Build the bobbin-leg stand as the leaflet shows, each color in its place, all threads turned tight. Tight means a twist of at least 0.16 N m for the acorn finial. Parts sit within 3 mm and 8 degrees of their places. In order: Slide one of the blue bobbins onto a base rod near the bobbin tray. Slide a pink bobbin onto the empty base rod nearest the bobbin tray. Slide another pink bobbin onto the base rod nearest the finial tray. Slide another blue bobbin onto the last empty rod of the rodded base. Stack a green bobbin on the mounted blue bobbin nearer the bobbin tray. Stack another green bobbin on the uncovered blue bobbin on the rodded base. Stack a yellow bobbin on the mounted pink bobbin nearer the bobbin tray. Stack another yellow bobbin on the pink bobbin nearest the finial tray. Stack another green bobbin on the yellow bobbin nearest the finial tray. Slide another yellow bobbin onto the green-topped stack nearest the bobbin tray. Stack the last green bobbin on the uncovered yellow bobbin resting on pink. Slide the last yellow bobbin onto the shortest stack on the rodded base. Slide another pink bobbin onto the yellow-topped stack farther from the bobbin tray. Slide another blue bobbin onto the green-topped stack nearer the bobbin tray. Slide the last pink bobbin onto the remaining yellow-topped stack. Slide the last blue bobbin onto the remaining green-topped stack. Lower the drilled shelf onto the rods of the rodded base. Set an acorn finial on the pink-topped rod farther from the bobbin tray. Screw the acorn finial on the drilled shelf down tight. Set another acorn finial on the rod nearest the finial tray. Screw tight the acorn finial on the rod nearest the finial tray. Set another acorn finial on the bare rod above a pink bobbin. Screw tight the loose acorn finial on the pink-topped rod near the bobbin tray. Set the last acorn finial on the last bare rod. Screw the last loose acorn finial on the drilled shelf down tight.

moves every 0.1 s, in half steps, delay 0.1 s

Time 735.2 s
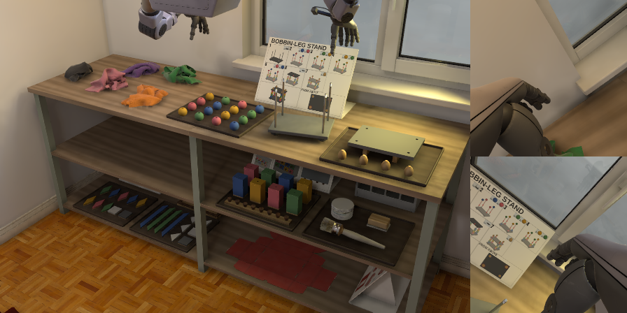C529 R595643723500600500552500585096t515488623i526605624m505606625r484606622l460602603e603531655 L455664849500600500448500415096t515512623i526395624m505394625r484394622l460398603e417627753

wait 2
Lr501511501l500502501
Lr504542494l505524507
Lr505563467l511553495
Lr504552447l512561468
Lr501525456l508541453
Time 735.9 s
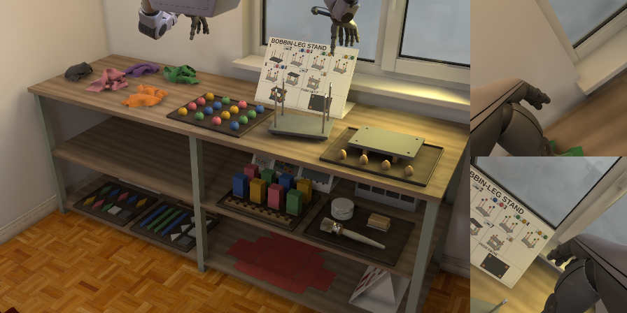C529 R595643723500600500552500585096t515488623i526605624m505606625r484606622l460602603e603531655 L455664849500600500448500415096t515512623i526395624m505394625r488448605l469437607e417627753

Lr500505477l502512464
Lr500501493l499499484
Lr500500495l500499494
Ll500500496 B497498497
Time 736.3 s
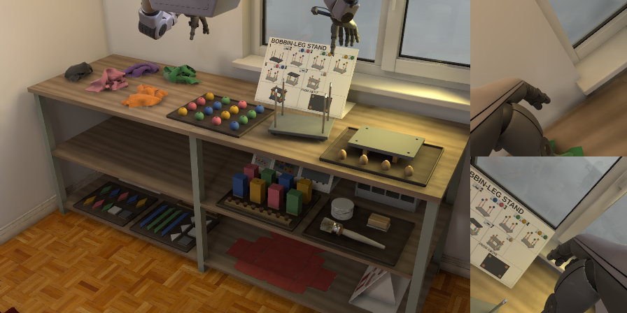C529 R595643723500600500552500585096t515488623i526605624m505606625r484606622l460602603e603531655 L455664849500600500448500415096t515512623i526395624m505394625r489461569l473462563e417627753

B490493490
B480487480
B470481470
B462476463
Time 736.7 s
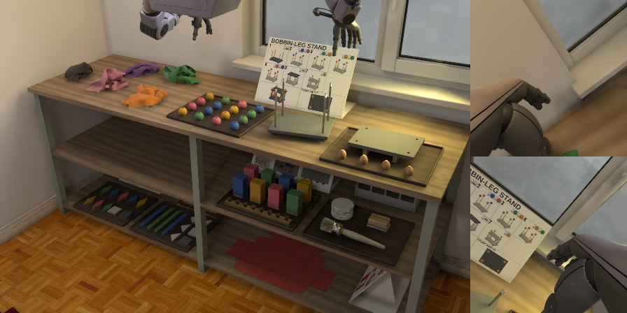C529 R597643711500600500556500583096t515488623i526605624m505606625r484606622l460602603e602531639 L462664843500600500444500417096t515512623i526395624m505394625r489460567l473462560e422627747

B453472455
B448469450
B446467447
B444466445
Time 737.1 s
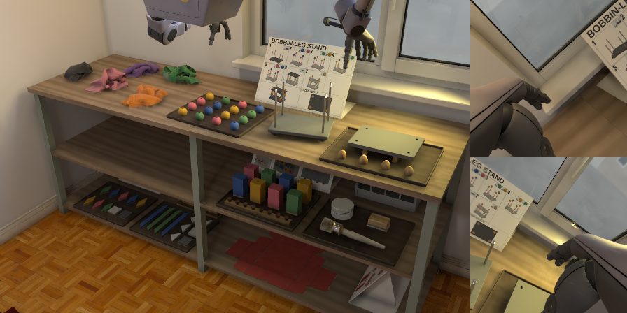C529 R601643669500600500567500575096t515488623i526605624m505606625r484606622l460602603e596531594 L486664818500600500433500425096t515512623i526395624m505394625r489460567l473462560e433627727

B444467445
B447468448
B451470452
B459475459
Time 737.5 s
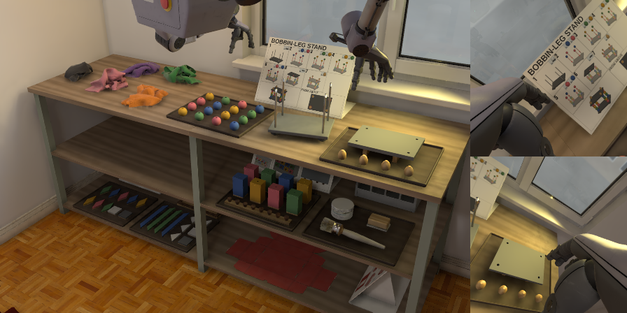C529 R599643619500600500578500563096t515488623i526605624m505606625r484606622l460602603e582531548 L509664785500600500422500437096t515512623i526395624m505394625r489460567l473462560e442627705

B466479466
B475484475
B484490484
hold
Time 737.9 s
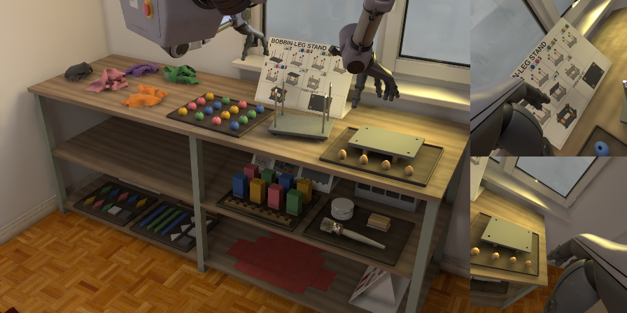C529 R593643591500600500583500555096t515488623i526605624m505606625r484606622l460602603e571531525 L519664765500600500417500445096t515512623i526395624m505394625r489460567l473462560e445627693

hold
hold
hold
hold
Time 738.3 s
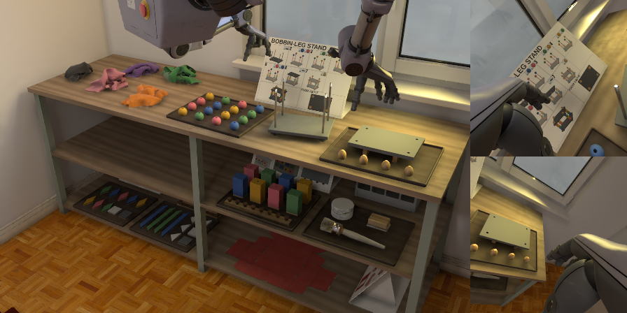C529 R593643591500600500584500555096t515488623i526605624m505606625r484606622l460602603e571531526 L520664765500600500416500445096t515512623i526395624m505394625r489460567l473462560e445627693

hold
R509494494500502498500 L500502502496500499500t500498501i500502501m500502500
R522486488501504494500 L499506504491502496500t500495502r500500499
R541472480500508490500 L498512509484504491500t500483504i499508502m500509501r500500497l500500498
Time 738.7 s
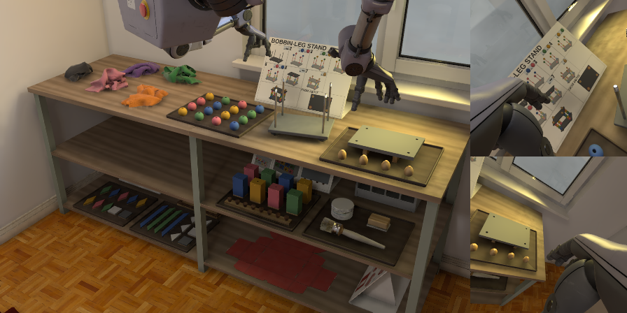C529 R595642590501600500584499554096t515488623i526605624m505606625r484606622l460602603e570531523 L520664765501600498416499445096t515511623i526395625m505395625r489460567l473462560e445626694

R557462469499512486500 L496518513477506486500t500499500i500501500m500502500r500500499l500501500
R570452463501514482500 L497520517470506483500t500499500i500503500m500504500r500500501l500500501
R576448460500516480500 L495522517468506481500t500501498i500504499m500505499l500500501
R575448456500518480500 L497522517470506481500t500494500i499509500m500509500r500500501
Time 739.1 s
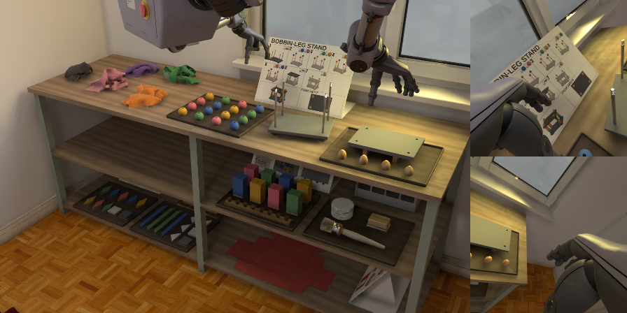C529 R608633583513599500588489546096t515488623i526605624m505606625r484606622l460602603e565532512 L520669767511597479414499449091t515506625i525400625m505400625r489460566l473463560e444620702

R574448448500520480500 L497520515475504484500t500491500i499510500m500511500
R568450441501520482500 L498514511482504489500t500490500i499510500m500511500
R565450433499520484500 L499510504486502492500t500490500i499511500m500511500
R560452428500522488500 L498504502t500490500i499510500m500510500
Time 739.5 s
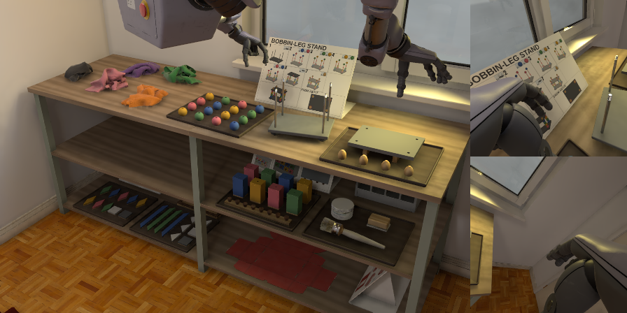C529 R624622571526597498591476533096t515488623i526605624m505606625r484606622l460602603e559536501 L519672769520591463412500452067t515495625i524412625m505413625r489460566l473463560e448614708

R555454425500524490500 Lt500491500i500505500m500505500
R552460417501526492500 Lt500497500i500504500m500504500
R545468412501526496500 Lt500497500
R537482404504528501500 Lt500495499i500504499m500504499r500500499l500500499
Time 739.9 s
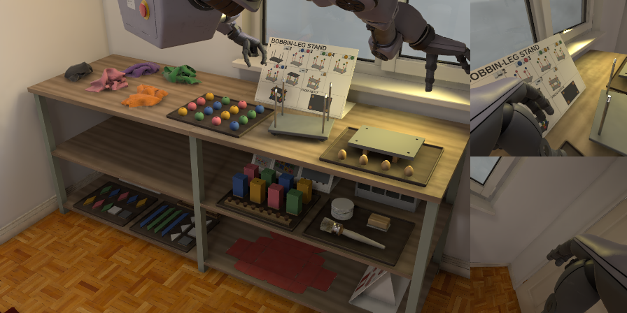C529 R637613554531595493594470516096t515488623i526605624m505606625r484606622l460602603e551546490 L519672769521590461412500452051t515487625i523420625m505420625r489460566l473463560e448614708

R527498406508526509500 Lt500488498i499507499m500507498r500500497l500500497
R514522432511518518500 Lt499500500i500499500m500499500r500499500l500500501
R503540463517510525500 Lt500503501r500500501l500500501
R498544498519498525500 Lt500506501i500496501m500496501
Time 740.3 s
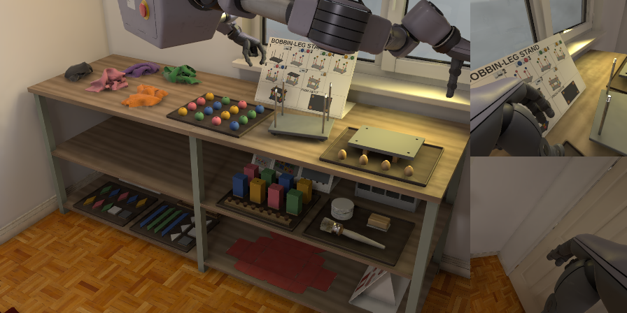C529 R641615538520598496598480499096t515488623i526605624m505606625r484606622l460602603e546560485 L519672769521590461412500452042t515481624i523424625m505424625r489460565l473463559e448614708

R493544530521490525500 Li500499500
R491538552520482523500
R490532567522478518500
R488524579521476516500
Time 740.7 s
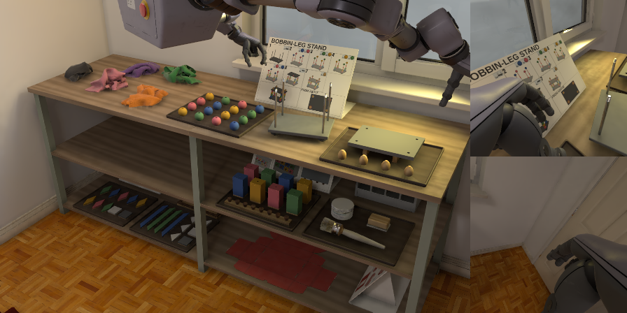C529 R639624545502599512600498506096t515488623i526605624m505606625r484606622l460602603e554542493 L519672769521590461412500452048t515485625i523421625m505421625r489460566l473463559e448614708

R489516585521474514500
R488508590520470511500
R486502590520470507500
R486494590519470505500
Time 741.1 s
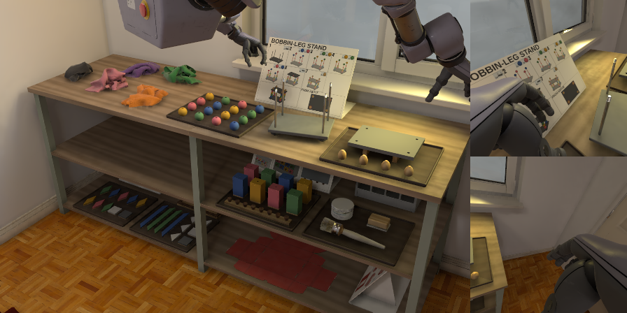C529 R636627564488596526596505527096t515488623i526605624m505606625r484606622l460602603e563532509 L519672769521590462412500452048t515485625i523421625m505421625r489460566l473463559e448614708

R484486592519468503500
R485484586518470501500
R487486576516474501500
R492490556512482500500
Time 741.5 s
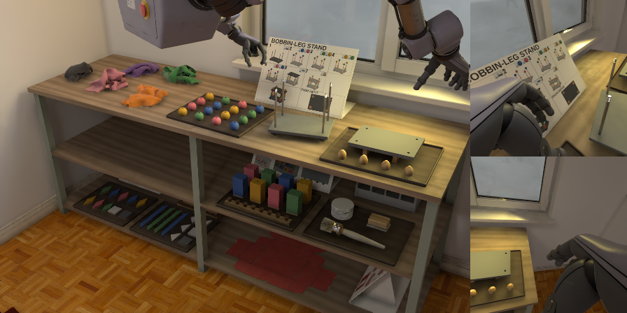C529 R632624584479592534588502548096t515488623i526605624m505606625r484606622l460602603e569527523 L519672769521590462412500452048t515485625i523421625m505421625r489460566l473463559e448614708

R494494534506488501500
R497496515
hold
R502500500502500500500
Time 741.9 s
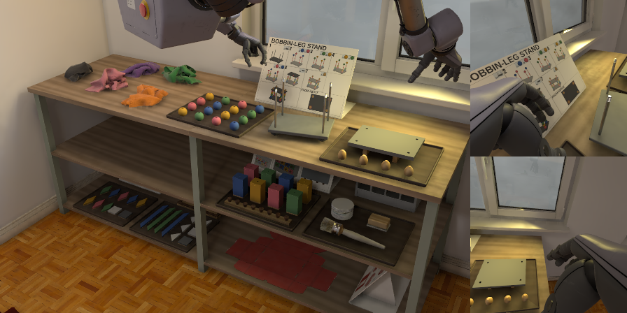C529 R630623590476590536584500555096t515488623i526605624m505606625r484606622l460602603e570526527 L519672769521590461412500452048t515485625i523421625m505421625r489460566l473463559e448614708

hold
hold
hold
R500506498e500506498 L500506500e502506502
R500520500e500520498 L500518500e502518502
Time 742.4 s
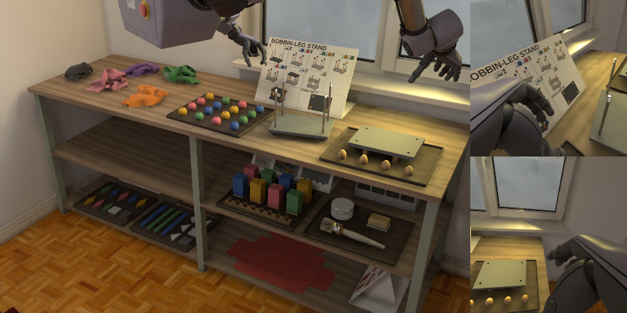C529 R631623590476590537583500555096t515488623i526605624m505606625r484606622l460602603e570527527 L519672769521590462412500452048t515485625i523421625m505421625r489460566l473463559e448614708

R498534500e500534500 L500532500e502532500
R498544500e500540502 L500544500e502538502
R500552500e504544509 L500554500e508538501
R500548500e503542508 L500548500e506538501
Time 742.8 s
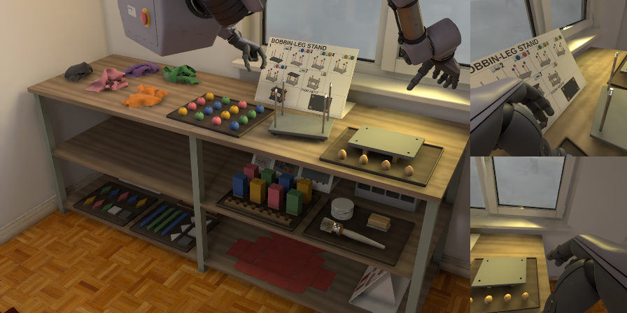C529 R630631590476590537584500555096t515488623i526605624m505606625r484606622l460602603e571535528 L519680769521590461412500452048t515485625i523421625m505421625r489460566l473463559e449621708

R500542500e500540502 L502540500e502540500
R500536500e500538498 L500536500e498540500
R500538500e500540498 L500540500e500540500
R500540500e500540500 L500540500e500540500
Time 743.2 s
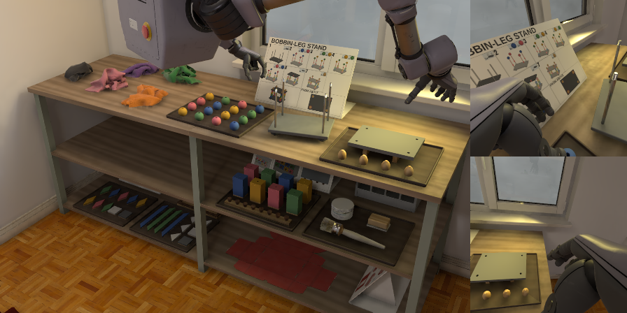C529 R630640590476590537584500555096t515488623i526605624m505606625r484606622l460602603e571544528 L519690769521590461412500452048t515485625i523421625m505421625r489460566l473463559e449630708

R500540500e500540500 L500540500e500540500
R500538500e500540500 L500540500e500540500
R500538500e500540498 L500538500e498540500
R500538500e500540498 L500538500e498540500
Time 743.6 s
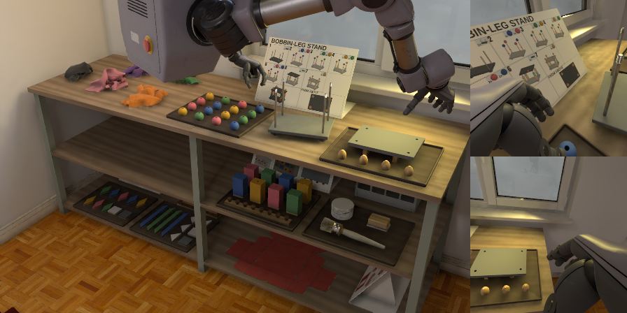C529 R630649590476590537584500555096t515488623i526605624m505606625r484606622l460602603e571553528 L519699769521590461412500452048t515485625i523421625m505421625r489460566l473463559e449639708

R500538500e500540500 L500538500e498540500
R500538500e500540500 L500538500e500540500
R500536500e497540496 L500534500e496542501
R500524500e496534491 L500524500e494538501
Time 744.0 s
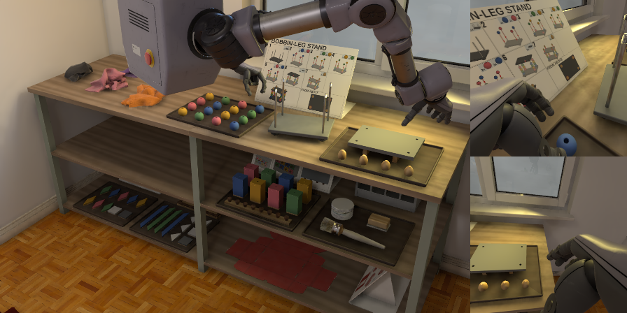C529 R630658590476590537584500555096t515488623i526605624m505606625r484606622l460602603e571561528 L519707769521590461412500452048t515485625i523421625m505421625r489460566l473463559e449648708

Le496520501
hold
hold
hold
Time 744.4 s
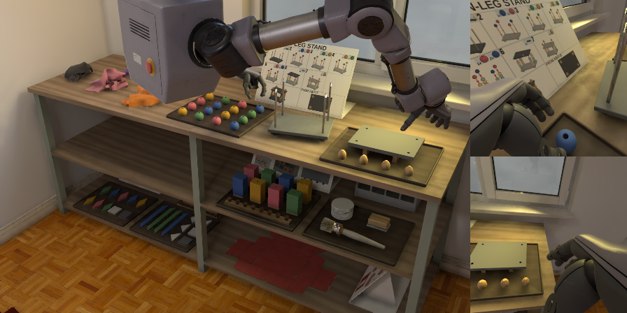C529 R631659590476590537584500555096t515488623i526605624m505606625r484606622l460602603e570563527 L519709769521590462412500452048t515485625i523421625m505421625r489460566l473463559e448650708

hold
L501508496t500497500i500502500m500501500
L503518493i500501500
L506536487t500492499i500503500m500503500r500500499l500500499
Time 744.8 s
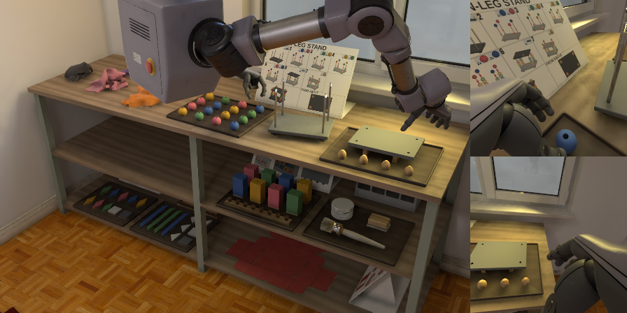C529 R630660590476590537584500555096t515488623i526605624m505606625r484606622l460602603e570563527 L519710768521590462412500452047t515484625i523422625m505422625r489460566l473463559e448650708

L509546482t500499500r500499500l500499500
L511546480t500496499i500503500r500500499l500500499
L509538484t500501500i500501500r500500501l500500501
L506528489t500496500i500504500m500504500
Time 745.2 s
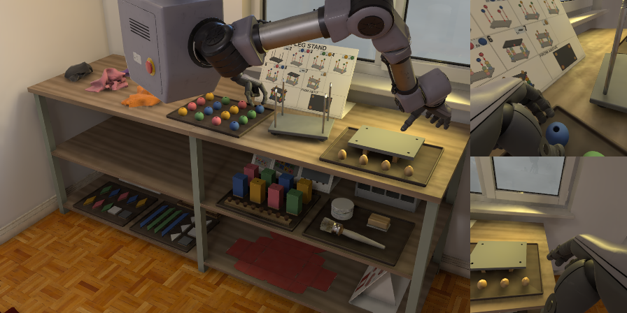C529 R630660590476590537584500555096t515488623i526605624m505606625r484606622l460602603e570563527 L521719765521590461412500452040t515479624i523425625m505424625r489460566l473462559e452651706

L504520491i500505500m500507500
L501512496m500505500
Lt500496500i500499500m500499500
Lt500499500i500501500m500501500
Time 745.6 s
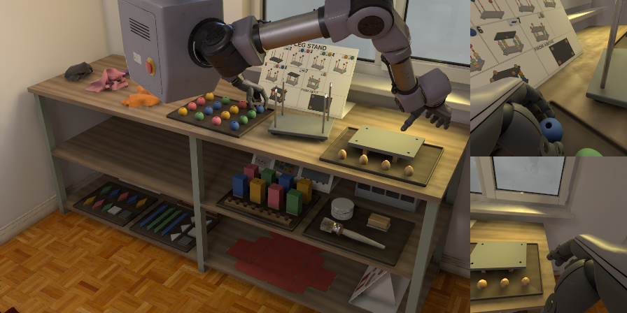C529 R631659590476590537584500555096t515488623i526605624m505606625r484606622l460602603e570563527 L522722764521590462412500452034t515477624i523429625m505428625r489460567l473462560e454651706

Lt500494499i500503500m500504499r500500498l500500498
L500498500t501490498i499508499m500508498r500500497
L500488500t501488497m500509497l500500497
L498474498t501486497i499508499m500509498r500500497
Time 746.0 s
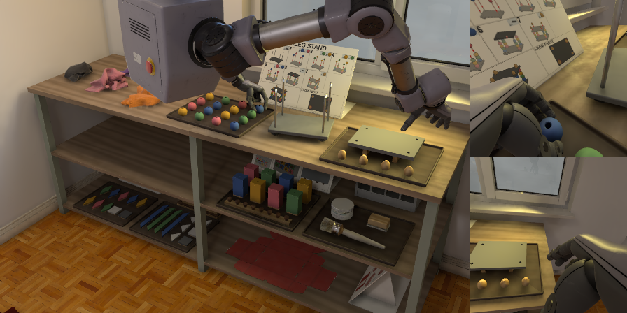C529 R631660590476590537584500555096t515488623i526605624m505606625r484606622l460602603e570563527 L522722763521590462412500452031t515475624i523430625m505428625r489460564l473462558e453652705

L501448492r500500497l500500498
L505426481i499507498l500500498
L509422460r500500497l500500498
L513424437i500505498l500500498
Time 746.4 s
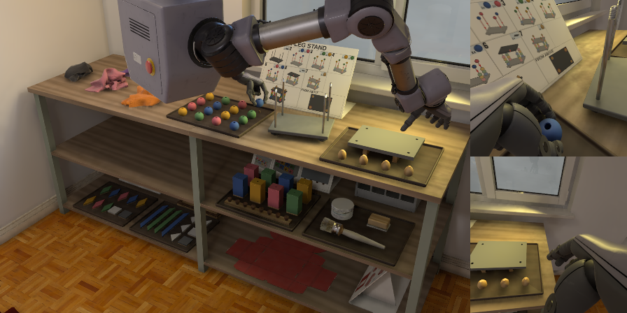C529 R630660590476590537583500555096t515488623i526605624m505606625r484606622l460602603e570563527 L523710761521590462412500452030t515475624i522431625m505429626r489460561l473462556e443657702

L515428424r500499497l500499498
L518428421
L518430421m500508497r500499498l500499498
L518432421498502498500
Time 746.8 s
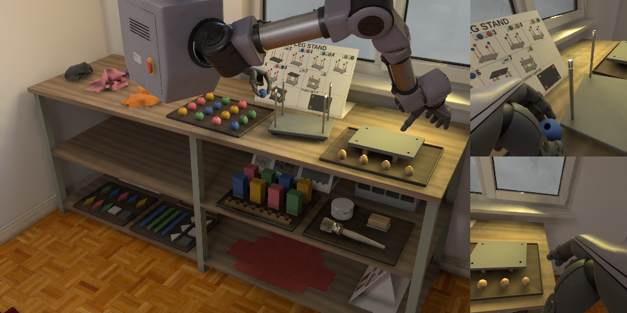C529 R630660590476590537584500555096t515488623i526605624m505606625r484606622l460602603e570563527 L526694745521590462412500452030t515475624i522431625m505429626r488459558l473461553e436663695

L516430420r500499498l500499498
L517430424
L516436430
L515442436
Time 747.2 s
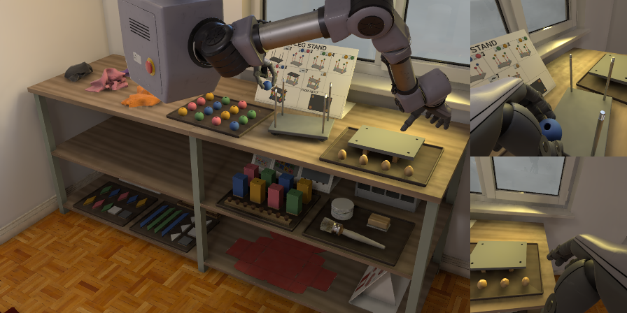C529 R630660590476590537583500555096t515488623i526605624m505606625r484606622l460602603e570563527 L530679728521590462412500452030t515475624i522431625m505429625r488458556l472461551e438667689

L510458453
L507472470
L504488487
hold
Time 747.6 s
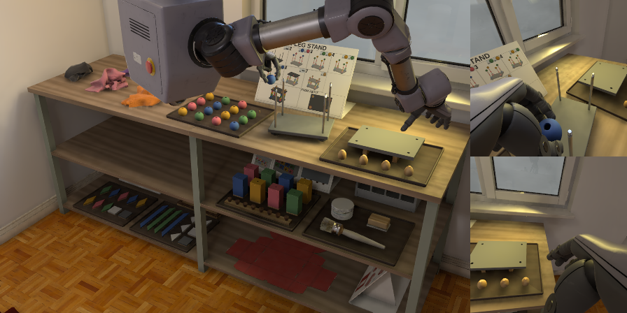C529 R631660590476590537583500555096t515488623i526605624m505606625r484606622l460602603e570563527 L532671719521590462412500452030t515475624i522431625m505429625r488458556l472460551e443669685

hold
hold
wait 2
L500500502
hold
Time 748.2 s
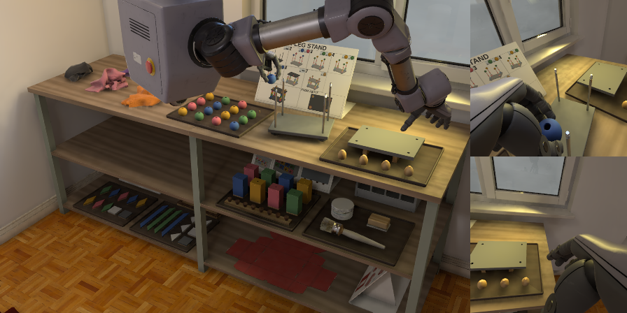C529 R630660590476590537584500555096t515488623i526605624m505606625r484606622l460602603e570563527 L532671719521590461412500453030t515475624i522431625m505429625r488458556l472460551e443669685

hold
hold
L508502488
L514506477500500502500
L519510468
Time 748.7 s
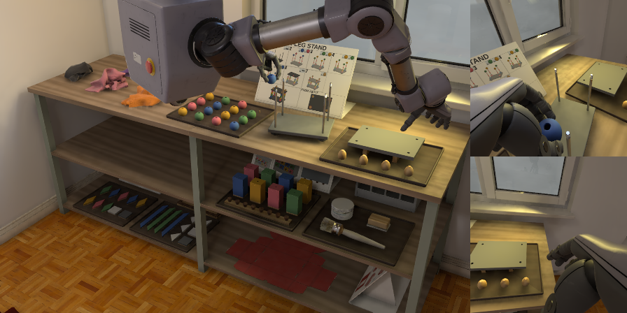C529 R630660590476590537584500555096t515488623i526605624m505606625r484606622l460602603e570563527 L533671718521590461412500453030t515475624i522431625m505429625r488458556l472460551e445670682

R500500500 L519512470
L511516482
L505516493
L500516500
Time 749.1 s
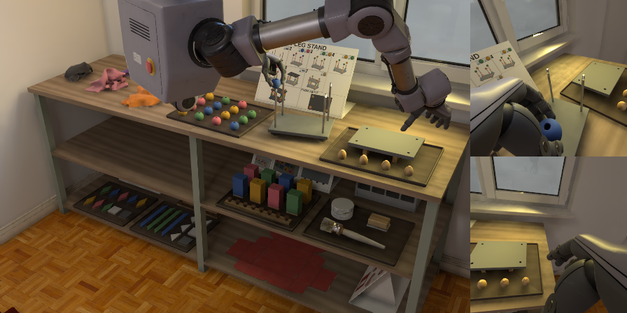C529 R631660590476590537583500555096t515488623i526605624m505606625r484606622l460602603e570563527 L536674713520590461412499453030t515475624i522431625m505429625r488458556l472460551e449671676

L500514500
hold
hold
hold
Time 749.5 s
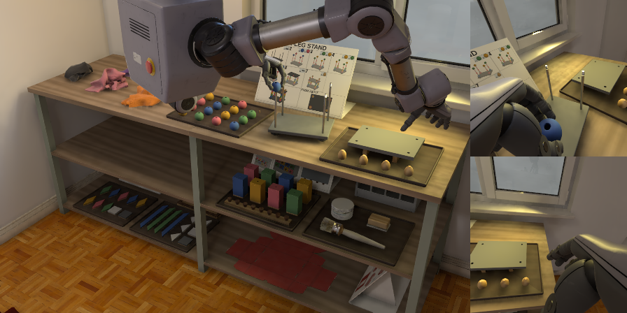C529 R630660590476590537584500555096t515488623i526605624m505606625r484606622l460602603e570563527 L536677713520590461412499453030t515475624i522431625m505429625r488458556l472460551e449672675

L500512500
L500526500
L500548500
L500566500
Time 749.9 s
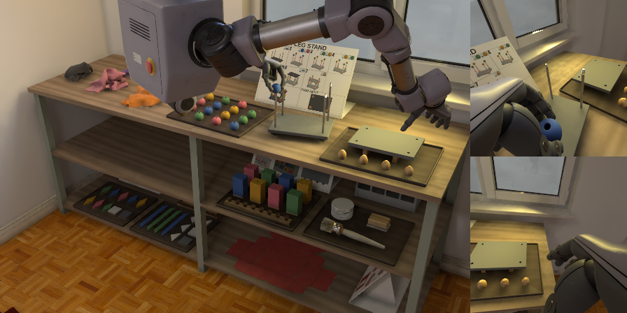C529 R630660590476590537584500555096t515488623i526605624m505606625r484606622l460602603e570563527 L536680713520590461412499453030t515475624i522431625m505429625r488458556l472460551e447673673

L500580500
L498586500
L498588500
L498584500
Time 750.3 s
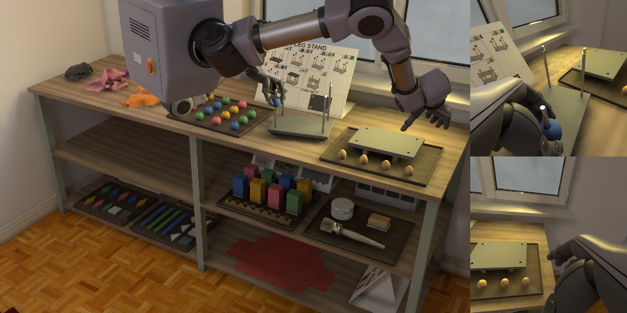C529 R630660590476590537584500555096t515488623i526605624m505606625r484606622l460602603e570563527 L536698713520590461412499453030t515475624i522431625m505429625r488458556l472460551e444674669

L500576500
L500566500t500490497i500504499m500506498r500499500l500499500
L500546500t500496500i500501500m500502500l500499500
L498526500t500501500i500499500m500499500r500501500l500501500
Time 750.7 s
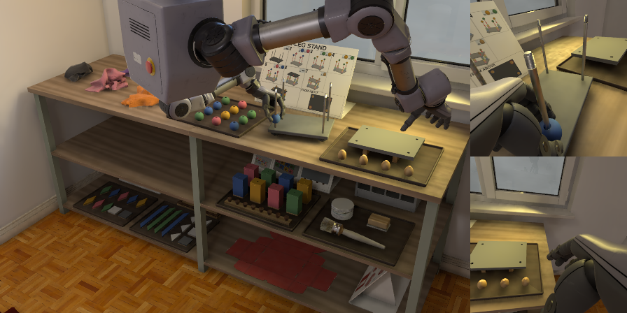C529 R630660590476590537584500555096t515488623i526605624m505606625r484606622l460602603e570563527 L536713713520590461412499453030t515475624i522431625m505429625r488457556l472460551e444675667

L498510500r500501500l500501500
Lt500501500i500499500m500499500
Lt500501500i500499500
Lt500503500i500497500m500497500
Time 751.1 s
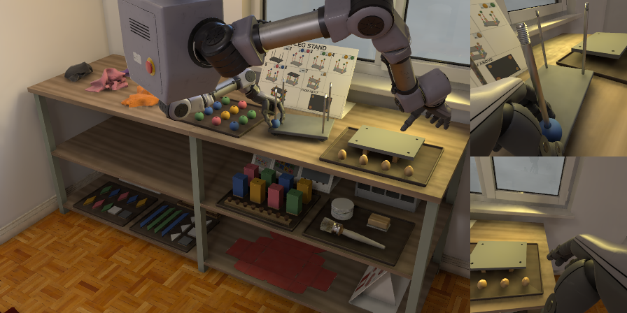C529 R630660590476590537584500555096t515488623i526605624m505606625r484606622l460602603e570563527 L536716713520590461412499453034t515477624i523429625m505427626r488458556l472461551e444675667

Lt500504500i500495500m500496500
L500492502t500503500i500498500m500498500
L497482507t500506500i500495500m500496500r500501505l500501504
L490468522500498500500l500502505
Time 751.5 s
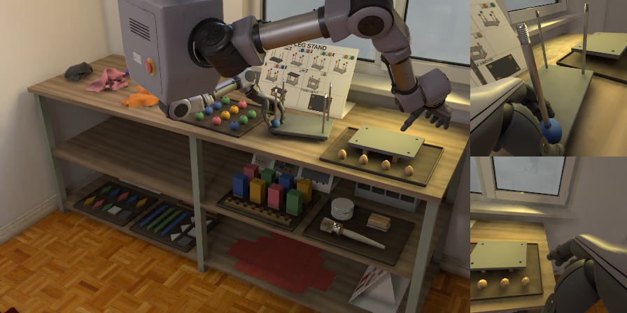C529 R630660590476590537584500555096t515488623i526605624m505606625r484606622l460602603e570563527 L536714713520590461412499453041t515480625i523425625m505424626r488458556l472461551e444675667

L478454545500496500500m500498500r500501505l500501506
L466458567500496500500t500502500r500501506l500501505
L457476585500496500500l500500503
L450492595500494500500l500500502
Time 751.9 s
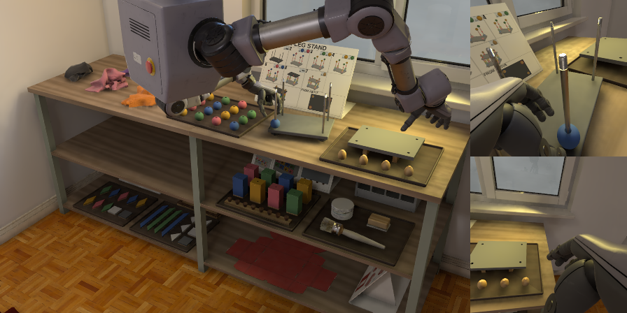C529 R630660590476590537584500555096t515488623i526605624m505606625r484606622l460602603e570563527 L530706724521590462413499450048t515485625i523422625m505421626r489460563l473463558e436672680

L449494597500492500500
L449494597500492500500r500500501
L450496595502494500500
L449496597502494500500
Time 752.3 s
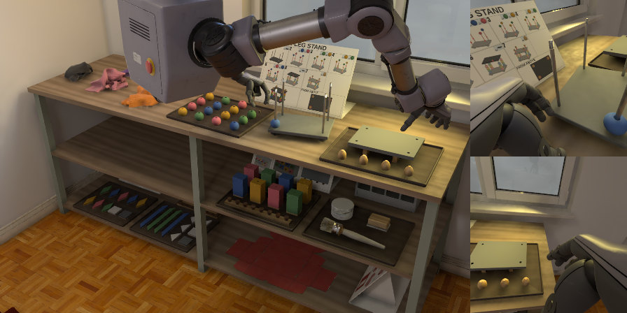C529 R630660590476590537584500555096t515488623i526605624m505606625r484606622l460602603e570563527 L519705745523590463416499446048t515485625i523422625m505421626r489460566l473462559e428664695

L451496596500494500500
L451496596500492500500
L451496598500492500500
L452502592500492500500
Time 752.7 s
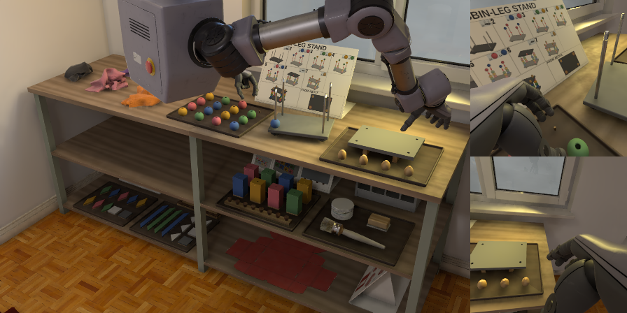C529 R630660590476590537584500555096t515488623i526605624m505606625r484606622l460602603e570563527 L508704765525590464419500442048t515485625i523422625m505421626r489460566l473462559e427654706

L457510585502494500500
L469518563502494500500
L486524533
L496522509
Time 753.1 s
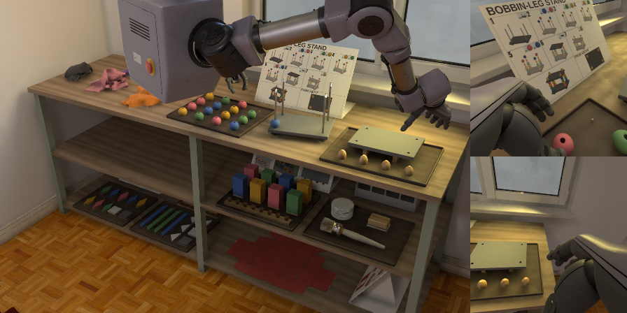C529 R630660590476590537584500555096t515488623i526605624m505606625r484606622l460602603e570563527 L500707782527590465421500438048t515485625i523422625m505421626r489460566l473462559e434648713

L500512500
hold
hold
hold
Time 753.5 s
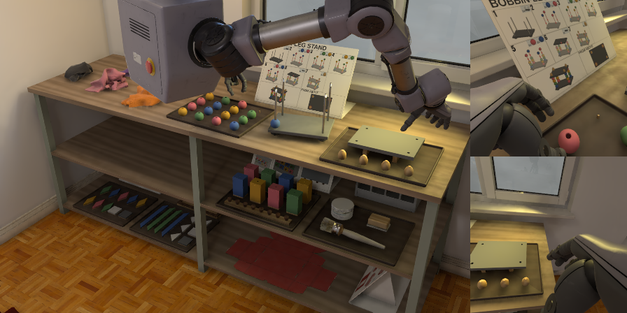C529 R630660590476590537584500555096t515488623i526605624m505606625r484606622l460602603e570563527 L499709782527590466421500438048t515485625i523422625m505421626r489460566l473462559e435648713

L504508497t500499500m500501500
L507518493t500495499i500502500m500503499r500500499
L510532486t500498500i500501500m500502500r500499500
L513544483t500498500
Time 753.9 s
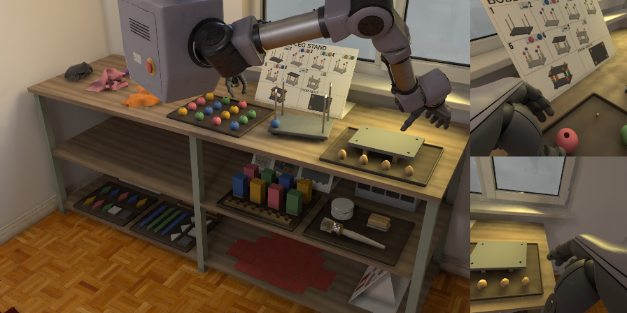C529 R630660590476590537584500555096t515488623i526605624m505606625r484606622l460602603e570563527 L501713780527590466421500438044t515482624i523423625m505423625r489460566l473462559e436649712

L513546483t500493500i500504500m500504500r500500499l500500499
L512538486t500498500i500503500m500503500r500501500l500500501
L508530488t500496500i499505500m500505500l500500501
L507520493t500497500i500504500m500505500r500500501l500500501
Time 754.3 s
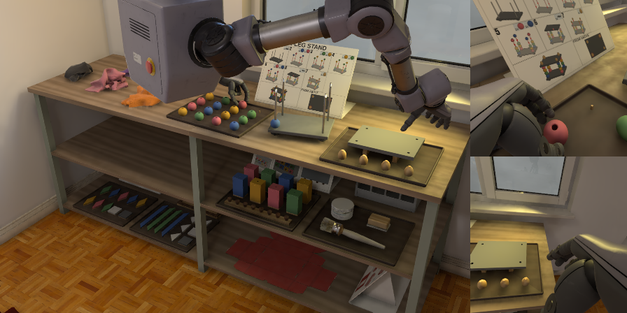C529 R630660590476590537584500555096t515488623i526605624m505606625r484606622l460602603e570563527 L503721777527590466421500438037t515479624i523426625m505427625r489460566l473462560e441650710

Li500504500m500505500
Lt500499500i500504500m500505500
Lt500497499i500501500m500501499l500500499
Lt501491498i500503499m500503498r500500498l500500498
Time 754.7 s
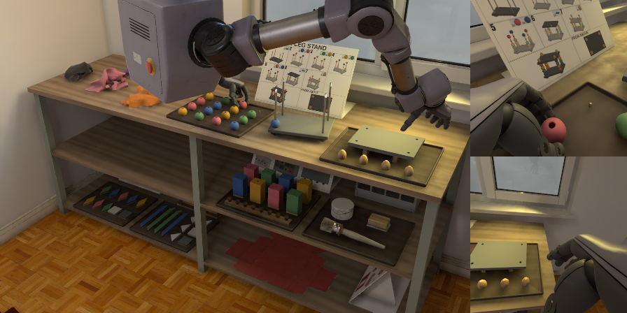C529 R630660590476590537584500555096t515488623i526605624m505606625r484606622l460602603e570563527 L504722777527590466421500438033t515478624i523429625m505430626r489460566l473462560e442649710

L500500498t501485497i500505499m500505498r500500497l500500497
L500488498m500506498
L502472500i499507499m500507498r500500497l500500498
L507446495t502487497r500500497l500500498
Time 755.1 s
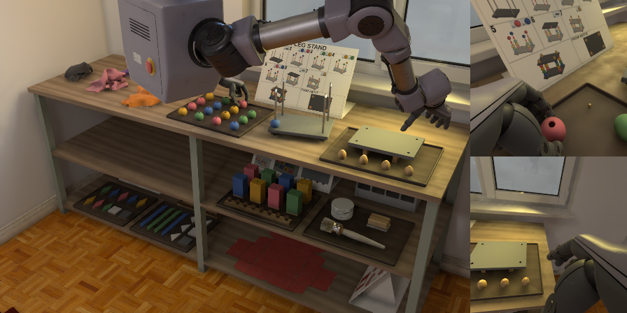C529 R630660590476590537584500555096t515488623i526605624m505606625r484606622l460602603e570563527 L504720777527590466421500438031t515475624i523429625m505430625r489460563l473462557e440651709

L516426487l500500498
L533422472r500500497l500500498
L554424460
L564428450t501487497r500499497l500499498
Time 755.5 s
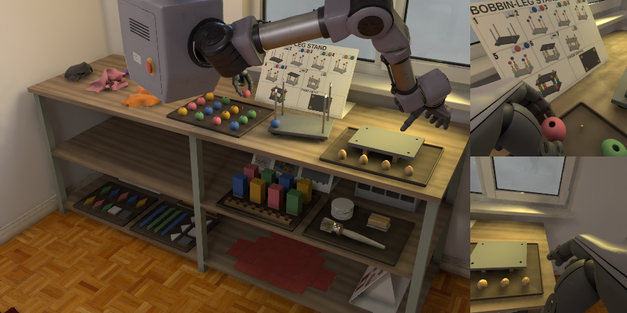C529 R630660590476590537584500555096t515488623i526605624m505606625r484606622l460602603e570563527 L511703771527590466422500438031t515476624i523429625m505430625r489460560l473462555e433654706

L564430448
L564432448
L566430449r500499498l500499498
L564432450
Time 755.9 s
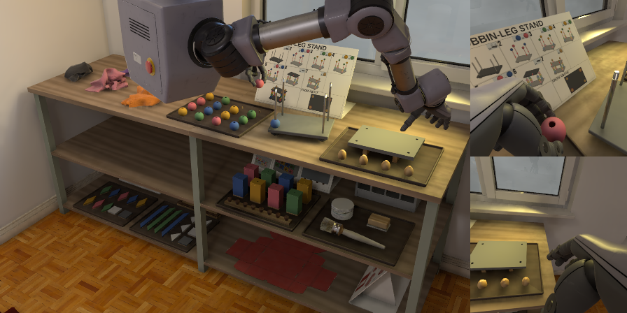C529 R630660590476590537583500555096t515488623i526605624m505606625r484606622l460602603e570563527 L525688760527590466422500438031t515476624i523429625m505430625r488459557l473461553e438658702

L562432450
L558436453
L552444460
L539458470
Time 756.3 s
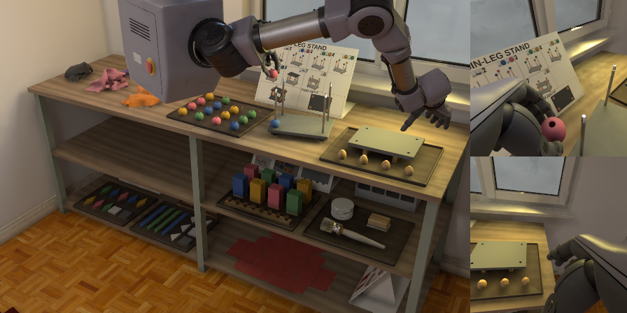C529 R630660590476590537584500555096t515488623i526605624m505606625r484606622l460602603e570563527 L538674750527590466422500438031t515476624i523429625m505430625r488458556l472461552e450659698

L525474481
L510488490
hold
hold
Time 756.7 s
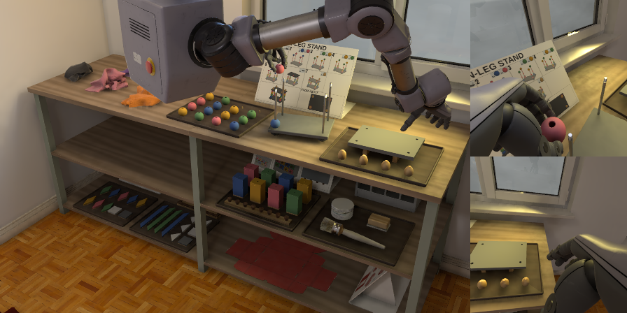C529 R630660590476590537583500555096t515488623i526605624m505606625r484606622l460602603e570563527 L541671748527590466421500438031t515476624i523429625m505430625r488458556l472461552e454659697

hold
L506504491
L513508481498498500500
L518512474
L518514474
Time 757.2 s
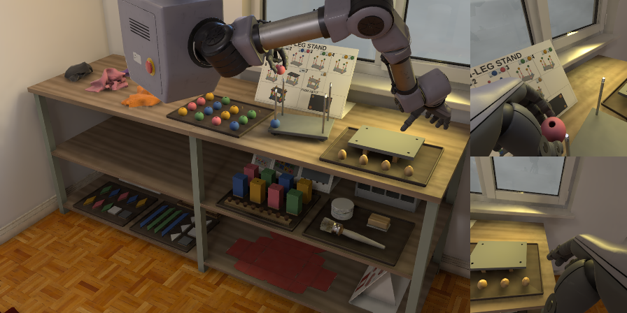C529 R630660590476590537584500555096t515488623i526605624m505606625r484606622l460602603e570563527 L543672745527590465422499437031t515476624i523429625m505430625r488458556l472461552e456660694

L511516484
L503516495
L500514500
L500512500
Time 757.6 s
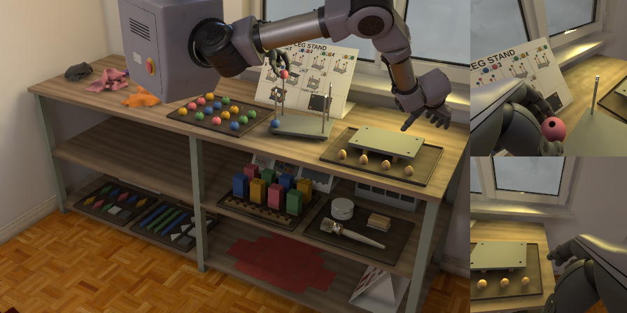C529 R630660590476590537584500555096t515488623i526605624m505606625r484606622l460602603e570563527 L545675742527590465422499437031t515476624i523429625m505430625r488458556l472461552e457661692

L500510500
hold
L500500500
hold
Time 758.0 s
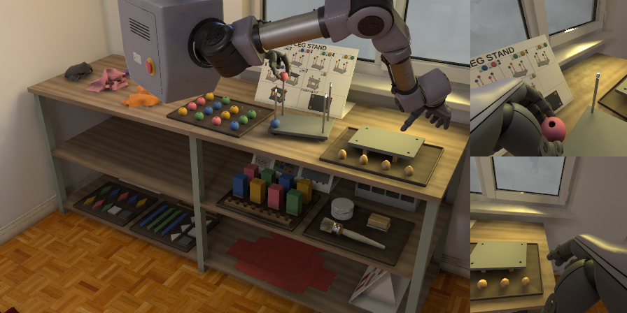C529 R630660590476590537584500555096t515488623i526605624m505606625r484606622l460602603e570563527 L545677742527590465422499437031t515476624i523429625m505430625r488458556l472461552e457662691

hold
hold
L500510500
L500526500
L500548500
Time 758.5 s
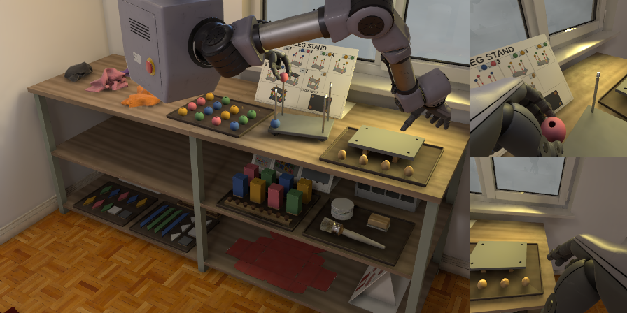C529 R630660590476590537584500555096t515488623i526605624m505606625r484606622l460602603e570563527 L545679742527590465422499437031t515476624i523429625m505430625r488458556l472461552e456662691

L500566500
L498580500
L498584500
L500586500
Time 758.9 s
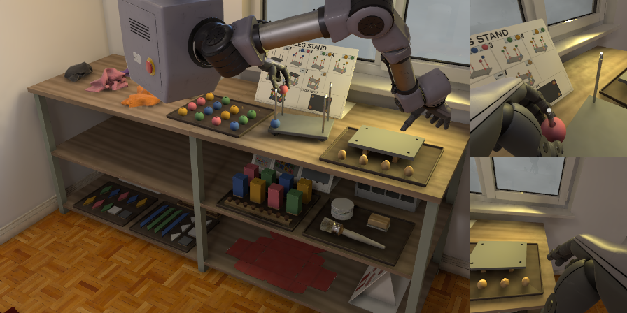C529 R630660590476590537584500555096t515488623i526605624m505606625r484606622l460602603e570563527 L545696742527590465422499438031t515475624i523429625m505430625r488458556l472461552e455664688

L500584500
L500576500
L500564500t501490498i500506499m500505499r500499500l500499499
L500544500500500500500t500497500i500502500m500502500l500499500
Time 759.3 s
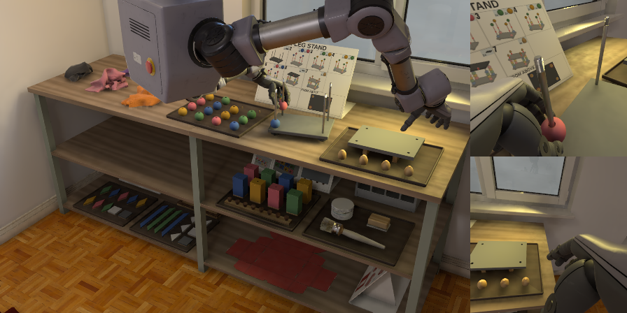C529 R630660590476590537584500555096t515488623i526605624m505606625r484606622l460602603e570563527 L545712742527590465422499438031t515476624i523429625m505430625r488458556l472460551e456665686

L500526500t500501500i500499500m500499500r500501500l500501500
L500512500r500501500l500501501
Lt500501500i500499500m500499500
Li500499500m500499500
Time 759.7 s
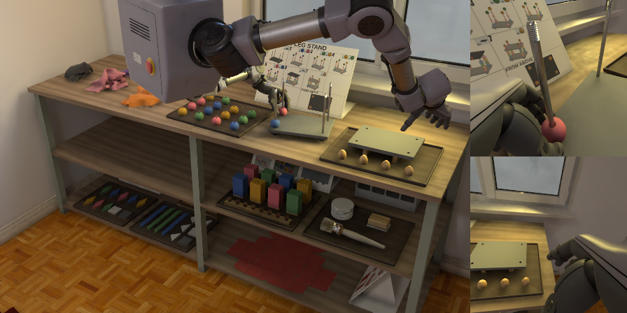C529 R630660590476590537584500555096t515488623i526605624m505606625r484606622l460602603e570563527 L545716742527590465422499438035t515478624i523427626m505429625r488458556l472461552e457665686

Lt500503500i500497500m500497500
Lt500504500i500496500m500496500
L498494502t500503500i500498500m500498500r500500502l500500501
L495484505500502500500t500505500i500496500m500495500r500501505l500501504
L486470511500506500500r500501506l500501505
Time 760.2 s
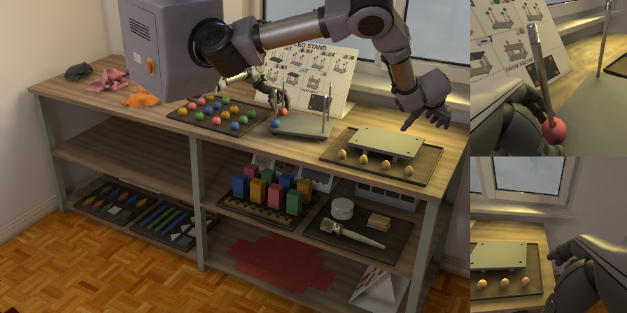C529 R630660590476590537584500555096t515488623i526605624m505606625r484606622l460602603e570563527 L544714743527590465422499438042t515481624i523424626m505425625r488459558l473461553e457665686

L471456518500510500500r500501506l500501505
L446458518500516500500r500501505l500501504
L421474510500524500500
L405490503500528500500r500500502
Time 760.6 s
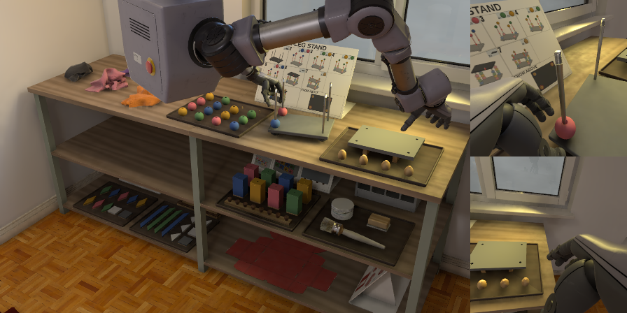C529 R631660590476590537583500555096t515488623i526605624m505606625r484606622l460602603e570563527 L533706745523590462415500448048t515484624i523421626m505422625r489460565l473463559e446664692

L403494502500528498500
L403494502498528498500
L401496502498528500500
L403496502500528500500
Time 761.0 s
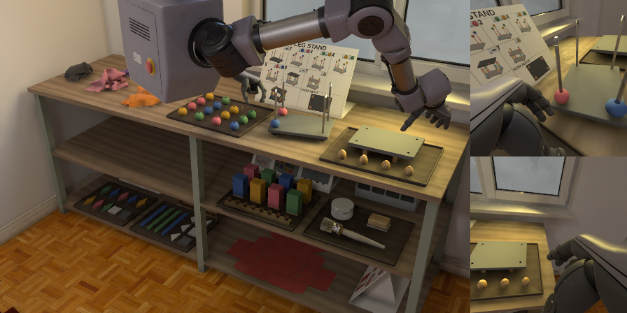C529 R630660590476590537584500555096t515488623i526605624m505606625r484606622l460602603e570563527 L512705745515590459406500467048t515485624i523421626m505422625r489460566l473463559e426660699

L401496502500528500500
L401496502498528500500
L403500502498528500500
L410506496500526500500
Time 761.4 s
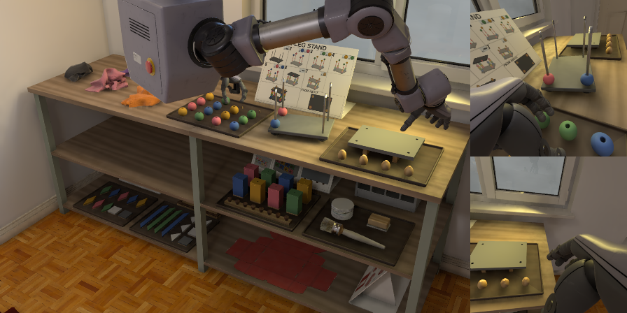C529 R630660590476590537584500555096t515488623i526605624m505606625r484606622l460602603e570563527 L490704745506590457401500487048t515485624i523421626m505422625r489460566l473463559e409651706

L419514492500526500500
L439520491498520500500
L468520490498512500500
L486516490500506500500
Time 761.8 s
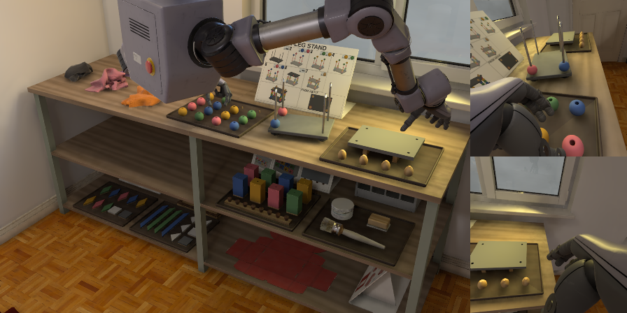C529 R630660590476590537584500555096t515488623i526605624m505606625r484606622l460602603e570563527 L477708743500590456400500500048t515485624i523421626m505422625r489460566l473463559e403646707

hold
L500502500
hold
hold
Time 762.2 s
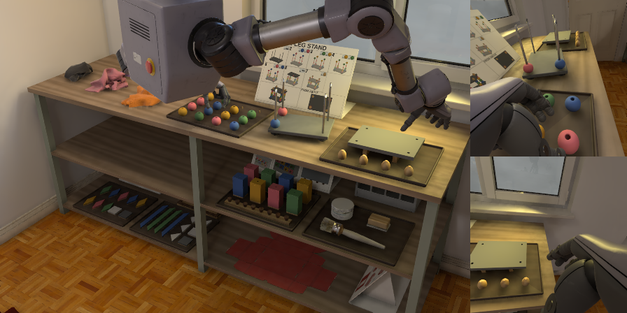C529 R630660590476590537584500555096t515488623i526605624m505606625r484606622l460602603e570563527 L477709742499590456400500502048t515485624i523421626m505422625r489460566l473463559e402646707

L499508496t500499500
L501518492t501495500i500503500m500502500
L501534484t500499500i500502500m500501500
L500544478t500498500m500502500
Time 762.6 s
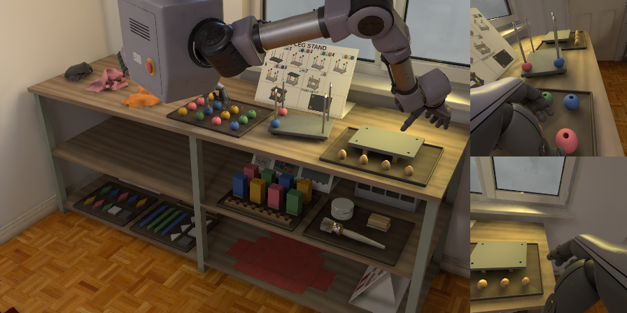C529 R630660590476590537584500555096t515488623i526605624m505606625r484606622l460602603e570563527 L477713741499590456400500502044t515482624i523423626m505423625r489460566l473463559e403649705

L498546476t500501500i500501500
L498540480t500499500i500502500m500502500
L500528488t500495500i499506500m500505500
L501518492t500492500m500508500
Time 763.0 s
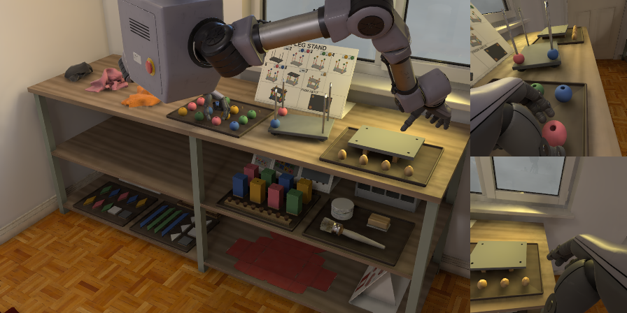C529 R630660590476590537584500555096t515488623i526605624m505606625r484606622l460602603e570563527 L476721736499590456400500502041t515481624i523425626m505425625r489460566l473463559e404653701

L499510496t500495500i499506500m500505500
Lt500501500i499506500m500502500
Lt500497499i500503499m500501499
Lt501491498i500504499m500504499r500500498l500500499
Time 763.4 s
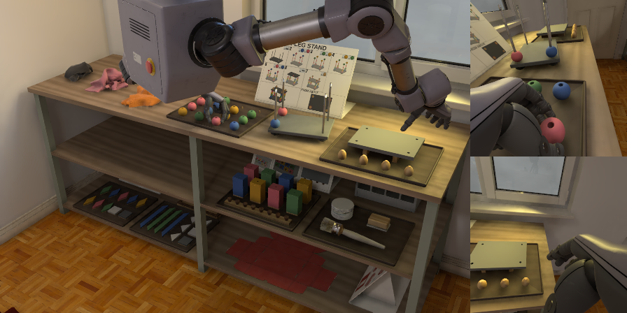C529 R631660590476590537584500555096t515488623i526605624m505606625r484606622l460602603e570563527 L477723736499590456400500502034t515479625i523430626m505429625r489460566l473463559e405654700

Lt501488498m500504499r500500497l500500497
Li500504499
L502492500i500505499m500505499r500500497
L502480500r500500497l500500498
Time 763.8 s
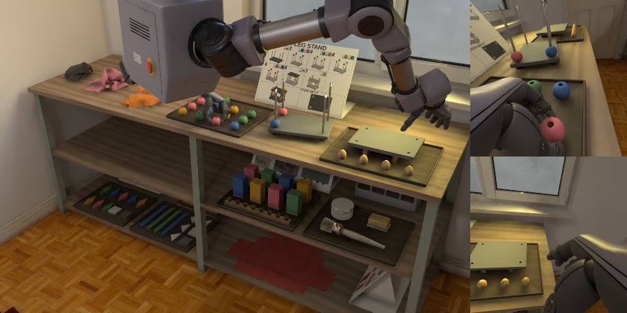C529 R630660590476590537584500555096t515488623i526605624m505606625r484606622l460602603e570563527 L476723736499590456400500502032t515477624i523429625m505429625r489460563l473463556e405654700

L506460499l500500498
L513436496r500500497l500500498
L533424490500498500500t501490498i500506499m500505498l500499498
L560424483498496500500
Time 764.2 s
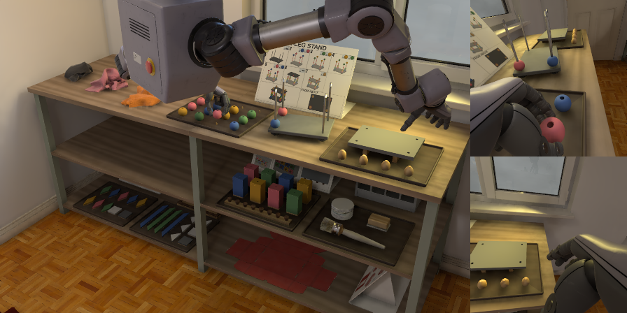C529 R630660590476590537584500555096t515488623i526605624m505606625r484606622l460602603e570563527 L480710735499590457400500502032t515477624i523429625m505430625r489460559l473462554e400648703

L577432476498496500500t502488498i499507499m500506498r500499498l500499498
L584436472500496500500t502486497l500499498
L582436473500496500500m500506498
L583436475500496500500r500499499l500499499
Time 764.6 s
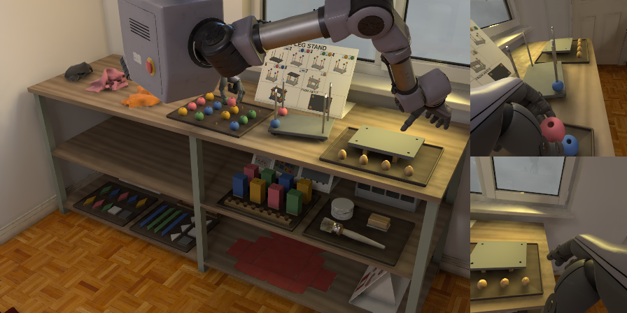C529 R630660590476590537584500555096t515488623i526605624m505606625r484606622l460602603e570563527 L495697730500590456400500499032t515477624i523430626m505430625r488459557l473461552e405651703

L583438475500496500500t501486497i499508498l500499499
L585438474500496498500r500499499
L585440474500496498500r500499499
L585440474500496500500
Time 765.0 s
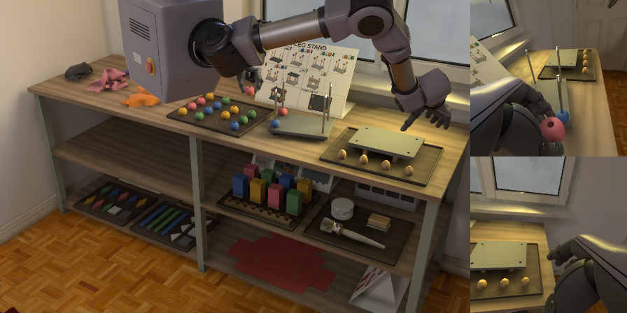C529 R630660590476590537584500555096t515488623i526605624m505606625r484606622l460602603e570563527 L516682724502590456400500495031t515477624i523430626m505430625r488458556l472460551e427660700

L586444472500496500500
L588452472500496500500
L594460471500494500500
L598470470
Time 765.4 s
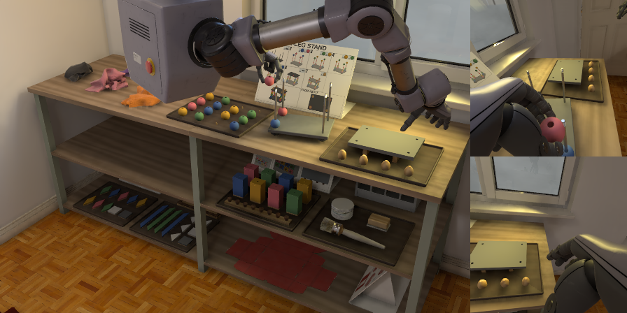C529 R630660590476590537584500555096t515488623i526605624m505606625r484606622l460602603e570563527 L535671719504590456400500492031t515477624i523430626m505430625r488457556l472460551e452662693

L602480469500496500500
L600490469500496500500
L600498468502496500500
L602502467502494500500
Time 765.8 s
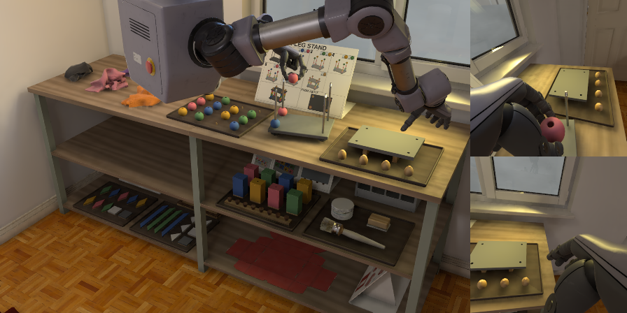C529 R630660590476590537584500555096t515488623i526605624m505606625r484606622l460602603e570563527 L557669712504590456401500489031t515477624i523430626m505430625r488457556l472460551e475657683

L596508470
L591512473502496500500
L573514478
L548512485500496498500
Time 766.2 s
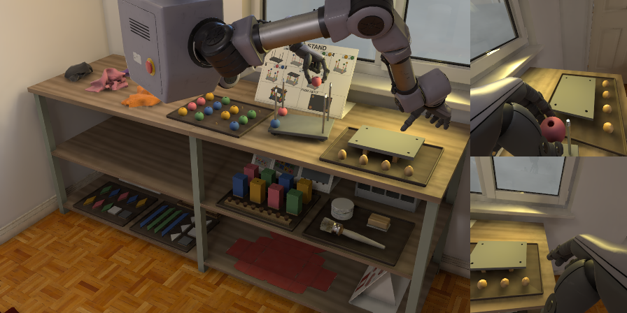C529 R631660590476590537584500555096t515488623i526605624m505606625r484606622l460602603e570563527 L577670706505590456401499487030t514476624i523429626m505432624r488457556l472460551e490649676

L523508494
L508504499t502489498m500502500
Lt502492498i499507498m500499500
L500500502502500500500
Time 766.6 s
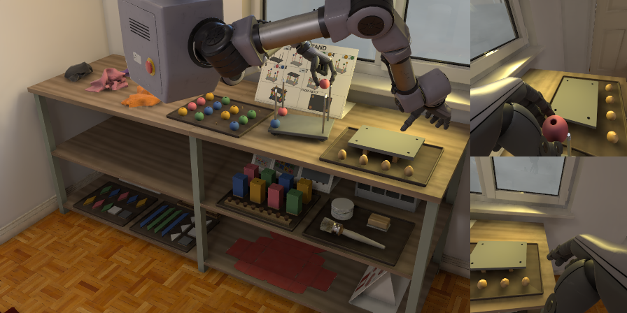C529 R630660590476590537584500555096t515488623i526605624m505606625r484606622l460602603e570563527 L580671705506590456401500485029t514476624i523429626m505433624r488457556l472460551e491647676

hold
L500500500
L499502494500500498500
L499506486501500494500
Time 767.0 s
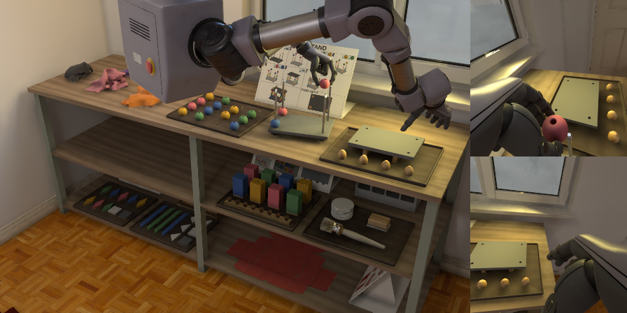C529 R630660590476590537584500555096t515488623i526605624m505606625r484606622l460602603e570563527 L580672705507590457401500485030t515475624i523428625m505432624r488457556l472460551e491648675

L502510477502500491500
L501516473504500491500
L502518479504500491500
L500518490
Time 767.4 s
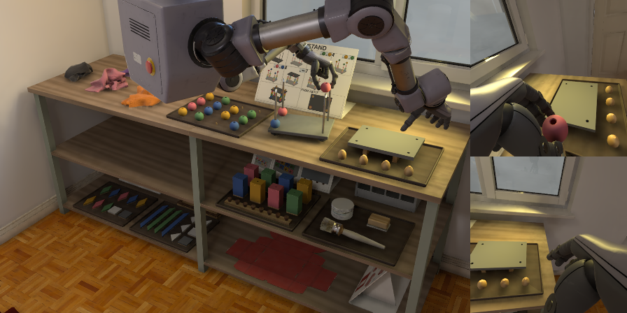C529 R630660590476590537584500555096t515488623i526605624m505606625r484606622l460602603e570563527 L581674701512590459401507486030t515475624i523428625m505432624r488457556l472460551e490652671

L500516498
L500514500
L500510500
hold
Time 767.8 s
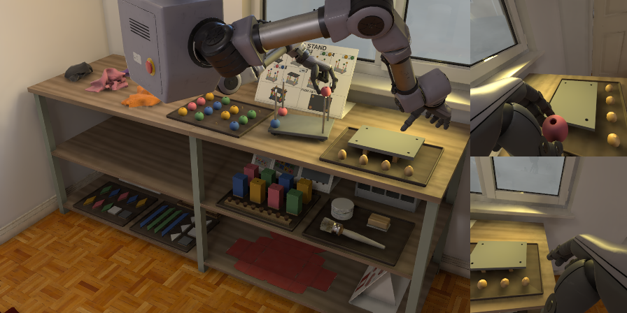C529 R630660590476590537584500555096t515488623i526605624m505606625r484606622l460602603e570563527 L581678700513590459401508486030t515475624i523428625m505432624r488457556l472460551e488653669

hold
hold
L500512502
L500526502
L500548500
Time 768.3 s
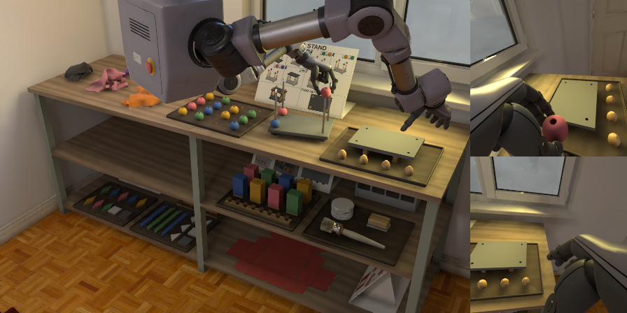C529 R630660590476590537584500555096t515488623i526605624m505606625r484606622l460602603e570563527 L581679700513591460401508486030t515475624i523428625m505432624r488457556l472460551e488654669

L500566500
L498578500t502494499i499506499m500501500
L500586500t502495499r500500501
L500588498l500500501
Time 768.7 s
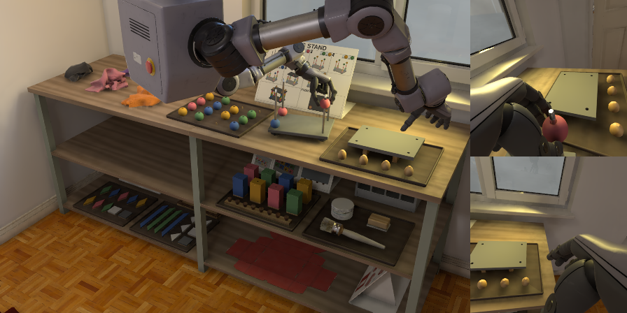C529 R630660590476590537584500555096t515488623i526605624m505606625r484606622l460602603e570563527 L581694700513590459401508486030t515476624i523428625m505433624r488457556l472460551e486655670

L500584498t501493499i499507499
L500574500t501491499i499508499m500502500
L500564500t501493499i499506499m500501500
L500546500t500498500i500502500
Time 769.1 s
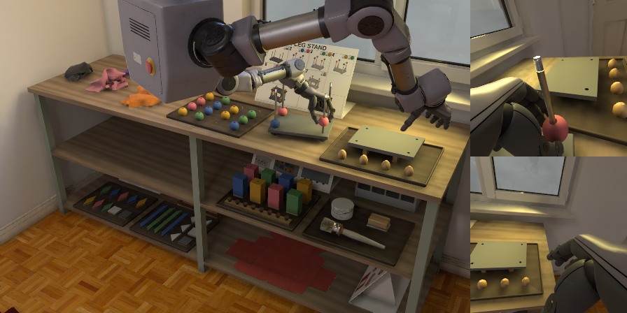C529 R630660590476590537584500555096t515488623i526605624m505606625r484606622l460602603e570563527 L581711700513590459401508486030t515476624i523429626m505433624r488457557l472460552e487654672

L500526500t500501500i500499500m500499500
L500510500
Lt501501500i500499500m500498500
Lt501501500i500499500m500498500
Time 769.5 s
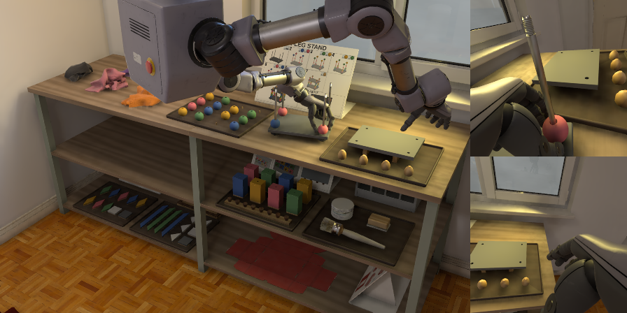C529 R630660590476590537584500555096t515488623i526605624m505606625r484606622l460602603e570563527 L581716700513590459401508486032t515477624i523427626m505432624r488457557l472460552e488653673

Lt500503500i500497500m500496500
Lt500503500i500497500
Lm500496500r500501502l500501502
Lt500502500m500496501r500501505l500501504
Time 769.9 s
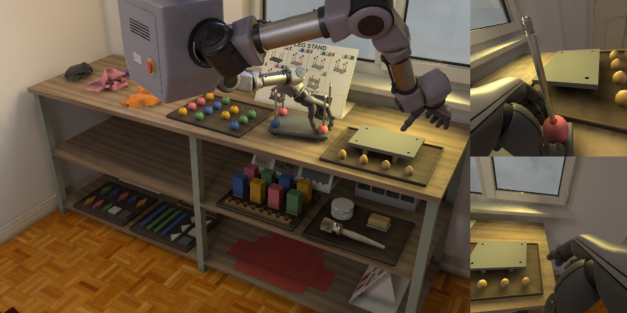C529 R630660590476590537584500555096t515488623i526605624m505606625r484606622l460602603e570563527 L581716700513590460401508486038t515480624i523424626m505429624r488457557l472460552e488653673

L500498500i500501500m500497501r500502506l500501505
L499488504t500504500i500498500m500495501r500502506l500501505
L494474511500498500500t500504500i500497500m500496500r500501505l500501504
L484452521498490500500
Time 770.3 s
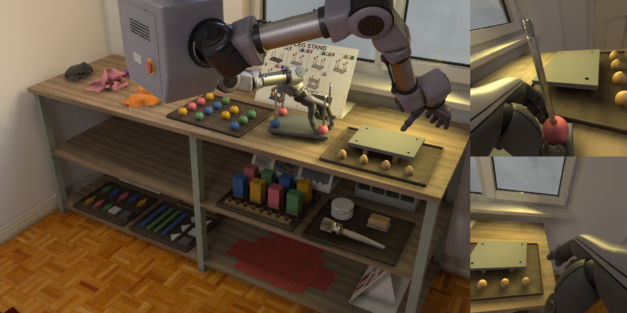C529 R630660590476590537584500555096t515488623i526605624m505606625r484606622l460602603e570563527 L581715701513590459401508485044t515483624i523424626m505424625r489460563l473462557e487654672

L472430527498482502500
L458416528498476502500m500499500
L448410528498472502500
L439416523496472503500
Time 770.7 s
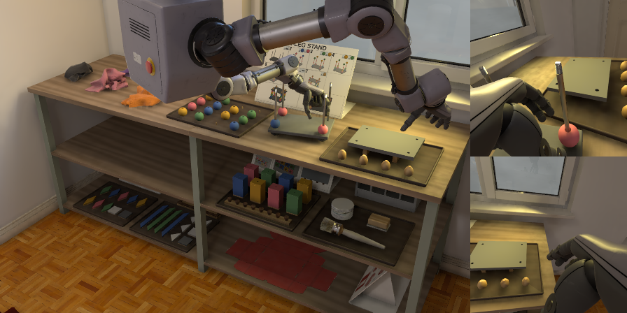C529 R630660590476590537583500555096t515488623i526605624m505606625r484606622l460602603e570563527 L574699706518590461404507471048t515485624i523421626m505421625r489460566l473462559e478662668

L430416519496472503500
L423424514498472502500
L419432511498472502500
L412442510496474503500
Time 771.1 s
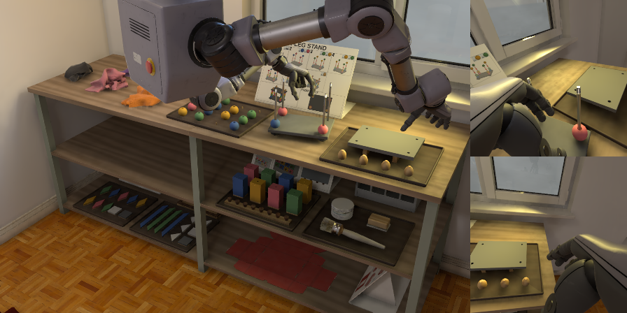C529 R630660590476590537583500555096t515488623i526605624m505606625r484606622l460602603e570563527 L558681710525590465413505451049t515485624i523421626m505421625r489460566l473462559e467669664

L406454511496474503500
L397472513496472503500
L395496513496472503500
L395518517496472503500
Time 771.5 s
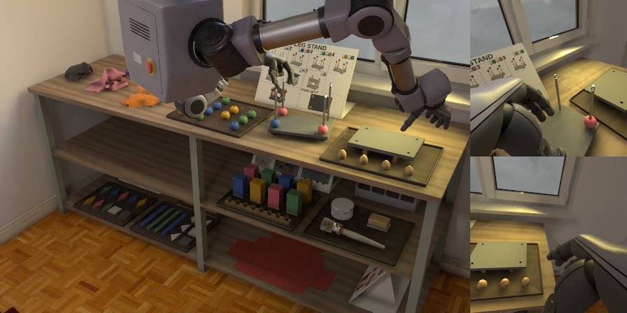C529 R630660590476590537583500555096t515488623i526605624m505606625r484606622l460602603e570563527 L538673712531590469425503434049t515485624i523421626m505421625r489460566l473462559e450675665

L400536518498474502500
L408548519498474502500
L412560520498474502500
L418568521498478502500
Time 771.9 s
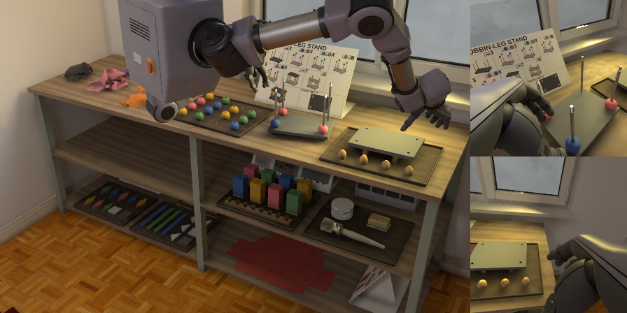C529 R630660590476590537584500555096t515488623i526605624m505606625r484606622l460602603e570563527 L516681716536590475441501420049t515485624i523421626m505421625r489460566l473462559e422676665

L422570520498486500500
L422574520498492500500
L424574518
L425570514
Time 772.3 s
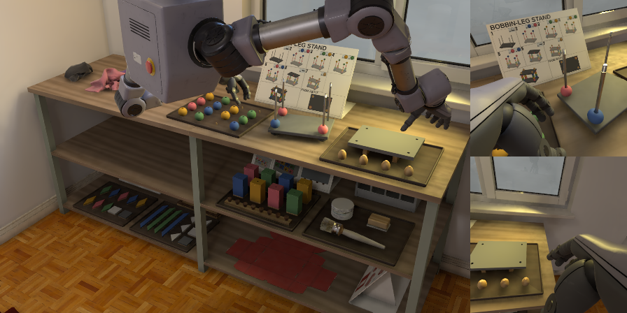C529 R630660590476590537583500555096t515488623i526605624m505606625r484606622l460602603e570563527 L499697720537590477448499414049t515485624i523421626m505421625r489460566l473462559e396667669

L432558508
L450542505
L470526501
L486512501
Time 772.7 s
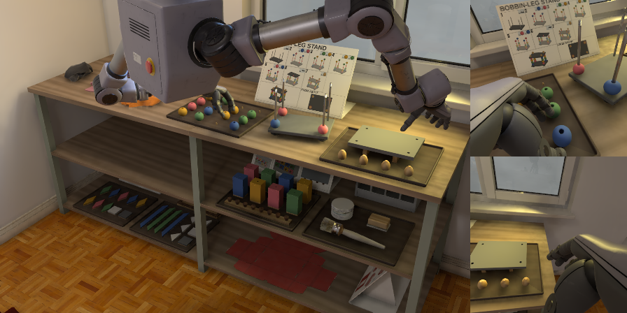C529 R630660590476590537584500555096t515488623i526605624m505606625r484606622l460602603e570563527 L486708722537590477448500414049t515485624i523421626m505421625r489460566l473462559e384659671

hold
hold
hold
B503502500
B511505499
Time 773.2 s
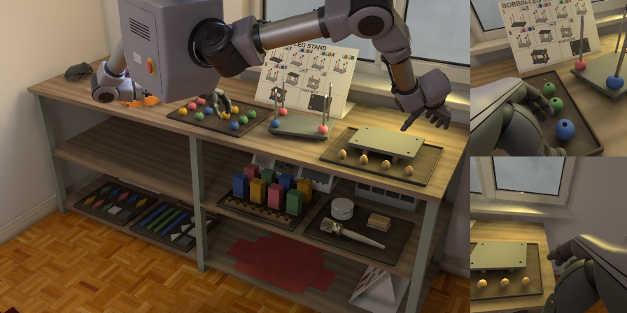C529 R630660590476590537584500555096t515488623i526605624m505606625r484606622l460602603e570563527 L485709722537590477448500414049t515485624i523421626m505421625r489460566l473462559e384659671

B517507497
B514505497
hold
hold
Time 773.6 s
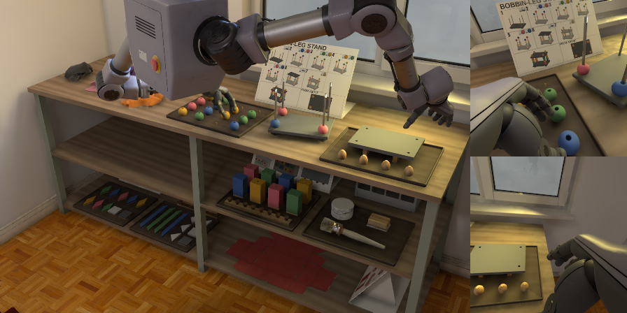C529 R634659595476590537584499554096t515488623i526605624m505606625r484606622l460602603e573563531 L490709727537590477448500415049t515485624i523421626m505421625r489460566l473462559e387659676

hold
hold
hold
hold
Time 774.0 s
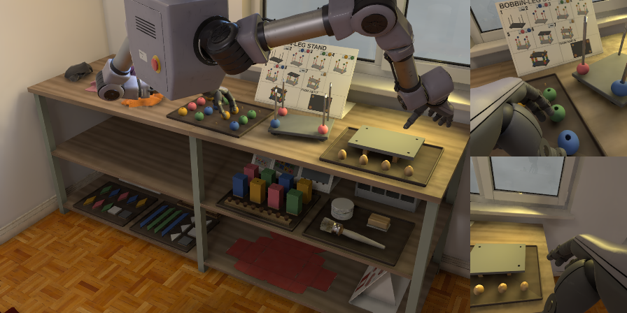C529 R634660594476590537584500554096t515488623i526605624m505606625r484606622l460602603e573563531 L490709726537590477448500415049t515485624i523421626m505421625r489460566l473462559e387659676

hold
hold
L504508497t500497500i500503500m500503500
L507518495t500495500m500502500
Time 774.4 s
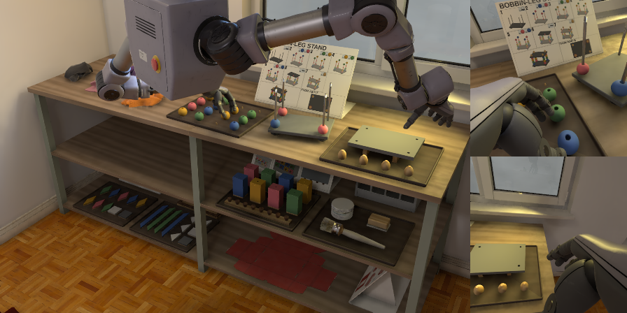C529 R634660594476590537584500555096t515488623i526605624m505606625r484606622l460602603e573563531 L490710726537590477448500415048t515485624i523422626m505422625r489460566l473462559e388660675

L515532491t500499500i500502500m500501500
L519544491t500498500i500502500m500501500
L518546489t500501500i500500499
L516538489t500499500i500503500
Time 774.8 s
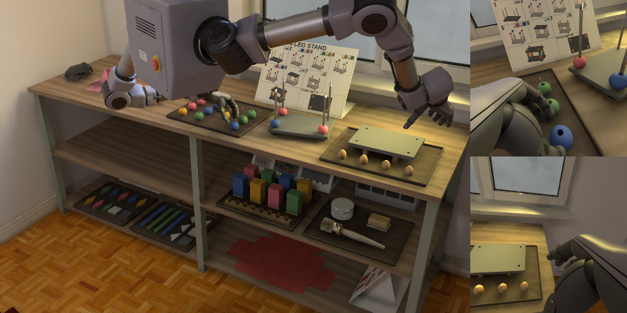C529 R634660594476590537584500554096t515488623i526605624m505606625r484606622l460602603e573563531 L493718724537590476448499415043t515482624i523424626m505424625r489460566l473462559e395667668

L511528492502500500500t500496500i499506500m500504500
L509520494t500492500i500505500m500508500
Lt500495500i499506500m500507500
Lt500496500i500505500m500505500
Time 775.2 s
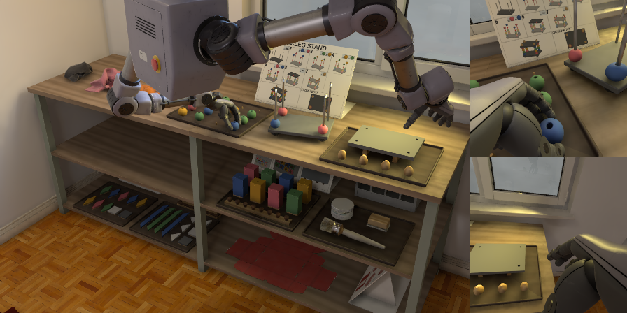C529 R634660594476590537584500554096t515488623i526605624m505606625r484606622l460602603e573563531 L495722723538590477448500415033t515478625i523430625m505429625r489460566l473462559e399669664

Lt500497499i500502499m500501499
Lt500490498i500504499m500503499r500500498l500500498
Lt501485496i500505498m500505498r500500497
Lt501490498i500504499m500504499l500500497
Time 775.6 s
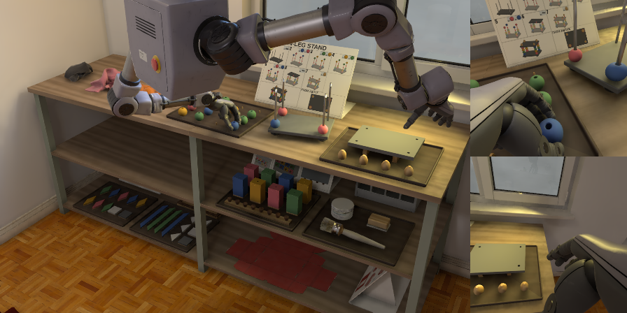C529 R634660594476590537584500554096t515488623i526605624m505606625r484606622l460602603e573563531 L495722723537590477448500415032t515477624i522431625m505429625r489460564l473462558e399669664

Lt501490498i500506499m500505498r500500497
Lr500500497l500500498
Ll500500498
Lr500500497l500500498
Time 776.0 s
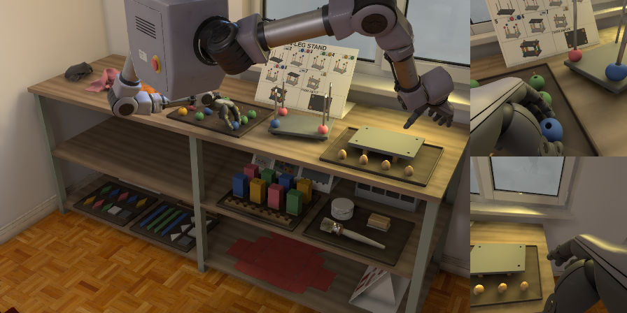C529 R634660594476590537584500554096t515488623i526605624m505606625r484606622l460602603e573563531 L495722723537590477448500415031t515476624i522431625m505429625r489460560l473462555e399669664

hold
Lm500505499r500499497l500499498
L500494500
L500482500
L502460500r500499498l500499498
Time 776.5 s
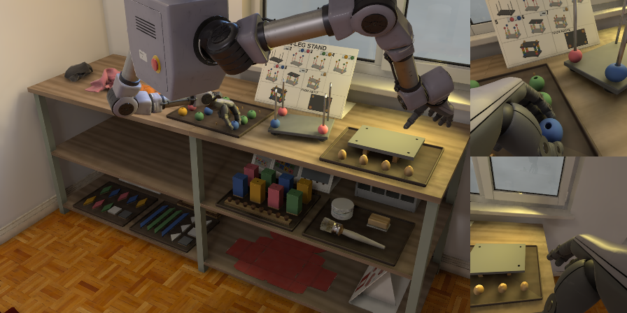C529 R634660594476590537584500554096t515488623i526605624m505606625r484606622l460602603e573563531 L495721723538590477448500415031t515476624i522431625m505429625r488459557l473461553e399669664

L510438500500502500500
L529424503500504500500
L556422506500504500500
L574426507500504500500t501489498m500506498r500499500l500499500
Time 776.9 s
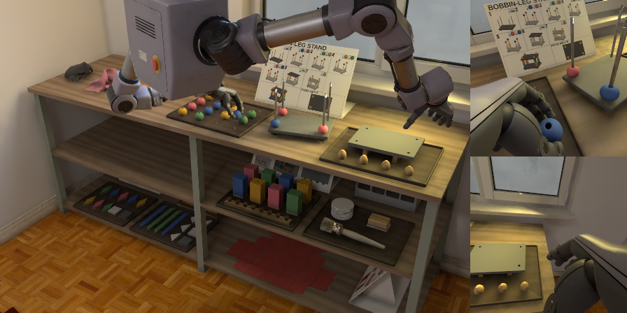C529 R633660594476590537584500555096t515488623i526605624m505606625r484606622l460602603e573563531 L501706724537590477446500416031t515476624i522431625m505429625r488458556l472460551e402669669

L580428506500506500500t501490498
L578432506498506500500
L581430508m500505499
L581432508500504500500
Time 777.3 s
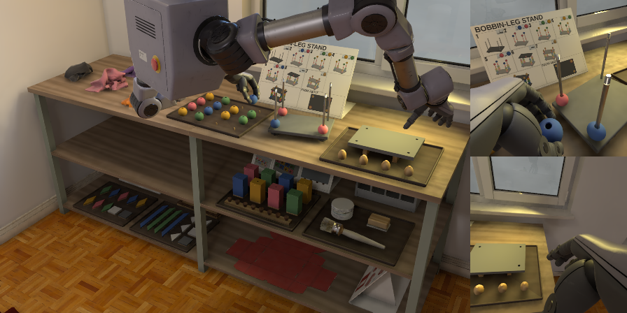C529 R634660594476590537584500554096t515488623i526605624m505606625r484606622l460602603e573563531 L518691725536590475443500418031t515477624i522431625m505429625r488457556l472460551e424675672

L580430506500506500500
L581434508500506500500
L583438507502504500500
L589444506500504500500
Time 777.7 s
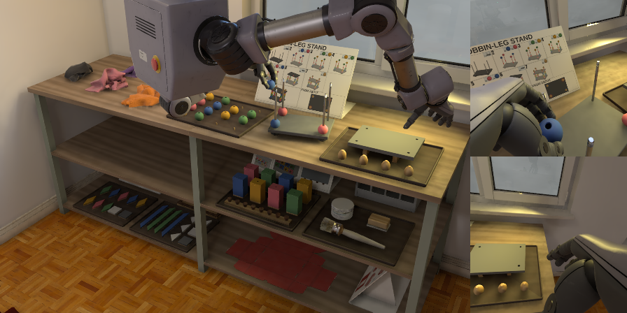C529 R634660594476590537584500554096t515488623i526605624m505606625r484606622l460602603e573563531 L536677727535590474440500420031t515477624i522431625m505429625r488457556l472460551e450674674

L595452507500506500500
L595464509
L601476508500504500500
L603490508500504500500t502488498m500506498
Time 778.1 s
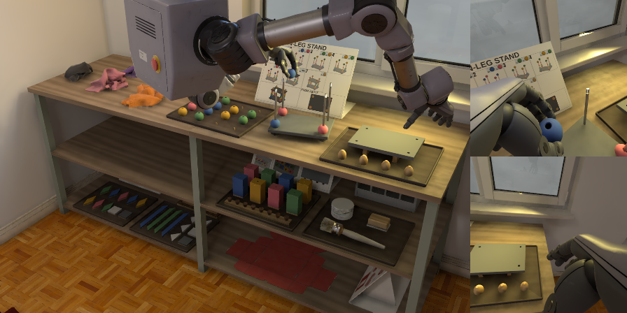C529 R634660594476590537584500554096t515488623i526605624m505606625r484606622l460602603e573563531 L557668729534590472437499422031t515477624i522431625m505429625r488457556l472460551e474666675

L603500510502504500500t502487497i499507498m500507497
L599506508502504500500t502486497
L593512507502504498500m500507498
L572514507502502498500
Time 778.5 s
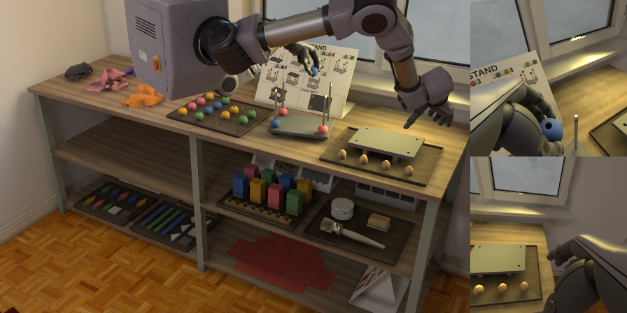C529 R634660594476590537584500554096t515488623i526605624m505606625r484606622l460602603e573563531 L578669731533590471434500425031t516476624i522431625m505430625r488457556l472460551e489655676

L548512505
L523508504
L508506501500500500500t501488497i500506499m500506498
Lt501490498i500505499m500505499
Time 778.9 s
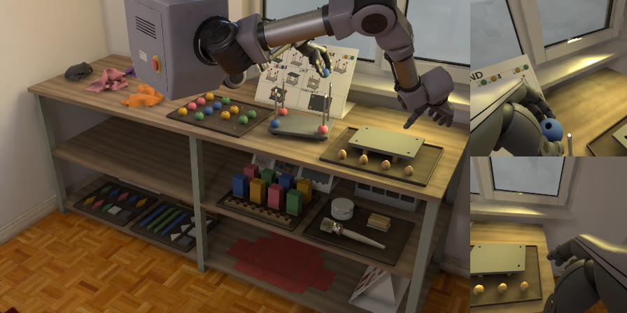C529 R634660594476590537584500555096t515488623i526605624m505606625r484606622l460602603e573563531 L585671731532590471434500425031t516476624i522431625m505430625r488457556l472460551e493651677

hold
hold
hold
L509502492
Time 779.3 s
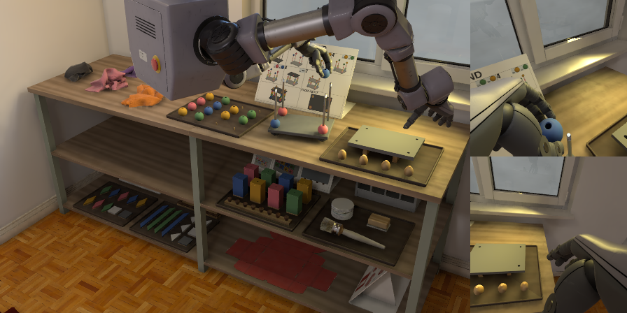C529 R634660594476590537584500554096t515488623i526605624m505606625r484606622l460602603e573563531 L585671731532590471434500425031t516477624i522431625m505430625r488457556l472460551e493651677

L518506485
L524512477
L524516477
L516516485
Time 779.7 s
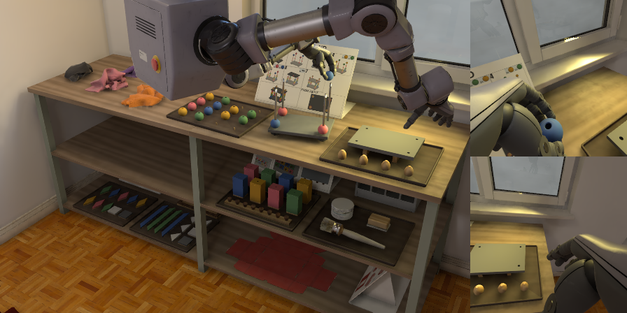C529 R634660594476590537584500554096t515488623i526605624m505606625r484606622l460602603e573563531 L590673727532590471434500425031t516477624i522431625m505430625r488457556l472460551e496650674

L507514495
L500516500
L500514500
L500508500
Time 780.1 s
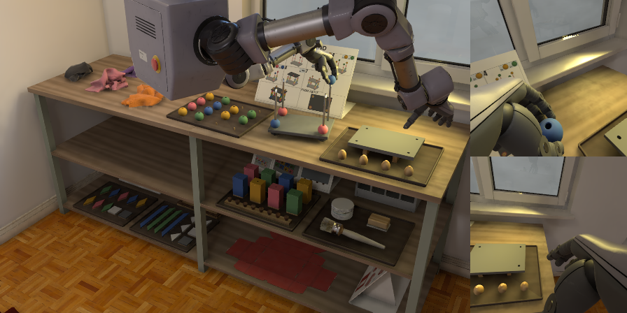C529 R634660594476590537584500555096t515488623i526605624m505606625r484606622l460602603e573563531 L591676726533590471434500425031t516477624i522431625m505430625r488457556l472460551e496650674

hold
hold
L500512500
L500526500
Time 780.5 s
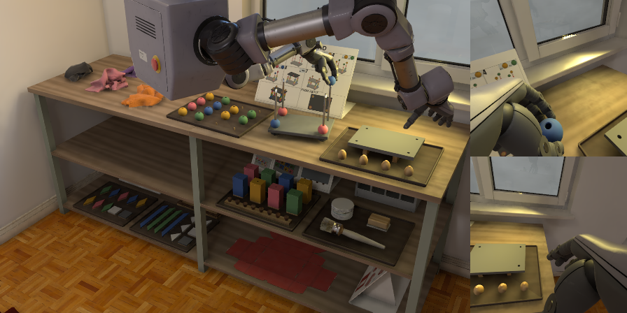C529 R634660594476590537584500554096t515488623i526605624m505606625r484606622l460602603e573563531 L591678726533590471434500425031t516477624i522431625m505430625r488457556l472460551e495650674

L500548500
L500566500
L500580500
L500584500
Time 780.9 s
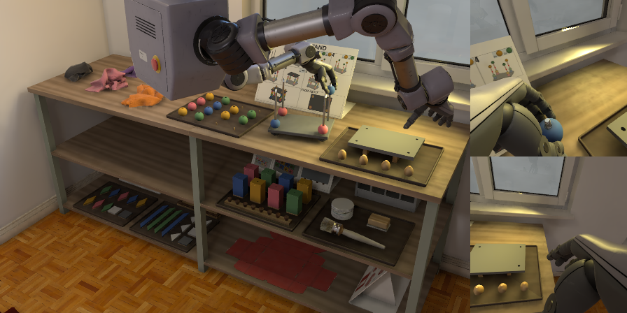C529 R634660594476590537584500554096t515488623i526605624m505606625r484606622l460602603e573563531 L591691726532590471434500425031t516477624i522431625m505430625r488457556l472460551e494652674

L500584500t501488498i500506499m500506498
L498584500t501487497i500507499m500507497
L498578500t501486497
L500564500t501489498i500505499m500506498
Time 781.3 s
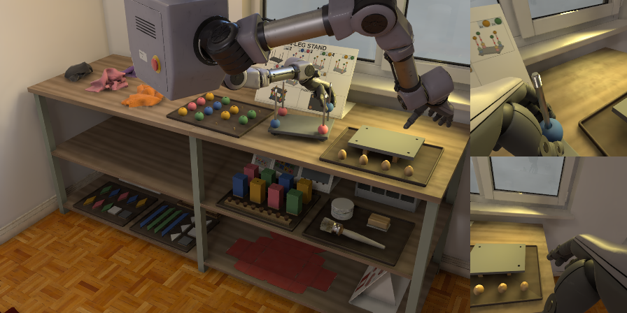C529 R634660594476590537584500554096t515488623i526605624m505606625r484606622l460602603e573563531 L591709726532590471434500425031t515476624i522431625m505430625r488457556l472460551e494651675

L500544500t500497500i500502500m500502500
L500524500t500501500i500499500m500500501
L500510500m500499500
Lt500501500i500499500m500499500
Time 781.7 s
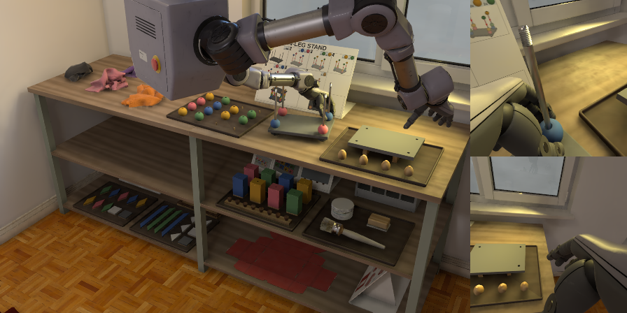C529 R634660594476590537584500554096t515488623i526605624m505606625r484606622l460602603e573563531 L591716726533590471434500425034t515478625i523430626m505429626r488457556l472460551e496648677

L500500500i500499500m500499500
Lt500503500i500497500m500497500
Lt500504500i500496500m500496500
L498494500t500502500i500497500m500498500r500501501l500500501
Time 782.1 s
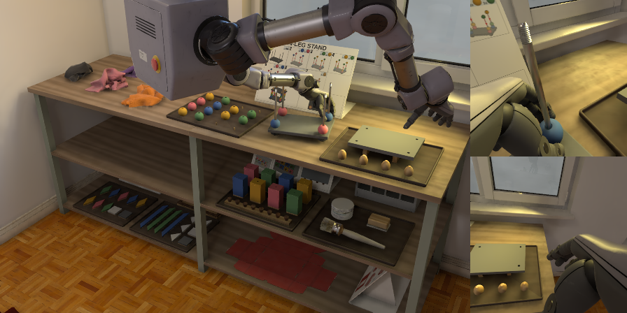C529 R634660594476590537584500554096t515488623i526605624m505606625r484606622l460602603e573563531 L591716726533590471434500425039t515481625i523427626m505426626r488457556l472460551e496648677

L495484505t500503500i500495500m500496500r500502505l500501504
L488464510500502498500t500504500i500495500r500503506
L481436516500504498500m500497500r500502507l500501504
L477414516500506500500r500501506l500501504
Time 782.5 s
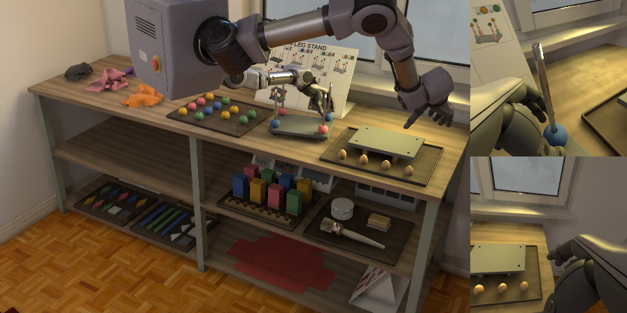C529 R634660594476590537584500555096t515488623i526605624m505606625r484606622l460602603e573563531 L588707728533590471433500426047t515484625i523422626m505422626r489460562l472461555e492653676

L478402514500506500500
L478396512500508500500l500502503
L474392511500510502500
L466400514498510502500
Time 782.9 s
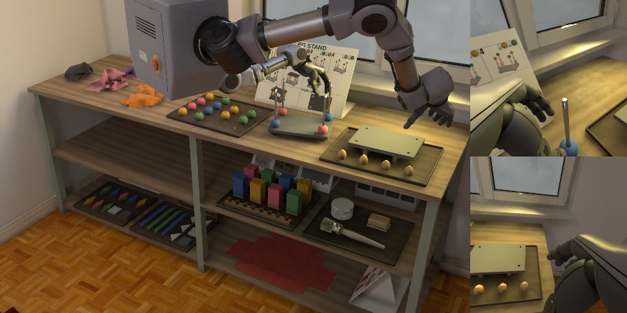C529 R634660594476590537584500555096t515488623i526605624m505606625r484606622l460602603e573563531 L583686731531590469429501430049t515485625i523421626m505422626r489460566l473462559e488655677

L453404521498510500500
L436424528498510500500
L417450534500510500500
L407480537500510500500
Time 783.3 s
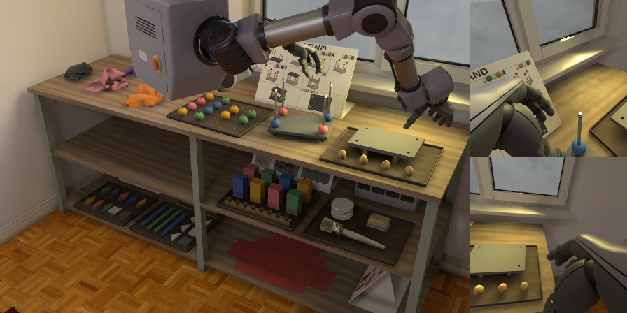C529 R634660594476590537584500555096t515488623i526605624m505606625r484606622l460602603e573563531 L569669736529590467424501435049t515485625i523421626m505422626r489460566l473463559e481657685

L401506538498510500500
L400524541498510500500
L406538540498510500500
L411550537500510500500
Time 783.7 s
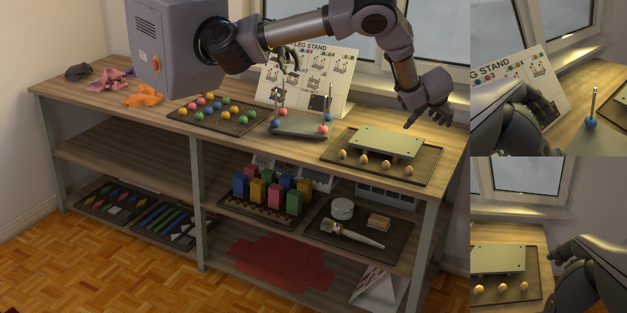C529 R634660594476590537584500555096t515488623i526605624m505606625r484606622l460602603e573563531 L548673744526590465420500440049t515485625i523421626m505422626r489460566l473463559e460662696

L413558536500508500500
L417562534498508500500
L421564533498508500500
L420568531500508500500
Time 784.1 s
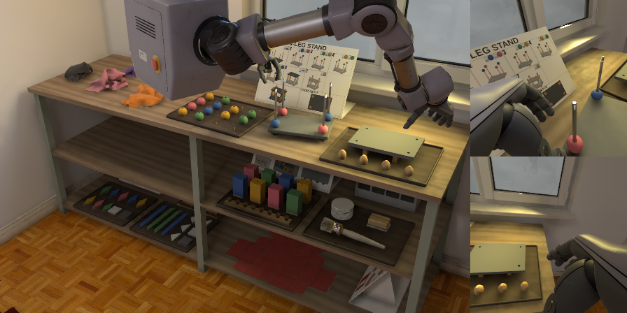C529 R634660594476590537584500554096t515488623i526605624m505606625r484606622l460602603e573563531 L530686751524590463416500446049t515485625i523421626m505422626r489460566l473463559e438661703

L420570531500508500500
L426572528500508500500
L435572522500508500500
L453564511
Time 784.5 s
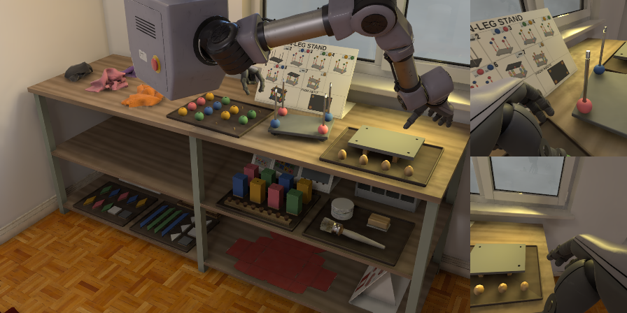C529 R634660594476590537584500554096t515488623i526605624m505606625r484606622l460602603e573563531 L514702756522590462413500451049t515485625i523421626m505422626r489460566l473463559e425658706

L476548500500502500500
L493530497
L500512498
hold
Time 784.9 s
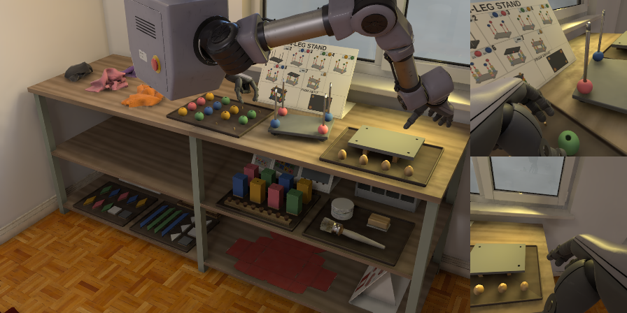C529 R634660594476590537584500554096t515488623i526605624m505606625r484606622l460602603e573563531 L510709756522590461412500452049t515485625i523421626m505422626r489460566l473463559e424659704

hold
hold
L503508495500502500500t500497500i500503500m500502500
L504518491t500495499m500503499
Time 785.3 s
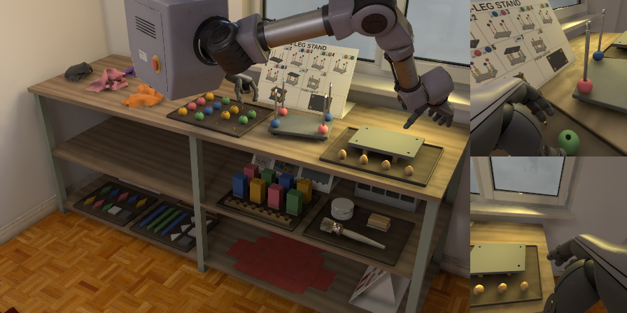C529 R634660594476590537584500555096t515488623i526605624m505606625r484606622l460602603e573563531 L510710756521590461412500452048t515485625i523422626m505422626r489460566l473463559e424659704

L507532484t500498500i500502500m500502500
L511544482t500498500i500502500m500502500
L511546480t500501500i500500499m500500501
L509538484t500499500i500503500m500502500
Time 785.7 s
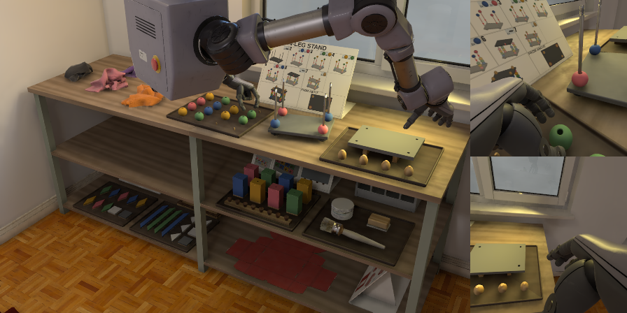C529 R634660594476590537584500554096t515488623i526605624m505606625r484606622l460602603e573563531 L513718752521590461412500453042t515482624i523425626m505424626r489460566l473463559e428663700

L506528489t500496500i499506500m500505500
L504520491t500492500i500504500m500506499
Lt500495500i499506500m500506500
Lt500501500i500503500m500505500
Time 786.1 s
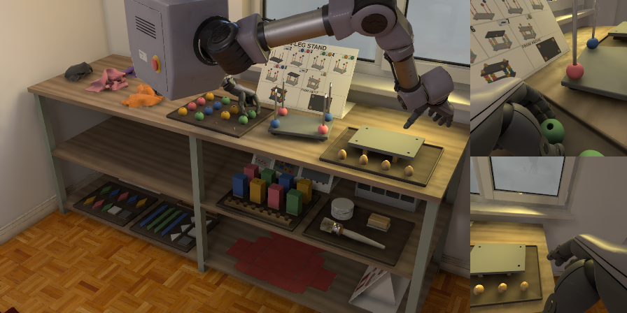C529 R634660594476590537584500555096t515488623i526605624m505606625r484606622l460602603e573563531 L514722750521590461412500453034t515478625i523429626m505429625r489460566l473463559e430664698

Lt500498499m500502499
Lt500491498i500503499m500503498r500500498l500499499
L500500500t501484497i500505498m500504498r500500497l500500497
L500490500i500506498m500505498
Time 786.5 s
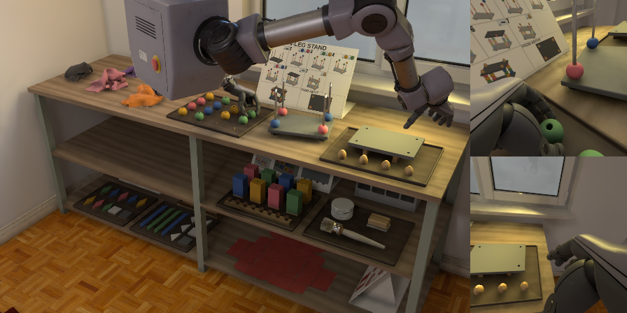C529 R634660594476590537584500555096t515488623i526605624m505606625r484606622l460602603e573563531 L513722750521590461412500453032t515477624i522431625m505430625r489460564l473462558e430664698

L502476500t501486497i499507498m500507498r500500497l500500498
L502454498r500500497l500500498
L506434489l500500498
L515424473r500500497l500500498
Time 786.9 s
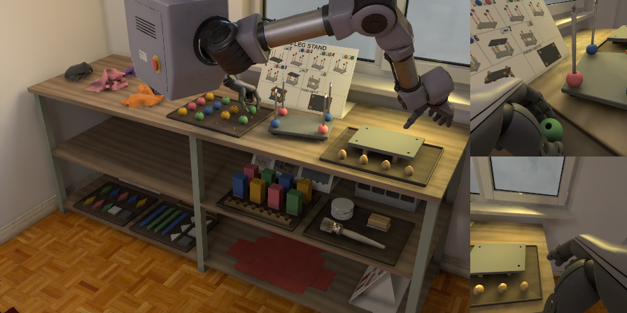C529 R634660594476590537584500555096t515488623i526605624m505606625r484606622l460602603e573563531 L514713749521590461412500453031t515477624i522431625m505430625r489460560l473462555e426663699

L525422459
L531426448r500499497l500499498
L534424443
L536426443
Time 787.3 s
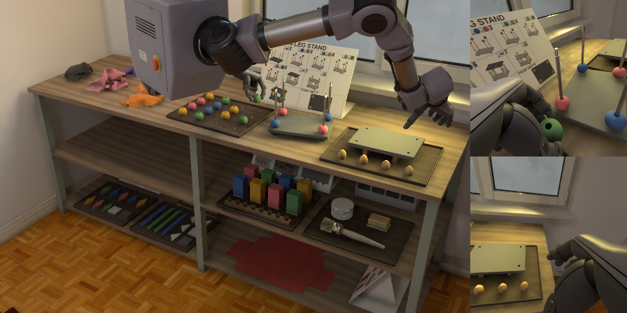C529 R634660594476590537584500554096t515488623i526605624m505606625r484606622l460602603e573563531 L520696739521590462412500452031t515477624i522431625m505430625r488459557l473462553e425665697

L535428445r500499499l500499498
L535428445
L535428445500500500500
L531434448r500499499l500499499
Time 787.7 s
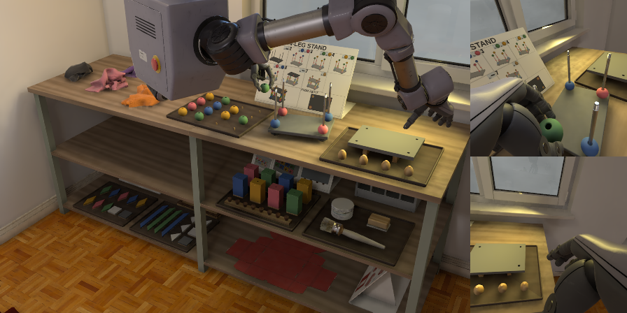C529 R634660594476590537584500555096t515488623i526605624m505606625r484606622l460602603e573563531 L528681727521590462412500452031t515476624i522431625m505430625r488458556l472461551e433668692

L526442455
L519458468
L511476482
L507488493
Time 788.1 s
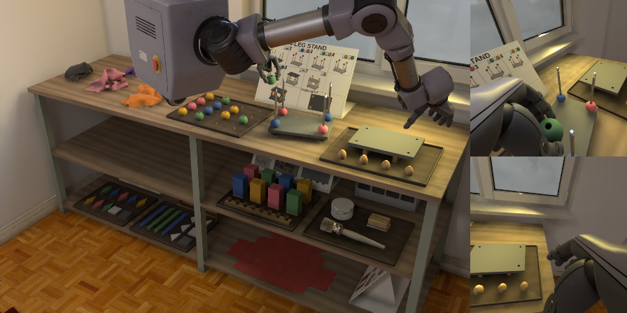C529 R634660594476590537584500555096t515488623i526605624m505606625r484606622l460602603e573563531 L532671720521590462412500452031t515476624i522431625m505430625r488457556l472460551e442670688

L502496498
L500500500
hold
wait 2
L506504489
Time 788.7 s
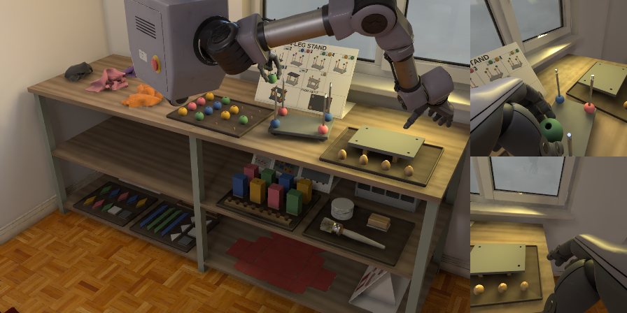C529 R634660594476590537584500554096t515488623i526605624m505606625r484606622l460602603e573563531 L533671720521590462412500452031t515476624i522431625m505430625r488457556l472460551e443670688

L512506475500500502500
L516510467
L517512468500500502500
L509516480
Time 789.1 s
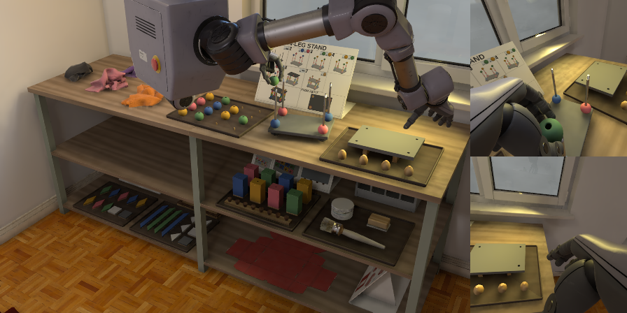C529 R634660594476590537584500554096t515488623i526605624m505606625r484606622l460602603e573563531 L535673715520590462412500452031t515476624i522431625m505430625r488457556l472460551e449673679

L503516493
L500516500
L500514500
hold
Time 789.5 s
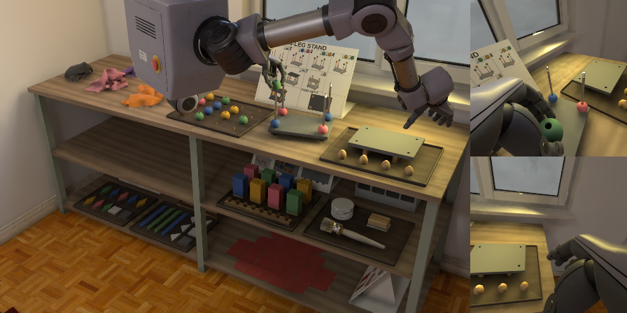C529 R634660594476590537584500555096t515488623i526605624m505606625r484606622l460602603e573563531 L536676713520590462412499452031t515476624i522431625m505430625r488457556l472460551e449673677

hold
hold
L500512500
L500528500
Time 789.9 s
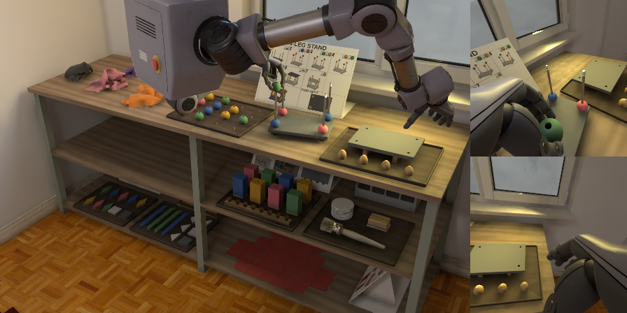C529 R634660594476590537584500554096t515488623i526605624m505606625r484606622l460602603e573563531 L536677713520590462412499452031t515476624i522431625m505430625r488457556l472460551e449674676

L500550500
L500570500
L500582498
L498582500
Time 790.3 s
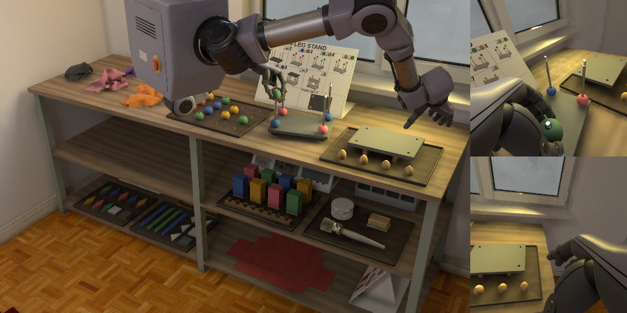C529 R634660594476590537584500554096t515488623i526605624m505606625r484606622l460602603e573563531 L536689713520590462412499453031t515476624i522431625m505430625r488457556l472460551e446675672

L498578500
L498568500t501490498i500505499m500506498
L500548500t500497500i500502500m500502500
L500528500t500501500i500499500m500499500
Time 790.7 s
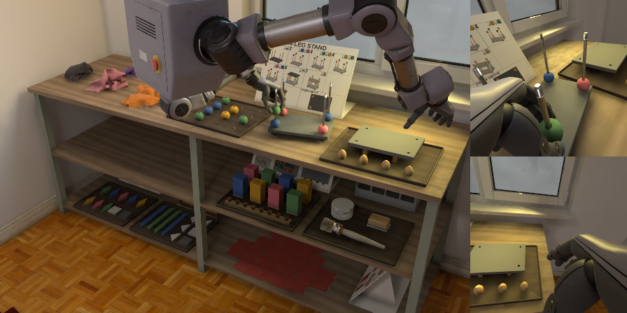C529 R634660594476590537584500554096t515488623i526605624m505606625r484606622l460602603e573563531 L536705713520590462412499453031t515476624i522431625m505430625r488457556l472460551e444676669

L498512500
Lt500501500i500499500m500499500
L500500500t500501500i500499500m500499500
Lt500503500i500497500m500497500
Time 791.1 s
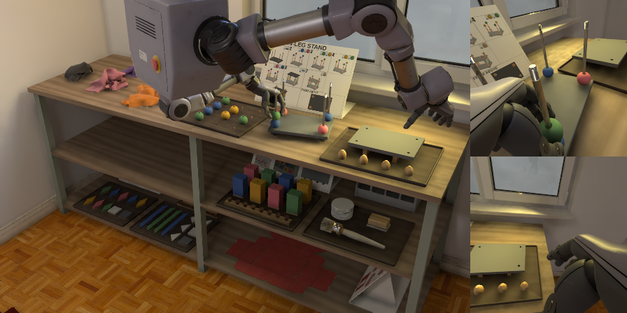C529 R634660594476590537584500555096t515488623i526605624m505606625r484606622l460602603e573563531 L536707713520590462412499452035t515478624i523429625m505428625r488457556l472460551e444676669

Lt500503500i500497500m500497500
L498494502r500501502l500501502
L497484505t500505500i500495500m500496500r500501505l500501504
L489472516r500502508l500501504
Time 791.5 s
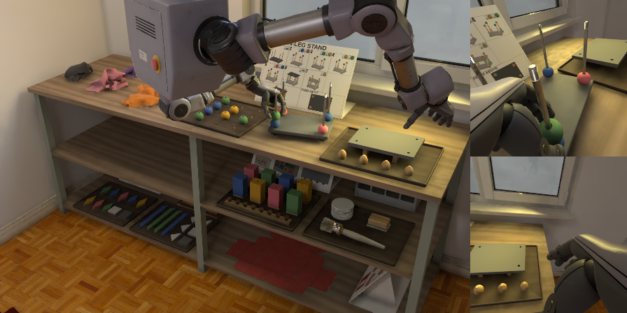C529 R634660594476590537584500555096t515488623i526605624m505606625r484606622l460602603e573563531 L536706713520590462412499452040t515481624i523426625m505425625r488458557l472461551e443676669

L479460530m500497500r500502506l500501505
L459466544r500501505l500501505
L441486556r500500503
L428504562
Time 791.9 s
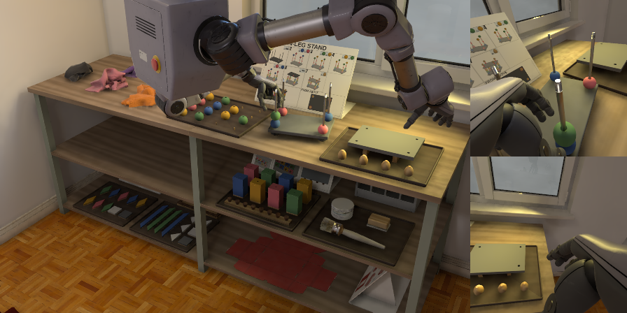C529 R634660594476590537584500555096t515488623i526605624m505606625r484606622l460602603e573563531 L529699720520590462412499452048t515485624i523422625m505422625r489460564l473462558e433673681

L424510565500500498500l500500501
L426512562
L424516563
L431520557
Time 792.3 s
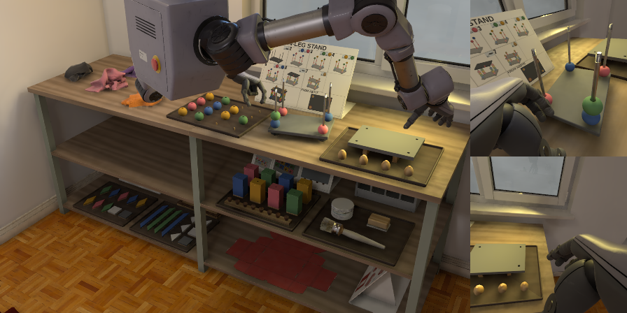C529 R634660594476590537584500554096t515488623i526605624m505606625r484606622l460602603e573563531 L513702734520590462412500452048t515485624i523422625m505422625r489460566l473462559e413663695

L438528550
L455530533
L478528512
L494520499
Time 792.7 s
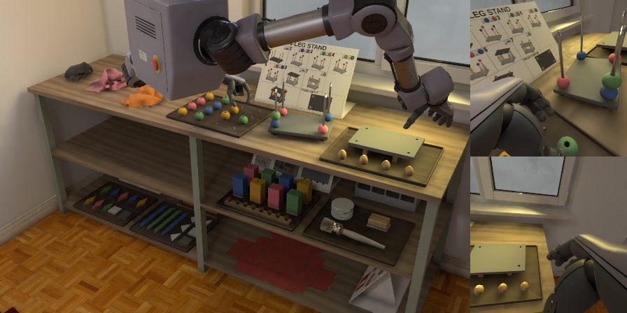C529 R634660594476590537584500554096t515488623i526605624m505606625r484606622l460602603e573563531 L501707743521590462412500452048t515485624i523422625m505422625r489460566l473462559e406657700

L500510498
hold
hold
hold
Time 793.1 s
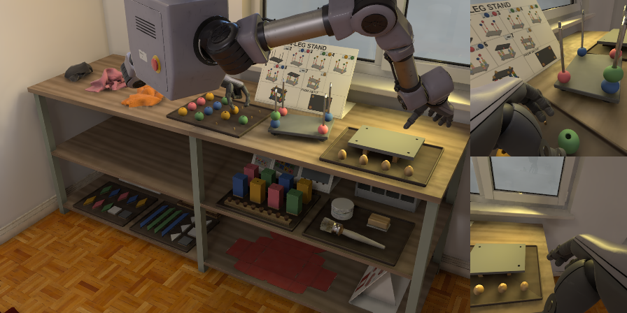C529 R634660594476590537584500555096t515488623i526605624m505606625r484606622l460602603e573563531 L501709743521590462412500452048t515485624i523422625m505421625r489460566l473462559e406657700

hold
L503508495t500498500i500502500m500502500
L504518491t500497500i500501500
L507532484t500492499i500504500m500504499r500500499l500500499
L511544482t500500501i500500501m500501500r500500501l500501500
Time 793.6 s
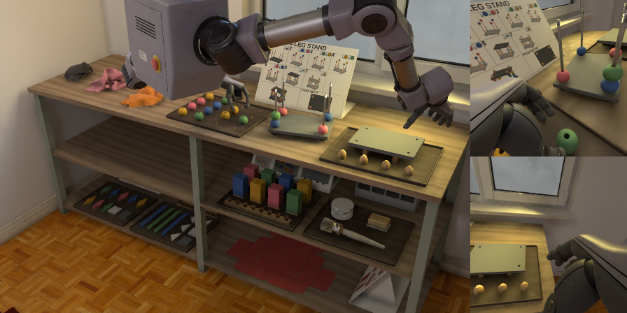C529 R634660594476590537584500554096t515488623i526605624m505606625r484606622l460602603e573563531 L502712741521590462412500452045t515483624i523423625m505423625r489460566l473462559e408660697

L511546480t500496500i500503500m500503500r500500499
L509540482t500501501m500501501r500500501l500500501
L506528489500500500500t500496500i500505500m500504501
L505520493t500495500i500505500m500505500
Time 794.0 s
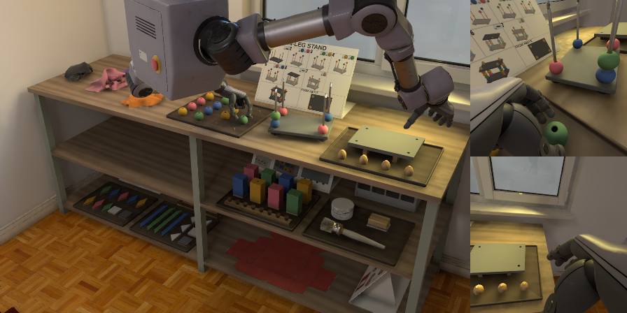C529 R634660594476590537584500554096t515488623i526605624m505606625r484606622l460602603e573563531 L504721737521590462412500452039t515480625i523426625m505426625r489460566l473463559e412665692

Li500505500m500506500
L500502498t500499500m500506500
Lt500495499m500502499r500500499
Lt501489498i500505499m500504498r500500497l500500497
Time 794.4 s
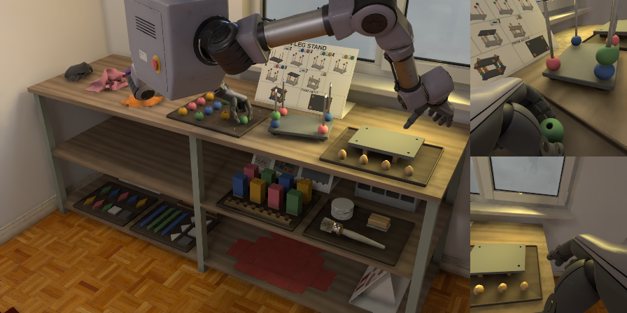C529 R634660594476590537584500555096t515488623i526605624m505606625r484606622l460602603e573563531 L504722737521590462412500452033t515479625i523430626m505430626r489460566l473462560e413665691

L500498500t501483496i500506498m500505497
L500488500r500500497
L502474500i499508498m500508497r500500497l500500498
L504450501l500500498
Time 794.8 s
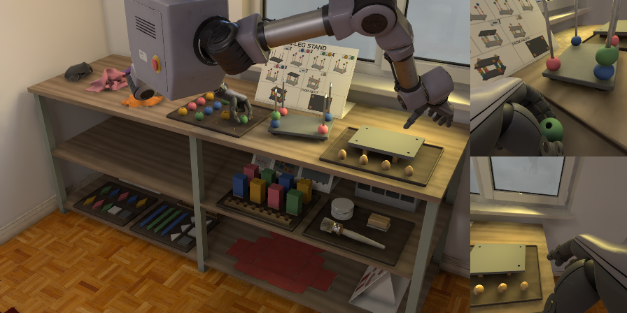C529 R634660594476590537584500554096t515488623i526605624m505606625r484606622l460602603e573563531 L504721737521590462412500452031t515476624i523430625m505429625r489460563l473462557e412665692

L510428500500498498500r500500497l500500498
L524414500500496500500
L540408497498496500500m500508498r500499497l500499498
L550408495498496500500
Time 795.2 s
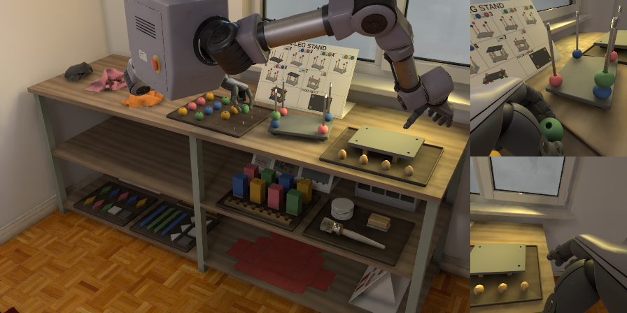C529 R633660594476590537584500554096t515488623i526605624m505606625r484606622l460602603e573563531 L508705737521590462413500451031t515476624i523430625m505430625r489460560l473462555e411662696

L552408497500496500500
L554410496500496500500r500499498l500499498
L556416496500496500500
L564420496500494498500
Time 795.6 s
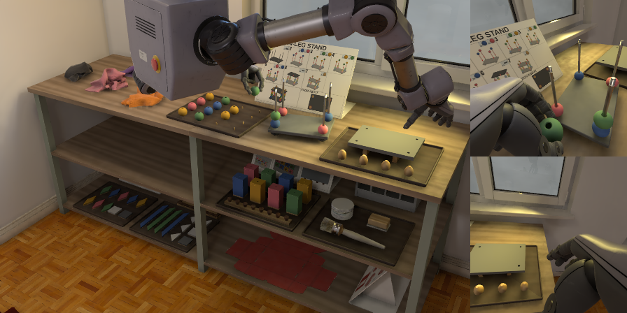C529 R634660594476590537584500554096t515488623i526605624m505606625r484606622l460602603e573563531 L519685736523590463415500448031t515476624i523430625m505430625r488458557l472461552e423663699

L574430495500494500500
L582444493500496500500
L594454493500496500500
L597472495500494500500
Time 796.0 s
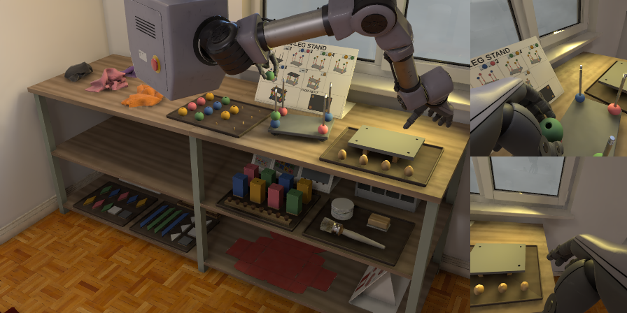C529 R634660594476590537584500554096t515488623i526605624m505606625r484606622l460602603e573563531 L536671735525590463417500444031t515476624i522431625m505430625r488458556l472461552e449665695

L602484491
L602494491502496500500
L604498493502494500500
L604502493502494500500
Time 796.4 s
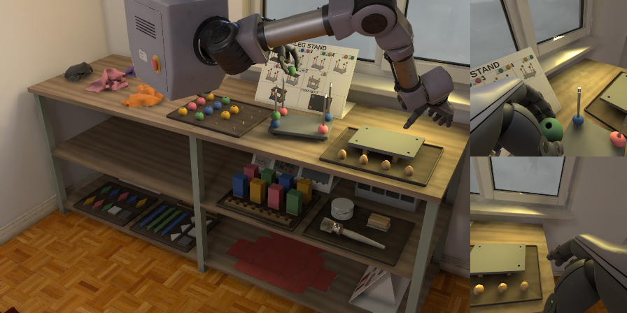C529 R634660594476590537584500554096t515488623i526605624m505606625r484606622l460602603e573563531 L558668734526590464419500442031t515476624i523430625m505430625r488458556l472461552e474660688

L602506491500494500500
L594510493
L584514495502496500500
L558514497
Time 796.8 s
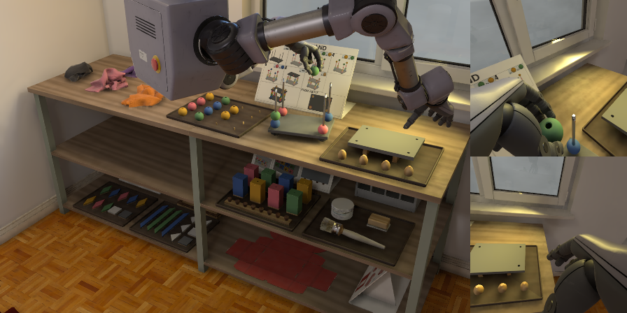C529 R634660594476590537584500554096t515488623i526605624m505606625r484606622l460602603e573563531 L577669732526590464420499440031t515476624i523430625m505430625r488458556l472461552e487653684

L535510500502496498500
L513508502
hold
hold
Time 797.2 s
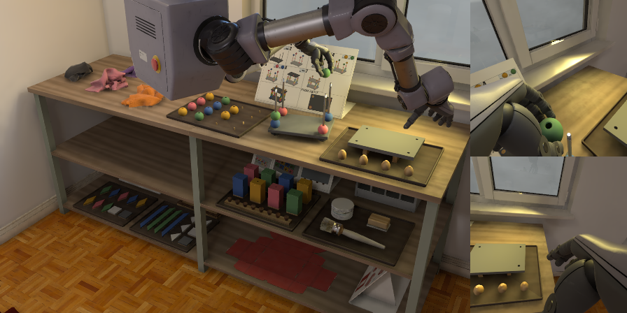C529 R634660594476590537584500555096t515488623i526605624m505606625r484606622l460602603e573563531 L586671732527590465422500438031t515476624i523430625m505430625r488458556l472461552e493648683

hold
L508502490
L515506481
L520510474
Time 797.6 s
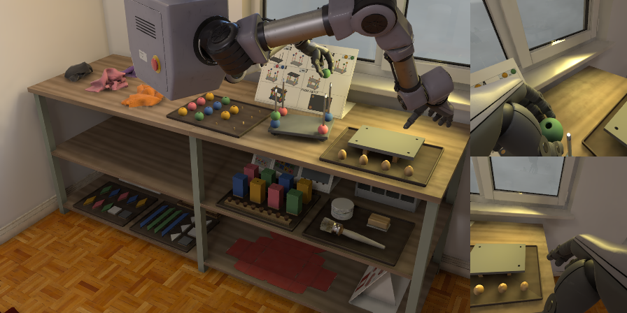C529 R634660594476590537584500554096t515488623i526605624m505606625r484606622l460602603e573563531 L587671731528590466422500438031t515476624i523430625m505430625r488458556l472461552e494648682

L520514474
L513516481
L505516493
L500516500
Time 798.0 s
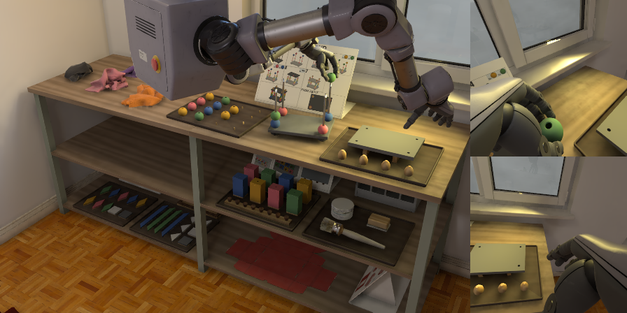C529 R634660594476590537584500554096t515488623i526605624m505606625r484606622l460602603e573563531 L591675726528590466422500438031t515476624i523430625m505430625r488458556l472461552e495648679

L500514500
hold
hold
hold
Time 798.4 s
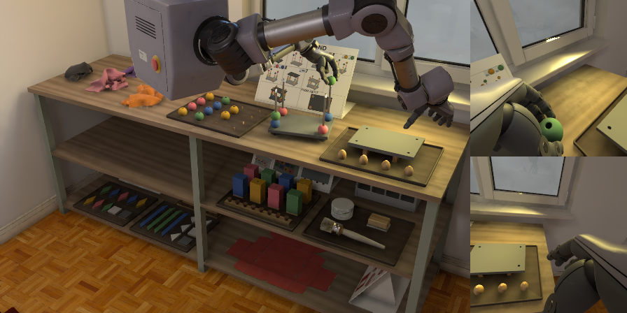C529 R634660594476590537584500555096t515488623i526605624m505606625r484606622l460602603e573563531 L591677726528590466422500438031t515476624i523430625m505430625r488458556l472461552e495648678

L500512500
L500528500500500502500
L498550500
L498568500
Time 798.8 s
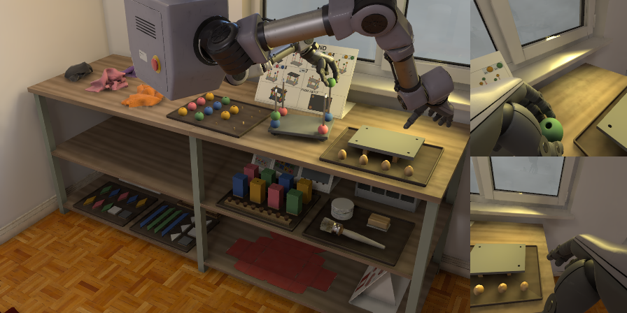C529 R634660594476590537584500554096t515488623i526605624m505606625r484606622l460602603e573563531 L591681726527590466422500438031t515476624i523430625m505430625r488458556l472461552e495649678

L498582500
L500586500
L500578500
L498568500t500489497i500506499m500506498r500499500l500499499
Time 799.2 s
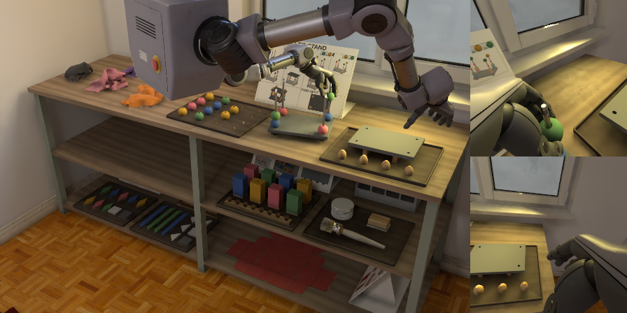C529 R634660594476590537584500554096t515488623i526605624m505606625r484606622l460602603e573563531 L591698726527590465422500438031t515476624i523430625m505430625r488458556l472461552e494649679

L498548500t500496500i500502500m500502500r500499500l500500499
L498528500t500501500i500499500m500499500r500501500l500501500
L500514500r500501500l500501501
L500504500t500501500
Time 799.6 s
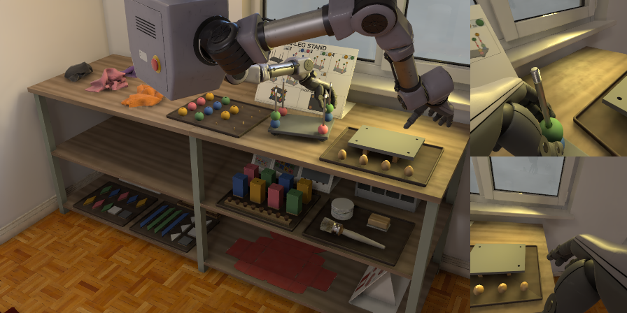C529 R634660594476590537584500554096t515488623i526605624m505606625r484606622l460602603e573563531 L590707726527590466422500438033t515477624i523429626m505428626r488458556l472461551e495648680

Lt500501500i500499500m500499500
Lt500503500i500497500m500497500
Lt500504500i500496500m500496500
L498492502t500503500i500498500m500498500r500500501
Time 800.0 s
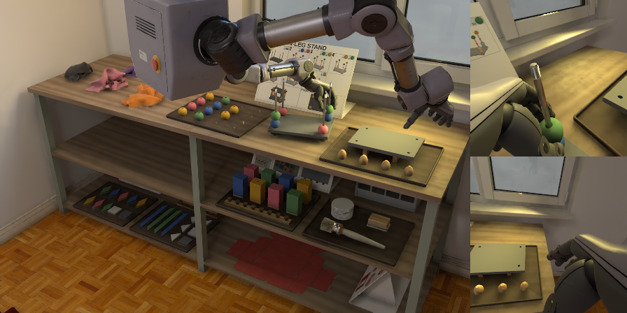C529 R634660594476590537584500555096t515488623i526605624m505606625r484606622l460602603e573563531 L590707726527590466422500438037t515479624i523427625m505426626r488458556l472461552e495648680

L495482507t500505500i500496500m500496500r500501505l500501504
L486462515l500501505
L472440523500502500500i500497500r500501506
L454426529500504500500r500501505l500501504
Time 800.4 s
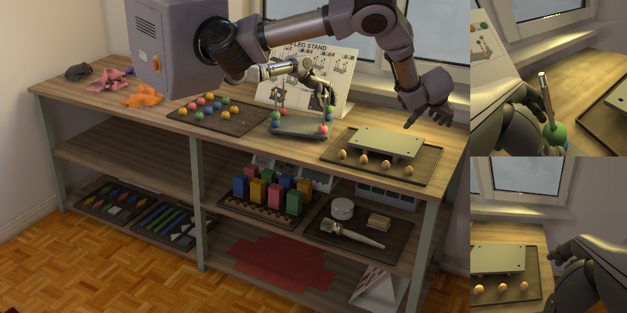C529 R634660594476590537584500555096t515488623i526605624m505606625r484606622l460602603e573563531 L588701729527590466422500438046t515484624i523423625m505422626r489459561l473462556e492651680

L441420531500504500500t500501500i500499500r500501504
L432422531498504500500r500500503
L429424533498504500500l500500501
L423428536498506500500
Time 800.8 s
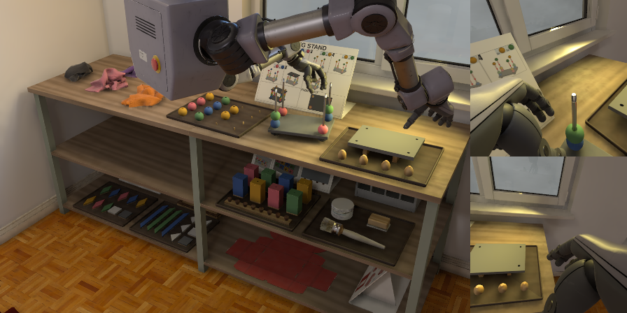C529 R634660594476590537584500554096t515488623i526605624m505606625r484606622l460602603e573563531 L575684735526590465420500440048t515485624i523422625m505422626r489460566l473463559e482657685

L419440537498506500500
L408456541500506500500
L402480544500506500500
L400502545498506500500
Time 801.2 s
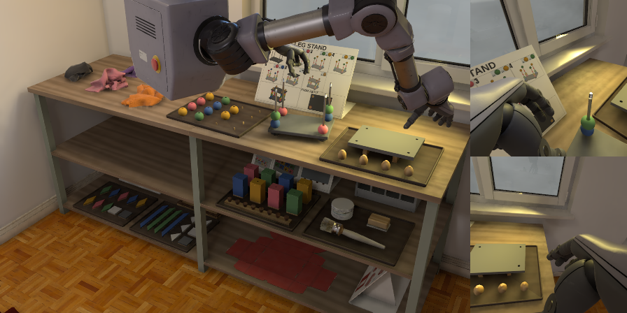C529 R634660594476590537584500555096t515488623i526605624m505606625r484606622l460602603e573563531 L557673743525590465418501443048t515485624i523421625m505422626r489460566l473463559e466659696

L404524542498506500500
L406538542
L408546541498504500500
L412550541500504500500
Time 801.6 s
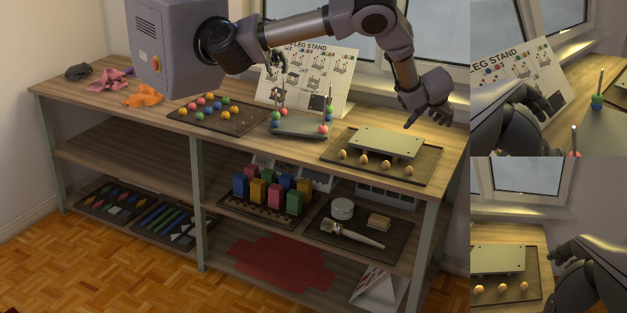C529 R634660594476590537584500555096t515488623i526605624m505606625r484606622l460602603e573563531 L536678752524590463416500446048t515485624i523421625m505422626r489460566l473463559e443659705

L412550541500504500500
L408552541500504500500
L408550543500504500500
L408552541500504500500
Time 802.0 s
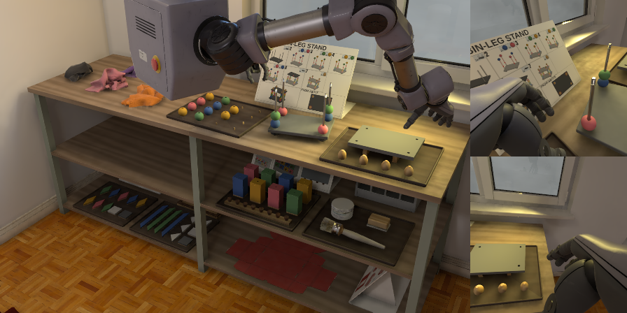C529 R634660594476590537584500554096t515488623i526605624m505606625r484606622l460602603e573563531 L516689760523590463414500448048t515485624i523421625m505422626r489460566l473463559e424654710

L411554539500504500500
L415556534500504500500
L428558527500504500500
L446556518
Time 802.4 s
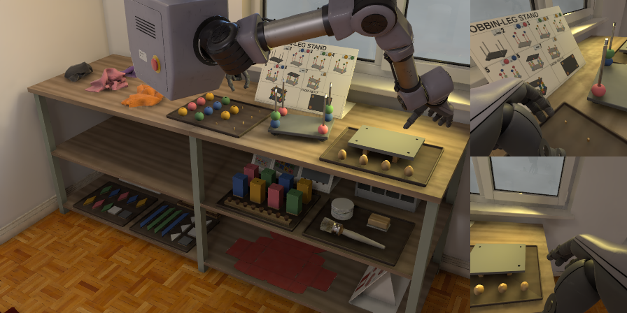C529 R634660594476590537584500554096t515488623i526605624m505606625r484606622l460602603e573563531 L497701768521590462413500451048t515485624i523421625m505422626r489460566l473463559e414648713

L472544505500502500500
L491526498
hold
hold
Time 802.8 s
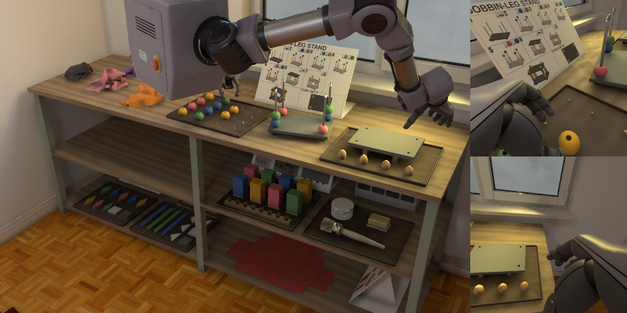C529 R634660594476590537584500554096t515488623i526605624m505606625r484606622l460602603e573563531 L492709769521590462412500452048t515485624i523421625m505422626r489460566l473463559e414649712

L500500498
hold
L500500500
L502504500t500499500m500501500
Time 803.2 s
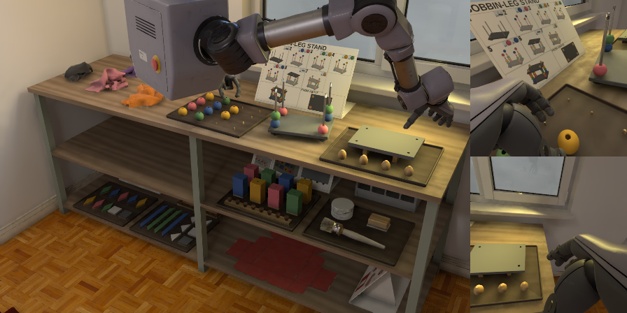C529 R634660594476590537584500555096t515488623i526605624m505606625r484606622l460602603e573563531 L492709769521590462412500452048t515485624i523421625m505422626r489460566l473463559e414649712

L503512495t500494499i500503499m500503499r500500499
L506524489t500498500i500501500m500502500r500501500
L509538482t500497500i500501500m500502500
L511546480t501493499i500504500m500504499r500500499l500500499
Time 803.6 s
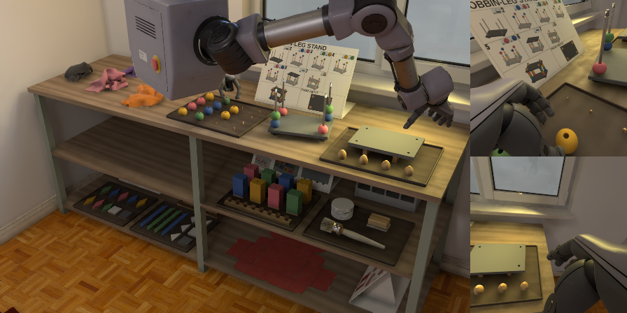C529 R634660594476590537584500554096t515488623i526605624m505606625r484606622l460602603e573563531 L493713767521590462412500452043t515482624i523423625m505424625r489460566l473463559e416652710

L511544480t500501500i500501500m500501500r500499500l500500501
L508534486t500499500i500502500m500503500
L504524491t500498501i500504501m500504501r500500501l500500501
L503514493i499506500
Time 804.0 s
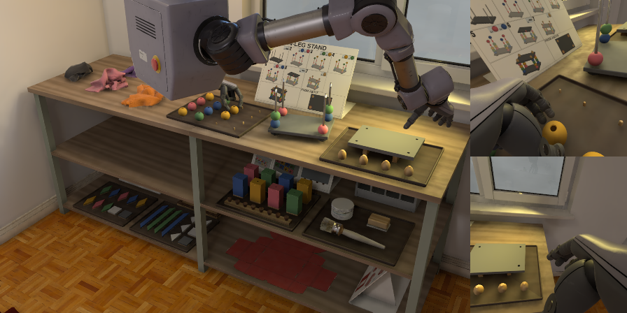C529 R634660594476590537584500554096t515488623i526605624m505606625r484606622l460602603e573563531 L495721764521590462412500452039t515480624i523425625m505426625r489459566l473463560e419656707

Lt500496500m500505500
Lt500499500i500502500m500501500
Lt500494499i500503500m500503499r500500499l500500499
Lt501488497i500506499m500505498r500500497l500500497
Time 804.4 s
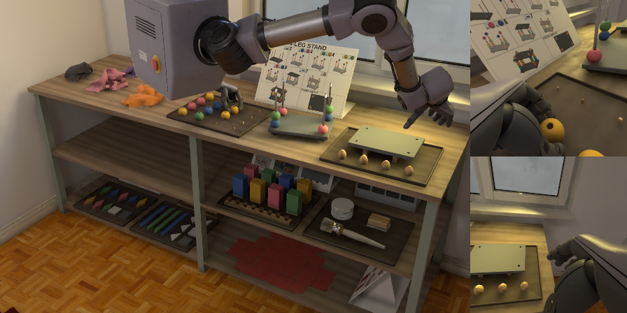C529 R634660594476590537584500555096t515488623i526605624m505606625r484606622l460602603e573563531 L495722763521590462412500452034t515479625i523429626m505430626r489460566l473463560e419656707

L500494500t501484496i499508498m500507497
L500480500r500500497
L504458499t501485497i499508498m500508498r500500497l500500498
L514434497l500500498
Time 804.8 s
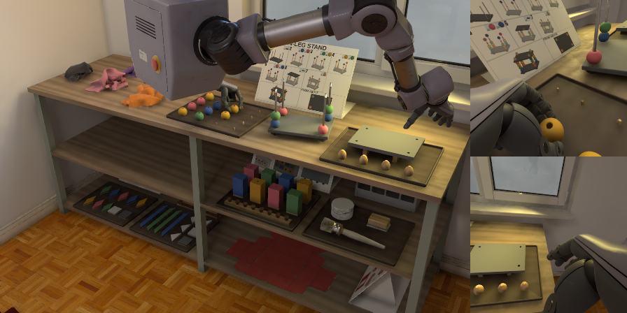C529 R634660594476590537584500554096t515488623i526605624m505606625r484606622l460602603e573563531 L495721763521590462412500452031t515476624i523430625m505430625r489460563l473463557e418656707

L535420490r500500497l500500498
L558422481r500500497l500500498
L577426474
L582430473r500499497l500499498
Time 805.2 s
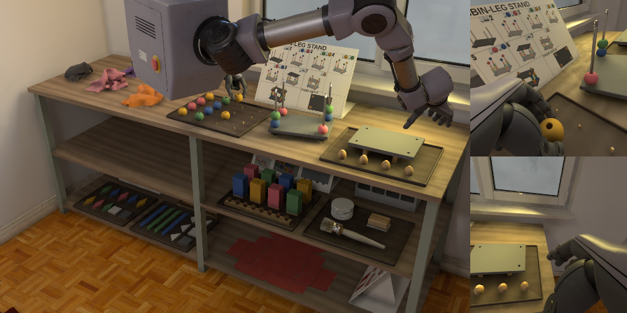C529 R634660594476590537584500554096t515488623i526605624m505606625r484606622l460602603e573563531 L504703760521590462412500452031t515477624i523430625m505430625r489460559l473463555e418654708

L582430473
L580432473
L580432473r500499499l500499498
L581430475
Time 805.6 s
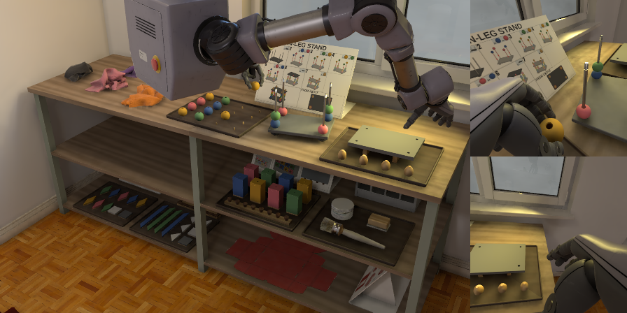C529 R634660594476590537584500555096t515488623i526605624m505606625r484606622l460602603e573563531 L522688755521590462412500452031t515477624i523430625m505430625r488459557l473462553e433658707

L577434476
L573440476
L559450479r500499499l500499499
L538466487
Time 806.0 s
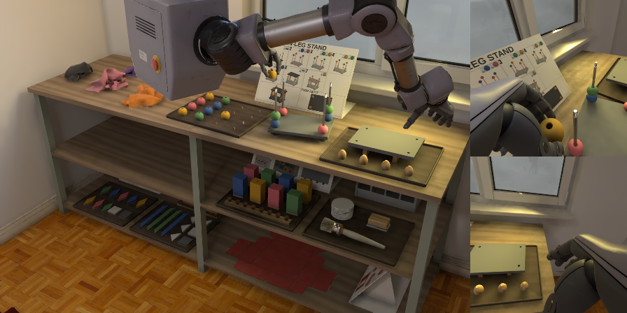C529 R634660594476590537584500554096t515488623i526605624m505606625r484606622l460602603e573563531 L538674749521590462412500452031t515477624i523430625m505430625r488458556l472461551e451658705

L521482492
L508494497
hold
hold
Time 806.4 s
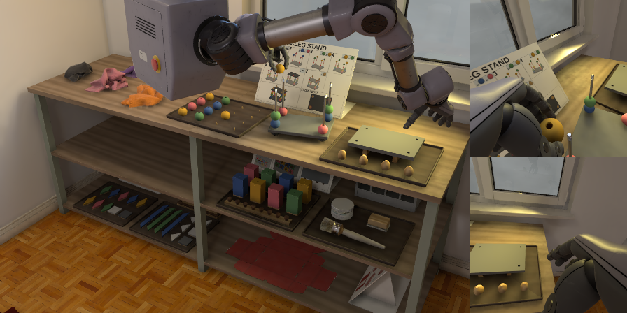C529 R634660594476590537584500555096t515488623i526605624m505606625r484606622l460602603e573563531 L542671748521590462412500452031t515477624i523430625m505430625r488457555l472460550e455658704

hold
L506504491
L512506477
L515512469
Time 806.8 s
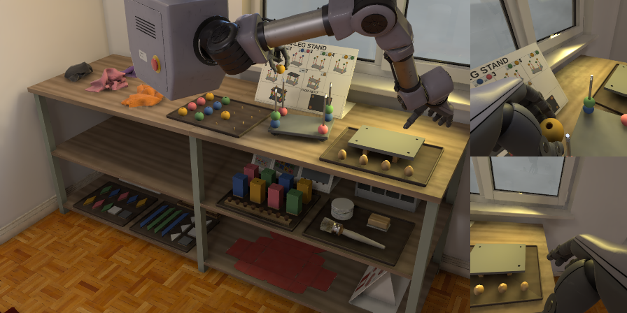C529 R634660594476590537584500554096t515488623i526605624m505606625r484606622l460602603e573563531 L543672746521590462412500452031t515477624i523430625m505430625r488457555l472460550e456659702

L515516471
L509516482
L505516493
L500514500
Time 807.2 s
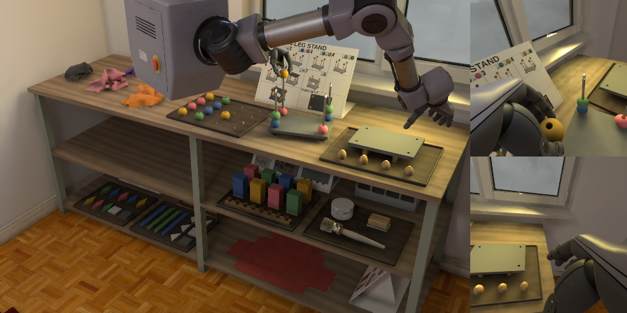C529 R634660594476590537584500554096t515488623i526605624m505606625r484606622l460602603e573563531 L546675742521590462412500452031t515477624i523430625m505430625r488457555l472460550e457661698

L498514500
hold
hold
L500500500
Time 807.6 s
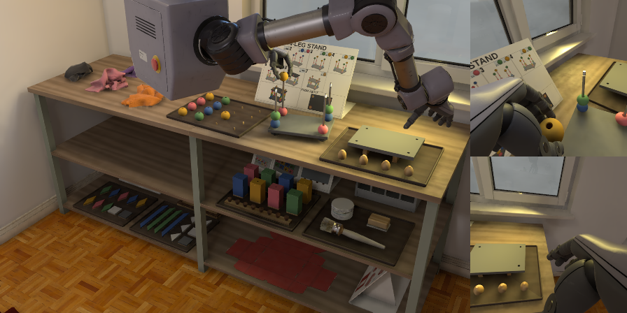C529 R634660594476590537584500555096t515488623i526605624m505606625r484606622l460602603e573563531 L545677742521590462412500452031t515476624i523430625m505430625r488457555l472460550e457662698

hold
L500502500
L500512500
L500526500
L500548500
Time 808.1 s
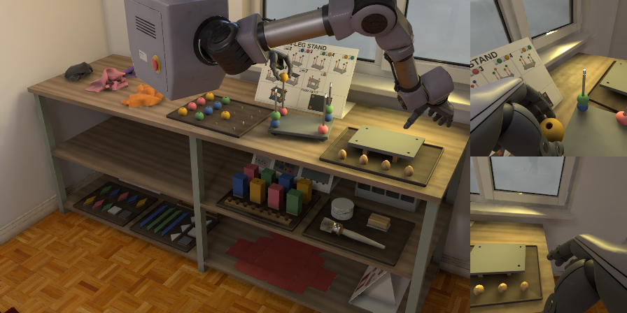C529 R634660594476590537584500554096t515488623i526605624m505606625r484606622l460602603e573563531 L546679742521590462412500452031t515477624i523430625m505430625r488457555l472460550e457662698

L500568500
L500582498
L500586500
L500580500
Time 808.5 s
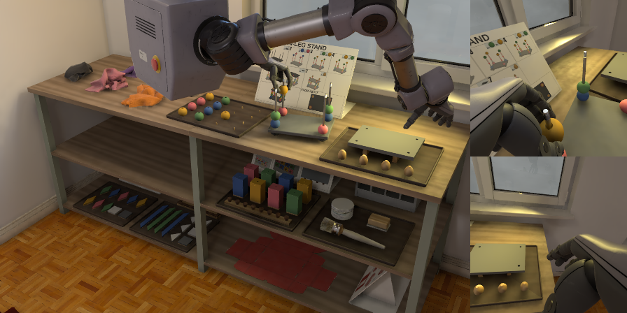C529 R634660594476590537584500554096t515488623i526605624m505606625r484606622l460602603e573563531 L546696742521590461412500453031t515477624i523430625m505430625r488457555l472460550e456664694

L500566500t500489498i500505499m500506498
L498546500t500496500i500502500m500502500
L498526500t500501500i500499500m500499500
L498512500
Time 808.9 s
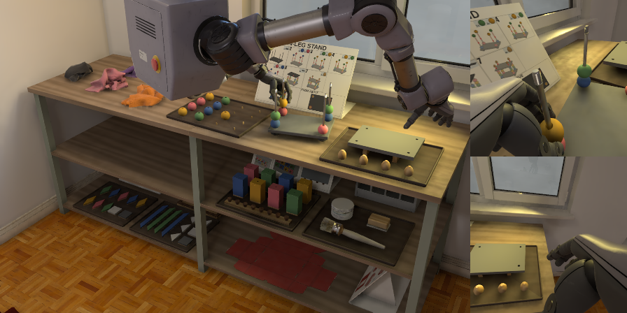C529 R634660594476590537584500554096t515488623i526605624m505606625r484606622l460602603e573563531 L546707742521590461412500453033t515477625i523429626m505429626r488457555l472460550e457665692

L500504500t500501500i500499500m500499500
Lt500501500i500499500
Lt500503500i500497500m500497500
Lt500504500i500496500m500495500r500501503l500501503
L498494502t500502500i500498500m500498500r500502504
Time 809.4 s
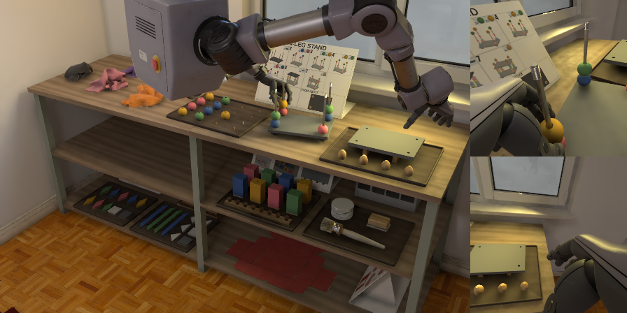C529 R634660594476590537584500555096t515488623i526605624m505606625r484606622l460602603e573563531 L546707742521590462412500452038t515480625i523427626m505427626r488457555l472460550e457665692

L497482507t500504500i500496500m500496500r500502506l500501504
L484468515500504500500t500504500i500496500m500496500r500502506l500501505
L464456525500506500500r500501506
L439464532498510500500l500501504
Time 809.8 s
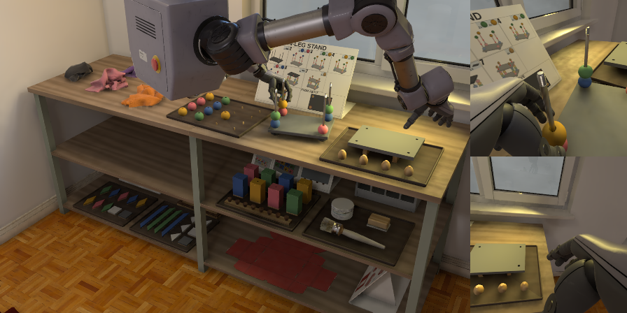C529 R634660594476590537584500554096t515488623i526605624m505606625r484606622l460602603e573563531 L543702744520590461411500454047t515484625i523422626m505422626r489460562l473462556e453664696

L414484530498512500500
L399500529500514500500r500500501
L397506525500514500500r500500501l500500501
L399504527498514500500
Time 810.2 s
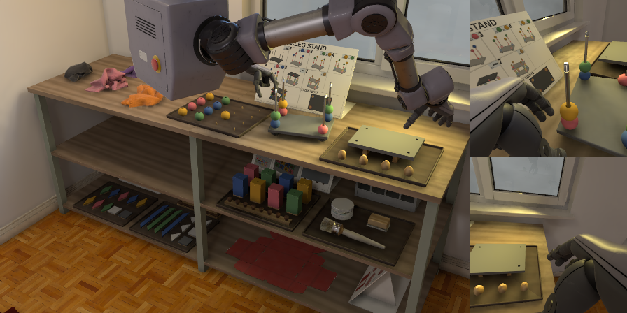C529 R634660594476590537584500555096t515488623i526605624m505606625r484606622l460602603e573563531 L524699750517590460407500462049t515485625i523421626m505421626r489460565l473462559e434660704

L399504527498514500500
L399506527500514500500
L397506527500514500500
L399504527498514500500
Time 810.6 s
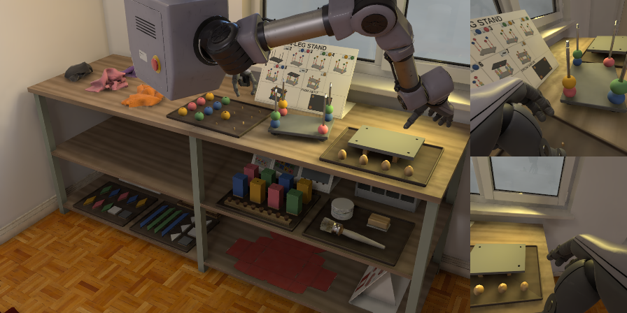C529 R634660594476590537584500555096t515488623i526605624m505606625r484606622l460602603e573563531 L502700755512590458404500472049t515485625i523421626m505421626r489460566l473462559e415650712

L399504527498514500500
L399506527500514500500
L399506527500514500500
L401504526500514500500
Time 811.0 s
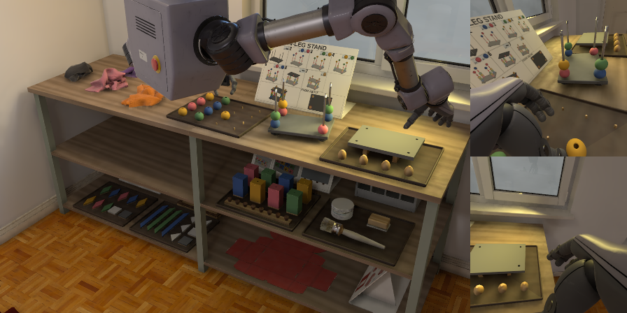C529 R634660594476590537584500555096t515488623i526605624m505606625r484606622l460602603e573563531 L479701761508590457402500482049t515485625i523421626m505421626r489460566l473462559e403638717

L399504527498514500500
L399506525498514500500
L397508525500516502500
L404514520500516502500
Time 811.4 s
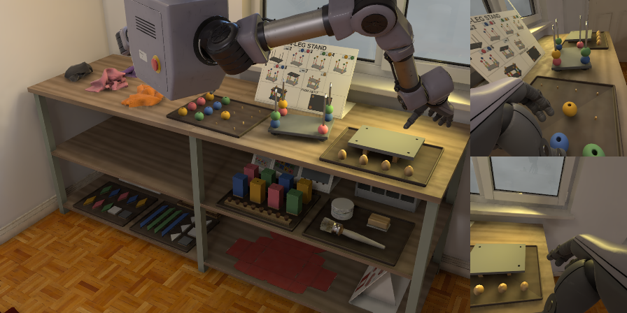C529 R634660594476590537584500554096t515488623i526605624m505606625r484606622l460602603e573563531 L457703766504590456400500493049t515485625i523421626m505421626r489460566l473462559e400631719

L413520514500514500500
L434526504500510500500
L461526497498508502500
L485520495
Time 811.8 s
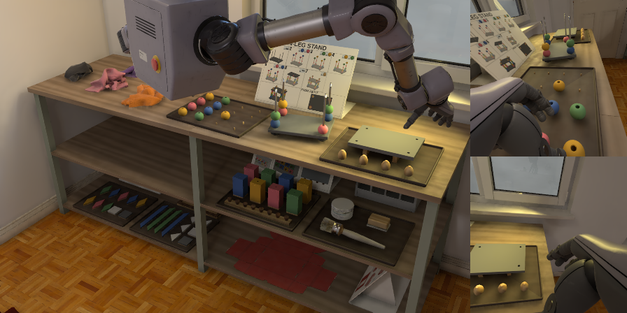C529 R634660594476590537584500554096t515488623i526605624m505606625r484606622l460602603e573563531 L440707768500590456400501501049t515485625i523421626m505421626r489460566l473462559e403633720

hold
hold
hold
hold
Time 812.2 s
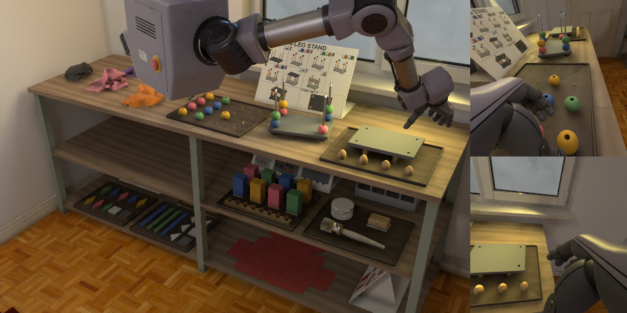C529 R634660594476590537584500555096t515488623i526605624m505606625r484606622l460602603e573563531 L439709767499590456400500503049t515485625i523421626m505421626r489460566l473462559e404634720

L501508496t500499500i500501500m500501500
L500520490t500495500i500503500m500504499
L499534484t500498500i500502500m500503500
L500544478t500497499i500502499m500502499
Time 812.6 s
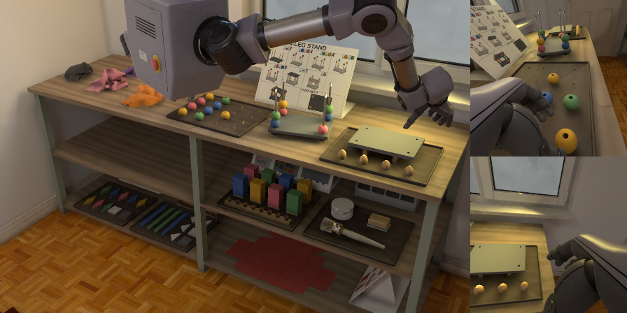C529 R634660594476590537584500555096t515488623i526605624m505606625r484606622l460602603e573563531 L439713766498590456400500503044t515483625i523423626m505423625r489460566l473462559e405636719

L500546478t500500499i500501500
L498540480502500500500t500499500i500502500m500502500
L499528486t500496500i500505500m500506500
L498520490t500492500m500509500
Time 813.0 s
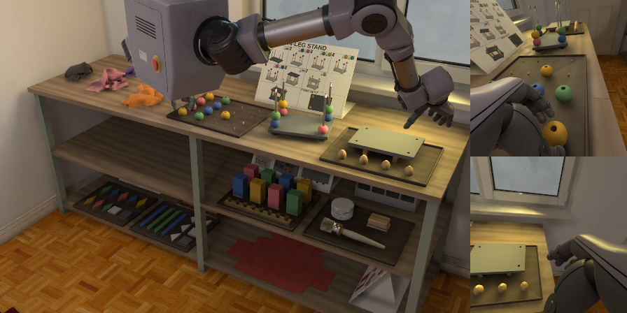C529 R634660594476590537584500555096t515488623i526605624m505606625r484606622l460602603e573563531 L439721761499590456400500503040t515481624i523426625m505426625r489460566l473462559e405640717

Lt500494500i500505500m500505500
L502502500t500501500i500504500m500499500
Li500504500m500499500
Lt500497499i500501499m500503499
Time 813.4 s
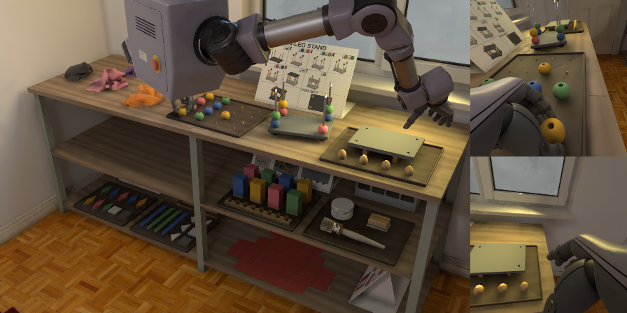C529 R634660594476590537584500555096t515488623i526605624m505606625r484606622l460602603e573563531 L439722761499590456400500503035t515479624i523430625m505429625r489460566l473462559e406640716

L498498500t501490499i500502500m500506499r500500498l500500498
L498488500t501491499i500501500m500505499r500500497
L502470500t501491499i500502500l500500497
L512444498t500491498i500504499m500505498r500500497
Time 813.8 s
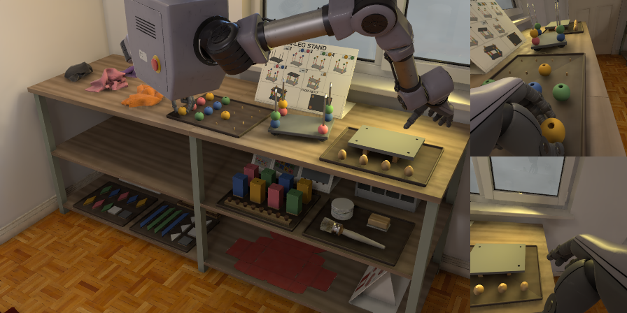C529 R634660594476590537584500555096t515488623i526605624m505606625r484606622l460602603e573563531 L439719761499590456400500503033t515478624i523429626m505430625r489460563l473462557e402638716

L525426491i500505499r500500497l500500498
L551424480t500490498m500506498l500500498
L575432468t501488498i500505499r500500497l500500498
L587438462t501487497m500507498l500500498
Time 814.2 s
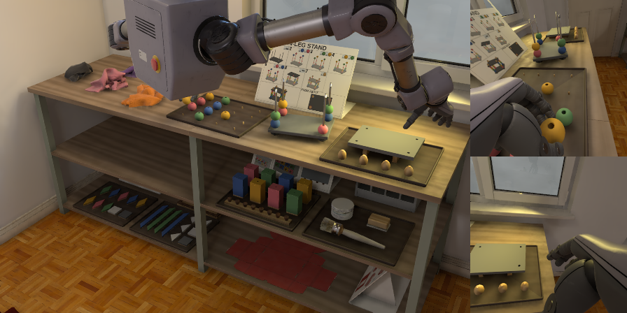C529 R634660594476590537584500555096t515488623i526605624m505606625r484606622l460602603e573563531 L450704757498590457400499503032t515477624i523430625m505430625r489460560l473462555e392624719

L587440464t502486497i500506498r500499497l500499498
L587440466l500499498
L589442465r500499498l500499498
L593446463t501487497r500499498
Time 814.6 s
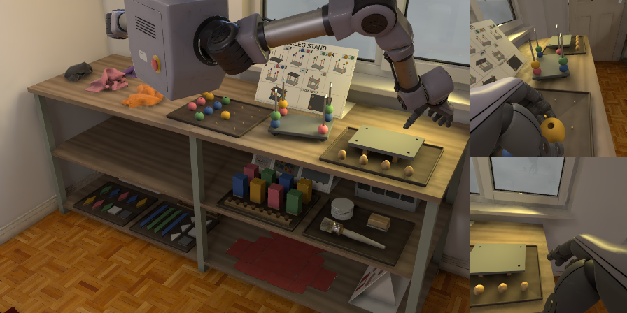C529 R634660594476590537584500555096t515488623i526605624m505606625r484606622l460602603e573563531 L469691749498590457400499503032t515477624i523430625m505430625r488459557l473461552e392618721

L591454463
L594462460r500498499l500499499
L599468462
L600474459
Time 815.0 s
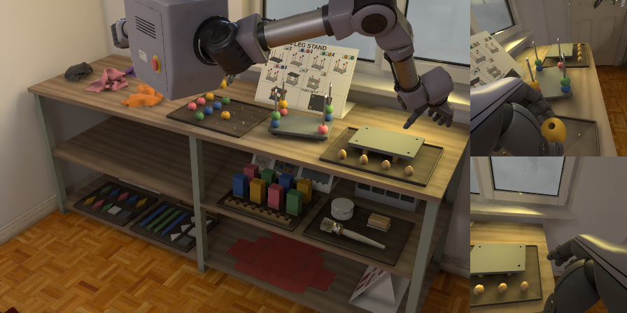C529 R634660594476590537584500555096t515488623i526605624m505606625r484606622l460602603e573563531 L489682741498590456400499503030t515476624i523430625m505432625r488457556l472460551e400633719

L600480459t501487498i499508499
L602484459
L604486459
L602488459
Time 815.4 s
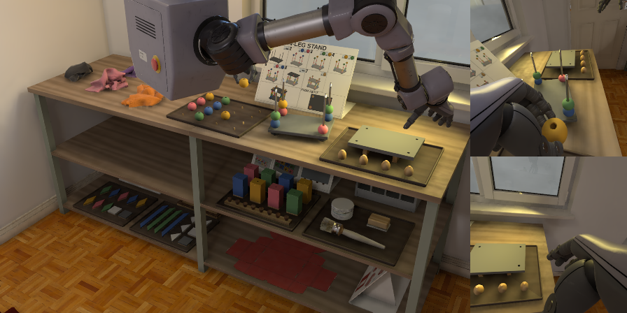C529 R634660594476590537584500555096t515488623i526605624m505606625r484606622l460602603e573563531 L511679733499590456400500503030t515476624i523430625m505432625r488457556l472460551e423653711

L602490459
L600490459
L600490459
L602490457
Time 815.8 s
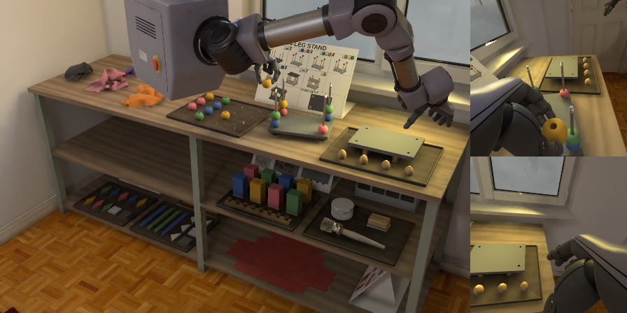C529 R634660594476590537584500555096t515488623i526605624m505606625r484606622l460602603e573563531 L534676724499590456400500503030t514476624i523430625m505432625r488457556l472460551e451661700

L602490457
L602488457
L602488459
L602488459
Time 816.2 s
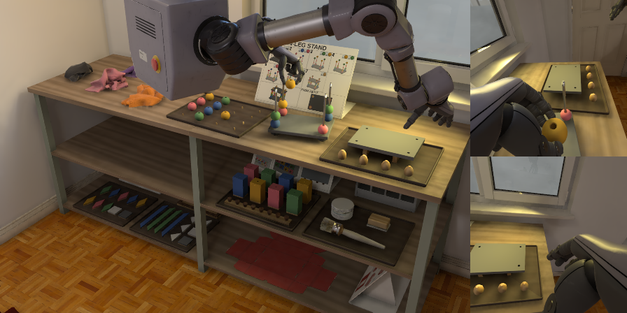C529 R634660594476590537584500555096t515488623i526605624m505606625r484606622l460602603e573563531 L553674717498590456400500503030t514476624i523430625m505432625r488457556l472460551e470660692

L600488459
L597488462
L583492466
L562494474t502487497
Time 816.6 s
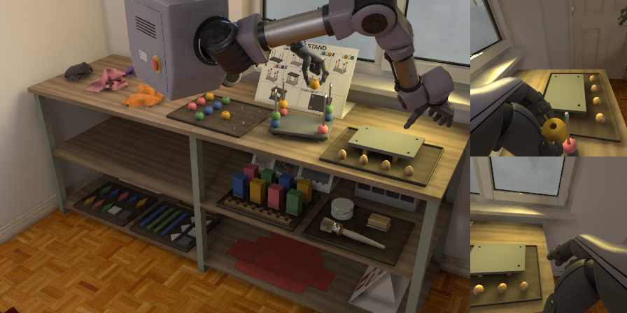C529 R634660594476590537584500554096t515488623i526605624m505606625r484606622l460602603e573563531 L576672707498590456400499503030t514476624i523430625m505432625r488457556l472460551e493649682

L538496485
L517498495
hold
hold
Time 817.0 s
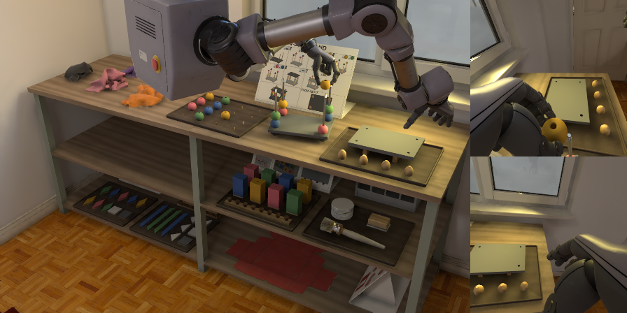C529 R634660594476590537584500555096t515488623i526605624m505606625r484606622l460602603e573563531 L582671706498590456400500503030t515476624i523430625m505432625r488457556l472460551e496646681

L500502488500500502500
L500504478503500506500
L499508472504500509500
L499512474504500509500
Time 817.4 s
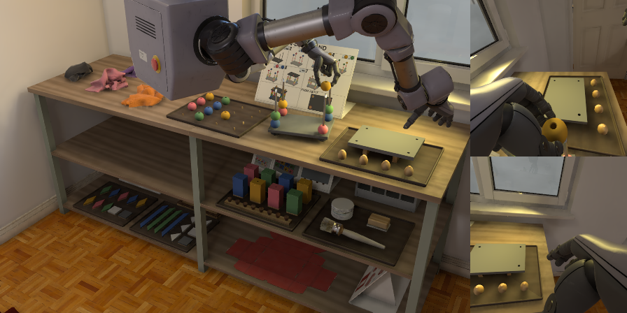C529 R634660594476590537584500554096t515488623i526605624m505606625r484606622l460602603e573563531 L581672702495590458400496503030t515476624i523430625m505432625r488457556l472460551e497647678

L499514484
L499516494500500502500
L500514500
L502512500
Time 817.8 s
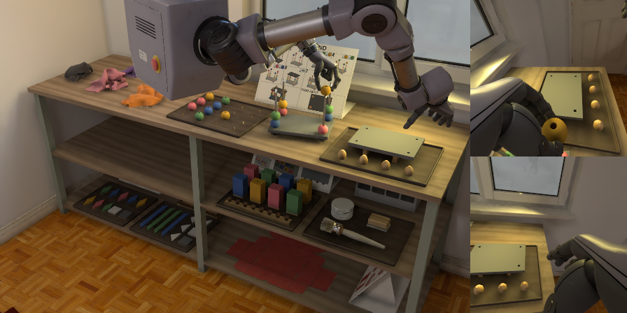C529 R634660594476590537584500555096t515488623i526605624m505606625r484606622l460602603e573563531 L581675700493591458400493503030t515476624i523430625m505432625r488457556l472460551e497647675

L500508500
hold
hold
hold
L500510500
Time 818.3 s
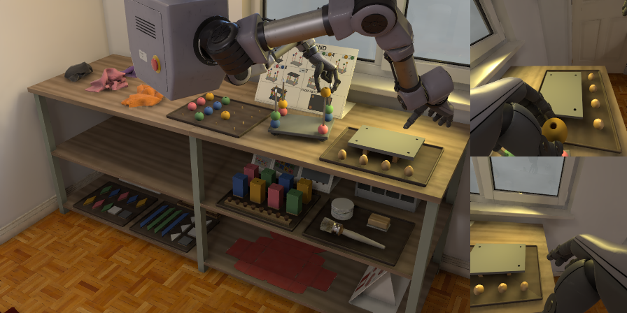C529 R634660594476590537584500555096t515488623i526605624m505606625r484606622l460602603e573563531 L581676700493591458400493503030t515476624i523430625m505432625r488457556l472460551e497647675

L500526500
L500550500
L500570500
L500582500
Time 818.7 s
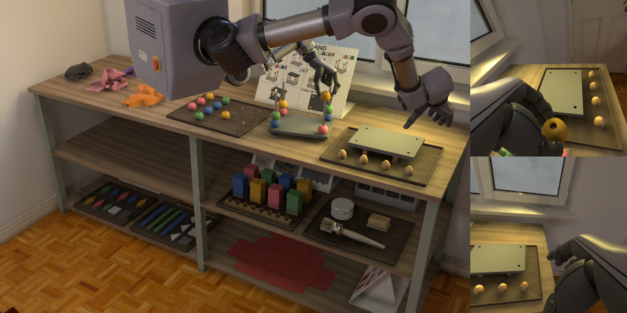C529 R634660594476590537584500554096t515488623i526605624m505606625r484606622l460602603e573563531 L581684700493591458400493503030t515476624i523430625m505432625r488457556l472460551e496649675

L500584500
L500576500
L500566500t502490498i499506499m500503500
L500548500t501497500i500502500m500501500
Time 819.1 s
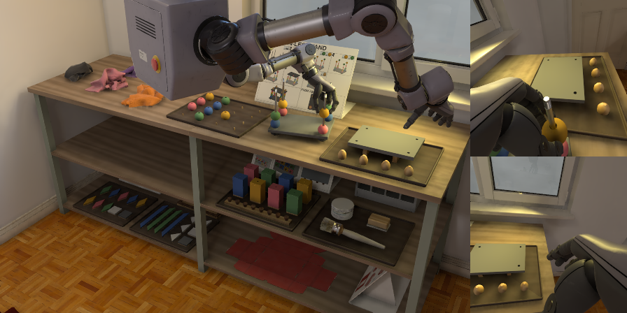C529 R634660594476590537584500554096t515488623i526605624m505606625r484606622l460602603e573563531 L581701700493591458400493503030t515476624i523430625m505432625r488457556l472460551e496649677

L500526500t500501500i500499500m500500499
L500512500m500500499
Lt500501500i500499500m500499500
Li500499500m500498500
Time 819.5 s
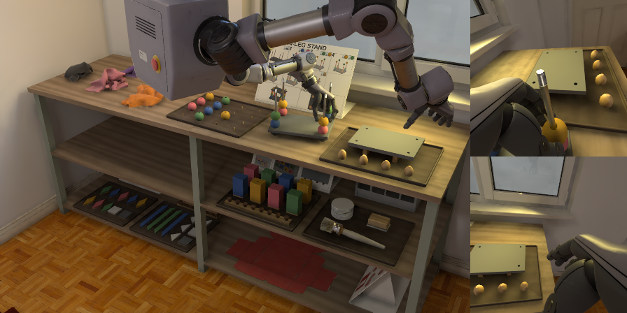C529 R634660594476590537584500554096t515488623i526605624m505606625r484606622l460602603e573563531 L581706700493591458400493503033t515478625i523429626m505431624r488457556l472460551e496648677

Lt500503500i500497500m500496500
Lt500505500i500495500m500494500r500501503l500501502
L500494502t500502500i500498500m500497501r500502504l500501503
L501484508t500504500i500496500m500496501r500501505l500502505
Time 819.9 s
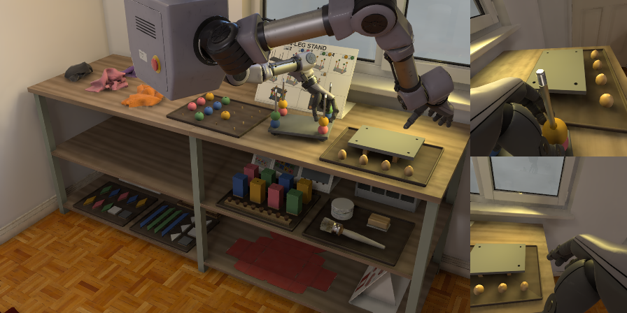C529 R634660594476590537584500554096t515488623i526605624m505606625r484606622l460602603e573563531 L581706700493591458400493503041t515481625i523424626m505426625r488458558l473461552e496648677

L493466518t500504500i500496500m500495501r500501505l500501505
L474446527i500497500m500496500r500501505l500501505
L457436534r500501504
L446430540498500498500r500501503
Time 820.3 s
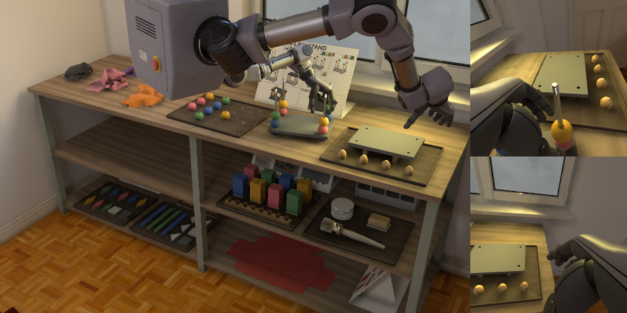C529 R634660594476590537584500555096t515488623i526605624m505606625r484606622l460602603e573563531 L577696705493591459400494502048t515485625i523421626m505422626r489459564l473462558e492652679

L437428544l500500501
L429432544
L424442540r500500501
L418450541498500498500
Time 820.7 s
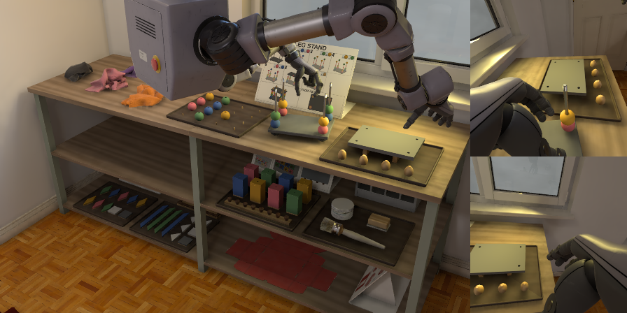C529 R634660594476590537584500555096t515488623i526605624m505606625r484606622l460602603e573563531 L562681714494591458400495502049t515485625i523421626m505422625r489460566l473462559e482657685

L410460543
L408472543498502498500
L404482544
L405490546
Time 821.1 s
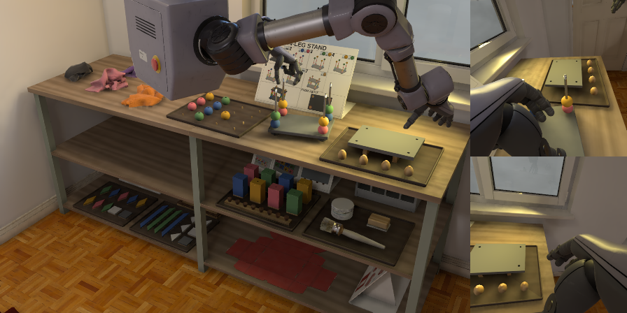C529 R634660594476590537584500554096t515488623i526605624m505606625r484606622l460602603e573563531 L542675723496591458400496503049t515485625i523421626m505422625r489460566l473462559e463660696

L405498546498500498500
L403504546
L402510544
L406512544498500498500
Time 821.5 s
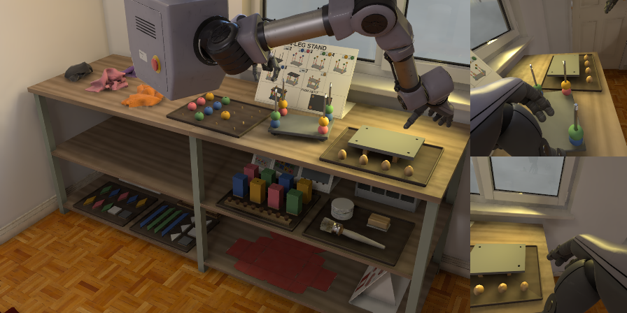C529 R634660594476590537584500554096t515488623i526605624m505606625r484606622l460602603e573563531 L524675731496590458400497503049t515485625i523421626m505422625r489460566l473462559e444659706

L407516546
L407520546
L406524544500500498500
L408526541
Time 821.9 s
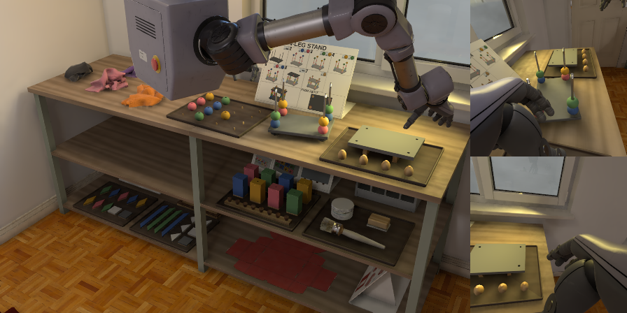C529 R634660594476590537584500554096t515488623i526605624m505606625r484606622l460602603e573563531 L501679741498590457400499503049t515485625i523421626m505422625r489460566l473462559e413644716

L408530541500500498500
L408536541498500498500
L410540541
L411544539
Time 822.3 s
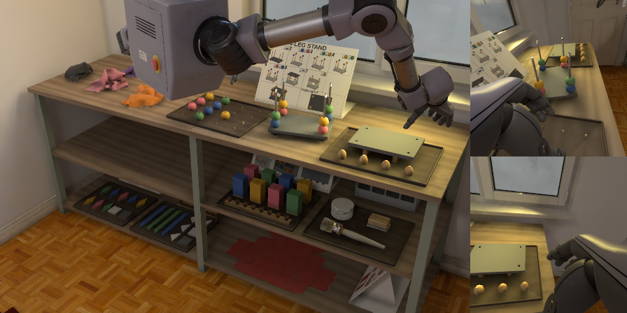C529 R634660594476590537584500554096t515488623i526605624m505606625r484606622l460602603e573563531 L481687750499590456400500503049t515485625i523421626m505422625r489460566l473462559e399630720

L415550534
L416558530
L426564520
L443570508
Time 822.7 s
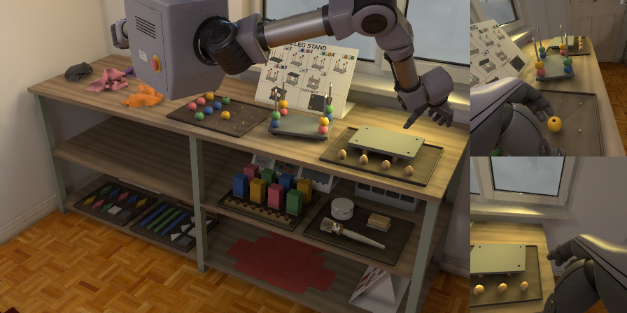C529 R634660594476590537584500554096t515488623i526605624m505606625r484606622l460602603e573563531 L463699756499590456400500502049t515485625i523421626m505422625r489460566l473462559e396628719

L465562498
L484544491
L495524493
hold
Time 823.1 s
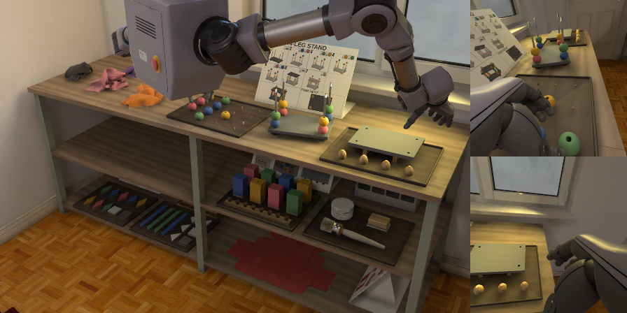C529 R634660594476590537584500554096t515488623i526605624m505606625r484606622l460602603e573563531 L458709755499590456400500503049t515485625i523421626m505422625r489460566l473462559e397634716

hold
hold
L501508496t500499500i500501500
L500518490t501495499i500503499m500503499r500500499
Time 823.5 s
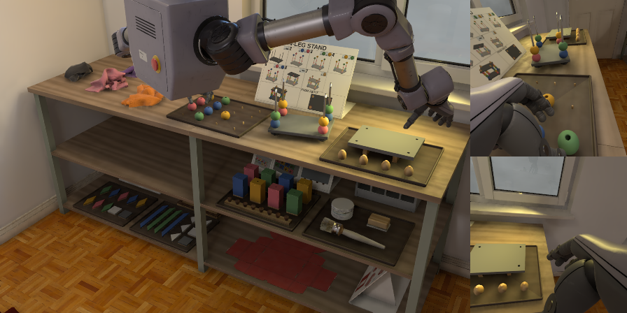C529 R634660594476590537584500555096t515488623i526605624m505606625r484606622l460602603e573563531 L458709755498590456400500503049t515485625i523422626m505422625r489460566l473462559e397635716

L499534482t500498500i500502500m500502500r500501500
L498544480t500497500
L500546478t500493499i500504500m500503500r500500499l500500499
L501538482t500499500i500502500m500502500r500499500l500500501
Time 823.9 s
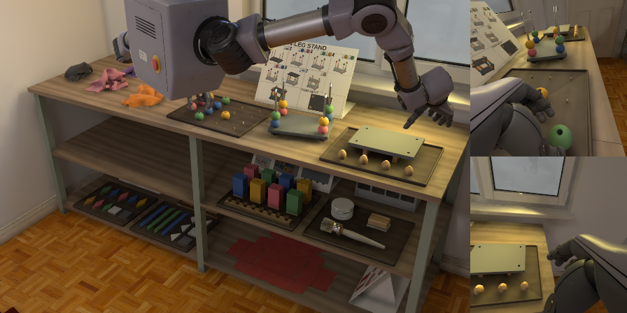C529 R634660594476590537584500554096t515488623i526605624m505606625r484606622l460602603e573563531 L458718750499590456400500503042t515481624i523424626m505424625r489460566l473462559e398640713

L499528486t500497500i500505500m500505500
L500520490t500497500i500505500m500505500r500500501l500500501
L499510496t500496500m500505500
Lt500496500i499505500m500505500
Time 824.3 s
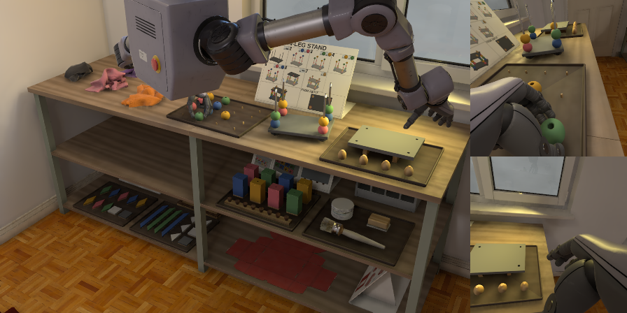C529 R634660594476590537584500555096t515488623i526605624m505606625r484606622l460602603e573563531 L458722748499590456400500503034t515478624i523429625m505429625r489460566l473462560e399643711

Lt500497500i500502500m500501500l500500499
Lt501492498i500504499m500503498r500500498l500500498
Lt501486497i500506498m500505498r500500497l500500497
L500488498t501486497m500506498
L502472500t501486497i499508498m500507498r500500497l500500498
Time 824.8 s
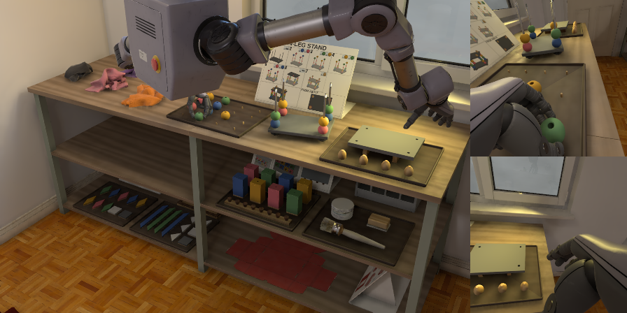C529 R634660594476590537584500555096t515488623i526605624m505606625r484606622l460602603e573563531 L458722748498590456400500503032t515477624i523430625m505430625r489460564l473462557e398642711

L510448498r500500497l500500498
L523432492t502486497l500500498
L550432483r500500497l500500498
L574442472
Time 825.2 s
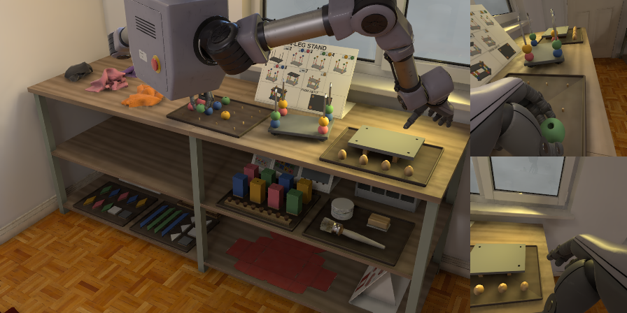C529 R633660594476590537584500555096t515488623i526605624m505606625r484606622l460602603e573563531 L463709746498590456400499503032t515477624i523430625m505430625r489460561l473462555e393633714

L588450468r500499497l500499498
L588454468
L588452468
L590452467r500499498l500499498
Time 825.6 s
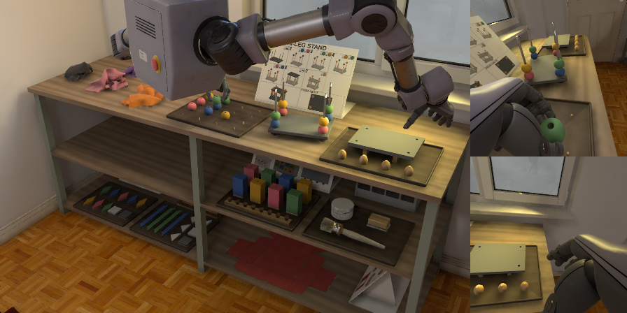C529 R634660594476590537584500555096t515488623i526605624m505606625r484606622l460602603e573563531 L480699741498590456400499503032t515477624i523430625m505430625r488459558l473461553e396636714

L590454469
L588456470
L588454468
L590452467
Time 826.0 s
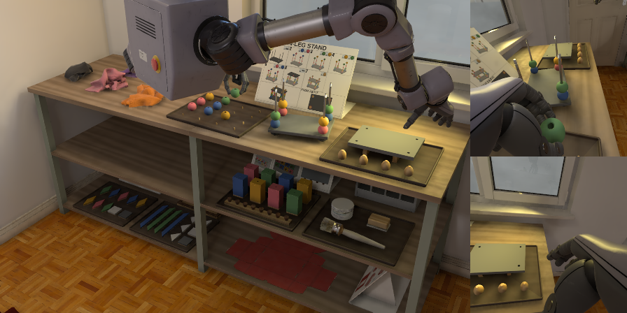C529 R634660594476590537584500555096t515488623i526605624m505606625r484606622l460602603e573563531 L502688733498590456400499503032t515477624i523430625m505430625r488458556l472461551e412650711

L588454468
L590454467
L590454467
L590454467
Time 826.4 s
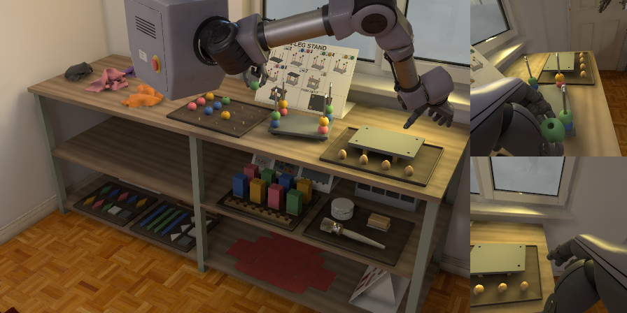C529 R634660594476590537584500554096t515488623i526605624m505606625r484606622l460602603e573563531 L521678726498590456400500503032t515477624i523430625m505430625r488458556l472461551e435660705

L590458467
L592464467
L597470464
L597478464
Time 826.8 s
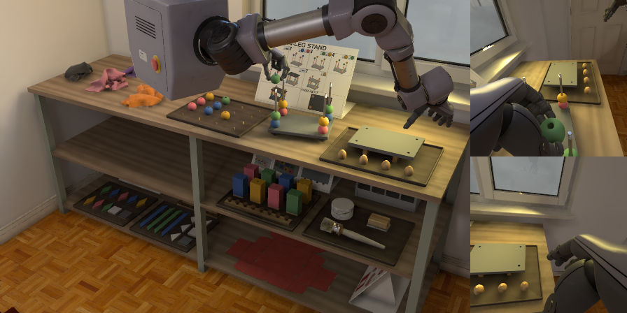C529 R634660594476590537584500554096t515488623i526605624m505606625r484606622l460602603e573563531 L541670719498590456400500503032t515477624i523430625m505430625r488458556l472461551e461661697

L595486464
L595494466
L595504466
L599508464
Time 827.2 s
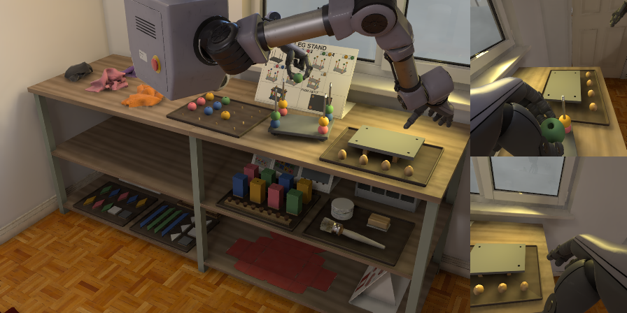C529 R634660594476590537584500555096t515488623i526605624m505606625r484606622l460602603e573563531 L562669712498590456400499503032t515477624i523430625m505430625r488458556l472461551e482655687

L592512467
L580512471
L556510482
L535506490
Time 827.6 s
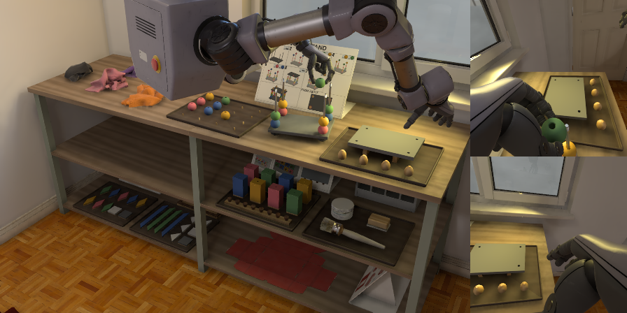C529 R634660594476590537584500554096t515488623i526605624m505606625r484606622l460602603e573563531 L580671706498590456400499503030t515477624i523430625m505432625r488458556l472461551e495647682

L515504495
hold
L500500500
hold
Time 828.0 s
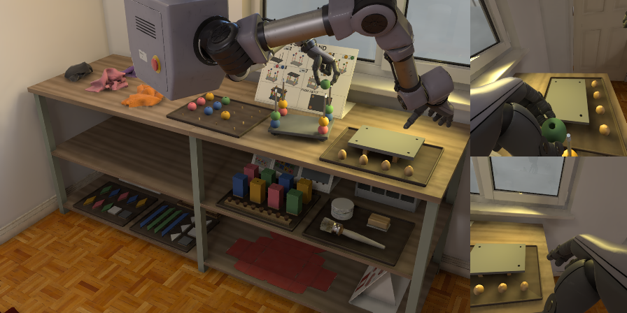C529 R634660594476590537584500555096t515488623i526605624m505606625r484606622l460602603e573563531 L582671705498590456400500503030t515477624i523430625m505432625r488458556l472461551e496646681

L500500500
L500502490502500500500
L498506478502500502500
L499512470503500504500
L499514472503500504500m500504499r500499500l500499499
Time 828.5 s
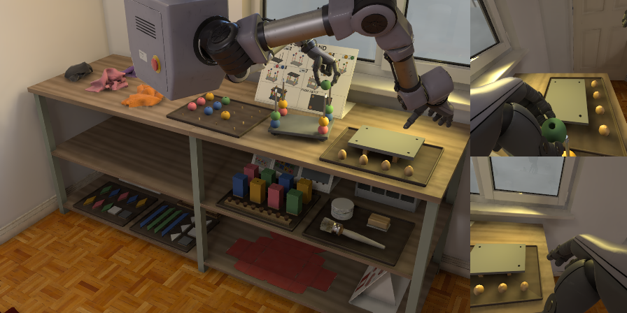C529 R634660594476590537584500554096t515488623i526605624m505606625r484606622l460602603e573563531 L581672702498590457400499503030t515477624i523430625m505432625r488458556l472461551e496648677

L501514484
L499516496500500502500
L500514500
L500512500
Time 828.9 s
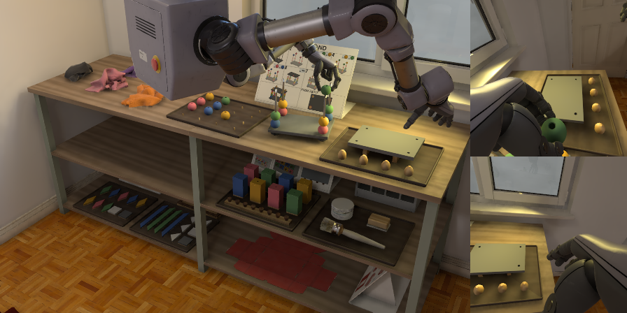C529 R634660594476590537584500555096t515488623i526605624m505606625r484606622l460602603e573563531 L581675699496591458400497503030t515476624i523430625m505431625r488457556l472460551e496649675

L500508500
hold
hold
L500510500502500502500
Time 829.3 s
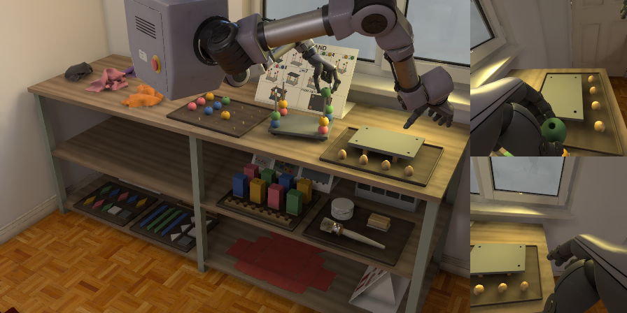C529 R634660594476590537584500555096t515488623i526605624m505606625r484606622l460602603e573563531 L581677699496591458400497503030t515476624i523430625m505431625r488457556l472460551e496649675

L500526500503500504500
L500550498
L500570500
L498574500
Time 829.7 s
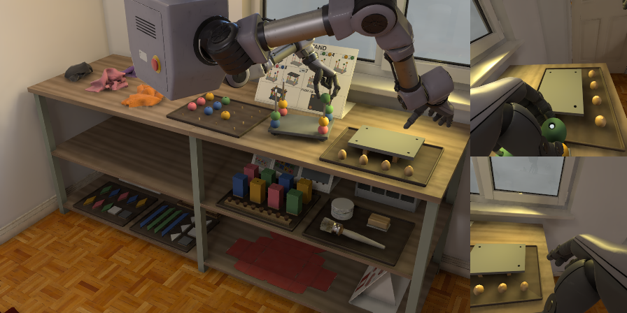C529 R634660594476590537584500554096t515488623i526605624m505606625r484606622l460602603e573563531 L581687699494591459400495503030t515476624i523430625m505431625r488457556l472460551e495650675

L498566500t501489498i500506499m500503499
L500550500t500496500i500502500m500501500
L500530500t500501500i500499500m500499500
hold
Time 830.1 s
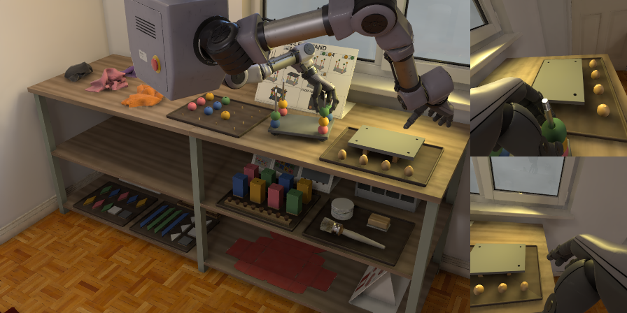C529 R634660594476590537584500554096t515488623i526605624m505606625r484606622l460602603e573563531 L581698699494591459400495503032t515477625i523429625m505431625r488457556l472460550e494651675

Lt500501500i500499500m500499500
L500500500t500501500i500499500m500499500
Lt500503500i500497500m500497500
Lt500503500i500497500m500496500
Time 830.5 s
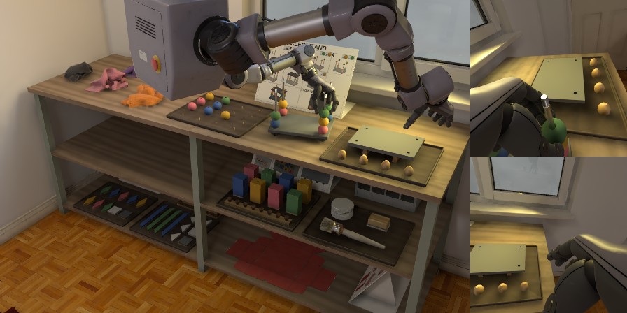C529 R634660594476590537584500554096t515488623i526605624m505606625r484606622l460602603e573563531 L581698699495591459400495503036t515479624i523428625m505429625r488457556l472460551e494651675

L500494502m500497500r500501502l500501502
L501484508t500505500i500496500m500495500r500501505l500501504
L497466517500498500500i500496500m500495500r500501505l500501504
L487444529500496500500r500501505l500501505
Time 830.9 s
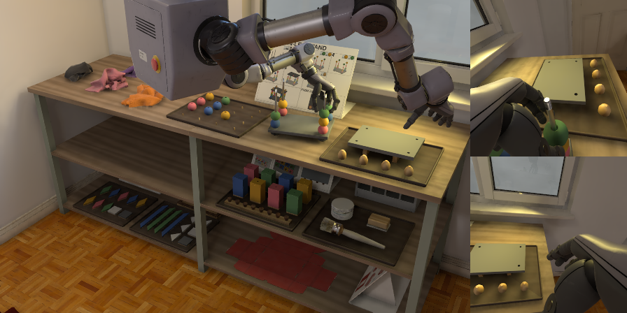C529 R634660594476590537584500554096t515488623i526605624m505606625r484606622l460602603e573563531 L581694701495591459400495502045t515484624i523423625m505423625r488458560l472461554e494650676

L468434536500496500500i500498500r500501505l500501504
L446436540500494498500r500501504l500501504
L431442543500492498500r500501503l500501503
L424446542498492500500
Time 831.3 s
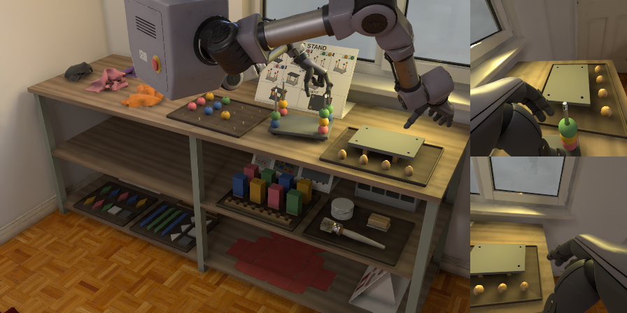C529 R634660594476590537584500555096t515488623i526605624m505606625r484606622l460602603e573563531 L571680709498591459400497497049t514485624i523421625m505421625r489460565l473462559e487655680

L423452545498494500500
L417460548498494500500
L413474548498492500500
L412490551498492498500
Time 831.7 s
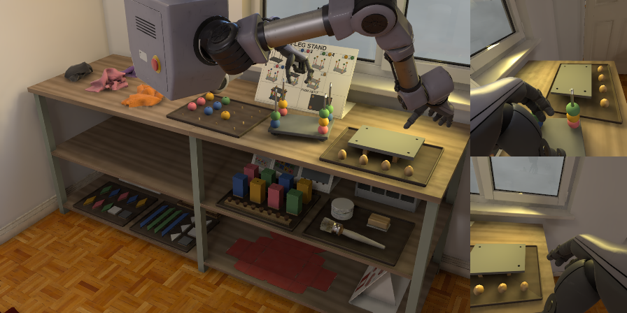C529 R634660594476590537584500555096t515488623i526605624m505606625r484606622l460602603e573563531 L553672719501591459400497491049t514485624i523421625m505421625r489460566l473462560e473660690

L412508551498492498500
L412522551498492500500
L413534548498492500500
L417540548498492498500
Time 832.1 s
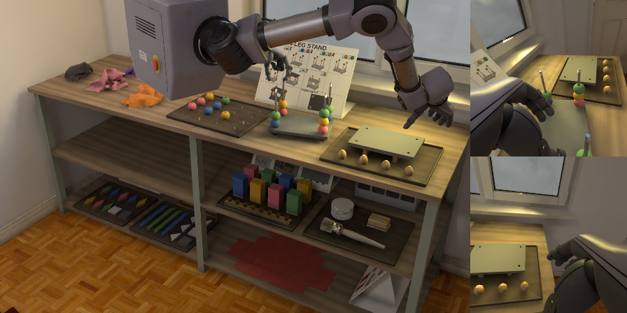C529 R634660594476590537584500554096t515488623i526605624m505606625r484606622l460602603e573563531 L534676730504591458401498485049t514485624i523421625m505421625r489460566l473462560e449662700

L419544545500492498500
L417546548500492498500
L417546548500492498500
L419544547500492498500
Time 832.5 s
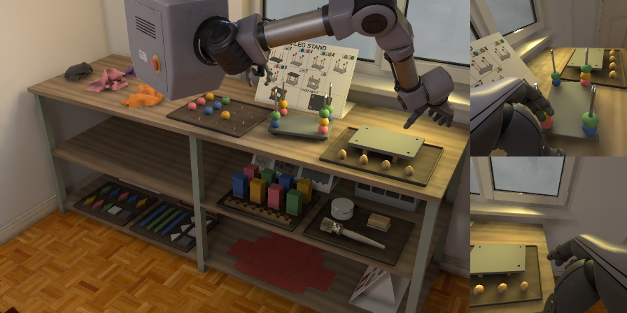C529 R634660594476590537584500554096t515488623i526605624m505606625r484606622l460602603e573563531 L516685740508591458402499479049t514485624i523421625m505421625r489460566l473462560e425657707

L419544545500492500500
L419544545498492500500
L419546545498492498500
L419548545500492498500
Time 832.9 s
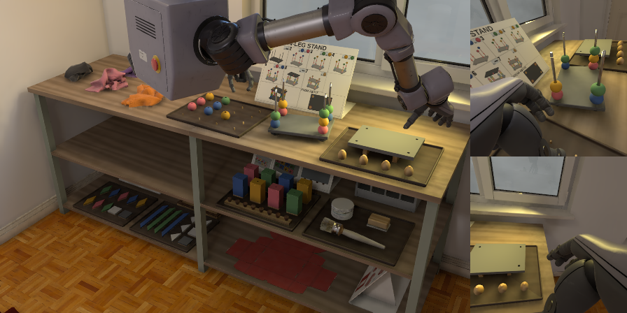C529 R634660594476590537584500554096t515488623i526605624m505606625r484606622l460602603e573563531 L499695749511590458404499474049t514485624i523421625m505421625r489460566l473462560e408647712

L424552540500492500500
L436554530500494500500
L453552519500494500500
L474538505
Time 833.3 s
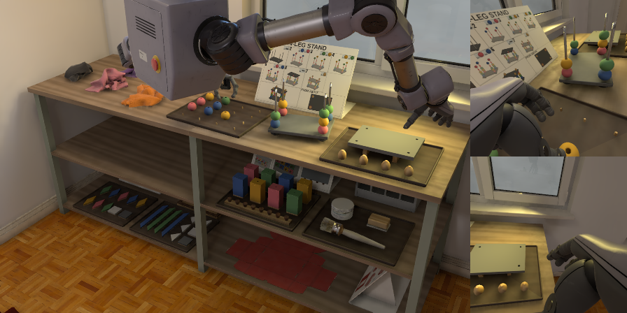C529 R634660594476590537584500554096t515488623i526605624m505606625r484606622l460602603e573563531 L485706756514590458405500469049t514485624i523421625m505421625r489460566l473462560e401643712

L491524498
L499510496
hold
hold
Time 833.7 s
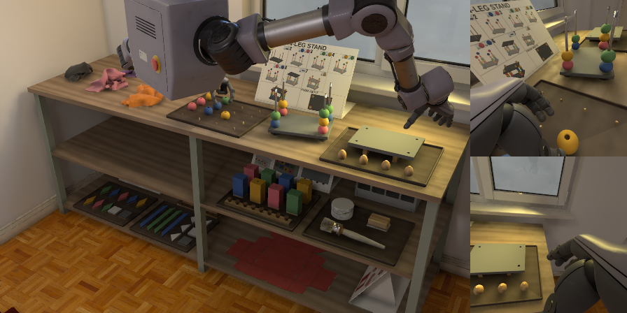C529 R634660594476590537584500554096t515488623i526605624m505606625r484606622l460602603e573563531 L483709755514590458405500468049t514485624i523421625m505421625r489460566l473462560e401644711

hold
L502508498t501497500i500503500m500503500
L503518493t501495500i500502500m500502500
L505534485t500499500i500501500m500501500
L508544478t500498500i500501500m500501500
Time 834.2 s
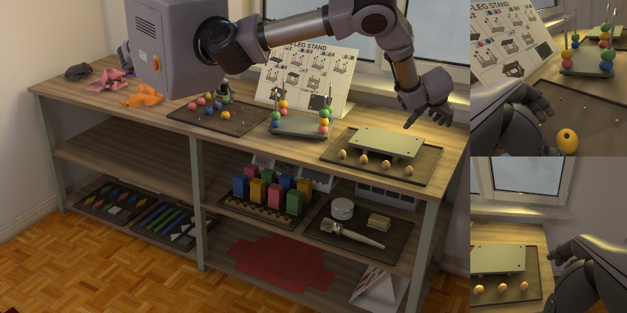C529 R634660594476590537584500555096t515488623i526605624m505606625r484606622l460602603e573563531 L484712754514590458405500468044t515482624i523423625m505423625r489460566l473462560e403647709

L508546478t500501500
L507540482t500499500i500502500
L504528487t500496500i500505500m500504500
L502520491t500492500i500505500m500507500
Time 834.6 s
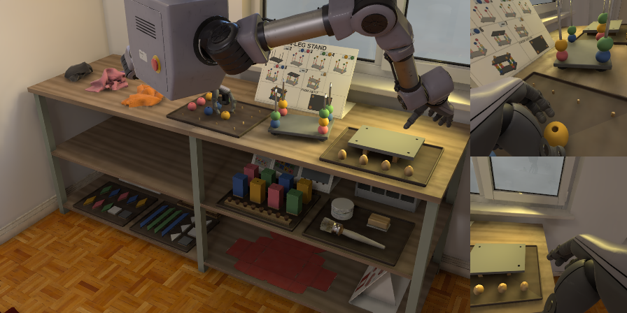C529 R634660594476590537584500554096t515488623i526605624m505606625r484606622l460602603e573563531 L486721750514590458405500468043t515482624i523424625m505424625r489460566l473462560e406653705

L499510496t500495500i500505500m500510500
Lt500496500i499505500m500505500
Lt500501500i499505500m500499500
Lt500495499i500501499m500501499
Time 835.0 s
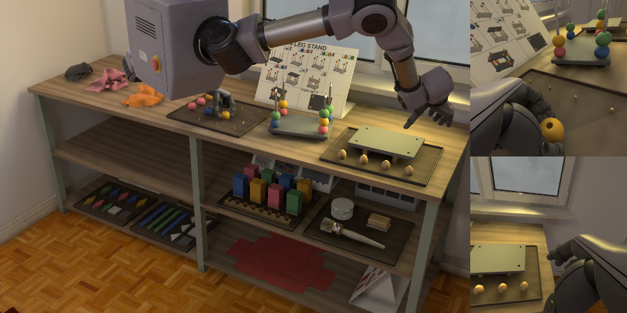C529 R634660594476590537584500555096t515488623i526605624m505606625r484606622l460602603e573563531 L486723749514590458405500468033t515479625i523430626m505430626r489460566l473462560e406653705

L500498500t501489498i500502499m500504499r500500498l500500498
L500488500t501489498r500500497
L502474500t501490498i500504499l500500497
L508452497i500505499m500506498r500500497
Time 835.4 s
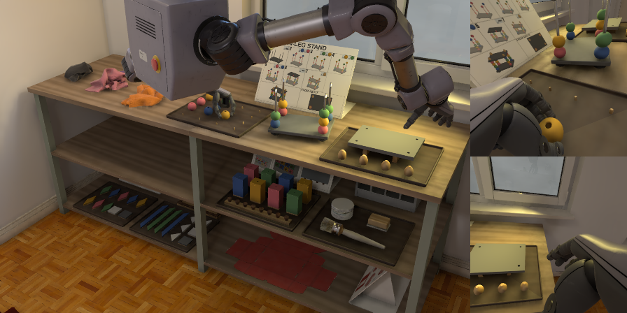C529 R634660594476590537584500554096t515488623i526605624m505606625r484606622l460602603e573563531 L486721749514590459405500468032t515476624i523430625m505429626r489460564l473462558e405652705

L517432491r500500497l500500498
L536428477t501490498m500507498l500500498
L556430463t501489498i500506499m500507498r500500497l500500498
L567438457t501487497l500500498
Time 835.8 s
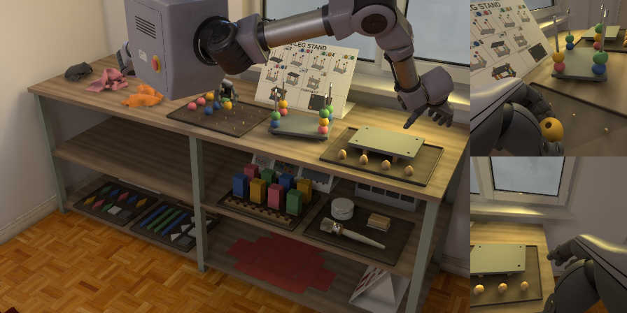C529 R633660594476590537584500555096t515488623i526605624m505606625r484606622l460602603e573563531 L491707746513590459405499468031t515477624i523430625m505430625r489460560l473462555e401648707

L569440457500500498500t501486497m500508498r500499497l500499498
L569440457l500499498
L571440456m500508497r500499498l500499498
L571442456r500499499l500499498
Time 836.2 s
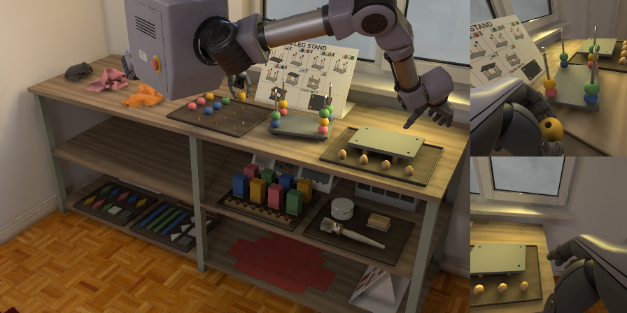C529 R634660594476590537584500555096t515488623i526605624m505606625r484606622l460602603e573563531 L505695738514590459405500468031t515476624i523430625m505430626r488459558l473462553e407653705

L573440456
L571440456
L569442457r500499499l500499499
L565446458
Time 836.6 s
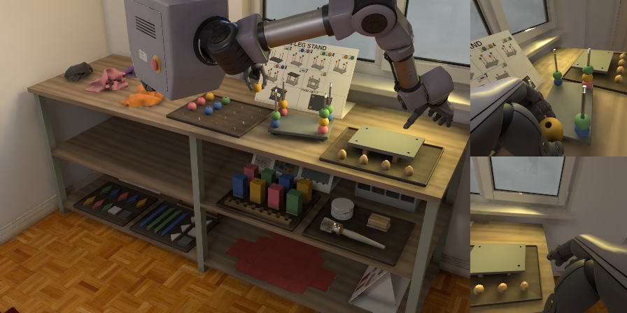C529 R634660594476590537584500555096t515488623i526605624m505606625r484606622l460602603e573563531 L522681728514590459405500468031t515476624i523430625m505430625r488458556l472461551e429664698

L556452463
L540466474
L526478485
L511490494
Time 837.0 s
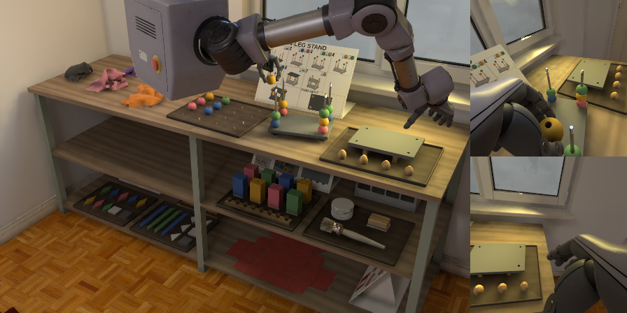C529 R634660594476590537584500555096t515488623i526605624m505606625r484606622l460602603e573563531 L533672721514590459405500468031t515476624i523430625m505430625r488457556l472460550e444667693

hold
hold
hold
hold
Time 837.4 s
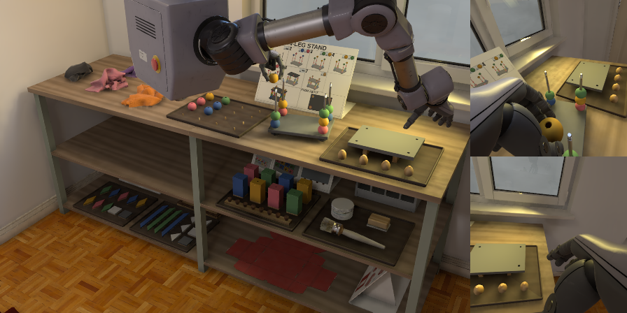C529 R634660594476590537584500555096t515488623i526605624m505606625r484606622l460602603e573563531 L534671720514590459405500468031t515476624i523430625m505430625r488457556l472460550e445667693

L504504487
L507508474502500500500
L510512466504500499500
L510514466504500501500
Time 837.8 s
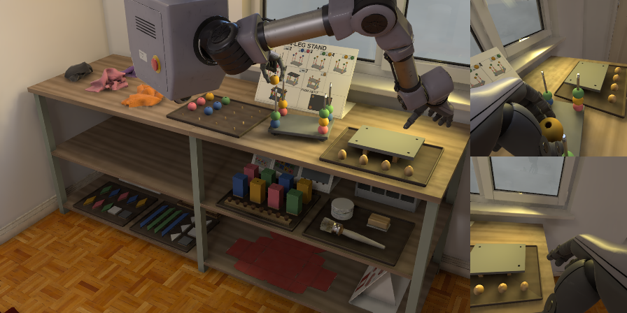C529 R634660594476590537584500554096t515488623i526605624m505606625r484606622l460602603e573563531 L535673716514590460405501468031t515476624i523430625m505430625r488457556l472460550e447670687

L506516479
L502516491
L500516500
L500514500
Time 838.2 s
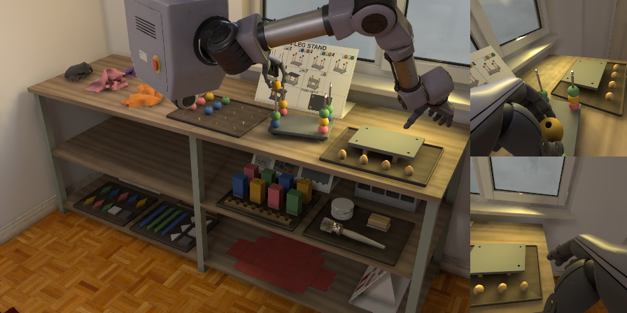C529 R634660594476590537584500555096t515488623i526605624m505606625r484606622l460602603e573563531 L536676713514591461405501468031t515476624i523430625m505430625r488457556l472460550e449671682

hold
hold
hold
L500512500
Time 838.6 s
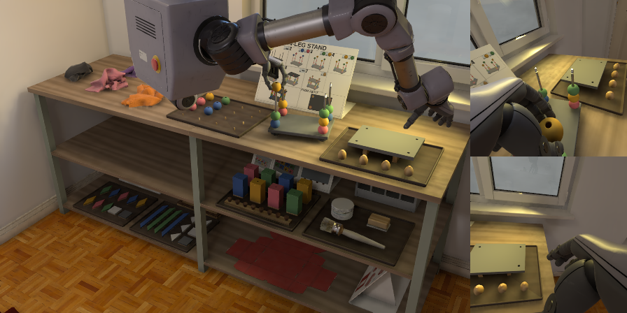C529 R634660594476590537584500555096t515488623i526605624m505606625r484606622l460602603e573563531 L536677713514591461405501468031t515476624i523430625m505430625r488457556l472460550e449672682

L500528500
L500552500
L498570500
L498576500
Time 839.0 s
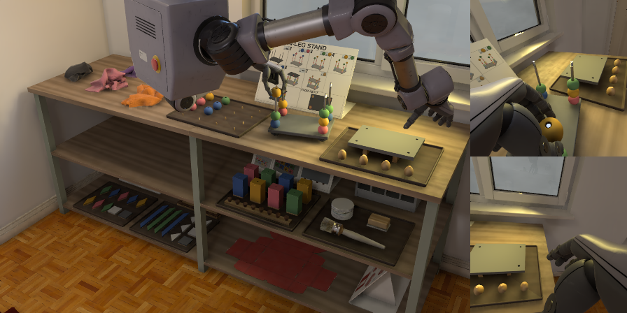C529 R634660594476590537584500554096t515488623i526605624m505606625r484606622l460602603e573563531 L536687713514591461405501469031t515476624i523430625m505430625r488457556l472460550e446673679

L498568500t500490498i500505499m500506498
L500552500t500497500i500502500m500502500
L500530500t500501500i500499500m500499500
hold
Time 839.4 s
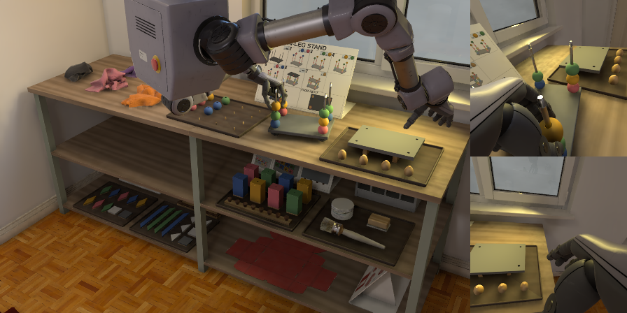C529 R634660594476590537584500554096t515488623i526605624m505606625r484606622l460602603e573563531 L536698713514591461405501469033t515477625i523430625m505429626r488457556l472460550e445674676

Lt500501500i500499500
L500500500i500499500m500499500
Lt500503500i500497500m500497500
Lt500504500i500496500m500496500
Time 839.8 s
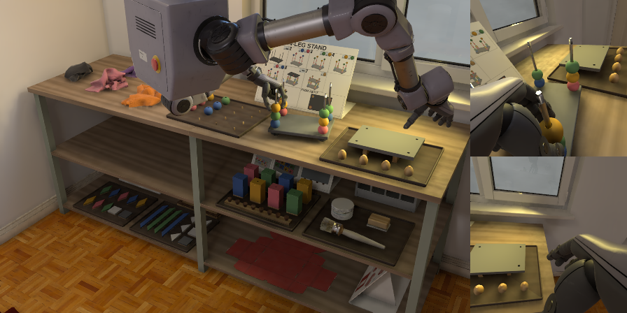C529 R634660594476590537584500555096t515488623i526605624m505606625r484606622l460602603e573563531 L536699713514591461405501468036t515479625i523428625m505427625r488457556l472460550e445674676

L498492502t500502500i500498500m500498500r500501502l500501501
L497482507500498500500t500504500i500496500m500496500r500501505l500501504
L490470522500496500500t500504500i500496500m500496500r500501506l501502507
L477460543500494500500r500501505l500502507
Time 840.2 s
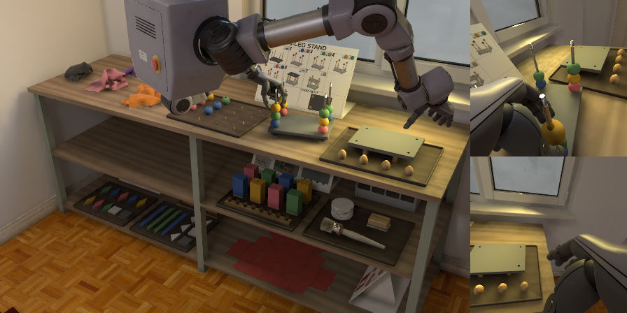C529 R634660594476590537584500555096t515488623i526605624m505606625r484606622l460602603e573563531 L535695715514591461406501467045t515483625i523423625m505423625r488459560l473461554e444674678

L462468562500490500500r500501505
L447490579500486500500r500501504
L440510584500486498500l500500501
L438516584498484498500r500500502l500500501
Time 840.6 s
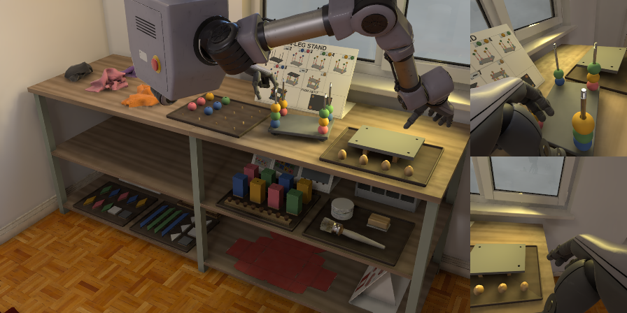C529 R634660594476590537584500554096t515488623i526605624m505606625r484606622l460602603e573563531 L525692731518591462409501459049t515485625i523422625m505421625r489460565l473463559e429668693

L439516586498484500500
L439514586500484500500
L440514584500484500500
L439516586500484500500
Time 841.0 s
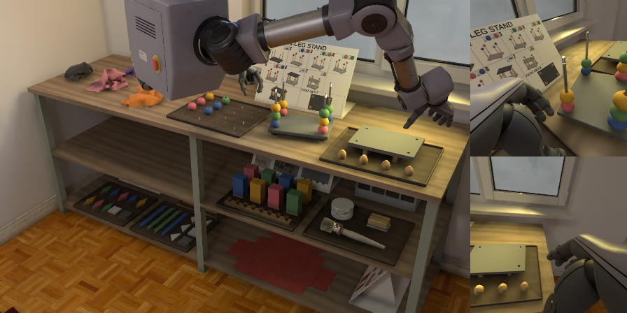C529 R634660594476590537584500554096t515488623i526605624m505606625r484606622l460602603e573563531 L513695747522591464414501450049t515485625i523422625m505421625r489460566l473463559e418660702

L439516586500484500500
L440514584500486500500
L440516584500484500500
L441514586500484500500
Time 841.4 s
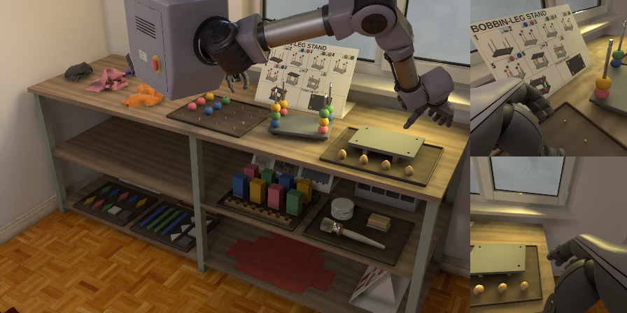C529 R634660594476590537584500554096t515488623i526605624m505606625r484606622l460602603e573563531 L498699768527590466421500439049t515485625i523422625m505421625r489460566l473463559e409648711

L439516588500484500500
L441516586500484500500
L445522577500484500500
L450530572500484500500
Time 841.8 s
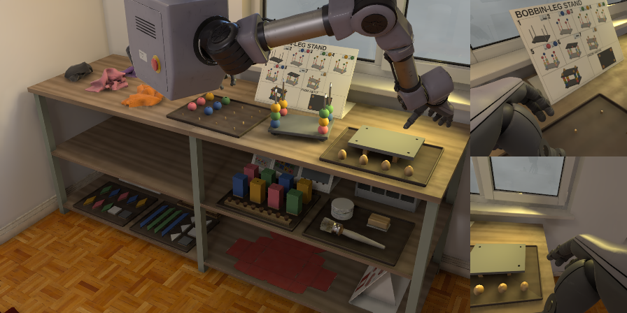C529 R634660594476590537584500554096t515488623i526605624m505606625r484606622l460602603e573563531 L485703786531590469429500430049t515485625i523422625m505421625r489460566l473463559e411644716

L465534553500488500500
L485530527500492500500
L497522507
L500512500
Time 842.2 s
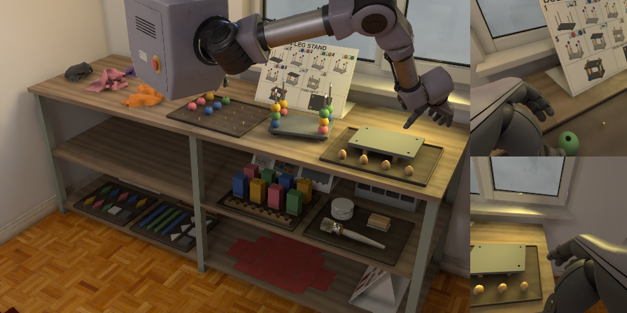C529 R634660594476590537584500554096t515488623i526605624m505606625r484606622l460602603e573563531 L480709794534589470433500425049t515485625i523422625m505421625r489460566l473463559e418644718

hold
hold
hold
L504508497t500499500
L507518495t501495500i500502500m500503500r500500499
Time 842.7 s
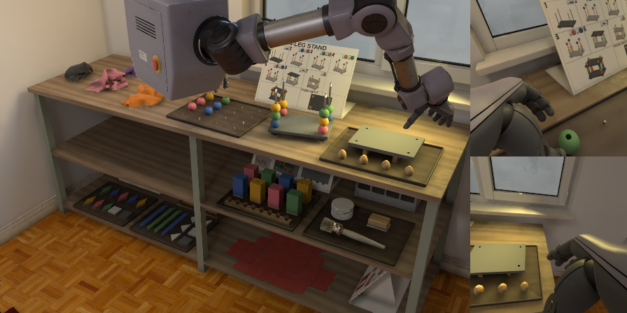C529 R634660594476590537584500555096t515488623i526605624m505606625r484606622l460602603e573563531 L480709794533590471434500425049t515485625i523422625m505421625r489460566l473463559e419645718

L514534487t500498500m500502500r500501500
L518544485t500497500
L518544485t500492499i500505500m500504499r500500499l500500499
L514538487t500499500i500502500m500502500r500499500l500500501
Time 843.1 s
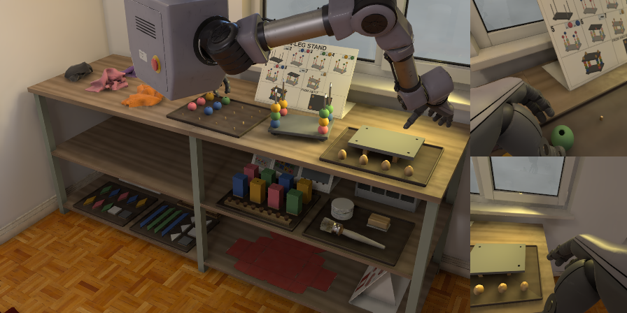C529 R634660594476590537584500554096t515488623i526605624m505606625r484606622l460602603e573563531 L483717791533590471433500425044t515482625i523423625m505423625r489460566l473463559e424648716

L510530490t500497500i500504500m500505500l500500501
L507518495t500497500i500505500m500504500r500500501l500500501
L504510497m500505500
L500504500500498502500t500499500i500505500m500505500
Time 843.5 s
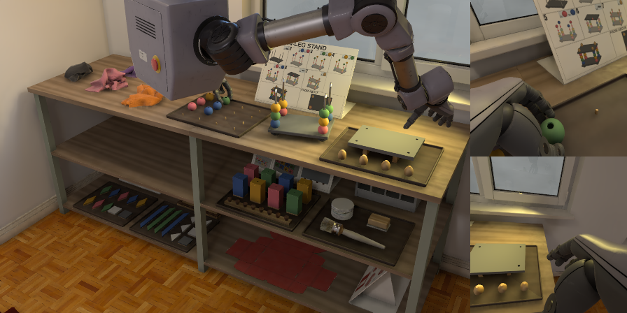C529 R634660594476590537584500554096t515488623i526605624m505606625r484606622l460602603e573563531 L485722789533590471433500425035t515478624i523428626m505428625r489460566l473463560e427650715

Lt500497500i500502500m500501500l500500499
Lt501491498i500504499m500502499r500500498l500500498
L500498500t501484496i500505498m500504498r500500497l500500497
L500488500i500506498m500505498
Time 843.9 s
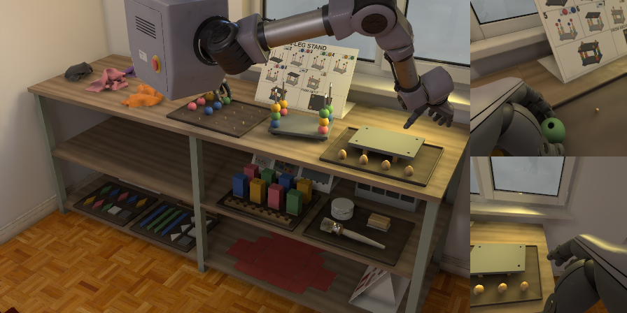C529 R634660594476590537584500555096t515488623i526605624m505606625r484606622l460602603e573563531 L485723789533590471434500425033t515477624i523429626m505429625r489460565l473463559e427650715

L500474500t501485497i499509498m500507498r500500497l500500497
L506452497t502487497r500500497
L516434487l500500498
L535432471t502486497r500500497l500500498
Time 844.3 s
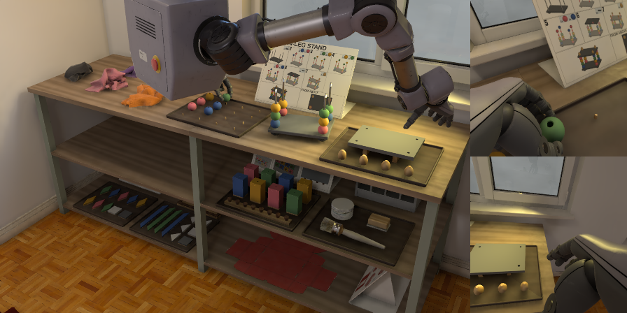C529 R634660594476590537584500555096t515488623i526605624m505606625r484606622l460602603e573563531 L486715789533590471434500425032t515476624i523429625m505430625r489460561l473463555e419649714

L555438455
L567444445t501486497r500499497l500499498
L569450445
L571448444
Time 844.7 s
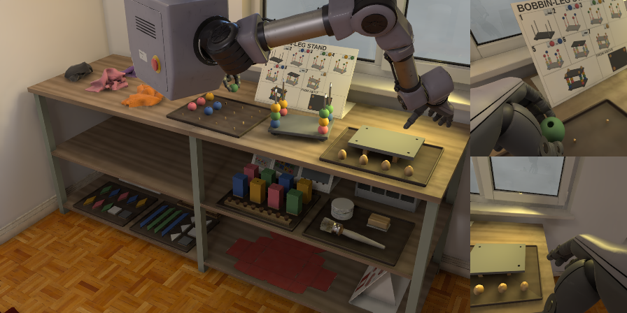C529 R634660594476590537584500554096t515488623i526605624m505606625r484606622l460602603e573563531 L498702779532590471434500425031t515476624i523429625m505430625r488459558l473462553e416652711

L571448444r500499498l500499498
L567450445
L569450445
L570450447
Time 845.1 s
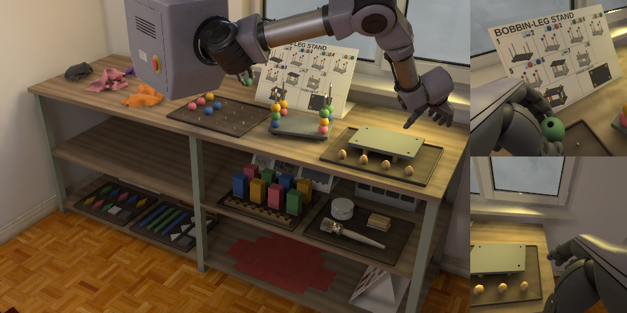C529 R634660594476590537584500555096t515488623i526605624m505606625r484606622l460602603e573563531 L513691767533590471434500425031t515476624i523430625m505430625r488458556l472461551e423657706

L571448444
L569450445
L569450445
L564452448
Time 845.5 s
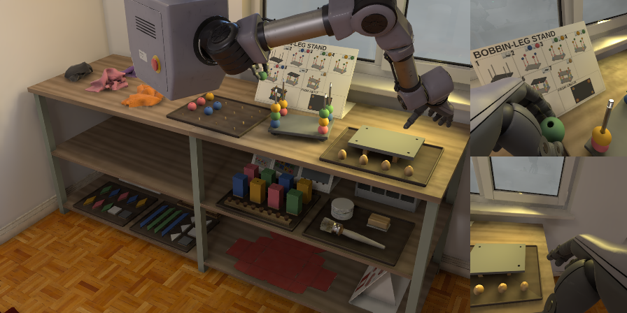C529 R634660594476590537584500555096t515488623i526605624m505606625r484606622l460602603e573563531 L528680756533590471434500425031t515476624i523430625m505430625r488458556l472461551e439663700

L555458455
L541470468500502500500
L527480481
L511492492
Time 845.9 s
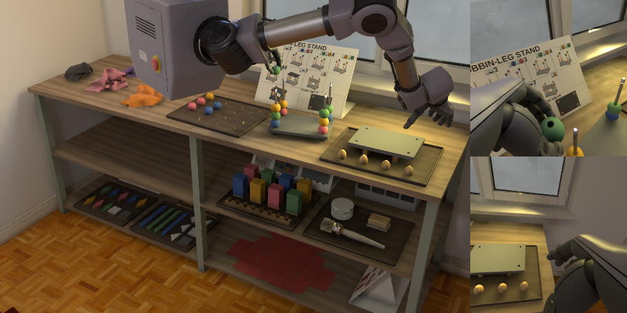C529 R634660594476590537584500555096t515488623i526605624m505606625r484606622l460602603e573563531 L539672747533590471434500425031t515476624i523430625m505430625r488458556l472461551e451665695

L502498498
hold
hold
L509504492
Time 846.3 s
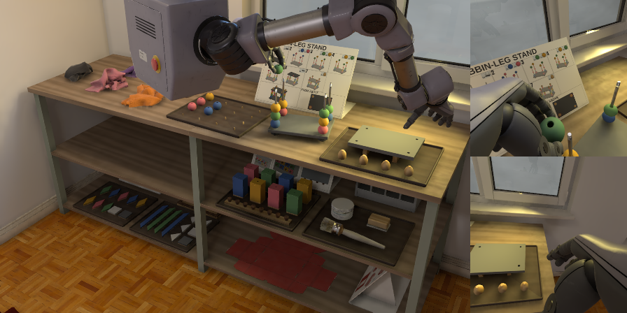C529 R634660594476590537584500555096t515488623i526605624m505606625r484606622l460602603e573563531 L540671747533590471434500425031t515476624i523430625m505430625r488458556l472461551e452665695

L517508483
L524512475
L522514478
L514516487
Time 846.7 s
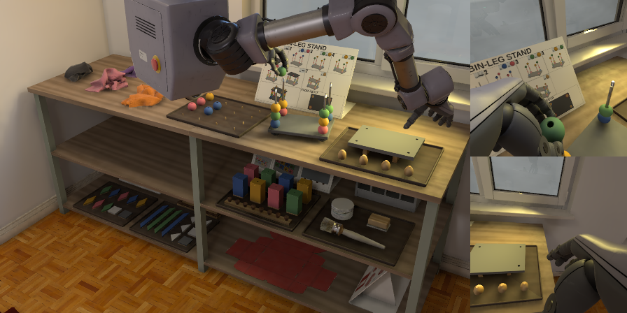C529 R634660594476590537584500554096t515488623i526605624m505606625r484606622l460602603e573563531 L544673742533590471434500425031t515476624i523430625m505430625r488458556l472461551e457666690

L505516495
L500516500
L500514500
hold
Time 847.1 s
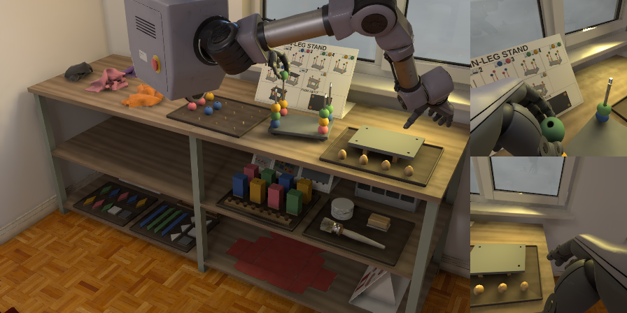C529 R634660594476590537584500555096t515488623i526605624m505606625r484606622l460602603e573563531 L545677742533590471434500425031t515476624i523430625m505430625r488458556l472461551e457667688

hold
hold
L500512500
L500528500
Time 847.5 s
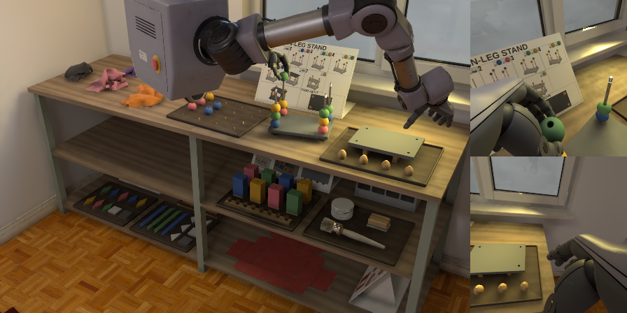C529 R634660594476590537584500554096t515488623i526605624m505606625r484606622l460602603e573563531 L545678742533590471434500425031t515476624i523430625m505430625r488458556l472461551e457667688

L500552500
L500570500
L498578498
L498566498t501489498i500506499m500505499r500499500l500499500
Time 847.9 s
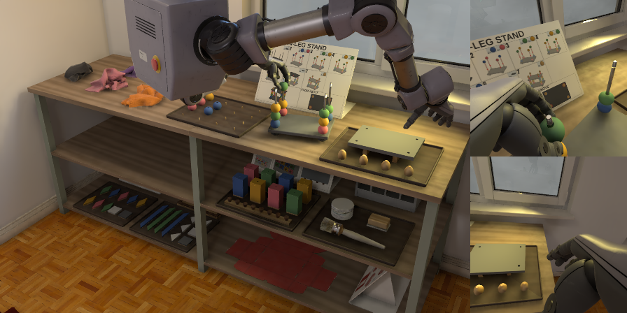C529 R634660594476590537584500554096t515488623i526605624m505606625r484606622l460602603e573563531 L545691742533590471434500425031t515476624i523429625m505430625r488458556l472461551e455669685

L498550500t500496500i500502500m500502500
L500530500t500501500i500499500m500499500r500501500l500501500
L500514500r500501500l500501500
Lt500501500
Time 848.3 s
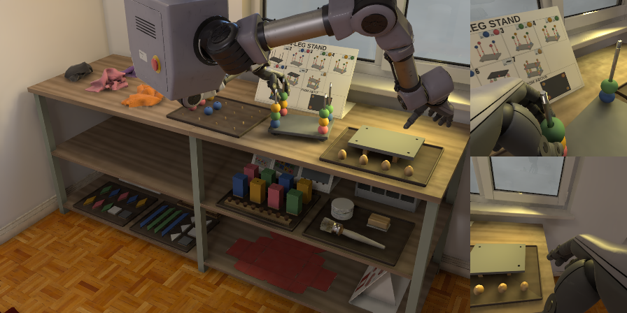C529 R634660594476590537584500554096t515488623i526605624m505606625r484606622l460602603e573563531 L545699742533590471434500425035t514478624i523428626m505428625r488458556l473461551e454670683

Lt500501500i500499500m500499500
Lt500503500i500497500m500497500
Lt500503500i500496500m500496500
L498492500i500498500m500498500r500500501l500500501
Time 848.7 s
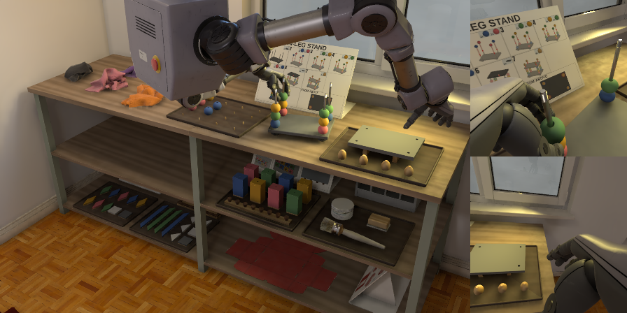C529 R634660594476590537584500555096t515488623i526605624m505606625r484606622l460602603e573563531 L545699742533590471434500425039t514480624i523425626m505426625r488458556l473461551e454670683

L495482505t500505500i500496500m500496500r500501505l500501504
L482472515500498500500l500501505
L467460528500496500500m500497500r500501506l500501505
L447466542500494500500r500501505l500500504
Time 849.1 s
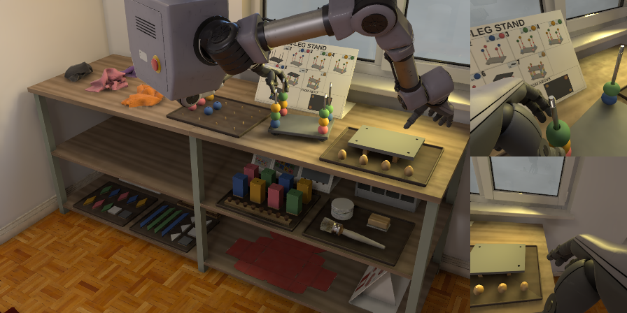C529 R634660594476590537584500554096t515488623i526605624m505606625r484606622l460602603e573563531 L542694744533590471434500424047t514484624i523422626m505422625r489459560l473462555e452670685

L430490551500492500500t501501500r500501504l500500503
L419508558500490500500r500500503l500500502
L416514562500490500500
L418514562500492500500l500500501
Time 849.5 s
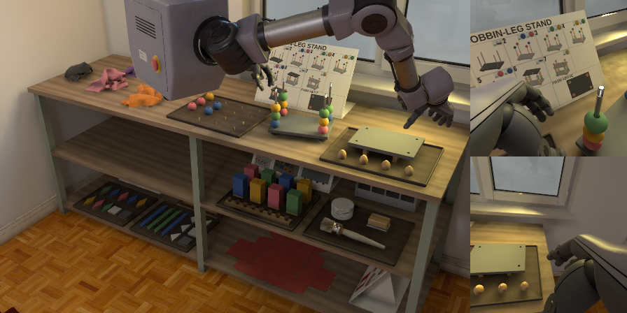C529 R634660594476590537584500554096t515488623i526605624m505606625r484606622l460602603e573563531 L525693757535590474440500420048t515485624i523421626m505422625r489460566l473462559e432666696

L417514560500492500500
L415514560500490500500
L416514562500490500500
L419512559500490500500
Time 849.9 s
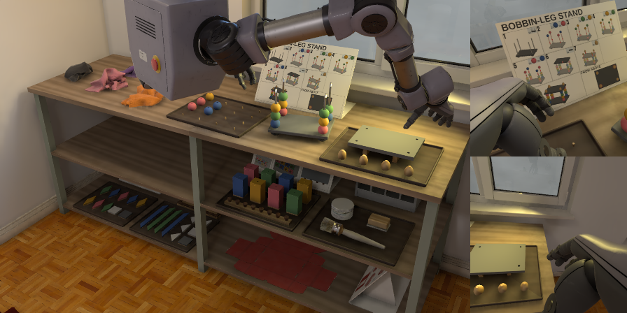C529 R634660594476590537584500554096t515488623i526605624m505606625r484606622l460602603e573563531 L506696770537590476446500416049t515485624i523421626m505422625r489460566l473462560e415657705

L419512559500490500500
L417514560500490500500
L418514562500490500500
L418514562500490500500
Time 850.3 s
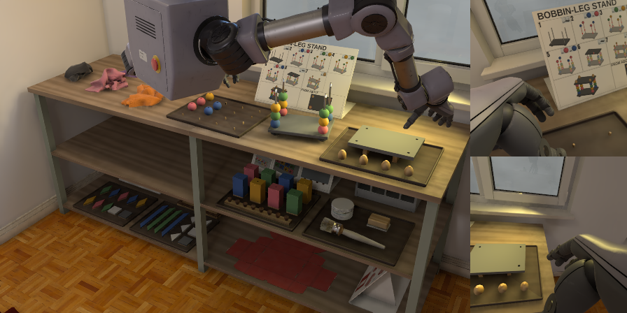C529 R634660594476590537584500554096t515488623i526605624m505606625r484606622l460602603e573563531 L489699783538590479452500412049t515485624i523421626m505422625r489460566l473462560e404646711

L416514562500490500500
L417514560500492500500
L417516560502490500500
L425520556502490502500
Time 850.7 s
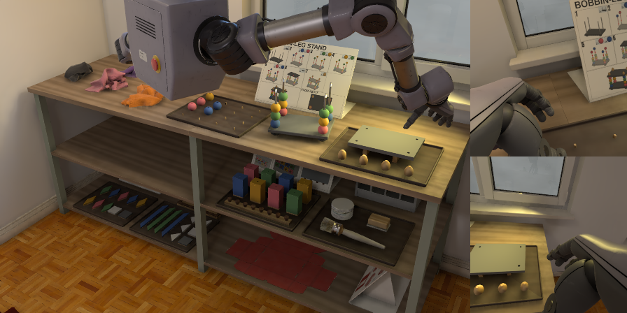C529 R634660594476590537584500554096t515488623i526605624m505606625r484606622l460602603e573563531 L471702796541590482458501409049t515485624i523421626m505422625r489460566l473462560e399638715

L434530551500490502500
L452532539500492500500
L479530518
L497522505500498502500
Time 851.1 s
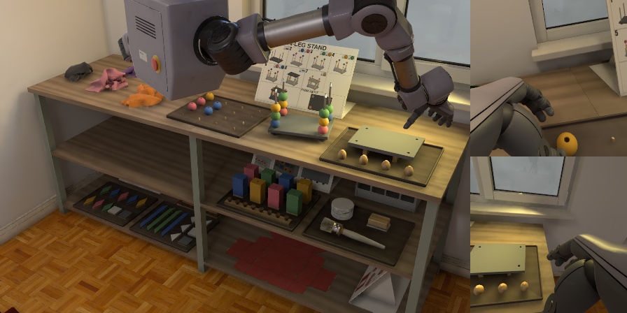C529 R634660594476590537584500554096t515488623i526605624m505606625r484606622l460602603e573563531 L460708804541590484463500407049t515485624i523421626m505422625r489460566l473462560e404639716

hold
hold
hold
L504508499t500499500
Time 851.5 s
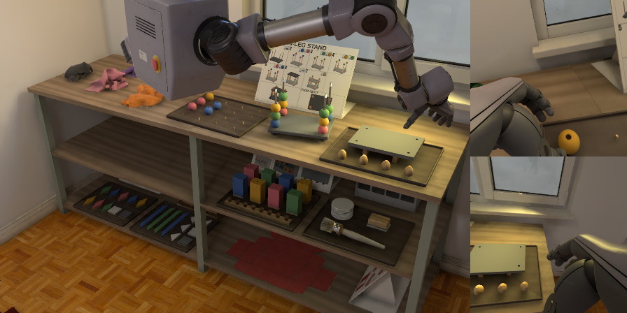C529 R634660594476590537584500555096t515488623i526605624m505606625r484606622l460602603e573563531 L460709804541590484463500407049t515485624i523421626m505422625r489460566l473462560e405640716

L509518496t500495500i500503500m500503500l500500499
L515534493t500498500i500502500m500502500l500501500
L519544492t500497500l500501500
L521546492t499500500i500501500
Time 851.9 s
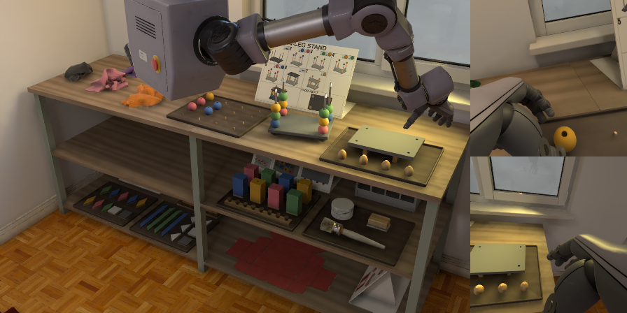C529 R634660594476590537584500554096t515488623i526605624m505606625r484606622l460602603e573563531 L463716803541590484463500407044t515482624i523423626m505424625r489460566l473463559e411644715

L519538492t500499500i500502500m500502500
L513528496t500496500i499506500m500505500l500499500
L508520497t500492500m500509500
L504510499t500495500i499506500m500505500
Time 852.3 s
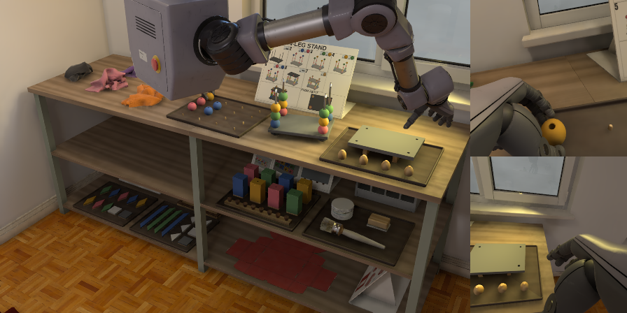C529 R634660594476590537584500554096t515488623i526605624m505606625r484606622l460602603e573563531 L466722802541590484463500407036t515479624i523428626m505428625r489460566l473462559e417648715

Lt500496500i499506500m500505500
Lt500497499i500502499m500502499
Lt501491498i500504499m500504499r500500498l500500498
Lt501485496i500505498m500506497r500500497
Lt501485497i500506499m500506498l500500497
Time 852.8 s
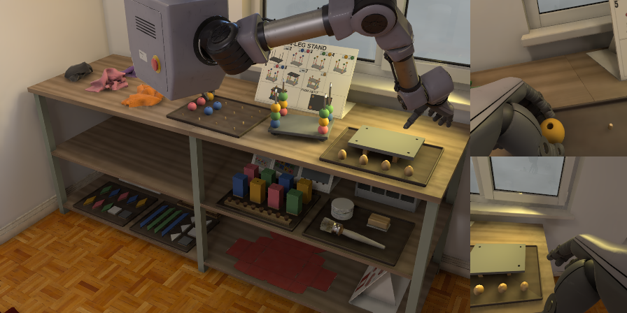C529 R634660594476590537584500555096t515488623i526605624m505606625r484606622l460602603e573563531 L466723802541590484463500407032t515478624i523430625m505430625r489460565l473462559e417648715

L500494500t501485497i499508499m500507498r500500497
L500480500r500500497l500500498
L506458497500502500500l500500498
L517434491r500500497l500500498
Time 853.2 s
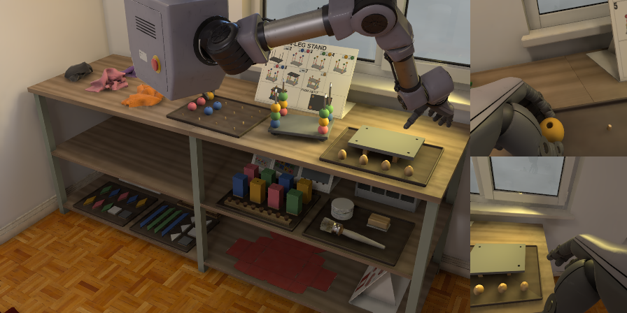C529 R634660594476590537584500555096t515488623i526605624m505606625r484606622l460602603e573563531 L467720802541590484463500407031t515477624i523430626m505430625r489460561l473462556e413647714

L537430479500504500500
L562438462500506498500r500499497l500499498
L580448451500508498500
L584452448498508500500
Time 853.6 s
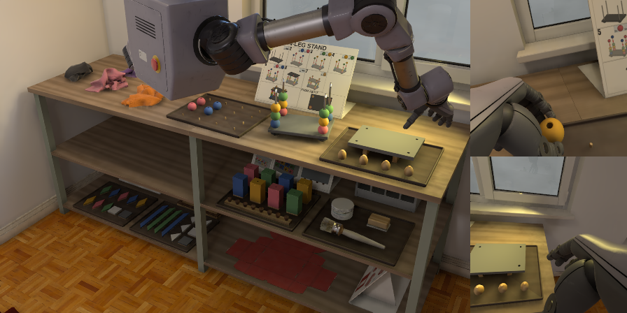C529 R634660594476590537584500554096t515488623i526605624m505606625r484606622l460602603e573563531 L476706796540590483460501408031t515477624i522430626m505430625r488459558l473462554e406645712

L586452448498508500500r500499498l500499498
L584454450500508498500
L586452448500508498500
L584454448500508500500
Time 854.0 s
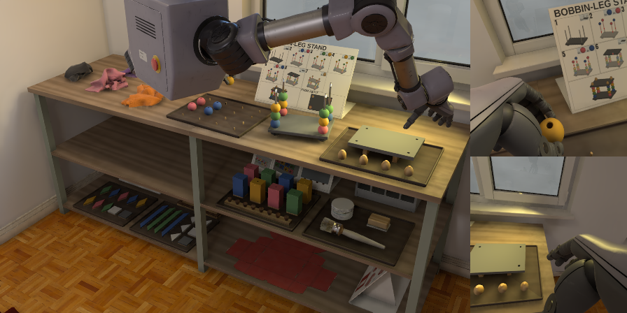C529 R634660594476590537584500555096t515488623i526605624m505606625r484606622l460602603e573563531 L495696785539590480455500411031t515477624i522430626m505430625r488458556l472461551e411650710

L586454450500508500500
L586454450500508500500
L584452450500508500500
L582454450500506500500
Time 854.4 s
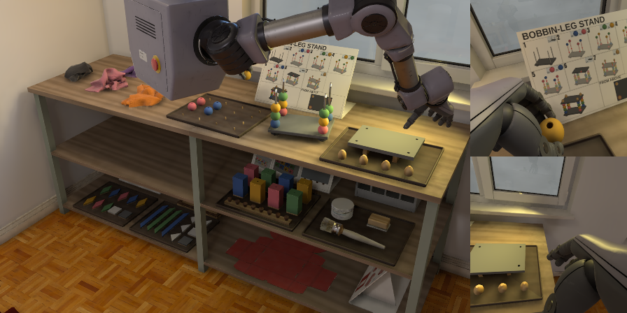C529 R634660594476590537584500555096t515488623i526605624m505606625r484606622l460602603e573563531 L514685774538590479450500413031t515477624i522430626m505430625r488458556l472460551e426658707

L584454448498506498500
L586454448498508498500
L586454448500508500500
L588460447500508500500
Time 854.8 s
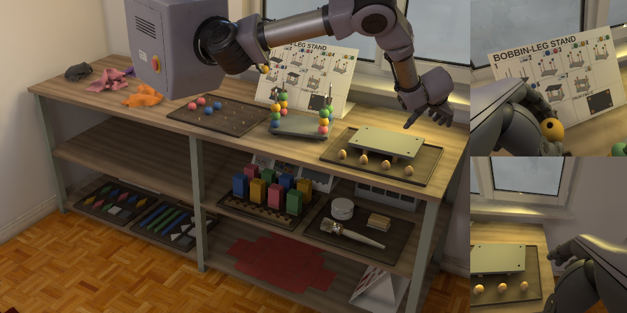C529 R634660594476590537584500554096t515488623i526605624m505606625r484606622l460602603e573563531 L532675763537590476446500416031t515477624i522430626m505430625r488458556l472460551e446662701

L592466445500508500500
L590474447500508500500
L590484445500508500500
L593492442500508500500
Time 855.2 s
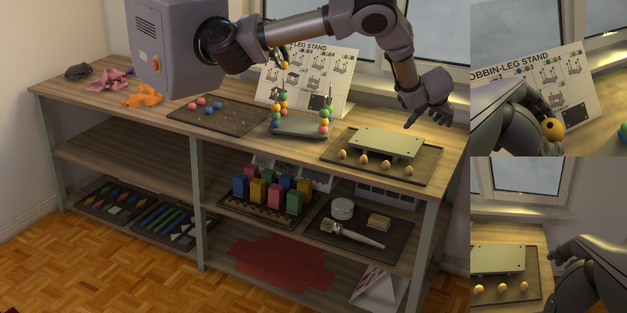C529 R634660594476590537584500555096t515488623i526605624m505606625r484606622l460602603e573563531 L551669752536590474441500419031t515477624i522430626m505430625r488458556l472460551e469661692

L593500442500508500500
L594506444500508500500
L590512447500506500500
L582512450502506500500
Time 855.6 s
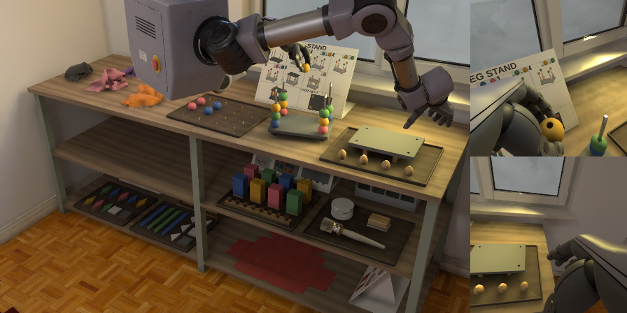C529 R634660594476590537584500555096t515488623i526605624m505606625r484606622l460602603e573563531 L572669740534590472436500423031t515477624i522430626m505430625r488458556l472460551e485655682

L569510457
L544506474500502500500
L522504488
hold
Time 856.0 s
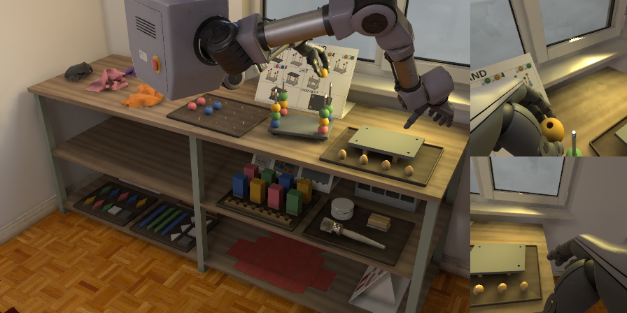C529 R634660594476590537584500555096t515488623i526605624m505606625r484606622l460602603e573563531 L584671732532590471434500425031t515477624i522430626m505430625r488458556l472460551e493651677

L502500498500500498500
hold
hold
L509502492
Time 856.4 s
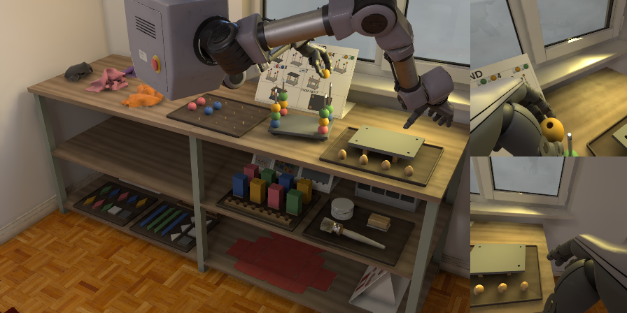C529 R634660594476590537584500555096t515488623i526605624m505606625r484606622l460602603e573563531 L585671731533590471434500425031t515477624i522430626m505430625r488458556l472460551e493651677

L518506485
L524510477
L524514477
L516516485
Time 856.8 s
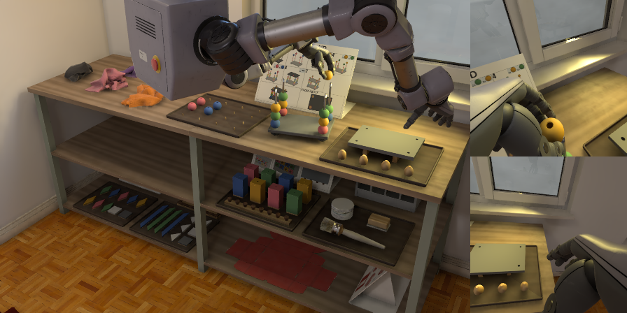C529 R634660594476590537584500554096t515488623i526605624m505606625r484606622l460602603e573563531 L589673728533590471434500425031t515477624i522430626m505430625r488458556l472460551e495650674

L505516495
L500516500
L500514500
L500510500
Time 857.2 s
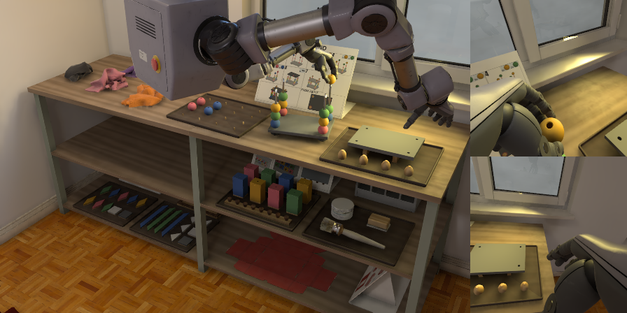C529 R634660594476590537584500555096t515488623i526605624m505606625r484606622l460602603e573563531 L590676727533590471434500425031t515477624i522430626m505430625r488458556l472460551e495650674

hold
hold
hold
L500510500
L500526500
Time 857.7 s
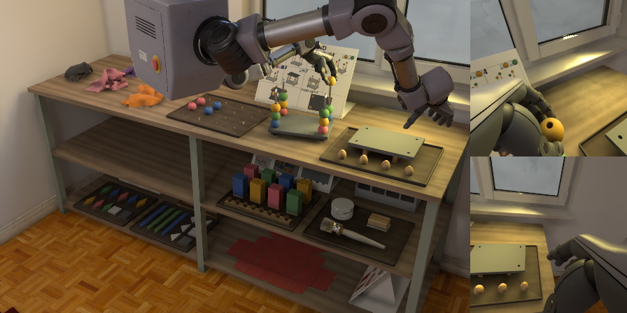C529 R634660594476590537584500555096t515488623i526605624m505606625r484606622l460602603e573563531 L591677727533590471434500425031t515477624i522430626m505430625r488458556l472460551e495651674

L498552498
L498572498
L500576500
L500570500t500490498i500506498m500506498r500499500
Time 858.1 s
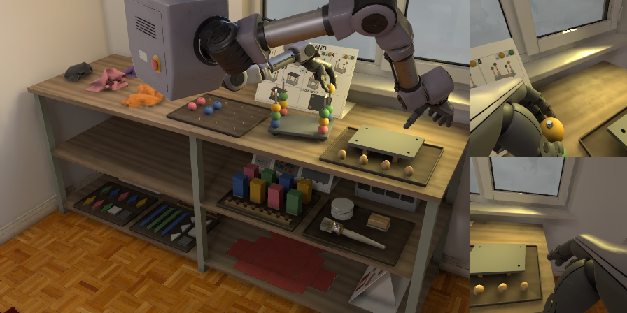C529 R634660594476590537584500554096t515488623i526605624m505606625r484606622l460602603e573563531 L590689727533590471434500425031t515476624i523430626m505430625r488458556l472460551e493652674

L498550500t500497499i500502499m500502499
L498530500t500501500i500499500m500499500r500501500
Lr500501500
L500504500i500499500m500499500
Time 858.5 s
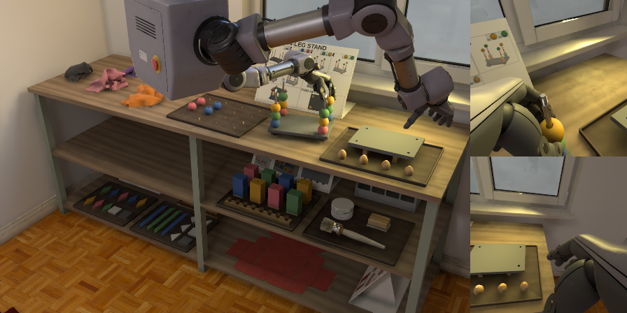C529 R634660594476590537584500554096t515488623i526605624m505606625r484606622l460602603e573563531 L590698727533590471434500425034t515478624i523429626m505429625r488458556l472460551e493653674

L500500500t500501500i500499500m500499500
Lt500503500i500497500m500497500
Lt500505500i501494500m500495500r500501503l500501502
L498494502t500503500i500496500m500497500r500501504l500501503
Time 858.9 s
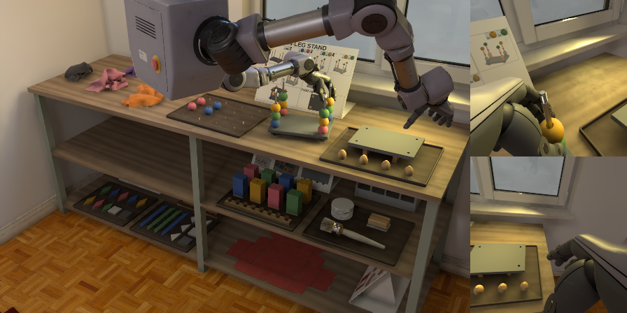C529 R634660594476590537584500555096t515488623i526605624m505606625r484606622l460602603e573563531 L590699727533590471434500425038t515480624i523427626m505427626r488458556l472460551e493653674

L495484505t500505500i500495500m500495500r500501505l500501505
L484466513t500503500r500501506l500501505
L469448522r500501506l500501504
L451440531l500501503
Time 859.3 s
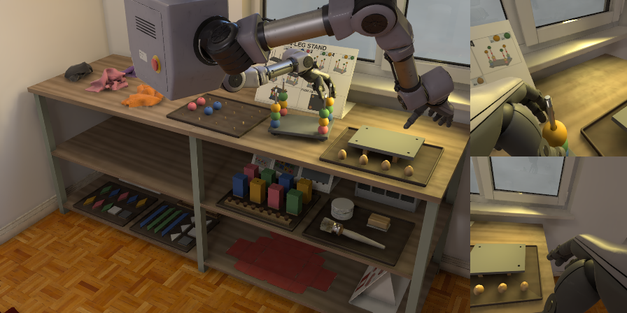C529 R634660594476590537584500555096t515488623i526605624m505606625r484606622l460602603e573563531 L588693729533590471434500425048t515485624i523421626m505421626r489460562l473462557e491654675

L432442537
L420448539
L418452539r500500501
L416454542
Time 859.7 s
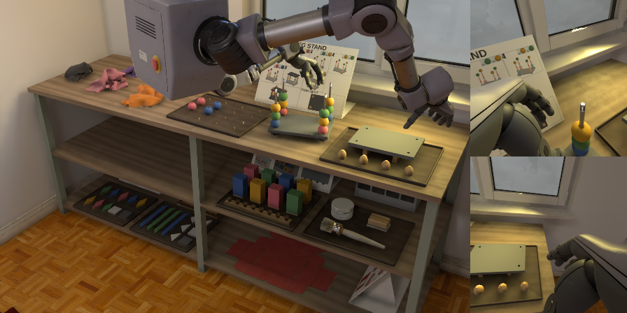C529 R634660594476590537584500555096t515488623i526605624m505606625r484606622l460602603e573563531 L575682735533590471434501425049t515485624i523421626m505421626r489460565l473463559e483659678

L417454544
L413460544
L409468545
L407480546
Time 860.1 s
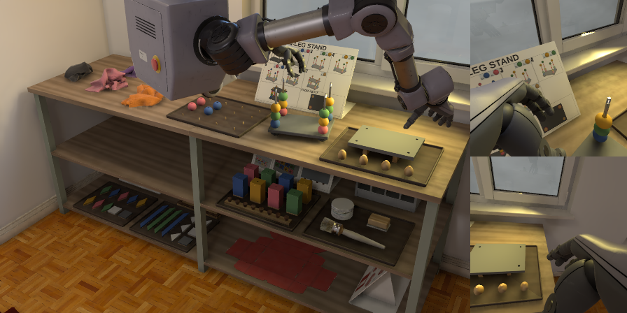C529 R634660594476590537584500555096t515488623i526605624m505606625r484606622l460602603e573563531 L554672745533590471434501425049t515485624i523421626m505421626r489460566l473463559e465663691

L407492546
L407506547
L409518545
L411526545
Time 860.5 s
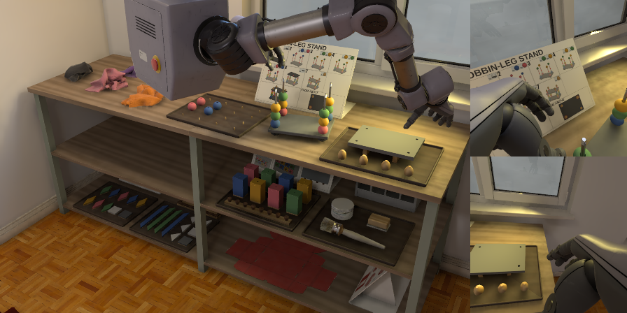C529 R634660594476590537584500554096t515488623i526605624m505606625r484606622l460602603e573563531 L534671755533590471434500425049t515485624i523421626m505421626r489460566l473463559e441661703

L411532545
L413534544
L412534542
L411536545
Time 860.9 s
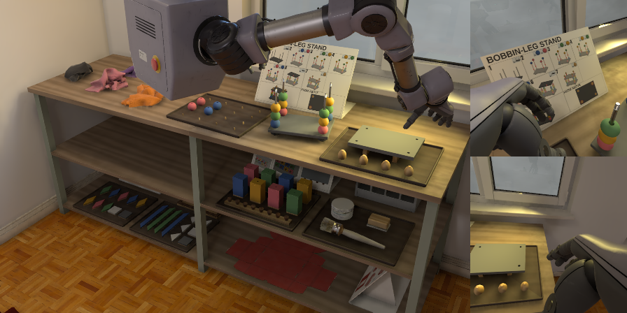C529 R634660594476590537584500554096t515488623i526605624m505606625r484606622l460602603e573563531 L515678764533590471434500425049t515485624i523421626m505421626r489460566l473463559e416652711

L409536545
L411536545
L411534545
L411534545
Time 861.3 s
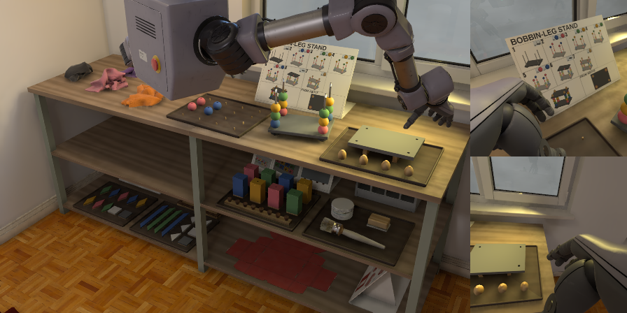C529 R634660594476590537584500554096t515488623i526605624m505606625r484606622l460602603e573563531 L495686773533590471434500425049t515485624i523421626m505421626r489460566l473463559e399637716

L413536544
L412536542
L410536543
L410536543
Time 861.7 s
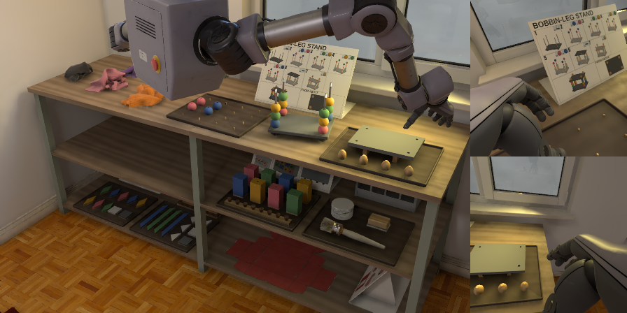C529 R634660594476590537584500554096t515488623i526605624m505606625r484606622l460602603e573563531 L476693782533590471434500425049t515485624i523421626m505421626r489460566l473463559e393626718

L412538542
L422540539
L429548533
L451546521
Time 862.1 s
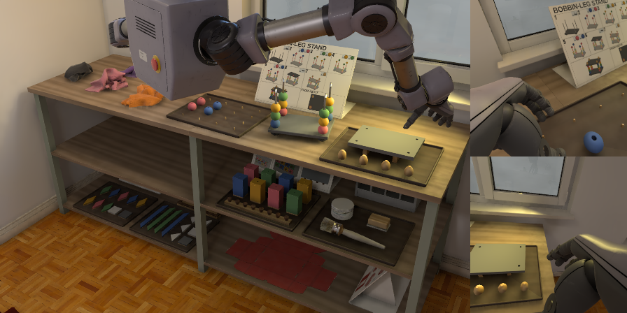C529 R634660594476590537584500554096t515488623i526605624m505606625r484606622l460602603e573563531 L457702791534590471434500425049t515485624i523421626m505421626r489460566l473463559e396629719

L477538506
L492526501
hold
hold
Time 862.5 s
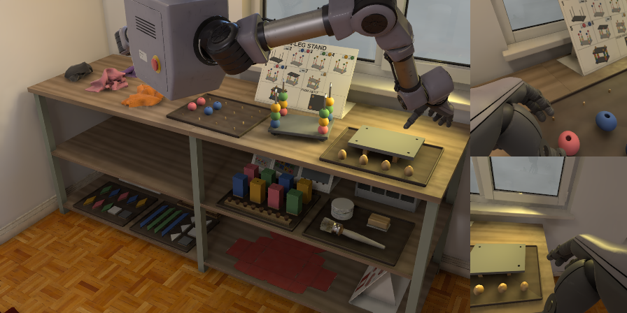C529 R634660594476590537584500554096t515488623i526605624m505606625r484606622l460602603e573563531 L453709793534590471434500425049t515485624i523421626m505421626r489460566l473463559e400633718

hold
hold
L503508495i500501500m500501500
L507518493t500495499i500503499m500503499r500500499
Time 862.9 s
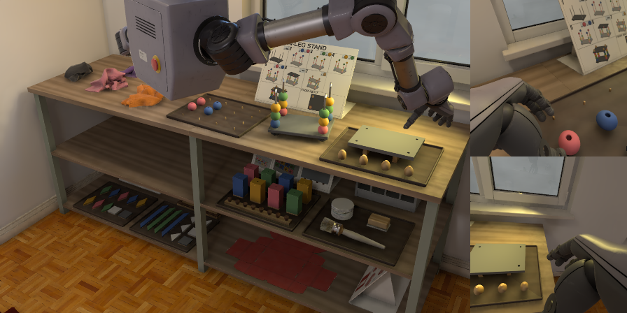C529 R634660594476590537584500555096t515488623i526605624m505606625r484606622l460602603e573563531 L453710793533590471434500425049t515485624i523421626m505421626r489460566l473463559e400634718

L512534488t500499500i500502500m500502500r500499500
L518544487t500498500i500502500m500502500
L518544485t500493500i500504500m500504500r500500499l500499499
L514538487t500498500i500503500m500503500r500501500l500500501
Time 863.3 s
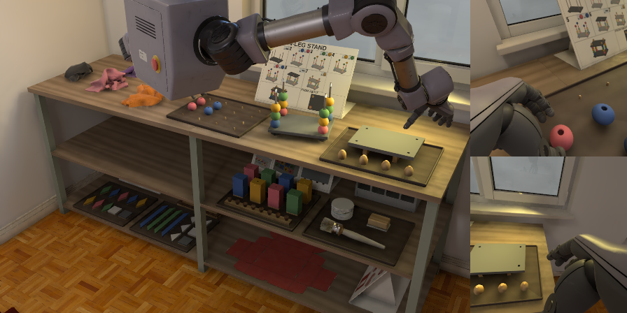C529 R634660594476590537584500554096t515488623i526605624m505606625r484606622l460602603e573563531 L456718790533590471434500425043t515482624i523424626m505424625r489460566l473463559e404640716

L509528492t500495500i499505500m500505500l500500501
L507520495t500497500i500505500m500505500r500500501
L504510497i499505500m500505500
Lt500501500i499506500m500505500
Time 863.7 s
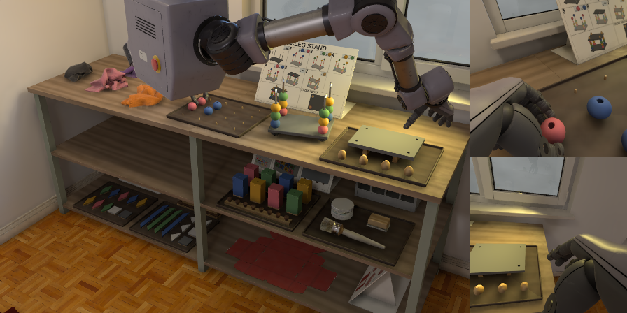C529 R634660594476590537584500555096t515488623i526605624m505606625r484606622l460602603e573563531 L458722788533590471434500425034t515478624i523429626m505429626r489460566l473463560e407643715

Lt500497499i500502499m500501499
L500502498t501490498i500504498m500503498r500500497l500500498
L500500498t501483497i500505498m500504498
L500488500t501485497r500500497l500500497
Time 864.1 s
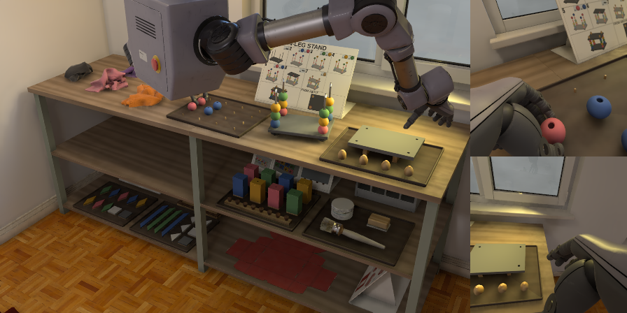C529 R634660594476590537584500555096t515488623i526605624m505606625r484606622l460602603e573563531 L457723788533590471434500425032t515477624i523430625m505430625r489460564l473463558e407643715

L502470502i499507499m500506498r500500497
L511444496r500500497l500500498
L528428487l500500498
L556432473500502500500r500500497l500500498
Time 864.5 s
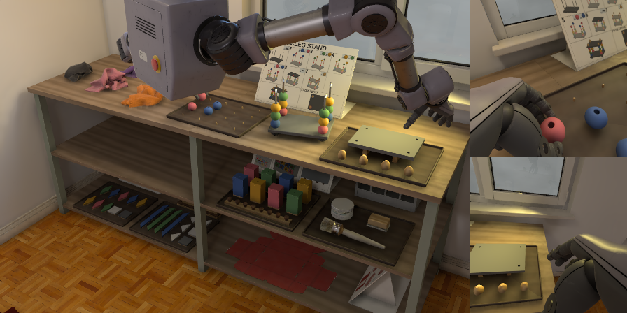C529 R634660594476590537584500555096t515488623i526605624m505606625r484606622l460602603e573563531 L460712787533590471434500425031t515476624i523430625m505430625r489460561l473463556e398636716

L581444463
L590452457r500499497l500499498
L592454457
L592454459
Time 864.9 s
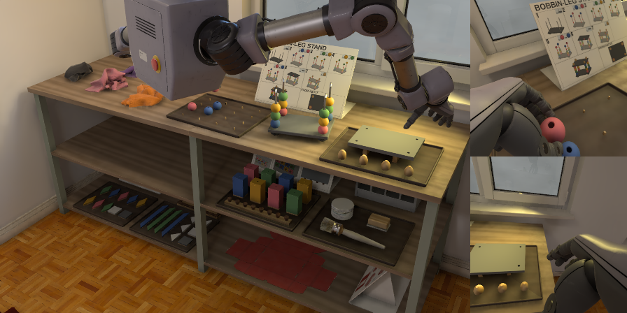C529 R634660594476590537584500554096t515488623i526605624m505606625r484606622l460602603e573563531 L476702780532590471433500426031t515476624i523430625m505430625r488460558l473462554e395634715

L594454458r500499499l500499498
L590454459
L590454457
L590454459r500499499l500499499
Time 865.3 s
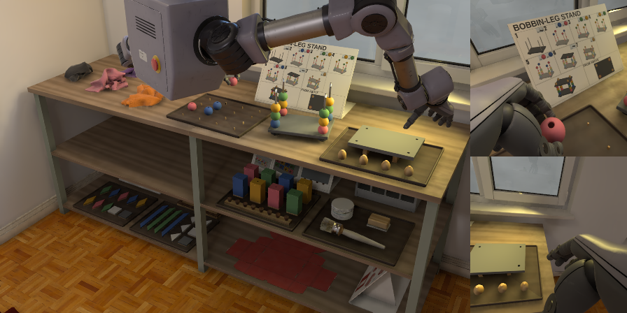C529 R634660594476590537584500555096t515488623i526605624m505606625r484606622l460602603e573563531 L498690770533590471434500425031t515476624i523430625m505430625r488458557l472461552e404645712

L590454459
L592454459
L592454457
L590454457
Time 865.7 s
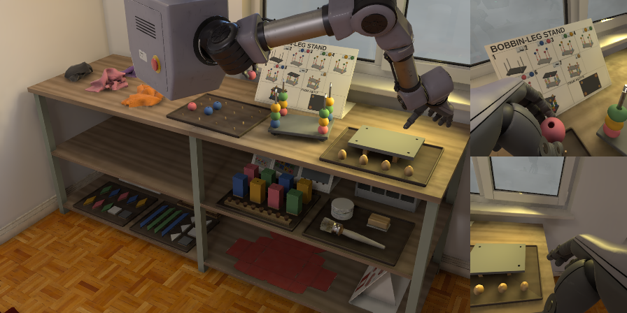C529 R634660594476590537584500554096t515488623i526605624m505606625r484606622l460602603e573563531 L518680761533590471434500425031t515476624i523430625m505430625r488458556l472460551e424657707

L590454459
L594458458
L594464456
L595472454
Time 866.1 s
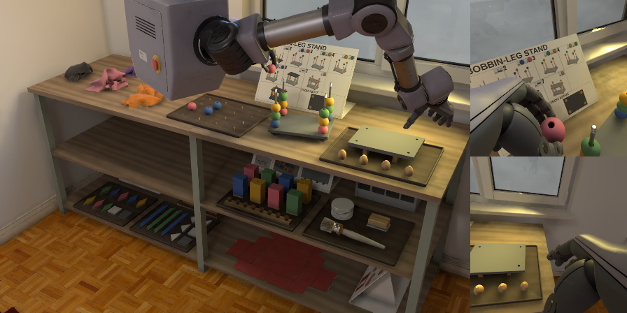C529 R634660594476590537584500555096t515488623i526605624m505606625r484606622l460602603e573563531 L538671753533590471433500425031t515476624i523430625m505430625r488458556l472460551e449662699

L599478453
L601488453
L600496455
L599504453
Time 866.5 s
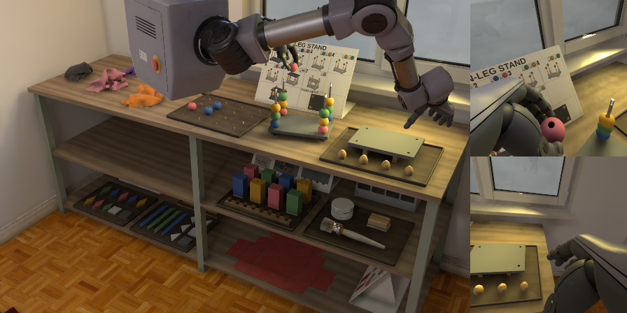C529 R634660594476590537584500555096t515488623i526605624m505606625r484606622l460602603e573563531 L560668743533590471433500425031t515476624i523430625m505430625r488458556l472460551e474660688

L599508453
L592512457
L583512463t502488497i499508498m500504499
L562508472
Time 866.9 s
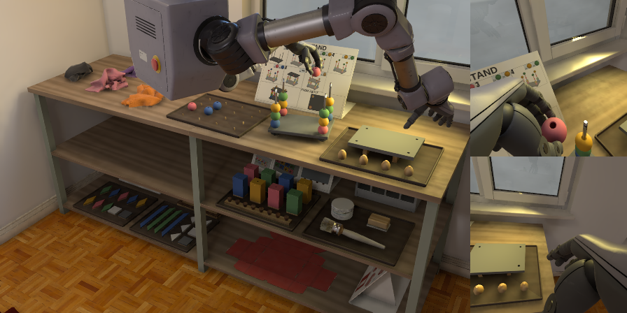C529 R634660594476590537584500555096t515488623i526605624m505606625r484606622l460602603e573563531 L580671734532590471433500426030t515476624i523430625m505431624r488458556l472460551e490653679

L538504483
L517504493
hold
L498500500
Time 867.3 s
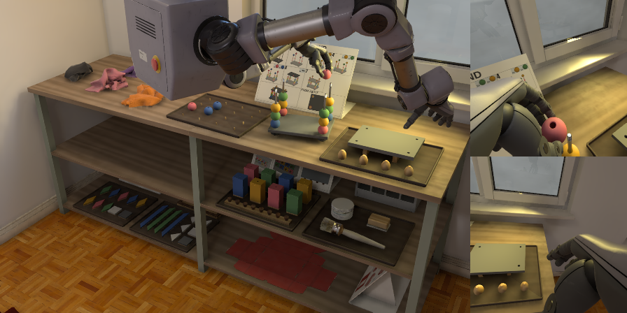C529 R634660594476590537584500555096t515488623i526605624m505606625r484606622l460602603e573563531 L585671732533590471433500426030t515476624i523430625m505431624r488458556l472460551e493651678

hold
L500500500
L509502492498498500500
L516506485496500499500
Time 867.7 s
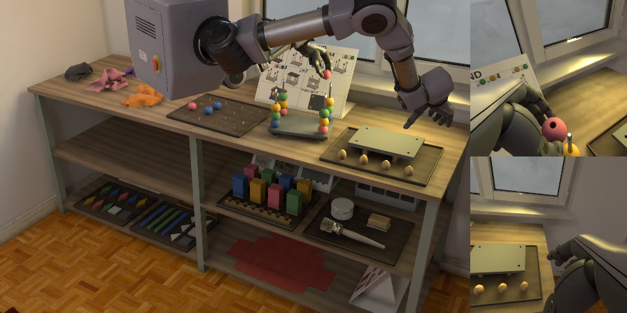C529 R634660594476590537584500554096t515488623i526605624m505606625r484606622l460602603e573563531 L586671731533590471434500425030t515476624i523430625m505431624r488458556l472460551e493651677

L519512480494500499500
L519516482
L512516488498500500500
L505516495
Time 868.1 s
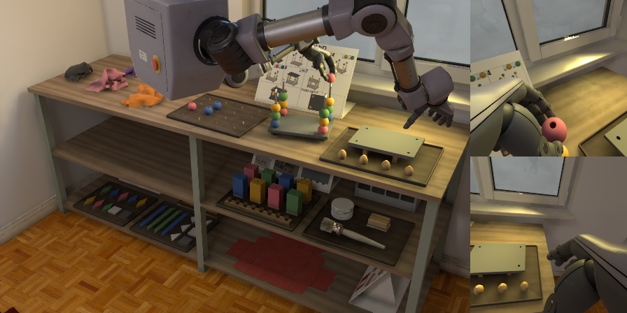C529 R634660594476590537584500554096t515488623i526605624m505606625r484606622l460602603e573563531 L590674727533589468434498425030t515476624i523430625m505431624r488458556l472460551e495650675

L500514500
L500514500
hold
hold
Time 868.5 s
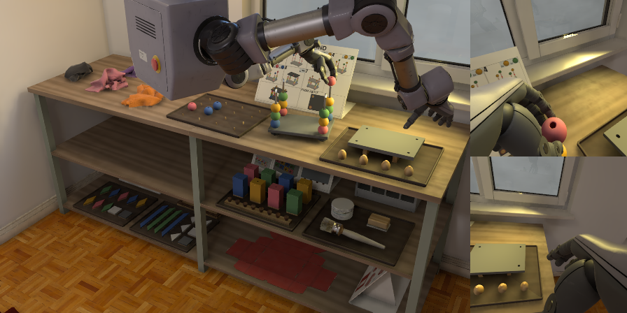C529 R634660594476590537584500555096t515488623i526605624m505606625r484606622l460602603e573563531 L590677727533589468434498425030t515476624i523430625m505431624r488458556l472460551e495650675

hold
L500508502
L500518502498500498500
L498532500
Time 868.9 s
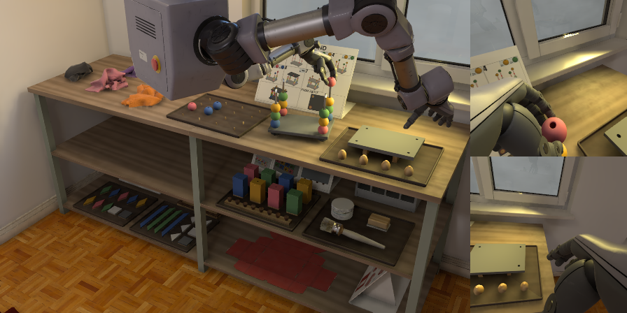C529 R634660594476590537584500554096t515488623i526605624m505606625r484606622l460602603e573563531 L590679728533588467434497425030t515476624i523430625m505432624r488458556l472460551e494651676

L498544500500500500500
L500546500
L500538500t501491498i500506499m500502500
L500526500t500497500i500502500m500501500
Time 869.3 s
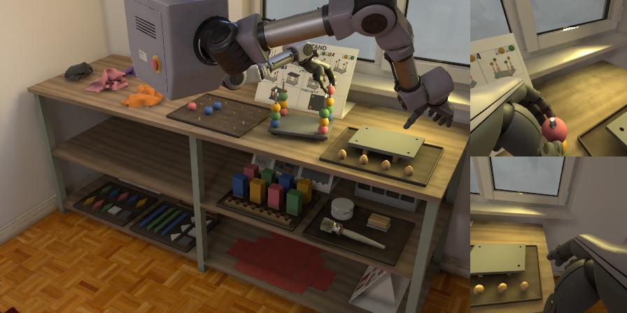C529 R634660594476590537584500554096t515488623i526605624m505606625r484606622l460602603e573563531 L590688727533588467434497425030t515476624i523429625m505431624r488458556l472460551e493652675

L500516500t500501500i500499500m500499500
L500508500
Lt500501500i500499500m500499500
Li500499500m500499500
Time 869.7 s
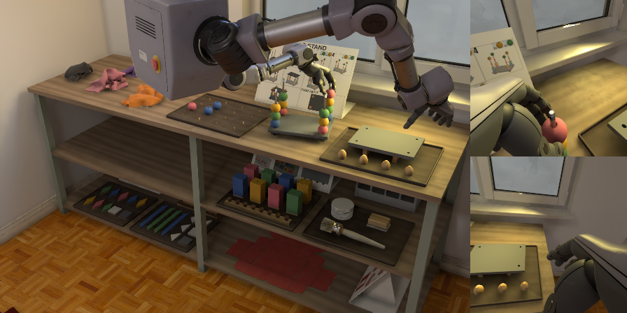C529 R634660594476590537584500555096t515488623i526605624m505606625r484606622l460602603e573563531 L590690728533588467434497425034t515478624i523428625m505430625r488458556l472460551e493652675

Lt500503500i500497500m500497500
Lt500503500i500497500m500497500
L498494502m500497500r500501502l500501501
L495484505t500505500i500496500m500494500r500501505l500501504
L484468513r500503506l501502505
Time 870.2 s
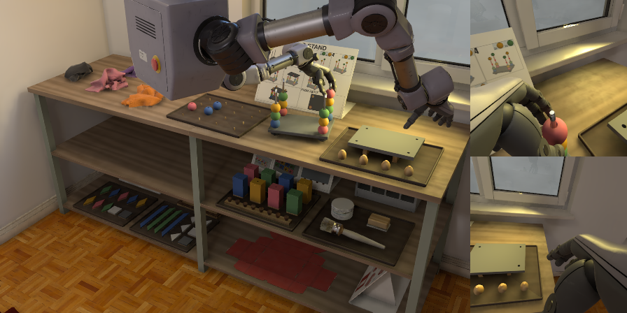C529 R634660594476590537584500555096t515488623i526605624m505606625r484606622l460602603e573563531 L589689728534588467434497425041t515481624i523424625m505426625r488458558l473461552e493652676

L469450522r500502506l500502505
L449444530m500498501r500501505l500501504
L430452537r500500504l500500503
L418460539
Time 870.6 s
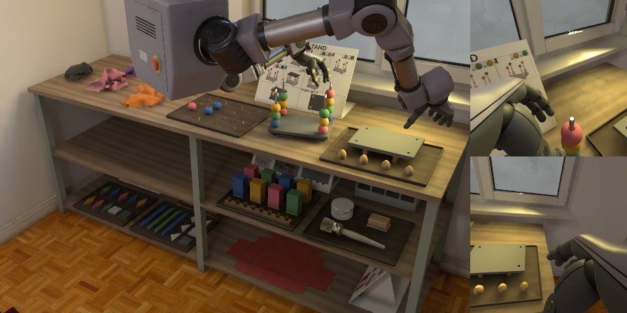C529 R634660594476590537584500555096t515488623i526605624m505606625r484606622l460602603e573563531 L579678734534588468434498425048t515484624i523422625m505421625r489460565l473462558e487656679

L412462541
L408468541502500502500l500500501
L406476542
L406486542
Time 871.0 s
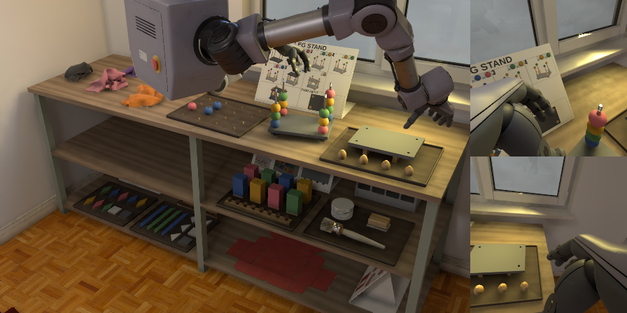C529 R634660594476590537584500555096t515488623i526605624m505606625r484606622l460602603e573563531 L559671742533589469434498425048t515485624i523422625m505421626r489460566l473462559e472661688

L406496544
L406508544
L408520543
L410528541
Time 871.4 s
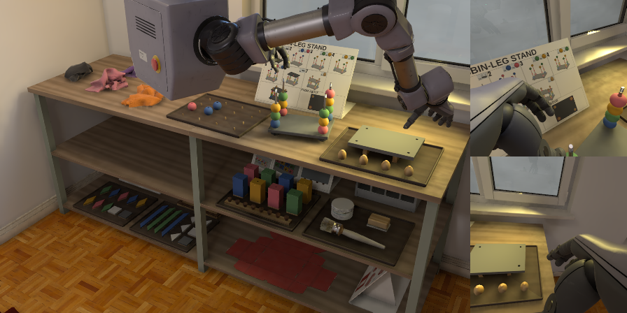C529 R634660594476590537584500554096t515488623i526605624m505606625r484606622l460602603e573563531 L539673751533589469434498425048t515485624i523422625m505421626r489460566l473462559e450663699

L414534540502500500500
L412540541
L412542541
L414540540
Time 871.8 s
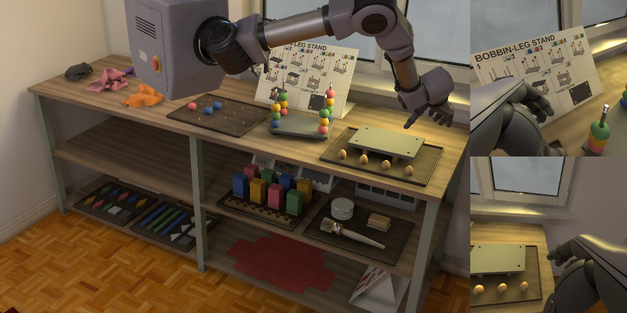C529 R634660594476590537584500554096t515488623i526605624m505606625r484606622l460602603e573563531 L519681760533589470434499425048t515485624i523422625m505421626r489460566l473462559e425658706

L413540538
L413540538
L412540541
L414540540502500500500
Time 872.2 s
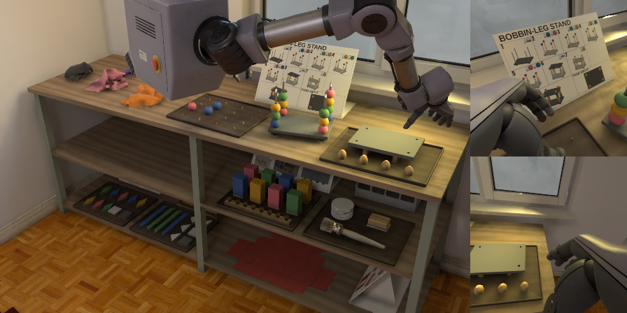C529 R634660594476590537584500554096t515488623i526605624m505606625r484606622l460602603e573563531 L501689768533589470434499425048t515485624i523422625m505421626r489460566l473462559e405646711

L414540540
L413542538
L415542538
L421546535
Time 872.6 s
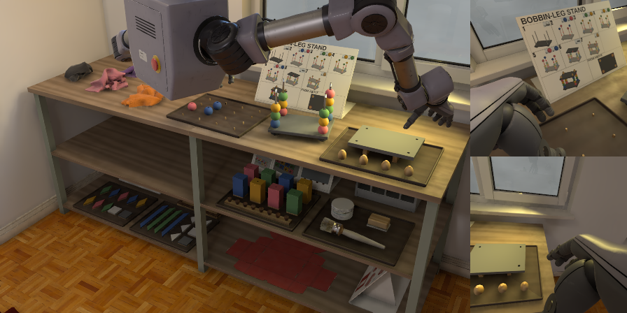C529 R634660594476590537584500554096t515488623i526605624m505606625r484606622l460602603e573563531 L482698776533589470434500425048t515485624i523422625m505421626r489460566l473462559e395635714

L430552529502500502500
L450550517
L479538506
L496524501
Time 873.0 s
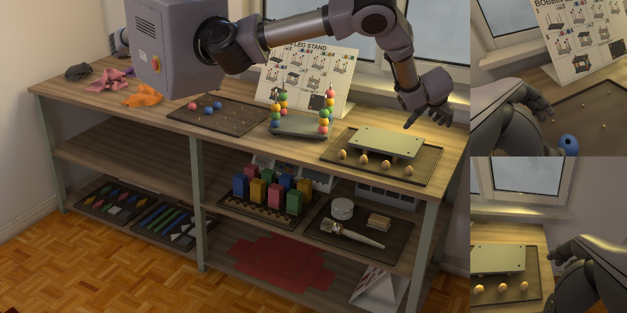C529 R634660594476590537584500554096t515488623i526605624m505606625r484606622l460602603e573563531 L471708780533590471434500425048t515485624i523422625m505421626r489460566l473462559e395636714

hold
L500502498
hold
hold
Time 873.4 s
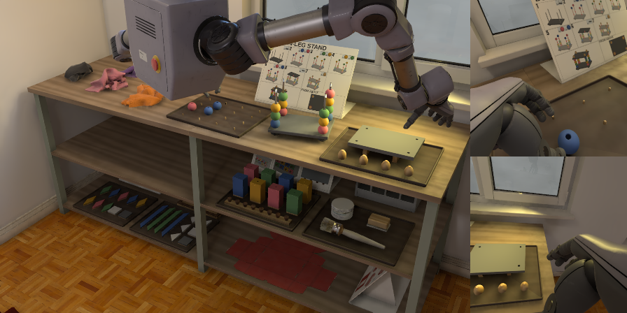C529 R634660594476590537584500555096t515488623i526605624m505606625r484606622l460602603e573563531 L471709780533590471434500425048t515485624i523422625m505421626r489460566l473462559e396637713

L504508497t500499501i500501500m500501500
L507518495t500495500i500503500m500503499r500500499l500500499
L512532490t500499500i500502500m500502500r500500501l500501500
L516544485t500497500i500502500m500502500r500499500l500501500
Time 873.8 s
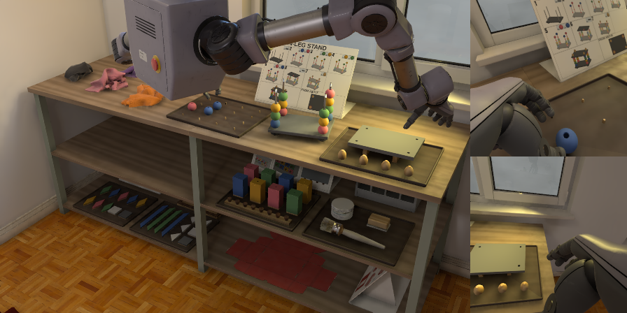C529 R634660594476590537584500554096t515488623i526605624m505606625r484606622l460602603e573563531 L472713779533590471434500425043t515482624i523424625m505423625r489460565l473462559e398641712

L518546485t500501500r500500501l500500501
L516540487t500499500i500502500m500502500
L510528490t500496500i500505500m500505500
L505520493500500500500t500492500i500505500m500505500
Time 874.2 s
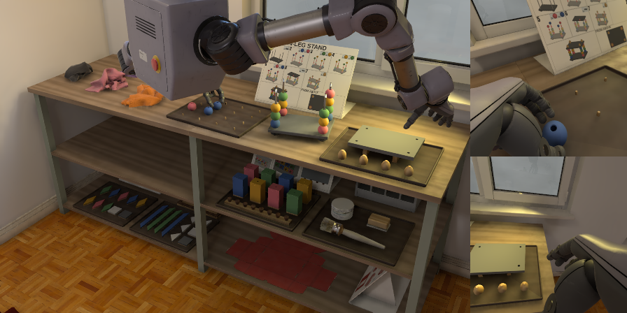C529 R634660594476590537584500554096t515488623i526605624m505606625r484606622l460602603e573563531 L476722776533590471434500425040t515481624i523426625m505426625r489460566l473463560e403648708

L504510497t500496500i499505500m500505500
Lt500501500i499505500m500505500
L500500500t501497499i500503499m500502499r500500499l500500499
Lt501490498i500504499m500503499r500500497l500500498
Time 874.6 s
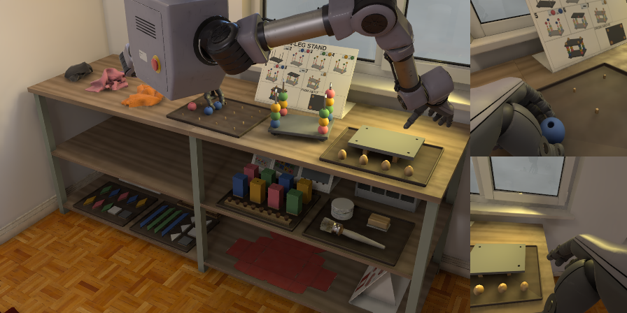C529 R634660594476590537584500555096t515488623i526605624m505606625r484606622l460602603e573563531 L476723776533590471434500425034t515480624i522430626m505431626r489460566l473462560e404649708

Lt502483497i500505499m500504498l500500497
Lr500500497
L500494500t501485497i499508498m500506498r500500497l500500497
L500482500i499509498m500507498r500500497
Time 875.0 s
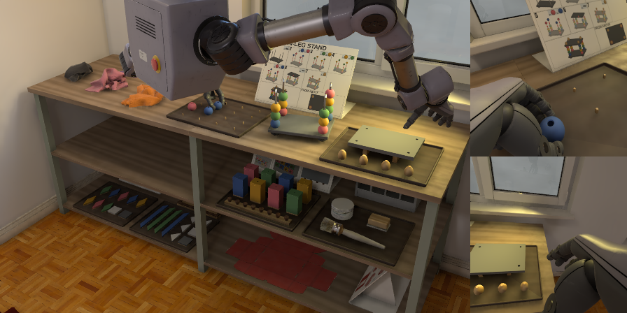C529 R634660594476590537584500554096t515488623i526605624m505606625r484606622l460602603e573563531 L476722775533590471434500425032t515476624i523429626m505430625r489460563l473462557e404649708

L504462499t501487497r500500497l500500498
L511438496r500500497l500500498
L530430486
L556434473r500499497l500499498
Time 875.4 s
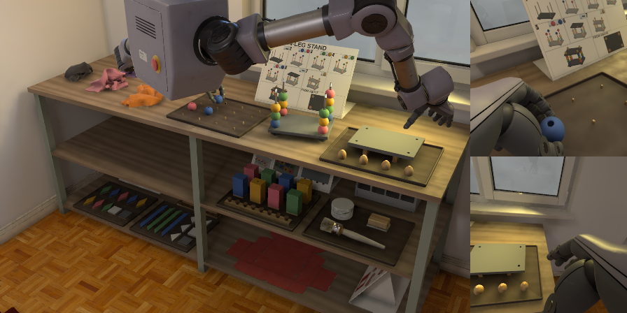C529 R633660594476590537584500555096t515488623i526605624m505606625r484606622l460602603e573563531 L479711774533590471434500425031t515476624i523429625m505430625r489460559l473462554e398643710

L573444464
L580446461
L581448463r500499499l500499498
L581450463
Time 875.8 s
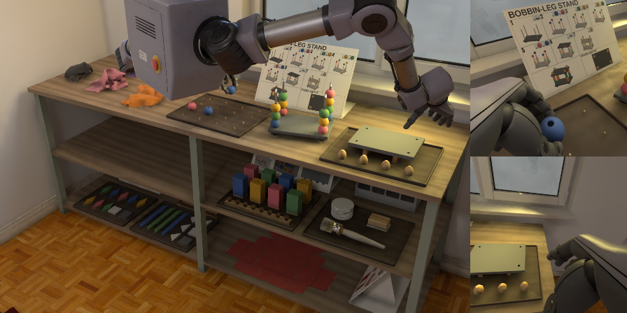C529 R634660594476590537584500555096t515488623i526605624m505606625r484606622l460602603e573563531 L496699767533590471434500425031t515476624i523429625m505430625r488459557l473461552e402648708

L582450461
L580450461r500498499l500499499
L583448463
L583448463
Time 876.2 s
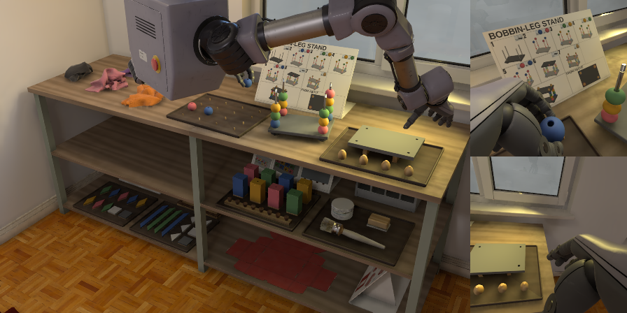C529 R634660594476590537584500555096t515488623i526605624m505606625r484606622l460602603e573563531 L514688759533590471434500425031t515476624i523429625m505430625r488457556l472460551e417658704

L581450463
L580450461
L577452464
L573454466
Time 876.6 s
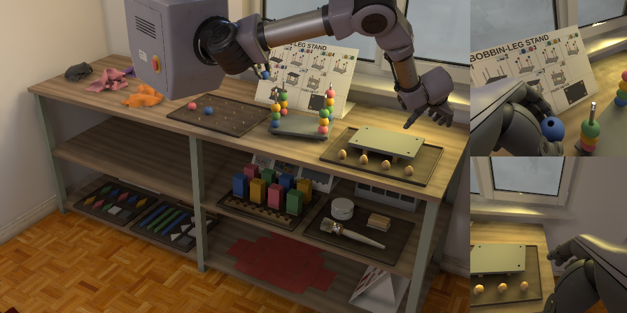C529 R634660594476590537584500554096t515488623i526605624m505606625r484606622l460602603e573563531 L531677751533590471434500425031t515476624i523429625m505430625r488457555l472460551e439664698

L556466473
L537476481
L519488491
L508494497
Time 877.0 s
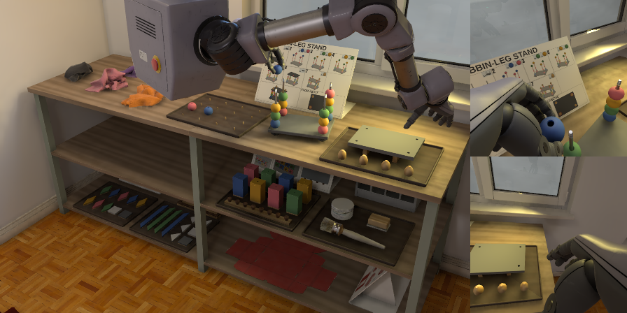C529 R634660594476590537584500555096t515488623i526605624m505606625r484606622l460602603e573563531 L540672746533590471434500425031t515476624i523429625m505430625r488457555l472460551e452665695

hold
hold
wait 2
L509504492
L518508485500500498500
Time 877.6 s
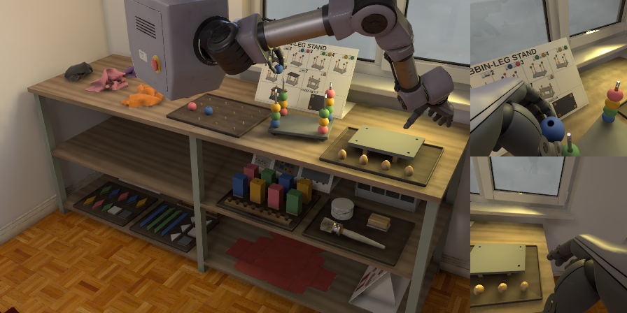C529 R634660594476590537584500554096t515488623i526605624m505606625r484606622l460602603e573563531 L540671746533590471434500425031t515476624i523429625m505430625r488457555l472460551e453665694

L522512478
L520516478500500498500
L514518485
L505518495500500498500
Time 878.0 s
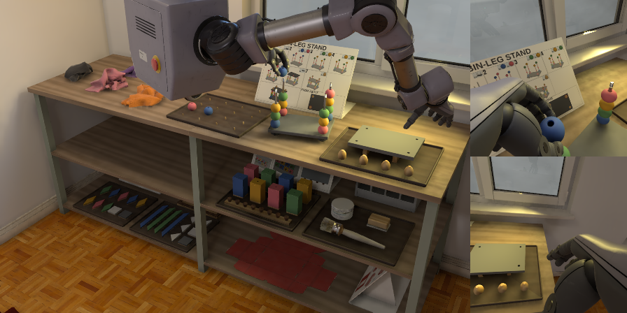C529 R634660594476590537584500554096t515488623i526605624m505606625r484606622l460602603e573563531 L545674742534589471434501425031t515476624i523429625m505430625r488457555l472460551e456667689

L500514500
L498512500
L500508500
hold
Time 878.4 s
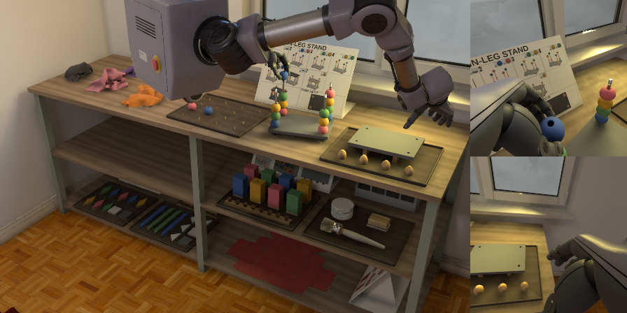C529 R634660594476590537584500555096t515488623i526605624m505606625r484606622l460602603e573563531 L545677742535589471434501425031t515476624i523429625m505430625r488457555l472460551e455668688

hold
hold
L500508500
L500518500
L500532500
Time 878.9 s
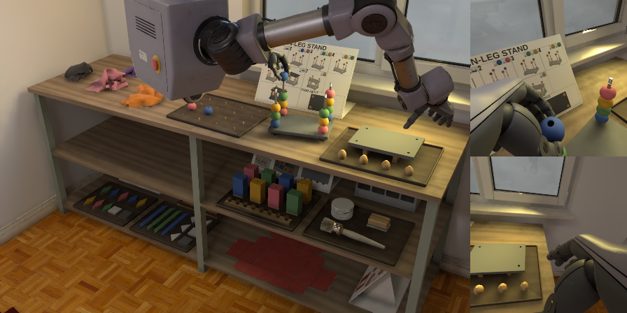C529 R634660594476590537584500555096t515488623i526605624m505606625r484606622l460602603e573563531 L545678742535589471434501425031t515476624i523429625m505430625r488457555l472460551e455668688

L500544500
L500546498
L500540498t501490498i500507499m500505499
L498528500t500497500i500502500m500502500
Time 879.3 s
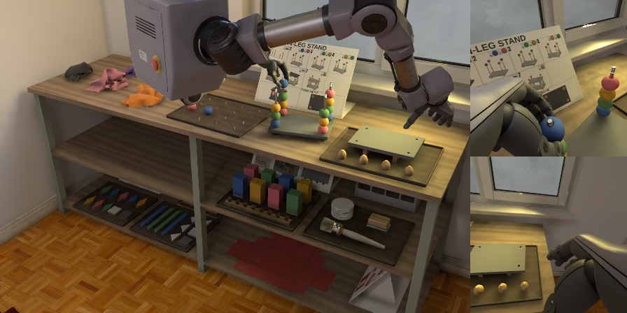C529 R634660594476590537584500554096t515488623i526605624m505606625r484606622l460602603e573563531 L545687742535589471434501425031t515476624i523429625m505430625r488457555l472460551e454669685

L498518500t500501500i500499500m500499500
L500508500
Lt500501500i500499500
Li500499500m500499500
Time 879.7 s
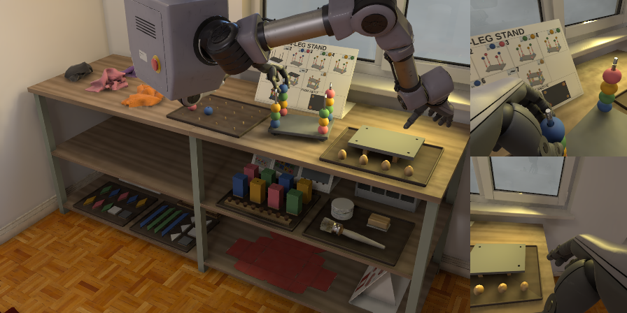C529 R634660594476590537584500554096t515488623i526605624m505606625r484606622l460602603e573563531 L545691742535589471434501425035t515478624i523428626m505428625r488457555l472460551e453670685

Lt500503500i500497500m500497500
Lt500504500i500496500m500496500
L498494500t500502500i500498500m500498500r500501502l500501501
L495484505t500504500i500496500m500496500r500502505l500501504
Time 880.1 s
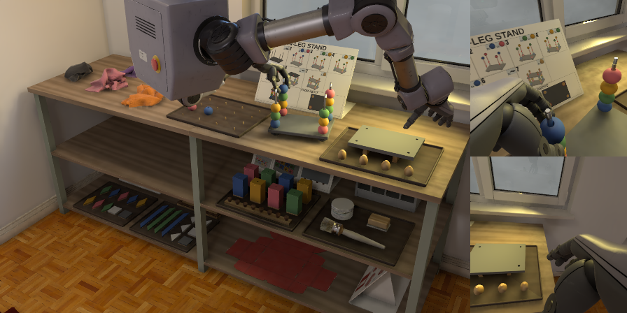C529 R634660594476590537584500554096t515488623i526605624m505606625r484606622l460602603e573563531 L545690742535589471434501425041t514481624i523425626m505425625r488457556l472460551e453670685

L480472514500502500500t500504500m500496500r500503506l501503505
L460460524500506500500r500502507l501502506
L437470534500510502500r500501505l500501505
L420496539500512502500r500500504
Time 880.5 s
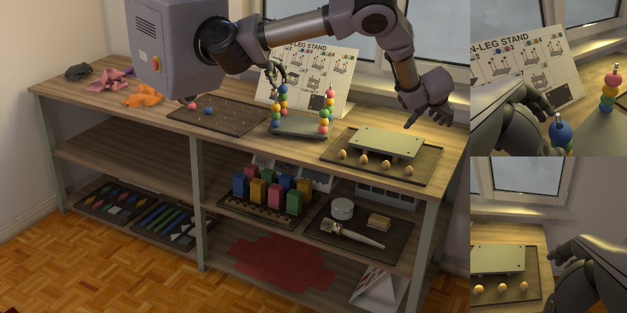C529 R634660594476590537584500554096t515488623i526605624m505606625r484606622l460602603e573563531 L539684745534589470432501427048t514485624i523421626m505421625r489460563l473463556e445667693

L408516541500514500500
L406522540498514500500l500500501
L406520540498514500500
L408520539500514500500
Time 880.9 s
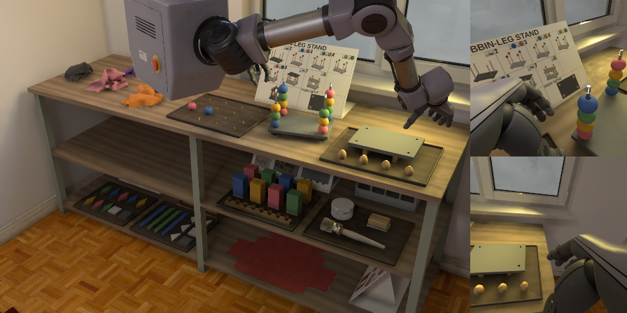C529 R634660594476590537584500554096t515488623i526605624m505606625r484606622l460602603e573563531 L519687754530589466424501435049t514485624i523421626m505421625r489460566l473463559e420658705

L406522542500514500500
L406522542500514500500
L404522542500514500500
L406522540500514500500
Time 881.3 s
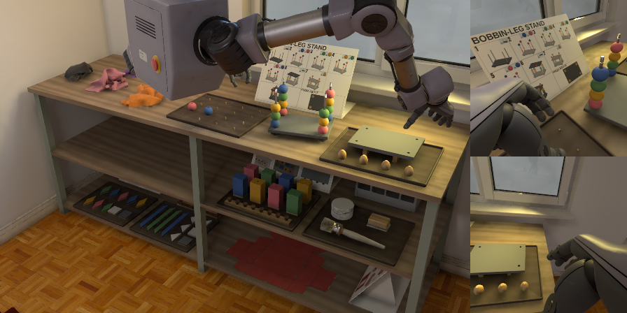C529 R634660594476590537584500554096t515488623i526605624m505606625r484606622l460602603e573563531 L498692762526590464418501443049t514485624i523421626m505421625r489460566l473463559e402641714

L408520539500514500500
L406520540498514500500
L408520539498514502500
L408522539500514502500
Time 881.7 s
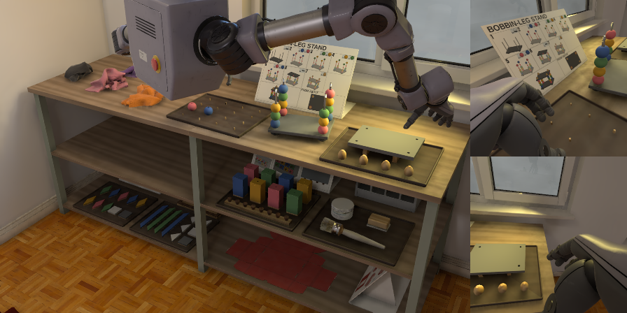C529 R634660594476590537584500554096t515488623i526605624m505606625r484606622l460602603e573563531 L477696771522590461412501452049t514485624i523421626m505421625r489460566l473463559e396629718

L410522539500514500500
L407524537500516500500
L411530535500516502500
L420536527500514502500
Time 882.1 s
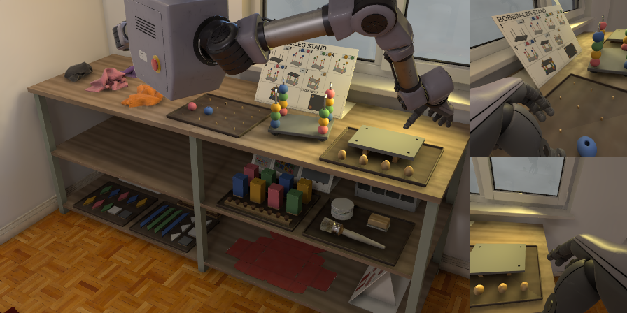C529 R634660594476590537584500554096t515488623i526605624m505606625r484606622l460602603e573563531 L457701779518590460408501461049t514485624i523421626m505421625r489460566l473463559e401630721

L442538515500510502500
L472534501500508502500
L489524496
hold
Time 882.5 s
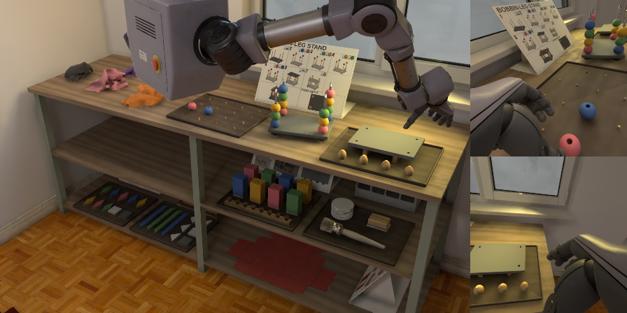C529 R634660594476590537584500554096t515488623i526605624m505606625r484606622l460602603e573563531 L446708781515590459405501467049t514485624i523421626m505421625r489460566l473463559e409634722

hold
hold
hold
L501508496t501499500i500501500
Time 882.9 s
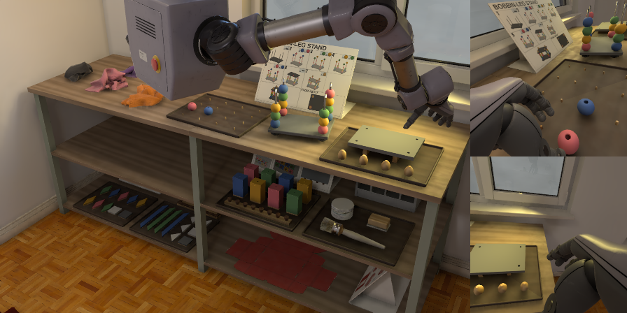C529 R634660594476590537584500554096t515488623i526605624m505606625r484606622l460602603e573563531 L446709781514590459405500468049t514485624i523421626m505421625r489460566l473463559e410634722

L502518491t501495499i500503499m500503499
L505534485t500498500i500502500m500502500
L509546480t500498500i500502500
L508546478t500493500i500504500m500503500r500500499l500500499
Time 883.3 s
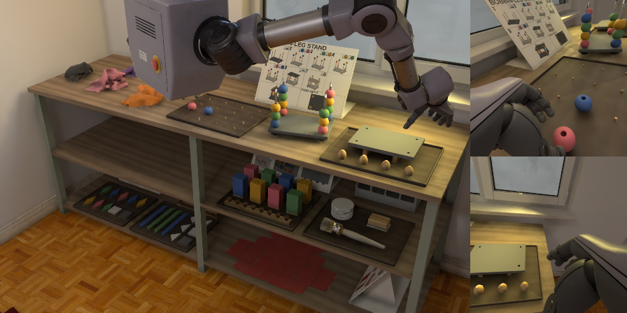C529 R634660594476590537584500554096t515488623i526605624m505606625r484606622l460602603e573563531 L447716778514590458405500468044t515483624i523424626m505423625r489460566l473463559e412637721

L505540481t500498500i500502500r500500501l500500501
L504528487t500496500i500505500m500506500
L504520491t500497500i500505500l500500501
Lm500505500
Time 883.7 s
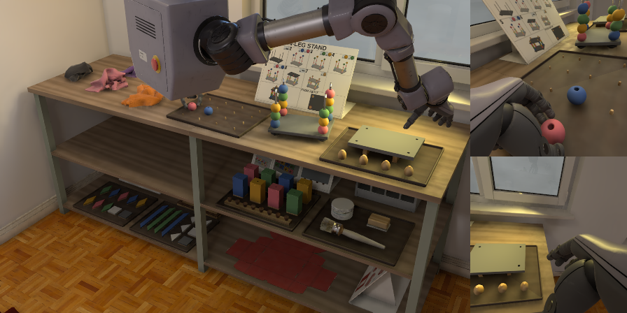C529 R634660594476590537584500554096t515488623i526605624m505606625r484606622l460602603e573563531 L448722774514590459405500468035t515478624i523428625m505428625r489460566l473463560e414641719

Lt500501500i499505500m500502500
Lt500496499i500502499m500502499r500500499l500500499
Lt501490498i500504499m500504499r500500497l500500497
Lt501484497i500505499m500506498
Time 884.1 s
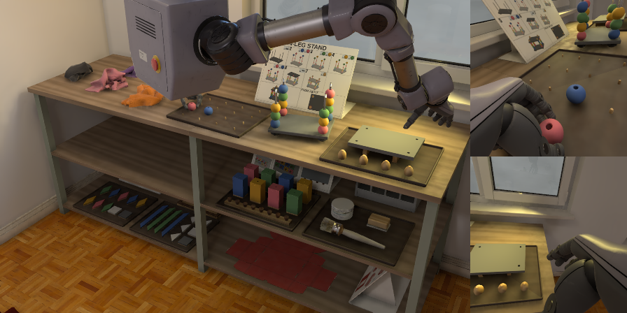C529 R634660594476590537584500555096t515488623i526605624m505606625r484606622l460602603e573563531 L448723774514590459405500468032t515478624i522431625m505430625r489459565l473463559e414641719

L500488500r500500497
L500472502i499507499m500507498r500500497l500500498
L508448497i499508498m500508498l500500498
L524432485r500500497l500500498
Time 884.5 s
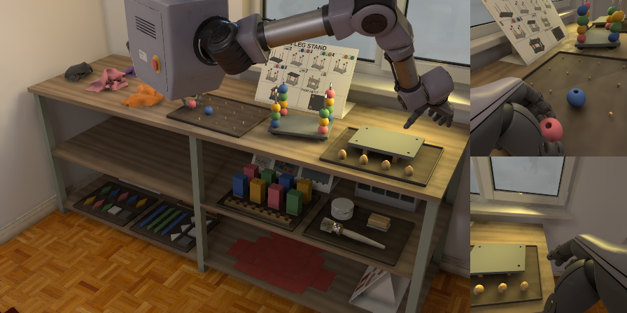C529 R634660594476590537584500555096t515488623i526605624m505606625r484606622l460602603e573563531 L449717774514590459405500468031t515476624i522431626m505429625r489459562l473463556e406638718

L549434467r500500497l500500498
L573448452
L585458442t501486497i500506499r500499497l500499498
L585460442
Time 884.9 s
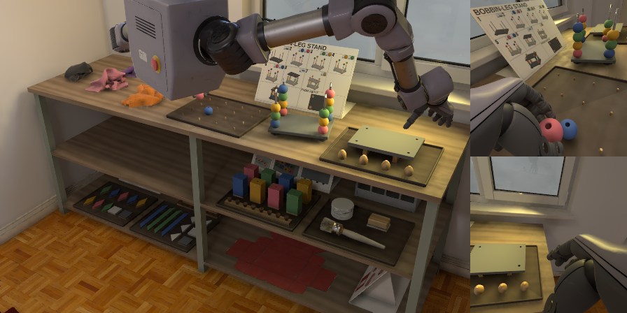C529 R634660594476590537584500554096t515488623i526605624m505606625r484606622l460602603e573563531 L463705765513590459405499468031t515476624i522431625m505430625r488459558l473462554e393628718

L583460444
L585458444r500499499l500499498
L584460446
L586460446
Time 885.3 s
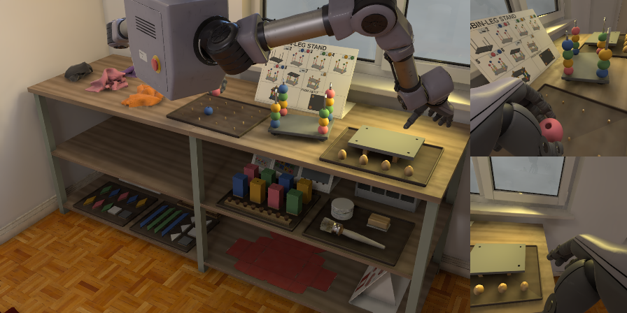C529 R634660594476590537584500555096t515488623i526605624m505606625r484606622l460602603e573563531 L481696754513590459405499468031t515476624i522431625m505430625r488458557l473461552e392627717

L584462446
L584460446r500499499l500499499
L584460446
L584462446
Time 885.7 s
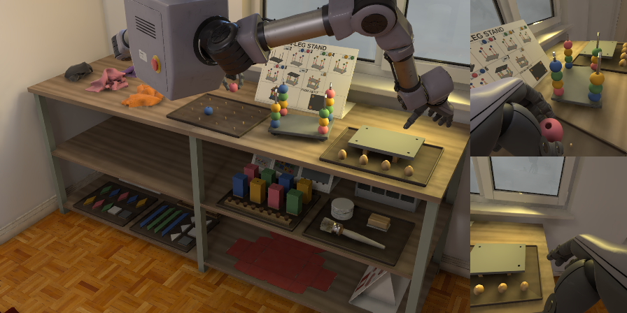C529 R634660594476590537584500554096t515488623i526605624m505606625r484606622l460602603e573563531 L499687742514590459405500468031t515476624i522431625m505430625r488457556l472460551e399641713

L585462444
L584462446
L584460446
L583460444
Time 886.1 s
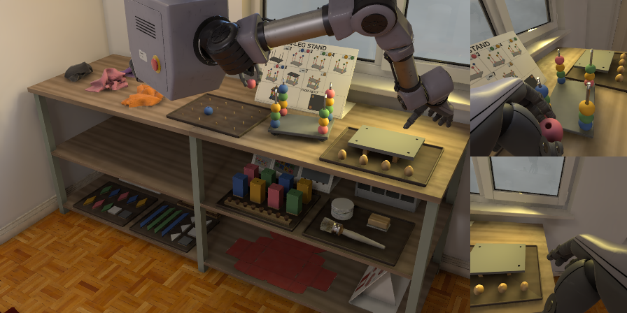C529 R634660594476590537584500555096t515488623i526605624m505606625r484606622l460602603e573563531 L517679731514590459405500468031t515476624i522431625m505430625r488457556l472460550e419658704

L578462447
L569468455
L549476469
L533484480
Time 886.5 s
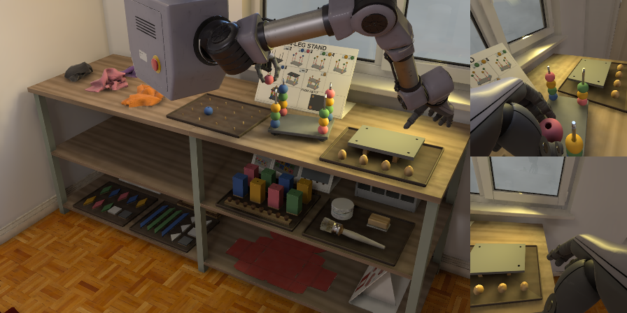C529 R634660594476590537584500555096t515488623i526605624m505606625r484606622l460602603e573563531 L532672721514590458405500468031t515476624i522431625m505430625r488457556l472460550e442667694

L513494492
L504498497
hold
hold
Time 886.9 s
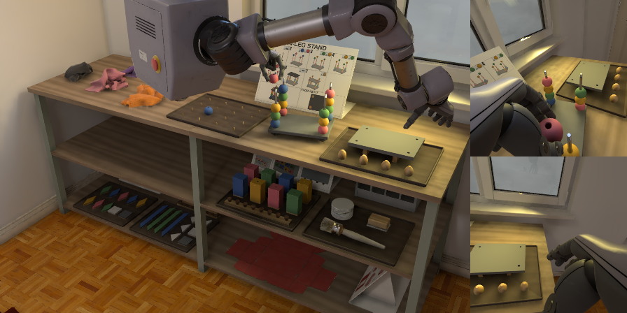C529 R634660594476590537584500555096t515488623i526605624m505606625r484606622l460602603e573563531 L534671720514590459405500468031t515476624i522431625m505430625r488457556l472460550e445667693

L504504487
L508508476
L510512466
L508514468
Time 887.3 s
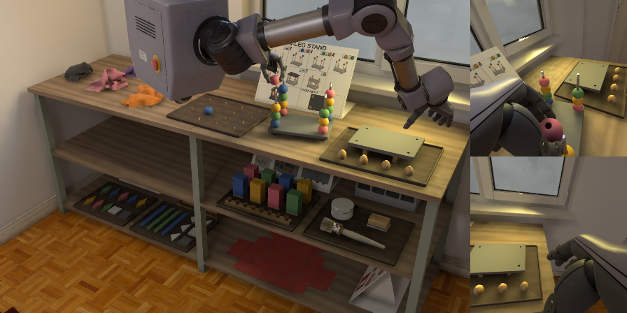C529 R634660594476590537584500554096t515488623i526605624m505606625r484606622l460602603e573563531 L535672716514590459405500468031t515476624i522431625m505430625r488457556l472460550e448669688

L504516479
L502516491
L500516500
L500514502
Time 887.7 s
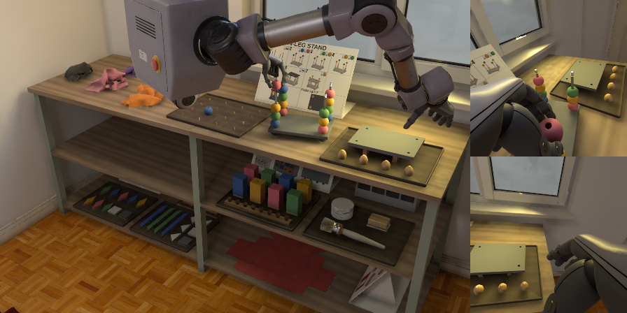C529 R634660594476590537584500555096t515488623i526605624m505606625r484606622l460602603e573563531 L536676713514590459405500468031t515476624i522431625m505430625r488457556l472460550e448671683

hold
L500502500
hold
hold
L500506500
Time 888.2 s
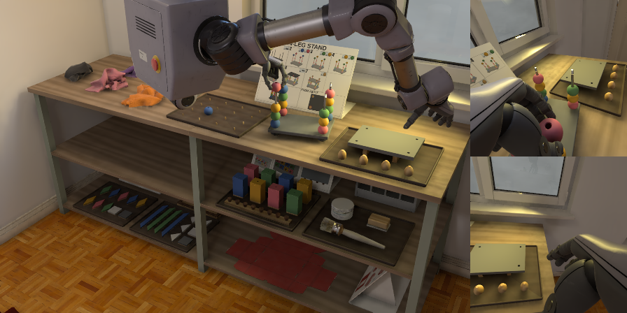C529 R634660594476590537584500554096t515488623i526605624m505606625r484606622l460602603e573563531 L536677713514590459405500468031t515476624i522431625m505430625r488457556l472460550e448671683

L500516500t502486497
L500532500
L500544500
L500548500
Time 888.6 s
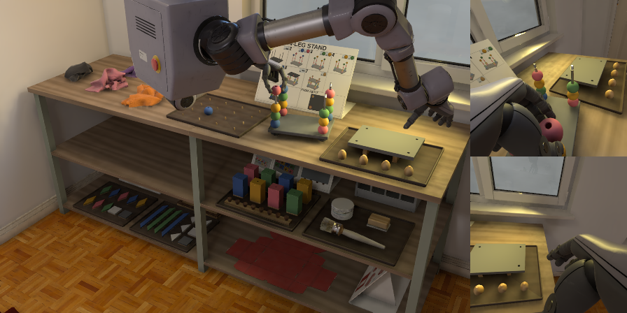C529 R634660594476590537584500554096t515488623i526605624m505606625r484606622l460602603e573563531 L536683713514590458405500468031t515476624i522431626m505430625r488457556l472460550e447672681

L500542500t501489498i500505499m500506498
L500528500t500496500i500502500m500502500
L500516500t500501500i500499500m500499500
L500508500
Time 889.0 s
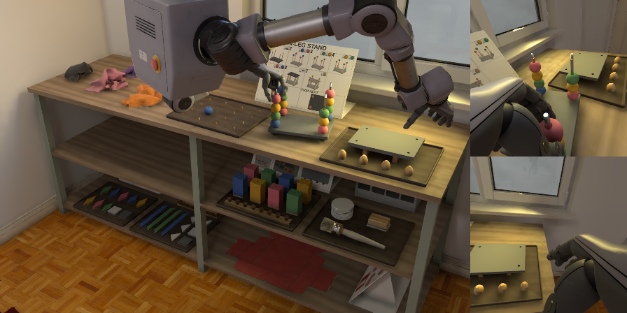C529 R634660594476590537584500554096t515488623i526605624m505606625r484606622l460602603e573563531 L536690713514590458405500468033t515478625i522430626m505429626r488457556l472460550e446673679

Lt500501500i500499500m500499500
Li500499500m500499500
Lt500503500i500497500m500497500
Lt500504500i501494500m500495500r500501503l500501503
L498494502t500502500i500497500m500498500r500502504l500501504
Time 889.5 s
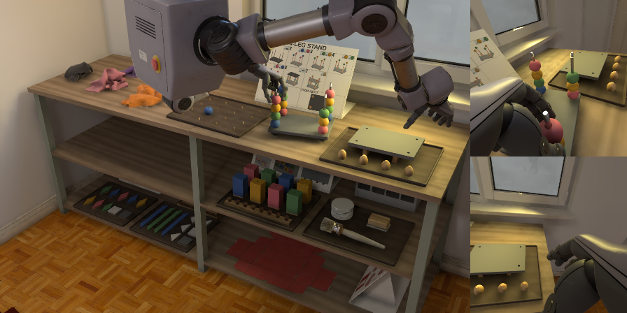C529 R634660594476590537584500554096t515488623i526605624m505606625r484606622l460602603e573563531 L536690713514590459405500468037t515480625i523428626m505427626r488457556l472460551e446673679

L497486507t500504500i500496500m500497500r500503506l500501504
L491474516500502500500t500504500i500496500m500497500r500502506l500501505
L477462533r500501505l500501504
L460468548500504500500r500500504l500501504
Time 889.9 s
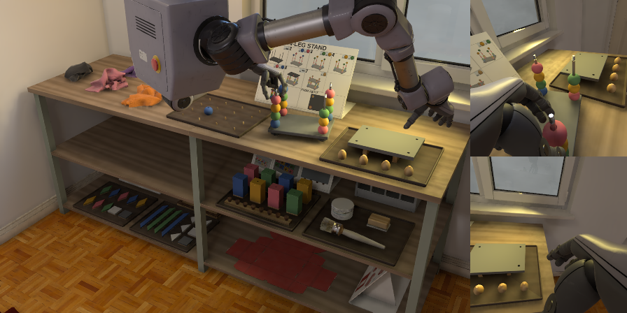C529 R634660594476590537584500554096t515488623i526605624m505606625r484606622l460602603e573563531 L534685717513590458405500469048t515485625i523422626m505422626r489460563l473462557e443671685

L441494557500504500500
L428516562498504500500
L422526561498506500500r500500501
L422526563500506498500
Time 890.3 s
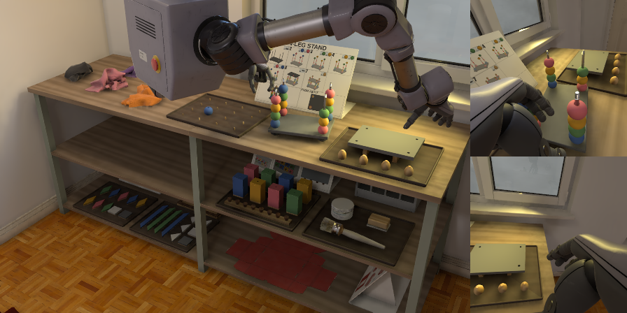C529 R634660594476590537584500554096t515488623i526605624m505606625r484606622l460602603e573563531 L519686729511590458404499473049t515485625i523421626m505421626r489460566l473462559e424662700

L424526563500504498500
L426524560500504500500
L424526563500506500500
L424526563500506500500
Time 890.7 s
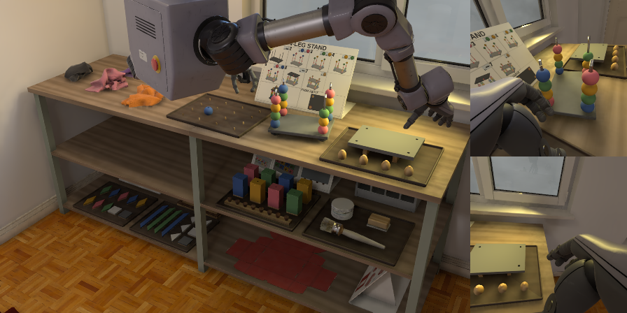C529 R634660594476590537584500554096t515488623i526605624m505606625r484606622l460602603e573563531 L503692742511590457403500477049t515485625i523421626m505421626r489460566l473462559e408649710

L422526563500504500500
L424524561500504500500
L422524563500506502500
L426524560500506502500
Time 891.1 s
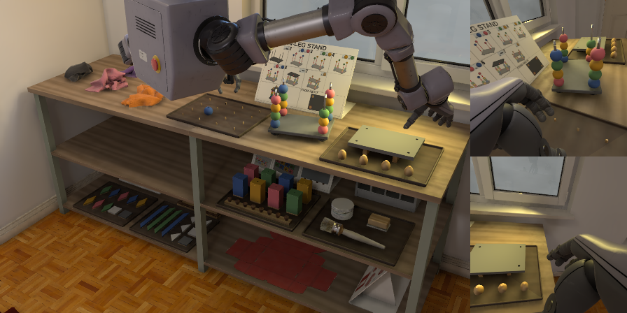C529 R634660594476590537584500554096t515488623i526605624m505606625r484606622l460602603e573563531 L485697756509590457402500480049t515485625i523421626m505421626r489460566l473462559e403639716

L425528558500506500500
L429534554
L435540546500504500500
L452540529500506502500
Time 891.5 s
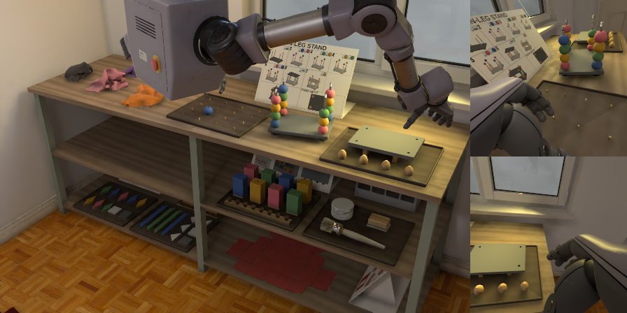C529 R634660594476590537584500554096t515488623i526605624m505606625r484606622l460602603e573563531 L470704767508590456401501483049t515485625i523421626m505421626r489460566l473462559e406638718

L474534511
L490522500
hold
L500502500
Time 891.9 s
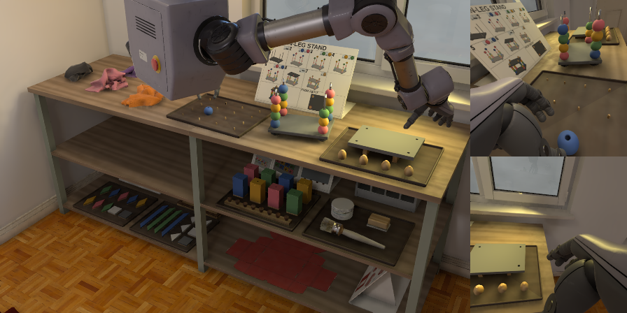C529 R634660594476590537584500554096t515488623i526605624m505606625r484606622l460602603e573563531 L466709768506590456401500485049t515485625i523421626m505421626r489460566l473462559e410640718

hold
hold
L501508496t500497500i500503500m500503500
L501518492t500495499m500503499
L501534484t500499500i500502500m500502500
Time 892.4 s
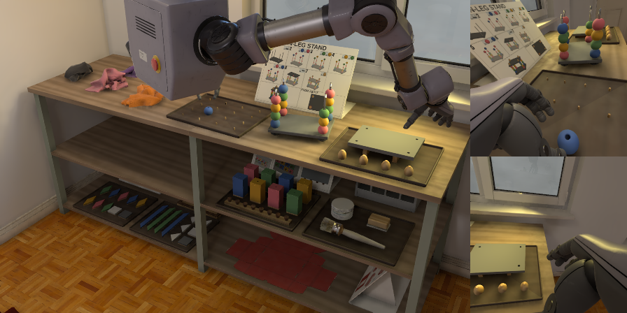C529 R634660594476590537584500555096t515488623i526605624m505606625r484606622l460602603e573563531 L466710768506590456401500485047t515484625i523422626m505423626r489460566l473462559e410641717

L502544479t500498500i500502500m500502500
L504546477t500501500i500501499m500500501
L503538481t500499500i500503500m500502500
L501528486t500496500i499505500m500505500
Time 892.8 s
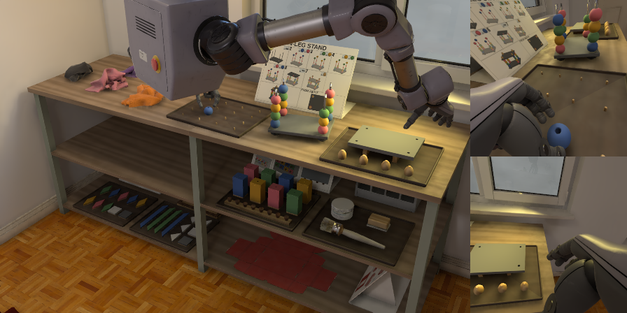C529 R634660594476590537584500554096t515488623i526605624m505606625r484606622l460602603e573563531 L467719764506590456401500485043t515482624i523425625m505424626r489460566l473462559e412646715

L501520492t500492500m500506499
L501510496t500495500i499506500m500506500
Lt500501500i500503500m500501500
L500500500t500495499i500504499m500503499r500500499
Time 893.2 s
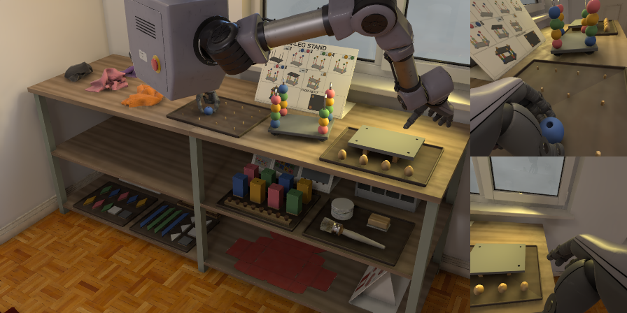C529 R634660594476590537584500555096t515488623i526605624m505606625r484606622l460602603e573563531 L467723762506590456401500485034t515479625i523429626m505429626r489460566l473462559e413647714

Lt501489498i500505499m500505498r500500497l500500498
L500498500t501484497i500506499m500506498
L500486500i500506499r500500497l500500497
L502472500t501485497i499508498m500508498r500500497
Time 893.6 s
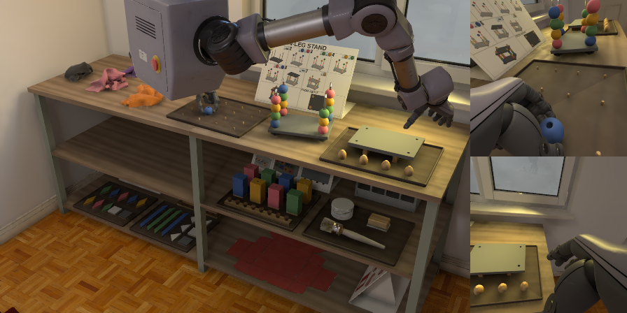C529 R634660594476590537584500554096t515488623i526605624m505606625r484606622l460602603e573563531 L467722762506590456401500485032t515478624i523430626m505430625r489460563l473462557e411647714

L511448496l500500498
L526430487r500500497l500500498
L552436472t502485497r500499497l500500498
L578448459
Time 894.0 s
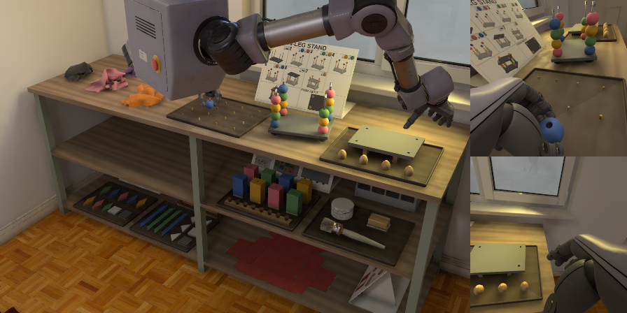C529 R634660594476590537584500555096t515488623i526605624m505606625r484606622l460602603e573563531 L471711760506590457401499485032t514478624i522431625m505430625r489460560l473462555e404641715

L591456451r500499497l500499498
L591458453500500498500
L589460455
L591460453r500499499l500499498
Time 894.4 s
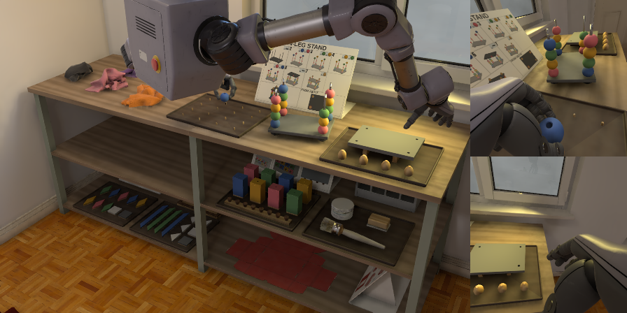C529 R634660594476590537584500555096t515488623i526605624m505606625r484606622l460602603e573563531 L490701750506590457401500485032t515478624i522431625m505431625r488459557l473461553e408647712

L589460453
L589458453
L589460455
L591460453
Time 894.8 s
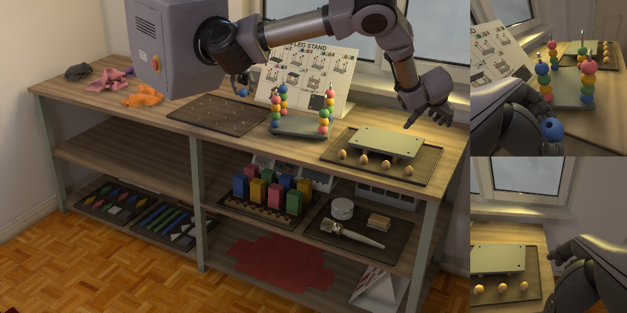C529 R634660594476590537584500555096t515488623i526605624m505606625r484606622l460602603e573563531 L510692741506590457401500485032t515478624i522431625m505431625r488458556l472461551e422656707

L591458453
L589460453
L589460453
L589460453
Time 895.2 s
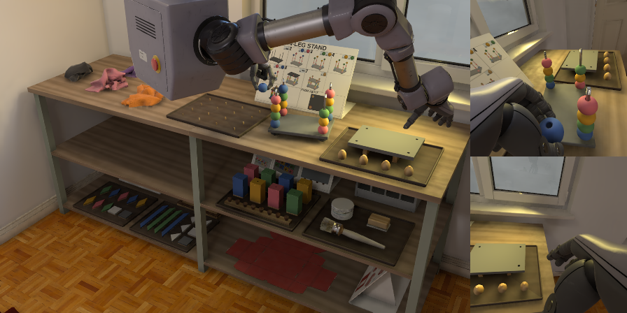C529 R634660594476590537584500555096t515488623i526605624m505606625r484606622l460602603e573563531 L529684731507590456401500485032t515478624i522431625m505431625r488458556l472461551e444663700

L591458453
L591460455
L589462453
L591464453
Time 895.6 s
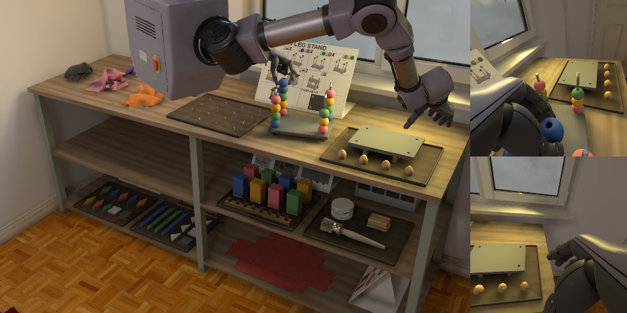C529 R634660594476590537584500554096t515488623i526605624m505606625r484606622l460602603e573563531 L547676722507590456401500485032t515478624i522431625m505431625r488458556l472461551e462663693

L595470450
L593480453
L587494456
L578504459
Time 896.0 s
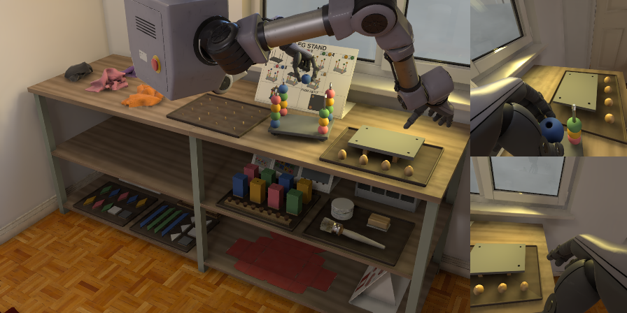C529 R634660594476590537584500555096t515488623i526605624m505606625r484606622l460602603e573563531 L569669711506590456401500486032t515478624i522431625m505431625r488458556l472461551e487655680

L557510469
L533510482
L515506493
hold
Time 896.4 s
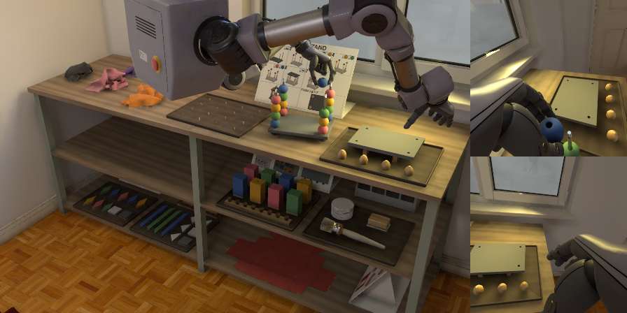C529 R634660594476590537584500555096t515488623i526605624m505606625r484606622l460602603e573563531 L580671705506590456401500486032t515478624i522431625m505431625r488458556l472461551e493652676

L500500500
hold
hold
hold
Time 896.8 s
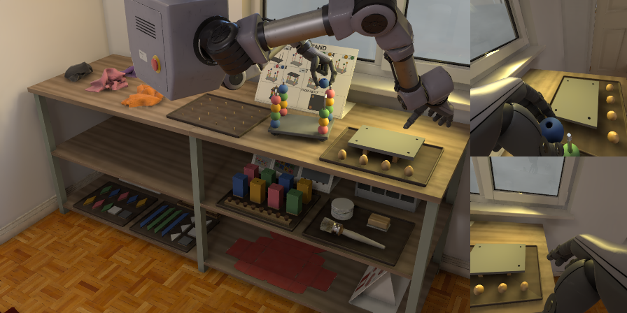C529 R634660594476590537584500554096t515488623i526605624m505606625r484606622l460602603e573563531 L580671705506590457401500485032t515478624i522431625m505431625r488458556l472461551e493652676

L502502489
L502506475
L504512467
L504516467
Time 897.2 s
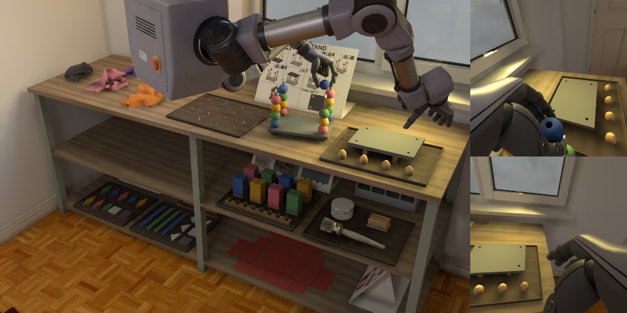C529 R634660594476590537584500554096t515488623i526605624m505606625r484606622l460602603e573563531 L581673701506590456401500485032t515478624i522431625m505431625r488458556l472461551e493653672

L502516479
L501516494
L500514500
L500512500
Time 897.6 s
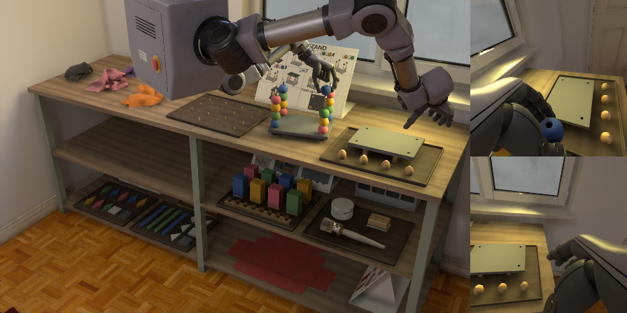C529 R634660594476590537584500555096t515488623i526605624m505606625r484606622l460602603e573563531 L581676698507590457401500485032t515478624i522431625m505431625r488458556l472461551e492654670

L500508500
hold
hold
L500500500
L500502500
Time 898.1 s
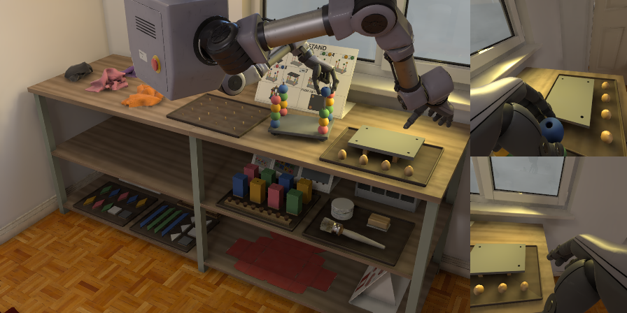C529 R634660594476590537584500555096t515488623i526605624m505606625r484606622l460602603e573563531 L581677698507590457401500485032t515478624i522431625m505431625r488458556l472461551e492655670

L500508500
L500516500
L498532500
L498544500
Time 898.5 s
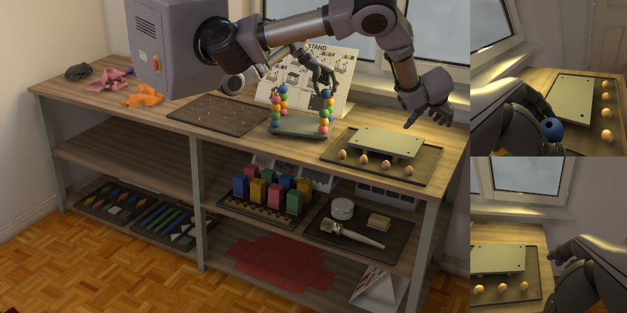C529 R634660594476590537584500554096t515488623i526605624m505606625r484606622l460602603e573563531 L581681698506590457401500485032t515478624i522431625m505431625r488458556l472461551e491655670

L500546500
L500542500t502488498i500506499m500505499l500499500
L500530500t501496500i500502500m500502500
L500518500t500501500i500499500m500499500l500501500
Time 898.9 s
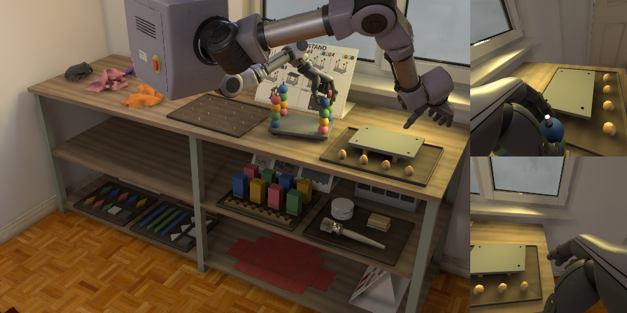C529 R634660594476590537584500554096t515488623i526605624m505606625r484606622l460602603e573563531 L581689698506590456401500485033t515478625i523430626m505430626r488458556l472460551e490657670

Ll500501500
Lt500501500i500499500
Lt500501500i500499500m500499500
Lt500503500i500497500m500497500
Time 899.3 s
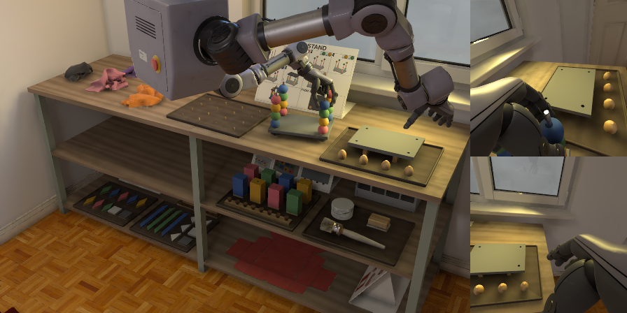C529 R634660594476590537584500554096t515488623i526605624m505606625r484606622l460602603e573563531 L581690698506590457401500485036t515480625i523429626m505429626r488458556l472461551e490657670

Lt500504500i500496500m500495500
Lt500503500i500496500r500501502l500500502
Lt500501500r500501505l500501504
Lt500499500i500499500m500500499r500501505l500501505
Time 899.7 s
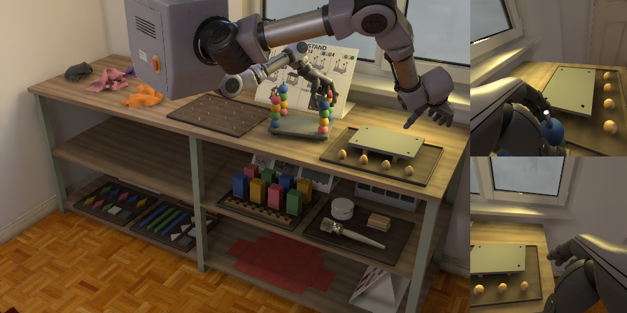C529 R634660594476590537584500554096t515488623i526605624m505606625r484606622l460602603e573563531 L581690698507590457401500485044t515483625i523425626m505424626r488459558l473461553e490657670

L500492502t500502500i500497500m500498500r500501506l500501505
L499482506m500497500r500501505l500501504
L497464517500498500500m500497500r500501504l500500503
L496448525498496502500l500500502
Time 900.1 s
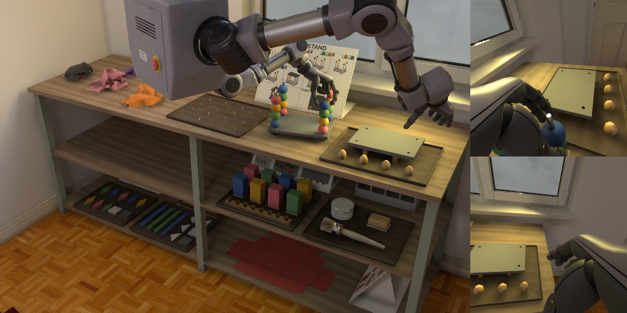C529 R634660594476590537584500555096t515488623i526605624m505606625r484606622l460602603e573563531 L581686700507590457401500485048t515485625i523422626m505422626r489460565l473462558e490656671

L496440525495486507500r500500501
L498446521492478512500r500500501
L499450514490474514500
L499450516488472514500
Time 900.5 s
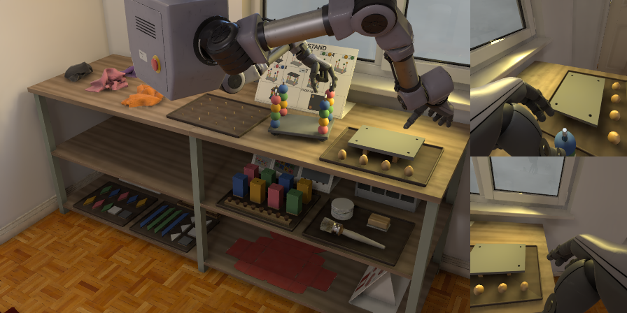C529 R634660594476590537584500554096t515488623i526605624m505606625r484606622l460602603e573563531 L580674704507588453405492471048t515485625i523422626m505421625r489460566l473462559e493653673

L499456514490476512500
L498462513492478512500
L499474508494484509500
L499482504497490505500
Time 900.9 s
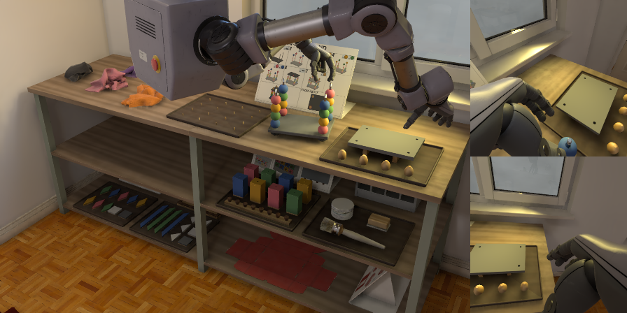C529 R634660594476590537584500554096t515488623i526605624m505606625r484606622l460602603e573563531 L580666707508585448412482457048t515485625i523422626m505421625r489460566l473462559e495650675

L498492502498496502500
hold
hold
hold
B501496502
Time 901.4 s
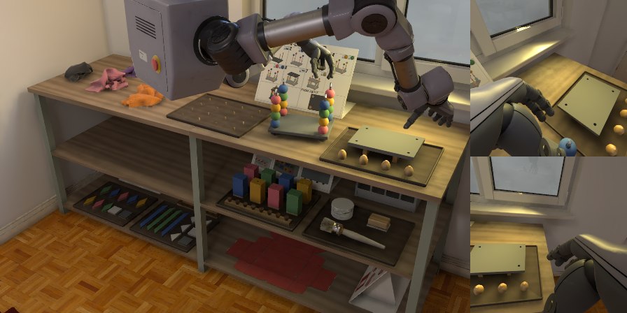C529 R634660594476590537584500554096t515488623i526605624m505606625r484606622l460602603e573563531 L580665707508585448413481455048t515485625i523422626m505421625r489460566l473462559e496650675

B503489506
B505480512
B507471517
B510462522
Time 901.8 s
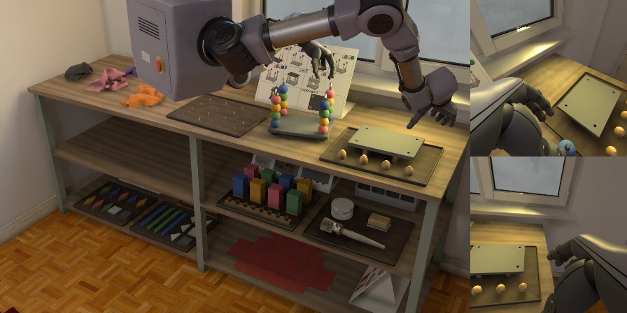C529 R638660594475590536582500557096t515488623i526605624m505606625r484606622l460602603e581563529 L581665706509585448414481453048t515485625i523422626m505421625r489460566l473462559e499650671

B512455526
B514449530
B515443533
B516439535
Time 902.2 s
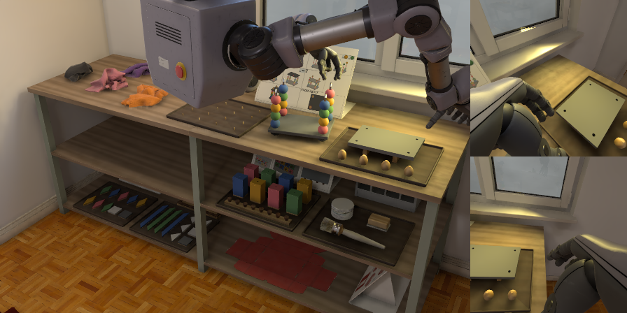C529 R654660595472590534577500563096t515488623i526605624m505606625r484606622l460602603e604563525 L588665702514585449418481446048t515485625i523422626m505421625r489460566l473462559e510650659

B517436537
B519433540
B520432540
B519433539
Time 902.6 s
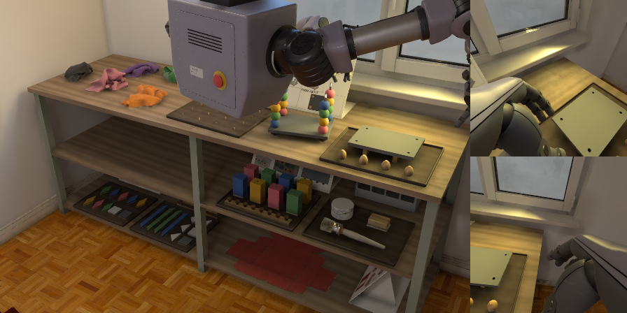C529 R675660599469590531570500572096t515488623i526605624m505606625r484606622l460602603e634563524 L598665697520585451425481437048t515485625i523422626m505421625r489460566l473462559e525650646

B518436537
B517438537
B516443534
B514447531
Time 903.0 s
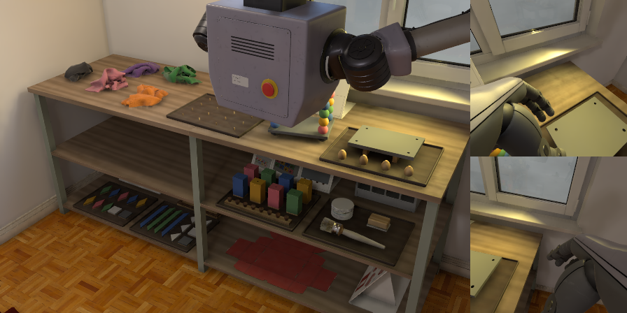C529 R696660605465590527561500579096t515488623i526605624m505606625r484606622l460602603e662563526 L608665694525585453432481429048t515485625i523422626m505421625r489460566l473462559e540650635

B512454527
B510462522
B508471517
B505479512
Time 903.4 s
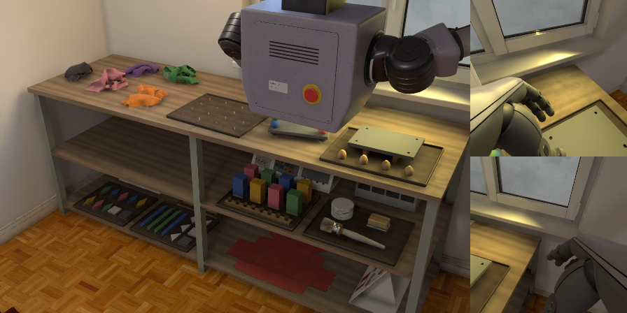C529 R708660609464590524556500583096t515488623i526605624m505606625r484606622l460602603e677563528 L614665692528585455437481424048t515485625i523422626m505421625r489460566l473462559e549650630

B503488507
hold
hold
hold
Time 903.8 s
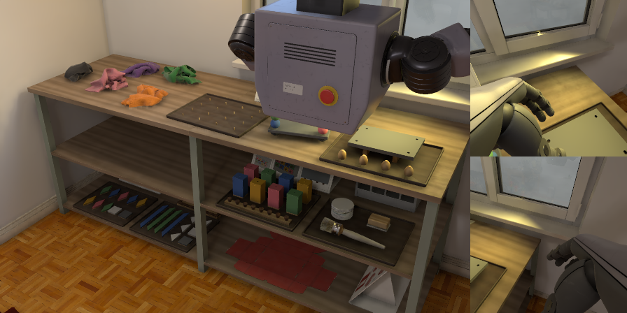C529 R713660611463590524554500584096t515488623i526605624m505606625r484606622l460602603e683563529 L616665692529585456439481423048t515485625i523422626m505421625r489460566l473462559e553649628

hold
hold
hold
hold
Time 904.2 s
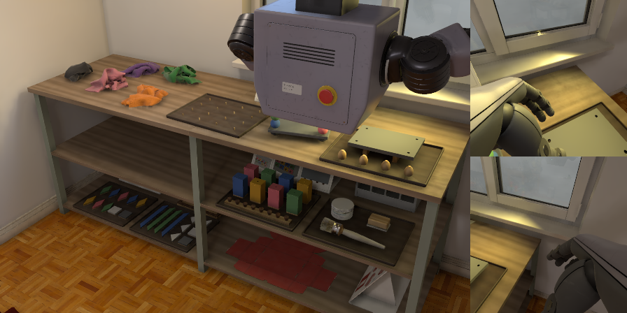C529 R712660611463590524554500584096t515488623i526605624m505606625r484606622l460602603e683563529 L616665692529585456439481423048t515485625i523422626m505421625r489460566l473462559e553649628

hold
Rr501484501l501495502
Rr504456492l506472506
Rr505438465l512443491
Rr503451447l512442462
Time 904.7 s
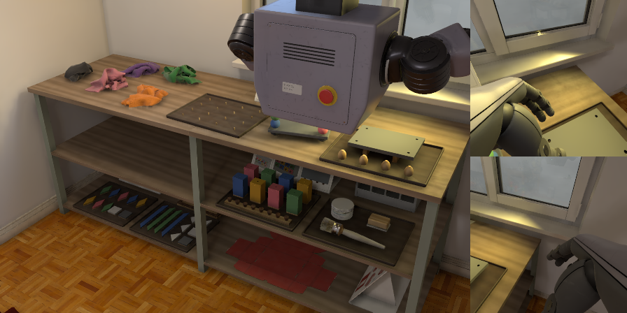C529 R712660611463590524554500584096t515488623i526605624m505606625r488563613l466573609e683563529 L616665692529585456439481423048t515485625i523422626m505421625r489460566l473462559e553650628

Rl506465453
Rl501491467
Rr500499493l499501487
Rr500501496l500500495
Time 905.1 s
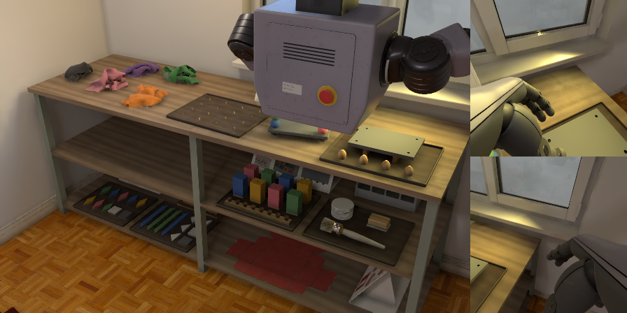C529 R712660611463590524554500584096t515488623i526605624m505606625r489539569l473538563e683563529 L616665692529585456439481423048t515485625i523422626m505421625r489460566l473462559e553650628

Rr500501497
R505500495
R510498488502502498500
R515496481502504498500
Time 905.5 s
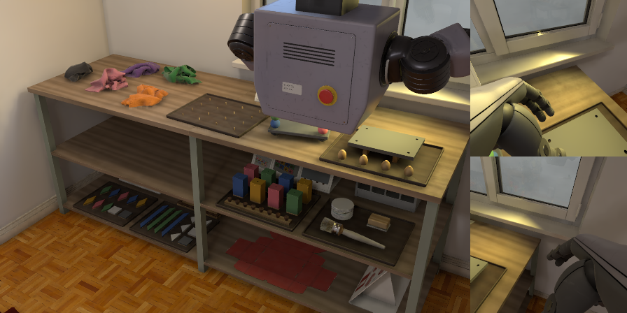C529 R714659610464590524554499584096t515488623i526605624m505606625r489540566l473537559e684564527 L616665692529585456439481423048t515485625i523422626m505421625r489460566l473462559e553650628

R520496478502506498500
R527496471501508496500
R530496464503508495500
R531498458503510495500
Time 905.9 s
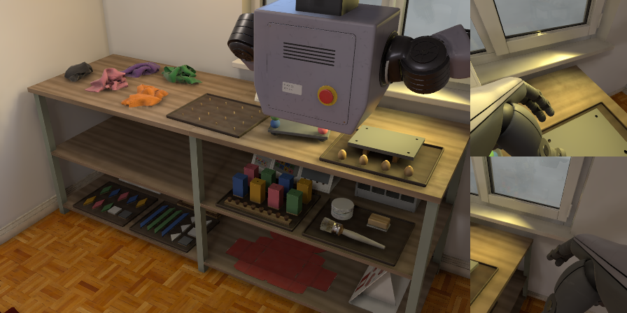C529 R718659605467590527558497582096t515488623i526605624m505606625r489540566l473537559e684565521 L616665692529585456439481423048t515485625i523422626m505421625r489460566l473462559e553650628

R534500453505512493500
R534504451505512493500
R533506447505514493500
R532510443505516495500
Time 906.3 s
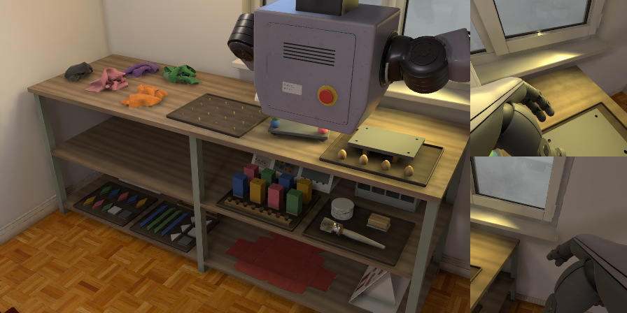C529 R727659594475591534566490575096t515488623i526605624m505606625r489540566l473537559e685572504 L616665692529585456439481423048t515485625i523422626m505421625r489460566l473462559e553650628

R530516442505516495500
R528522442505516493500
R522526445505518495500
R517532448507520495500
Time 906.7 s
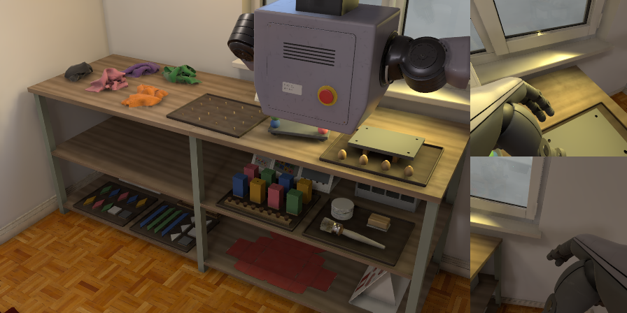C529 R733663582483590540574485566096t515488623i526605624m505606625r489540566l473537559e682586488 L616665692529585456439481423048t515485625i523422626m505421625r489460566l473462559e553649628

R512538453507520495500
R505544460508520497500
R499548470508520499500
R492552479508520499500
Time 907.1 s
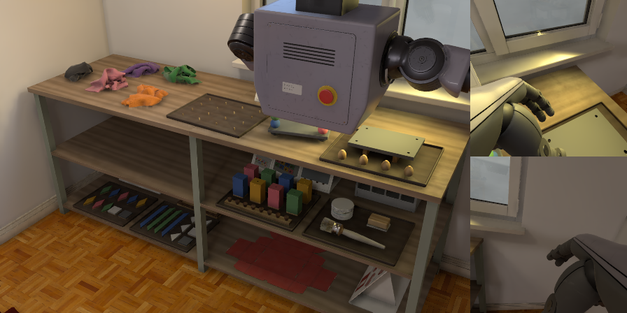C529 R735672574491588547582480553096t515488623i526605624m505606625r489540566l473537559e674608476 L616665692529585456439481423048t515485625i523422626m505421625r489460566l473462559e553649628

R486556488508520501500
R480556502509520502500
R482554513509522502500
R492550524507528505500
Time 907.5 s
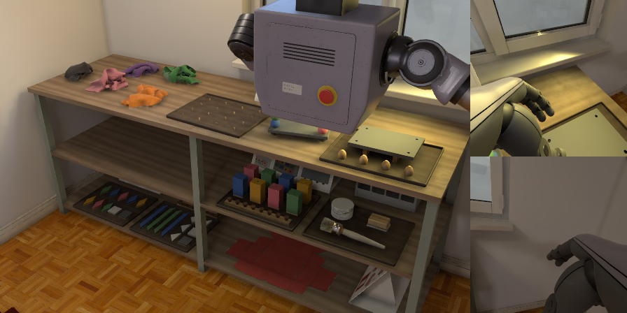C529 R732684573498585553590478538096t515488623i526605624m505606625r489540566l473537559e662633475 L616665692529585456439481423048t515485625i523422626m505421625r489460566l473462559e553649628

R506548533504532513500
R513546546500532522500
R505542562498528531500
R486536580499520537500
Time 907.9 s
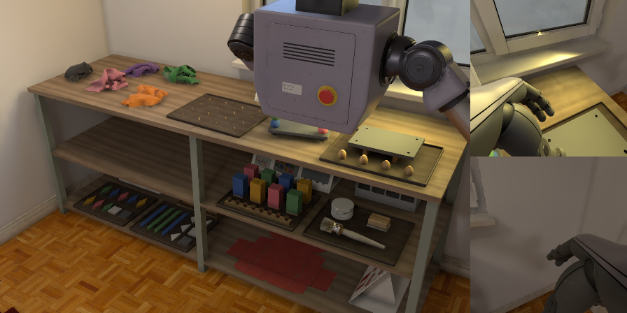C529 R733694583497584554598493516096t515488623i526605624m505606625r489540566l473537559e654655493 L616665692529585456439481423048t515485625i523422626m505421625r489460566l473462559e553650628

R465528600499510539500
R448516615499502539500
R434502626499494541500
R422488630499488541500
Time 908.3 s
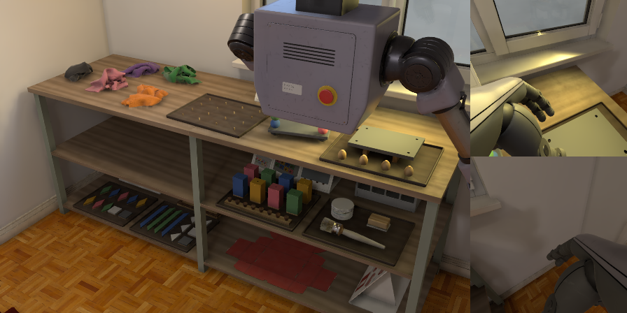C529 R721698607473580554596523514096t515488623i526605624m505606625r489540566l473537559e650664521 L616665692529585456439481423048t515485625i523422626m505421625r489460566l473462559e553650628

R416478627497488541500
R415478615494494544500
R415482601486504547500
R416488586478514549500
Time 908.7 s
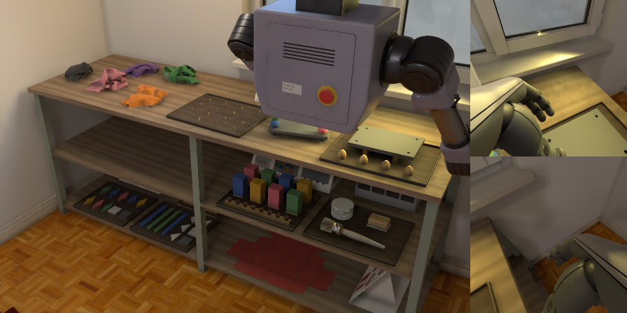C529 R702693632447569549583553515096t515488623i526605624m505606625r489540566l473537559e646661548 L616665692529585456439481423048t515485625i523422626m505421625r489460566l473462559e553650628

R418492572474522545500
R425492556470524538500
R431488545470522534500
R441486535474516525500
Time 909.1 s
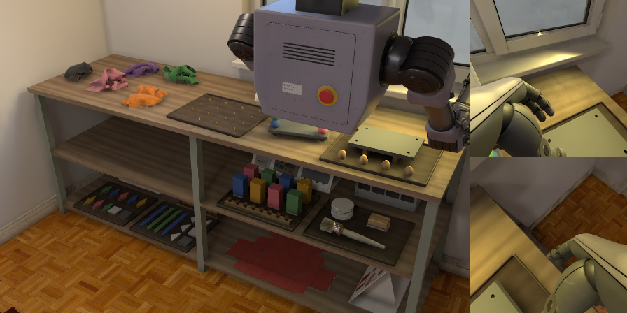C529 R684691645435561545564576489096t515488623i526605624m505606625r489540566l473537559e641654568 L616665692529585456439481423048t515485625i523422626m505421625r489460566l473462559e553650628

R450486527477514518500
R457486522481510516500
R468488516484508511500
R479490510489504506500
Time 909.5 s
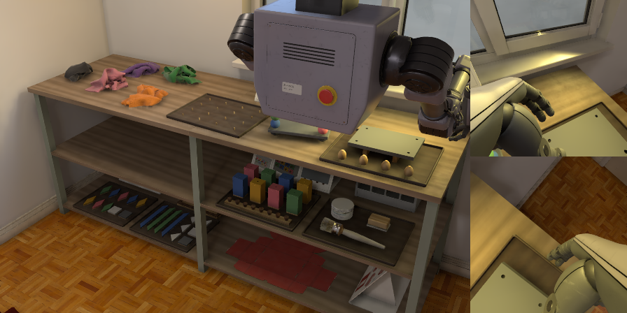C529 R675688650432560542553580472096t515488623i526605624m505606625r489540566l473537559e638649576 L616665692529585456439481423048t515485625i523422626m505421625r489460566l473462559e553650628

R489496504494502503500
hold
R500500500
hold
hold
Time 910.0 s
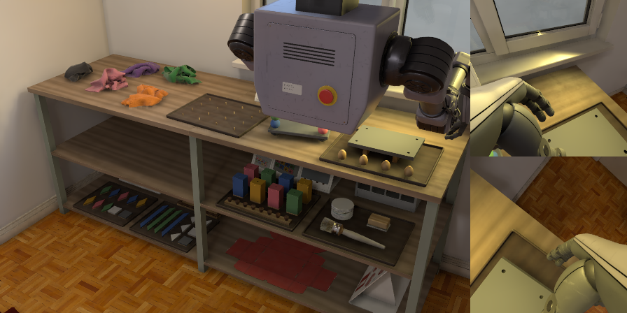C529 R673687650431560541552580469096t515488623i526605624m505606625r489540566l473537559e637648577 L616665692529585456439481423048t515485625i523422626m505421625r489460566l473462559e553650628

R495512505t500502501i500498501m500498500 L500504500498496500500
R487526508t500506501i499495501m500494500 L498508500494492503500m500501500
R476548515t500509501i499491501m500491500 L496514501491484506500
R471560520t500510501i499490500m500489500 L496520501487476506500t500499500
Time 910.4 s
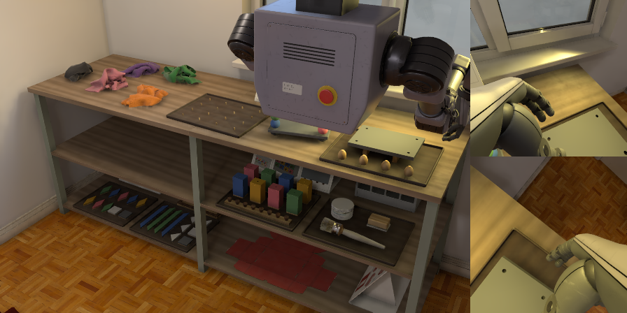C529 R670693652431560541552580469092t515493624i525600626m505601625r489540566l473537559e635648578 L616666692530584455445477420048t515485625i523422626m505422625r489460566l473462559e553650627

R477550516t500510500i499490500m500489500 L496526499485472507500
R484534511t500511500i499490500m500489500 L496528499483468509500i500501500
R493518505t500511500i499490500m500489500 L496528499483468509500m500501500
Rt500511500i499489500m500489500 L494526501483468509500
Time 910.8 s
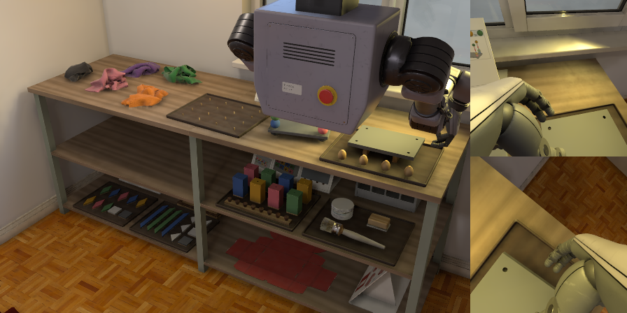C529 R666701655431560541552580469066t515506624i524587626m505587625r489540566l473537559e633649579 L615672692536580452465464413047t515484625i523422626m505422625r489460566l473462559e554651625

Rt500511500i499489500m500489500 L494528501481468509500t500499500
Rt500501500i500500499m500499500 L496528499481468509500i500501500
Rt500509499i500496499m500495499r500500498l500500499 L496526499484468511500m500501500
Rt500499500i500498500m500498500r500500499l500501500 L496526499484470511500t500499500
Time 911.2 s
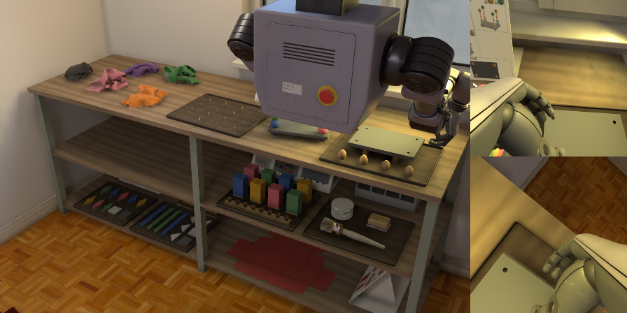C529 R666701655431560541552580469051t515514624i524580625m505580625r489540566l473537559e632649579 L614678692542576451490450414045t515484625i523423626m505423625r489460566l473462559e555651624

Rt500503500i500495500m500495500r500499500 L494526499483468509500
Rt500501500i500499500m500499500r500500501l500500501 L494528501483468509500t500498500i500501500m500501500
Rt501516497i500494499m500493498r500500499l500500499 L494528499483470509500
Rt500501500i500499500m500499500r500501500l500499500 L496526499483470509500i500501500m500501500
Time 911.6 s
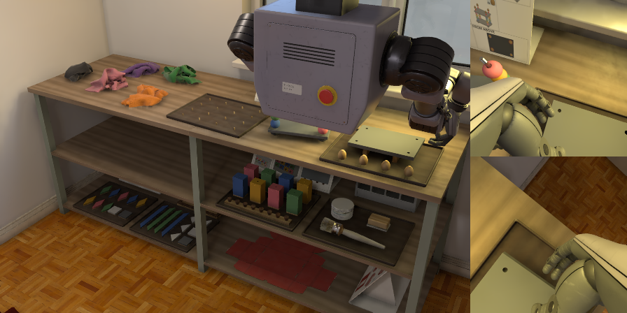C529 R666701655431560541552580469041t515520624i523575625m505575625r489540566l473538559e632649579 L613684692549573452513440421043t515482625i523424626m505424625r489460566l473462559e555651624

Rt500501500 L496526499483468509500
Rt499494501i500501501m500502501r500500501 L496528499483468509500i500501500
L494528499483468509500m500501500
L494528499483468509500t500499500i500501500
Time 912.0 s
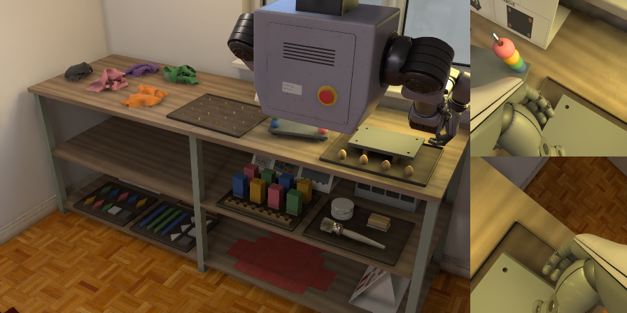C529 R666701655431560541552580469040t515520624i523574625m505574625r489540566l473537559e632649579 L612689692556570456535432436042t515482625i523425626m505425625r489460566l473462559e556650625

L494530499483470509500
L496534499481470509500
L498534498483470509500
L498534498485472509500
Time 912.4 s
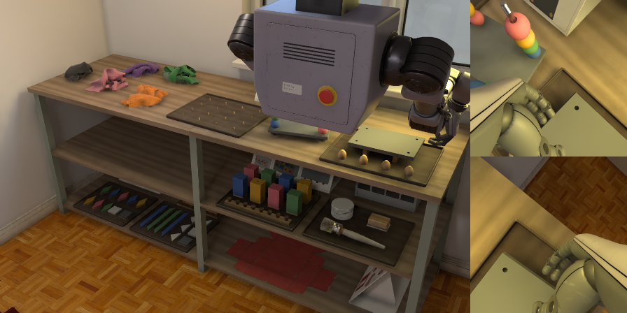C529 R666701655431560541552580469040t515519624i523574626m505574625r489540566l473537559e632649579 L612695692560569459550428453040t515481625i523425626m505426625r489460566l473462559e556648626

L498528498489480506500
L500518500494488503500
hold
L500502500
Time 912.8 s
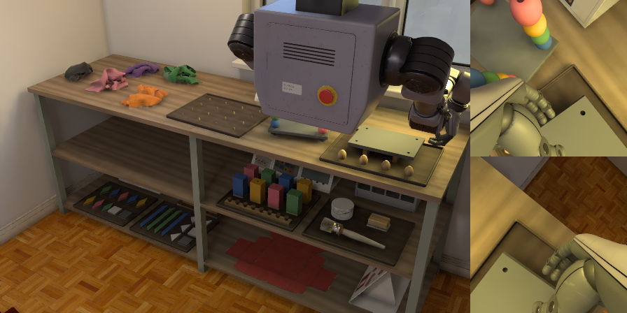C529 R666701655431560541552580469040t515519624i523574626m505574625r489540566l473537559e632649579 L612701692563568463558427465040t515481625i523425626m505426625r489460566l473462559e556647628

L500500500500500500500
hold
L500502500
R498508500 L500512500
R496520501 L500526500
R492538503 L502544498
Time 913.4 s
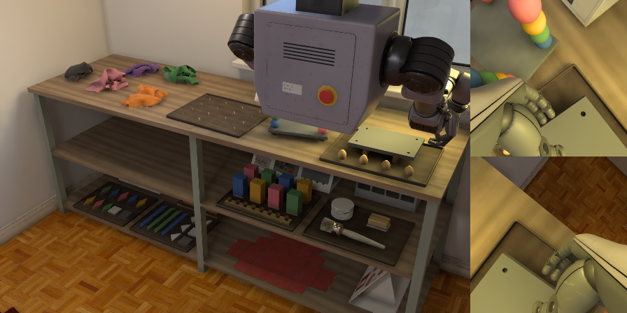C529 R666703655431560541552580469040t515519624i523574626m505574625r489540566l473537559e632649579 L612703692563568463558427465040t515481625i523425626m505426625r489460566l473462559e556647628

R493550505 L504558497t500498500i500502500m500501500
R491558506 L506564497
R489556506t500502500i500498500m500499500 L509556494i500503500m500501500
R482544511t500503500 L517536491t500498500
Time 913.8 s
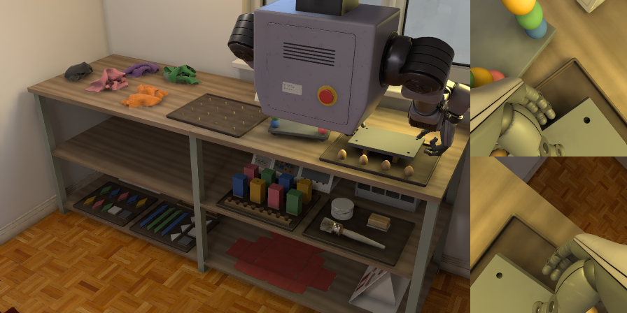C529 R664715656431560541551580469040t515519624i523574626m505574625r489540566l473537559e632647581 L613716691563568462558427465037t515479625i523427626m505426625r489460566l473462559e557643630

R476526515t501508499i500496499m500497499r500500498l500501498 L520516488t500493498i500504499m500503499r500500499l500500499
R477512516t500502500i500497500m500498500r500499500l500501500 L515504491t500497500i500504500m500503500r500501500l500500501
R480504512t500503500i500495500m500496500r500500501 Lt500495500i499506500m500504500r500500501
R489500506t500502501r500500501l500500501 Lm500504500r500500501l500500501
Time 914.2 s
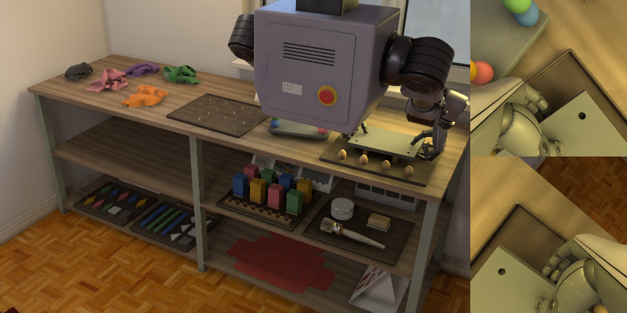C529 R659718659431560541552580470032t515524624i523570625m505571625r489540566l473538559e630645584 L616718689563568463558427465029t515475624i522432626m505429625r489460566l473462560e559642630

R498500500498500500500i500495500m500496501 Lt500496500i499506500m500504500
Rt500503500i500495500m500496500 Lt500496500i500504500m500504500
Rt500504500i500495500m500495500 Lt500500499i500501500m500504501
Rt500504500i500495500m500495500 Lt500501500m500504500
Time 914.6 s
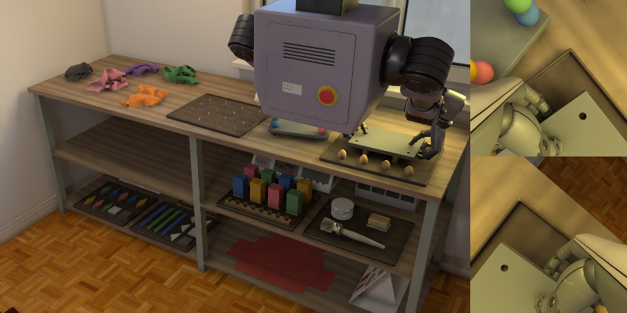C529 R659718659431560541552580469023t515527624i522564625m505566625r489540566l473538559e630645584 L616718689563568463558427465023t515473625i522435626m505434625r489460567l473462560e559642630

Rt500504500i500497500m500495500 Lm500505500
Rt500504500i500500499m500495500 Lm500505500
Rt500499500m500495500 Lt500498500i500503499m500501500
Rt500504499i500496499m500498499 Lt501490498i499507498m500503498r500500498l500500498
Rt501512496i499491498m500495497r500500498l500500498 Lt502483495i499510497m500507496r500500497
R500498502t502520494i499488498m500492496r500500497 L500496502t502480494i499511497m500509496l500500497
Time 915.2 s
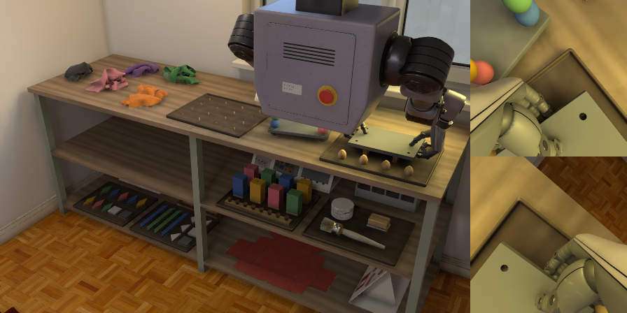C529 R659718659431560541551580469018t515530624i522563625m505562626r489540566l473538559e630645584 L616718689563568463558427465020t515472624i522436625m505438625r489460566l473462559e559642630

R500486502t502520494i499489497m500491496l500500497 L500486502t502482494m500509496r500500497
R500472502i499489497r500500497 L500472502i499511497m500510496r500500497l500500498
R503450504i499488496r500500497l500500498 L501450504l500500498
R505430507t502517494l500500498 L503430508t502484495r500500497l500500498
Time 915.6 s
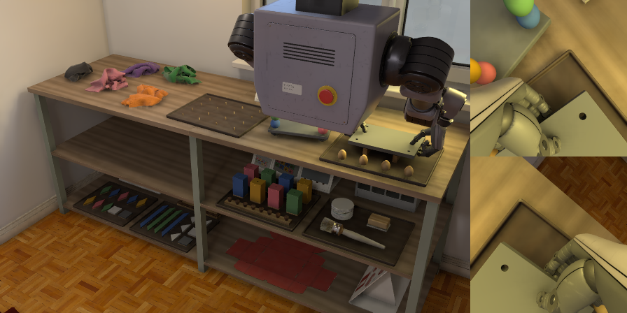C529 R659714659431560541551580469014t515533624i522562626m505562625r489540562l473538556e629647583 L616714689563568462558426465016t515469623i522437625m505438625r489460562l473462556e559644629

R509420515500500498500r500500497l500500498 L507422515
R509420519 L510420521r500499497l500499498
R510422523r500501497l500501498 L513422524
R512424522 L513424524500502502500
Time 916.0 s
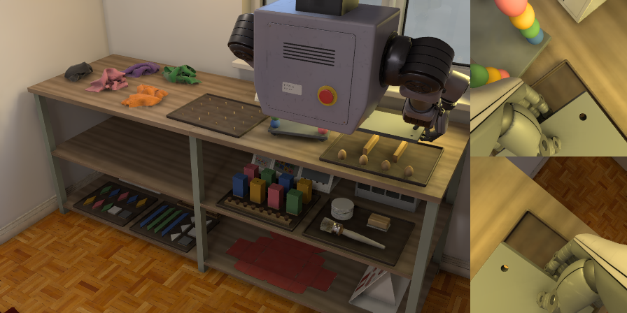C529 R660698662432560541551580469014t515532624i522562626m505562625r489540559l473538554e630644585 L617697692563568463558426465016t515470623i522438625m505439625r489460559l473462554e560641630

R512422522 L513422524r500499498l500499498
R513422524m500490495r500501498l500501498 L513424524
R513424524 L513426524
R512430520 L512430522r500499499l500499499
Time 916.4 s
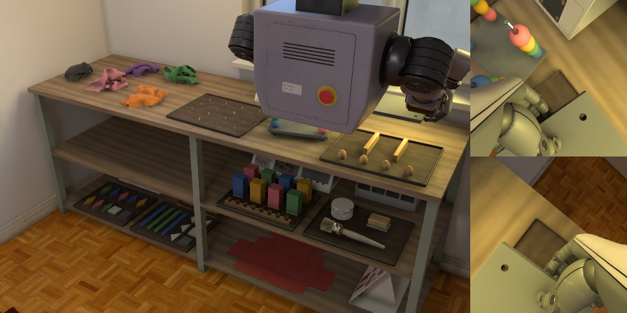C529 R663681667431560541551580469014t515533624i522562626m505562625r488541557l472539552e633635590 L620681697563568462558426465016t515470623i522437625m505439625r488458557l472461552e563631636

R509446515 L509446515
R506464511 L506464511
R503482506 L501482504
R500494502 L500494502
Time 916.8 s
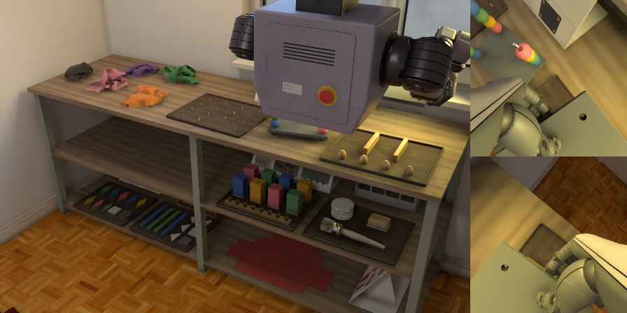C529 R664671670431560541551580469014t515532624i522561626m505561625r488542556l472540551e634629593 L622671701563568462558426465016t515470623i522437625m505439625r488458556l472460551e564625639

L500500500
R500500498500502498500
R500500500
L500500500501500504500
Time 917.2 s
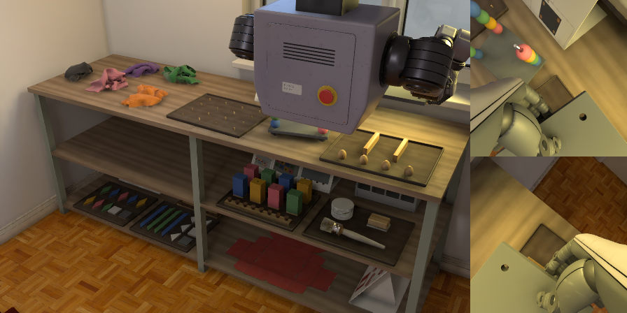C529 R664671670432560542551580469014t515532624i522561626m505561625r488542556l472540551e634630592 L622670701563568462558426465016t515470623i522437625m505439625r488458556l472460551e564625639

hold
hold
B500501501
B499509507
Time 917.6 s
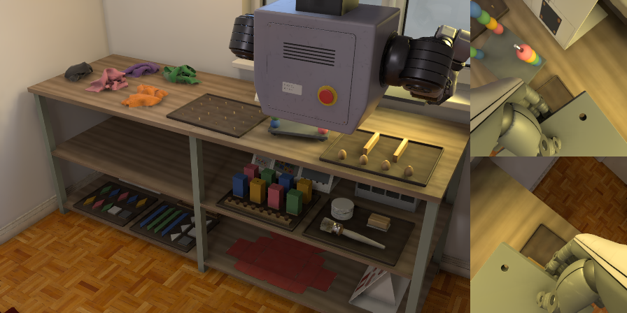C529 R664671670432560542551580469014t515532624i522561626m505561625r488542556l472540551e634630592 L622671701562568462558427465016t515470623i522437625m505439625r488458556l472460551e564624639

B498522518
Rt503517494r500501500l500501500 B497537531
B495549540
B494556546
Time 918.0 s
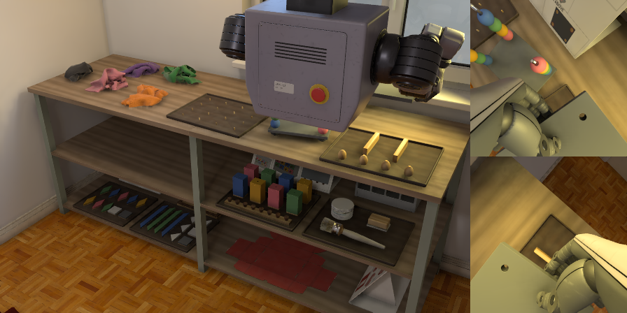C529 R646671682429560537553580472014t515533624i522561626m505561625r488542556l472540551e617630605 L602671710565568466561427469016t515470623i522437625m505439625r488458556l472460551e544624646

B494556547
L500500500502502502500 B495551543
B496541534
L506500497 B497527523
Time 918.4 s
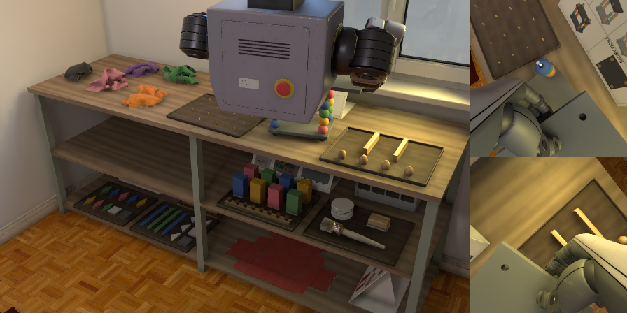C529 R604671704425560527556580480014t515532624i522561626m505561625r488543556l472540551e588630623 L556670726569568475564427476016t515469623i522437625m505439625r488458556l472460551e510624654

B499512510
hold
hold
hold
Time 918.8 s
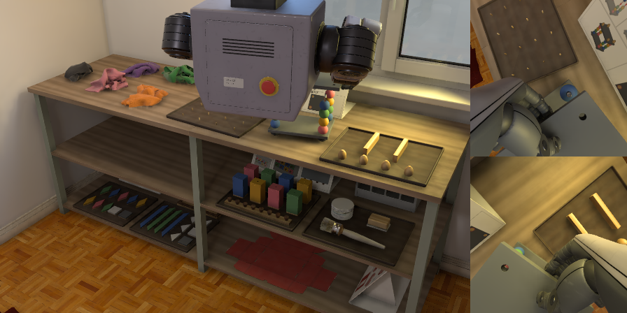C529 R596671708424560525557580481014t515532624i522561626m505561625r488543556l472540551e584630625 L548670728569568477564427478016t515470623i522437625m505439625r488458556l472460551e506624654

hold
hold
hold
R491502504 L491502504
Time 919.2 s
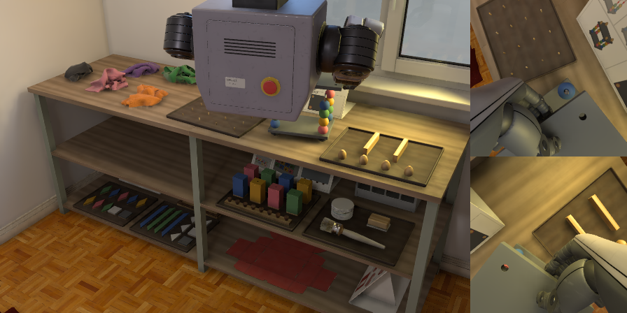C529 R596671708424560525557580481014t515532624i522561626m505561625r488543556l472541551e584630625 L548670728569568477565427478016t515470623i522437625m505439625r488458556l472460551e506624654

R479506508 L479506508
R468510512 L468510512
R464514515 L462514513
R474518511 L471518509
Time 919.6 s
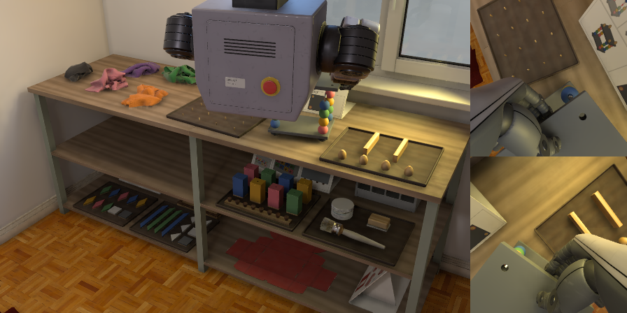C529 R591672709424560525557580481014t515532624i522561626m505561625r488543556l472541551e581630626 L543672729569568477565427478016t515470623i522437625m505439625r488458556l472460551e503626656

R487518504 L487520504
R498512500 L498514502
hold
L498498502
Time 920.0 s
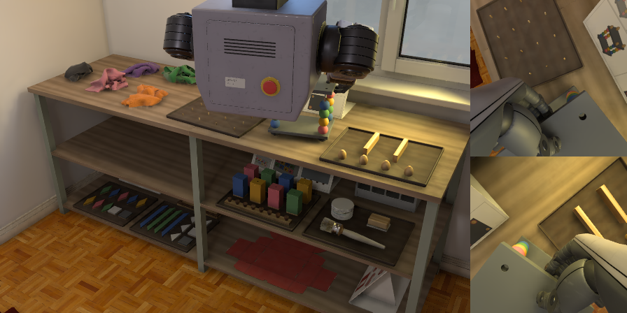C529 R589676710424560525557580481014t515532624i522561626m505561625r488543556l472541551e580630626 L540676730569568477565427478016t515470623i522437625m505439625r488458556l472460551e502626656

hold
R500500500
R498504502 L498504500
R498508502 L496508501
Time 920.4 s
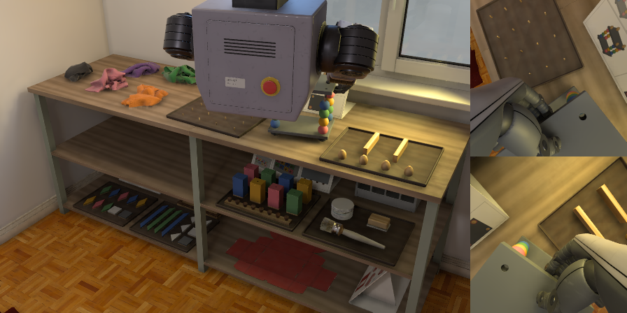C529 R588676710424560525557580481014t515532624i522561626m505561625r488543556l472541551e580630626 L540676730569568477565427478016t515470623i522437625m505439625r488458556l472460551e501627656

R498506502
Rt504517495 L500502500
R500502500 L500504500
R500506500 L500508500
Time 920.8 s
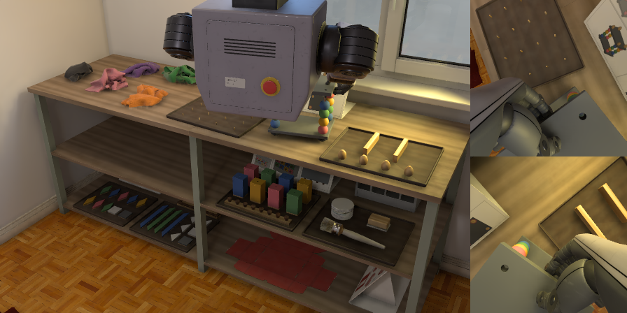C529 R588677711424560525557580481014t516532624i522561626m505561625r488543556l472541551e580630626 L540677730569568477565427478016t515470623i522437625m505439625r488458556l472460551e501627656

R500510500 L500510500
R500510502 L500510502
R500510500 L500510500
R500510500 L500510500
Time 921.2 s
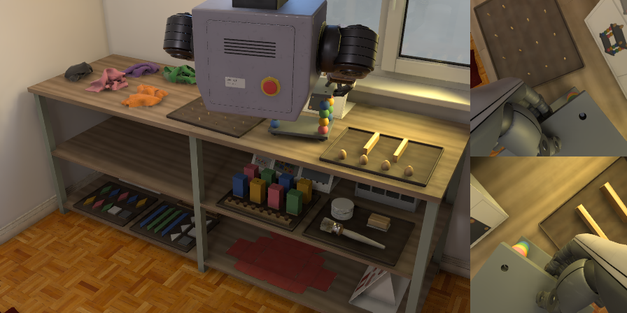C529 R588680711424560525557580481014t516532624i522561626m505561625r488543556l472541551e580630626 L540679730569568477565427478016t515470623i522437625m505439625r488458556l472460551e501627656

R500512500 L500510500
R500512500 L500510502
R500510500 L500512500
R500512500 L500510500
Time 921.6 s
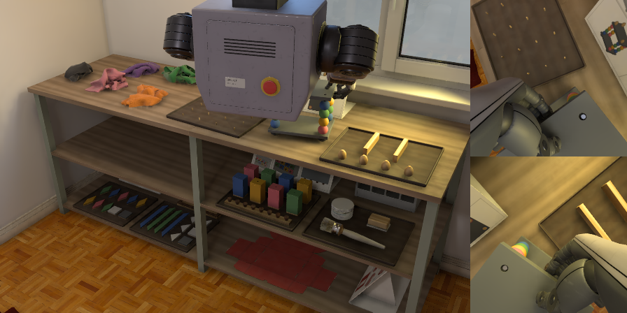C529 R588682711424560525557580481014t515532624i522561625m505561625r488543556l472541551e580630626 L540682730569568477565427478016t514470623i522437625m505438625r488458556l472460551e501627656

R500512500 L500510500
R500512500 L500512500
R500512500 L500512500500498502500
R500510502 L500510500
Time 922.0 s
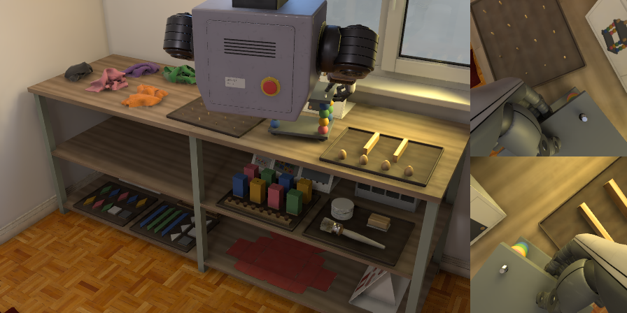C529 R588685710424560525557580481014t516532624i522561625m505561625r488543556l472541551e580630626 L540684730569568477565427478016t515469623i522437625m505439625r488458556l472460551e501627656

R500506500 L500508500
R500500500 L500498500
hold
hold
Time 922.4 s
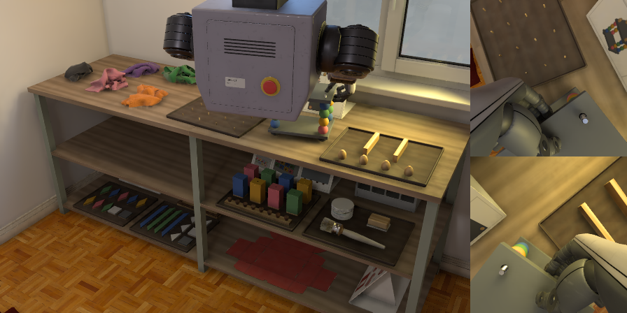C529 R588685711424560525557580481014t516532624i522561625m505561625r488543556l472541551e580629626 L540685730570568477565427479016t515470623i522437625m505439625r488458556l472460551e501627656

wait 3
R500500500500500500500t502516495i499490497m500492497 L500500500500500500500t502485496m500508496
Rt501507498i500495499m500496499 Lt501493499i500505499m500504499
Rt500499500i500501500m500500499 L502500500t500501500i500499500m500499500
Rm500501500
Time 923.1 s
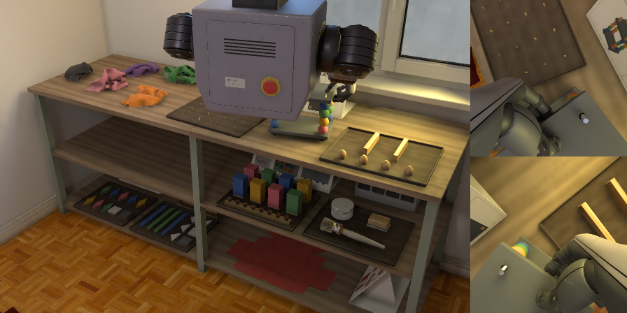C529 R588685711423559525556581482015t515531624i522561626m505561625r488543556l472541551e581630626 L540685730570567477564426479017t515470624i522437626m505439626r488458556l472460551e501627656

Rt500499500 Lt500501500
Ri500501500m500501500 L500500500t500501500i500500499m500500499
Rt500498500i500502500m500502500 Lt500502500i500499500m500499500
Rt500494500i501507500m500506500r500499502l500499501 Lt500506500i501494500m500493500r500501502l500501501
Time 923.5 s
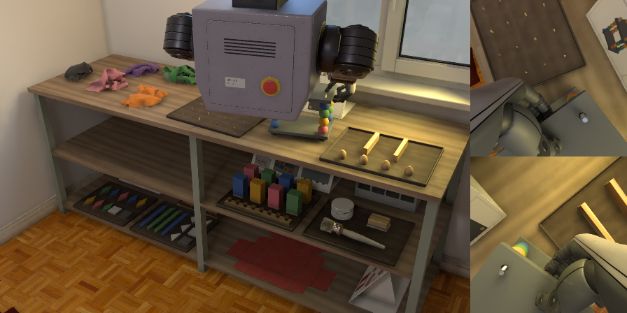C529 R588685711424560525557580481019t515529624i522564626m505563625r488543556l472541551e580629626 L540685730570568477564427479021t515472624i522434625m505436626r488458556l472460551e501627656

Rt500490500i501510500m500509500r500499505l500499504 Lt500509500i501492500m500489499r500501505l500501504
Rt500492500i501507500r500499505l500499504 Lm500491500r500502506l501502506
Rt500497500r500499505l500499505 Lt500503501i500497500m500497500r500502506l501502506
Rr500499505l500499504 Lt500499500i500501500r500501505l500501504
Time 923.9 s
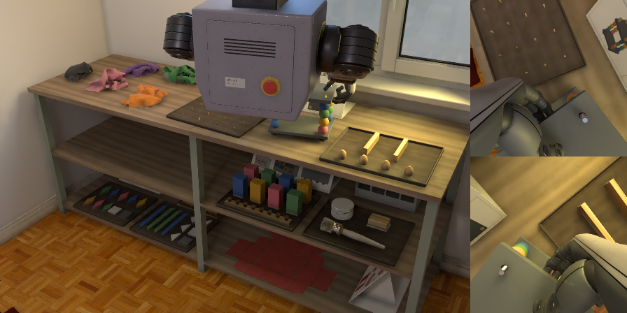C529 R588685711424560525557580481037t515521624i523572626m505572625r488541561l473539555e580629626 L540685730570568477565427479038t515480624i523427625m505427625r489460562l473462557e501627656

Rr500499504l500499504 Li500501500r500500504
R509500496500498498500r500499503l500499502 L490500502502502500500t500499500l500500501
R521500492499496496500l500499501 L477500508504502499500l500500501
R546500483501494494500 L454500515506502501500
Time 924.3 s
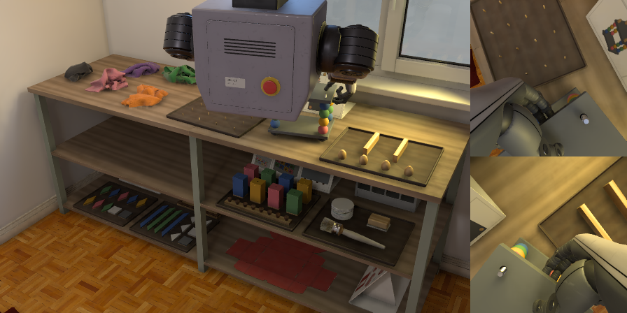C529 R590685710424561524558579482036t515521624i523572626m505572625r489540565l473538559e581629626 L537685731570568478564427477036t515479624i523428625m505428625r489460566l473462559e500628656

R571498475502492491500 L431500521510504500500
R586502460502488487500 L407498515518506499500
R586506450503484483500i500501500 L400496500526508499500
R578510435502480479500t500499500m500501500 L406496473531510501500
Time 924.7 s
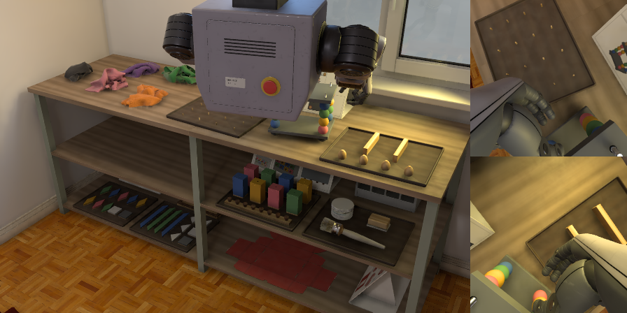C529 R608685702429567519567574489036t515521624i523572626m505572625r489540566l473538559e588635621 L519684734569571484563431465036t515479624i523428625m505428625r489460566l473462559e489643651

R564514427504476477500t499500500m500501500 L423492447533512500500
R549516422504474475500t500499500 L434490429535512500500
R540518417503474473500 L442490419534512498500
R534520419503474473500t500499500i500501500m500501500 L446490414534512498500
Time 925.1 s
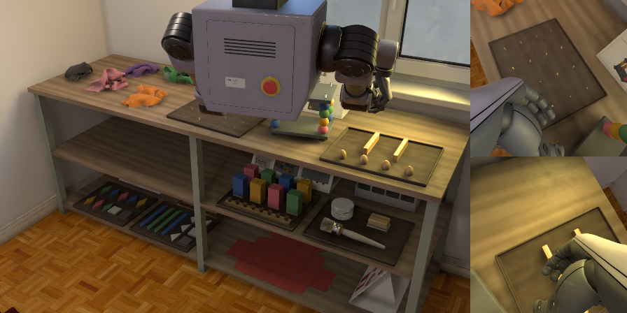C529 R620689686440579509580560505037t515521624i523573626m505573625r489540566l473538559e589650609 L504682721567574497560443444036t515479624i523428625m505428625r489460566l473462559e477664632

R534520417505474473500i500500499m500499500 L448490414536512497500
R534518417505474473500t500498500i500501500m500501500 L448490414536512499500
R532520417503474473500t500499500 L446490414535512500500
R532520419504474475500t500498500i500502500m500502500 L449490420532512498500
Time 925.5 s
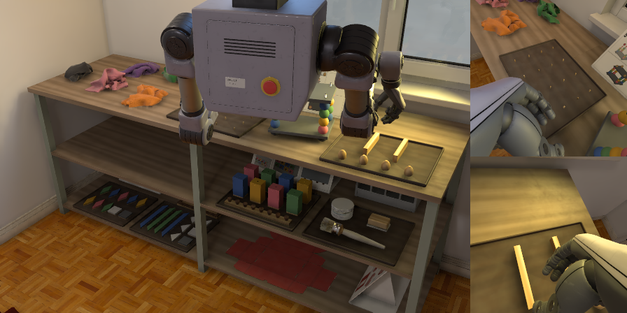C529 R628694667456590502588542523040t515519624i523574626m505574625r489540566l473538559e588664593 L493680703567573511554461426036t515479624i523428625m505428625r489460566l473462559e462676608

R534520419503474473500t500500501i500500499m500501500 L452490425532512498500
R534520417503474473500t500499500i500501500m500502500 L463494440526510497500
R534520417505474473500m500501500 L476494460518506499500
R534522419506474475500t500499500i500502501m500501500 L488496480508504499500
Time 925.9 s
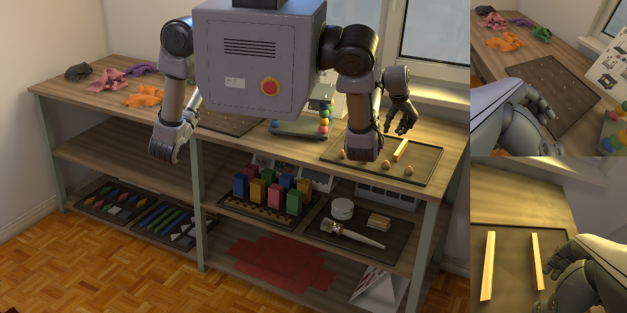C529 R636698649475597498588523542042t515519624i523575625m505576625r489540566l473538559e589673572 L485678690569570520549476416036t515479624i523428625m505428625r489460566l473462559e443676588

R534524419503474473500i500501500
R529528426504476475500t500498500i500501500m500501500 L500500500
R524536433504478477500t500499500
R519538450505482481500
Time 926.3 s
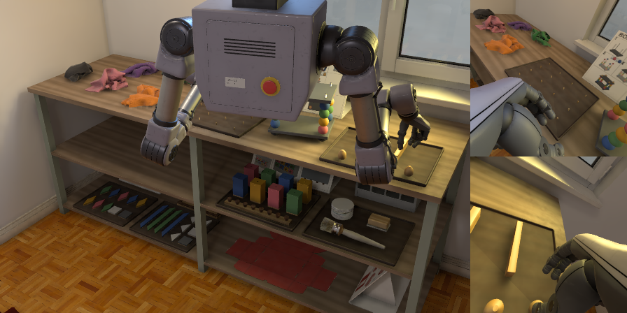C529 R643703635492600498582508556044t515517625i523576626m505576625r489540566l473538559e592675554 L485678689569569520548476415036t515479624i523428625m505428625r489460566l473462559e441675587

R509532474502488487500
R502520491501494494500
R500510500
hold
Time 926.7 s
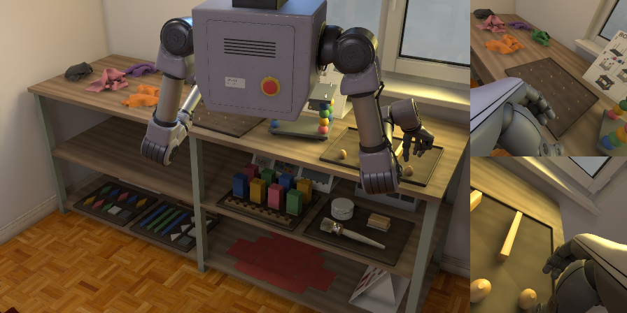C529 R645709629500600500578500563045t515517625i523576626m505577625r489540566l473538559e592675541 L485678689569569520548476415036t515479624i523428625m505428625r489460566l473462559e441675587

hold
R500502500t500501500i500499500m500499500
R500508500t500504500i500496500m500496500
R500518500t500505499i500497499m500498499
R500532500t500502500i500498500m500499500
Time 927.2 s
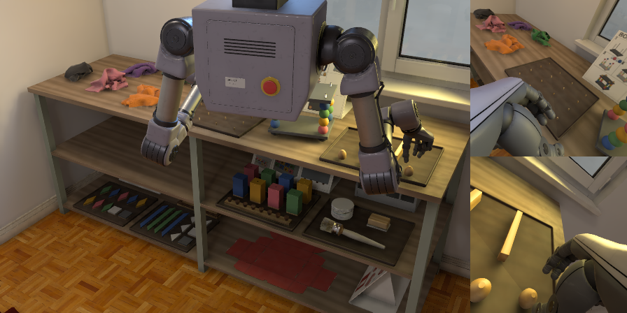C529 R645710630500600500578500563041t515519625i523574626m505574625r489540566l473538559e591675541 L485678689569569520548476415036t515479624i523428625m505428625r489460566l473462559e441675587

R500544500t500501500i500499500m500499500
R500546498t501505500i500497500m500497500r500500499
R498540498t500502500i500498500m500498500r500500501
R498530500t500505500i500495500m500495500
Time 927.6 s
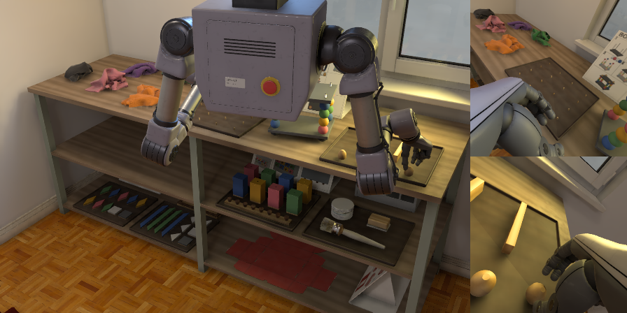C529 R645719629500600499578500563034t515523624i523572625m505572625r489540565l473538559e589676541 L485678689569569520548476415036t515479624i523428625m505428625r489460566l473462559e441675587

R500520500t500504500i500495500m500495500r500500501
R502510500
Rt500504500i500495500m500495500
R500500500t500502500i500499500m500499500
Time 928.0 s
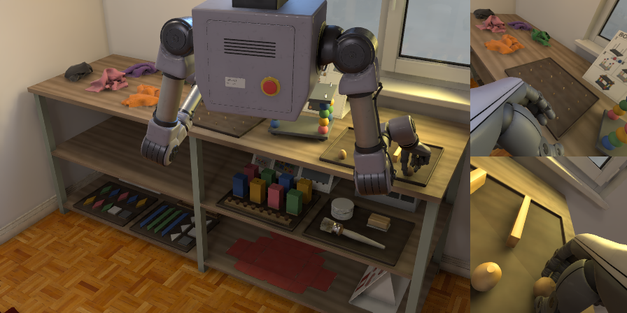C529 R645723629500600500578500563027t515526624i522567625m505567625r489540566l473538559e588676542 L485678689569569520548476415036t515479624i523428625m505428625r489460566l473462559e441675587

Rt500506498i500497499m500498499r500500498l500500499
Rt501510497i500496498m500497498r500500497l500500497
hold
R500498500t501510498i500494499m500495499r500500497
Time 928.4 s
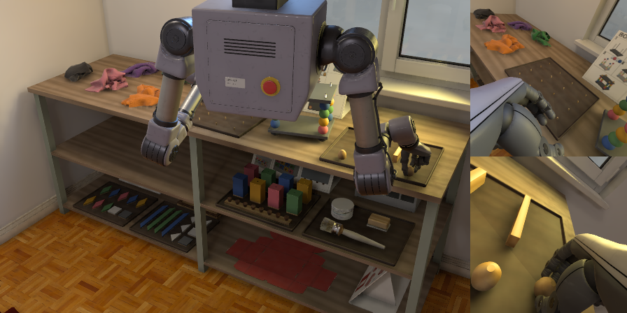C529 R645723629500600500578500563024t515528624i522567625m505567625r489540564l473538557e588676542 L485678689569569520548476415036t515479624i523428625m505428625r489460566l473462559e441675587

R500490500r500500497l500500498
R500478500l500500498
R500466500500494500500r500500497l500500498
R500458500500486500500l500501498
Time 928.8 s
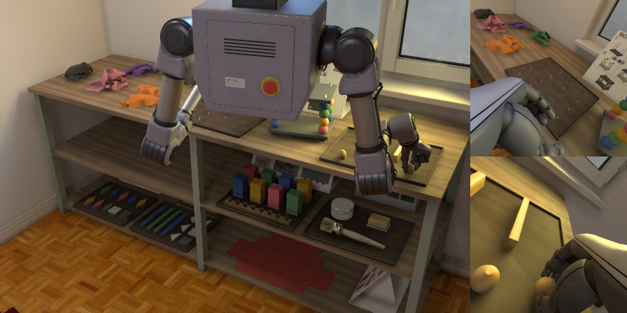C529 R645719629500600500577500564024t515527624i522567625m505566625r489540561l473538554e590676541 L485678689569569520548476415036t515479624i523428625m505428625r489460566l473462559e441675587

R500470500500478500500r500501497l500501498
R500484500500470500500
R500492500500468502500
R502492500500468502500r500501498l500501498
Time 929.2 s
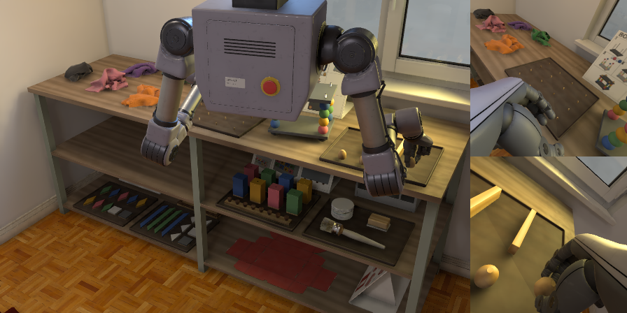C529 R645714629500600500565500576024t515527624i522567625m505566625r488541558l473539553e594674538 L485678689569569520548476415036t515479624i523428625m505428625r489460566l473462559e441675587

R502494500500470500500
R500494500500474500500
R498496500500482500500t501511497r500502499l500501500
R500498500500488500500l500501500
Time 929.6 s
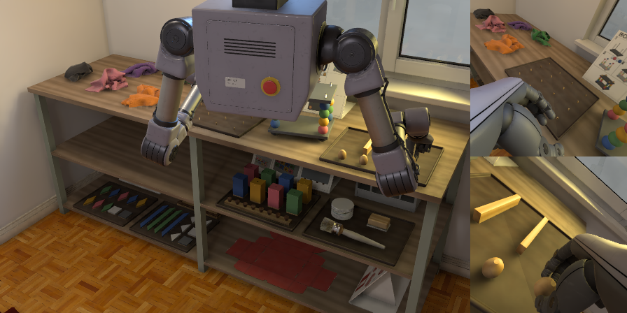C529 R645713629500600499548500588024t515527624i522567625m505566625r488542556l472539551e601671534 L485678689569569520548476415036t515479624i523428625m505428625r489460566l473462559e441675587

R500500500500494502500
Rt501510498m500495498
hold
hold
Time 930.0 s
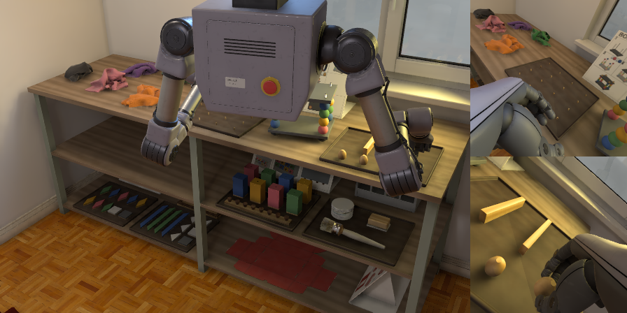C529 R645713629500600500545501590024t515528624i522567625m505566625r488543555l472540551e603670533 L485678689569569520548476415036t515479624i523428625m505428625r489460566l473462559e441675587

R500498500 L500498500
R500490500t501507499i500495499m500497499e500490500 L500490500e502490498
R500478500e498478500 L500478500e502478498
R500468500r500499501e498468500 L500468500e502466498
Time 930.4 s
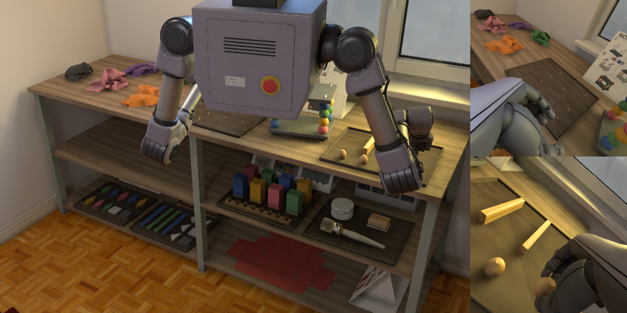C529 R645710629500600500545501589024t515527625i522566625m505566625r488543555l472540551e603668533 L485675689569569520548476415036t515479624i523428625m505428625r489460566l473462559e441673587

R500460500t501508498i500496499e500462500 L500462500e500462498
R500452500e504458497 L500452500e498458502
R502450500e504456497 L500448500e499458504
R500452500e502458500 L500452500e500458502
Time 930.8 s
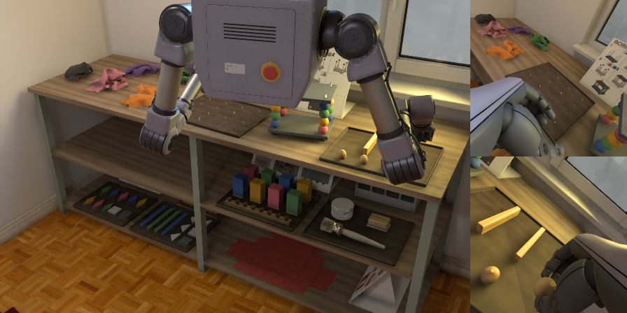C529 R645702629500600500545500589024t515527624i522566625m505566625r488543556l472540551e603661533 L485666689569569520548476415036t515479624i523428625m505428625r489460566l473462559e441666588

R500456500e500458500 L500458500e500458500
R500456500e500458500 L500458500e500458500
R500462502e498460500 L500462500e500460498
R500460500e498460500 L500460500e500458498
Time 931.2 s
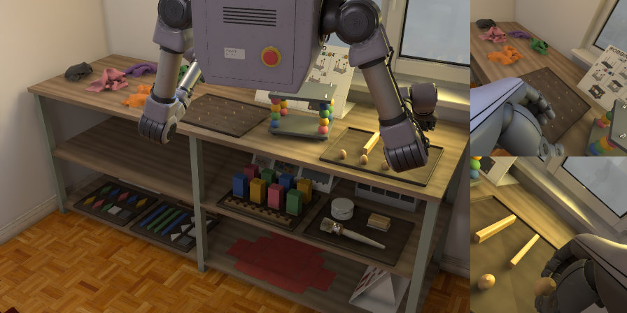C529 R645691629500600500545501589024t515527624i522567625m505566625r488542556l472540551e603650533 L485656689569569520548476415036t515479624i523428625m505428625r489460566l473462559e441655588

R500458500e500458498 L498458500e500458500
R500460500e500460498 L500460500e500460498
R500460500e500460500 L500460500e502460498
R500458500e500460500 L500460500e502460500
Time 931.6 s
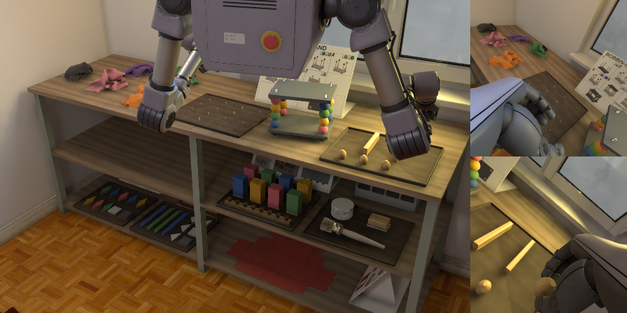C529 R645682629500600500545501589024t515527624i522567625m505566625r488542556l472540551e603641533 L485647689569569520548476415036t515479624i523428625m505428625r489460566l473462559e441646588

R500458500e500460500 L500458500e500460500
R500462500e498460500 L500460500e500460498
R500460500e498458500 L500460500e500458498
R500456500e500458500 L500458500e500458498
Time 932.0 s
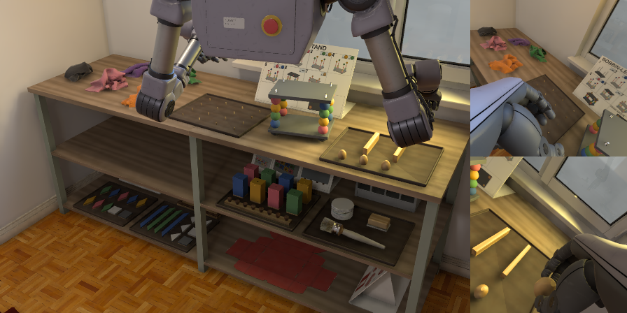C529 R645673629500600500545501589024t515527624i522567625m505566625r488542556l472540551e603632533 L485638689569569520548476415036t515479624i523428625m505428625r489460566l473462559e441637588

R500458500e500458500 L500458500e502458500
R500460500e498460500 L500460502e502460498
R500464500e496460501 L500464500e501458496
R500474500e494464501 L500474500e502462491
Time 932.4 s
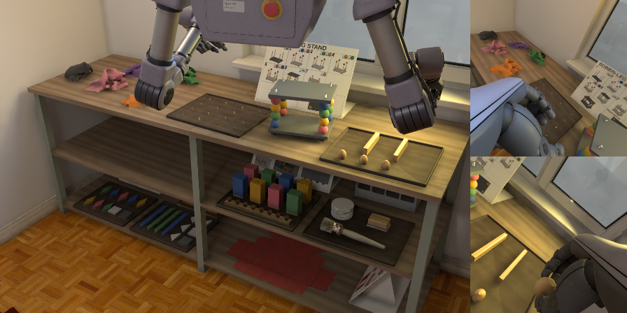C529 R645665629500600500545500589024t515527624i522567625m505566625r488542556l472540551e603623533 L485629689569569520548476415036t515479624i523428625m505428625r489460566l473462559e441628588

R500486500e494478501 L500486500e501476494
hold
hold
hold
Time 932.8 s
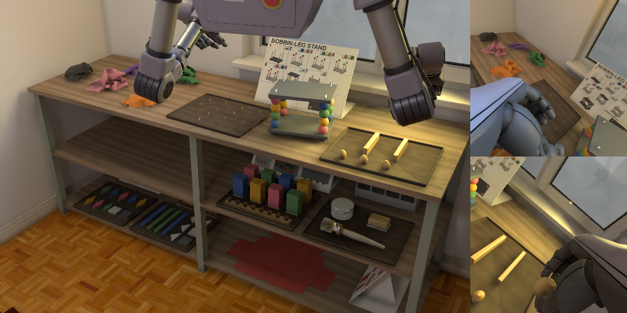C529 R645663629500600500545501589024t515527624i522567625m505566625r488542556l472540551e602620533 L485628689569569520548476415036t515479624i523428625m505428625r489460566l473462559e441625587

B502502505
B505505516
B509509529
B512513542
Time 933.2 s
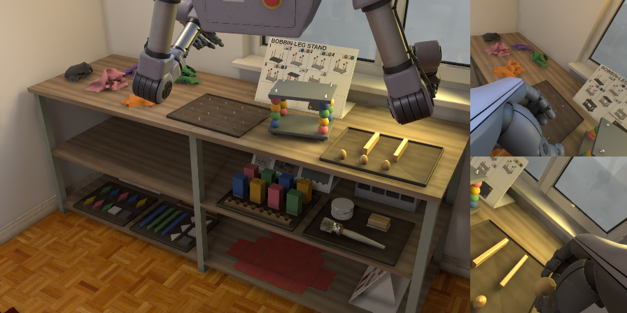C529 R641663638500600500541500591024t515527624i522567625m505566625r488542556l472540551e602620540 L478628690568569523552476418036t515479624i523428625m505428625r489460566l473462559e439625586

B516517553
B518520562
B521522570
B522524574
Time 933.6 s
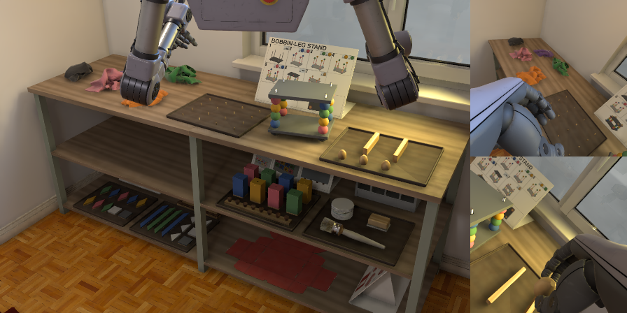C529 R619663669500600500523501597024t515527624i522567625m505566625r488542556l472540551e599620566 L449628691563569535566476428036t515479624i523428625m505428625r489460566l473462559e429625582

B522524574
B522525575
B521524573
R500500500502500500500 B519522567
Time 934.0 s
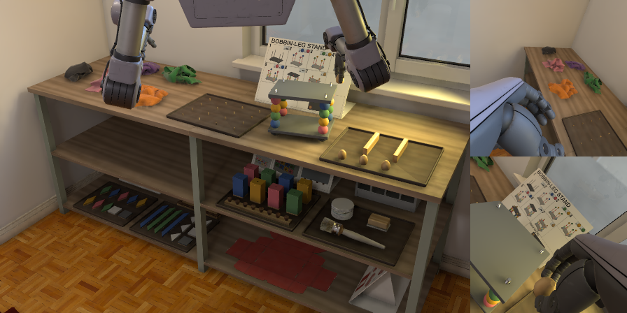C529 R588663699500600499504501600024t515527624i522567625m505566625r488542556l472540551e591620590 L417627687555569547578476443036t515479624i523428625m505428625r489460566l473462559e421625577

B517519560
B515516550
B512512539
B508508528
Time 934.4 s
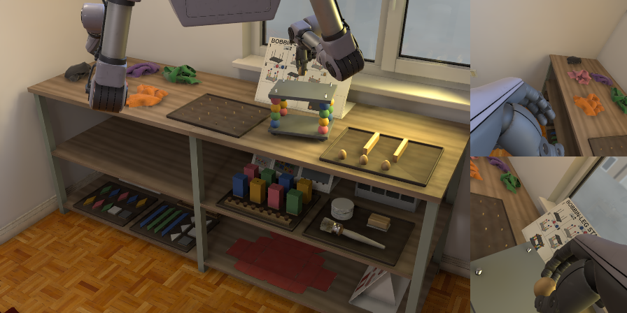C529 R556663720500600500486500599024t515527624i522567625m505566625r488542556l472540551e575620616 L390627677546569556588476458036t515479624i523428625m505428625r489460566l473462559e412625568

B504504514
hold
hold
hold
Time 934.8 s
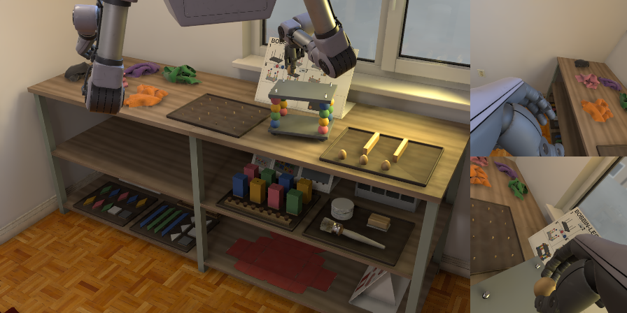C529 R551663722500600500483500599024t515527624i522567625m505566625r488542556l472540551e574620619 L386628675544569557589476460036t515479624i523428625m505428625r489460566l473462559e411625567

hold
R502500500
R513502502500498500500
R525504504500494500500
R548510507500490500500
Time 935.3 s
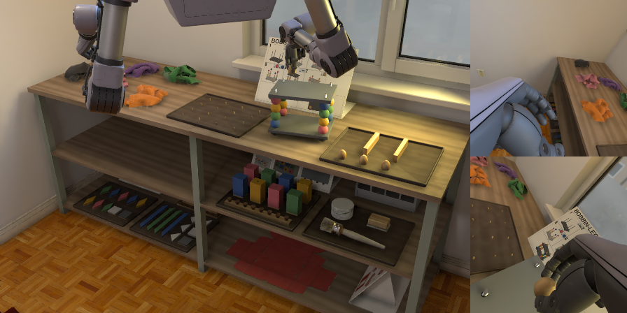C529 R553663722500600500482500598024t515527624i522567625m505566625r488542556l472540551e577618619 L386628675544569557589476460036t515479624i523428625m505428625r489460566l473462559e411625567

R571514511500486500500
R588518514500482500500
R596520515500480500500
R598520515500480500500t501509498i500494499
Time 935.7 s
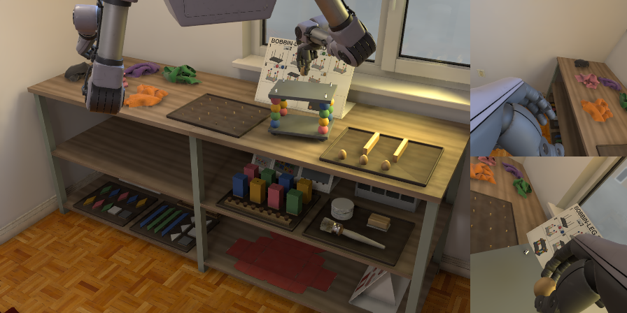C529 R569667725500600500471500596024t515527624i522567625m505566625r488542556l472540551e593607623 L386628675544569557589476460036t515479624i523428625m505428625r489460566l473462559e411625567

R600518514500478500500t501511497i500494498m500496498
R592516514500480500500r500501499
R580516514500484500500
R555512510500488500500
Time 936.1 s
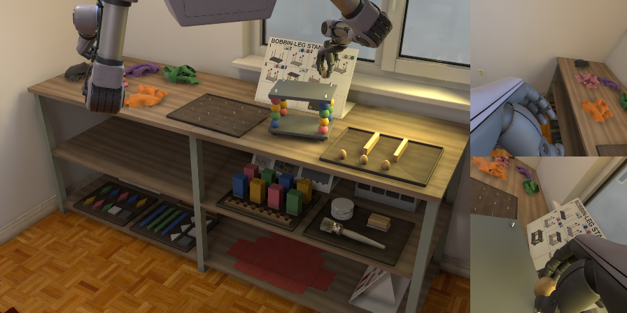C529 R589671728500600500457500590024t515528624i522566625m505566625r488543556l472540551e600598631 L386628675544569557589476460036t515479624i523428625m505428625r489460566l473462559e411625567

R533506504500492500500
R514502501
hold
hold
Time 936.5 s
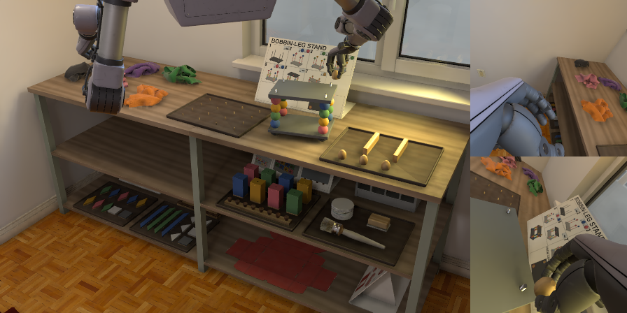C529 R596672730500600500452500588024t515528624i522567625m505566625r488543555l472540551e601597633 L386628675544569557589476460036t515479624i523428625m505428625r489460566l473462559e411625567

hold
R491504494
R482508489
R477512486
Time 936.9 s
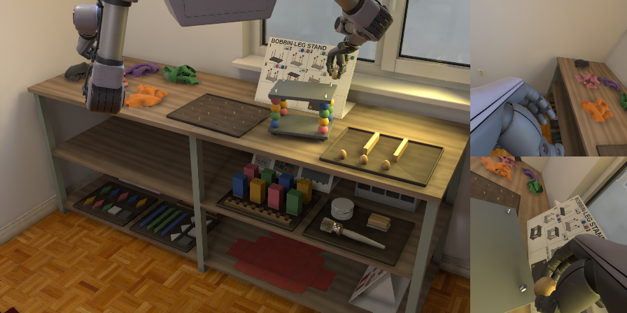C529 R594673729500600500452500588024t515528624i522567625m505566625r488543555l472540551e600598632 L386628675544569557589476460036t515479624i523428625m505428625r489460566l473462559e412625567

R479514486
R486516490
R495514497
R500512500
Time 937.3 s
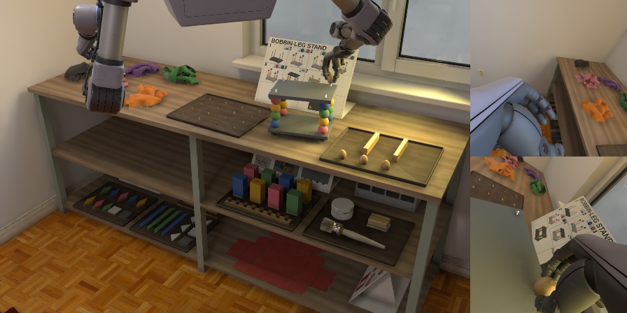C529 R591676726500600500452500588024t515528624i522567625m505566625r488543555l472540551e599600630 L386628675544569557589476460036t515479624i523428625m505428625r489460566l473462559e412625567

R500510502
R500508500
hold
R500500500
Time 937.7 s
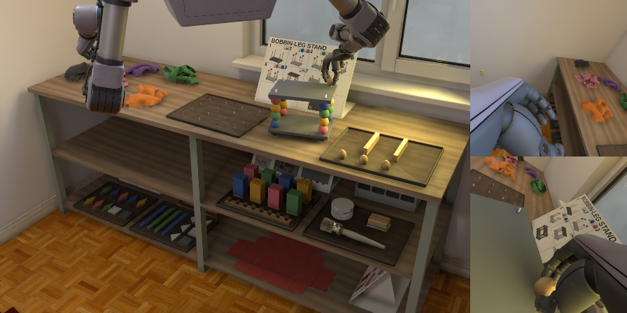C529 R591678727500600500452500588024t515528624i522567625m505566625r488543555l472540551e598601630 L386628675544569557589476460036t515479624i523428625m505428625r489460566l473462559e412625567

hold
R500500500500506500500t501512497i499492499m500495499
R502502500500532500500t501515496i499491498m500493498
R500502500500562500500t502516496
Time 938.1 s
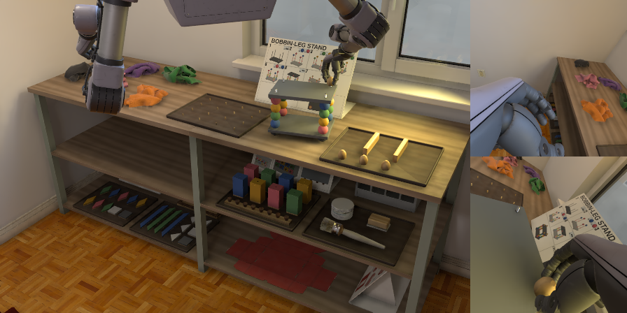C529 R591678727500600500456500590024t515528624i522567625m505566625r488543555l472540551e598601630 L386628675544569557589476460036t515479624i523428625m505428625r489460566l473462559e412625567

R498500498500580500500i499490497
R498500500500588500500t503516496
R498502500500592500500
R498500500502596498500
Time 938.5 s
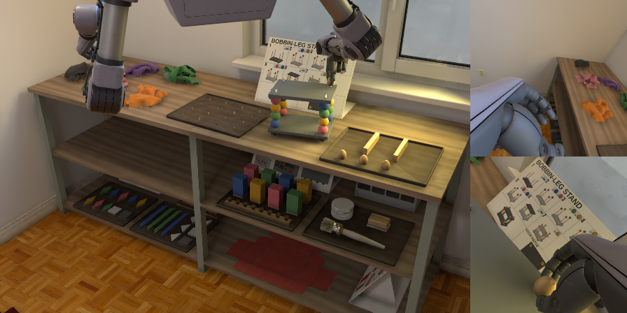C529 R591678726499600499523501597022t514529624i522567625m505565625r488543555l472540551e588611623 L386628675544569557589476460036t515479624i523428625m505428625r489460566l473462559e412625567

R498500500502598498500
R498502502500600498500
R498502502500600498500
R498500502500600498500
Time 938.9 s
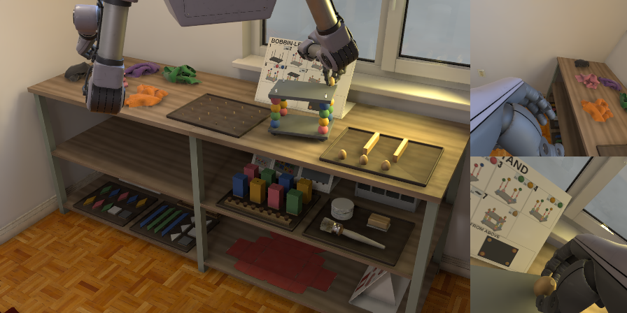C529 R591678727500600500582500558022t514528624i522566625m505565624r488543555l472540551e572619630 L386628675544569557589476460036t515479624i523428625m505428625r489460566l473462559e412625567

R500500502500602500500
R500500502500600500500
R500500502498600498500t505516495
R500500502498600498500
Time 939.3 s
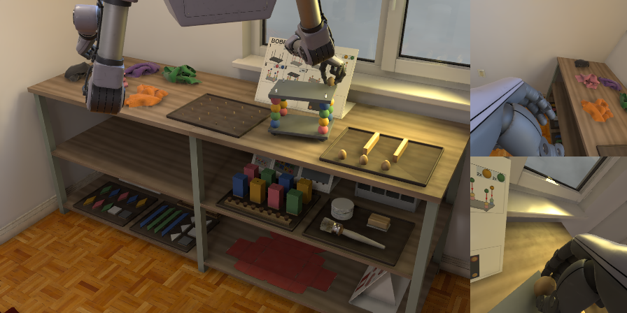C529 R591678727499600501599501487022t513528624i522566625m505565624r488543555l472540551e559617648 L386628675544569557589476460036t515479624i523428625m505428625r489460566l473462559e412625567

R500500502498598498500
R500500502498588500500
R500500502498578500500t504515496m500496499
R500500500500554500500t502506499i500496499m500498500
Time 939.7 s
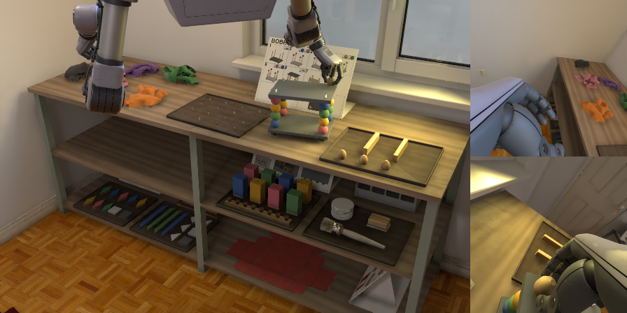C529 R591678727500600500571500429022t514529624i522566625m505565624r488543555l472540551e552604670 L386628675544569557589476460036t515479624i523428625m505428625r489460566l473462559e412625567

Rt500499500i500499500m500499500
R502500500500480500500i500501500m500500499
R502500500498442500500t500499500m500501500
R500500500500420500500t500499500i500501500
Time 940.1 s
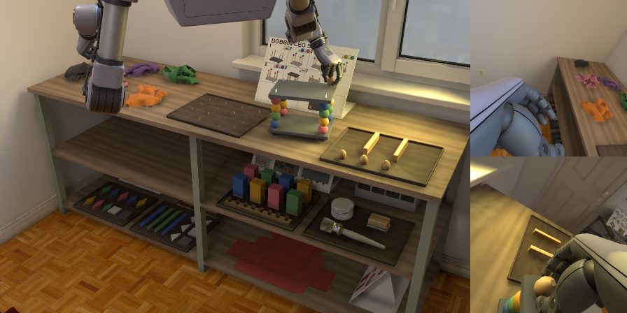C529 R591678727500600500578500437026t514526624i522568625m505566625r488543555l472540551e553607666 L386628675544569557589476460036t515479624i523428625m505428625r489460566l473462559e411625567

R500500500500408500500t500498500i500502500m500502500
R500502500500402500500t500497500i500503500m500504500
R500502498500400500500t500497500
R500500498500398500500m500502500r500499502l500499502
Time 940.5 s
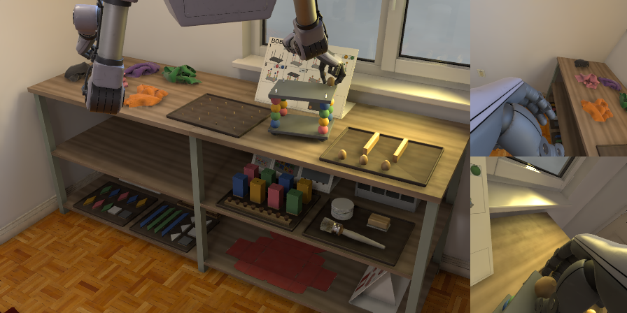C529 R591678727500600499600500503032t514524624i523571626m505570625r488543555l472540551e560618645 L386628675544569557589476460036t515479624i523428625m505428625r489460566l473462559e411625567

R500500500500398502500t501499500m500501500r500497506l501498505
R500500500500398502500r500497506l501497506
R502500500502396502500r500498507l500498505
R500500498502398502500r500499505l500500504
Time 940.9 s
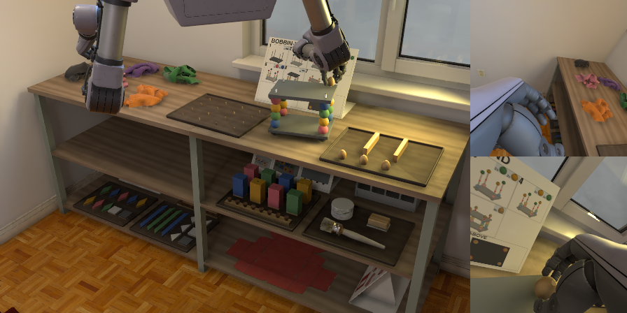C529 R591678727501600499570500572034t515523624i523571626m505571625r489540562l473537557e575618628 L386628675544569557589476460036t515479624i523428625m505428625r489460566l473462559e411625567

R500500500500398502500m500501500r500500504
R500500500500398502500l500500502
R502498500500404502500
R504498499501414504500
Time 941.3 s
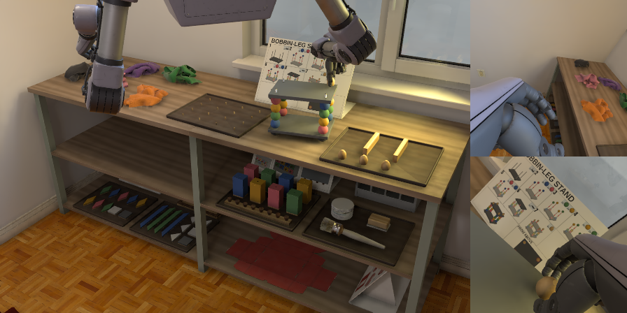C529 R590678726501600499503501600034t515523624i523571626m505572625r489540566l473538560e591609623 L386628675544569557589476460036t515479624i523428625m505428625r489460566l473462559e411625567

R504500501501416504500
R504498501500416502500
R502498502498418500500
R502498502498416502500
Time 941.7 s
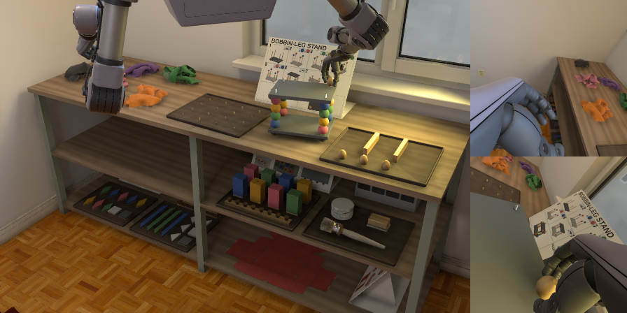C529 R591678726502600499444501583034t515523624i523571626m505572625r489540566l473537560e597601632 L386628675544569557589476460036t515479624i523428625m505428625r489460566l473462559e411625567

R500496502499412504500t500501500i500498500m500499500
R501496504500410502500t500504500i499494500m500496500
R501498504500412502500
R496498501498438502500t500504500i500499499m500496500
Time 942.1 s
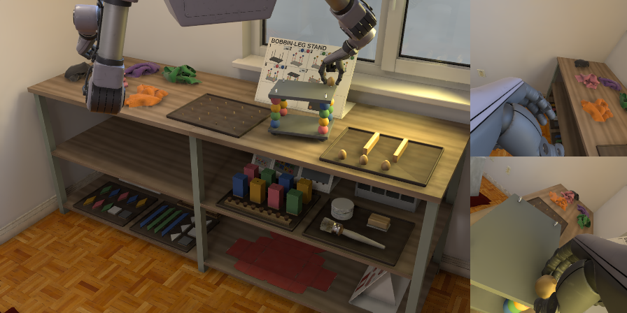C529 R591678727501600501405501532028t515525624i522569626m505569625r489540566l473537560e588599652 L386628675544569557589476460036t515479624i523428625m505428625r489460566l473462559e412625567

R496496499496472503500t500504500i500501499m500496500
Rt500499500i500502500m500496500
Rt501501500m500501500
R498500500500504500500t501506499i500497500m500498499r500500499l500500499
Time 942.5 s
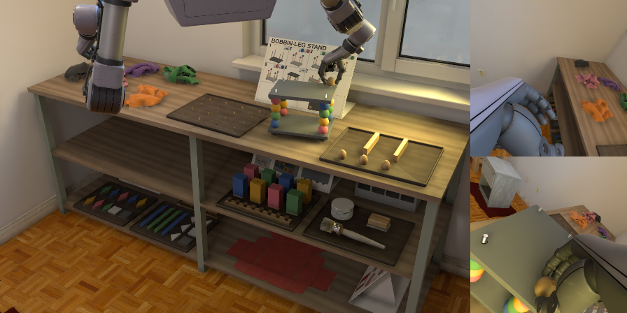C529 R591678726500600500402500519028t515525624i522569625m505566625r489540566l473537560e584597658 L386628675544569557589476460036t515479624i523428625m505428625r489460566l473462559e412625567

R502500500500532500500t501514497i499493499m500496498r500500497l500500497
R502500500498570500500t501515496i499493498m500494498
R497500496498588500500t501510498i500496499m500496499r500500497
R497500496500590500500t502510497i500495498m500495498r500500497l500500498
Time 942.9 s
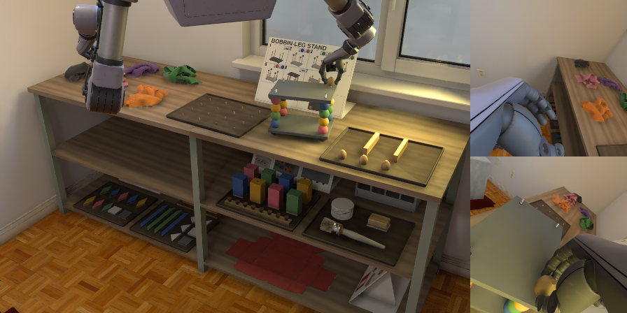C529 R591678726501600499418502558024t514528624i522567625m505566625r489540563l473537557e594600643 L386628675544569557589476460036t515479624i523428625m505428625r489460566l473462559e411625567

R496500499502590500500t503513496i499493498m500493497l500500498
R496500499502586502500t503515496m500492497r500500497l500500498
R496500499502584502500r500501497l500500498
R496500499502584500500l500501498
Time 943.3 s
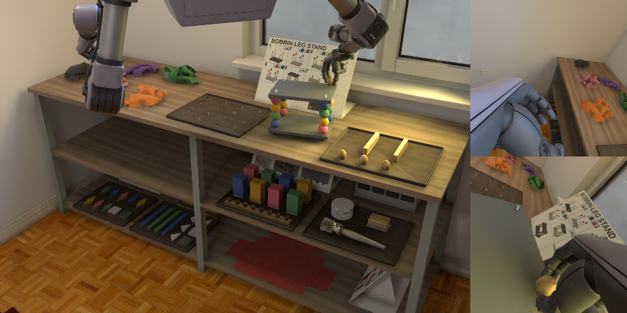C529 R591678726500600498469502595023t514528624i522567625m505566624r489541559l473537555e596603627 L386628675544569557589476460036t515479624i523428625m505428625r489460566l473462559e411625567

R494500501502586500500r500501497l500501498
R496500501502588500500
R496500501502596500500r500501498l500501498
R496500503502602498500
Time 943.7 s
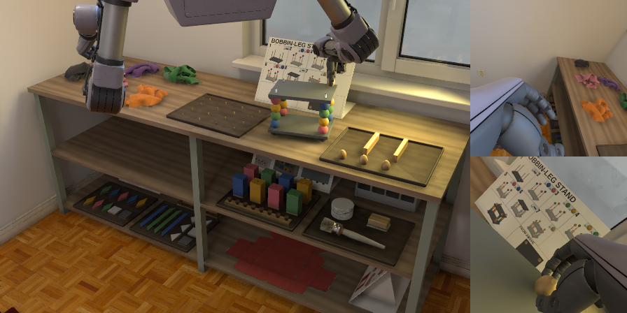C529 R591678726499600499535501594023t514529624i522567625m505566625r488542556l473539552e586613623 L386628675544569557589476460036t515479624i523428625m505428625r489460566l473462559e412625567

R496500503502604498500
R496500503500606498500
R499500504500604498500t503514496i499492498r500501500l500501499
R499500504500604498500
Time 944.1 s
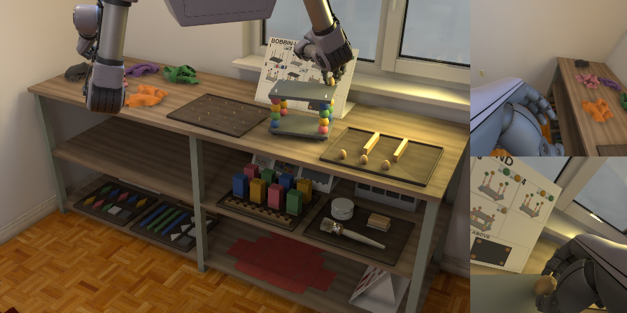C529 R590678726499600500590501544023t514528624i522567625m505566624r488542556l472539551e568619634 L386628675544569557589476460036t515479624i523428625m505428625r489460566l473462559e412625567

R498500502500606498500
R498500502500604500500
R500500502498602500500
R500498502498590498500
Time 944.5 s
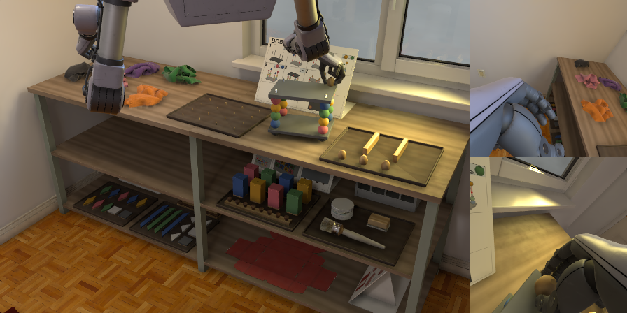C529 R590678727499600500595501468023t515528624i522567625m505566624r488543556l472540550e556615654 L386628675544569557589476460036t515479624i523428625m505428625r489460566l473462559e412625567

R498498502498556498500
R500498500500534500500
R500498500500526500500
R500498500498524500500t502510498i500495499m500496499
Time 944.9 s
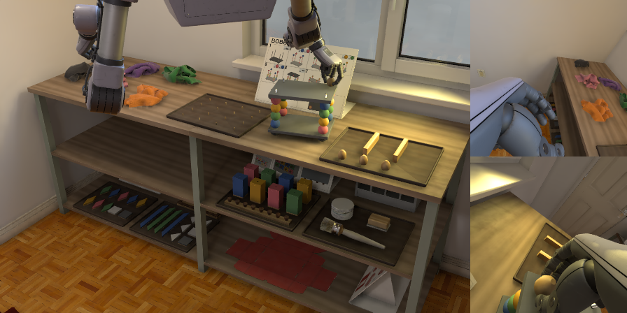C529 R590678727500600500580500440023t515528624i522567625m505566624r488543556l472540550e553608665 L386628675544569557589476460036t515479624i523428625m505428625r489460566l473462559e412625567

R500498502498522500500
R500500502500522500500
R500500502500524500500m500495498
R500500500500522500500
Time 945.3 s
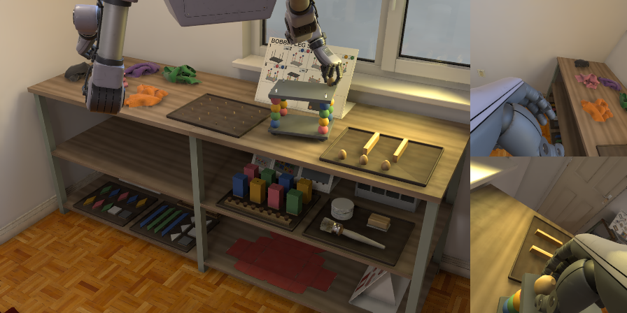C529 R590678727500600500568500427024t515528624i522567625m505566625r488543556l472540550e551603672 L386628675544569557589476460036t515479624i523428625m505428625r489460566l473462559e412625567

R500500500500516500500t501505498i500497499m500497499
Rt501500500i500499500m500500501
R500500500500482500500t500499500i500501500m500501500
R500500500500452500500i500501500m500501500
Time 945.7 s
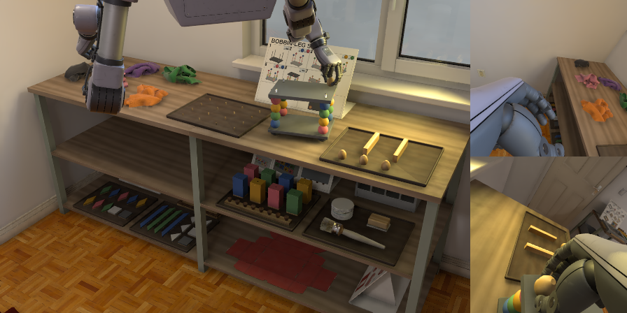C529 R591678727500600500567500426026t515527624i522568625m505567626r488543556l472540550e551602672 L386628675544569557589476460036t515479624i523428625m505428625r489460566l473462559e411625567

R500500498500432500500t500499500i500501500m500501499
R500500500500416500500t500499500i500501500
R498500500502404500500t500497500i500504500m500504500
R498502498502400500500t500497500i500503500
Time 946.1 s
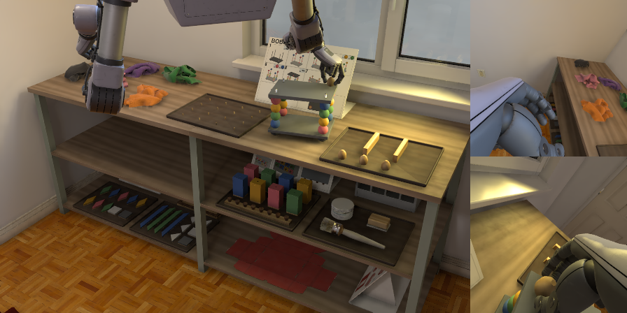C529 R590678727500600499595500468028t515526624i523570625m505569625r488543556l472540550e555613658 L386628675544569557589476460036t515479624i523428625m505428625r489460566l473462559e411625567

R500500498500400500500t500497500i500501500
R502500500500398500500t500498500r500498504l500499504
R500500500500398502500r500499505l501497505
R500500500502398502500r500499505l501498506
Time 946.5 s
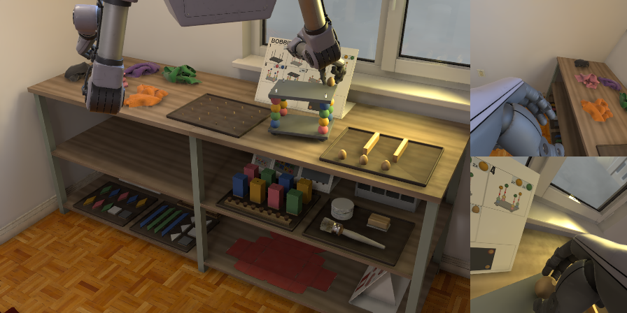C529 R590678727500600499586500551034t515523624i523571625m505572625r488542559l473539553e569619633 L386628675544569557589476460036t515479624i523428625m505428625r489460566l473462559e411625567

R502500500502398502500r500499506l500499505
R502500498500398502500l500500504
R502500500500398502500r500499504
R502498502501404504500r500499502
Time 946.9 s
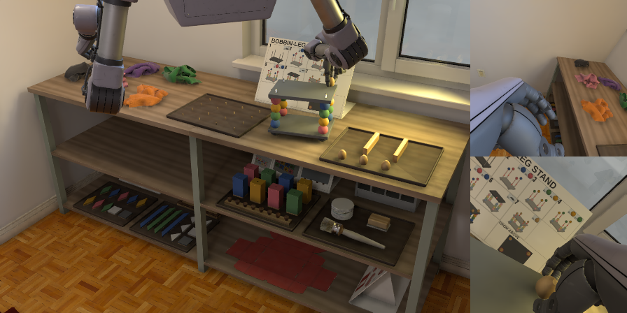C529 R590678726501600499536501593034t515523624i523571625m505572625r489541564l473538559e582615624 L386628675544569557589476460036t515479624i523428625m505428625r489460566l473462559e411625567

R502498502501412504500
R504498501500416502500
R504500499500418502500
R504498501498418502500
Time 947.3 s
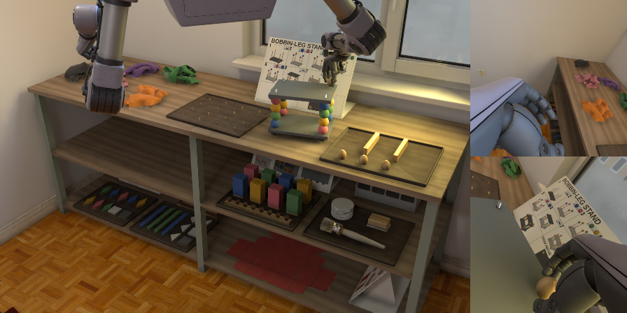C529 R590678726501600500463501593034t515523624i523571625m505572625r489540566l473538559e597603628 L386628675544569557589476460036t515479624i523428625m505428625r489460566l473462559e411625567

R503498504498418502500
R501496504499414504500
R500498502499410504500t500504500i500497500m500497500
R503496504498408502500t500505500i500496500m500495500
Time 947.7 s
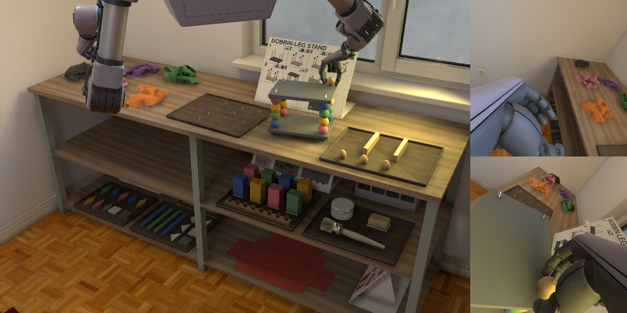C529 R591678726501600500415501553033t515523624i523571625m505571625r489540566l473538559e593600644 L386628675544569557589476460036t515479624i523428625m505428625r489460566l473462559e412625567

R498496502498424502500i500496500
R494496501498462502500t500504500i500501500m500495500
Rt500499500i500501500m500495500
Ri500502500m500495500
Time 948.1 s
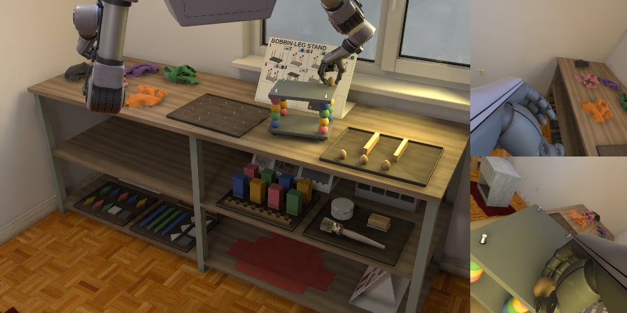C529 R591678726501600501402500520027t515526625i522569625m505566625r489540566l473538559e585598657 L386628675544569557589476460036t515479624i523428625m505428625r489460566l473462559e412625567

Rt500506498i500497499m500499499
Rt501515497i499493499m500497498r500500497l500500498
R502500500498504500500t501512497i500495499m500499498
R500500502500536500500t501510498m500497499r500500497l500500497
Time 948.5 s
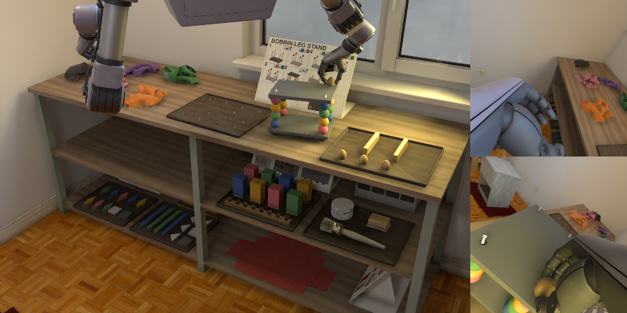C529 R591678726500600500402500521024t515527624i522566625m505566625r489540564l473538558e585598658 L386628675544569557589476460036t515479624i523428625m505428625r489460566l473462559e412625567

R500500502500574500500t501510497i500497499m500495498r500500497
R500500498500592500500t501512497i500496499r500500497l500500498
R500500500500592500500t501513497i500494499m500493498l500500498
R500500500502592502500t501514497i499493499r500501497l500500498
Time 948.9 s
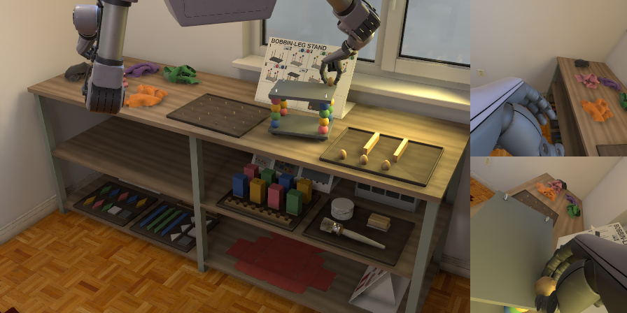C529 R591678727501600498426502567023t515528624i522567625m505566625r489540561l473538556e594600642 L386628675544569557589476460036t515479624i523428625m505428625r489460566l473462559e411625567

R500500500502584502500t501515496i499493498m500491497l500501498
R500500502502584500500r500501497l500501498
R500500502502584498500t502515496r500501498l500501498
R500500502502586498500r500501498l500501498
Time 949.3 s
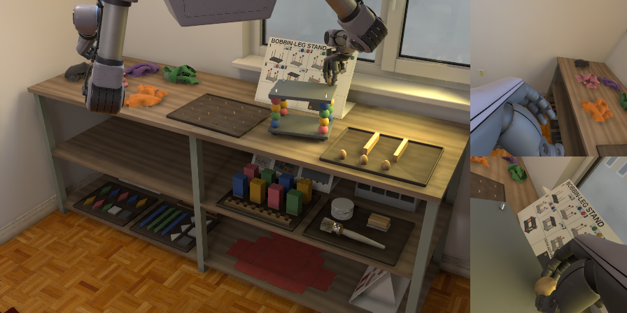C529 R591678727499600499480501598023t515528624i522566625m505566625r488541558l473538553e596604627 L386628675544569557589476460036t515479624i523428625m505428625r489460566l473462559e411625567

R502500502502590498500
R502500502500598498500
R504500501500602498500
R504500501500604498500
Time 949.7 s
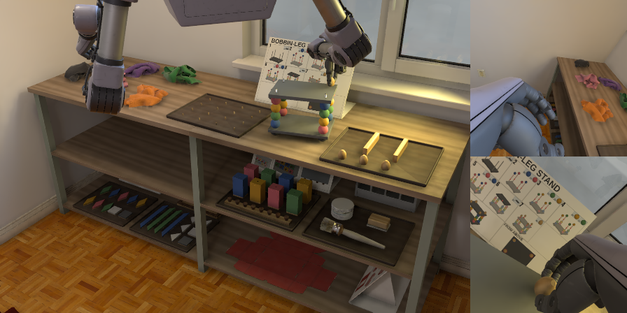C529 R591678727498600500555501584023t515528624i522566625m505566625r488542556l472539551e581615625 L386628675544569557589476460036t515479624i523428625m505428625r489460566l473462559e412625567

R504500499499606496500
R506500499497602496500
R506500499498604498500
R504500497498604498500
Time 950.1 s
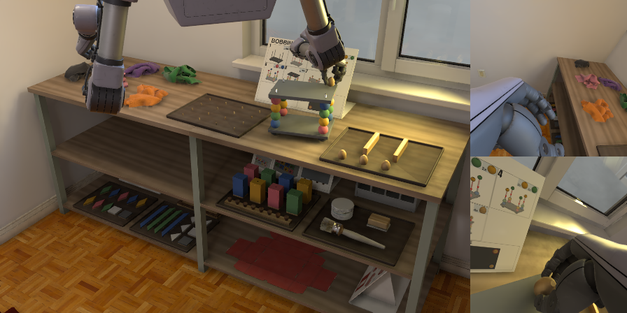C529 R591678727498600500598501521023t516528624i522565624m505565625r488542556l472539551e564619640 L386627675544569557589477460036t515479624i523428625m505428625r489460566l473462559e412625567

R504500497498602498500
R504500497498602498500
R501500496498596498500
R501500496498588498500
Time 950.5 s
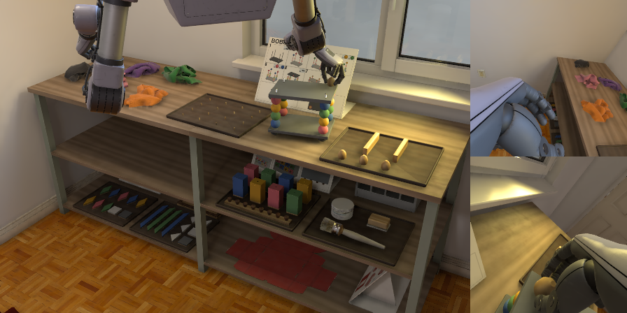C529 R591678727499600500586501449023t516527624i522565624m505565625r488542556l472539551e555611661 L386627675544569557589476460036t515479624i523428625m505428625r489460566l473462559e412625567

R501500496498576498500t501513496i500496499m500495498r500501500l500501499
R501500496498546498500t500504499i500499500m500498500l500501500
R501500496498506500500t500499500i500501500m500501500r500499500l500499500
R502502498500464500500r500499500l500499501
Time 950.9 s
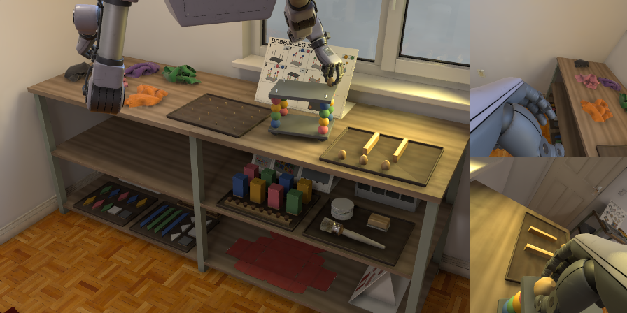C529 R591678727500600500564500423025t516526625i522566625m505566625r488543556l472540551e552601673 L386627675544569557589476460036t515479624i523428625m505428625r489460566l473462559e412625567

R502502500500430500500i500501500m500501500
R500502498500410500500t500500499i500502500m500501500
R500502498500402500500t499498500i500504500m500503500
R500502498500398500500t500497500m500504500
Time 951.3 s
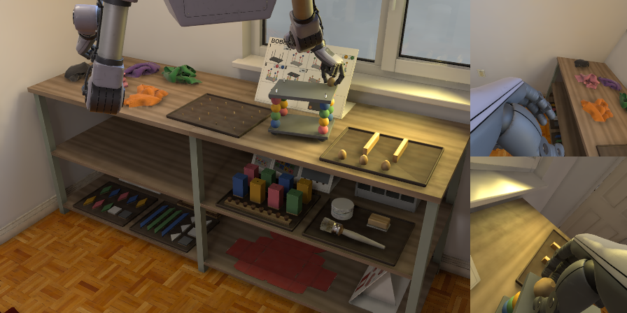C529 R591678727500600499596500472029t516524624i522568624m505567625r488542556l473539552e557615654 L386628675544569557589476460036t515479624i523428625m505428625r489460566l473462559e411625567

R498500500502394502500i500501500
R498498502502394502500t500499500i500499500
R498500500502396500500i500500501m500501500r500499504l500499503
R496500501502396500500t499500500i500501501m500501500r500499505l500499505
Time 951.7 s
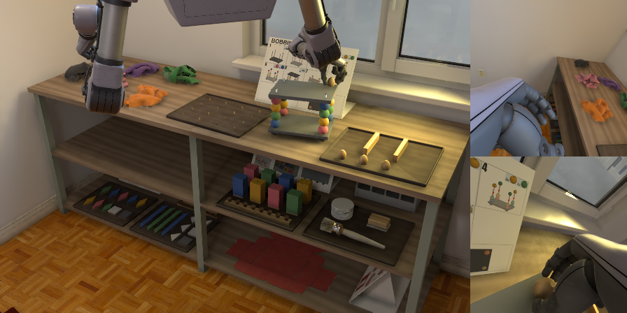C529 R591678727500600499589500545033t516522625i522569625m505570625r488541557l473539552e569619634 L386628675544569557589476460036t515479624i523428625m505428625r489460566l473462559e411625567

R496498499500392502500i500502501r500499505
R498496498500394502500r500499506l500499504
R498496498502394502500i500501500l500500503
R496498499502400502500r500500504
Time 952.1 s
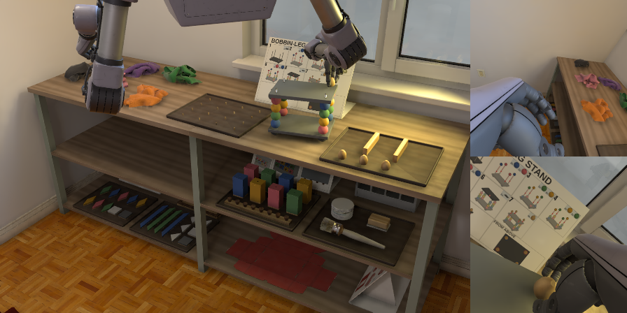C529 R591679727500600498532502595034t515522625i523571626m505571625r489540564l473537558e586612624 L386628675544569557589476460036t515479624i523428625m505428625r489460566l473462559e411625567

R496498499502406502500
R498498498502412502500l500500501
R500498498502414502500
R500496500500416502500
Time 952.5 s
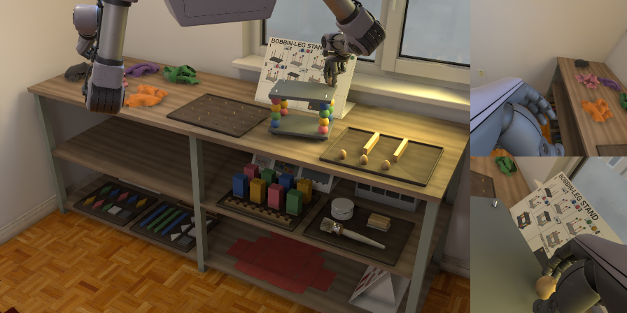C529 R591679726501600499468501595035t515522625i523571625m505571625r489540566l473538559e596603628 L386628675544569557589476460036t515479624i523428625m505428625r489460566l473462559e411625567

R498496500500412502500
R498496500502412502500
R498498500502410502500t500504500i500496500m500497500
R498498502500406502500t500506500i499495500m500495500
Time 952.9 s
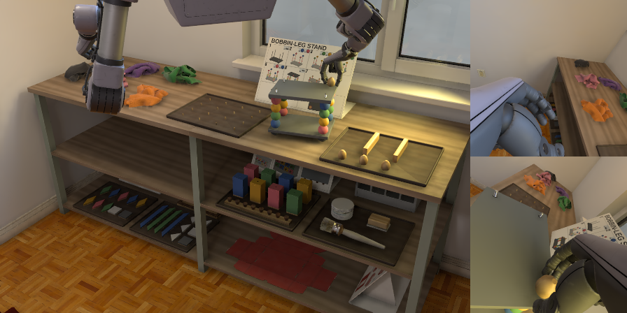C529 R592679726501600499418501557033t515522625i523571626m505571625r489540566l473538560e594600643 L386628675544569557589476460036t515479624i523428625m505428625r489460566l473462559e412625567

R496496501500414502500i499494500
R494496499500450502500t500505500i500499500m500495500
R497500496500480500500t500501500i500498500m500499500
Rt500508498i500496499m500497499r500500499l500500499
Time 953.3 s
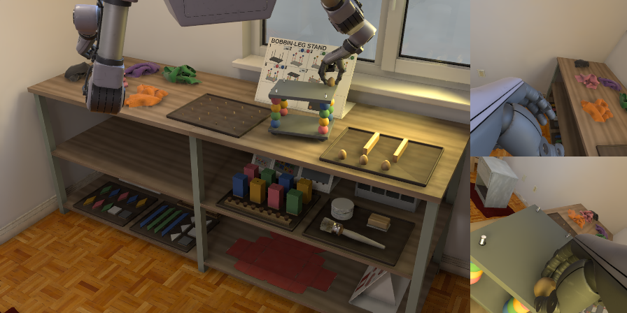C529 R591678726499600500402499521026t515526625i522568626m505567626r489540566l473538560e585597658 L386628675544569557589476460036t515479624i523428625m505428625r489460566l473462559e412625567

Rt501514496i499492498m500494498r500500497l500500497
R500500500t502518494i499491497m500492496
R500500500500502500500t502513496i500494498m500494497r500500497
R500500502500528498500t502511497m500494498r500500497l500500498
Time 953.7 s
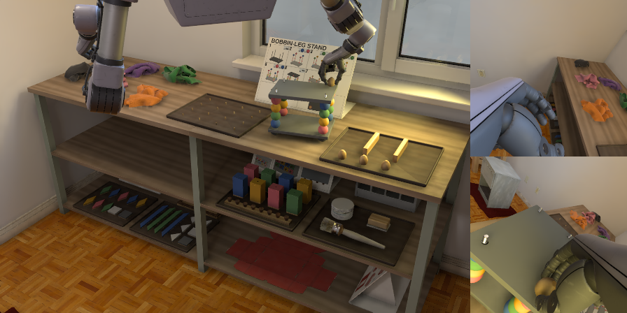C529 R591678726500600500402500520023t515528624i522565625m505566625r489540563l473538557e585597658 L386628675544569557589476460036t515479624i523428625m505428625r489460566l473462559e412625567

R500500502500562498500i500496499l500500498
R500500500500582500500t501513497i500494499r500500497l500500498
R500500500500590500500t501515496i499493499m500493498r500501497l500500498
R498500500502592500500t501516495i499492498m500492497l500501498
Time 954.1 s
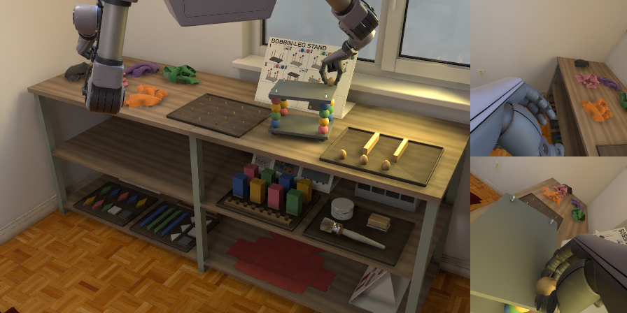C529 R591678726501600498421502561023t516528624i522566625m505567625r489540560l473538555e593600644 L386628675544569557589476460036t515479624i523428625m505428625r489460566l473462559e411625567

R498500500502588500500r500501497l500501498
R498500500502584500500r500501498l500501498
R498500502504584499500r500501498l500501498
R498500502504586499500
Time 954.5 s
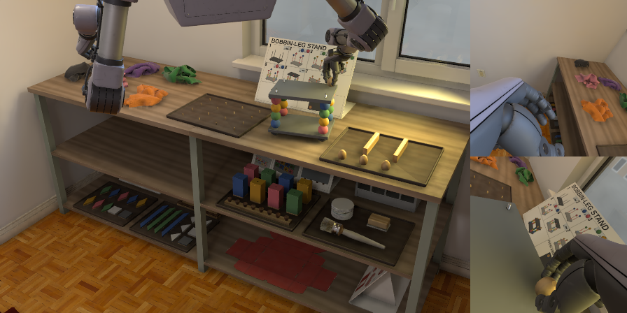C529 R591678726500600499481501598023t515528624i522565625m505566625r488542556l473539552e595605626 L386628675544569557589476460036t515479624i523428625m505428625r489460566l473462559e411625567

R500500502502590500500
R500500502500594498500
R500500502500602498500
R500500502500604498500
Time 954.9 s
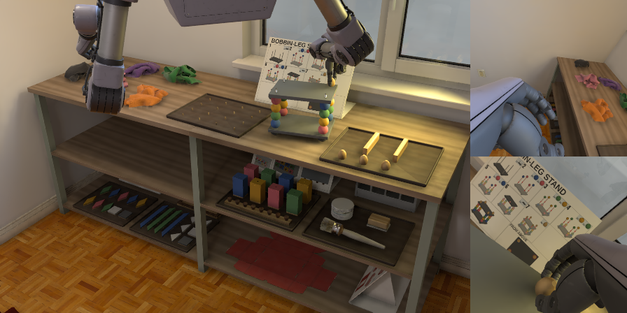C529 R591678727499600499548501588023t515529624i522565625m505566625r488542556l472540551e582615624 L386628675544569557589476460036t515479624i523428625m505428625r489460566l473462559e412625567

R502500502500606498500
R502500502499604496500
R502500502497602496500
R502500502498604498500
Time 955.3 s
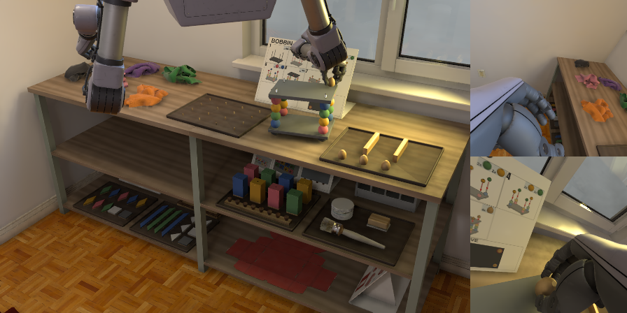C529 R591679727499600500596501529023t515528624i522565625m505566625r488542556l472540551e565619638 L386628675544569557589476460036t515479624i523428625m505428625r489460566l473462559e412625567

R502500500498604498500
R502500500498604498500
R502500500498598498500
R500498498498584500500
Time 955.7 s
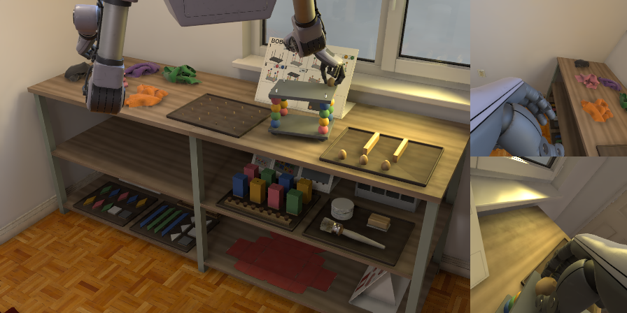C529 R591679727500600500590500455023t514528624i522565625m505566625r488542556l472540551e555612660 L386628675544569557589476460036t515479624i523428625m505428625r489460566l473462559e412625567

R500498498500572500500
R502500500500560500500t502512497i500495499m500494498r500501500l500501500
R500500500498536500500t500504499i500498499m500498499r500501500
R500498498498506500500t500499500i500501500m500501500r500499500l500499500
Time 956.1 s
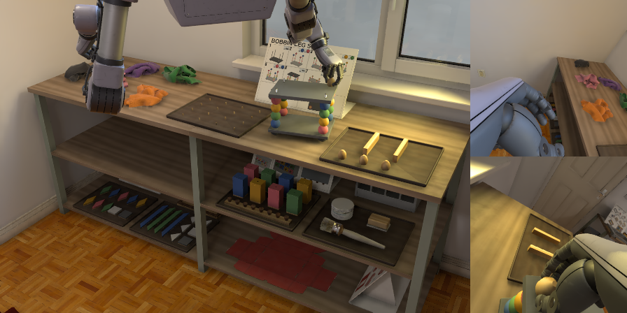C529 R591679727500600500563500422023t515528624i522565625m505567625r488543556l472540551e551599676 L386627675544569557589476460036t515479624i523428625m505428625r489460566l473462559e412625567

R500500500500470500500r500499500l500499500
R500500500500442500500t500499500i500501500m500501500
R498500498500428500500t500499500
R498502498500414500500t500497500i500503500m500503500
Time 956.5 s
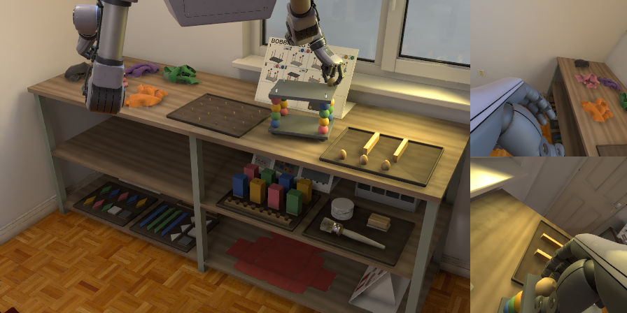C529 R591678727500600500586500449027t515526624i522567625m505568625r488542556l472539551e554610662 L386628675544569557589476460036t515479624i523428625m505428625r489460566l473462559e411625567

R500502498500402500500t500497500i500503500m500503500
R500500498500398500500
R500500500502398502500i500502500r500499502l500500502
R498500500502396502500r500499505l500499505
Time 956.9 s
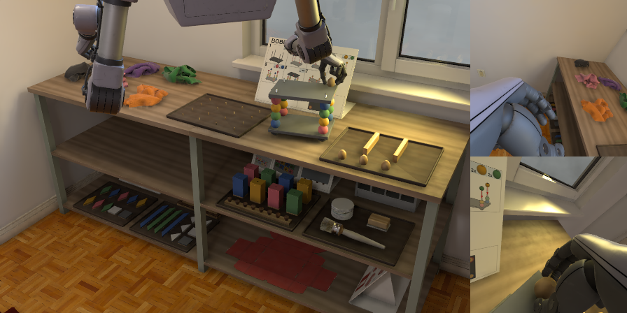C529 R591678727500600499598500520033t515523624i523570625m505571625r488542556l472539551e563619640 L386628675544569557589476460036t515479624i523428625m505428625r489460566l473462559e411625567

R500500500502398500500t500499500i500501500r500499505l500499506
R500500500502396502500i500501500r500499506l500499505
R500500500500396502500r500499505l500499504
R500500498500398502500r500500504
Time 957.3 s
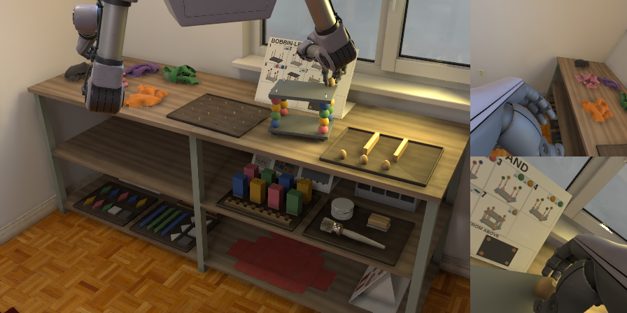C529 R591679727500600499557501582034t515522624i523571625m505571625r489540563l473538558e579616626 L386628675544569557589476460036t515479624i523428625m505428625r489460566l473462559e411625567

R500500500500398502500
R502498500502404502500r500500501
R502496502503410504500r500500501
R504498499501416504500
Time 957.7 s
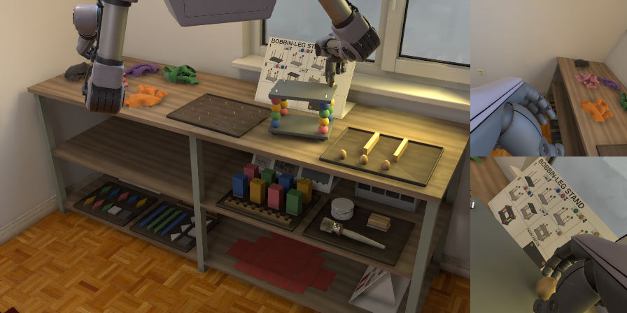C529 R590679726501600499489501599034t515522624i523571625m505571625r489540566l473537559e593607625 L386628675544569557589476460036t515479624i523428625m505428625r489460566l473462559e411625567

R504498501500416502500
R502498502500418502500
R502498502498416502500
R503498504498412502500t500501500i500499500m500499500
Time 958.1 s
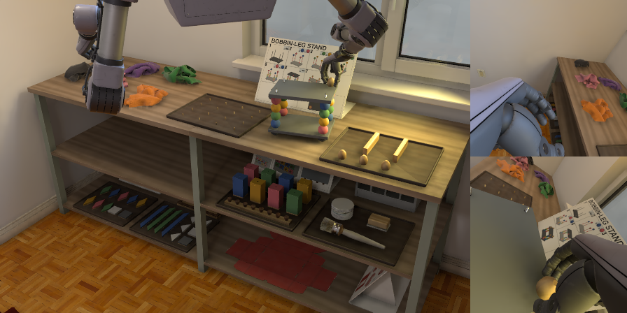C529 R591679726501600499433502575034t515522624i523571625m505571625r489540566l473537559e596600636 L386628675544569557589476460036t515479624i523428625m505428625r489460566l473462559e412625567

R501496504500410502500t500504500i500495500m500496500
R500498502500412502500m500495500
R498498500498434502500t500504500i500495500m500495500
R496496501496468503500t500503500i500499500m500501500
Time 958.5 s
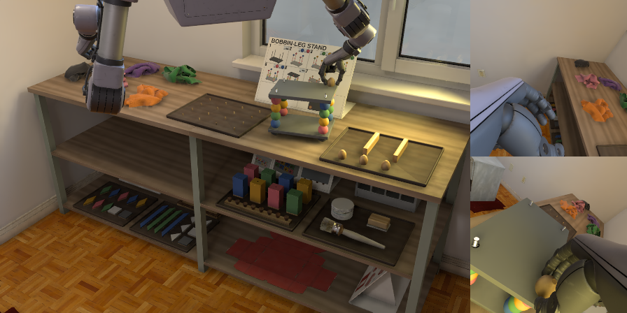C529 R591679727500600501403500523027t515526624i522568625m505567625r489540566l473537559e585598657 L386627675544569557589476460036t515479624i523428625m505428625r489460566l473462559e412625567

Rt501500500i500499500m500500499
R500500498498500500500t501507499i500497499m500497499r500500499l500500499
Rt501512497i499493498m500492498r500500497l500500497
R502500502500524500500t501516496i499491498m500491498
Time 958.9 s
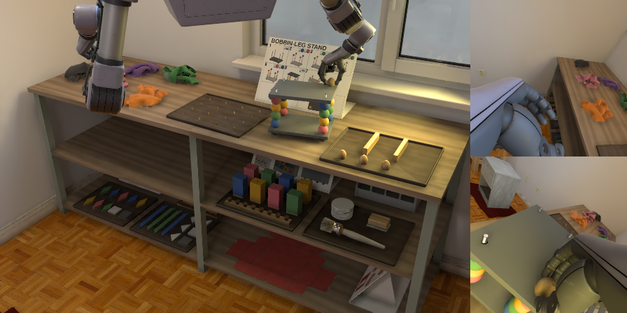C529 R591679726500600499402500520025t515527624i522566625m505566625r489540565l473537558e584597659 L386628675544569557589476460036t515479624i523428625m505428625r489460566l473462559e412625567

R502500502500560498500i499493498m500492497r500500497
R500500498500582498500t501516496i499491498m500493498r500500497l500500498
R498500498502590500500l500500498
R498500498502590502500r500500497l500500498
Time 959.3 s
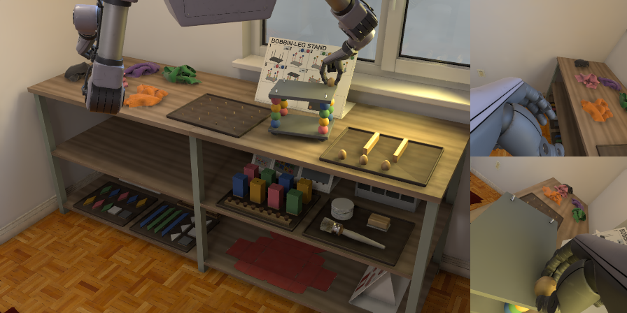C529 R591679726501600499420502560023t514528624i522566625m505565625r489540562l473537556e593600644 L386628675544569557589476460036t515479624i523428625m505428625r489460566l473462559e411625567

R498500498502588502500t503515496r500501497l500501498
R498500498502586502500
R496500501502584500500r500501497l500501498
R496500501502584500500
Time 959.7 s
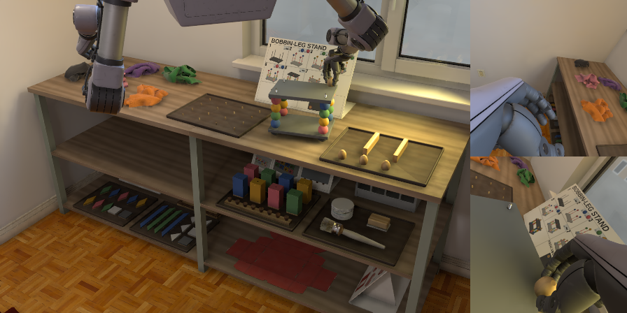C529 R591679726500600499479501598023t513528624i522566625m505565625r488541558l473538553e595605626 L386628675544569557589476460036t515479624i523428625m505428625r489460566l473462559e411625567

R496500501502586500500
R496500501502590500500t505515496m500492497r500501499l500501499
R496500503500598498500
R496500503500602498500
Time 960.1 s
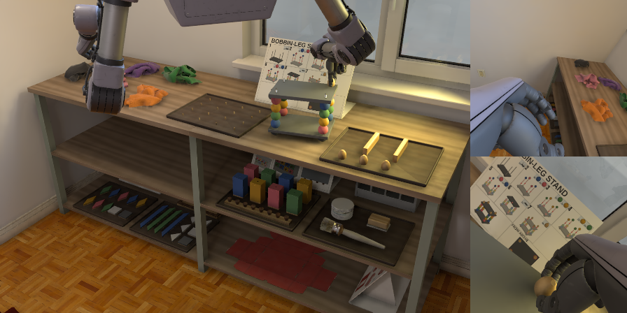C529 R591679726499600499545501589023t514528624i522566625m505565625r488542556l472539552e583614624 L387628675544569557589476460036t515479624i523428625m505428625r489460566l473462559e412625567

R496500503500604498500
R496500503500606498500
R499500504500604498500
R499500504500604498500
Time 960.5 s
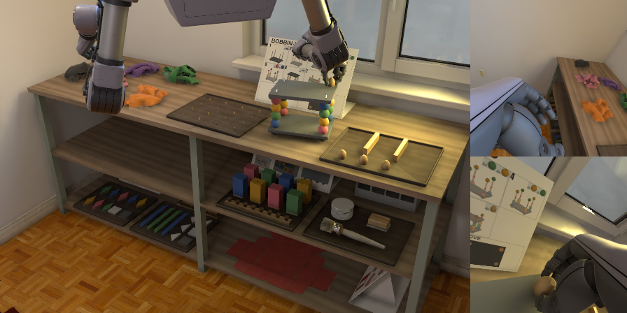C529 R591679726499600500594501533022t515528624i522566625m505564625r488543556l472539552e566619636 L386628675544569557589476460036t515479624i523428625m505428625r489460566l473462559e412625567

R499500504500604498500
R499500504498604498500
R499500504498602500500
R498500502500586500500
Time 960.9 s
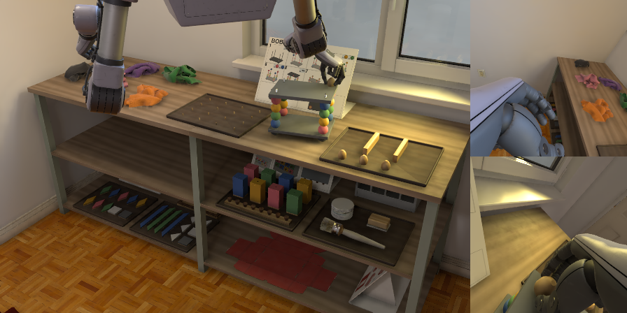C529 R591679727499600500591501458022t514528624i522566625m505564625r488543556l472539552e555613658 L386628675544569557589476460036t515479624i523428625m505428625r489460566l473462559e412625567

R498500502500572498500
R500500502498564500500t503514496i499492498m500494498l500501499
R500498502498544500500t501506498i500496499m500497499
R498498502500516500500t500499500i500501500m500500501l500499500
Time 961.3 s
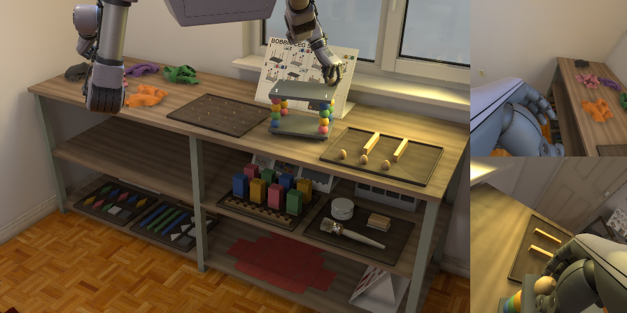C529 R591679727500600500564500423023t514528624i522566625m505565625r488543556l472540551e551600675 L386628675544569557589476460036t515479624i523428625m505428625r489460566l473462559e412625567

R498500502500480500500m500501500l500499501
R498500502500452500500t501499500
R498500500500436500500t501499500i500500499m500500499
R500500500500422500500t500498500i500501500m500501499
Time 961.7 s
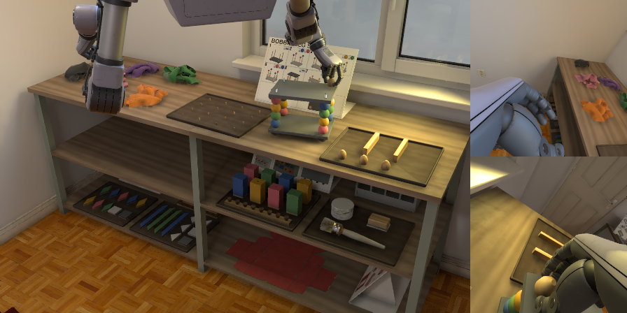C529 R591679727500600500583500444027t515526624i522568626m505567625r488543556l472539552e553609664 L386628675544569557589476460036t515479624i523428625m505428625r489460566l473462559e411625567

R500500502500408500500t500496500i500504500m500504499r500499501l500500501
R498500500500398500500m500504499r500499505l500499504
R498500498500400502500i500502500m500504500r500497506l500499505
R500500498500398502500m500501501r500498506l500499505
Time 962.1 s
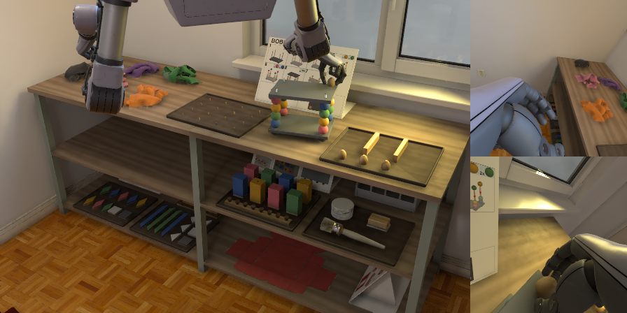C529 R591679727500600499599500513034t514523624i523572626m505571624r488541560l473538555e562619643 L386628675544569557589476460036t515479624i523428625m505428625r489460566l473462559e411625567

R502500498502398500500r500499505l500499504
R502500498502398502500r500500504
R500500500500398502500
R500500500500398502500
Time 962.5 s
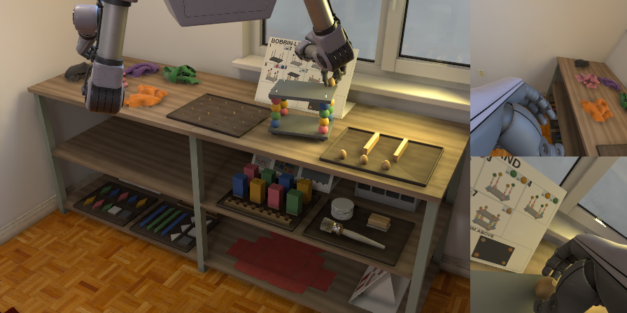C529 R591679727500600499563501578034t514522624i523572625m505571625r489540565l473537559e577617627 L386628675544569557589476460036t515479624i523428625m505428625r489460566l473462559e411625567

R500500500500396502500
R502500500502404502500
R504498499503412504500
R504500499500416502500
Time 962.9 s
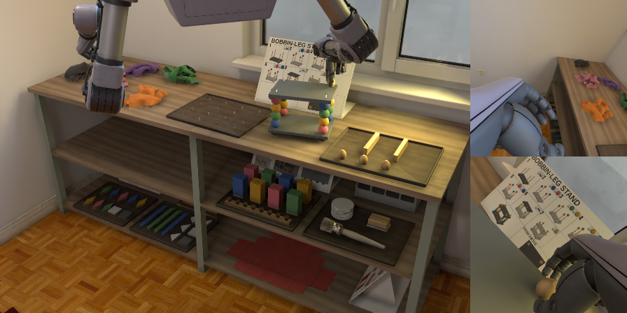C529 R590679726501600500504500600034t514522624i523572625m505571625r489540566l473537559e589610623 L386628675544569557589476460036t515479624i523428625m505428625r489460566l473462559e411625567

R506500501498416502500
R504500501498418502500
R502496502500416502500
R502496502500416502500
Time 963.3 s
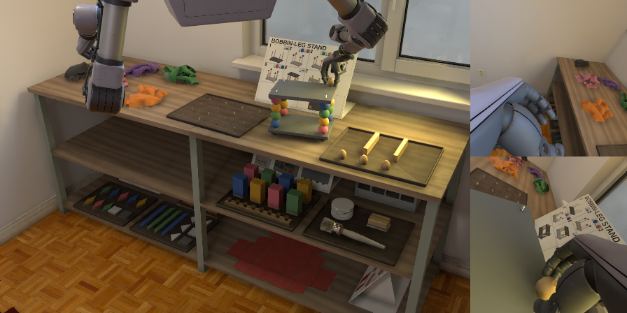C529 R591679726501600500438501578034t515522624i523572625m505571625r489540566l473537559e597601634 L386628675544569557589476460036t515479624i523428625m505428625r489460566l473462559e411625567

R502498502498412502500t500503500i500496500m500496500
R502498502498410502500t500504500i499495500m500495500
R498498500498420502500i499495500m500495500
R496496501496454503500t500504501i500499500m500494500
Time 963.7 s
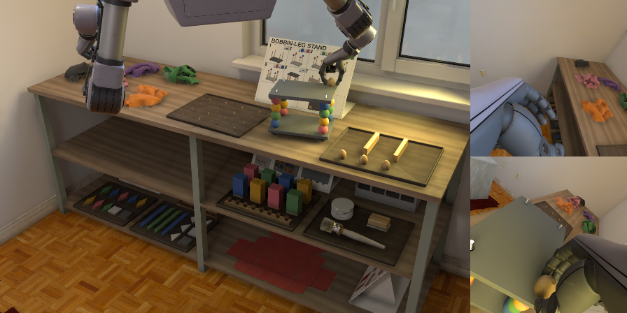C529 R591679727501600501404500527027t515525624i522568626m505567626r489540566l473537559e587598655 L386627675544569557589476460036t515479624i523428625m505428625r489460566l473462559e412625567

Rt500499501m500494500
R498500498t501499500m500497500
Rt501507498i500495499m500497498
R502500498500512500500t501515496i499492498m500495497r500500497l500500498
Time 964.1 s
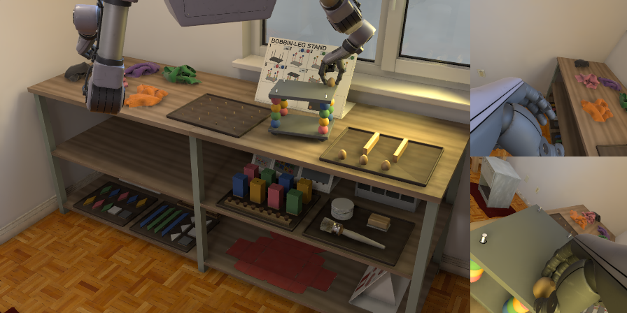C529 R591678727500600500402500520027t515524625i522568626m505564626r489540566l473537559e584597659 L386628675544569557589476460036t515479624i523428625m505428625r489460566l473462559e412625567

R502500500500546500500t502520494i499490497m500493496
R502502500500576500500t501516496i499493498m500494497r500500497l500500497
R502500498500588500500t502516496i499492498m500492497r500500497
R500500498500588500500t502516496r500500497l500500498
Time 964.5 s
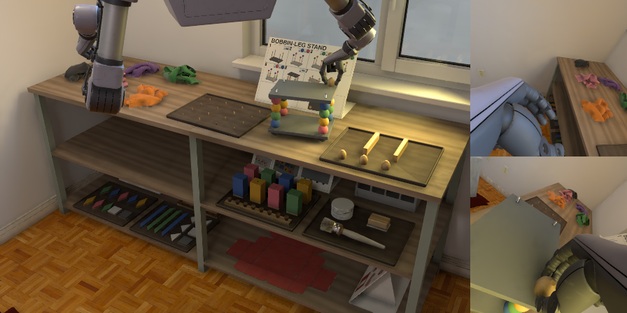C529 R591679726501600499421501562024t514527624i522566625m505565625r489540562l473537556e594600641 L386628675544569557589476460036t515479624i523428625m505428625r489460566l473462559e411625567

R500500498500588500500l500500498
R500500498502586500500r500501497l500500498
R500500498502582500500
R498500498502582500500i499491498r500501497l500501498
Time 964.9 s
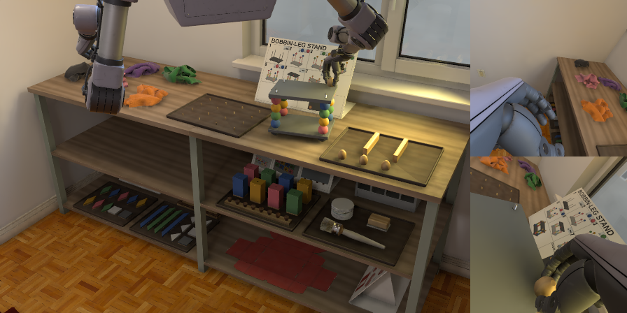C529 R591679726500600499473501596023t514528624i522566625m505565625r488541559l473537554e596604627 L386628675544569557589476460036t515479624i523428625m505428625r489460566l473462559e411625567

R498500498502582500500
R500500498502588500500
R500502498500596498500m500490496r500501499l500501498
R500502498500604498500
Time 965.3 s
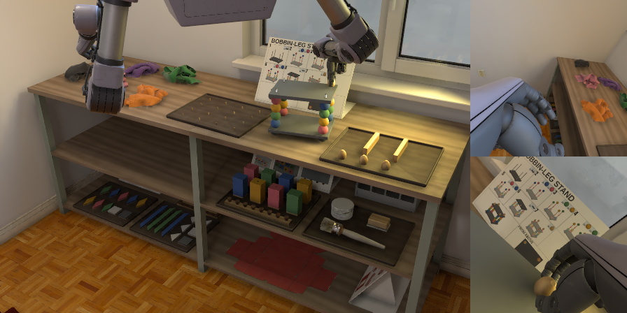C529 R591679726499600499536501593023t514528624i522566626m505566626r488541557l473539552e585613623 L386628675544569557589476460036t515479624i523428625m505428625r489460566l473462559e412625567

R500500498500606498500
R500502498500606498500
R500502498500604498500
R498500500498604498500
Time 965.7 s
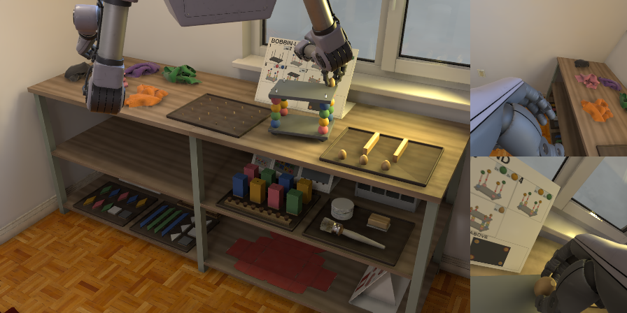C529 R591679726499600501591501542023t515528624i522566625m505565625r488542556l472539551e569619633 L386628675544569557589476460036t515479624i523428625m505428625r489460566l473462559e412625567

R498500500498604498500
R498500498498606498500
R498500498498606498500
R498500498498596498500
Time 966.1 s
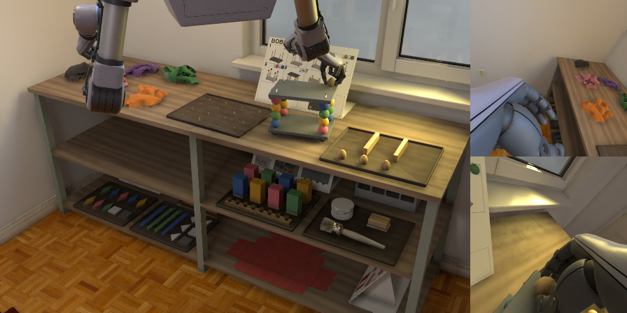C529 R591679726500600501594501467023t515528624i522566625m505565625r488542556l472539551e556615654 L386628675544569557589476460036t515479624i523428625m505428625r489460566l473462559e412625567

R496500499498586500500
R498500500498576500500t501513496m500491497r500501499l500501500
R496500499498552500500t500506499i500496499m500496499r500501500
R496500499498520500500t501500500i500501500m500501500r500499500l500499500
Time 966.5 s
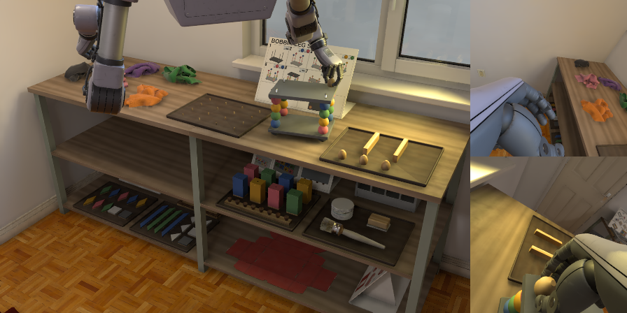C529 R591679727500600500564500423023t515528624i522566626m505566626r488543556l472540551e551601673 L387628675544569557589476460036t515479624i523428625m505428625r489460566l473462559e412625567

R498502498498478500500t500499500r500499501l500499500
R496502499498442500500i500501500
R497502496500420500500t500499500m500500499
R500500500500408502500t500498500i500501500m500502500
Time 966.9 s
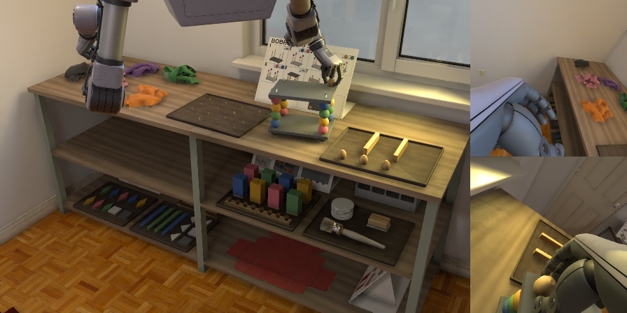C529 R591679726500600499587500450026t515526624i522568626m505567625r488542557l473539551e554611661 L386628675544569557589476460036t515479624i523428625m505428625r489460566l473462559e411625567

R500500500500402502500t500496500i500504500m500505500r500500501l500500501
R500500500502398500500i500504499r500499505l500499504
R500500500502398500500r500498506l500499505
R500500500502396500500i500501500r500498506l500499505
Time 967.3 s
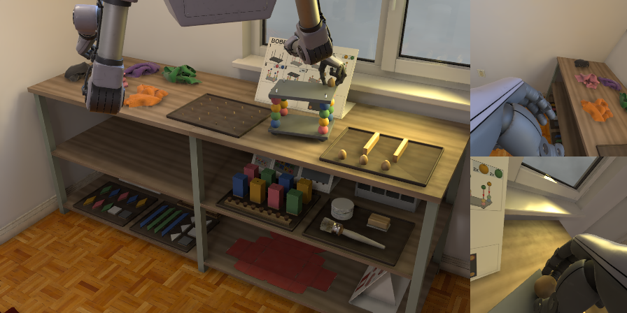C529 R591679726500600499599500512034t515523624i523572625m505571625r488541559l473538553e561618644 L386628675544569557589476460036t515479624i523428625m505428625r489460566l473462559e411625567

R500500500500398502500i500499500r500499505l500500505
R500502500500398502500
R502500502502398502500
R502500500502396502500l500500501
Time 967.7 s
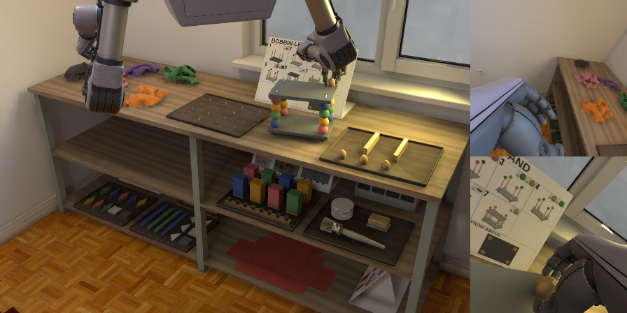C529 R590679726501600499555500583034t515522624i523572625m505572625r489540565l473538559e579616625 L386628675544569557589476460036t515479624i523428625m505428625r489460566l473462559e411625567

R502500500500400502500
R502500502501408504500
R502498502501414504500
R504498499500416502500
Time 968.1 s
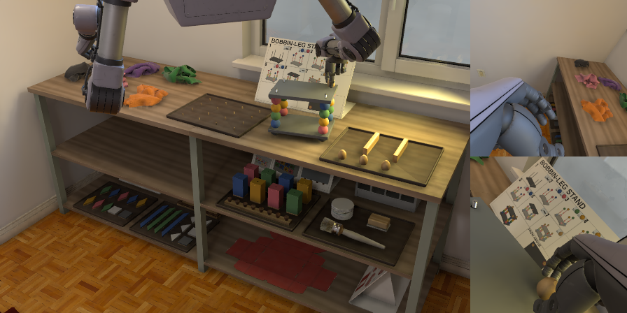C529 R590679726501600499487501599034t515522624i523571625m505572625r489540566l473538559e593607625 L386628675544569557589476460036t515479624i523428625m505428625r489460566l473462559e411625567

R504500499498420502500
R502500502498420502500
R503498504500414502500
R503496504500412502500t500501500i500499500m500498500
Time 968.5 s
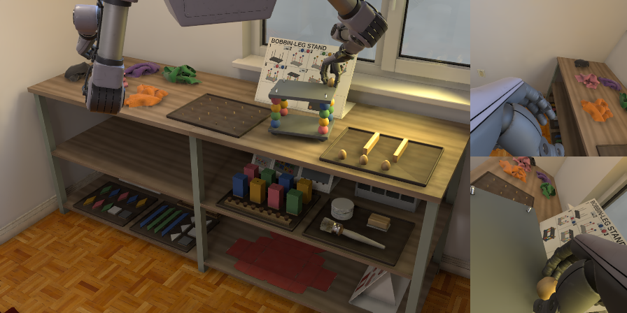C529 R591679726502600500432501573034t515522624i523571625m505572625r489540566l473538559e596601636 L386628675544569557589476460036t515479624i523428625m505428625r489460566l473462559e412625567

R500496502498410502500t500505500i500496500m500495500
R500498502496414503500m500495500
R498498500497438505500t500504500i500496500m500495500
R494496499496474503500t500504500i500501500m500499500
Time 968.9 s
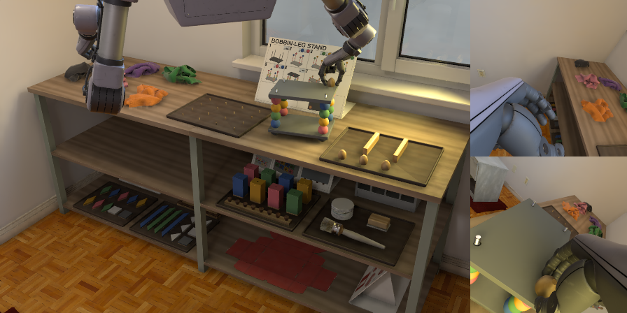C529 R591679726500600501403500522027t515525624i522568625m505567625r489540566l473538559e585598657 L386627676544569557589476460036t515479624i523428625m505428625r489460566l473462559e412625567

Rt500504499i500499500m500498499
R498500498498500500500t501510497i500496499m500496498r500501498l500500498
Rt502515496i499493498m500493497r500500497
R498500500500502500500t502516495i500494498l500500497
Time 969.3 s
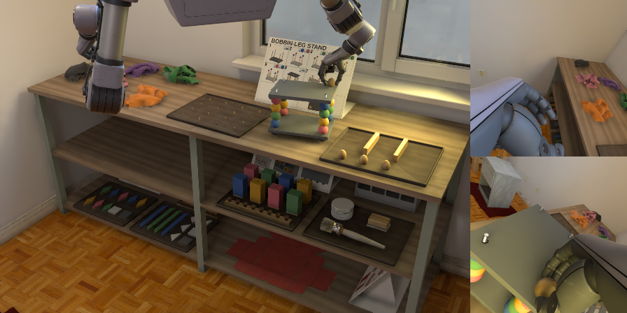C529 R591679726500600500402500520024t515527624i522565625m505566625r489540564l473538558e584598659 L386628675544569557589476460036t515479624i523428625m505428625r489460566l473462559e412625567

R500500502500528500500t502516496m500493498r500500497
R500500502500566500500t502517495i500495499r500500497l500500498
R498500502500586500500t501516496m500492498l500500498
R498500500500590502500m500492497r500500497l500500498
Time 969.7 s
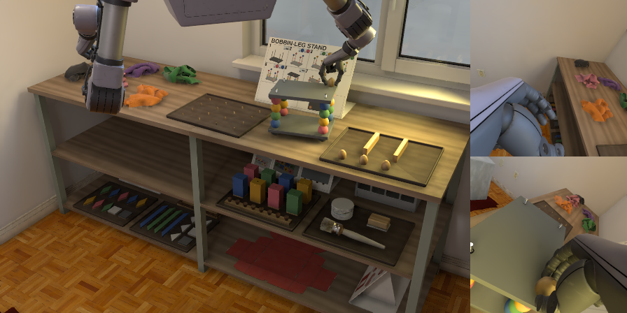C529 R591679726501600499418501557023t515528624i522565624m505566625r489540560l473538556e593600643 L386628675544569557589476460036t515479624i523428625m505428625r489460566l473462559e411625567

R498500500502588502500l500500498
R498500502502586500500
R498500502502582500500r500501498l500501498
R498500502502582500500
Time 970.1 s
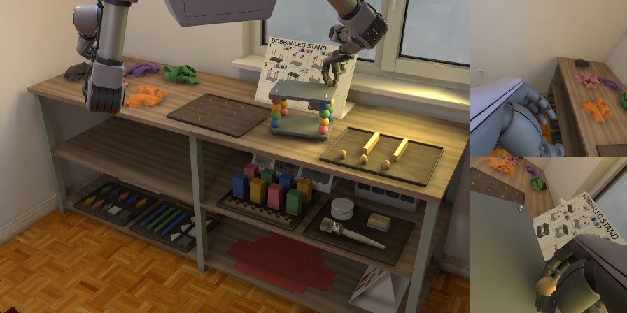C529 R591679726500600499467501594023t514528624i522565625m505566625r489540558l473538553e596603628 L386628675544569557589476460036t515479624i523428625m505428625r489460566l473462559e411625567

R498500502502584500500
R499500504500586500500r500501499l500501499
R499500504500594498500
R501500504500602498500
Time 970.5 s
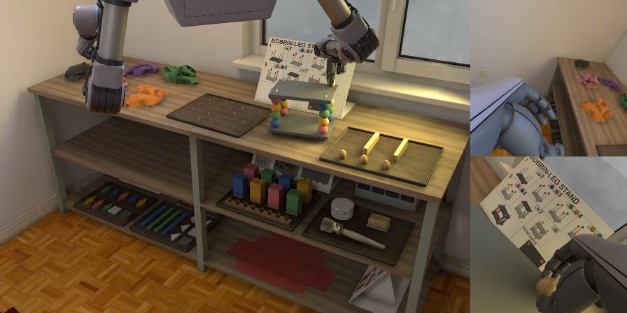C529 R591679726499600499530501595023t513528624i522565625m505566625r488542556l472539552e586612623 L386628675544569557589476460036t515479624i523428625m505428625r489460566l473462559e412625567

R501500504500608498500t503515496r500501499l500501499
R503500504500610498500
R502500502498606498500
R502500502498608498500
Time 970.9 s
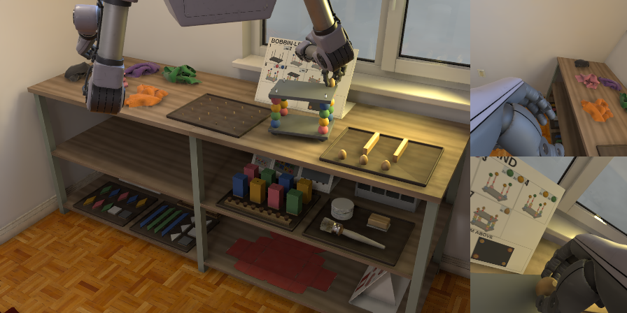C529 R591679727498600501588501547023t514528624i522565625m505566625r488543556l472540551e569619633 L386628675544569557589476460036t515479624i523428625m505428625r489460566l473462559e412625567

R502500502496608499500
R502500500496600499500t502512497i500496499m500493498
R500498500496566499500t501505499i500498500m500497499
R498498500496520499500t501500500i500501500m500501500
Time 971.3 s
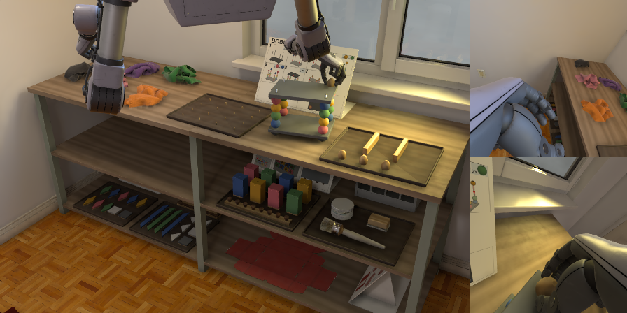C529 R591679727499600501598501481023t514528624i522565625m505566625r488543556l472540551e558616650 L386627675544569557589476460036t515479624i523428625m505428625r489460566l473462559e412625567

R498500500498470498500t500499500
R498500500500432500500t500499500i500501500m500501500
R499500496500416500500i500501500
R500500498500412500500t500497500i500503500m500502500
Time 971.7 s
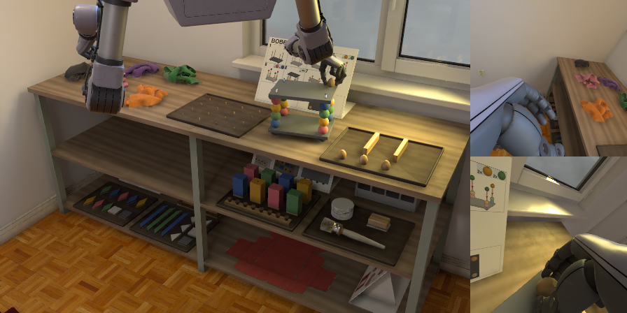C529 R591679727500600500598500521027t514526624i522567625m505568625r488543556l472540551e563619640 L386628675544569557589476460036t515479624i523428625m505428625r489460566l473462559e411625567

R500500498500412500500t500497500i500504500m500504500
R500498498500412500500
R500498498500410500500t500498500i500501500m500501500r500499504l500499503
R500500498500414502500r500497506l500499504
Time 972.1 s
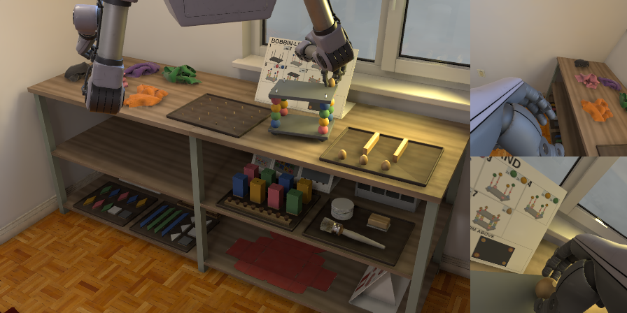C529 R591679727500600499565500576033t514523624i523571625m505572625r488542556l472540551e577617627 L386628675544569557589476460036t515479624i523428625m505428625r489460566l473462559e411625567

R502500498500442502500i500501500r500498508l500499504
R502498500l500499505
Rr500500504
R500500500500500500500t501502500m500499500r500500503l500499504
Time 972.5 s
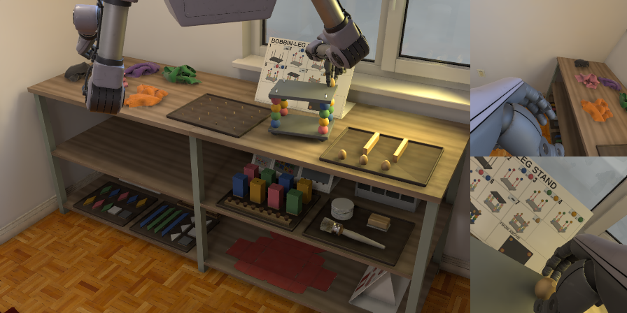C529 R590679727500600500543500590034t514522624i523571625m505571625r489540564l473539557e583614624 L386628675544569557589476460036t515479624i523428625m505428625r489460566l473462559e411625567

Rt501505500i500496500m500495500l500499502
hold
Rt500504500m500495500
Rt500499500i500497500m500500499
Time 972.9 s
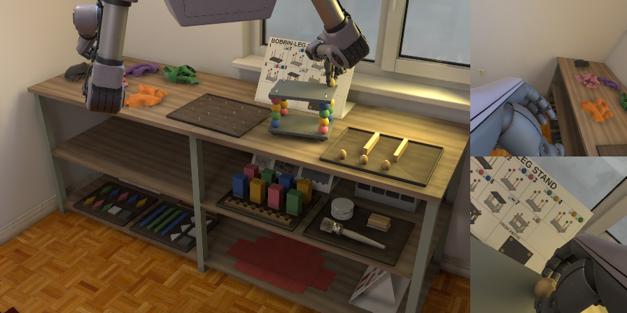C529 R591679727500600500543500590027t515526625i522568625m505568626r489540566l473538559e583614624 L386628675544569557589476460036t515479624i523428625m505428625r489460566l473462559e411625567

Ri500497501m500501500
R500502500i500496501
Rt500504500i500500499m500498500
Rt501510498i500497498m500494498r500500498l500500498
Rt501511498r500500497
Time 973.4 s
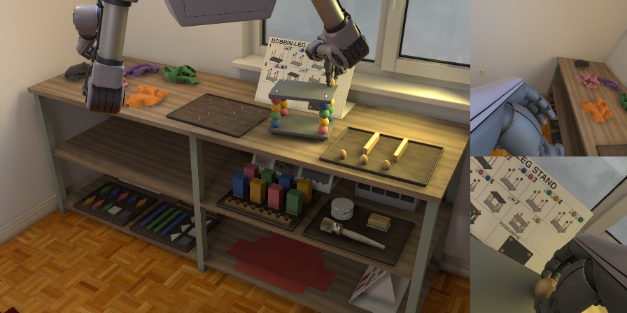C529 R591679727500600500543500590027t515526625i522567625m505568626r489540566l473538559e583614624 L386628675544569557589476460036t515479624i523428625m505428625r489460566l473462559e411625567

Rt501508498l500500497
Rt501509498i500496500r500500497
Rt501511497i500495499m500494498r500500497l500500498
Rl500500498
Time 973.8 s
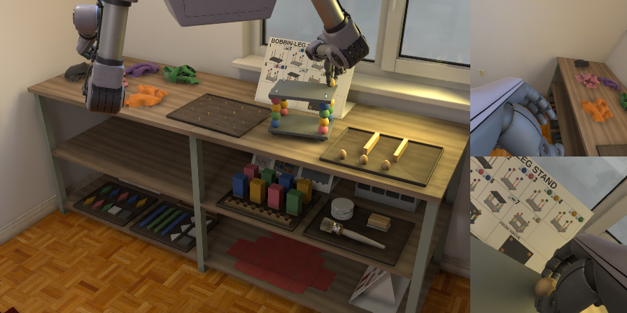C529 R591679726500600500543500590025t515527624i522567625m505567625r489540562l473538556e583614624 L386628675544569557589476460036t515479624i523428625m505428625r489460566l473462559e411625567

Rt501512497i500494498m500493498r500500497l500500498
Rt501513497l500500498
R500500500500502500500t501517495i499492498m500491497r500501497l500501498
R500500500500504500500l500501498
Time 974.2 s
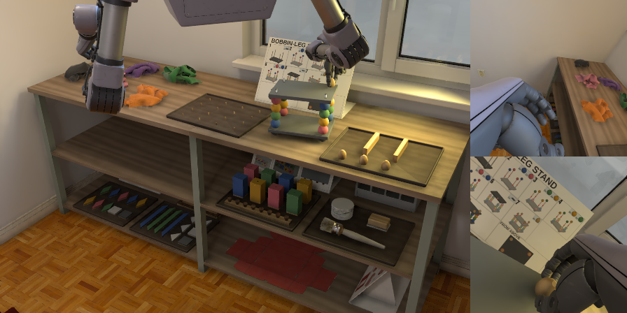C529 R591679726500600500544500590024t515528624i522566625m505567625r489540559l473538554e583614624 L386628675544569557589476460036t515479624i523428625m505428625r489460566l473462559e411625567

R500500500500514500500m500491497r500501498l500501498
R500500502500524500500t502517495r500501498
R500500502500528500500
R502498502500528500500t503519495i499491498m500490497r500501499l500501499
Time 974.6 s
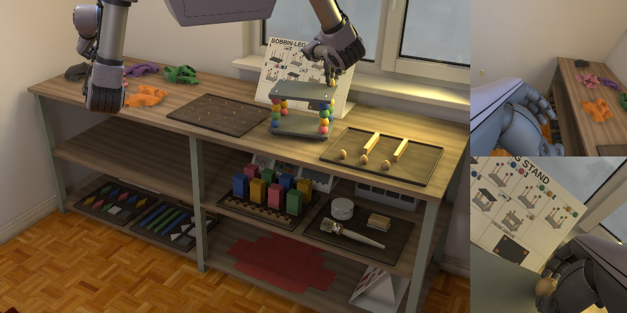C529 R591679727500600500556500583023t514528624i522566625m505567625r488542556l473539552e580616625 L386628675544569557589476460036t515479624i523428625m505428625r489460566l473462559e412625567

R500500502500530500500t503517495i499492498m500491497
R500500500500530500500t503518495r500501500l500501499
R500500500500528500500t503519494
R500500502500528498500t503518495
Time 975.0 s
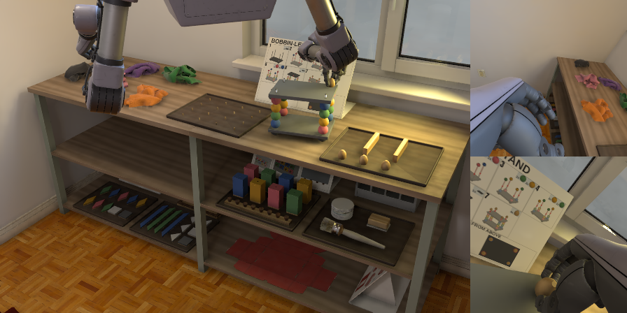C529 R591679727499600500573500568023t514528624i522566625m505566625r488543556l472540551e575618628 L386628675544569557589476460036t515479624i523428625m505428625r489460566l473462559e412625567

R500500502500528498500
R500500500500530500500t503521493i499491497m500490496
R502500502500530500500t504523492i499490497m500489495
R502500502500530500500t505525491i499489497m500488495
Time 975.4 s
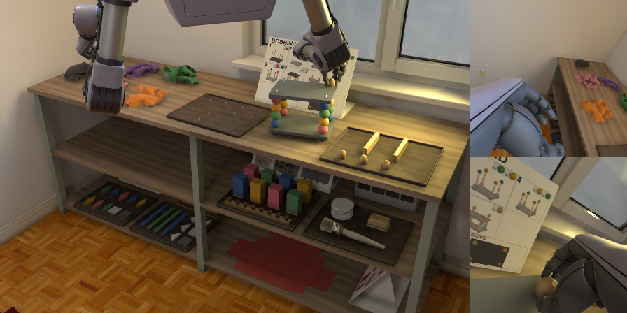C529 R591679727500600500586500551023t513528624i522565625m505566625r488543556l472540551e570619632 L386628675544569557589476460036t515479624i523428625m505428625r489460566l473462559e412625567

R500498502500528500500t506525491
R500498502500528500500
R502500502500522500500t508525492
R502498502498516500500
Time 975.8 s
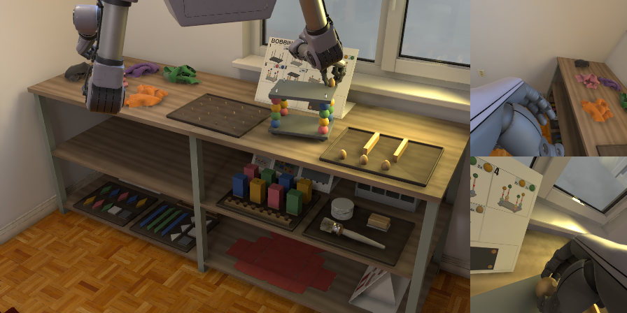C529 R591679727499600501594500533023t512528624i522565625m505566625r488543556l472540551e566620636 L386628675544569557589476460036t515479624i523428625m505428625r489460566l473462559e412625567

R500498502498512498500
R500500502500510498500
R500500502500510500500t509526491
R502500502500510500500
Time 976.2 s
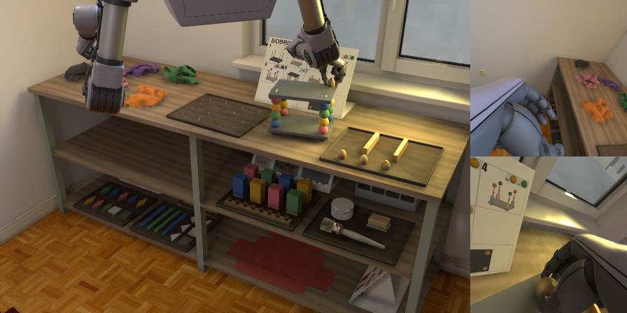C529 R591679727500600500597500526023t512528624i522565625m505566625r488543556l472540551e564619639 L386628675544569557589476460036t515479624i523428625m505428625r489460566l473462559e412625567

R502500502500510500500
R502500500500510500500
R502498500500510500500
R502498500500510500500
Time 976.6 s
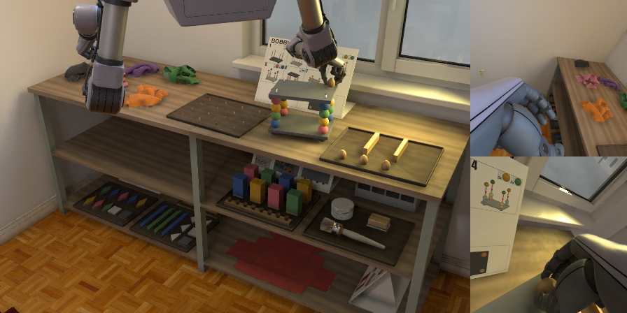C529 R591679727500600500598500519020t517530624i522564625m505566625r488543556l472540551e563619641 L386628675544569557589476460036t515479624i523428625m505428625r489460566l473462559e412625567

R502500500500510500500t503524491m500488495
R502500498500512500500
R502498498500518500500
R502500498498524500500
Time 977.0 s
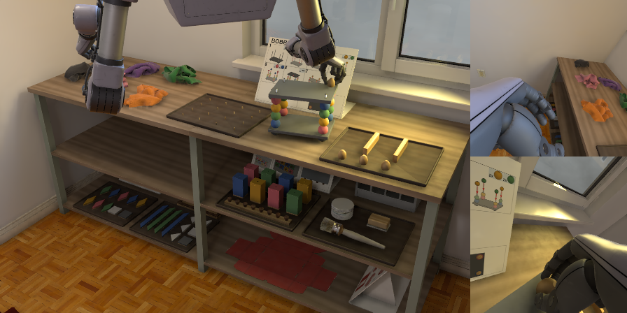C529 R591679727500600500600500510020t516530624i522563625m505566625r488543556l472540551e562619643 L386627675544569557589476460036t515479624i523428625m505428625r489460566l473462559e412625567

R500500500498522500500
R500500498500516500500
R502500498500512500500
R502500498500510500500
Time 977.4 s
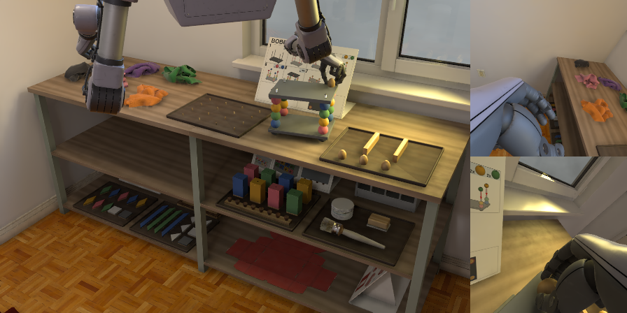C529 R591679727500600500600500498020t515530624i522563625m505567625r488543556l472540551e560618646 L386628675544569557589476460036t515479624i523428625m505428625r489460566l473462559e412625567

R500500498500510500500
R500500498500512500500
R500500498498512500500
R500500500500498500500t504523492i499493498m500485495
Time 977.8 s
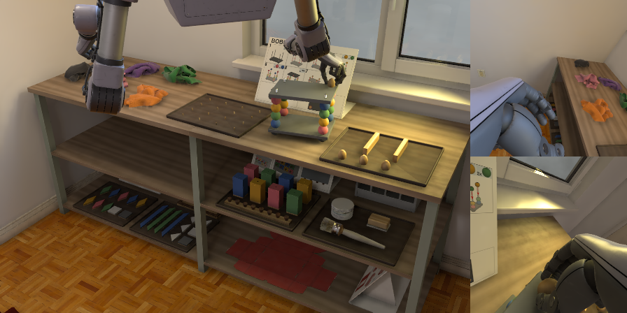C529 R591679727500600500600500491020t515530624i522563625m505568625r488543556l472540551e559617648 L386628675544569557589476460036t515479624i523428625m505428625r489460566l473462559e412625567

hold
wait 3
R500500500500500500500t503517494i500495498m500488495
Rt501506499i500498500m500496499
R500500500500498500500t500499500i500501500m500501500
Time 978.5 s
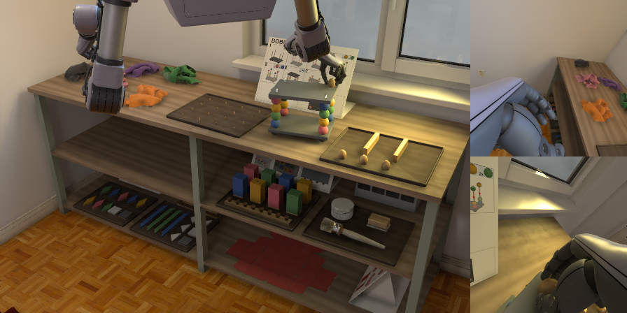C529 R591679727500600500600500494021t515530624i522563625m505568625r488543556l472540551e559617648 L386628675544569557589476460036t515479624i523428625m505428625r489460566l473462559e411625567

hold
R500498500i500501500m500501500
R500494500t500499500i500501500m500501500
R500484500500498500500t500497500i500503500m500503500
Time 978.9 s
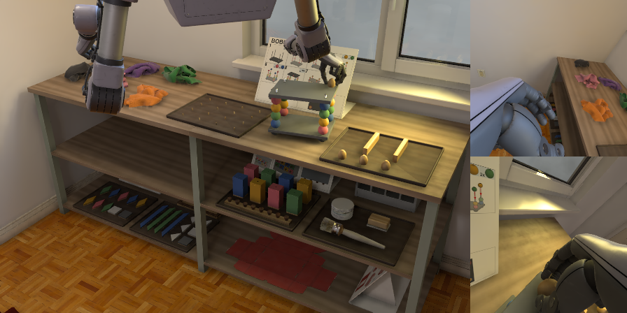C529 R591678727500600500600500494025t515528624i522565625m505570626r488543556l472540551e559618647 L386628675544569557589476460036t515479624i523428625m505428625r489460566l473462559e411625567

R500472498500496500500t500492500i501508500m500506500r500499503l500499502
R499456486500490500500t500489500i501511500m500509499r500499505l501498505
R501446469500484500500t500492500m500506499r500499505l501497506
R503464436500478500500m500502500r500499505l500498505
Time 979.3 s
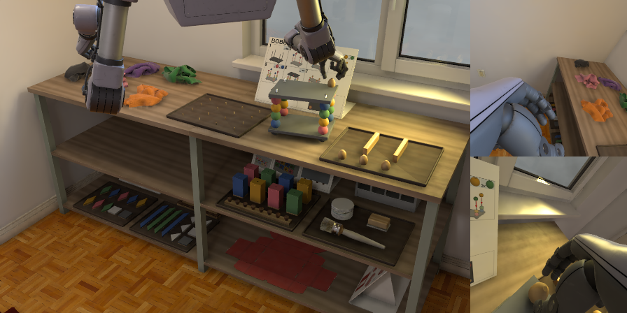C529 R591669724500600501600500502043t515518624i523575625m505578625r488542560l473538555e565618641 L386627675544569557589476460036t515479624i523428625m505428625r489460566l473462559e411625567

R502488408500472500500r500499505l500500504
R503506394498470502500r500499504
R503516396498468502500r500499503
R502530402500468500500l500500501
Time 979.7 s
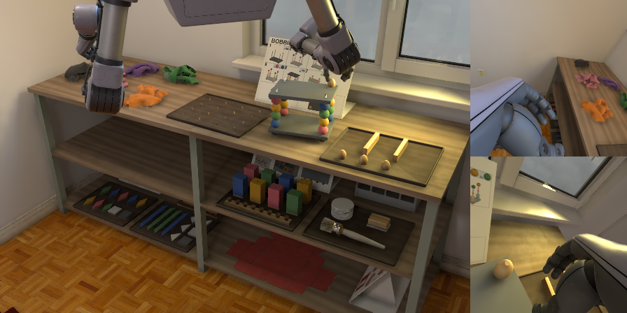C529 R592669706500600500598500520045t514517624i523576625m505577625r489541565l473538559e576618622 L386628675544569557589476460036t515479624i523428625m505428625r489460566l473462559e411625567

R500546402500468500500
R500558413500468502500
R502564420500468502500
R502572420498468500500
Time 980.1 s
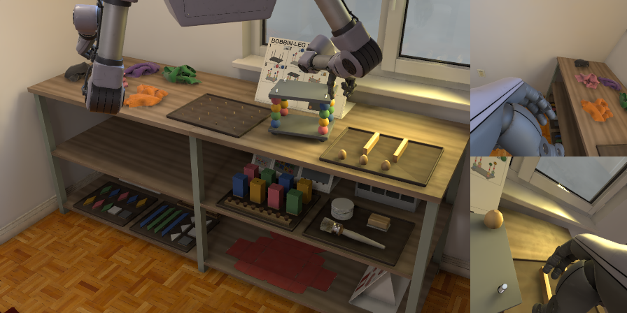C529 R593681684500600500589500547045t514517624i523576625m505577625r489540566l473537559e586611594 L386628675544569557589476460036t515479624i523428625m505428625r489460566l473462559e411625567

R500572423500470500500
R501576427500470500500
R503578428500470500500
R501574439500474502500
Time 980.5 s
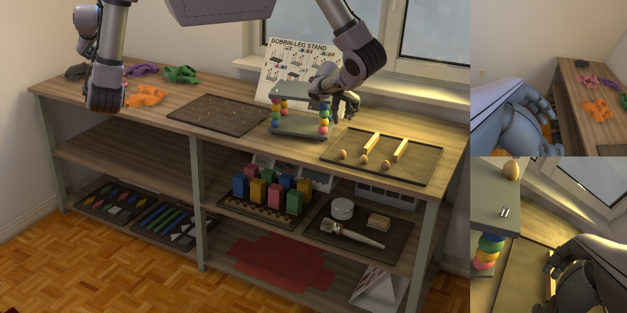C529 R593695670500600500577500563045t514517624i523576625m505577625r489540566l473537559e585608584 L386628675544569557589476460036t515479624i523428625m505428625r489460566l473462559e411625567

R501570449500478502500
R501554469500484500500
R499534486500490500500
R500516498
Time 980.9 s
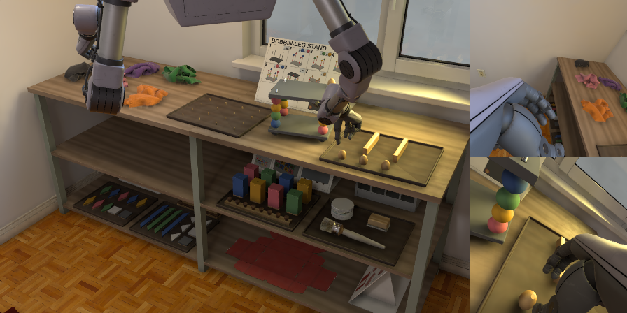C529 R593709661500600500567500575045t514517624i523576625m505577625r489540566l473537559e580609579 L386628675544569557589476460036t515479624i523428625m505428625r489460566l473462559e412625567

hold
hold
hold
hold
R500514500t501501501i500499501m500498500
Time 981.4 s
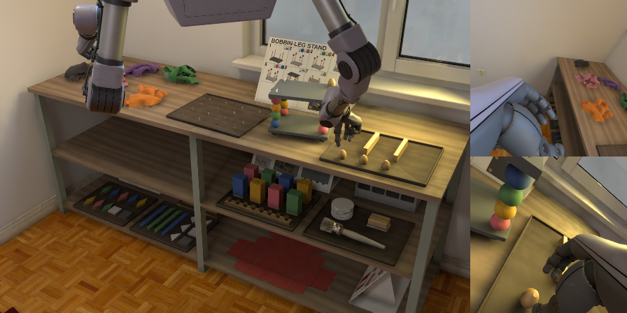C529 R593710661500600500566500575045t514517624i523576625m505577625r489540566l473537559e580610580 L386628675544569557589476460036t515479624i523428625m505428625r489460566l473462559e412625567

R500530500
R500548500t501505500i500498500m500497499r500500499
R500556500t500501500i500498500m500499500r500500501
R500548500t500504500i500495500m500496500r500500501
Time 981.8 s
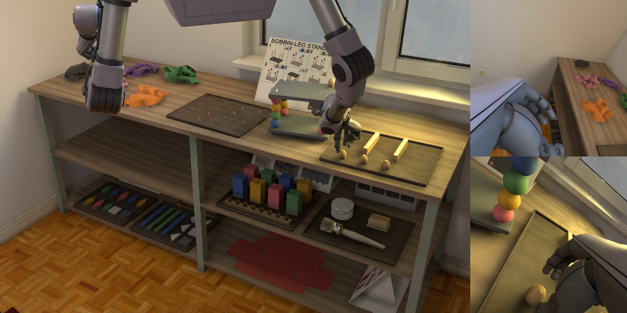C529 R593717661500600500566500575040t515520625i523575626m505575625r489540566l473537559e577613582 L386628675544569557589476460036t515479624i523428625m505428625r489460566l473462559e412625567

R500534500t500506500i499492500m500493501r500500501
R500516500t500510500i499494500m500490500
Rt500505500i499493500m500495500r500500499
Rt500504500m500495500
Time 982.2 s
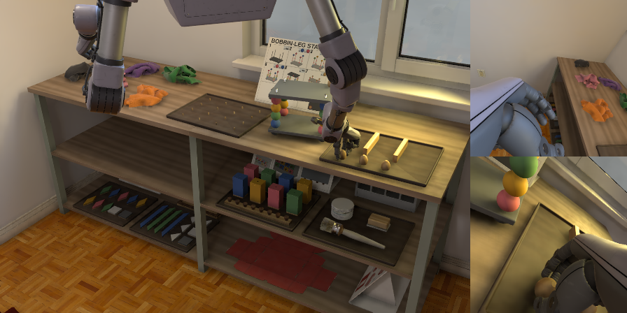C529 R593723661500600500567500575026t515526625i522568626m505567626r489540567l473537559e573616587 L386628675544569557589476460036t515479624i523428625m505428625r489460566l473462559e412625567

Rt500502499i500498499m500498499
Rt500507498i500497499m500496499r500500498l500500499
Rt500509498m500497498r500500497l500500497
R502498500t500509498i500496499m500496498
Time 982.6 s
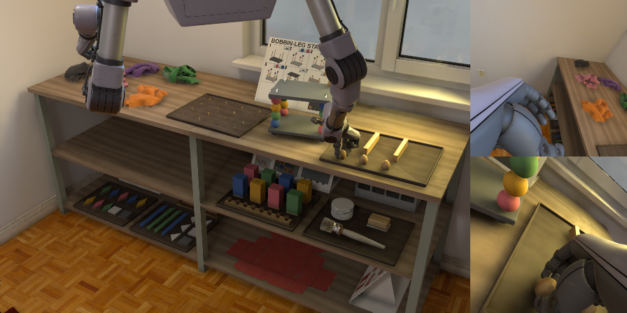C529 R593723660500600500567500575024t515527624i522566625m505566626r489540564l473537558e573616587 L386628675544569557589476460036t515479624i523428625m505428625r489460566l473462559e411625567

R502488500502498500500m500495498r500500497
R500472500502496500500t501508498r500500497l500500498
R500448500500488500500l500500498
R501426504500482500500r500500497l500500498
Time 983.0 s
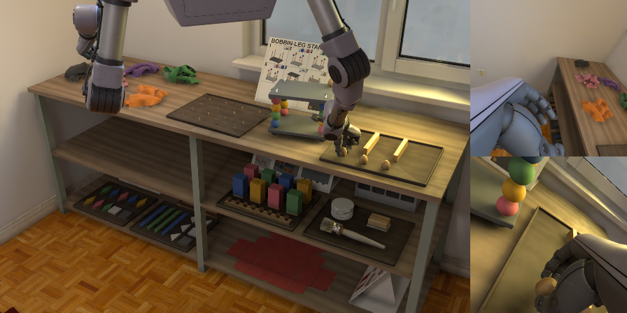C529 R593717661500600500563500578023t515527624i522565625m505566625r489540561l473537555e577613583 L386627675544569557589476460036t515479624i523428625m505428625r489460566l473462559e411625567

R501416506500474500500t501509498l500501498
R499414508500468500500t501510498i500495499m500494499r500501497l500501498
R498416513500464500500t501511497m500494498l500501498
R497422517500464500500m500493498r500501498l500501498
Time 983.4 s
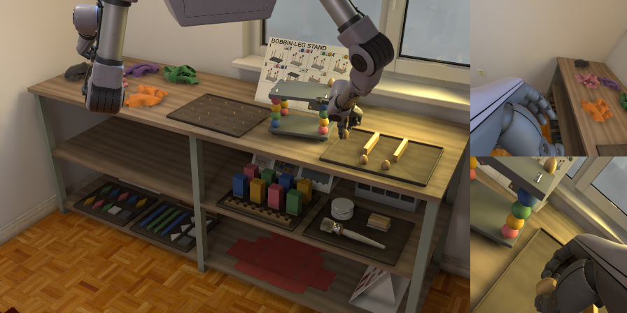C529 R593699662500600500544500590023t515528624i522564625m505566626r488541558l473538553e591600577 L386628675544569557589476460036t515479624i523428625m505428625r489460566l473462559e411625567

R496428525500464500500r500501499
R496436533500464502500r500501499l500501499
R491442542500464502500t500509498i500496499m500494498r500501499l500501499
R491450550500464500500t500507498i500497499m500495498r500501499
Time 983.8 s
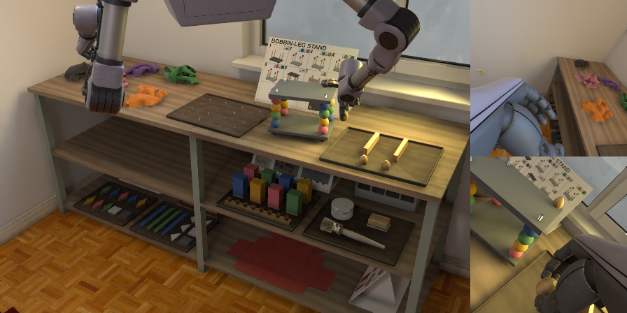C529 R592684669500600500519500598022t515528624i522564625m505566626r488542556l472540551e606586584 L386628675544569557589476460036t515479624i523428625m505428625r489460566l473462559e411625567

R489460561500464500500
R490466569500466500500
R489472575500466500500
R488476577500466500500
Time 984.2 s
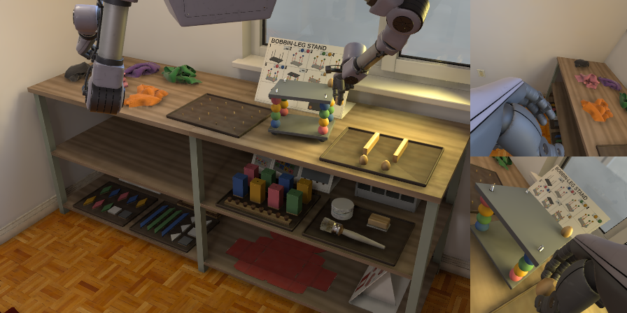C529 R589677683500600500492500600023t515527624i522564625m505566625r488543556l472540551e613580597 L386628675544569557589476460036t515479624i523428625m505428625r489460566l473462559e411625567

R487480576502468500500t501510498m500494498
R488482569502470500500t501511498i500496499
R493488548500478500500t501512497
R495492529500486500500
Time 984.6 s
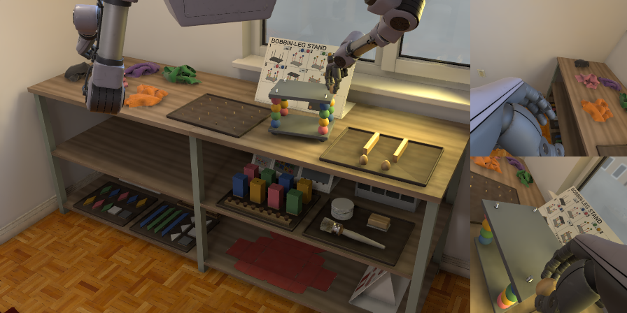C529 R587673698499600501471499596022t515528624i522564625m505566625r488543556l472540551e614582607 L386627675544569557589476460036t515479624i523428625m505428625r489460566l473462559e412625567

R498498513t501510498i500497499
R499500504500498498500t500508498m500495498
hold
hold
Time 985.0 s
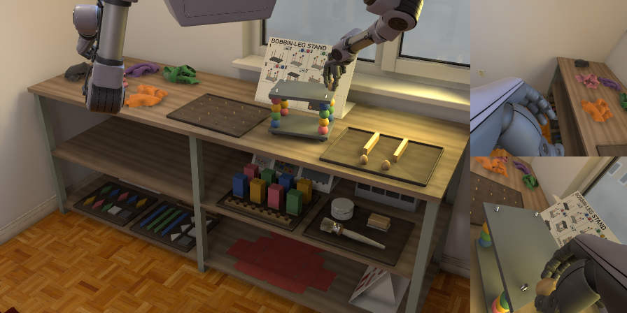C529 R586672699500600500468500595023t515528624i522564625m505566625r488543556l472540551e613583609 L386628675544569557589476460036t515479624i523428625m505428625r489460566l473462559e412625567

R491502496i500498500
R480506493
R472512491
R472514491
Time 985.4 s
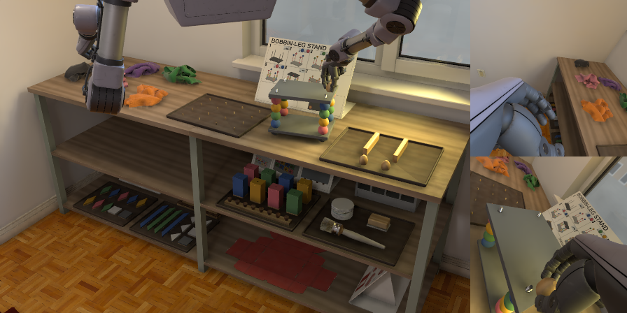C529 R583674698500600500469500595023t515528624i522565625m505566625r488543556l472540551e611587606 L386628675544569557589476460036t515479624i523428625m505428625r489460566l473462559e412625567

R482516493
R493514497
R500514500
R502512500
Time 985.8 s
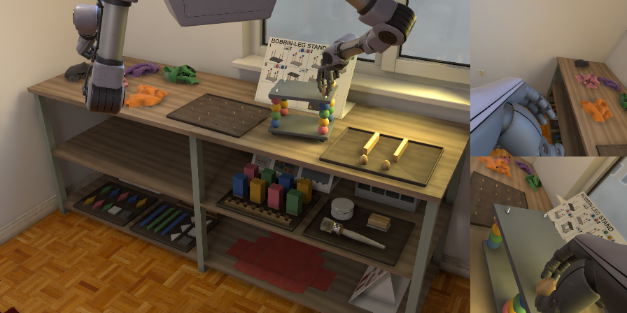C529 R581677697500600500468500595023t515528624i522565625m505566625r488543556l472540551e607592604 L386628675544569557589476460036t515479624i523428625m505428625r489460566l473462559e412625567

R500508500
hold
hold
R502500500498534500500t501509498i500496499m500493498r500500501
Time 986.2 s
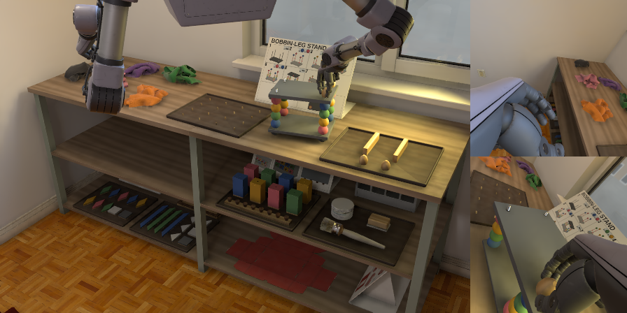C529 R580678697500600500468500595023t515528624i522565625m505566625r488543556l472540551e606593603 L386628675544569557589476460036t515479624i523428625m505428625r489460566l473462559e412625567

R500500500498570500500t501511498i500495499
R500502502500590500500t501511497
R502502502500596500500t501513497i500494498m500491497r500500499
R502502502500600498500t501515496i500493498m500491497
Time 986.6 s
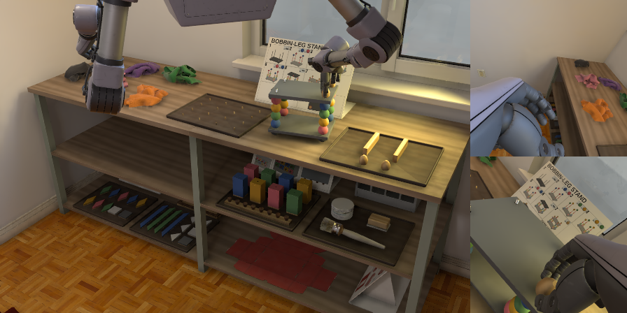C529 R581678698499600500527501596022t516528624i522564625m505566625r488543556l472540551e594606598 L386628675544569557589476460036t515479624i523428625m505428625r489460566l473462559e412625567

R502502502500604498500t501516495m500490496
R502500502500604498500t501517495
R502500502500602498500
R504502499498600498500
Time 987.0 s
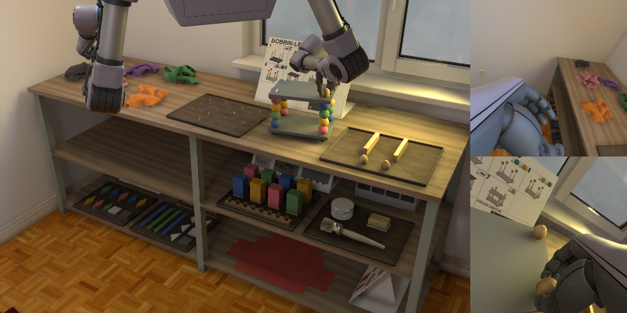C529 R581678698499600501587500550022t516528624i522564625m505566625r488543555l472540551e573620604 L386628675544569557589476460036t515479624i523428625m505428625r489460566l473462559e412625567

R504502499498600500500t501515496i500494498m500491497
R504500499498600500500t501517495
R504500499498600498500t501514496m500492497
R502500498498572498500t500507499i500498500m500496499
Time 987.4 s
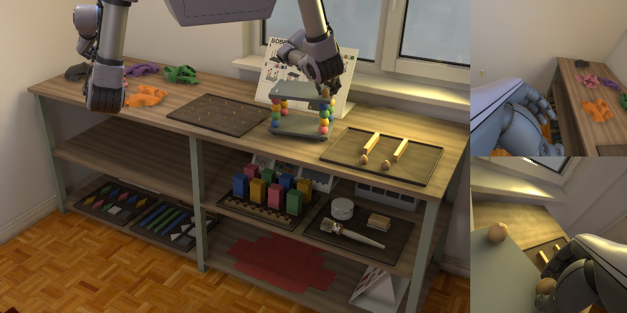C529 R581678698499600501597501477022t515528624i522564625m505566625r488543555l472540551e562624622 L386628675544569557589476460036t515479624i523428625m505428625r489460566l473462559e412625567

Rt501500500i500500501m500499500
R500500498500478500500t500499500i500501500m500501500
R500502498500428500500
R497502496500400500500t500500499i500501499m500501499
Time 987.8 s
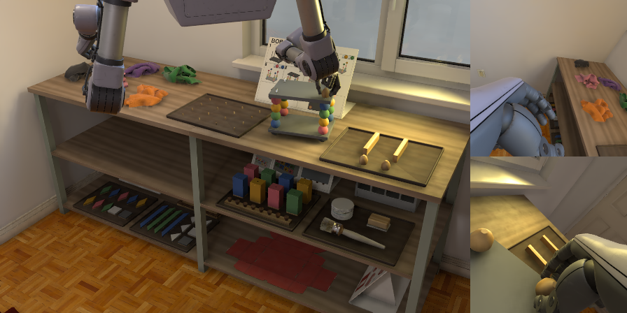C529 R581678698499600500599501488026t516526625i522565625m505567625r488543555l472540551e563624619 L386627675544569557589476460036t515479624i523428625m505428625r489460566l473462559e411625567

R497500496500390500500t500499500i500502500m500502500
R500498498502390500500t500496500i500505500m500505500r500500501l500500501
R500496500502390500500t499495500i500505500m500505500r500499505l500499504
R500496498502390500500t499497500m500503500r500499506l501498505
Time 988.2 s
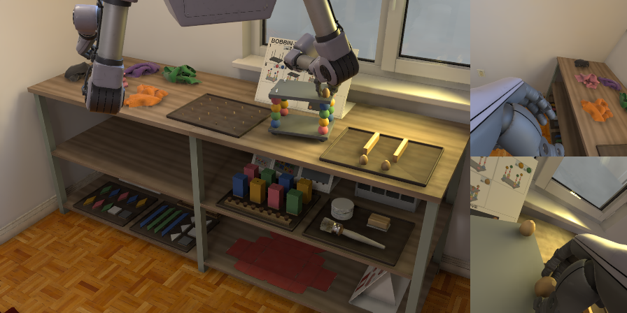C529 R581678698500600499578500563033t516523624i523570625m505571625r488542557l472540552e577618602 L386628675544569557589476460036t515479624i523428625m505428625r489460566l473462559e411625567

R498498498502390502500i500501500r500499505l501498506
R498498498500392502500t500501500r500499505
R500496498500390502500r500498505l500500504
R500496500503398504500t500505500i500497500m500497500r500499504l500500502
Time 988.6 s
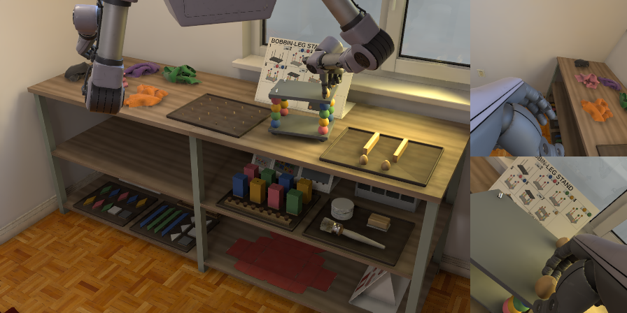C529 R581678697501600499508501600035t515522624i523571625m505572625r489541564l473538558e598601599 L386628675544569557589476460036t515479624i523428625m505428625r489460566l473462559e411625567

R500496502503414504500t500505500i500495500m500495500
R500498500500424502500t500505500
R500498500500446500500t500504500i500495500m500495500
R500498500500476502500t500504500i500499500m500501500
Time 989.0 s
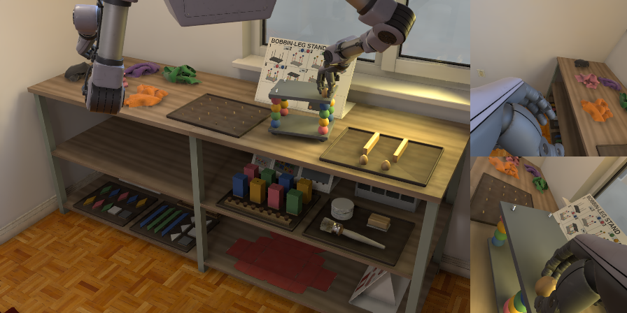C529 R581678697500600500455500589026t515527625i522568626m505568625r489540566l473538559e609590607 L386628675544569557589476460036t515479624i523428625m505428625r489460566l473462559e411625567

R500498500500492502500t500503499i500498499m500499499
Rt500508498i500496499m500497499r500500498l500500499
Rt501513496i499492498m500492498r500500497l500500497
Rt501513496
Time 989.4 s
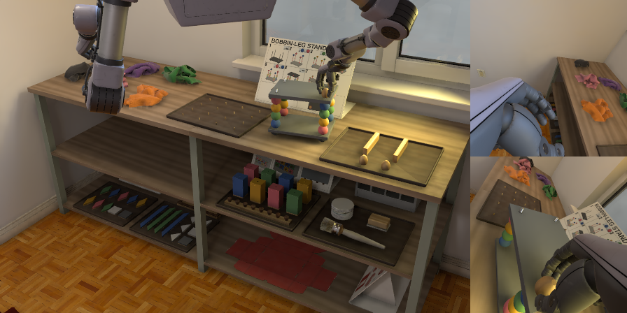C529 R581678697500600500452500588024t515528624i522567625m505568625r489540565l473538559e610588608 L386628675544569557589476460036t515479624i523428625m505428625r489460566l473462559e411625567

Rt501514496i499491498m500492498r500500497
Rt501514496r500500497l500500498
Rt501515496m500492497l500500498
R500498502r500500497l500500498
Rl500501498
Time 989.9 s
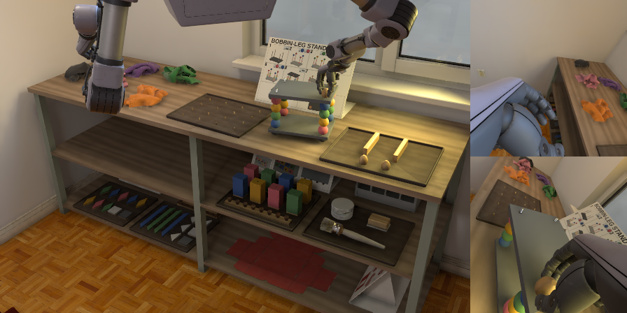C529 R581678697500600500452500588023t515529624i522566625m505566625r489540560l473538555e610589608 L386628675544569557589476460036t515479624i523428625m505428625r489460566l473462559e411625567

Rt501516495r500501497l500501498
Rt501517495l500501498
R500498500500508500500r500501498l500501498
R500498500500534500500
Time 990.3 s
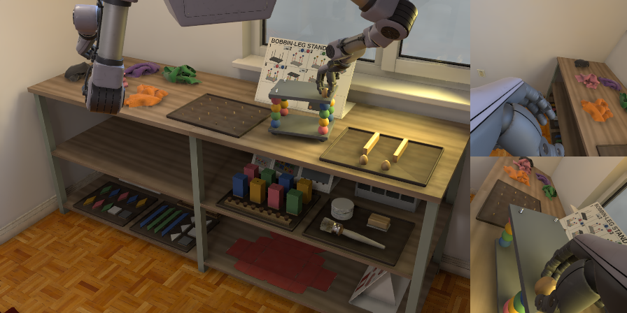C529 R581678697500600500454500589023t515529624i522566625m505566625r488541557l473539552e610589607 L386628675544569557589476460036t515479624i523428625m505428625r489460566l473462559e411625567

R500498502500558500500
R500498502500574498500r500501499l500501499
R500498502500590498500
R500498502502604498500
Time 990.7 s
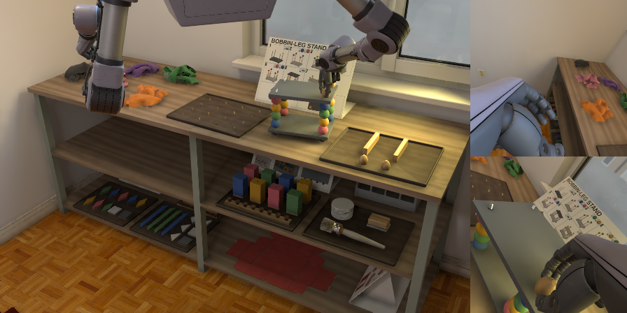C529 R581678697500600499505501600023t515529624i522566625m505567625r488542556l472540551e600600599 L386628675544569557589476460036t515479624i523428625m505428625r489460566l473462559e412625567

R502498502502608498500
R502498502500608500500
R502498502500608500500
R502498502500612498500
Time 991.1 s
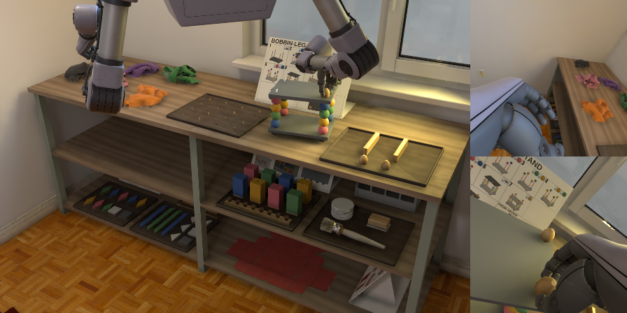C529 R581678698499600500577501564023t515529624i522566625m505566625r488542556l472540551e578617601 L386628675544569557589476460036t515479624i523428625m505428625r489460566l473462559e412625567

R502498502498608498500
R502498502498610498500
R504500499498608498500
R502498500498600498500t502512497i500494498m500494498
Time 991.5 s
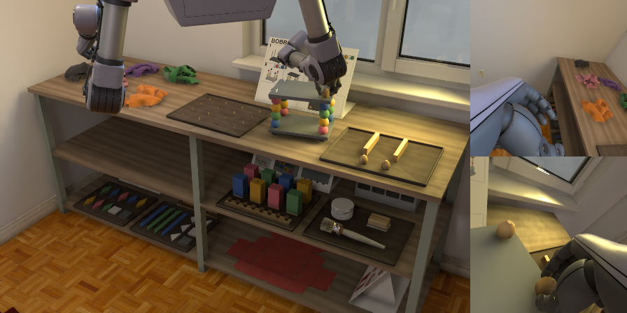C529 R581678698500600501599501489023t515529624i522566625m505566625r488542556l472540551e563624618 L386627675544569557589476460036t515479624i523428625m505428625r489460566l473462559e412625567

R502498500498558500500t500503499i500498499m500498499
R502498498498506500500t500499500i500501500m500501500
R502498498498450500500
R500500498500410500500t500499500i500501500m500501500
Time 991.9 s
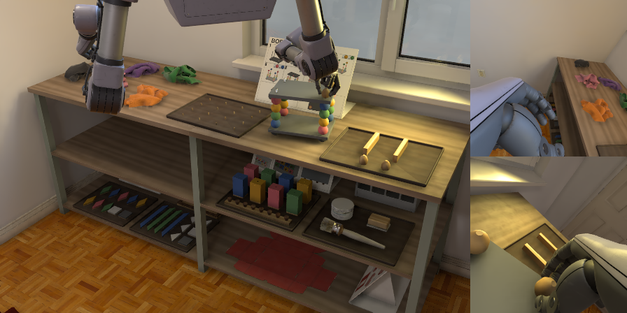C529 R581677698500600500598500480026t515527624i522567625m505568625r488542556l472540551e562624621 L386627675544569557589476460036t515479624i523428625m505428625r489460566l473462559e411625567

R501502496500396500500i500501500m500501500
R502500498500392500500t500498500i500504500m500503500
R500498500502390500500t500496500i500505500m500504500
R500500498502390500500i500504500m500502500
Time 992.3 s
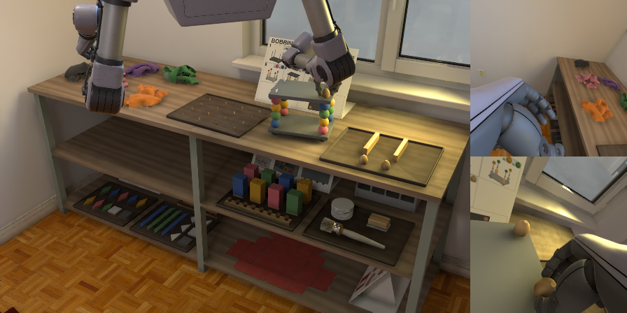C529 R581678698500600500584500555032t515524624i523570625m505570625r488542556l472540551e575619604 L386628675544569557589476460036t515479624i523428625m505428625r489460566l473462559e411625567

R500500498500390502500t499497499i500501500m500501500
R500498498500388502500t500499500r500499503l500499503
R500498498500390502500r500498506l501498505
R500498498500392502500t501502500i500498500m500498500r500498510l501498508
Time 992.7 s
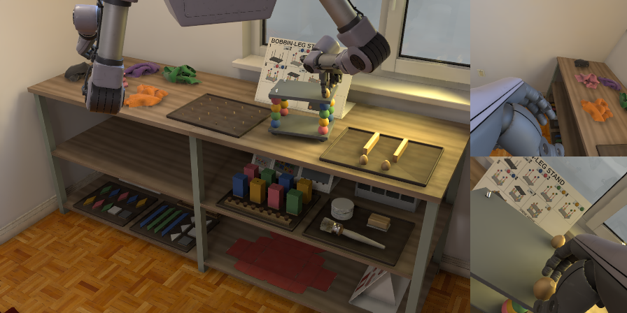C529 R581678697501600499528501596035t514521624i523572625m505571625r488542557l472540552e591608598 L386628675544569557589476460036t515479624i523428625m505428625r489460566l473462559e411625567

R500496500503408504500t500505500i500495500m500495500
R500498500503420504500t500505500i500495500
R500500500500430502500t500504500i499495500m500495500
R500498500500458500500t500504500i499494500m500499500
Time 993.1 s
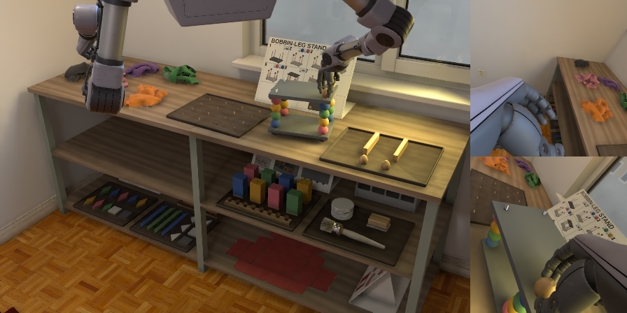C529 R581678697500600500458500591026t515526624i522567626m505567625r489540566l473538559e609591606 L386628675544569557589476460036t515479624i523428625m505428625r489460566l473462559e411625567

R500498500t500502499i500498499m500499499
Rt500510498i500496499m500496499r500500498l500500499
Rt501515496i500494498m500493497r500500497l500500497
R500498500500506500500t501517495i499492497m500492497
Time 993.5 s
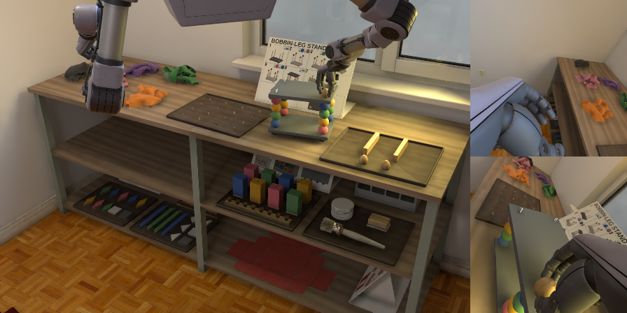C529 R581678697500600500453500588024t515527624i522566625m505566625r489540565l473538558e610589608 L386628675544569557589476460036t515479624i523428625m505428625r489460566l473462559e411625567

R500498500500534500500t501517495i499491497m500491497r500500497
R500500502500560502500r500500497l500500498
R500500502500578500500i499491498l500500498
R500500502500592500500t502515496i499492498r500500497l500500498
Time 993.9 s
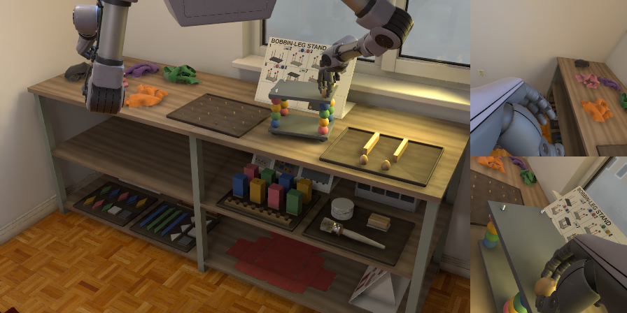C529 R581678697500600499489501599023t514528624i522565625m505565625r489540561l473538555e603597601 L386628675544569557589476460036t515479624i523428625m505428625r489460566l473462559e412625567

R502500502500606500500t502511497i500494499m500494498l500501498
R502500502500610498500t502513497i499493499m500493498r500501497l500501498
R502500500500610498500t501516496i499492498m500492497r500501497l500501498
R502500500500610498500t501517495l500501498
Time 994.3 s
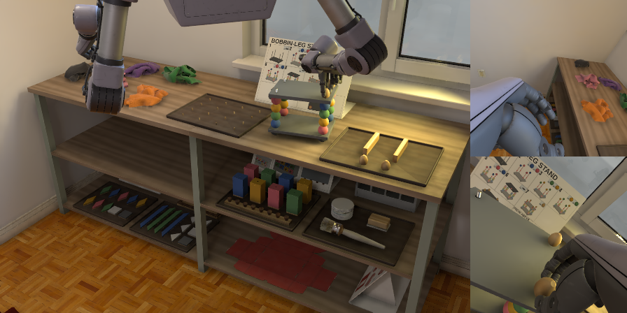C529 R581678698499600500564501577023t515527624i522565626m505565625r488541558l473539553e583614599 L386628675544569557589476460036t515479624i523428625m505428625r489460566l473462559e412625567

R502500500500608498500r500501498
R502500500498606498500l500501499
R502500500498610498500r500502499l500501499
R502500500498610498500
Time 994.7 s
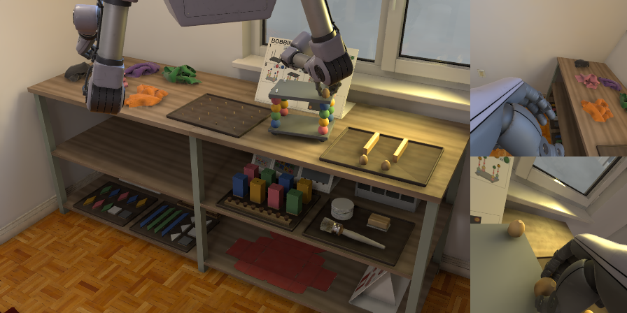C529 R581678698499600500600501508023t515527624i522565625m505565625r488542556l472540551e566623614 L386628675544569557589476460036t515479624i523428625m505428625r489460566l473462559e412625567

R502500498498596498500t501511497i500495498m500495498
R502500498498554500500t500503500i500499500m500499500r500499500
R502500498498502500500t500499500i500501500m500501500l500499501
R500500498500446500500
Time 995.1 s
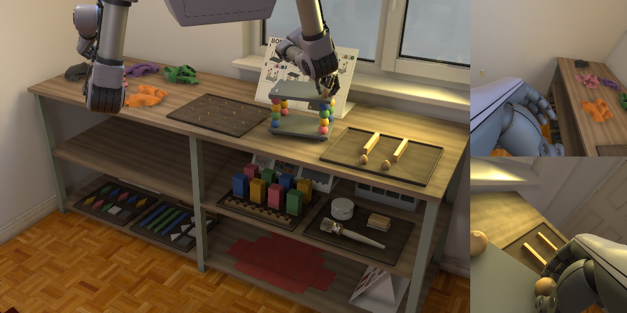C529 R581678698500600500595500468025t514526625i522566626m505566625r488542556l472540551e562624624 L386627675544569557589476460036t515479624i523428625m505428625r489460566l473462559e412625567

R500500498500408500500t500500499i500501500m500501500
R500500498500394500500t500499500i500501500m500501500
R500500500500388500500t500497500i500503500m500504500
R500500500502388500500t500495500i500504500m500504500
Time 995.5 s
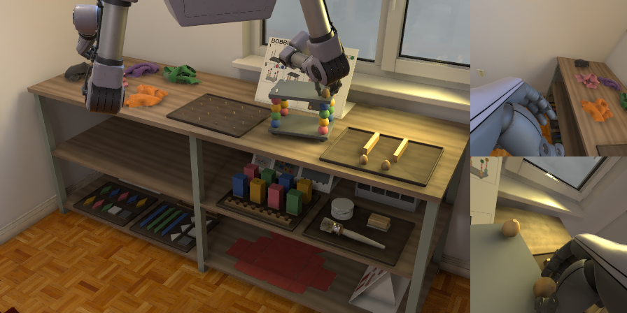C529 R581678698500600499592500539029t515524624i522568626m505568625r488542556l472539552e571621607 L386628675544569557589476460036t515479624i523428625m505428625r489460566l473462559e411625567

R500500500502390502500t500497500
R498498500500390502500t500499500m500502500r500499504l500499503
R498498500502390502500r500499505l500499505
R498498498502388502500r500499505l500498505
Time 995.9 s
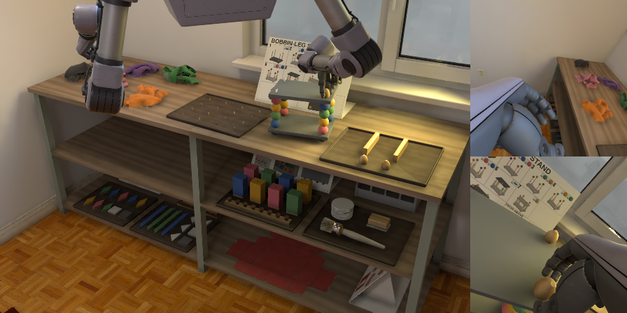C529 R581678698501600499536501593035t515521624i523571626m505571625r488541559l473539554e591608598 L386628675544569557589476460036t515479624i523428625m505428625r489460566l473462559e411625567

R499498496500392502500t500503500i500496500m500497500r500499507l500499505
R500496500501408504500t500505500i499494500m500495500r500499506
R500498500503422504500i499494500m500495500
R500498500502436502500t500504500i500499499m500495500l500500501
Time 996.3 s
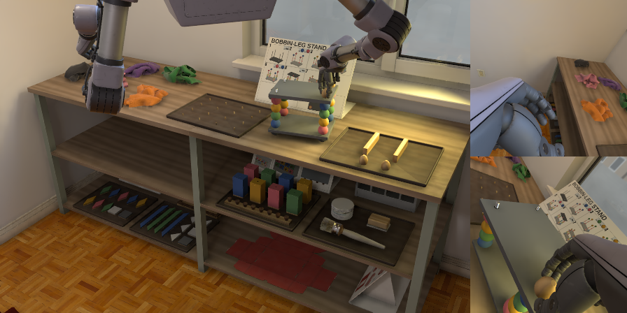C529 R581678697500600500468500595027t515525624i522567626m505567625r489540566l473538559e607593604 L386628675544569557589476460036t515479624i523428625m505428625r489460566l473462559e411625567

R500498498500462500500t500504500m500495500
Rt501503499i500495499m500498499
Rt501510498i499492499m500496498r500500498l500500498
Rt501511497i499491499m500495497r500500497
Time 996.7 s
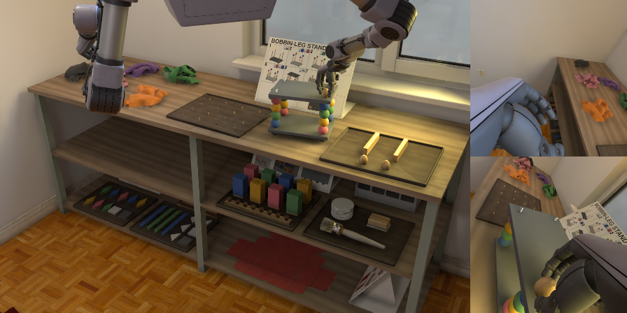C529 R581678697500600500452500588025t515526624i522566625m505566626r489540566l473538559e610589608 L386628675544569557589476460036t515479624i523428625m505428625r489460566l473462559e411625567

Rt501512497m500494497l500500497
Rm500494498r500500497
Rr500500497l500500498
R500500498l500500498
Rt500511497r500500497l500500498
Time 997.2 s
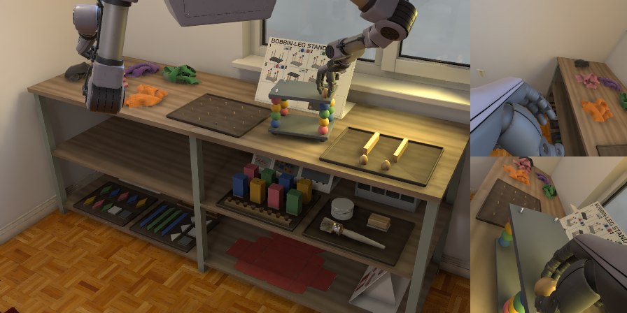C529 R581678697500600500452500588023t515527624i522565626m505566625r489540561l473538556e610589608 L386628675544569557589476460036t515479624i523428625m505428625r489460566l473462559e411625567

Ri499492498l500500498
Rt501513497m500493498r500501497l500501498
Rt501514496i499491497l500501498
R500500500500522500500t501516496i499490497m500491497r500501498l500501498
R500500500500552500500t501514496i499491497m500492497r500501498
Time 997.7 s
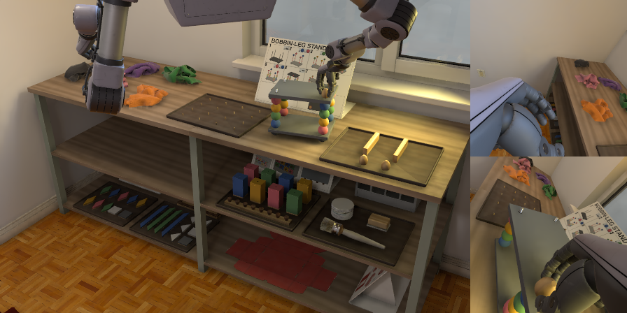C529 R581678697500600500452500588023t515528624i522565626m505566625r488541558l473538553e610589608 L386628675544569557589476460036t515479624i523428625m505428625r489460566l473462559e412625567

R500500498500572500500t502515496l500501499
R502502500500586500500t503516495i499490497r500501499
R502502500500602500500m500491496r500501500l500501499
R502500500500608498500t502516496r500501500l500501499
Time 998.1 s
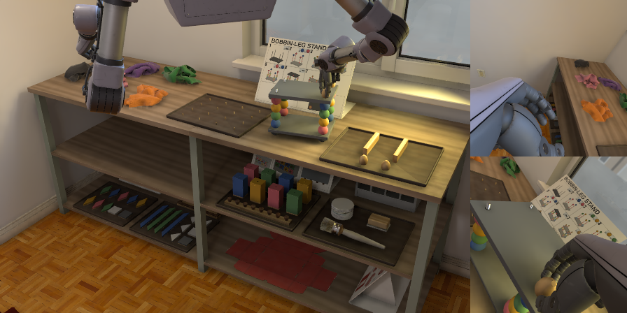C529 R581678697499600500509500600023t514528624i522565625m505566625r488542556l472539551e597603598 L386627675544569557589476460036t515479624i523428625m505428625r489460566l473462559e412625567

R502500500500612498500
R502500500500608498500
R502500500498610498500
R502500500498608498500
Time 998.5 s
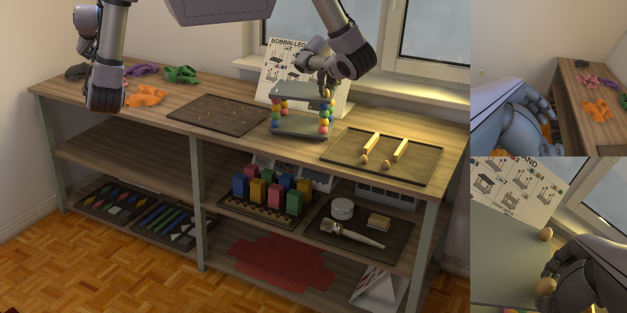C529 R581678698499600501579500561023t515528624i522565625m505565625r488543556l472540551e575619603 L386627675544569557589476460036t515479624i523428625m505428625r489460566l473462559e412625567

R502500498498608498500
R502500498498610498500
R502500498498608498500t502514496i499492498m500494498
R502500498498570498500t501506498i500497499m500497499
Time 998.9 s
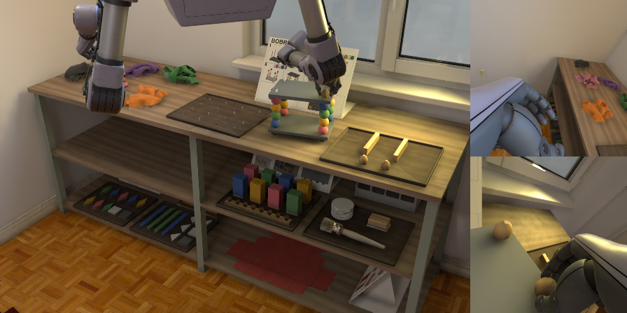C529 R581678698499600501599501485023t514527624i522564625m505565625r488543556l472540550e562624622 L386627675544569557589476460036t515479624i523428625m505428625r489460566l473462559e412625567

R500500498498522500500t500499500i500501500m500501500
R500500498500466500500
R500500498500420500500i500501500m500501500
R499502496500396500500t500499500i500501500m500501500
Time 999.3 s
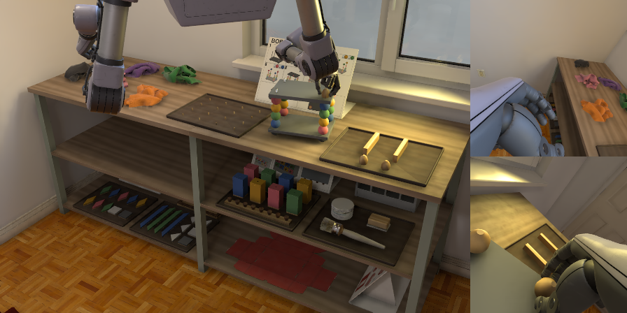C529 R581678698500600500598500482026t515525624i522566626m505566625r488543556l472540550e563624618 L386627675544569557589476460036t515479624i523428625m505428625r489460566l473462559e411625567

R500500498500390500500t500498500i500502500m500502500
R498498500502390500500t500496500i500505500m500504500r500499502l500499502
R498498500502388500500i500505499m500504500r500499505l500499504
R500498498502390502500t500498500i500503500r500499505l500499505
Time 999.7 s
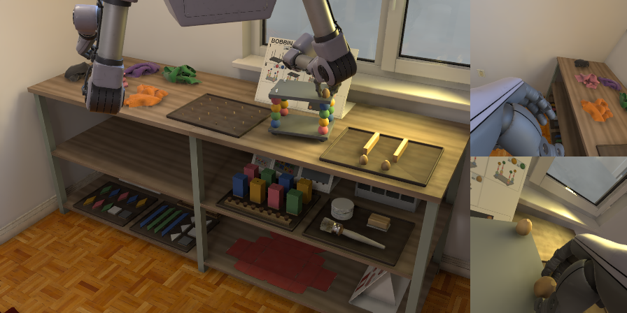C529 R581678697500600499581500558032t515523624i523570626m505569625r488542557l472540551e578617601 L386628675544569557589476460036t515479624i523428625m505428625r489460566l473462559e411625567

R498498500502388502500r500499505l500499505
R498496500502390502500r500499505l500499504
R498496498500388502500t500502500i500499500m500499500r500499505l500499504
R500496498500400502500t501506500i500495500m500496500
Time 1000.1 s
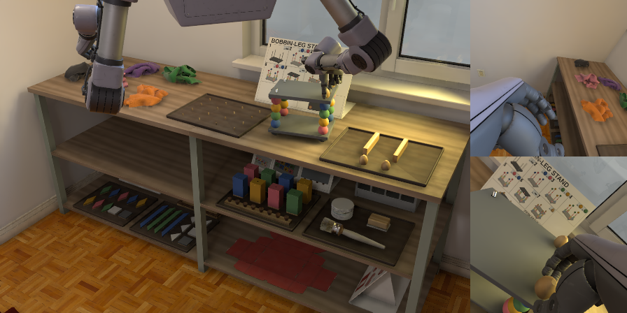C529 R581679697501600499524501597035t514522624i523572626m505571625r489541563l473538557e594605598 L386628675544569557589476460036t515479624i523428625m505428625r489460566l473462559e411625567

R500496500502416502500i499494500m500495500
R498498500502426502500t500505500i499494500m500495500
R500498500500452502500t500504500i500500499m500501500
R500498500500480502500t500499500i500498500m500499500
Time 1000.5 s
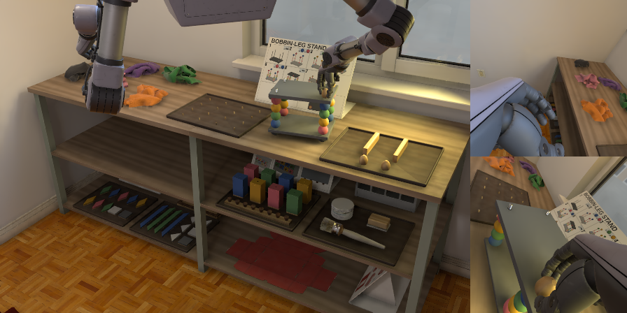C529 R581678697501600500456500590026t515527625i522567626m505567626r489541566l473538559e609590607 L386628675544569557589476460036t515479624i523428625m505428625r489460566l473462559e411625567

Rt500506498i500495499m500497499r500500499
Rt501512497i499491499m500493498r500500497l500500497
Rt501517495i499490497m500491497
R500500500500524500500r500500497
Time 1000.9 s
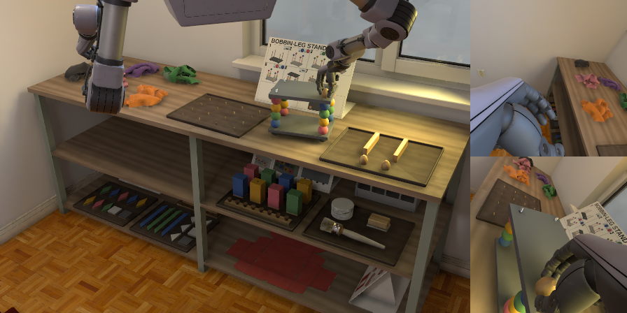C529 R581678697500600500452500588023t515528624i522566626m505567625r489541564l473538558e610589608 L386628675544569557589476460036t515479624i523428625m505428625r489460566l473462559e411625567

R498500500500554500500t501517495i499490497m500491497r500500497l500500498
R498500500500570500500l500500498
R498500500500584500500r500500497l500500498
R500500500500598498500r500501497l500500498
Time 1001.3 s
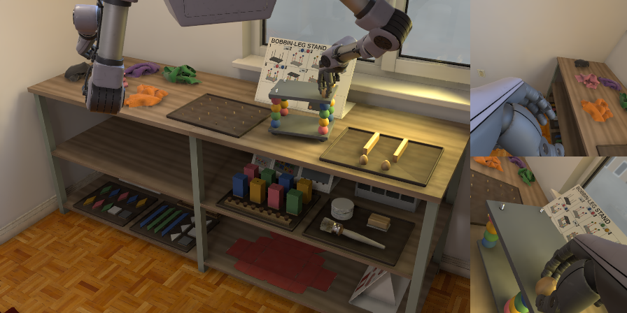C529 R581678697499600499491501600022t514529624i522565625m505566625r489541561l473538555e600600599 L386628675544569557589476460036t515479624i523428625m505428625r489460566l473462559e412625567

R500498500502582498500
R500498500502558500500r500501497l500501498
R500500500500542500500
R500500500498538498500
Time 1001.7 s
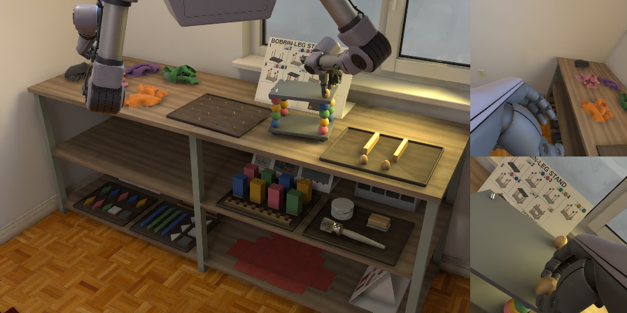C529 R581678697499600501543500590022t514529624i522565625m505567626r488542557l473538553e588610597 L386628675544569557589476460036t515479624i523428625m505428625r489460566l473462559e412625567

R500498500500538498500t503516495r500501499l500501498
R500500500500538500500
R500500500500560500500
R500500500498588500500
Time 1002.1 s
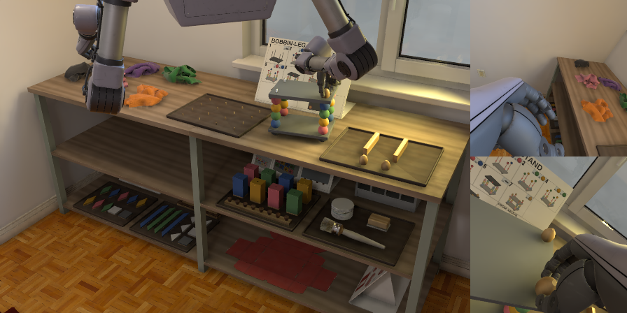C529 R581678697500600501568500573022t515529624i522565625m505566625r488543556l472540551e578617600 L386628675544569557589476460036t515479624i523428625m505428625r489460566l473462559e412625567

R500500500498604500500
R500500500498610500500
R500500500498608498500
R500500500498604500500t502514496i499492498m500493497l500501500
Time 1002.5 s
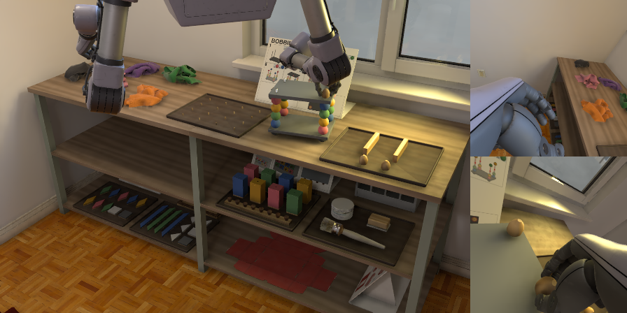C529 R581678698499600501600501506022t515529624i522565625m505566625r488543556l472540551e563624617 L386628675544569557589476460036t515479624i523428625m505428625r489460566l473462559e412625567

R500500500498572500500t500506499i500497499m500497499
R500500500498524500500t500499500i500501500m500500501l500499500
R500500498498466500500m500501500l500499500
R500500498500420500500t500499500
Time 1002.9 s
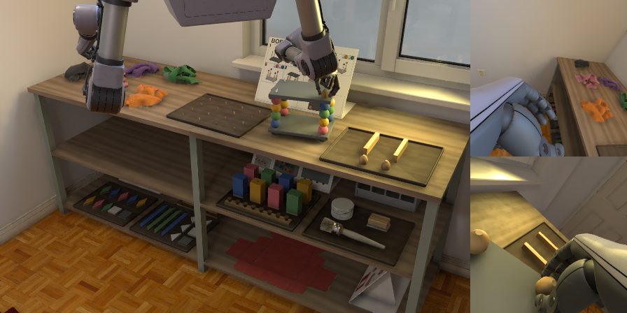C529 R581678698500600500595500468025t515528624i522567626m505568626r488543556l472540551e562624623 L386628675544569557589476460036t515479624i523428625m505428625r489460566l473462559e412625567

R500500498500396500500t500499500i500501500m500501499
R500500500500390500500t500498500i500502500m500502500
R500500500502388500500t500496500i500504500m500505500
R500500498502388502500m500503500
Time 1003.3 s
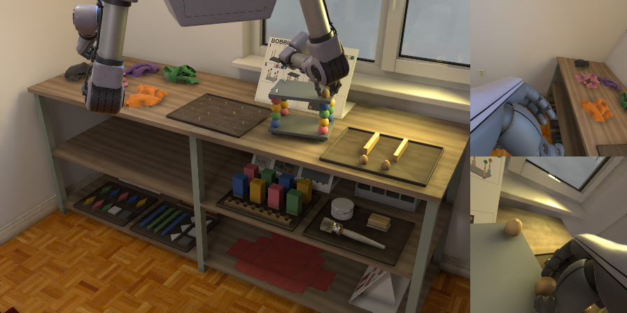C529 R581678698500600499591500541029t516526624i522569626m505569626r488543556l472539551e573620604 L386627675544569557589476460036t515479624i523428625m505428625r489460566l473462559e411625567

R500498498502392502500r500499502l500500502
R500496500502390502500r500498505l500499504
R500498498500388502500r500497506l500498506
R500498500500390502500t499501500i500497500m500498500r500498508l500498507
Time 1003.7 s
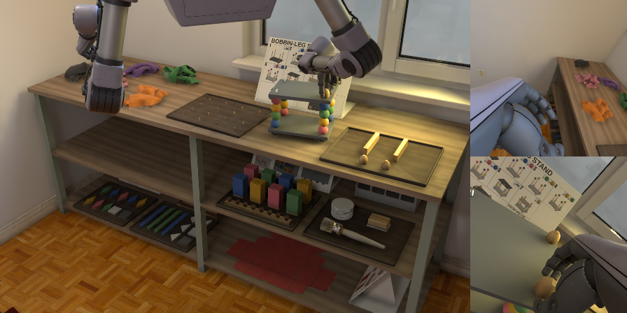C529 R581678697500600499543500590034t516523624i523572626m505572626r488542558l473539553e589610598 L386628675544569557589476460036t515479624i523428625m505428625r489460566l473462559e411625567

R500498500502400502500t499505500i499494500m500495500
R502496500502418502500i499493500m500494500l500500503
R500498500500428502500t500504500i499493499m500494499
R500498502500450502500t500504500i500498499m500499499
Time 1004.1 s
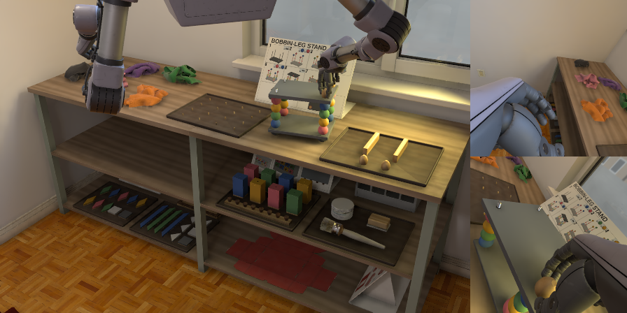C529 R581678697501600500466500594026t515526624i522567626m505568626r489540566l473537559e608592605 L386628675544569557589476460036t515479624i523428625m505428625r489460566l473462559e411625567

R500498502500480502500t500504499i500496499m500498499
Rt500512497i500494499m500496499r500501498l500500498
Rt501517495i499491498m500492498r500500497
R500500502500502500500l500500497
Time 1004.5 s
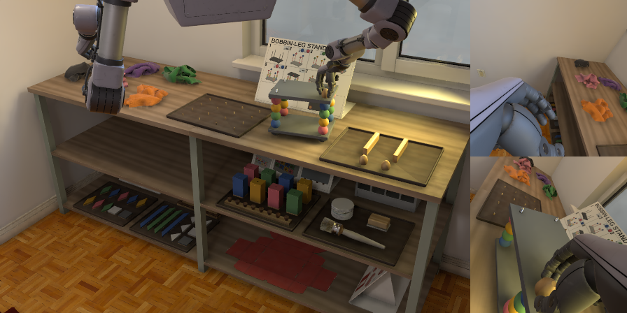C529 R581678697500600500452500588024t516527624i522565625m505566625r489540566l473537559e609589608 L386628675544569557589476460036t515479624i523428625m505428625r489460566l473462559e411625567

R500500502500524500500t500518495i499491497m500492497r500500497
R500498502500554500500r500500497l500500498
R500500500500572500500l500500498
R502500502500588500500r500500497l500500498
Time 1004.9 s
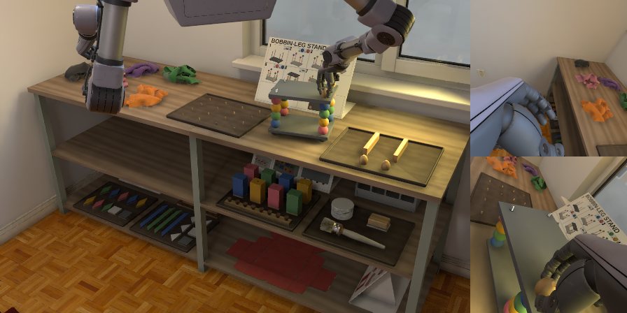C529 R581678697500600499477500597022t514528624i522564625m505565625r489540561l473537556e604596601 L386628675544569557589476460036t515479624i523428625m505428625r489460566l473462559e411625567

R503500504500602498500
R503500504502608498500r500501497l500501498
R502500502502610498500
R504500501500608498500
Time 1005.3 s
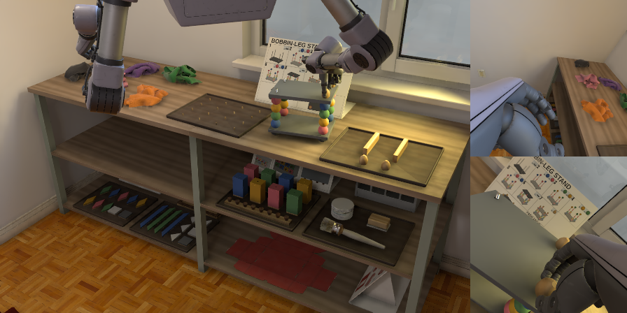C529 R581678698499600500549500587022t514528624i522564625m505565625r488541558l473538554e584613598 L386627675544569557589476460036t515479624i523428625m505428625r489460566l473462559e412625567

R502500502500608498500t503518495r500501499l500501498
R502498500500582498500
R502498500498554498500
R502500500498540500500r500501499l500501499
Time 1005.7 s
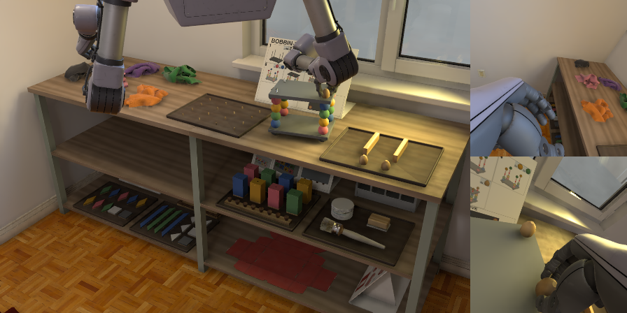C529 R581678698500600501593500537022t514528624i522564625m505566625r488542557l472539552e569622608 L386628675544569557589476460036t515479624i523428625m505428625r489460566l473462559e412625567

R502500500500536500500
R502500500500536500500
R502500500498538500500
R502500500498562500500
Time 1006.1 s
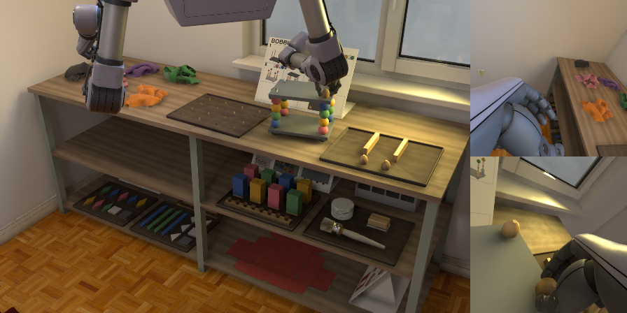C529 R581678698500600501600500509022t514528624i522564625m505566625r488543556l472540551e565624615 L386628675544569557589476460036t515479624i523428625m505428625r489460566l473462559e412625567

R502500500500586500500t502514496i500493498m500494498
R500500500500564498500t500506499i500497500m500498500
R500498500498516500500t500499500i500501500m500501500
R500500498498460500500
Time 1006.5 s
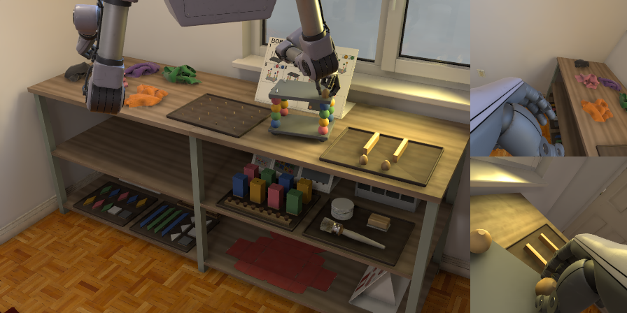C529 R581678698500600500594500465023t514528624i522565626m505567626r488543556l472540551e561624625 L386628675544569557589476460036t515479624i523428625m505428625r489460566l473462559e412625567

R500502498500416500500t500499500
R497502496500394500500t500499500i500501500m500501500
R500498498500390500500t500498500i500502500m500503500
R498498500502390500500t500496500i501505500m500505500r500499502l500499502
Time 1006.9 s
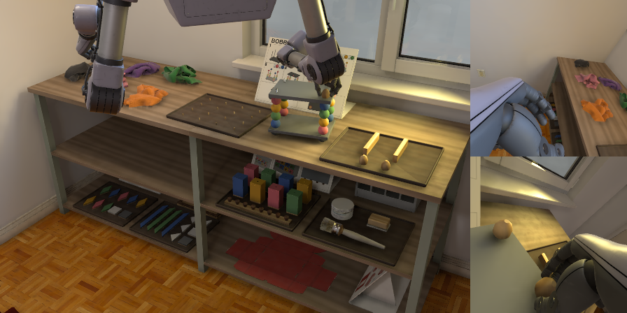C529 R581679698500600499597500523027t515525625i522567626m505567625r488543556l472540551e569622609 L386628675544569557589476460036t515479624i523428625m505428625r489460566l473462559e411625567

R498498500502388502500t500496500r500499505l500499504
R500498498502388502500t500498500m500502500r500499506l500499504
R500498498502388502500r500499506l500499505
R498498498500388502500r500499505l500499504
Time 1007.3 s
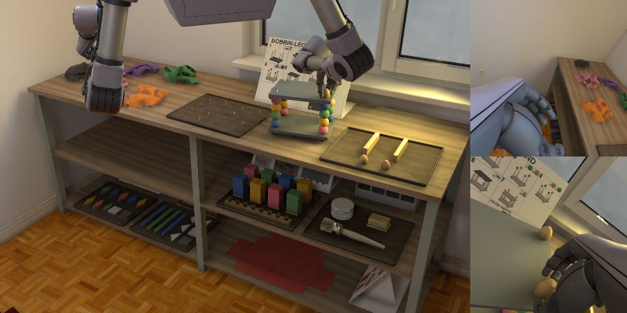C529 R581679698500600499549500587035t515521625i523571625m505572625r488541561l473539555e590609598 L386628675544569557589476460036t515479624i523428625m505428625r489460566l473462559e411625567

R498498498500392502500t500503500i500498500m500499500r500499504l500499504
R500498500502404502500t500506500i499495500m500495500
R502498500502416502500
R500498500500428502500t500506500i499494500m500495500
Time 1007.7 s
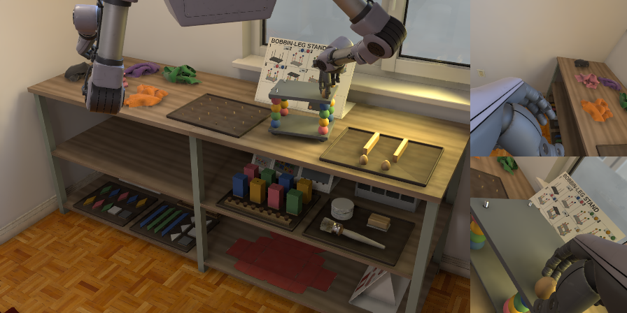C529 R581679697501600500479501598029t515525625i522569626m505569625r489540566l473538559e605594603 L386628675544569557589476460036t515479624i523428625m505428625r489460566l473462559e411625567

R500496502500452502500t500505500i500499500m500495500
Rt500500499m500495500
Rt500503499i500497499m500499499
Rt500510498i500494499m500497499r500500499l500500499
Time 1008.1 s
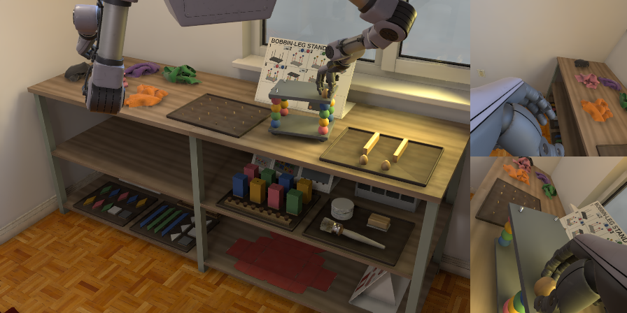C529 R581678697500600500453500588026t515526625i522567626m505565626r489540566l473538559e609590608 L386628675544569557589476460036t515479624i523428625m505428625r489460566l473462559e411625567

Rt501517496i499492498m500495497r500500497l500500497
Rt501518495i499492498m500493497
Ri499492498r500500497
Rr500500497l500500498
Rt501517495i499491497m500493497l500500498
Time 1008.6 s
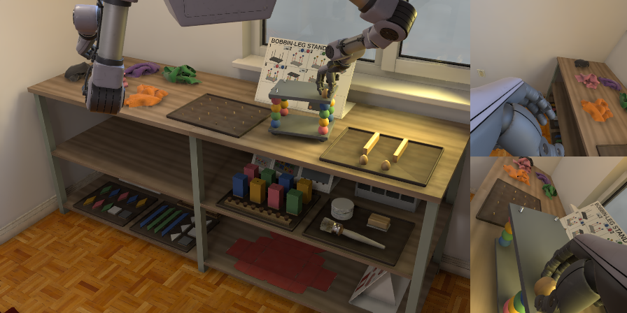C529 R581678697500600500453500588023t515528625i522565625m505565625r489540562l473538556e609589608 L386628675544569557589476460036t515479624i523428625m505428625r489460566l473462559e411625567

Rr500500497l500500498
Rt501518495r500501497l500501498
Ri499491498l500501498
R500498502500512500500t501519495m500492498r500501498l500501498
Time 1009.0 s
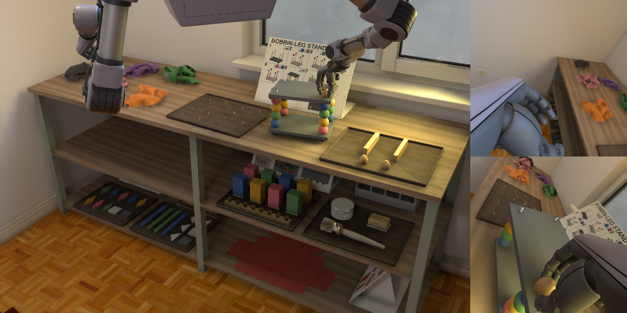C529 R581678697500600500453500588023t515527625i522565625m505565625r488541558l473539554e609590608 L386628675544569557589476460036t515479624i523428625m505428625r489460566l473462559e412625567

R500498502500542500500m500492497r500501498l500501498
R500500502502566500500
R500500502502582500500
R500500502500596498500
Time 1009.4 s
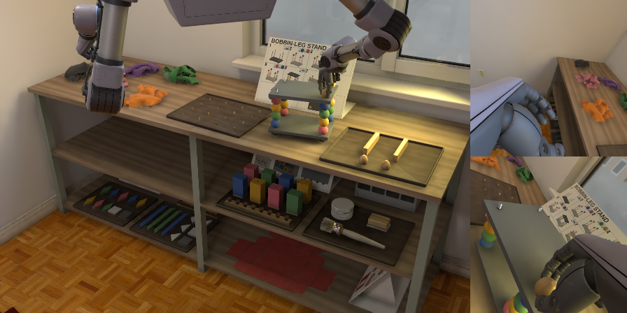C529 R581678697499600500493500600023t514528625i522565626m505565625r488542556l472539552e602598600 L386628675544569557589476460036t515479624i523428625m505428625r489460566l473462559e412625567

R501500504500608498500
R501500504502612500500
R502500502502610500500
R502500502500608498500
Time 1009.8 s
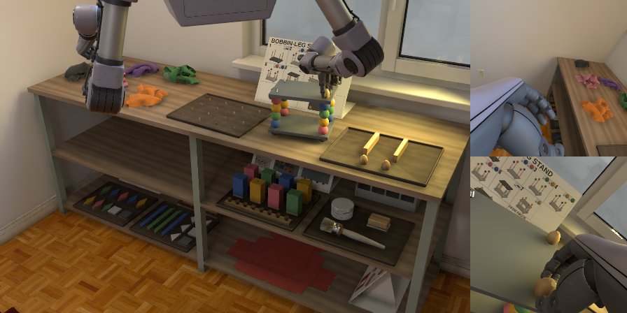C529 R581678698499600501559500580023t514527625i522564626m505565625r488542556l472539552e587611598 L386628675544569557589476460036t515479624i523428625m505428625r489460566l473462559e412625567

R502500502498610498500
R502500502498610498500t504519494r500501499l500501499
R502500500498608498500
R502500500498608500500
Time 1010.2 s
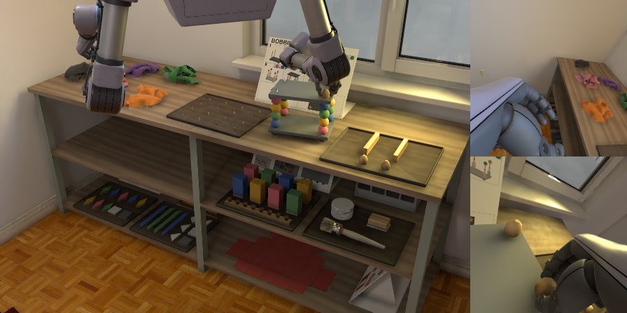C529 R581678698500600501600500501023t515528625i522565626m505565625r488543556l472540551e564624615 L386628675544569557589476460036t515479624i523428625m505428625r489460566l473462559e412625567

R500500500498584500500t501510498i500495499m500496499
Rt499500500i500499500m500499500r500499501l500499501
R500500500498482500500t499499500i500500499m500500499
R500500500498432500500t499499500i500501500m500500499
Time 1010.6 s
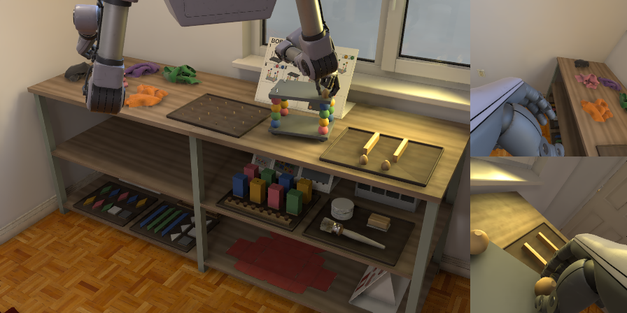C529 R581678698500600500596500472025t514526625i522566626m505566626r488542556l472540551e562624623 L386628675544569557589476460036t515479624i523428625m505428625r489460566l473462559e412625567

R500500500500402500500t499499500m500501500
R500500498500392500500t499499500i500501500m500501500
R500500500502388500500t500495499i500504499m500505500
R500500500502390500500i501506500m500506500r500499504l500499504
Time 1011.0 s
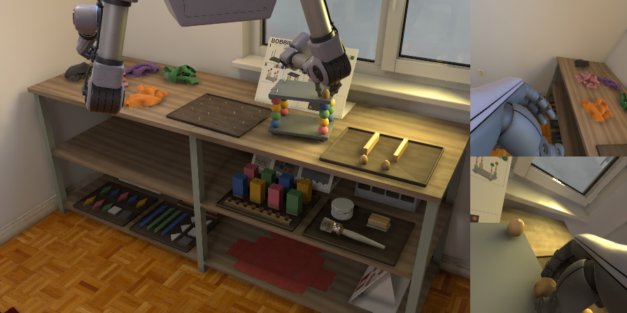C529 R581678698500600500589500545029t514524625i522568625m505568625r488542556l472539552e572621606 L386628675544569557589476460036t515479624i523428625m505428625r489460566l473462559e411625567

R500500498500390500500t501497500i500505500m500504500r500498506
R498498500500390502500t501500500i500502500m500501500r500498506l500499505
R500498500500390502500m500499500r500499506l500499504
R500498498500392502500i500499500l500499504
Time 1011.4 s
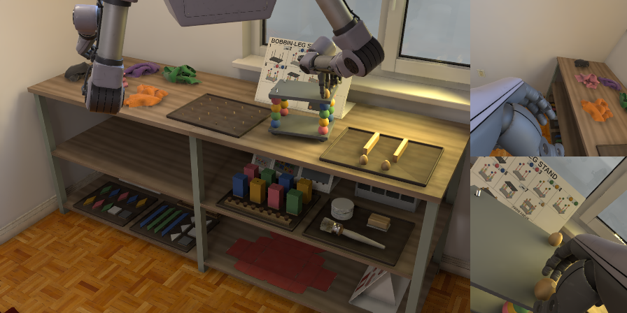C529 R581678698501600499529500596036t514521624i523572625m505572625r489540563l473538557e592607598 L386628675544569557589476460036t515479624i523428625m505428625r489460566l473462559e411625567

R500500498500398502500t501504500i500496500m500497500
R502498500500414502500t500505500i500495500m500495500
R502498500500424502500i499495500m500495500r500500501
R502498500500442502500t500504500i500495500m500495500
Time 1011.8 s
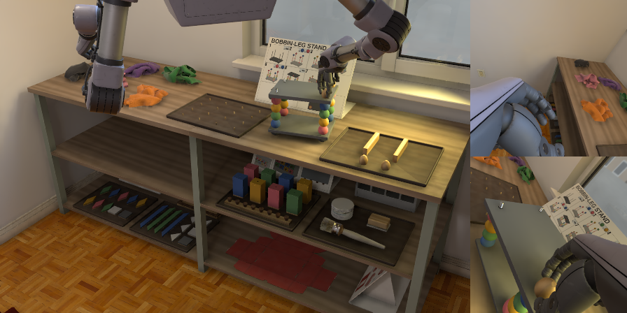C529 R581678697501600500463500593027t515525624i522568625m505568625r489540566l473537560e607593605 L386628675544569557589476460036t515479624i523428625m505428625r489460566l473462559e411625567

R502498502500472502500t500499500i500495500m500495500
Ri499494500m500495500
R500500500t500506499i500497499m500498499r500500499
Rt501515497i500496498m500497498r500500497l500500498
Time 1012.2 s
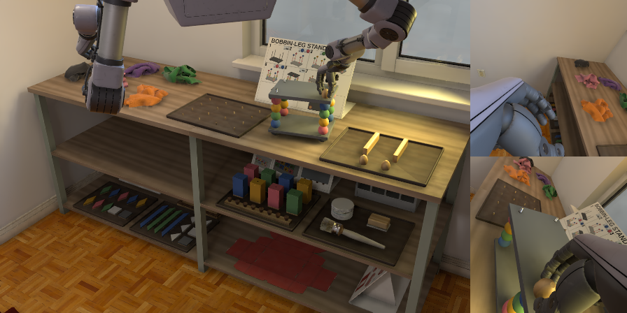C529 R581678697500600500452500588025t515524625i522564626m505564626r489540566l473537560e609590608 L386628675544569557589476460036t515479624i523428625m505428625r489460566l473462559e411625567

R502500500500516500500t501521495i500494498m500495497
R500500500500546500500t501518495i499493498m500493497r500500497l500500497
R500500502500568500500t501518495i499490498m500491497r500500497
R500500502500584500500i499490497r500500497l500500498
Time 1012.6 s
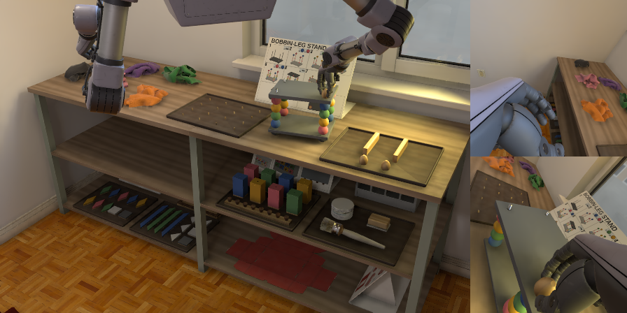C529 R581678697500600500479500598023t515528624i522565626m505565625r489540562l473537557e604595602 L386628675544569557589476460036t515479624i523428625m505428625r489460566l473462559e412625567

R502500502500598500500t502517495r500500497l500500498
R502500502502606500500r500500497l500500498
R504500501502610498500
R504500501500610498500r500501497l500501498
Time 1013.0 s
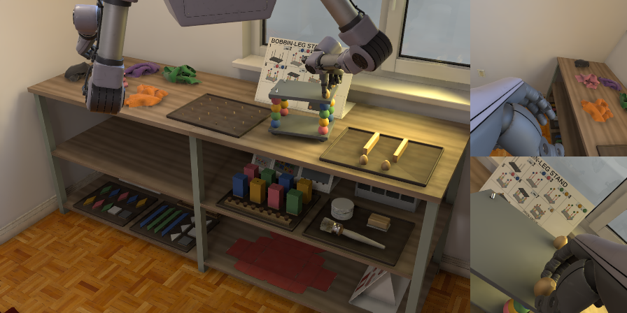C529 R581678697499600500553500585023t515527624i522564625m505565625r489540559l473537555e586611598 L386628675544569557589476460036t515479624i523428625m505428625r489460566l473462559e412625567

R504500499500610500500
R504500499500610498500
R504500499498608498500i499492498r500501499l500501498
R502500498498590498500
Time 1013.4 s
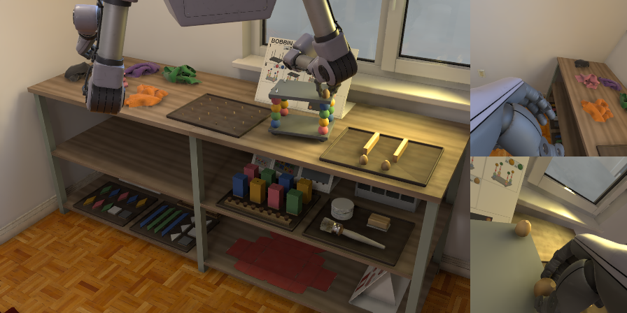C529 R581678698499600501598500520023t515527624i522564625m505564625r488541557l473539553e568623611 L386627675544569557589477460036t515479624i523428625m505428625r489460566l473462559e412625567

R502500498498560498500
R504500497498544500500m500493497r500502499l500501499
R504500497498536500500
R502500498498534500500
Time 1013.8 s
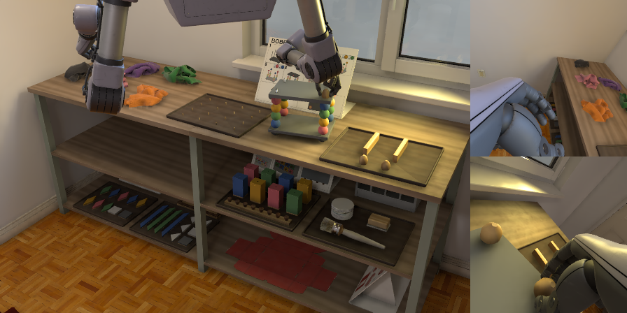C529 R582678698500600500598500482023t515527624i522564625m505564625r488543555l472540551e563624620 L386627675544569557589476460036t515479624i523428625m505428625r489460566l473462559e412625567

R502500498500536500500
R502500498500526500500t501508498i500496499m500497499
Rt500499500i500500499m500499500
R502500498498490500500i500501500m500501500
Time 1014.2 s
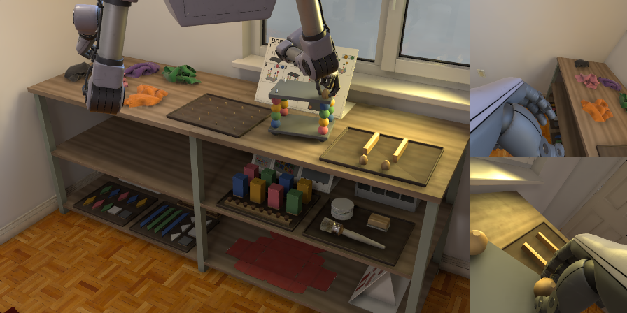C529 R582678697500600500593500464024t515525624i522564625m505565625r488543555l472540551e562624625 L386627675544569557589476460036t515479624i523428625m505428625r489460566l473462559e412625567

R502500498500472500500
R500500498500464500500t500501500i500501501m500502500
R500500498500462500500t499500500i500502500m500502500
R500500500500462500500t499496499i501506500m500506500r500499501l500499501
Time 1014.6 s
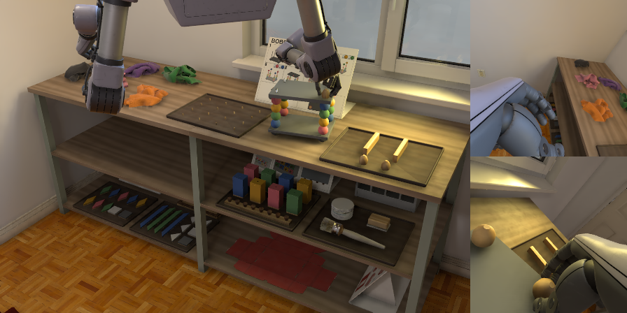C529 R582678697500600500599500486028t515523625i522566626m505566625r488543555l472540551e563624619 L386628675544569557589476460036t515479624i523428625m505428625r489460566l473462559e411625567

R500500502500464500500r500498505l500499504
R498502502500446500500t500497500r500499505l501498505
R498502502502416500500t500501500r500499505l500498505
R500500498502398500500r500499505l500499505
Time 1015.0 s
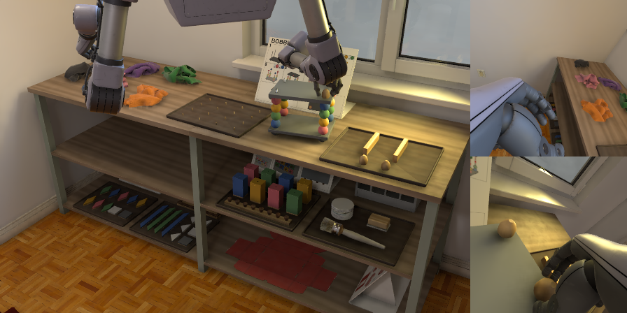C529 R581679698500600500596500528037t515520624i523571626m505571625r488542560l473538556e568622609 L386627675544569557589476460036t515479624i523428625m505428625r489460566l473462559e411625567

R500498498500390500500r500499505
R498500500500392502500r500499504
R498500500500392502500l500500501
R500500498502390502500
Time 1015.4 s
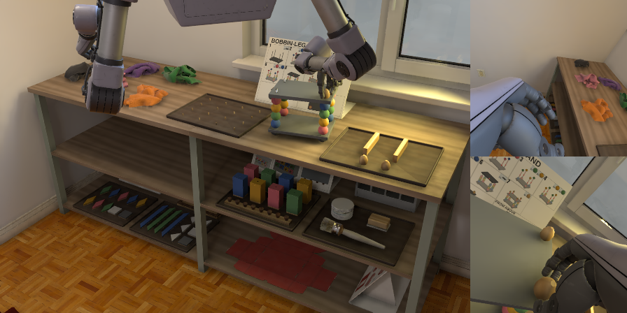C529 R581679697501600499546501589035t515522624i523571626m505571625r489540565l473538559e588611598 L386628675544569557589476460036t515479624i523428625m505428625r489460566l473462559e411625567

R500498498503392504500i500499500
R500498498500402502500t500503500i500495500m500496500
R500498500500416502500t500505500i499494500m500495500
R500500500500426502500i499494500m500495500
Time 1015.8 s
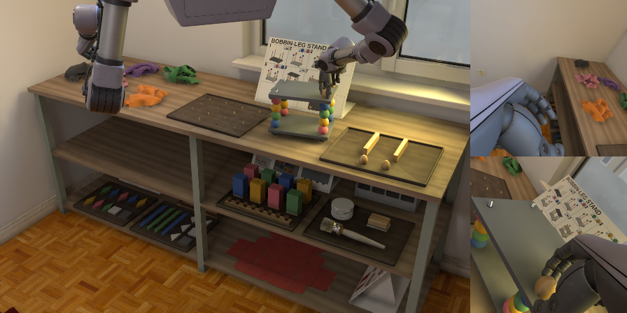C529 R581679697501600500481500598032t515523624i522569626m505570625r489540566l473537559e602598600 L386628675544569557589476460036t515479624i523428625m505428625r489460566l473462559e411625567

R502498500500448502500t500504500i500499500m500499500
R502498500500476502500t500504500m500501500
Rt500503499i500496499m500498499
Rt501508498i499491498m500494498r500500498l500500498
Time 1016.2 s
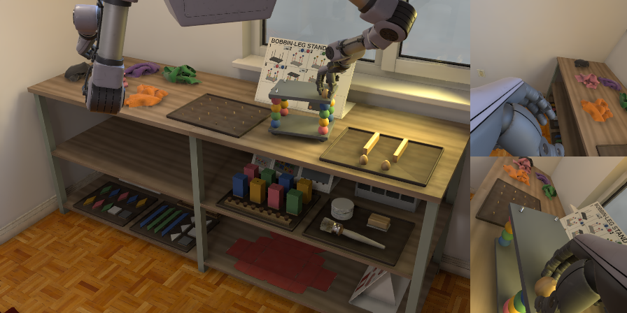C529 R581679697500600501452499588026t515527624i522568626m505568625r489540566l473537559e609590607 L386628675544569557589476460036t515479624i523428625m505428625r489460566l473462559e411625567

Rt501514496i499488497m500491497r500500497
R500500500498518500500t501515496l500500497
R500500500498548500500t501516496i499489497m500492498r500500497
R500500500500566500500r500500497l500500498
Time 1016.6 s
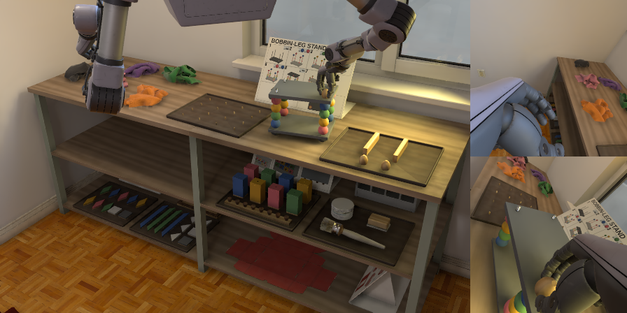C529 R581679697499600499467500594023t514528624i522565626m505566625r489540562l473538556e607593604 L386628675544569557589476460036t515479624i523428625m505428625r489460566l473462559e411625567

R500500500500582498500l500500498
R500500500500598498500m500492497r500500497l500500498
R500500500502608498500
R500500502502612498500t503515496r500501497l500501498
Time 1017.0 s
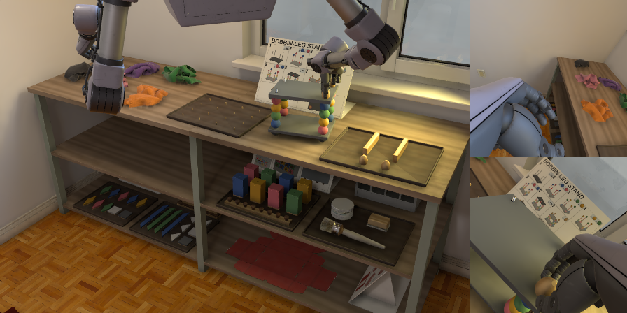C529 R581679697500600500533500594023t514528624i522565626m505566625r489540559l473538554e592607597 L386628675544569557589476460036t515479624i523428625m505428625r489460566l473462559e412625567

R500500502500612500500
R502500500498608500500
R500500500498612498500t502516495i499490497r500501499l500501498
R500500500498610498500
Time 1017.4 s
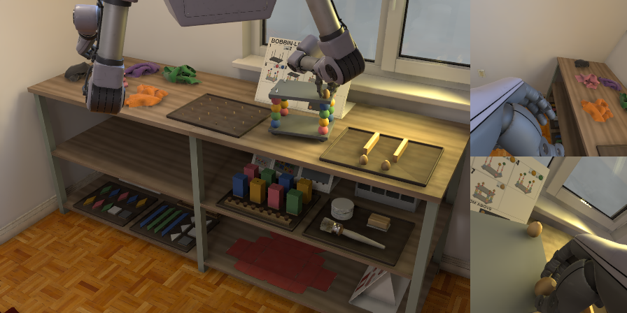C529 R581679698499600500588501548023t515528624i522565626m505565625r488541557l473538553e576619602 L386627675544569557589476460036t515479624i523428625m505428625r489460566l473462559e412625567

R500500500498608498500
R500500500498610500500r500501499l500501499
R500500500498580500500t501507498i500496499m500497499
Rt500499500i500500501m500499500r500499500l500500501
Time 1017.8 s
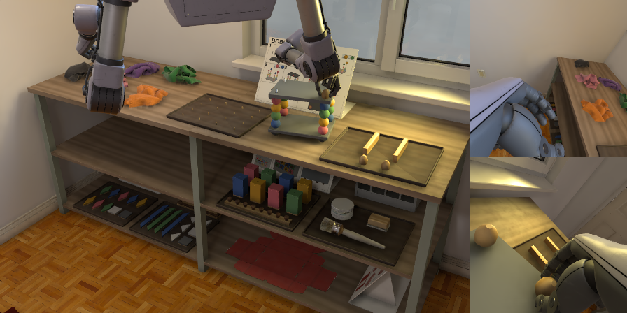C529 R581679698500600501595500467023t515528624i522565626m505566625r488543556l472540551e561624624 L386627675544569557589476460036t515479624i523428625m505428625r489460566l473462559e412625567

R498500500498478500500i500501500m500501500r500499501l500499501
R498500498500428500500t500499500
R498502498500400500500i500501499m500501499
R500500498500392500500t500499500i500501500m500501500
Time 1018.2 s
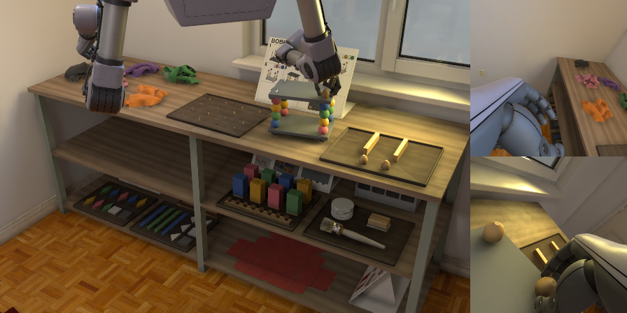C529 R581679697500600499600500508027t515526624i522568626m505567625r488542557l473539552e565624614 L386628675544569557589476460036t515479624i523428625m505428625r489460566l473462559e411625567

R500498500502390502500t500496500i500504499m500505500r500500501l500500501
R500498498502390502500i501505499m500505500r500499505l500499504
R500500498500390500500i500504499m500503500r500499505l500499505
R500500500500390502500r500499506l500499505
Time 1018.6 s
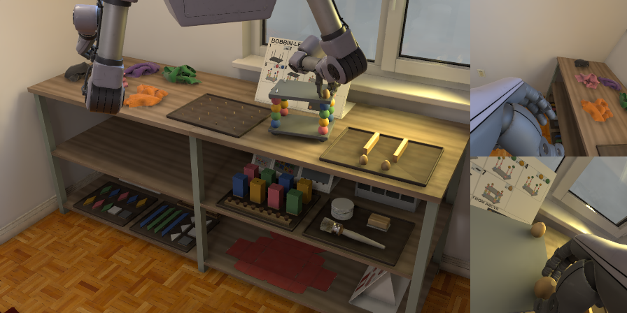C529 R581679697501600499563500578035t515522624i523572625m505572625r489541561l473538555e582615599 L386628675544569557589476460036t515479624i523428625m505428625r489460566l473462559e411625567

R500498500502390502500r500499505l500500504
R500496500502388502500i500501500r500499504l500500503
R498498500501402504500t500504500i500498500m500496500
R500498500501416504500i500497500m500495500r500500501
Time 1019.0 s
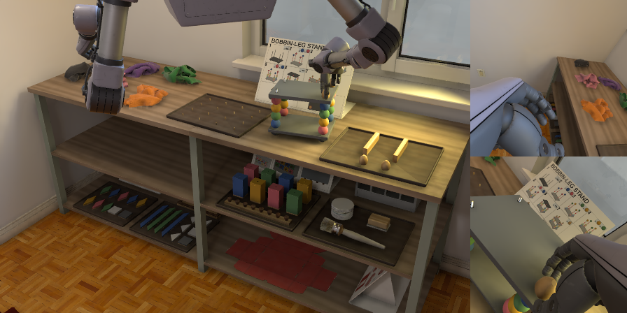C529 R581679697501600499489501599035t515522624i523572625m505571625r489540566l473538559e602598600 L386628675544569557589476460036t515479624i523428625m505428625r489460566l473462559e411625567

R502498500500426502500m500495500
R502498500500444502500t500503500i500497500m500495500
R500498502500474502500t500503501i500497501m500500499
Rt500499500i500497500m500501500
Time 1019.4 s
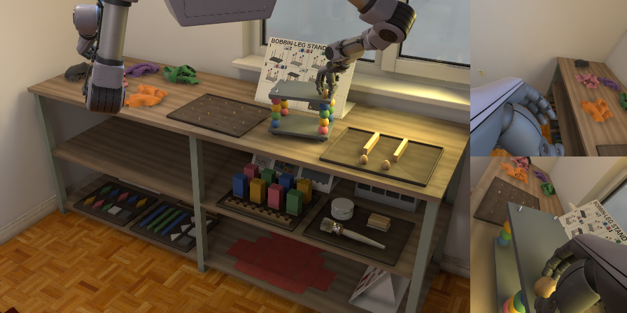C529 R581679697500600500452500588027t515526624i522568625m505566625r489540566l473538560e609590608 L386628675544569557589476460036t515479624i523428625m505428625r489460566l473462559e411625567

Ri500496500
Ri499495500
R500498500500520500500t500499500
R500500500500548500500t500505499i500499499m500498499
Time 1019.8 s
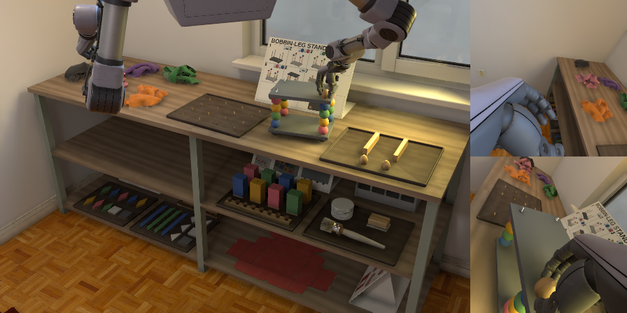C529 R581679697500600500453500588028t515524624i522565626m505568625r489540566l473538560e609590608 L386628675544569557589476460036t515479624i523428625m505428625r489460566l473462559e411625567

R500502498500566500500t501510498i500498498m500496498r500501498l500500498
R500502500500582500500t501515497i500495498m500494498r500500497
R500500502502598498500t501515496i499492498m500492497l500500497
R500500502502608498500t501512497i499493498m500493498r500500497
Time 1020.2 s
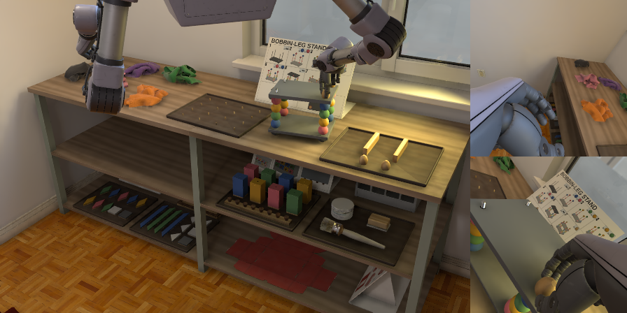C529 R581679697500600499515501599023t515528624i522566625m505567625r489540563l473538557e597603598 L386628675544569557589476460036t515479624i523428625m505428625r489460566l473462559e412625567

R502500502502610498500t501513497i499492498m500492498r500500497l500500498
R502500502500608498500l500500498
R502500502500610500500t501512497i500494498m500494498r500500497l500500498
R502500500500610500500t500510497i500495499m500495498l500500498
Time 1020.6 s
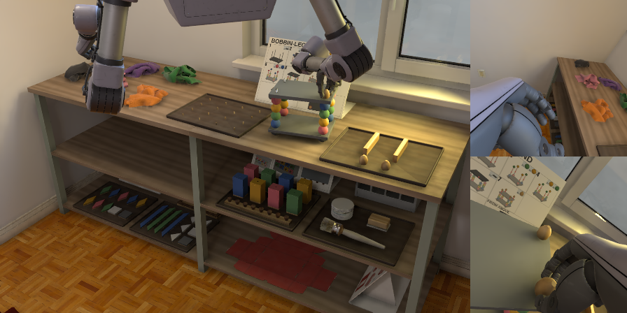C529 R581679698499600501582500557023t515528624i522565625m505566625r489540560l473538555e575619603 L386627675544569557589476460036t515479624i523428625m505428625r489460566l473462559e412625567

R502500500498608498500t501512497i500494499m500494498r500501497l500501498
R502500500498610498500t500510497i500495499m500495498l500501498
R502500500498608498500t501511497i500494498m500494498r500501498l500501498
R502500498498580498500t500505499i500497499m500497499r500499500l500500499
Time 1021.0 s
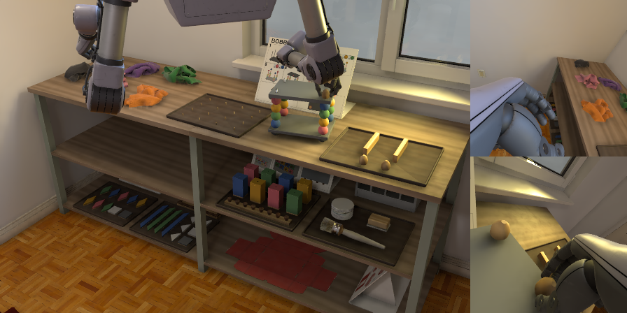C529 R581679698500600501598500479023t515528624i522565625m505566625r488541557l473539552e562624621 L386628675544569557589476460036t515479624i523428625m505428625r489460566l473462559e412625567

Rt501500500i500501500m500499500r500499501l500499501
R500500498498478500500t500499500m500501500
R500500498498428500500i500501500
R500500498500400500500t500499500i500501500m500501500
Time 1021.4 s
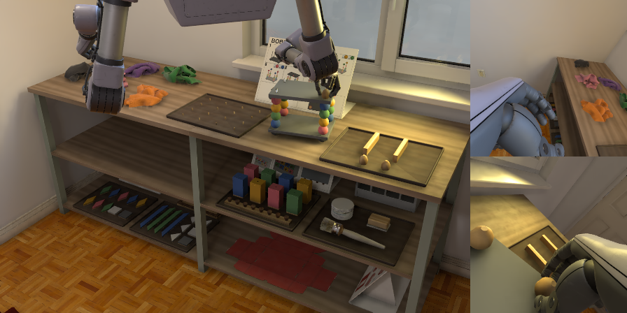C529 R581679698500600500599500488026t515526624i522567625m505568625r489540558l473538553e562624619 L386627675544569557589476460036t515479624i523428625m505428625r489460566l473462559e411625567

R502500500500390500500t500499500i500501500m500502500
R500500500500388502500t500497500i500503500m500503500
R500498500502388502500i500503500
R500498498502390502500r500500501l500500501
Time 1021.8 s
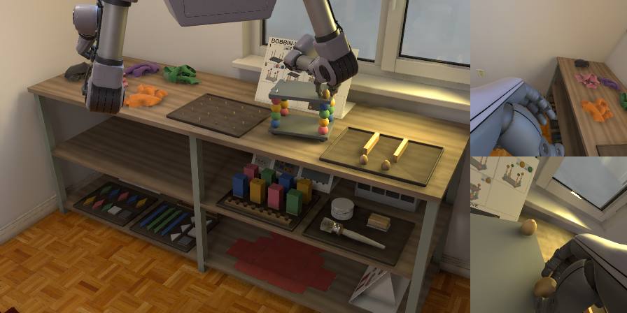C529 R581679697500600499577500563032t515524624i523570625m505570625r489540558l473538553e577618602 L386628675544569557589476460036t515479624i523428625m505428625r489460566l473462559e411625567

R500498498502390502500m500501500r500500503l500500503
R498498500502390502500r500500505l500500504
R498496500500388502500r500500507l500500505
R500496500500400502500t500504500i500496500m500496500
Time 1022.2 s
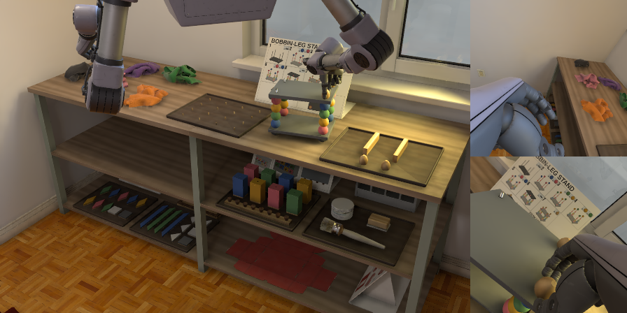C529 R581679697501600499507501600033t515523624i523571625m505571625r489540563l473538557e598602599 L386628675544569557589476460036t515479624i523428625m505428625r489460566l473462559e411625567

R502496500502414502500i500495500m500495500
R500498498500424502500t500504500m500495500
R500498500500446502500t500504500m500495500
R500498500500474502500t500499500i500499500m500499500
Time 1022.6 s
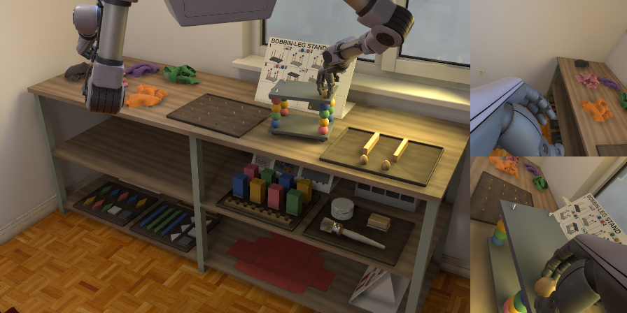C529 R581679697501600500455500589026t516526624i522567625m505566626r489540566l473538559e608591607 L386628675544569557589476460036t515479624i523428625m505428625r489460566l473462559e411625567

Rt500506499i500497499m500498499r500500499l500500499
Rt500513496i499493498m500495497r500500497l500500497
Rt501517495i499491497m500492496
R500500502500518500500i499492498m500492497r500500497
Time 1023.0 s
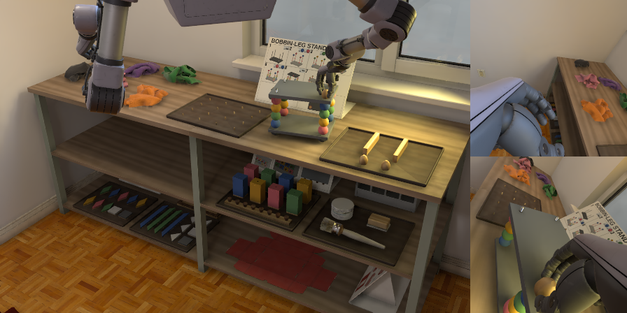C529 R581679697500600500452500588023t515528624i522566625m505566625r489540564l473538557e609590607 L386628675544569557589476460036t515479624i523428625m505428625r489460566l473462559e411625567

R500498502500548500500i499492498m500491497r500500497l500500498
R500498500500570500500l500500498
R500500502500582500500r500500497l500500498
R500500502502594500500r500500497l500501498
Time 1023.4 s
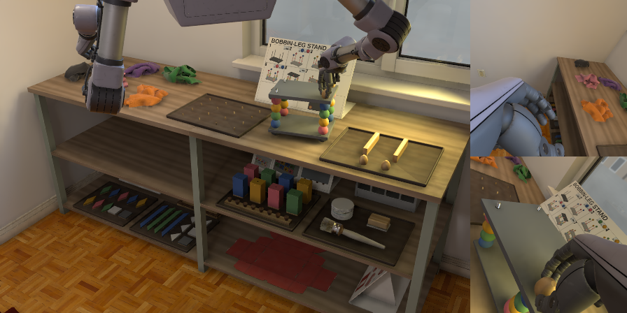C529 R581679697499600499497501600023t515528624i522565625m505566625r489540561l473538555e601599600 L386628675544569557589476460036t515479624i523428625m505428625r489460566l473462559e412625567

R500500502502598498500
R502500502500600498500m500492497r500501497l500501498
R502500502500600500500
R502500500500596498500
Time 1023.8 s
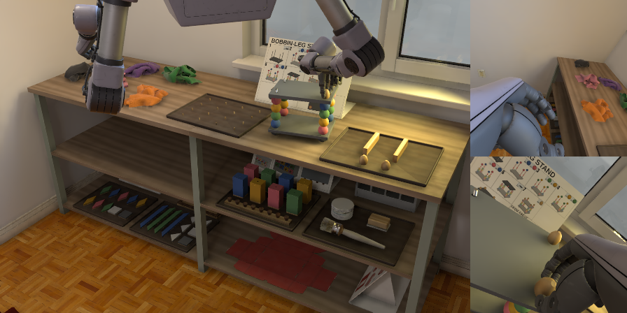C529 R581679697499600500565500576023t515528624i522565625m505566625r488541557l473539553e582614599 L386627675544569557589476460036t515479624i523428625m505428625r489460566l473462559e412625567

R500498500500562498500r500501499l500501498
R500498500500524498500
hold
hold
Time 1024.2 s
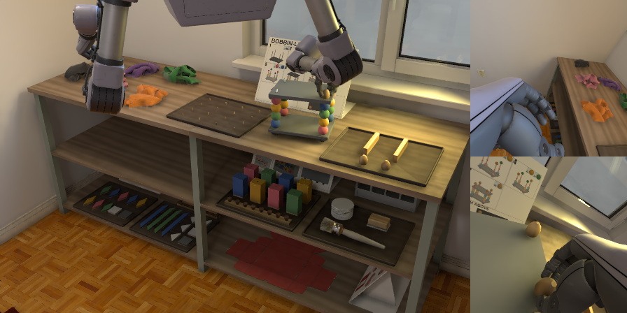C529 R581679698500600501583500555023t514528624i522565625m505566625r488542556l472540551e574619603 L386628675544569557589476460036t515479624i523428625m505428625r489460566l473462559e412625567

R502500498498502500500
R502500498498506500500t504522493i499489497m500488495r500501500
R502498498498514500500t504523492m500487495
R502498498500522500500
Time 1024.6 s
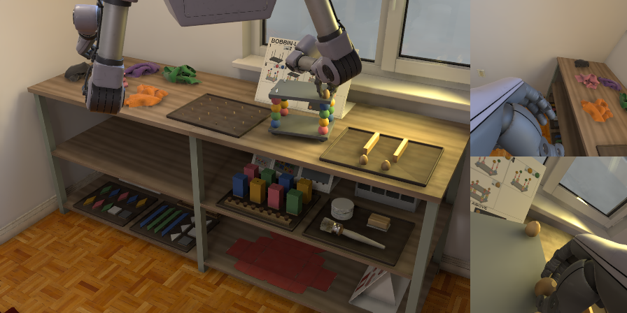C529 R581679698500600500586500551022t514528624i522565625m505566625r488543556l472540551e573620604 L386627675544569557589476460036t515479624i523428625m505428625r489460566l473462559e412625567

R502500500500528500500i499488496
R502500498500528500500
R502498498498528500500
R502500498498530500500t506524492i499489497
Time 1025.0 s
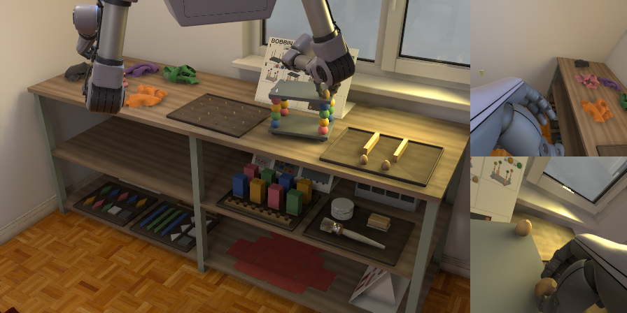C529 R581679698500600500594500533022t513528624i522564625m505566625r488543556l472540551e569622608 L386627675544569557589476460036t515479624i523428625m505428625r489460566l473462559e412625567

R502500498500530500500
R502498498500528500500
R502500498498522500500t508524492
R500500500500498500500
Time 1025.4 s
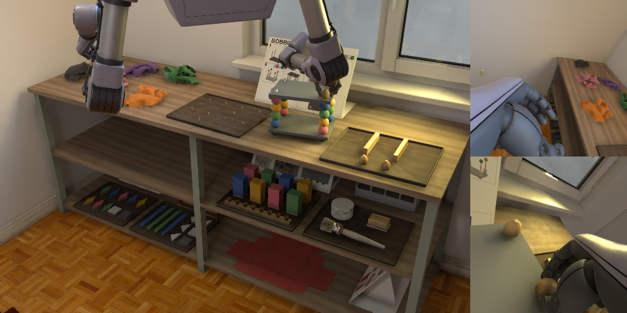C529 R581679698500600500599500515022t512528624i522564625m505566625r488543556l472540551e566623612 L386627675544569557589476460036t515479624i523428625m505428625r489460566l473462559e412625567

hold
hold
R500500500500502500500
Rt508524492
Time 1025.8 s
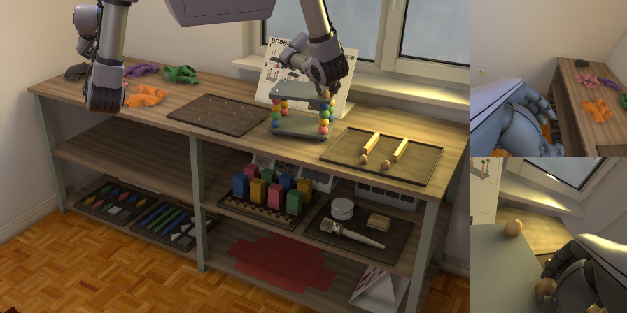C529 R581679698500600501598500519022t514528624i522564625m505566625r488543556l472540551e566623611 L386628675544569557589476460036t515479624i523428625m505428625r489460566l473462559e412625567

Rt508522493i499491497m500488496
Rt503510498i500496499m500495498
R500500500500500500500t499500500i500501500m500500501
Rt499499500m500501500
R500500498500498500500i500501500
R500498498t500500499i500501500m500501499
R502496498t500499500i500502500m500502500
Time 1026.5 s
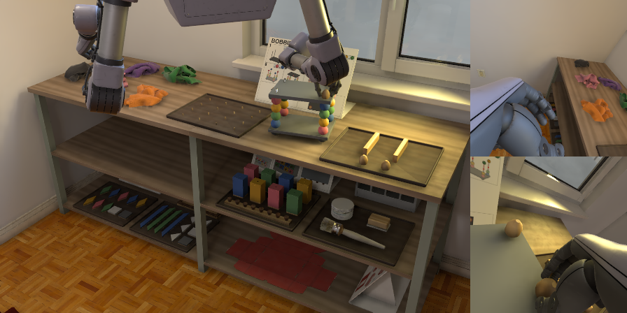C529 R581679698500600501598500520026t514526624i522566625m505568626r488543556l472540551e567623611 L386628675544569557589476460036t515479624i523428625m505428625r489460566l473462559e411625567

R500488500t500494500i501506500m500506500r500499501l500499501
R500478500t501490500i501511500m500508500r500499505l500499504
R506470491500494500500m500507500
R516466475500490500500t501495500i501505500r500499505l500499505
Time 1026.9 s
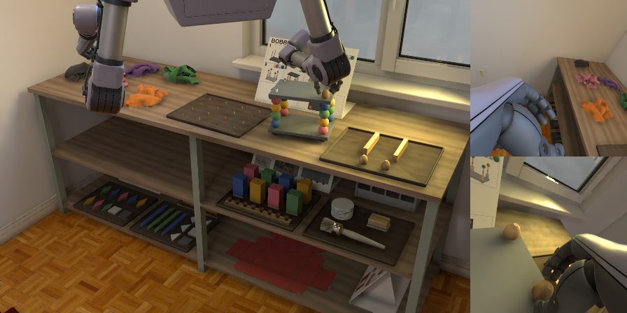C529 R581675698500600501598500521040t514519624i523574625m505575625r488542559l473539553e568623611 L386627675544569557589476460036t515479624i523428625m505428625r489460566l473462559e411625567

R528488454498486500500m500501500r500499505l500499505
R538524438498482500500
R542548427500482500500t500501500r500499503l500499503
R541554425500482500500r500499502
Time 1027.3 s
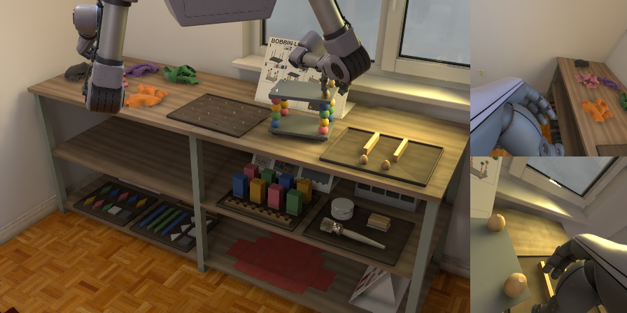C529 R589677685500600500594500533046t515516624i523577625m505577625r489541565l473538559e581614597 L386628675544569557589476460036t515479624i523428625m505428625r489460566l473462559e411625567

R544554427500482500500
R544552429500482502500
R544554427500482502500
R543554425500482500500
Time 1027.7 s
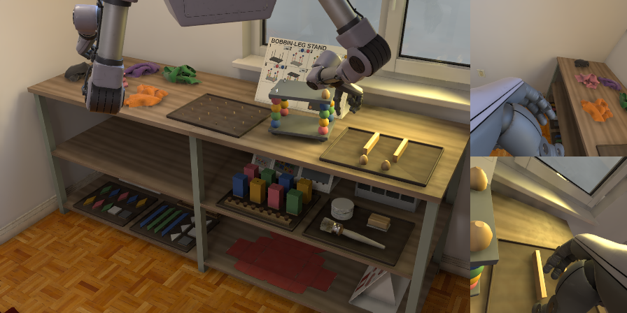C529 R599689669500600500589501546045t515517624i523577625m505577625r489540566l473537559e590605585 L386628675544569557589476460036t515479624i523428625m505428625r489460566l473462559e411625567

R540554430500482500500
R540556432500482500500
R538558438500484500500
R531560448500486500500
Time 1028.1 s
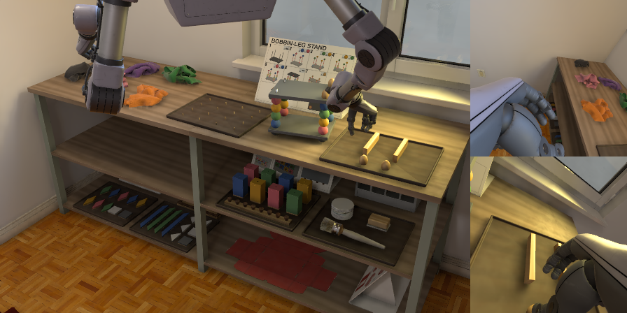C529 R607701655500600499582500557045t515517624i523577625m505577625r489540566l473537559e591600578 L386628675544569557589476460036t515479624i523428625m505428625r489460566l473462559e411625567

R518550466502490500500
R507534484502494500500
R503518495500498500500
hold
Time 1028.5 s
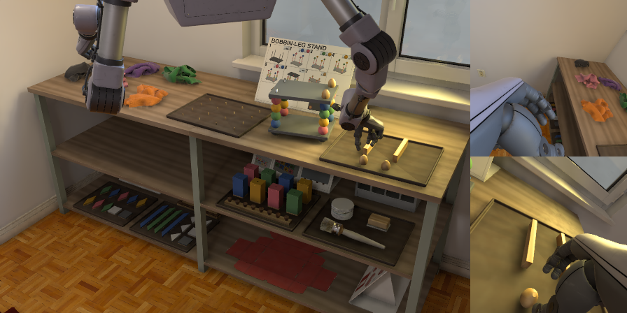C529 R610709650500600500579500562045t515517624i523577625m505577625r489540566l473537559e588603578 L386628675544569557589476460036t515479624i523428625m505428625r489460566l473462559e412625567

hold
R500508500i500499500m500499500
R500518500t500504500i500496500m500496500
R500532500t500503500i500498500m500498499
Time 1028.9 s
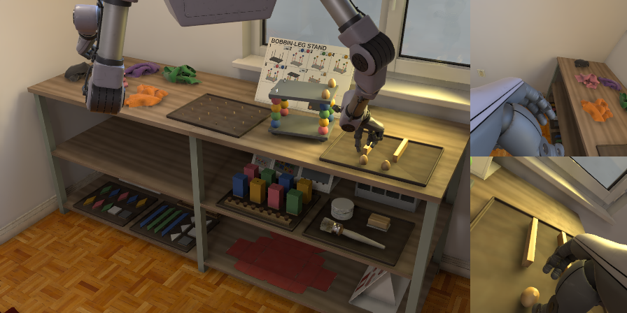C529 R610711650500600500579500562043t515518624i523576625m505576625r489540566l473537559e587604579 L386628675544569557589476460036t515479624i523428625m505428625r489460566l473462559e412625567

R500542500t501508499i500496499m500496499r500501498l500501498
R500544498t500501500i500498500m500498500r500501500l500501500
R500540498t500501500m500499500
R500530500t500504500i500497500m500497500r500500499l500500499
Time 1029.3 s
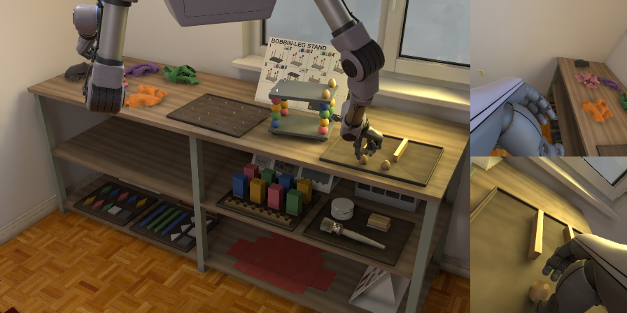C529 R610720650500600500579500561036t515522624i523572625m505572625r489541566l473538559e582610584 L386628675544569557589476460036t515479624i523428625m505428625r489460566l473462559e412625567

R500522500t500501500i500499500m500498500r500499501l500499501
R500510500t500503500i500496500m500496500
Rt500502500i500496500m500496500
Rm500496500
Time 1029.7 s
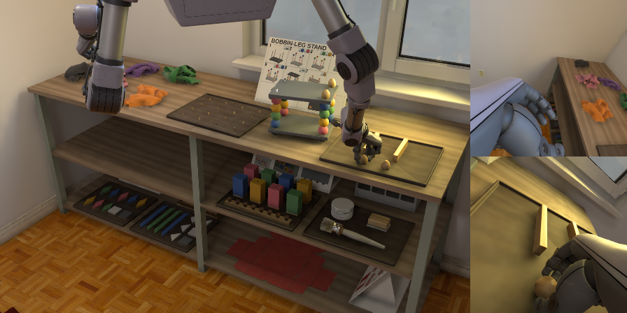C529 R610723650500600500579500562029t515525624i522569625m505569625r489540566l473537560e580612586 L386628675544569557589476460036t515479624i523428625m505428625r489460566l473462559e412625567

Rt500503500i500496500m500496500
Rt500500501i500496500m500496500
Rt500502500i500499500m500499500r500500499l500500499
R500498500500498500500t501507498i500498499m500499499r500500497l500500498
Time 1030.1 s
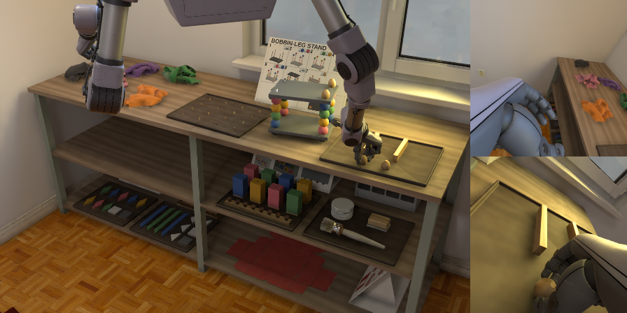C529 R610723650500600500579500561026t515524625i522566625m505565625r489540566l473537560e580612586 L386628675544569557589476460036t515479624i523428625m505428625r489460566l473462559e411625567

R500488500t501512497i500497499m500498499l500500497
R500474502500496500500r500500497
R495450507500488500500i500494499m500494498r500500497l500500497
R486430515500480500500r500500497
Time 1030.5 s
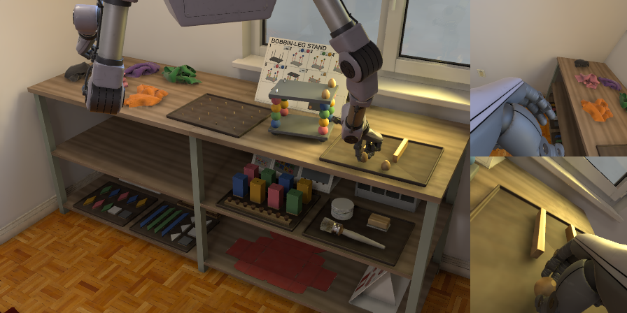C529 R610719650500600500577500564024t515528624i522567625m505567625r489540563l473537557e582610584 L386628675544569557589476460036t515479624i523428625m505428625r489460566l473462559e411625567

R474428525500472500500r500500497l500500498
R462434537500466500500r500500497l500500498
R455438545500464502500
R455438545500462502500r500501497l500501498
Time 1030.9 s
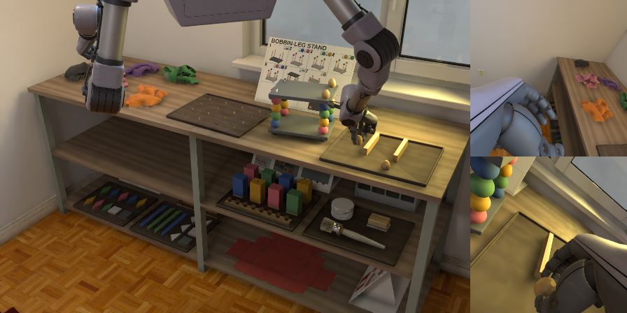C529 R602702657500600500558500581024t515527624i522566625m505566625r489540559l473537554e592599578 L386628675544569557589476460036t515479624i523428625m505428625r489460566l473462559e411625567

R457440542500464500500
R457440542500464500500
R455440545502464500500r500501499l500501499
R455438545502464500500
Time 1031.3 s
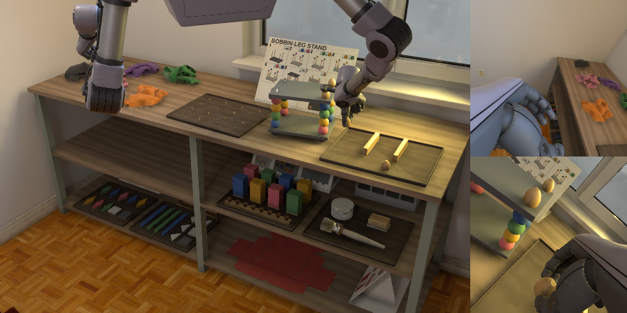C529 R594691665500600500538500593024t515527624i522566625m505566625r488541557l473538553e598594579 L386628675544569557589476460036t515479624i523428625m505428625r489460566l473462559e411625567

R455438545500464502500
R459440544500464502500r500502499l500501499
R456444547500464500500
R453450545500464500500
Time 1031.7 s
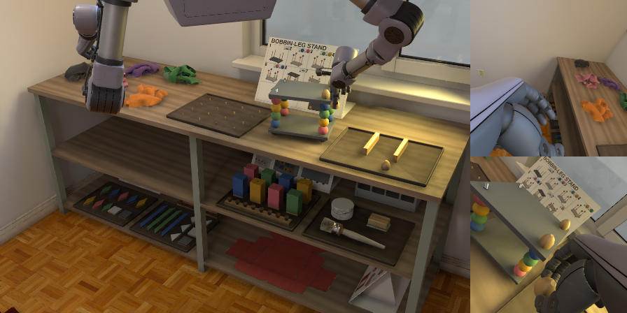C529 R583676676500600500508500600024t515527624i522566625m505566625r488543556l472540551e608585588 L387628675544569557589476460036t515479624i523428625m505428625r489460566l473462559e411625567

R450458548500464502500
R452466549500464500500
R449476554500464500500
R447484554500466500500
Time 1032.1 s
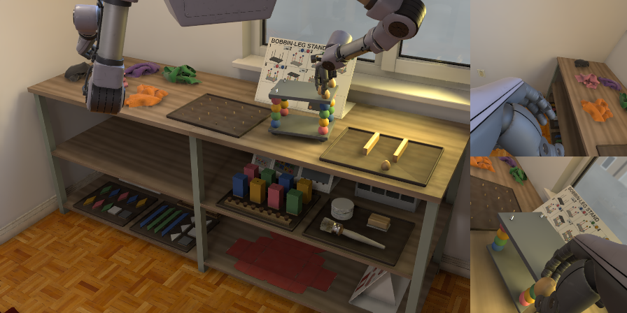C529 R574669685500600500484500599024t515527624i522566625m505566625r488543556l472540551e611584595 L386628675544569557589476460036t515479624i523428625m505428625r489460566l473462559e412625567

R443494557500464500500
R443504557500464500500
R440508560500464500500
R440510560500464500500
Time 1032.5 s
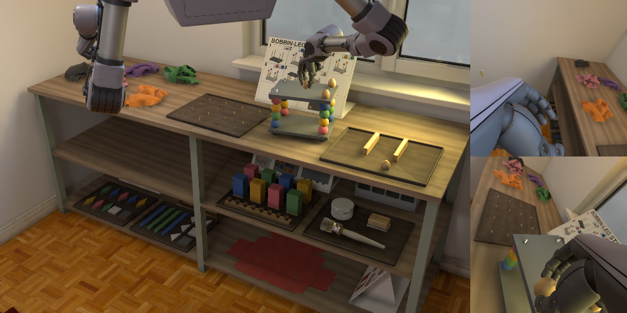C529 R559669699500600500456500590024t515527624i522566625m505566625r488543556l472540551e599602603 L386628675544569557589476460036t515479624i523428625m505428625r489460566l473462559e412625567

R440510560500462500500
R440512560500464500500
R443510557500466500500
R450510550500470500500
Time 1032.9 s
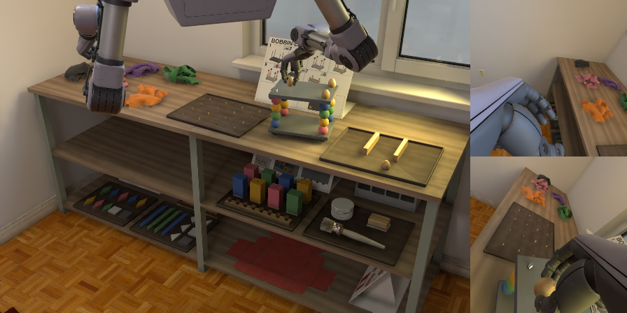C529 R546671712499600499434500575024t515527624i522566625m505566625r488543556l472540551e582615617 L386628675544570557589477460036t515479624i523428625m505428625r489460566l473462559e412625567

R466506537502478500500
R478504522502486500500
R491502508500494498500
hold
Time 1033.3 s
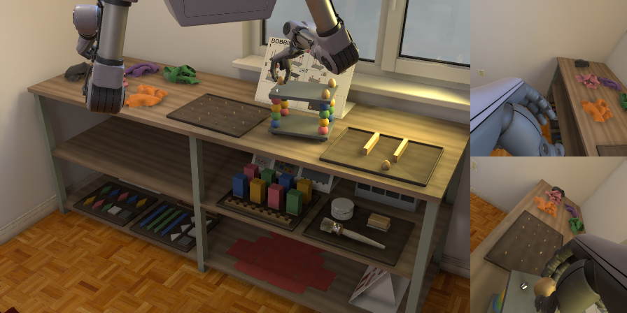C529 R541672717500600500425500566024t515527624i522566625m505566625r488543556l472540551e575619624 L386628675544569557589476460036t515479624i523428625m505428625r489460566l473462559e412625567

R500500500
hold
hold
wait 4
R494504491
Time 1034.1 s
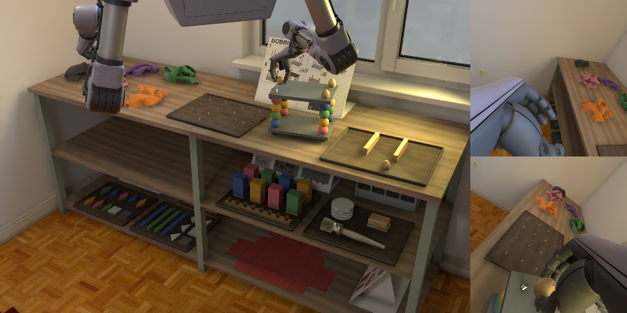C529 R541672717500600500425500567024t515527624i522566625m505566625r488543556l472540551e575619624 L386628675544569557589476460036t515479624i523428625m505428625r489460566l473462559e411625567

R487506484
R480512481
R481514485
R488516490
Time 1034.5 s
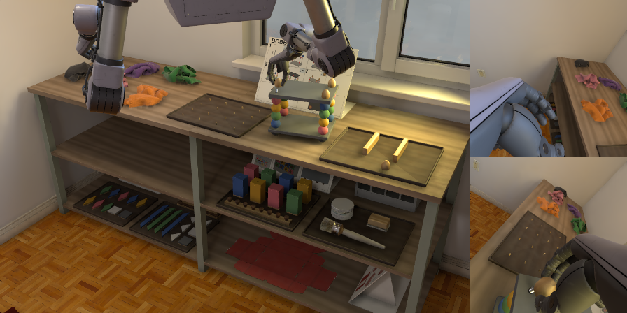C529 R538674714500600500425500567024t515527624i522566625m505566625r488543556l472540551e573620621 L386628675544569557589476460036t515479624i523428625m505428625r489460566l473462559e411625567

R497514494
R500512500
R500514498
hold
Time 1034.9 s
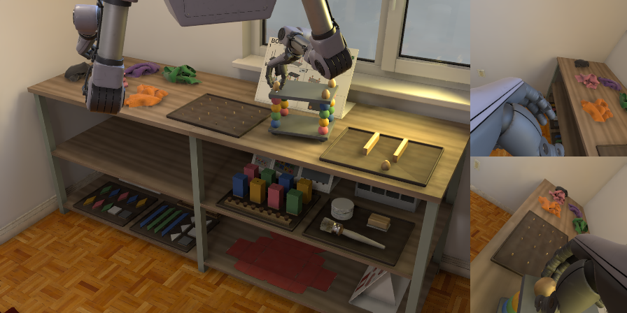C529 R537677713500600500425500567024t515527624i522566625m505566625r488543556l472540551e570621620 L386628675544569557589476460036t515479624i523428625m505428625r489460566l473462559e412625567

R502502500
hold
hold
R502500500500544500500t500513497i499492498m500493498
R502502500500588500500t500515496i499491497m500492497
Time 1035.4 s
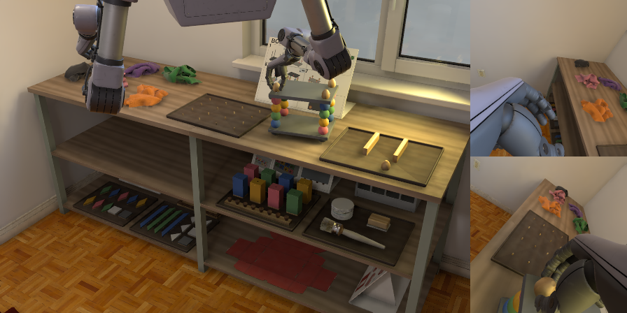C529 R537678713500600500435500576023t515528624i522567626m505565625r488543556l472540551e568622617 L386627675544569557589476460036t515479624i523428625m505428625r489460566l473462559e411625567

R498502498500604500500i499489497m500493498
R498500500500608500500t502514496
R500500500500610498500
R500500500500608498500
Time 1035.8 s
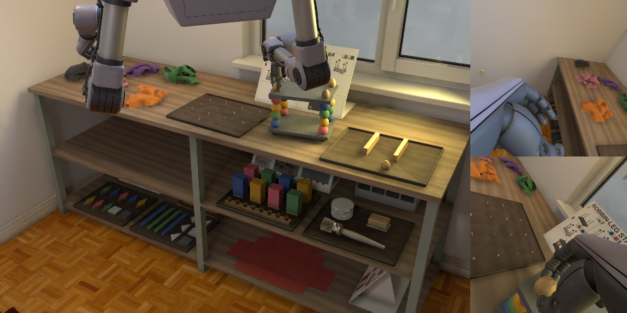C529 R537678713499600499507501600022t513528624i522566625m505564625r488543556l472540551e548627609 L386628675544569557589476460036t515479624i523428625m505428625r489460566l473462559e412625567

R500500500500606498500
R500500500500608498500t503515496
R498500500500610498500
R500500502500608498500
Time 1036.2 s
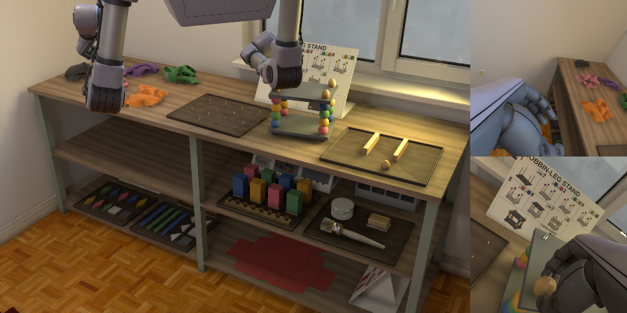C529 R537678713499600500576501565022t514528624i522566625m505564625r488543556l472540551e530628616 L386628675544569557589476460036t515479624i523428625m505428625r489460566l473462559e412625567

R500500502500608498500
R500500502498608498500
R500500502498608498500
R500500502498600498500t503512497i499493498m500496498
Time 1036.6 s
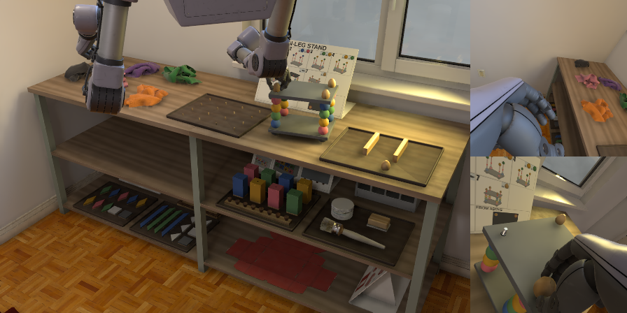C529 R537678713500600501600500491022t513528624i522565625m505564625r488543556l472540551e523624635 L386628675544569557589476460036t515479624i523428625m505428625r489460566l473462559e412625567

R502500502498562500500t501504499i500498499m500499499
R502500502498514500500t500499500i500501500m500501500
R502500500500458500500
R500500502500418502500t501500500i500501500m500501500
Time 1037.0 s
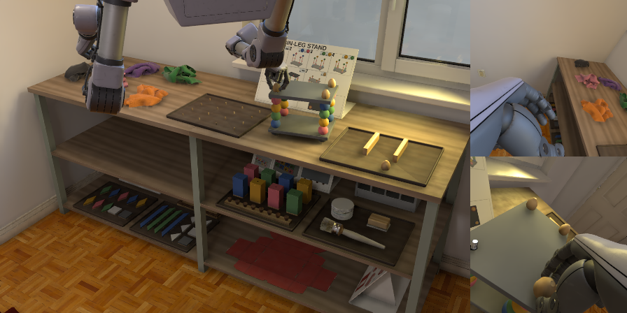C529 R537678714500600500595500470025t513526624i522566625m505565625r488543556l472540551e523621642 L386628675544569557589476460036t515479624i523428625m505428625r489460566l473462559e412625567

R500502498500402500500t501500500i500501500m500501500
R500500500500398500500t500498500i500503500m500503500
R500502498500398500500t499497500i500504500m500504500
R500500500502396500500m500503500
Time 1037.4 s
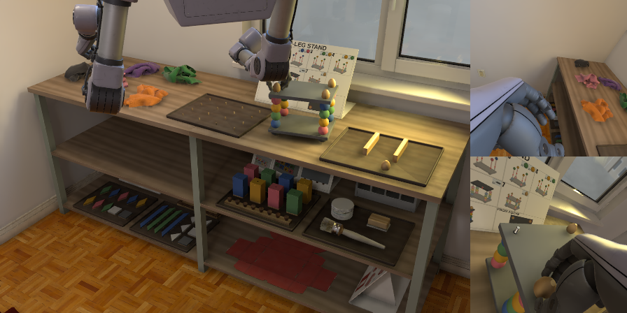C529 R537678713500600499587500549030t514524624i522570625m505568625r488543556l472540551e527627620 L386628675544569557589476460036t515479624i523428625m505428625r489460566l473462559e411625567

R500500498502398502500t500499500m500503500r500498504l500499504
R500500500500396502500t501500500i500501500r500497506l501498505
R500500500500400502500r500498507l501498506
R500500500502400502500r500499506l500499504
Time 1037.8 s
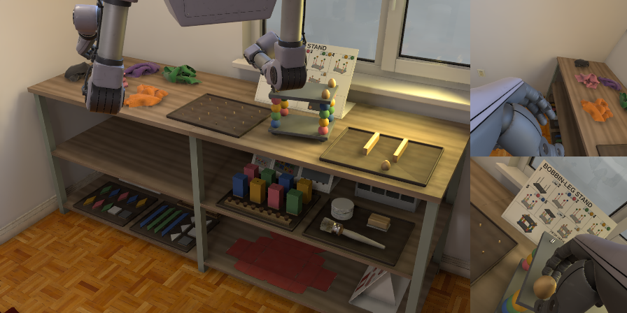C529 R537678713501600499530501596034t514522624i523571625m505571625r489541561l473538556e541628610 L386628675544569557589476460036t515479624i523428625m505428625r489460566l473462559e411625567

R500500500502398502500r500500505l500500503
R500498500500398502500
R500498500498398502500
R500500500498398502500l500500501
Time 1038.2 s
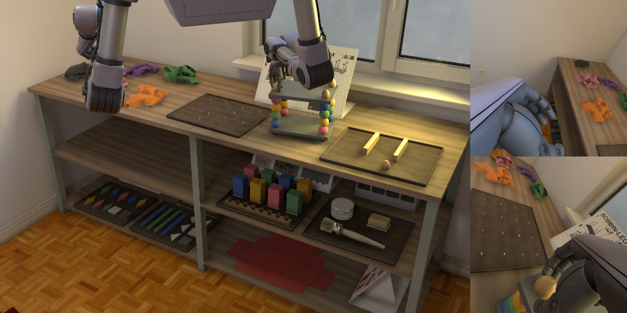C529 R537678713502600500456501590034t514522624i523571625m505571625r489541566l473538559e561625612 L386628675544569557589476460036t515479624i523428625m505428625r489460566l473462559e411625567

R500498500499398504500
R500498500499398504500
R500496502498398502500
R500496502498396502500
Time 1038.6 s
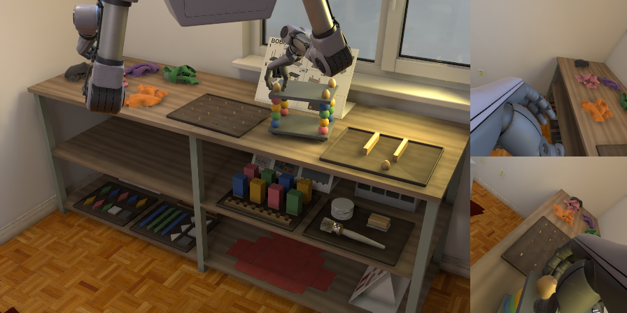C529 R537678713502600501406501535034t514522624i523571625m505571625r489541566l473538560e572619628 L386628675544569557589476460036t515479624i523428625m505428625r489460566l473462559e412625567

R500498502498398502500
R500498500498396502500t501501500i500499500m500499500
R498498500496398503500t501504500i500495500m500496500
R498496502496404501500
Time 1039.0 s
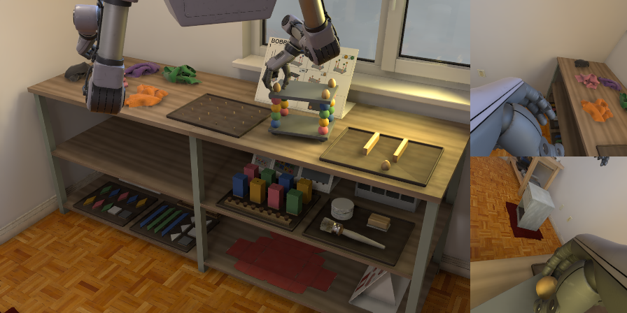C529 R537678713500600501405501470033t515523624i523571625m505571625r489541566l473538560e565618642 L386628675544569557589476460036t515479624i523428625m505428625r489460566l473462559e412625567

R498496500498438500500t500504500i500495500m500496500
Rt500503500i500499500m500501500
Rt500501500i500499500m500499500
R498498502t501507498i500496499m500496499r500500498l500500498
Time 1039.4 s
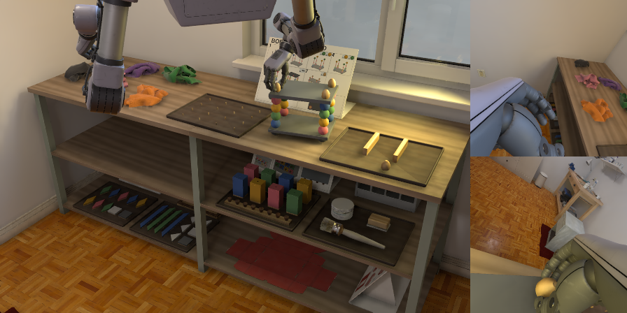C529 R537678713500600501422500438027t515526624i522567625m505569625r489541566l473538560e555616653 L386628675544569557589476460036t515479624i523428625m505428625r489460566l473462559e412625567

R498498500498506500500t501513496i499493498m500492497r500500497
R498500500498542500500l500500497
R498500500500580498500t501514497m500493498r500500497
R498498498500598500500i500494498r500500497l500500498
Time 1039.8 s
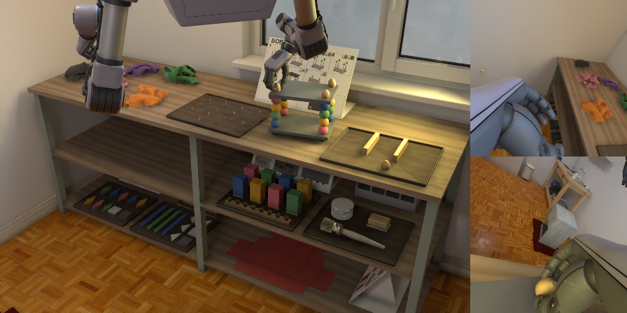C529 R537678713501600500407501464023t515528624i522565625m505567625r489541563l473538557e561617647 L386628675544569557589476460036t515479624i523428625m505428625r489460566l473462559e411625567

R496500501500602502500t501515496i499493498m500492498l500500498
R496500501502602502500r500500497l500500498
R496500501502604500500t501516495m500491497l500500498
R496500503502604500500m500492497r500501497l500501498
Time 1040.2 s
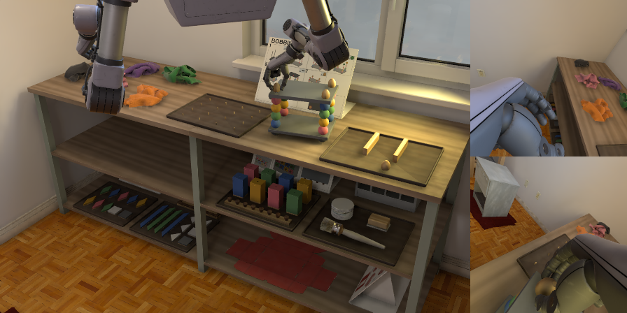C529 R536678713501600499407501538023t515528624i522564625m505566625r488541559l473538554e571620628 L386628675544569557589476460036t515479624i523428625m505428625r489460566l473462559e411625567

R496500503502604500500
R496500503502604500500r500501498l500501498
R497500505502602500500
R497500505502600498500
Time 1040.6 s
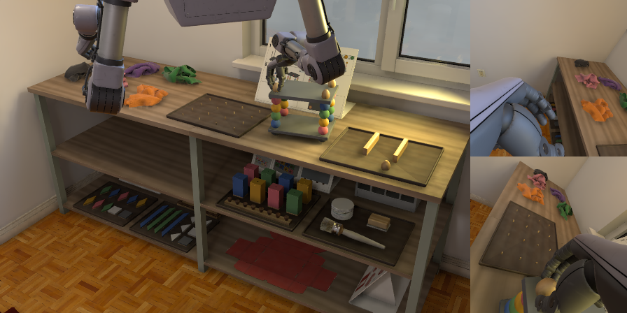C529 R536678713499600499460500592023t515528624i522564625m505566625r488542557l473539552e560625612 L386628675544569557589476460036t515479624i523428625m505428625r489460566l473462559e412625567

R499500504500600498500r500501499l500501499
R499500504500602498500
R499500504500604498500
R499500504499602496500
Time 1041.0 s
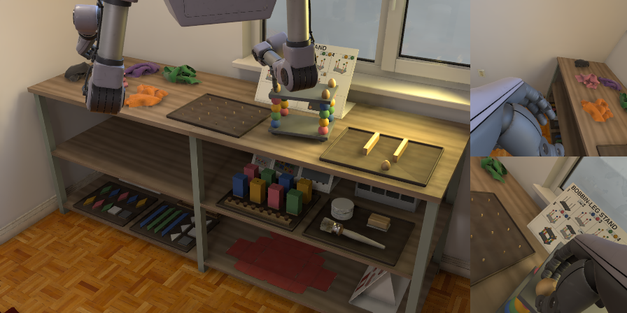C529 R536678714498600500533501594022t514528624i522564624m505566625r488543556l472540551e540628610 L386628675544569557589476460036t515479624i523428625m505428625r489460566l473462559e412625567

R501500504499604496500
R501500504500604498500
R501500504498604498500
R503500504498602498500
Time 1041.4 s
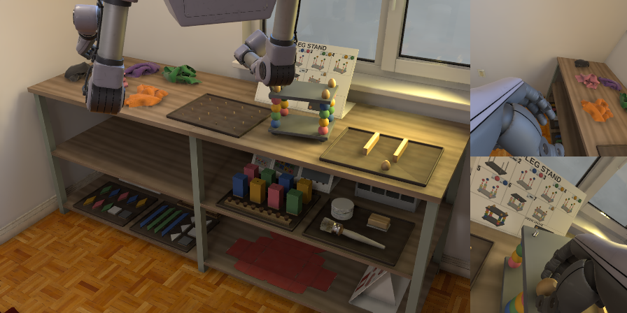C529 R536678714499600500589501545022t514528624i522564624m505567625r488543556l472540551e527627622 L386628675544569557589476460036t515479624i523428625m505428625r489460566l473462559e412625567

R502500502498602498500
R502500502498602498500
R502500500496596499500t503512497i500496499m500493498
R500498500496560499500t501504499i500499500m500498499
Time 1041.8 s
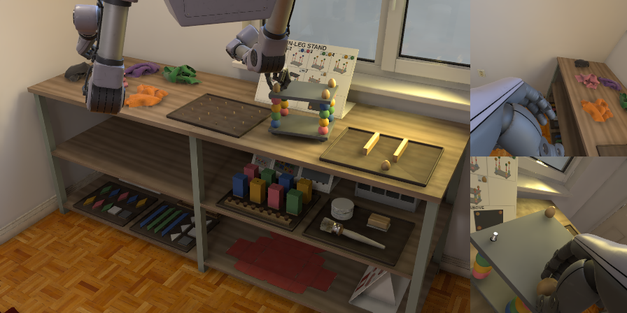C529 R537678715499600501596501473022t514528624i522564624m505567625r488543556l472540551e523622640 L386628675544569557589476460036t515479624i523428625m505428625r489460566l473462559e412625567

R500498500496514499500t500499500i500501500m500499500
R498500500498460500500m500501500
R496500501498418500500t500499500i500501500
R495500497500402500500t500499500m500501500
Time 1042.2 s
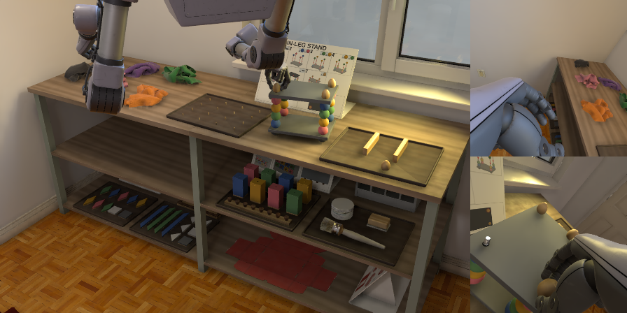C529 R537678715500600500600500494025t514527624i522565625m505569625r488543556l472540551e523623636 L386628675544569557589476460036t515479624i523428625m505428625r489460566l473462559e411625567

R497500496500396500500t500497500i500503500m500503500
R497500496500396500500t500496500i500503500
R497500496500396500500
R499500496500398500500i500503500r500498504l500499504
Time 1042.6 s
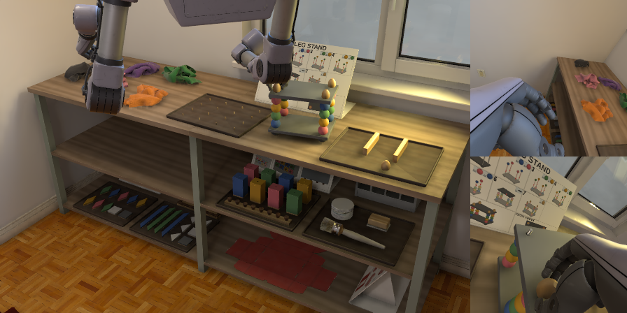C529 R536678714499600499577501564032t514523624i522568625m505571625r488543556l472540551e529627618 L386628675544569557589476460036t515479624i523428625m505428625r489460566l473462559e411625567

R501500496502396500500r500497506l501498505
R501500496502396500500r500497507l501498506
R500500498500398502500t501500501i500501501r500499506l500499504
R500500500500396502500r500500504l500500503
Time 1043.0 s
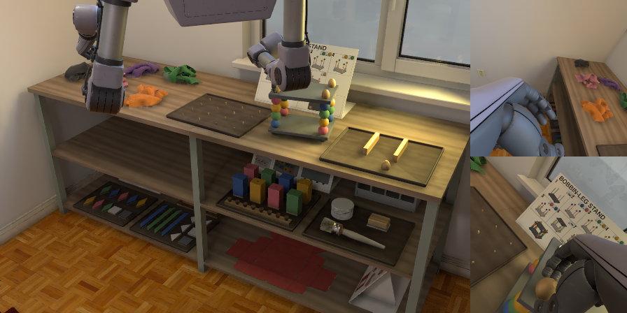C529 R536678714500600499512501599034t514522624i523571625m505571625r489539563l473537557e545628609 L386628675544569557589476460036t515479624i523428625m505428625r489460566l473462559e411625567

R502498498500396502500
R502500498500396500500
R502500500500396500500r500500501l500500501
R502498500498398502500i500501500
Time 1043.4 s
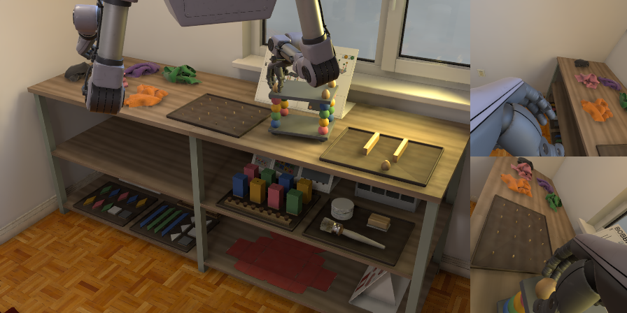C529 R536678713501600500440501580034t515522625i523571626m505571625r489540565l473538559e565624616 L386628675544569557589476460036t515479624i523428625m505428625r489460566l473462559e411625567

R504498499496398503500
R502498502498396502500
R500498502498396502500
R502498500498398502500
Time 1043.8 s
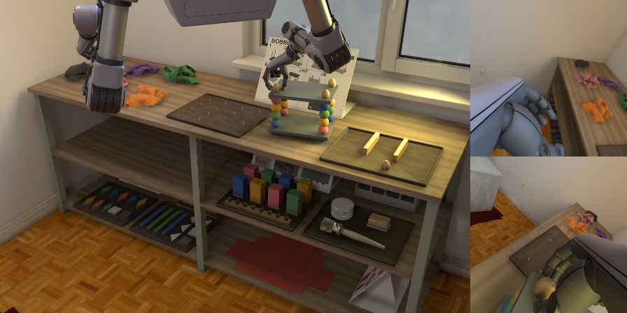C529 R536678713501600500402501517035t515522625i523572626m505571625r489540566l473538560e570619633 L386628675544569557589476460036t515479624i523428625m505428625r489460566l473462559e412625567

R502498500498396502500t500503500i500497500m500498500
R500498502498398500500t500507500i499493500m500495500
R498498500498404500500m500495500
R498498500496438501500t500506500i499493500m500495500
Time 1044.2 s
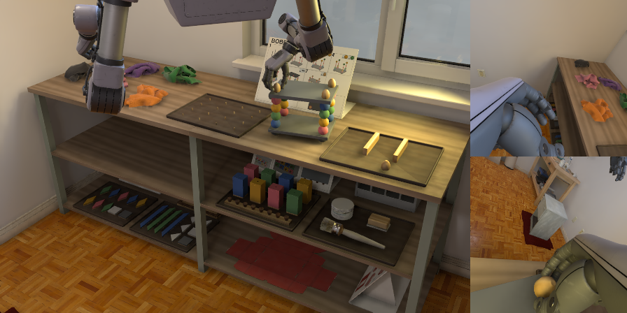C529 R537678714500600501416500446027t515526625i522568626m505568625r489540566l473538560e557616651 L386628675544569557589476460036t515479624i523428625m505428625r489460566l473462559e412625567

Rt500501499i500498499m500495500
Rm500495500
Rt500509498i499494499m500497499l500500499
R500498500500506500500t501516496i499491498m500496497r500500497l500500497
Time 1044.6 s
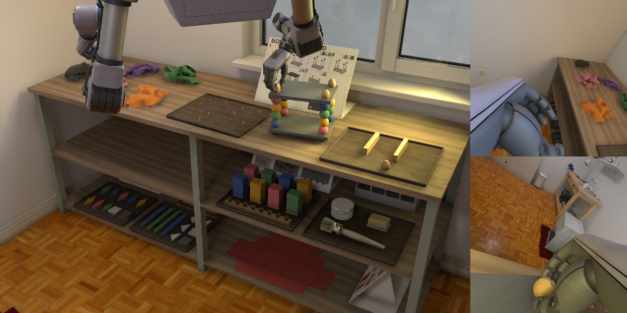C529 R537678713500600500421499438025t516525625i522566626m505565626r489540566l473538560e554616654 L386628675544569557589476460036t515479624i523428625m505428625r489460566l473462559e412625567

R500500500500542498500t501517496
R500500500500580498500m500495498r500500497
R500500500502596500500r500500497l500500498
R500500500502602502500t502516496i499491498m500494498r500500497l500500498
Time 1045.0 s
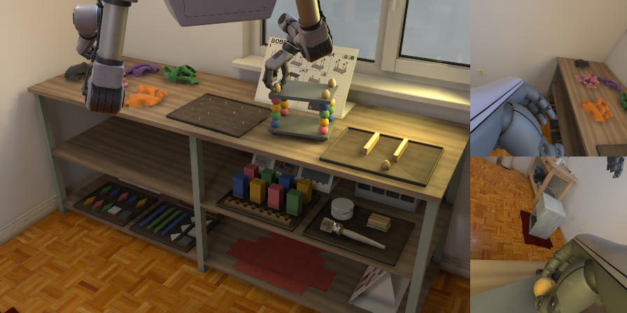C529 R537678713501600499402501482023t515527625i522565626m505565625r489540562l473538557e565618642 L386628675544569557589476460036t515479624i523428625m505428625r489460566l473462559e411625567

R500500500502602502500t502518495i499490497m500493497l500500498
R500500500502602500500t503520494i499489497m500492497r500500497l500500498
R500500500502602500500l500501498
R500500500502602500500r500501497l500501498
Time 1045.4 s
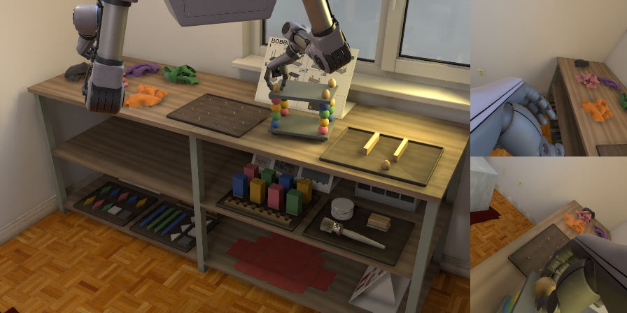C529 R537678713501600499416501555023t515527625i522565626m505565625r489540559l473538554e571621624 L386628675544569557589476460036t515479624i523428625m505428625r489460566l473462559e411625567

R500500500502602500500l500501498
R500500500502602500500
R500500500500602498500r500501499l500501498
R500500500500604498500
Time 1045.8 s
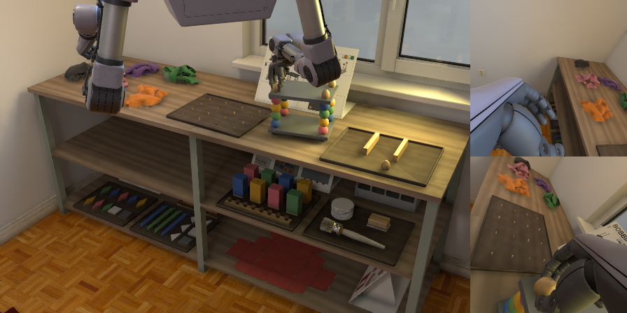C529 R537678713499600499477501597023t515528625i522565626m505565625r488541557l473539552e556626610 L386628675544569557589476460036t515479624i523428625m505428625r489460566l473462559e412625567

R500500500500604498500
R500500500499602496500r500502499l500501500
R500500500499602496500
R500500500499602496500
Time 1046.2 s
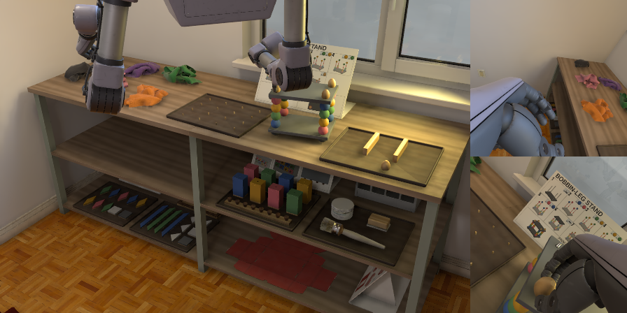C529 R537678713499600500551501586023t515528625i522565626m505565625r488543556l472540551e536628611 L386627675544569557589476460036t515479624i523428625m505428625r489460566l473462559e412625567

R500500500498602498500
R500500500498604498500
R500500498498604498500
R500500498498602498500
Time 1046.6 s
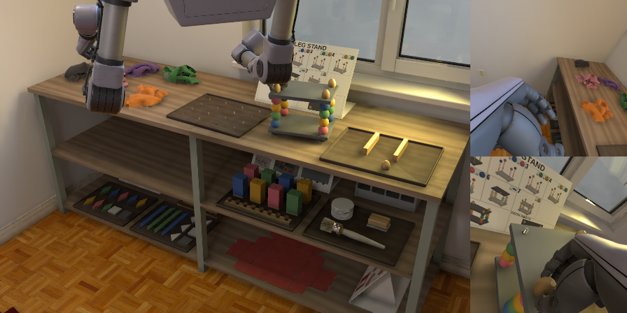C529 R537678714499600501596501528023t515528625i522565626m505565625r488543556l472540551e525626625 L386628675544569557589476460036t515479624i523428625m505428625r489460566l473462559e412625567

R500500498498604498500
R500500498498598498500t502515497i499492498m500494498
R500500498498556498500t500505499i500497499m500498499
R500500498498510500500t500499500i500501500m500501500
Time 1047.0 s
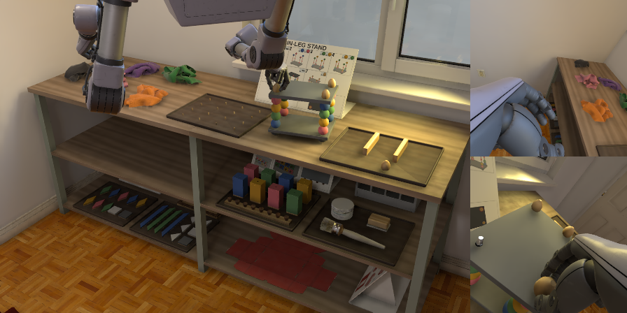C529 R537678714501600500594499465023t515527625i522565626m505565625r488543556l472540551e522621642 L386627676544569557589476460036t515479624i523428625m505428625r489460566l473462559e412625567

R500500498500458502500
R500500500500418502500i500501500m500501500
R500502498500398500500t500500499i500501500m500501500
R500500500502398500500t500498500i500503500m500503500
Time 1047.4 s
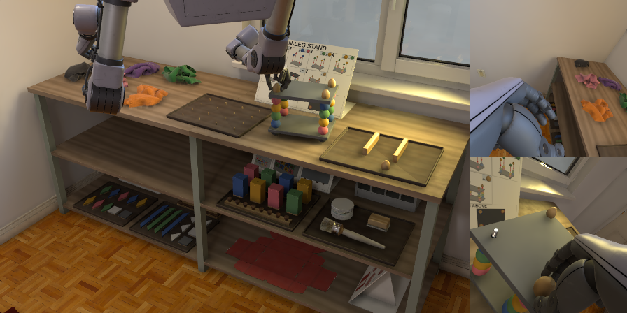C529 R537678713499600499599501512027t516526625i522568626m505567625r488543556l472540551e524625630 L386628675544569557589476460036t515479624i523428625m505428625r489460566l473462559e411625567

R500498500502396500500t500494500i501506500m500505500r500499503l500499502
R500498500502394500500t500496500i501505499m500505500r500497506l500499504
R500498500502394500500i500502499m500502500r500497506l500499504
R500498500502394500500r500498507l500499505
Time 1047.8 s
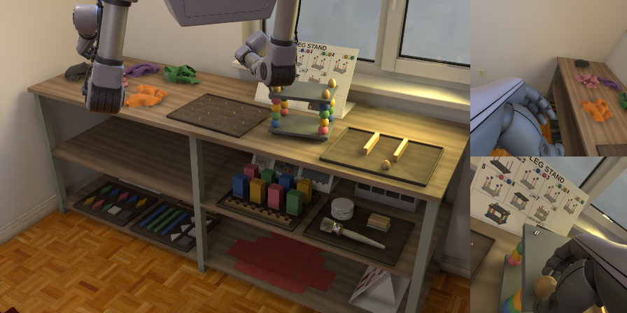C529 R536679713500600499564501577036t515521624i523573625m505572625r489541561l473539554e533628614 L386628675544569557589476460036t515479624i523428625m505428625r489460566l473462559e411625567

R500496502502394500500t500501500i500499500l500499504
R500496502502398502500i500499500l500499504
R500496502502398502500r500500502l500499502
R500496500502394502500
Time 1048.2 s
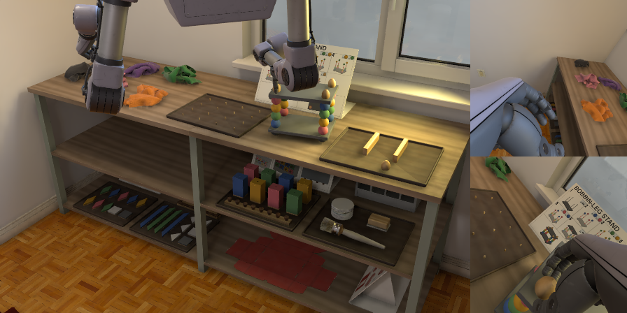C529 R536679713500600498493502600035t516522624i523572625m505571625r489540565l473538559e550627610 L386628675544569557589476460036t515479624i523428625m505428625r489460566l473462559e411625567

R502496500502396502500
R500496500502396502500
R500496500502398502500
R500496502500398502500
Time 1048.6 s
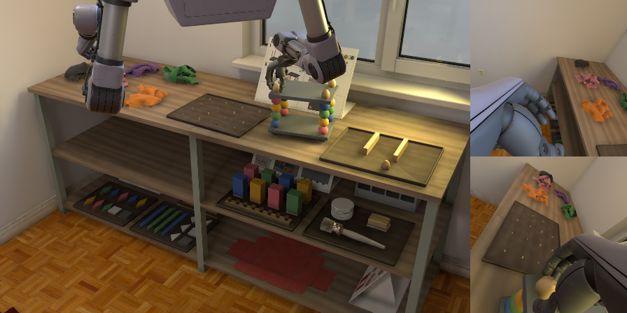C529 R537679713501600499426502567034t516522624i523572625m505571625r489540566l473538559e569622620 L386628675544569557589476460036t515479624i523428625m505428625r489460566l473462559e411625567

R500496502500398502500
R500496502501394504500
R500498502501396504500
R500498502500396502500t499502500i500499500m500498500
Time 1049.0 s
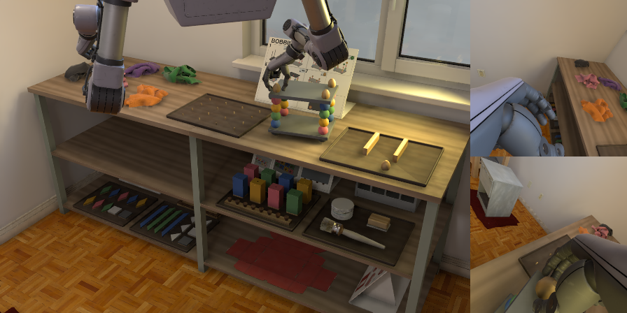C529 R537679713501600499400501507034t516522624i523572625m505571625r489540566l473538559e570619633 L386628675544569557589476460036t515479624i523428625m505428625r489460566l473462559e412625567

R498498502500398500500t499505500i500496500m500495500
R498498502500402500500
R498498502500438500500t500505500i500496500m500495500
Rt500499500i500496500m500495500
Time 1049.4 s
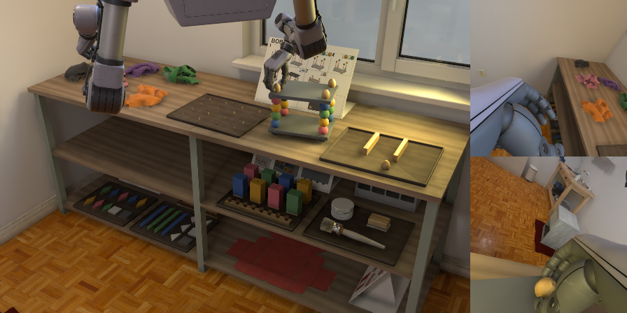C529 R537678713500600500421500439027t515525625i522568625m505566625r489540566l473538559e555616653 L386627675544569557589476460036t515479624i523428625m505428625r489460566l473462559e412625567

R500500500500496500500i500496500m500498500
Rt500500499i500496500m500500499
R500500500500506500500i500495500m500501500
R500500500500542500500t501508499i500498500m500496499r500500499
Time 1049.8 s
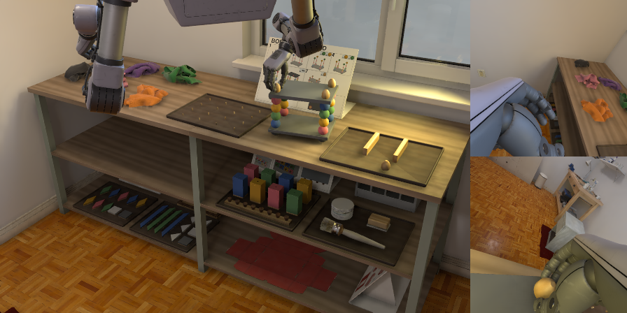C529 R537678713500600500421500439027t515524624i522565626m505566625r489540566l473538559e555616653 L386628675544569557589476460036t515479624i523428625m505428625r489460566l473462559e411625567

R500502500502580500500t501514497i500496498m500493498r500500497l500500498
R502502500502600500500t501513497
R500500500500604500500t501512497i500494498m500493497r500500497l500500497
R498500500500604502500t501513497i499493498m500491497r500500497
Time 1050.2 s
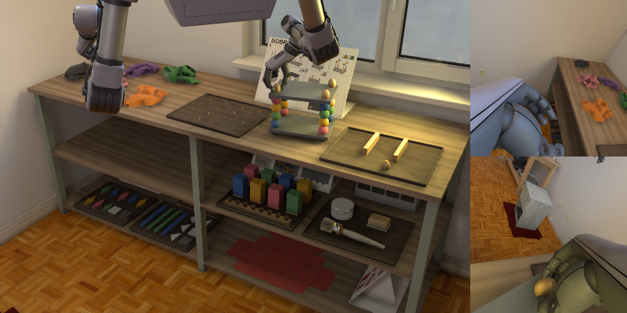C529 R537678713501600499400501492023t515527624i522565625m505565625r489540564l473538557e565618642 L386628675544569557589476460036t515479624i523428625m505428625r489460566l473462559e411625567

R498500502502602502500t501514497i499492498l500500498
R500500502502604500500t502516496m500490497r500500497l500500498
R500500502502602500500r500500497l500500498
R500500502502602500500l500501498
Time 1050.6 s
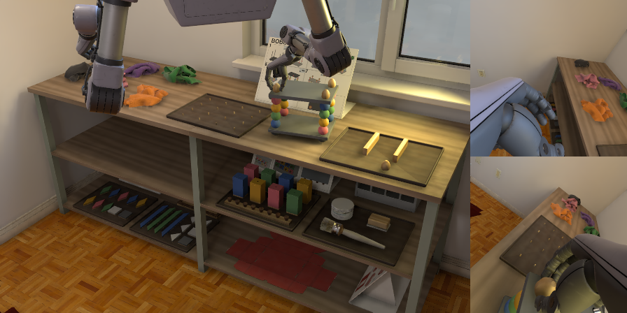C529 R536678713500600499429501570023t515527624i522564625m505565625r489540560l473538555e569622619 L386628675544569557589476460036t515479624i523428625m505428625r489460566l473462559e411625567

R500500502502602500500r500501497l500501498
R500500502502604498500
R500500502502602498500l500501498
R500500502502602498500r500501499
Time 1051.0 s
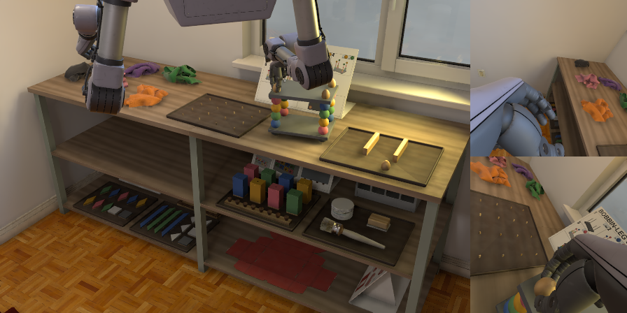C529 R536678714499600499496501600023t515527624i522564625m505564625r488541557l473539552e550627609 L386628675544569557589476460036t515479624i523428625m505428625r489460566l473462559e412625567

R500500500500604498500
R502500500500602498500
R502500500500602498500t501516496r500501499l500501499
R502500502500602498500
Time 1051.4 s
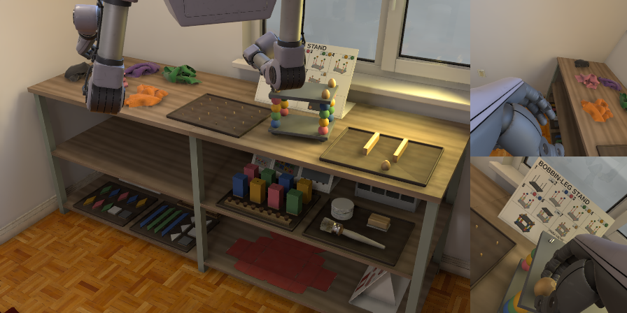C529 R536678714499600500566501575023t515527624i522564625m505564626r488542556l472540551e532628614 L386628675544569557589476460036t515479624i523428625m505428625r489460566l473462559e412625567

R502500502500602498500
R502500500500602498500
R502500500498602498500
R500500500498602500500
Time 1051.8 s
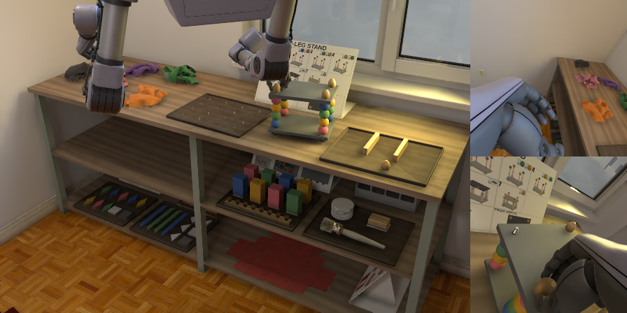C529 R537678714500600500600500508023t515527624i522564625m505564626r488543555l472540551e524625631 L386628675544569557589476460036t515479624i523428625m505428625r489460566l473462559e412625567

R500500500500594500500t501512497i500495499m500493497
R500500500500560500500t500504499i500498499m500497499
R500500500498512500500t500499500i500501500m500501500
R500500500498458500500
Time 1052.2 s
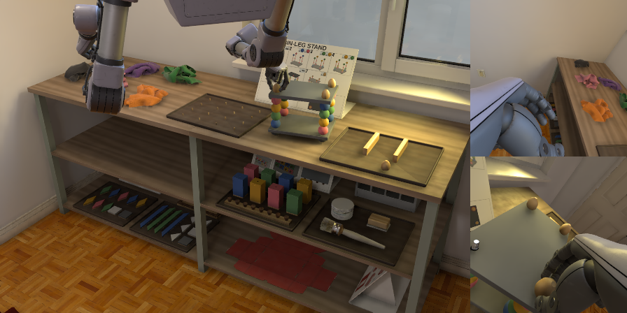C529 R537678714500600500594500466025t515526624i522565625m505565626r488543555l472540551e523621642 L386628675544569557589476460036t515479624i523428625m505428625r489460566l473462559e412625567

R498502500500418500500t501499500i500501500m500501500
R499502496500402500500t500499500i500501500
R500500498500398500500t500497500i500503500m500503500
R498500500502396502500t500496500i500505500m500506500r500499503l500499502
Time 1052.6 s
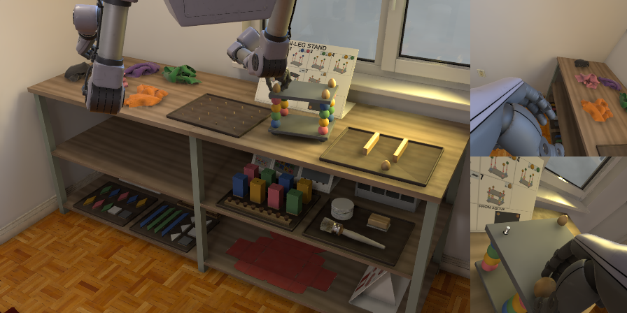C529 R537679714500600499595500531028t515524625i522567625m505567626r488543555l472540551e525626626 L386628675544569557589476460036t515479624i523428625m505428625r489460566l473462559e411625567

R498500500502396502500t500497500i500505500r500499505l501498505
R500500498502396500500t500499500i500503500m500503499r500499505l501498506
R500498500502396500500r500499506l500498505
R502498500502396502500r500499505l500499504
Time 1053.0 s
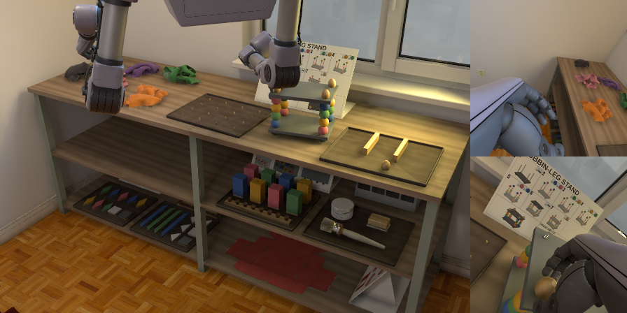C529 R536679714501600499547501588036t515521625i523572625m505572625r488541561l473538556e536628611 L386628675544569557589476460036t515479624i523428625m505428625r489460566l473462559e411625567

R502498500502398502500r500499505l500500503
R500498500500396502500
R500498500500398502500
R500496500500398502500
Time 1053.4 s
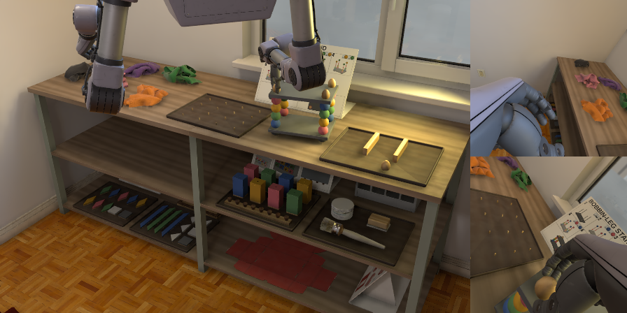C529 R537679713501600499474501597035t515522625i523572625m505572625r489540566l473538559e555626611 L386628675544569557589476460036t515479624i523428625m505428625r489460566l473462559e411625567

R500496498501396504500
R500496500501396504500
R502498500500398502500
R500498502498396502500
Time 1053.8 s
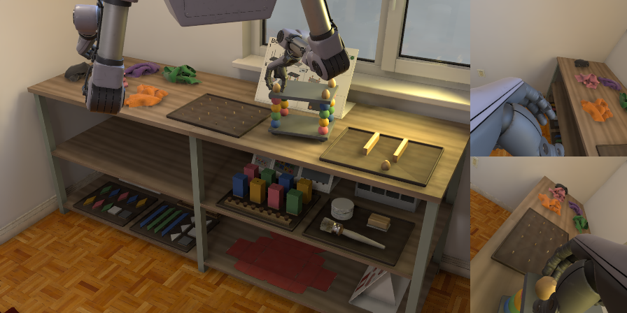C529 R537679713502600500415501552035t515522625i523572625m505572625r489540566l473538559e571621624 L386628675544569557589476460036t515479624i523428625m505428625r489460566l473462559e411625567

R500498502498398502500
R500496502498398502500
R500498500498398502500t500502500i500499500m500499500
R500498502498394502500t500506500i500495500m500496500
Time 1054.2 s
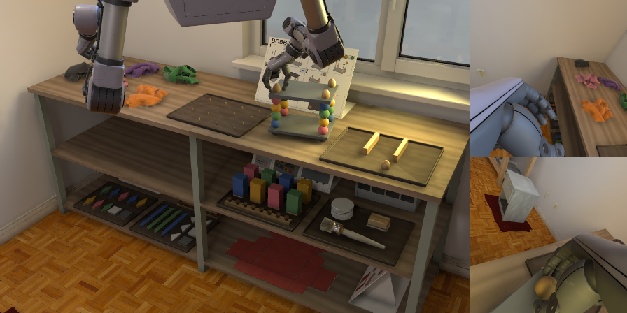C529 R537679713501600500402501479035t515522625i523572625m505572625r489540566l473538559e565618643 L386628675544569557589476460036t515479624i523428625m505428625r489460566l473462559e412625567

R500498502498402500500
R498496500498438500500t500505500i500495500m500496500
R498498498498478500500t500502500i500495500m500496500
Rt500500499i500495500m500496501
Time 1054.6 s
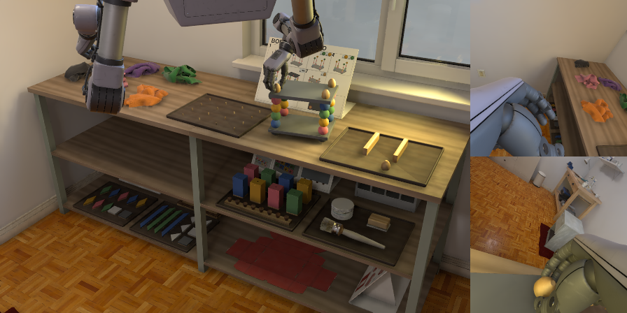C529 R537678713500600500422500438026t515526625i522567625m505567625r489540566l473538559e554616653 L386628675544569557589476460036t515479624i523428625m505428625r489460566l473462559e412625567

Ri500501500m500496501
R500500500500508500500t501507498i500498499m500499499
R502500502502544500500t501515497i500495498m500497498r500500498l500500498
R502500500502580498500t501516497i499493498r500500497
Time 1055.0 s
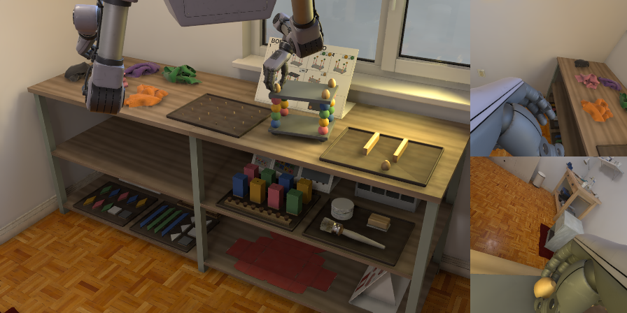C529 R537678714500600500414500448025t515526624i522566625m505566625r489540566l473538559e557616651 L386627675544569557589476460036t515479624i523428625m505428625r489460566l473462559e411625567

R500500498500598500500m500495498l500500497
R498500498500604502500t503514497i499491498m500493498r500500497
R498500498500604502500t504516496i499490498m500493497r500500497l500500498
R498500498502602502500t504517495m500493497l500500498
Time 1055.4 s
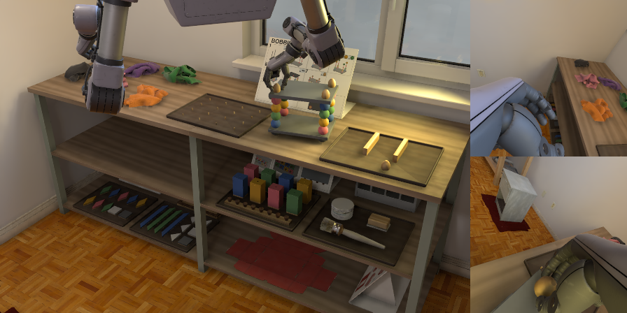C529 R537678713501600499402501520023t514527624i522566625m505566625r489540562l473538556e570619633 L386628675544569557589476460036t515479624i523428625m505428625r489460566l473462559e411625567

R498500500502604502500r500500497l500500498
R498500500502604500500l500500498
R498500500502602500500
R498500500502604500500i499490497r500501498l500501498
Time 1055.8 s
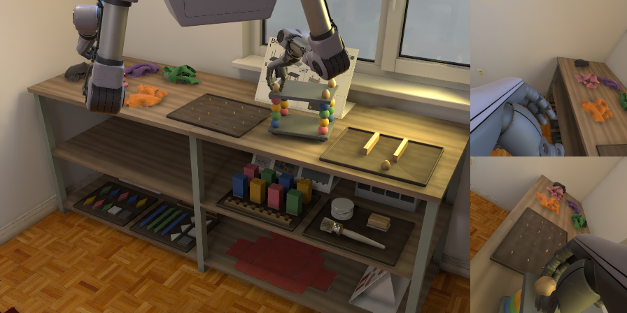C529 R537679713500600499443501582023t515528624i522566626m505565625r489540559l473538554e565623616 L386628675544569557589476460036t515479624i523428625m505428625r489460566l473462559e411625567

R498500502502602500500
R498500502502602498500
R498500502502602498500r500501498l500501499
R498500502502602498500
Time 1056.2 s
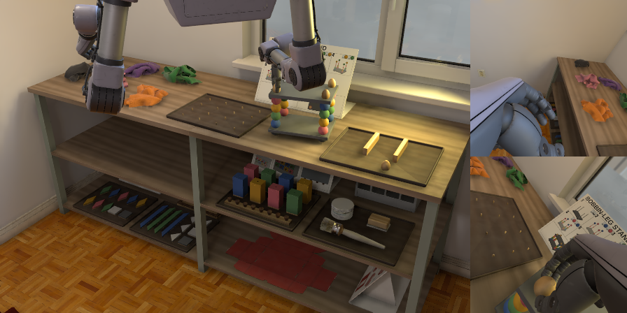C529 R537679713499600499514501599023t515527624i522566625m505565624r488541557l473539552e546628609 L386628675544569557589476460036t515479624i523428625m505428625r489460566l473462559e412625567

R498500502502604498500
R498500502502604498500
R500500502500604498500
R501500504500604498500
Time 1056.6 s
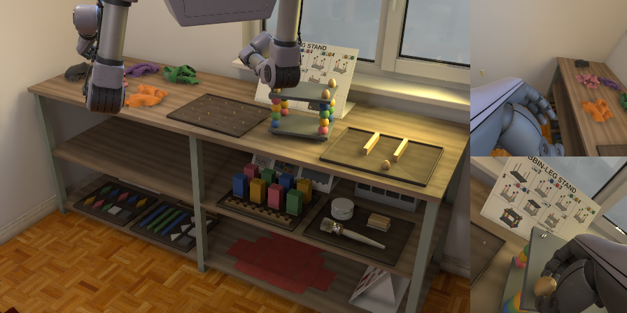C529 R537679713499600500579501561023t514527624i522565625m505565624r488542556l472540552e530628617 L386628675544569557589476460036t515479624i523428625m505428625r489460566l473462559e412625567

R501500504500602498500
R500500502500604498500
R502500502498604498500
R502500502498596498500t502514497i499493499m500496499r500501500l500501499
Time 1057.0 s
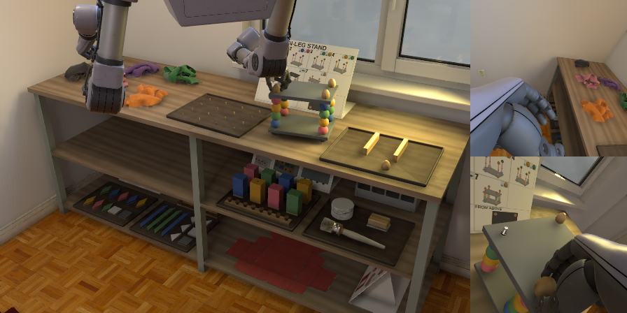C529 R537679714499600501599501490023t514527624i522565625m505565624r488542556l472540552e523624635 L386628675544569557589476460036t515479624i523428625m505428625r489460566l473462559e412625567

R502498502498558498500t501505499i500498499m500499499l500500499
R502500502498514498500t500499500i500501500m500501500r500499500l500499500
R502500500500460500500r500499500l500499501
R500500500500420500500t501500500i500501500m500501500
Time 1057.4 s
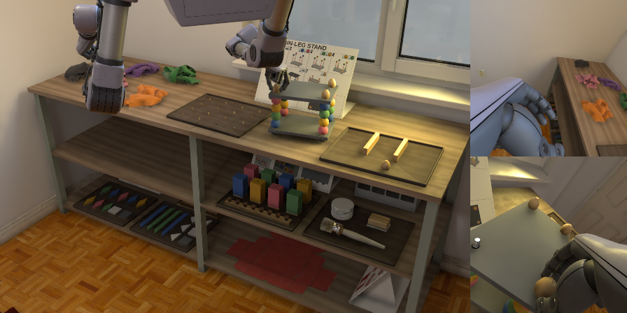C529 R537679714500600500597500477027t513525624i522566625m505566625r488542556l472539551e523622639 L386627675544569557589476460036t515479624i523428625m505428625r489460566l473462559e412625567

R500502498500402500500t501500500i500501500m500501500
R498500500500398500500t500497500i500503500m500503500
R498500500500396500500t500496500i500504500m500504500
R500500498502398500500m500502500
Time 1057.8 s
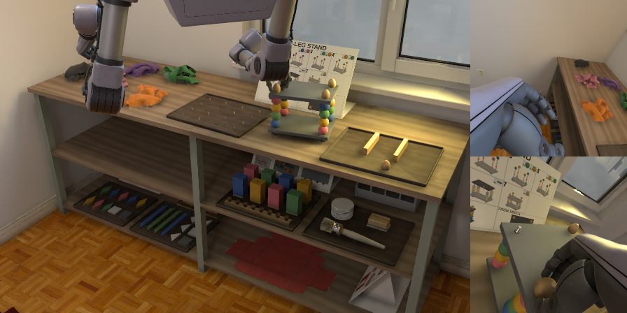C529 R537679714500600499591500540030t514523624i522568625m505568625r488542556l472539552e525626625 L386628675544569557589476460036t515479624i523428625m505428625r489460566l473462559e411625567

R500500498502398500500t501499500m500502500r500499504l500499503
R500498498500396502500i500501500r500499505l500499505
R500498500500396502500r500499508
R500498500502398502500m500501501l500499504
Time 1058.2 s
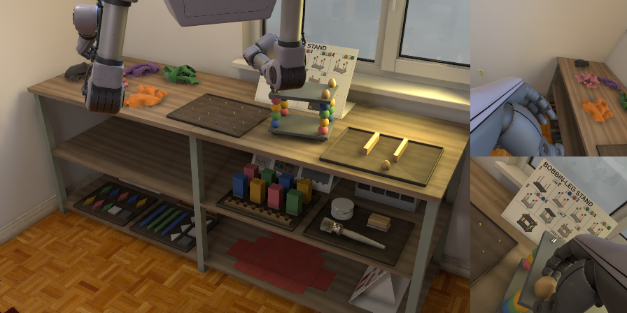C529 R537679714501600499530501595035t515521624i523571625m505571625r489541561l473538556e541628610 L386628675544569557589476460036t515479624i523428625m505428625r489460566l473462559e411625567

R500500500502398502500r500499505l500499503
R500500500500396502500
R502498500500396502500
R500498500498396502500
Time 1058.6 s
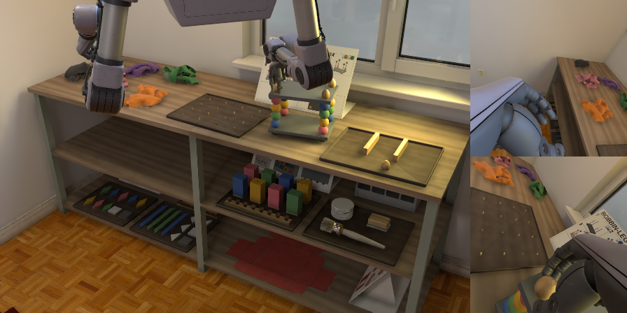C529 R537679713501600500456501590035t515522624i523571625m505572626r489540566l473537559e561625613 L386628675544569557589476460036t515479624i523428625m505428625r489460566l473462559e411625567

R500498500498396502500
R500498500498398502500
R502498500498400502500
R500498502498398502500
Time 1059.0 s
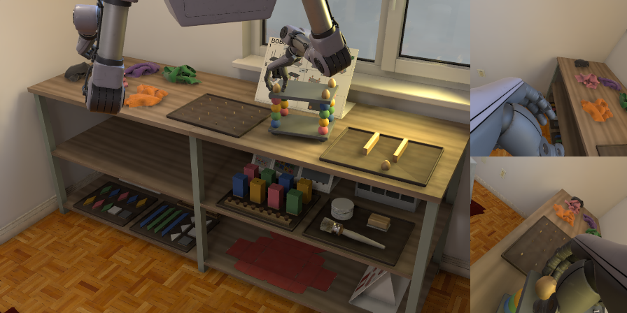C529 R537679713502600500407501536035t515522624i523571625m505572626r489540566l473537559e571620628 L386628675544569557589476460036t515479624i523428625m505428625r489460566l473462559e412625567

R500498502498396502500
R500498502498398502500t500502500i500498500m500498500
R500498500496398501500t500506500i500495500m500494500
R498496500496404501500
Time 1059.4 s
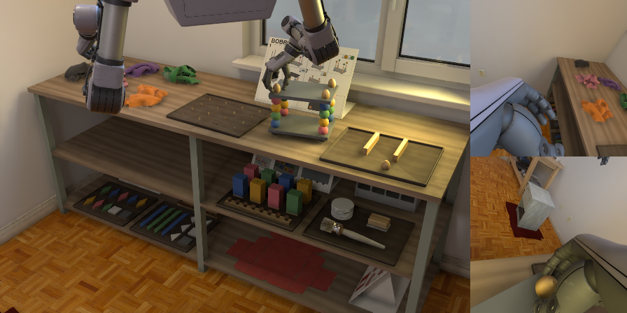C529 R537679713501600501404501471033t515522624i523570625m505571626r489540566l473537559e565618642 L386628675544569557589476460036t515479624i523428625m505428625r489460566l473462559e412625567

R496496501498438500500t500505500i499495500m500494500
R500498500498478500500t501500500i499494500m500500499
R502500498t500503499i500497499m500498499
Rt501510497i500495498m500495498r500501498l500501499
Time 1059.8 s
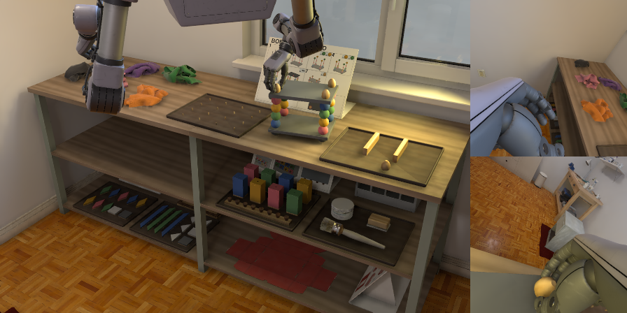C529 R537679713499600500422500438026t515526625i522566626m505567625r489540566l473537559e554616653 L386628675544569557589476460036t515479624i523428625m505428625r489460566l473462559e412625567

R502500500500506498500t502517495i499493497m500491497r500500497l500500497
R502500500500542498500t502513497i500495498m500494498
R500500500500580498500r500500497l500500498
R502500498500596500500t502513497i499493498m500494498r500500497l500500498
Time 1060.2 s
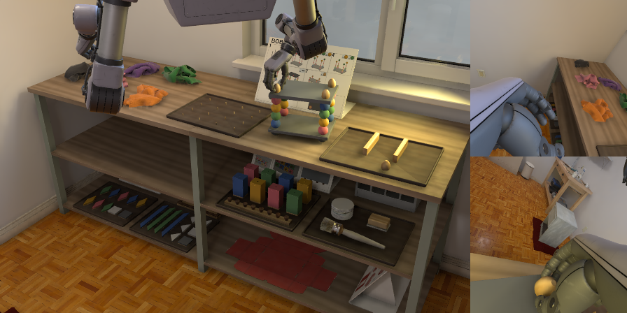C529 R537679713501600500407501464023t515528624i522567625m505565625r489540563l473537556e561617647 L386628675544569557589476460036t515479624i523428625m505428625r489460566l473462559e411625567

R500500498502602502500t502514496i499492498m500493497l500500498
R500500498502604502500t502516496i499491498m500492497r500500497l500500498
R500500498500604502500l500501498
R500500500500602500500r500501497l500501498
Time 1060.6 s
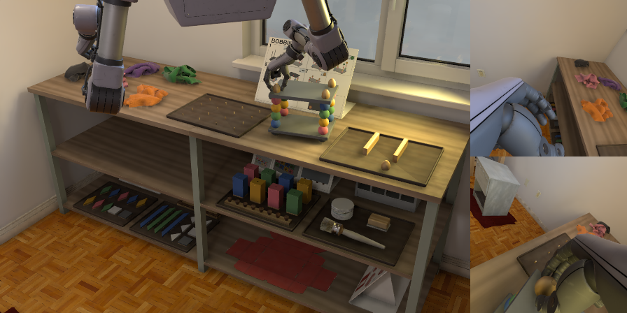C529 R537679713501600499404501530023t514528624i522566625m505565625r489540559l473538554e570619633 L386628675544569557589476460036t515479624i523428625m505428625r489460566l473462559e411625567

R500500500502602500500l500501498
R500500500504604499500
R500500500502602500500r500501499l500501499
R500500500502602500500
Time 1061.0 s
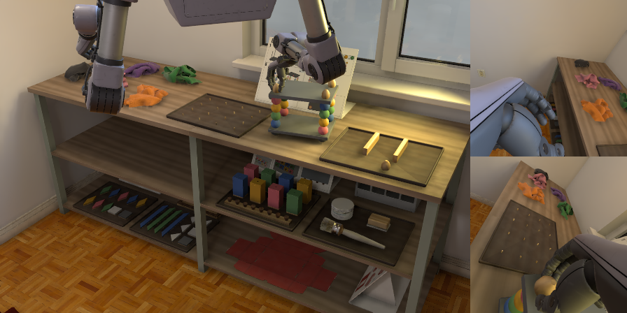C529 R537679713500600499460501592023t515528624i522567625m505565625r488541557l473539552e561625613 L386628675544569557589476460036t515479624i523428625m505428625r489460566l473462559e411625567

R500500500502600498500
R498500500502604498500r500501499l500501499
R498500502502602498500
R500500502500602498500
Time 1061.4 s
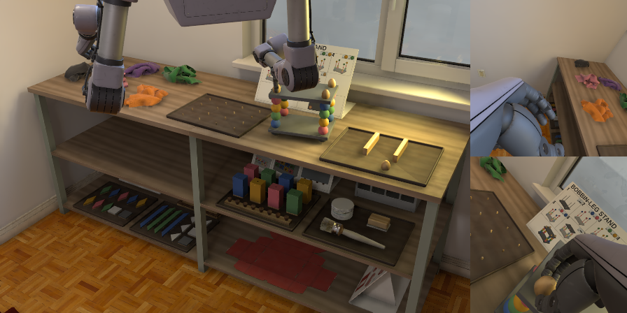C529 R537679713499600500533500594023t515528624i522566625m505565625r488542556l472540551e540628609 L386628675544569557589476460036t515479624i523428625m505428625r489460566l473462559e412625567

R500500502500604498500
R500500502500604498500
R500500502500602498500
R500500502500602498500
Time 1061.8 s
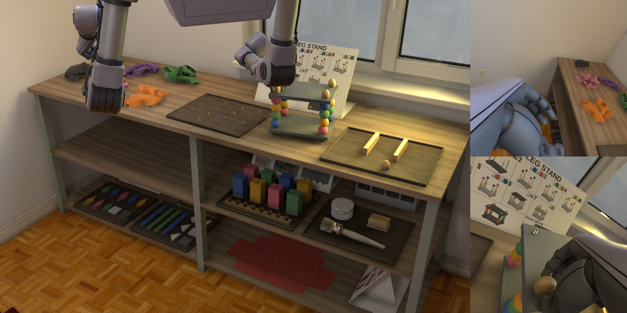C529 R537679713499600501589500545023t515528624i522566625m505565625r488542556l472540551e527627621 L386628675544569557589476460036t515479624i523428625m505428625r489460566l473462559e412625567

R502500502498602498500
R502500502498604500500
R502500502498596500500t502512497i499494499m500495499
R502500500498556498500t501504499i500498499m500498499
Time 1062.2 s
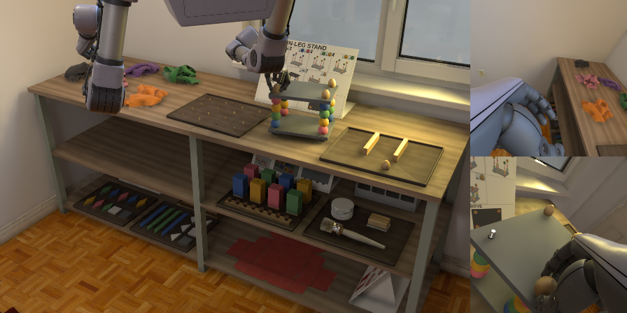C529 R537679714500600501596500473023t514528624i522566625m505565625r488542556l472540551e523622640 L386628675544569557589476460036t515479624i523428625m505428625r489460566l473462559e412625567

R502500500498512498500t501500500i500501500m500501500
R502500500498458500500t501500500
R500500500498418502500t501500500i500501500m500501500
R500502498498400500500i500501500m500501500
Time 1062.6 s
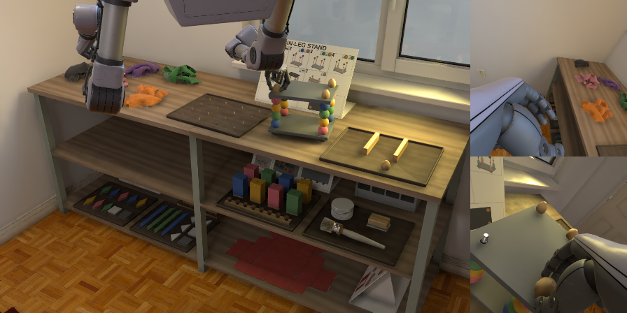C529 R537679714500600500600500495026t515526625i522567625m505566625r488542556l472540551e523624634 L386628675544569557589476460036t515479624i523428625m505428625r489460566l473462559e411625567

R500500500500394500500t500498500i500503500m500503500
R500500498500398500500t499496500i500504500m500504500
R502500498500398500500t499496499
R500500500500396502500r500499502l500499502
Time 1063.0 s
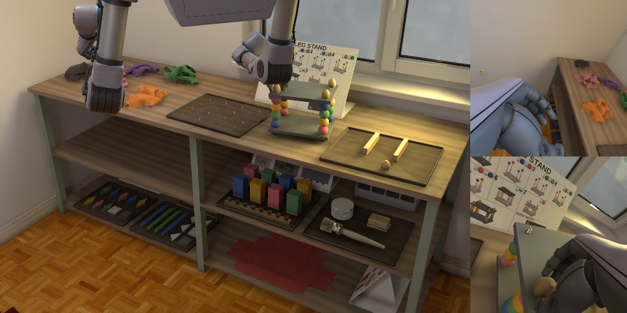C529 R537679713501600499581500559032t515523625i523570625m505569625r488542556l472540551e527627620 L386628675544569557589476460036t515479624i523428625m505428625r489460566l473462559e411625567

R500500500500396502500t500499500m500501500r500499505l500499504
R500500500502396502500m500501500r500497506l500499504
R500500498500394502500t501501500r500498506l500499505
R500500500500396502500r500499505l500499504
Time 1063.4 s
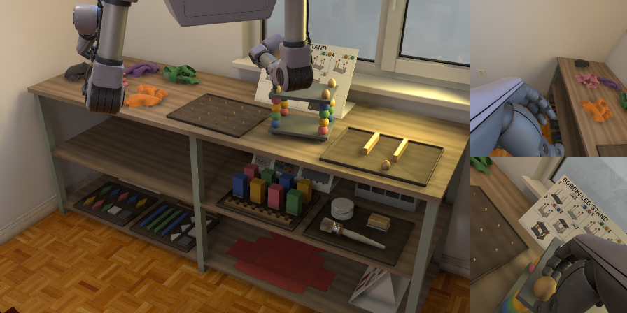C529 R537679713502600499507500600035t515521624i523571625m505571625r489540562l473539555e546628609 L386628675544569557589476460036t515479624i523428625m505428625r489460566l473462559e411625567

R500500500501396504500r500500504l500499504
R500498500499396504500
R500498500498394502500
R500498500498396502500
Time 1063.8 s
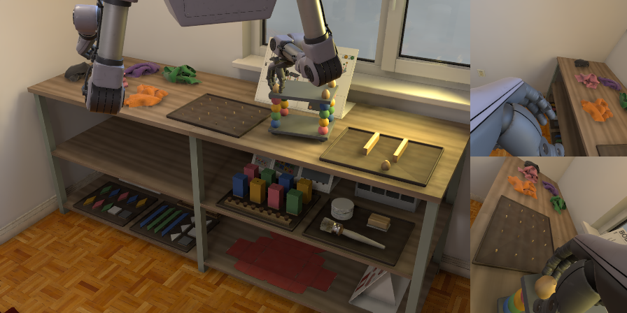C529 R537679713502600500435501576034t515522624i523571625m505571625r489540566l473538559e566623617 L386628675544569557589476460036t515479624i523428625m505428625r489460566l473462559e411625567

R500500500496398503500t500501500i500499500m500499500
R500498500496396503500t500504500i500496500m500495500
R500496502498402502500
R500496500499438504500i500495500m500495500
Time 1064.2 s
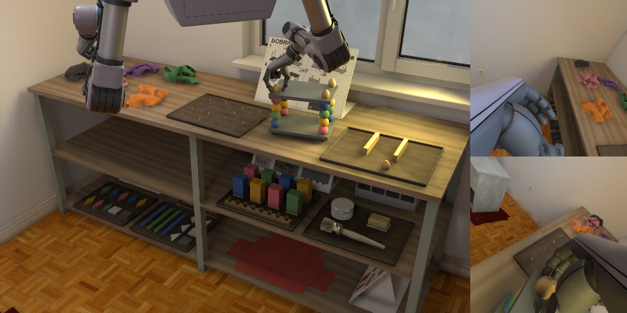C529 R537679713502600501401501511029t515525624i522569625m505568625r489540566l473538559e570619634 L386628675544569557589476460036t515479624i523428625m505428625r489460566l473462559e412625567

R500498500496476503500t500503500i500501500m500501500
R502500498i500501500m500501500
Rt500503501
R500500500500508500500t500499500
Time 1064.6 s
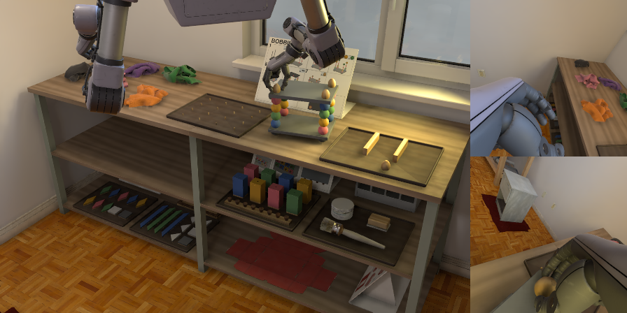C529 R537679713501600500400501501027t515527624i522569625m505569626r489540566l473538559e568618637 L386628675544569557589476460036t515479624i523428625m505428625r489460566l473462559e412625567

R500500500500544500500t500505499i500496499m500496499
R500502498500584500500t501511497i499493499m500493498r500500497l500500497
R499502496500602500500t501516495i499491498m500492497
R498500498500606502500r500500497
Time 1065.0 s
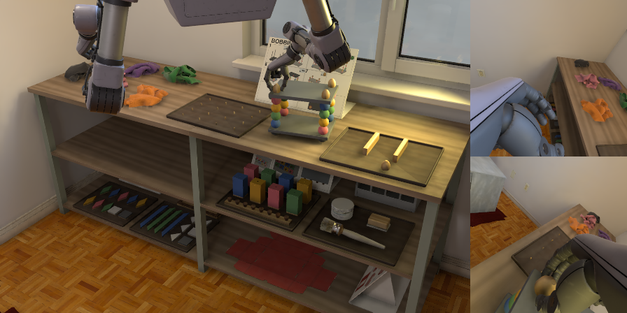C529 R537679713501600499413501550023t514529624i522568625m505567625r489540564l473538557e571620625 L386628675544569557589476460036t515479624i523428625m505428625r489460566l473462559e411625567

R498500498502606502500t503515496i499491498m500491497r500500497l500500498
R498500498502608500500r500500497l500500498
R498500500502608498500l500500498
R498500500502600498500r500501497l500501498
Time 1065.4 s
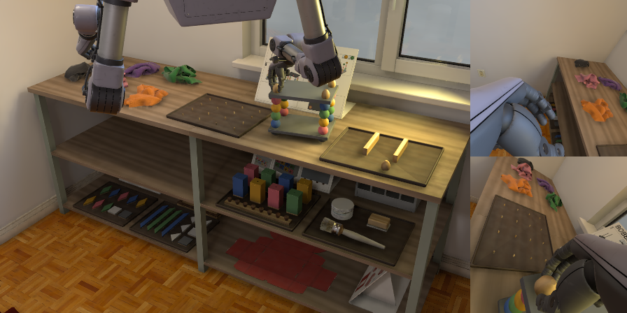C529 R537679713500600499475501597022t515529624i522567625m505566625r489540560l473538555e556626610 L386628675544569557589476460036t515479624i523428625m505428625r489460566l473462559e412625567

R498500500502562500500
R498498500502524500500m500493498r500501497l500501498
hold
hold
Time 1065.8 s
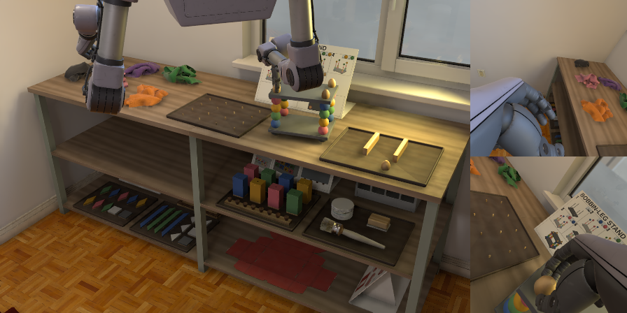C529 R537679713500600500503500600023t515529624i522567625m505566625r488541557l473539552e548627608 L386628675544569557589476460036t515479624i523428625m505428625r489460566l473462559e412625567

Rt503518494i499489497m500491496r500501499l500501499
R498500500500504498500t503522492i499487496m500489495l500501499
R498500500500516498500t503523492r500502499
R498500500500526500500t504524492i499486496m500488496
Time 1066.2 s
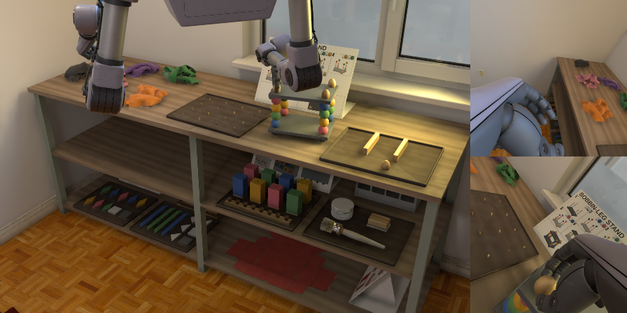C529 R537679713501600500508500600022t514530624i522567625m505565625r488542556l472540551e546628608 L386628675544569557589476460036t515479624i523428625m505428625r489460566l473462559e412625567

R498500500500528500500
R500500500500528500500
R498500500500530500500
R498500500500530500500
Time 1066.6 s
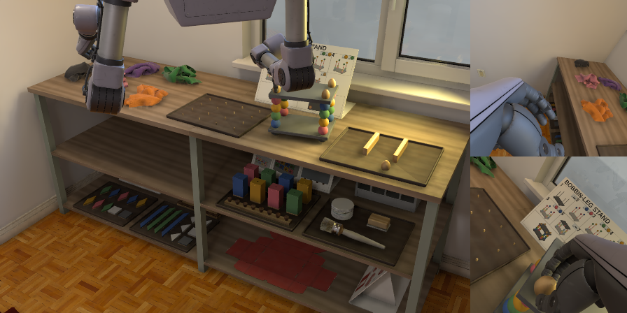C529 R537679713500600500529500596022t515529624i522567625m505565625r488543556l472540551e541628609 L386628675544569557589476460036t515479624i523428625m505428625r489460566l473462559e412625567

R498500500500528500500
R498500500500530500500
R498500500500530500500
R498500500500528500500
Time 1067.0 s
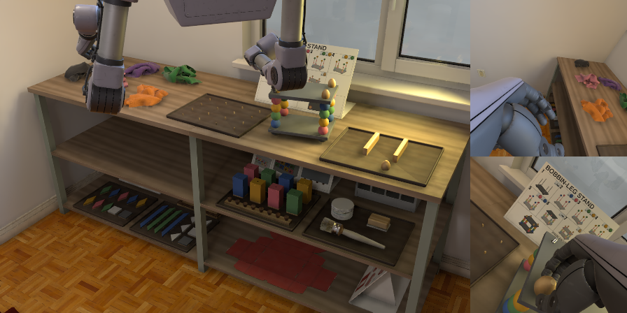C529 R536679713500600500549500587022t515529624i522567625m505565625r488543556l472540551e536628611 L386628675544569557589476460036t515479624i523428625m505428625r489460566l473462559e412625567

R498500500500530500500
R498500500500530500500
R500500500500528500500
R500500500500530500500
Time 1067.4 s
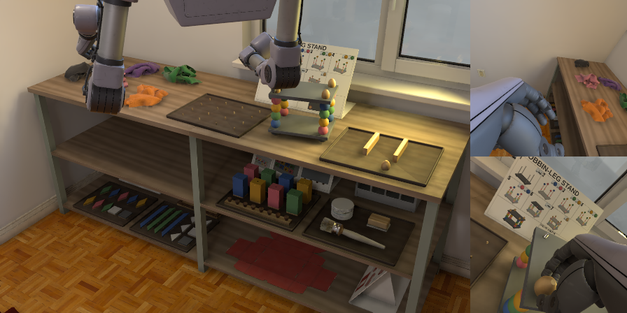C529 R536679713500600500567500575022t513529624i522566625m505565625r488543556l472540551e532628614 L386628675544569557589476460036t515479624i523428625m505428625r489460566l473462559e412625567

R500500500500530500500
R498500500500528500500
R500500500498522500500t508524491
R500500500498516500500
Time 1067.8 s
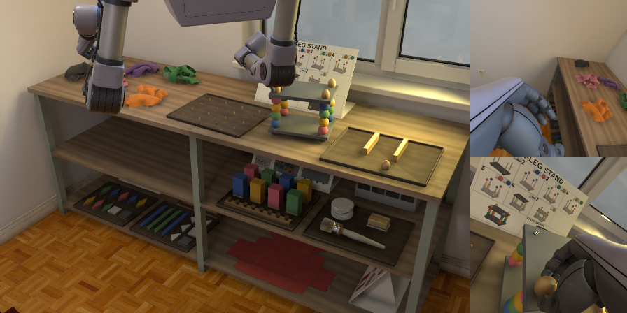C529 R536679713500600500580500560022t512529624i522566625m505566626r488543556l472540551e529627617 L386628675544569557589476460036t515479624i523428625m505428625r489460566l473462559e412625567

R500500500500512500500
R500500500500510500500
R500500500500510500500t509525491m500487494
R500500500500510500500
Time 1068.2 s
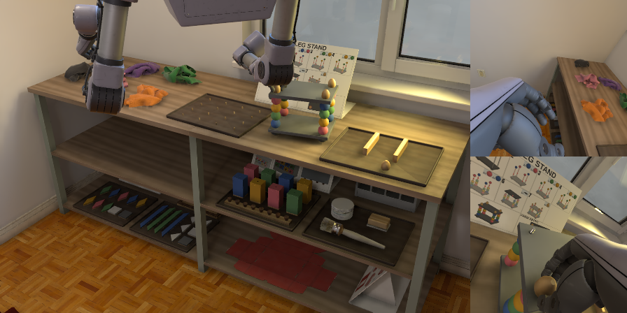C529 R536679713500600500584500554022t512529624i522566625m505565625r488543556l472540551e528627619 L386628675544569557589476460036t515479624i523428625m505428625r489460566l473462559e412625567

R500500500500498500500
Rt510525491m500488495
hold
hold
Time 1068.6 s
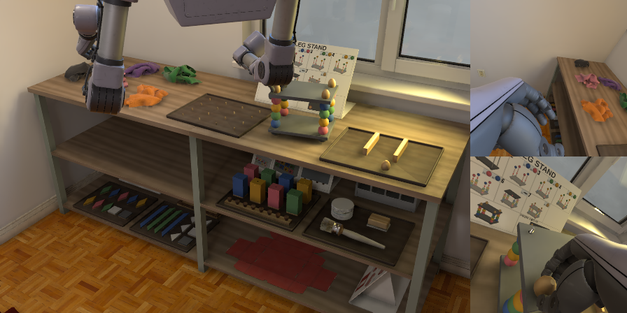C529 R536679713500600500583500556022t514529624i522566625m505565625r488543556l472540551e528627618 L386628675544569557589476460036t515479624i523428625m505428625r489460566l473462559e411625567

hold
Rt507519494i499490497m500491496
R500500500500500500500t502506499i500497499m500497499
Rt500499500i500501500m500501500
R498500500500500500500
R498498500t500499500i500501500m500501500
R500494500
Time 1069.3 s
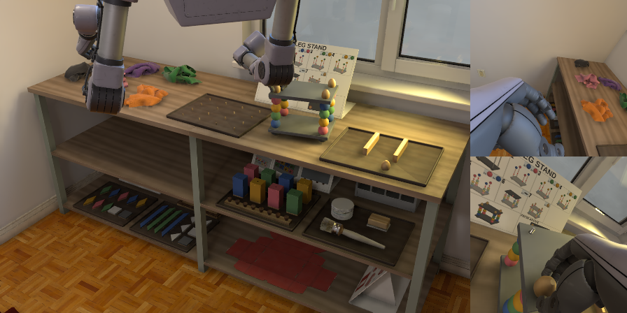C529 R536679713500600500583500556026t513527624i522568625m505567625r488543556l472540551e528627618 L386628675544569557589476460036t515479624i523428625m505428625r489460566l473462559e411625567

R500484500t501497500i500503500m500502500
R502472500t501493500i501507500m500507500r500499503l500499502
R512456490t502489500i501510500m500510500r500498506l500499504
R528446477t501492500i501506500m500508500r500497507l500499504
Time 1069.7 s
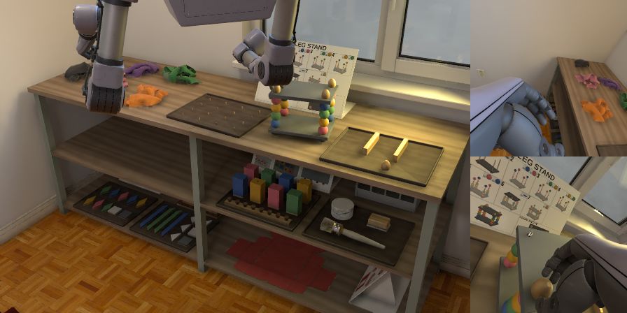C529 R537674713500600500583500556035t514523624i523573625m505571626r488542557l472539552e528627617 L386628675544569557589476460036t515479624i523428625m505428625r489460566l473462559e411625567

R551458456t501496500i500502500m500504500r500498506l500499505
R571480442500502500500r500499505l500499504
R579494433500504500500l500499504
R579500433
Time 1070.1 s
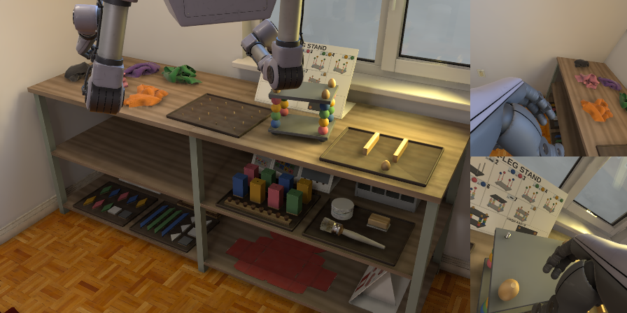C529 R549667703500600500583500555045t515517624i523577625m505577626r489540565l473538558e542628607 L386628675544569557589476460036t515479624i523428625m505428625r489460566l473462559e411625567

R580506435498502500500
R580514435498504498500
R578520435
R574528438500502500500
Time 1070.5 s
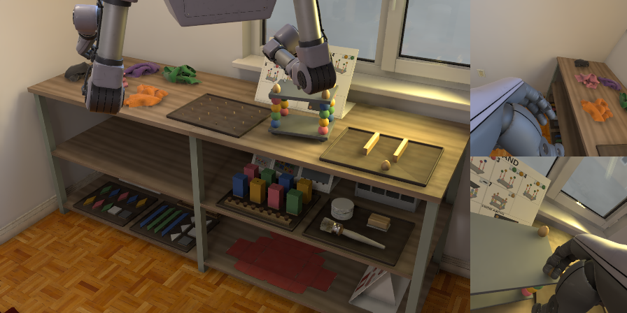C529 R566669689500600500585500553045t515517624i523577625m505577626r489540566l473538560e563622593 L386628675544569557589476460036t515479624i523428625m505428625r489460566l473462559e411625567

R576534437500502500500
R574538438500504500500
R572542438
R572544440500502500500
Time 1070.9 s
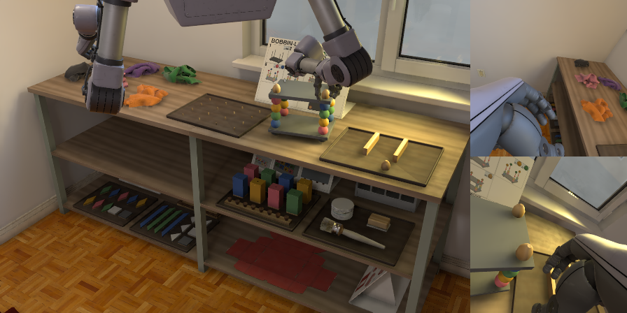C529 R582677676500600500586500552045t515517624i523577625m505577626r489540566l473538560e583609584 L386628675544569557589476460036t515479624i523428625m505428625r489460566l473462559e411625567

R570542440500502500500
R570542440
R574544438500502500500
R572544440500504500500
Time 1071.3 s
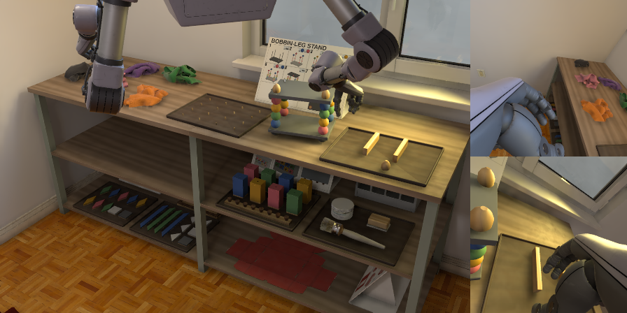C529 R598686663500600500586500551045t515517624i523577625m505577626r489540566l473538560e594598579 L386628675544569557589476460036t515479624i523428625m505428625r489460566l473462559e411625567

R572544438
R572542438500502500500
R572544440500502500500
R569550443500504498500
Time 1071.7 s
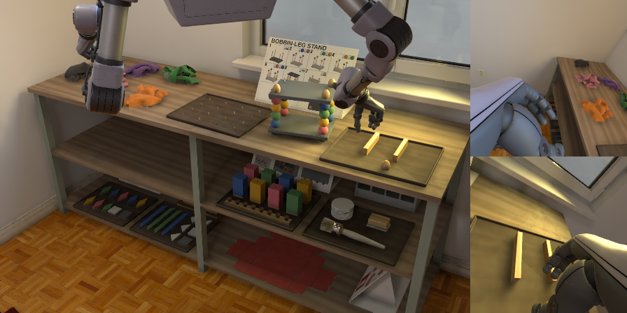C529 R614695650500600500587501549045t515517624i523577625m505577626r489540566l473538560e598592577 L386628675544569557589476460036t515479624i523428625m505428625r489460566l473462559e411625567

R558552449
R545552459500502500500
R530542476
R516530489
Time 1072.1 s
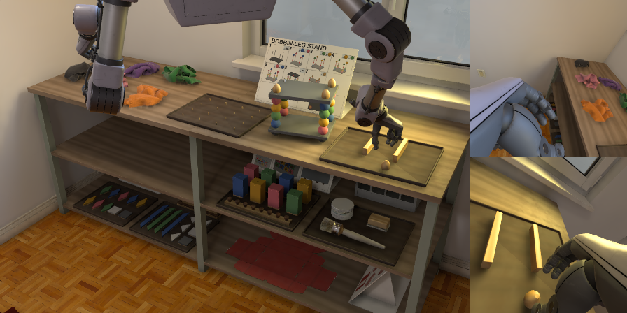C529 R626707640500600500588500547045t515517624i523577625m505577626r489540566l473538560e595596578 L386628675544569557589476460036t515479624i523428625m505428625r489460566l473462559e412625567

R504514497
R500504500
hold
hold
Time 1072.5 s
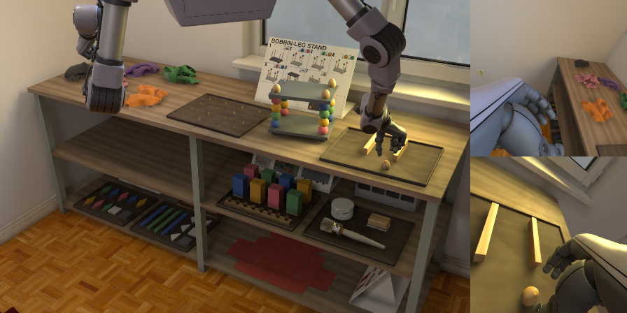C529 R627710639500600500588500547045t515517624i523577625m505577626r489540566l473538560e594598579 L386628675544569557589476460036t515479624i523428625m505428625r489460566l473462559e412625567

R500508500t500502500i500498500m500498500
R502518500t500501500i500499500m500499500
R502532502t500505500i500497500m500497499r500500499l500500499
R502542502t500501500m500498500r500500501l500499500
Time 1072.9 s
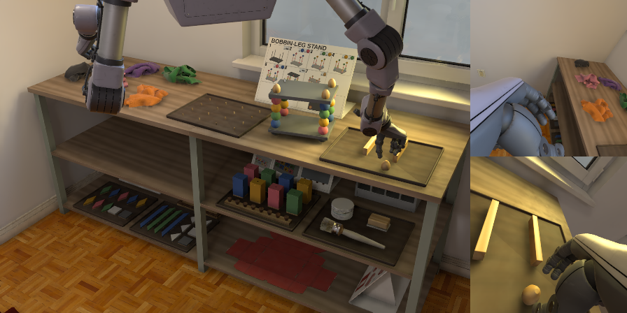C529 R627713639500600500588500547042t515518624i523576625m505576625r489540566l473538559e592601580 L386628675544569557589476460036t515479624i523428625m505428625r489460566l473462559e412625567

R502546502i500499500m500499500l500499500
R500540502t500504500i500497500m500497500r500500499l500500499
R500530500t500501500i500498500m500499500r500501500l500501500
R500520500t500504500i500495500m500495500r500500499
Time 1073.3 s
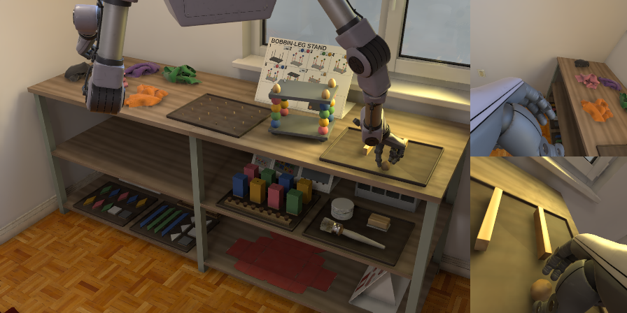C529 R628722640500600500588500547036t515522624i523572625m505573625r489540565l473537559e586608586 L386628675544569557589476460036t515479624i523428625m505428625r489460566l473462559e412625567

R500510500t500504500i500495500m500495500r500500501l500500501
Ri500495500m500495500
R500500500t500504500i500495500m500495500
Rt500504500i500496500m500495500
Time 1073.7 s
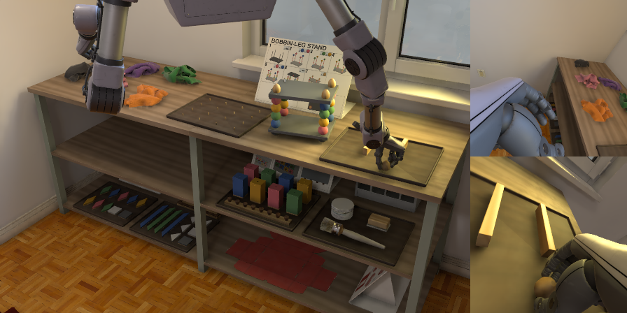C529 R627723640500600500588500547027t515525624i522567626m505567625r489540566l473538560e585609587 L386628675544569557589476460036t515479624i523428625m505428625r489460566l473462559e412625567

Rt500504500i500499500
Rt500503499i500498499m500499499r500500499
R500498500t501508498i500496499m500498499r500500497l500500498
R500488500500498500500t501509497i500495498m500497498
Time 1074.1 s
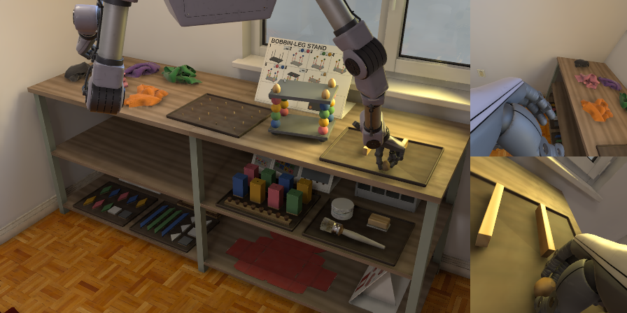C529 R628723640500600500588500547025t515526624i522566625m505566625r489540565l473537559e586609587 L386628675544569557589476460036t515479624i523428625m505428625r489460566l473462559e411625567

R500472502500494500500t501509498r500500497l500500497
R496446509500488500500t501509498i499494498m500495498r500500497
R486428523500480500500l500500498
R471428542500470500500t501510498i499493499r500500497l500500498
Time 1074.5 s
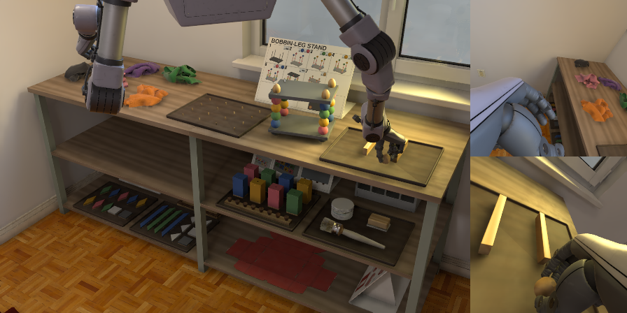C529 R627715641500600500585500553024t515527624i522566625m505565625r489540562l473537557e590604583 L386628675544569557589476460036t515479624i523428625m505428625r489460566l473462559e411625567

R458438559500464500500t501511498r500500497l500500498
R453444566502462500500l500500498
R455444565502462500500r500501497l500501498
R455444563500462502500
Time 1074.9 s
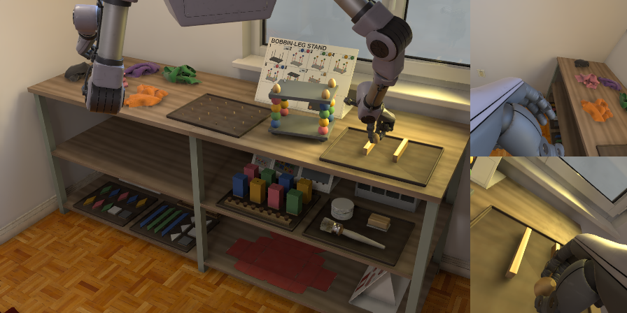C529 R617700655501600500566499575024t515527624i522566625m505565625r489540558l473538554e600592581 L386628675544569557589476460036t515479624i523428625m505428625r489460566l473462559e411625567

R455444565500464502500l500501498
R457446565500464500500r500501499l500501498
R455446565500462500500
R455444565500462500500
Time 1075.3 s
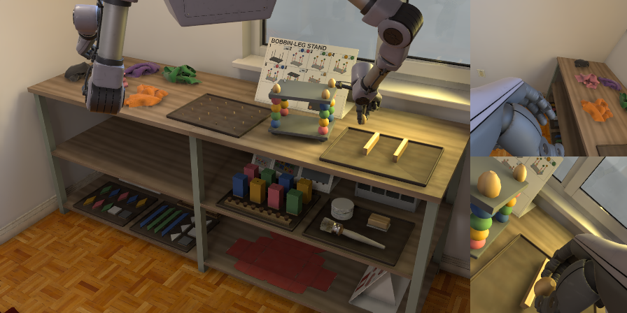C529 R607688669500600500542500591024t515527624i522566625m505565625r488542556l472539552e608585587 L386628675544569557589476460036t515479624i523428625m505428625r489460566l473462559e411625567

R455444565500462500500
R455444563500464502500m500496499r500501499l500501499
R455444563500464502500
R453446567500462500500
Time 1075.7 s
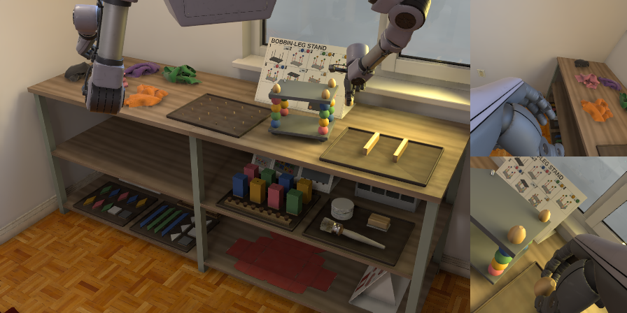C529 R597675682500600500515500599024t515527624i522566625m505565625r488543556l472540551e616576599 L386628675544569557589476460036t515479624i523428625m505428625r489460566l473462559e411625567

R453450567500462500500
R451454568500462502500
R454462569500464500500
R454470569500466500500
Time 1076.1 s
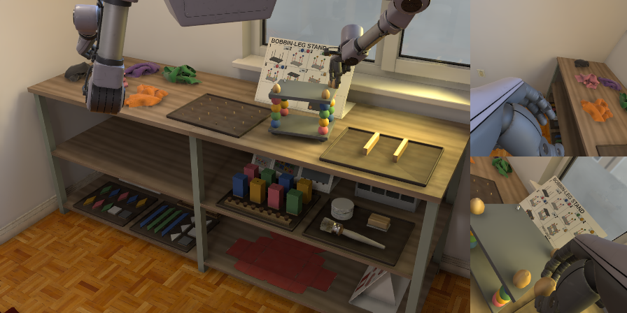C529 R587666697500600500488500599024t515527624i522566625m505565625r488543555l472540551e618572611 L387628675544569557589476460036t515479624i523428625m505428625r489460566l473462559e412625567

R450476570502464500500
R450484572502464500500
R445492577500462500500
R445496577500462500500
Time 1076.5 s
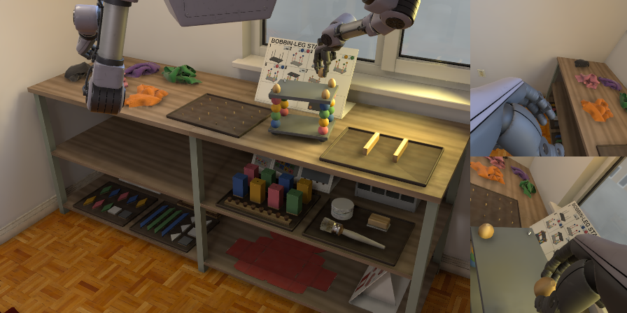C529 R575662713500600500462500592024t515527624i522566625m505565625r488543555l472540551e610589617 L386628675544570557589476460036t515479624i523428625m505428625r489460566l473462559e412625567

R445498577500462500500
R445504577500460498500
R445510577500460498500
R447518575502462500500
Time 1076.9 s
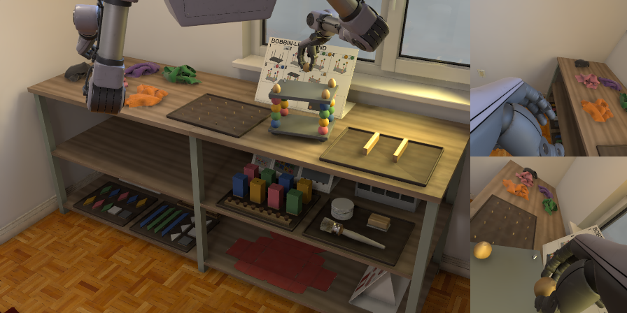C529 R563663729500600499437501578024t515527624i522566625m505565625r488543555l472540551e591606632 L386628675544570557589477460036t515479624i523428625m505428625r489460566l473462559e412625567

R450524572502462500500
R455532567502464500500
R462534558502468498500
R471530542500476498500
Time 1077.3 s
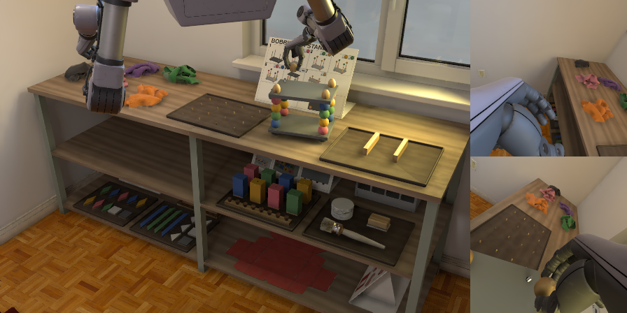C529 R553670743500600500419500558024t515527624i522566625m505565625r488543555l472540551e571611651 L386628675544569557589476460036t515479624i523428625m505428625r489460566l473462559e412625567

R482520526500486500500
R494510511
R498504502502498498500
R502500500
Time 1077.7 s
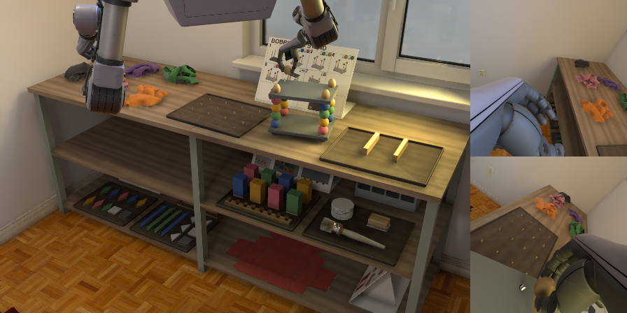C529 R550672746500600500415500553024t515527624i522566625m505565625r488543555l472540551e566610657 L386628675544569557589476460036t515479624i523428625m505428625r489460566l473462559e412625567

R502500500500500500500
hold
hold
R495502493
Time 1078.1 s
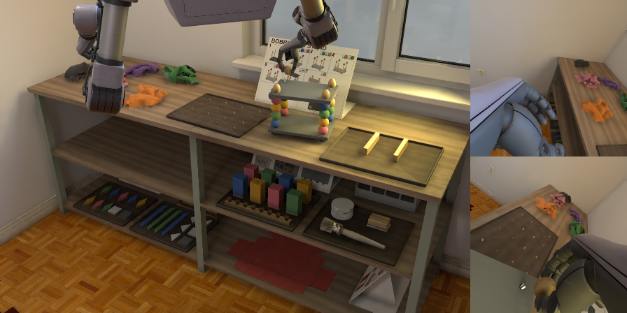C529 R550672746500600500415500553024t515527624i522566625m505565625r488543555l472540551e566610657 L386628675544569557589476460036t515479624i523428625m505428625r489460566l473462559e411625567

R489504484
R486512478
R486516478
R489516486
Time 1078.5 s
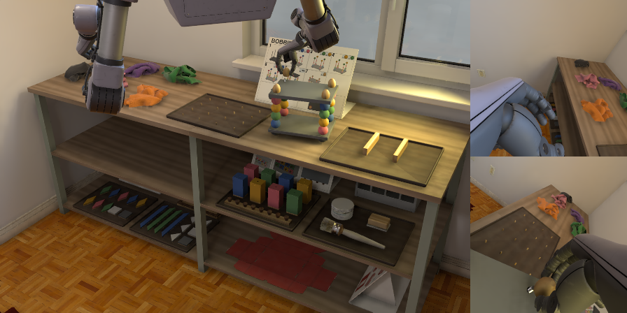C529 R548674742500600500415500553024t515527624i522566625m505565625r488543555l472540551e566612653 L386628675544569557589476460036t515479624i523428625m505428625r489460566l473462559e411625567

R497514494
R500512500
R500512500
R500510500
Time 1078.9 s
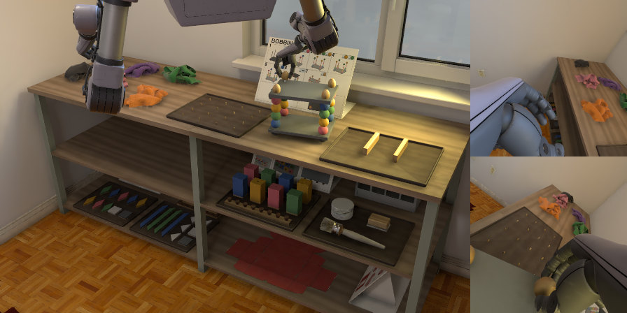C529 R547677742500600500415500553023t515527624i522566626m505565625r488543555l472540551e565613652 L386628675544569557589476460036t515479624i523428625m505428625r489460566l473462559e412625567

hold
hold
R502500502500544500500t501513497i499491498m500495499
R502500500500588498500t501516495i499490497m500494498
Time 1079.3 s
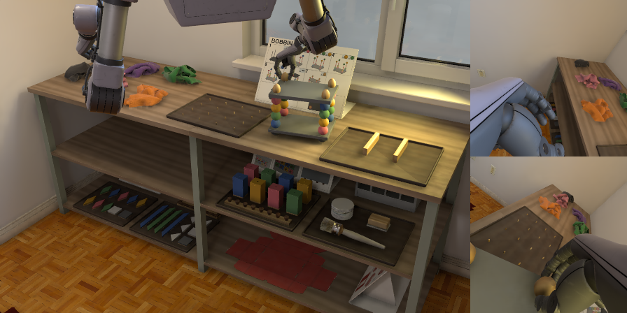C529 R547678742500600500423500563023t515527624i522566626m505564625r488543555l472540551e565614649 L386627675544569557589476460036t515479624i523428625m505428625r489460566l473462559e411625567

R500500498500604500500i499489497
R500500498502608500500
R500500500502606500500
R500500500502608500500
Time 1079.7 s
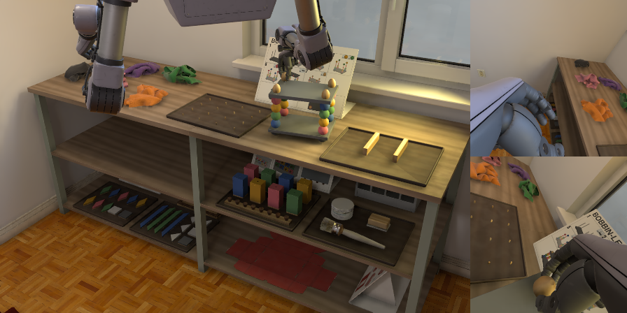C529 R547678742499600500489500599022t514528624i522566626m505564625r488543555l472540551e556622637 L386628675544569557589476460036t515479624i523428625m505428625r489460566l473462559e412625567

R500500500500610498500
R500500500500608498500
R500500500500608498500
R500500500500608498500
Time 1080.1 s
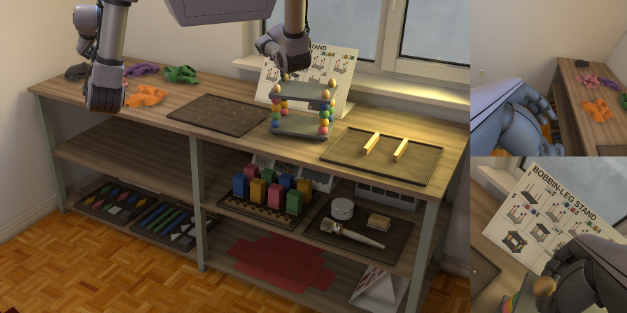C529 R547678741499600500564501577022t514528624i522566626m505564625r488543555l472540551e540623641 L386628675544569557589476460036t515479624i523428625m505428625r489460566l473462559e412625567

R500500500500608498500
R500500500498608498500t504516496
R500500502498608498500
R500500502498600498500t503513497i499493498m500497499
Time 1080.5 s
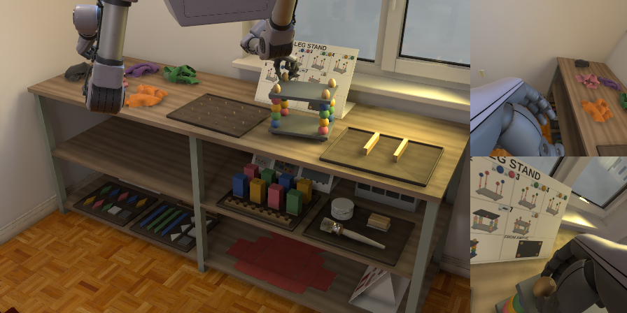C529 R547678742500600501600500508022t514527624i522565625m505563625r488543555l472540551e528614659 L386628675544569557589476460036t515479624i523428625m505428625r489460566l473462559e412625567

R500500500498560498500t501505499i500498499m500499500
R500498500498514500500t500500499i500501500m500501500
R500500500498462500500t500499500
R502500502498422500500i500501500m500501500
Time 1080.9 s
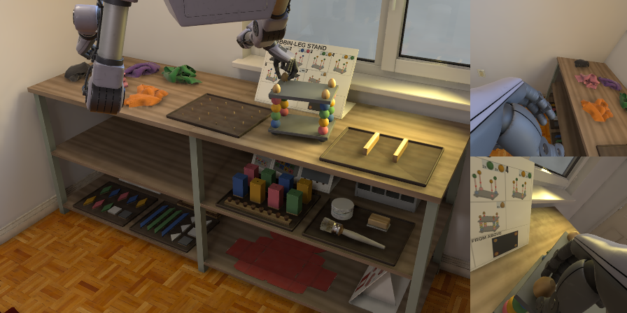C529 R547678742500600500600500493026t513525624i522566626m505565625r488543555l472540551e527610664 L386628675544569557589476460036t515479624i523428625m505428625r489460566l473462559e412625567

R500502498500404500500t501500500i500501500
R500500500500402500500t500498500i500503500m500503500
R500500500500400500500t500496500i500504500m500505500
R502500500500402500500t500496500
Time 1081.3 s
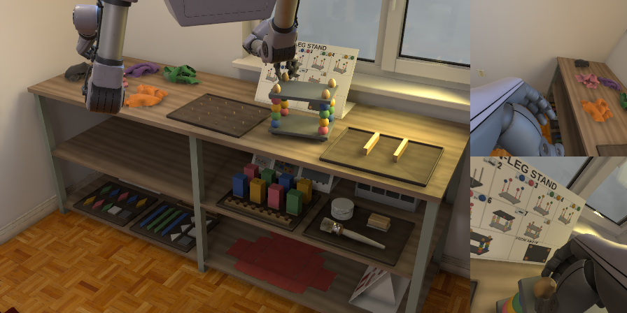C529 R547678742500600499579500561031t513523624i522569626m505568625r488543555l472540551e535621645 L386628675544569557589476460036t515479624i523428625m505428625r489460566l473462559e411625567

R502500500500402502500t501498500i500503500r500499503l500499502
R500500500500402502500t501500500i500501500r500499505l500499504
R500500500502402502500t501501500m500501500r500499506l500499504
R500500498500400502500r500499505l500499505
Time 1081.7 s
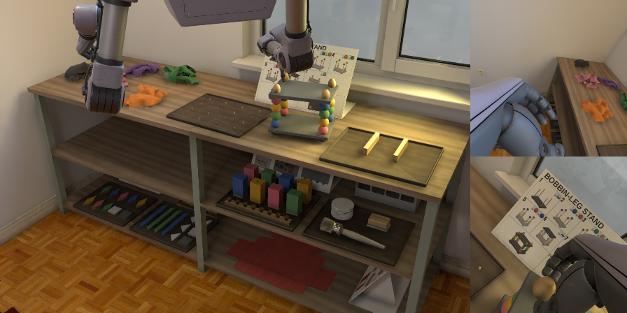C529 R547678742501600500519500598035t514521624i523572626m505571625r488542560l473539554e549624637 L386628675544569557589476460036t515479624i523428625m505428625r489460566l473462559e411625567

R500500500500400502500r500499505l500499504
R500500502500402502500r500499504l500499504
R500500500498402502500r500499503l500499503
R500498500498402502500
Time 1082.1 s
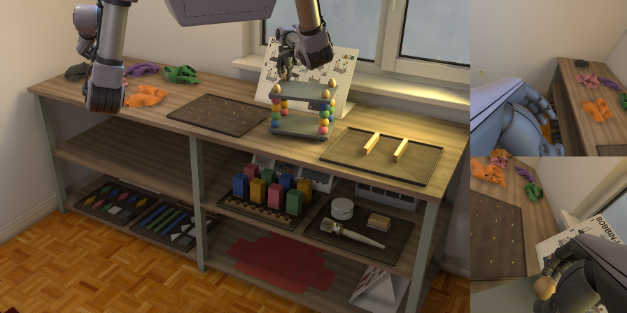C529 R547678741502600500448501586035t515522624i523572626m505571625r489540565l473538559e563619642 L386628675544569557589476460036t515479624i523428625m505428625r489460566l473462559e411625567

R500498500498400502500
R500498500498402502500t500501500i500497500m500499500
R500498502496402503500t500504500i499494500m500495500
R500498502496410503500
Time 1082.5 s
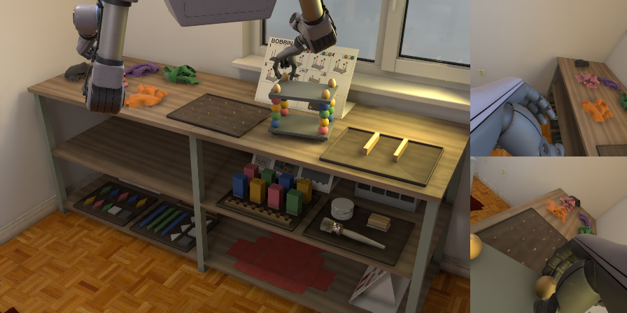C529 R548678741502600501404501529032t515523624i522569626m505570625r489540566l473537560e563609660 L386628675544569557589476460036t515479624i523428625m505428625r489460566l473462559e412625567

R498496500498442502500t500504500i500498499m500495500
R497496496498476502500t500503500i500500499m500495500
Rt500503500m500495500
Rt500501500m500500499
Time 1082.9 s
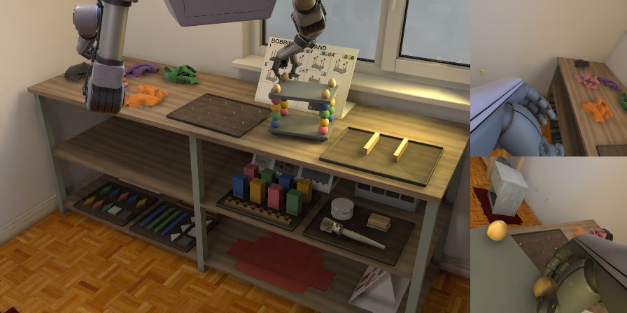C529 R547677742500600501400500503026t514526624i522568625m505565626r489540566l473537560e558603669 L386628675544569557589476460036t515479624i523428625m505428625r489460566l473462559e412625567

R500500500498504498500t501505499i500497500m500497499l500500499
R502502500498536498500t502511497i500494499m500494497r500500497l500500498
R500502498498572500500t502516495i499492498m500491496l500500497
R501502494500592500500m500493497r500500497
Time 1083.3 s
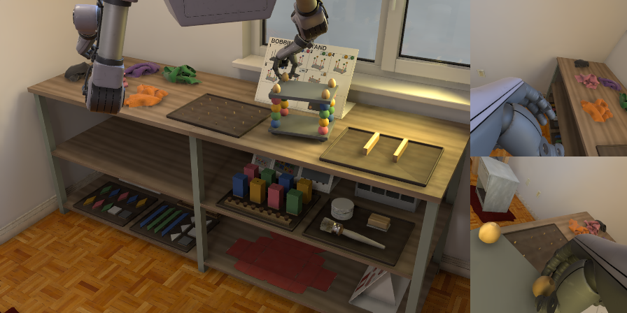C529 R547678742501600500404501529023t514528624i522567625m505564625r489540564l473537558e562609661 L386628675544569557589476460036t515479624i523428625m505428625r489460566l473462559e411625567

R499502496500598500500t502515496i499492498m500492497r500500497l500500498
R499500496500600502500l500500498
R497500496502598502500r500500497l500500498
R498500498502578500500t503514496r500501497l500500498
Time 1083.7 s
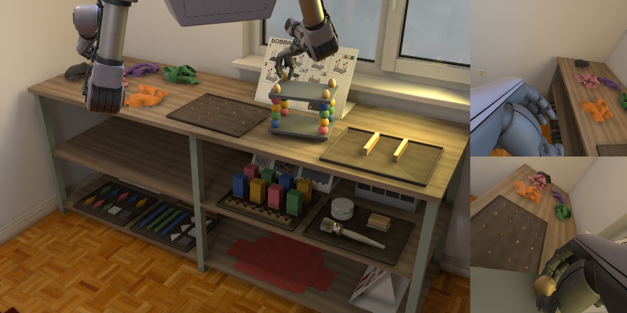C529 R548678741500600499447501585022t514529624i522567625m505565625r489540560l473537555e564618642 L386628675544569557589476460036t515479624i523428625m505428625r489460566l473462559e411625567

R498500498502552500500
R498500498502538500500i499491498r500501497l500501498
R498500498500534500500
R498500498500534500500
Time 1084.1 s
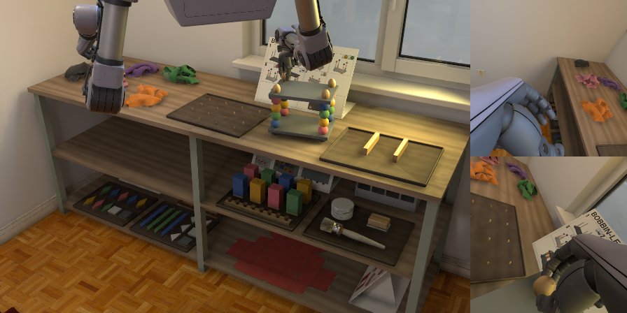C529 R547678741500600500477500597022t514529624i522567625m505565625r488541557l473538553e558622638 L386628675544569557589476460036t515479624i523428625m505428625r489460566l473462559e412625567

R498500500500536500500r500501499l500501498
R498500500500556500500
R498500500500582500500
R498500500500594498500
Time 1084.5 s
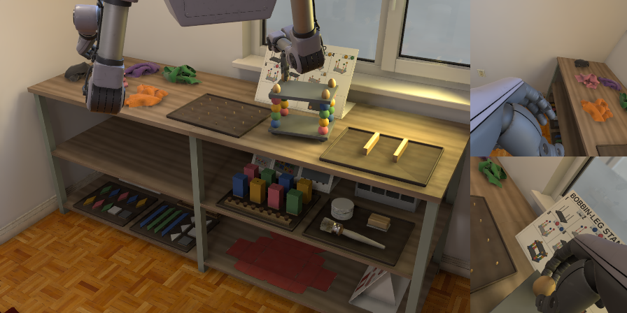C529 R547678741499600500519500598022t515529624i522567625m505564625r488542556l472539551e550624636 L386628675544569557589476460036t515479624i523428625m505428625r489460566l473462559e412625567

R496500501500598498500
R496500501500602498500
R498500500500602498500
R498500502500600498500
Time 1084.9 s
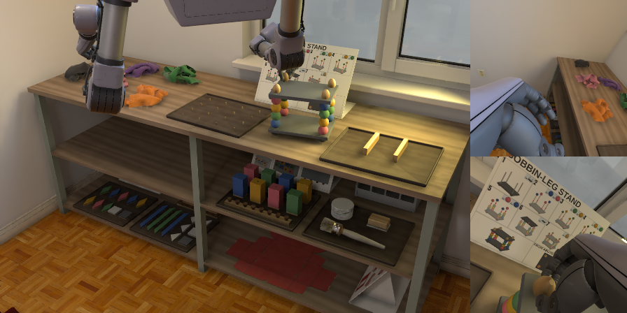C529 R547678741500600500580500560022t515528624i522566625m505564625r488542556l472539551e535622645 L386628675544569557589476460036t515479624i523428625m505428625r489460566l473462559e412625567

R498500502500598500500
R500500502500598500500
R500500502500598498500t503513496i499494498m500494498r500501500l500501500
R500500502498566498500t501506499i500498500m500498500
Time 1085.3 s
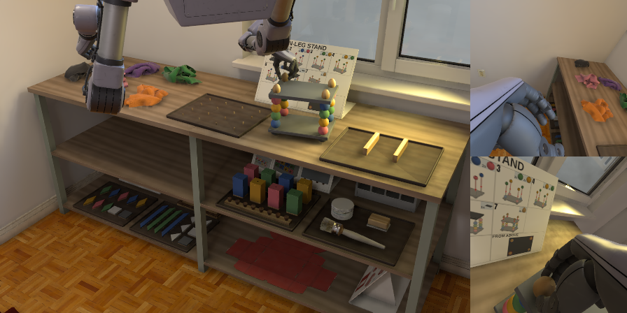C529 R547678741500600501600500493022t514528624i522566625m505563624r488542556l472539551e527610663 L386628675544569557589476460036t515479624i523428625m505428625r489460566l473462559e412625567

R500500500498524498500t501500500i500501500m500501500r500499500l500499500
R500500500500470500500r500499500l500499500
R500502500500428500500t501500500i500501500m500501500
R500502500500408500500t500499500i500501500
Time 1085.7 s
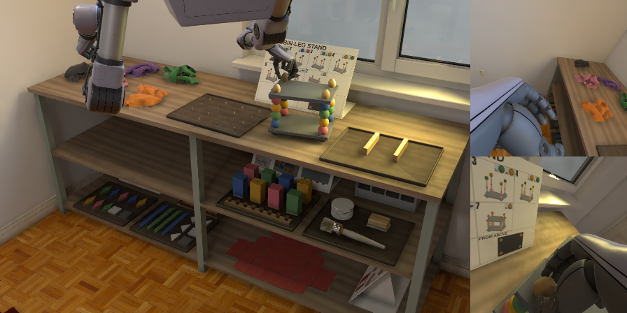C529 R547678741500600500600500507025t515526624i522568625m505565625r488542556l473539551e528613660 L386628675544569557589476460036t515479624i523428625m505428625r489460566l473462559e411625567

R500500500500402500500t500498500i500502500m500502500
R500498500500402500500t500496500i500503500m500503500
R500500500500402502500i500502500m500503499
R502500500500400502500t500499500
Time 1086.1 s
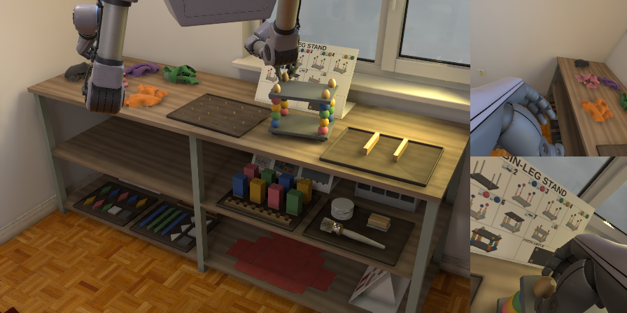C529 R547678742500600499570500572032t514523624i523571625m505568625r488542556l473539551e538622643 L386627675544569557589476460036t515479624i523428625m505428625r489460566l473462559e411625567

R502500500500402502500m500502500r500499504l500499503
R500500500500404502500t501500500m500502501r500499505l500499505
R500502500500400502500i500501500r500499505
R502502500500402502500r500499506l500499505
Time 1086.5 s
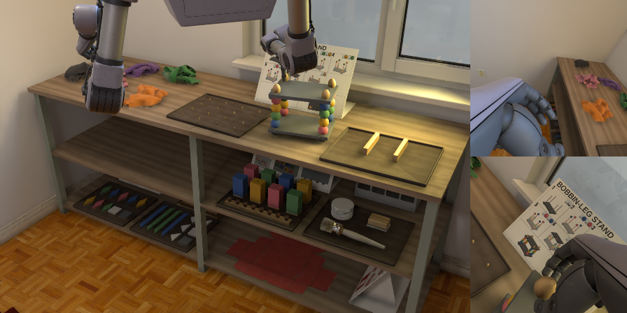C529 R547678741501600499513501599033t515523624i523571625m505570625r488541560l473538555e548624637 L386628675544569557589476460036t515479624i523428625m505428625r489460566l473462559e411625567

R502500500500402502500m500501500r500499505l500500504
R500500500498402502500
R500498500498404502500r500500502
R500498500498402502500
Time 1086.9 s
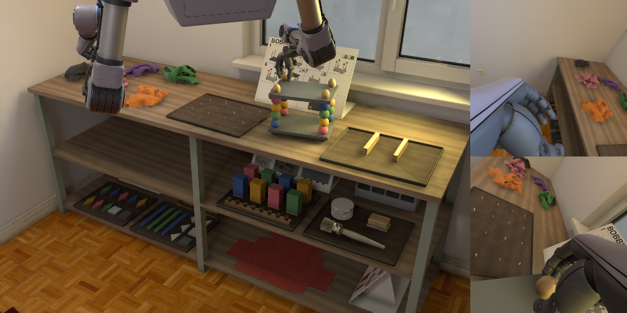C529 R547678741502600500436501577034t515523624i523572625m505572625r489540565l473538559e564617644 L386628675544569557589476460036t515479624i523428625m505428625r489460566l473462559e411625567

R502500500498402502500i500499500m500499500
R502498502496404503500t500503500i500496500m500495500
R502498502496406503500i500495500
R498496500496434503500t500503500i500495500m500495500
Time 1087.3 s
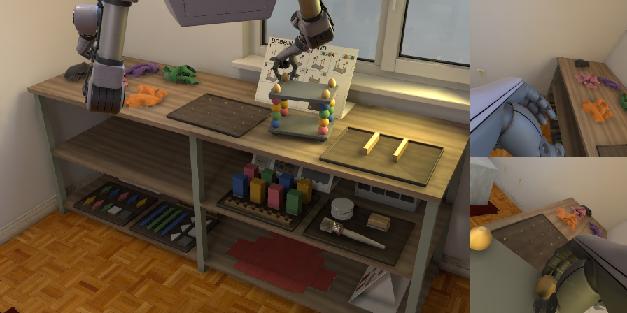C529 R548679741501600501401501515029t515525624i522569625m505568625r489540566l473538559e560606665 L386628675544569557589476460036t515479624i523428625m505428625r489460566l473462559e412625567

R496496499496472503500t500503501i500499500m500500499
Ri500501500m500502500
Rt500501500i500498500m500498500
Rt500505498i500495499m500495499r500500498l500500499
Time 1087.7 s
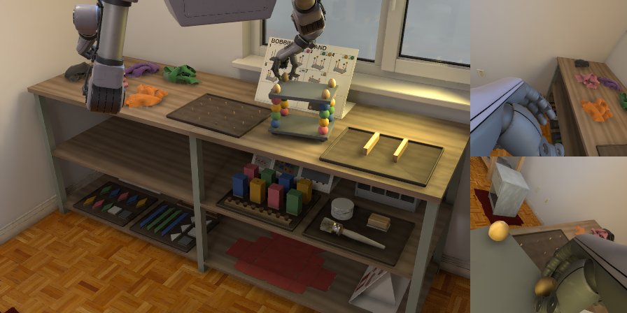C529 R547678741500600500400500503027t515526625i522567626m505567625r489540566l473538559e558602670 L386628675544569557589476460036t515479624i523428625m505428625r489460566l473462559e412625567

R500500500500500500500t500506498m500494499r500500497l500500497
R500500500500510498500t501509498i500495499
R502500500500544498500t501510498m500495499r500500497
R500500498500576500500t501511497i500495499m500495498r500500497l500500498
R499500496502592500500t502513497i499492498m500493498l500500498
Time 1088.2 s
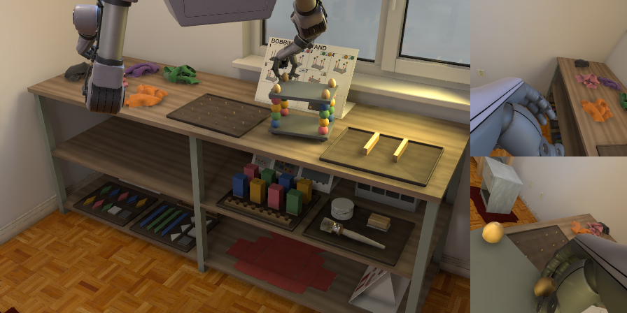C529 R547678741501600499403501524024t514527624i522566625m505566625r489540562l473538556e563609660 L386627675544569557589476460036t515479624i523428625m505428625r489460566l473462559e411625567

R498500498502598500500t502514496m500492497r500500497l500500498
R498500498502598502500t503516496i499491498m500491497l500501498
R498500498502600502500r500501497l500501498
R498500500500600500500l500501498
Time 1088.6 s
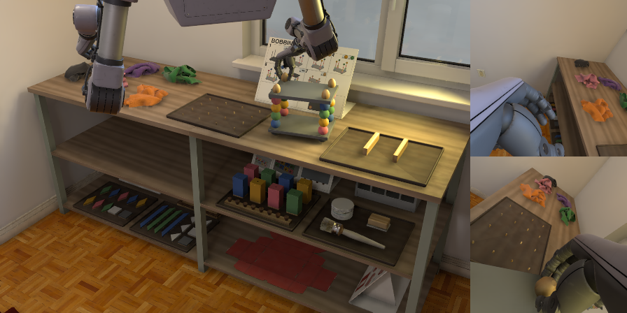C529 R547678741500600499443501582023t514528624i522566626m505566625r489540559l473538554e563619641 L386628675544569557589476460036t515479624i523428625m505428625r489460566l473462559e411625567

R498500500500600500500i499490497r500501498l500501498
R498500500502600498500
R498500500502600498500
R498500500500602498500r500501499l500501499
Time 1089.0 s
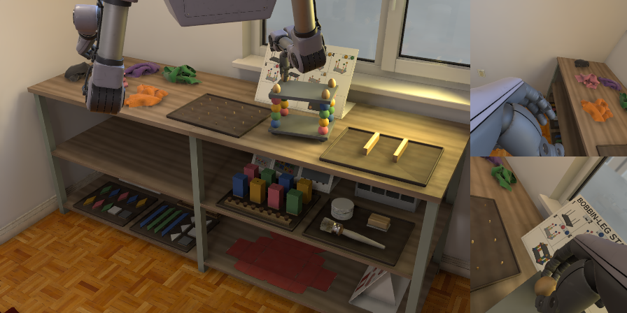C529 R547678741500600500512500599023t515528624i522566626m505565625r488541557l472539551e549624637 L386628675544569557589476460036t515479624i523428625m505428625r489460566l473462559e412625567

R498500502500602498500
R498500502500598498500
R498500502500600498500
R498500502500600498500
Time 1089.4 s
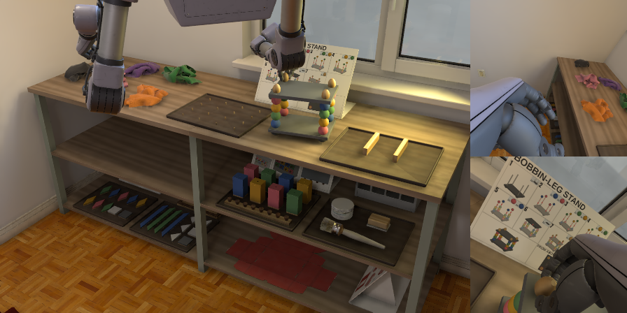C529 R547678742499600500576501565023t515527624i522565625m505565625r488542556l472540551e535621646 L386628675544569557589476460036t515479624i523428625m505428625r489460566l473462559e412625567

R498500502500602498500
R500500502498600498500
R500500502498594498500t503512497i499493499m500494498r500501500
R500498500498556498500t501504499i500498499m500498499r500501500
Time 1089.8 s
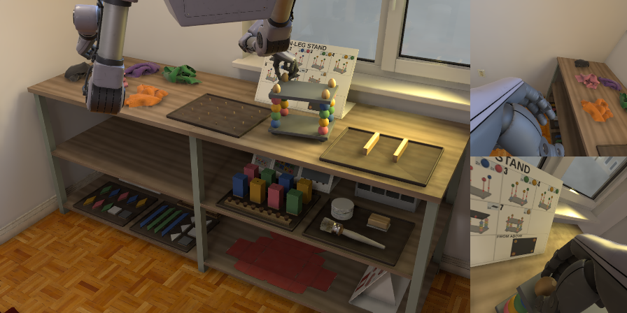C529 R547678742500600500600500497023t514527624i522565625m505565625r488542556l472540551e526608666 L386628675544569557589476460036t515479624i523428625m505428625r489460566l473462559e412625567

R500498500500512500500t501500500i500501500m500501500r500499500
R500500500500462500500t500499500r500499500
R498500500498422500500i500501500
R498502498498404500500t500499500i500501500m500501500
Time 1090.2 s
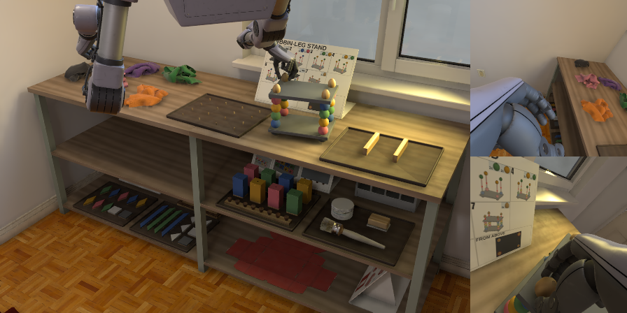C529 R547678742500600500600500502027t514526624i522567625m505567626r488542556l472540551e528613659 L386628675544569557589476460036t515479624i523428625m505428625r489460566l473462559e411625567

R498500498500402500500t500497500i500503500m500502500
R498500498502400500500t500496500i500504500m500505500r500499503l500499502
R499500496502400500500r500499505l501498505
R502500498500402502500t501499500m500502500r500499507l501498506
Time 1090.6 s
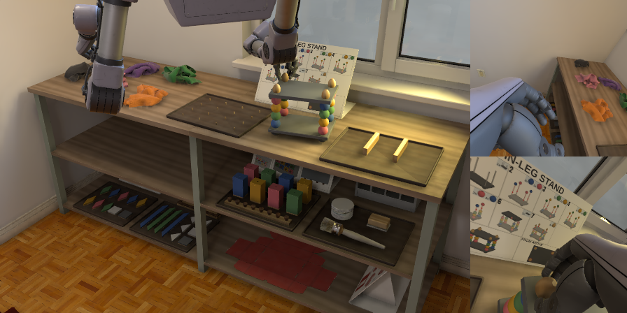C529 R546678742501600499573500568033t514523624i523571626m505570626r488541557l472540552e538623642 L386628675544569557589476460036t515479624i523428625m505428625r489460566l473462559e411625567

R502500500500402502500r500499506l500498505
R502500500500402502500r500499505l500499504
R502500498500402502500
R502500500500400502500l500500502
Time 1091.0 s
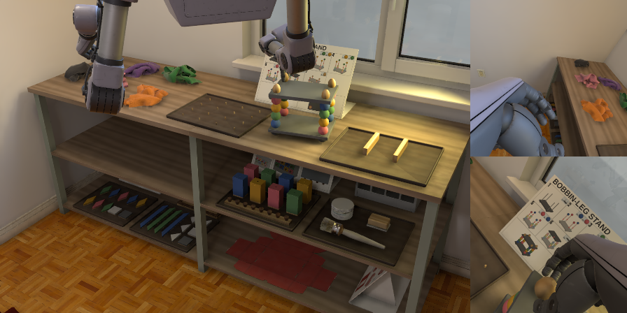C529 R547678741501600500509500600034t515522624i523572626m505571626r489540565l473537558e553623636 L386628675544569557589476460036t515479624i523428625m505428625r489460566l473462559e411625567

R502500500498402502500
R500500500498402502500
R502500502498402502500
R502500502498400502500
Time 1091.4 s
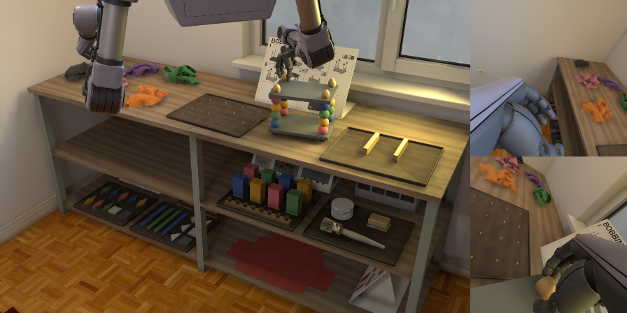C529 R547678741502600500441501581034t515522624i523572626m505571626r489540566l473537559e564617645 L386628675544569557589476460036t515479624i523428625m505428625r489460566l473462559e411625567

R500498502498400502500t500502500i500497500m500497500
R500498500496406503500t500505500i499494500m500494500
R502498500496412503500
R500496500496440503500t500504500i499494500m500494500
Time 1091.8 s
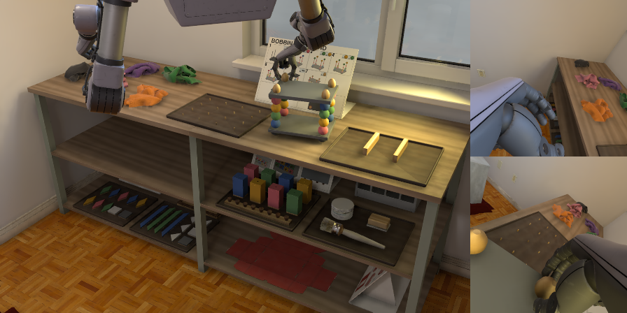C529 R547679741501600501402501522028t515525624i522568626m505568626r489540566l473537559e560606665 L386628675544569557589476460036t515479624i523428625m505428625r489460566l473462559e412625567

R498496498t500501500i500499499m500499499
R499500496498494500500t500505499i500496499m500497499
Rt501512497i500494498m500495498r500501498l500500498
Rm500494498r500500497
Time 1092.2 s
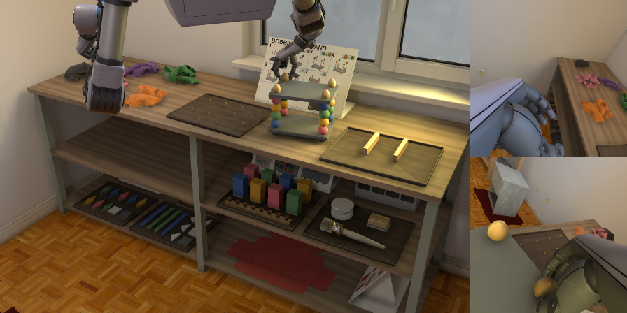C529 R547678741500600500400500502025t515526624i522566625m505566625r489540566l473537559e558602670 L386628675544569557589476460036t515479624i523428625m505428625r489460566l473462559e412625567

R500500498498504500500t502512497i499493499m500493498l500500497
R500500500498532500500t502513497r500500497
R500500500500566498500t502515496i499492498m500493497r500500497l500500498
R500500498500586498500t502513497i499493498m500494498l500500498
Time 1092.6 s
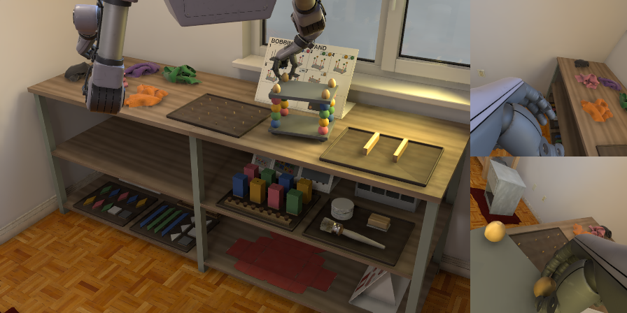C529 R547678742500600499402501518023t515527624i522566626m505564625r489540562l473537556e562608662 L386627675544569557589476460036t515479624i523428625m505428625r489460566l473462559e411625567

R500500498500596500500t502515496i499492497r500500497l500500498
R500500498502600502500t503516495i499491497m500493497l500500498
R500500498502600500500t503517495m500492497r500501497l500501498
R498500498502600500500l500501498
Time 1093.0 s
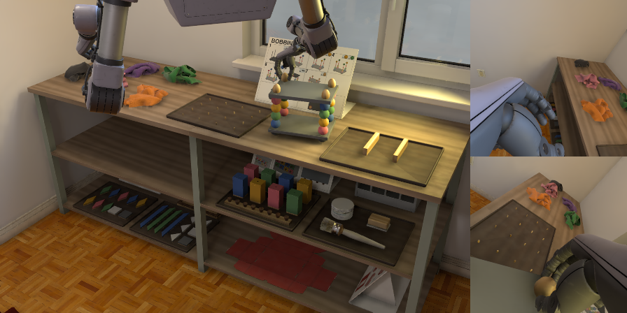C529 R547678741500600499437501578023t514528624i522566625m505565625r489540559l473537554e563618643 L386628675544569557589476460036t515479624i523428625m505428625r489460566l473462559e411625567

R498500498502600500500l500501498
R498500500502598500500r500501499
R498500500500600498500
R498500500500600498500r500501499l500501499
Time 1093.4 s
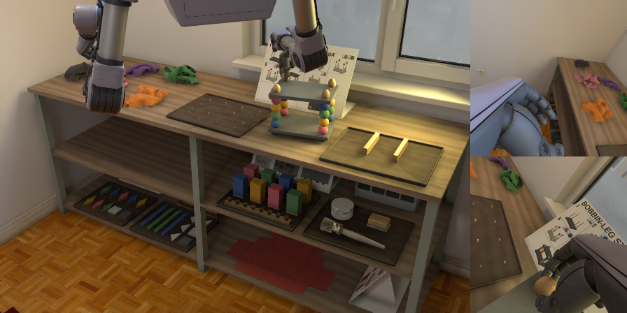C529 R547678741499600499505501600023t514528624i522566625m505565625r488541557l473539552e550623637 L386628675544569557589476460036t515479624i523428625m505428625r489460566l473462559e412625567

R498500500500602498500
R498500500500602498500
R498500500500598498500
R500500500499598496500
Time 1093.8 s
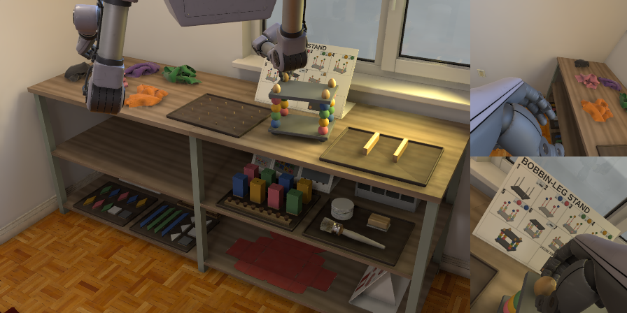C529 R547678742499600500571501570022t515528624i522566625m505565625r488542556l472539551e536622644 L386628675544569557589476460036t515479624i523428625m505428625r489460566l473462559e412625567

R500500502500600498500
R500500502498600498500
R500500500498602498500t503516496r500501500l500501500
R500498500498572498500t502508498i500496499m500497499
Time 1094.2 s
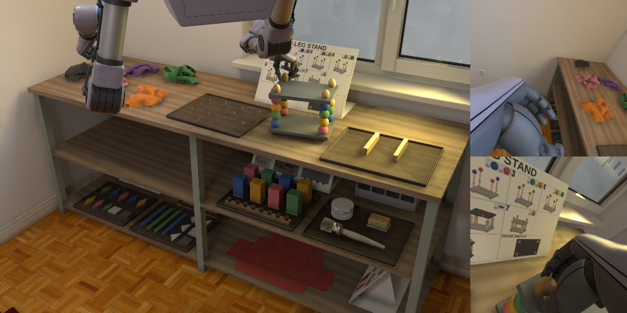C529 R547678742499600500600501503022t514527624i522565625m505564625r488542556l472540551e527610664 L386628675544569557589476460036t515479624i523428625m505428625r489460566l473462559e412625567

Rt501500500i500501500m500501500r500499500l500499500
R500500500500480500500r500499500l500499500
R500500500500436500500t500499500i500501500m500501500
R500500498500410500500i500501500
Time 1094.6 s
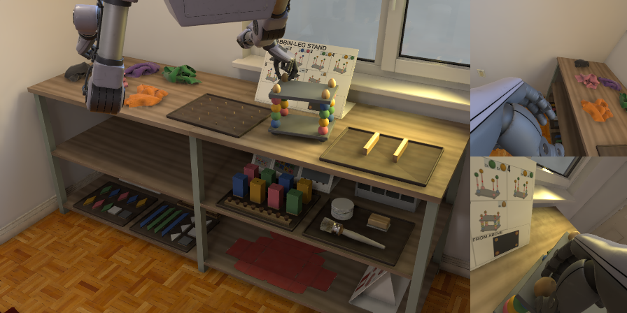C529 R547678742500600500600500495026t515526624i522567625m505566625r488542556l472539551e528612661 L386628675544569557589476460036t515479624i523428625m505428625r489460566l473462559e411625567

R498500500500402500500t500499500i500501500m500501500
R498500500500402500500t500496500i500504500m500504500
R500500498500400500500t500495500i500503500m500505500
R500500498500404502500t500497500
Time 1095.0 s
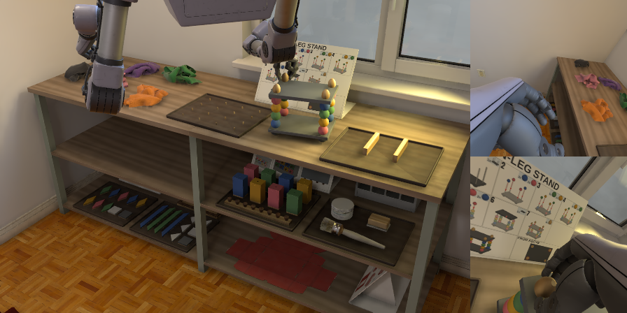C529 R547678742500600499578501562031t515524624i523570625m505568626r488542556l472539551e537622644 L386628675544569557589476460036t515479624i523428625m505428625r489460566l473462559e411625567

R500500500500402502500r500499504l500499504
R502500500502402502500t500501500r500498506
R502500500502402502500i500501500r500499508l500499505
R502500500500402502500r500499506l500499505
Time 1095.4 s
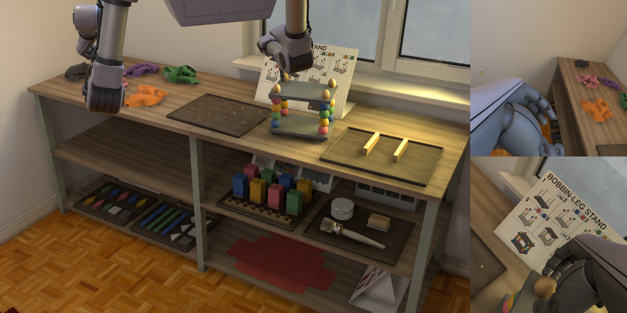C529 R547678741501600499516500599035t515522624i523571625m505571626r489540560l473538554e551623636 L386628675544569557589476460036t515479624i523428625m505428625r489460566l473462559e411625567

R500500502498402502500r500500504
R500500500498400502500l500500503
R500498500499400504500
R502498502499402504500
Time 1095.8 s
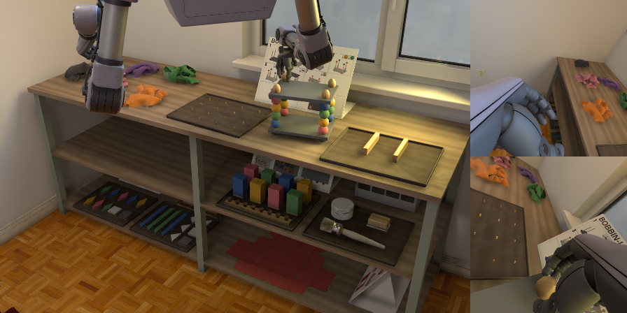C529 R547679741502600500446501584035t515522624i523572625m505571626r489540565l473538559e564618644 L386628675544569557589476460036t515479624i523428625m505428625r489460566l473462559e411625567

R502498502498402502500m500499500
R500498502498406502500t500504500i500496500m500495500
R500498502498408502500t500505500i500495500m500494500
R500498500496428503500i500495500m500494500
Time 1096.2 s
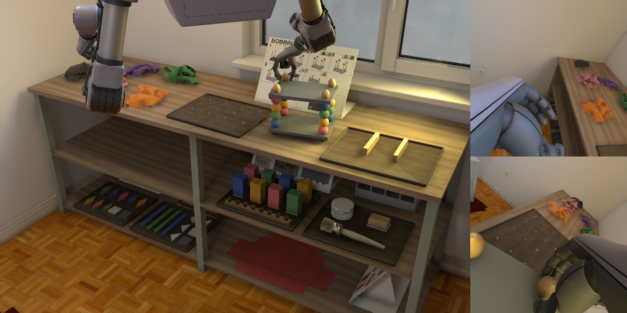C529 R547679741501600501404501528031t515524624i523570625m505569626r489540566l473538559e561607663 L386628675544569557589476460036t515479624i523428625m505428625r489460566l473462559e412625567

R498496498496462503500t500504500i500495500m500497500
R499498496498490500500t500501500i500499500m500500499
Rt500505499i500498500m500497499
R500500498t501511497i500495498m500494497r500500498l500500498
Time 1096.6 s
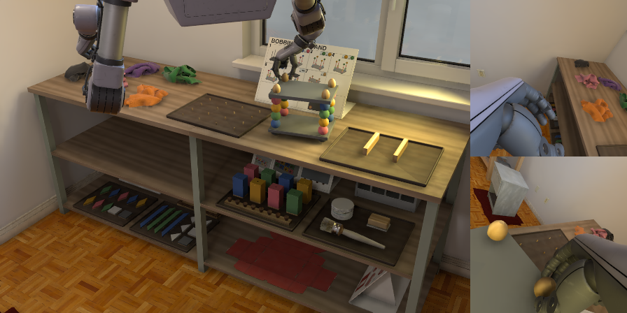C529 R547678741500600501400500503026t515526625i522567626m505567626r489540566l473538559e558603670 L386628675544569557589476460036t515479624i523428625m505428625r489460566l473462559e412625567

R500500500498516500500t502517495i499491497m500490496r500500497
R500502500498552500500l500500497
R500500498500580500500t502517495m500491497r500500497
R499500496500592500500i499491498r500500497l500500498
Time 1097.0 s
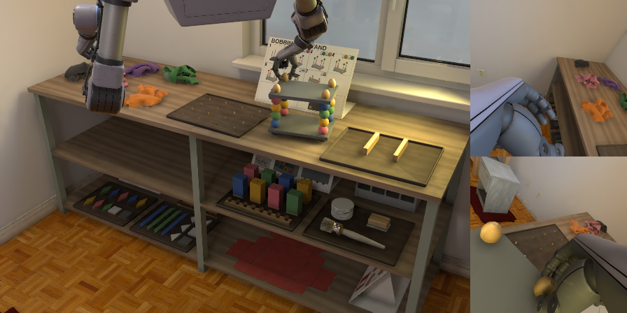C529 R547678742501600499404501528022t514528624i522566625m505565625r489540563l473538557e563610658 L386628675544569557589476460036t515479624i523428625m505428625r489460566l473462559e411625567

R500500498500598500500t503516496l500500498
R500500498500600500500r500500497l500500498
R500500498502600500500
R498500498502600500500t504516495r500501497l500501498
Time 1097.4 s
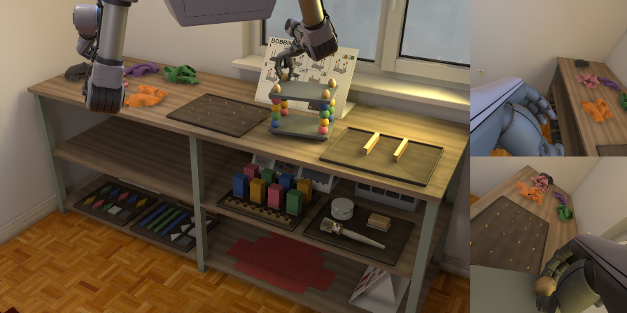C529 R547678741500600498447501585022t514529624i522566625m505565625r489540559l473538555e562619641 L386628675544569557589476460036t515479624i523428625m505428625r489460566l473462559e411625567

R498500498502598498500
R498502498500598498500
R498502498500602498500r500501499l500501498
R498500498500600498500
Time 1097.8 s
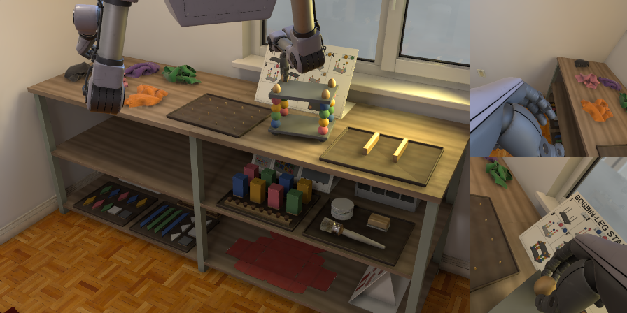C529 R547678741499600499516501599022t515529624i522567625m505565625r488541557l473539553e548624637 L386628675544569557589476460036t515479624i523428625m505428625r489460566l473462559e412625567

R498500500500600498500
R498502500500602498500r500501499l500501499
R498500500500602498500
R500500500500600498500
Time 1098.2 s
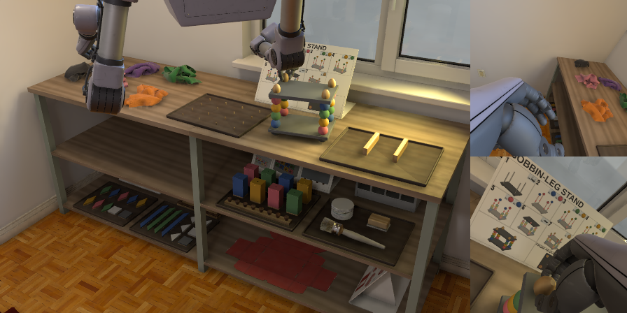C529 R547678741499600500578501562022t515528624i522567625m505564625r488542556l472540551e534621647 L386628675544569557589476460036t515479624i523428625m505428625r489460566l473462559e412625567

R500500500500600498500
R500500500498600498500
R500500500498590498500t501511498i500494499m500495499
R500500500498548498500t500503500i500499500m500499500
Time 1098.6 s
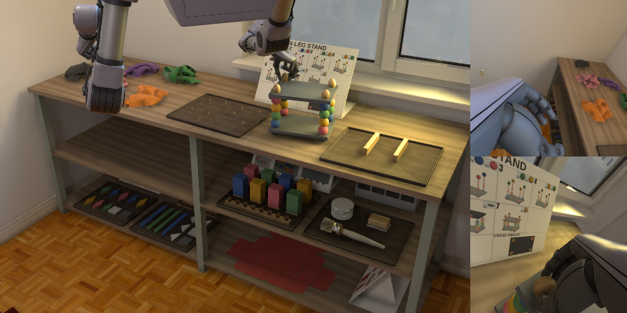C529 R547679742500600500600500494022t515528624i522566625m505564625r488543556l472540551e526608666 L386628675544569557589476460036t515479624i523428625m505428625r489460566l473462559e412625567

R500500500498502498500t501500500i500501500m500501500
R500500498498450500500t501500500
R500502498500416502500t501500500i500501500m500501500
R500502498500402502500t500499500i500501500m500501500
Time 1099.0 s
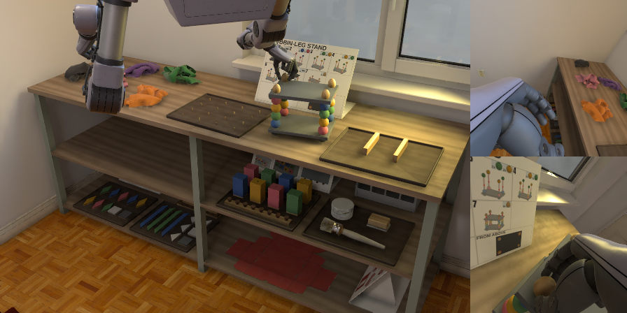C529 R547679741500600499600500505026t516526624i522568626m505566625r488543556l472540551e529614658 L386628675544569557589476460036t515479624i523428625m505428625r489460566l473462559e411625567

R498498502502402500500t500496500i500503500m500504500
R498498500502404500500t500496499i500504499m500505499
R500500498500402500500i500503499
R502500500500400502500t500499500i500501500m500502500r500500501l500500501
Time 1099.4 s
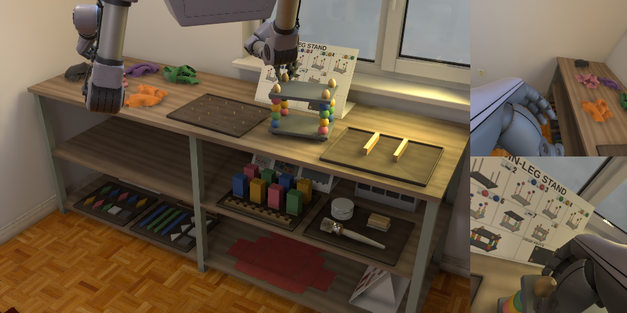C529 R547679741500600499572501570033t516523624i523571625m505570625r488543556l472540551e538623642 L386628675544569557589476460036t515479624i523428625m505428625r489460566l473462559e411625567

R502500500500400502500r500499505l500499504
R502500500500402502500r500498507l501497505
R500500500500400502500r500497507l501498506
R500498502501402504500t499500500r500499505
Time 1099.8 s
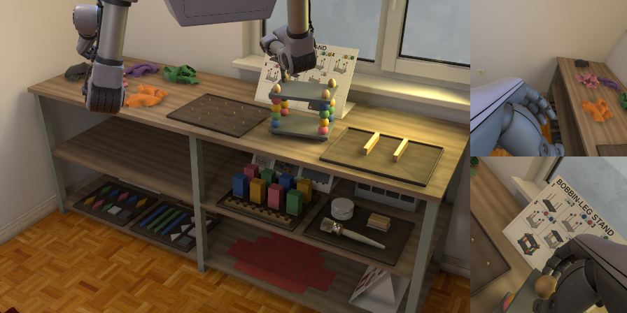C529 R547679741501600498505501600035t516522624i523572626m505571625r489541561l473538555e553623637 L386628675544569557589476460036t515479624i523428625m505428625r489460566l473462559e411625567

R500498502501402504500r500500504l500500503
R502498502500402502500l500500502
R502498500498404502500
R500498500498402502500
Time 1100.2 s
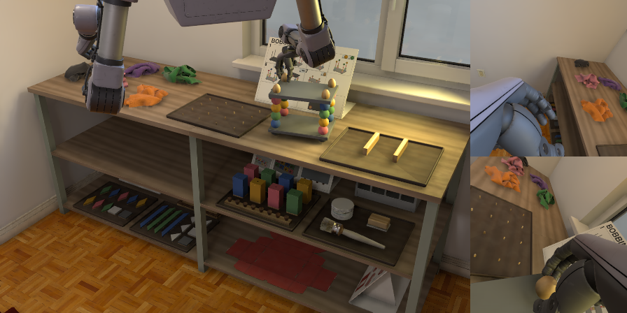C529 R547679741502600500437501578034t515522624i523572626m505571625r489540566l473538559e564617646 L386628675544569557589476460036t515479624i523428625m505428625r489460566l473462559e411625567

R500498502499402504500t500502500i500497500m500498500
R500498502498406502500t500505500i499494500m500495500
R500496502498414502500
R498496500496448503500t500505500i499494500m500495500
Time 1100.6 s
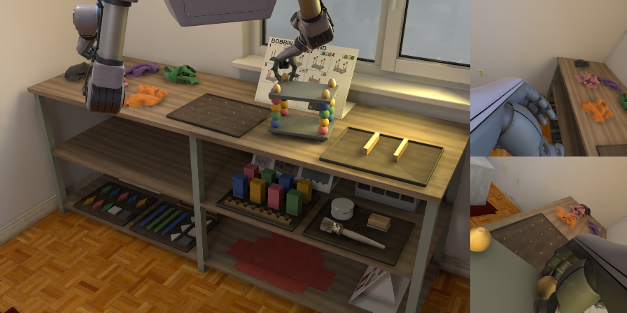C529 R547679741501600501402501519028t515525624i522568626m505568625r489540566l473538559e559605666 L386628675544569557589476460036t515479624i523428625m505428625r489460566l473462559e412625567

R498496498496480503500t500504500i500499500m500501500
Rt501504499i500497499m500499499
Rt501511497i500494498m500496498r500500498l500500498
R500500500500508498500t502516495i499491497m500491497r500500497
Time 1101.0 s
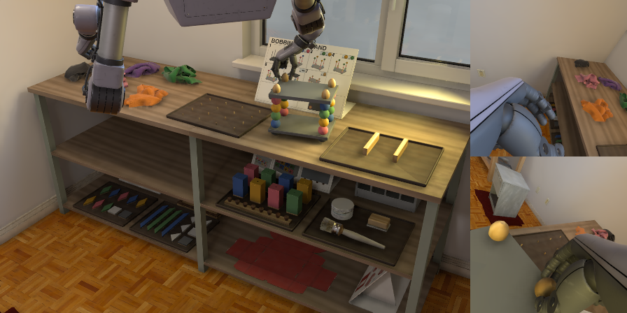C529 R547678741500600499400500503026t514527625i522567626m505568625r489540566l473538559e557602671 L386628675544569557589476460036t515479624i523428625m505428625r489460566l473462559e412625567

R500502500500538498500t502511497i500494498m500494498l500500497
R500500500500570500500r500500497
R500500498502590500500t502512497r500500497l500500498
R500500498502598500500t502513496i499493498m500494498l500500498
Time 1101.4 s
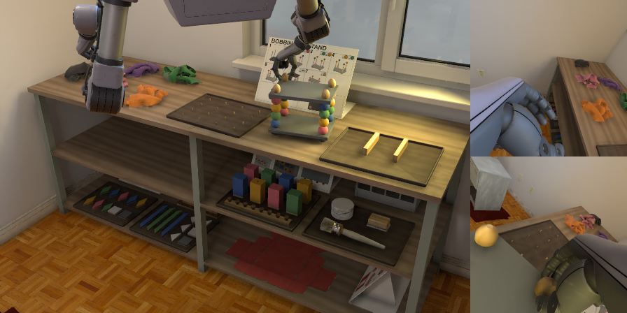C529 R547679741501600499407501537024t514528624i522566625m505566625r489541562l473538556e564612655 L386628675544569557589476460036t515479624i523428625m505428625r489460566l473462559e411625567

R500500500502600500500t503515496i499492498m500493498r500500497l500500498
R500500500502600500500t503515496i499491498m500492497l500501498
R500500500502600500500r500501497l500501498
R500500500502600500500r500501497l500501498
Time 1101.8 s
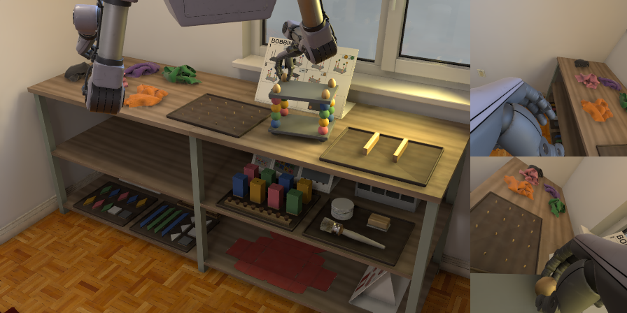C529 R547679741500600499456501590023t515529624i522567625m505567625r488541559l473538554e560620639 L386628675544569557589476460036t515479624i523428625m505428625r489460566l473462559e411625567

R500500500500600498500
R500500500500600498500
R500500502500600498500i499490497r500501499l500501499
R500500502499602496500
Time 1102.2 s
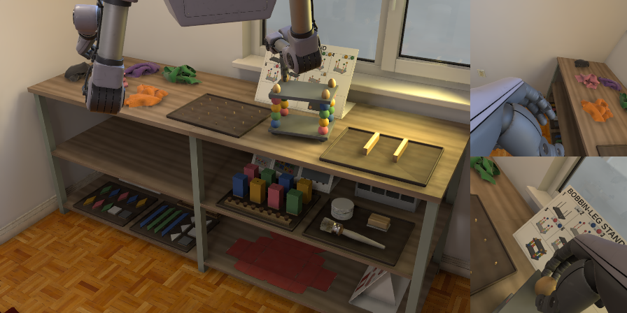C529 R547679741499600499527501596023t515529624i522567625m505566625r488542556l473539552e546624638 L386627675544569557589476460036t515479624i523428625m505428625r489460566l473462559e412625567

R500500500499600496500
R502500500499598496500
R502500500500600498500
R500500502500598498500
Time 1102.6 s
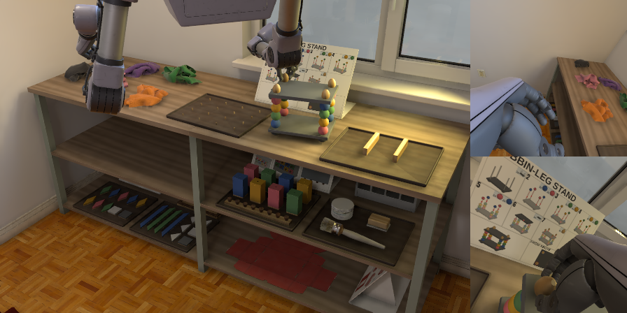C529 R547679742499600500585501553023t515528624i522566625m505565624r488542556l472540551e533619649 L386628675544569557589476460036t515479624i523428625m505428625r489460566l473462559e412625567

R502500502500600498500
R502500500500598498500t502513497i499492499m500495499
R502498500500564498500t501506499i500497500m500498500
R502500500498522500500t501500500i500501500m500501500
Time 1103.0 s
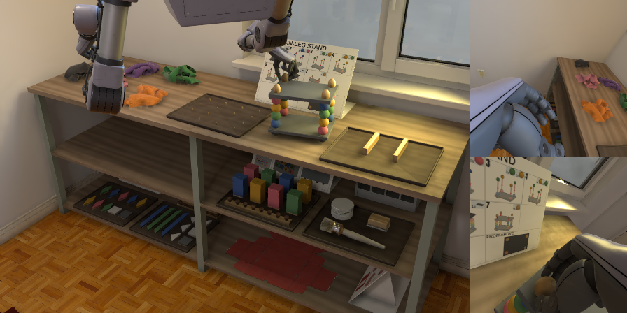C529 R547679742500600500599500485023t515528624i522566625m505565625r488542556l472540551e526607668 L386627675544569557589476460036t515479624i523428625m505428625r489460566l473462559e412625567

R502502500498470500500t501500500
R500500500500428500500t501500499i500501499
R497502496500406500500t500500499i500501500m500501500
R500500498500400500500t500498500i500503500m500502500
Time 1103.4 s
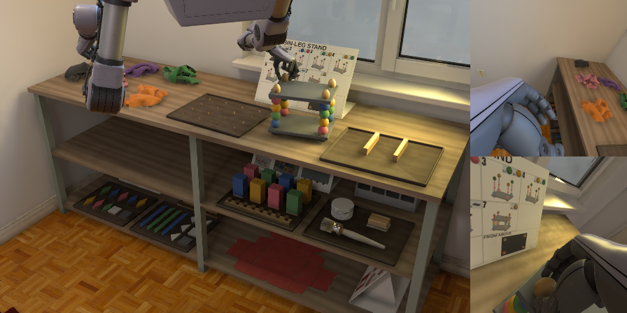C529 R547679742500600499600500506027t515526624i522567625m505567624r488542556l472540551e528612661 L386628675544569557589476460036t515479624i523428625m505428625r489460566l473462559e411625567

R500500500500398502500t499497500i500504500m500504500
R500500500500400502500i500502500m500502500
R500498500502402502500t500498500i500501500m500502500r500499503l500499503
R498498500502400502500r500499505l500498505
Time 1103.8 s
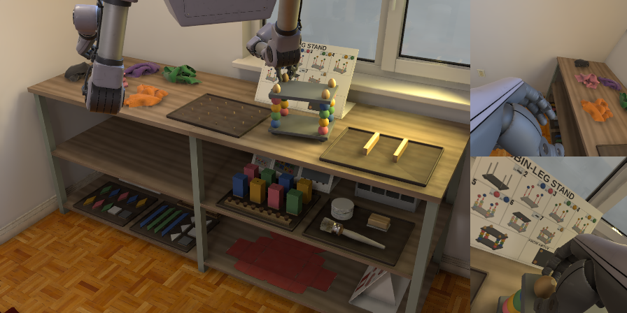C529 R547679741500600498563501578033t515523624i523571625m505570624r488542556l472540551e541623640 L386628675544569557589476460036t515479624i523428625m505428625r489460566l473462559e411625567

R498498498502400502500r500500506l501498506
R500498500500402502500i500501500m500501500r500499506
R500498500500400502500r500499505l500500503
R500498500500400502500l500500502
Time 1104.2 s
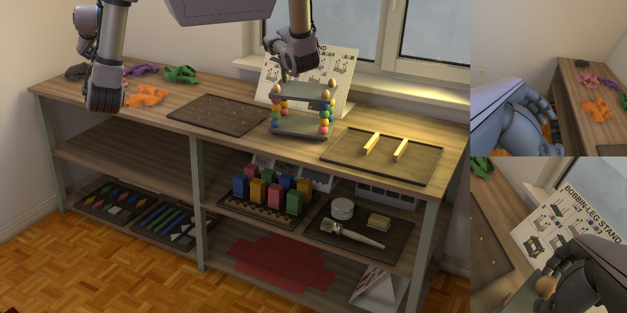C529 R547679741501600498496502600034t515522624i523571625m505571625r489541563l473538557e555622637 L386628675544569557589476460036t515479624i523428625m505428625r489460566l473462559e411625567

R500498500500400502500m500501500r500499502
R500496502501400504500
R500496502501400504500
R500496502501400504500
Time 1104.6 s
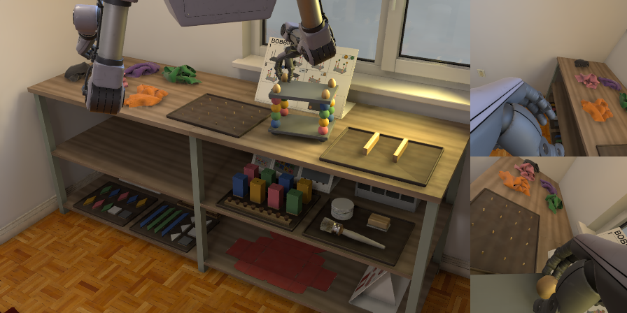C529 R547679741501600499430502571035t515522624i523572625m505572625r489540566l473538559e565615649 L386628675544569557589476460036t515479624i523428625m505428625r489460566l473462559e411625567

R500496502500402502500t500504500i500496500m500497500
R501496504500406502500
R498498500498432502500i500496500m500496500
R496496501498468502500t500503500i500501500m500496500
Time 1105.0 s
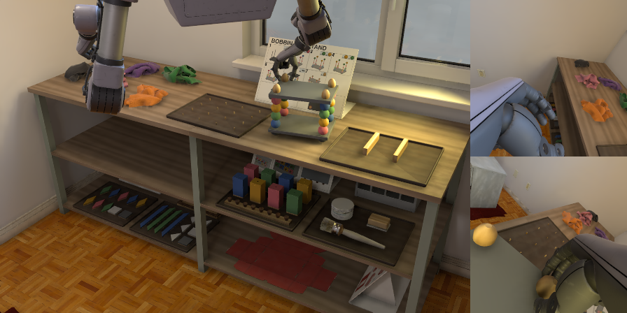C529 R547679741501600500401501511029t515525624i522569625m505569625r489540566l473538559e558604669 L386628675544569557589476460036t515479624i523428625m505428625r489460566l473462559e412625567

Rt500503500i500501500m500496501
Rm500501500
Ri500497499m500499499
R500502500500522500500t501508498i500494499m500496498r500501498l500500498
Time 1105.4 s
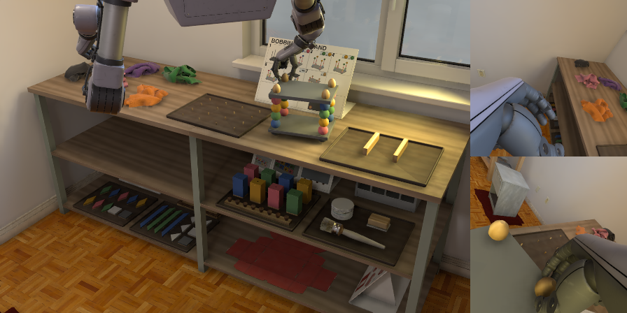C529 R547679741500600499400500503027t515527624i522570625m505568625r489540566l473538559e557602671 L386628675544569557589476460036t515479624i523428625m505428625r489460566l473462559e412625567

R500500500500556500500t501513496i499492498m500493497r500500497
R499502496502580500500t501512497i500494499m500495499l500500497
R497500496502592500500t502512497i499493499r500500497
R498500498500596500500t503513496m500494498r500500497l500500498
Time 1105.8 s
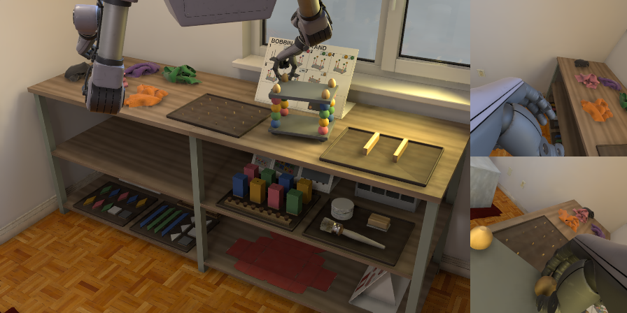C529 R547679741501600499411501545023t514529624i522567625m505567624r489540563l473538557e565613653 L386628675544569557589476460036t515479624i523428625m505428625r489460566l473462559e411625567

R496502499502600500500i499492498l500500498
R496502499502600500500t504515496i499490498m500492498r500500497l500500498
R496500501502600500500l500501498
R496500501502598500500
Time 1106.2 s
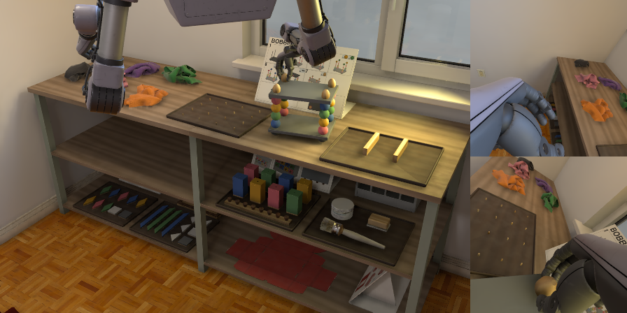C529 R547679741500600499464501593023t514529624i522567625m505566625r489540559l473538554e558621639 L386628675544569557589476460036t515479624i523428625m505428625r489460566l473462559e412625567

R496502501502600500500r500501498l500501498
R498502500502600498500
R496500501500600498500
R496502503500600498500r500501499l500501499
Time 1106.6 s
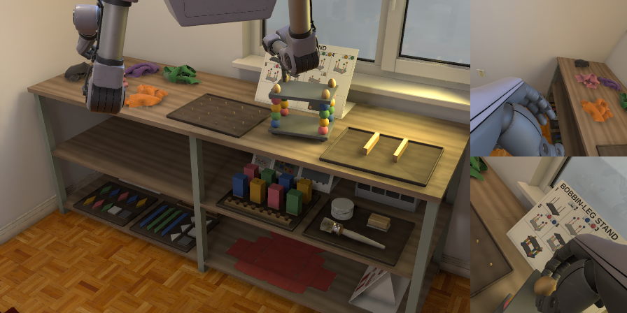C529 R547679741499600500536500593023t515528624i522566626m505565625r488541557l473539552e543624638 L386628675544569557589476460036t515479624i523428625m505428625r489460566l473462559e412625567

R498502502500598498500
R498500502500600498500
R498502502500602498500
R498502502500600498500
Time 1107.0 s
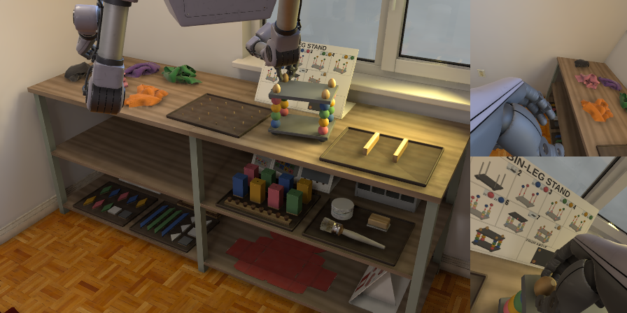C529 R547679742499600500589500545023t514528624i522566625m505565625r488542556l472540551e531618651 L386628675544569557589476460036t515479624i523428625m505428625r489460566l473462559e412625567

R500500502498602498500
R500500502498584500500t502510498i500495499m500497499
R500500502498544498500t501502500i500499500m500499500
R500500500500498498500t501499500i500501500m500501500
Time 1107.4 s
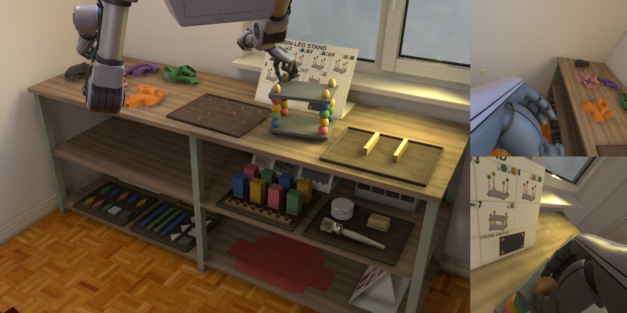C529 R547679742500600500599500483023t513528624i522566626m505565625r488542556l472540551e525606669 L386628675544569557589476460036t515479624i523428625m505428625r489460566l473462559e412625567

R498500500500448500500
R498502500498414502500t501499500i500501500
R498500500498402500500i500501500m500501500
R498498500500400500500t500496500i500504500m500503500
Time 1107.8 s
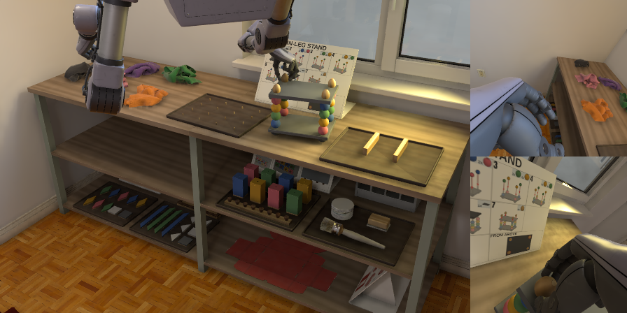C529 R547679742500600499597501525027t515526624i522568626m505567625r488542556l472540551e531617653 L386628675544569557589476460036t515479624i523428625m505428625r489460566l473462559e411625567

R500500498502402500500t500496500m500504500
R502500498502400500500i500503500
R502500498500400502500t500499500r500499503l500499502
R500498498500402502500r500499505l500499504
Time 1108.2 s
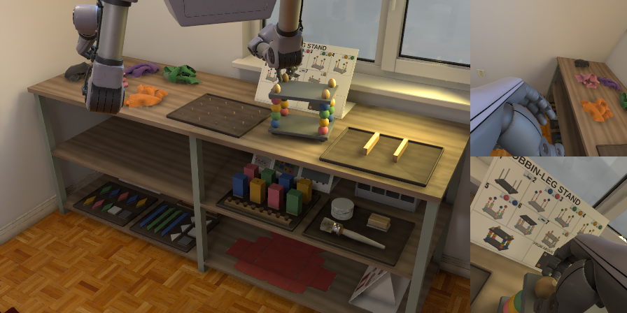C529 R547679741501600499555500584034t515522624i523572626m505571625r488542556l472540551e542624639 L386628675544569557589476460036t515479624i523428625m505428625r489460566l473462559e411625567

R500498500500402502500r500499505l501498505
R500500500500402502500r500499506l500499505
R502500500500402502500r500499505l500499504
R502498500500402502500
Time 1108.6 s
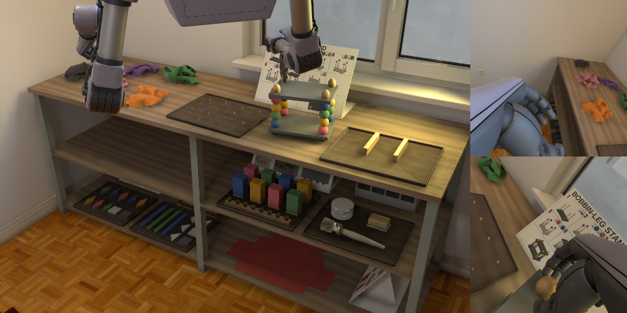C529 R547679741501600499485501599035t515522624i523572626m505571625r489540563l473538557e557622638 L386628675544569557589476460036t515479624i523428625m505428625r489460566l473462559e411625567

R502498502500402502500
R500498502498400502500l500500501
R500498502498400502500
R502496502498404502500t500503500i500496500m500497500
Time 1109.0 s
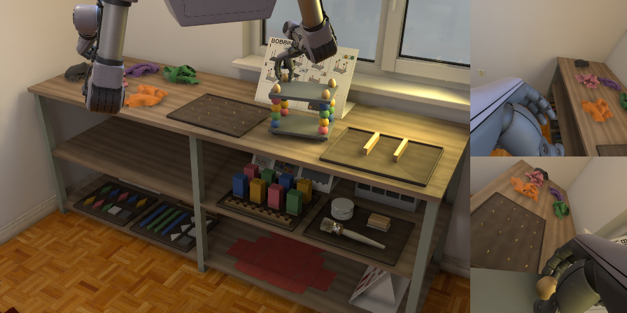C529 R547679741502600500423501564035t515522624i523572626m505571625r489540566l473537559e564614651 L386628675544569557589476460036t515479624i523428625m505428625r489460566l473462559e412625567

R502498500498408502500t500505500i499493500m500495500
R500498502498418502500m500495500
R498496500498448502500t500504500i499493499m500495500
R498496498t500504500i500498499m500501500
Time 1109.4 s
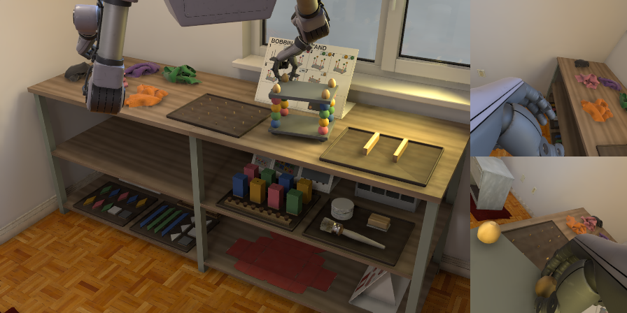C529 R547679742500600501400500506026t515526624i522567626m505567625r489540566l473537559e558603670 L386627675544569557589476460036t515479624i523428625m505428625r489460566l473462559e412625567

R501500496498496500500t501505499i500496499m500499499
Rt502511497i499493498m500496498r500500498l500500498
R500500500t503516495i499489497m500491497r500500497
Rt502516495l500500497
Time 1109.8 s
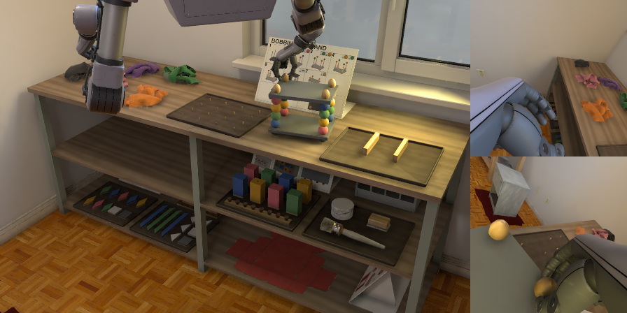C529 R547679741500600500400500502024t514527624i522566626m505566625r489540565l473538559e557602671 L386628675544569557589476460036t515479624i523428625m505428625r489460566l473462559e412625567

R500500498500506500500t502516495i499489497m500491497r500500497
R500500500500538498500m500492497r500500497l500500498
R500500500500570498500t503517495l500500498
R500500498500588500500r500500497l500500498
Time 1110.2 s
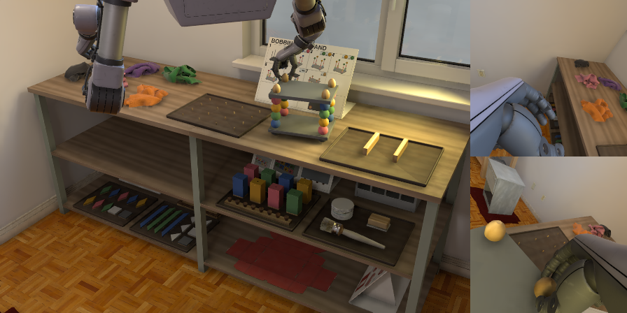C529 R547679741501600500402501521023t514528624i522565625m505565625r489540561l473538556e562609661 L386627675544569557589476460036t515479624i523428625m505428625r489460566l473462559e411625567

R500500498500600502500
R500500498502604500500r500501497l500501498
R500500498502606500500
R498500500502606500500
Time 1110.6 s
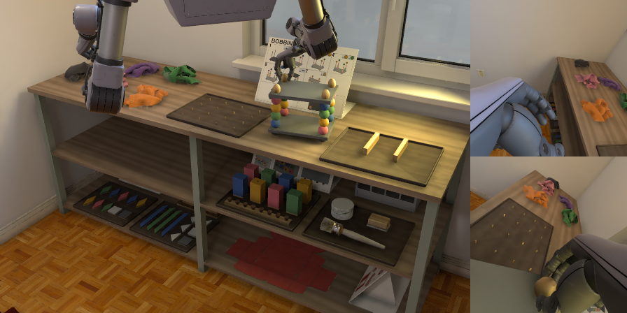C529 R547679741501600499441501581023t513528624i522566626m505565625r488541558l473538554e562619642 L386628675544569557589476460036t515479624i523428625m505428625r489460566l473462559e411625567

R498500500502608500500t504516496r500501499l500501498
R498500500502606498500
R498500500502606498500
R498500500500606498500m500493498r500501499l500501499
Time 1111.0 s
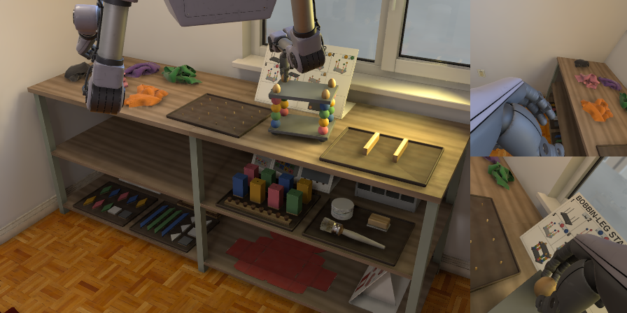C529 R547679742500600499516501599023t514528624i522566626m505565625r488542557l472539552e548624637 L386628675544569557589476460036t515479624i523428625m505428625r489460566l473462559e412625567

R500500500500606498500
R500500500500606498500
R498500500500604498500m500494498
R498500500500578498500t501508498i500495499m500497499
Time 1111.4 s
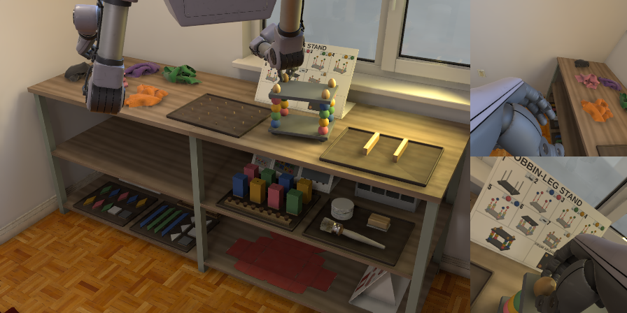C529 R547679742499600500581501559022t515528624i522566626m505564625r488543556l472540551e534620648 L386628675544569557589476460036t515479624i523428625m505428625r489460566l473462559e412625567

Rt499500500i500501500m500501500
R498500500500482498500t500499500
R498500500500436498500i500501500m500501500
R500500500500412500500t501499500m500501500
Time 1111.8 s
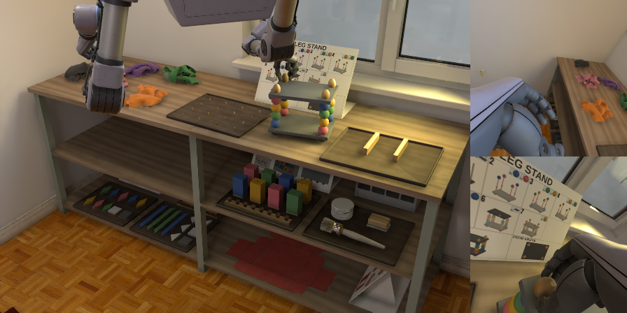C529 R547679742500600500587500550026t514526624i522568626m505566625r488543556l472540551e534621646 L386628675544569557589476460036t515479624i523428625m505428625r489460566l473462559e411625567

R500500500500406500500t501498500i500501500m500501500
R498500500500402500500t500495500i500505500m500504500r500499501l500499501
R500500498500402502500t500495500i500504500m500504500r500499505l500499504
R502498500500404502500t500497500r500497506
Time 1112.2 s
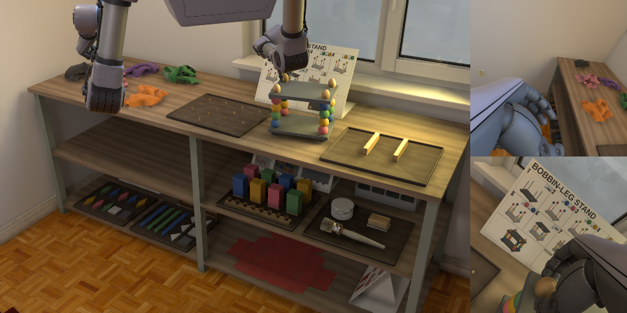C529 R547679742501600499533500594032t515523624i523570626m505569625r488542556l472539551e547624637 L386628675544569557589476460036t515479624i523428625m505428625r489460566l473462559e411625567

R502498500500406502500t501500500r500498506l500499505
R502498500500428502500m500501500r500499505l500499504
R500498500500468502500t500501500r500500504l500499504
hold
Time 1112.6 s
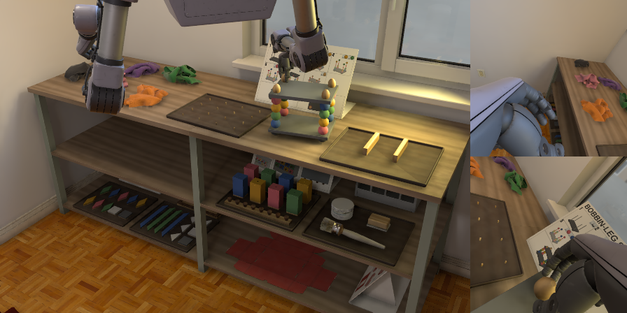C529 R547679742501600500476500597035t515522624i523572626m505571625r489540564l473538557e558622638 L386628675544569557589476460036t515479624i523428625m505428625r489460566l473462559e411625567

Ri500498499r500500502l500500502
Rt500504500i499494499m500496500
Rt500505500m500495500
Rm500495500
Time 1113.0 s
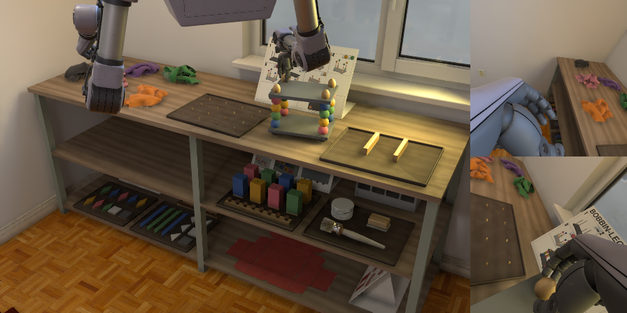C529 R547679741500600500475500597031t515524624i522568625m505570625r489540566l473538559e558622638 L386628675544569557589476460036t515479624i523428625m505428625r489460566l473462559e411625567

Rt500504500i500496500m500495500
Rt500499500i500501500m500495500
Rt500503499i500499500m500499499
Rt501510497i500497499m500497498r500500498l500500498
Rt501517496i500494499m500494497r500500497
Rt501512497i500495499m500495498l500500497
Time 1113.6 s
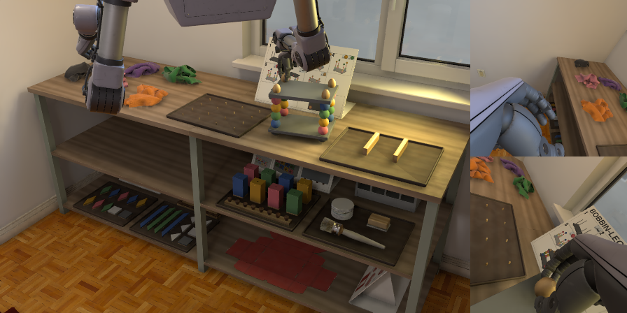C529 R547679741500600500476500597024t515527624i522566625m505566625r489540565l473538559e558622638 L386628675544569557589476460036t515479624i523428625m505428625r489460566l473462559e412625567

Rm500494498r500500497
Rr500500497l500500498
Rl500500498
Rr500500497l500500498
Rt501516496i499492498m500491497l500500498
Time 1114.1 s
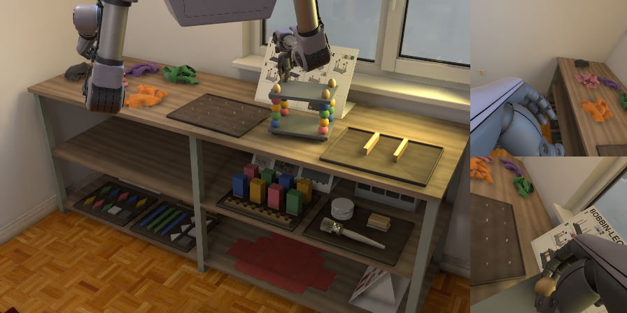C529 R547679741500600500476500597024t515527624i522566625m505566625r489540560l473538555e558622638 L386628675544569557589476460036t515479624i523428625m505428625r489460566l473462559e411625567

R500500502500502500500t501518495r500501497l500501498
R500500502500510500500t501520494i499491497m500490496l500501498
R500500500500520500500t501521494i499491497r500501498l500501498
R502500500500528500500t502523493i499490497m500489496r500501498l500501498
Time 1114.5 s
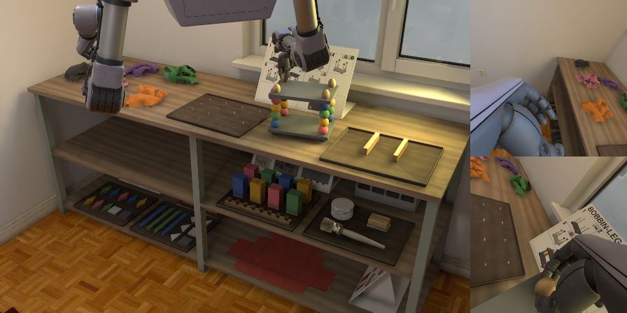C529 R546679741500600500483500599022t514528624i522564625m505565625r488541557l473539553e556622637 L386628675544569557589476460036t515479624i523428625m505428625r489460566l473462559e411625567

R502500500500530498500i499490497m500488496
R502500502500530498500t504524492r500501499l500501499
R502500502500528500500i499489497m500487495r500502499
R502500500500528500500t503525492
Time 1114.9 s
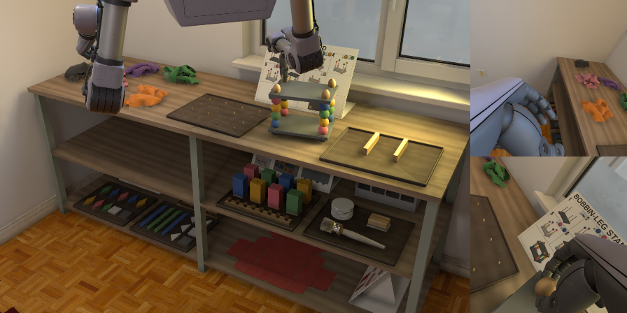C529 R547679742500600500505500600022t515528624i522565625m505565625r488542556l472540551e552623637 L386628675544569557589476460036t515479624i523428625m505428625r489460566l473462559e412625567

R502500500500528498500r500501500
R502500500500528498500
R502500500500530500500
R502500500500530500500
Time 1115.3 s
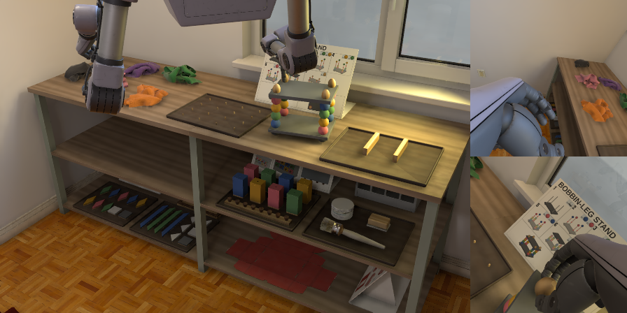C529 R547679742500600500526500596022t515528624i522565625m505565625r488543556l472540551e547624637 L386627675544569557589476460036t515479624i523428625m505428625r489460566l473462559e412625567

R502500500500530498500
R502500500500528498500
R502500500500528500500
R502500500500528500500
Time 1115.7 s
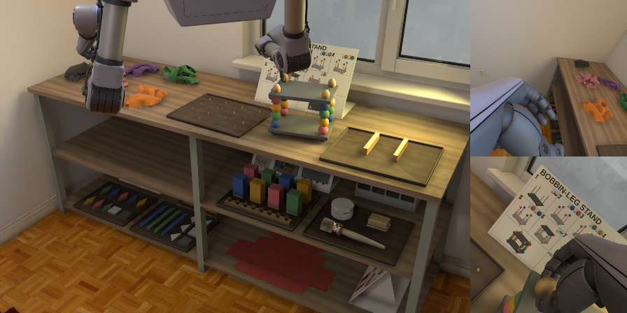C529 R546679742500600500547500588022t514528624i522564625m505566625r488543556l472540551e543624639 L386627675544569557589476460036t515479624i523428625m505428625r489460566l473462559e412625567

R502500500500528500500
R504500499500530500500
R504500499500530500500t506524491
R504500497498524498500
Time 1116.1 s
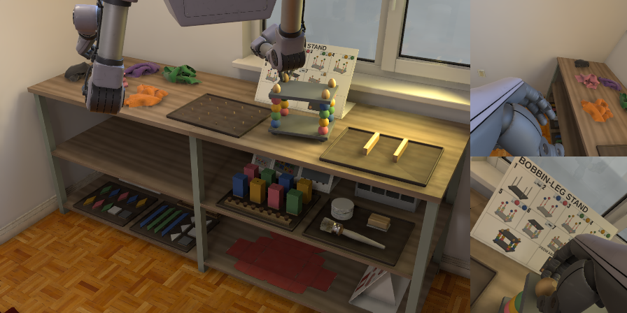C529 R547679742500600501565500576022t512528624i522564625m505566626r488543556l472540551e539623641 L386627675544569557589476460036t515479624i523428625m505428625r489460566l473462559e412625567

R501500496498516498500
R501502496498512500500
R502500498500498500500
hold
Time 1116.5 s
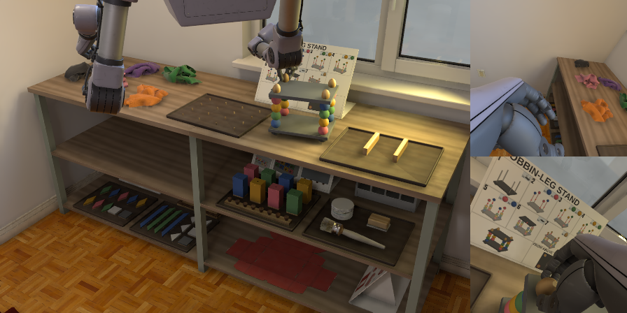C529 R547679742500600500569499572021t514529624i522564625m505566626r488543556l472540551e537622643 L386627675544569557589476460036t515479624i523428625m505428625r489460566l473462559e412625567

R502500498
hold
Rt504522493i499489496m500485494
Rt503515496i499493498m500490496
R502500498498498500500t501504499i500498499m500498499
Rt500500499i500501500m500501500
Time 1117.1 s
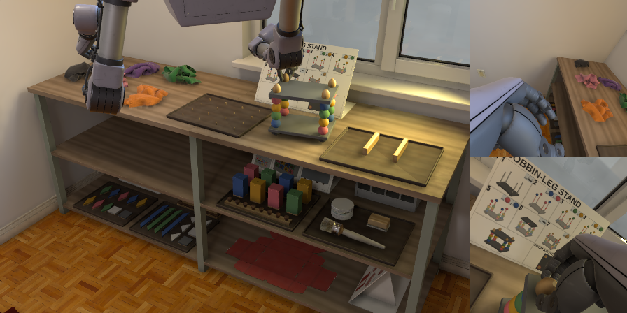C529 R547679742501600501568499573022t514529624i522564625m505566626r488543556l472540551e538622643 L386627675544569557589476460036t515479624i523428625m505428625r489460566l473462559e411625567

R500500498500498500500t500500499
R500500498500498500500t500499500i500501500m500501500
R500496498i500501500
R502492498t500497500i500503500m500503500
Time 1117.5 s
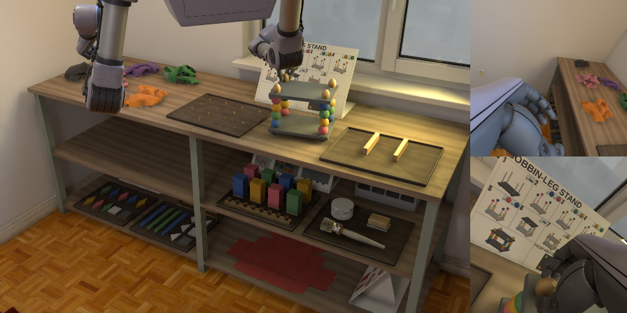C529 R547679742501600500567499574026t514527624i522567625m505569626r488543556l472540551e538623642 L386628675544569557589476460036t515479624i523428625m505428625r489460566l473462559e411625567

R500484500t500493500i501507500m500507499r500498504l500499503
R500468500t500491500i501511499m500509499r500497506l501498505
R500444500500498500500i501508500m500506500r500497507l501498506
R500426490500496500500i500504500r500499506l500499505
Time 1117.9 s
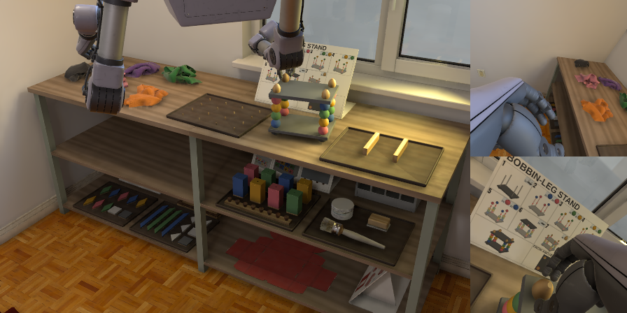C529 R547673742501600500567499574041t514520624i523575625m505576625r489541560l473539555e539623642 L386628675544569557589476460036t515479624i523428625m505428625r489460566l473462559e411625567

R501420471500490500500r500500504
R500424447498482500500t501499501i500499500r500500503l500500502
R500444423498474500500
R500462409498468502500
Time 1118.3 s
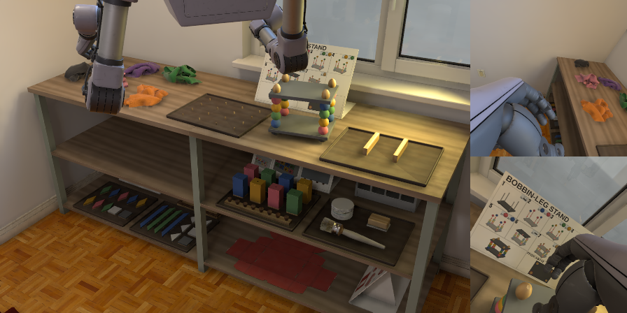C529 R547657734501600500559499580045t515517624i523577625m505577626r489540565l473538559e544626632 L386628675544569557589476460036t515479624i523428625m505428625r489460566l473462559e411625567

R500472400498466502500
R500476400498466500500
R500478400498466500500
R500476400498466500500
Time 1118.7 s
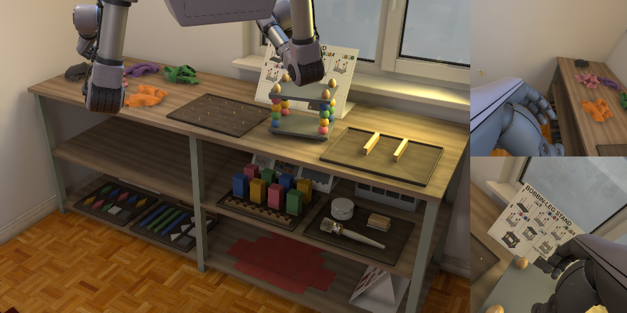C529 R547650713500600500538500592045t515517625i523577625m505577626r489540566l473538559e555626611 L386628675544569557589476460036t515479624i523428625m505428625r489460566l473462559e411625567

R502478408498468502500
R500482423498472502500
R500488447500480500500
R498494468500488500500
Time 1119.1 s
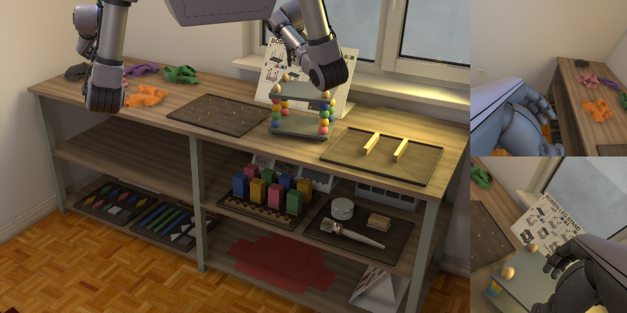C529 R548646695500600500517500599045t515517625i523577625m505577626r489540566l473538559e567621595 L386628675544569557589476460036t515479624i523428625m505428625r489460566l473462559e411625567

R497498486
hold
hold
hold
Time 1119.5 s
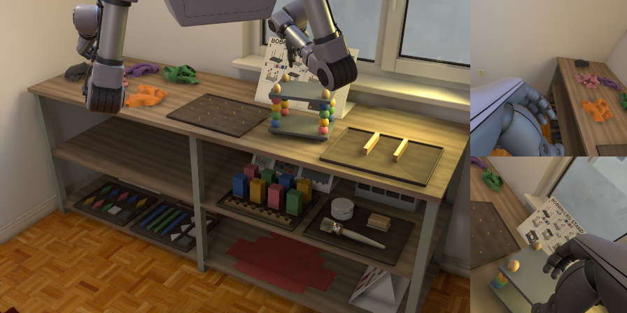C529 R547645692500600500514500599045t515517625i523577625m505577626r489540566l473538559e569620593 L386628675544569557589476460036t515479624i523428625m505428625r489460566l473462559e411625567

hold
hold
hold
hold
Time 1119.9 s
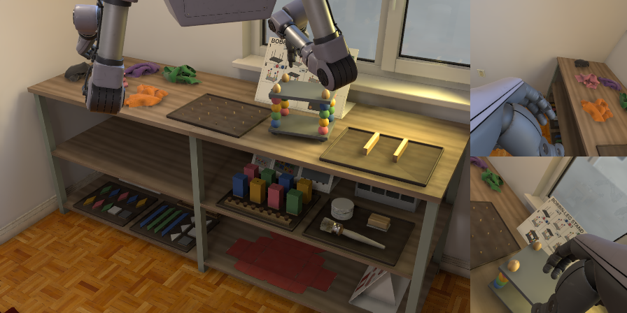C529 R548645692500600500514500599045t515517625i523577625m505577626r489540566l473538559e569620593 L386628675544569557589476460036t515479624i523428625m505428625r489460566l473462559e411625567

hold
hold
hold
hold
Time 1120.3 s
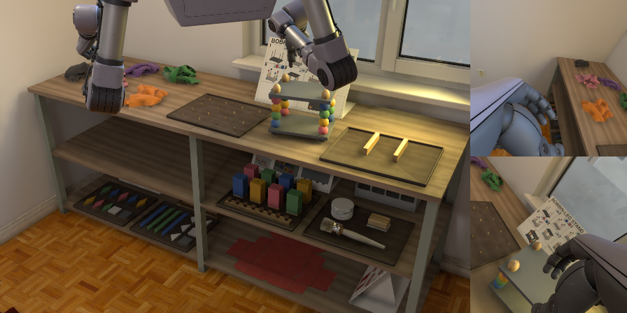C529 R548645692500600500514500599045t515517625i523577625m505577626r489540566l473538559e569620593 L386628675544569557589476460036t515479624i523428625m505428625r489460566l473462559e411625567

done
